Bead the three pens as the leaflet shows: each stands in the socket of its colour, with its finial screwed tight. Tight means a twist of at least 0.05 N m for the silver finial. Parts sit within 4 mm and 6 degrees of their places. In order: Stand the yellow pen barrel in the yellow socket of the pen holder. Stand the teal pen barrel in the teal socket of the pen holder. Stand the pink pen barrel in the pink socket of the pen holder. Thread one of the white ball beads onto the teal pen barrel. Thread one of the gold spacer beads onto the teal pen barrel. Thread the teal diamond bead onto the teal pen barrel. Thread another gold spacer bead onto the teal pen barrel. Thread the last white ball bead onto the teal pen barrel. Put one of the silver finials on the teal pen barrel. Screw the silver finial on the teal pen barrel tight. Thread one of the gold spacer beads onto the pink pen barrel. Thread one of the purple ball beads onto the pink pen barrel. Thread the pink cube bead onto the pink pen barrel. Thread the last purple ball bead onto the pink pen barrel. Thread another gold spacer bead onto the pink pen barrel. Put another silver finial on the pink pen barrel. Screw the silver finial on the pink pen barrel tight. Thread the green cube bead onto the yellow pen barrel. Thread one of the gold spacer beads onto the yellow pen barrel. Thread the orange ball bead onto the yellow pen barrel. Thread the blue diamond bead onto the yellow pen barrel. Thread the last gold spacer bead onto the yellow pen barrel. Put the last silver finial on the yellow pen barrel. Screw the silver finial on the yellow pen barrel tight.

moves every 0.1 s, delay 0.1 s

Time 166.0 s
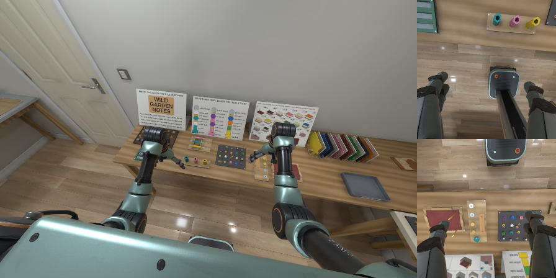C551 R576665349500600500401500516126t500425646i512574647m488574647e564624272 L450665344500600500599500484126t500575645i512426647m488426647e436633270

R500499499 L500499499
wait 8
R500499498 L500499500500501500500t500499500i500501500m500501500
R503499494502501500500 L503499505501507500500t500491500i500509500m500509500
R506500490504502499500 L506499511501513499500t500488500i500512500m500512500
R507500486505502499500 L509499516500518499500t500489500i500511500m500511500
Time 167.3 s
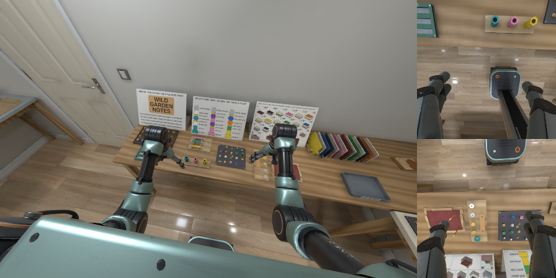C551 R577665347500600503401500517126t500425646i512574647m488574647e565626268 L451665346501600500597499474115t500567646i512434647m488434647e438632272

R508498483506503498500 L511498520500521500500t500492500i500511500m500511500
R509497480507503498500 L513496522501525500500t500494500i500511500m500511500
R508496479507503498500 L514495523501527500500t500494500i500511500m500511500
R507493476507503498500 L516494525501530500500t500494500i500511500m500511500
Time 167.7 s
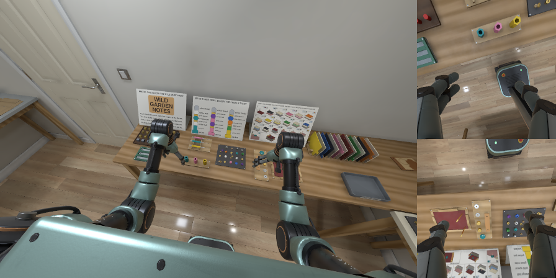C551 R580664339504599513402501521126t500425646i512574647m488574647e566631257 L456664356501600500581499441093t500558646i512448647m488448647e444629281

R505491475508502498500 L518493524500532500500t500493500i500511500m500511500
R504489473508501498500 L519492524500534500500t500492500i500511500m500511500
R503488473508501498500 L519490523501533500500t500492500i500511500m500511500
R500486474507501499500 L520489522501532500500t500491500i500512500m500512500
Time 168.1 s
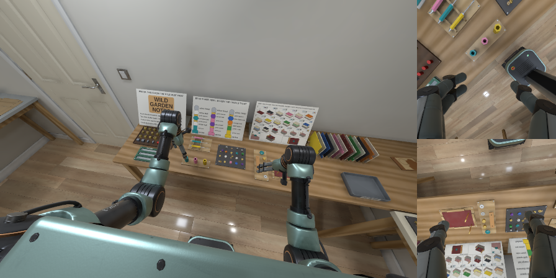C551 R582659329507597525403501524126t500425646i512574647m488574647e569634241 L465661367501600500544499410071t500549646i512461647m488461647e451623291

R499485474507500499500 L519489520501532500500t500491500i500512500m500512500
R497485476506500499500 L518489516501529500500t500491500i500512500m500512500
R496485478506500499500 L517488515501527500500t500489500i500513500m500513500
R496486482505499499500 L514490512501523501500t500488500i500506500m500506500
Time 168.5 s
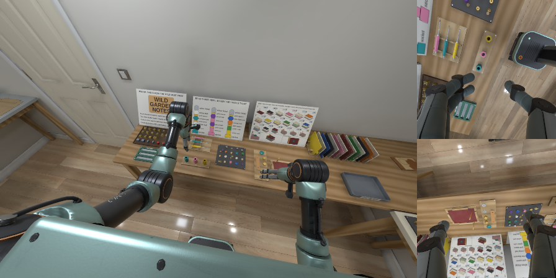C551 R581653319509594534403500524126t500425646i512574647m488574647e571635228 L473656376501600500501500400045t500537646i512475647m488475647e458616299

R497489485504499499500 L510492508500518501500t500487500i500506500m500506500
R498493491 L506494504500510500500t500487499i500504499m500504499
Lt500496499i500505499m500505499
R499499499 Lt500491497i500509498m500509498
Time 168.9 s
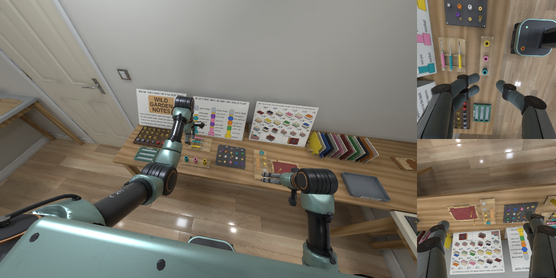C551 R580650315509592538403500523126t500425646i512574647m488574647e572634224 L476654378500600500484500401025t500523646i512481646m488481646e460613302

L499500499t500498500i500501500m500501500
Lt500492498i500504499m500504499
Lt500500501i500497501m500497501
R499499498 L499499498t500500501i500497501m500497501
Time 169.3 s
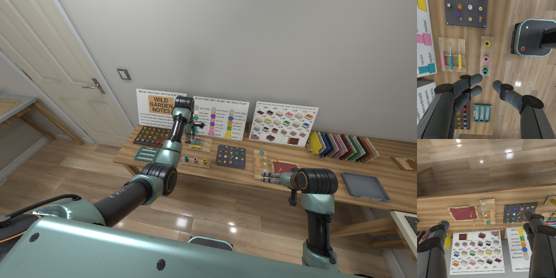C551 R580650315509592537403500523126t500425646i512574647m488574647e572634223 L476654378500600500484500401015t500518644i512485646m488485646e460613302

R499499498 L499498497
hold
hold
hold
B501498502
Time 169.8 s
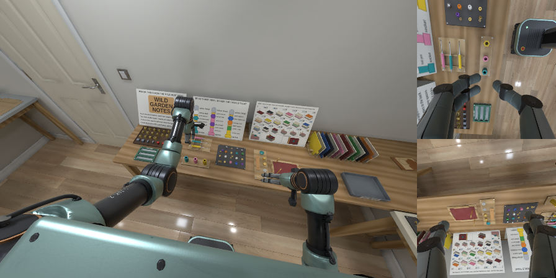C551 R580650315509592537403500523126t500425646i512574647m488574647e572634223 L476654378500600500484500401020t500519645i512482647m488482647e460614302

B505492507
B511484513
B517476520
B523468528
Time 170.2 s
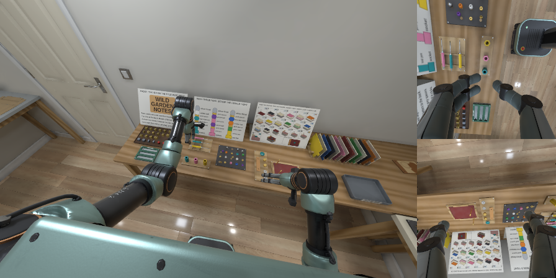C551 R581649315510592538403501523126t500425646i512574647m488574647e575635226 L477654378500600500484500401020t500519645i512482647m488482647e463613304

B527462533
B531456538
R500499498 B536451543
B538448546
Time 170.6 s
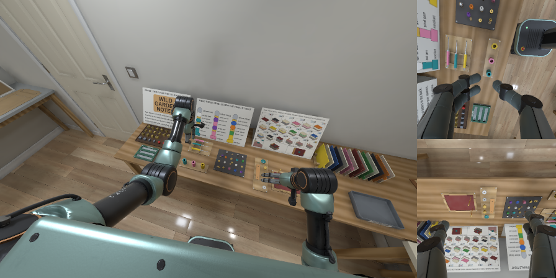C551 R580650315509592537403500523126t500425646i512574647m488574647e575635227 L476654378500600500484500401020t500519645i512482647m488482647e462613303

B539447547
B541445549
B541445549
B539447547
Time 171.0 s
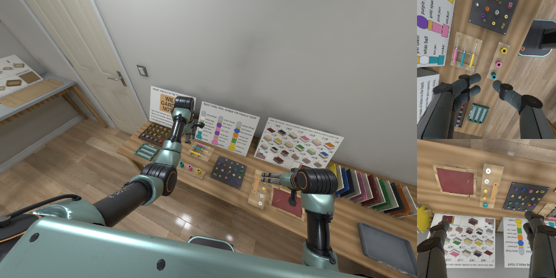C551 R580650315509592537403500523126t500425646i512574647m488574647e575634227 L476654378500600500484500401020t500519645i512482647m488482647e462613303

B537450544
B534454541
B530459536
B524466530
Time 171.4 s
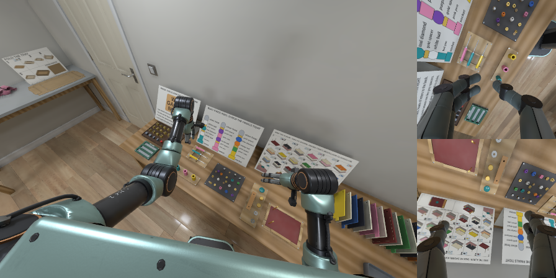C551 R580650315509592537403500523126t500425646i512574647m488574647e573634225 L475654378500600500484500401020t500519645i512482647m488482647e460614302

L496499498 B519472524
B513480517
B508488511
hold
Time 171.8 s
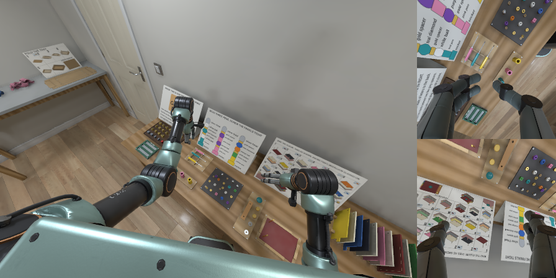C551 R579650314509592537403500523126t500425646i512574647m488574647e571634223 L475654377500600500484500401020t500519645i512482647m488482647e459614301

hold
B500500500
R499501499 L499501499
R501508500e501508502 L501507500e500506502
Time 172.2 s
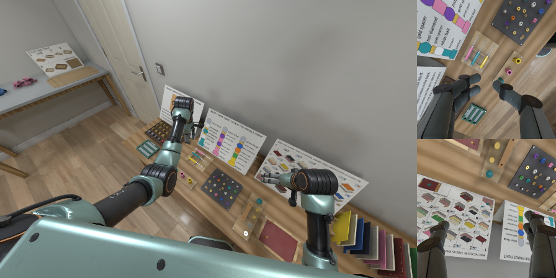C551 R580650315509592538403500523126t500425646i512574647m488574647e572634223 L476654378500600500484500401020t500519645i512482647m488482647e461614302

R502515500e500516503 L502514500e500515502
R501520500e500521502 L500520499e500520501
R499524499e499521499 L499524499e500521500
R498524498e498521499 L498524499e500521500
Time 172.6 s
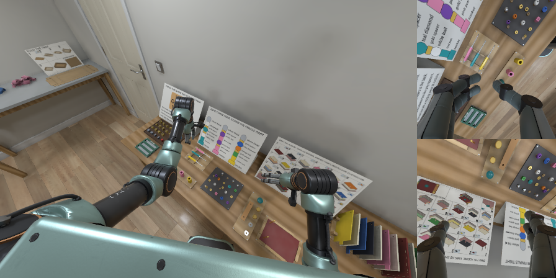C551 R580651315509592537403500523126t500425646i512574647m488574647e571636222 L475655378500600500484500401020t500519645i512482647m488482647e459615301

R499520498e499521501 L499520499e500520501
R500521499e500521501 L500521499e500520501
R500520499e500520501 L500520499e500520501
R500520499e499521502 L500520499e500520501
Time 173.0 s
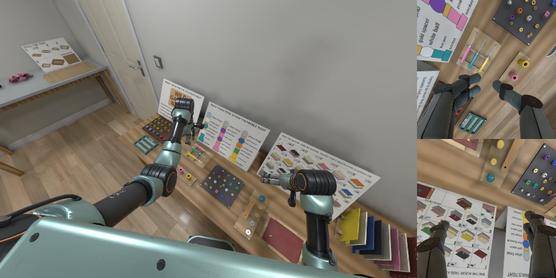C551 R580652315509592537403500523126t500425646i512574647m488574647e571636222 L476656378500600500484500401020t500519645i512482647m488482647e460615301

R499518499e500521502 L499518499e500519501
R499519499e500521502 L499519499e500520501
R499520499e500521502 L499520499e500520501
R500520499e500521502 L500520499e500520501
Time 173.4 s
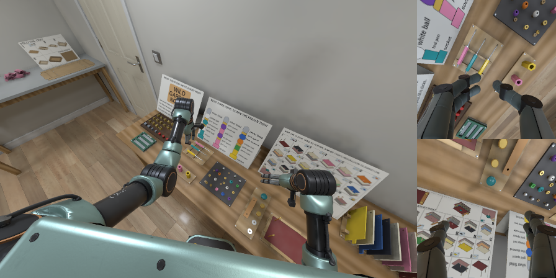C551 R580652315509592537403500523126t500425646i512574647m488574647e571636222 L476656378500600500484500401020t500519645i512482647m488482647e460615301

R500519499e500521503 L500518499e500520501
R500514499e502521505 L500514499e501519502
R500507499e502515505 L500508499e500513502
hold
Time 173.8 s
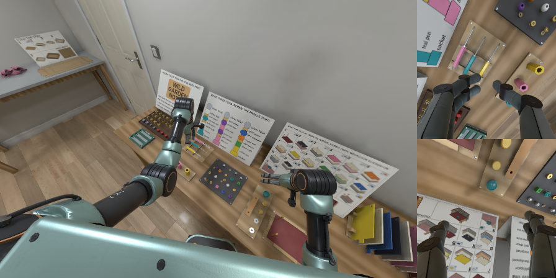C551 R580650315509592537403500523126t500425646i512574647m488574647e572635223 L476654378500600500484500401020t500519645i512482647m488482647e460614302

R499500499
L499499498
L499500498
hold
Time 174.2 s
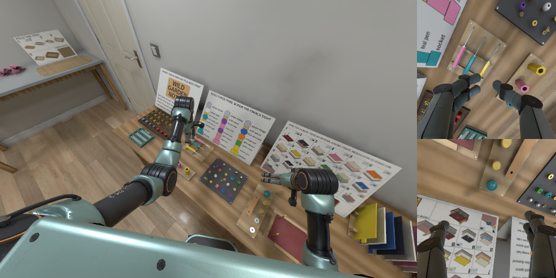C551 R580650315509592537403500523126t500425646i512574647m488574647e572634223 L476654378500600500484500401020t500519645i512482647m488482647e460614302

L499503499502503499500
L498508497505508498500
R500499499 L498512496508512497500
L497514495509513496500
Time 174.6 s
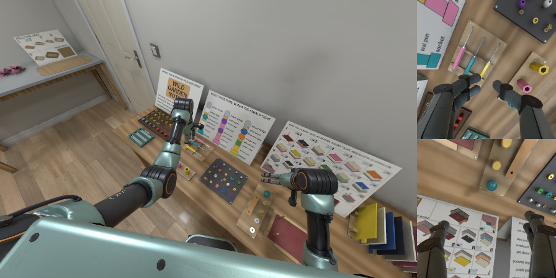C551 R580650315509592537403500523126t500425646i512574647m488574647e572634223 L475656377502600505476505403020t500519645i512482647m488482647e459617297

L497514496509514496500
L498514496509514496500
L498515496509513496500
L497515496509514496500
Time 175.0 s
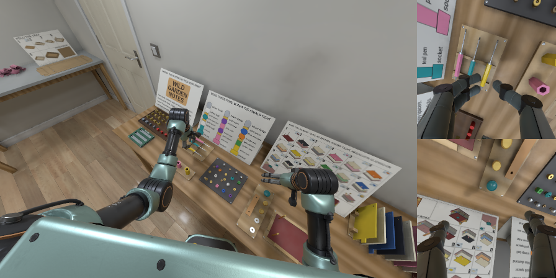C551 R580650315509592537403500523126t500425646i512574647m488574647e572634223 L475663376510598517458520412020t500519645i512482647m488482647e455624289

L497514497509514496500
L498513497508512496500
L498510497506509497500
hold
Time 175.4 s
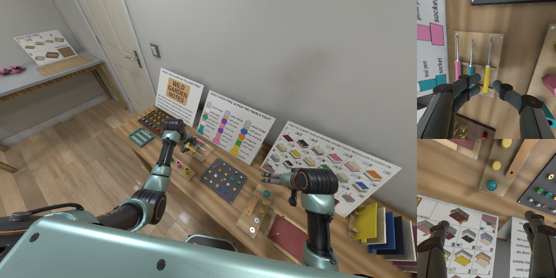C551 R580650315509592537403500523126t500425646i512574647m488574647e572634224 L474669376520595526443533424020t500519645i512482647m488482647e449628283

L499500499501501500500
hold
hold
L501508501
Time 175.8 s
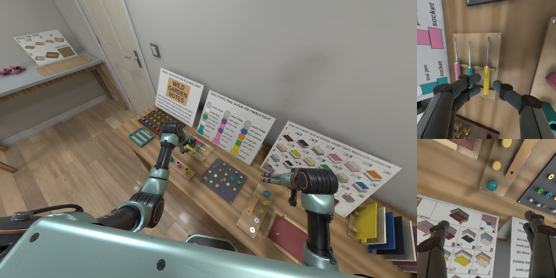C551 R580650315509592537403500523126t500425646i512574647m488574647e572634223 L474670375521594527442534426020t500519645i512482647m488482647e449628282

L503515504
L504516505
L503514504500499500500
L503512503
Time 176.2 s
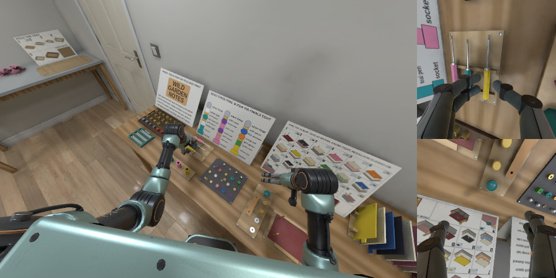C551 R580650315509592537403500523126t500425646i512574647m488574647e572634223 L475676377521594527442534426020t500519645i512482647m488482647e450627284

L503509503
L501505501
L500501500
hold
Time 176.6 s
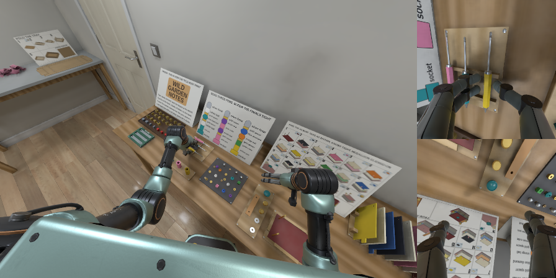C551 R580650315509592537403500523126t500425646i512574647m488574647e572634223 L476679379521594527442534426020t500519645i512482647m488482647e451627284

L500499499
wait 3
L500499500
hold
hold
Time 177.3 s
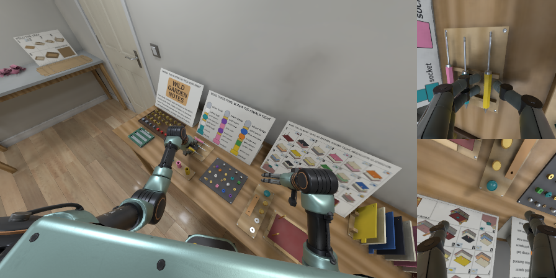C551 R580650315509592537403500523126t500425646i512574647m488574647e572634223 L476679379521594527442534426020t500519645i512482647m488482647e451627285

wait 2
L500500499
L500501499
L500502499
L500502499
L500499499
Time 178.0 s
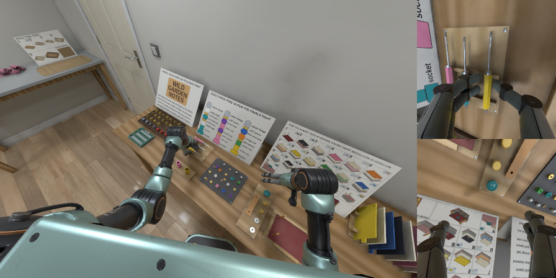C551 R580650315509592537403500523126t500425646i512574647m488574647e572634224 L476680379521594527442534426019t500519645i512482647m488482647e451627285

hold
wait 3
L499499499
Lt500496500i500504500m500504500
Lt500495500i500505500m500505500
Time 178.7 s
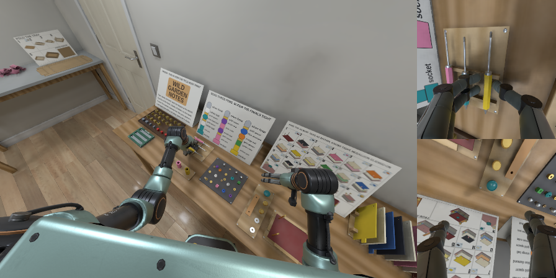C551 R580650315509592537403500523126t500425646i512574647m488574647e572634224 L476680379521594527442534426019t500519645i512482647m488482647e451627285

Lt500495500i500505500m500505500
Lt500495500i500505500m500505500
Lt500499500i500503500m500506500
Lt500497499i500503499m500503499
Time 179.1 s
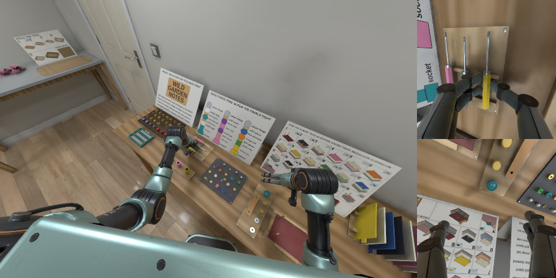C551 R580650315509592537403500523126t500425646i512574647m488574647e572634223 L476680379521594527442534426010t500514646i512487647m488487647e451627285

Lt500492497i500506497m500506497
Lt500487494i500510495m500508495
Lt500487494m500509496
Lt500487494i500510496m500510496
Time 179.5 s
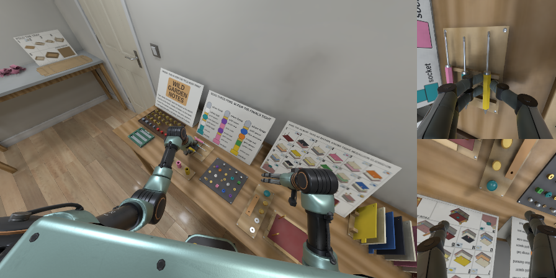C551 R580650315509592537403500523126t500425646i512574647m488574647e572634223 L476680379521594527442534426008t500513645i512488646m488488646e451627285

L500497499t500488495
L499488497
L497477496
L497471495500499498500
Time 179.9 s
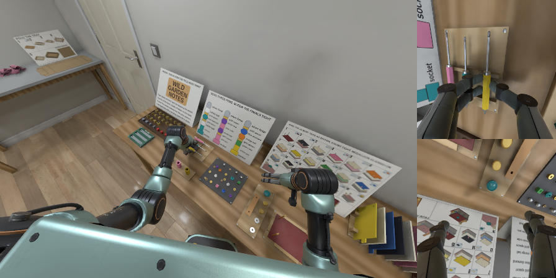C551 R580650315509592537403500523126t500425646i512574647m488574647e572634223 L476677378521594527443534426007t500512645i512488646m488488646e450627284

L498468493500498495500
L499466491500494488500
L500463488499490481500
L501465486499487478500
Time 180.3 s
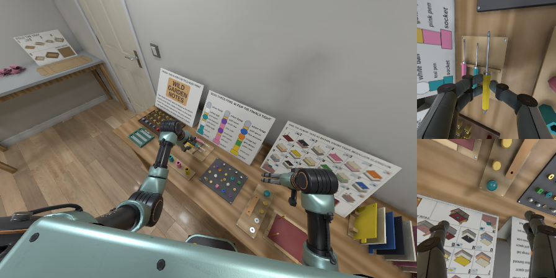C551 R580650315509592537403500523126t500425646i512574647m488574647e572634223 L475663375531591529453541422007t500512645i512488646m488488646e444629281

L502469485499487476500
L502473484499487475500
L500477484498487476500
L500480482498487476500
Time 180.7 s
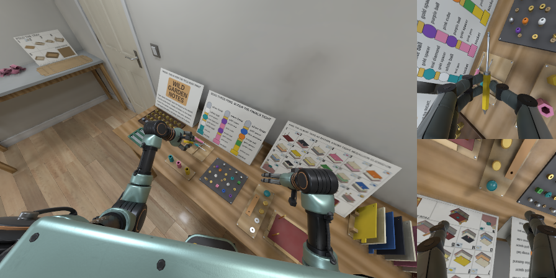C551 R580650315509592537403500523126t500425646i512574647m488574647e572634224 L477649369554576536485550415007t500512645i512488646m488488646e430631273

L500482481499487475500
L500484481499486475500
L499485481499486475500
L499488480499487476500
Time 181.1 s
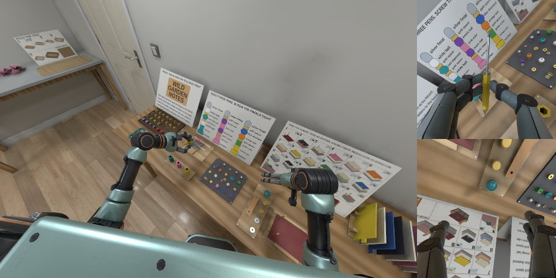C551 R580650315509592537403500523126t500425646i512574647m488574647e572634224 L477642362569555547521547414007t500512645i512488646m488488646e416630258

L498491479499487476500
L498493479500486476500
L497495478500486475500
L496498477499487475500
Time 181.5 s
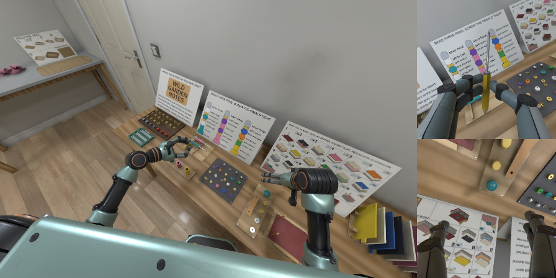C551 R580650315509592537403500523126t500425646i512574647m488574647e572634224 L477637354574530561552532421007t500512645i512488646m488488646e409628240

L495502477499487476500
L493507479499488479500
L492512481499489482500
L492517484500491486500
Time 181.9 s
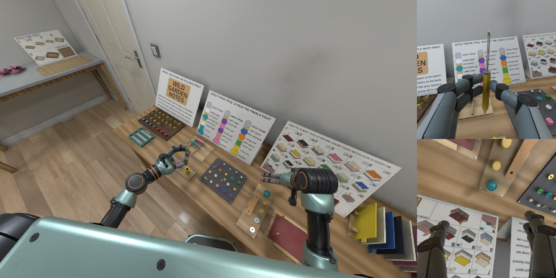C551 R580650315509592537403500523126t500425646i512574647m488574647e572634224 L474639345567507574573509432007t500512645i512488646m488488646e413626224

L494524489500494491500
L496527493500497495500
L498525497
L499518499
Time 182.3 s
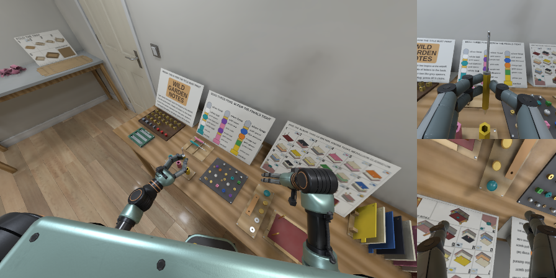C551 R580650315509592537403500523126t500425646i512574647m488574647e572634224 L471649341561500579579500439007t500512645i512488646m488488646e419627221

L500508499
hold
hold
L500503499
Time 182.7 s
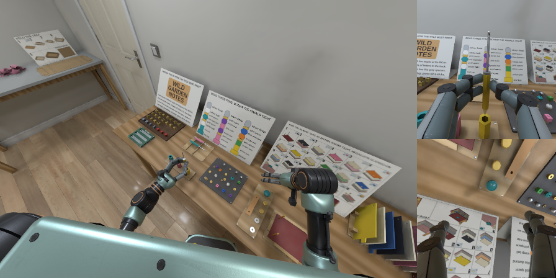C551 R580650315509592537403500523126t500425646i512574647m488574647e572634224 L471653341562500579579500438007t500512645i512488646m488488646e420627221

L500508499
L500510500
L501511500
L500515499
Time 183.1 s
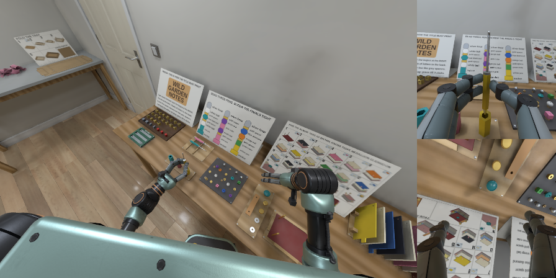C551 R580650315509592537403500523126t500425646i512574647m488574647e572634224 L471657341562500579579500438007t500512645i512488646m488488646e422628222

L500519499
L500518499
L500516499
L499509499
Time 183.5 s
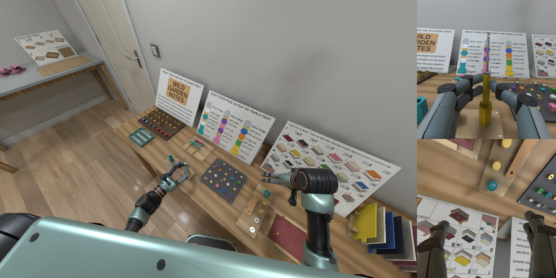C551 R580650315509592537403500523126t500425646i512574647m488574647e572634224 L471664341562500579579500438007t500512645i512488646m488488646e424629225

hold
hold
L500500499
L500502499
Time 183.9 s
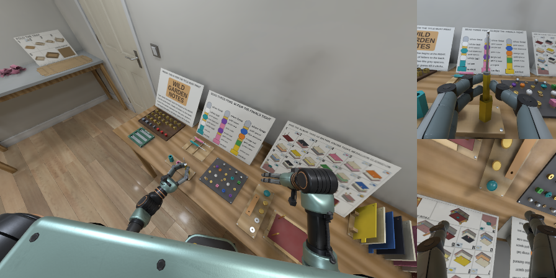C551 R580650315509592537403500523126t500425646i512574647m488574647e572634224 L471666341562500579579500438007t500512645i512488646m488488646e425630225

L500503499
L500503499
L499503499
L499503499
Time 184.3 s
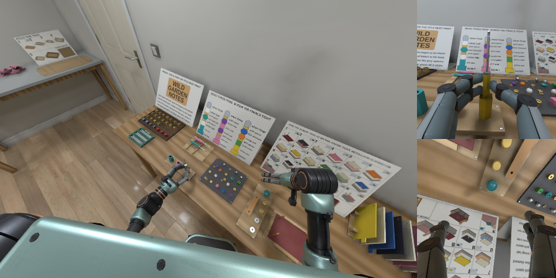C551 R580650315509592537403500523126t500425646i512574647m488574647e572634224 L471668341562500579579500438007t500512645i512488646m488488646e425630226

L500503499
L500499499
hold
hold
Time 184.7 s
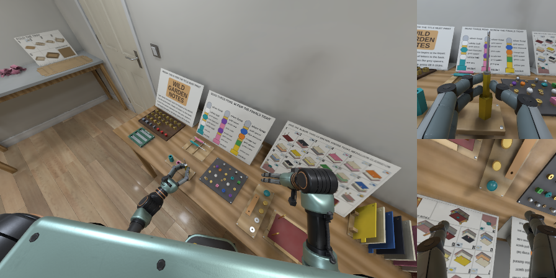C551 R580650315509592537403500523126t500425646i512574647m488574647e572634224 L471668341562500579579500438007t500512645i512488646m488488646e425630226

hold
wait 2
Lt500492497i500507498m500507497
Lt500498499i500502499m500502499
Lt500501500i500499500m500499500
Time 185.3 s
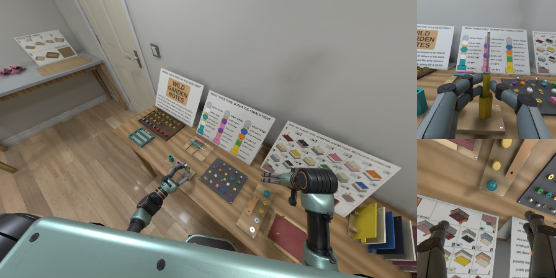C551 R580650315509592537403500523126t500425646i512574647m488574647e572634224 L471668341562500579579500438008t500512645i512488647m488488647e425630226

Lt500502500i500498500m500498500
Lt500503500i500497500m500497500
Lt500504500i500496500m500496500
Lt500503500
Lt500502500
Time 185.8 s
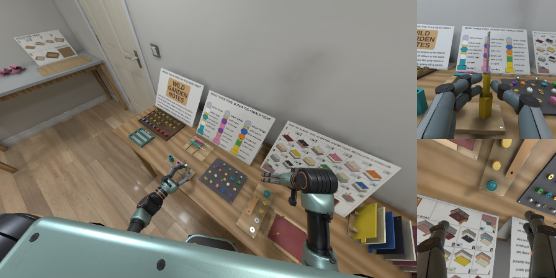C551 R580650315509592537403500523126t500425646i512574647m488574647e572634224 L471668341562500579579500438016t500517645i512484647m488484647e425630226

L500495499t500501500
L500484499t500501500
L499471499
L500462499
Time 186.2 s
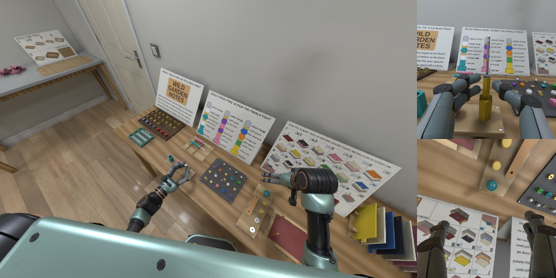C551 R580650315509592537403500523126t500425646i512574647m488574647e572634224 L471663341562500579579500438019t500518645i512482647m488482647e423629223

L500457499
L500455500
L501456502501502501500
L504463507501505507500
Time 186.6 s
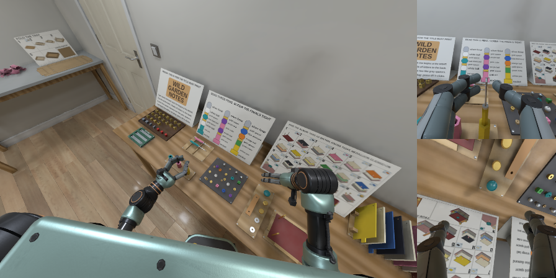C551 R580650315509592537403500523126t500425646i512574647m488574647e572634224 L471645341562500578578500438019t500519645i512482647m488482647e415625221

L507473514501507512500
L508483520501510517500
L508493522501512521500
L506499522501512523500
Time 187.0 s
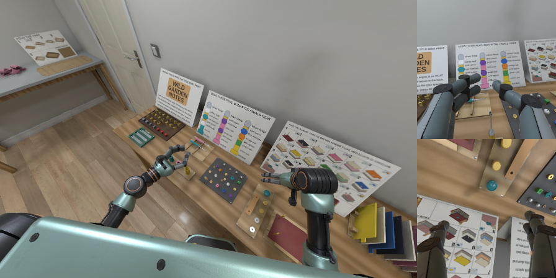C551 R580650315509592537403500523126t500425646i512574647m488574647e572634224 L474635348570513570568517429019t500519645i512482647m488482647e408626233

L504501521501513524500
L503502520501514524500
L503503520502514525500
L503505519502514525500
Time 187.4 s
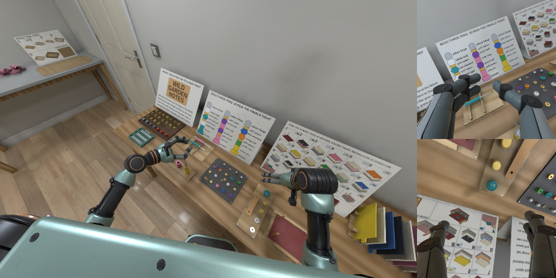C551 R580650315509592537403500523126t500425646i512574647m488574647e572634224 L476637357574537556543538418019t500519645i512482647m488482647e410629251

L504508521501514525500
L504512522501514525500
L504514523501514525500
L504516524501514525500
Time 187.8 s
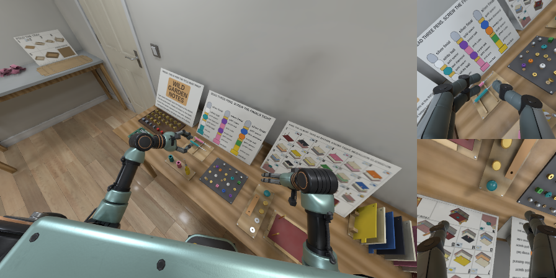C551 R580650315509592537403500523126t500425646i512574647m488574647e572634224 L478642366566563542508550414019t500519645i512482647m488482647e424631270

L505519524501514525500
L504522523501513524500
L504526522501514524500
L504533520502514525500
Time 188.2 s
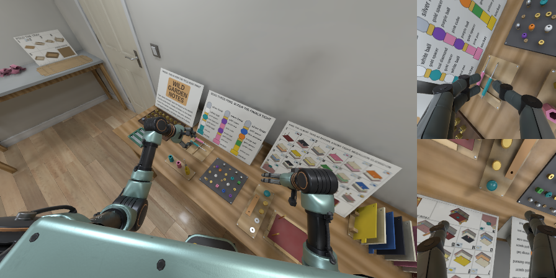C551 R580650315509592537403500523126t500425646i512574647m488574647e572634223 L479652376547583532472548417019t500519645i512482647m488482647e442627284

L503537519502513524500
L502532514501510519500
L501524510501507513500
L500512505502503507500
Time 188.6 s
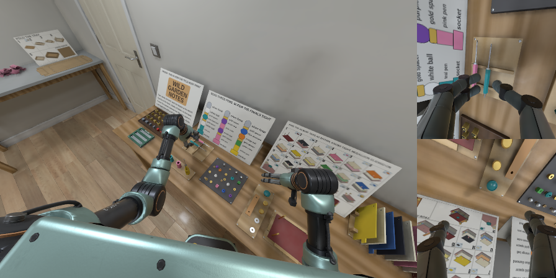C551 R580650315509592537403500523126t500425646i512574647m488574647e572634223 L480667384524593526444535425019t500519645i512482647m488482647e452623291

hold
hold
hold
L501508501
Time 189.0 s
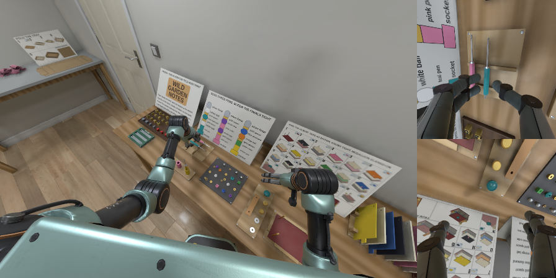C551 R580650315509592537403500523126t500425646i512574647m488574647e572634223 L480669385521594527441534427019t500519645i512482647m488482647e454623291

L503517503
L503518504500499500500
L503515503
L503512503
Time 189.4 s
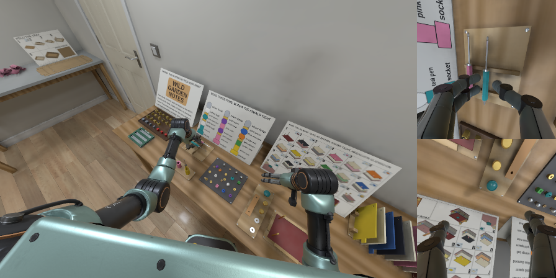C551 R580650315509592537403500523126t500425646i512574647m488574647e572634223 L481676386521594527442534426019t500519645i512482647m488482647e454622292

L503510502
L501506501
hold
hold
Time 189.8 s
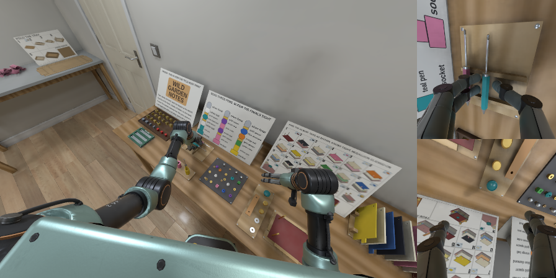C551 R580650315509592537403500523126t500425646i512574647m488574647e572634223 L482680388521594527442534426019t500519645i512482647m488482647e455621294

hold
Lt500496500i500505500m500505500
L500499499i500506500
Lt500496501m500506500
Lt500496501i500506500m500506500
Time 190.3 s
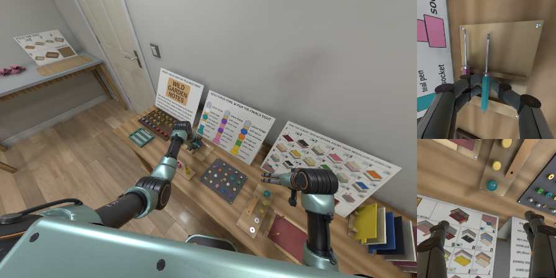C551 R580650315509592537403500523126t500425646i512574647m488574647e572634223 L482680388521594527442534426012t500515645i512486647m488486647e455621293

Lt500499500i500506500m500501500
Lt500497499i500503499m500503499
Lt500492496i500505497m500507497
Lt500487494i500508495m500510495
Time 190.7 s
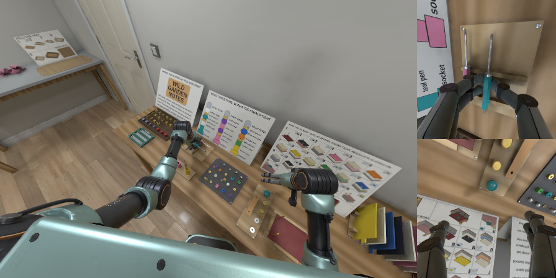C551 R580650315509592537403500523126t500425646i512574647m488574647e572634223 L482680388521594527442534426010t500515646i512489647m488488647e455621294

Lt500486494i500509496m500511496
Li500510496
L500497499m500510496
L499488498t500488495
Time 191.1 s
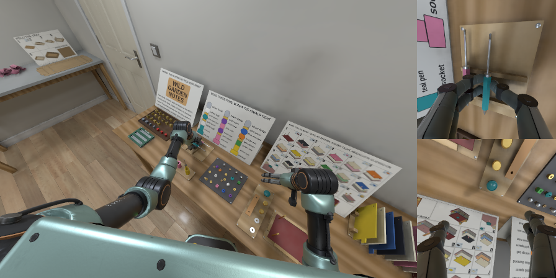C551 R580650315509592537403500523126t500425646i512574647m488574647e572634223 L482680388521594527442534426007t500513645i512489647m488488647e455621293

L498477497500500499500m500511495
L496471495500499498500
L494467495499497495500
L490465495499493488500
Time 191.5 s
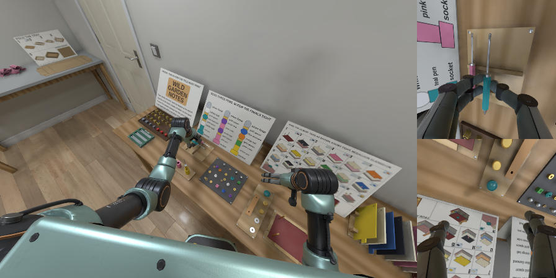C551 R580650315509592537403500523126t500425646i512574647m488574647e572634223 L481670386523593527443535426007t500513645i512489647m488489647e453622292

L486463494499489481500
L483467492499488478500
L482468491499487476500
L482472489499486475500
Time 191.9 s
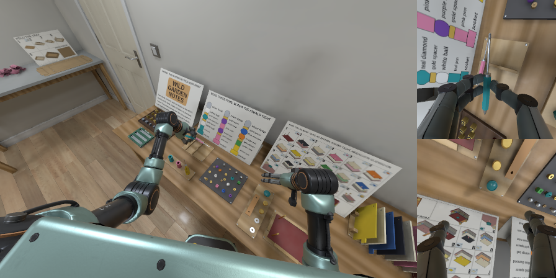C551 R580650315509592537403500523126t500425646i512574647m488574647e572634223 L475655384543585531468547418007t500513645i512489647m488489647e437625288

L482477487499487476500
L480480486498487476500
L480482485498487475500
L479484484499486475500
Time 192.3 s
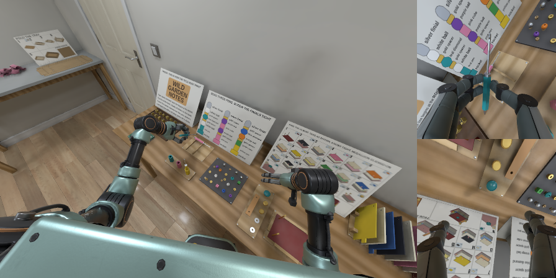C551 R580650315509592537403500523126t500425646i512574647m488574647e572634223 L468645379563567540503550413007t500513645i512489647m488489647e416626277

L479486484499486476500
L481488485499487476500
L482490485500487476500
L483493485500486476500
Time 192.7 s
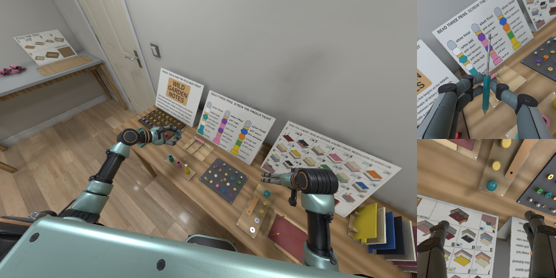C551 R580650315509592537403500523126t500425646i512574647m488574647e572634224 L460639373573542553537541416007t500513645i512489647m488489647e398621262

L483496486499486476500
L484499486499486476500
L484501486500487477500
L485508484500487478500
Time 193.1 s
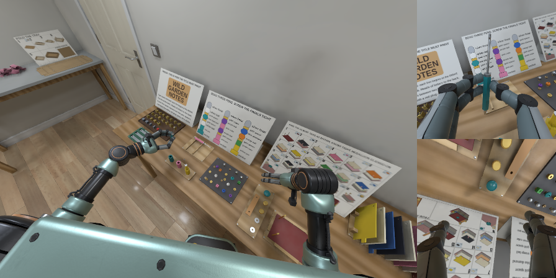C551 R580650315509592537403500523126t500425646i512574647m488574647e572634224 L453637367571518568564521426007t500513645i512489647m488489647e391617250

L485515482499488479500
L488521485499491484500
L493526491500495491500
L497527495500497496500
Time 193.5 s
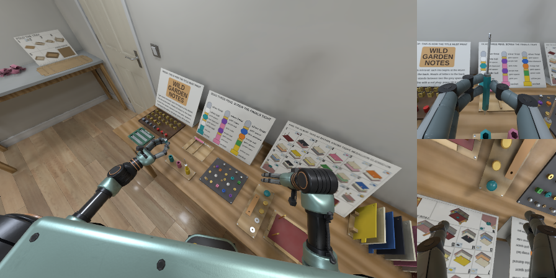C551 R580650315509592537403500523126t500425646i512574647m488574647e572634224 L446644361563501578578501437007t500513645i512489647m488489647e397620241

L500523497
L501514498
L500505499
L500500499
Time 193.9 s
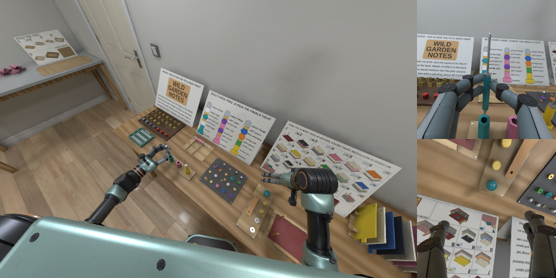C551 R580650315509592537403500523126t500425646i512574647m488574647e572634224 L446653360561500579579500439007t500513645i512489647m488489647e401623241

hold
hold
L500500499
L499502499
L499504499
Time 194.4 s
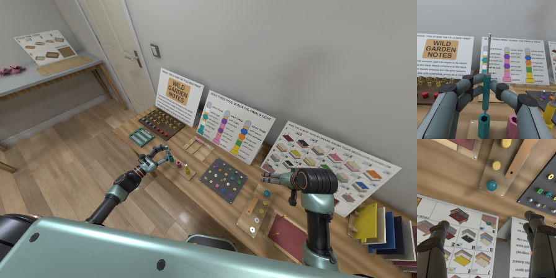C551 R580650315509592537403500523126t500425646i512574647m488574647e572634224 L446654360561500579579500439007t500513645i512489647m488489647e401624241

L500504499
L501504499
L500504499
L500504499
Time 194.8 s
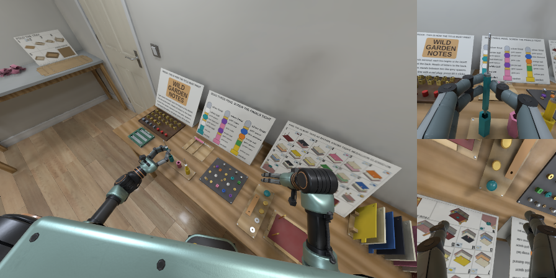C551 R580650315509592537403500523126t500425646i512574647m488574647e572634224 L446656361561500579579500439007t500513645i512489647m488489647e403624242

L500504499
L500504499
L500504499
L501504499
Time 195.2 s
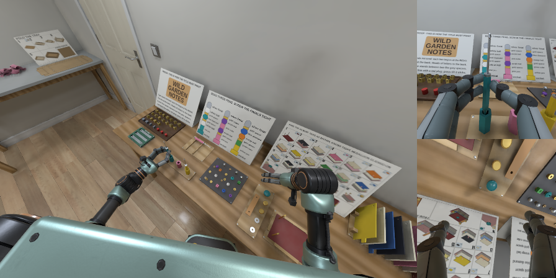C551 R580650315509592537403500523126t500425646i512574647m488574647e572634224 L445658361561500579579500439007t500513645i512489647m488489647e404625242

L500504499
L500504499
L500504499
L501504499
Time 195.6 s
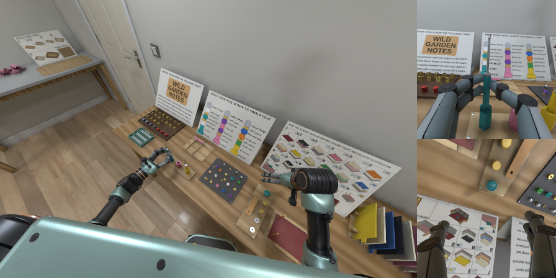C551 R580650315509592537403500523126t500425646i512574647m488574647e572634224 L445660361561500579579500439007t500513645i512489647m488489647e405626243

L500505498
L500505498
L500504499
L500504499
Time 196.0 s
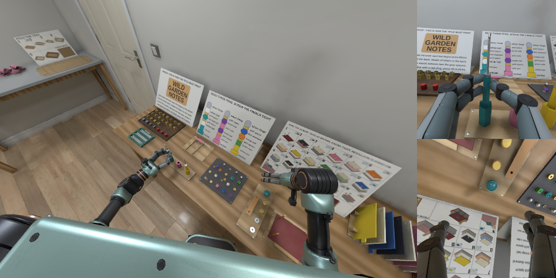C551 R580650315509592537403500523126t500425646i512574647m488574647e572634224 L445663360561500579579500439007t500513645i512489647m488489647e407627244

L500504499
L500504499
L500504499
L500504499
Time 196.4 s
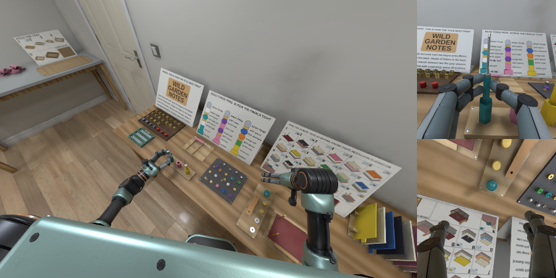C551 R580650315509592537403500523126t500425646i512574647m488574647e572634224 L445665361561500579579500439007t500513645i512489647m488489647e408627244

L500504499
L500504499
L500504499
L500503499
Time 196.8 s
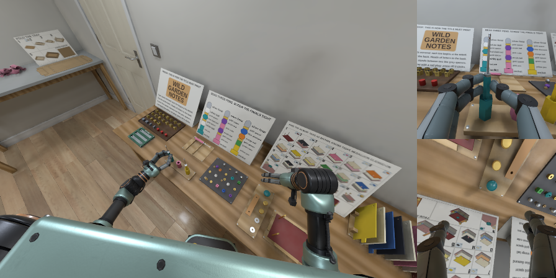C551 R580650315509592537403500523126t500425646i512574647m488574647e572634224 L446667361562500579579500438007t500513645i512489647m488489647e409628245

L500499499
hold
hold
hold
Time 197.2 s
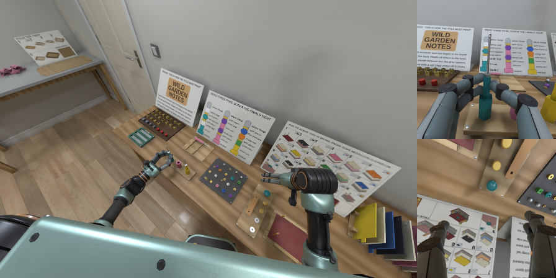C551 R580650315509592537403500523126t500425646i512574647m488574647e572634224 L446667361562500579579500438007t500513645i512489647m488489647e409628245

Lt500489495i500511495
hold
Lt500491496i500509496m500509496
L499499499t500497499i500503499m500503499
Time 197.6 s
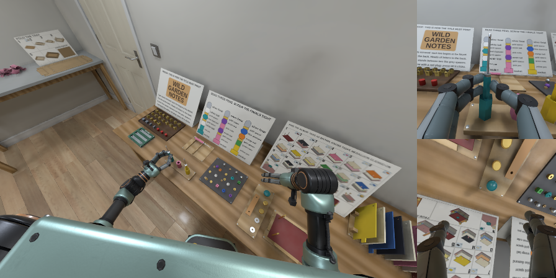C551 R580650315509592537403500523126t500425646i512574647m488574647e572634224 L445667361561500579579500439008t500514645i512489646m488489647e409628245

Lt500501500i500499500m500499500
Lt500502500i500498500m500498500
Lt500503500i500497500m500497500
Lt500503500i500496500m500496500
Li500495500m500495500
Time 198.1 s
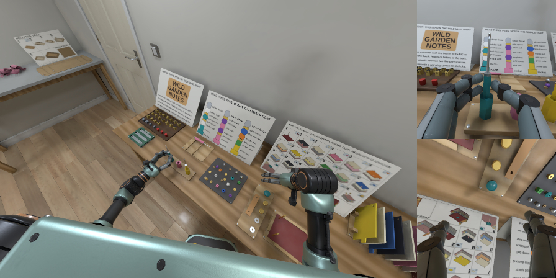C551 R580650315509592537403500523126t500425646i512574647m488574647e572634224 L445667361561500579579500439014t500517645i512485647m488485647e409628245

hold
Lt500501500i500498500m500498500
Lt500501500
L501497499
L501487499
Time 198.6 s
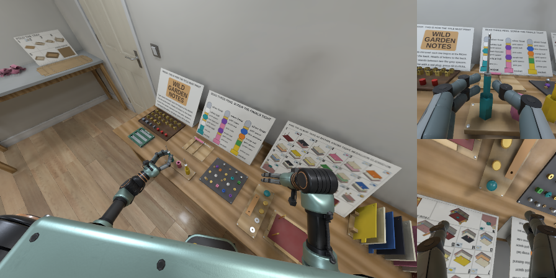C551 R580650315509592537403500523126t500425646i512574647m488574647e572634224 L445667361561500579579500439019t500519645i512482647m488482647e409628245

L500475498
L500465498
L500458499
L500455499
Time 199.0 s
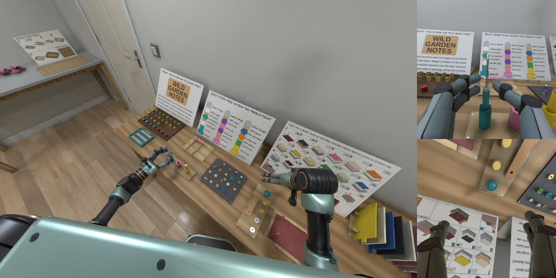C551 R580650315509592537403500523126t500425646i512574647m488574647e572634224 L445655361561500579579500439020t500519645i512482647m488482647e401623241

L501456500501501501500
L506463504501504506500
L512470510501508512500
L514483513502509515500
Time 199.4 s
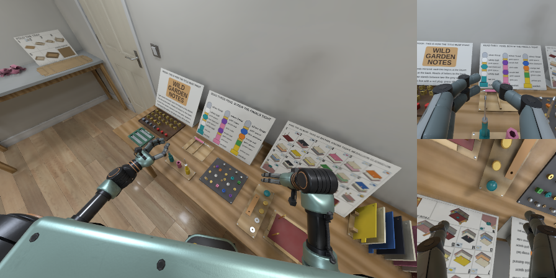C551 R580650315509592537403500523126t500425646i512574647m488574647e572634224 L447638362565504576576505435020t500519645i512482647m488482647e390616244

L515492513502510517500
L515497512501511519500
L515498511501512522500
L515501510501513523500
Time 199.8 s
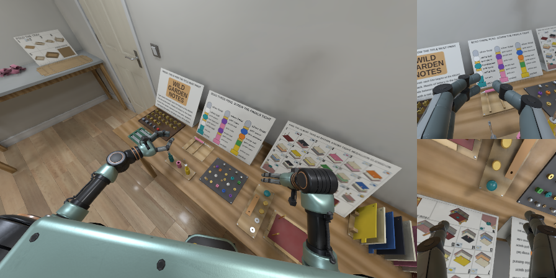C551 R580650315509592537403500523126t500425646i512574647m488574647e572634224 L454636368573521565561525425020t500519645i512482647m488482647e392617254

L516502511501514525500
L516504512501513525500
L518506513501513525500
L520510514501514525500
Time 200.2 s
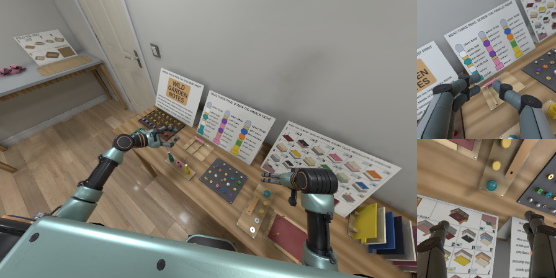C551 R580650315509592537403500523126t500425646i512574647m488574647e572634224 L461638373572546551532544416020t500519645i512482647m488482647e403623268

L524513516501514525500
L526516518501514525500
L527517519501514525500
L526519518501513525500
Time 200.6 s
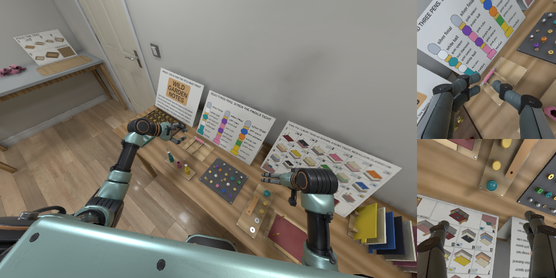C551 R580650315509592537403500523126t500425646i512574647m488574647e572634224 L471645380560570538495551414020t500519645i512482647m488482647e428626284

L525523516502513525500
L525529516502514525500
L523535514501513524500
L520536512501511522500
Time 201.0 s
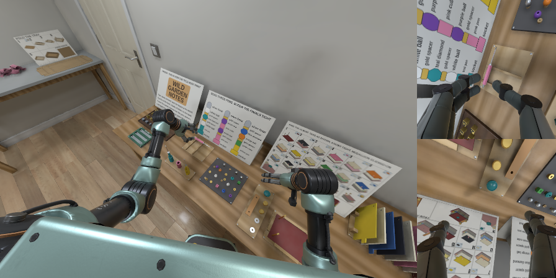C551 R580650315509592537403500523126t500425646i512574647m488574647e572634223 L481657387538588529460544420020t500519645i512482647m488482647e450622294

L515529508502509517500
L509519505502506511500
L503509502
L500502500500500502500
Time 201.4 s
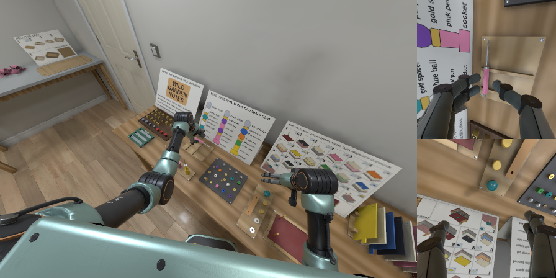C551 R580650315509592537403500523126t500425646i512574647m488574647e572634223 L487669391522594527442535426020t500519645i512482647m488482647e458618297

hold
L499499499
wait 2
L499499499
L498499499
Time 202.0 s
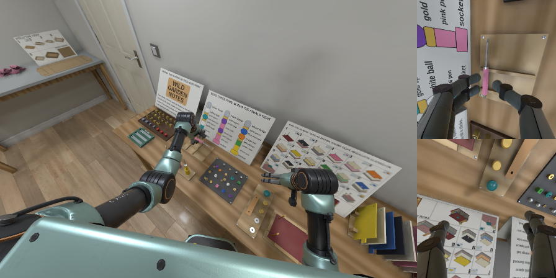C551 R580650315509592537403500523126t500425646i512574647m488574647e572634223 L487669391520594527442534426020t500519645i512482647m488482647e458618297

hold
hold
L502508502
L503516505
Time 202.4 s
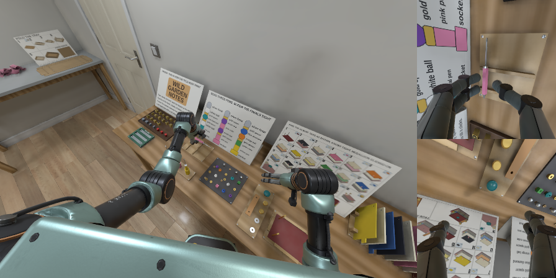C551 R580650315509592537403500523126t500425646i512574647m488574647e572634223 L487671391520594527442534426020t500519645i512482647m488482647e458617298

L504517506501500499500
L503515505
L502513503
L502510502
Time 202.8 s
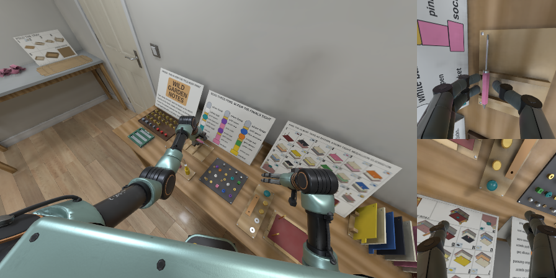C551 R580650315509592537403500523126t500425646i512574647m488574647e572634223 L488678394521594527442535426020t500519645i512482647m488482647e459615300

L501505500
hold
L500499499
hold
Lt500496500i500504500m500505500
Lt500495500i500505500
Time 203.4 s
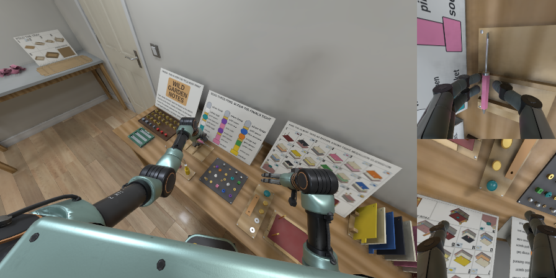C551 R580650315509592537403500523126t500425646i512574647m488574647e572634223 L489680394521594527442535426018t500518645i512483647m488483647e459614301

Lt500495500i500505500m500506500
Lt500495500i500505500m500506500
Lt500499500i500505500m500501500
Lt500498499i500502499m500503499
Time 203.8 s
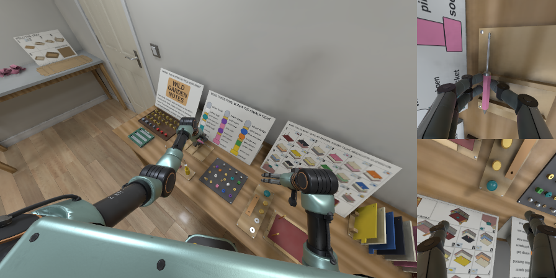C551 R580650315509592537403500523126t500425646i512574647m488574647e572634223 L489680394521594528442535426010t500514646i512487647m488487648e459614301

Lt500493497i500505497m500506497
Lt500488495i500508496m500510496
Lt500487494i500509496m500511495
hold
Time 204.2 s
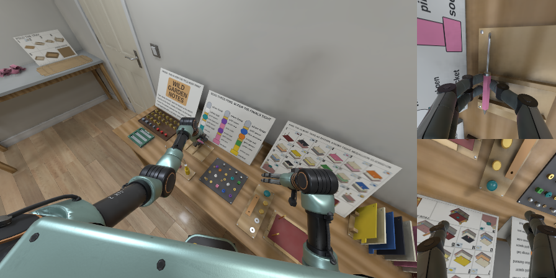C551 R580650315509592537403500523126t500425646i512574647m488574647e572634223 L489680394521594527442535426007t500513645i512488646m488488647e459614301

L499497499t500492497i500506498m500508497
L499488498
L498477497
L497471495500499498500i500507497
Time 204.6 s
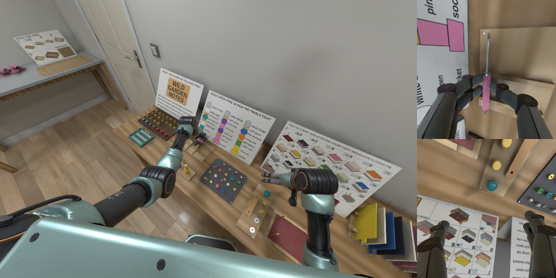C551 R580650315509592537403500523126t500425646i512574647m488574647e572634223 L489675394521594528442535426008t500513645i512488647m488488647e459615300

L495468493499497495500
L491465490499493489500
L489463486499490482500t500490496i500508497m500509497
L486465482499488477500t500489495i500509496m500510496
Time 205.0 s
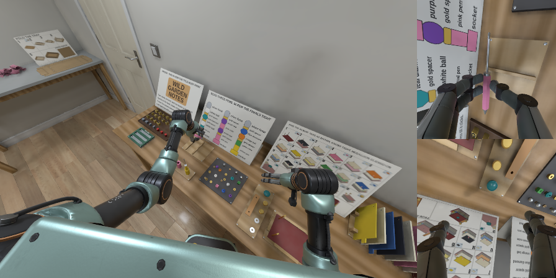C551 R580650315509592537403500523126t500425646i512574647m488574647e572634223 L486661390533590529456542421008t500513645i512488646m488488647e453620295

L485468480498487475500t500488495
L484472478498486475500
L484476477499486476500
L483481475499487476500
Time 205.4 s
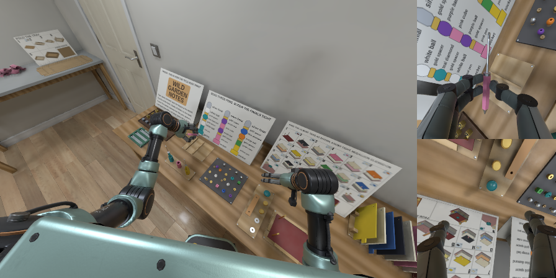C551 R580650315509592537403500523126t500425646i512574647m488574647e572634223 L480648381556574537489551414007t500512645i512488646m488488647e436627284

L481483473499487475500
L481485473499487475500
L481486472499486475500
L482487473498486475500
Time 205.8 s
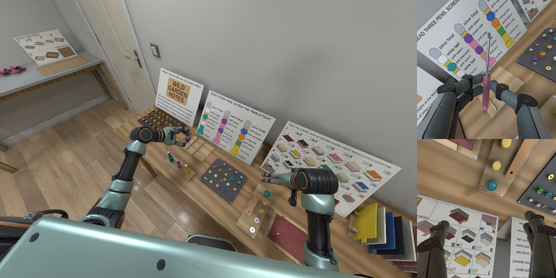C551 R580650315509592537403500523126t500425646i512574647m488574647e572634224 L472641370570552549524547415007t500512645i512488646m488488647e414628266

L483489475499486475500
L485493477499486475500
L487496479499486475500
L488499481500486475500
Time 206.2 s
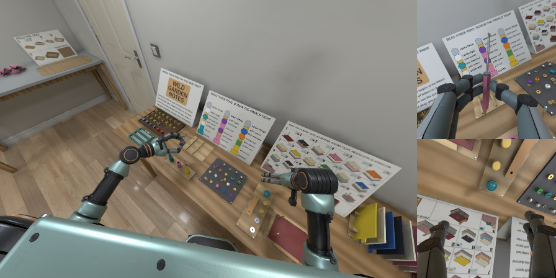C551 R580650315509592537403500523126t500425646i512574647m488574647e572634224 L466637360573527562555529422007t500512645i512488646m488488647e399623248

L488502482500486476500
L488508483499488479500
L489513483499490482500
L490518485499491486500t500490496i500508497
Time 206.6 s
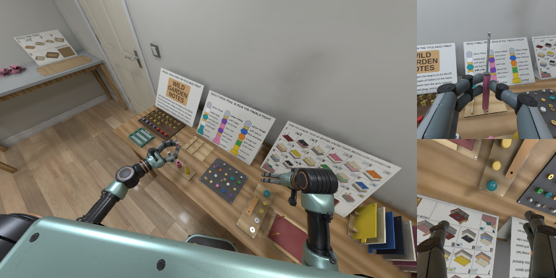C551 R580650315509592537403500523126t500425646i512574647m488574647e572634224 L461640354566506575574508433007t500512645i512488646m488488647e400622235

L492525489500494490500t500492497i500506498m500508497
L496527494500497495500
L499523498
L500517499
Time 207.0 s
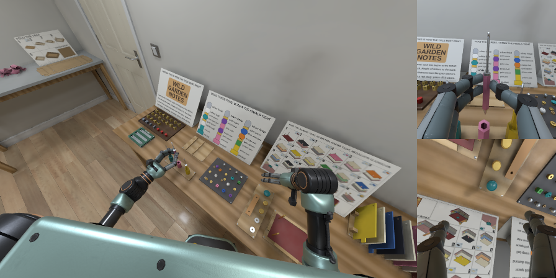C551 R580650315509592537403500523126t500425646i512574647m488574647e572634224 L459651351562500579579500438008t500513645i512488646m488488647e407625231

L499509499
hold
hold
hold
hold
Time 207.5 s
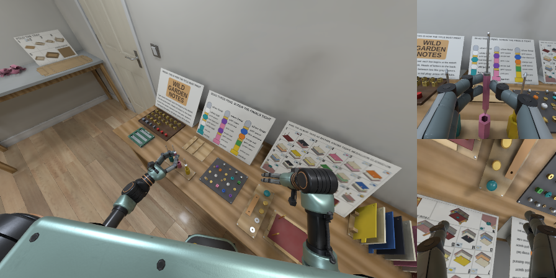C551 R580650315509592537403500523126t500425646i512574647m488574647e572634224 L458653351562500579579500438008t500513645i512488646m488488647e408626231

L501499499
hold
L501499499
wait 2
L500503499
L499507499
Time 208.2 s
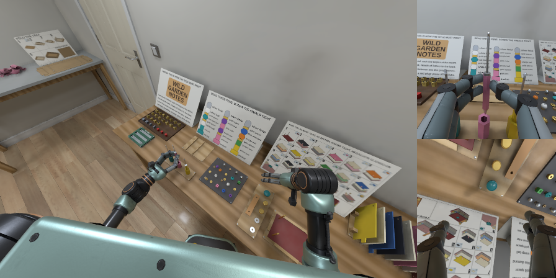C551 R580650315509592537403500523126t500425646i512574647m488574647e572634224 L459654351562500579579500438008t500513645i512488646m488488647e409626231

L499510499
L500511499
L501515499
L500519499
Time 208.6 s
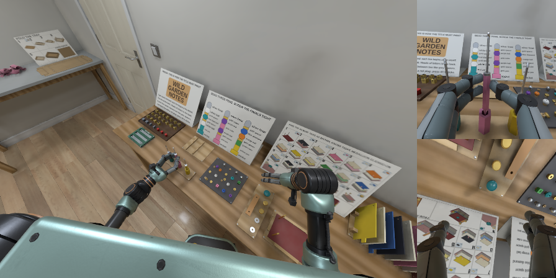C551 R580650315509592537403500523126t500425646i512574647m488574647e572634224 L459659351562500579579500438008t500513645i512488646m488488647e412627233

L500519499
L500515499
L500508499
hold
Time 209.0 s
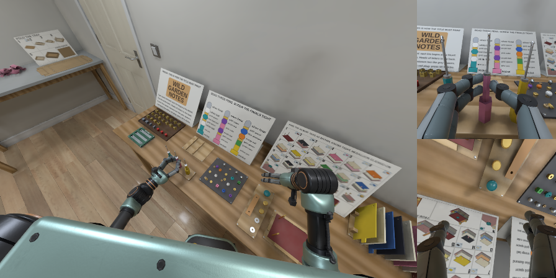C551 R580650315509592537403500523126t500425646i512574647m488574647e572634224 L459666351562500579579500438008t500513645i512488646m488488647e415629235

hold
hold
L500500499
L500502499
L500503499
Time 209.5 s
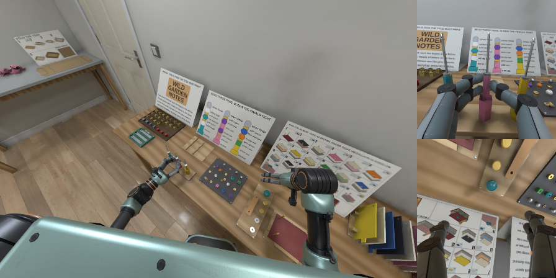C551 R580650315509592537403500523126t500425646i512574647m488574647e572634224 L458667351562500579579500438008t500513645i512488646m488488647e415629235

L500503499
L500503499
L500503499
L500499499t500491496i500508497m500509496
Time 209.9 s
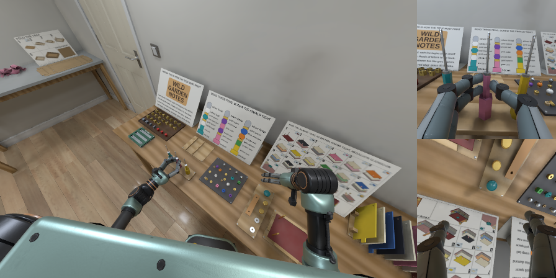C551 R580650315509592537403500523126t500425646i512574647m488574647e572634224 L459668351562500578578500438008t500513645i512488646m488488647e416630236

hold
hold
hold
hold
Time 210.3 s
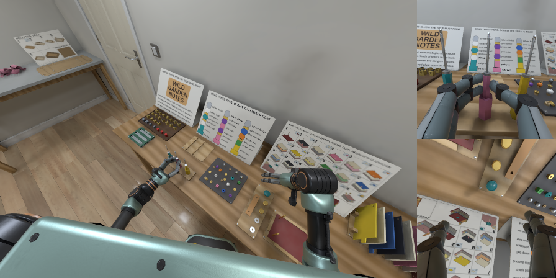C551 R580650315509592537403500523126t500425646i512574647m488574647e572634224 L459667351562500579579500438008t500512645i512488646m488488647e415629235

hold
Lt500496498i500504498m500505498
Lt500500499i500501500m500501500
Lt500501500i500498500m500499500
Lt500502500i500497500m500497500
L500499499t500503500i500496500m500496500
Lt500503500i500496500
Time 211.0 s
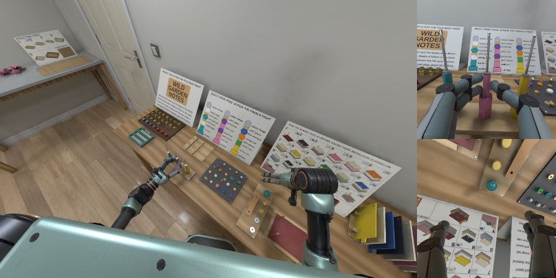C551 R580650315509592537403500523126t500425646i512574647m488574647e572634224 L459667351562500579579500438013t500515645i512485646m488485647e415629235

Lt500503500m500497500
hold
L496497494
L490495486
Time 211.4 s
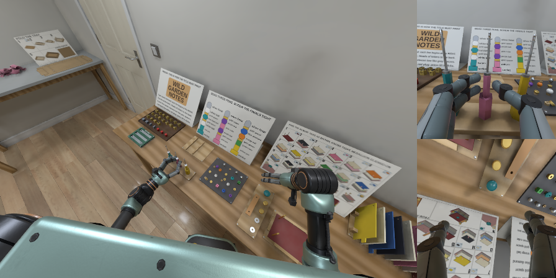C551 R580650315509592537403500523126t500425646i512574647m488574647e572634224 L458667350562500579579500438019t500518645i512482647m488482647e414629234

L484492481500501502500t500501501
L480490481498502506500
L479488488495505512500
L482489500492508519500
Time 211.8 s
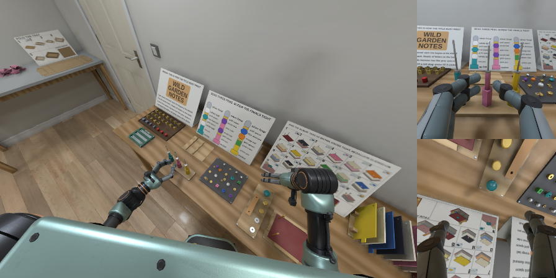C551 R580650315509592537403500523126t500425646i512574647m488574647e572634224 L450664343564510576576505435020t500519646i512482647m488482647e401621230

L486490508491509522500
L489491510492509521500
L489490510492509521500
L489490509492508521500
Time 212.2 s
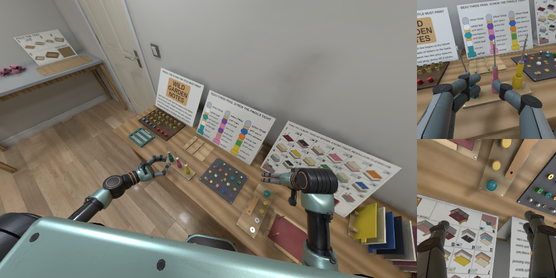C551 R580650315509592537403500523126t500425646i512574647m488574647e572634224 L445661347566540563562519424020t500519646i512482647m488482647e385609238

L489491509491508521500
L489491510490509522500
L488491511490509524500
L487491512490509525500
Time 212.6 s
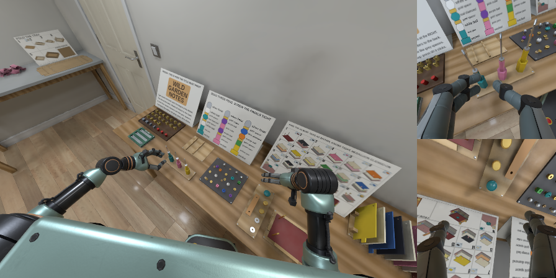C551 R580650315509592537403500523126t500425646i512574647m488574647e572634224 L439658351556568547543525413020t500519646i512482647m488482647e379604250

L487490512490509525500
L487490511490510525500
L488491510490510525500
L490492509490509523500
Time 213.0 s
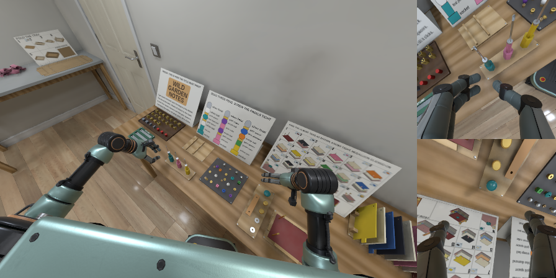C551 R580650315509592537403500523126t500425646i512574647m488574647e572634224 L433654356531590530521524405020t500519646i512482647m488482647e390614264

L493493508491508519500
L496495504494506513500
hold
hold
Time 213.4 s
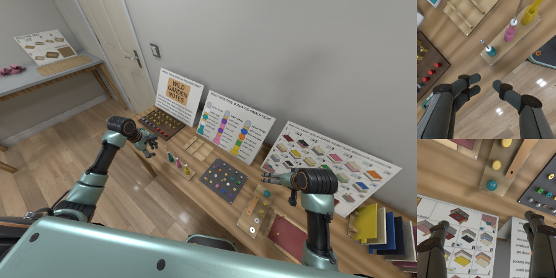C551 R580650315509592537403500523126t500425646i512574647m488574647e572634223 L429653358515597519509518402020t500519646i512482647m488482647e401619273

hold
hold
hold
L502500499
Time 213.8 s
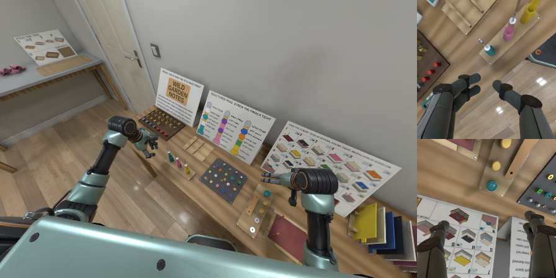C551 R580650315509592537403500523126t500425646i512574647m488574647e572634224 L430653358515597519509518402020t500519646i512482647m488482647e401620274

hold
hold
hold
R500498499 L500497499
R500492499e500493501 L500492499e501493501
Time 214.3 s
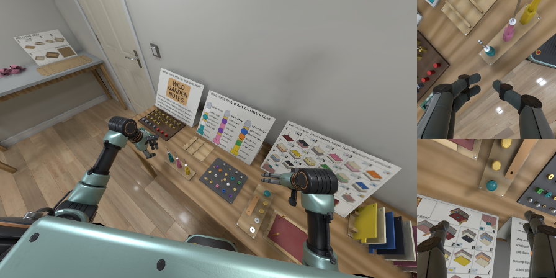C551 R580650315509592537403500523126t500425646i512574647m488574647e572634224 L430653358515597519509518402020t500519646i512482647m488482647e402620273

R500484499e500484500 L500484500e501485500
R501478499e501479501 L500477499e501479501
R501474498e501479503 L501473498e500478502
R500474499e501479503 L501474499e500479502
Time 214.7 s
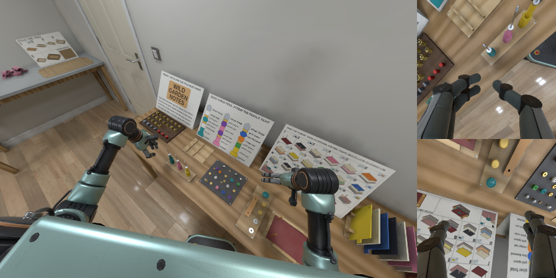C551 R580649315509592537403500523126t500425646i512574647m488574647e573634224 L430652358515597519509518402020t500519646i512482647m488482647e401619274

R500477499e500479502 L500477500e501479501
R501483499e499480499 L500483499e502481499
R501490499e498484497 L501489499e503486498
hold
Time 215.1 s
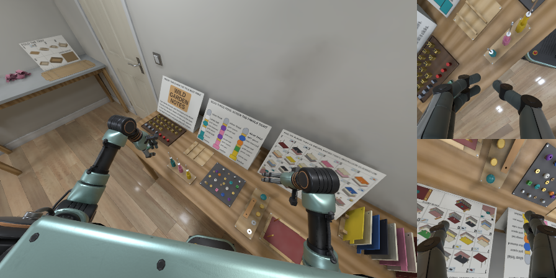C551 R580650315509592537403500523126t500425646i512574647m488574647e572634224 L430653358515597519509518402020t500519646i512482647m488482647e402620273

hold
hold
hold
R500499499
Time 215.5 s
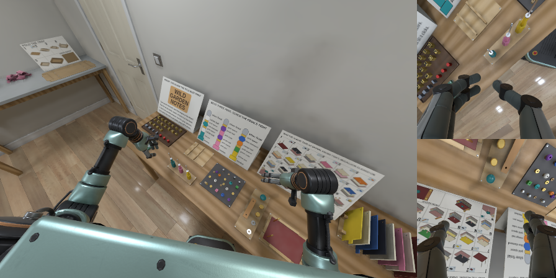C551 R580650315509592537403500523126t500425646i512574647m488574647e572634224 L430653358515597519509518402020t500519646i512482647m488482647e402620273

B498495494
B493485480
B485472464
B479461450
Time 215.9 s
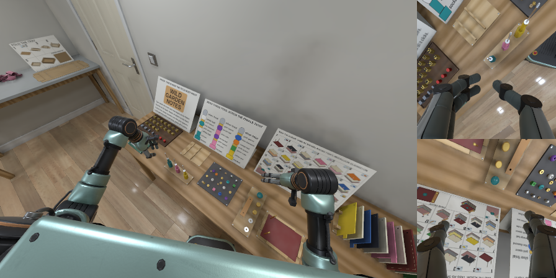C551 R582650314510592537403501523126t500425646i512574647m488574647e576634221 L432654357516597519509518402020t500519646i512482647m488482647e405620272

B475453439
L504496496 B472449433
B473451435
B476457442
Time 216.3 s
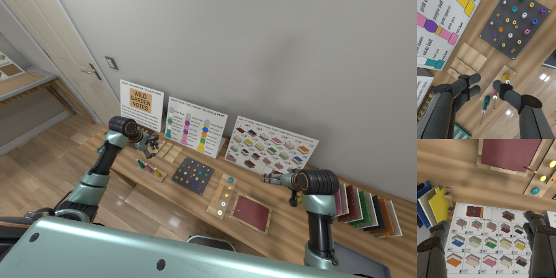C551 R580650315509592537403500523126t500425646i512574647m488574647e571634223 L429653358514597519509518402020t500519646i512482647m488482647e399620273

B481466453
B487476467
B494489484
hold
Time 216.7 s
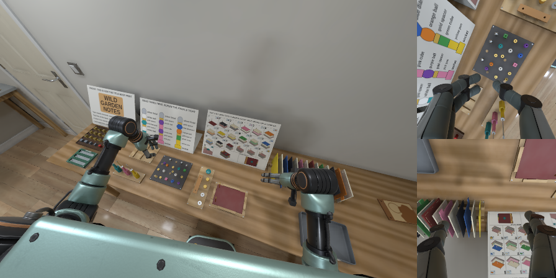C551 R579650316509592538403500523126t500425646i512574647m488574647e570635225 L429653359514597520509518402020t500519646i512482647m488482647e400620275

hold
hold
hold
hold
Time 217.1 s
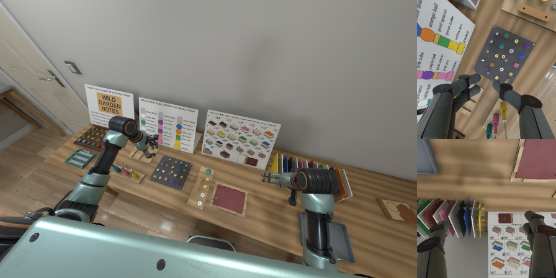C551 R581650315509592537403500523126t500425646i512574647m488574647e573634223 L431653358515597519509518402020t500519646i512482647m488482647e403620273

hold
hold
hold
hold
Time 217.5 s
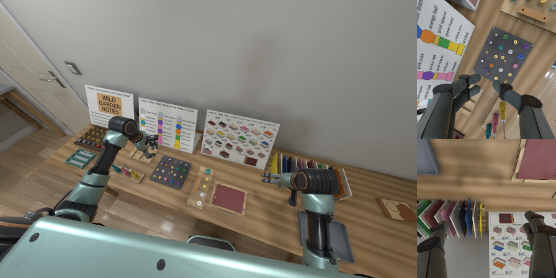C551 R580650315509592537403500523126t500425646i512574647m488574647e572634224 L430653358515597519509518402020t500519646i512482647m488482647e402620274

L501511497498495501500
L503525493495489502500
L505540489492483503500
L506549488491479504500
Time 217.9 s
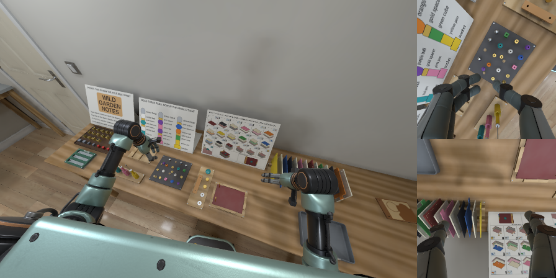C551 R580650315509592537403500523126t500425646i512574647m488574647e572634224 L431664356510598514523512403020t500519646i512482647m488482647e409624272

L506553488490478505500
L505552489490479505500
L504539491493483504500
L502525493495489503500
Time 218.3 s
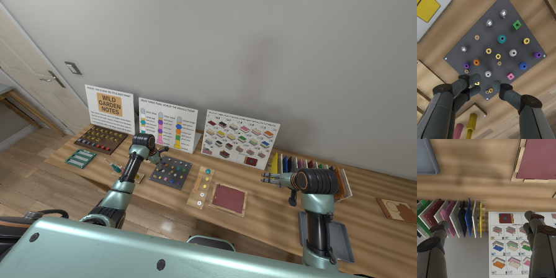C551 R580650315509592537403500523126t500425646i512574647m488574647e572634223 L433685351501600502551501414020t500519646i512482647m488482647e422630271

L501511496498495501500
hold
L500499499
hold
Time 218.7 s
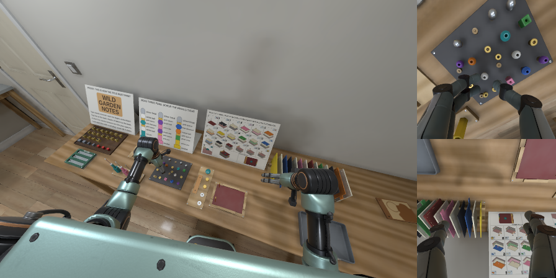C551 R580650315509592537403500523126t500425646i512574647m488574647e572634223 L433688351500600500554500416020t500519646i512482647m488482647e424630271

hold
hold
hold
L499498500
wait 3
L501508499
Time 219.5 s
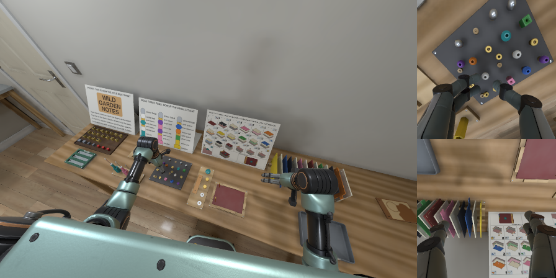C551 R580650315509592537403500523126t500425646i512574647m488574647e572634224 L433688351500600500554500416020t500519646i512482647m488482647e423630272

L502517499
L502520499
L500516499
L500509499
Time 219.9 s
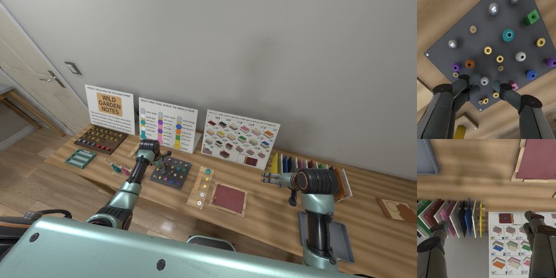C551 R580650315509592537403500523126t500425646i512574647m488574647e572634224 L433695351500600500554500416020t500519646i512482647m488482647e425630272

L500502499500499500500
hold
hold
Lt500494500i500505500m500506500
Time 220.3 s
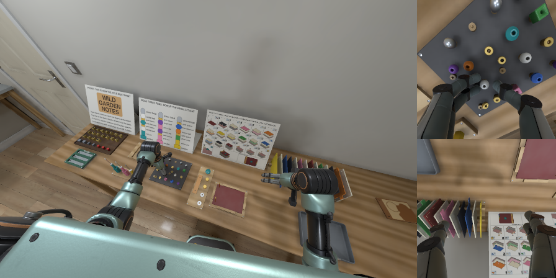C551 R580650315509592537403500523126t500425646i512574647m488574647e572634224 L433696351500600500555500416020t500519646i512482647m488482647e426630272

hold
Lt500494500i500505500m500506500
Lt500494500i500505500m500506500
Lt500494500i500505500m500501500
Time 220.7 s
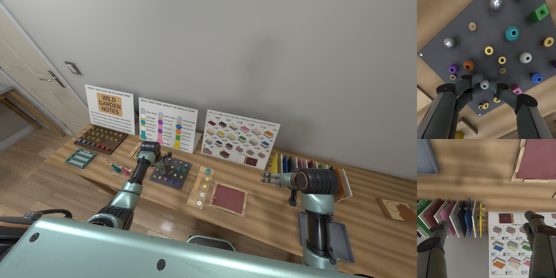C551 R580650315509592537403500523126t500425646i512574647m488574647e572634223 L433696351500600500555500416008t500513646i512487647m488488647e426630272

Lt500498499i500501500m500503499
Lt500496497i500503498m500505497
L500500499m500505498
Lm500503498
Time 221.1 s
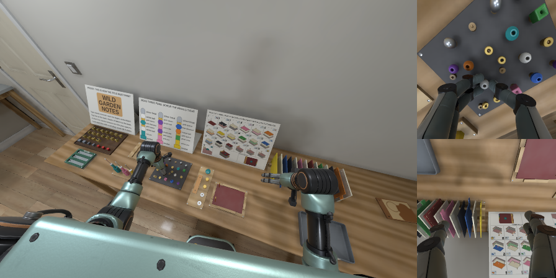C551 R580650315509592537403500523126t500425646i512574647m488574647e572634224 L433697351500600500555500416006t500512645i512488646m488489647e426630272

Lt500497499i500502499m500503499
hold
hold
L500495499
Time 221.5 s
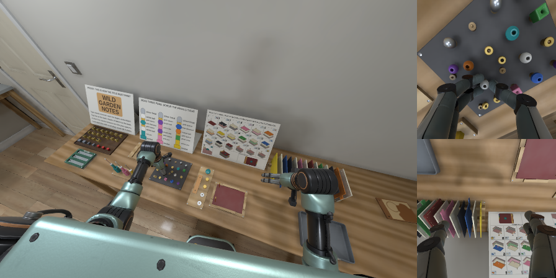C551 R580650315509592537403500523126t500425646i512574647m488574647e572634224 L433697351500600500555500416007t500512646i512488646m488488647e426630272

L500487499
L494476499500501500500
L482466500500503501500
L469458500500505500500
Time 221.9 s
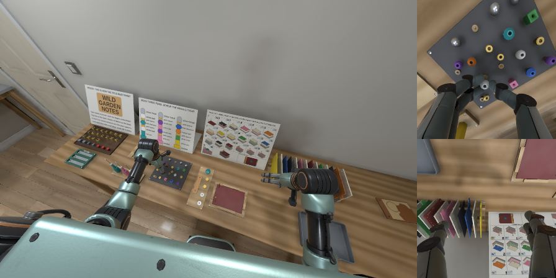C551 R580650315509592537403500523126t500425646i512574647m488574647e572634224 L429687351500600500553500415007t500512646i512488646m488489647e421629272

L459456500500507500500
L453456500500507500500
L452457500500507500500t500496498
L450457500499508500500
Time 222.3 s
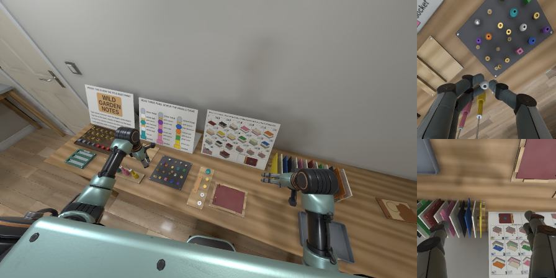C551 R580650315509592537403500523126t500425646i512574647m488574647e572634223 L411668351499600501544501410007t500512646i512488646m488489647e400619273

L448461500499508500500
L445472500500508500500t500497499
L439485500500508500500
L437495500500508499500
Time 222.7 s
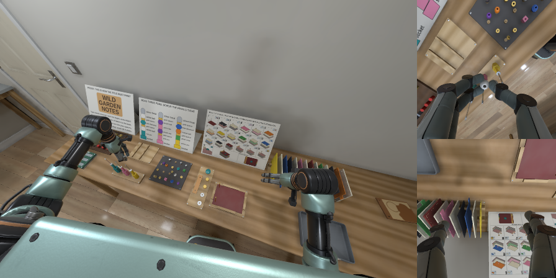C551 R580650315509592537403500523126t500425646i512574647m488574647e572634224 L386657352500600500533500406007t500512645i512488646m488489647e382602273

L436498501500508500500
L445499500501507501500
L461500499501505501500
L478499499500503501500
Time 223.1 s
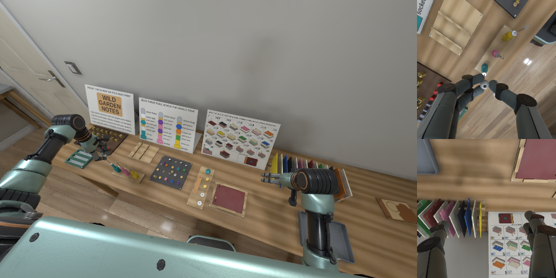C551 R580650315509592537403500523126t500425646i512574647m488574647e573634223 L363657352500600500523500403007t500512645i512488646m488489647e378594274

L492498499
hold
hold
hold
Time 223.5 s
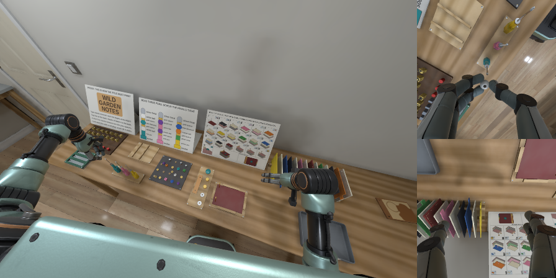C551 R580650315509592537403500523126t500425646i512574647m488574647e572634224 L360656352500600500522500402007t500512645i512488646m488489647e378594275

hold
hold
L502499499
hold
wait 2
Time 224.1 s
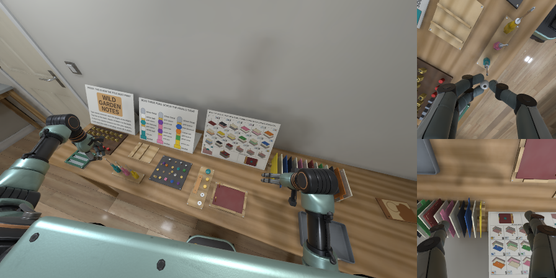C551 R580650315509592537403500523126t500425646i512574647m488574647e572634224 L361657352500600500522500402007t500512645i512488646m488489647e378594275

L502499498
L504500498
L505500498
L505500498
L505501498
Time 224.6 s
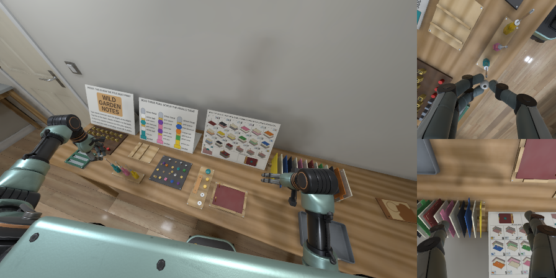C551 R580650315509592537403500523126t500425646i512574647m488574647e573634224 L362657352499600500522500402007t500512645i512488646m488489647e378595274

L505502498
L503503498
L502503499
L501504499
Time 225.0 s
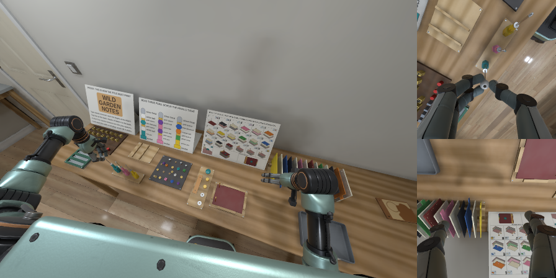C551 R580650315509592537403500523126t500425646i512574647m488574647e572634224 L363659352499600500522500402007t500512645i512488646m488489647e378596274

L501504499
hold
L501500499
hold
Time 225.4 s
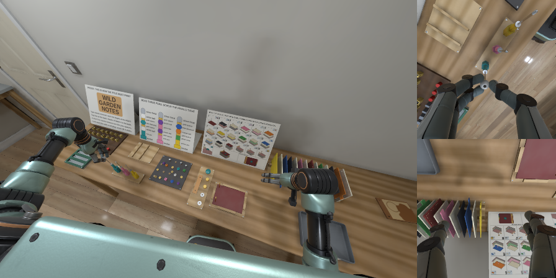C551 R580650315509592537403500523126t500425646i512574647m488574647e572634224 L363661352500600500522500402007t500512645i512488646m488489647e379597274

hold
hold
L501505498
L501512498
L501516499
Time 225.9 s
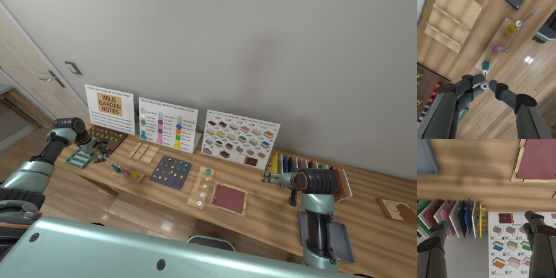C551 R580650315509592537403500523126t500425646i512574647m488574647e572634224 L364663352500600500522500402007t500512645i512488646m488489647e380598274

L501515500
L501515499
L502515499
L502513499
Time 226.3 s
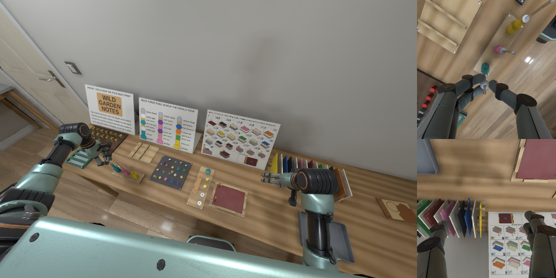C551 R580650315509592537403500523126t500425646i512574647m488574647e572634223 L364670352500600499522500402007t500512645i512488646m488489647e383602276

L501512499
L501506499
hold
hold
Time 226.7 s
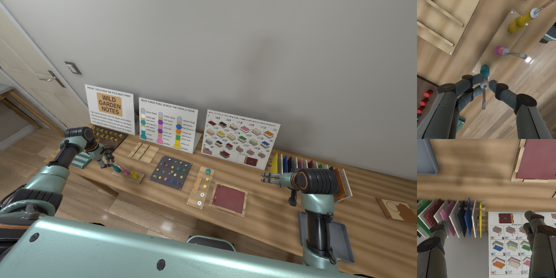C551 R580650315509592537403500523126t500425646i512574647m488574647e572634223 L364674352500600500522500402007t500512645i512488646m488489647e385603276

hold
Lt500498500i500501500m500501500
Lt500499500i500501500m500501500
Lt500502500i500498500m500499500
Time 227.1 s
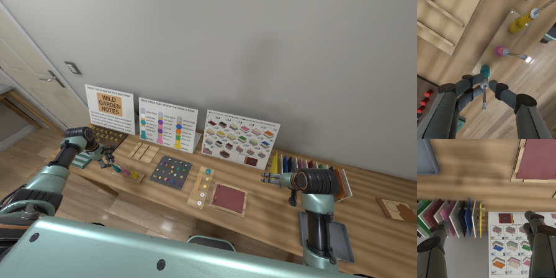C551 R580650315509592537403500523126t500425646i512574647m488574647e572634224 L364674352500600500522500402008t500512646i512487647m488488647e385603276

Lt500503500i500497500m500497500
Lt500504500i500496500m500496500
Lt500504500m500495500
Lm500497500
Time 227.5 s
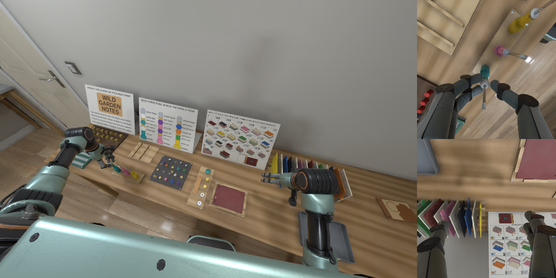C551 R580650315509592537403500523126t500425646i512574647m488574647e572634224 L364674352500600500522500402015t500517646i512484647m488484647e385603276

hold
hold
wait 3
L500491499
L500478499
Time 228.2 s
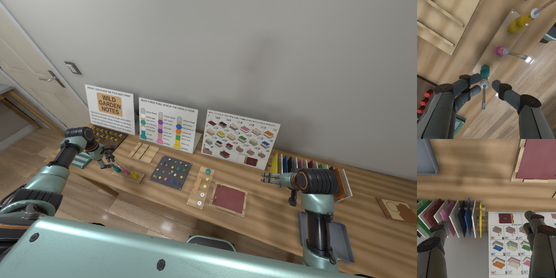C551 R580650315509592537403500523126t500425646i512574647m488574647e572634223 L364673352500600500522500402018t500518646i512483647m488483647e384603276

L500467498
L501461498500500499500
L512464499
L531474500
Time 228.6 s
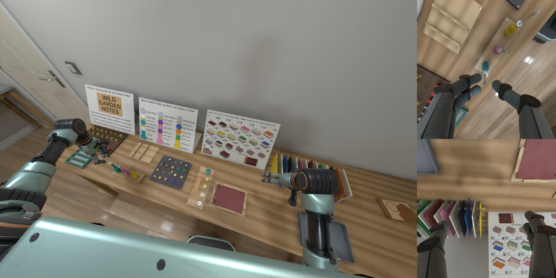C551 R580650315509592537403500523126t500425646i512574647m488574647e573634224 L366658352500600500522500402018t500518646i512483647m488483647e378596274

L549486500
L560494500
L563505500
L562518501
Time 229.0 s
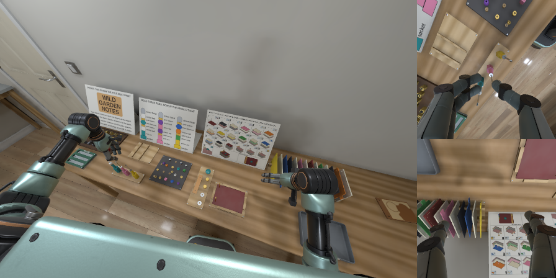C551 R580650315509592537403500523126t500425646i512574647m488574647e572634224 L389656353500600500522500402018t500518646i512483647m488483647e384604274

L555531501
L549543501
L542549500
L540550500501500500500
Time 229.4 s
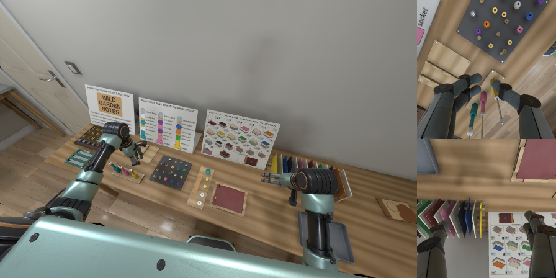C551 R580650315509592537403500523126t500425646i512574647m488574647e572634224 L411674353500600499522499402018t500518646i512483647m488483647e403620274

L535542500
L526531499
L514517499
L506507499
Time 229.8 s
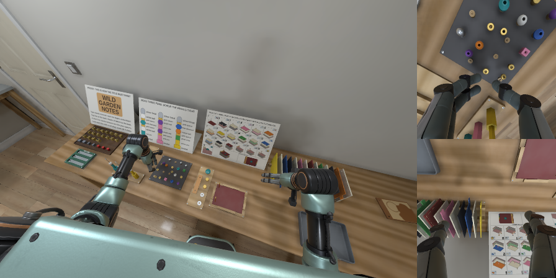C551 R580650315509592537403500523126t500425646i512574647m488574647e572634223 L422688353500600500522500403018t500518646i512483647m488483647e416627274

hold
hold
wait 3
L499499499
hold
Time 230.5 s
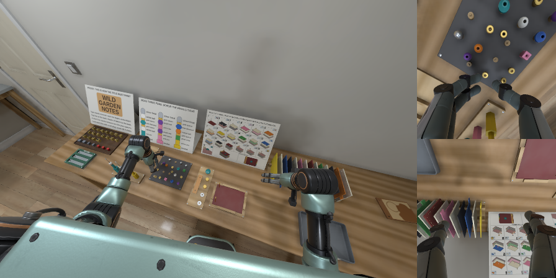C551 R580650315509592537403500523126t500425646i512574647m488574647e572634223 L422689354500600500522500403018t500518646i512483647m488483647e416627274

hold
hold
L500509499
L500518499
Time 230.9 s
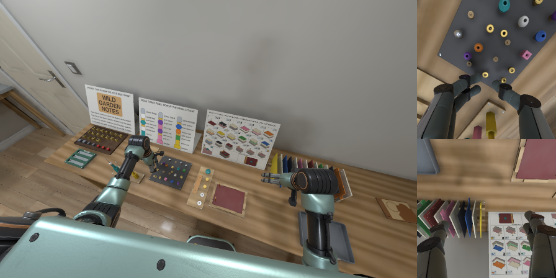C551 R580650315509592537403500523126t500425646i512574647m488574647e572634224 L422690354500600500522500403018t500518646i512483647m488483647e417627274

L501519500
L500516500
L500509499
hold
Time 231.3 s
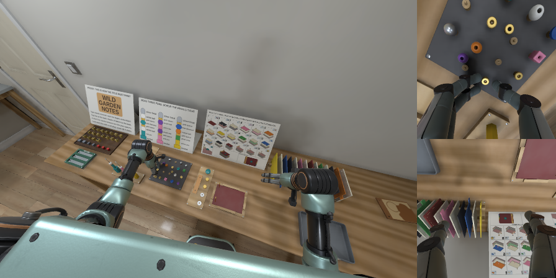C551 R580650315509592537403500523126t500425646i512574647m488574647e572634223 L422697354500600500522500403018t500518646i512483647m488483647e419628275

hold
L500500499t500495500i500504500m500505500
Lt500494500i500505500m500506500
Lt500494500i500505500m500506500
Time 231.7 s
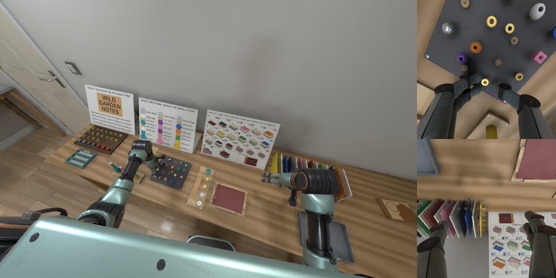C551 R580650315509592537403500523126t500425646i512574647m488574647e572634224 L422697354500600500522500403012t500515646i512486647m488486647e419628275

Lt500494500i500501500m500506500
Lt500494500m500506500
Lt500499499m500506499
L500499500t500497498i500505498m500502498
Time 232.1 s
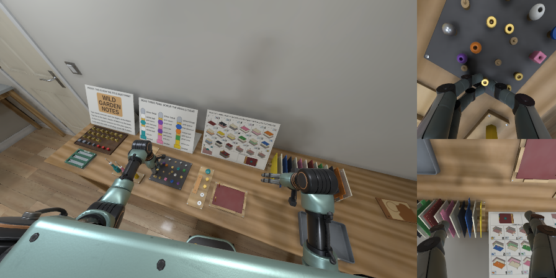C551 R580650315509592537403500523126t500425646i512574647m488574647e572634224 L422697354500600500522500403004t500510646i512485647m488493647e419628275

L500493500t500495497i500508497m500503498
L499484499i500507498
L493472498
L485461498
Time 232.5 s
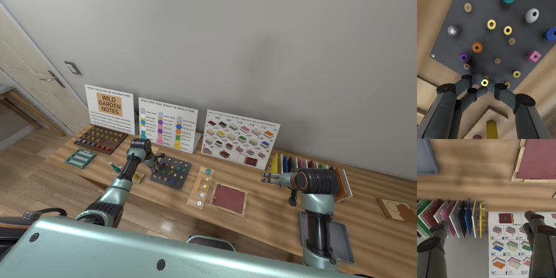C551 R580650315509592537403500523126t500425646i512574647m488574647e572634223 L421691354500600500522500403002t500510645i512486647m488495645e416627274

L475454498
L467451498499500500500
L464451498
L461450499
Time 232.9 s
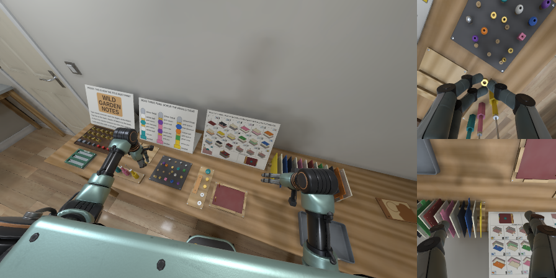C551 R580650315509592537403500523126t500425646i512574647m488574647e572634224 L408670353500600500522500402002t500510645i512486647m488496645e400618274

L456458498
L450467497
L445482497
L442494497
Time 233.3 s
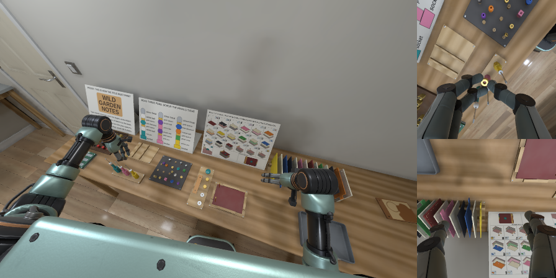C551 R580650315509592537403500523126t500425646i512574647m488574647e572634224 L386657353500600500522500403002t500510645i512486647m488496645e383603274

L441500497
L444501498
L458500498
L473499498
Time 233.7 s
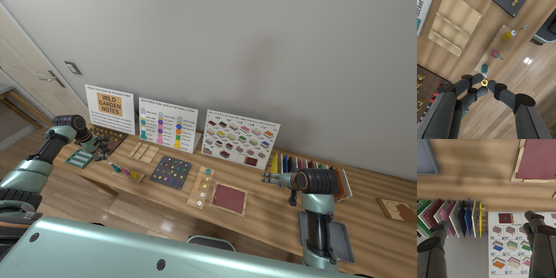C551 R580650315509592537403500523126t500425646i512574647m488574647e573634224 L363657352501600500522499403002t500510645i512486647m488496645e378595274

L487499498
hold
hold
hold
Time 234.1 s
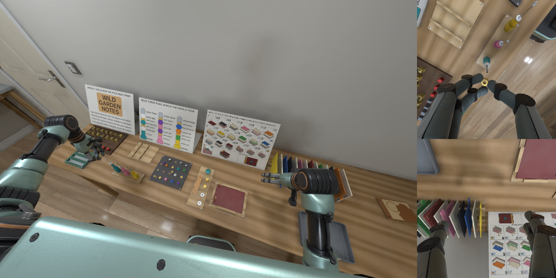C551 R580650315509592537403500523126t500425646i512574647m488574647e573634224 L359657352500600500522500403002t500510645i512486647m488496645e378594275

hold
Lt500497499i500507497
hold
L502499499
hold
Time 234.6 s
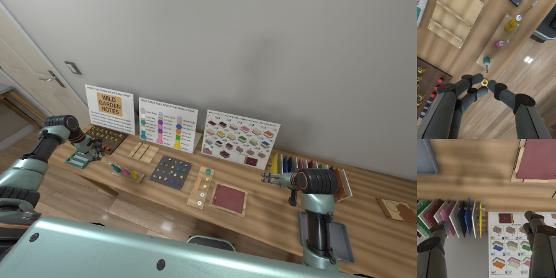C551 R580650315509592537403500523126t500425646i512574647m488574647e573634224 L359658352500600500522500403002t500510645i512487647m488496645e378594275

hold
hold
L502498498
L504499499
L505500499
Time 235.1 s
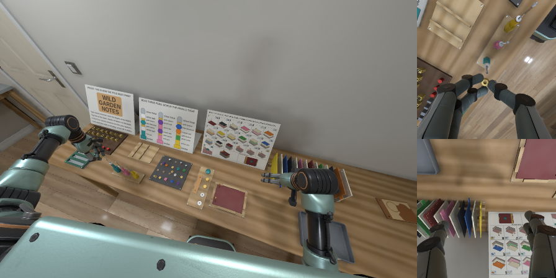C551 R580650315509592537403500523126t500425646i512574647m488574647e573634223 L360658352500600500522500402002t500510645i512487647m488496645e378594275

L506501499
L506501499
L505501499
L504502498
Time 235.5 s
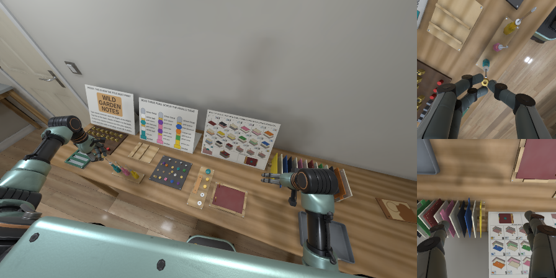C551 R580650315509592537403500523126t500425646i512574647m488574647e572634224 L362659352500600500522500403002t500510645i512487647m488496645e378595274

L502503498
L501504499
L501504499
L502503499
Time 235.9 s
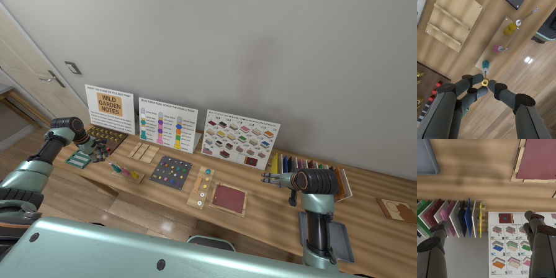C551 R580650315509592537403500523126t500425646i512574647m488574647e572634224 L363661352500600500522500403002t500510645i512487647m488496645e379597275

hold
hold
hold
hold
L500505499
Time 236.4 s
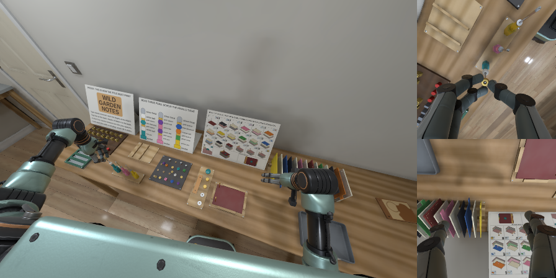C551 R580650315509592537403500523126t500425646i512574647m488574647e572634224 L363662352500600500522500403002t500510645i512487647m488496645e379597275

L500512499
L501515499
L502515499
L501514498
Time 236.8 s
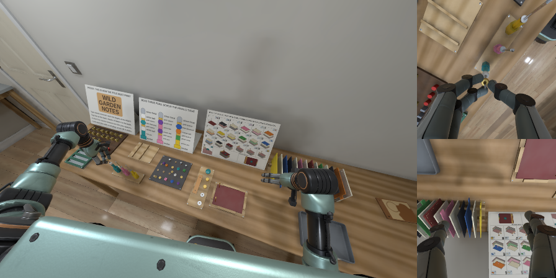C551 R580650315509592537403500523126t500425646i512574647m488574647e572634223 L363668352500600500522500403002t500510645i512487647m488496645e382600275

L501512498
L501507499
hold
hold
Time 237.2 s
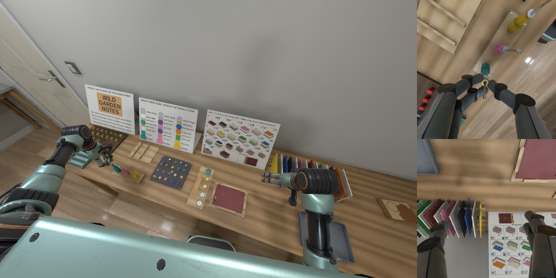C551 R580650315509592537403500523126t500425646i512574647m488574647e572634224 L363672352500600500522500402002t500510645i512487647m488496645e384602276

hold
hold
hold
L500498498
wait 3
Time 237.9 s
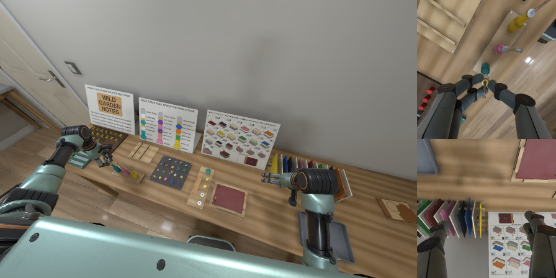C551 R580650315509592537403500523126t500425646i512574647m488574647e572634224 L363672352500600500522500403002t500510645i512487647m488496645e383602276

Lt500498499i500503499
Lt500499500i500501500
Lt500502500i500499500m500498500
Lt500503500i500497500m500497500
Lt500504499i500496499m500495500
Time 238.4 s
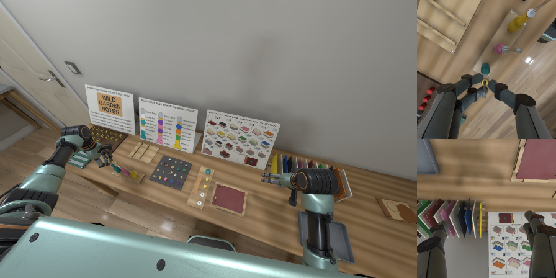C551 R580650315509592537403500523126t500425646i512574647m488574647e572634224 L363672352500600500522500403005t500512646i512486647m488495645e383602276

Lt500508500i500493500m500489501
Li500496500m500489501
Li500499500
Lm500495501
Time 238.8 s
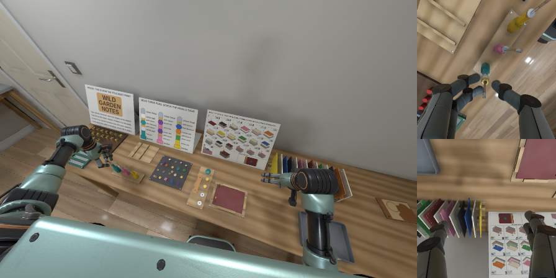C551 R580650315509592537403500523126t500425646i512574647m488574647e572634224 L363672352500600500522500403020t500519646i512480647m488485646e383602276

hold
hold
L501498499
L501491499
L500478499
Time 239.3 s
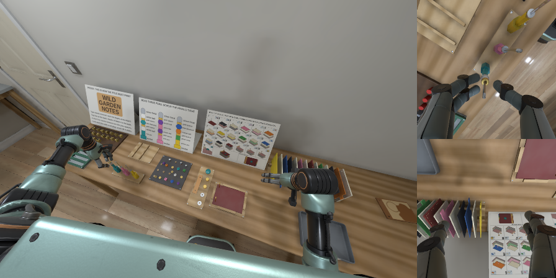C551 R580650315509592537403500523126t500425646i512574647m488574647e572634224 L363671352500600500522500403022t500520646i512481646m488481647e383601276

L501468499
L502463499
L515468499500499500500
L537480499500497500500
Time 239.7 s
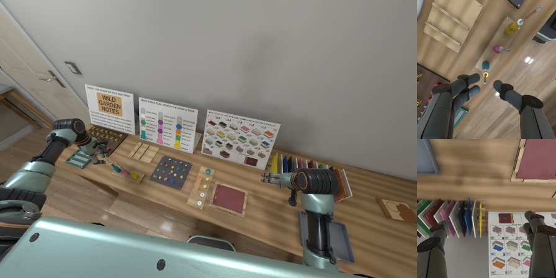C551 R580650315509592537403500523126t500425646i512574647m488574647e573634224 L364658352500600500522500403022t500520646i512481646m488481647e378595274

L554492500500495500500
L563497501500495500500
L564503501500495499500
L562511501500494499500
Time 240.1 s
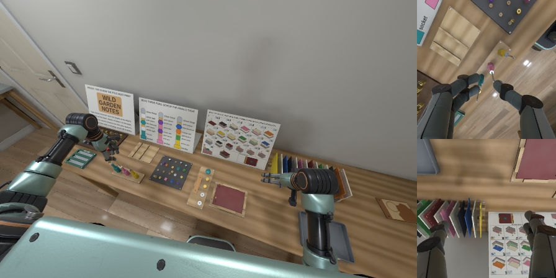C551 R580650315509592537403500523126t500425646i512574647m488574647e572634224 L387655353499600500529500404022t500520646i512481646m488481647e384604274

L561518500500494500500
L558524500500494500500
L557528500500494500500
L556529501500495500500
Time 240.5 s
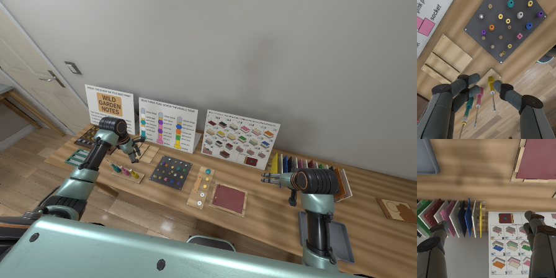C551 R580650315509592537403500523126t500425646i512574647m488574647e572634224 L412664353500600500538500407022t500520646i512481646m488481647e404621275

L556529501500495500500
L557529500500494500500
L555529500501494500500
L555529500501495500500
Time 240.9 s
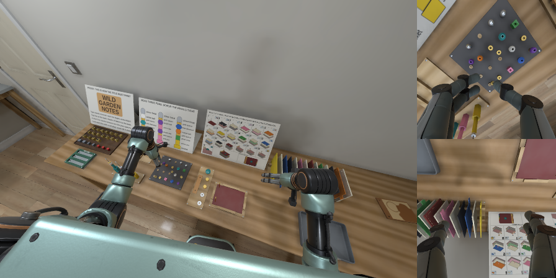C551 R580650315509592537403500523126t500425646i512574647m488574647e572634223 L437678354500600500545500411022t500520646i512481646m488481647e429630275

L546524500500496500500
L533516500500497500500
L519509500501498500500
L507503499
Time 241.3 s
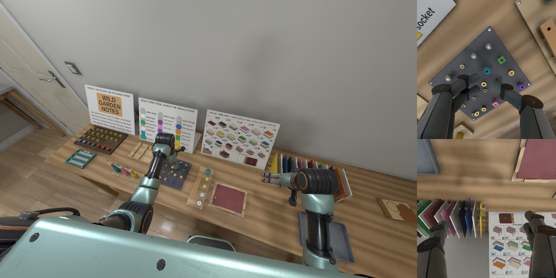C551 R580650315509592537403500523126t500425646i512574647m488574647e572634223 L454687354500600500550500414022t500520646i512481646m488481647e443631275

hold
hold
hold
hold
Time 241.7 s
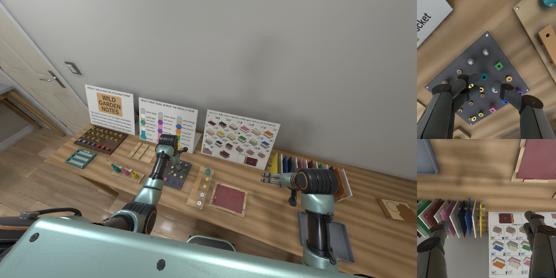C551 R580650315509592537403500523126t500425646i512574647m488574647e572634223 L455688354500600500551500414022t500520646i512481646m488481647e443631275

hold
L499500499
hold
L499500499
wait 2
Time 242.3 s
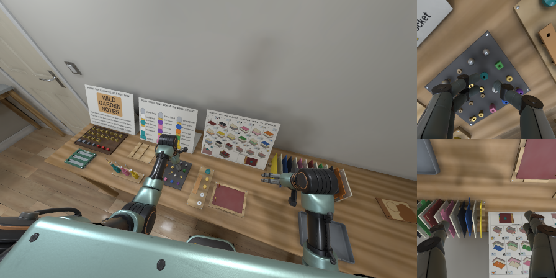C551 R580650315509592537403500523126t500425646i512574647m488574647e572634223 L455688354500600500551500414022t500520646i512481646m488481647e443631275

L500508500500502500500
L500517500500503500500
L500519500
L500516500500501500500
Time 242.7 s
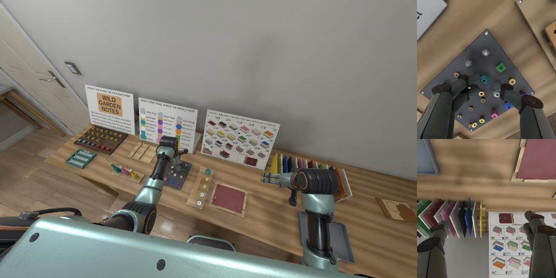C551 R580650315509592537403500523126t500425646i512574647m488574647e572634223 L455694354500600500548500412022t500520646i512481646m488481647e444631276

L500509499
L500502499
hold
hold
Lt500495500i500505500m500505500
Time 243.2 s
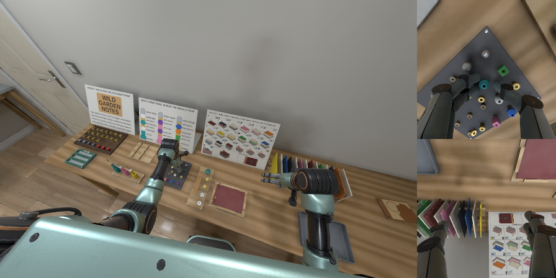C551 R580650315509592537403500523126t500425646i512574647m488574647e572634224 L455696355500600500548500412022t500520646i512481646m488481647e444631276

hold
Lt500495500i500505500m500505500
Lt500495500i500505500m500505500
Lt500495500i500502500m500501500
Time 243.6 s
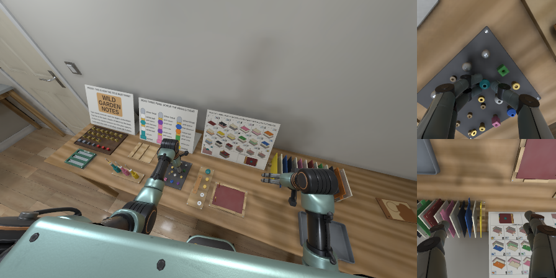C551 R580650315509592537403500523126t500425646i512574647m488574647e572634223 L455696355500600500548500412012t500515646i512486647m488486647e444631276

Lt500499499m500502499
Lt500496498i500503498m500504498
Li500504498
hold
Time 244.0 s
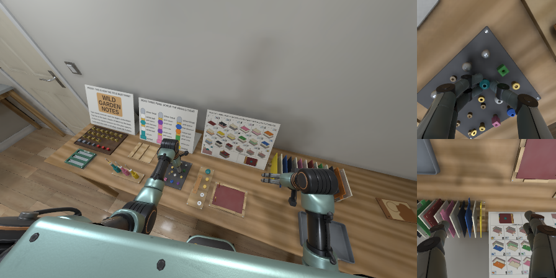C551 R580650315509592537403500523126t500425646i512574647m488574647e572634223 L455696354500600500548500412010t500514645i512486646m488486647e444631276

hold
hold
hold
L500495499
L500489499
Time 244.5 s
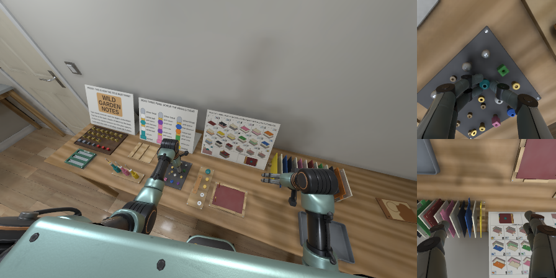C551 R580650315509592537403500523126t500425646i512574647m488574647e572634223 L455696354500600500548500412010t500514645i512486646m488487647e444631276

L494481499
L483473499500501500500
L469469499500503500500
L456469498500504499500
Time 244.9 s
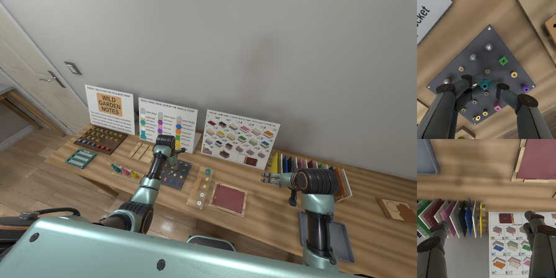C551 R580650315509592537403500523126t500425646i512574647m488574647e572634223 L448685355500600500546500411010t500514645i512486646m488487646e437631275

L448470498500505499500
L446471498500505500500
L448472498500505500500
L448471498499505500500
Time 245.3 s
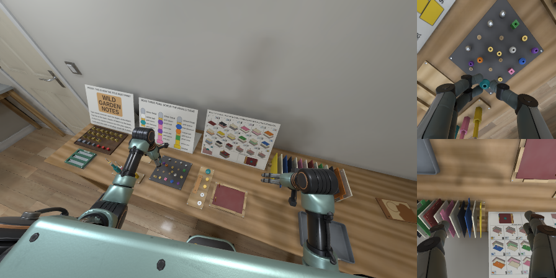C551 R580650315509592537403500523126t500425646i512574647m488574647e572634223 L426673354500600501539501408010t500514645i512486646m488487646e415626275

L447470498499504500500
L447470498500504500500
L447473498500505500500
L444475498500505500500
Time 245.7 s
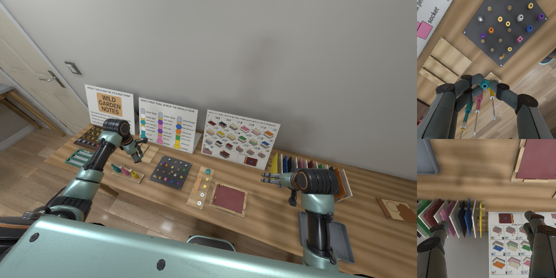C551 R580650315509592537403500523126t500425646i512574647m488574647e572634223 L402661354500600500533500406010t500514645i512486646m488487646e393613275

L443482498500505500500
L442490498500505500500
L442496497500504500500
L442499497500504501500
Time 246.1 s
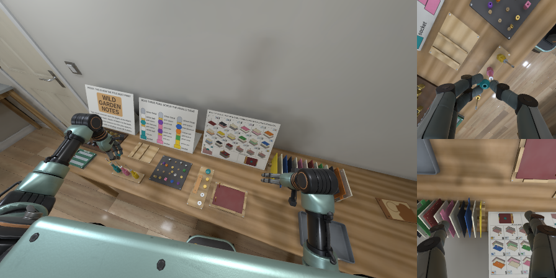C551 R580650315509592537403500523126t500425646i512574647m488574647e573634224 L377656353501600500526499403010t500514645i512486646m488487646e380599274

L452500498500504501500
L467499498
L481499498501502501500
L493499499501501501500
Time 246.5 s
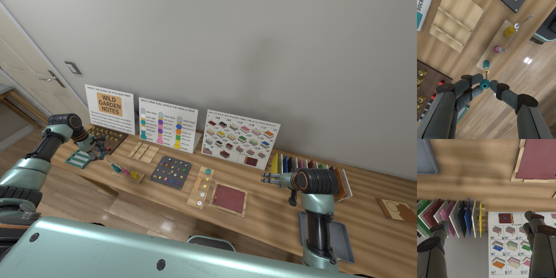C551 R580650315509592537403500523126t500425646i512574647m488574647e573634223 L361657353500600500522500402010t500514645i512486646m488487646e378594275

hold
hold
hold
hold
hold
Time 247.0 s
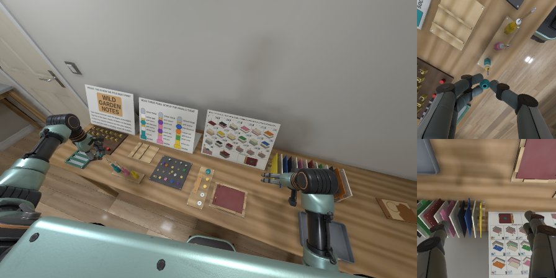C551 R580650315509592537403500523126t500425646i512574647m488574647e573634223 L361657353500600500522500402010t500514645i512486646m488487646e378594275

L502498498
hold
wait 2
L502499499
L504500499
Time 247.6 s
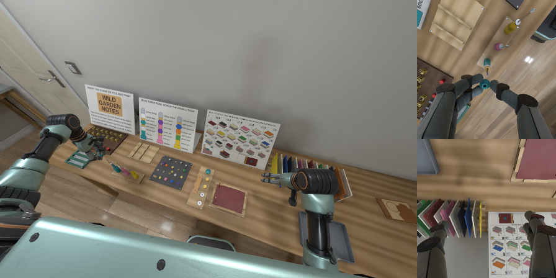C551 R580650315509592537403500523126t500425646i512574647m488574647e572634224 L361657353500600500522500402010t500514645i512486646m488487646e378594275

L505500498
L506500498
L505501498
L505502498
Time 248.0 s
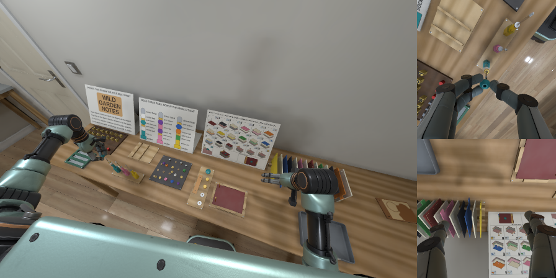C551 R580650315509592537403500523126t500425646i512574647m488574647e572634224 L363658353500600500522500402010t500514645i512486646m488487646e378595274

L503502499
L502503499
L501504499
L501504498
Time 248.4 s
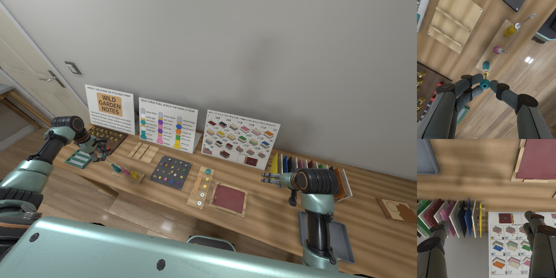C551 R580650315509592537403500523126t500425646i512574647m488574647e572634224 L364660353500600500522500402010t500514645i512486646m488487646e379596274

L501502498
hold
L501499499
hold
hold
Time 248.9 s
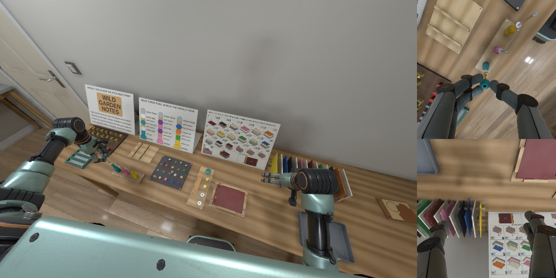C551 R580650315509592537403500523126t500425646i512574647m488574647e572634224 L364660353500600500522500402010t500514645i512486646m488487646e379597274

L501504498
L501510498
L501513499
L501513500
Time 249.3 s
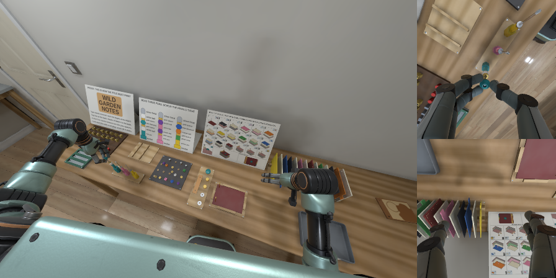C551 R580650315509592537403500523126t500425646i512574647m488574647e572634224 L364664352500600500522500402010t500514645i512486646m488487646e381599275

L501512499
L501509498
L501505498
hold
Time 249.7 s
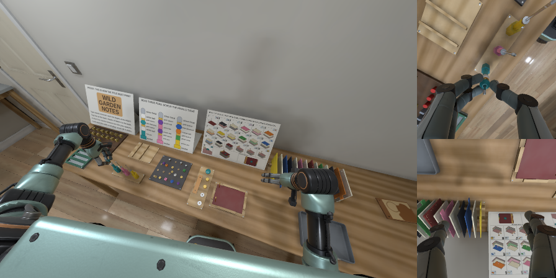C551 R580650315509592537403500523126t500425646i512574647m488574647e572634223 L364669352500600500522500402010t500514645i512486646m488487646e382601275

hold
hold
hold
Lt500498499i500502500m500501500
Lt500501500i500501500m500501500
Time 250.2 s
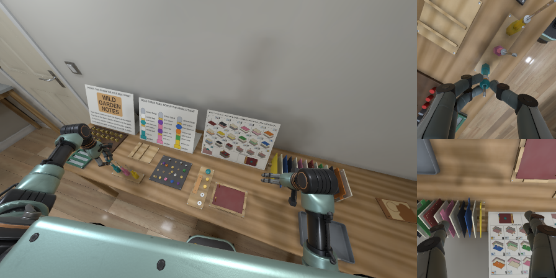C551 R580650315509592537403500523126t500425646i512574647m488574647e572634224 L364669352500600500522500402010t500514645i512486646m488487646e382601275

Lt500502500i500498500m500498500
Lt500503500i500497500m500497500
hold
Lt500502500
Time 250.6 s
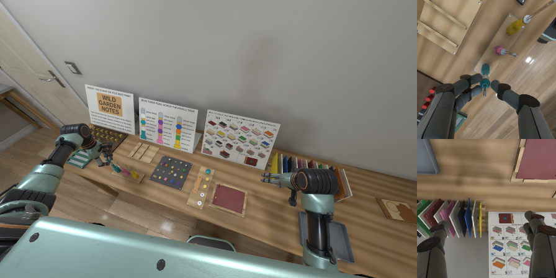C551 R580650315509592537403500523126t500425646i512574647m488574647e572634224 L364669352500600500522500402016t500517646i512484647m488484647e382601275

hold
hold
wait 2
L501491499
L501478499
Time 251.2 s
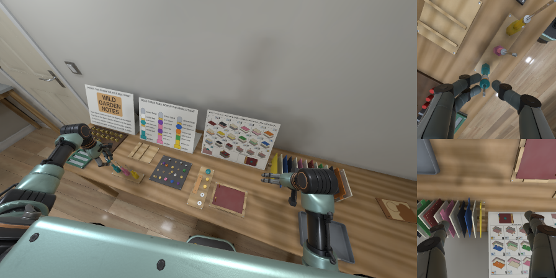C551 R580650315509592537403500523126t500425646i512574647m488574647e572634223 L364668352500600500522500402017t500518646i512483647m488484647e382600275

L504469498500501500500
L511466497500503500500
L526474494500508499500
L547486491500514499500
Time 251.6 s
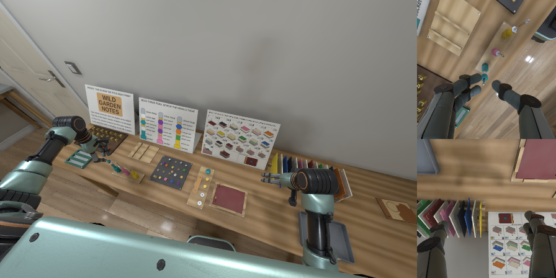C551 R580650315509592537403500523126t500425646i512574647m488574647e573634224 L369656352500600501516501401017t500518646i512483647m488484647e377594272

L561497489499517500500
L566501488499519500500
L562510489500519500500
L556523490500518499500
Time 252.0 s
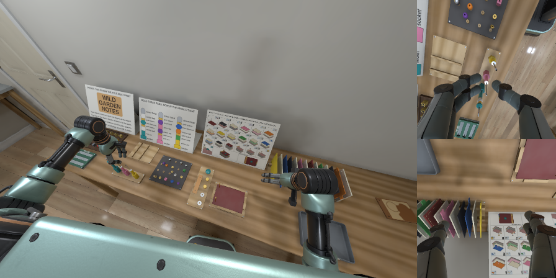C551 R580650315509592537403500523126t500425646i512574647m488574647e572634224 L396657347499600500488500401017t500518646i512483647m488484647e382604269

L551534491500516499500
L546542491500516500500
L542545492500515500500
L542547492500515500500
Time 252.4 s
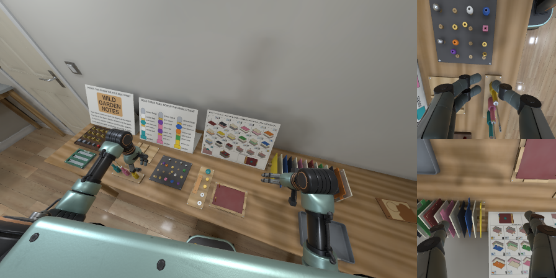C551 R580650315509592537403500523126t500425646i512574647m488574647e572634224 L416675344500600500465500406017t500518646i512483647m488484647e402622266

L536540493500513500500
L526528495500509500500
L515516497501506500500
L505505498
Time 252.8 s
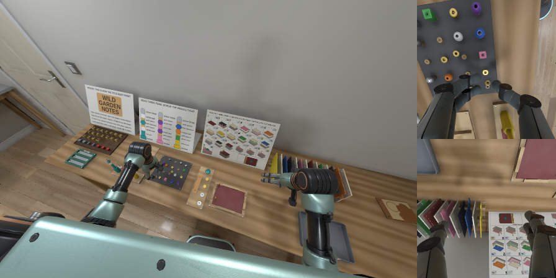C551 R580650315509592537403500523126t500425646i512574647m488574647e572634224 L428688342500600500451500413017t500518646i512483647m488484647e416630263

hold
hold
hold
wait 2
L499499500
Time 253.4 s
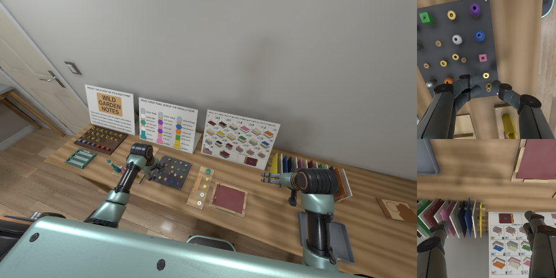C551 R580650315509592537403500523126t500425646i512574647m488574647e572634224 L428688342500600500451500413017t500518646i512483647m488484647e416630263

hold
hold
hold
L499509499500502500500
L499519499500503500500
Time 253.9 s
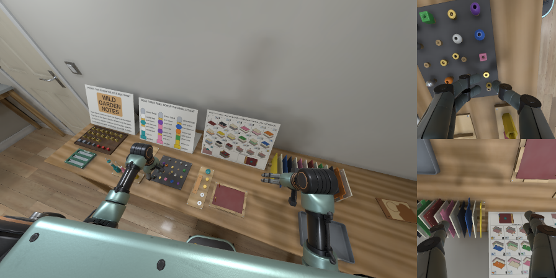C551 R580650315509592537403500523126t500425646i512574647m488574647e572634224 L428689342500600500450500413017t500518646i512483647m488484647e417630263

L500521499500502500500
L501517499500501500500
L500509499
hold
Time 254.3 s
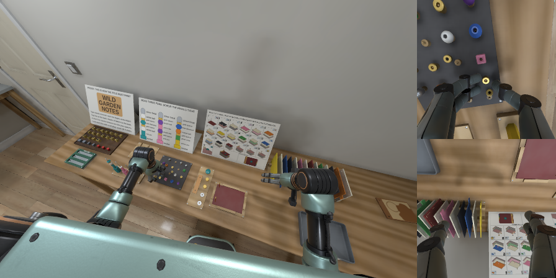C551 R580650315509592537403500523126t500425646i512574647m488574647e572634224 L428697342500600500448500415017t500518646i512483647m488484647e419631263

Lm500499500
hold
Lt500496500i500504500m500504500
Lt500495500i500505500m500505500
Lt500495500i500505500m500505500
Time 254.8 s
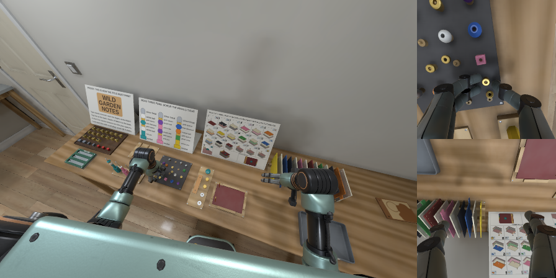C551 R580650315509592537403500523126t500425646i512574647m488574647e572634224 L428697342500600500448500415014t500516645i512485647m488485647e419631263

Lt500495500i500505500m500505500
Lt500495500i500501500m500505500
Lt500500499m500505500
L500499499t500501500m500505500
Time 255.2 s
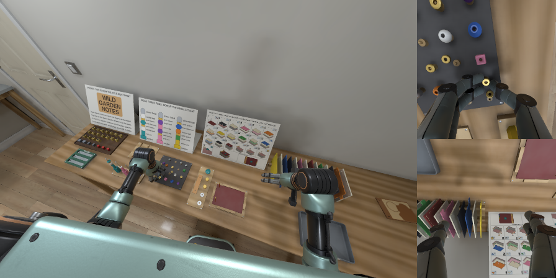C551 R580650315509592537403500523126t500425646i512574647m488574647e572634224 L428697342500600500448500415006t500512646i512487647m488491647e419631263

L500493499t500497499i500503499m500501499
L499483499t500492498i500506498m500502498
L491470501500497500500
L482459502500493500500
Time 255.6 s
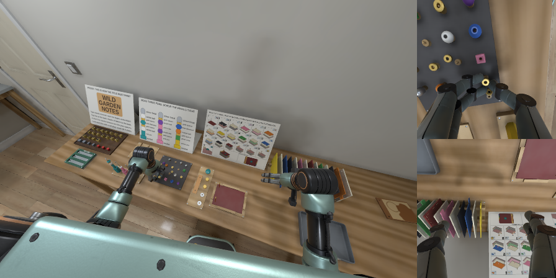C551 R580650315509592537403500523126t500425646i512574647m488574647e572634224 L427692342500600500448500414003t500510645i512487647m488494645e415629263

L471453504500489500500t500496498i500507497
L462450505500486500500
L459449506500485500500
L459452505500485500500
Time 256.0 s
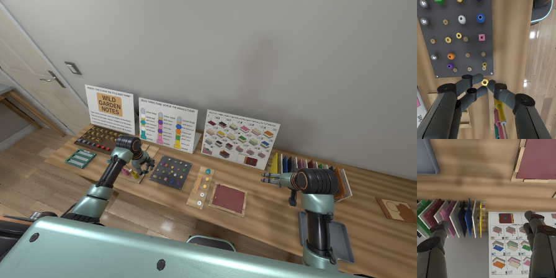C551 R580650315509592537403500523126t500425646i512574647m488574647e572634224 L413672344500600500464500407002t500510645i512487647m488495645e396618267

L453460506500483500500
L445470507499482499500
L441485508500482499500
L437495509500481500500
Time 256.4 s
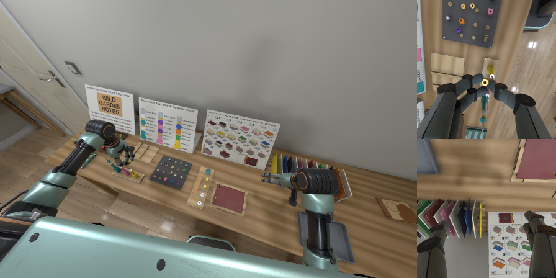C551 R580650315509592537403500523126t500425646i512574647m488574647e572634224 L392657348500600500489500401002t500510645i512487647m488495645e379600269

L436500509500481500500
L440501508500482501500
L455501506501487501500
L471500503501492501500
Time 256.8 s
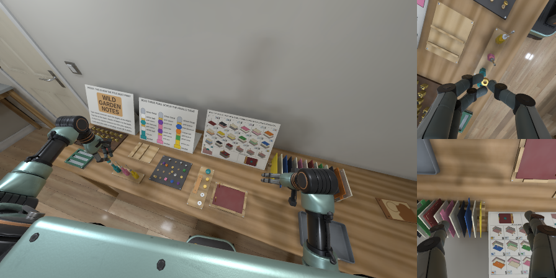C551 R580650315509592537403500523126t500425646i512574647m488574647e573634224 L366657352501600499517499401002t500510645i512487647m488495645e378595274

L486499501500496501500
L497499499500499501500
hold
hold
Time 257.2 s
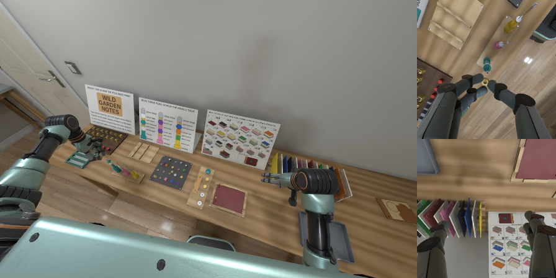C551 R580650315509592537403500523126t500425646i512574647m488574647e573634223 L360658352501600500522500402002t500510645i512487647m488495645e378594275

hold
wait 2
L502499499
hold
hold
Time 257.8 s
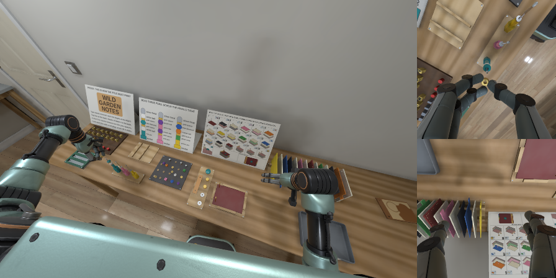C551 R580650315509592537403500523126t500425646i512574647m488574647e573634224 L360658352500600500522500402002t500510645i512487647m488495645e378595275

L501498498
hold
L502499499
L504499499
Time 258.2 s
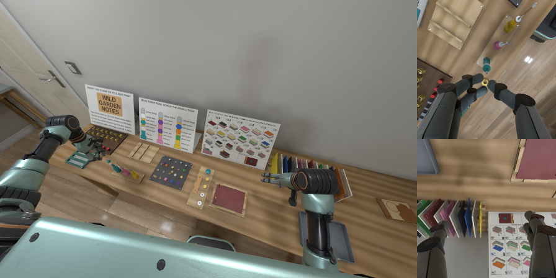C551 R580650315509592537403500523126t500425646i512574647m488574647e573634224 L360658352500600500522500402002t500510645i512487647m488495645e378595275

L505500499
L505501498
L505501498
L505501499
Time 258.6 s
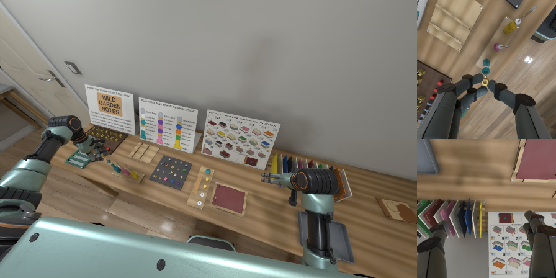C551 R580650315509592537403500523126t500425646i512574647m488574647e572634224 L362659352500600500522500402002t500510645i512487647m488495645e378595274

L504502499
L502503499
L501504499
L501504499
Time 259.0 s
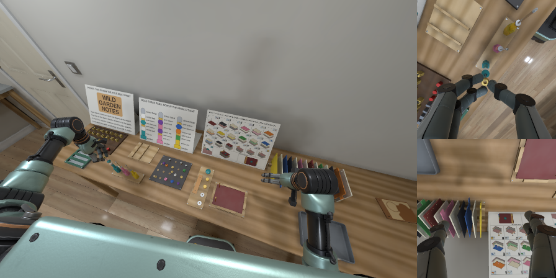C551 R580650315509592537403500523126t500425646i512574647m488574647e572634224 L363661352500600500522500402002t500510645i512487647m488495645e379597275

L501502499
hold
hold
L501504498
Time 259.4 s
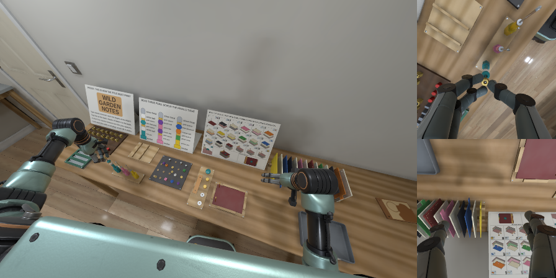C551 R580650315509592537403500523126t500425646i512574647m488574647e572634224 L363662352500600500522500402002t500510645i512487647m488495645e379597275

L501509498
L501511498
L501509499
L501505499
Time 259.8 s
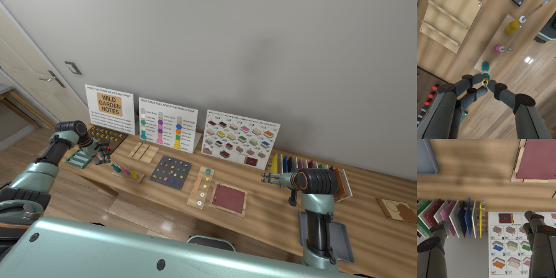C551 R580650315509592537403500523126t500425646i512574647m488574647e572634224 L363666352500600500522500402002t500510645i512487647m488495645e381599275

hold
hold
hold
Lt500498499i500504499
Lt500499500i500501500
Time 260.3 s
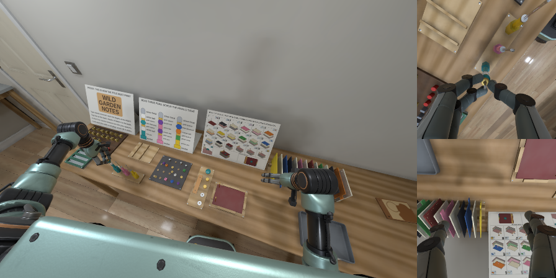C551 R580650315509592537403500523126t500425646i512574647m488574647e572634224 L363667352500600500522500402002t500510645i512487647m488495645e381600275

Lt500501500i500498500m500498500
Lt500503500i500497500m500497500
Lt500504499i500496499m500495500
Lt500507500i500494500m500491501
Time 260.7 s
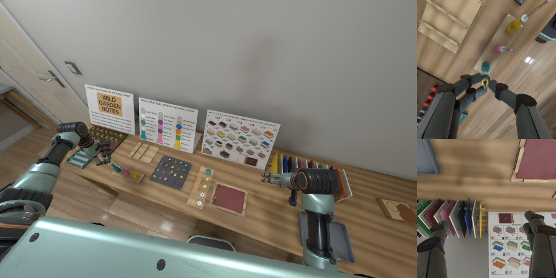C551 R580650315509592537403500523126t500425646i512574647m488574647e572634224 L363667352500600500522500402008t500513645i512484647m488492645e381600275

Li500497500m500491501
Li500499500m500493501
Li500501500m500496501
hold
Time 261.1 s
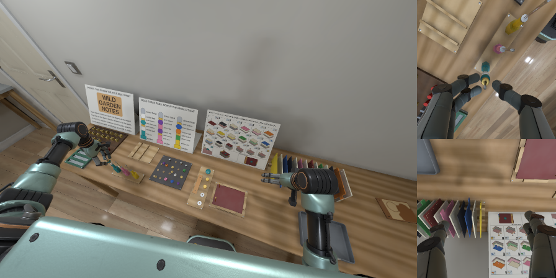C551 R580650315509592537403500523126t500425646i512574647m488574647e572634224 L363667352500600500522500402019t500519645i512481647m488483646e381600275

hold
Lm500499500
L501491498
L501478498
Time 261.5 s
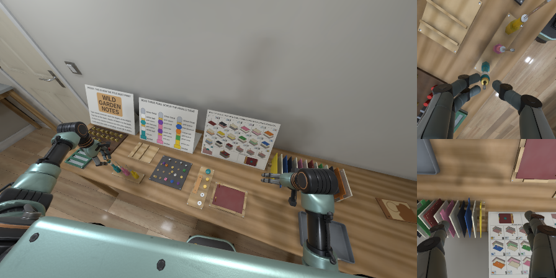C551 R580650315509592537403500523126t500425646i512574647m488574647e572634223 L363666352500600500522500402020t500519645i512482647m488482646e381599275

L508471498500499500500
L523474497500498500500
L541482495500497500500
L555491495500497500500
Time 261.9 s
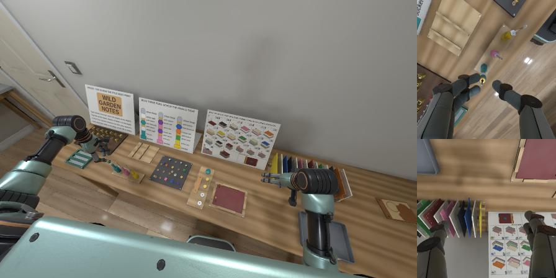C551 R580650315509592537403500523126t500425646i512574647m488574647e573634224 L372656351500600500524500403020t500519645i512482647m488482646e377595272

L563499494500496500500
L566503494500496500500
L564510494500496499500
L560519495500495499500
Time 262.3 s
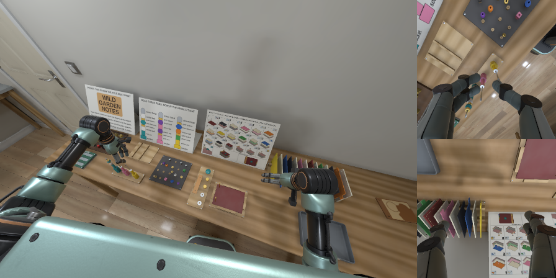C551 R580650315509592537403500523126t500425646i512574647m488574647e572634224 L399658349500600500530500405020t500519645i512482647m488482646e386607271

L559528494500495500500
L556531494500496500500
L557533494500496500500
L557533494500496500500
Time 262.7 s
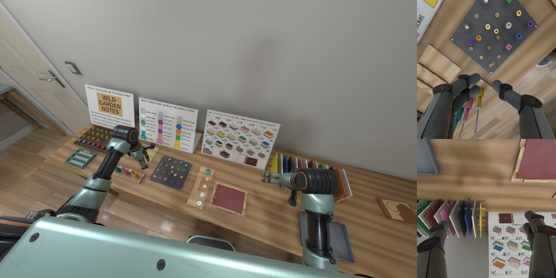C551 R580650315509592537403500523126t500425646i512574647m488574647e572634224 L424671347500600500537500407020t500519645i512482647m488482646e410625270

L556533495500496500500
L555533495500496500500
L546527495500496500500
L533519496
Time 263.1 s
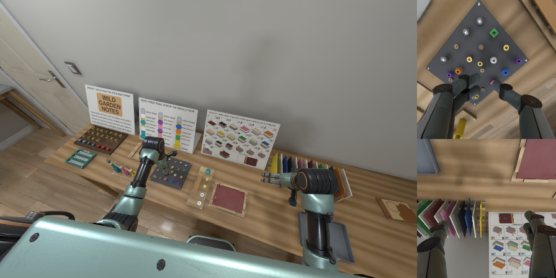C551 R580650315509592537403500523126t500425646i512574647m488574647e572634224 L447685345500600499542499409020t500519645i512482647m488482646e434633267

L519510498501499500500
L507504498
hold
hold
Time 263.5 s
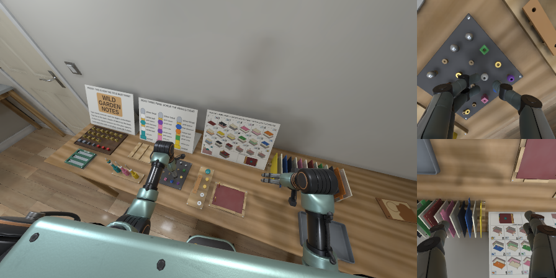C551 R580650315509592537403500523126t500425646i512574647m488574647e572634224 L452688345500600500543500410020t500519645i512482647m488482646e440634266

hold
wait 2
L499500500
hold
hold
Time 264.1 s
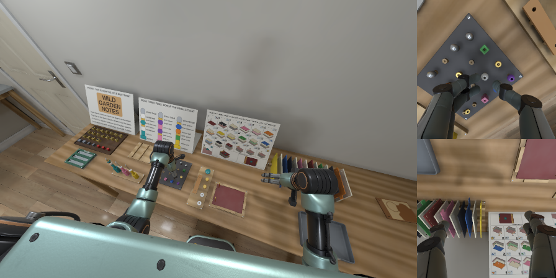C551 R580650315509592537403500523126t500425646i512574647m488574647e572634224 L451688345500600500543500410020t500519645i512482647m488482646e439634266

hold
L500508499500498500500
L500517499500496500500
L500519499
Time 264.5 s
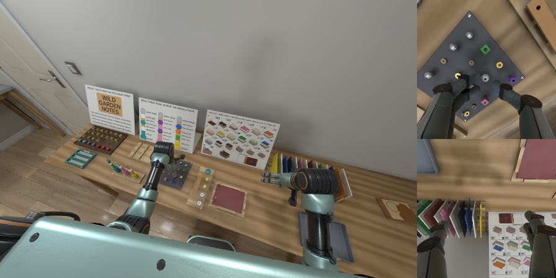C551 R580650315509592537403500523126t500425646i512574647m488574647e572634224 L451692345500600500546500411020t500519645i512482647m488482646e440634266

L500516499
L500509499
hold
hold
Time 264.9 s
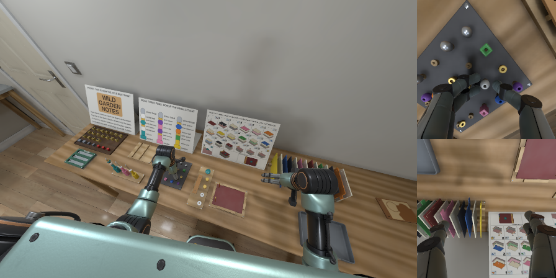C551 R580650315509592537403500523126t500425646i512574647m488574647e572634224 L452697345500600500546500411020t500519645i512482647m488482646e440634266

hold
Lt500495500i500506500m500504500
hold
Lt500495500i500506500m500504500
Lt500495500i500506499m500505500
Lt500495500i500506499
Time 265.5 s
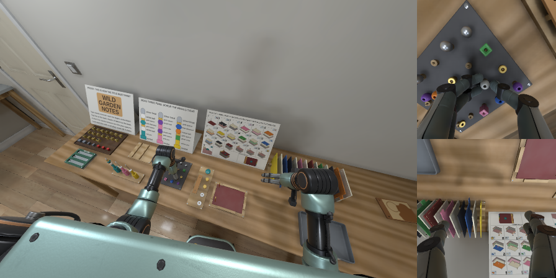C551 R580650315509592537403500523126t500425646i512574647m488574647e572634224 L452697345500600500546500411010t500514646i512487647m488486646e440634266

Lt500499500i500501500m500501500
Lt500496498i500502499m500503499
hold
Lt500494498i500504499m500504499
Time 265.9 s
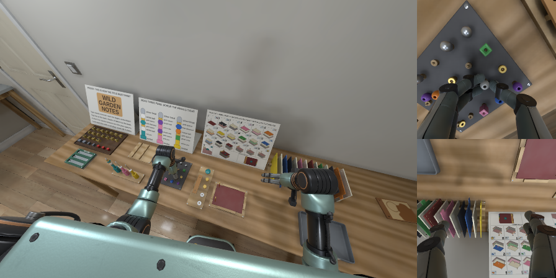C551 R580650315509592537403500523126t500425646i512574647m488574647e572634224 L452697345500600500546500411007t500512646i512489647m488487647e440634266

Lt500495498m500505498
hold
hold
L500495499
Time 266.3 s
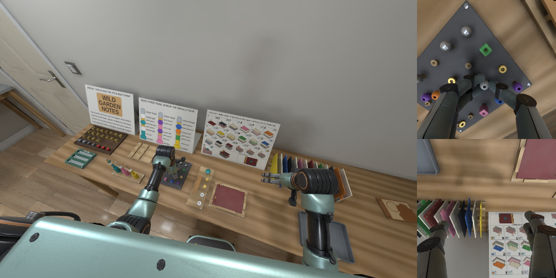C551 R580650315509592537403500523126t500425646i512574647m488574647e572634224 L452697345500600500546500411007t500512646i512490647m488487647e440634266

L500487499
L492478500
L478469501500501500500
L462465502500503500500
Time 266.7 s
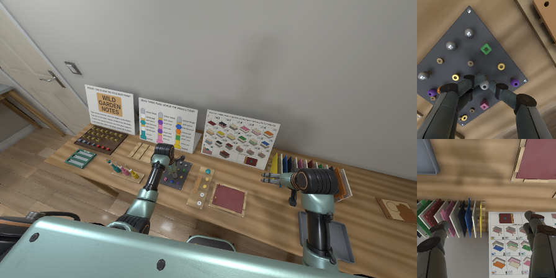C551 R580650315509592537403500523126t500425646i512574647m488574647e572634224 L449690345500600500546500411007t500512646i512490647m488487647e435633266

L450464504500505500500
L444465504500505500500
L445466504499505500500
L444466504499505500500
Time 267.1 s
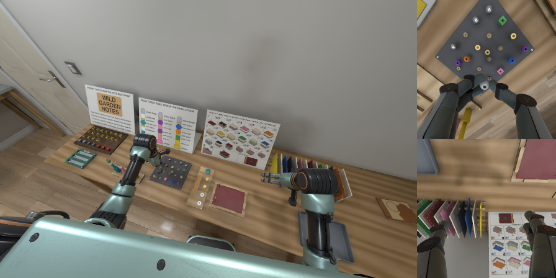C551 R580650315509592537403500523126t500425646i512574647m488574647e572634223 L428675347500600500540501408006t500512646i512490647m488487647e411626270

L444465504500505500500
L443467504500505500500
L443471504500505499500
L440478504500504500500
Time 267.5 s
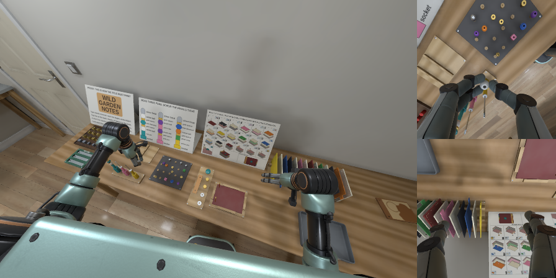C551 R580650315509592537403500523126t500425646i512574647m488574647e572634224 L403661349500600500533500405006t500512646i512490647m488487647e387609271

L437488504500504500500
L438496504500505500500
L438499505501505500500
L447500504501504500500
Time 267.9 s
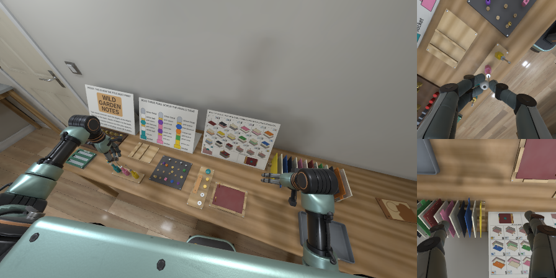C551 R580650315509592537403500523126t500425646i512574647m488574647e573634224 L376657352501600500526499403006t500512646i512490647m488487647e378596273

L462499502500503501500
L478499500
L492499499500501501500
hold
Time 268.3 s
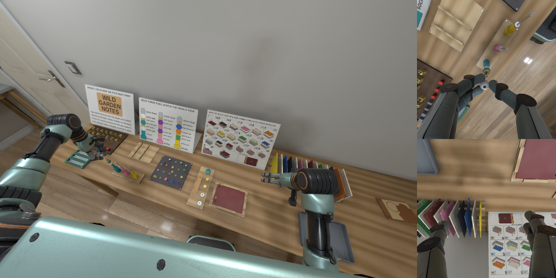C551 R580650315509592537403500523126t500425646i512574647m488574647e573634223 L361657353501600500522499403006t500512646i512490647m488487647e378595275

hold
hold
hold
hold
L501498499
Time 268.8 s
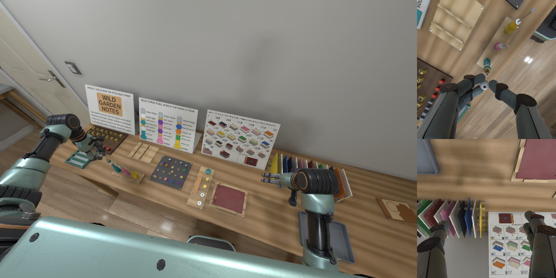C551 R580650315509592537403500523126t500425646i512574647m488574647e573634224 L361657353500600500522500402006t500512646i512490647m488487647e378595275

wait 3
L502499499
L504500499
L506501498
L506501498
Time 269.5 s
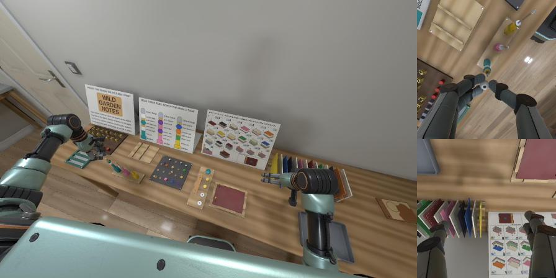C551 R580650315509592537403500523126t500425646i512574647m488574647e573634223 L362657353500600500522500402006t500512646i512490647m488487647e378595275

L506501498
L506501498
L504502498
L502503499
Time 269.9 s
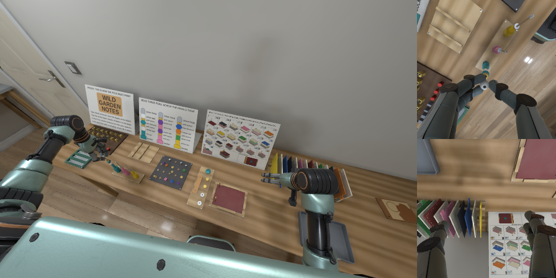C551 R580650315509592537403500523126t500425646i512574647m488574647e572634224 L364659353500600500522500402006t500512646i512490647m488487647e379596274

L501504499
L501504499
L501502499
L501500499
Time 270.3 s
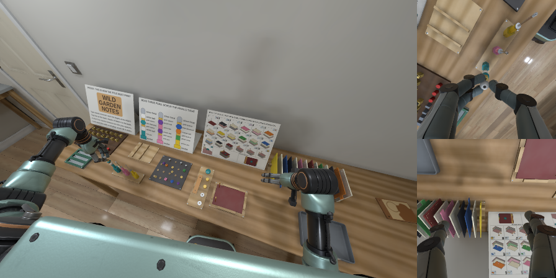C551 R580650315509592537403500523126t500425646i512574647m488574647e572634223 L364661353500600500522500402006t500512646i512490647m488487647e379597275

hold
hold
L501506498
L501512498
L501508498
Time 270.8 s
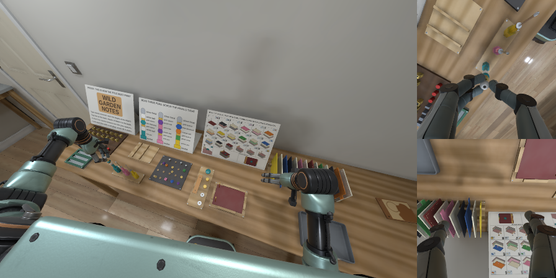C551 R580650315509592537403500523126t500425646i512574647m488574647e572634224 L364663352500600500522500402006t500512646i512490647m488487647e381599275

L501501499
hold
hold
Lt500498499i500501499m500502499
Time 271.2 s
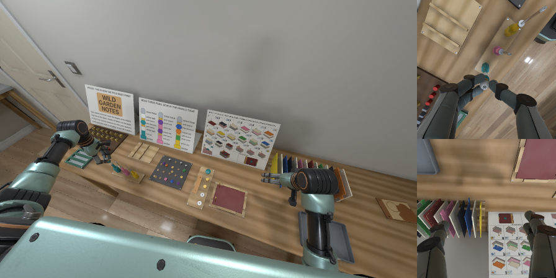C551 R580650315509592537403500523126t500425646i512574647m488574647e572634224 L364664352500600500522500402006t500512646i512490647m488487647e381599275

Lt500501500i500501500m500501500
Lt500501500i500498500m500498500
Lt500502500i500497500m500497500
Lt500503500i500496500m500496500
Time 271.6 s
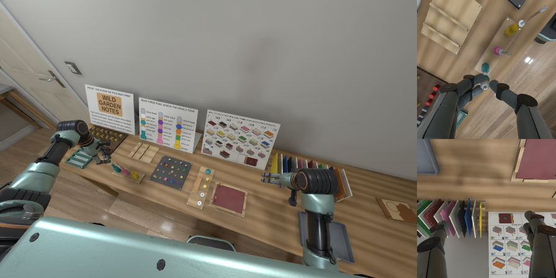C551 R580650315509592537403500523126t500425646i512574647m488574647e572634224 L364664352500600500522500402010t500514646i512488647m488485647e381599275

Lt500505500i500494500m500495500
Lm500498500
hold
hold
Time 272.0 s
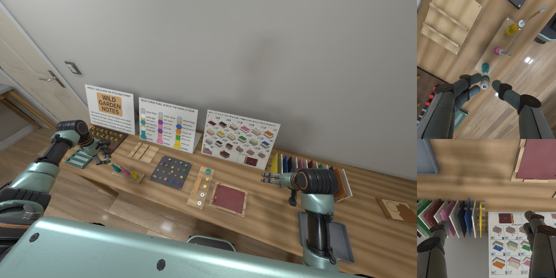C551 R580650315509592537403500523126t500425646i512574647m488574647e572634224 L364664352500600500522500402019t500519646i512483647m488482647e381599275

hold
hold
hold
L501491499
L501479499
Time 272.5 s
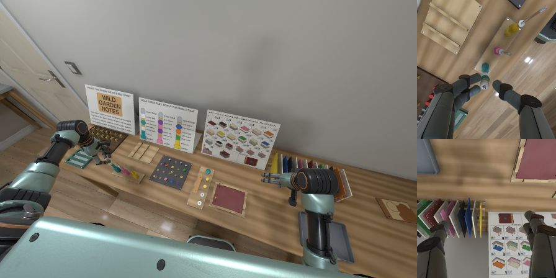C551 R580650315509592537403500523126t500425646i512574647m488574647e572634223 L364663352500600500522500402020t500519646i512482647m488482647e380598275

L512476501501495500500
L531482506501486500500
L547496510500479500500
L556511513500474500500
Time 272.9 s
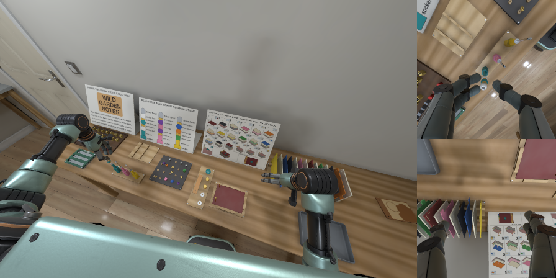C551 R581650315509592537403500523126t500425646i512574647m488574647e573634224 L376657356500600501540501408020t500519646i512482647m488482647e382600276

L556521514500472500500
L558526514500471500500
L555526513500472500500
L556527513500471500500
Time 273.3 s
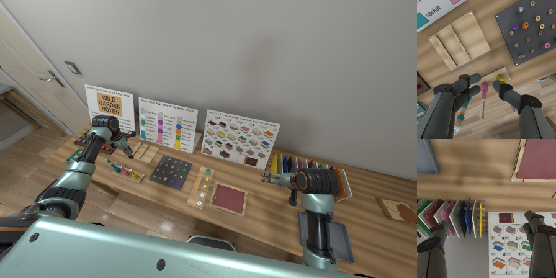C551 R580650315509592537403500523126t500425646i512574647m488574647e572634223 L400668361500600500574500433020t500519646i512482647m488482647e400615282

L555526513500472500500
L556526513501473500500
L557527513501472500500
L554527513500472500500
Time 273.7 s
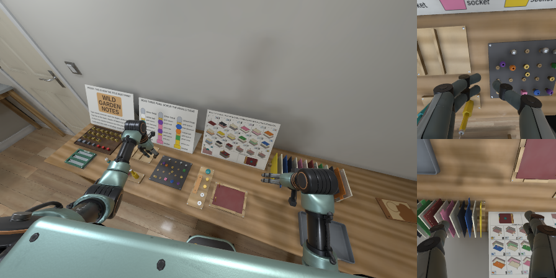C551 R580650315509592537403500523126t500425646i512574647m488574647e572634223 L424680368500600500595500469020t500519646i512482647m488482647e422622288

L547522511500476500500
L533515507501483500500
L519508503501490500500
hold
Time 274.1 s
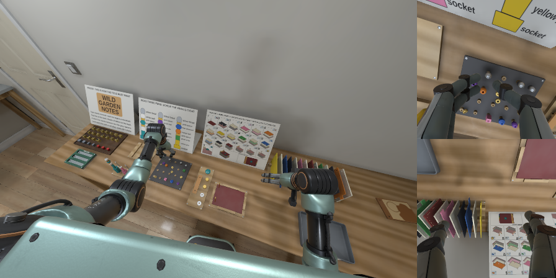C551 R580650315509592537403500523126t500425646i512574647m488574647e572634223 L439688371500600500600500496020t500519646i512482647m488482647e434623292

L501500499
hold
hold
hold
hold
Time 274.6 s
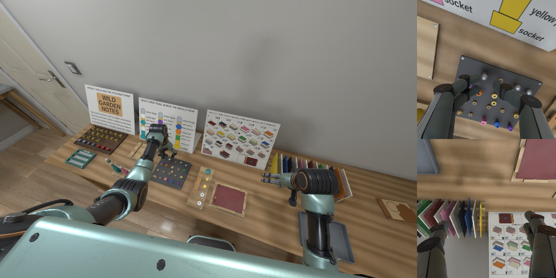C551 R580650315509592537403500523126t500425646i512574647m488574647e572634223 L440688371500600500600500497020t500519646i512482647m488482647e435623292

L498499499
hold
hold
hold
L500508499
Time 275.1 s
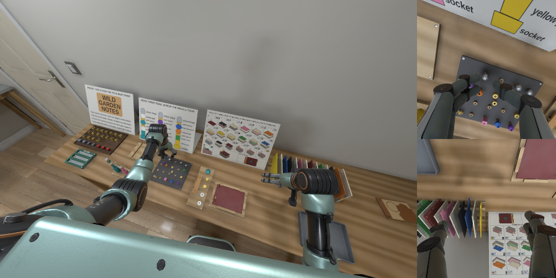C551 R580650315509592537403500523126t500425646i512574647m488574647e572634223 L439688372500600500600500497020t500519646i512482647m488482647e435623292

L500517498
L500519499
L500515500
L500508499
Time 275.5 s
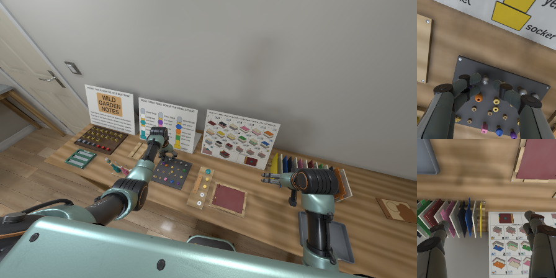C551 R580650315509592537403500523126t500425646i512574647m488574647e572634223 L439695371500600500600500497020t500519646i512482647m488482647e436622293

hold
hold
L500499499
hold
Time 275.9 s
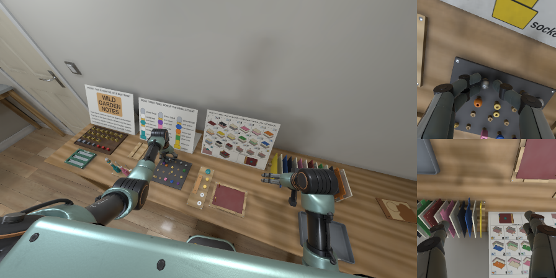C551 R580650315509592537403500523126t500425646i512574647m488574647e572634223 L439696371500600500600500497020t500519646i512482647m488482647e436622293

Lt500495500i500505500m500504500
Lt500494500i500506500m500505500
Lt500494500i500506500m500505500
Lt500494500i500506500m500505500
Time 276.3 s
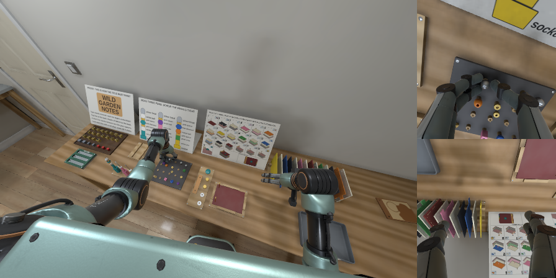C551 R580650315509592537403500523126t500425646i512574647m488574647e572634223 L439696371500600500600500497010t500514646i512487647m488486647e436622293

Lt500494500i500506500m500505500
Lt500499500i500504500m500506500
Lt500497498i500503498m500502499
Lt500493497i500505497m500503498
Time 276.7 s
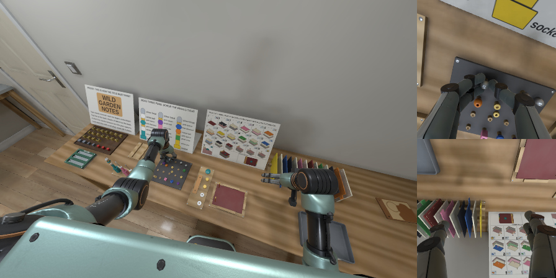C551 R580650315509592537403500523126t500425646i512574647m488574647e572634223 L439696371500600500600500497005t500512647i512490648m488490647e436622293

Lt500491496m500503498
Li500505498
L500497499t500493497m500504498
L500491499t500494498
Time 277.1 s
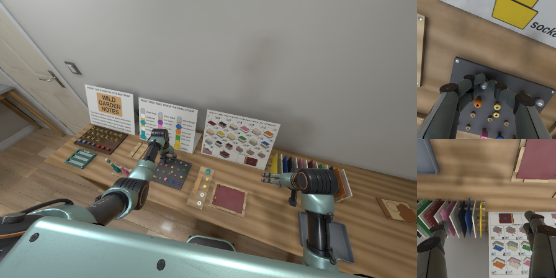C551 R580650315509592537403500523126t500425646i512574647m488574647e572634223 L439696371500600500600500497004t500510645i512490647m488489647e436622293

L497483498500499500500
L485473495500494500500
L471466491500489500500
L458465487500484500500
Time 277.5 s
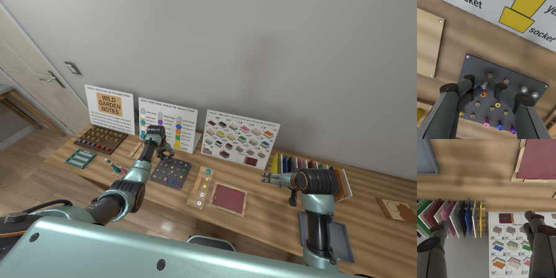C551 R580650315509592537403500523126t500425646i512574647m488574647e572634223 L433686369500600500600500505004t500510646i512490647m488489646e429623290

L449467485500480500500
L445467484500479500500
L445467484500479499500
L445466484499479499500
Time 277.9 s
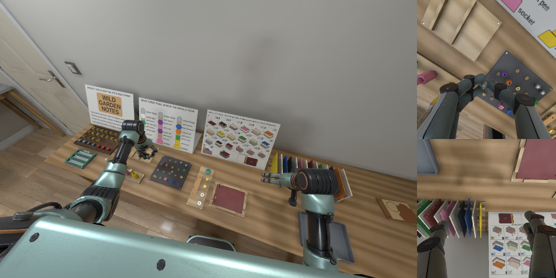C551 R580650315509592537403500523126t500425646i512574647m488574647e572634223 L410672363500600501594500535004t500510646i512490647m488489646e408619283

L445467484499479500500
L446469484500479500500
L443471483500478500500
L441480482500478500500
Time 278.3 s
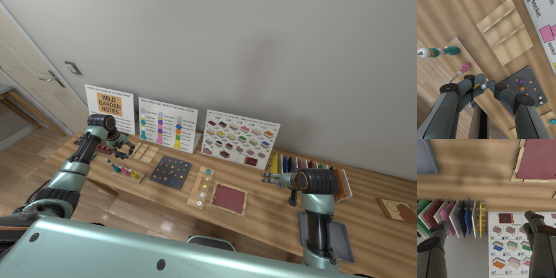C551 R580650315509592537403500523126t500425646i512574647m488574647e572634223 L386658357500600500577500563004t500510646i512490647m488489646e386605277

L444491483500480500500
L455496486500484500500
L471498491500490500500
L487499495500495500500
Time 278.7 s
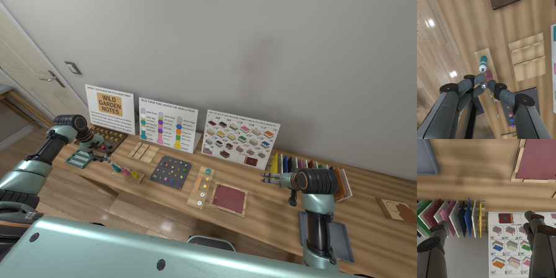C551 R581650315509592537403500523126t500425646i512574647m488574647e573634224 L366656352500600500560500580004t500510646i512490647m488489646e377594273

hold
L501499498500500501500
hold
L500499499
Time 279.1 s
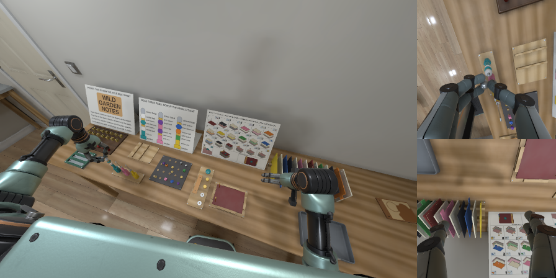C551 R580650315509592537403500523126t500425646i512574647m488574647e572634224 L365657351500600500559500581004t500510646i512490647m488489646e376593272

L500499501
L500500503
L500501503
L500501503
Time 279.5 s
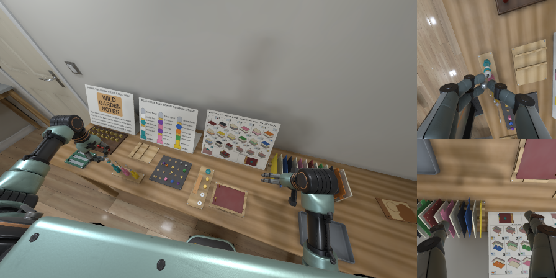C551 R580650315509592537403500523126t500425646i512574647m488574647e572634224 L365657352500600500559500581004t500510646i512490647m488489646e378595274

L500500503
L500501502
L500502501
L500503500
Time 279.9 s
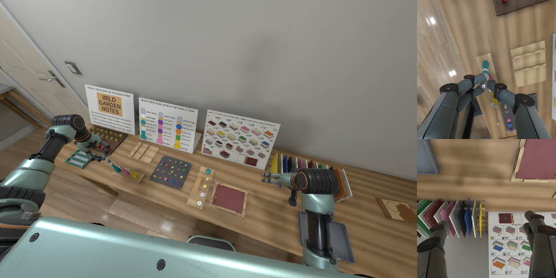C551 R580650315509592537403500523126t500425646i512574647m488574647e572634224 L364658354500600500559500581004t500510646i512490647m488489646e379597276

L500503500
L501502499
L502501499
L501501499
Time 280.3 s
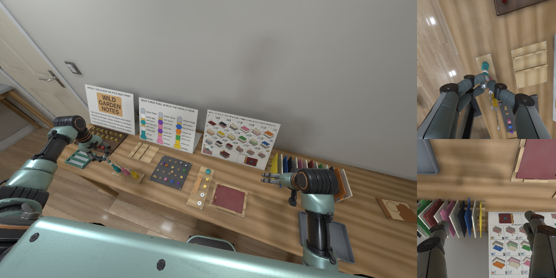C551 R580650315509592537403500523126t500425646i512574647m488574647e572634223 L364660354500600500559500581004t500510646i512490647m488489646e380598276

L501501499
L501501499
hold
hold
L501499498500524500500
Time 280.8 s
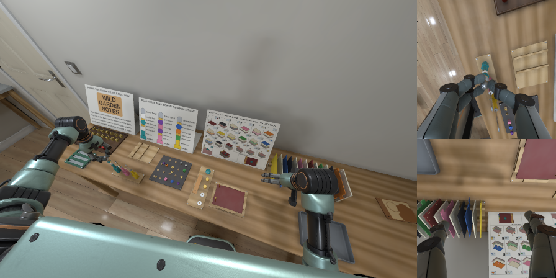C551 R580650315509592537403500523126t500425646i512574647m488574647e572634224 L364661354500600500559500581004t500510646i512490647m488489646e381598276

L501499497500549500500
L501499497500559500500
L502499497500559500500
L501499497500558500500
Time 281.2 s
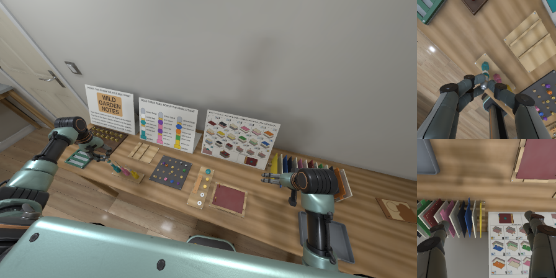C551 R580650315509592537403500523126t500425646i512574647m488574647e572634224 L364661354500600500597500526003t500510646i512490647m488489646e380598275

L501499496500557500500
L500499497500556500500
L500499497500557500500
L499499497500556500500
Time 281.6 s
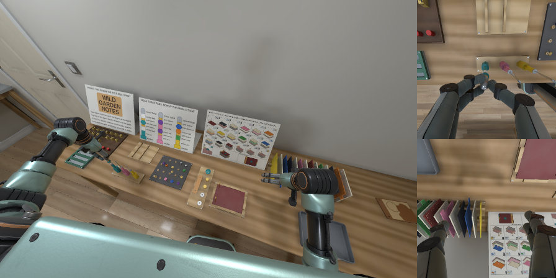C551 R580650315509592537403500523126t500425646i512574647m488574647e572634224 L364661353500600500582500443003t500510646i512490647m488489646e379597274

L499499497500556500500
L499499498500556500500
L500499498500556500500
L500499498500556500500
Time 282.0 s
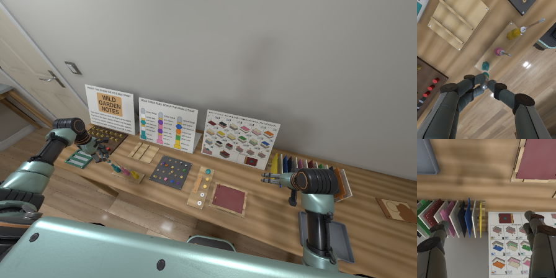C551 R580650315509592537403500523126t500425646i512574647m488574647e572634224 L364661352500600500513500401003t500510646i512490647m488489646e379596274

L499499499500557501500
L499499499500556501500
L500499500500556500500
L500499500500557500500
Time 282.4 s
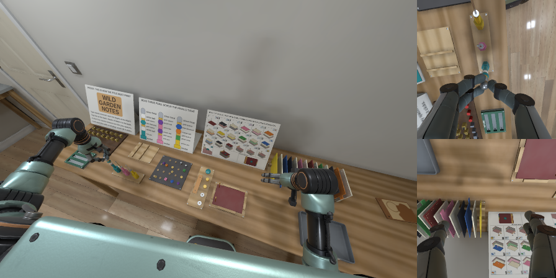C551 R580650315509592537403500523126t500425646i512574647m488574647e572634224 L363661352500600500435500424003t500510646i512490647m488489646e379596274

L501499500500557500500
L501499500500556500500
L501499500500556501500
L501499500500557501500
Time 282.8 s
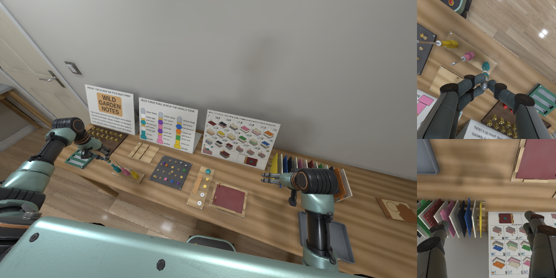C551 R580650315509592537403500523126t500425646i512574647m488574647e572634224 L363661353500600500400500499003t500510646i512490647m488489646e379597275

L501499500500556500500
L502499500500556500500
L502499500500557500500
L502499500500552500500
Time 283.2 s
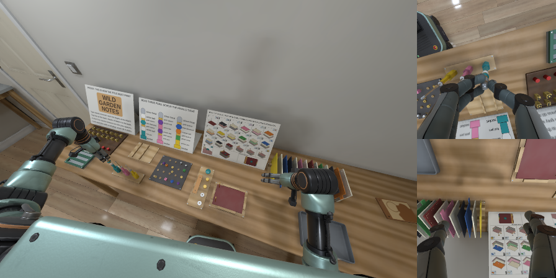C551 R580650315509592537403500523126t500425646i512574647m488574647e572634224 L363661353500600500433500574003t500510646i512490647m488489646e380597276

L502499499500532500500
L501499499500512501500
hold
L501499499501500500500
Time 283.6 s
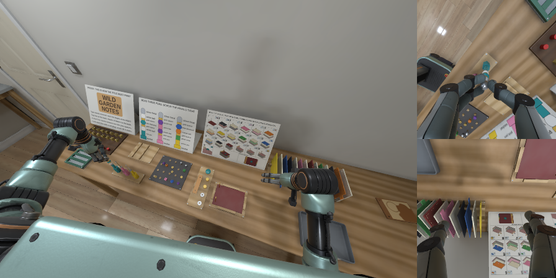C551 R580650315509592537403500523126t500425646i512574647m488574647e572634224 L363661354500600500467500594003t500510646i512490647m488489646e380598276

hold
hold
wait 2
L501499498
L502499498
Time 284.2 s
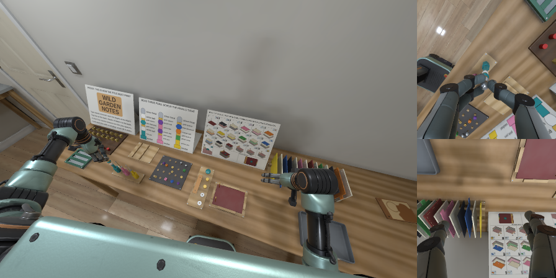C551 R580650315509592537403500523126t500425646i512574647m488574647e572634224 L363661354500600500467500594003t500510646i512490647m488489646e380597275

hold
hold
hold
L501499499500499500500t500497499i500502500m500502500
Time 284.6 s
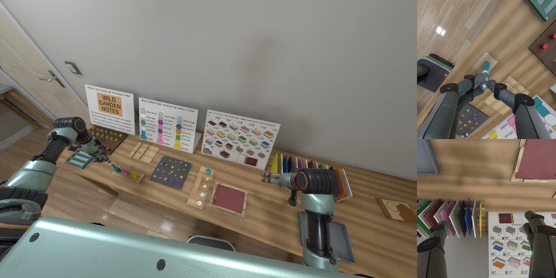C551 R580650315509592537403500523126t500425646i512574647m488574647e572634224 L364661353500600500467500594003t500510646i512490647m488489646e380597275

Lt500501500i500501500m500501500
L501499499500497500500t500502500i500499500m500499500
L501499499500492500500t500503500i500497500m500497500
L500499498500474500500t500503500i500496500m500495500
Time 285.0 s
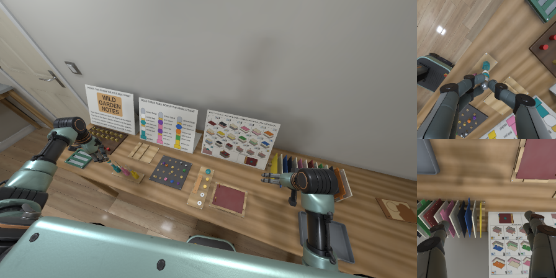C551 R580650315509592537403500523126t500425646i512574647m488574647e572634224 L364661353500600500463500593006t500512646i512490647m488489647e380598275

L499499498500456500500t500505500i500495500m500494500
L499499498500447500500t500503500m500498500
L500498498500445500500
L501498497500444500500
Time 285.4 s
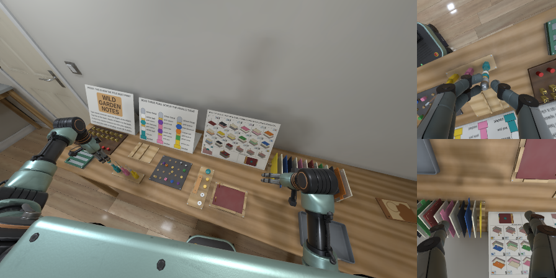C551 R580650315509592537403500523126t500425646i512574647m488574647e573634224 L363661353500600500414500551015t500517646i512485647m488484647e380597275

L501498497500446500500
L500498498500445500500
L501498498500446500500t500500499
L501498498500444500500
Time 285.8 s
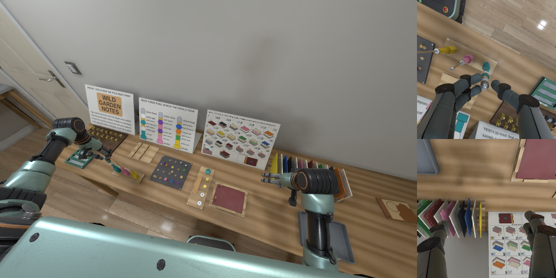C551 R580650315509592537403500523126t500425646i512574647m488574647e572634224 L363661353500600500404500472015t500517646i512484647m488484647e379597275

L502498497500444501500
L502498497500445500500
L502499498500445500500
L502499498500445500500
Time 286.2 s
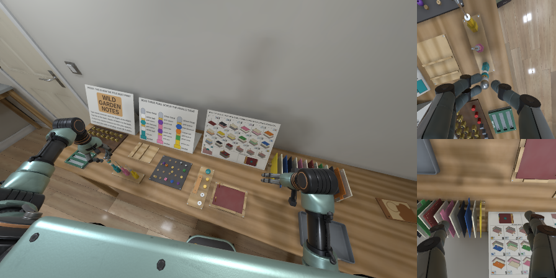C551 R580650315509592537403500523126t500425646i512574647m488574647e572634224 L364661352500600500456500410015t500516645i512484647m488484647e379597274

L502499499500444500500
L502498499500444500500
L503498499500445500500
L502499499500446500500
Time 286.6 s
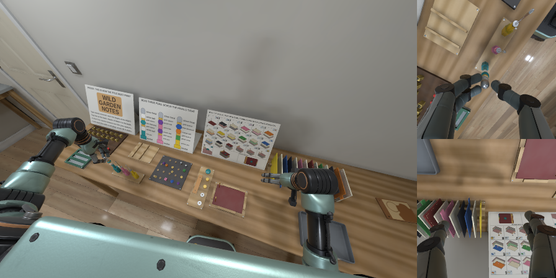C551 R580650315509592537403500523126t500425646i512574647m488574647e572634224 L364661352500600500537500407015t500516645i512484647m488484647e379597274

L502499500500445500500
L502498500500444500500
L501498500500444501500
L501498500500444501500
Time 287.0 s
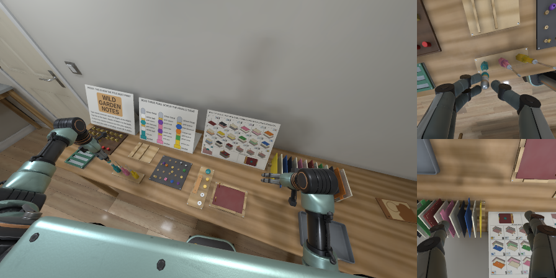C551 R580650315509592537403500523126t500425646i512574647m488574647e572634224 L365661352501600500593499464015t500517645i512484647m488484647e379597275

L501499500501444500500
L500499500501445500500
L500498500500446500500
L500498500500445500500
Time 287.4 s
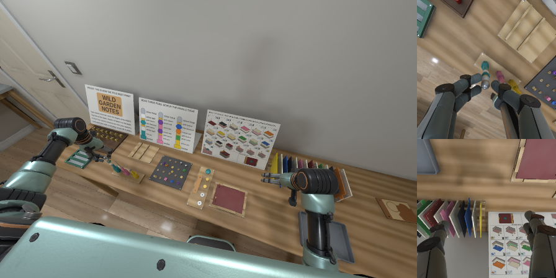C551 R580650315509592537403500523126t500425646i512574647m488574647e572634224 L365661353500600500589500545015t500517645i512484647m488484647e380597275

L500498500500444500500
L500498500500444500500
L500498499500448500500
L500499499500467500500
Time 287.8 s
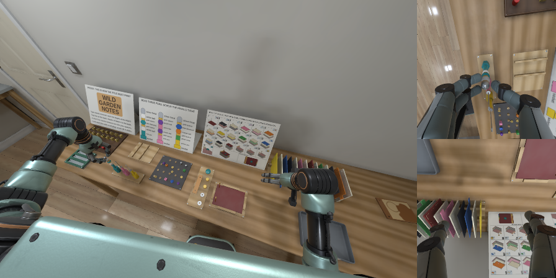C551 R580650315509592537403500523126t500425646i512574647m488574647e572634224 L364661353500600500528500596015t500517645i512484647m488484647e380597275

hold
L501499499500498500500
hold
hold
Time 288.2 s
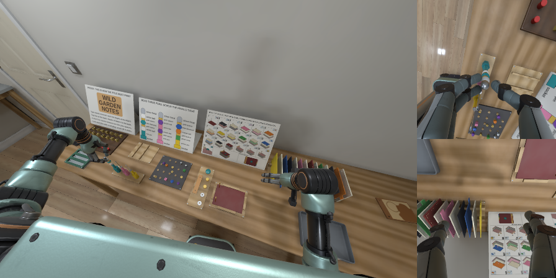C551 R580650315509592537403500523126t500425646i512574647m488574647e572634224 L364661354500600500508500600015t500517645i512484647m488484647e380597275

L501498498500501501500t500497500i500505499m500504500
L501498498500502501500t500496500m500505500
L501498499500503500500i500505500m500505500
L501499499500508500500t500499500i500502500m500501500
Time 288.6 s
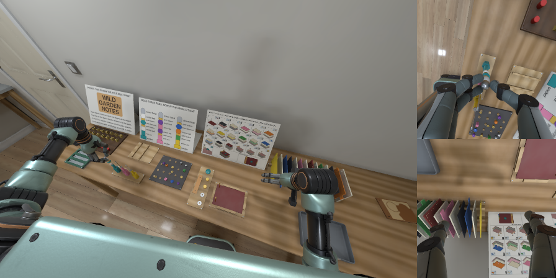C551 R580650315509592537403500523126t500425646i512574647m488574647e572634224 L364661353500600500511500599008t500513645i512489646m488488647e380597275

L502499499500526500500t500496498i500503498m500504498
L502499498500545500500i500503498m500503498
L502498498500554500500t500497499i500502499m500502499
L502498498500555500500t500497499m500502499
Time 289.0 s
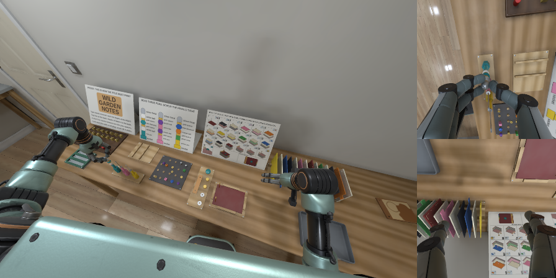C551 R580650315509592537403500523126t500425646i512574647m488574647e573634223 L364661353500600500562500578006t500512645i512490646m488489646e380598275

L502498498500556500500t500496498i500503499m500503499
L502498497500555500500t500495498
L501498497500555500500t500495498i500504499m500504499
L500498497500556500500t500494498i500505498m500505498
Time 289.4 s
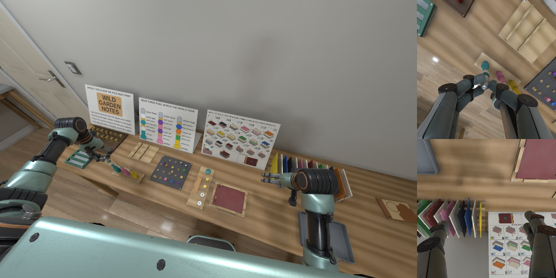C551 R580650315509592537403500523126t500425646i512574647m488574647e573634223 L365661353500600500600500507005t500512644i512490646m488489646e380597274

L500498498500556500500
L500498498500556500500m500505498
L500498497500556500500
L500498497500556500500
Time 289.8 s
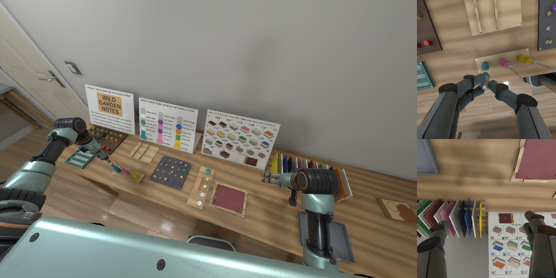C551 R580650315509592537403500523126t500425646i512574647m488574647e573634223 L364661352500600500572500430004t500511644i512491646m488490646e379597274

L500498498500555500500
L500498498500556500500
L500499498500555500500
L500499499500556500500
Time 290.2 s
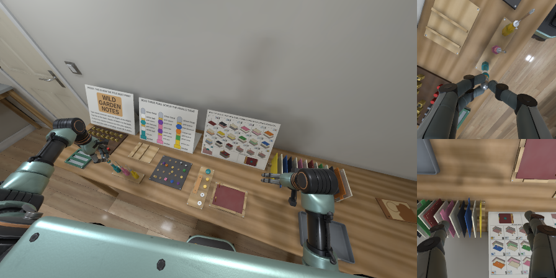C551 R580650315509592537403500523126t500425646i512574647m488574647e573634223 L364661352500600500498500400004t500511644i512491645m488490646e379596273

L500498499500556500500
L500498499500555500500
L499498500500556500500
L500498500500556500500
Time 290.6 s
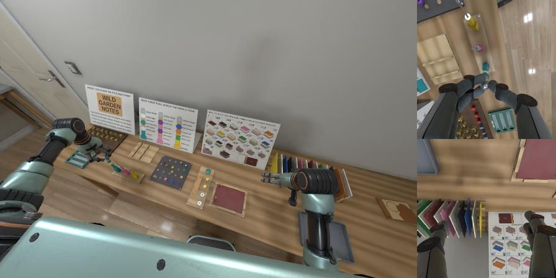C551 R580650315509592537403500523126t500425646i512574647m488574647e573634223 L363661352500600500425500434004t500511644i512491645m488490646e379596274

L500499500500556501500
L501499500500556501500
L501498500500556500500
L501498500500556500500
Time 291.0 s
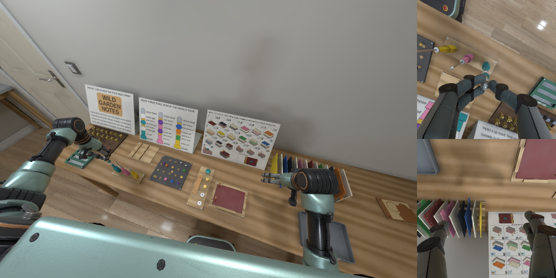C551 R580650315509592537403500523126t500425646i512574647m488574647e572634224 L363661353500600500401500512004t500511644i512491645m488490646e379597275

L501498500500554500500
L502498500500556501500
L502499500500555501500
L502499499500552500500
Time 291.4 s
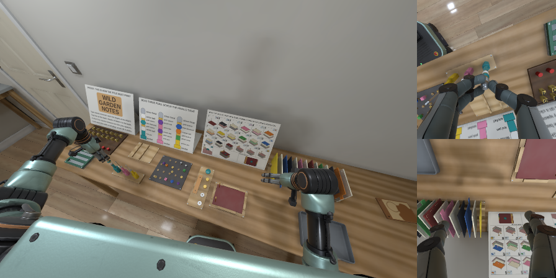C551 R580650315509592537403500523126t500425646i512574647m488574647e573634223 L364661353500600500441500581004t500511644i512491645m488490646e380597275

L502498499500532500500
L501498499500512500500
hold
hold
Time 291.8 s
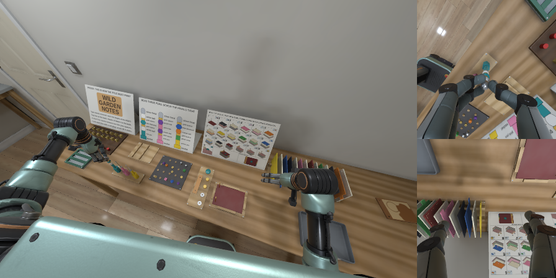C551 R580650315509592537403500523126t500425646i512574647m488574647e573634223 L364661353500600500468500595004t500511644i512491645m488490646e380598276

hold
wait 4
L501498498501499500500t500497499i500502500m500503500
L501498498501498500500t500501500i500501500m500501500
L501498499500497500500t500502500i500499500m500499500
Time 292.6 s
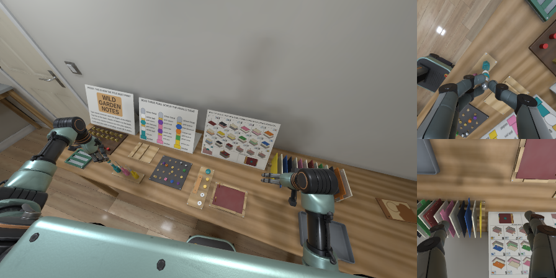C551 R580650315509592537403500523126t500425646i512574647m488574647e573634223 L364661353500600501466500594005t500512645i512490646m488489646e380597275

L501498499500492500500t500502500i500497500m500497500
L500498499500474500500
L500498498500455500500t500501500
L500498497500446500500
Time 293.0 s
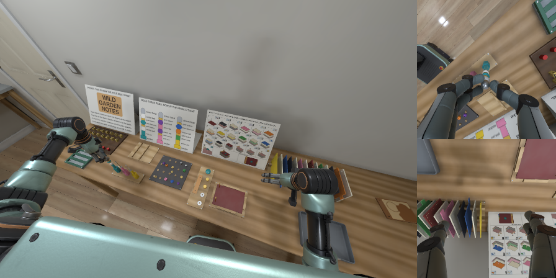C551 R580650315509592537403500523126t500425646i512574647m488574647e572634223 L364661353500600500434500575010t500514645i512488646m488487646e380597275

L500499497500445500500t500501500i500498500m500499500
L500498498500446500500t500502500i500498500m500498500
L500498498500445500500i500498500
L501498498500445500500
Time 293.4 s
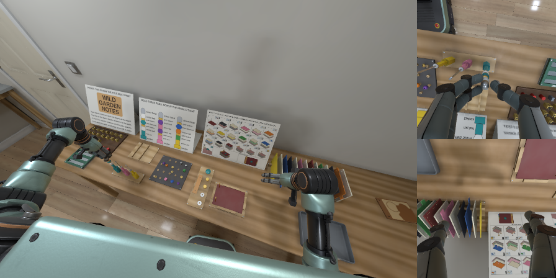C551 R580650315509592537403500523126t500425646i512574647m488574647e572634224 L363661353500600500400500502013t500516645i512486646m488485646e379597275

L501499497500444500500
L501499497500444500500t500500501i500499501
L502498497500445500500
L502498498500444500500
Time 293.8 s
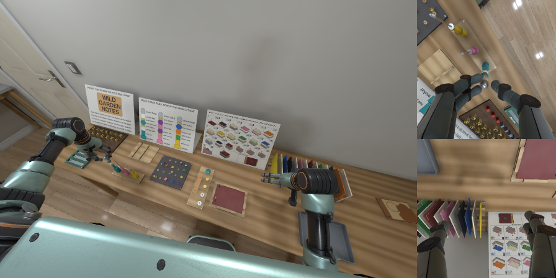C551 R580650315509592537403500523126t500425646i512574647m488574647e572634224 L363661352500600500431500428015t500516646i512485647m488485646e379597274

L502499498500444500500
L503499498500445500500
L503499498500445500500
L502499499500444500500
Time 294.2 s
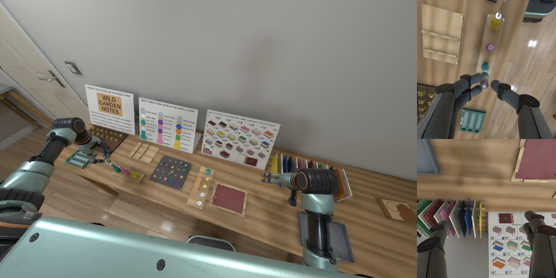C551 R580650315509592537403500523126t500425646i512574647m488574647e572634224 L364661352500600500508500400015t500516646i512484647m488485646e379597274

L502498499500446500500
L502498500501444500500
L502498500501444501500
L501499500500445500500
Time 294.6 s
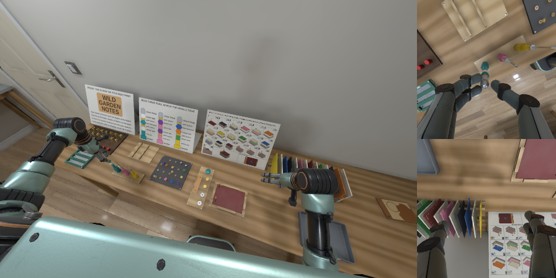C551 R580650315509592537403500523126t500425646i512574647m488574647e572634224 L365661352500600500579500439015t500516646i512484647m488485646e379597274

L501499500500446500500
L501498500500445500500
L501498500500445500500
L501498500500444500500
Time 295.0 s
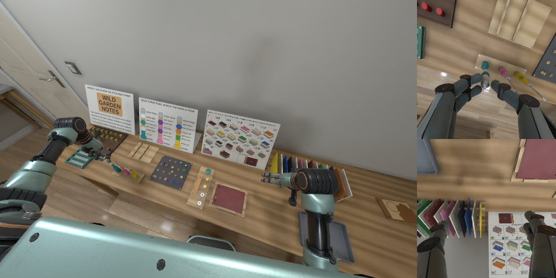C551 R580650315509592537403500523126t500425646i512574647m488574647e572634223 L365661353500600500599500516015t500516646i512484647m488485646e380597275

L500499500500444500500
L500499500501444501500
L500499500500444501500
L500498499500445500500
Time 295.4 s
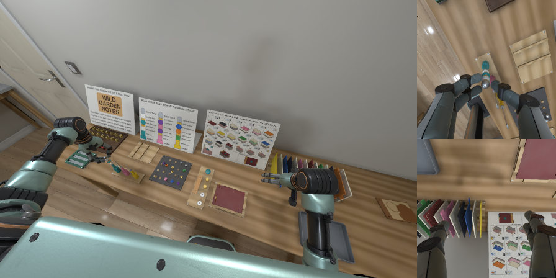C551 R580650315509592537403500523126t500425646i512574647m488574647e572634224 L364661353500600500555500583015t500516646i512484647m488485646e380598275

L500498499500447500500
L500499499500468500500
hold
hold
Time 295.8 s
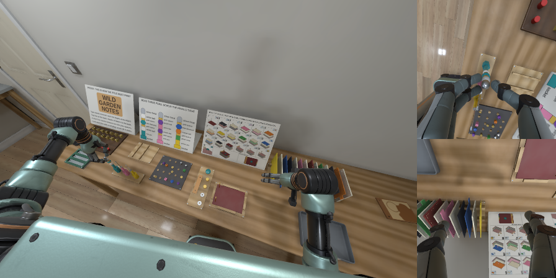C551 R580650315509592537403500523126t500425646i512574647m488574647e572634224 L364661353500600500508500600015t500516646i512484647m488485646e380598276

L501498499
Lt500495500i500505500m500504500
Lm500505500
Lt500498499i500502499m500502500
L501499498500503500500t500496498i500504498m500503499
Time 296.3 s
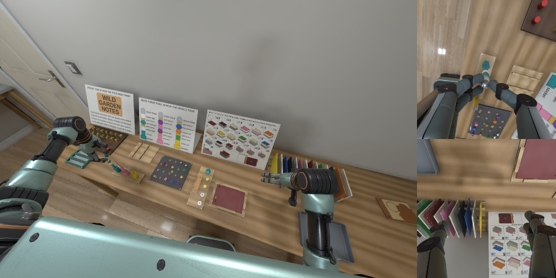C551 R580650315509592537403500523126t500425646i512574647m488574647e572634224 L364661354500600500508500600008t500513646i512488647m488488647e380598276

L501499498500508500500t500493497i500505498m500504498
L501498499501526500500t500491497i500506498m500506498
L502498499501545500500
L502498498500554501500i500506498
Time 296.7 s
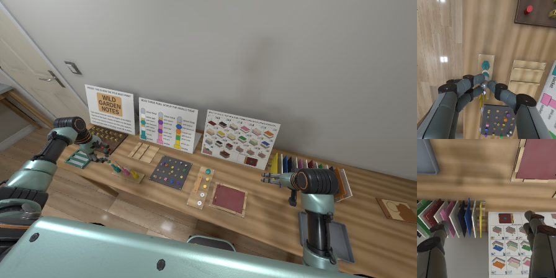C551 R580650315509592537403500523126t500425646i512574647m488574647e573634223 L364661353500600500545500589004t500510645i512489646m488489646e380597275

L502498497500554501500m500506498
L502498498500555500500m500505498
L501498498500556500500t500494497i500505498
L501498497500554500500t500495498
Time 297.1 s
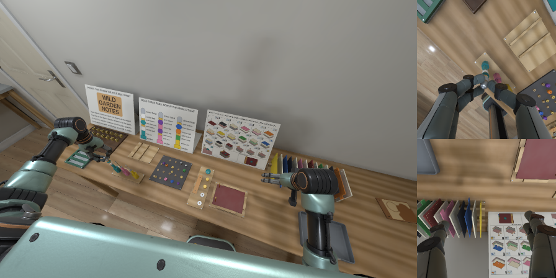C551 R580650315509592537403500523126t500425646i512574647m488574647e573634223 L365661353500600500596500527004t500510645i512490646m488489646e380597275

L501498497500555500500m500504499
L501498497500556500500
L500498498500555500500
L500499498500555500500t500495498
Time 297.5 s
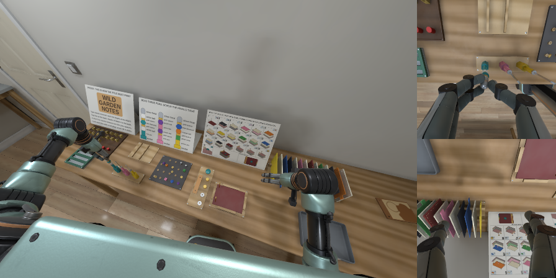C551 R580650315509592537403500523126t500425646i512574647m488574647e573634224 L365661352500600500585500447004t500511645i512490646m488489646e379597274

L500499498500555500500
L500498497500555500500t500496498i500504499
L500498498500555500500
L500499499500555500500m500503499
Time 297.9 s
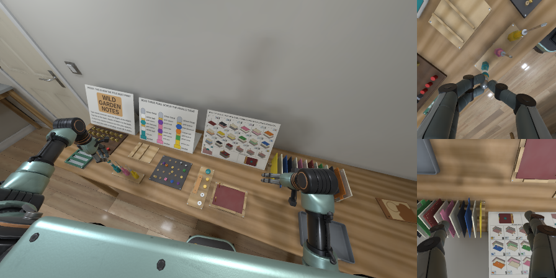C551 R580650315509592537403500523126t500425646i512574647m488574647e573634224 L364661352500600500518500402005t500511645i512490646m488489646e379597274

L500499499500555500500
L500498499500556500500
L499498499500554500500
L499498499500555500500
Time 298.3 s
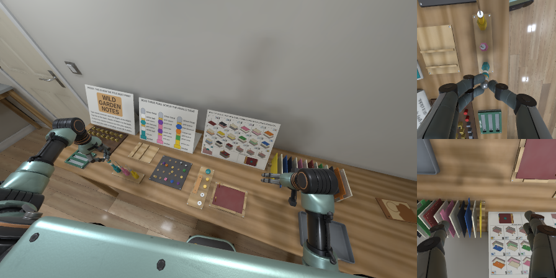C551 R580650315509592537403500523126t500425646i512574647m488574647e573634223 L364661352500600500440500420005t500511645i512490646m488489646e379597274

L500499499500555501500
L501499500500555501500
L501498500500556500500
L501498500500556500500
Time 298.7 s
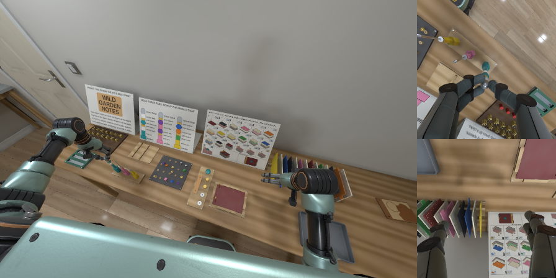C551 R580650315509592537403500523126t500425646i512574647m488574647e572634224 L363661353500600500401500490005t500511645i512490646m488489646e379597274

L501498500500556500500
L501498500500556500500
L501498500500555500500
L502498500500556501500
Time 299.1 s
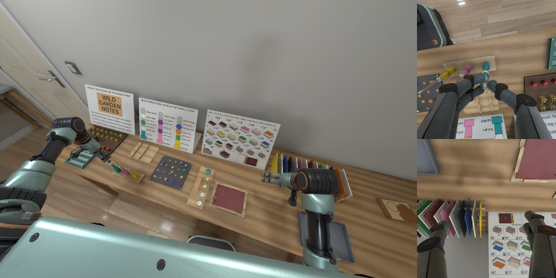C551 R580650315509592537403500523126t500425646i512574647m488574647e573634223 L363661353500600500426500567005t500511645i512490646m488489646e380597275

L502498500500551501500
L502499499500531500500
L502499499500512500500
hold
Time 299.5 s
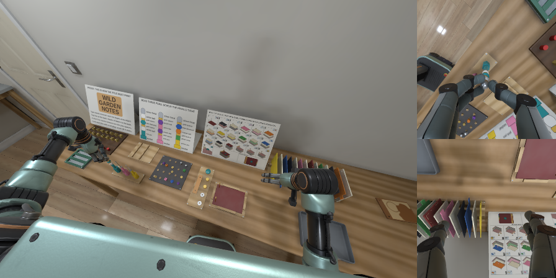C551 R580650315509592537403500523126t500425646i512574647m488574647e573634223 L364661353500600500467500594005t500511645i512490646m488489646e380598276

hold
L501498499501499500500t500497499i500503499
L501498499501498500500t500499500i500501500m500501500
L500498498500497500500t500501500i500499500m500499500
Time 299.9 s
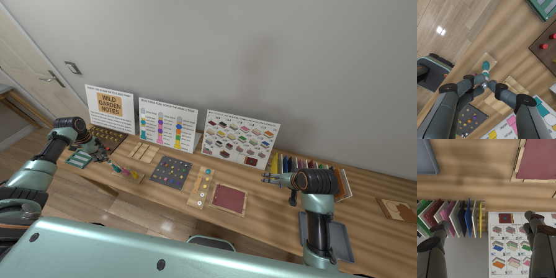C551 R580650315509592537403500523126t500425646i512574647m488574647e573634223 L364661354500600501466499594005t500512645i512490646m488489646e380597275

L500498498500492500500t500502500i500498500m500498500
L500499498500474500500t500503500i500496500m500496500
L500499498500455500500
L500498498500447500500
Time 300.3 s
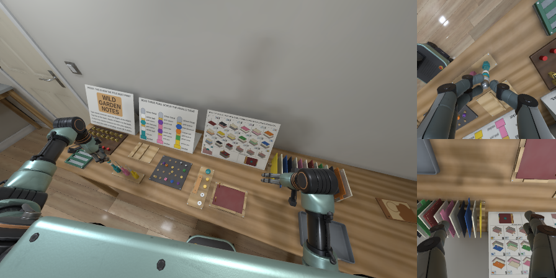C551 R580650315509592537403500523126t500425646i512574647m488574647e572634224 L364661353500600500434500575012t500515646i512486647m488486647e380597275

L500498498500444500500t500501500
L500499497500445500500t500501500i500499500
L500499497500445500500t500501500
L501498497500445500500t500501500
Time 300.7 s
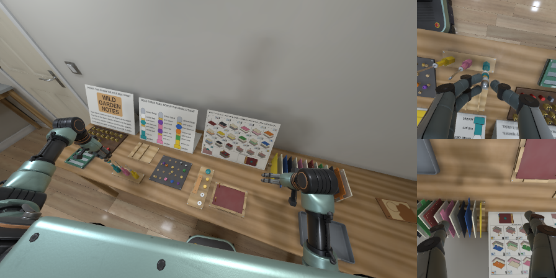C551 R580650315509592537403500523126t500425646i512574647m488574647e572634224 L363661353500600500400500502014t500516646i512485647m488485647e379597275

L501498498501445500500
L502498498501445500500
L502498497500444500500
L502499497500445500500
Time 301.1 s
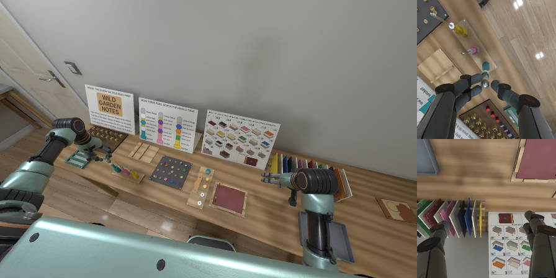C551 R580650315509592537403500523126t500425646i512574647m488574647e572634224 L364661352500600500432500427015t500516646i512485647m488485647e379596274

L502499498500445500500
L502499499500444500500
L502498499500445500500
L502498499501445500500
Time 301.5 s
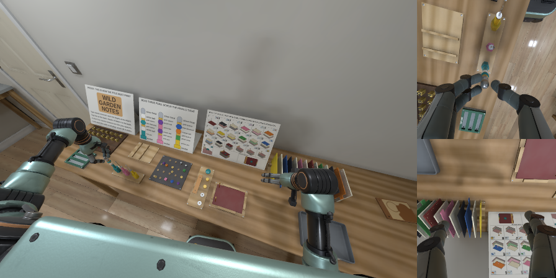C551 R580650315509592537403500523126t500425646i512574647m488574647e572634224 L364661352499600500507500400015t500516646i512485647m488485647e379597274

L502498499501445500500
L502499499500445500500
L502499500500445500500
L502499500500445500500
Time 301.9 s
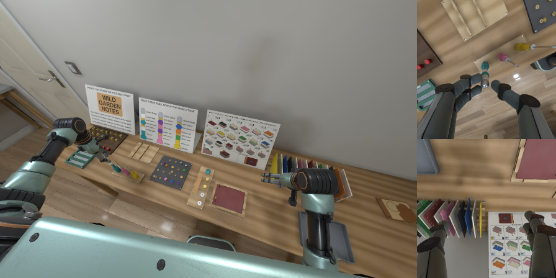C551 R580650315509592537403500523126t500425646i512574647m488574647e572634224 L365661352500600500578500438015t500516646i512485647m488485647e379597274

L502498500501444500500
L501498500501444500500
L500498500500444500500
L500499500500444500500
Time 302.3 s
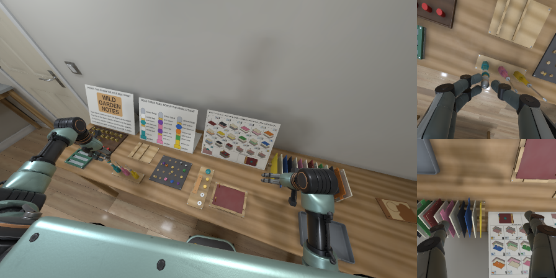C551 R580650315509592537403500523126t500425646i512574647m488574647e572634224 L365661353500600500599500516015t500516646i512485647m488485647e380597275

L501499500500444500500
L501499500500446500500
L500498500500445500500
L500498500500445500500
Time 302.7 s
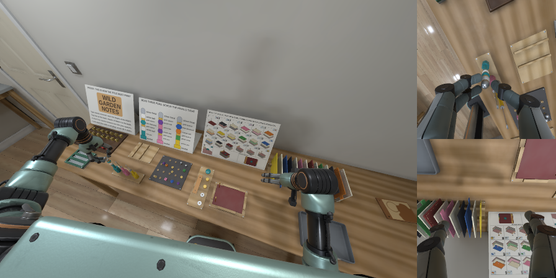C551 R580650315509592537403500523126t500425646i512574647m488574647e572634223 L364661353500600500554500584015t500516646i512485647m488485647e380598275

L500499499500449501500
L500499499500467501500
hold
hold
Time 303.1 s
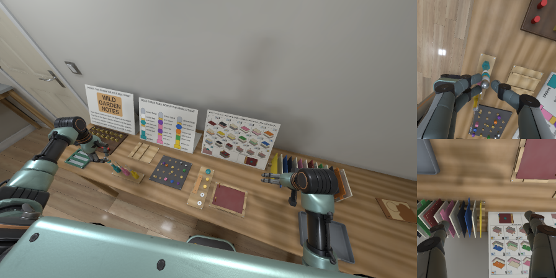C551 R580650315509592537403500523126t500425646i512574647m488574647e572634224 L364661354500600500508500600015t500516646i512485647m488485647e380598276

hold
Lt500499500i500501500m500501500
L501498498501501500500t500495499i500503499m500503499
L501498498501503500500t500496500i500503500m500503500
L501499498500508500500t500498499
L501499499500526500500t500496498i500504499m500504499
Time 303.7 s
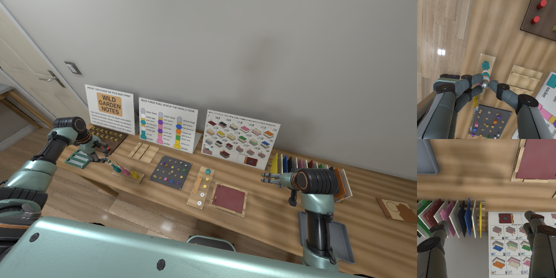C551 R580650315509592537403500523126t500425646i512574647m488574647e572634224 L364661353500600500512500599009t500513645i512487646m488487646e380597275

L502499499500545500500t500493497i500506498m500506498
L502498498500554500500i500506498m500506498
L502498498500555500500t500494498
L502498497500556500500t500494498i500505498m500505498
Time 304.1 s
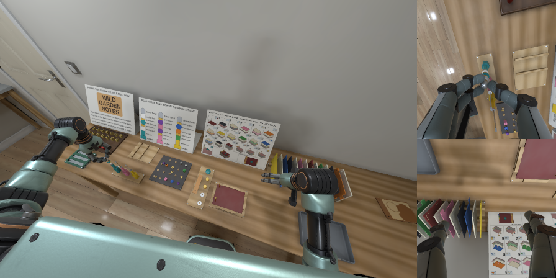C551 R580650315509592537403500523126t500425646i512574647m488574647e573634223 L365661353500600500570500571004t500511644i512489646m488489646e380597275

L502498497500555500500
L501498497500555501500i500505498
L500498498501556500500m500505498
L500498498500556500500
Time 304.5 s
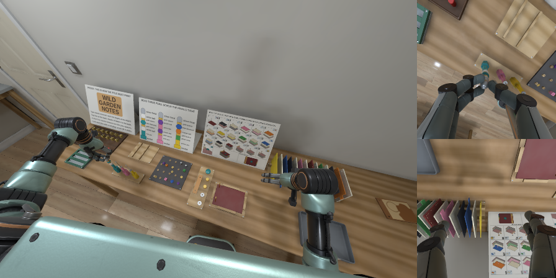C551 R580650315509592537403500523126t500425646i512574647m488574647e573634223 L365661353500600500600500497004t500511644i512489646m488489646e379597274

L500498497500556500500
L501499497500556500500
L500499498500555500500
L500498498500555500500
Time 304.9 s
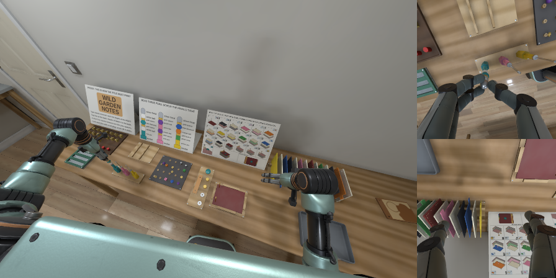C551 R580650315509592537403500523126t500425646i512574647m488574647e573634224 L364661352500600500565500424004t500510644i512489646m488490646e379597274

L500498498500556500500
L499499498500556500500
L499499499500556500500
L500498499500556500500
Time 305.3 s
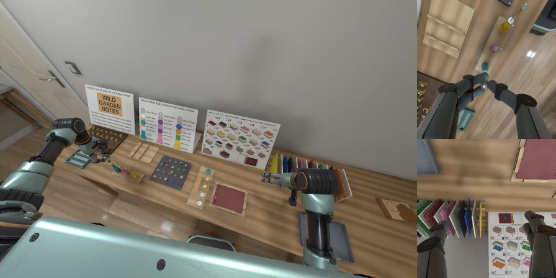C551 R580650315509592537403500523126t500425646i512574647m488574647e573634223 L364661352500600500487500401004t500510644i512489646m488490646e379597274

L500498499500555500500
L500498500500556500500
L500498500501555500500
L501498500501555500500
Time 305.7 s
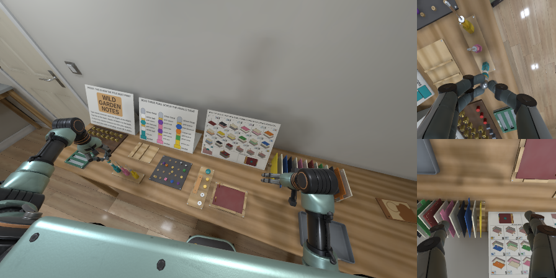C551 R580650315509592537403500523126t500425646i512574647m488574647e573634223 L363661352500600500418500442004t500510644i512489646m488490646e379597274

L501498500500556501500
L501499500500554501500
L501498500500555500500
L501498500500557500500
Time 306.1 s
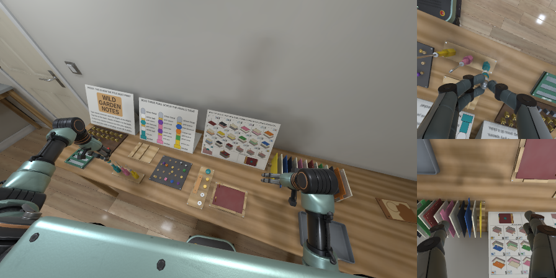C551 R580650315509592537403500523126t500425646i512574647m488574647e573634224 L363661353500600500402500521004t500510644i512489646m488490646e380597275

L502498500500556500500
L502499500500556501500
L502499499500552501500
L502498499500532500500
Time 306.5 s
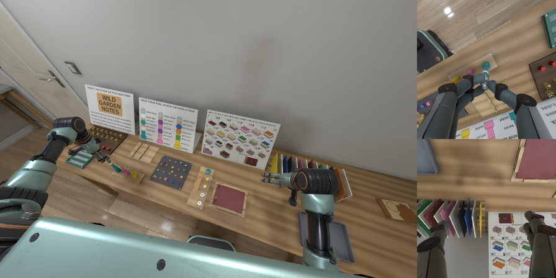C551 R580650315509592537403500523126t500425646i512574647m488574647e573634223 L364661353500600500450500586004t500510644i512489646m488490646e380598275

hold
hold
hold
Lt500497499i500503499m500502499
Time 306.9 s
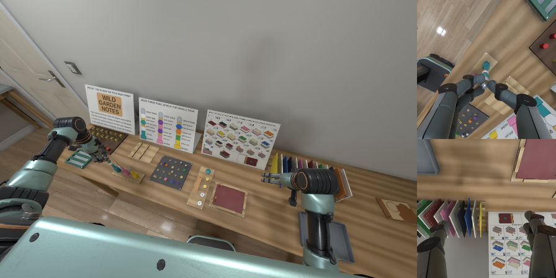C551 R580650315509592537403500523126t500425646i512574647m488574647e573634223 L364661353500600500467500594004t500511644i512489646m488490646e380598276

L500498498500499500500t500501500i500501500m500501500
L500498498500497500500t500502500i500498500m500498500
L501499498500492500500t500503500i500497500m500497500
L501499498500474500500
L500499498500455500500
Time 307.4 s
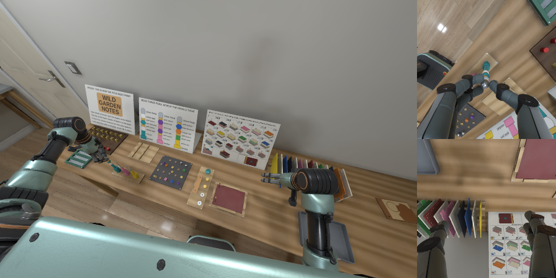C551 R580650315509592537403500523126t500425646i512574647m488574647e573634224 L364661353500600500450500586010t500514645i512487646m488487646e380597275

L499498498500447500500i500499500
L500498497500445500500t500501500i500499500m500499500
L500498497500445500500t500502500i500499500
L501499497500445500500t500502501m500499501
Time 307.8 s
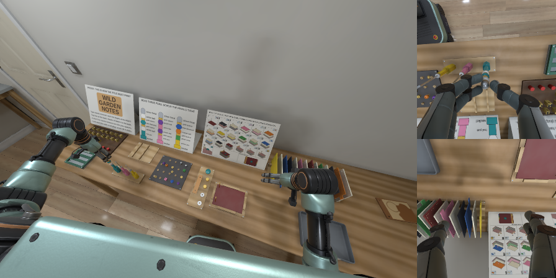C551 R580650315509592537403500523126t500425646i512574647m488574647e572634224 L363661353500600500403500523012t500515645i512486646m488486646e379597275

L501498497500445500500m500499501
L502498498500445500500i500499500
L502498498500445500500
L502499498500444500500
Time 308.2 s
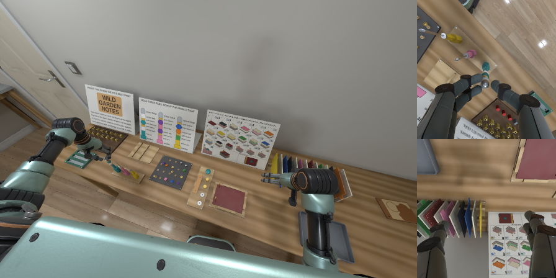C551 R580650315509592537403500523126t500425646i512574647m488574647e572634224 L364661352500600500417500444014t500516646i512485646m488485647e379597274

L502499498500444500500
L502499498500444500500
L502499498500445500500
L502498499500445500500
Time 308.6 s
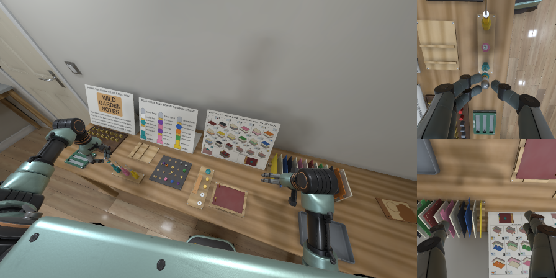C551 R580650315509592537403500523126t500425646i512574647m488574647e572634224 L364661352500600500487500401015t500516646i512485646m488485647e379597274

L503498500500445500500
L503498500500445500500
L502499500500445500500
L501499500501444500500
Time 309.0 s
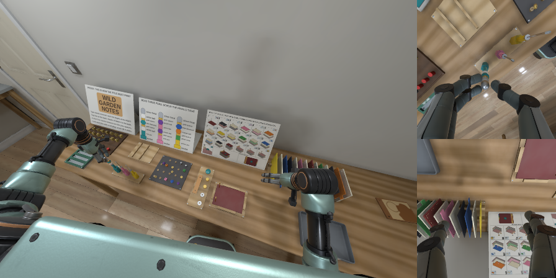C551 R580650315509592537403500523126t500425646i512574647m488574647e572634224 L365661352500600500563500423015t500516646i512485646m488485647e379597274

L501499500500444500500
L501498500500445500500
L501498500500445500500
L500498500500445501500
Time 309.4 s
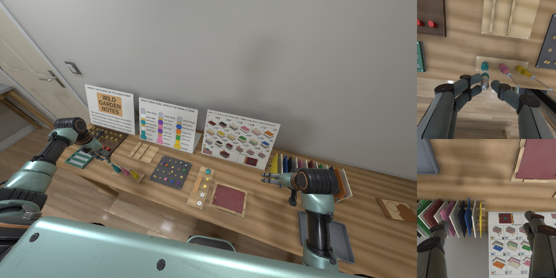C551 R580650315509592537403500523126t500425646i512574647m488574647e572634224 L365661353500600500600500496015t500516646i512485646m488485647e380597275

L500499500500445500500
L500499500500444500500
L500499500500444500500
L500498500500446500500
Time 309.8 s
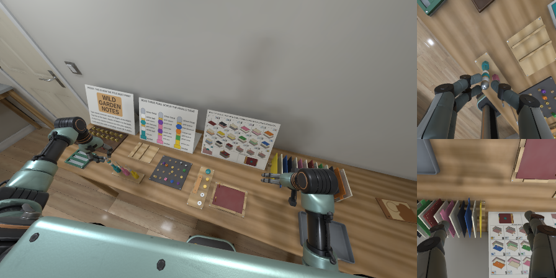C551 R580650315509592537403500523126t500425646i512574647m488574647e572634224 L364661353500600500571500571015t500516646i512485646m488485647e380598276

L499498499501445500500
L499499498500449500500
L500499498500467500500
L501498499500488501500
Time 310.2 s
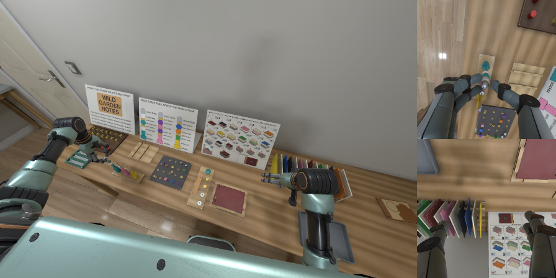C551 R580650315509592537403500523126t500425646i512574647m488574647e572634224 L364661354501600500510500600015t500516646i512485646m488485647e380598276

hold
hold
L501499499500501500500t500496500i500504500m500505500
L501499499500502500500t500495500
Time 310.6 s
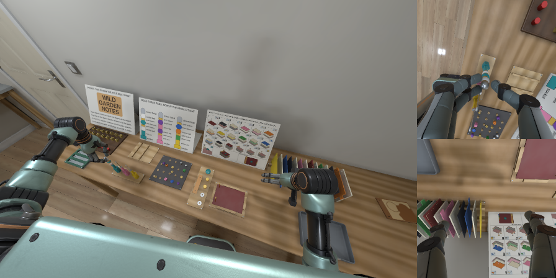C551 R580650315509592537403500523126t500425646i512574647m488574647e572634224 L364661354500600500508500600013t500515646i512485646m488486647e380598276

L501499498500503500500i500504500
L501498498500508500500t500497499m500503499
L501498499500527500500t500495498i500504499m500505498
L502499499500547500500t500493497i500505498m500506497
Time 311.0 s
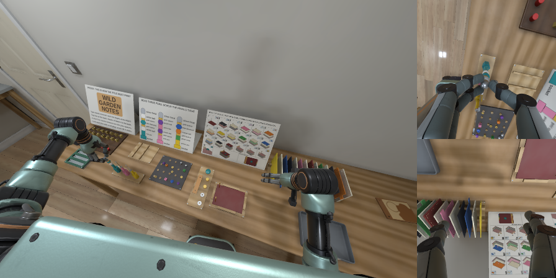C551 R580650315509592537403500523126t500425646i512574647m488574647e572634224 L364661353500600500528500596006t500512645i512488647m488489647e380598276

L503499499500556500500t500494497i500504498m500505498
L503498498501558500500t500494498
L502498497500558500500
L502498497500558500500t500494498i500504499m500505498
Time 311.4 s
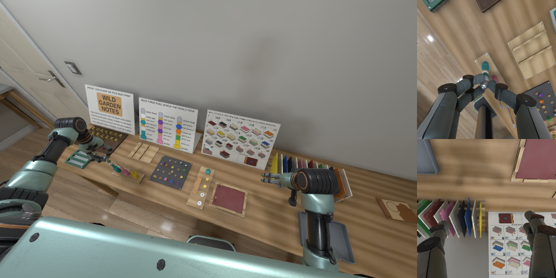C551 R580650315509592537403500523126t500425646i512574647m488574647e573634223 L365661353500600500591500542004t500511645i512489646m488490646e380598275

L502498498500558500500
L501498498500558500500
L501498497500557500500
L500498497500558500500t500496498i500503499m500504499
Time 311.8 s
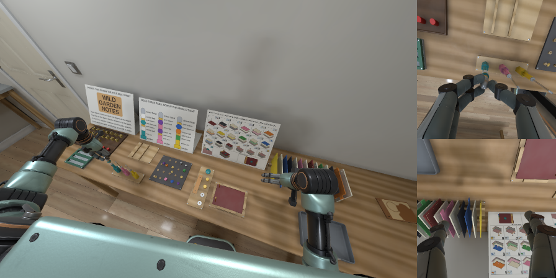C551 R580650315509592537403500523126t500425646i512574647m488574647e573634223 L365661353500600500591500458004t500511645i512489646m488490646e380597274

L500498497500558500500i500502499
L500498497500558500500t500497499
L500498498500557500500m500504499
L500499498500557500500
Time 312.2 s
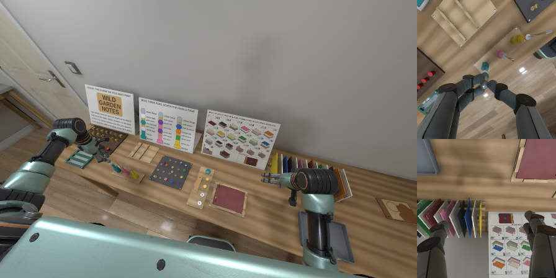C551 R580650315509592537403500523126t500425646i512574647m488574647e573634224 L364661352500600500527500404005t500511645i512489646m488490647e379597274

L500499498500558500500m500503499
L500498498500554500500
L500498499500533500500i500501500m500502499
L500499499500512500500t500497499
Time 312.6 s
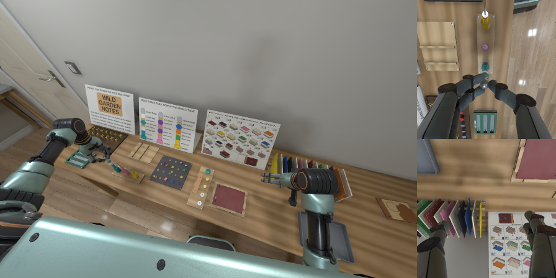C551 R580650315509592537403500523126t500425646i512574647m488574647e573634223 L364661352500600500457500410005t500511645i512489646m488490647e379597274

Li500502499
hold
Lt500496498i500503498
L501498498500503500500t500493497i500506498m500504498
L501498499500508500500t500492496i500507498m500506498
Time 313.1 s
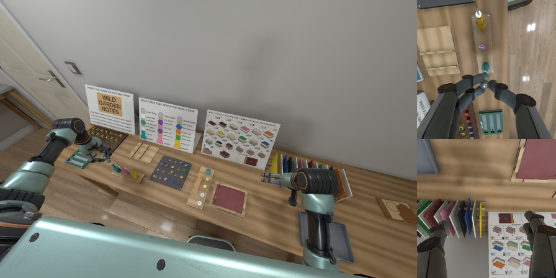C551 R580650315509592537403500523126t500425646i512574647m488574647e573634224 L364661352500600500455500411004t500511645i512488646m488491646e379597274

L501498499500520500500
L501498499501530500500
L500498499501535500500
L500498499500536500500t500492497
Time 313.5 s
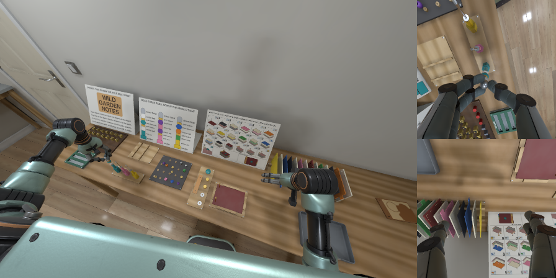C551 R580650315509592537403500523126t500425646i512574647m488574647e573634223 L364661352500600500428501431003t500510645i512489646m488491646e379597274

L500498499500537500500
L500498499500537501500
L500498499500536501500
L501498500500536500500
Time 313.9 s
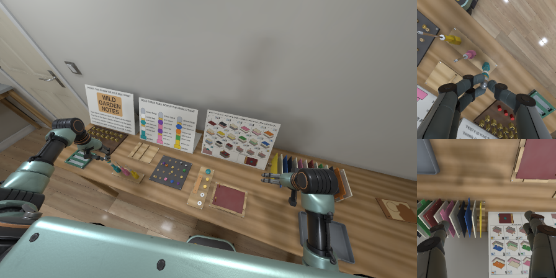C551 R580650315509592537403500523126t500425646i512574647m488574647e573634223 L363661352500600500402500478003t500510645i512489646m488492646e379597274

L501498500500531500500
L501498499500526500500
L501498499500525500500
L501498499500524500500i500508497m500502499
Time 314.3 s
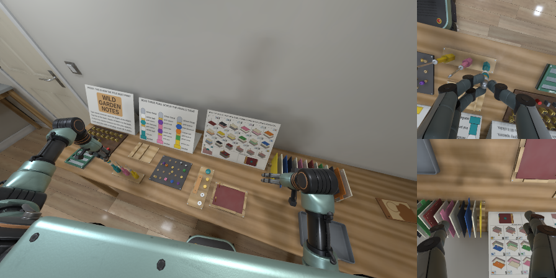C551 R580650315509592537403500523126t500425646i512574647m488574647e573634223 L363661353500600500403501523002t500510645i512489647m488493646e380597275

L501498499500524501500
L501498499501524501500
L501498499501524500500
L501498499500524500500
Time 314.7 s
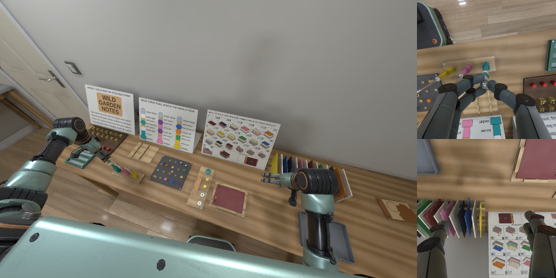C551 R580650315509592537403500523126t500425646i512574647m488574647e573634223 L363661353500600500417500556002t500510645i512489647m488493646e380597275

L501498499500523500500
L501498499500522500500t500491496i500509496m500503499
L501498498500514500500t500492496
Lt500490496i500510496
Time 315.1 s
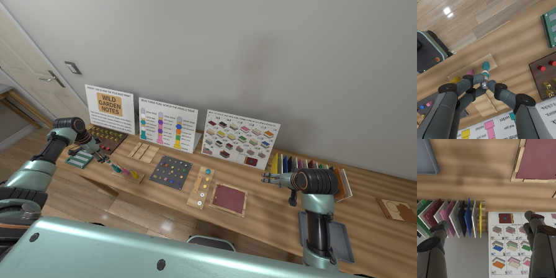C551 R580650315509592537403500523126t500425646i512574647m488574647e573634223 L363661353500600500439500580002t500510645i512489647m488493646e380597275

Lt500489495i500511495m500504498
hold
hold
hold
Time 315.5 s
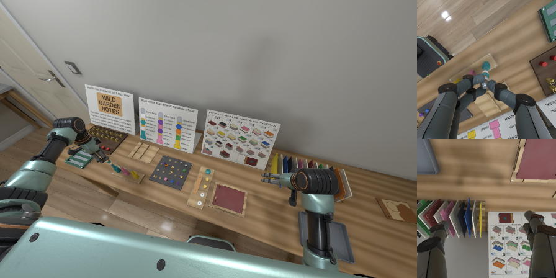C551 R580650315509592537403500523126t500425646i512574647m488574647e573634223 L363661353500600500441500580002t500510645i512489646m488493645e380597275

L501498499500501500500
hold
hold
L501498498
Lt500492496i500508497m500501500
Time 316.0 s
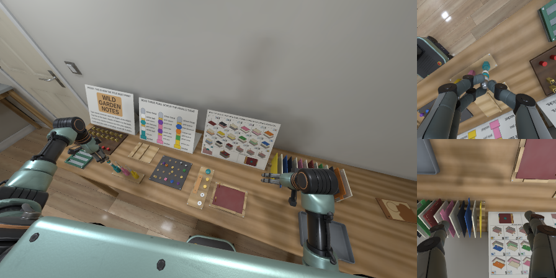C551 R580650315509592537403500523126t500425646i512574647m488574647e573634223 L363661353500600500441500581002t500510645i512489646m488493645e380597275

Lt500494497i500506497m500499500
Lt500495498i500505498m500498501
Lt500496498i500505498m500498501
Lt500497499i500504499
hold
Lt500497499i500503499
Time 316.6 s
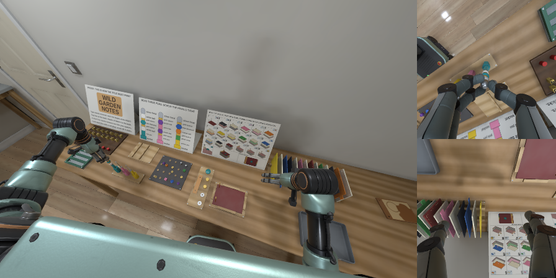C551 R580650315509592537403500523126t500425646i512574647m488574647e573634223 L363661353501600500441500581004t500511645i512488646m488491646e380597275

Lt500498499i500502499
Lt500499500i500501500
Lt500501500i500499500
Lt500502500i500498500m500498500
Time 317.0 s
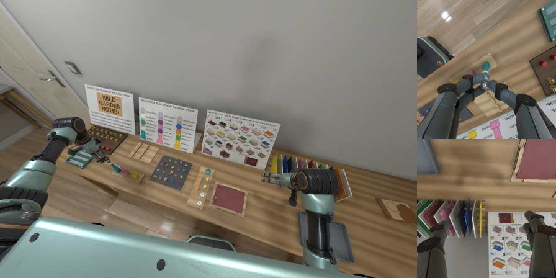C551 R580650315509592537403500523126t500425646i512574647m488574647e573634223 L363661353500600500441500581006t500512646i512488647m488490647e380597275

Lt500503500i500496500m500497500
Lt500503500i500496500m500496500
hold
Li500499500m500497500
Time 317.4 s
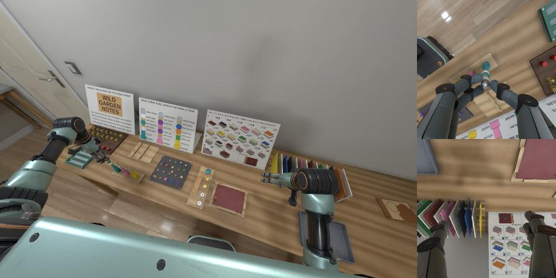C551 R580650315509592537403500523126t500425646i512574647m488574647e572634224 L363661353500600500441500581013t500516646i512484647m488487647e380597275

Li500501500
Lt500501500i500501500m500498500
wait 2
L501497499t500502500i500498500m500498500
L501494499
L504485498500497501500t500501500
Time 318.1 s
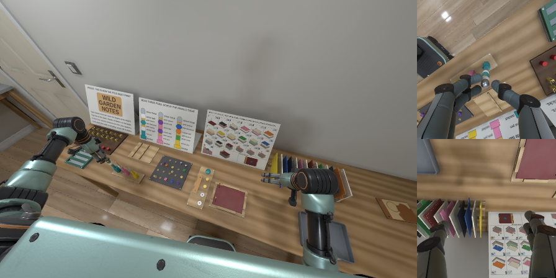C551 R580650315509592537403500523126t500425646i512574647m488574647e572634224 L363660353501600500441500581017t500518646i512483647m488483647e380597275

L511477497500492501500
L527482495500480500500
L542492493500468500500
L550498493500462500500
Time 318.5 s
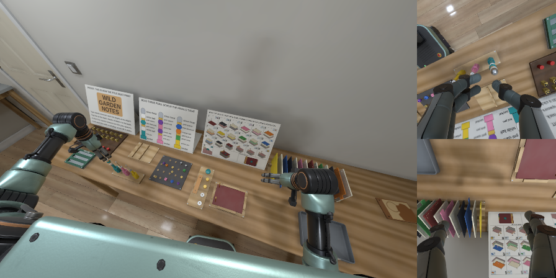C551 R580650315509592537403500523126t500425646i512574647m488574647e573634224 L374654352499600500421499561018t500518646i512483647m488483647e377595272

L554499493500459499500
L553500493500458499500
L554503492500456500500
L555509492500455500500
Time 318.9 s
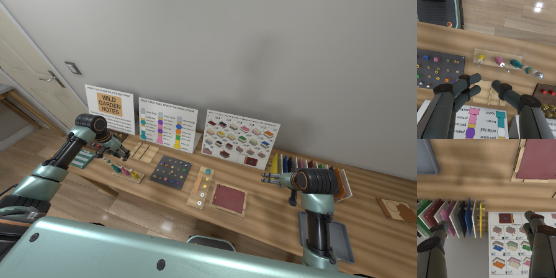C551 R580650315509592537403500523126t500425646i512574647m488574647e572634224 L397655349499600500400499503018t500518646i512483647m488483647e384605271

L552516493500455499500
L551523493500454499500
L549526493500455500500
L549527493500455500500
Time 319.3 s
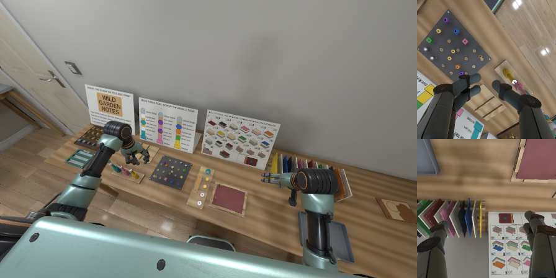C551 R580650315509592537403500523126t500425646i512574647m488574647e572634224 L419664346500600500420500440018t500518646i512483647m488483647e402621270

L549528493500455500500
L548528493500455500500
L548527493500456500500
L549528493501455500500
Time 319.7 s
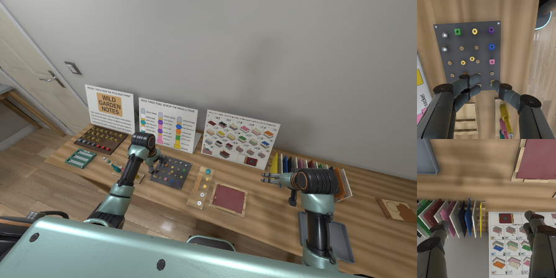C551 R580650315509592537403500523126t500425646i512574647m488574647e572634224 L440677344500600500476500403018t500518646i512483647m488483647e426632267

L547528493501456500500
L543525494500460500500
L532518496500470500500
L520510497501481500500
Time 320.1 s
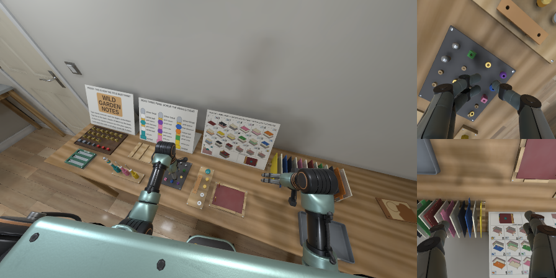C551 R580650315509592537403500523126t500425646i512574647m488574647e572634224 L458688342500600500532500405018t500518646i512483647m488483647e445634263

L508504498501492500500
hold
hold
hold
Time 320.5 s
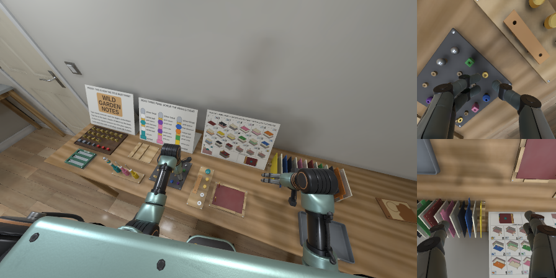C551 R580650315509592537403500523126t500425646i512574647m488574647e572634224 L460689341500600500539500408018t500518646i512483647m488483647e448634263

hold
hold
L498500499
hold
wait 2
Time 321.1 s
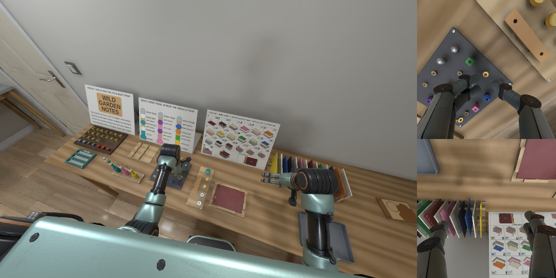C551 R580650315509592537403500523126t500425646i512574647m488574647e572634224 L459689341500600500539500408018t500518646i512483647m488483647e447634263

L500508500
L500517500
L500519500
L500516499
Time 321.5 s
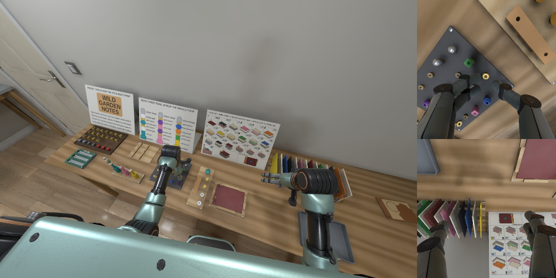C551 R580650315509592537403500523126t500425646i512574647m488574647e572634224 L459694341500600500539500408018t500518646i512483647m488483647e447634263

L500509499
hold
hold
hold
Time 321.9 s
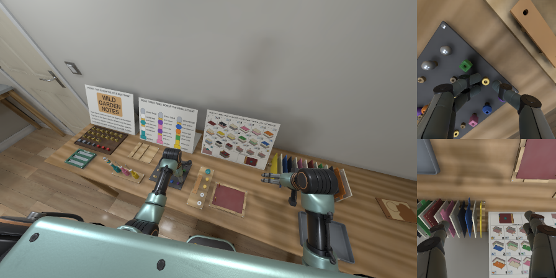C551 R580650315509592537403500523126t500425646i512574647m488574647e572634224 L460697342500600500539500408018t500518646i512483647m488483647e447634263

Lt500495500i500505500m500506500
hold
Lt500494500i500505500m500506500
Lt500495500i500505500m500506500
Lt500495500i500503500m500506500
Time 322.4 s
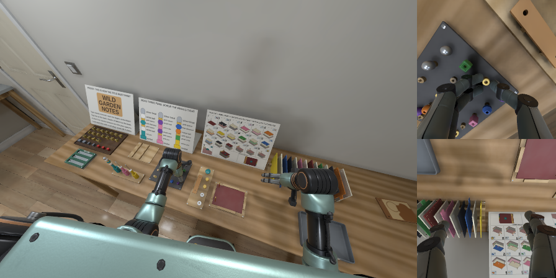C551 R580650315509592537403500523126t500425646i512574647m488574647e572634224 L460697342500600500539500408008t500513646i512487647m488489647e447634263

Lt500500499i500500499m500506500
L499497499t500497499i500504499m500502499
L499490499t500494498i500507498m500502498
L494480500t500494498i500507498
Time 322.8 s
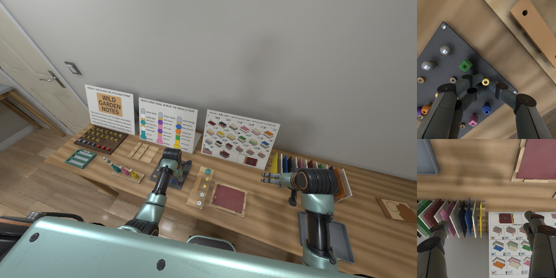C551 R580650315509592537403500523126t500425646i512574647m488574647e572634224 L460696341500600500539500408004t500512646i512487647m488494647e447634263

L483471501t500494498m500502499
L468467501500502500500i500508497
L454468502500503500500
L447471503499503500500
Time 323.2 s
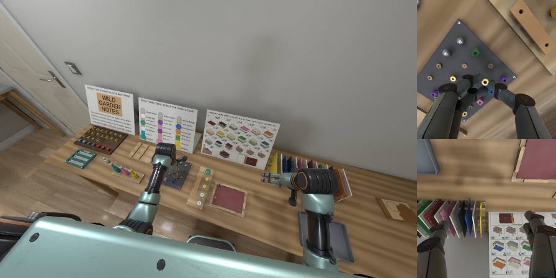C551 R580650315509592537403500523126t500425646i512574647m488574647e572634224 L450684342500600501537501407001t500510646i512487647m488496645e434634264

L444471503499504500500
L445470503500504500500
L445470503500503500500
L445470503500503500500
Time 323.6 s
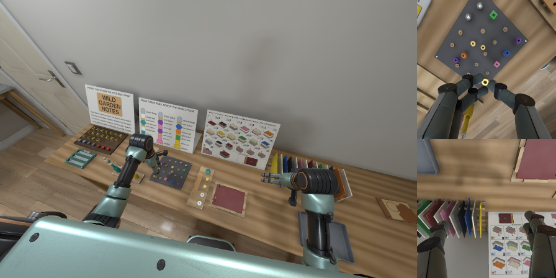C551 R580650315509592537403500523126t500425646i512574647m488574647e572634223 L426672344500600500532501405001t500510646i512487647m488496645e407625267

L445470503500504500500
L444472503500504499500
L444477503500503499500
L441483503500503500500
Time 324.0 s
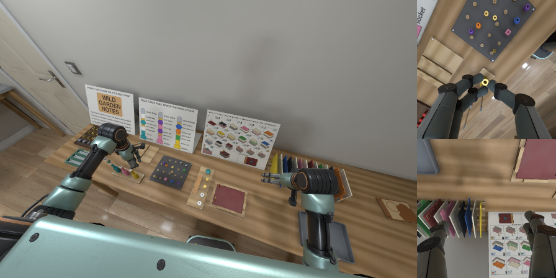C551 R580650315509592537403500523126t500425646i512574647m488574647e572634224 L402660346500600500527500404001t500510646i512487647m488496645e383605268

L441492503500504500500
L449498503500503500500
L464500502500502501500
L480500500
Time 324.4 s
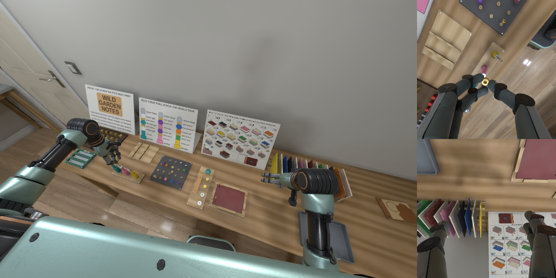C551 R580650315509592537403500523126t500425646i512574647m488574647e573634224 L379657348501600500523500403001t500510646i512487647m488496645e376594268

L492499499
hold
hold
hold
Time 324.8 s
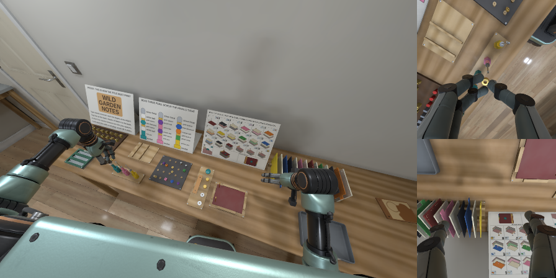C551 R580650315509592537403500523126t500425646i512574647m488574647e572634224 L375658348500600500522500402001t500510646i512487647m488496645e375593268

hold
hold
L503499499
hold
hold
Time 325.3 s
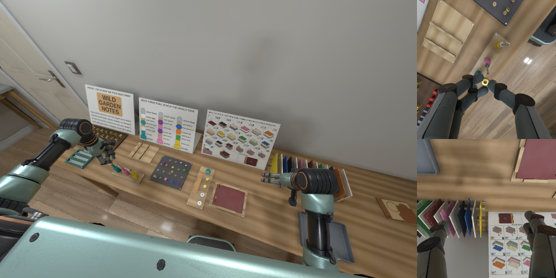C551 R580650315509592537403500523126t500425646i512574647m488574647e572634224 L376658348500600500522500402001t500510646i512487647m488496645e375594268

hold
L501499498
L503500498
L505500498
L505501498
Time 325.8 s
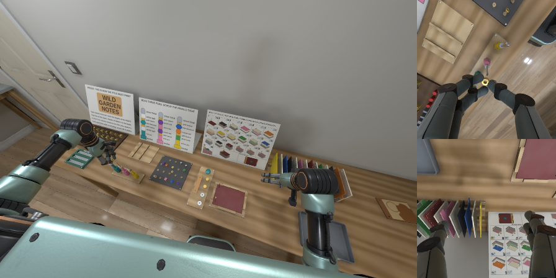C551 R580650315509592537403500523126t500425646i512574647m488574647e572634224 L377658348500600500522500402001t500510646i512487647m488496645e375594268

L504501498
L504502498
L503503498
L502503499
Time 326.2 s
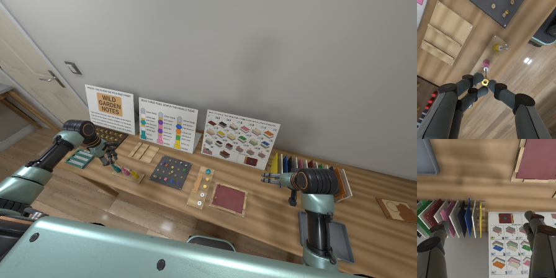C551 R580650315509592537403500523126t500425646i512574647m488574647e572634224 L378660347500600500522500402001t500510646i512487647m488496645e376596268

L501503499
L501503499
L501502499
hold
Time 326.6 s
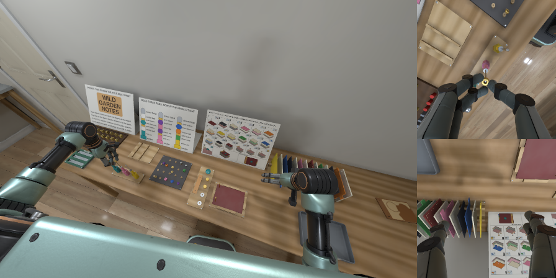C551 R580650315509592537403500523126t500425646i512574647m488574647e572634224 L378661347500600500522500402001t500510646i512487647m488496645e377597268

hold
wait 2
L500506498
L500512498
L501516499
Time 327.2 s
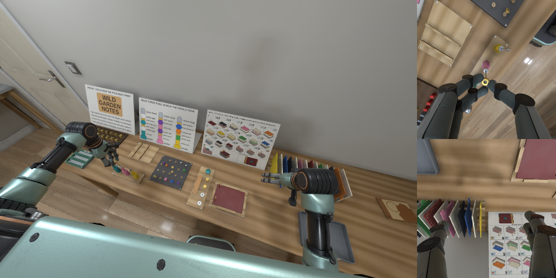C551 R580650315509592537403500523126t500425646i512574647m488574647e572634224 L378664347500600500522500402001t500510646i512487647m488496645e378599268

L501515500
L502515499
L501515498
L501514498
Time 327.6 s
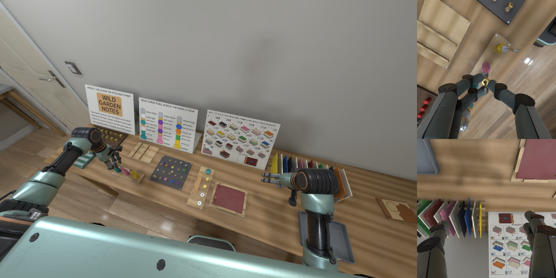C551 R580650315509592537403500523126t500425646i512574647m488574647e572634224 L378671347500600500522500402001t500510646i512487647m488496645e382604268

L501511499
L501506499
hold
hold
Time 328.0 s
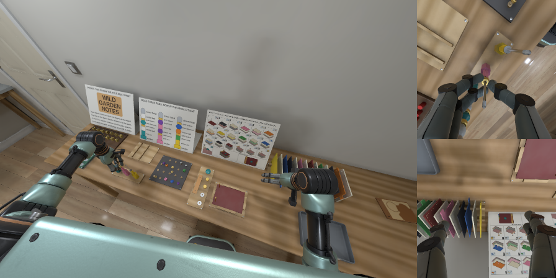C551 R580650315509592537403500523126t500425646i512574647m488574647e572634224 L378675347500600500522500402001t500510646i512487647m488496645e384606268

hold
hold
hold
L500498499
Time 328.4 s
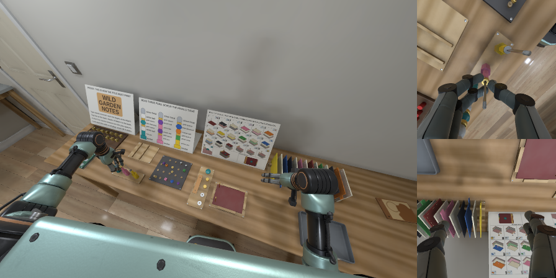C551 R580650315509592537403500523126t500425646i512574647m488574647e572634224 L378675347500600500522500402001t500510646i512487647m488496645e383606269

hold
hold
hold
Lt500498499i500505498
Lt500501500i500501500
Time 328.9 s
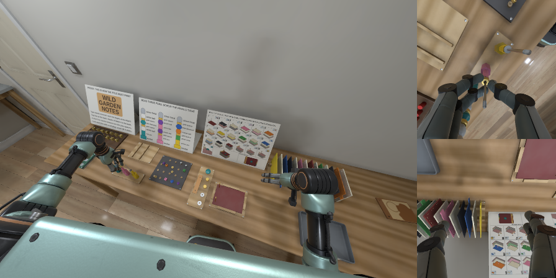C551 R580650315509592537403500523126t500425646i512574647m488574647e572634224 L378675347500600500522500402002t500510646i512487647m488496645e383605269

Lt500502500i500498500m500498500
Lt500502500i500497500m500497500
Lt500503500i500496500m500495500
Lt500507500i500493500m500489501
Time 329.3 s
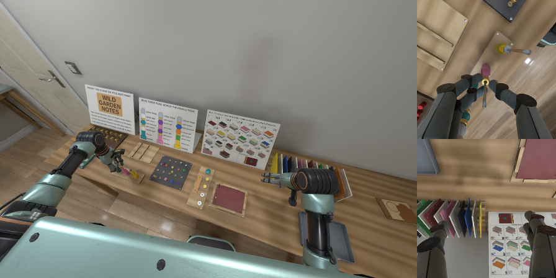C551 R580650315509592537403500523126t500425646i512574647m488574647e572634224 L378675347500600500522500402007t500513646i512484648m488494645e383605269

Li500497499m500490501
Lm500492501
hold
Lm500497501
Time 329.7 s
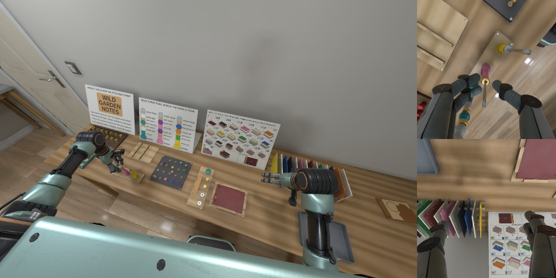C551 R580650315509592537403500523126t500425646i512574647m488574647e572634224 L378675347500600500522500402020t500519646i512481647m488483646e383605269

hold
hold
L500492499
L500480499
L500469499
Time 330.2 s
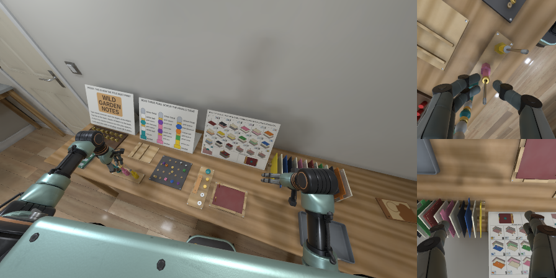C551 R580650315509592537403500523126t500425646i512574647m488574647e572634224 L378671347500600500522500402021t500519646i512481647m488482647e382603268

L501464498500500499500
L507465497
L517469496
L532480493
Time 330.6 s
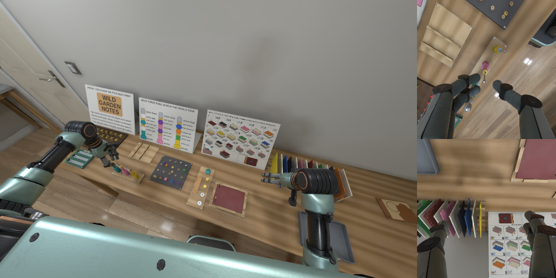C551 R580650315509592537403500523126t500425646i512574647m488574647e573634224 L381657347500600500522500402021t500519646i512481647m488482647e375594267

L548491490
L557502488
L560510487
L557518488
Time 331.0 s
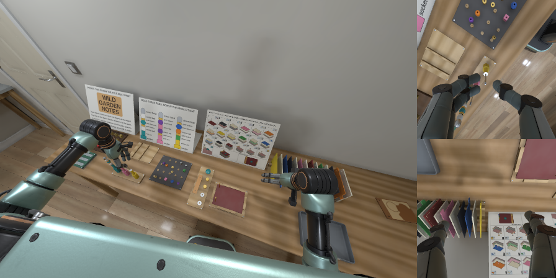C551 R580650315509592537403500523126t500425646i512574647m488574647e572634224 L404658342500600500522500402021t500519646i512481647m488482647e382605266

L554525489
L553528489
L553529489
L553529489
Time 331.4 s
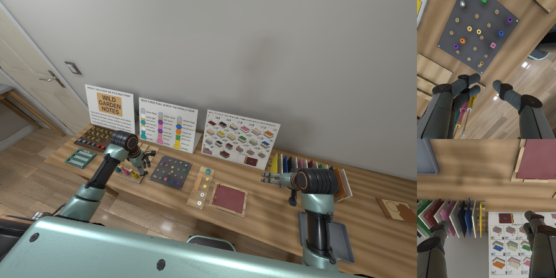C551 R580650315509592537403500523126t500425646i512574647m488574647e572634224 L427670338501600500522500402021t500519646i512481647m488482647e406626262

L552529488
L552529488
L551529489
L542523491
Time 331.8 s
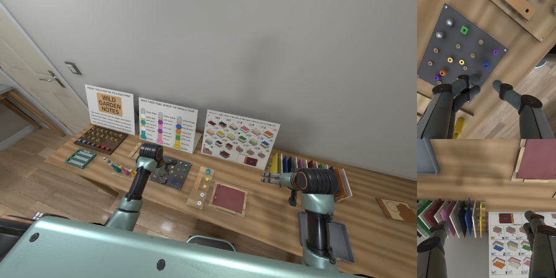C551 R580650315509592537403500523126t500425646i512574647m488574647e572634224 L449683333500600500522500402021t500519646i512481647m488482647e435635256

L530516493
L517509496
L506504498
hold
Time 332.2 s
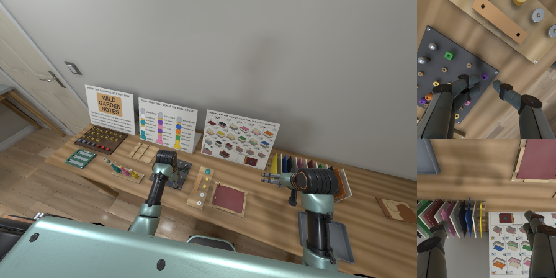C551 R580650315509592537403500523126t500425646i512574647m488574647e572634224 L458688331500600500522500402021t500519646i512481647m488482647e445635253

hold
hold
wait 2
L499500499
hold
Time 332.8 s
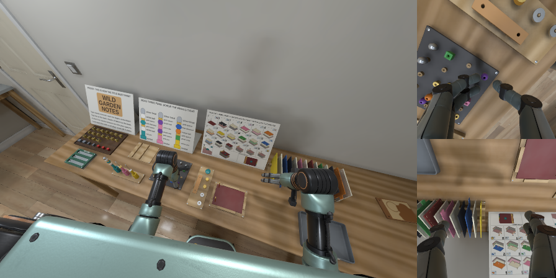C551 R580650315509592537403500523126t500425646i512574647m488574647e572634224 L458688331500600500522500402021t500519646i512481647m488482647e445636253

hold
hold
L499508500500501500500
L499517500500503500500
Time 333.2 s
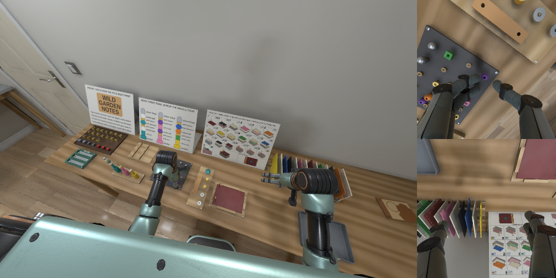C551 R580650315509592537403500523126t500425646i512574647m488574647e572634224 L458689332500600500521500402021t500519646i512481647m488482647e445636253

L500520500
L500516500
L500509499
hold
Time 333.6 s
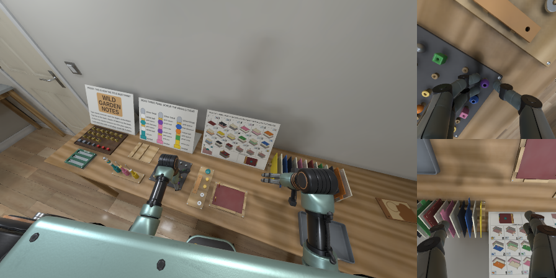C551 R580650315509592537403500523126t500425646i512574647m488574647e572634224 L458696332500600500519500402021t500519646i512481647m488482647e445635253

hold
hold
Lt500494500i500505500m500506500
hold
Lt500494500i500505500m500506500
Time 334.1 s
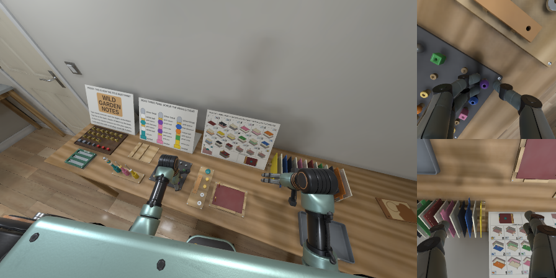C551 R580650315509592537403500523126t500425646i512574647m488574647e572634224 L458696332500600500519500402016t500517646i512484647m488485647e445636253

Lt500494500i500505500m500506500
Lt500494500i500505500m500506500
Lt500499500i500503500m500501500
Lt500496498i500503499m500504498
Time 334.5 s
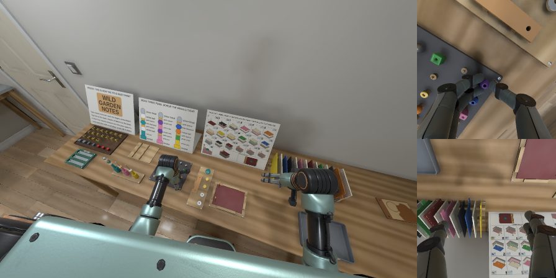C551 R580650315509592537403500523126t500425646i512574647m488574647e572634224 L458696332500600500519500402007t500512647i512488647m488489648e445636253

Lt500495497i500503498
Lt500493497i500504498m500506498
hold
L499495499i500504499
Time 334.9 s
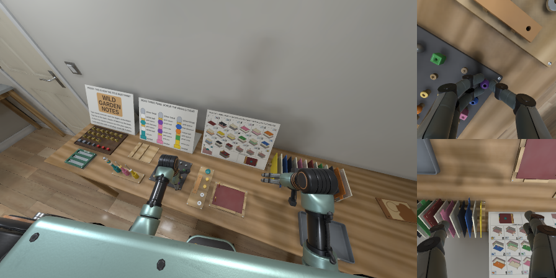C551 R580650315509592537403500523126t500425646i512574647m488574647e572634224 L458696332500600500519500402006t500512646i512488647m488490647e445635253

L499489499
L494480501
L483472503
L469468505
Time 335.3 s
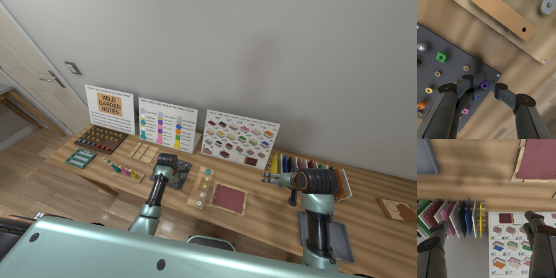C551 R580650315509592537403500523126t500425646i512574647m488574647e572634224 L456690332500600500519500402006t500512646i512488647m488490647e441635254

L456468508
L448468510500499500500
L447470510
L446469510
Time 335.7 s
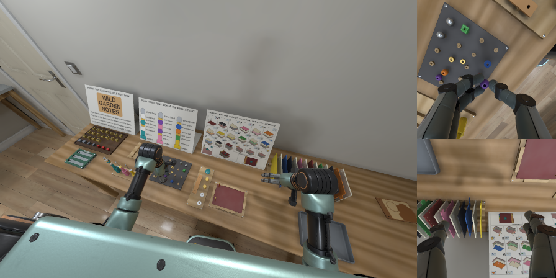C551 R580650315509592537403500523126t500425646i512574647m488574647e572634224 L437677336500600500520500402006t500512646i512488647m488490647e416630260

L449469509
L449469509
L448469509500499500500
L446473510
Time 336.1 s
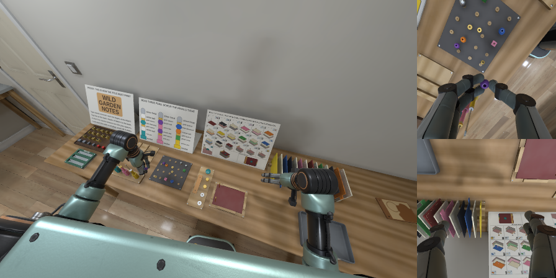C551 R580650315509592537403500523126t500425646i512574647m488574647e572634224 L414664340500600500520500402006t500512646i512488647m488490647e389613265

L445480510
L443487510
L443494510
L452498509501499500500
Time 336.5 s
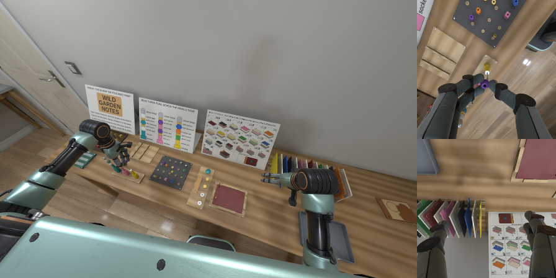C551 R580650315509592537403500523126t500425646i512574647m488574647e573634224 L389656345500600500521500402006t500512646i512488647m488490647e376596267

L467499506
L480499503
hold
L500499499
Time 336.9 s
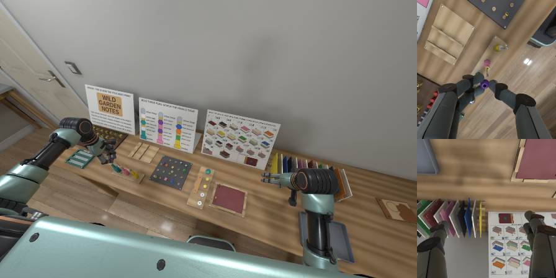C551 R580650315509592537403500523126t500425646i512574647m488574647e573634224 L376657348501600500522500402006t500512646i512488647m488490647e375593268

L501499498500500501500
hold
L502500498
L504500498
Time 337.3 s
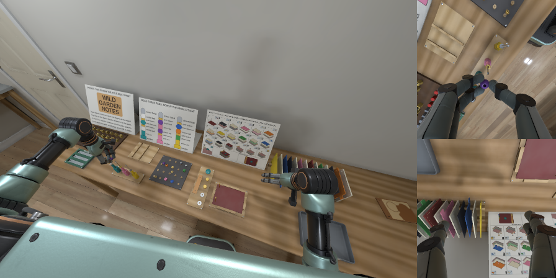C551 R580650315509592537403500523126t500425646i512574647m488574647e572634224 L376657348500600500522500402006t500512646i512488647m488490647e375593268

L505501498
L506501498
L506501497
L505501497
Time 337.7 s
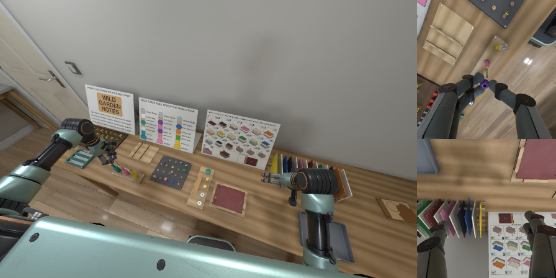C551 R580650315509592537403500523126t500425646i512574647m488574647e572634224 L378658348500600500522500402006t500512646i512488647m488490647e375594268

L503503498
L502504499
L501504499
L501504499
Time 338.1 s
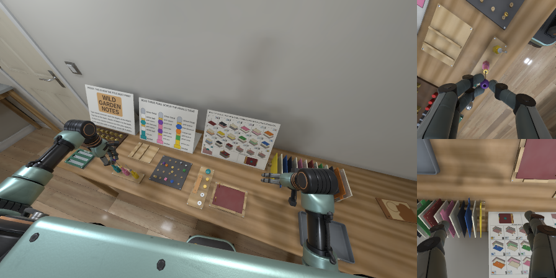C551 R580650315509592537403500523126t500425646i512574647m488574647e572634224 L379659348500600500522500402006t500512646i512488647m488490647e376596268

L501502498
L501500498
hold
hold
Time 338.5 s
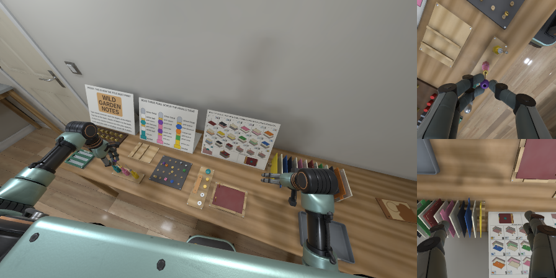C551 R580650315509592537403500523126t500425646i512574647m488574647e572634224 L379661347500600500522500402006t500512646i512488647m488490647e377597268

hold
hold
L501498499
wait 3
L501507499
L501515499
L502519499
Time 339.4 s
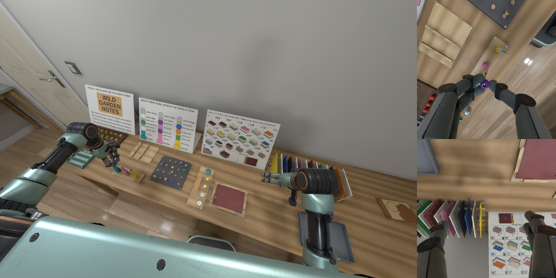C551 R580650315509592537403500523126t500425646i512574647m488574647e572634224 L379664347500600500522500402006t500512646i512488647m488490647e378599268

L501518499
L501516499
L501514499
L501509498
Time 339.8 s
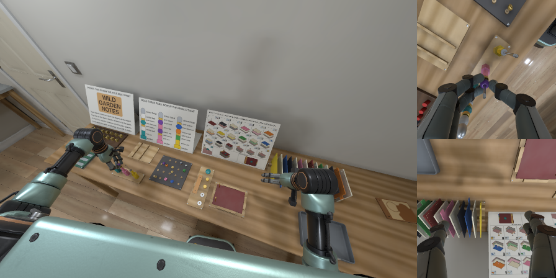C551 R580650315509592537403500523126t500425646i512574647m488574647e572634224 L379672347500600500522500402006t500512646i512488647m488490647e382604268

hold
Lt500495498i500505498
L500498499
hold
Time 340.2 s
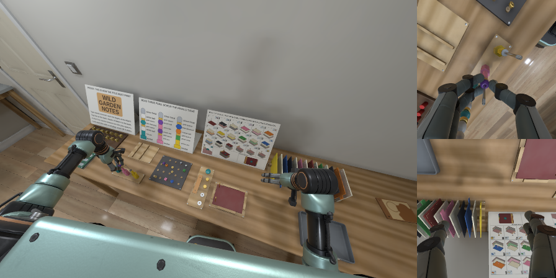C551 R580650315509592537403500523126t500425646i512574647m488574647e572634224 L379673347500600500522500402006t500512646i512488647m488490647e382604268

hold
hold
Lt500497499i500502499m500503499
Lt500499500i500500501m500500501
Lt500501500i500498500m500498500
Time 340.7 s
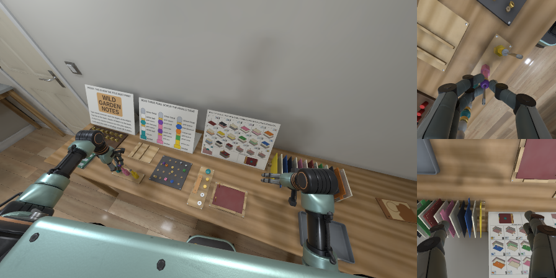C551 R580650315509592537403500523126t500425646i512574647m488574647e572634224 L379673347500600500522500402006t500512646i512488647m488490647e382604268

Lt500503500i500497500m500497500
Lt500504499i500496499m500496499
Lt500506499i500494499m500493499
Li500497500
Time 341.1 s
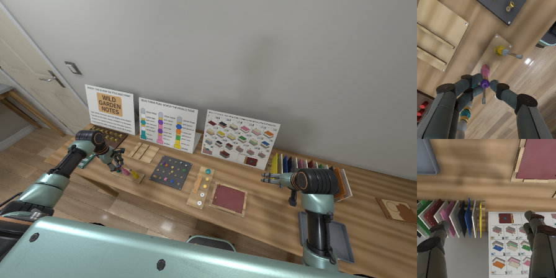C551 R580650315509592537403500523126t500425646i512574647m488574647e572634224 L379673347500600500522500402013t500516646i512485647m488486647e382604268

Lm500497500
Lt500501500m500499500
hold
hold
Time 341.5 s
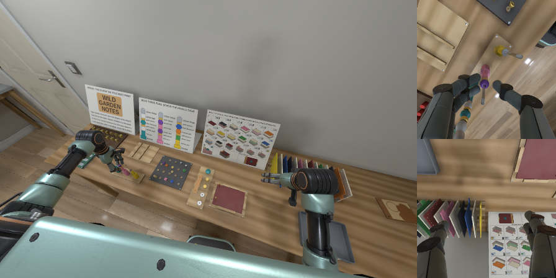C551 R580650315509592537403500523126t500425646i512574647m488574647e572634224 L379673347500600500522500402020t500519645i512482647m488482647e382604268

hold
L501491499
L501479499
L501468499
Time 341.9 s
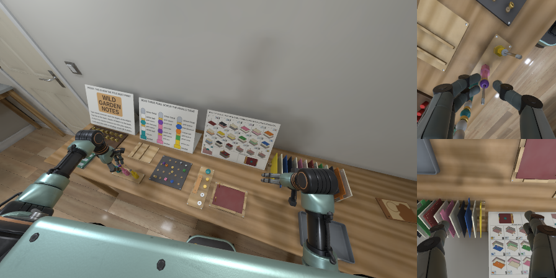C551 R580650315509592537403500523126t500425646i512574647m488574647e572634224 L379670347500600500522500402020t500519645i512482647m488482647e381602268

L501462499
L512466497500503500500
L532478494499507500500
L549492491499511500500
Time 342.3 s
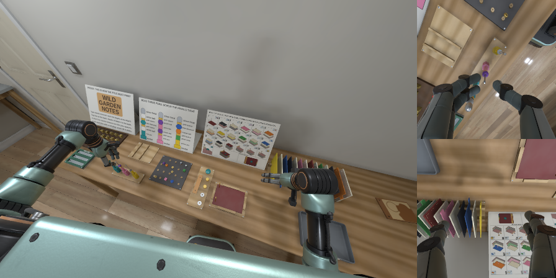C551 R580650315509592537403500523126t500425646i512574647m488574647e573634224 L383657347500600500519500402020t500519645i512482647m488482647e376596267

L558505490500514500500
L558518490500514500500
L554529491500514499500
L549536492500513500500
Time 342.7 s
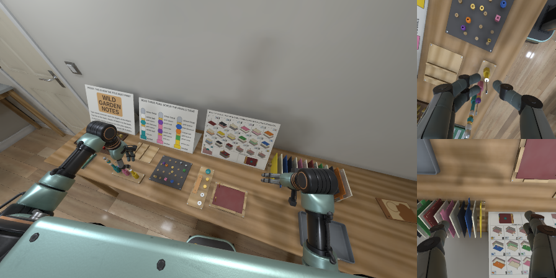C551 R580650315509592537403500523126t500425646i512574647m488574647e572634224 L407661343500600500499500400020t500519645i512482647m488482647e390613266

L549540492500513500500
L550540492500513500500
L547538491500513500500
L541534492500511500500
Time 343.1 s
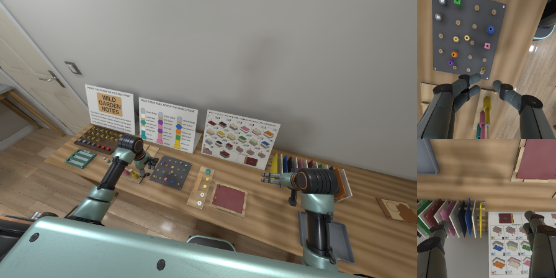C551 R580650315509592537403500523126t500425646i512574647m488574647e572634224 L428679340500600500479500402020t500519645i512482647m488482647e415630262

L529524494500508500500
L517513496500505500500
L506505498
hold
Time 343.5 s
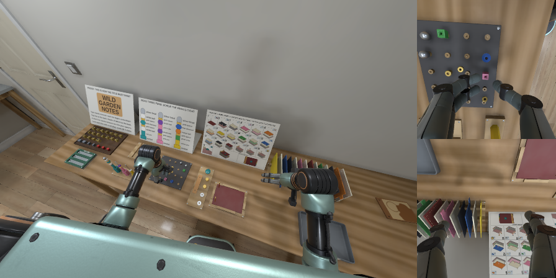C551 R580650315509592537403500523126t500425646i512574647m488574647e572634224 L439688338500600500469500405020t500519645i512482647m488482647e425633260

hold
L500499499
hold
L500500499
L500508500
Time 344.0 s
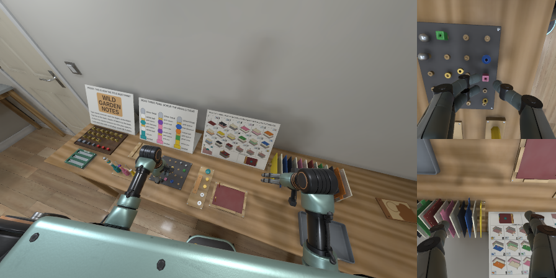C551 R580650315509592537403500523126t500425646i512574647m488574647e572634224 L439688338500600500469500405020t500519645i512482647m488482647e426633260

L499517500501499500500
L499519500
L500516499
L501508499
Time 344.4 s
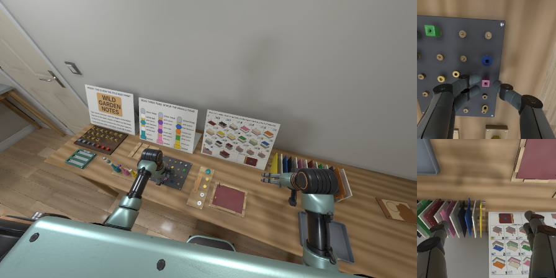C551 R580650315509592537403500523126t500425646i512574647m488574647e572634224 L439696338500600500470500405020t500519645i512482647m488482647e427633259

hold
L500499499
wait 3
L499500500
hold
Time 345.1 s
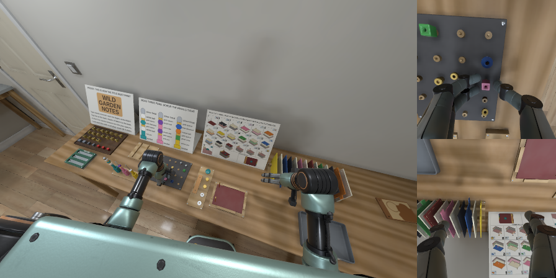C551 R580650315509592537403500523126t500425646i512574647m488574647e572634224 L438697338500600500470500405020t500519645i512482647m488482647e427633259

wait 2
Lt500495500i500505500m500506500
hold
Lt500495500i500506500m500506500
Lt500495500i500506500m500506500
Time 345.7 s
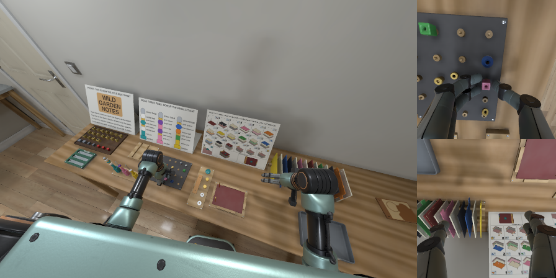C551 R580650315509592537403500523126t500425646i512574647m488574647e572634224 L438697338500600500470500405012t500515645i512486647m488486647e427633260

Lt500500501i500506500m500506500
Lt500498499i500502499m500502499
Lt500494497i500504498m500503498
Lt500492496i500504497m500504497
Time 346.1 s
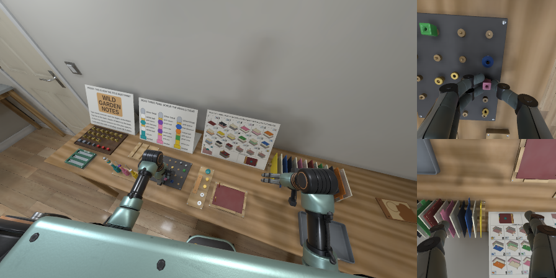C551 R580650315509592537403500523126t500425646i512574647m488574647e572634224 L438697338500600500470500405009t500515646i512488647m488489647e427633260

Lt500493497
Lt500493498i500506498m500505498
hold
hold
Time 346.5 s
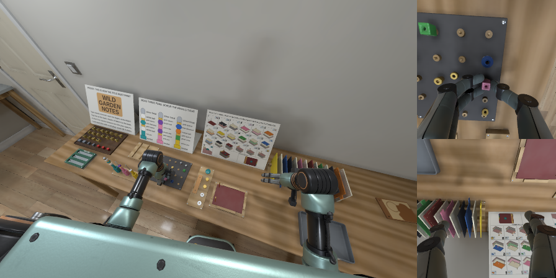C551 R580650315509592537403500523126t500425646i512574647m488574647e572634224 L438697338500600500470500405008t500513645i512488647m488489646e427633259

L500495499
L500489499
L495481500500499500500
L487471501499497500500
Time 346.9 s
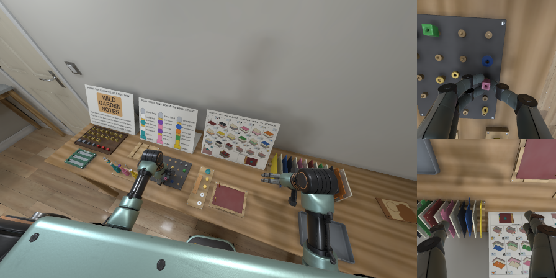C551 R580650315509592537403500523126t500425646i512574647m488574647e572634224 L438694338500600500470500405007t500513645i512488647m488490646e425633259

L475464503500494500500
L463462505500491500500
L456463506499489500500i500508497m500501500
L454462508500488500500
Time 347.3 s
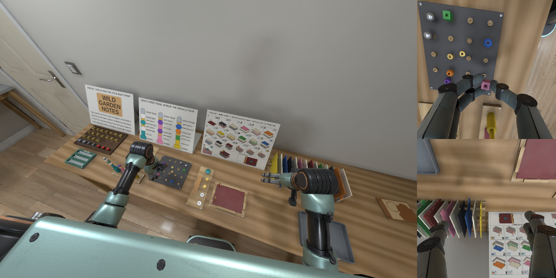C551 R580650315509592537403500523126t500425646i512574647m488574647e572634224 L426679340500600500480500402006t500512645i512488647m488491646e407626263

L455463507500488500500
L454462506500488500500
L452464507500488500500
L451472507500488500500
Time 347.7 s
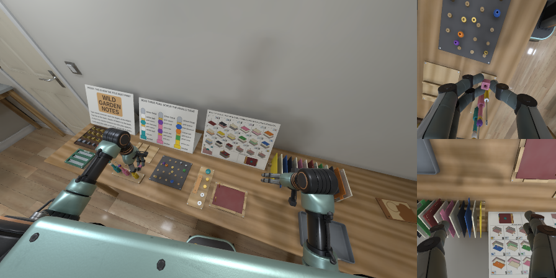C551 R580650315509592537403500523126t500425646i512574647m488574647e572634224 L406663344499600500498500400006t500512645i512488647m488491646e386609267

L448481508500487500500
L447492508500487499500
L453497507500489500500
L468499504501493500500
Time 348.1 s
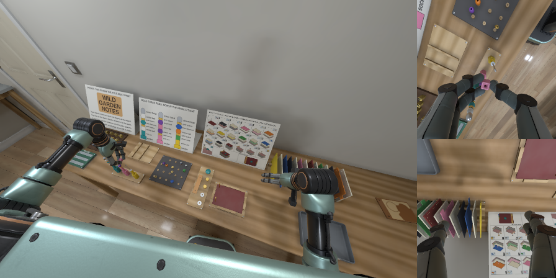C551 R580650315509592537403500523126t500425646i512574647m488574647e573634224 L383657348501600499517499401006t500512645i512488647m488491646e377596269

L481499502501496501500
hold
hold
hold
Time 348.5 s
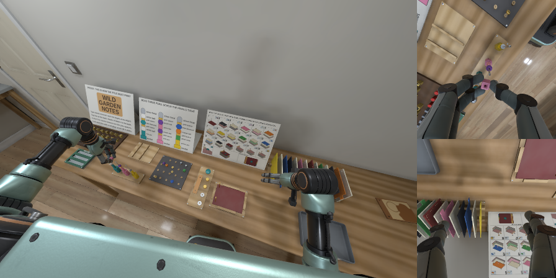C551 R580650315509592537403500523126t500425646i512574647m488574647e573634224 L376657349500600500522500402006t500512645i512488647m488491646e376594269

hold
hold
L501499498
L502499498
hold
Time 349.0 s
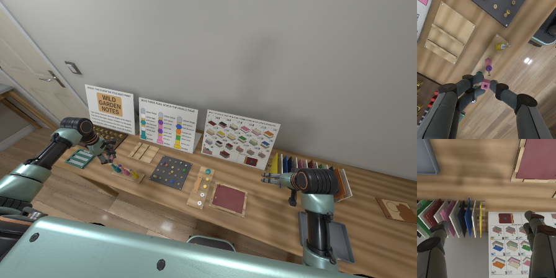C551 R580650315509592537403500523126t500425646i512574647m488574647e572634224 L376657349500600500522500402006t500512645i512488647m488491646e376594269

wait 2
L501499498
L503500498i500509496m500500501
L505501497
L505501497
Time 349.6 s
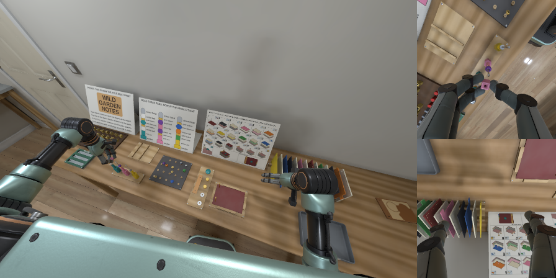C551 R580650315509592537403500523126t500425646i512574647m488574647e572634224 L377657348500600500522500402006t500512645i512488647m488491647e376595269

L505501497
L504502498
L503503498
L502503498
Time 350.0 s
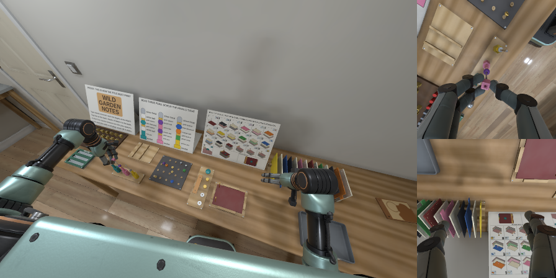C551 R580650315509592537403500523126t500425646i512574647m488574647e572634224 L379659348500600500522500402006t500512645i512488647m488491647e376596268

L501503498
L501503499
L501502499
hold
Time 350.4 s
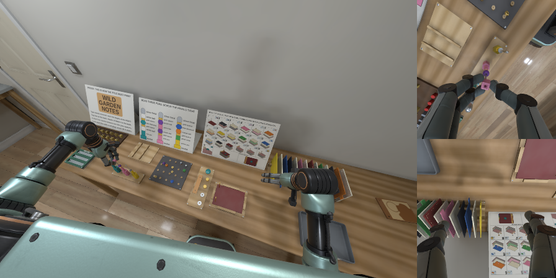C551 R580650315509592537403500523126t500425646i512574647m488574647e572634224 L379661348500600500522500402006t500512645i512488647m488491647e377597268

hold
hold
L500505499500506500500
L500511499500512500500
L501513499500515500500
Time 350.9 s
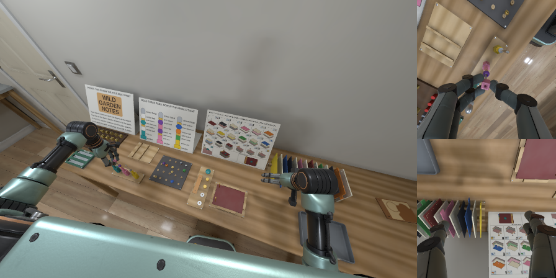C551 R580650315509592537403500523126t500425646i512574647m488574647e572634224 L379663348500600500516500401006t500512645i512488647m488491647e378599268

L501512499500515500500
L501512499500514500500
L500511499500513500500
L501506499
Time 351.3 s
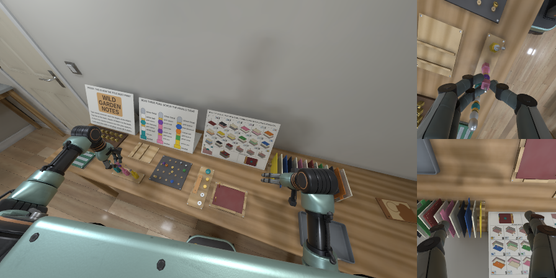C551 R580650315509592537403500523126t500425646i512574647m488574647e572634224 L379669348500600500494500400006t500512645i512488647m488491647e381603269

hold
hold
L501498498500501500500t500496498i500506498m500501499
Lt500499500i500502500m500501500
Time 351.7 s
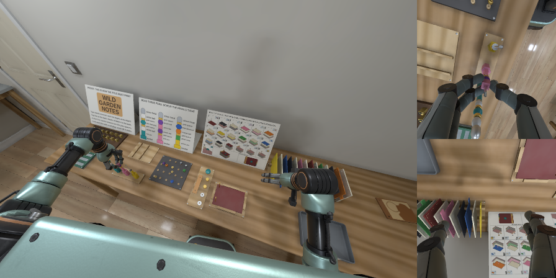C551 R580650315509592537403500523126t500425646i512574647m488574647e572634224 L379670348500600500491500400006t500512645i512488647m488491647e381603269

Lt500501500i500499500m500499500
Lt500502500i500498500m500497500
Lt500503499i500497499m500496500
Lt500504499i500496499m500495500
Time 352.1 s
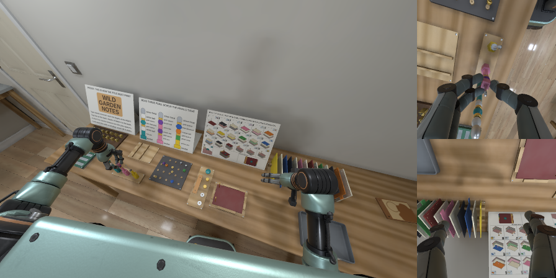C551 R580650315509592537403500523126t500425646i512574647m488574647e572634224 L379670348500600500490500401010t500514646i512486647m488490647e381603269

Lt500504500i500496500m500493500
hold
Li500499500
hold
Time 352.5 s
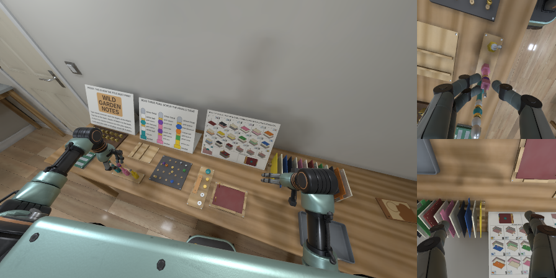C551 R580650315509592537403500523126t500425646i512574647m488574647e572634224 L379670348500600500490500401019t500518645i512482647m488483647e381603269

L500496499
L501485499
L502473499
L507467501
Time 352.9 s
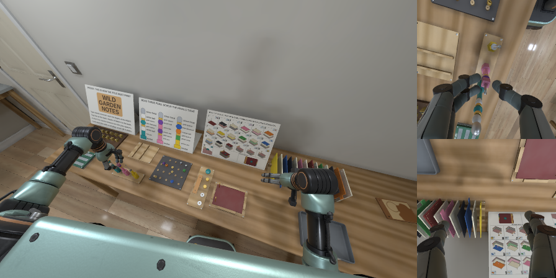C551 R580650315509592537403500523126t500425646i512574647m488574647e572634224 L379666348500600500490500401019t500519645i512482647m488482647e379599268

L516468504
L535483510
L553502517
L557521519500501500500
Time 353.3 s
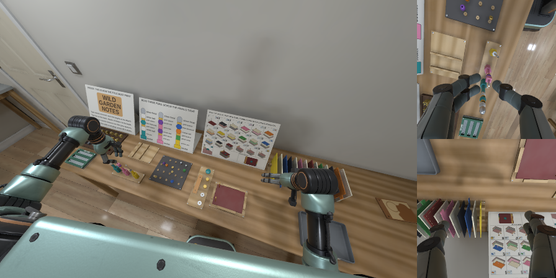C551 R581650315509592537403500523126t500425646i512574647m488574647e573634224 L390657351500600500490500401019t500519645i512482647m488482647e386606274

L552533517
L550541515
L547542514
L547542514
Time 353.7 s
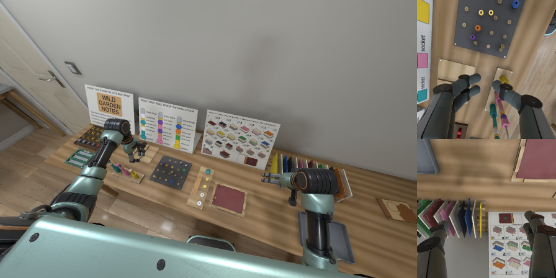C551 R580650315509592537403500523126t500425646i512574647m488574647e572634223 L412672359501600499489499401019t500519645i512482647m488482647e409621280

L545540514501501501500
L536531511
L523520507
L511510503
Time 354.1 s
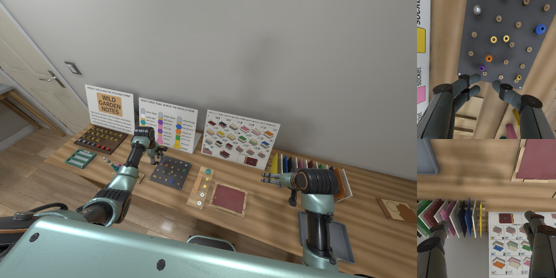C551 R580650315509592537403500523126t500425646i512574647m488574647e572634223 L428687364500600499488499401019t500519645i512482647m488482647e426625285

L503502500
hold
hold
hold
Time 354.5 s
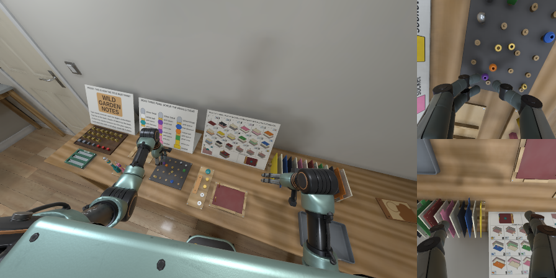C551 R580650315509592537403500523126t500425646i512574647m488574647e572634223 L430689365500600500488500401019t500519645i512482647m488482647e427625286

hold
L499499499
L498499499
hold
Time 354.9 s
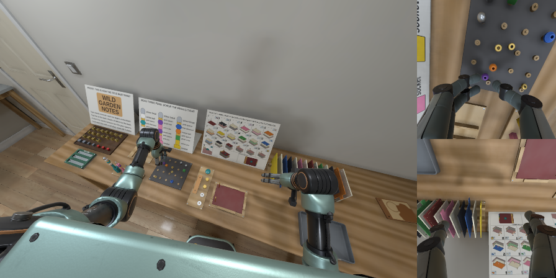C551 R580650315509592537403500523126t500425646i512574647m488574647e572634223 L430689365500600500488500401019t500519645i512482647m488482647e427625285

hold
hold
L501508499
L501517499
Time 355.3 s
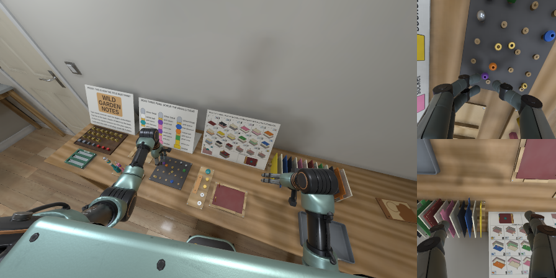C551 R580650315509592537403500523126t500425646i512574647m488574647e572634223 L430690365500600500488500401019t500519645i512482647m488482647e427625286

L501520499
L500516500
L500509499
hold
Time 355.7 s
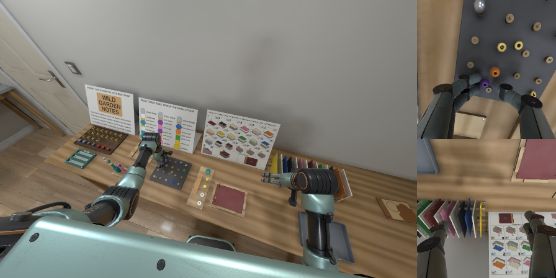C551 R580650315509592537403500523126t500425646i512574647m488574647e572634223 L430697365500600500488500401019t500519645i512482647m488482647e428625287

hold
hold
hold
Lt500496500i500505500m500505500
hold
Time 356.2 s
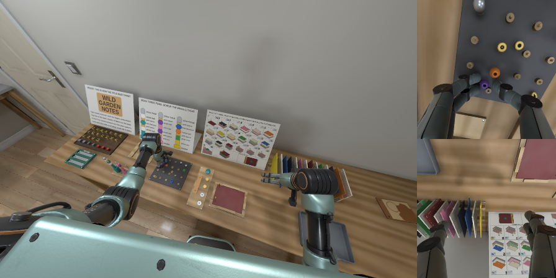C551 R580650315509592537403500523126t500425646i512574647m488574647e572634223 L430697365500600500488500401018t500518645i512483647m488483647e428625287

Lt500496500i500505500m500505500
Lt500496500i500505500m500505500
Lt500496500i500505500m500505500
Lt500501500i500505500m500505500
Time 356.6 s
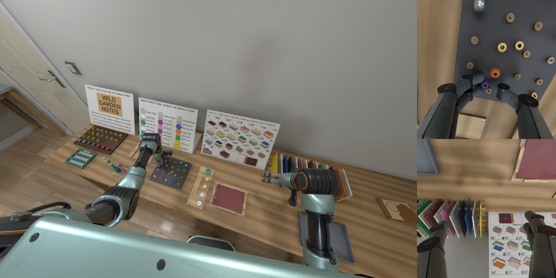C551 R580650315509592537403500523126t500425646i512574647m488574647e572634223 L430697365500600500488500401008t500514646i512488647m488488647e428625287

Lt500498499i500502499m500502499
Lt500497499
Lt500495499i500502499m500501499
hold
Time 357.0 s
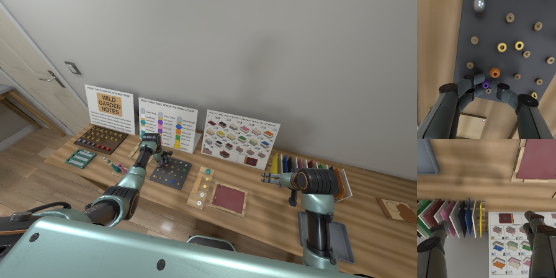C551 R580650315509592537403500523126t500425646i512574647m488574647e572634223 L430697365500600500488500401007t500514646i512489647m488489647e428625287

hold
hold
hold
hold
L500495500
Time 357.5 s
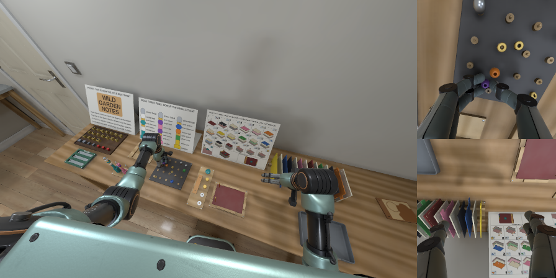C551 R580650315509592537403500523126t500425646i512574647m488574647e572634223 L430697365500600500488500401007t500513646i512489647m488489647e428625287

L500488499500500499500
L494478497500499499500
L484467494500497500500
L473460490500495500500
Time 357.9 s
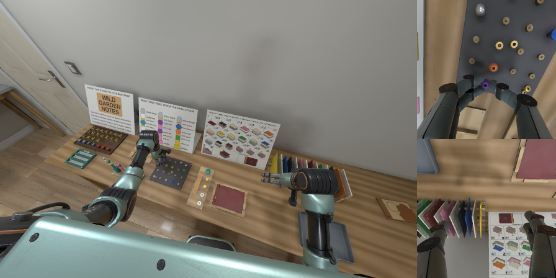C551 R580650315509592537403500523126t500425646i512574647m488574647e572634223 L427689364500600500490500401007t500513646i512489647m488489647e424625284

L461457487500493500500
L455458485500492500500
L453457484500491500500
L453459484499491499500
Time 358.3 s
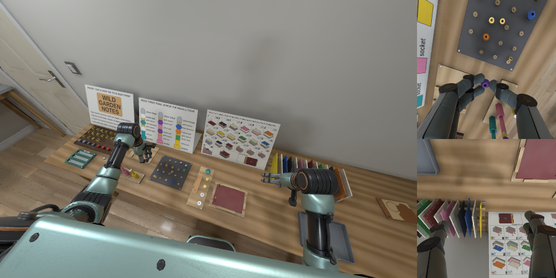C551 R580650315509592537403500523126t500425646i512574647m488574647e572634223 L409670359500600501502501400007t500513646i512489647m488489647e404619279

L452460484499491499500
L450467483499491500500
L447479482500491500500
L452490484500492500500
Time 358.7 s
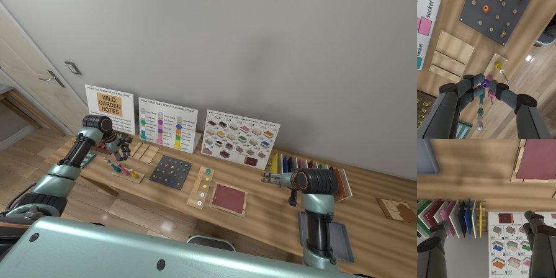C551 R580650315509592537403500523126t500425646i512574647m488574647e572634223 L387657352500600500515500401007t500513646i512489647m488489647e382602272

L464496487500494500500
L480498492500496500500
L492498496
L500499499
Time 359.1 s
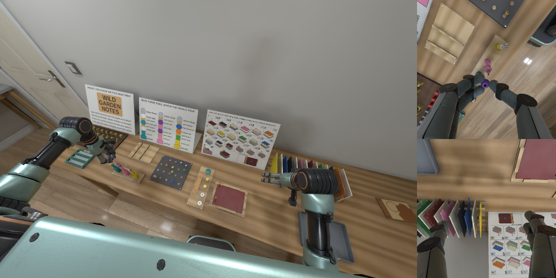C551 R580650315509592537403500523126t500425646i512574647m488574647e573634224 L376656348500600500522500402007t500513646i512489647m488489647e375593269

hold
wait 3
L501499498
hold
L501499498
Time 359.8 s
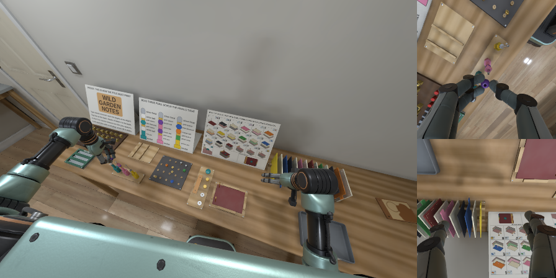C551 R580650315509592537403500523126t500425646i512574647m488574647e572634224 L376656348500600500522500402007t500513646i512489647m488489647e375593269

hold
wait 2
L503499498
L505500498
L506500498
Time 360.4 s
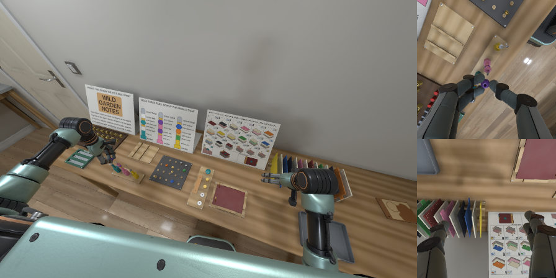C551 R580650315509592537403500523126t500425646i512574647m488574647e572634224 L377657348500600500522500402007t500513646i512489647m488489647e375594268

L506500498
L505501498
L504502498
L503503498
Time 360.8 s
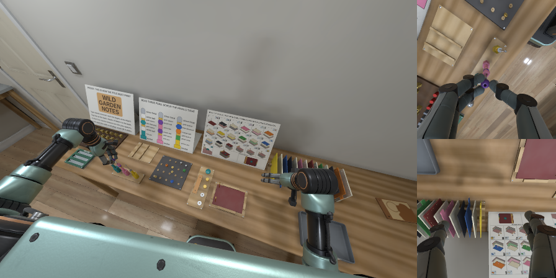C551 R580650315509592537403500523126t500425646i512574647m488574647e572634224 L379658348500600500522500402007t500513646i512489647m488489647e376595268

L502504498
L501504499
L501503499
L501501499
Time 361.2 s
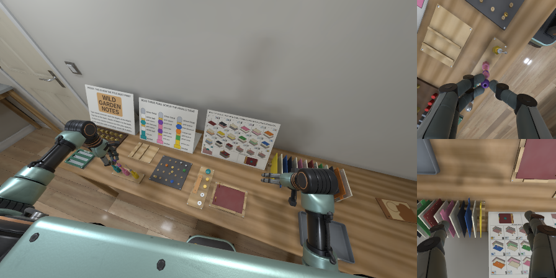C551 R580650315509592537403500523126t500425646i512574647m488574647e572634224 L379660348500600500522500402007t500513646i512489647m488489647e377596268

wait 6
L500498499
hold
L501498499
hold
L501499499
L501504499
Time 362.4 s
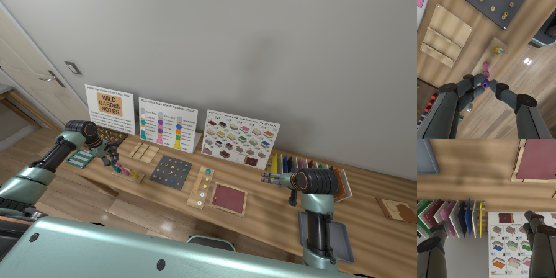C551 R580650315509592537403500523126t500425646i512574647m488574647e572634224 L379660348500600500522500402007t500513646i512489647m488489647e377597268

L501509499
L501511499
L501510498
L501505498
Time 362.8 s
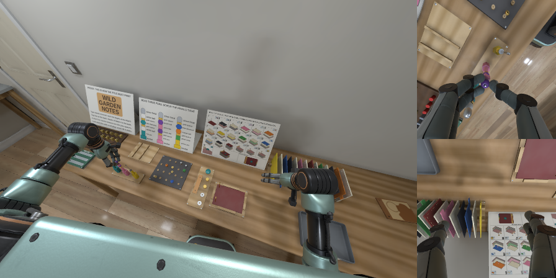C551 R580650315509592537403500523126t500425646i512574647m488574647e572634224 L379664348500600500522500402007t500513646i512489647m488489647e379600268

hold
L501499499
hold
Lm500501500
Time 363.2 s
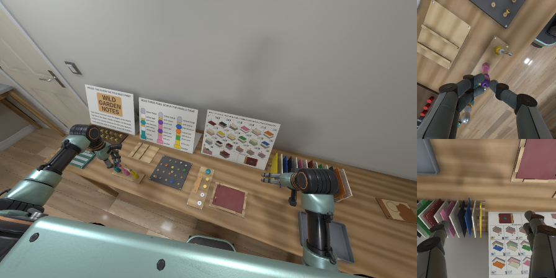C551 R580650315509592537403500523126t500425646i512574647m488574647e572634224 L379665348500600500522500402007t500513646i512489647m488489647e379600268

Lt500499500i500501500
Lt500501500i500499500m500499500
Lt500502500i500498500m500498500
Lt500504500i500496500m500496500
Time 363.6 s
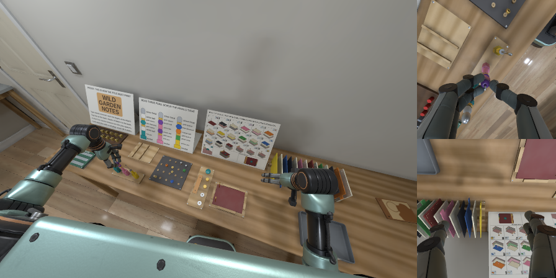C551 R580650315509592537403500523126t500425646i512574647m488574647e572634224 L379665348500600500522500402009t500514646i512488647m488488647e379600268

Lt500505500i500495500m500495500
Lt500503500
hold
hold
hold
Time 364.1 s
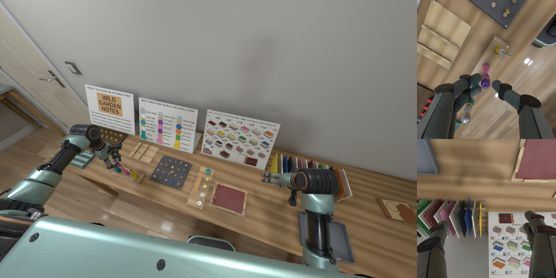C551 R580650315509592537403500523126t500425646i512574647m488574647e572634224 L379665348500600500522500402018t500518646i512483647m488484647e379600268

hold
L501498499
L501496499
L501486499
L503477499500501500500
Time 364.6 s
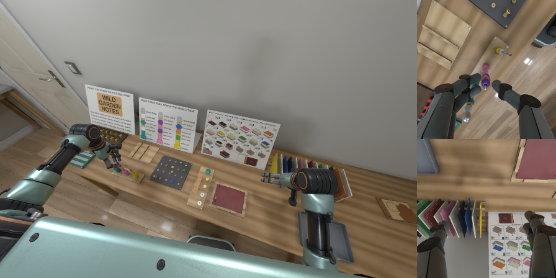C551 R580650315509592537403500523126t500425646i512574647m488574647e572634224 L379663348500600500522500402018t500518646i512483647m488483647e378599268

L515475501500504500500
L530480504500508500500
L544492507500513500500
L554504508500516500500
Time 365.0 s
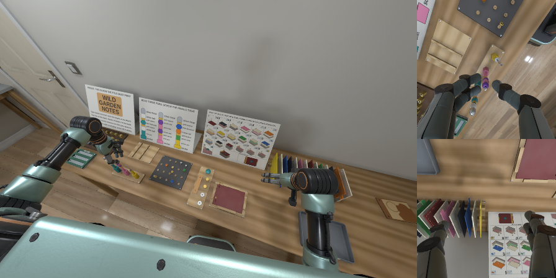C551 R580650315509592537403500523126t500425646i512574647m488574647e573634224 L391656350500600500510500400018t500518646i512483647m488483647e381602271

L556516508500517500500
L553525508500517500500
L548530507500516500500
L548533507500516500500
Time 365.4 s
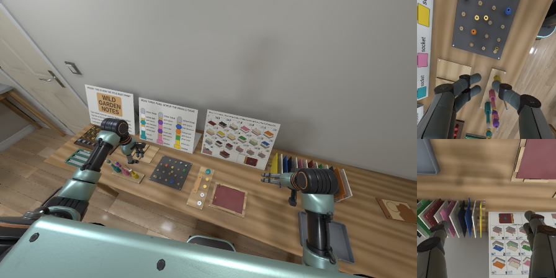C551 R580650315509592537403500523126t500425646i512574647m488574647e572634223 L413666353501600500485500401018t500518646i512483647m488483647e402619275

L548534507501516500500
L548534507501516500500
L547533507501515501500
L543530506500514501500
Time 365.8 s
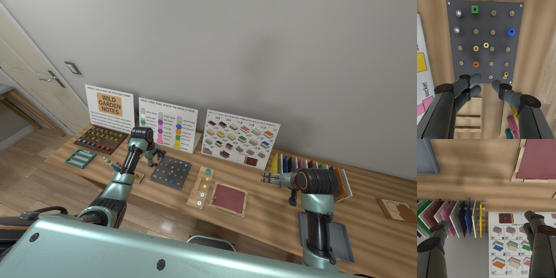C551 R580650315509592537403500523126t500425646i512574647m488574647e572634223 L433681357500600500462500407018t500518646i512483647m488483647e425628278

L534523505500512500500
L521514503501508500500
L509507500
hold
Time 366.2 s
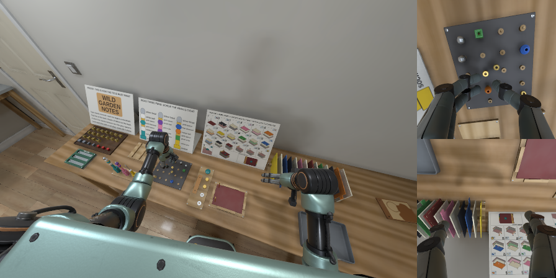C551 R580650315509592537403500523126t500425646i512574647m488574647e572634223 L444689359500600500451500413018t500518646i512483647m488483647e435629279

L500499499
hold
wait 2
L499499499
hold
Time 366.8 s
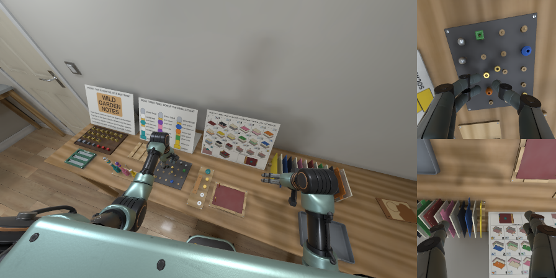C551 R580650315509592537403500523126t500425646i512574647m488574647e572634223 L444689359500600500451500413018t500518646i512483647m488483647e435629279

L499500499
hold
hold
hold
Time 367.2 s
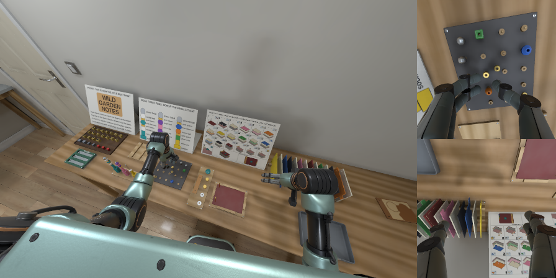C551 R580650315509592537403500523126t500425646i512574647m488574647e572634223 L444689359500600500451500413018t500518646i512483647m488483647e435629279

L499508499
L499517499
L500519500
L500516500
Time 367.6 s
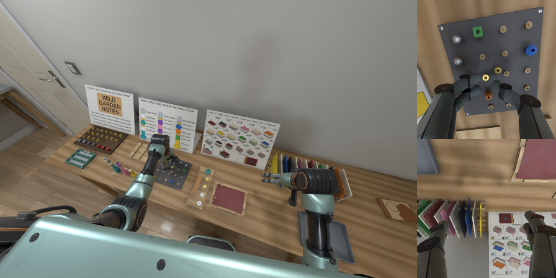C551 R580650315509592537403500523126t500425646i512574647m488574647e572634223 L444695359500600500451500413018t500518646i512483647m488483647e436629280

L500509499
hold
hold
Lt500495500i500505500m500505500
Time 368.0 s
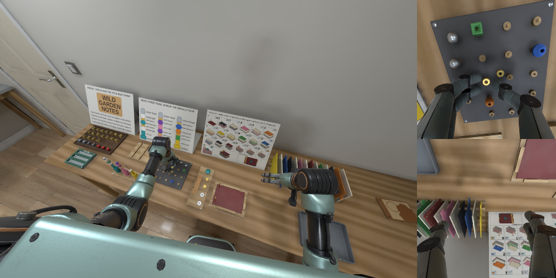C551 R580650315509592537403500523126t500425646i512574647m488574647e572634223 L444697359500600500451500413018t500518646i512483647m488483647e436629280

Lt500494500i500506500m500506500
Lt500494500i500506500m500506500
Lt500494499i500506499m500506499
Lt500499499i500502499m500506499
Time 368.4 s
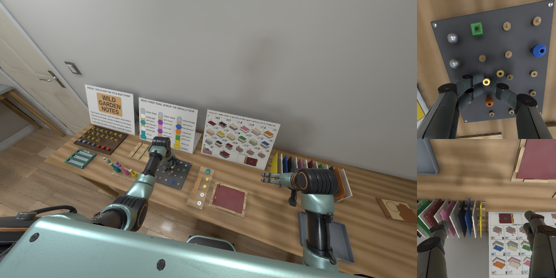C551 R580650315509592537403500523126t500425646i512574647m488574647e572634223 L444697359500600500451500413006t500512646i512488648m488490647e436629280

Lm500505500
L500498499t500497499i500503499m500500499
L500492499t500493498i500505498m500501499
L498484499t500492498i500506498m500502499
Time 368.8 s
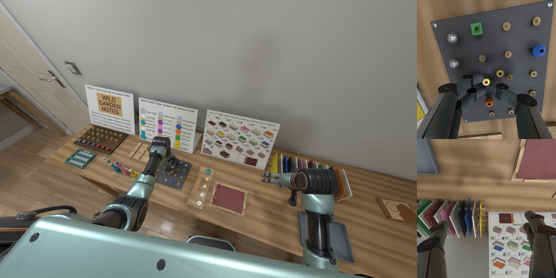C551 R580650315509592537403500523126t500425646i512574647m488574647e572634223 L444696359500600500451500413004t500511645i512488647m488493646e436629280

L489474497500497500500t500494498i500507498m500502499
L478466496500493500500
L464463493499488499500t500496498i500508497
L454465491499485499500
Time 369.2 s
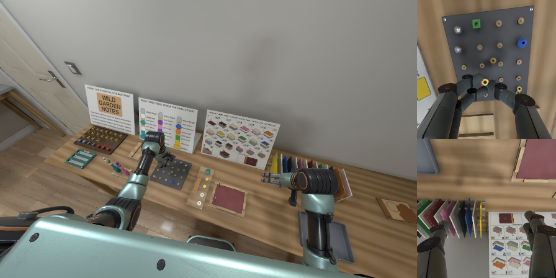C551 R580650315509592537403500523126t500425646i512574647m488574647e572634223 L435683357500600500460500408002t500510645i512487648m488495645e426628278

L449464491500484500500
L449464491500484500500
L448463491500484500500
L448464490499483500500
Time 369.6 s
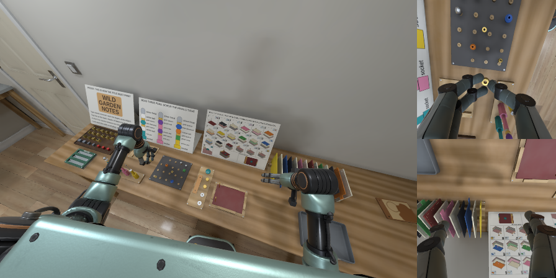C551 R580650315509592537403500523126t500425646i512574647m488574647e572634223 L413668354500600501483501401002t500510645i512487647m488496645e403620275

L448468490499483500500
L446475490500484500500
L444485490500484500500
L446495490500484499500
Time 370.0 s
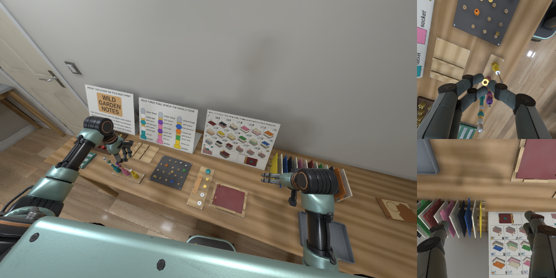C551 R580650315509592537403500523126t500425646i512574647m488574647e573634224 L389657350500600500508500400002t500510645i512487647m488496645e381602271

L458499492500488500500
L471500494500492500500
L487500497500496500500
hold
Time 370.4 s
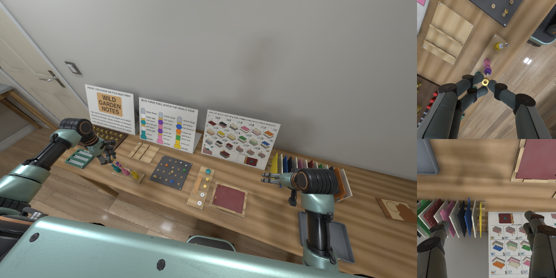C551 R580650315509592537403500523126t500425646i512574647m488574647e573634224 L375658348501600500522500402002t500510645i512487647m488496645e375594269

hold
hold
L501498498
hold
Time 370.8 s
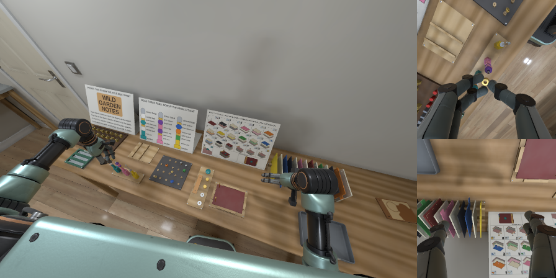C551 R580650315509592537403500523126t500425646i512574647m488574647e572634224 L375658348500600500522500402002t500510645i512487647m488496645e375594268

L502499498
L504500498
L506501498
L506501498
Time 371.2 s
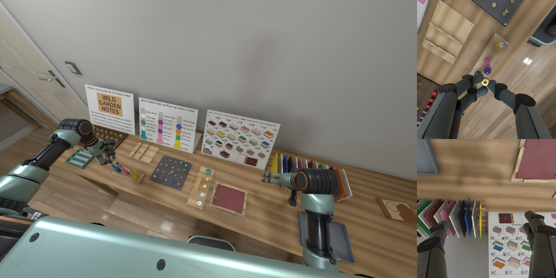C551 R580650315509592537403500523126t500425646i512574647m488574647e572634224 L376658348500600500522500402002t500510645i512487647m488496645e375594268

L505501498
L504501498
L503502498
L502503498
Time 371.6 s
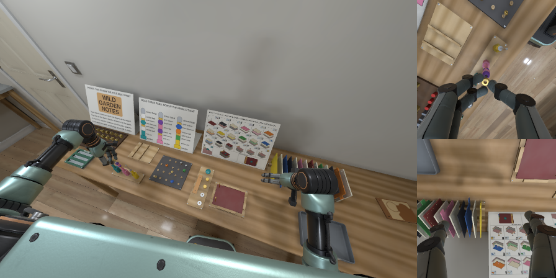C551 R580650315509592537403500523126t500425646i512574647m488574647e572634224 L378659347500600500522500402002t500510645i512487647m488496645e376595268

L502504499
L501504499
L501503499
hold
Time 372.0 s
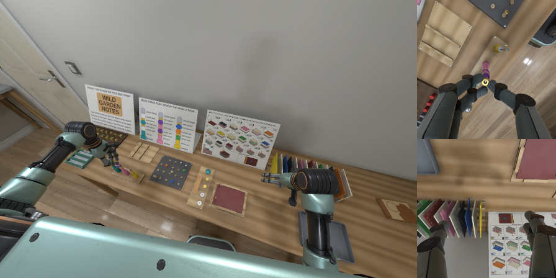C551 R580650315509592537403500523126t500425646i512574647m488574647e572634224 L378661347501600500522500402002t500510645i512487647m488496645e377597268

hold
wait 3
L501498498
hold
hold
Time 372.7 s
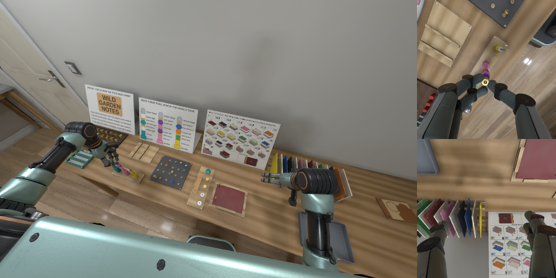C551 R580650315509592537403500523126t500425646i512574647m488574647e572634224 L378661347500600500522500402002t500510645i512487647m488496645e377597268

hold
L501502499t500496499i500509497
L501505499
L501504499
hold
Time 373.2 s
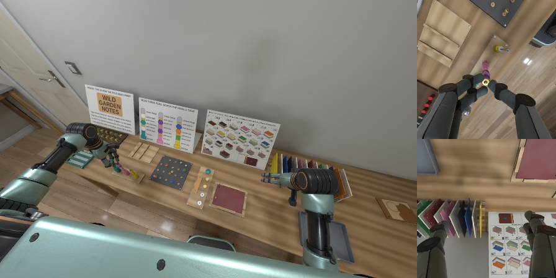C551 R580650315509592537403500523126t500425646i512574647m488574647e572634224 L378663347500600500522500402002t500511646i512488647m488496645e378598268

hold
hold
Lt500497499i500504499
Lt500499500i500501500
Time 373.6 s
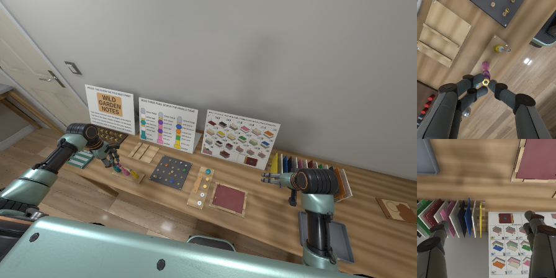C551 R580650315509592537403500523126t500425646i512574647m488574647e572634224 L378663347500600500522500402002t500511646i512488647m488496645e378598268

L501498499t500502500i500499500m500498500
Lt500503500i500497500m500497500
Lt500504499i500496499m500495500
Lt500506500i500494499m500491501
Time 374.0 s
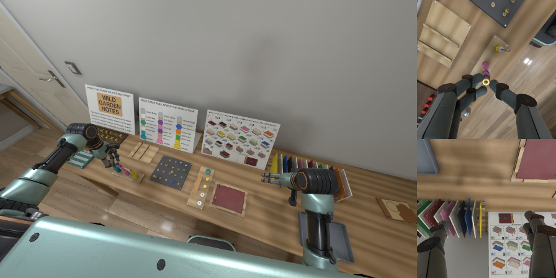C551 R580650315509592537403500523126t500425646i512574647m488574647e572634224 L378663347500600500522500402008t500514646i512485647m488493645e378598268

Li500497499m500491501
Lt500503500
Lm500496501
hold
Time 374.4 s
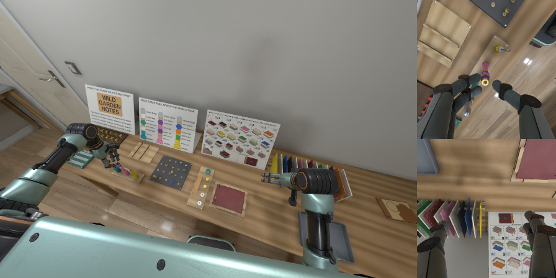C551 R580650315509592537403500523126t500425646i512574647m488574647e572634224 L378663347500600500522500402019t500519646i512482647m488484646e378598268

Lm500498501
hold
L502491499
L503479499500499500500
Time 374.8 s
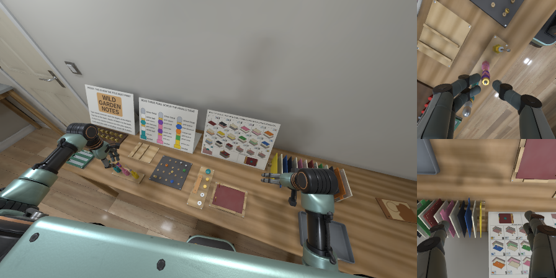C551 R580650315509592537403500523126t500425646i512574647m488574647e572634224 L378662347500600500522500402019t500519646i512482647m488483647e377597268

L515476502500493501500
L538485507500483501500
L554499511500475500500
L561511513500470500500
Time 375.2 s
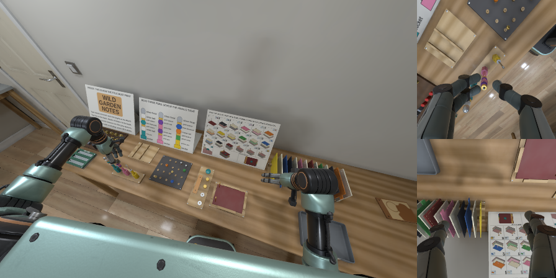C551 R581650315509592537403500523126t500425646i512574647m488574647e573634224 L392656350500600500543500410019t500519646i512482647m488483647e383604272

L562520513500469500500
L559525512500470500500
L559528512501469500500
L556527511501470501500
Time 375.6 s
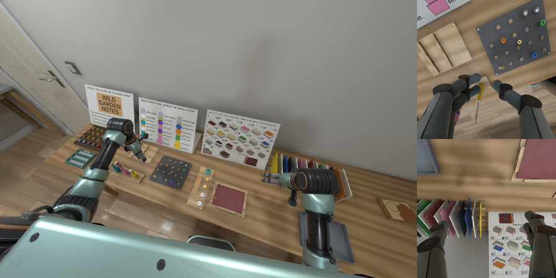C551 R580650315509592537403500523126t500425646i512574647m488574647e572634223 L418667356500600500579500439019t500519646i512482647m488483647e408622278

L557528511500470500500
L557528512500470500500
L556527512501470500500
L557527512501470500500
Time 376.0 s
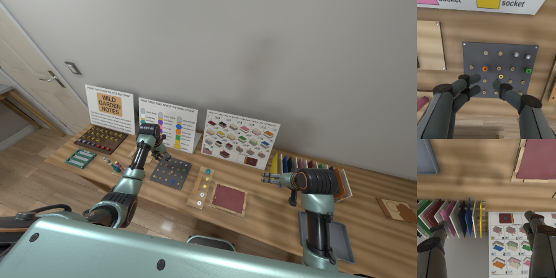C551 R580650315509592537403500523126t500425646i512574647m488574647e572634223 L442680362500600500598500480019t500519646i512482647m488483647e433628283

L548523510501475500500
L536517507501481500500
L520509503501489500500
L507503500500495500500
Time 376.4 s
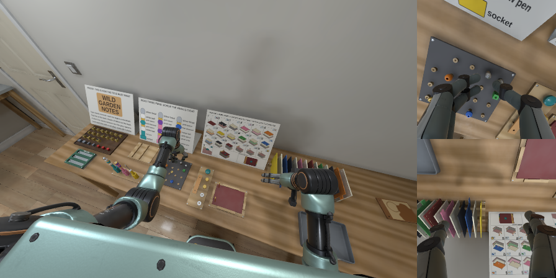C551 R580650315509592537403500523126t500425646i512574647m488574647e572634223 L458687365500600500600500509019t500519646i512482647m488483647e446626286

L500500499500499500500
hold
hold
hold
hold
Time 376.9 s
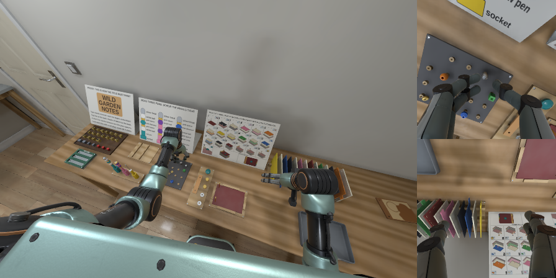C551 R580650315509592537403500523126t500425646i512574647m488574647e572634223 L459688365500600500600500510019t500519646i512482647m488483647e447626286

L499500499
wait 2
L499499499
hold
L500500499
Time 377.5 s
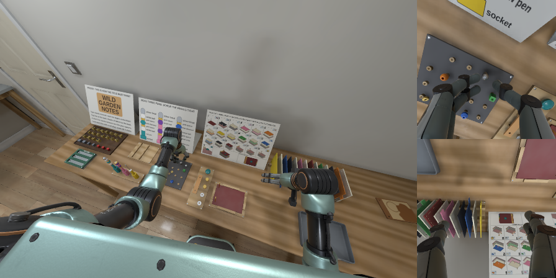C551 R580650315509592537403500523126t500425646i512574647m488574647e572634223 L458688365500600500600500510019t500519646i512482647m488483647e447626286

L500508499
L499516499
L499518500
L499516500
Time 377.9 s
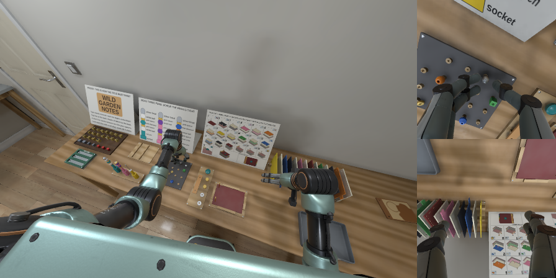C551 R580650315509592537403500523126t500425646i512574647m488574647e572634223 L458694365500600500600500510019t500519646i512482647m488483647e447626287

L500509499
hold
hold
hold
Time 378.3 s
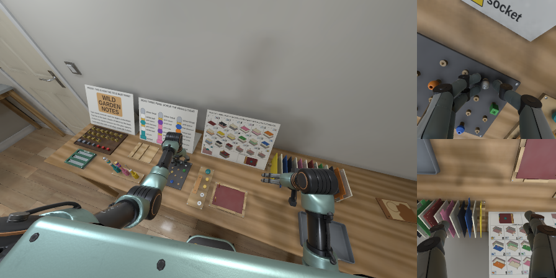C551 R580650315509592537403500523126t500425646i512574647m488574647e572634223 L458696365500600500600500510019t500519646i512482647m488483647e447626287

Lt500495500i500504500m500504500
Lt500494500i500505500m500505500
Lt500494500i500505500m500505500
Lt500494500i500505500m500505500
Lt500494500i500505500m500505500
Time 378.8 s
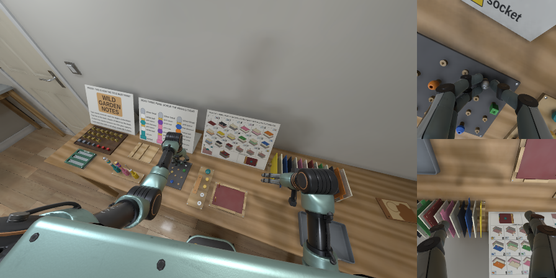C551 R580650315509592537403500523126t500425646i512574647m488574647e572634223 L458696365500600500600500510009t500513646i512487647m488487647e447626287

Lt500499500i500505500m500505500
Lt500497498i500501499m500502499
Lt500494497i500503498m500503498
Lt500492497i500504498m500503498
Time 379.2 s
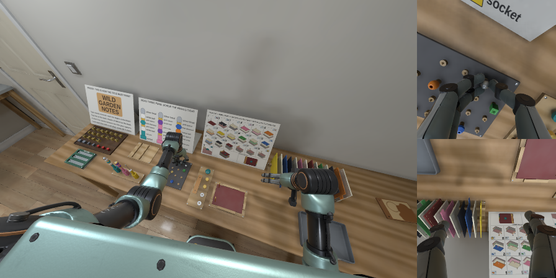C551 R580650315509592537403500523126t500425646i512574647m488574647e572634223 L458696365500600500600500510005t500512646i512489647m488490647e447626287

Lm500504498
L499498499t500494498
L499492499
L497485499
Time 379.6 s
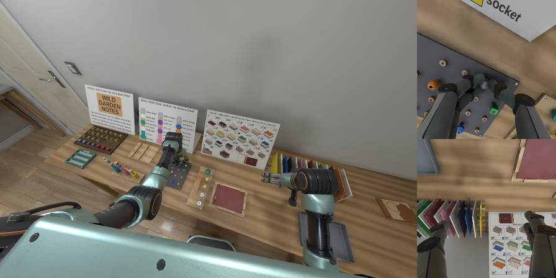C551 R580650315509592537403500523126t500425646i512574647m488574647e572634223 L458696365500600500600500510004t500510646i512489647m488490646e447626287

L489476496500497500500
L478471493500494500500
L465470490500492500500
L454470488500490500500
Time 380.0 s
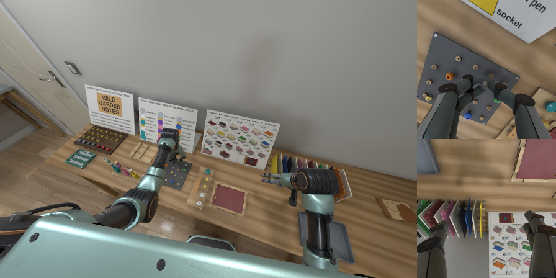C551 R580650315509592537403500523126t500425646i512574647m488574647e572634223 L451685364500600501599500516004t500510646i512489647m488490646e439628283

L449471486499488499500
L448471486499488499500
L449471486500488500500
L450471486500488500500
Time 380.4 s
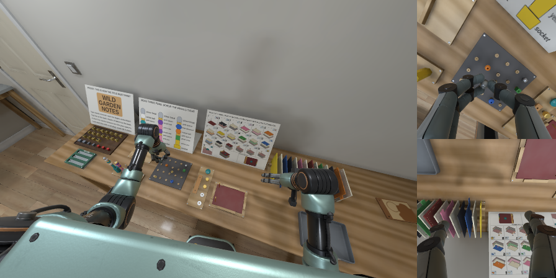C551 R580650315509592537403500523126t500425646i512574647m488574647e572634223 L430673358500600500595500532004t500510646i512489647m488490646e417625279

L450471486499488500500
L449471486500488500500
L448474486500488500500
L447479486499488500500
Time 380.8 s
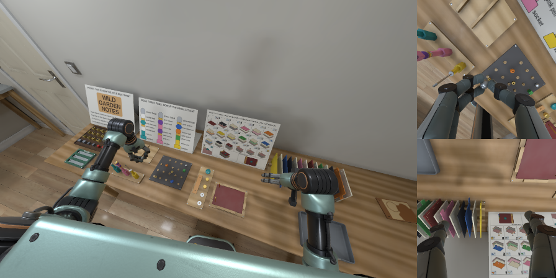C551 R580650315509592537403500523126t500425646i512574647m488574647e572634223 L407661352500600501587500549004t500510646i512489647m488490646e392612273

L447488486500489500500
L449495486500489500500
L461498488500491500500
L474499492500495500500
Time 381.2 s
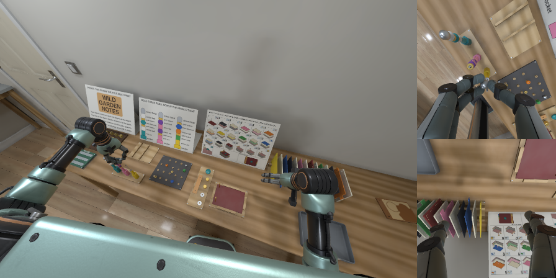C551 R580650315509592537403500523126t500425646i512574647m488574647e573634224 L385657347500600500577500563004t500510646i512489647m488490646e376595267

L487499496500498500500
hold
hold
hold
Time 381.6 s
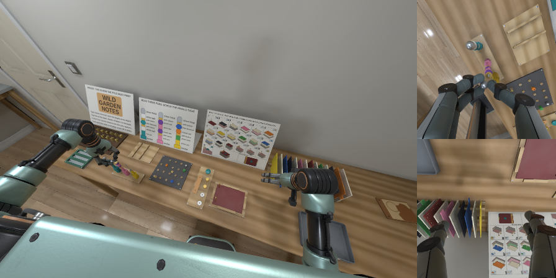C551 R580650315509592537403500523126t500425646i512574647m488574647e572634224 L380657346500600500575500566004t500510646i512489647m488490646e374592267

hold
hold
L502499498
hold
L502498498
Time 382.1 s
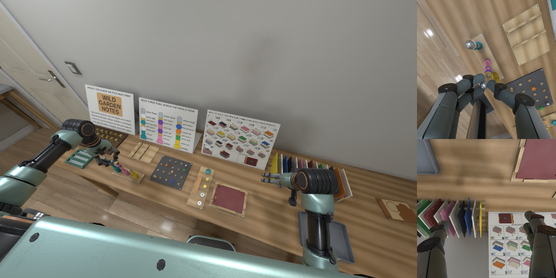C551 R580650315509592537403500523126t500425646i512574647m488574647e572634224 L380657346500600500575500566004t500510646i512489647m488490646e374592266

hold
hold
hold
L500499500
L501500502
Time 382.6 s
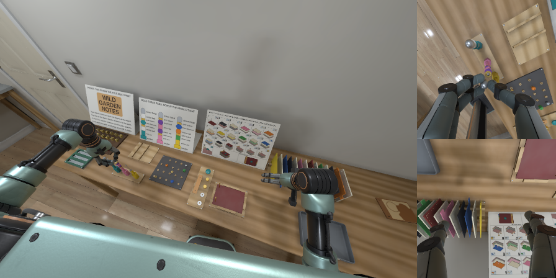C551 R580650315509592537403500523126t500425646i512574647m488574647e572634224 L380657346500600500575500566004t500510646i512489647m488490646e374592267

L501501503
L500501504
L501502503
L501502502
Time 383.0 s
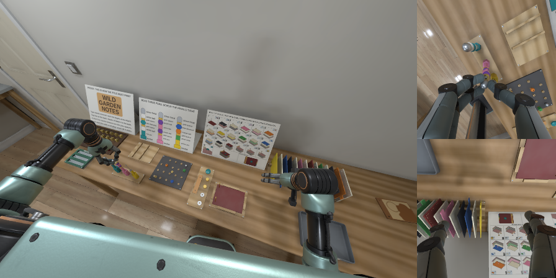C551 R580650315509592537403500523126t500425646i512574647m488574647e572634224 L380658348500600500575500566004t500510646i512489647m488490646e376595268

L501503501
L500503500
L500503499
L501502499
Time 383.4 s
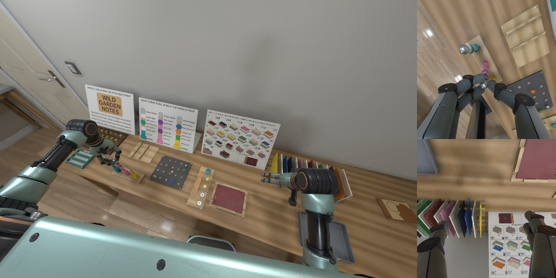C551 R580650315509592537403500523126t500425646i512574647m488574647e572634224 L380660348500600500575500566004t500510646i512489647m488490646e378597269

L501502499
L501502499
hold
L501499499
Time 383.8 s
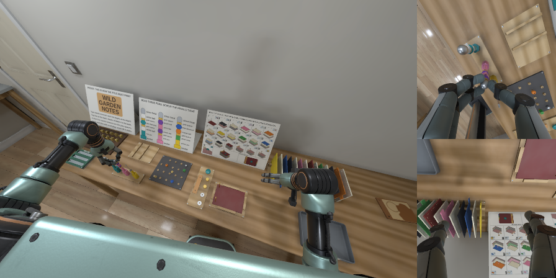C551 R580650315509592537403500523126t500425646i512574647m488574647e572634224 L380661348500600500575500566004t500510646i512489647m488490646e378598269

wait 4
L500499498
L500499498500502500500
L501499498500521500500
L501499498500543500500
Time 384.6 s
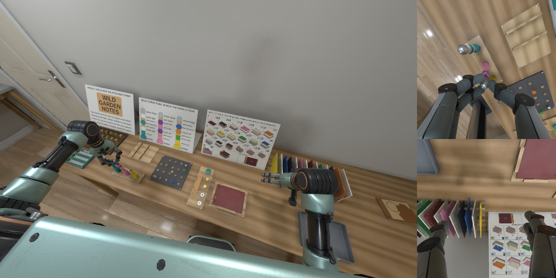C551 R580650315509592537403500523126t500425646i512574647m488574647e572634224 L380661348500600500579500562004t500510646i512489647m488490646e378598269

L501499498500554500500
L501499498500556500500
L501499497501557500500
L500499497501557500500
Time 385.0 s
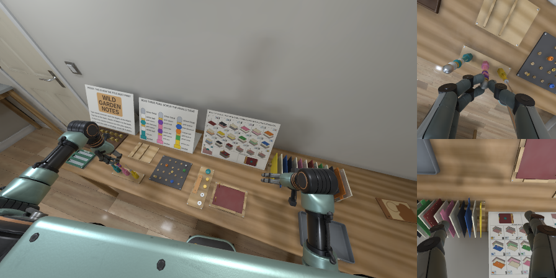C551 R580650315509592537403500523126t500425646i512574647m488574647e572634224 L380661348500600500599500487004t500510646i512489647m488490646e377597268

L500499497500557500500
L499499498500555500500
L499499498500555500500
L499499498500556500500
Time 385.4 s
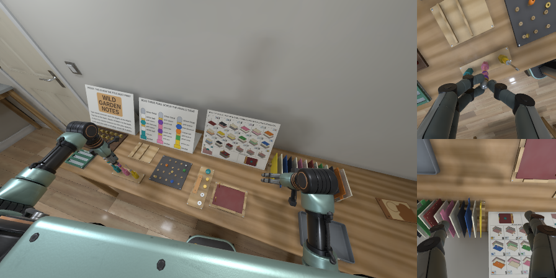C551 R580650315509592537403500523126t500425646i512574647m488574647e572634224 L380661347500600501556501417004t500510646i512489647m488490646e376596267

L499499499500557500500
L499499499500557500500
L500499499500556501500
L500499499500556501500
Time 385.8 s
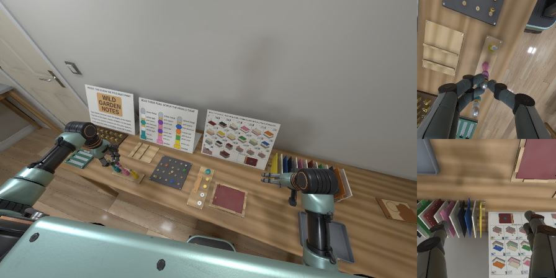C551 R580650315509592537403500523126t500425646i512574647m488574647e572634224 L379661347500600500476500403004t500510646i512489647m488490646e376596268

L500499500500557500500
L499499500500557500500
L500499500500558500500
L500499500500557500500t500496498i500505498m500503499
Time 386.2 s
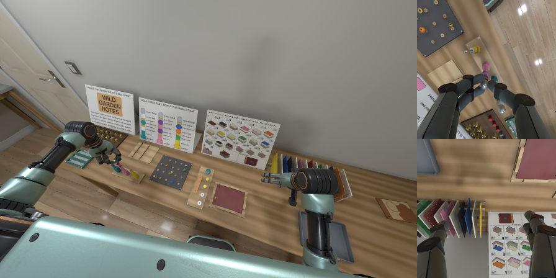C551 R580650315509592537403500523126t500425646i512574647m488574647e572634224 L378661348500600500411500454004t500510646i512489647m488490646e377597268

L500499500500556500500
L501499500500557501500
L501499500501557501500
L502499500501556500500
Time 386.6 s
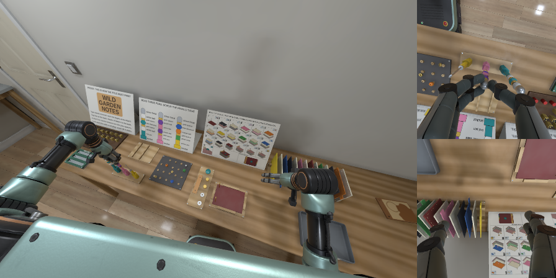C551 R580650315509592537403500523126t500425646i512574647m488574647e572634224 L378661348500600500407500536004t500511646i512489646m488490646e377597269

L502499500500556500500
L502499500500556500500
L502499499500555500500
L502499499500541501500
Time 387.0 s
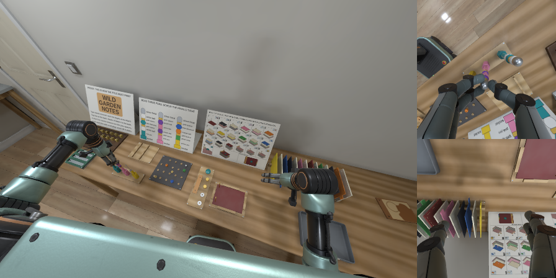C551 R580650315509592537403500523126t500425646i512574647m488574647e572634224 L379661349501600500465500594004t500511646i512489646m488490646e378598269

L501499499500517501500
hold
hold
hold
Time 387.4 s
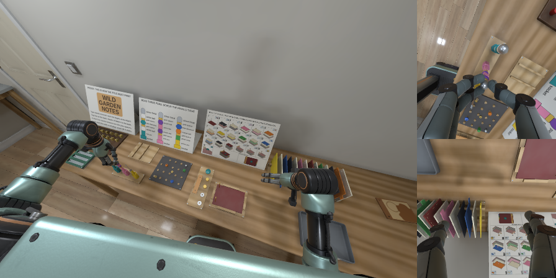C551 R580650315509592537403500523126t500425646i512574647m488574647e572634224 L379661349500600500489500599004t500511646i512489646m488490646e378598269

L501499499501499500500t500498499i500502499m500501499
L501499499501497500500t500501500i500499500m500499500
L500499499500492500500t500502500i500498500m500498500
L500499498500474500500t500503500i500497500m500497500
L500499498500455500500t500504500i500496500m500496500
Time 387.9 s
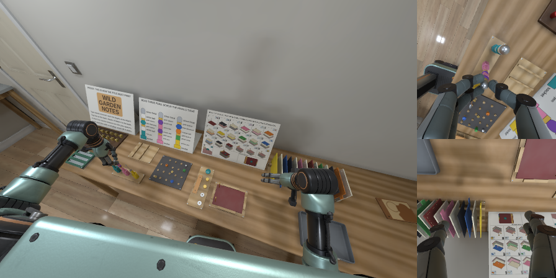C551 R580650315509592537403500523126t500425646i512574647m488574647e572634224 L379661349500600500479500598008t500513646i512488646m488488646e378598269

L499498498500446500500
L500498498500445499500i500499500
L500498498500445499500t500501500
L500499497500444500500
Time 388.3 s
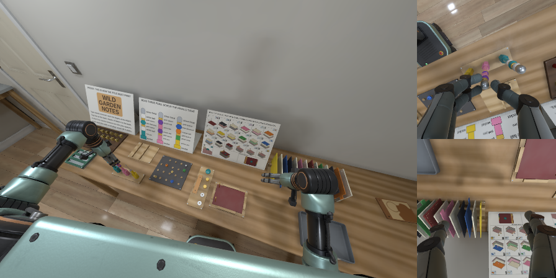C551 R580650315509592537403500523126t500425646i512574647m488574647e572634224 L379661348501600500415501553014t500516646i512485646m488485646e377597269

L500499497500444500500
L501498498500444500500
L501498498500445500500
L501498497500445500500
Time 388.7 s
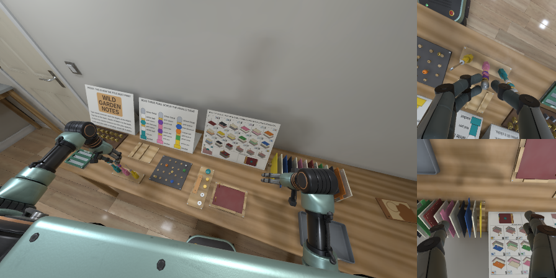C551 R580650315509592537403500523126t500425646i512574647m488574647e572634224 L378661348500600500404501473014t500516646i512485646m488485646e377597268

L502498497500445500500
L502499498500445500500
L502499498500444500500
L502499499500445500500
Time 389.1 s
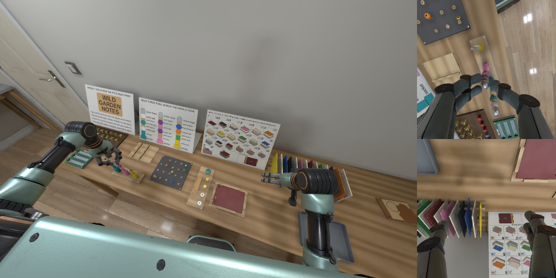C551 R580650315509592537403500523126t500425646i512574647m488574647e572634224 L379661347500600500454500411014t500516646i512485646m488485646e376596268

L502498499500444500500
L502498499500445500500
L502498499500445500500
L503499499501444500500
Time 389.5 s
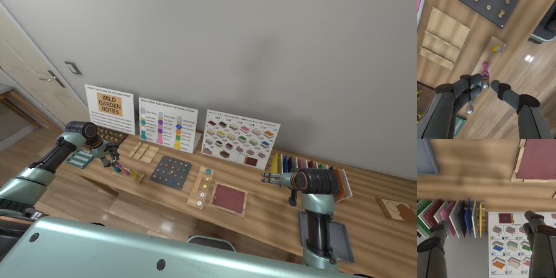C551 R580650315509592537403500523126t500425646i512574647m488574647e572634224 L379661347500600500535500406014t500516646i512485646m488485646e377597268

L502499499501444500500
L501499500500444500500
L501498500500445500500
L501498500500445500500
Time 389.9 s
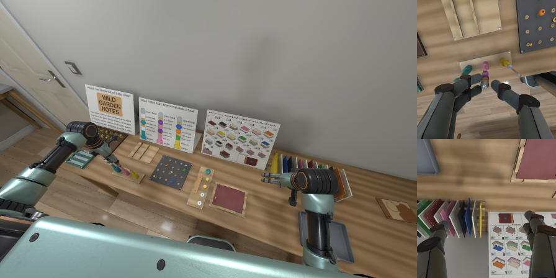C551 R580650315509592537403500523126t500425646i512574647m488574647e572634224 L380661348500600500593500464014t500516646i512485646m488485646e377597268

L501499500500445500500
L501499500500444499500
L501498500500444500500
L500498500500446500500
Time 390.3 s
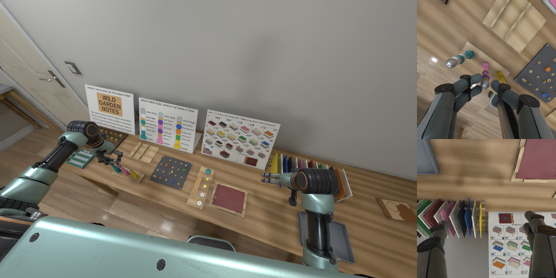C551 R580650315509592537403500523126t500425646i512574647m488574647e572634224 L380661348500600500590500544014t500516646i512485646m488485646e378598269

L500499500500444500500
L499499500500449500500
L500499499500467500500
hold
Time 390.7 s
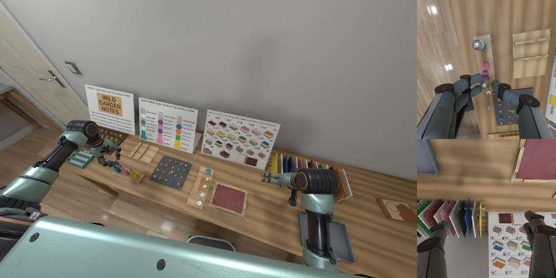C551 R580650315509592537403500523126t500425646i512574647m488574647e572634224 L379661349501600500534500594014t500516646i512485646m488485646e378598269

L501498499500498501500
hold
hold
Lt500495499i500504500m500503500
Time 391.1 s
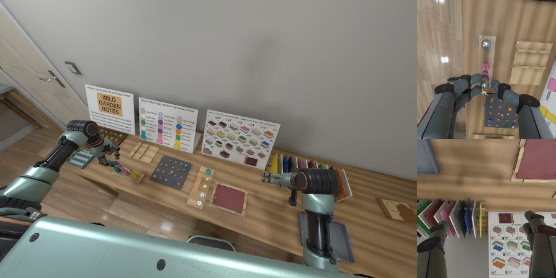C551 R580650315509592537403500523126t500425646i512574647m488574647e572634224 L379661349500600500530500596014t500516646i512485646m488485646e378598269

L501499499501502500500m500504500
L501499499501503500500t500496500i500504500m500504500
L500499498500508500500t500498500i500501500m500501500
L501499498500526500500t500495498i500503499m500503499
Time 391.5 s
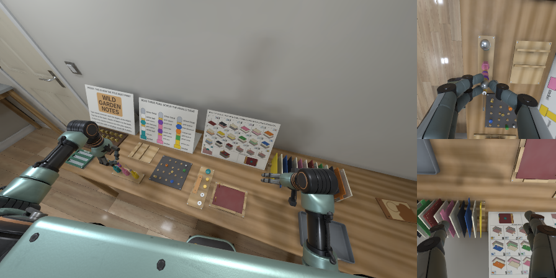C551 R580650315509592537403500523126t500425646i512574647m488574647e572634224 L379661349500600500533500594008t500512645i512488647m488488646e378598269

L502499498500545500500t500492497i500505498m500505498
L502498498500554500500t500494497
L502498498500556500500t500494497i500505498
L501498497500555500500
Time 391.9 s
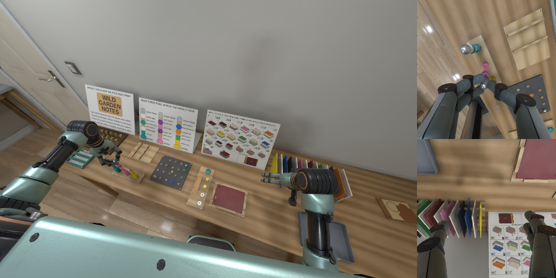C551 R580650315509592537403500523126t500425646i512574647m488574647e572634224 L380661348500600500584500554004t500510645i512489646m488489646e378598269

L501498497500556500500t500494498i500506498m500506498
L501498497501554500500
L501498498501554500500
L501499498500556500500
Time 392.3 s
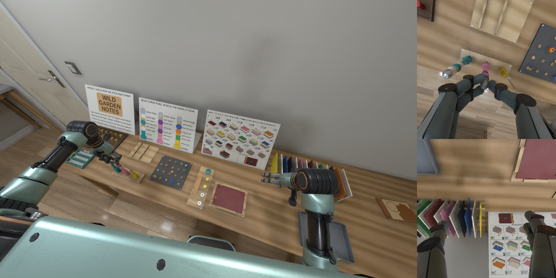C551 R580650315509592537403500523126t500425646i512574647m488574647e572634224 L380661348500600501597500475004t500510645i512490646m488489646e377597268

L500499498500556501500
L500499497500556500500
L499498498500555500500i500504499m500504499
L499498498500556500500
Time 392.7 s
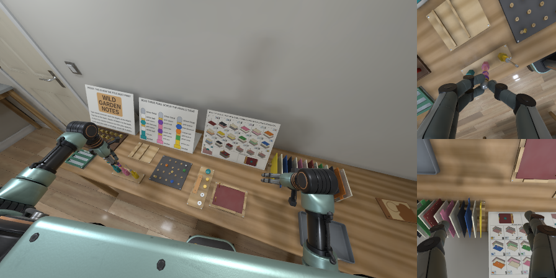C551 R580650315509592537403500523126t500425646i512574647m488574647e572634224 L380661347500600500547500412004t500510645i512490646m488489646e377596268

L499499498500556500500t500495498
L500499499501555500500
L500499499501556500500t500496498m500503498
L500498499500556500500i500503499m500503499
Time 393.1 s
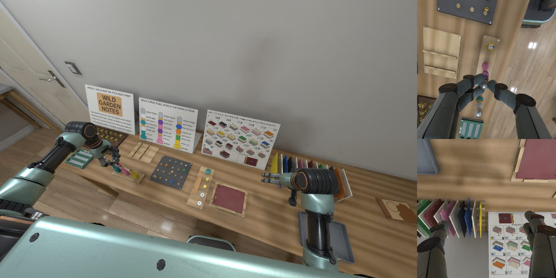C551 R580650315509592537403500523126t500425646i512574647m488574647e572634224 L379661347501600501465501406004t500510645i512489646m488489646e376596267

L500498500500554501500
L500499501500556501500
L500499500500555500500t500495498i500504498m500504499
L501498500500555500500
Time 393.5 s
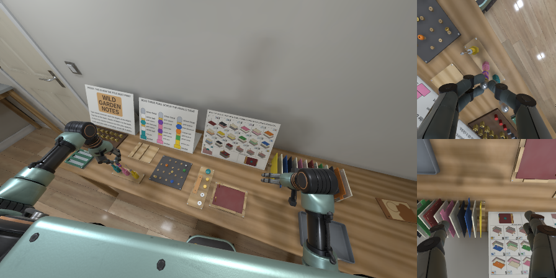C551 R580650315509592537403500523126t500425646i512574647m488574647e572634224 L379661348500600500408501462004t500511645i512489646m488489646e377597268

L501498500500556500500
L501498500500556501500
L501498500501555501500
L502498500501555500500
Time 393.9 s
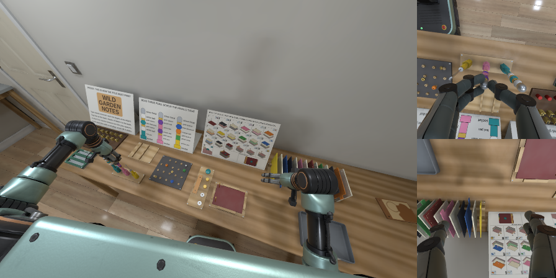C551 R580650315509592537403500523126t500425646i512574647m488574647e572634224 L379661348500600500410500543004t500511645i512490646m488489646e378597269

L502499499500555500500
L502499499500555500500
L502499499500552500500
L502499499500533500500
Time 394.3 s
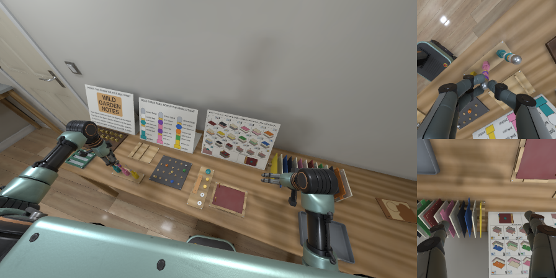C551 R580650315509592537403500523126t500425646i512574647m488574647e572634224 L379661349501600500470500595004t500511645i512490646m488489646e378598269

L501498499500511501500
hold
L501498499501500500500
hold
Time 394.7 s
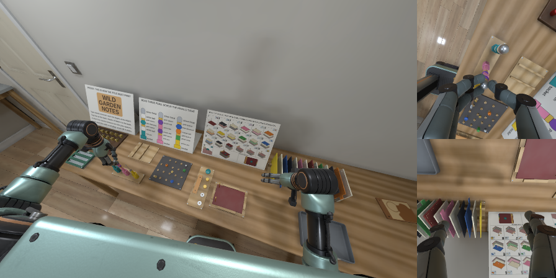C551 R580650315509592537403500523126t500425646i512574647m488574647e572634224 L379661349500600500489500599004t500511645i512490646m488489646e378598269

L500498499500500500500
hold
L501499499
Lt500496499i500503499m500503499
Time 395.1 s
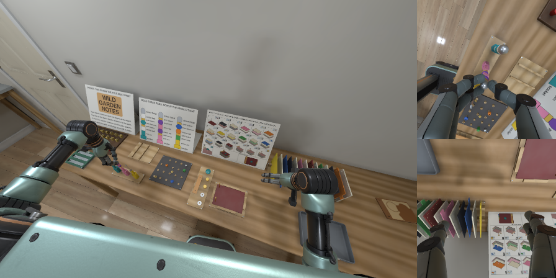C551 R580650315509592537403500523126t500425646i512574647m488574647e572634224 L379661349500600500489500599004t500511645i512490646m488489646e378598269

Lt500499500i500501500m500501500
L501498499500499500500t500501500i500499500m500499500
L501498499500497500500t500502500i500498500m500498500
L500499499500492500500t500503500i500497500m500496500
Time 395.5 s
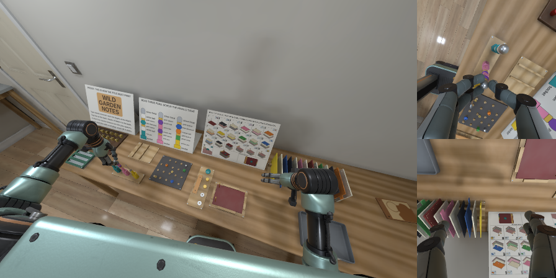C551 R580650315509592537403500523126t500425646i512574647m488574647e572634224 L379661349500600500487500599007t500512645i512488646m488488647e378598269

L500499498500474500500i500497500m500497500
L500498498500455500500t500502500
L500498498500446500500t500502500
L500499498500445500500i500499500
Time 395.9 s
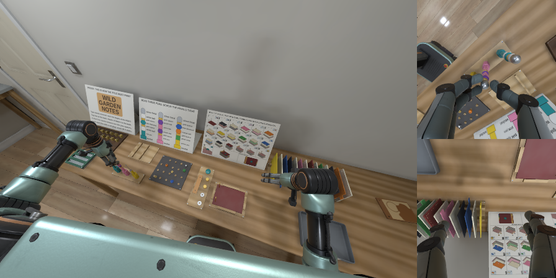C551 R580650315509592537403500523126t500425646i512574647m488574647e572634224 L379661349501600500435500576013t500515645i512486646m488485647e378598269

L500499497500445500500i500499500
L500499497500444500500t500501500
L500498497500444500500
L501498497500445500500
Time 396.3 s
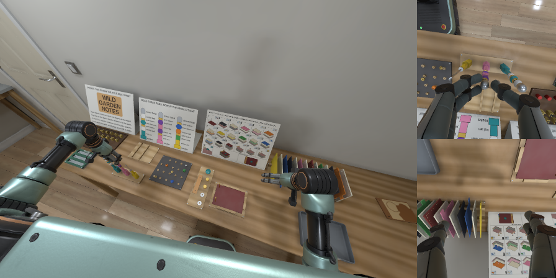C551 R580650315509592537403500523126t500425646i512574647m488574647e572634224 L378661348501600500400501504014t500516645i512485646m488485647e377597268

L501498498500444500500
L501499498500444500500
L501499498500444500500
L502499498500444500500
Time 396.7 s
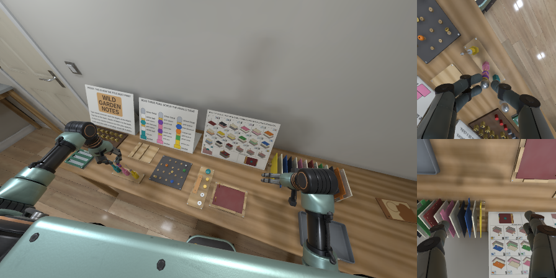C551 R580650315509592537403500523126t500425646i512574647m488574647e572634224 L379661348500600500430500429014t500516645i512485646m488485647e377596268

L502498498500444500500
L502498498500444500500
L502499498500444500500
L503499499500444500500
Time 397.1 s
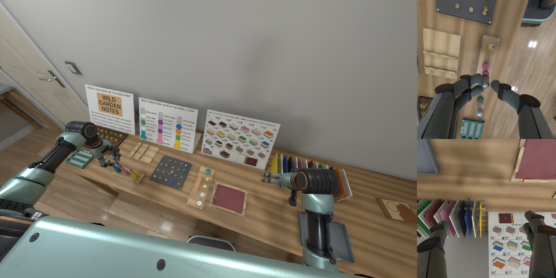C551 R580650315509592537403500523126t500425646i512574647m488574647e572634224 L379661347500600500506500400014t500516645i512485646m488485647e377596268

L503499499500445500500
L502498499501445500500
L501498499501444500500
L501499500500445500500
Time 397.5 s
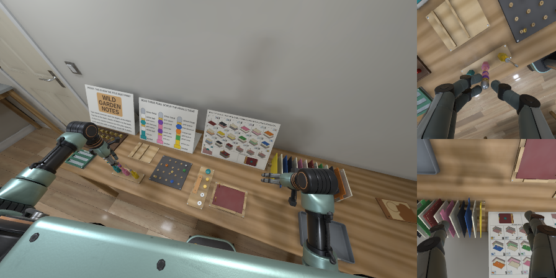C551 R580650315509592537403500523126t500425646i512574647m488574647e572634224 L380661347500600501577501436014t500516645i512485646m488485647e377597267

L501499501500444499500
L502499500500444499500
L501498500500443500500
L501498500500443500500
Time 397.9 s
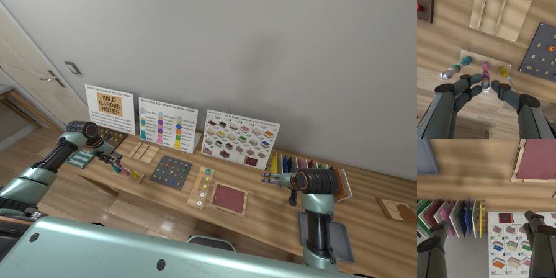C551 R580650315509592537403500523126t500425646i512574647m488574647e572634224 L380661348500600500599500515014t500516645i512485646m488485647e378598268

L501498500500445500500
L500499500500446500500
L499499500500446500500
L500499500500448500500
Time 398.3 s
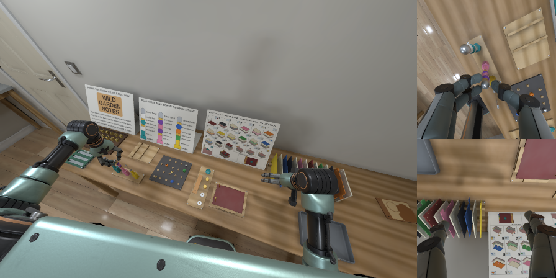C551 R580650315509592537403500523126t500425646i512574647m488574647e572634224 L379661349500600500556500583014t500516645i512485646m488485647e378598269

L500499499500467500500
L500499499500489500500
hold
hold
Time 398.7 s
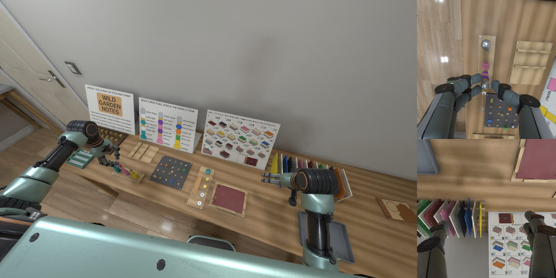C551 R580650315509592537403500523126t500425646i512574647m488574647e572634224 L379661349500600500529500596014t500516645i512485646m488485647e378598269

Lt500496500i500504500m500504500
L501498498500502500500t500495500m500505500
L501498498500504500500t500498500i500502500m500502500
L501498499500508501500t500497499i500503499m500503499
L502499499500526501500t500494497i500505498m500505498
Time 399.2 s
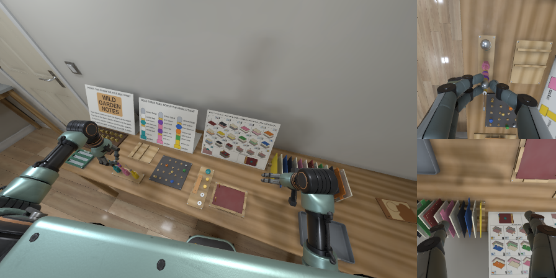C551 R580650315509592537403500523126t500425646i512574647m488574647e572634224 L379661349500600500534500594008t500513646i512488647m488488647e378598269

L502499498500544500500t500492496i500506497m500507497
L502498498500553500500i500505498
L501498498501555500500m500505498
L501498497500556500500t500494498
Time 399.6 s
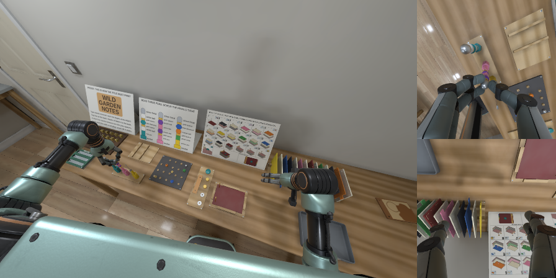C551 R580650315509592537403500523126t500425646i512574647m488574647e572634223 L380661348500600500584500554004t500511644i512490645m488490646e378598269

L501498497500555500500i500505499
L502498497500555500500
L501498497500555500500
L500499498500556500500
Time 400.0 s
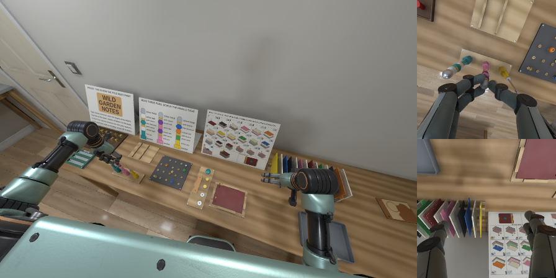C551 R580650315509592537403500523126t500425646i512574647m488574647e572634224 L380661348500600500597500474004t500511644i512490646m488490646e377597268

L500499498500555500500
L500498498500555500500
L500498498500554500500
L500499498500555500500
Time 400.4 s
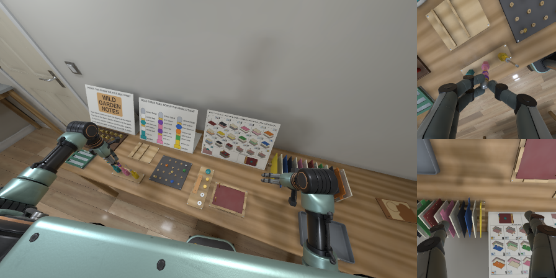C551 R580650315509592537403500523126t500425646i512574647m488574647e572634224 L379661347500600500546500411004t500511644i512490646m488490646e377597268

L499499498500555500500
L499498499500555500500
L499498499500556500500
L500499499500556500500
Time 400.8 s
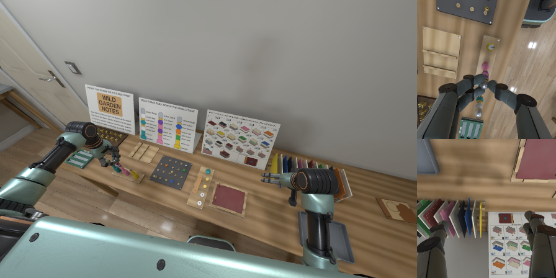C551 R580650315509592537403500523126t500425646i512574647m488574647e572634224 L379661347500600500466500406004t500511645i512490646m488490646e377597268

L500499500500556500500
L500498500500556500500t500493498i500506498m500504499
L500498500501556500500
L500499500501555501500
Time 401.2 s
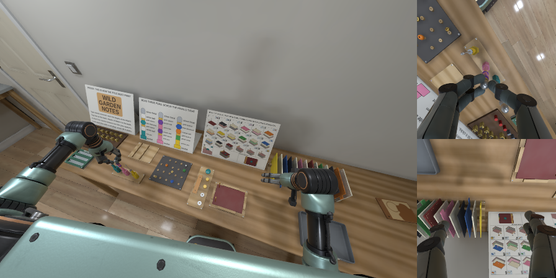C551 R580650315509592537403500523126t500425646i512574647m488574647e572634224 L379661348501600500408501462003t500511645i512490646m488490646e377597268

L501499500500555501500
L502498500500556500500t500495498i500505498m500504499
L502498500500556500500t500496498i500504498m500503499
L501499500500555500500t500497498m500502499
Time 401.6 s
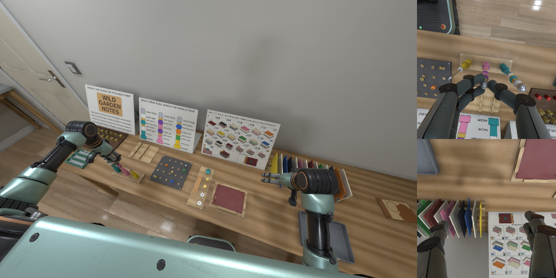C551 R580650315509592537403500523126t500425646i512574647m488574647e572634224 L379661348500600500410500543004t500510645i512490646m488490646e378597269

L502499500500555500500t500497499i500503499
L502498499500556500500
L502498499501552501500t500495498i500504498m500503499
L502498499501533501500i500505498
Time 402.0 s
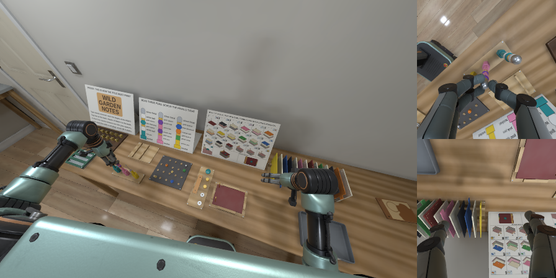C551 R580650315509592537403500523126t500425646i512574647m488574647e572634224 L379661349501600500469500595004t500511645i512489646m488490646e378598269

L501498499500512500500
hold
Lt500497499i500503499m500501500
hold
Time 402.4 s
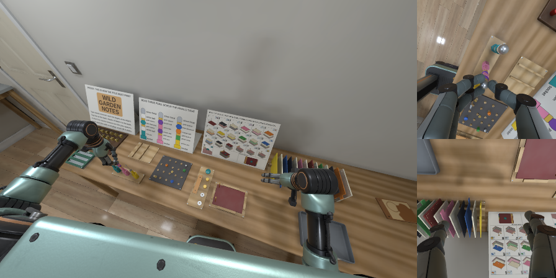C551 R580650315509592537403500523126t500425646i512574647m488574647e572634224 L379661349500600500488500599005t500511645i512489646m488490647e378598269

Lm500502500
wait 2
Lt500497499
Lm500501499
hold
Li500503499
Lt500499500i500501500m500501500
Lt500501500i500501500m500500501
L501498499500498500500t500502500i500499500m500499500
L501498499500496500500t500503500i500497500m500497500
L500498499500484500500t500503500i500496500m500496500
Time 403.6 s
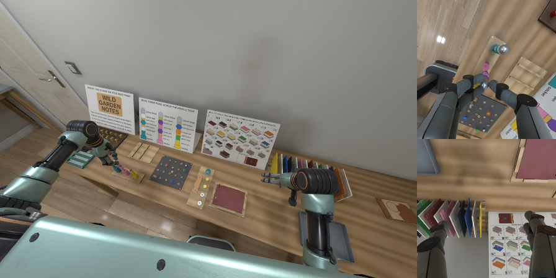C551 R580650315509592537403500523126t500425646i512574647m488574647e572634224 L379661349500600500485500599008t500514646i512488647m488489647e378598269

L500499498500464500500
L500499498500449500500t500502500m500497500
L500498498500446500500
L500498498500445500500
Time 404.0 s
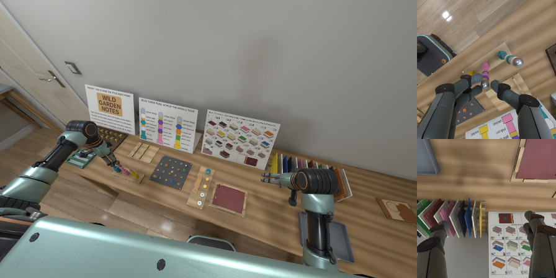C551 R580650315509592537403500523126t500425646i512574647m488574647e572634224 L379661349500600500428500569014t500516646i512485647m488485647e378598269

L500499497500444500500
L500499497500444500500
L500499497500445500500
L501498497500444500500
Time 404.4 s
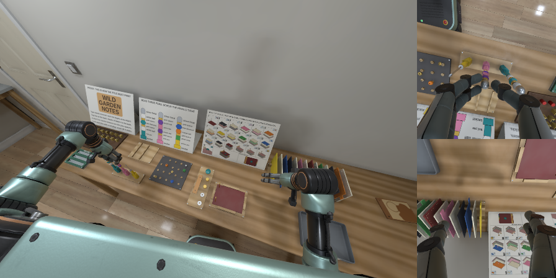C551 R580650315509592537403500523126t500425646i512574647m488574647e572634224 L378661348500600500400500493015t500516646i512485647m488484647e377597268

L501498498500445500500
L501498498500444500500
L502499498500445500500
L502499498500446500500
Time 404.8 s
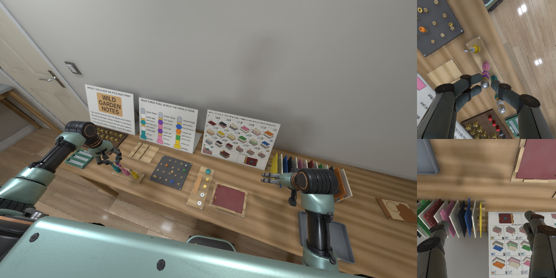C551 R580650315509592537403500523126t500425646i512574647m488574647e572634224 L379661348500600500437500422015t500516646i512485647m488484647e377597268

L502499498500444500500
L502498498500444500500
L503498498500444500500
L502499499500444500500
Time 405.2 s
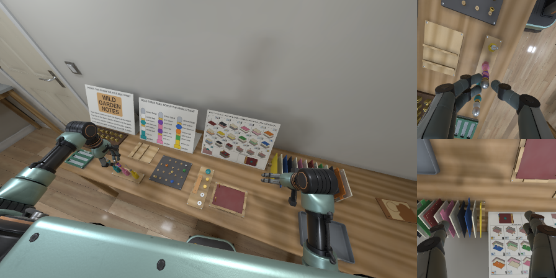C551 R580650315509592537403500523126t500425646i512574647m488574647e572634224 L379661347500600500515500401015t500516646i512485647m488484647e377597268

L502499499500444500500
L502499500500446500500
L502498500501444500500
L502498500501444500500
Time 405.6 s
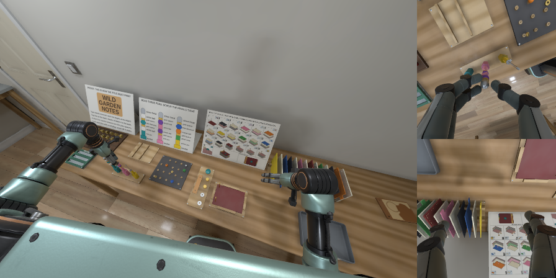C551 R580650315509592537403500523126t500425646i512574647m488574647e572634224 L380661348500600500583500445015t500516646i512485647m488484647e377597268

L501498500500444500500
L501499500500445500500
L501499500500444500500
L501499500500444500500
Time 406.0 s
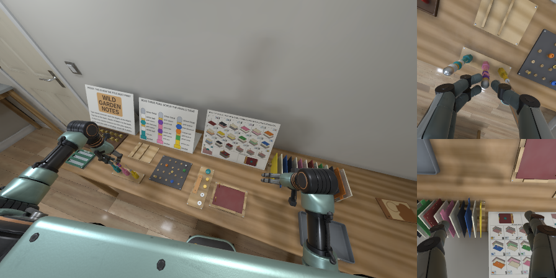C551 R580650315509592537403500523126t500425646i512574647m488574647e572634224 L380661348500600500597500524015t500516646i512485647m488484647e378598269

L500499500500444500500
L500499500500444500500
L499498500500446500500
L499498499500458500500
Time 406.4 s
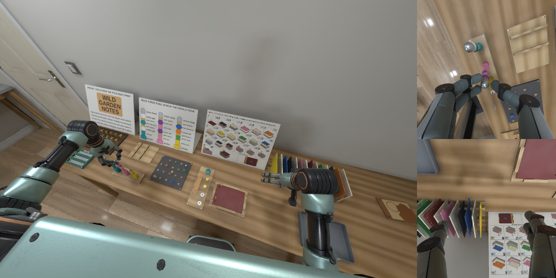C551 R580650315509592537403500523126t500425646i512574647m488574647e572634224 L380661349500600500547500588015t500516646i512485647m488484647e378598269

L500498499500479500500
hold
hold
hold
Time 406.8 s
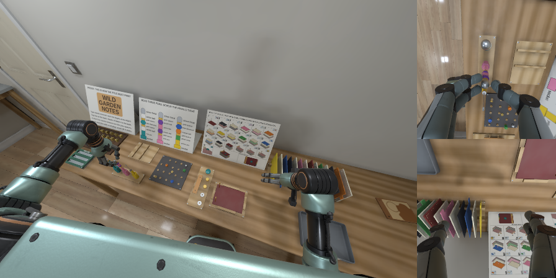C551 R580650315509592537403500523126t500425646i512574647m488574647e572634224 L379661349501600500530500595015t500516646i512485647m488484647e378598269

Lt500499500i500501500m500501500
L501499499501501501500t500495499i500503499m500504499
L501499499501503501500t500496500i500503500m500504500
L501499498500508500500t500498499m500502499
L501499498500526500500t500496499i500504499m500504499
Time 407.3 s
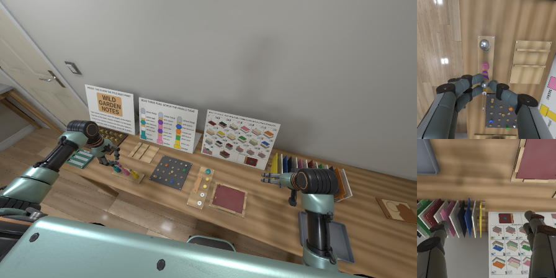C551 R580650315509592537403500523126t500425646i512574647m488574647e572634224 L379661349500600500536500593009t500513645i512487647m488487647e378598269

L501499498500545500500t500492497i500507498m500506498
L502498498500554500500m500506498
L502498498500554500500i500506498m500506498
L502498497500556501500
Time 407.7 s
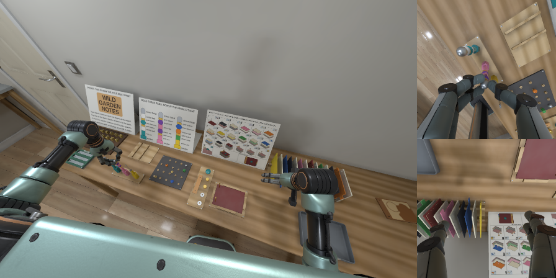C551 R580650315509592537403500523126t500425646i512574647m488574647e572634224 L380661348500600500589500545004t500511645i512489646m488489646e378598269

L501498497500555501500t500493497
L501498497500556500500
L501498498500556500500
L500498498500556500500
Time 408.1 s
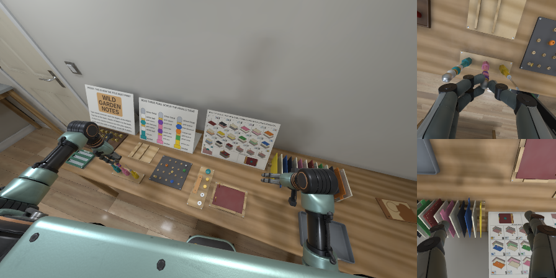C551 R580650315509592537403500523126t500425646i512574647m488574647e572634224 L380661348500600500594500465004t500511645i512489646m488490646e378598268

L500498498500555500500
L500499498500554500500
L500498498500556500500
L499498498500556500500
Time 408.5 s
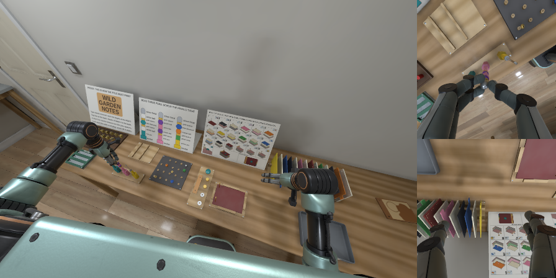C551 R580650315509592537403500523126t500425646i512574647m488574647e572634224 L379661347500600500536500407004t500511644i512490646m488490646e377597268

L499499498500555500500
L499499499500555501500
L500498499500554501500
L500498499500555500500
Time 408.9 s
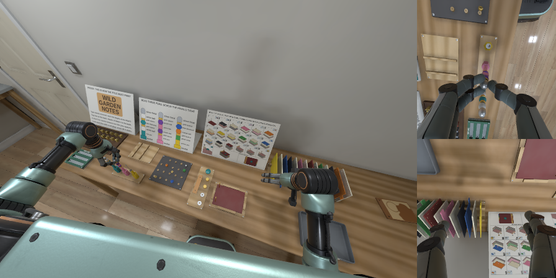C551 R580650315509592537403500523126t500425646i512574647m488574647e572634224 L379661347499600500456500410004t500511644i512490646m488490646e377597268

L500499500500555500500
L500499500500556500500
L500498500500556500500
L500498500500555500500
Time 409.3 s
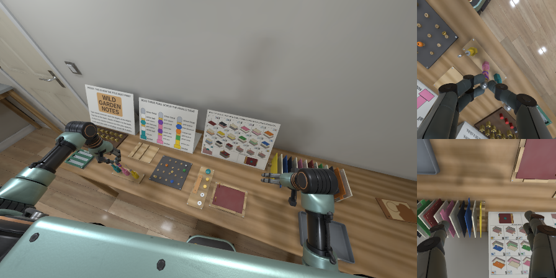C551 R580650315509592537403500523126t500425646i512574647m488574647e572634224 L378661348500600500404500471004t500510644i512490646m488490646e377597268

L501499500500556501500
L501499500500556501500
L502498500500554500500
L502498500500554500500
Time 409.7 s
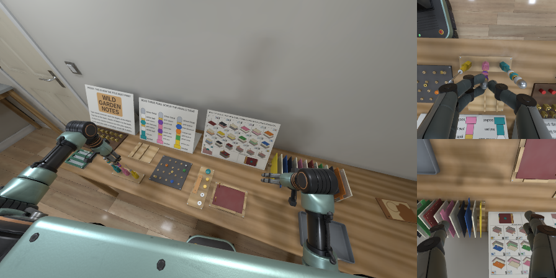C551 R580650315509592537403500523126t500425646i512574647m488574647e572634224 L378661348500600500414500551004t500510644i512490646m488490646e378597269

L502499500500555500500
L502499499500555500500
L502498499500552500500
L502498499500533500500
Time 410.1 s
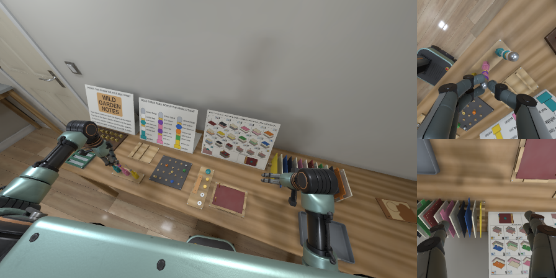C551 R580650315509592537403500523126t500425646i512574647m488574647e572634224 L379661349500600500478500598004t500510644i512490646m488490646e378598269

L501498499501512500500
hold
hold
Lt500495498i500504498m500503499
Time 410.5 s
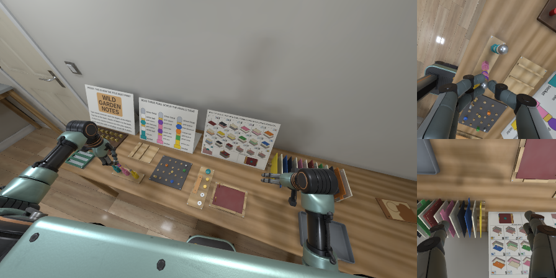C551 R580650315509592537403500523126t500425646i512574647m488574647e572634224 L379661349501600501488499599004t500510644i512490646m488490646e378598269

L501499499500498501500t500498500i500501500m500501500
L501499499500496501500t500501500i500499500m500499500
L501498498500492500500t500502500i500498500m500498500
L500498498500474500500t500503500i500497500m500497500
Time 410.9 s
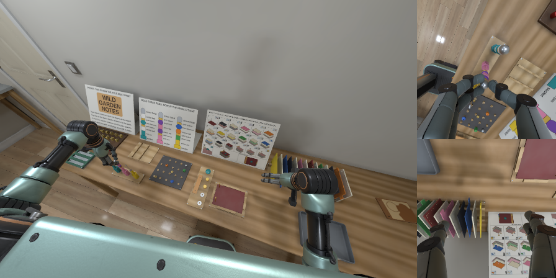C551 R580650315509592537403500523126t500425646i512574647m488574647e572634224 L379661349500600500482500598007t500512645i512488646m488489646e378598269

L499499498500455500500
L499499498500447500500
L500499497500445500500i500499500m500499500
L500499497500445500500t500501500i500499500m500499500
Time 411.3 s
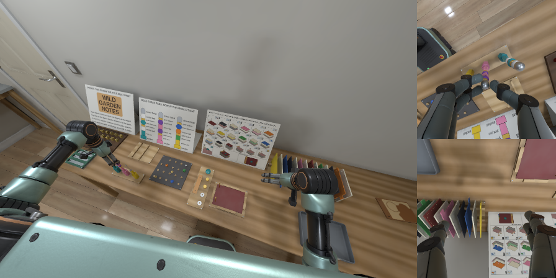C551 R580650315509592537403500523126t500425646i512574647m488574647e572634224 L378661348500600500420500560011t500514645i512486647m488486646e378598269

L500498497501445500500t500502500i500499500m500499500
L501498497501444500500m500499500
L502498497500446499500
L502499498500445499500m500499500
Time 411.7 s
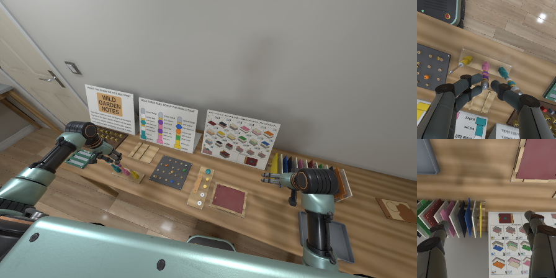C551 R580650315509592537403500523126t500425646i512574647m488574647e572634224 L379661348500600501402500482014t500516645i512485647m488485646e377597268

L501499498500445500500
L502499498500445500500
L502498498500445500500
L502498498500445500500
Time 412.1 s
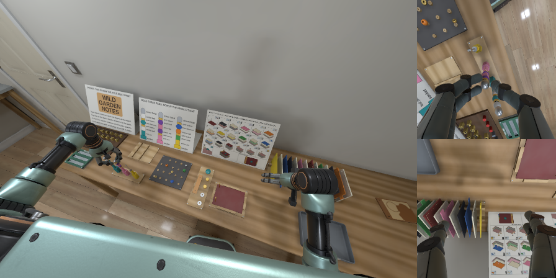C551 R580650315509592537403500523126t500425646i512574647m488574647e572634224 L379661347500600500446500416014t500516645i512485647m488485646e377597268

L502499499500444500500
L502499499501446500500
L502498500501445500500
L502498500500444500500
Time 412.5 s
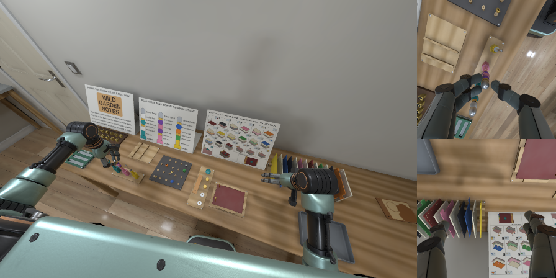C551 R580650315509592537403500523126t500425646i512574647m488574647e572634224 L380661347499600501527501404014t500516645i512485647m488485646e377597268

L502499500500445500500
L502499500500446500500
L502499500500444500500
L501498500501444500500
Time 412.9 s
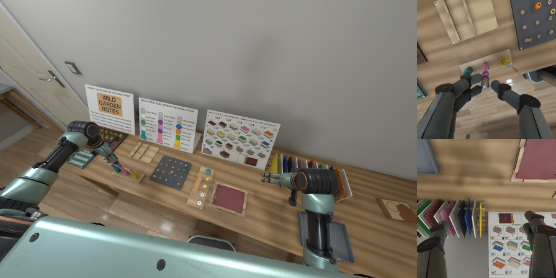C551 R580650315509592537403500523126t500425646i512574647m488574647e572634224 L380661348500600500589500454014t500516645i512485647m488485646e378598269

L500498500501444500500
L500499500500446500500
L500499500500445500500
L500499500500444500500
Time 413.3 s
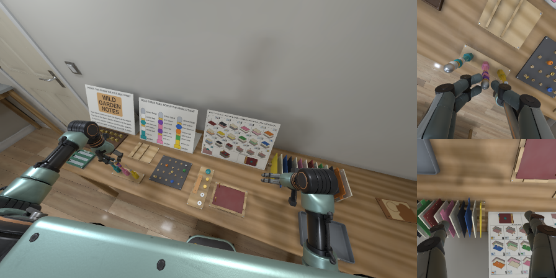C551 R580650315509592537403500523126t500425646i512574647m488574647e572634224 L380661349500600500594500535014t500516645i512485647m488485646e378599269

L499498500500445500500
L499498499500444500500
L500499499501448500500
L500499499501468500500
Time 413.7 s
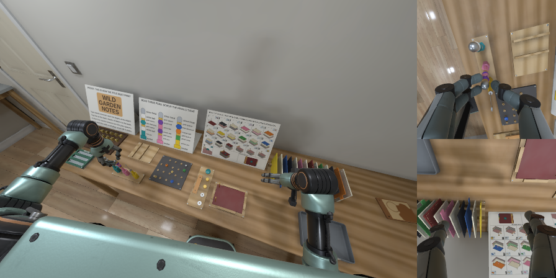C551 R580650315509592537403500523126t500425646i512574647m488574647e572634224 L379661349500600500539500592014t500516645i512485647m488485646e378598269

L500498499500489500500
hold
hold
L501499499t500497500i500504500m500503500
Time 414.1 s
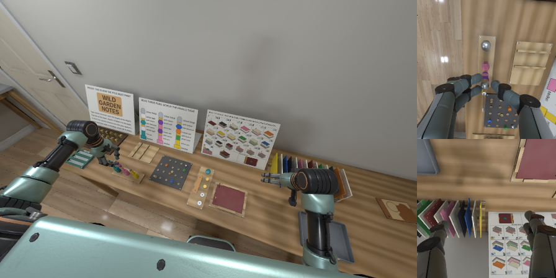C551 R580650315509592537403500523126t500425646i512574647m488574647e572634224 L379661349500600500530500596014t500516645i512485647m488485646e378598269

L501499499500501500500t500496500i500505500m500504500
L501499499500503500500t500496500m500504500
L501498499500508500500t500499500i500502500m500501500
L502498498500527500500t500496499i500503499m500503499
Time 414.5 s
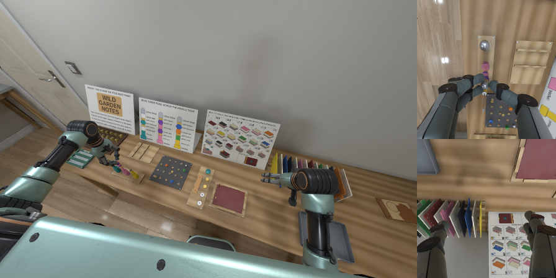C551 R580650315509592537403500523126t500425646i512574647m488574647e572634224 L379661349500600500535500594008t500513645i512489647m488488647e379599269

L502499498500547501500t500495498i500504498m500504498
L502499498501556501500t500496498i500503498
L502498498500557500500t500496498
L502498497500558500500t500496498i500503499m500504499
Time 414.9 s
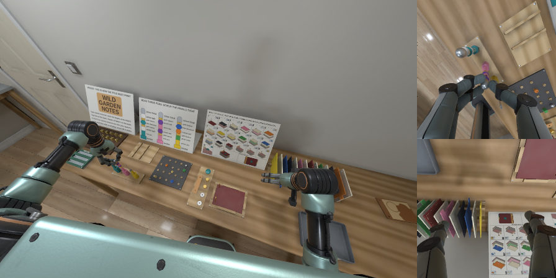C551 R580650315509592537403500523126t500425646i512574647m488574647e572634224 L380661349500600500590500543005t500512645i512490646m488488646e378599269

L502498497500557500500t500495498
L501498497500558500500t500494497i500504498m500505498
L501499498500557500500
L501499498500558500500t500494498i500505499m500506498
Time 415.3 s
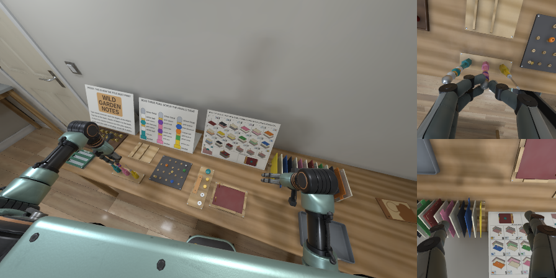C551 R580650315509592537403500523126t500425646i512574647m488574647e572634224 L380661348500600500592500460004t500511644i512491645m488489646e378598268

L501498497500558500500i500504499
L500498497500558500500
L500499498500557500500
L500499498500557500500
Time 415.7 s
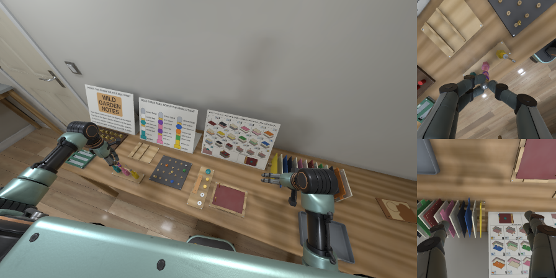C551 R580650315509592537403500523126t500425646i512574647m488574647e572634224 L380661347500600500529500404004t500511645i512491646m488489646e377597268

L500498498500558500500
L499498498500558500500
L499499499500554501500
L500499499500533501500
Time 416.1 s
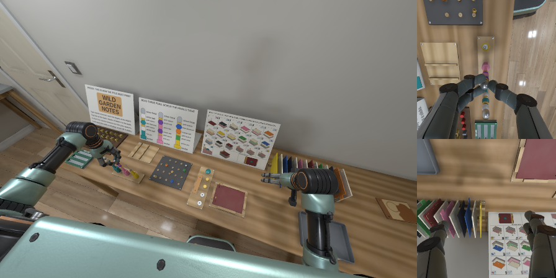C551 R580650315509592537403500523126t500425646i512574647m488574647e572634224 L379661347500600500448500415004t500511645i512491646m488489646e377597268

L501498499500512500500
hold
hold
L501498498500503500500t500492497i500506498m500507498
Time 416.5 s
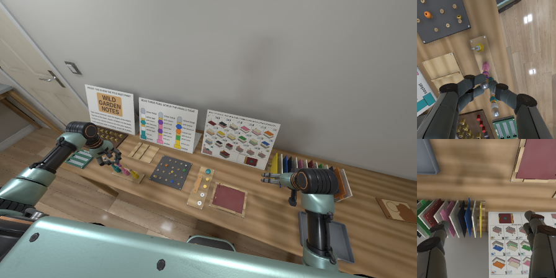C551 R580650315509592537403500523126t500425646i512574647m488574647e572634224 L379661347500600500439500421004t500511645i512491646m488489646e377597268

L501498498500508500500t500489495i500507497m500509496
L500498499500520500500i500508497
L500498499500531500500t500489495i500509496
L501498499500536500500m500508497
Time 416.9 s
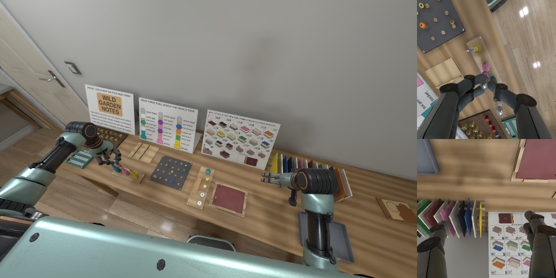C551 R580650315509592537403500523126t500425646i512574647m488574647e573634224 L379661347500600500420500441003t500510644i512491646m488490646e377597268

L501498500500537500500
L500498500500536500500
L500498499501537501500
L501498499501537501500
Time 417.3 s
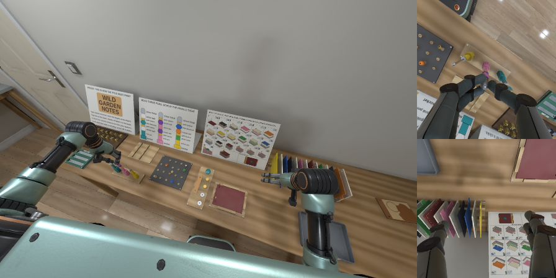C551 R580650315509592537403500523126t500425646i512574647m488574647e573634223 L378661348500600501400500493003t500510644i512491646m488490646e377597268

L501498499500535500500
L501499500499531500500
L501499500500527500500
L501498499500524500500
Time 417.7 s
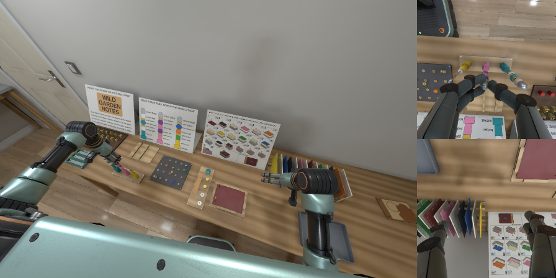C551 R580650315509592537403500523126t500425646i512574647m488574647e573634224 L378661348500600500408500539002t500510644i512492646m488490646e377597268

L501498499500524500500
L501499499500523500500
L501498499500524500500
L502498499500524500500
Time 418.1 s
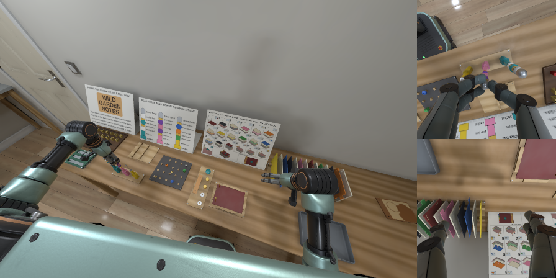C551 R580650315509592537403500523126t500425646i512574647m488574647e573634223 L378661348500600500427500569003t500511644i512492646m488490646e378598269

L502498499500524501500
L502498499500524501500
L501498499501522500500
L501498499501514500500
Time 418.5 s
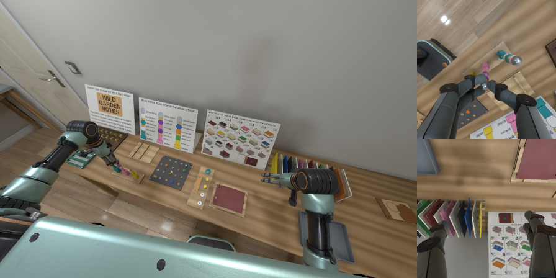C551 R580650315509592537403500523126t500425646i512574647m488574647e573634223 L379661349500600500455500589002t500510644i512492645m488491645e378598269

hold
hold
hold
Lt500492497i500505499m500504499
Lt500494498i500503499m500503499
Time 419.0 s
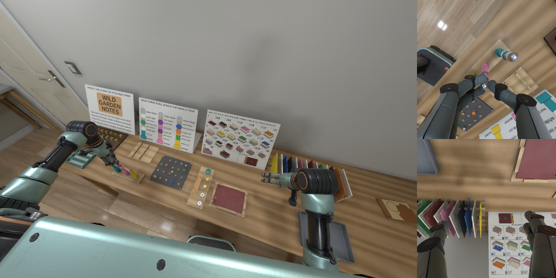C551 R580650315509592537403500523126t500425646i512574647m488574647e573634223 L379661349500600501459499591002t500510644i512492646m488491646e378598269

Lt500496498i500502499m500502499
Lt500497498i500502499m500501499
Lt500498499i500501500m500501500
Li500501500m500499500
Lt500499500
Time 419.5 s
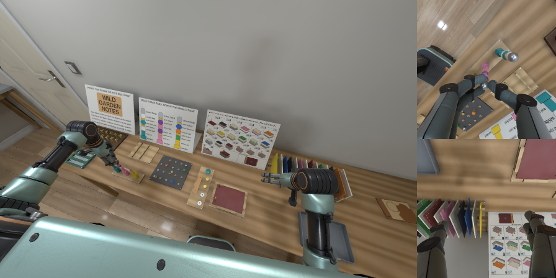C551 R580650315509592537403500523126t500425646i512574647m488574647e573634223 L379661349500600501459499591004t500511645i512491646m488490646e378598269

Lt500499500i500501500m500501500
Lt500501500i500499500m500500499
Lt500502500i500498500m500499500
Lt500503500i500497500m500497500
Li500497500
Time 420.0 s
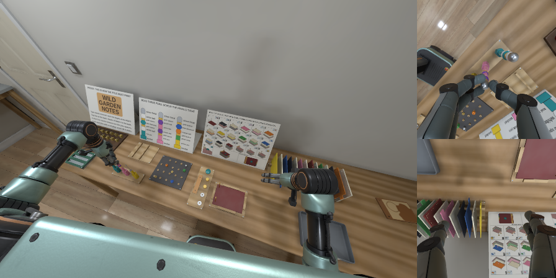C551 R580650315509592537403500523126t500425646i512574647m488574647e572634224 L379661349500600501459499591007t500513645i512490646m488489646e378598269

hold
Li500497500m500499500
Lt500501500m500498500
Li500498500
Lt500501500
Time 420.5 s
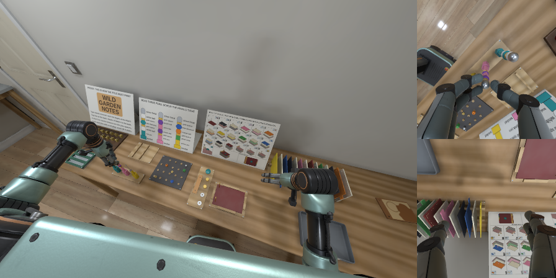C551 R580650315509592537403500523126t500425646i512574647m488574647e572634224 L379661349500600501459499591014t500516645i512485646m488485646e378598269

Lt500501500i500499500
hold
Lt500503500i500497500m500497500
L501497499
L501494499
L504486499500498500500
L510479499499493500500
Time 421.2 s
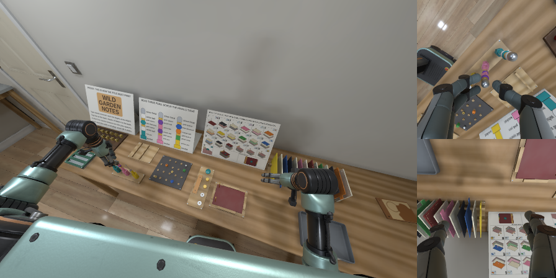C551 R580650315509592537403500523126t500425646i512574647m488574647e572634224 L379658349500600500458500591019t500519645i512483646m488482646e377596269

L528483500500480500500
L547495500500466500500
L555506501500460500500
L555513502500458500500
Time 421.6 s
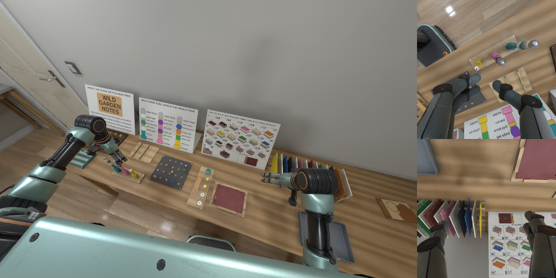C551 R580650315509592537403500523126t500425646i512574647m488574647e572634224 L396656349500600500424500565020t500519645i512482646m488482646e384605271

L553519501500458500500
L551522501500458500500
L551524501500457500500
L552525501500456500500
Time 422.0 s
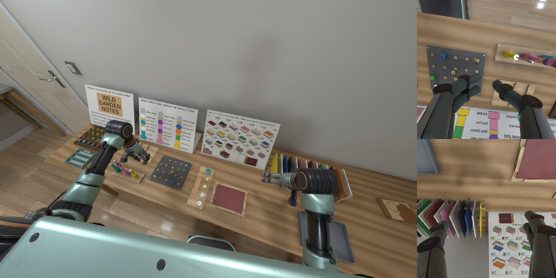C551 R580650315509592537403500523126t500425646i512574647m488574647e572634224 L419666350500600500400500506020t500519645i512482646m488482646e405622273

L552524501500457500500
L551523501501458500500
L551525501501458500500
L550524501500458500500
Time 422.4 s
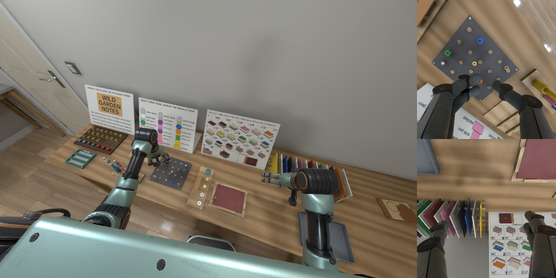C551 R580650315509592537403500523126t500425646i512574647m488574647e572634224 L441677351500600500416500445020t500519645i512482646m488482646e429631273

L551524501500457500500
L549524501500459500500
L537518500501469500500
L526511500501478500500
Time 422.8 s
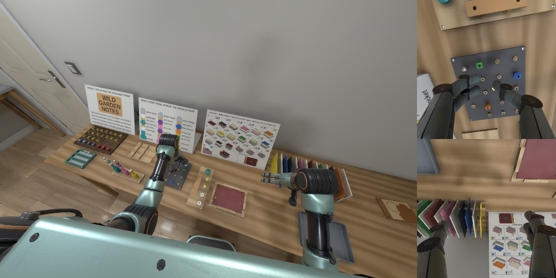C551 R580650315509592537403500523126t500425646i512574647m488574647e572634223 L461687352500600500459499409020t500519645i512482646m488482646e448632273

L513505499501489500500
hold
L499500499500499499500
hold
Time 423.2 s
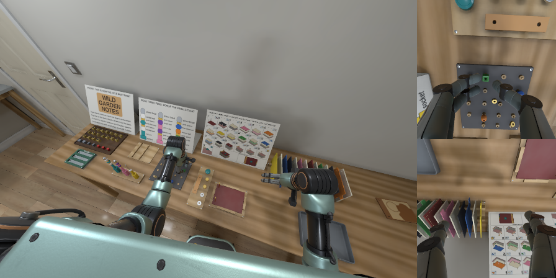C551 R580650315509592537403500523126t500425646i512574647m488574647e572634224 L464688352500600500469500405020t500519645i512482646m488482646e451632273

hold
hold
hold
L499500499
L498500499
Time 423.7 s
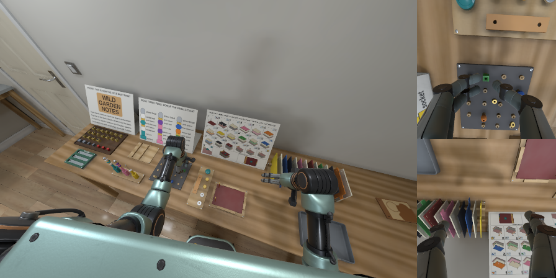C551 R580650315509592537403500523126t500425646i512574647m488574647e572634224 L464688352500600500469500405020t500519645i512482646m488482646e451631273

hold
hold
hold
L500508499500499500500
L500517499500498500500
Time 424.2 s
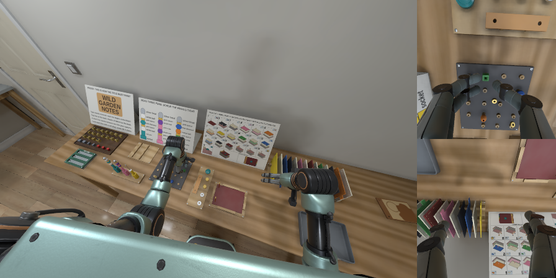C551 R580650315509592537403500523126t500425646i512574647m488574647e572634223 L464689352500600500469500405020t500519645i512482646m488482646e450632273

L499519500
L499516500
L500509499
hold
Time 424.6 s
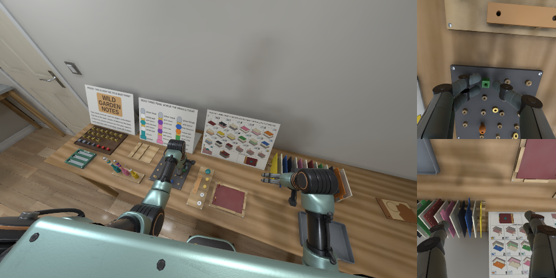C551 R580650315509592537403500523126t500425646i512574647m488574647e572634223 L464697352500600500471500404020t500519645i512482646m488482646e450631274

hold
hold
Lt500496500i500504500m500503500
Lt500495500m500504500
Li500504500
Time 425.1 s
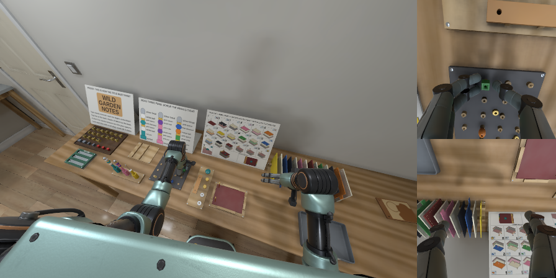C551 R580650315509592537403500523126t500425646i512574647m488574647e572634224 L464697352500600500471500404016t500517645i512484646m488483646e450631274

Lt500495500i500505500m500504500
Lt500495500m500504500
Lt500501500i500501500m500504500
Lt500497499i500502499m500501500
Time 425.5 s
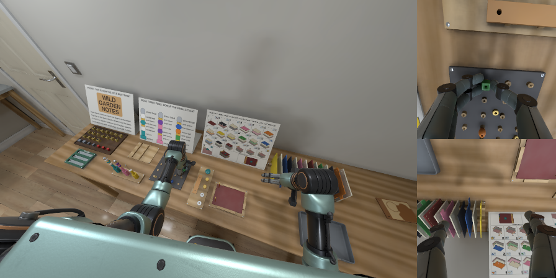C551 R580650315509592537403500523126t500425646i512574647m488574647e572634224 L464697352500600500471500404010t500514646i512487647m488487647e450631274

Lt500494497i500504498m500503498
Lt500493497i500505498
Lt500493497i500505498m500505498
hold
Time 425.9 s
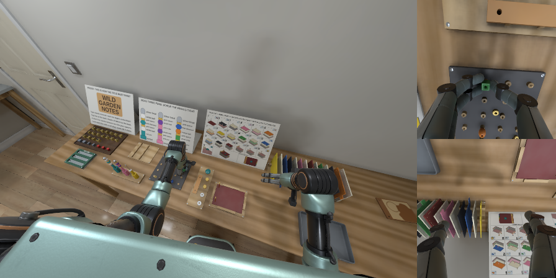C551 R580650315509592537403500523126t500425646i512574647m488574647e572634223 L464697352500600500471500404008t500513645i512488646m488487646e450631274

hold
L499498499
L499492499
L497484499
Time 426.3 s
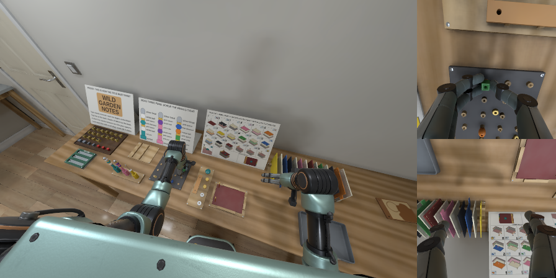C551 R580650315509592537403500523126t500425646i512574647m488574647e572634223 L464696352500600500471500404008t500513645i512488646m488487646e450631273

L487475498500497500500
L474470496500494500500
L459469494500492500500
L449470493500490500500
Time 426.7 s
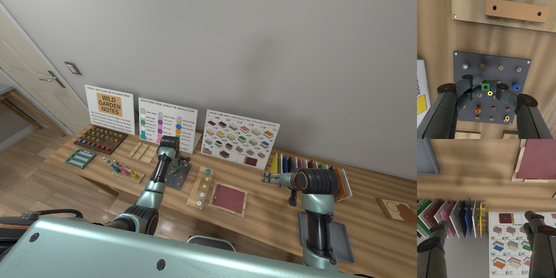C551 R580650315509592537403500523126t500425646i512574647m488574647e572634223 L453684351500600500478500402008t500513645i512488646m488487646e441632272

L443470493500488500500
L444471493500488500500
L444471493499489500500
L445471493499489500500
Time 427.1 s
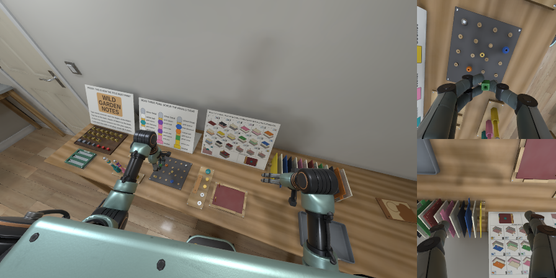C551 R580650315509592537403500523126t500425646i512574647m488574647e572634224 L429672348500600501495501400008t500513645i512488646m488487646e416628271

L444470492500488500500
L445471492500488500500
L444474492500489500500
L448479493500490500500
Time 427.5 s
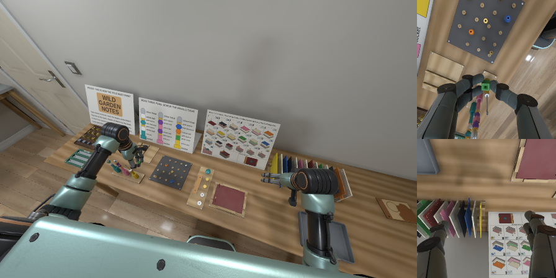C551 R580650315509592537403500523126t500425646i512574647m488574647e573634224 L405660345499600500513500401008t500513645i512488646m488487646e387610268

L460488495500492500500
L473495496500494500500
L486499497
L496499498500499500500
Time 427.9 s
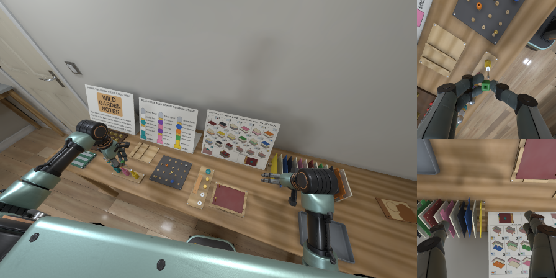C551 R580650315509592537403500523126t500425646i512574647m488574647e573634224 L392657344500600500522500402008t500513645i512488646m488487646e377597266

hold
hold
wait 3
L502499499
hold
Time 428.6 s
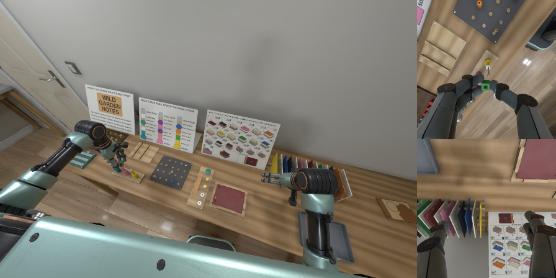C551 R580650315509592537403500523126t500425646i512574647m488574647e572634224 L392657344500600500522500402008t500513645i512488646m488487646e376597266

hold
hold
L502499498
L503500498
L505500498
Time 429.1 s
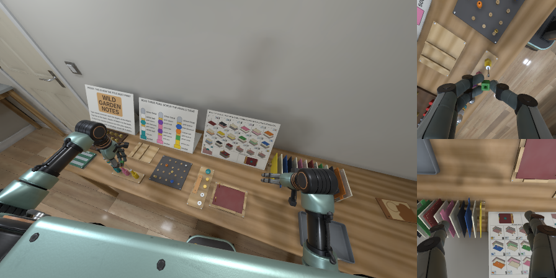C551 R580650315509592537403500523126t500425646i512574647m488574647e572634224 L392657344500600500522500402008t500513645i512488646m488487646e377597265

L505500498
L505501497
L504503497
L503503498
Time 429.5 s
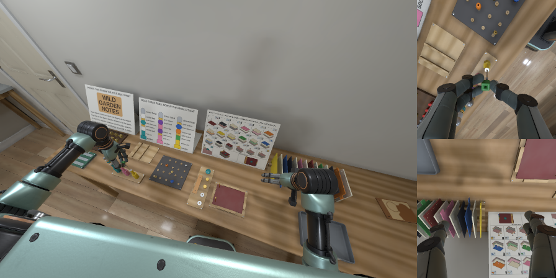C551 R580650315509592537403500523126t500425646i512574647m488574647e572634224 L394658343500600500522500402008t500513645i512488646m488487646e378599265

L501503499
L501503499
L501504499
L501503499
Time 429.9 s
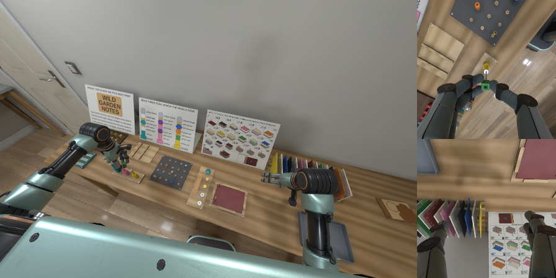C551 R580650315509592537403500523126t500425646i512574647m488574647e572634224 L395660343500600500522500402008t500513645i512488646m488487646e379601265

hold
hold
hold
L500505498500508500500
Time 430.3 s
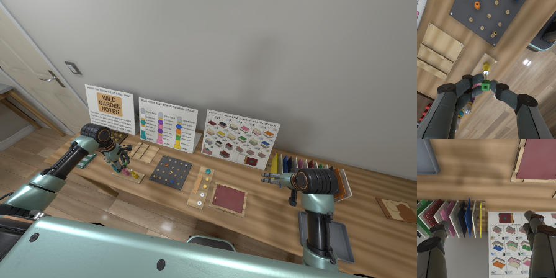C551 R580650315509592537403500523126t500425646i512574647m488574647e572634224 L395661343500600500522500402008t500513645i512488646m488487646e379601265

L500512498500515500500
L501516498500517500500
L501515499500518500500
L501515499500518500500
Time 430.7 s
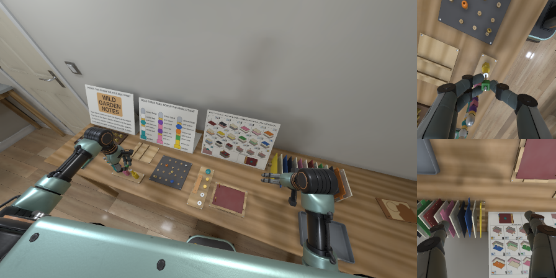C551 R580650315509592537403500523126t500425646i512574647m488574647e572634224 L394667343500600500498500400008t500513645i512488646m488487646e382605264

L501515499501518500500
L501514499501517500500
L500512499500515500500
L501507499500508500500
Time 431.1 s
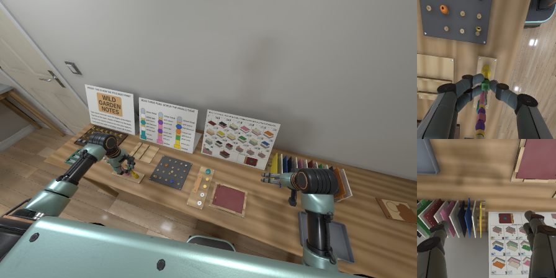C551 R580650315509592537403500523126t500425646i512574647m488574647e572634224 L395674343500600500472500404008t500513645i512488646m488487646e385609264

L501501499
hold
hold
hold
L500499499500501500500t500496499i500504499m500504499
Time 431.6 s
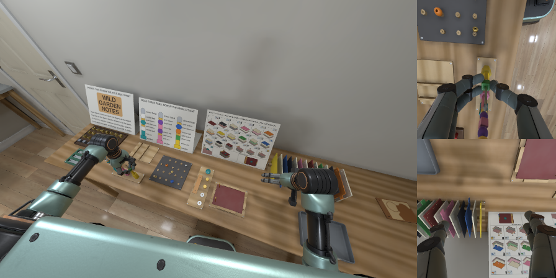C551 R580650315509592537403500523126t500425646i512574647m488574647e572634224 L395675343500600500471500404008t500513645i512488646m488487646e386610264

Lt500499500i500501500m500501500
Lt500501500i500499500m500499500
Lt500502500i500498500m500498500
Lt500503500i500497500m500496500
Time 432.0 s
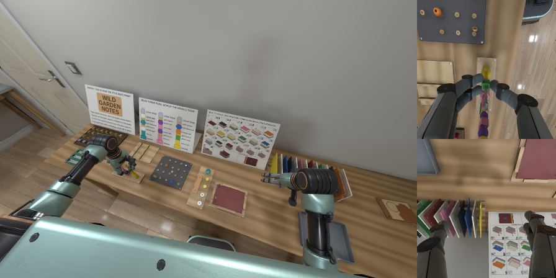C551 R580650315509592537403500523126t500425646i512574647m488574647e572634224 L394675343500600500470500405011t500514646i512486647m488486646e386610264

Lt500503500i500496500
Lt500503500
hold
Lt500502500
Li500499500
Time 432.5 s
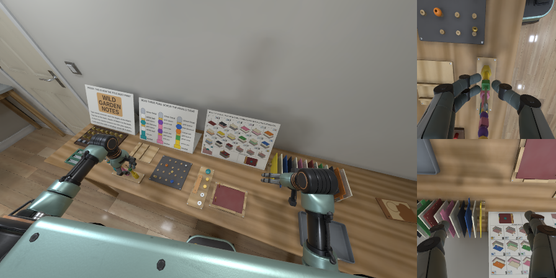C551 R580650315509592537403500523126t500425646i512574647m488574647e572634224 L394675343500600500470500405019t500519646i512482647m488483647e386610264

hold
L501498499
L501496499
L501484499
L500471498
L500461498
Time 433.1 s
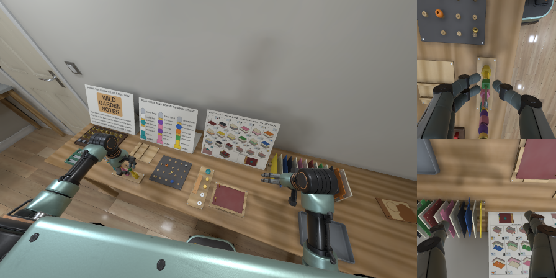C551 R580650315509592537403500523126t500425646i512574647m488574647e572634224 L395670343500600500470500405020t500519646i512482647m488483647e382606264

L501458498
L501463499
L501472499
L500484499
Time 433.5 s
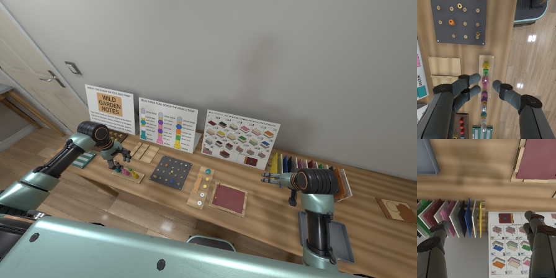C551 R580650315509592537403500523126t500425646i512574647m488574647e572634224 L395654343500600500470500405020t500519646i512482647m488483647e375594266

hold
hold
hold
Lt500503501i500497501m500497501
Lt500516504i500484504m500483504
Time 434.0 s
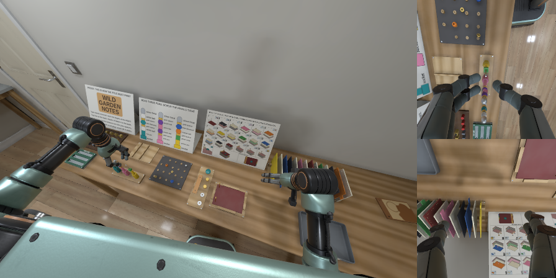C551 R580650315509592537403500523126t500425646i512574647m488574647e572634224 L395652343500600500470500405020t500519646i512482647m488482647e374593266

Lt500533505i500464504m500466504
Lt500545500i500457500m500453500
Lt500538497i500461496m500463497
Li500476495m500475495
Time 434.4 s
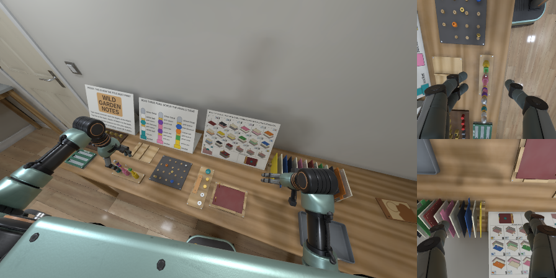C551 R580650315509592537403500523126t500425646i512574647m488574647e572634224 L395652343500600500470500405097t500558650i512444651m488443651e374593266

Lt500512496i500488497
Lt500506497
Lt500504498
L505498499500498501500t500492500i500508500m500508500
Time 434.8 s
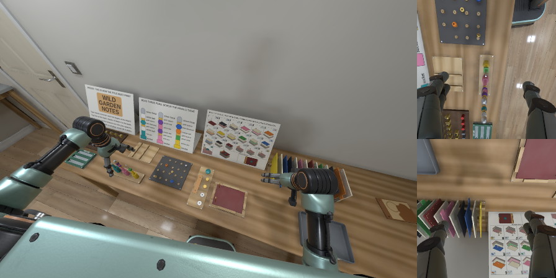C551 R580650315509592537403500523126t500425646i512574647m488574647e572634224 L395652343500600500470500405126t500575645i512426647m488426647e374593266

L511499500500495500500t500487500i500512500m500512500
L515501501500493500500t500488500i500511500m500511500
L516503502500492500500t500491499i500510499m500510499
L516505502500492500500t500493500i500510500m500511500
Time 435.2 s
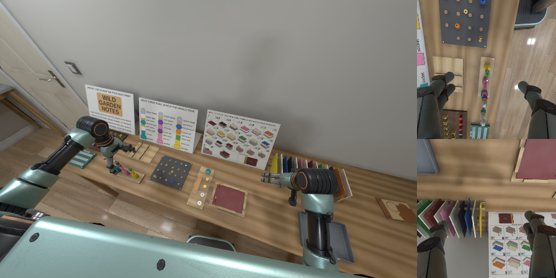C551 R580650315509592537403500523126t500425646i512574647m488574647e572634224 L399653343500600500477500403107t500563646i512439647m488439647e379600267

L515506501500492500500t500494500i500510500m500511500
L514508501500493501500t500494500i500511500m500512500
L513509501501493501500t500494500i500511498m500511497
L513509501501493500500t500493499i500511493m500511491
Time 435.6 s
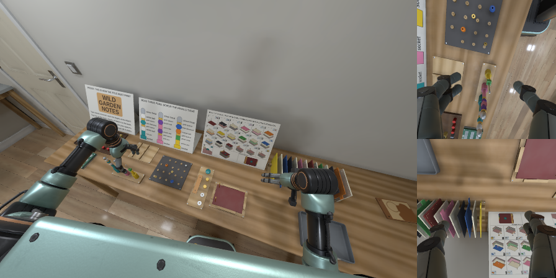C551 R580650315509592537403500523126t500425646i512574647m488574647e572634224 L405656345500600500489500401085t500554646i512452647m488453647e386609268

L514508500500493500500t500492500i500512487m500513485
L513508500500493500500t500491497i500512486m500511487
L513509501500494500500t500491493i500511490m500511492
L514509501500493500500t500491490i500510496m500510498
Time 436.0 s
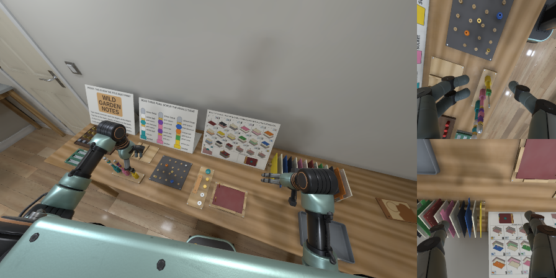C551 R580650315509592537403500523126t500425646i512574647m488574647e572634224 L410660345500600500499500400058t500544644i512468633m488469632e393615269

L513509501500493500500t500488487i500510499m500512500
L513509501500493500500t500490491i500511500m500505500
L513509501501493500500t500492495i500505500m500506500
L513508501501494500500t500494499i500504500
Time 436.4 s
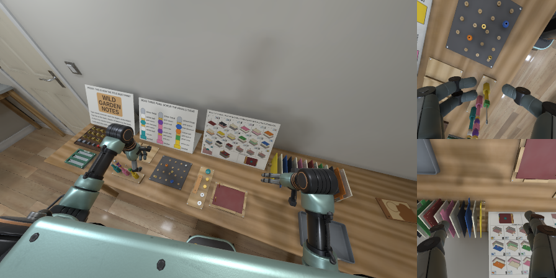C551 R580650315509592537403500523126t500425646i512574647m488574647e572634224 L416665346500600500510500401034t500531630i512480631m488479631e400620269

L513508501500494500500t500495500
L513508501500493500500t500494500
L513509501500493500500t500493500
L513509501500493500500
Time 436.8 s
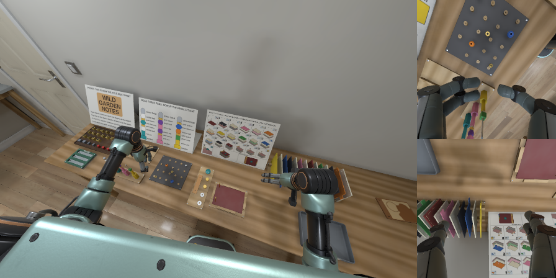C551 R580650315509592537403500523126t500425646i512574647m488574647e572634224 L422669347500600500520500402024t500524630i512483631m488483631e407624270

L513509501500493500500t500499499i500501499m500501499
L513509501501493500500t500499498i500503499m500503499
L513509501501493501500t500500499i500501500m500501500
L513508501500493501500t500497499i500502499m500502499
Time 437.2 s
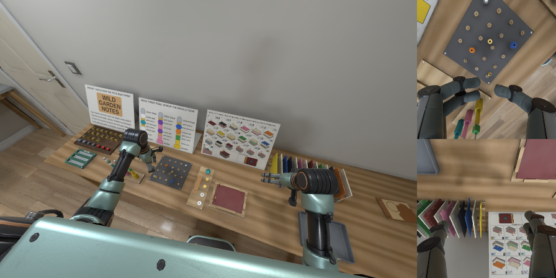C551 R580650315509592537403500523126t500425646i512574647m488574647e572634224 L427674348500600500530500405019t500520629i512484630m488484630e415628270

L513508501500493500500t500498501i500499500m500499500
L513509501500493500500
L513510501500493500500
L513509501500493500500i500499501
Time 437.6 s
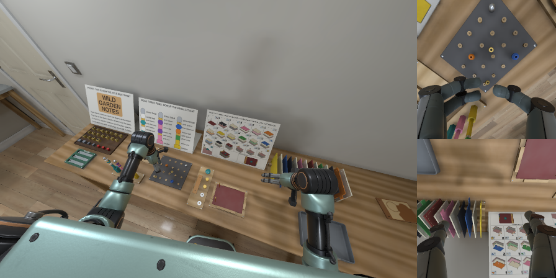C551 R580650315509592537403500523126t500425646i512574647m488574647e572634224 L433678349500600500540500408017t500518629i512484630m488484630e422630271

L513509501501493500500
L513508501501494500500
L513509501500493500500
L512509501500493500500
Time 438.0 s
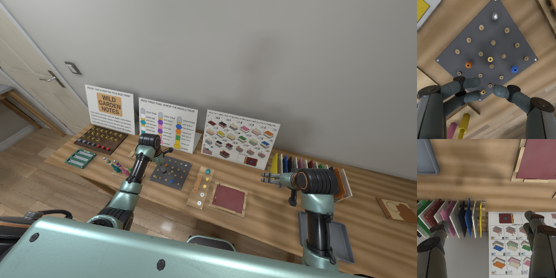C551 R580650315509592537403500523126t500425646i512574647m488574647e572634224 L439682350500600500549500413018t500518630i512483631m488484630e428631271

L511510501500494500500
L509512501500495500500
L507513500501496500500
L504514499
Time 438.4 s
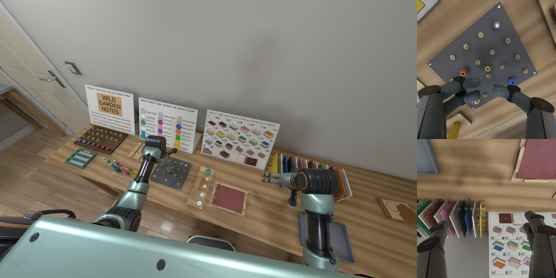C551 R580650315509592537403500523126t500425646i512574647m488574647e572634224 L443687351500600500557500418018t500518630i512483631m488484630e433632272

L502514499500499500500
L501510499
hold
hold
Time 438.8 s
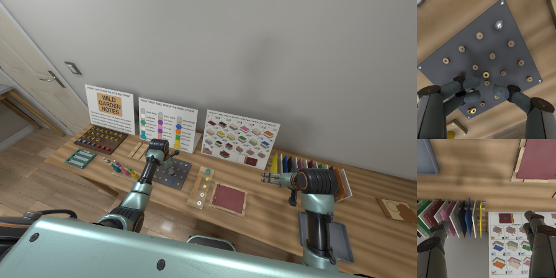C551 R580650315509592537403500523126t500425646i512574647m488574647e572634223 L444693350500600500558500419018t500518630i512483631m488484630e434632272

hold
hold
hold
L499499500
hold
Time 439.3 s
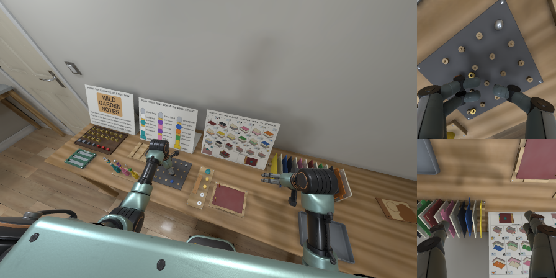C551 R580650315509592537403500523126t500425646i512574647m488574647e572634224 L444693350500600500558500419018t500518630i512483631m488484630e434632272

hold
hold
L495499497500485500500
L490499495500469500500
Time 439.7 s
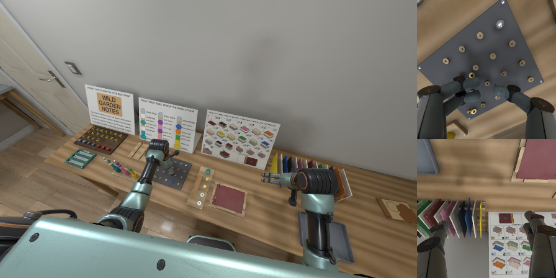C551 R580650315509592537403500523126t500425646i512574647m488574647e572634223 L443692350499600500565500424018t500518630i512483631m488484630e433632271

L487499494501461499500
L485498494501458500500
L485498494500455500500
L485499494500455500500
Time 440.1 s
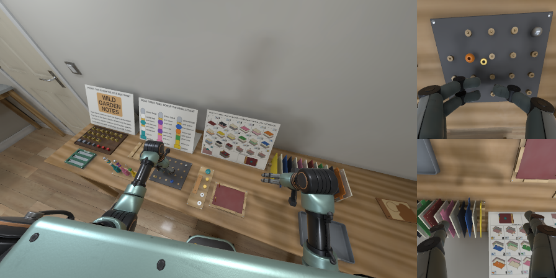C551 R580650315509592537403500523126t500425646i512574647m488574647e572634224 L437692348500600500597500476018t500518630i512483631m488484630e428632269

L486499494500455500500
L486499494500456500500
L486499493500455500500
L485499493500455500500
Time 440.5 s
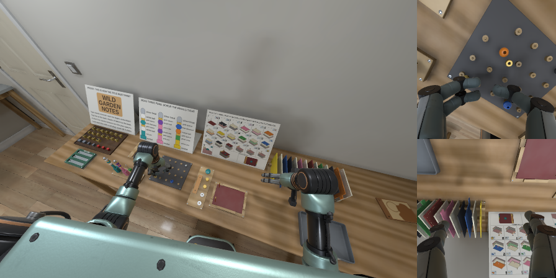C551 R580650315509592537403500523126t500425646i512574647m488574647e572634224 L431692346500600500591500542018t500518630i512483631m488484630e421631267

L485498493501456500500
L486498493500457500500
L488499494500463500500
L491499496500470500500
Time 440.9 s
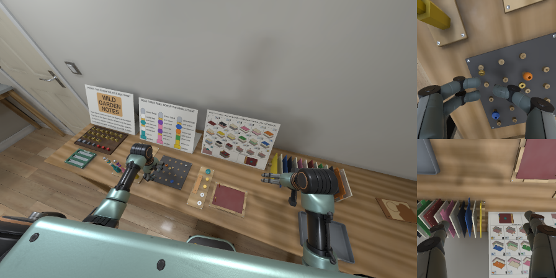C551 R580650315509592537403500523126t500425646i512574647m488574647e572634224 L425692343500600500549500587018t500518630i512483631m488484630e415629264

L495499497500482500500
hold
hold
hold
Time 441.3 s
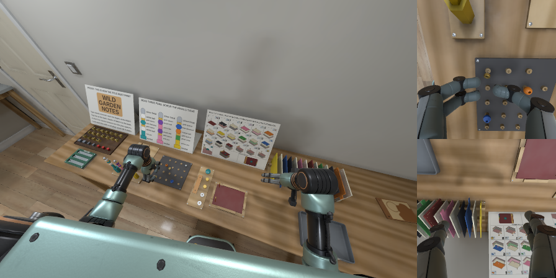C551 R580650315509592537403500523126t500425646i512574647m488574647e572634224 L423692343500600500535500594018t500518630i512483631m488484630e414629264

L500508500500499500500
L501517500500497500500
L501519499
L501516499501499500500
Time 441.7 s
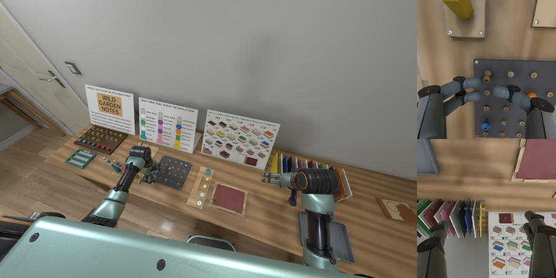C551 R580650315509592537403500523126t500425646i512574647m488574647e572634224 L424698343500600500532500595018t500518630i512483631m488484630e416630264

L500509499
hold
L500499499500500500500
hold
Lt500496500i500504500m500504500
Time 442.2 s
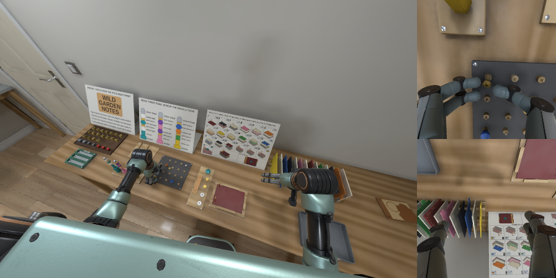C551 R580650315509592537403500523126t500425646i512574647m488574647e572634224 L423701343500600500532500595018t500518630i512483631m488484630e417630264

Lt500495500i500505500
Lt500495500i500505500m500505500
Lt500496500i500505500m500505500
Lt500497500i500505500m500505500
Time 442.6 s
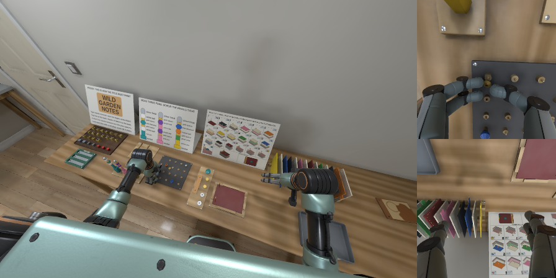C551 R580650315509592537403500523126t500425646i512574647m488574647e572634224 L423701343500600500532500595007t500513630i512488631m488489630e417630264

Lt500501500i500501500m500505501
Lm500505500
Lt500499499i500502499m500500499
Lt500497499i500503499m500500499
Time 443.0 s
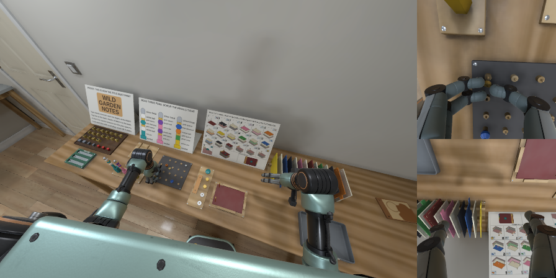C551 R580650315509592537403500523126t500425646i512574647m488574647e572634224 L423701343500600500532500595005t500513630i512489631m488494630e417630264

hold
hold
Li500504498
hold
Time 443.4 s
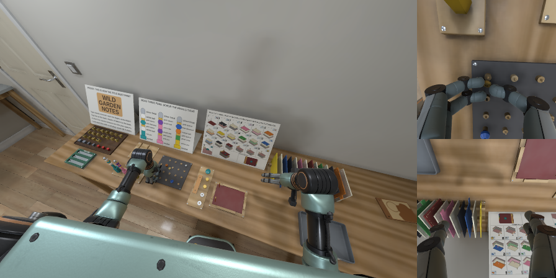C551 R580650315509592537403500523126t500425646i512574647m488574647e572634224 L423701343500600500532500595005t500513630i512489632m488493630e417630264

L501499499
L502499498
L503499498
L503499498
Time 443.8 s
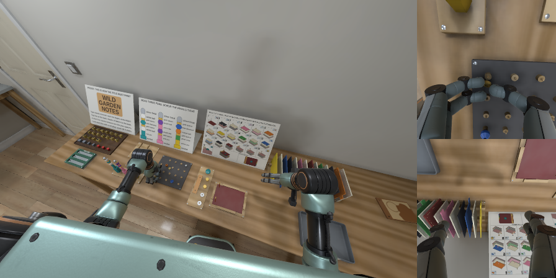C551 R580650315509592537403500523126t500425646i512574647m488574647e572634224 L424700343500600500532500595005t500513630i512489632m488493630e417630264

hold
hold
hold
Lt500499499i500502499
Lt500500499i500501500
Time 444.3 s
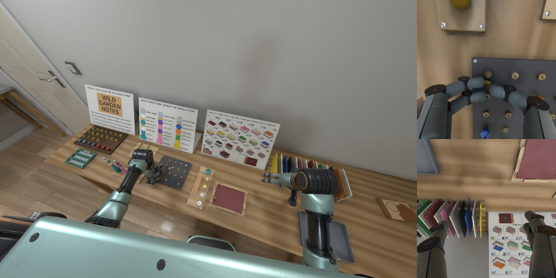C551 R580650315509592537403500523126t500425646i512574647m488574647e572634224 L424700343500600500532500595005t500513630i512489632m488493630e418630264

Lt500502500i500498500m500498500
Lt500503500i500497500m500497500
Lt500504500i500495500m500495500
Lt500504500i500495500m500492501
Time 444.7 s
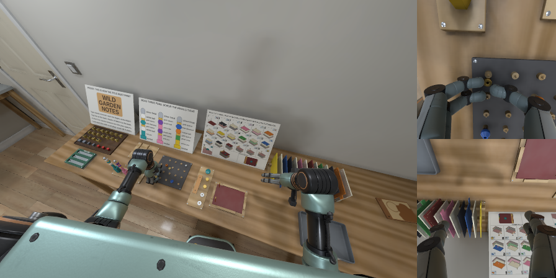C551 R580650315509592537403500523126t500425646i512574647m488574647e572634224 L424700343500600500532500595009t500515630i512487632m488491630e418630264

hold
Li500498499
Lm500498500
hold
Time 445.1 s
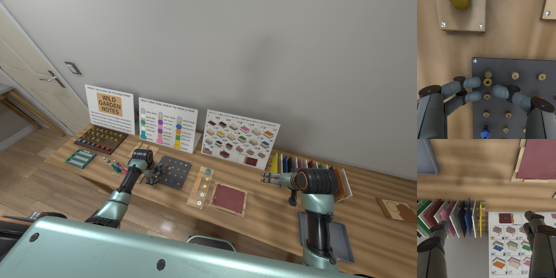C551 R580650315509592537403500523126t500425646i512574647m488574647e572634224 L424700343500600500532500595018t500519630i512483631m488484631e418630264

hold
L500500499
hold
L499500500
L499500500
L500500499
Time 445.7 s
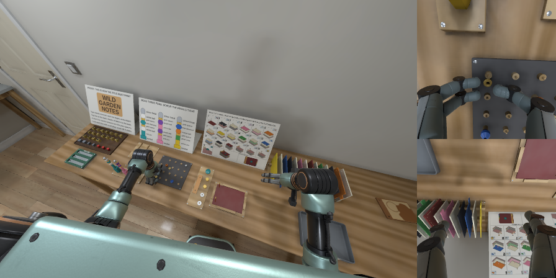C551 R580650315509592537403500523126t500425646i512574647m488574647e572634224 L424701343500600500532500595018t500519630i512483631m488484631e418630264

hold
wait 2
L500499500
L499500501
hold
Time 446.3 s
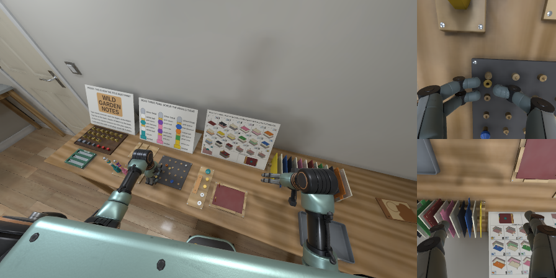C551 R580650315509592537403500523126t500425646i512574647m488574647e572634224 L424701343500600500532500595018t500519630i512483631m488484631e418630265

L500499500
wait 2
Lt500495500i500504500m500504500
Lt500494500i500505500m500505500
Li500505500m500505500
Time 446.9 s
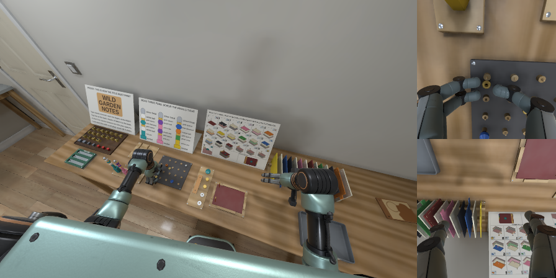C551 R580650315509592537403500523126t500425646i512574647m488574647e572634224 L424701343500600500532500595014t500516630i512484631m488485631e418630265

Lt500496500i500505500m500505500
Lt500497500i500505500m500505500
Lt500499500i500502500m500505500
Lt500501499i500500499m500505500
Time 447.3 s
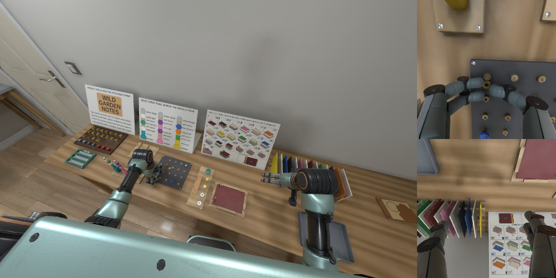C551 R580650315509592537403500523126t500425646i512574647m488574647e572634224 L424701343500600500532500595005t500512631i512488632m488491631e418630265

Lt500498498i500502498m500500499
hold
Li500503499m500500499
hold
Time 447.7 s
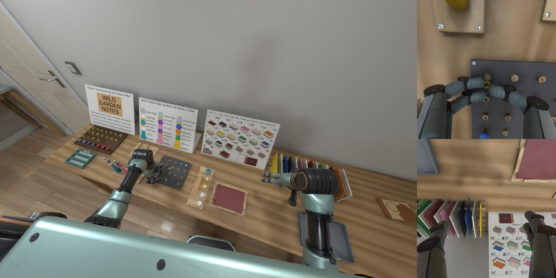C551 R580650315509592537403500523126t500425646i512574647m488574647e572634224 L424701343500600500532500595005t500512630i512488631m488493630e418630265

L500498499
L500492499
L500484499500501500500
L497472499500509500500
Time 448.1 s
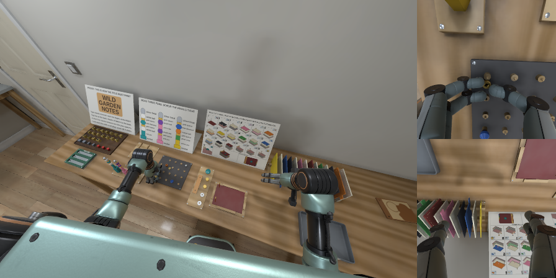C551 R580650315509592537403500523126t500425646i512574647m488574647e572634224 L424699343500600500532500595005t500512630i512488631m488493630e417630264

L492462499500519500500
L487457499500530500500
L484458499500538500500
L484458499500541500500
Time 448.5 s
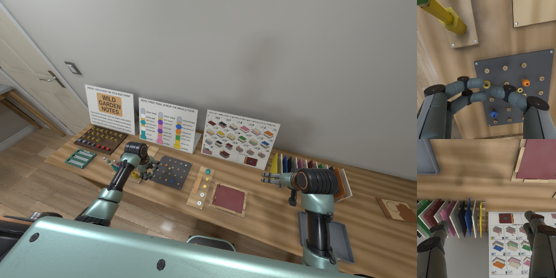C551 R580650315509592537403500523126t500425646i512574647m488574647e572634224 L420683343500600501562500579005t500512630i512488631m488493630e406625264

L483458499499542500500
L483461499499542500500
L483465499500542500500
L482473499500542500500
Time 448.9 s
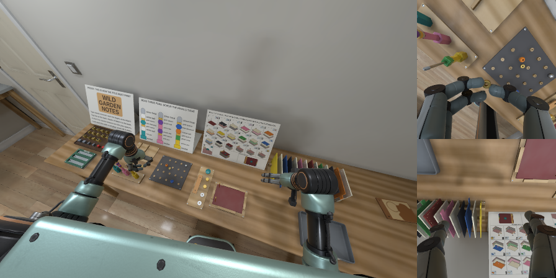C551 R580650315509592537403500523126t500425646i512574647m488574647e572634224 L413666343500600500596500526005t500512630i512488631m488493630e392615266

L481482499500542500500
L480490499500542500500
L479496499499542500500
L479499499499542500500
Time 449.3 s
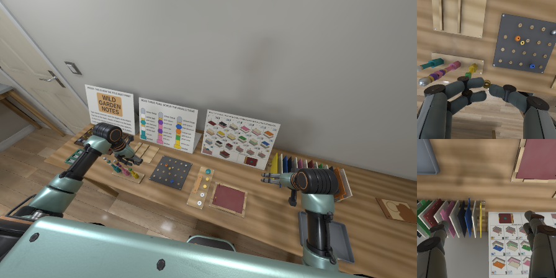C551 R580650315509592537403500523126t500425646i512574647m488574647e572634224 L404659343500600500593500464005t500512630i512488631m488493630e384607266

L479499499500542500500
L479499499500542500500
L480500499500542500500
L483500499501536500500
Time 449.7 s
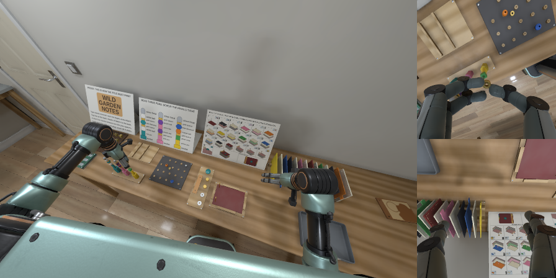C551 R580650315509592537403500523126t500425646i512574647m488574647e572634224 L395660343500600500554500416005t500512630i512488631m488493630e378600265

L487499499501528500500
L493499499500516500500
L498499499
hold
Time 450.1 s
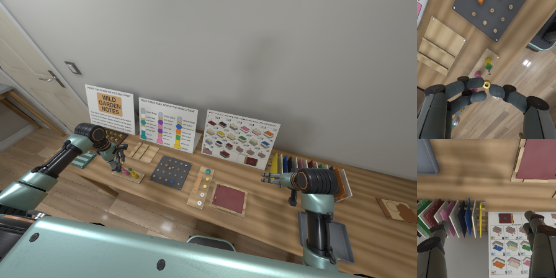C551 R580650315509592537403500523126t500425646i512574647m488574647e572634224 L390660343500600500522500402005t500512630i512488631m488493630e376597265

hold
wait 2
L501498498
hold
L501499498
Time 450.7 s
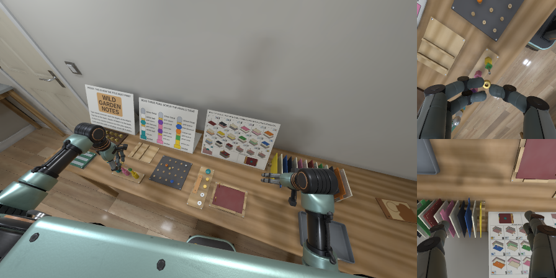C551 R580650315509592537403500523126t500425646i512574647m488574647e572634224 L390660343500600500522500403005t500512630i512488631m488493630e376597265

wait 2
L501498499
L503499499
L505500499
L506501499
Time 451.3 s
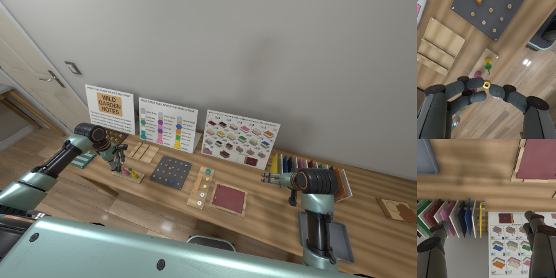C551 R580650315509592537403500523126t500425646i512574647m488574647e572634224 L391660343500600500522500403005t500512630i512488631m488493630e377598265

L506501498
L506501498500501500500
L505502498
L503503499
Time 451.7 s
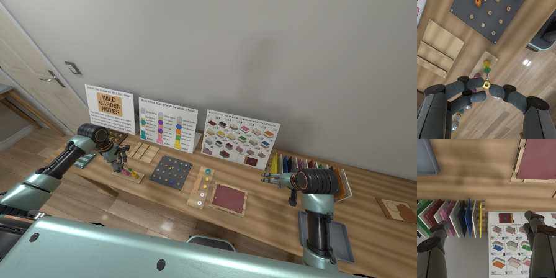C551 R580650315509592537403500523126t500425646i512574647m488574647e572634224 L393661343500600500522500402005t500512630i512488631m488493630e378600265

L502504499
L501504499
L501504499
hold
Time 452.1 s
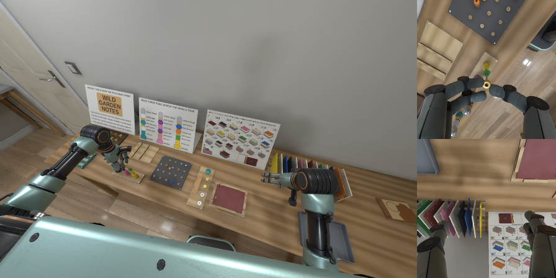C551 R580650315509592537403500523126t500425646i512574647m488574647e572634224 L393663343500600500521500402005t500512630i512488631m488493630e380602265

hold
hold
L500506498i500504498
L500512498
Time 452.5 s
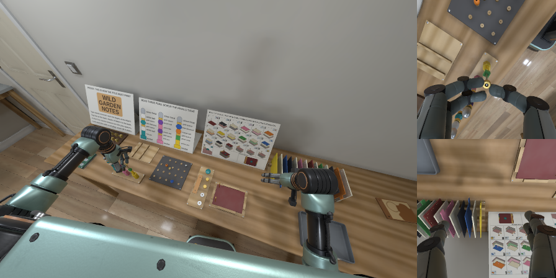C551 R580650315509592537403500523126t500425646i512574647m488574647e572634224 L393664343500600500521500402005t500512630i512488631m488493630e380603264

L501515499
L501515499
L501514499
L501512499
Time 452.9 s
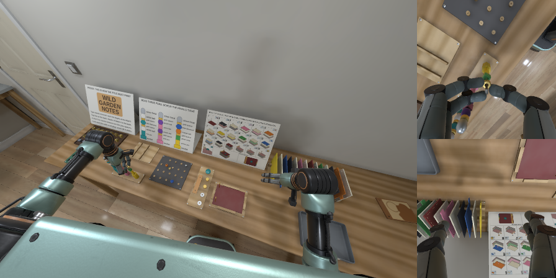C551 R580650315509592537403500523126t500425646i512574647m488574647e572634224 L393671343500600500522500402005t500512630i512489631m488493630e384607264

L500506499
L501501499
hold
hold
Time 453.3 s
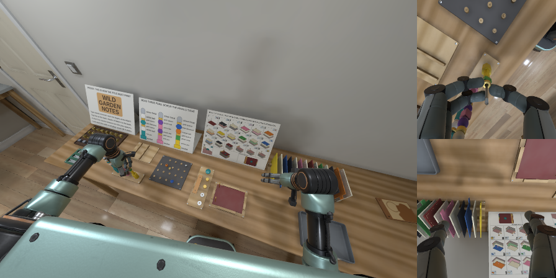C551 R580650315509592537403500523126t500425646i512574647m488574647e572634224 L393674343500600500522500402005t500512630i512489631m488493630e385609264

Li500503499
Lt500499500i500501500
Lt500501500i500499500m500499500
Lt500503500i500498500m500497500
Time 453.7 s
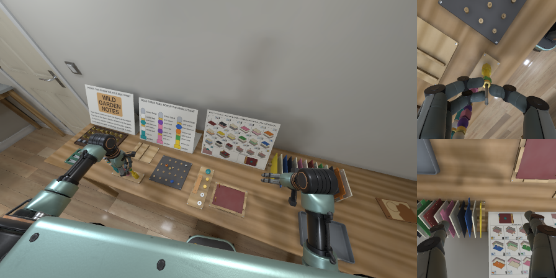C551 R580650315509592537403500523126t500425646i512574647m488574647e572634224 L393674343500600500522500402005t500512630i512488631m488493630e385609264

Lt500504500i500496500m500496500
Lt500506500i500494500m500490501
hold
Li500497499
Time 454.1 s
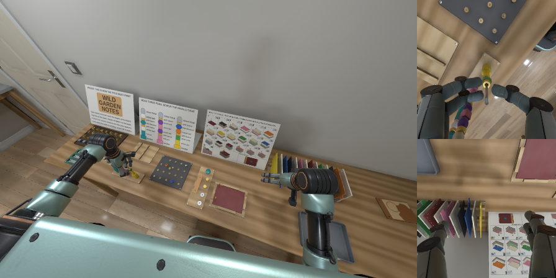C551 R580650315509592537403500523126t500425646i512574647m488574647e572634224 L393674343500600500522500402017t500518630i512483631m488485631e385609264

Lm500497500
hold
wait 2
L500496499
L500485499
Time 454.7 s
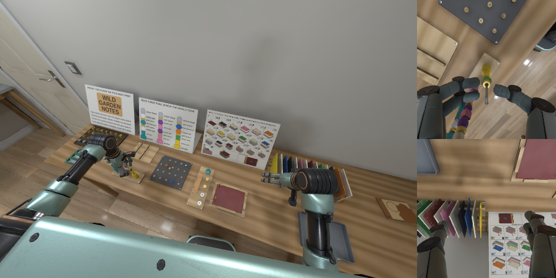C551 R580650315509592537403500523126t500425646i512574647m488574647e572634224 L393674343500600500522500402020t500519630i512482630m488482631e385608264

L501472499
L501462498
L500459498
L500463498
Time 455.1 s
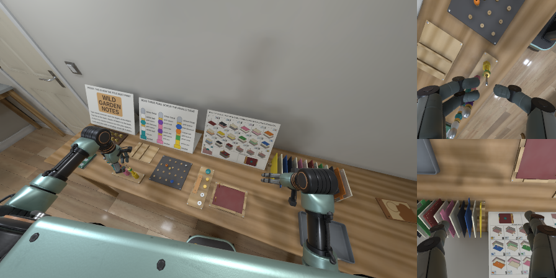C551 R580650315509592537403500523126t500425646i512574647m488574647e572634224 L393659343500600500521500402020t500519630i512482630m488482631e377598265

L501472499
L501485499
L501494499500500500500
hold
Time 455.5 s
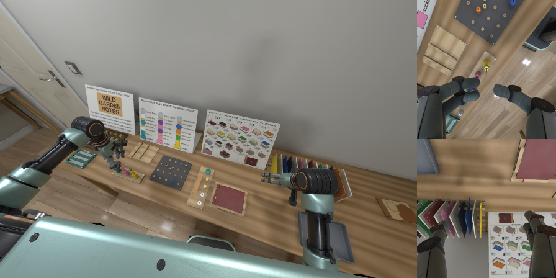C551 R580650315509592537403500523126t500425646i512574647m488574647e572634224 L393652343500600500522500402020t500519630i512482630m488482631e374592266

hold
Lt500502502i500498502m500498502
Lt500510509i500486511m500486511
Lt500533517i500466517m500466517
Lt500546514i500457514m500457514
Lt500539506i500463505m500463505
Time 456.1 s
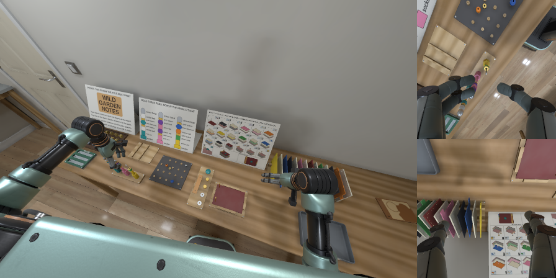C551 R580650315509592537403500523126t500425646i512574647m488574647e572634224 L393652343500600500522500402065t500541645i512459646m488459646e374592266

hold
Lt500512498i500487498m500487498
Lt500506498i500493499m500493498
hold
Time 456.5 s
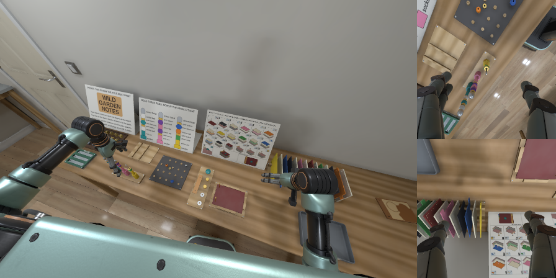C551 R580650315509592537403500523126t500425646i512574647m488574647e572634224 L393652343500600500522500402126t500574646i512428647m488428647e374592266

L504498500t500492500i500510500m500508500
L509499503t500488500i500512500m500512500
L514501505t500489499i500510499m500511499
L515503505500501500500t500492499i500510499m500510499
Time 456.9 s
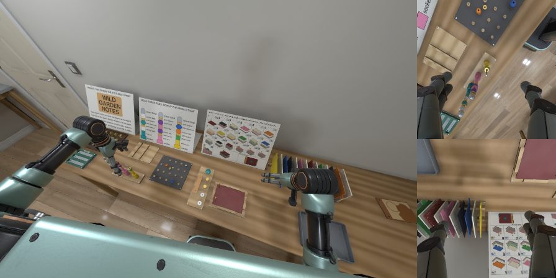C551 R580650315509592537403500523126t500425646i512574647m488574647e572634224 L396652344500600500522500402111t500565646i512437647m488436647e378598267

L514504504t500494500i500511500m500511500
L513506504t500494500i500512500m500512500
L512508504t500494500i500512500m500512500
L512508504t500493500i500512500m500512500
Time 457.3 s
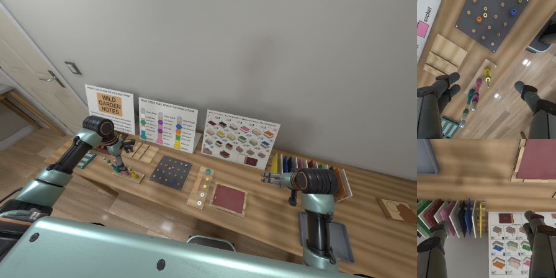C551 R580650315509592537403500523126t500425646i512574647m488574647e572634224 L402655346500600500521500402090t500557646i512450647m488450647e385607270

L512508504500501501500t500493500i500512500m500512500
L513508504t500492500i500512500m500512500
L513507504501501500500t500491500i500512500m500512500
L512508503t500491500i500512500m500512500
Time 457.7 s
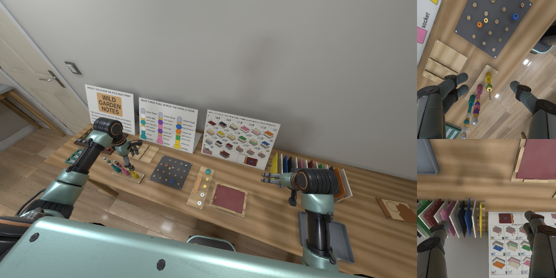C551 R580650315509592537403500523126t500425646i512574647m488574647e572634224 L407659349500600500520500402067t500548646i512464647m488464647e392613272

L512508503t500491500i500512500m500512500
L512508504500501500500t500489500i500512500m500512500
L512508504t500488500i500505500m500505500
L512508504t500488500i500506500m500505500
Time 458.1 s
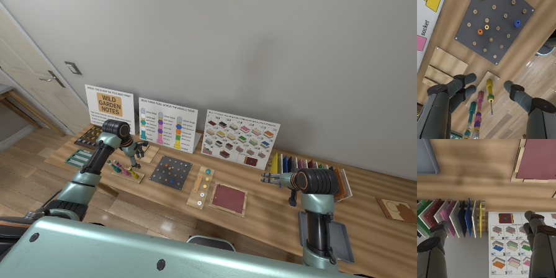C551 R580650315509592537403500523126t500425646i512574647m488574647e572634224 L412663351500600500519500402041t500536646i512478647m488478647e399618273

L512508504t500487500m500503500
L512508504500501500500t500498499i500502499
L512508504t500497499i500504499m500504499
L512508504i500501500m500501500
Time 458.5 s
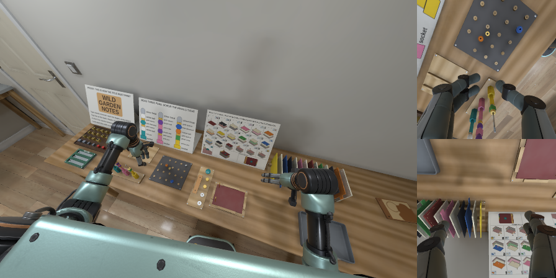C551 R580650315509592537403500523126t500425646i512574647m488574647e572634224 L417667353500600500518500402026t500525645i512482646m488481647e406622275

L513508504t500495499i500502499m500502499
L512508504501501500500i500501500
L511508504
L512508504
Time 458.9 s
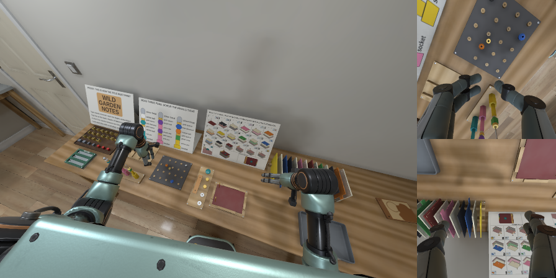C551 R580650315509592537403500523126t500425646i512574647m488574647e572634223 L422671355500600500517500401020t500521644i512484646m488483646e412624277

L512508504500501501500t500501501i500499501m500499501
L512508504t500499500i500501500m500501500
L512508504
L512508504t500501500i500499500m500499500
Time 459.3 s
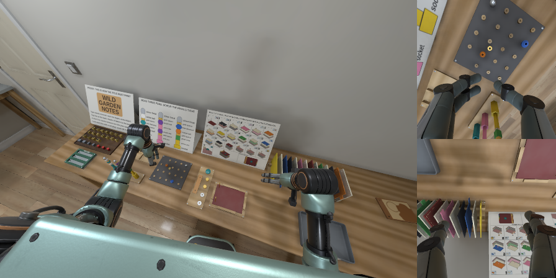C551 R580650315509592537403500523126t500425646i512574647m488574647e572634223 L427675357500600500516500401020t500521645i512484646m488483646e419626279

L512508504500501500500t500499500i500501500m500501500
L512508504
L511508503t500498500
L510509503t500499501i500498500m500498501
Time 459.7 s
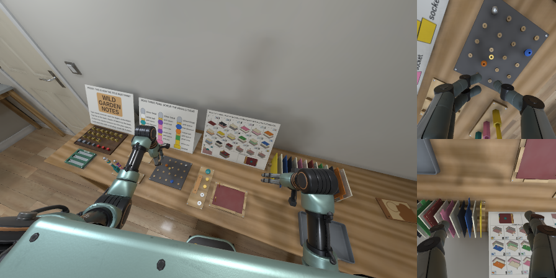C551 R580650315509592537403500523126t500425646i512574647m488574647e572634223 L432679359500600500515500401018t500520645i512485646m488484646e425627281

L508511503
L506512502
L504513500m500499500
L502513500501501500500
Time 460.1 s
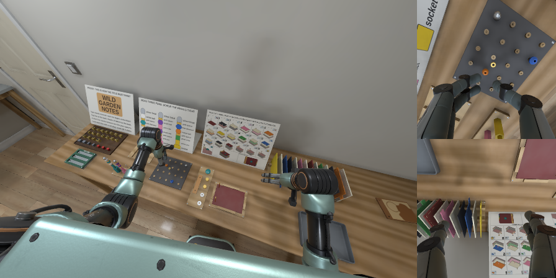C551 R580650315509592537403500523126t500425646i512574647m488574647e572634223 L435684361500600500515500401019t500519646i512483646m488482647e429627281

L501509499
L500504498
hold
L500499499
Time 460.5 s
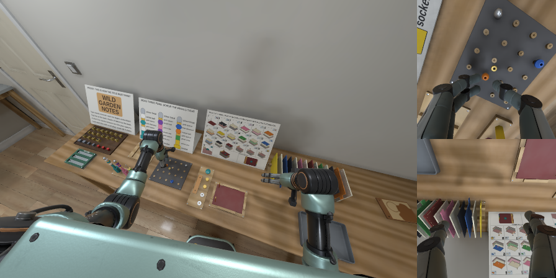C551 R580650315509592537403500523126t500425646i512574647m488574647e572634223 L436688361499600500514500401020t500519646i512482646m488482647e429628281

hold
hold
hold
L499499500
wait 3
L500508499
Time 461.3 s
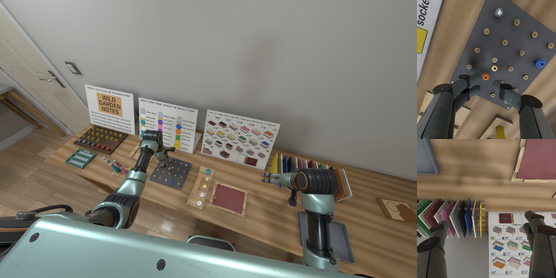C551 R580650315509592537403500523126t500425646i512574647m488574647e572634223 L435688361500600500514501401020t500519646i512482646m488482647e429628281

L501517499
L501519498
L500516499500500500500
L500509499
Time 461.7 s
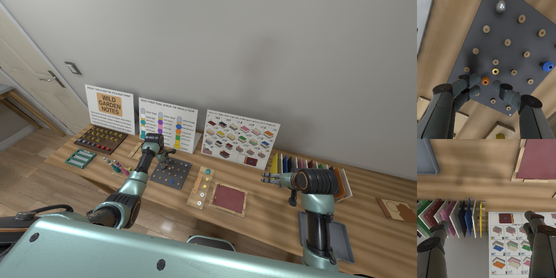C551 R580650315509592537403500523126t500425646i512574647m488574647e572634223 L436695361500600500514500401020t500519646i512482646m488482647e430628282

hold
hold
hold
Lt500495500i500504500m500505500
hold
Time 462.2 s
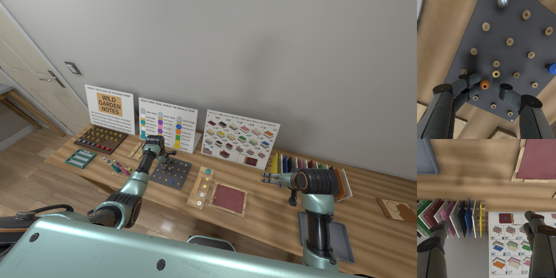C551 R580650315509592537403500523126t500425646i512574647m488574647e572634223 L436697361500600500514500401018t500518646i512483646m488483647e431628282

Lt500495500i500504500m500505500
Lt500495500i500505500m500505500
Lt500495500m500505500
Lt500499500i500505500m500505500
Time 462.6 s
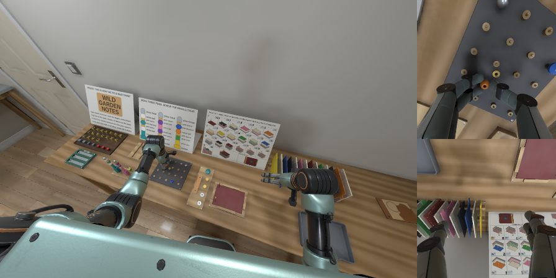C551 R580650315509592537403500523126t500425646i512574647m488574647e572634223 L436697361500600500514500401007t500512646i512488647m488488647e431628282

Lt500497499i500501499m500502499
Lt500495498i500502499m500503498
hold
Lt500494498i500504499m500504499
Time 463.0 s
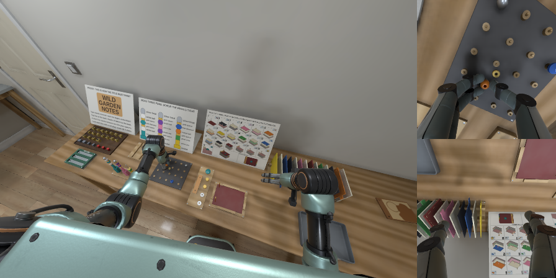C551 R580650315509592537403500523126t500425646i512574647m488574647e572634223 L436697361500600500514500401007t500512646i512488647m488489647e431628282

L500496499
L500490499
L496481498
L489471495500499499500
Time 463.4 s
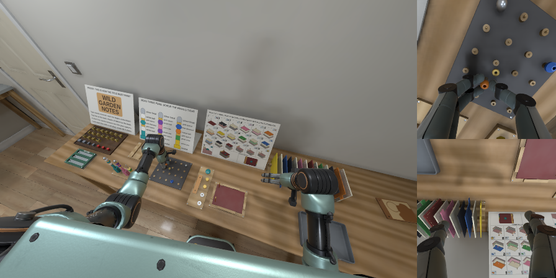C551 R580650315509592537403500523126t500425646i512574647m488574647e572634223 L435692361499600500514500401006t500512646i512488647m488489647e429628281

L479466490
L467463485500498500500
L459462483499498500500
L457462483499498500500
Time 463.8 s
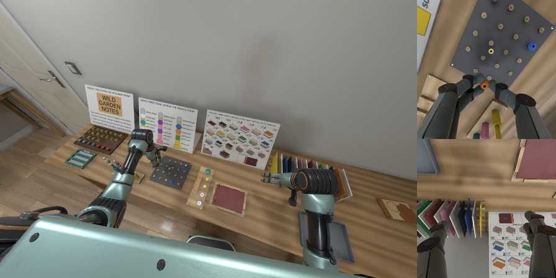C551 R580650315509592537403500523126t500425646i512574647m488574647e572634223 L422677355500600500517500401006t500512646i512488647m488489647e414625276

L458463483500498500500
L459463482500498500500
L460466482499497500500
L458470482
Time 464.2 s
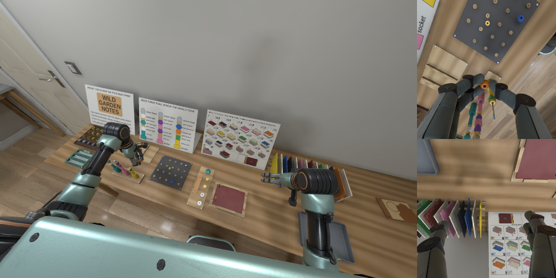C551 R580650315509592537403500523126t500425646i512574647m488574647e572634223 L404662348499600500520500402006t500512646i512488647m488489647e390612270

L465481485500498499500
L473490488
L485497493
L494499497
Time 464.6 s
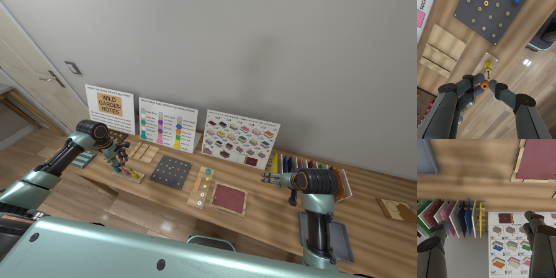C551 R580650315509592537403500523126t500425646i512574647m488574647e573634224 L392657344500600500522500402006t500512646i512488647m488489647e376596266

hold
hold
hold
hold
hold
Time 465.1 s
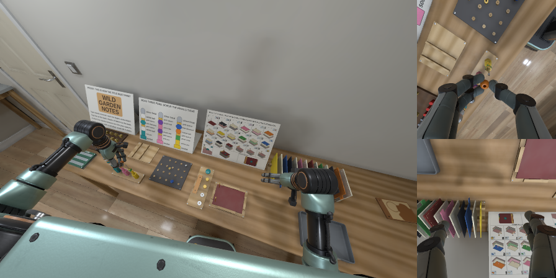C551 R580650315509592537403500523126t500425646i512574647m488574647e572634224 L392657344500600500522500402006t500512646i512488647m488489647e376596265

L501499497
hold
hold
hold
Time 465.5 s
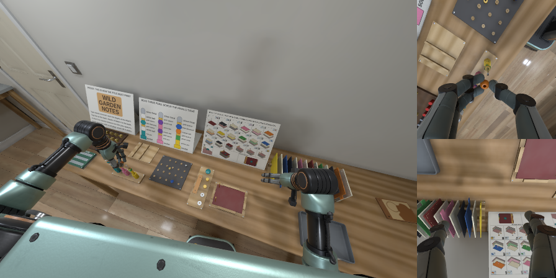C551 R580650315509592537403500523126t500425646i512574647m488574647e572634224 L392657343500600500522500402006t500512646i512488647m488489647e375596265

L501499498
L503500498
L505500498
L506500498
L506501498
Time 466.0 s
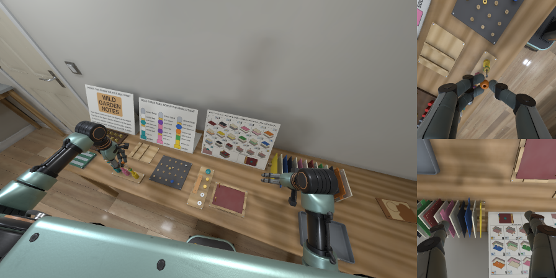C551 R580650315509592537403500523126t500425646i512574647m488574647e572634224 L393657343500600500522500402006t500512646i512488647m488489647e376597265

L505502498
L503502498
L502503498
L501504498
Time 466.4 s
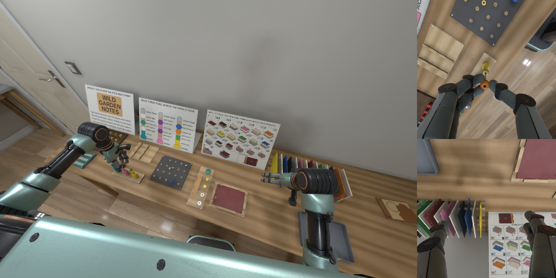C551 R580650315509592537403500523126t500425646i512574647m488574647e572634224 L395659342500600500522500402006t500512646i512488647m488489647e377599265

L501505499
L500503499
hold
hold
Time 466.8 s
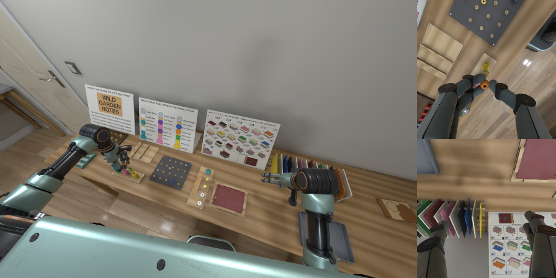C551 R580650315509592537403500523126t500425646i512574647m488574647e572634224 L395661342500600500522500402006t500512646i512488647m488489647e378600264

L501499499
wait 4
L501498499
hold
hold
hold
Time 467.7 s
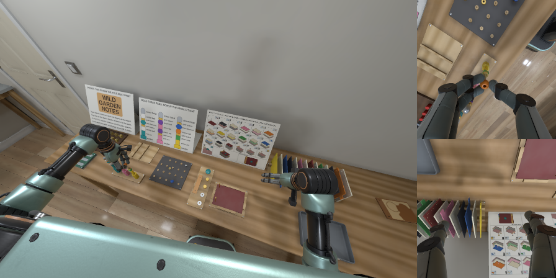C551 R580650315509592537403500523126t500425646i512574647m488574647e572634224 L395661342500600500522500402006t500512646i512488647m488489647e378600264

L501505499
L501511499
L501513499
L500513499
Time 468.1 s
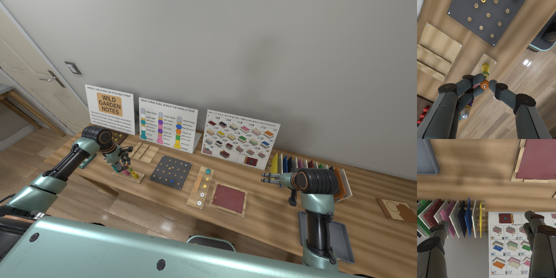C551 R580650315509592537403500523126t500425646i512574647m488574647e572634224 L395665343500600500522500402006t500512646i512488647m488489647e380603264

L500512499
L501510499
L501505499
hold
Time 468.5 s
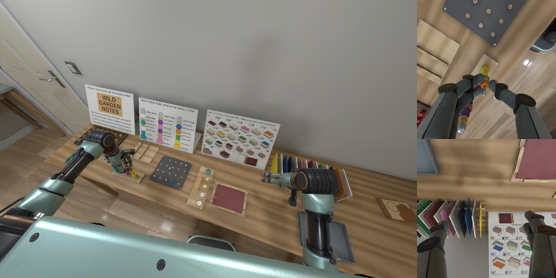C551 R580650315509592537403500523126t500425646i512574647m488574647e572634224 L395669343500600500522500402006t500512646i512488647m488489647e383606264

hold
hold
Lt500496499i500503499
Lt500499500i500501500m500501500
Lt500501500i500499500m500499500
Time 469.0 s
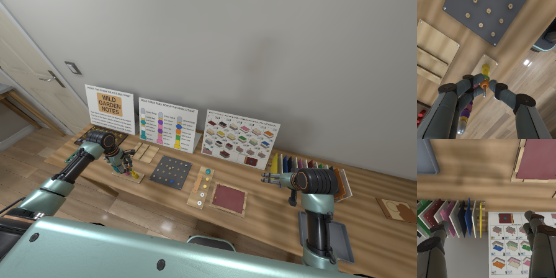C551 R580650315509592537403500523126t500425646i512574647m488574647e572634224 L395669343500600500522500402007t500512646i512488647m488489647e383606264

Lt500502500i500498500m500498500
Lt500503500i500496500m500496500
Lt500504500i500495500m500495500
Lt500506499i500494499m500493499
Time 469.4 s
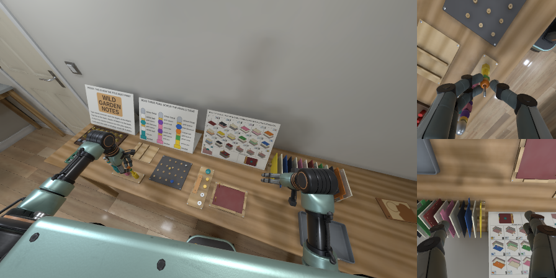C551 R580650315509592537403500523126t500425646i512574647m488574647e572634224 L395669343500600500522500402014t500516646i512485647m488485647e383606264

Lm500495499
Li500498500m500498499
hold
hold
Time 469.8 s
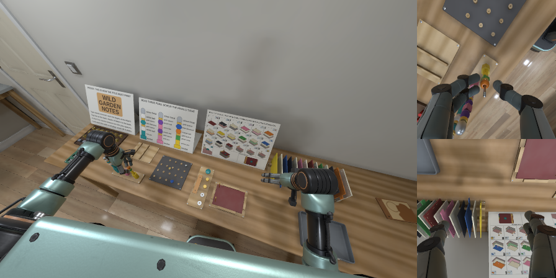C551 R580650315509592537403500523126t500425646i512574647m488574647e572634224 L395669343500600500522500402022t500520646i512481647m488481646e383606264

hold
L501497499
L501486499
L501473499
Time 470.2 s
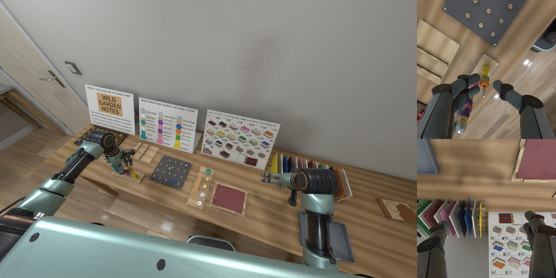C551 R580650315509592537403500523126t500425646i512574647m488574647e572634224 L395667343500600500522500402022t500520645i512481647m488481646e382605264

L506466498
L515470496
L533491494
L549513492
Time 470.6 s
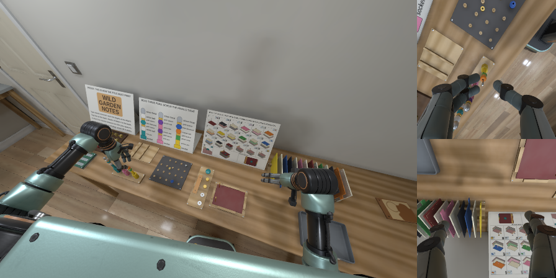C551 R580650315509592537403500523126t500425646i512574647m488574647e573634224 L402657341500600500522500402022t500520645i512481647m488481646e380603265

L555527492
L556534492500499501500
L553535492
L553536491
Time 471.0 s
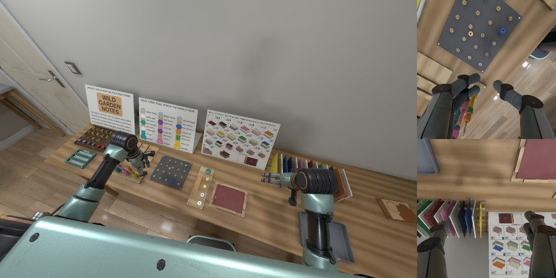C551 R580650315509592537403500523126t500425646i512574647m488574647e572634224 L425672338500600500523500403022t500520645i512481647m488481646e406626262

L551535491500500500500
L549534491
L537525494
L526518495
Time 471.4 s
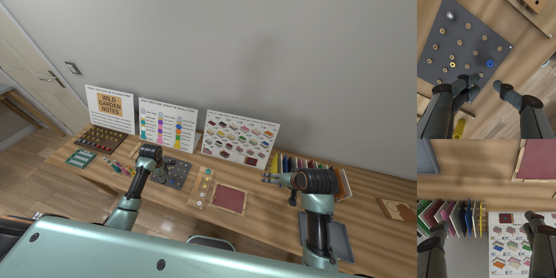C551 R580650315509592537403500523126t500425646i512574647m488574647e572634224 L445685335500600500523500403022t500520645i512481647m488481646e431634257

L513509497
hold
hold
hold
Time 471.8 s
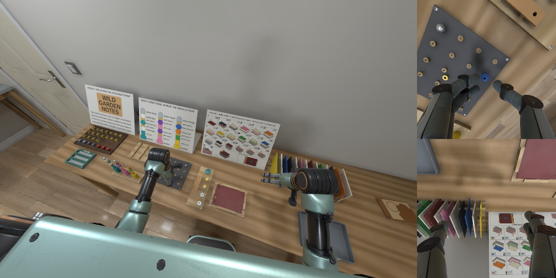C551 R580650315509592537403500523126t500425646i512574647m488574647e572634224 L449688335500600500523500403022t500520645i512481647m488481646e436635256

hold
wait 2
L499500500
hold
hold
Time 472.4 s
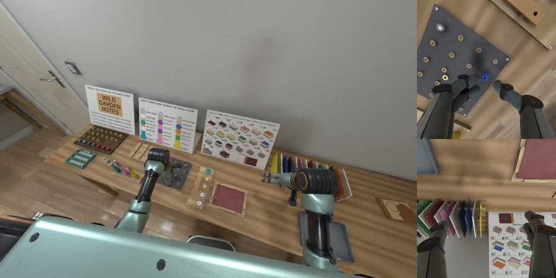C551 R580650315509592537403500523126t500425646i512574647m488574647e572634224 L448688335500600500523500403022t500520645i512481647m488481646e435635257

L499499499
hold
L500504499
L500513499
L500518499
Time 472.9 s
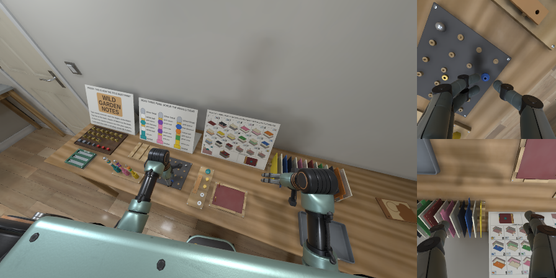C551 R580650315509592537403500523126t500425646i512574647m488574647e572634224 L448691335500600500523500403022t500520645i512481647m488481646e435635256

L500518499
L500512499
hold
hold
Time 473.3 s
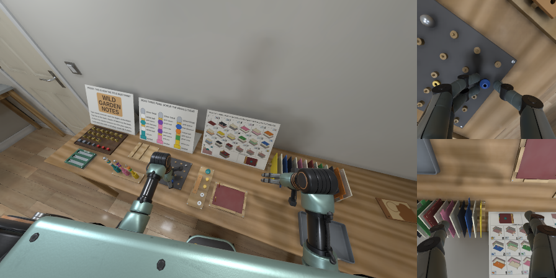C551 R580650315509592537403500523126t500425646i512574647m488574647e572634224 L448696335500600500523500403022t500520645i512481647m488481646e436635256

L500499499
hold
Lt500495500i500505500m500504500
hold
Lt500495500i500505500m500504500
Lt500495500i500505500m500504500
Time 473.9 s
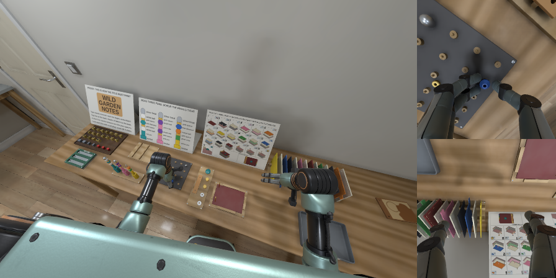C551 R580650315509592537403500523126t500425646i512574647m488574647e572634224 L448696335500600500523500403014t500516645i512485647m488484646e436635256

Lt500495500i500505500m500504500
Lt500497500i500506500m500504500
Lt500498499i500502499m500501500
Lt500496498i500503498m500502499
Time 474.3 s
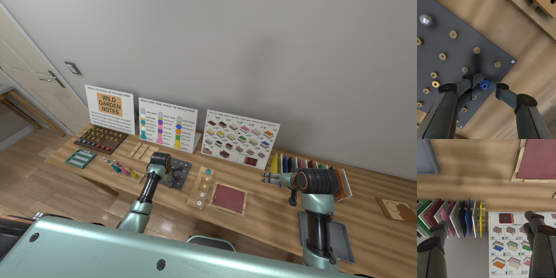C551 R580650315509592537403500523126t500425646i512574647m488574647e572634224 L448696335500600500523500403009t500514646i512488648m488487647e436635256

Li500502498
Lt500494498i500504499m500504499
L500496499
L500489499
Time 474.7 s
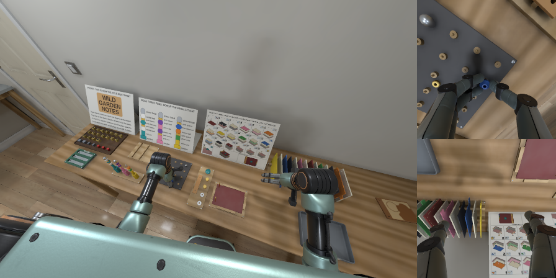C551 R580650315509592537403500523126t500425646i512574647m488574647e572634224 L448696335500600500523500403008t500513645i512488647m488487647e436635256

L493479500
L481469502
L467464504
L456463506
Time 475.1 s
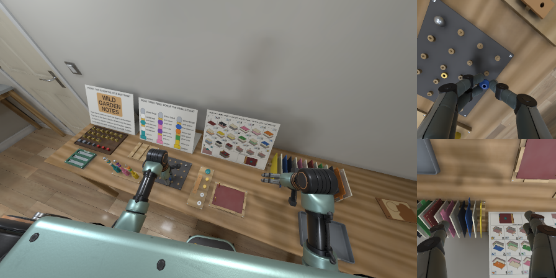C551 R580650315509592537403500523126t500425646i512574647m488574647e572634224 L443686336500600500523500403008t500512646i512488647m488487647e426633258

L449463507
L448464507
L449465506
L450464506
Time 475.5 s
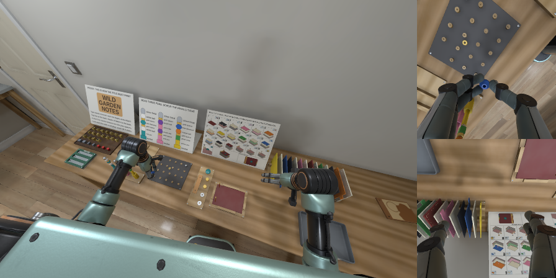C551 R580650315509592537403500523126t500425646i512574647m488574647e573634224 L422671339500600500522500403008t500512646i512488647m488487647e399621263

L449466506
L447471507
L455481506
L465490504
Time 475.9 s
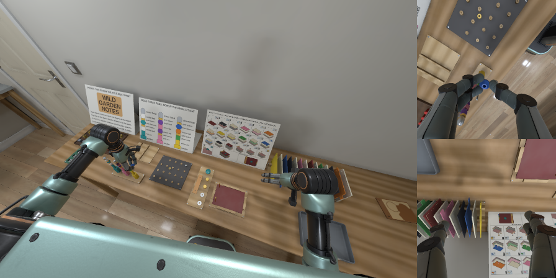C551 R580650315509592537403500523126t500425646i512574647m488574647e572634224 L399658342500600500523500403008t500512646i512488647m488487647e378600265

L480497502
L493499500500501500500
hold
hold
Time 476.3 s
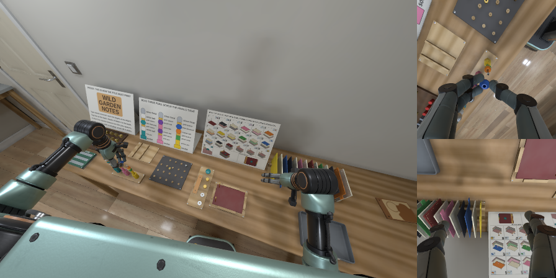C551 R580650315509592537403500523126t500425646i512574647m488574647e572634224 L392657343500600500522500402008t500512646i512488647m488487647e376596265

hold
hold
hold
L501499498
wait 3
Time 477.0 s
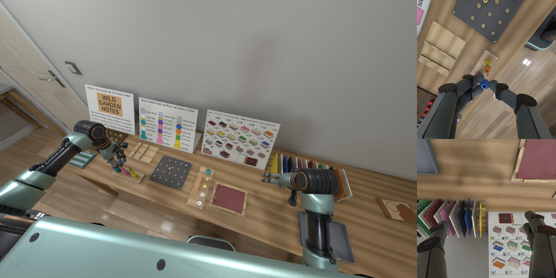C551 R580650315509592537403500523126t500425646i512574647m488574647e572634224 L392657343500600500522500402008t500512646i512488647m488487647e376596265

L502499498
L504500498t500496499i500505498m500505498
L506500498
L506500498
L505501498
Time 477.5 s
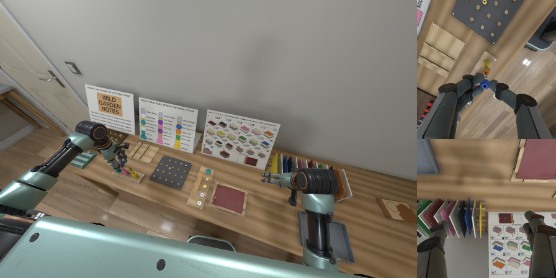C551 R580650315509592537403500523126t500425646i512574647m488574647e572634224 L394657343500600500522500402008t500513646i512488647m488487647e376597265

L504502498
L503502498
L503503498
L502504498
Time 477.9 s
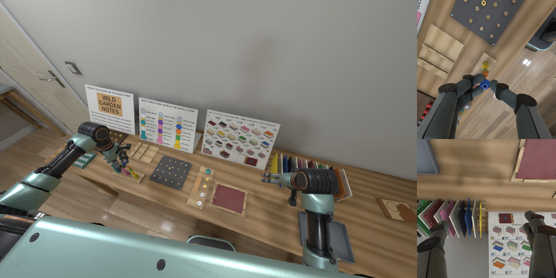C551 R580650315509592537403500523126t500425646i512574647m488574647e572634224 L395659342500600500522500402008t500513646i512488647m488487646e377599265

L500504499
L500503499
hold
hold
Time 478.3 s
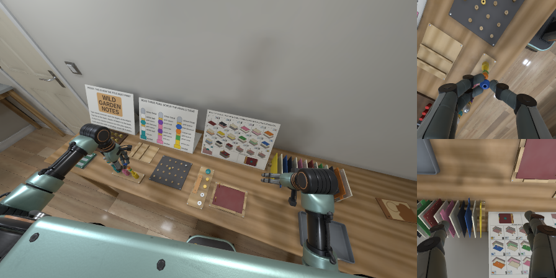C551 R580650315509592537403500523126t500425646i512574647m488574647e572634224 L395661342500600500522500402008t500513646i512488647m488487646e378600264

hold
L501504499
L501510499
L501511499
L500509499
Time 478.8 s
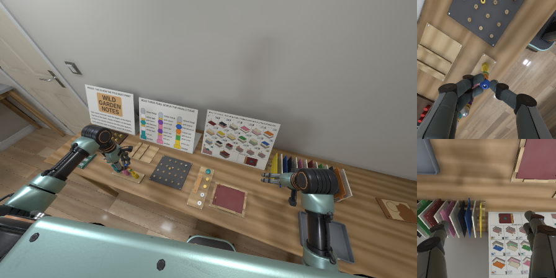C551 R580650315509592537403500523126t500425646i512574647m488574647e572634224 L395664342500600500522500402008t500513646i512488647m488487646e380603264

L500505499
hold
hold
hold
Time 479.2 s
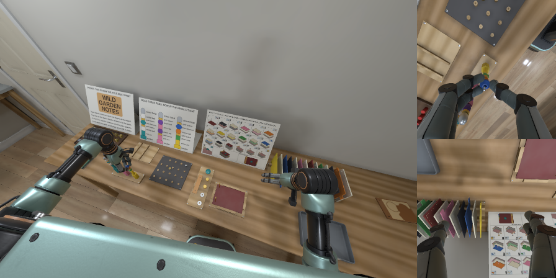C551 R580650315509592537403500523126t500425646i512574647m488574647e572634224 L395666342500600500522500402008t500513646i512488647m488487646e381604264

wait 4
Lt500497499i500502499m500502499
Lt500499500i500501500m500501500
Lt500502500i500498500m500498500
Lt500503500i500497500m500497500
Lt500504500i500496500m500496500
Lt500505500i500495500m500495500
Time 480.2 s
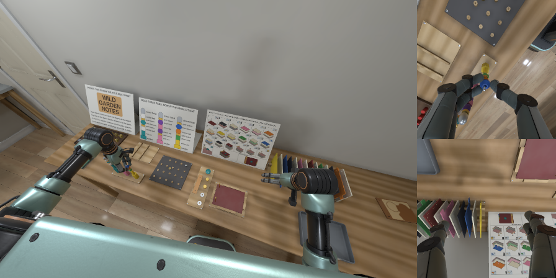C551 R580650315509592537403500523126t500425646i512574647m488574647e572634224 L395666342500600500522500402013t500516646i512486647m488485647e381604264

Lt500503499m500498500
Lm500499500
L501498499
hold
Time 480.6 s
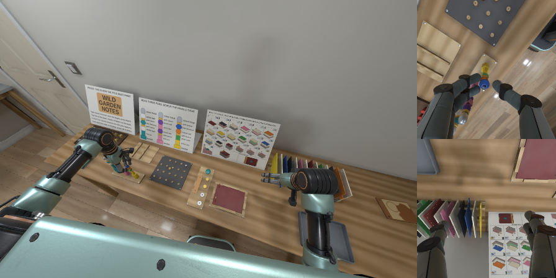C551 R580650315509592537403500523126t500425646i512574647m488574647e572634224 L395666342500600500522500402020t500519646i512482647m488482647e381604264

hold
hold
L500494499
L500486499
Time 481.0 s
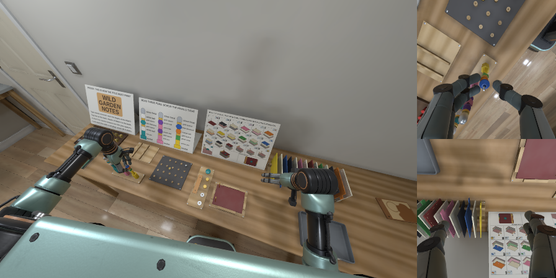C551 R580650315509592537403500523126t500425646i512574647m488574647e572634224 L395665342500600500522500402020t500519645i512482647m488482647e380603264

L500478499
L501473499
L501473499
L501480498
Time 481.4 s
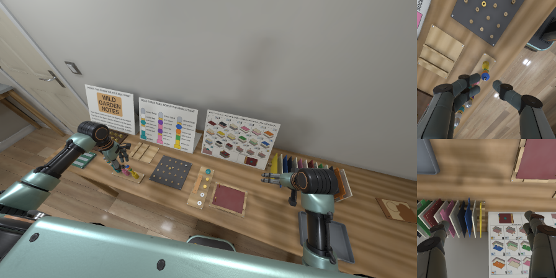C551 R580650315509592537403500523126t500425646i512574647m488574647e572634224 L395655343500600500522500402020t500519645i512482647m488482647e376596265

L501487498
hold
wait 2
Lt500503501i500497500m500497501
Lt500516505i500484504m500484504
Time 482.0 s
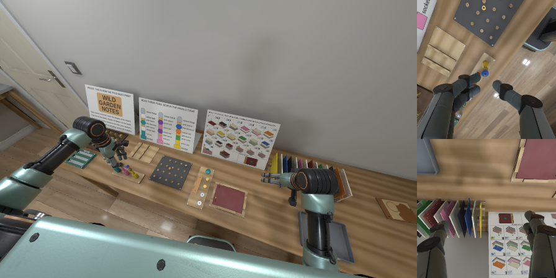C551 R580650315509592537403500523126t500425646i512574647m488574647e572634224 L395652342500600500522500402020t500519645i512482647m488482647e374593266

Lt500536505i500469504m500467504
Lt500544501i500454500m500453500
Lt500539495i500464497m500463497
Li500474495m500475495
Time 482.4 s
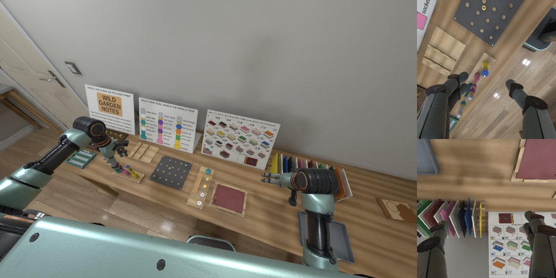C551 R580650315509592537403500523126t500425646i512574647m488574647e572634224 L395652342500600500522500402098t500559650i512444651m488443651e374593266

Lt500511496
hold
hold
hold
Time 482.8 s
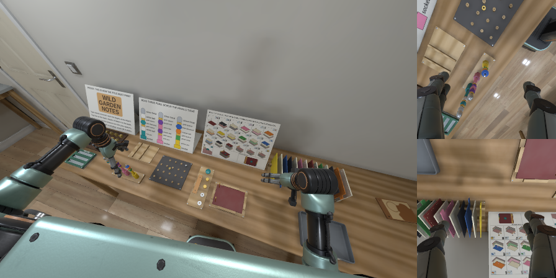C551 R580650315509592537403500523126t500425646i512574647m488574647e572634224 L395652342500600500522500402126t500575646i512427647m488426647e374593266

L507499501500498500500t500491500i500508500m500508500
L513500503500496500500t500487500i500512500m500512500
L516502505500495500500t500488500i500511500m500511500
L516504504500495500500t500491500i500510499m500510499
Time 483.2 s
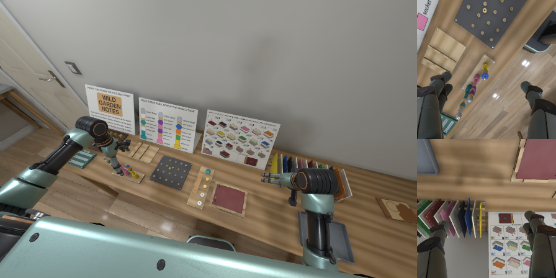C551 R580650315509592537403500523126t500425646i512574647m488574647e572634224 L398652344500600500526500403111t500565646i512436647m488436647e379600267

L515507503500496500500t500494500i500510499m500510499
L513508503500496500500t500495500i500510500m500511500
L512509502500496500500t500495500i500512500m500512500
L513510503501496500500t500493500i500512496m500512496
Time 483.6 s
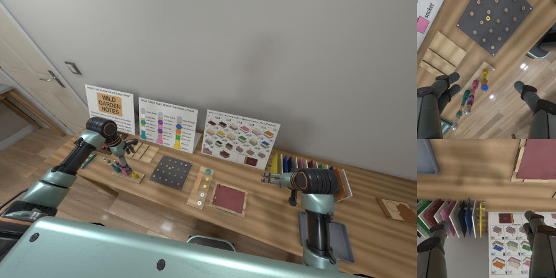C551 R580650315509592537403500523126t500425646i512574647m488574647e572634224 L404656345501600499532499405091t500557646i512448647m488449647e386608269

L513510503501496501500t500492500i500511493m500512492
L513509502500497501500t500492500i500513485m500513485
L513509503500497500500t500492497i500512488m500511488
L513509503500496500500t500491493i500511492m500510492
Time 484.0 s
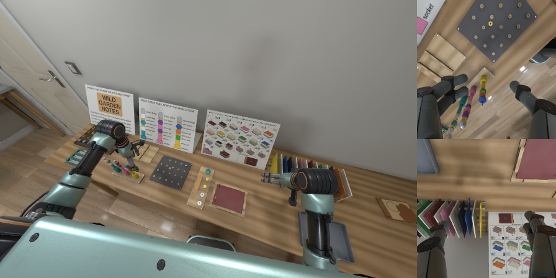C551 R580650315509592537403500523126t500425646i512574647m488574647e572634224 L410661347500600500537500407064t500548646i512466636m488467635e394615271

L512509502500496500500t500491489i500510497m500510497
L513509503500496500500t500488486i500511499m500512499
L512509503501496500500t500490490i500506499m500505500
L513510503501496500500t500492495i500505500m500505500
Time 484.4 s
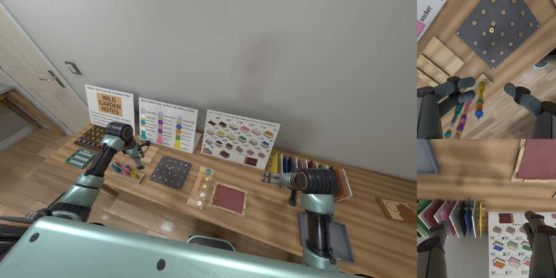C551 R580650315509592537403500523126t500425646i512574647m488574647e572634224 L415665349500600500543499409037t500533632i512478631m488479630e401620272

L512509502500496500500t500494499i500504500m500504500
L512509503500496500500t500495500
L512509503500496500500t500493500m500502500
L513509503500496500500t500493500
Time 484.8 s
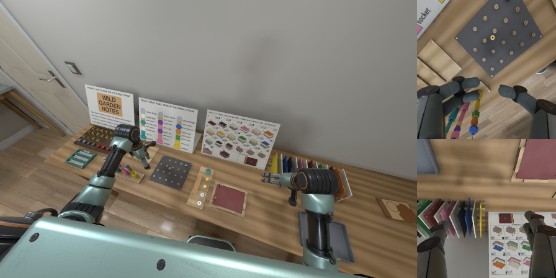C551 R580650315509592537403500523126t500425646i512574647m488574647e572634224 L420670350501600500548499412026t500525629i512483631m488483630e408624273

L513509503500497501500
L513510503500496501500t500500499
L512509503501496500500t500499499i500502499m500502499
L512509503501496500500i500501500m500501500
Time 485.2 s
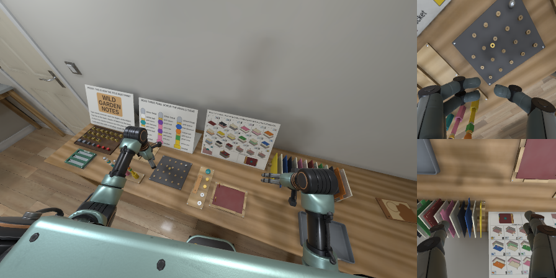C551 R580650315509592537403500523126t500425646i512574647m488574647e572634223 L425674352500600499553500415020t500521629i512483631m488483630e415626274

L513509503500496500500t500498500i500502500m500502500
L512509503500496500500t500498501i500499501m500499501
L512510502500496500500i500499500
L512509502500497500500
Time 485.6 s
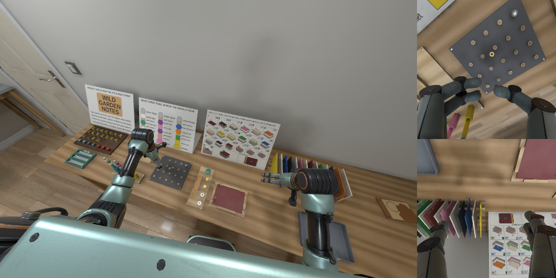C551 R580650315509592537403500523126t500425646i512574647m488574647e572634223 L431679354500600499558499419017t500519629i512484631m488484631e422628276

L512509503501497500500i500499500m500499500
L512509503501496500500
L512510503500496500500
L510511503500497500500
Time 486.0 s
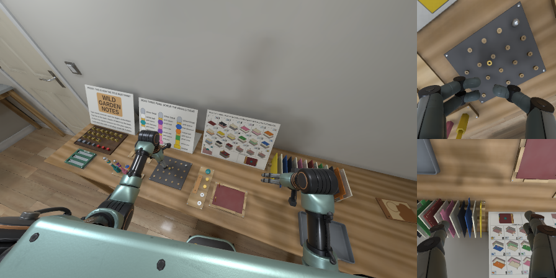C551 R580650315509592537403500523126t500425646i512574647m488574647e572634224 L436683355500600500562500422018t500518630i512483631m488483631e428629277

L508513501500498500500
L506514500501498500500
L504514500
L501512499
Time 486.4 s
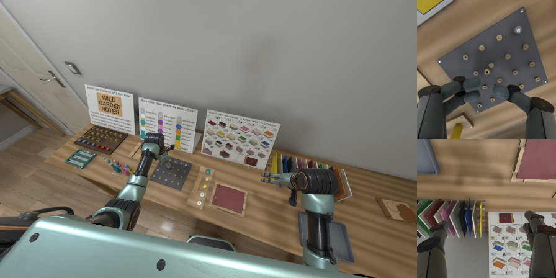C551 R580650315509592537403500523126t500425646i512574647m488574647e572634223 L439690356500600500565500424018t500518630i512483631m488483631e431630277

L500506499500500500500
L500502499
hold
hold
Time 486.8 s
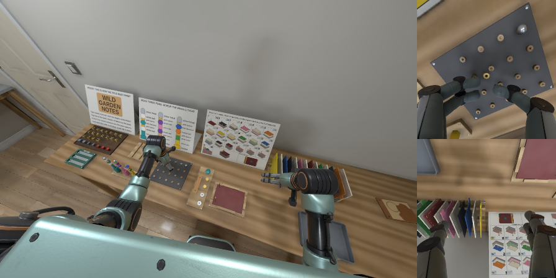C551 R580650315509592537403500523126t500425646i512574647m488574647e572634223 L439692356500600500565500424018t500518630i512483631m488483631e431630277

L500508499
L500517499
L500519500
L500515500
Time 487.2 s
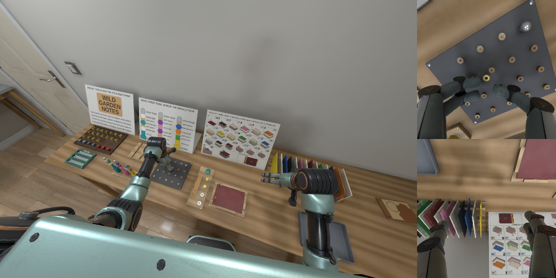C551 R580650315509592537403500523126t500425646i512574647m488574647e572634224 L439697357500600500565500424018t500518630i512483631m488483631e432630278

L500509499
hold
hold
hold
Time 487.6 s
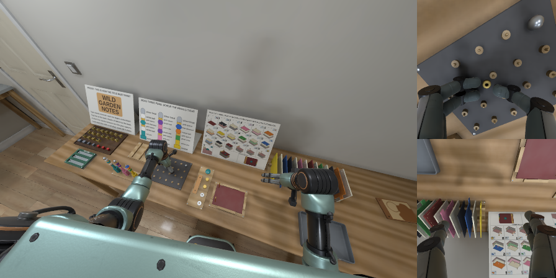C551 R580650315509592537403500523126t500425646i512574647m488574647e572634223 L439701357500600500565500424018t500518630i512483631m488483631e433630278

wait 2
L499499500
hold
L499499499
hold
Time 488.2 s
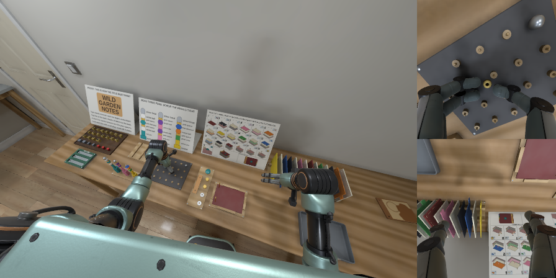C551 R580650315509592537403500523126t500425646i512574647m488574647e572634223 L439701357500600500565500424018t500518630i512483631m488483631e433629278

hold
Lt500496500i500504500m500504500
Lt500495500i500505500m500505500
Lt500495500i500505500m500505500
Lt500496500i500505500m500505500
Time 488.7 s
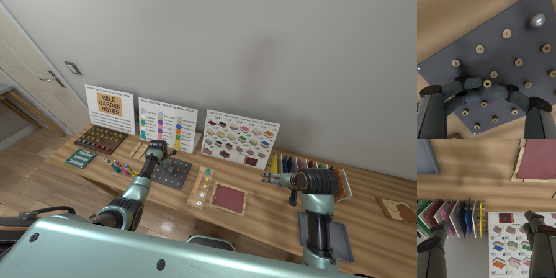C551 R580650315509592537403500523126t500425646i512574647m488574647e572634223 L439701357500600500565500424011t500514630i512487631m488486631e433629278

Lt500497500i500505500m500505500
Lt500502500i500500499m500505500
Li500500499m500505500
Lt500499499i500502499m500500499
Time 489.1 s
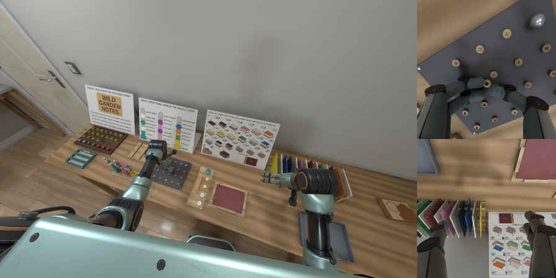C551 R580650315509592537403500523126t500425646i512574647m488574647e572634223 L439701357500600500565500424006t500513630i512489631m488492631e433629278

Lt500497499i500503500m500500499
hold
Li500503499
L500498499
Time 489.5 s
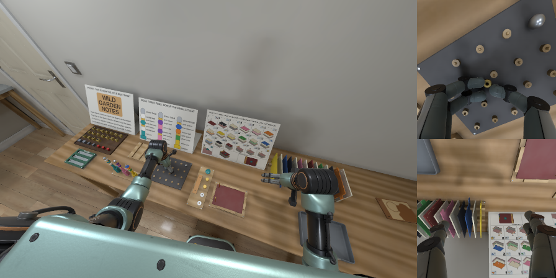C551 R580650315509592537403500523126t500425646i512574647m488574647e572634223 L439701357500600500565500424005t500513630i512489631m488493630e433629278

L500493499
L499485499
L492474497500502500500
L482466494500505500500
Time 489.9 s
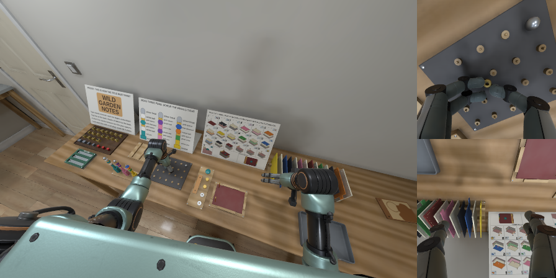C551 R580650315509592537403500523126t500425646i512574647m488574647e572634223 L439697356500600500565500424005t500513630i512489631m488493630e430630277

L469462490500509500500
L459463487500512500500
L454463487500513500500
L453462487500514500500
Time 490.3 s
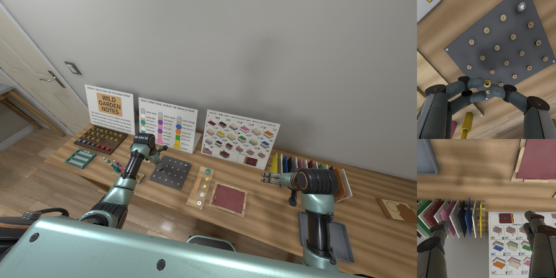C551 R580650315509592537403500523126t500425646i512574647m488574647e572634223 L424681352500600501553501415005t500513630i512489631m488493630e412626272

L454461487499514500500
L456463486499513500500
L455468486499512500500
L456474487500512500500
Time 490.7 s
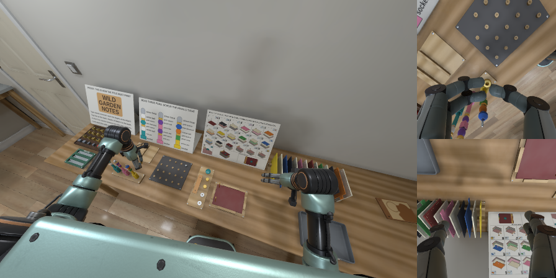C551 R580650315509592537403500523126t500425646i512574647m488574647e572634223 L404665347499600500535500406005t500513630i512489631m488493630e387610268

L465484489500510499500
L476493492500507499500
L489499496500503500500
L497499498
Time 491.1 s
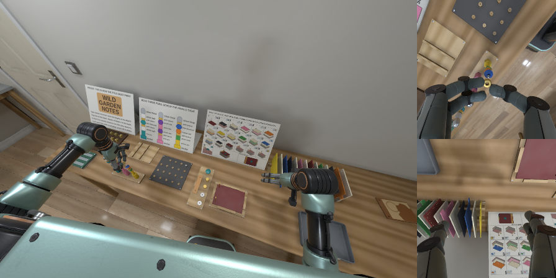C551 R580650315509592537403500523126t500425646i512574647m488574647e573634224 L391660343500600500522500403005t500513630i512489631m488493630e377597265

hold
hold
hold
Li500504497
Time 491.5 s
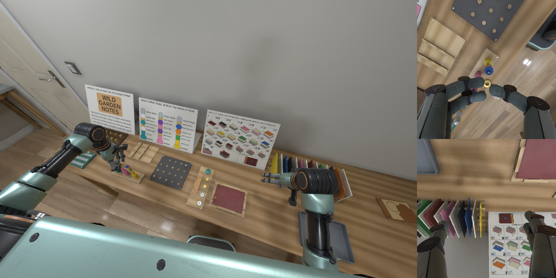C551 R580650315509592537403500523126t500425646i512574647m488574647e572634224 L390660343500600500522500402005t500513630i512489631m488493630e376597265

hold
L502499498
hold
hold
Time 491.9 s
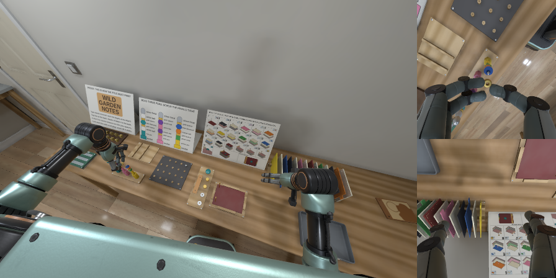C551 R580650315509592537403500523126t500425646i512574647m488574647e572634224 L390660343500600500522500402005t500513630i512489631m488493630e376597265

hold
L501499499
L503500499
L504501500
L505501500
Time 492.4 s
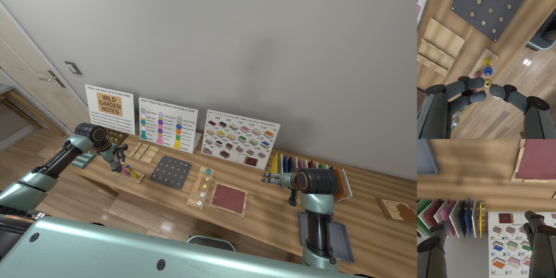C551 R580650315509592537403500523126t500425646i512574647m488574647e572634224 L391660343500600500522500402005t500513630i512489631m488493630e377598265

L505502499
L504502499
L502502499
L501503498
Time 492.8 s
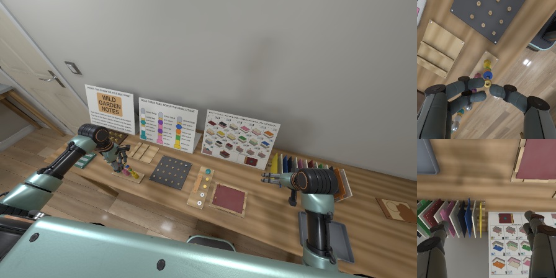C551 R580650315509592537403500523126t500425646i512574647m488574647e572634224 L393661343500600500522500402005t500513630i512489631m488493630e378600265

L501504498
L501504499
L501502499
hold
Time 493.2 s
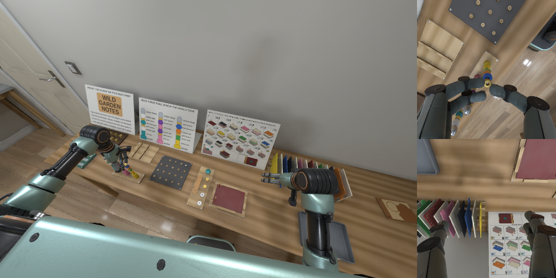C551 R580650315509592537403500523126t500425646i512574647m488574647e572634224 L393663343500600500522500402005t500513630i512489631m488493630e379602265

hold
L500499499
hold
L501501499
L501503499
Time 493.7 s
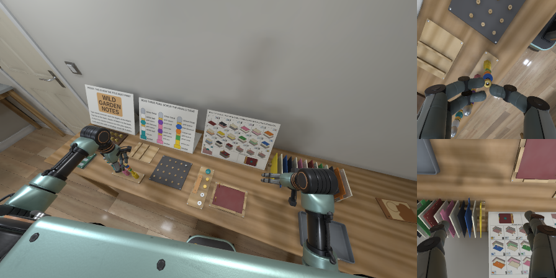C551 R580650315509592537403500523126t500425646i512574647m488574647e572634224 L393664343500600500522500402005t500513630i512489631m488493630e380602265

L501503499
hold
L501500499
hold
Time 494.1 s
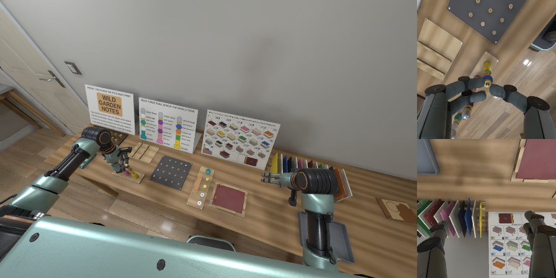C551 R580650315509592537403500523126t500425646i512574647m488574647e572634224 L393665343500600500522500402005t500513630i512489631m488493630e380603265

hold
Lt500499499i500502499
Lt500500499i500501500
Lt500502500i500498500m500498500
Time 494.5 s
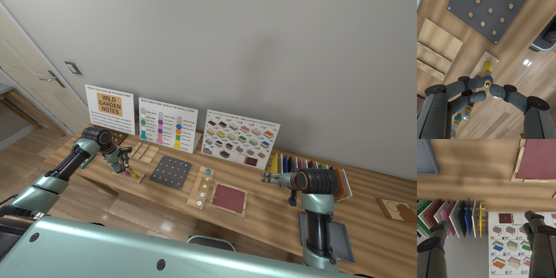C551 R580650315509592537403500523126t500425646i512574647m488574647e572634224 L393665343500600500522500402005t500513630i512489631m488493630e380603265

Lt500503500i500497500m500497500
Lt500505500i500494500m500493500
Lt500505500i500494500m500491500
hold
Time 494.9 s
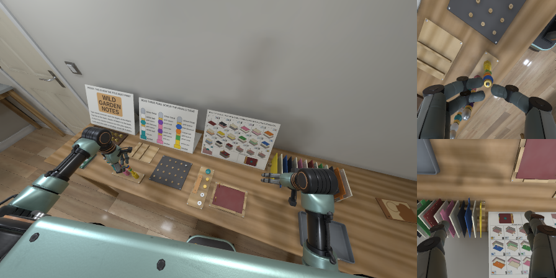C551 R580650315509592537403500523126t500425646i512574647m488574647e572634224 L393665343500600500522500402013t500517630i512486631m488488630e380603265

hold
Lm500498501
hold
Lt500499500
L501498499
L501490499
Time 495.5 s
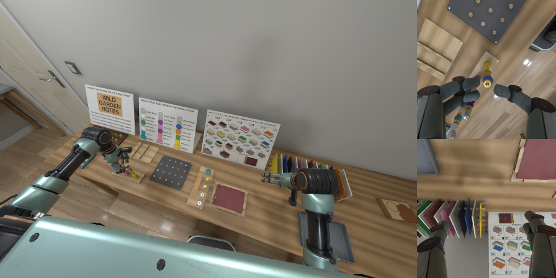C551 R580650315509592537403500523126t500425646i512574647m488574647e572634224 L393665343500600500522500402020t500519630i512482631m488482631e380603265

L501477499
L501469498
L500469498
L500477498
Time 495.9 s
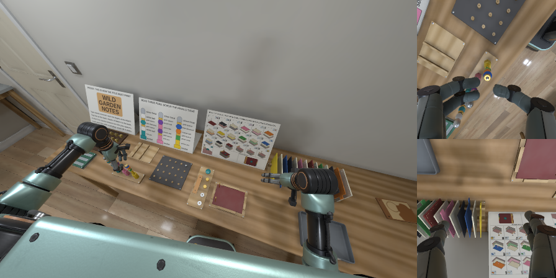C551 R580650315509592537403500523126t500425646i512574647m488574647e572634224 L393656343500600500522500402019t500519630i512482631m488482631e375594265

L501489499
hold
hold
hold
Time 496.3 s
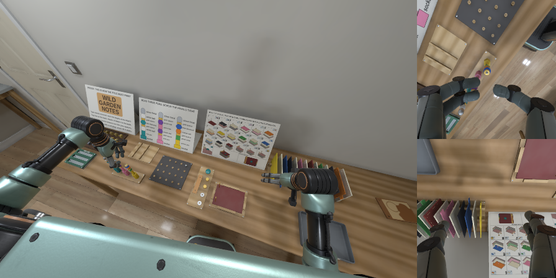C551 R580650315509592537403500523126t500425646i512574647m488574647e572634224 L393652343500600500522500403019t500519630i512482631m488482631e374593266

Lt500502502i500498502m500498502
Lt500513510i500486511m500486511
Lt500532517i500466517m500466517
Lt500546513i500457513m500457513
Lt500538506i500463505m500463505
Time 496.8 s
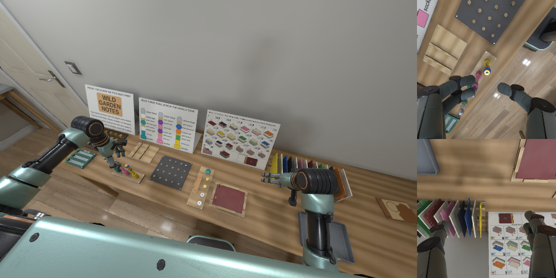C551 R580650315509592537403500523126t500425646i512574647m488574647e572634224 L393652343500600500522500402064t500540645i512459646m488459646e374593266

hold
Lt500512498i500487498m500487498
Lt500506498
hold
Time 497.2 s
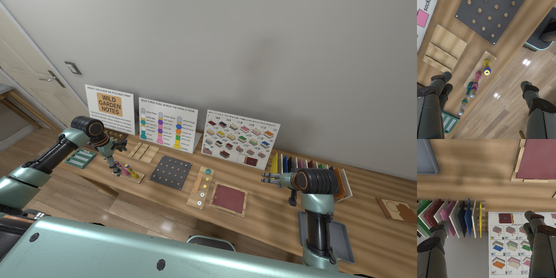C551 R580650315509592537403500523126t500425646i512574647m488574647e572634224 L393652343500600500522500402126t500573646i512429647m488428647e374593266

L505499500500498500500t500492500i500509500m500508500
L513499502500495500500t500488500i500512500m500512500
L520500503500492500500t500488499i500511499m500511499
L523502504500491500500t500492499i500510499m500510499
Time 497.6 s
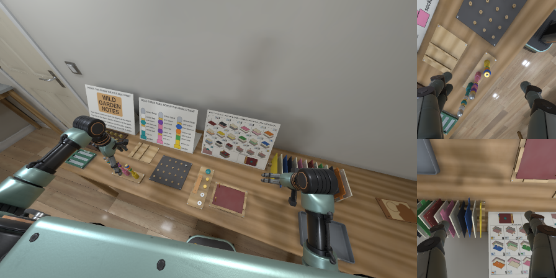C551 R580650315509592537403500523126t500425646i512574647m488574647e573634224 L396652344500600500527500404111t500565646i512437647m488437647e378599267

L523504504500491500500t500494500i500511500m500511500
L522505504500490500500t500495500i500512500m500512500
L521506504500490501500t500494500i500513500m500512500
L520508504500491501500t500493500i500512500m500511500
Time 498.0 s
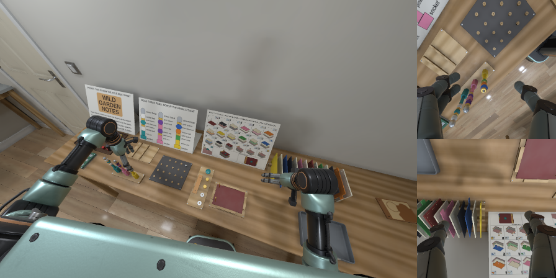C551 R580650315509592537403500523126t500425646i512574647m488574647e572634224 L406654346500600500541500409089t500556646i512450647m488450647e388610271

L520508504500491500500t500492500i500512500m500512500
L521508503500491500500t500492500i500512500m500512500
L521508504500491500500t500491500i500512500m500512500
L521509504500490500500t500491500i500512500m500512500
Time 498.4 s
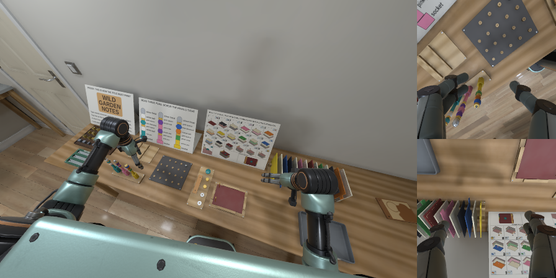C551 R580650315509592537403500523126t500425646i512574647m488574647e572634224 L414658348500600500553500415066t500547646i512465647m488464647e399618273

L520508504500490500500t500491500i500512500m500512500
L520508504501491500500t500489500i500512500m500512500
L520509504501491500500t500488500i500505500m500505500
L520508504500491500500t500488500i500505500m500506500
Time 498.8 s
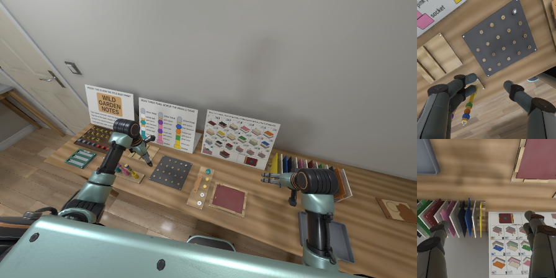C551 R580650315509592537403500523126t500425646i512574647m488574647e572634223 L423663351500600500565500424040t500535646i512479647m488478647e410624275

L520507504500491500500t500487500
L520508503500491501500t500498499m500503499
L521509504500491501500t500497499i500504499m500504499
L521508504501491500500i500501500m500501500
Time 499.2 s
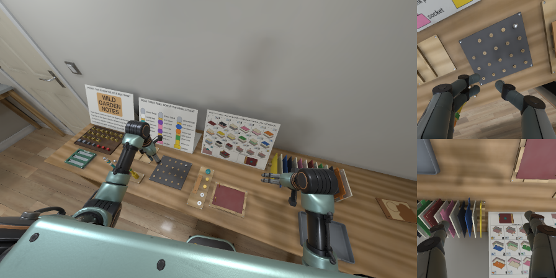C551 R580650315509592537403500523126t500425646i512574647m488574647e572634223 L432667353500600499575500434025t500524645i512482647m488482646e421627277

L521508504501490500500t500495499i500502499m500502499
L520508504500491500500m500501500
L520509504500491500500
L520508504500491500500t500499501i500498501m500499501
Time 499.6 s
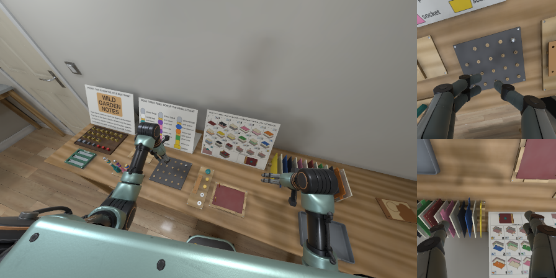C551 R580650315509592537403500523126t500425646i512574647m488574647e572634224 L441671355500600499583500445019t500520644i512484646m488484646e430629279

L520508504500490500500i500500501m500501500
L520508504501491500500t500499500i500501500
L520508504501491500500i500501500m500500499
L520508504500491500500t500499500i500499500m500498500
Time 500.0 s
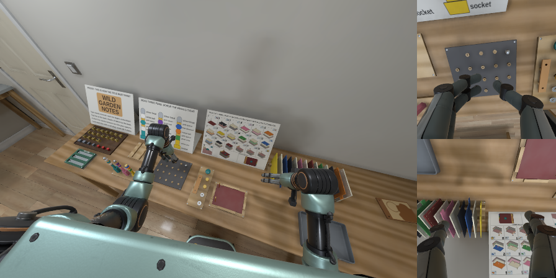C551 R580650315509592537403500523126t500425646i512574647m488574647e572634223 L449675357500600500590500457018t500519645i512484646m488484646e439629280

L520508504500490500500
L520509504501490500500
L519508504501491500500
L520508504500491500500
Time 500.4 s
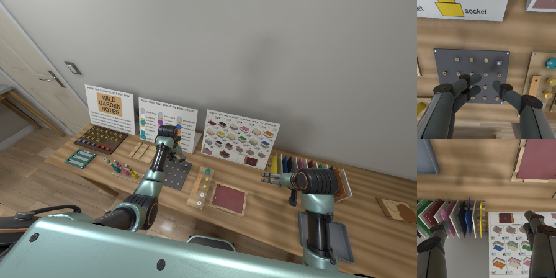C551 R580650315509592537403500523126t500425646i512574647m488574647e572634223 L458679359500600500596500471019t500519645i512483646m488483646e447629281

L518511503500492500500
L515514503501493500500
L511516502501495499500
L505516500500497500500
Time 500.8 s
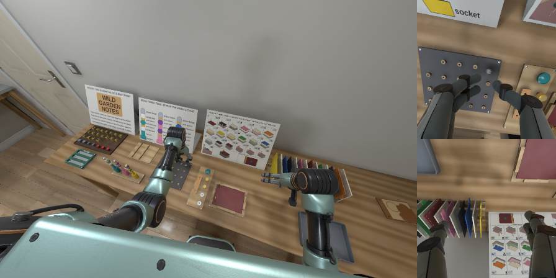C551 R580650315509592537403500523126t500425646i512574647m488574647e572634223 L466684361500600500598500482019t500519645i512483646m488483646e452628283

L501512499
L500505499
hold
hold
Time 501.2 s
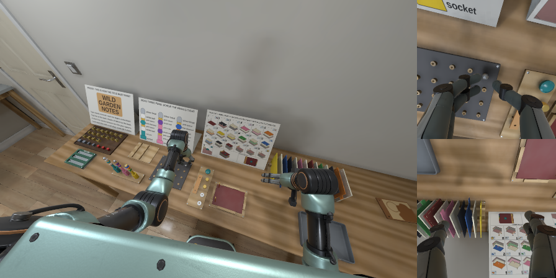C551 R580650315509592537403500523126t500425646i512574647m488574647e572634223 L466689361499600500599501484019t500519645i512483646m488482646e453627283

hold
hold
hold
L499499500
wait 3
L499508499
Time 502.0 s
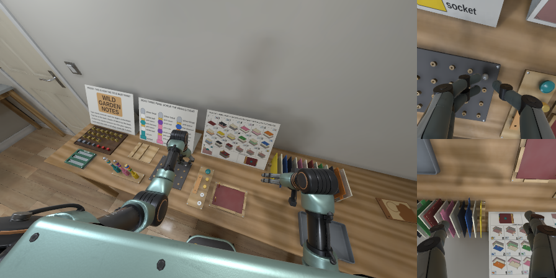C551 R580650315509592537403500523126t500425646i512574647m488574647e572634223 L466689361500600500599500484019t500519645i512483646m488482646e452627283

L499517499
L500519499
L500515500
L500509499
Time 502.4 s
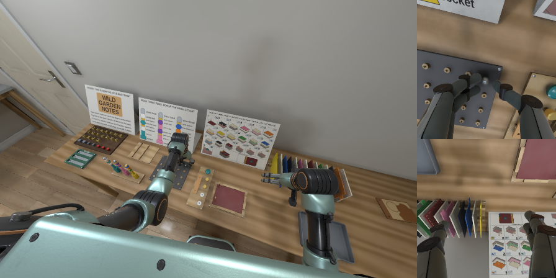C551 R580650315509592537403500523126t500425646i512574647m488574647e572634223 L466696361499600499599500484019t500519645i512483646m488482646e452627284

L499503499501500499500
hold
hold
Lt500497500i500503500m500503500
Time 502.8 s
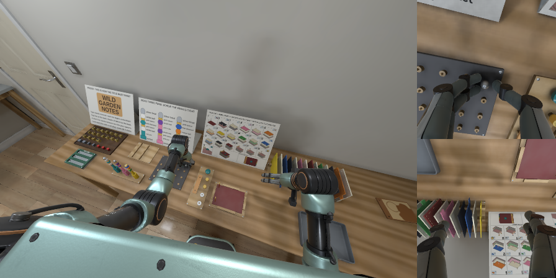C551 R580650315509592537403500523126t500425646i512574647m488574647e572634223 L466698362500600500599500484019t500519645i512483646m488482646e452627284

Lt500496500i500504500m500504500
Lt500496500i500504500
Lt500496500i500504500m500504500
Lt500496500i500504500m500504500
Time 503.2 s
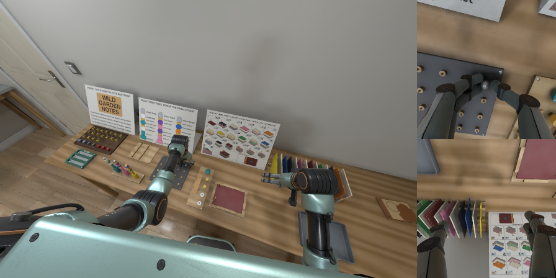C551 R580650315509592537403500523126t500425646i512574647m488574647e572634223 L466697362500600500599500484011t500515645i512487646m488486646e452627284

Lt500496500i500504500m500504500
Lt500496500i500504500m500504500
Lt500501500i500505500m500499500
Li500505500
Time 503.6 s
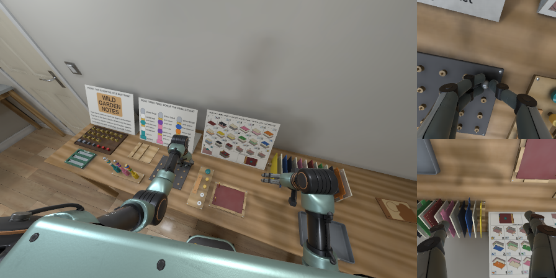C551 R580650315509592537403500523126t500425646i512574647m488574647e572634224 L466697362500600500599500484006t500513646i512491647m488488647e452627284

Lt500497499i500501499m500503499
L500499499t500495499i500501499
L501492499
L498483499i500502499
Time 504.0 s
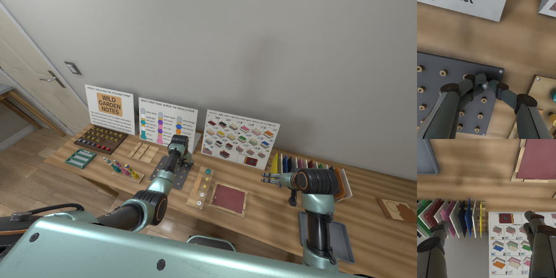C551 R580650315509592537403500523126t500425646i512574647m488574647e572634223 L466696361500600500599500484006t500512646i512491647m488488647e452627284

L487474496500497500500m500504499
L474468491500492500500
L459467486500488500500
L449469484500486500500
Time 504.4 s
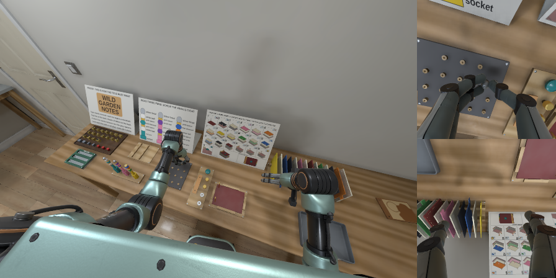C551 R580650315509592537403500523126t500425646i512574647m488574647e572634223 L456684358500600501600500494005t500512646i512491647m488489647e444630279

L444470483499484500500
L444470483499484500500
L445471484499484500500
L444470483500484500500
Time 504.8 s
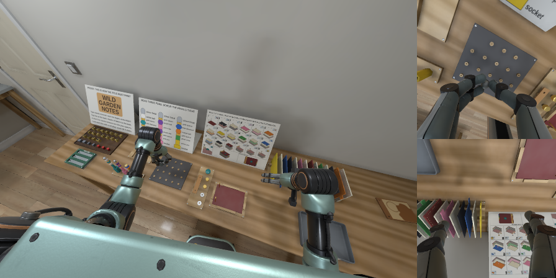C551 R580650315509592537403500523126t500425646i512574647m488574647e572634223 L432671352500600500598500518005t500512646i512491646m488489647e419628274

L445470483500484500500
L444471482499484500500
L447475483499485499500
L450479484500486499500
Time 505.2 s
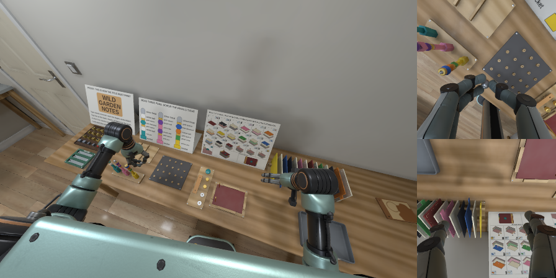C551 R580650315509592537403500523126t500425646i512574647m488574647e573634224 L408660345500600500591500540005t500512646i512491646m488489647e389612268

L459486487500489500500
L470493490500492500500
L484498495500495500500
hold
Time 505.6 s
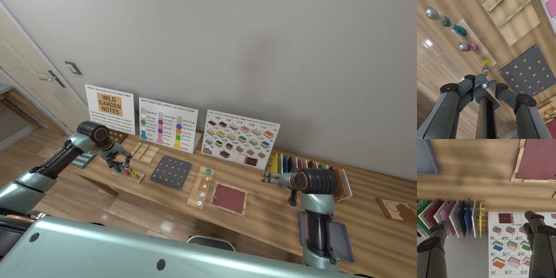C551 R580650315509592537403500523126t500425646i512574647m488574647e573634224 L395656341500600500585500552005t500512646i512491646m488489647e374594264

hold
hold
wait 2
L501498498
hold
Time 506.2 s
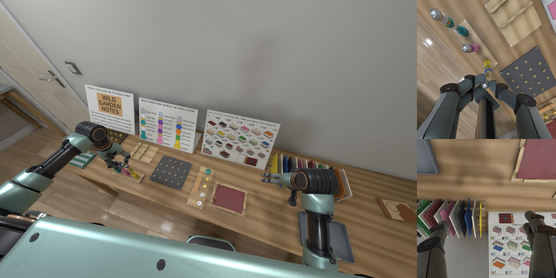C551 R580650315509592537403500523126t500425646i512574647m488574647e572634224 L395656341500600500585500552005t500512646i512491646m488489647e374594264

L501498498
L501499498
hold
hold
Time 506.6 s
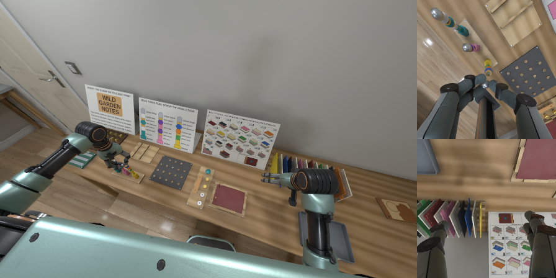C551 R580650315509592537403500523126t500425646i512574647m488574647e572634224 L395656341500600500585500552005t500512646i512491646m488489647e374594264

L501499500t500495498m500505498
L501500501
L501500503
L500500504
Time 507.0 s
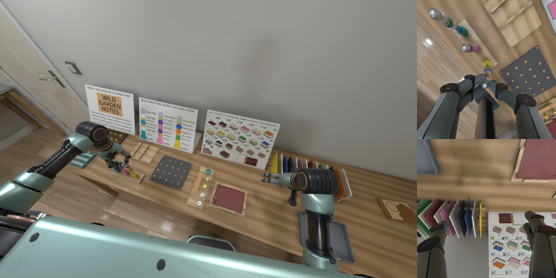C551 R580650315509592537403500523126t500425646i512574647m488574647e572634224 L395657342500600500585500552005t500512646i512491646m488489647e375596264

L500501503
L501501503
L500501503
L501502501
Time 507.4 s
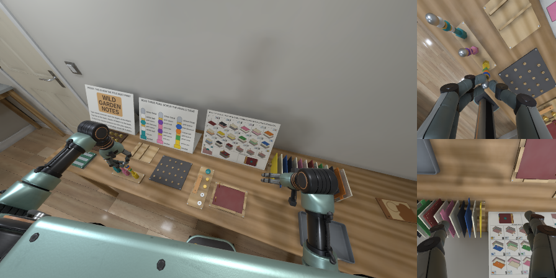C551 R580650315509592537403500523126t500425646i512574647m488574647e572634224 L395658343500600500585500552005t500512646i512491647m488489647e378599266

L501503500
L500503499
L500502499
L501502499
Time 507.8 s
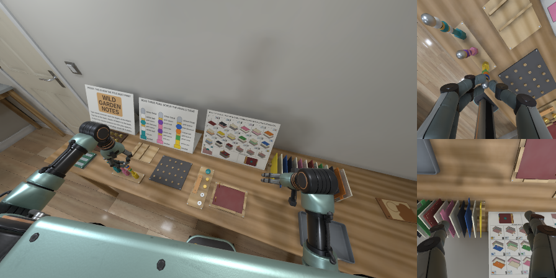C551 R580650315509592537403500523126t500425646i512574647m488574647e572634224 L395659344500600500585500552005t500512646i512491647m488489647e379600266

L501502499
hold
L500501498t500497498m500504498
hold
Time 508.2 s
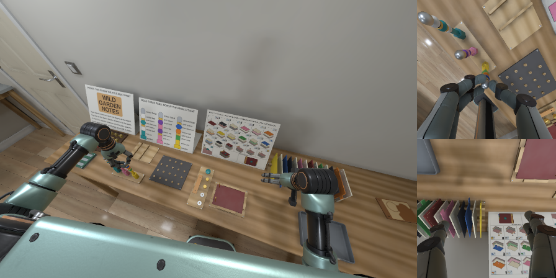C551 R580650315509592537403500523126t500425646i512574647m488574647e572634224 L395660344500600500585500552005t500512645i512491646m488489646e379601266

L500498499t500496499
Lt500496499
hold
L501499499
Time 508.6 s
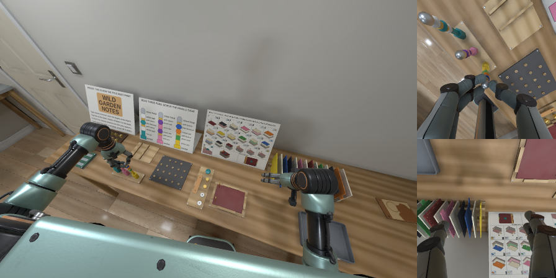C551 R580650315509592537403500523126t500425646i512574647m488574647e572634224 L395660344500600500585500552005t500512645i512491646m488489646e379601266

hold
hold
L501499498500525500500
L501499497500549500500
L501499497500557500500
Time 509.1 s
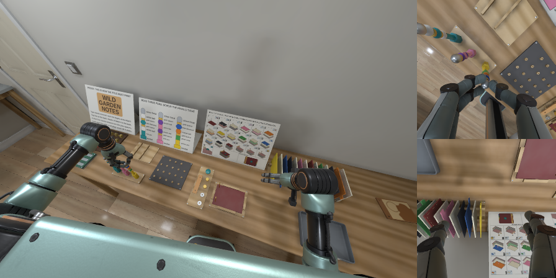C551 R580650315509592537403500523126t500425646i512574647m488574647e572634224 L395660343500600500598500519005t500512645i512491646m488489646e379601265

L501499497500557500500t500495498m500505498
L501499497500556500500
L500499497500556500500
L500499498500557500500
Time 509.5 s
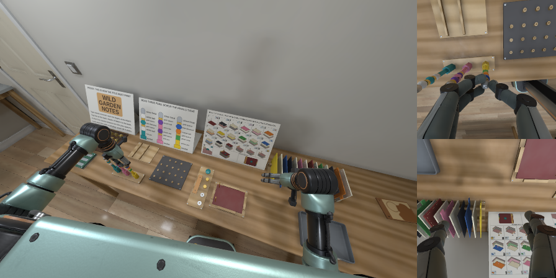C551 R580650315509592537403500523126t500425646i512574647m488574647e572634224 L395660343500600500579500439004t500512645i512491646m488489646e378600265

L500499498500557500500
L500499498500557500500
L500499498500556500500
L500499498500557500500
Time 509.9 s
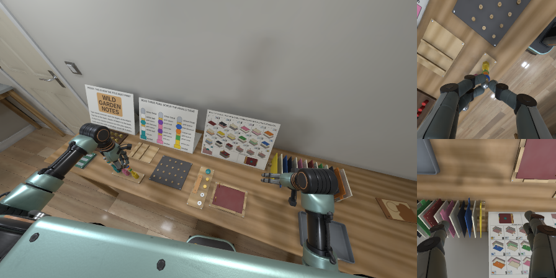C551 R580650315509592537403500523126t500425646i512574647m488574647e572634224 L395660342500600500507500400004t500512645i512491646m488489646e378600265

L499499499500557500500
L499499499500556500500
L499499500500556500500
L500499500500556500500
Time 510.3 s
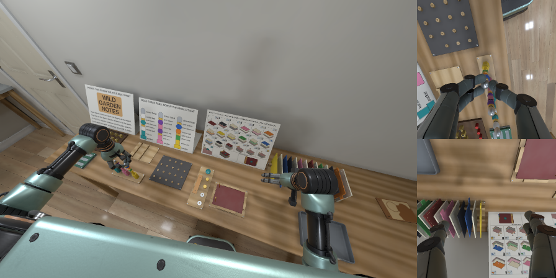C551 R580650315509592537403500523126t500425646i512574647m488574647e572634224 L394660343500600500430500429004t500512645i512491646m488489646e378600265

L500499500500556500500
L500499500500555500500
L500499500500556500500
L501499500500557500500
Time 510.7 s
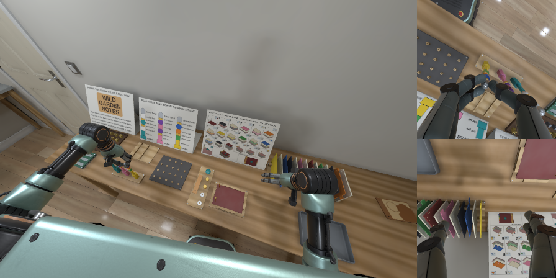C551 R580650315509592537403500523126t500425646i512574647m488574647e572634224 L394660343500600500400500505004t500512645i512491646m488489646e378600265

L501499500500556500500
L502499500500557500500
L502499500500557500500
L502499500500556500500
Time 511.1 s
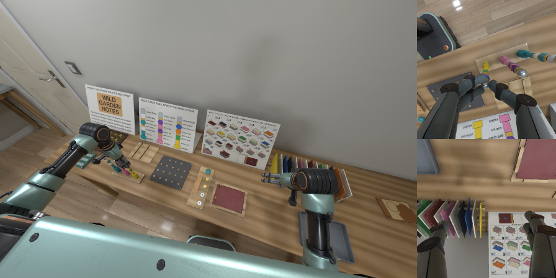C551 R580650315509592537403500523126t500425646i512574647m488574647e572634224 L394660344500600500438500578004t500512645i512491646m488489646e379601266

L502499500500556500500
L502499499501554500500
L502499499501535500500
L501499499500513500500
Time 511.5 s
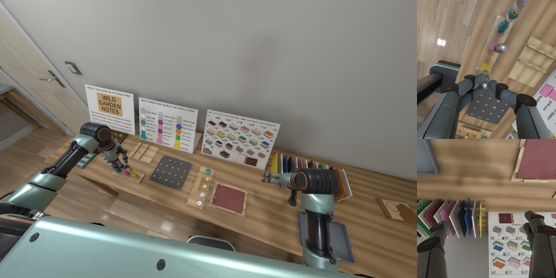C551 R580650315509592537403500523126t500425646i512574647m488574647e572634224 L395660344500600500504500600004t500512645i512491646m488489646e379601266

hold
hold
Lm500503499
L501499499500498500500t500498500i500501500m500501500
L500499499500497500500t500501500i500499500m500499500
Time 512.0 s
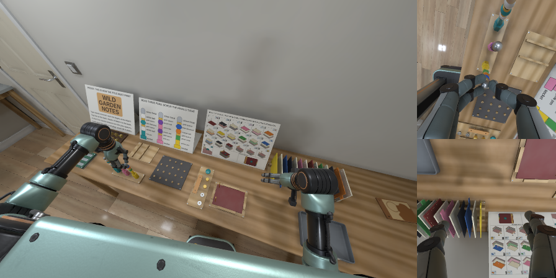C551 R580650315509592537403500523126t500425646i512574647m488574647e572634224 L395660344500600500506500600005t500512645i512491646m488489646e380602266

L500499498500492500500t500502500i500498500m500498500
L500499498500474500500t500504500i500496500m500497500
L500499499500455501500m500497500
L499499499500447501500
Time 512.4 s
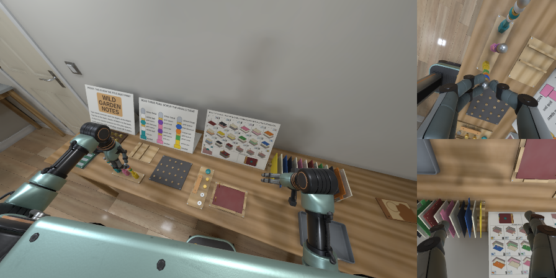C551 R580650315509592537403500523126t500425646i512574647m488574647e572634224 L394660344500600500478500598010t500515646i512488647m488487646e379602266

L499499498501445500500i500497500m500499500
L500499497501446500500
L500498497500445500500
L500498498500444500500m500499500
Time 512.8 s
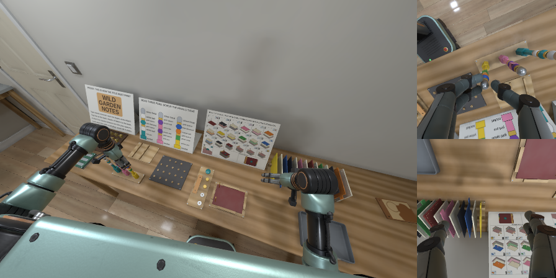C551 R580650315509592537403500523126t500425646i512574647m488574647e572634224 L394660343500600500413500550014t500516646i512485647m488485646e379600265

L500499498500445500500
L501499498500444500500
L501499497500444500500
L501499497500444500500
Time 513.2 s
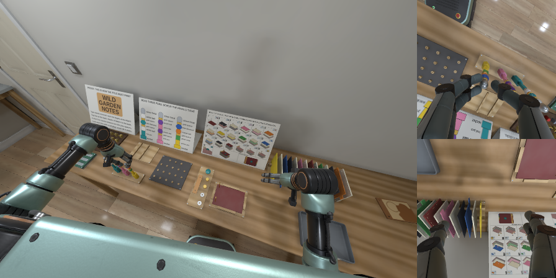C551 R580650315509592537403500523126t500425646i512574647m488574647e572634224 L394660343500600500404500471014t500516646i512485647m488484646e378600265

L502499498500444500500
L502499498500443500500
L502499498500444500500
L502499498501446500500
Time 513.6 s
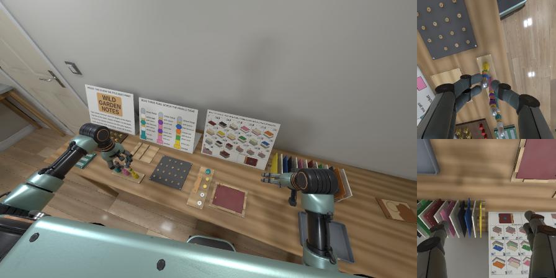C551 R580650315509592537403500523126t500425646i512574647m488574647e572634224 L394660342500600499458499409014t500516646i512485647m488484646e378600265

L502499499501445500500
L502499499500444500500
L502499499500444500500
L502499500500446500500
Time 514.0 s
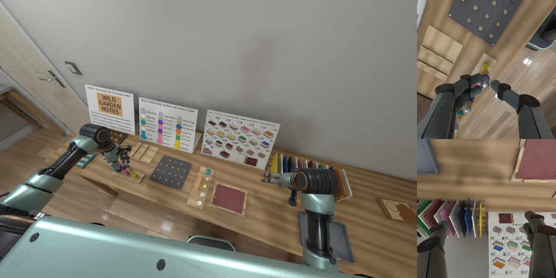C551 R580650315509592537403500523126t500425646i512574647m488574647e572634224 L395660342500600500539500408014t500516646i512485647m488484646e378600265

L502499500500444500500
L501499500500445500500
L501498500500445500500
L501498500500445500500
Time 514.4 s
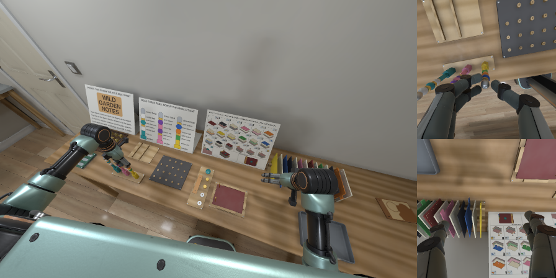C551 R580650315509592537403500523126t500425646i512574647m488574647e572634224 L395661343500600500594500466014t500516646i512485647m488484646e379601265

L501499500500444501500
L500499500500444501500
L500499500500444500500
L500499500500445500500
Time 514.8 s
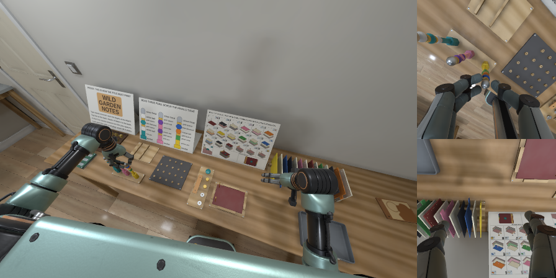C551 R580650315509592537403500523126t500425646i512574647m488574647e572634224 L395660343500600500588500547014t500516646i512485647m488484646e380602266

L499499500500448500500
L500499499501468500500
hold
hold
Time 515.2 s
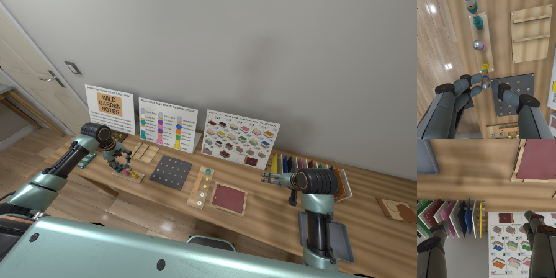C551 R580650315509592537403500523126t500425646i512574647m488574647e572634224 L395661344500600500546500589014t500516646i512485647m488484646e379601265

hold
Lt500495500i500505500m500504500
L500499499500501500500
L500499499500503500500m500505500
L501498499500508500500t500497499i500502499m500502499
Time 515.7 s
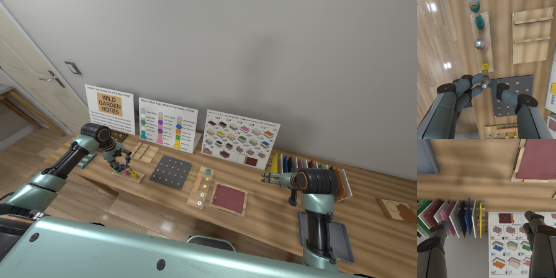C551 R580650315509592537403500523126t500425646i512574647m488574647e572634224 L395661344500600500547500588008t500513646i512488647m488487647e379601265

L501498498500526501500t500494497i500504498m500503498
L502499498500545500500t500493497i500504498m500504498
L502499498500554500500
L501499498500556500500t500494497i500504498m500505498
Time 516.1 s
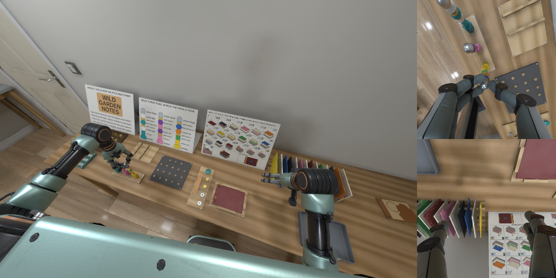C551 R580650315509592537403500523126t500425646i512574647m488574647e572634224 L395661344500600500583500556005t500511645i512490646m488488646e380602265

L501499497500555500500t500494497
L501498497500555500500t500493497i500505498m500506498
L500498497500555500500
L500498498500556500500
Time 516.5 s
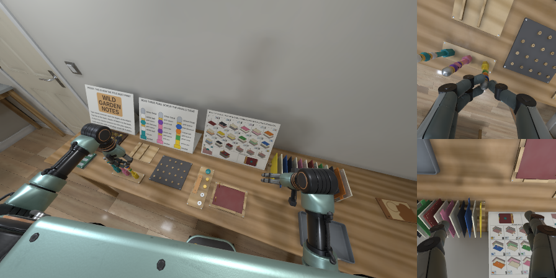C551 R580650315509592537403500523126t500425646i512574647m488574647e572634224 L395661343500600500597500477004t500510645i512490646m488488646e379601265

L500498498500555500500
L500499498500556500500
L499499498500555500500
L499499498500555500500
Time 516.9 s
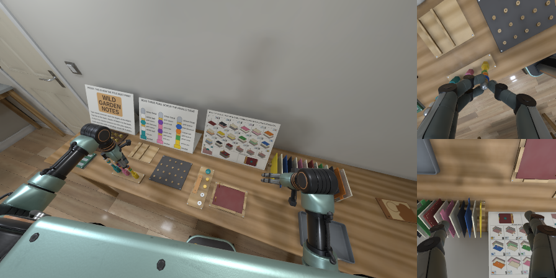C551 R580650315509592537403500523126t500425646i512574647m488574647e572634224 L395661343500600500549500413004t500510645i512490646m488489646e379601265

L499499499500555500500
L500498499500555500500
L500498499500555500500
L500499499500555500500
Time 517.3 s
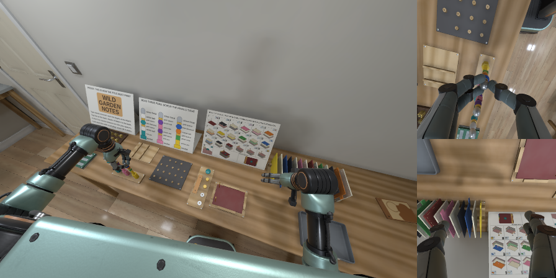C551 R580650315509592537403500523126t500425646i512574647m488574647e572634224 L394661342500600500469500405004t500510645i512490646m488489646e378600265

L500499500500556500500
L500499500500556500500
L500499500500555500500
L500499500500554500500
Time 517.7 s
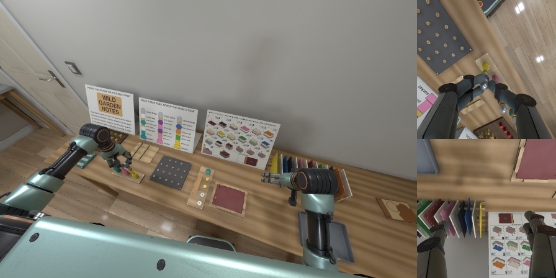C551 R580650315509592537403500523126t500425646i512574647m488574647e572634224 L394661343500600500409500459004t500510645i512490646m488489646e378600265

L500499500500556500500
L501498500500556500500
L502498500500555500500
L502499500500556500500
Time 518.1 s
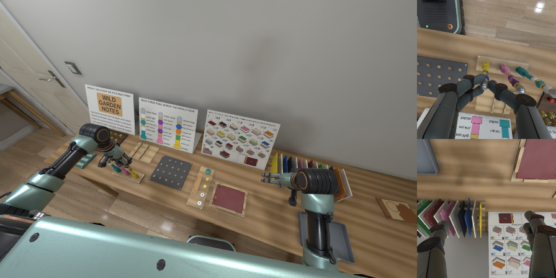C551 R580650315509592537403500523126t500425646i512574647m488574647e572634224 L394661343500600500408500540004t500510645i512490646m488489646e379601265

L502498500500555501500
L502498500500555501500
L502499499500555500500
L502499499500552500500
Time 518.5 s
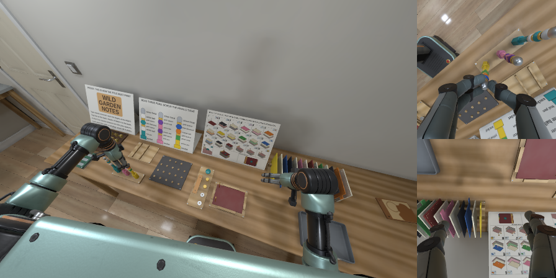C551 R580650315509592537403500523126t500425646i512574647m488574647e572634224 L394661344500600500467500595004t500510645i512490646m488489646e380602266

L501498499500532500500
L501498499500512500500
hold
hold
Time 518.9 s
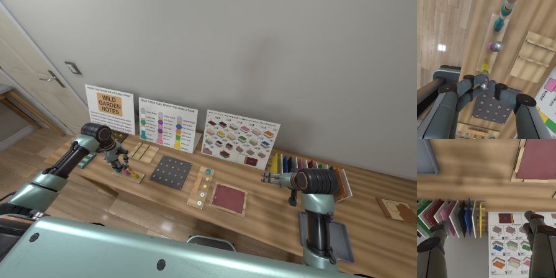C551 R580650315509592537403500523126t500425646i512574647m488574647e572634224 L395661344500600500507500600004t500510645i512490646m488489646e380602266

L501499498500499500500t500495498i500503499m500504498
L501499498500498500500t500498500i500501500m500501500
L500499499500497500500t500501500i500499500m500499500
L500499499500492500500t500502500i500498500m500498500
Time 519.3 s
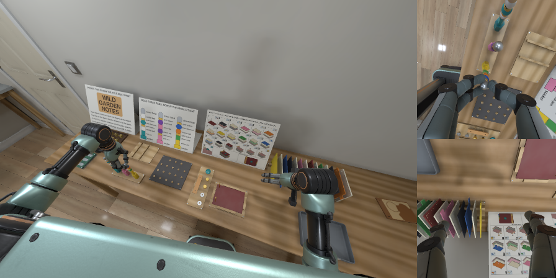C551 R580650315509592537403500523126t500425646i512574647m488574647e572634224 L395661344500600500505500600005t500511645i512490646m488488646e380602266

L500499499500474500500t500502500i500497500m500497500
L500498498500455500500m500498500
L499498498501446500500
L499499498501445501500t500502500
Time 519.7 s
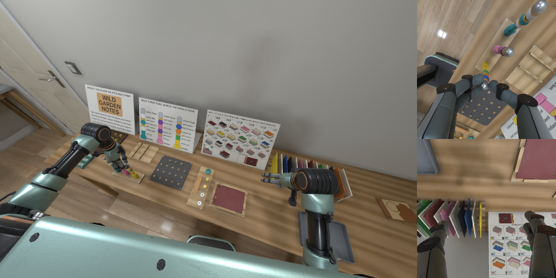C551 R580650315509592537403500523126t500425646i512574647m488574647e572634224 L394661344500600500459500591010t500513645i512487646m488485646e379601265

L499499498500444501500t500503500i500499500
L500498498500444500500i500498500
L500498498500445500500
L500499497500444500500t500501500
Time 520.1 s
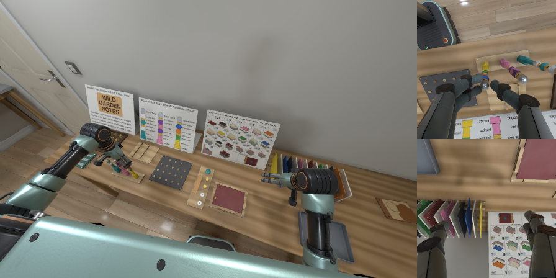C551 R580650315509592537403500523126t500425646i512574647m488574647e572634224 L394661343499600500405500532013t500516645i512486646m488485646e379601265

L501499497500443500500
L501498497500444500500
L501498498500444500500
L502499498500445500500
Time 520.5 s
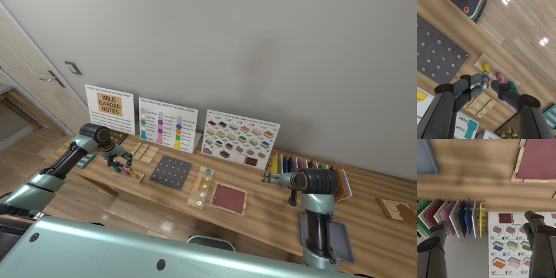C551 R580650315509592537403500523126t500425646i512574647m488574647e572634224 L394661343500600499413499451014t500516645i512485646m488485646e378600265

L502499498501444500500
L502499498501444500500
L502499498500444500500
L502499499500445500500
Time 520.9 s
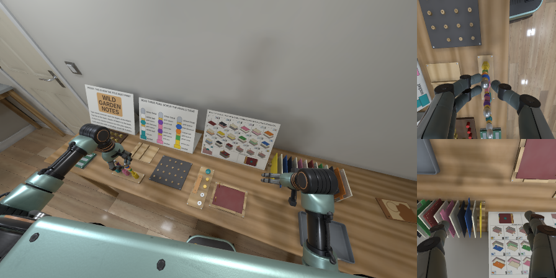C551 R580650315509592537403500523126t500425646i512574647m488574647e572634224 L394661342500600500478500402014t500516645i512485646m488485646e378600265

L502499499500444500500
L502499499500444500500
L502499500500445500500
L502498500500445500500
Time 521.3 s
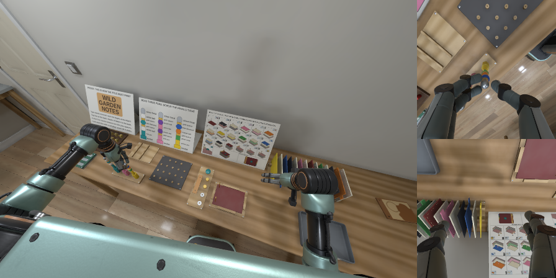C551 R580650315509592537403500523126t500425646i512574647m488574647e572634224 L395661343500600500558499418014t500517645i512485646m488485646e379601265

L501498500500445501500
L501499500500444501500
L501499500501445500500
L501499500501444500500
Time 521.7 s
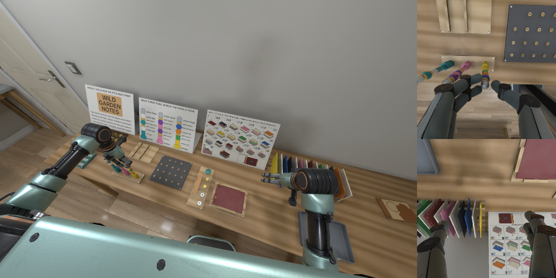C551 R580650315509592537403500523126t500425646i512574647m488574647e572634224 L395661343500600500599500487014t500517645i512485646m488485646e379601265

L500498500500445500500
L500498500500444500500
L500499500500444500500
L499499500500449501500
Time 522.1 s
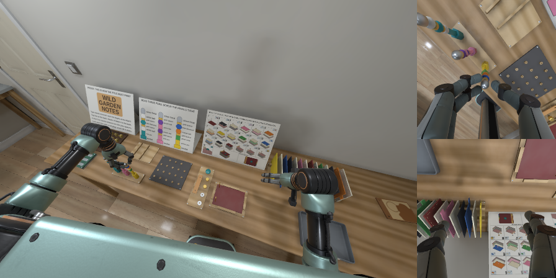C551 R580650315509592537403500523126t500425646i512574647m488574647e572634224 L395661344500600500577500564014t500517645i512485646m488485646e380602265

L500499499500467501500
L501499499500488500500
hold
hold
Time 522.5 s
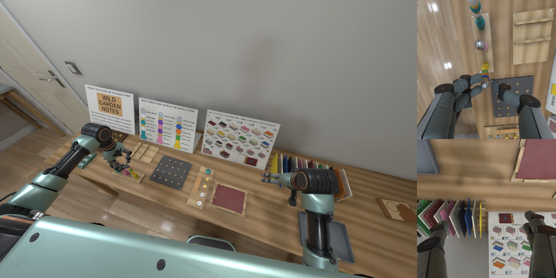C551 R580650315509592537403500523126t500425646i512574647m488574647e572634224 L395661344500600500545500589014t500517645i512485646m488485646e380602266

L501499499500501500500t500496500i500503500m500503500
L501499499500502500500i500504500m500504500
L501498498500503500500t500496500
L501498498500508500500t500499500i500500501m500500501
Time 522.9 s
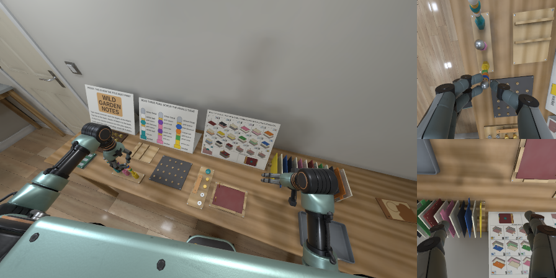C551 R580650315509592537403500523126t500425646i512574647m488574647e572634224 L395661344500600500547500588009t500513645i512487646m488488646e380602266

L501499498501526500500t500496498i500502499m500502499
L501499498500545500500t500493497i500505498m500505498
L501499498500554500500t500492497
L501498498500555500500i500506498m500505498
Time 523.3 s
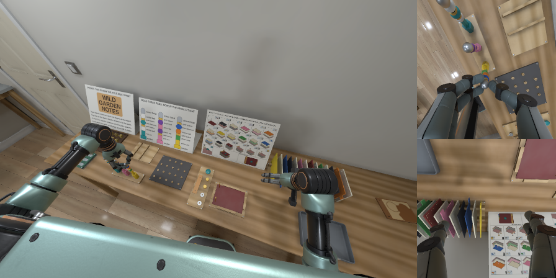C551 R580650315509592537403500523126t500425646i512574647m488574647e572634224 L395661344500600500582500557005t500511644i512488646m488489646e380602265

L501498497500555500500
L501498497500556500500
L500498498500555500500
L500498498500555500500
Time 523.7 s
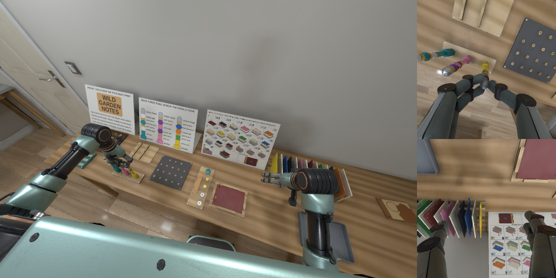C551 R580650315509592537403500523126t500425646i512574647m488574647e572634224 L395661343500600500598500478004t500510644i512489646m488490646e379601265

L500499498500556500500
L500499498500555500500
L499498498500555500500
L499498498500555500500
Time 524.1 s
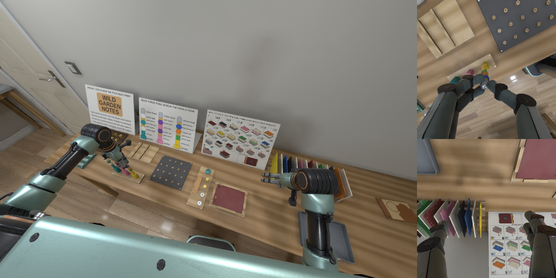C551 R580650315509592537403500523126t500425646i512574647m488574647e572634224 L395661343500600500549500413004t500510644i512489646m488490645e379601265

L499499499500556500500
L500499499500555500500
L500499499500555500500
L500499499500555500500
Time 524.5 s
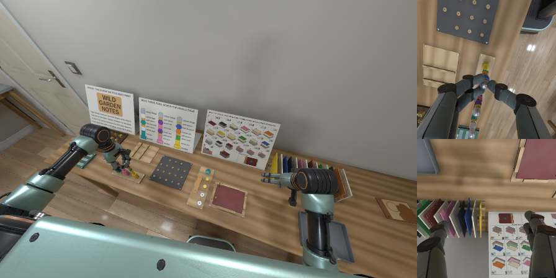C551 R580650315509592537403500523126t500425646i512574647m488574647e572634224 L394661342500600500469500405004t500510644i512489646m488490645e378600265

L500499500500555500500
L500499500500556500500
L500499500500555500500
L500498500500555500500
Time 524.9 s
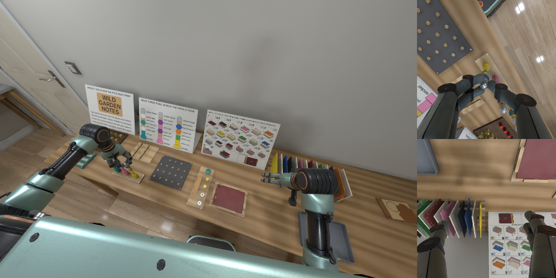C551 R580650315509592537403500523126t500425646i512574647m488574647e572634224 L394661343500600500409500459004t500510644i512489646m488490645e378600265

L500498500500556500500
L501499500500555500500
L502499500500555500500
L502498500500556500500
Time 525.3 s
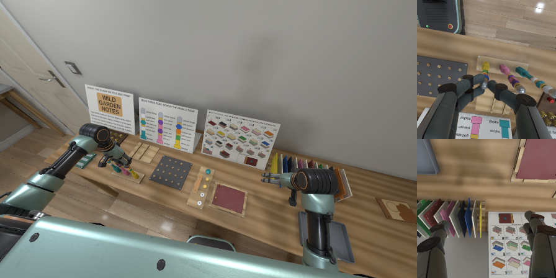C551 R580650315509592537403500523126t500425646i512574647m488574647e572634224 L394661343500600500408500540004t500510644i512489646m488490645e379601265

L501498500500555500500
L501499500500556500500
L502499499500555501500
L502498499500551501500
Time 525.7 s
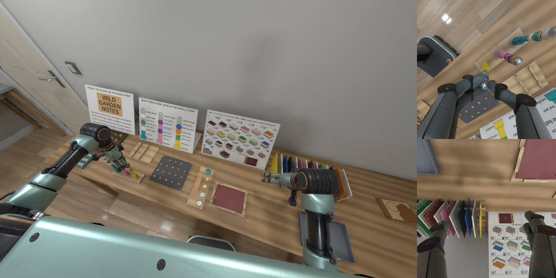C551 R580650315509592537403500523126t500425646i512574647m488574647e572634224 L394661344500600500468500595004t500510644i512489646m488490645e380602266

L502498499500532500500
L501499499501512499500
L501499498
L501499498500500500500
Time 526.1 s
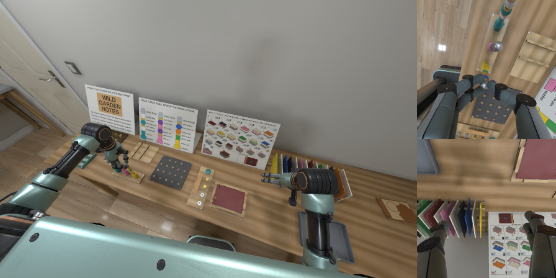C551 R580650315509592537403500523126t500425646i512574647m488574647e572634224 L395661344500600500506500600004t500510644i512489646m488490645e379602265

hold
hold
Lt500495498i500504498m500503499
L501498499500499500500t500498500i500501500m500501500
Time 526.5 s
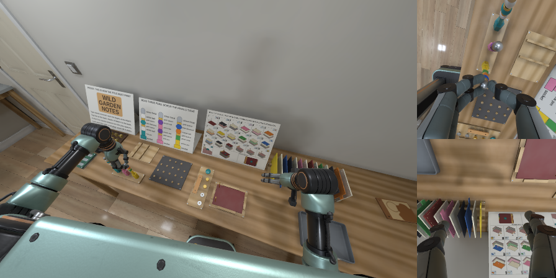C551 R580650315509592537403500523126t500425646i512574647m488574647e572634224 L395661344500600500506500600004t500510644i512489646m488490645e380602266

L500498499500497500500t500501500i500499500m500499500
L500499498500492500500t500502500i500498500m500498500
L500499498500474500500t500503500i500498500m500498500
L500499499500455501500i500498500m500498500
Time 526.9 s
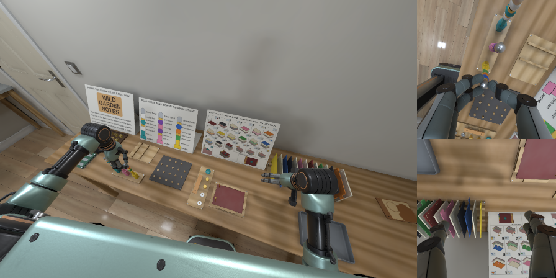C551 R580650315509592537403500523126t500425646i512574647m488574647e572634224 L395661344500600500488500599008t500512645i512487646m488488646e380602266

L499498499500446501500
L500498498500445500500
L500499497501444500500t500502500m500499500
L499499497501444500500
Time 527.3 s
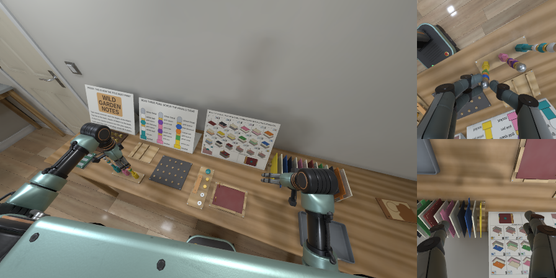C551 R580650315509592537403500523126t500425646i512574647m488574647e572634224 L394661343500600500419500559011t500514645i512485646m488486646e379601265

L499499498500444500500t500502500i500499500m500499500
L500498498500444500500
L501499498500444500500
L501499498500445500500m500499500
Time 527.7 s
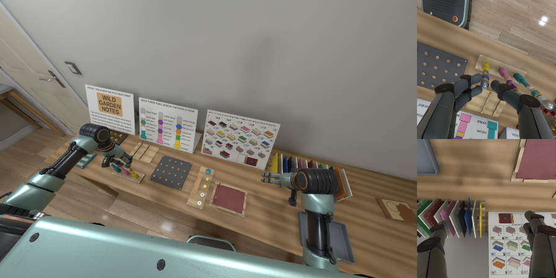C551 R580650315509592537403500523126t500425646i512574647m488574647e572634224 L394661343500600500402500480014t500516645i512485646m488486646e379601265

L502499497500444500500
L502498497500445500500
L502498498500445500500
L502499498500445500500
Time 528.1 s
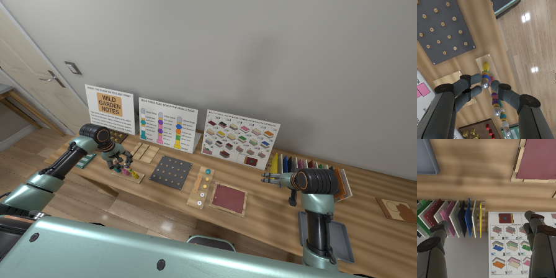C551 R580650315509592537403500523126t500425646i512574647m488574647e572634224 L394661343500600500449500414014t500516645i512485646m488485646e378600265

L502499498500445500500
L502499499500445500500
L502499499501444500500
L502499499501444500500
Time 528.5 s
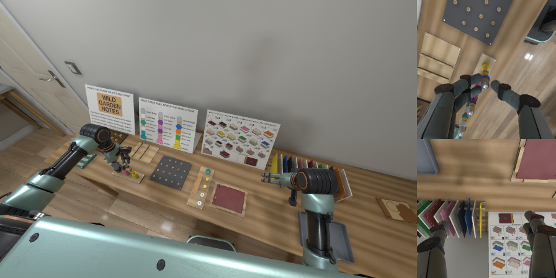C551 R580650315509592537403500523126t500425646i512574647m488574647e572634224 L395661342500600500529500404014t500516645i512485646m488485646e378600264

L502499499500444500500
L502499500500445500500
L501499500500445500500
L501498500500444500500
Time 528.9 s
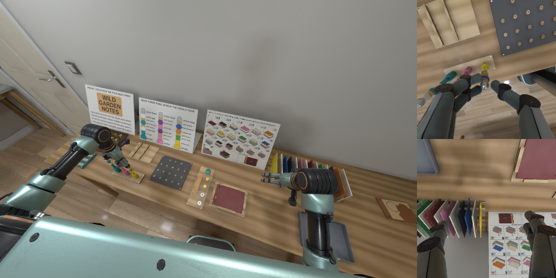C551 R580650315509592537403500523126t500425646i512574647m488574647e572634224 L395661343500600500590500457014t500516645i512485646m488485646e379601265

L501498500500445500500
L500498501500444501500
L500499501500445501500
L500499500500444500500
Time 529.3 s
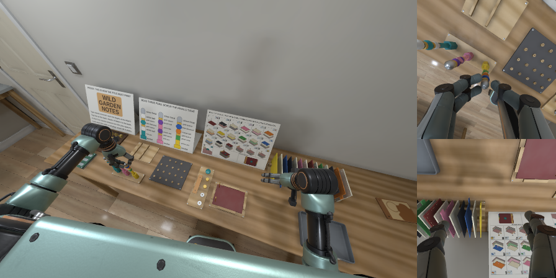C551 R580650315509592537403500523126t500425646i512574647m488574647e572634224 L395661344500600500593500537014t500516645i512485646m488485646e380602266

L500499499500444500500
L500499499500448500500
L500499499501468500500
L500499499501489500500
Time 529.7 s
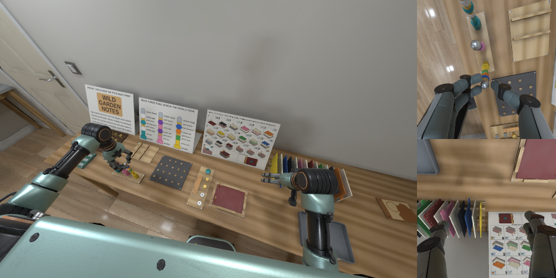C551 R580650315509592537403500523126t500425646i512574647m488574647e572634224 L395661344500600500547500588014t500516645i512485646m488485646e380602265

L501498499
hold
Lt500497500i500504500m500503500
Lt500496500
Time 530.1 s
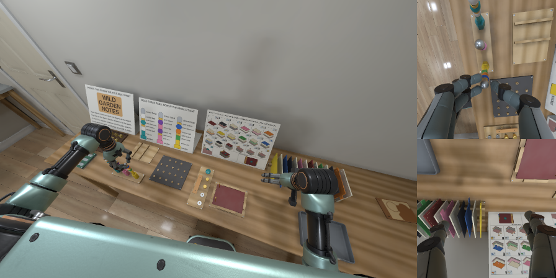C551 R580650315509592537403500523126t500425646i512574647m488574647e572634224 L395661344500600500546500589013t500515645i512485646m488485646e380602265

L500499499500502500500i500504500m500503500
L501499499500503500500t500499500i500501500m500501500
L501499498500508500500t500498499i500502499m500501500
L501499498500526500500t500495498i500504498m500503499
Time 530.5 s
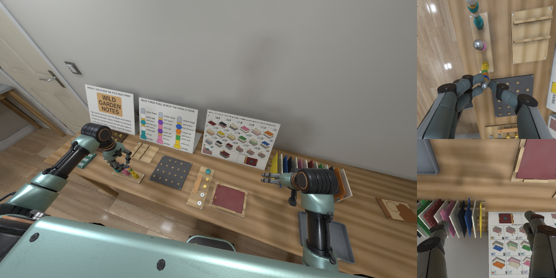C551 R580650315509592537403500523126t500425646i512574647m488574647e572634224 L395661344500600500551500586008t500513645i512488646m488487646e380602265

L501499498500545500500t500493497i500506498m500505498
L502499498500553500500i500505498m500505498
L502499497500556500500t500494498
L501498497500555500500m500505499
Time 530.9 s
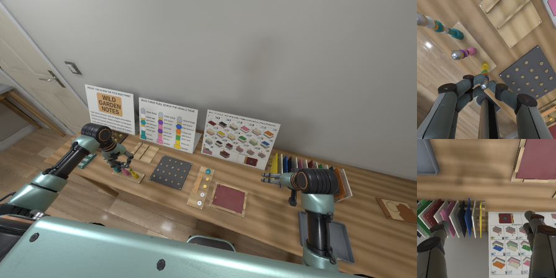C551 R580650315509592537403500523126t500425646i512574647m488574647e572634224 L395661343500600500596500529005t500511644i512490646m488488645e380602265

L500498498500555500500
L500499498500556500500i500505499
L500499498500556500500m500505498
L500498497500556500500
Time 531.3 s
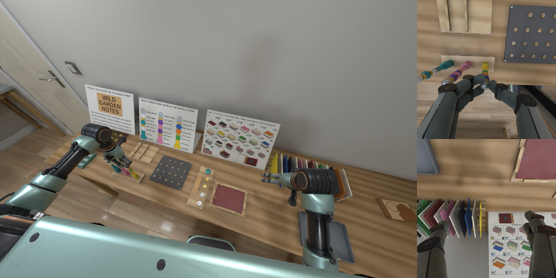C551 R580650315509592537403500523126t500425646i512574647m488574647e572634224 L395661343500600499586500449004t500511644i512490646m488489646e379602265

L500499498500556500500
L499499498500556500500
L499499498500556500500
L499499499500555500500
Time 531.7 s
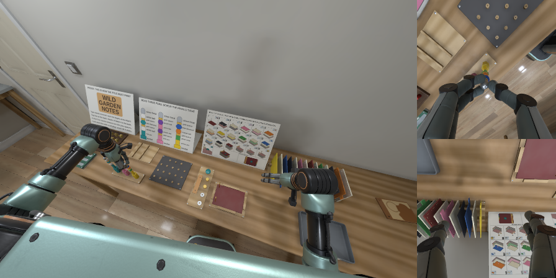C551 R580650315509592537403500523126t500425646i512574647m488574647e572634224 L395661342500600499519500402004t500511645i512490646m488489646e379601265

L500499499500555499500
L500499499500555499500
L499499499500556500500
L500499500500556500500
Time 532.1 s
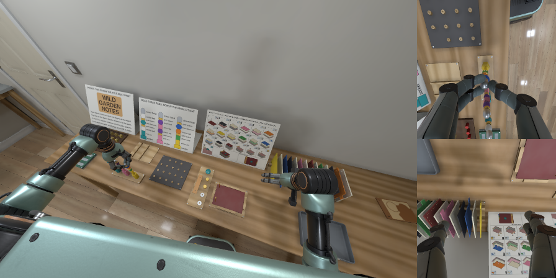C551 R580650315509592537403500523126t500425646i512574647m488574647e572634224 L394661343500600500441500420004t500511645i512490646m488489646e378600265

L500498500500555500500
L500498500500554500500
L500499500500555500500
L501499500500556500500
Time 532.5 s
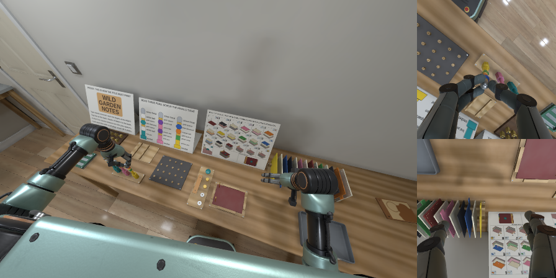C551 R580650315509592537403500523126t500425646i512574647m488574647e572634224 L394661343500600499401500489004t500511645i512490646m488489646e379601265

L501499500500556500500
L501499500500556500500
L501499500500556500500
L502499500500555500500
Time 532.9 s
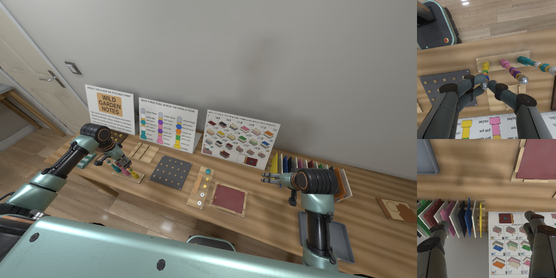C551 R580650315509592537403500523126t500425646i512574647m488574647e572634224 L394661344500600499425500566004t500511645i512490646m488489646e380602266

L502498500500555500500
L502499499500555500500
L502499499500553500500
L502499499500534500500
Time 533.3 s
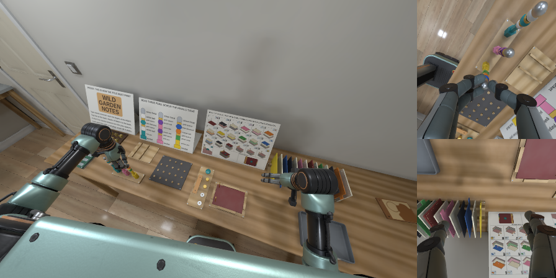C551 R580650315509592537403500523126t500425646i512574647m488574647e572634224 L394661344499600499496501600004t500511645i512490646m488489646e380602266

hold
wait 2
Lt500497499i500503499m500503499
L501498499501499500500t500501500i500501500m500501500
L500498499501497500500t500502500i500498500m500498500
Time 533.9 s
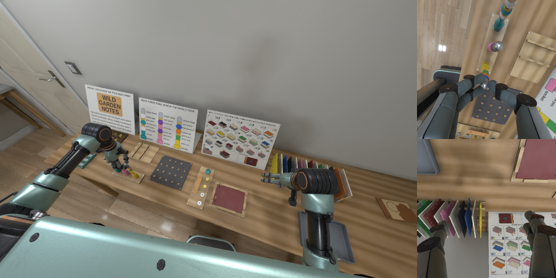C551 R580650315509592537403500523126t500425646i512574647m488574647e572634224 L395661344500600500506500600005t500511645i512490646m488489646e380602266

L500499498500492500500t500502500i500497500m500497500
L500499498500474500500t500502500i500497500
L500499498500455500500m500498500
L499499498500446500500m500499500
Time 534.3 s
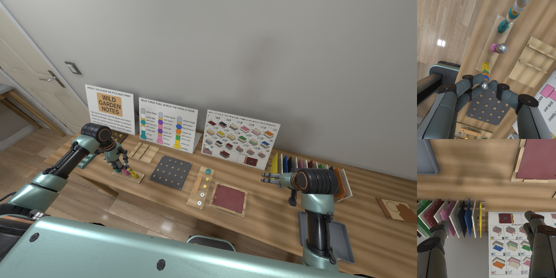C551 R580650315509592537403500523126t500425646i512574647m488574647e572634224 L394661344500600500478500598010t500514645i512487646m488486646e380602266

L499499498500445500500t500501500i500498500
L500498497500446500500t500501500i500498500
L500498497500446500500t500502500i500498500m500499500
L500499498500445500500
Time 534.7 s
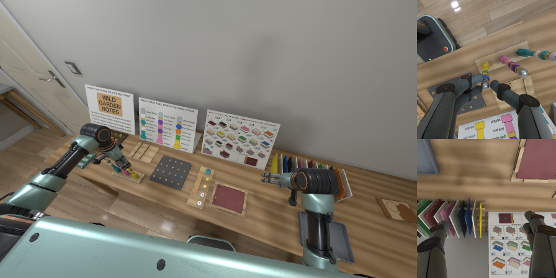C551 R580650315509592537403500523126t500425646i512574647m488574647e572634224 L394661343500600500414500551013t500515645i512486646m488486646e379601265

L500499498500443500500
L501499498500444500500
L502498498500444501500
L502498497500445501500
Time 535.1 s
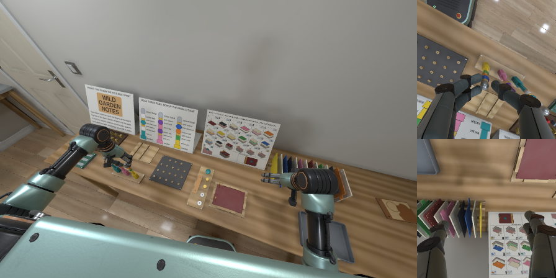C551 R580650315509592537403500523126t500425646i512574647m488574647e572634224 L394661343500600499405500470015t500517645i512485646m488485646e379601265

L502499498501444500500
L502499498501445500500
L502499498500444500500
L502499499500444500500
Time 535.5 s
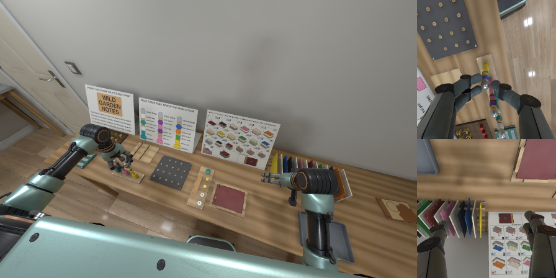C551 R580650315509592537403500523126t500425646i512574647m488574647e572634224 L395661342500600500458500409015t500517645i512485646m488485646e379601265

L502499499500444500500
L502499499500444500500
L502498500500445500500
L501498500500445500500
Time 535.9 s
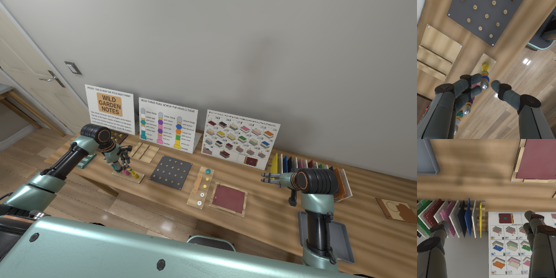C551 R580650315509592537403500523126t500425646i512574647m488574647e572634224 L395661342500600499540499408015t500517645i512485646m488485646e379601265

L501499500500445500500
L501499500500445501500
L501499501500444501500
L501499501501444500500
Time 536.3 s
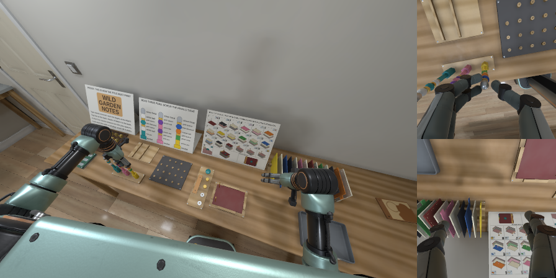C551 R580650315509592537403500523126t500425646i512574647m488574647e572634224 L395661343500600499594500467015t500517645i512485646m488485646e380602266

L500499500501445500500
L500498499500444500500
L499498500500444500500
L499499500500444500500
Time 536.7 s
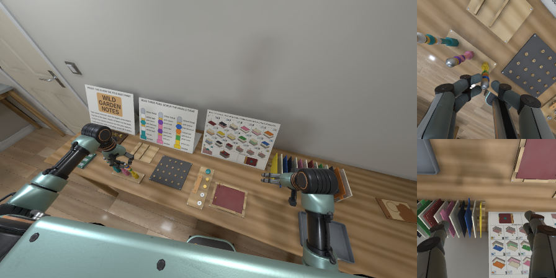C551 R580650315509592537403500523126t500425646i512574647m488574647e572634224 L395661344500600500588500547015t500517645i512485646m488485646e380602266

L500499499500447501500
L501499499500468501500
L501499499500488500500
hold
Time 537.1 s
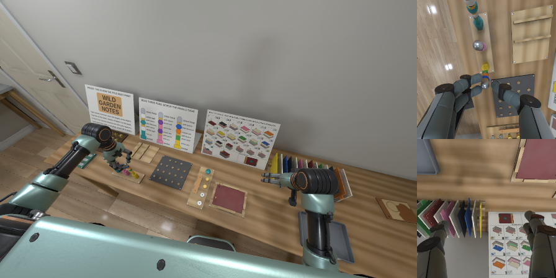C551 R580650315509592537403500523126t500425646i512574647m488574647e572634224 L395661344500600500546500589015t500517645i512485646m488485646e380602266

hold
Lt500496500i500505500m500504500
L500498499500502500500
L500498499500503500500t500496500
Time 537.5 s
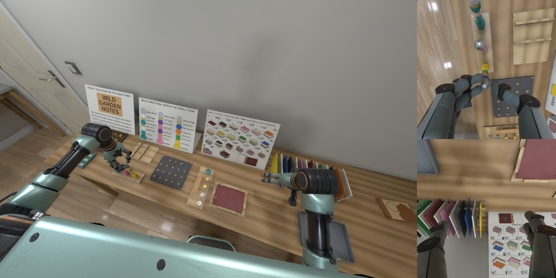C551 R580650315509592537403500523126t500425646i512574647m488574647e572634224 L395661344500600500547500589009t500514645i512488647m488487646e380602266

L501499499500508500500t500499500m500501500
L502499498500527500500t500496498i500503498m500503499
L502499498501546500500t500493497i500505498m500505498
L502499498501555500500t500493497i500505498m500505498
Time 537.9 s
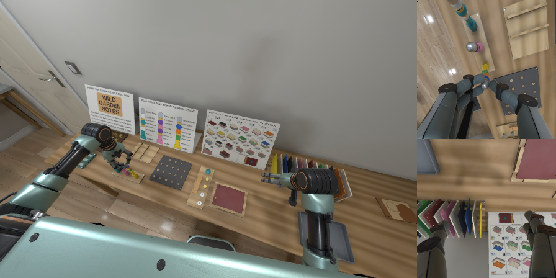C551 R580650315509592537403500523126t500425646i512574647m488574647e572634224 L395661344500600500577500564005t500512644i512490646m488489646e380602265

L502498498500556500500i500505498m500505498
L501498497500556500500
L501498497500557500500
L501498497500557500500m500505498
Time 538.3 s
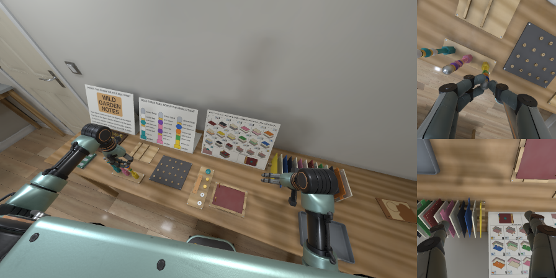C551 R580650315509592537403500523126t500425646i512574647m488574647e572634224 L395661343500600500599500485004t500511644i512491646m488489646e379602265

L501499498500557500500
L500499498500557500500
L500498498500556500500
L499498498500558500500
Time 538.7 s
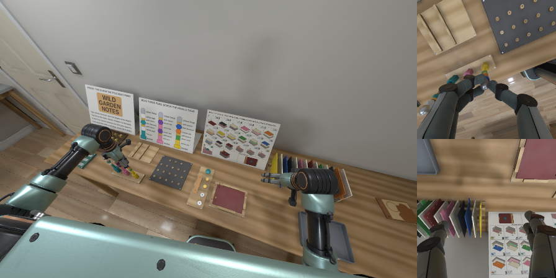C551 R580650315509592537403500523126t500425646i512574647m488574647e572634224 L395661343500600500555500416004t500511644i512491645m488489646e379601265

L499498498500558500500
L499499498500557500500
L500499498501556500500
L500498499500556500500
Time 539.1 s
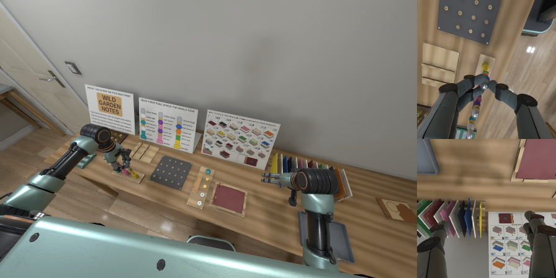C551 R580650315509592537403500523126t500425646i512574647m488574647e572634224 L395661342500600500473500404004t500511644i512491645m488489646e378600264

L500498499500554500500
L500499499500534500500
L500499499500512500500
hold
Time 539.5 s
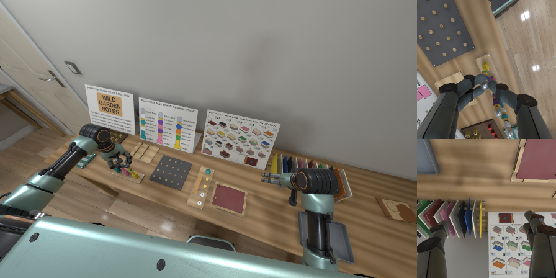C551 R580650315509592537403500523126t500425646i512574647m488574647e572634224 L394661342500600500429500430004t500511644i512491645m488489645e378600265

hold
L501498499500503500500t500493498i500505499m500507498
L501498499500508500500t500491496i500506498m500508497
L501499499500519500500t500490496i500507498m500508497
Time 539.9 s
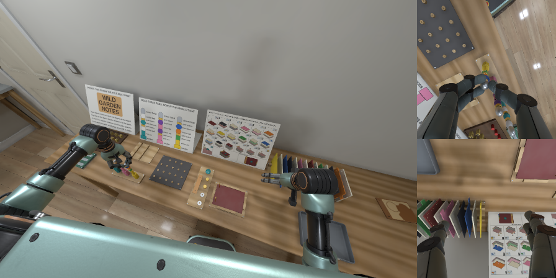C551 R580650315509592537403500523126t500425646i512574647m488574647e572634224 L394661343500600500425500434003t500511644i512491646m488490646e379600265

L500499499500530500500i500507497m500509496
L500498499500535500500t500490496m500509497
L500498500501536500500
L501498500501537500500
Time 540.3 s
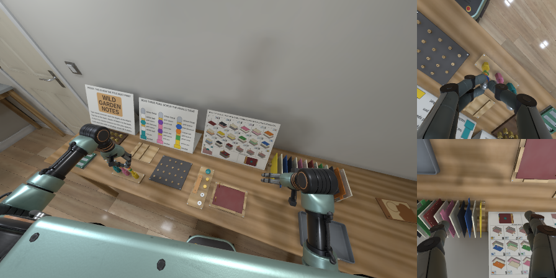C551 R580650315509592537403500523126t500425646i512574647m488574647e572634224 L394661343500600500402500478002t500510644i512492646m488490646e378600265

L501498499500536500500
L501499499500537500500
L501499500500535500500
L501498500500531500500t500494498i500504499m500505498
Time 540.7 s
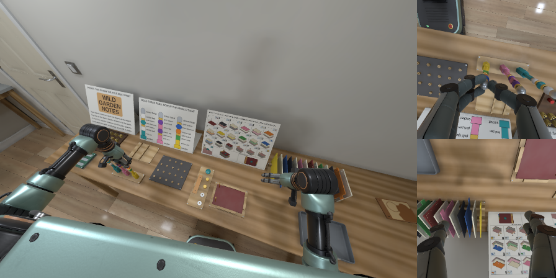C551 R580650315509592537403500523126t500425646i512574647m488574647e572634224 L394661343500600500405500531002t500510644i512492646m488491646e379601265

L501498500500527500500
L501499499500524501500t500493497
L501499499500523501500t500492497i500506498m500505498
L501498499500524500500
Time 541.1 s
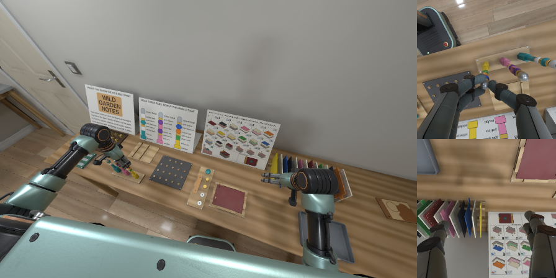C551 R580650315509592537403500523126t500425646i512574647m488574647e572634224 L394661343500600500424500565003t500511645i512491646m488491646e379602265

L500499499500524500500
L500499499500524500500
L501499499500523500500
L501499499500524500500
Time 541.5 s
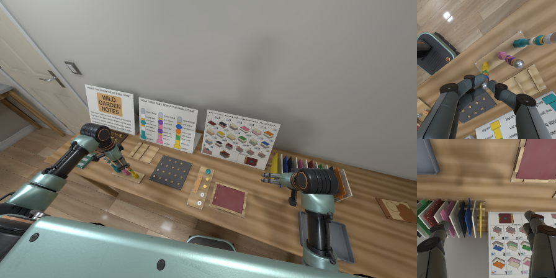C551 R580650315509592537403500523126t500425646i512574647m488574647e572634224 L394661344500600499451500587003t500511645i512491647m488491646e380602266

L501499499501523500500
L501499499501514500500
Li500508497
hold
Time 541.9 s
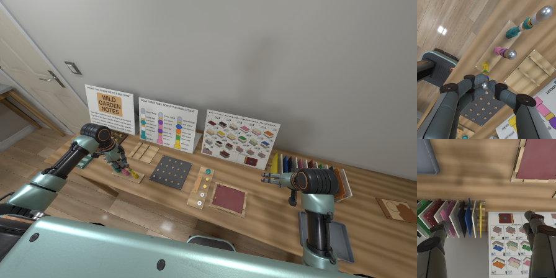C551 R580650315509592537403500523126t500425646i512574647m488574647e572634224 L394661344500600500471500596003t500511645i512490647m488491646e379602265

Lt500491496m500506498
L501498499500501500500t500489495i500510496m500508497
L501498499500509500500m500507497
L501499499500517500500t500488495m500507497
L501499499500520500500t500490496i500509497m500505498
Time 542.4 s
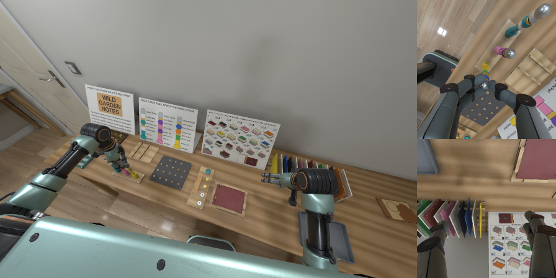C551 R580650315509592537403500523126t500425646i512574647m488574647e572634224 L394661344500600500480500598002t500510645i512491647m488492645e380602266

L501498499500520500500t500492497i500508497
L501498499500513500500t500491496i500509496
Lt500491496i500508496
Lt500490495i500509496
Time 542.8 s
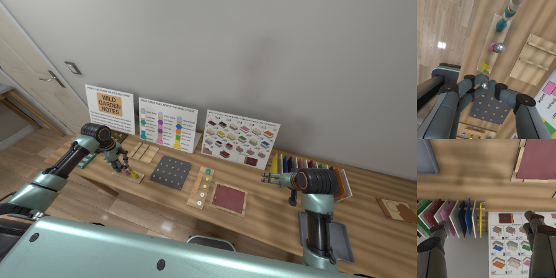C551 R580650315509592537403500523126t500425646i512574647m488574647e572634224 L394661344500600500502500600002t500511645i512491647m488492646e380602266

Lt500489495i500510496m500507498
L501499499501499500500t500491496i500508497m500505498
L501499499500492500500t500497499i500503499m500502499
L500499498500484500500t500501500i500499500m500499500
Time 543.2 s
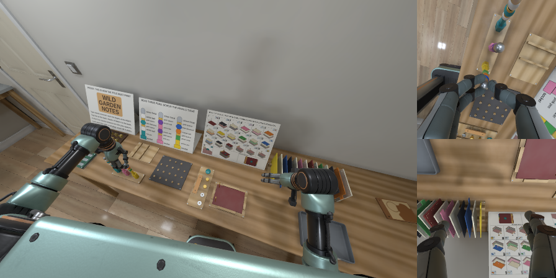C551 R580650315509592537403500523126t500425646i512574647m488574647e572634224 L394661344500600500500500600002t500510645i512490647m488491646e380602266

L500499498500478500500t500502500i500498500m500498500
L500499498500474500500t500503500i500497500m500497500
L501499499500471500500t500504500i500496500m500496500
L501497499500471501500t500512500i500486500m500486500
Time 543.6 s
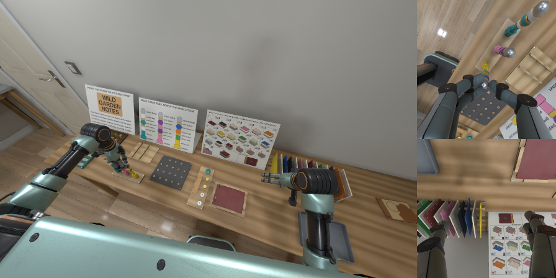C551 R580650315509592537403500523126t500425646i512574647m488574647e572634224 L394661344500600500466500594008t500514645i512488647m488489646e380602266

L501489498500482501500t500512500i500486500m500486500
L502480498501492500500i500490500
L508476500501491500500i500496500
L518476501500484500500
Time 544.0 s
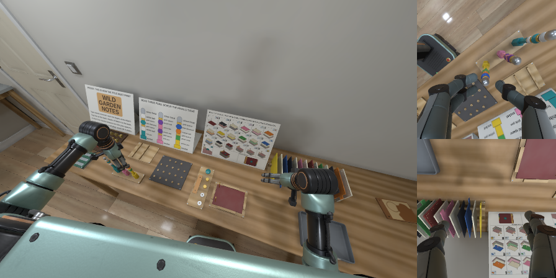C551 R580650315509592537403500523126t500425646i512574647m488574647e572634224 L395656344500600500444499583033t500525645i512475647m488475646e377598266

L528479502500476500500m500500501
L533482502500471500500
L528486502500476500500
L519490501500483500500
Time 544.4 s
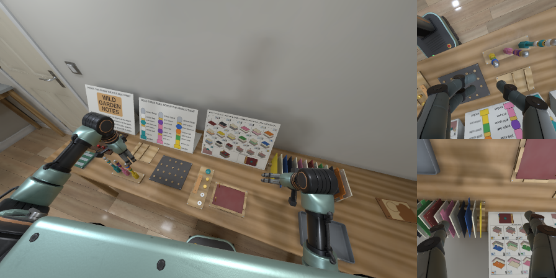C551 R580650315509592537403500523126t500425646i512574647m488574647e572634224 L407648345500600500418499557035t500526645i512474647m488474647e384605271

L510495499500491500500
hold
L500499499
hold
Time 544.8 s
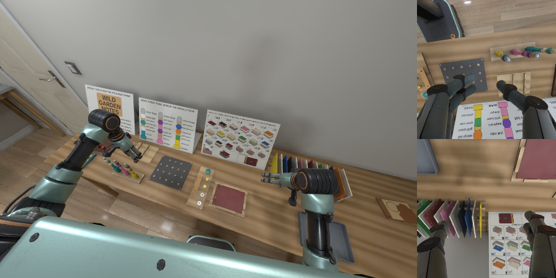C551 R580650315509592537403500523126t500425646i512574647m488574647e572634224 L410646345499600500412499548035t500526645i512474647m488475647e386607272

hold
hold
hold
hold
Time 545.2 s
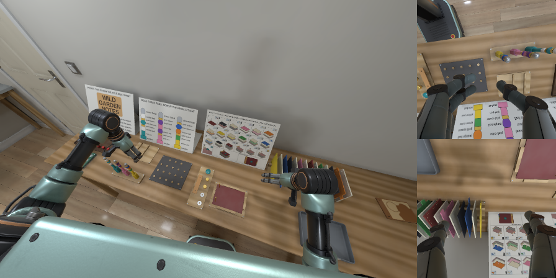C551 R580650315509592537403500523126t500425646i512574647m488574647e572634224 L410646345499600500412499548035t500526645i512474647m488475647e386607272

hold
hold
hold
hold
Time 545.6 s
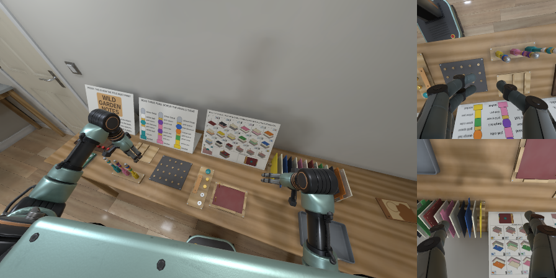C551 R580650315509592537403500523126t500425646i512574647m488574647e572634224 L410646345500600500412499548035t500526645i512474647m488475647e386607272

done
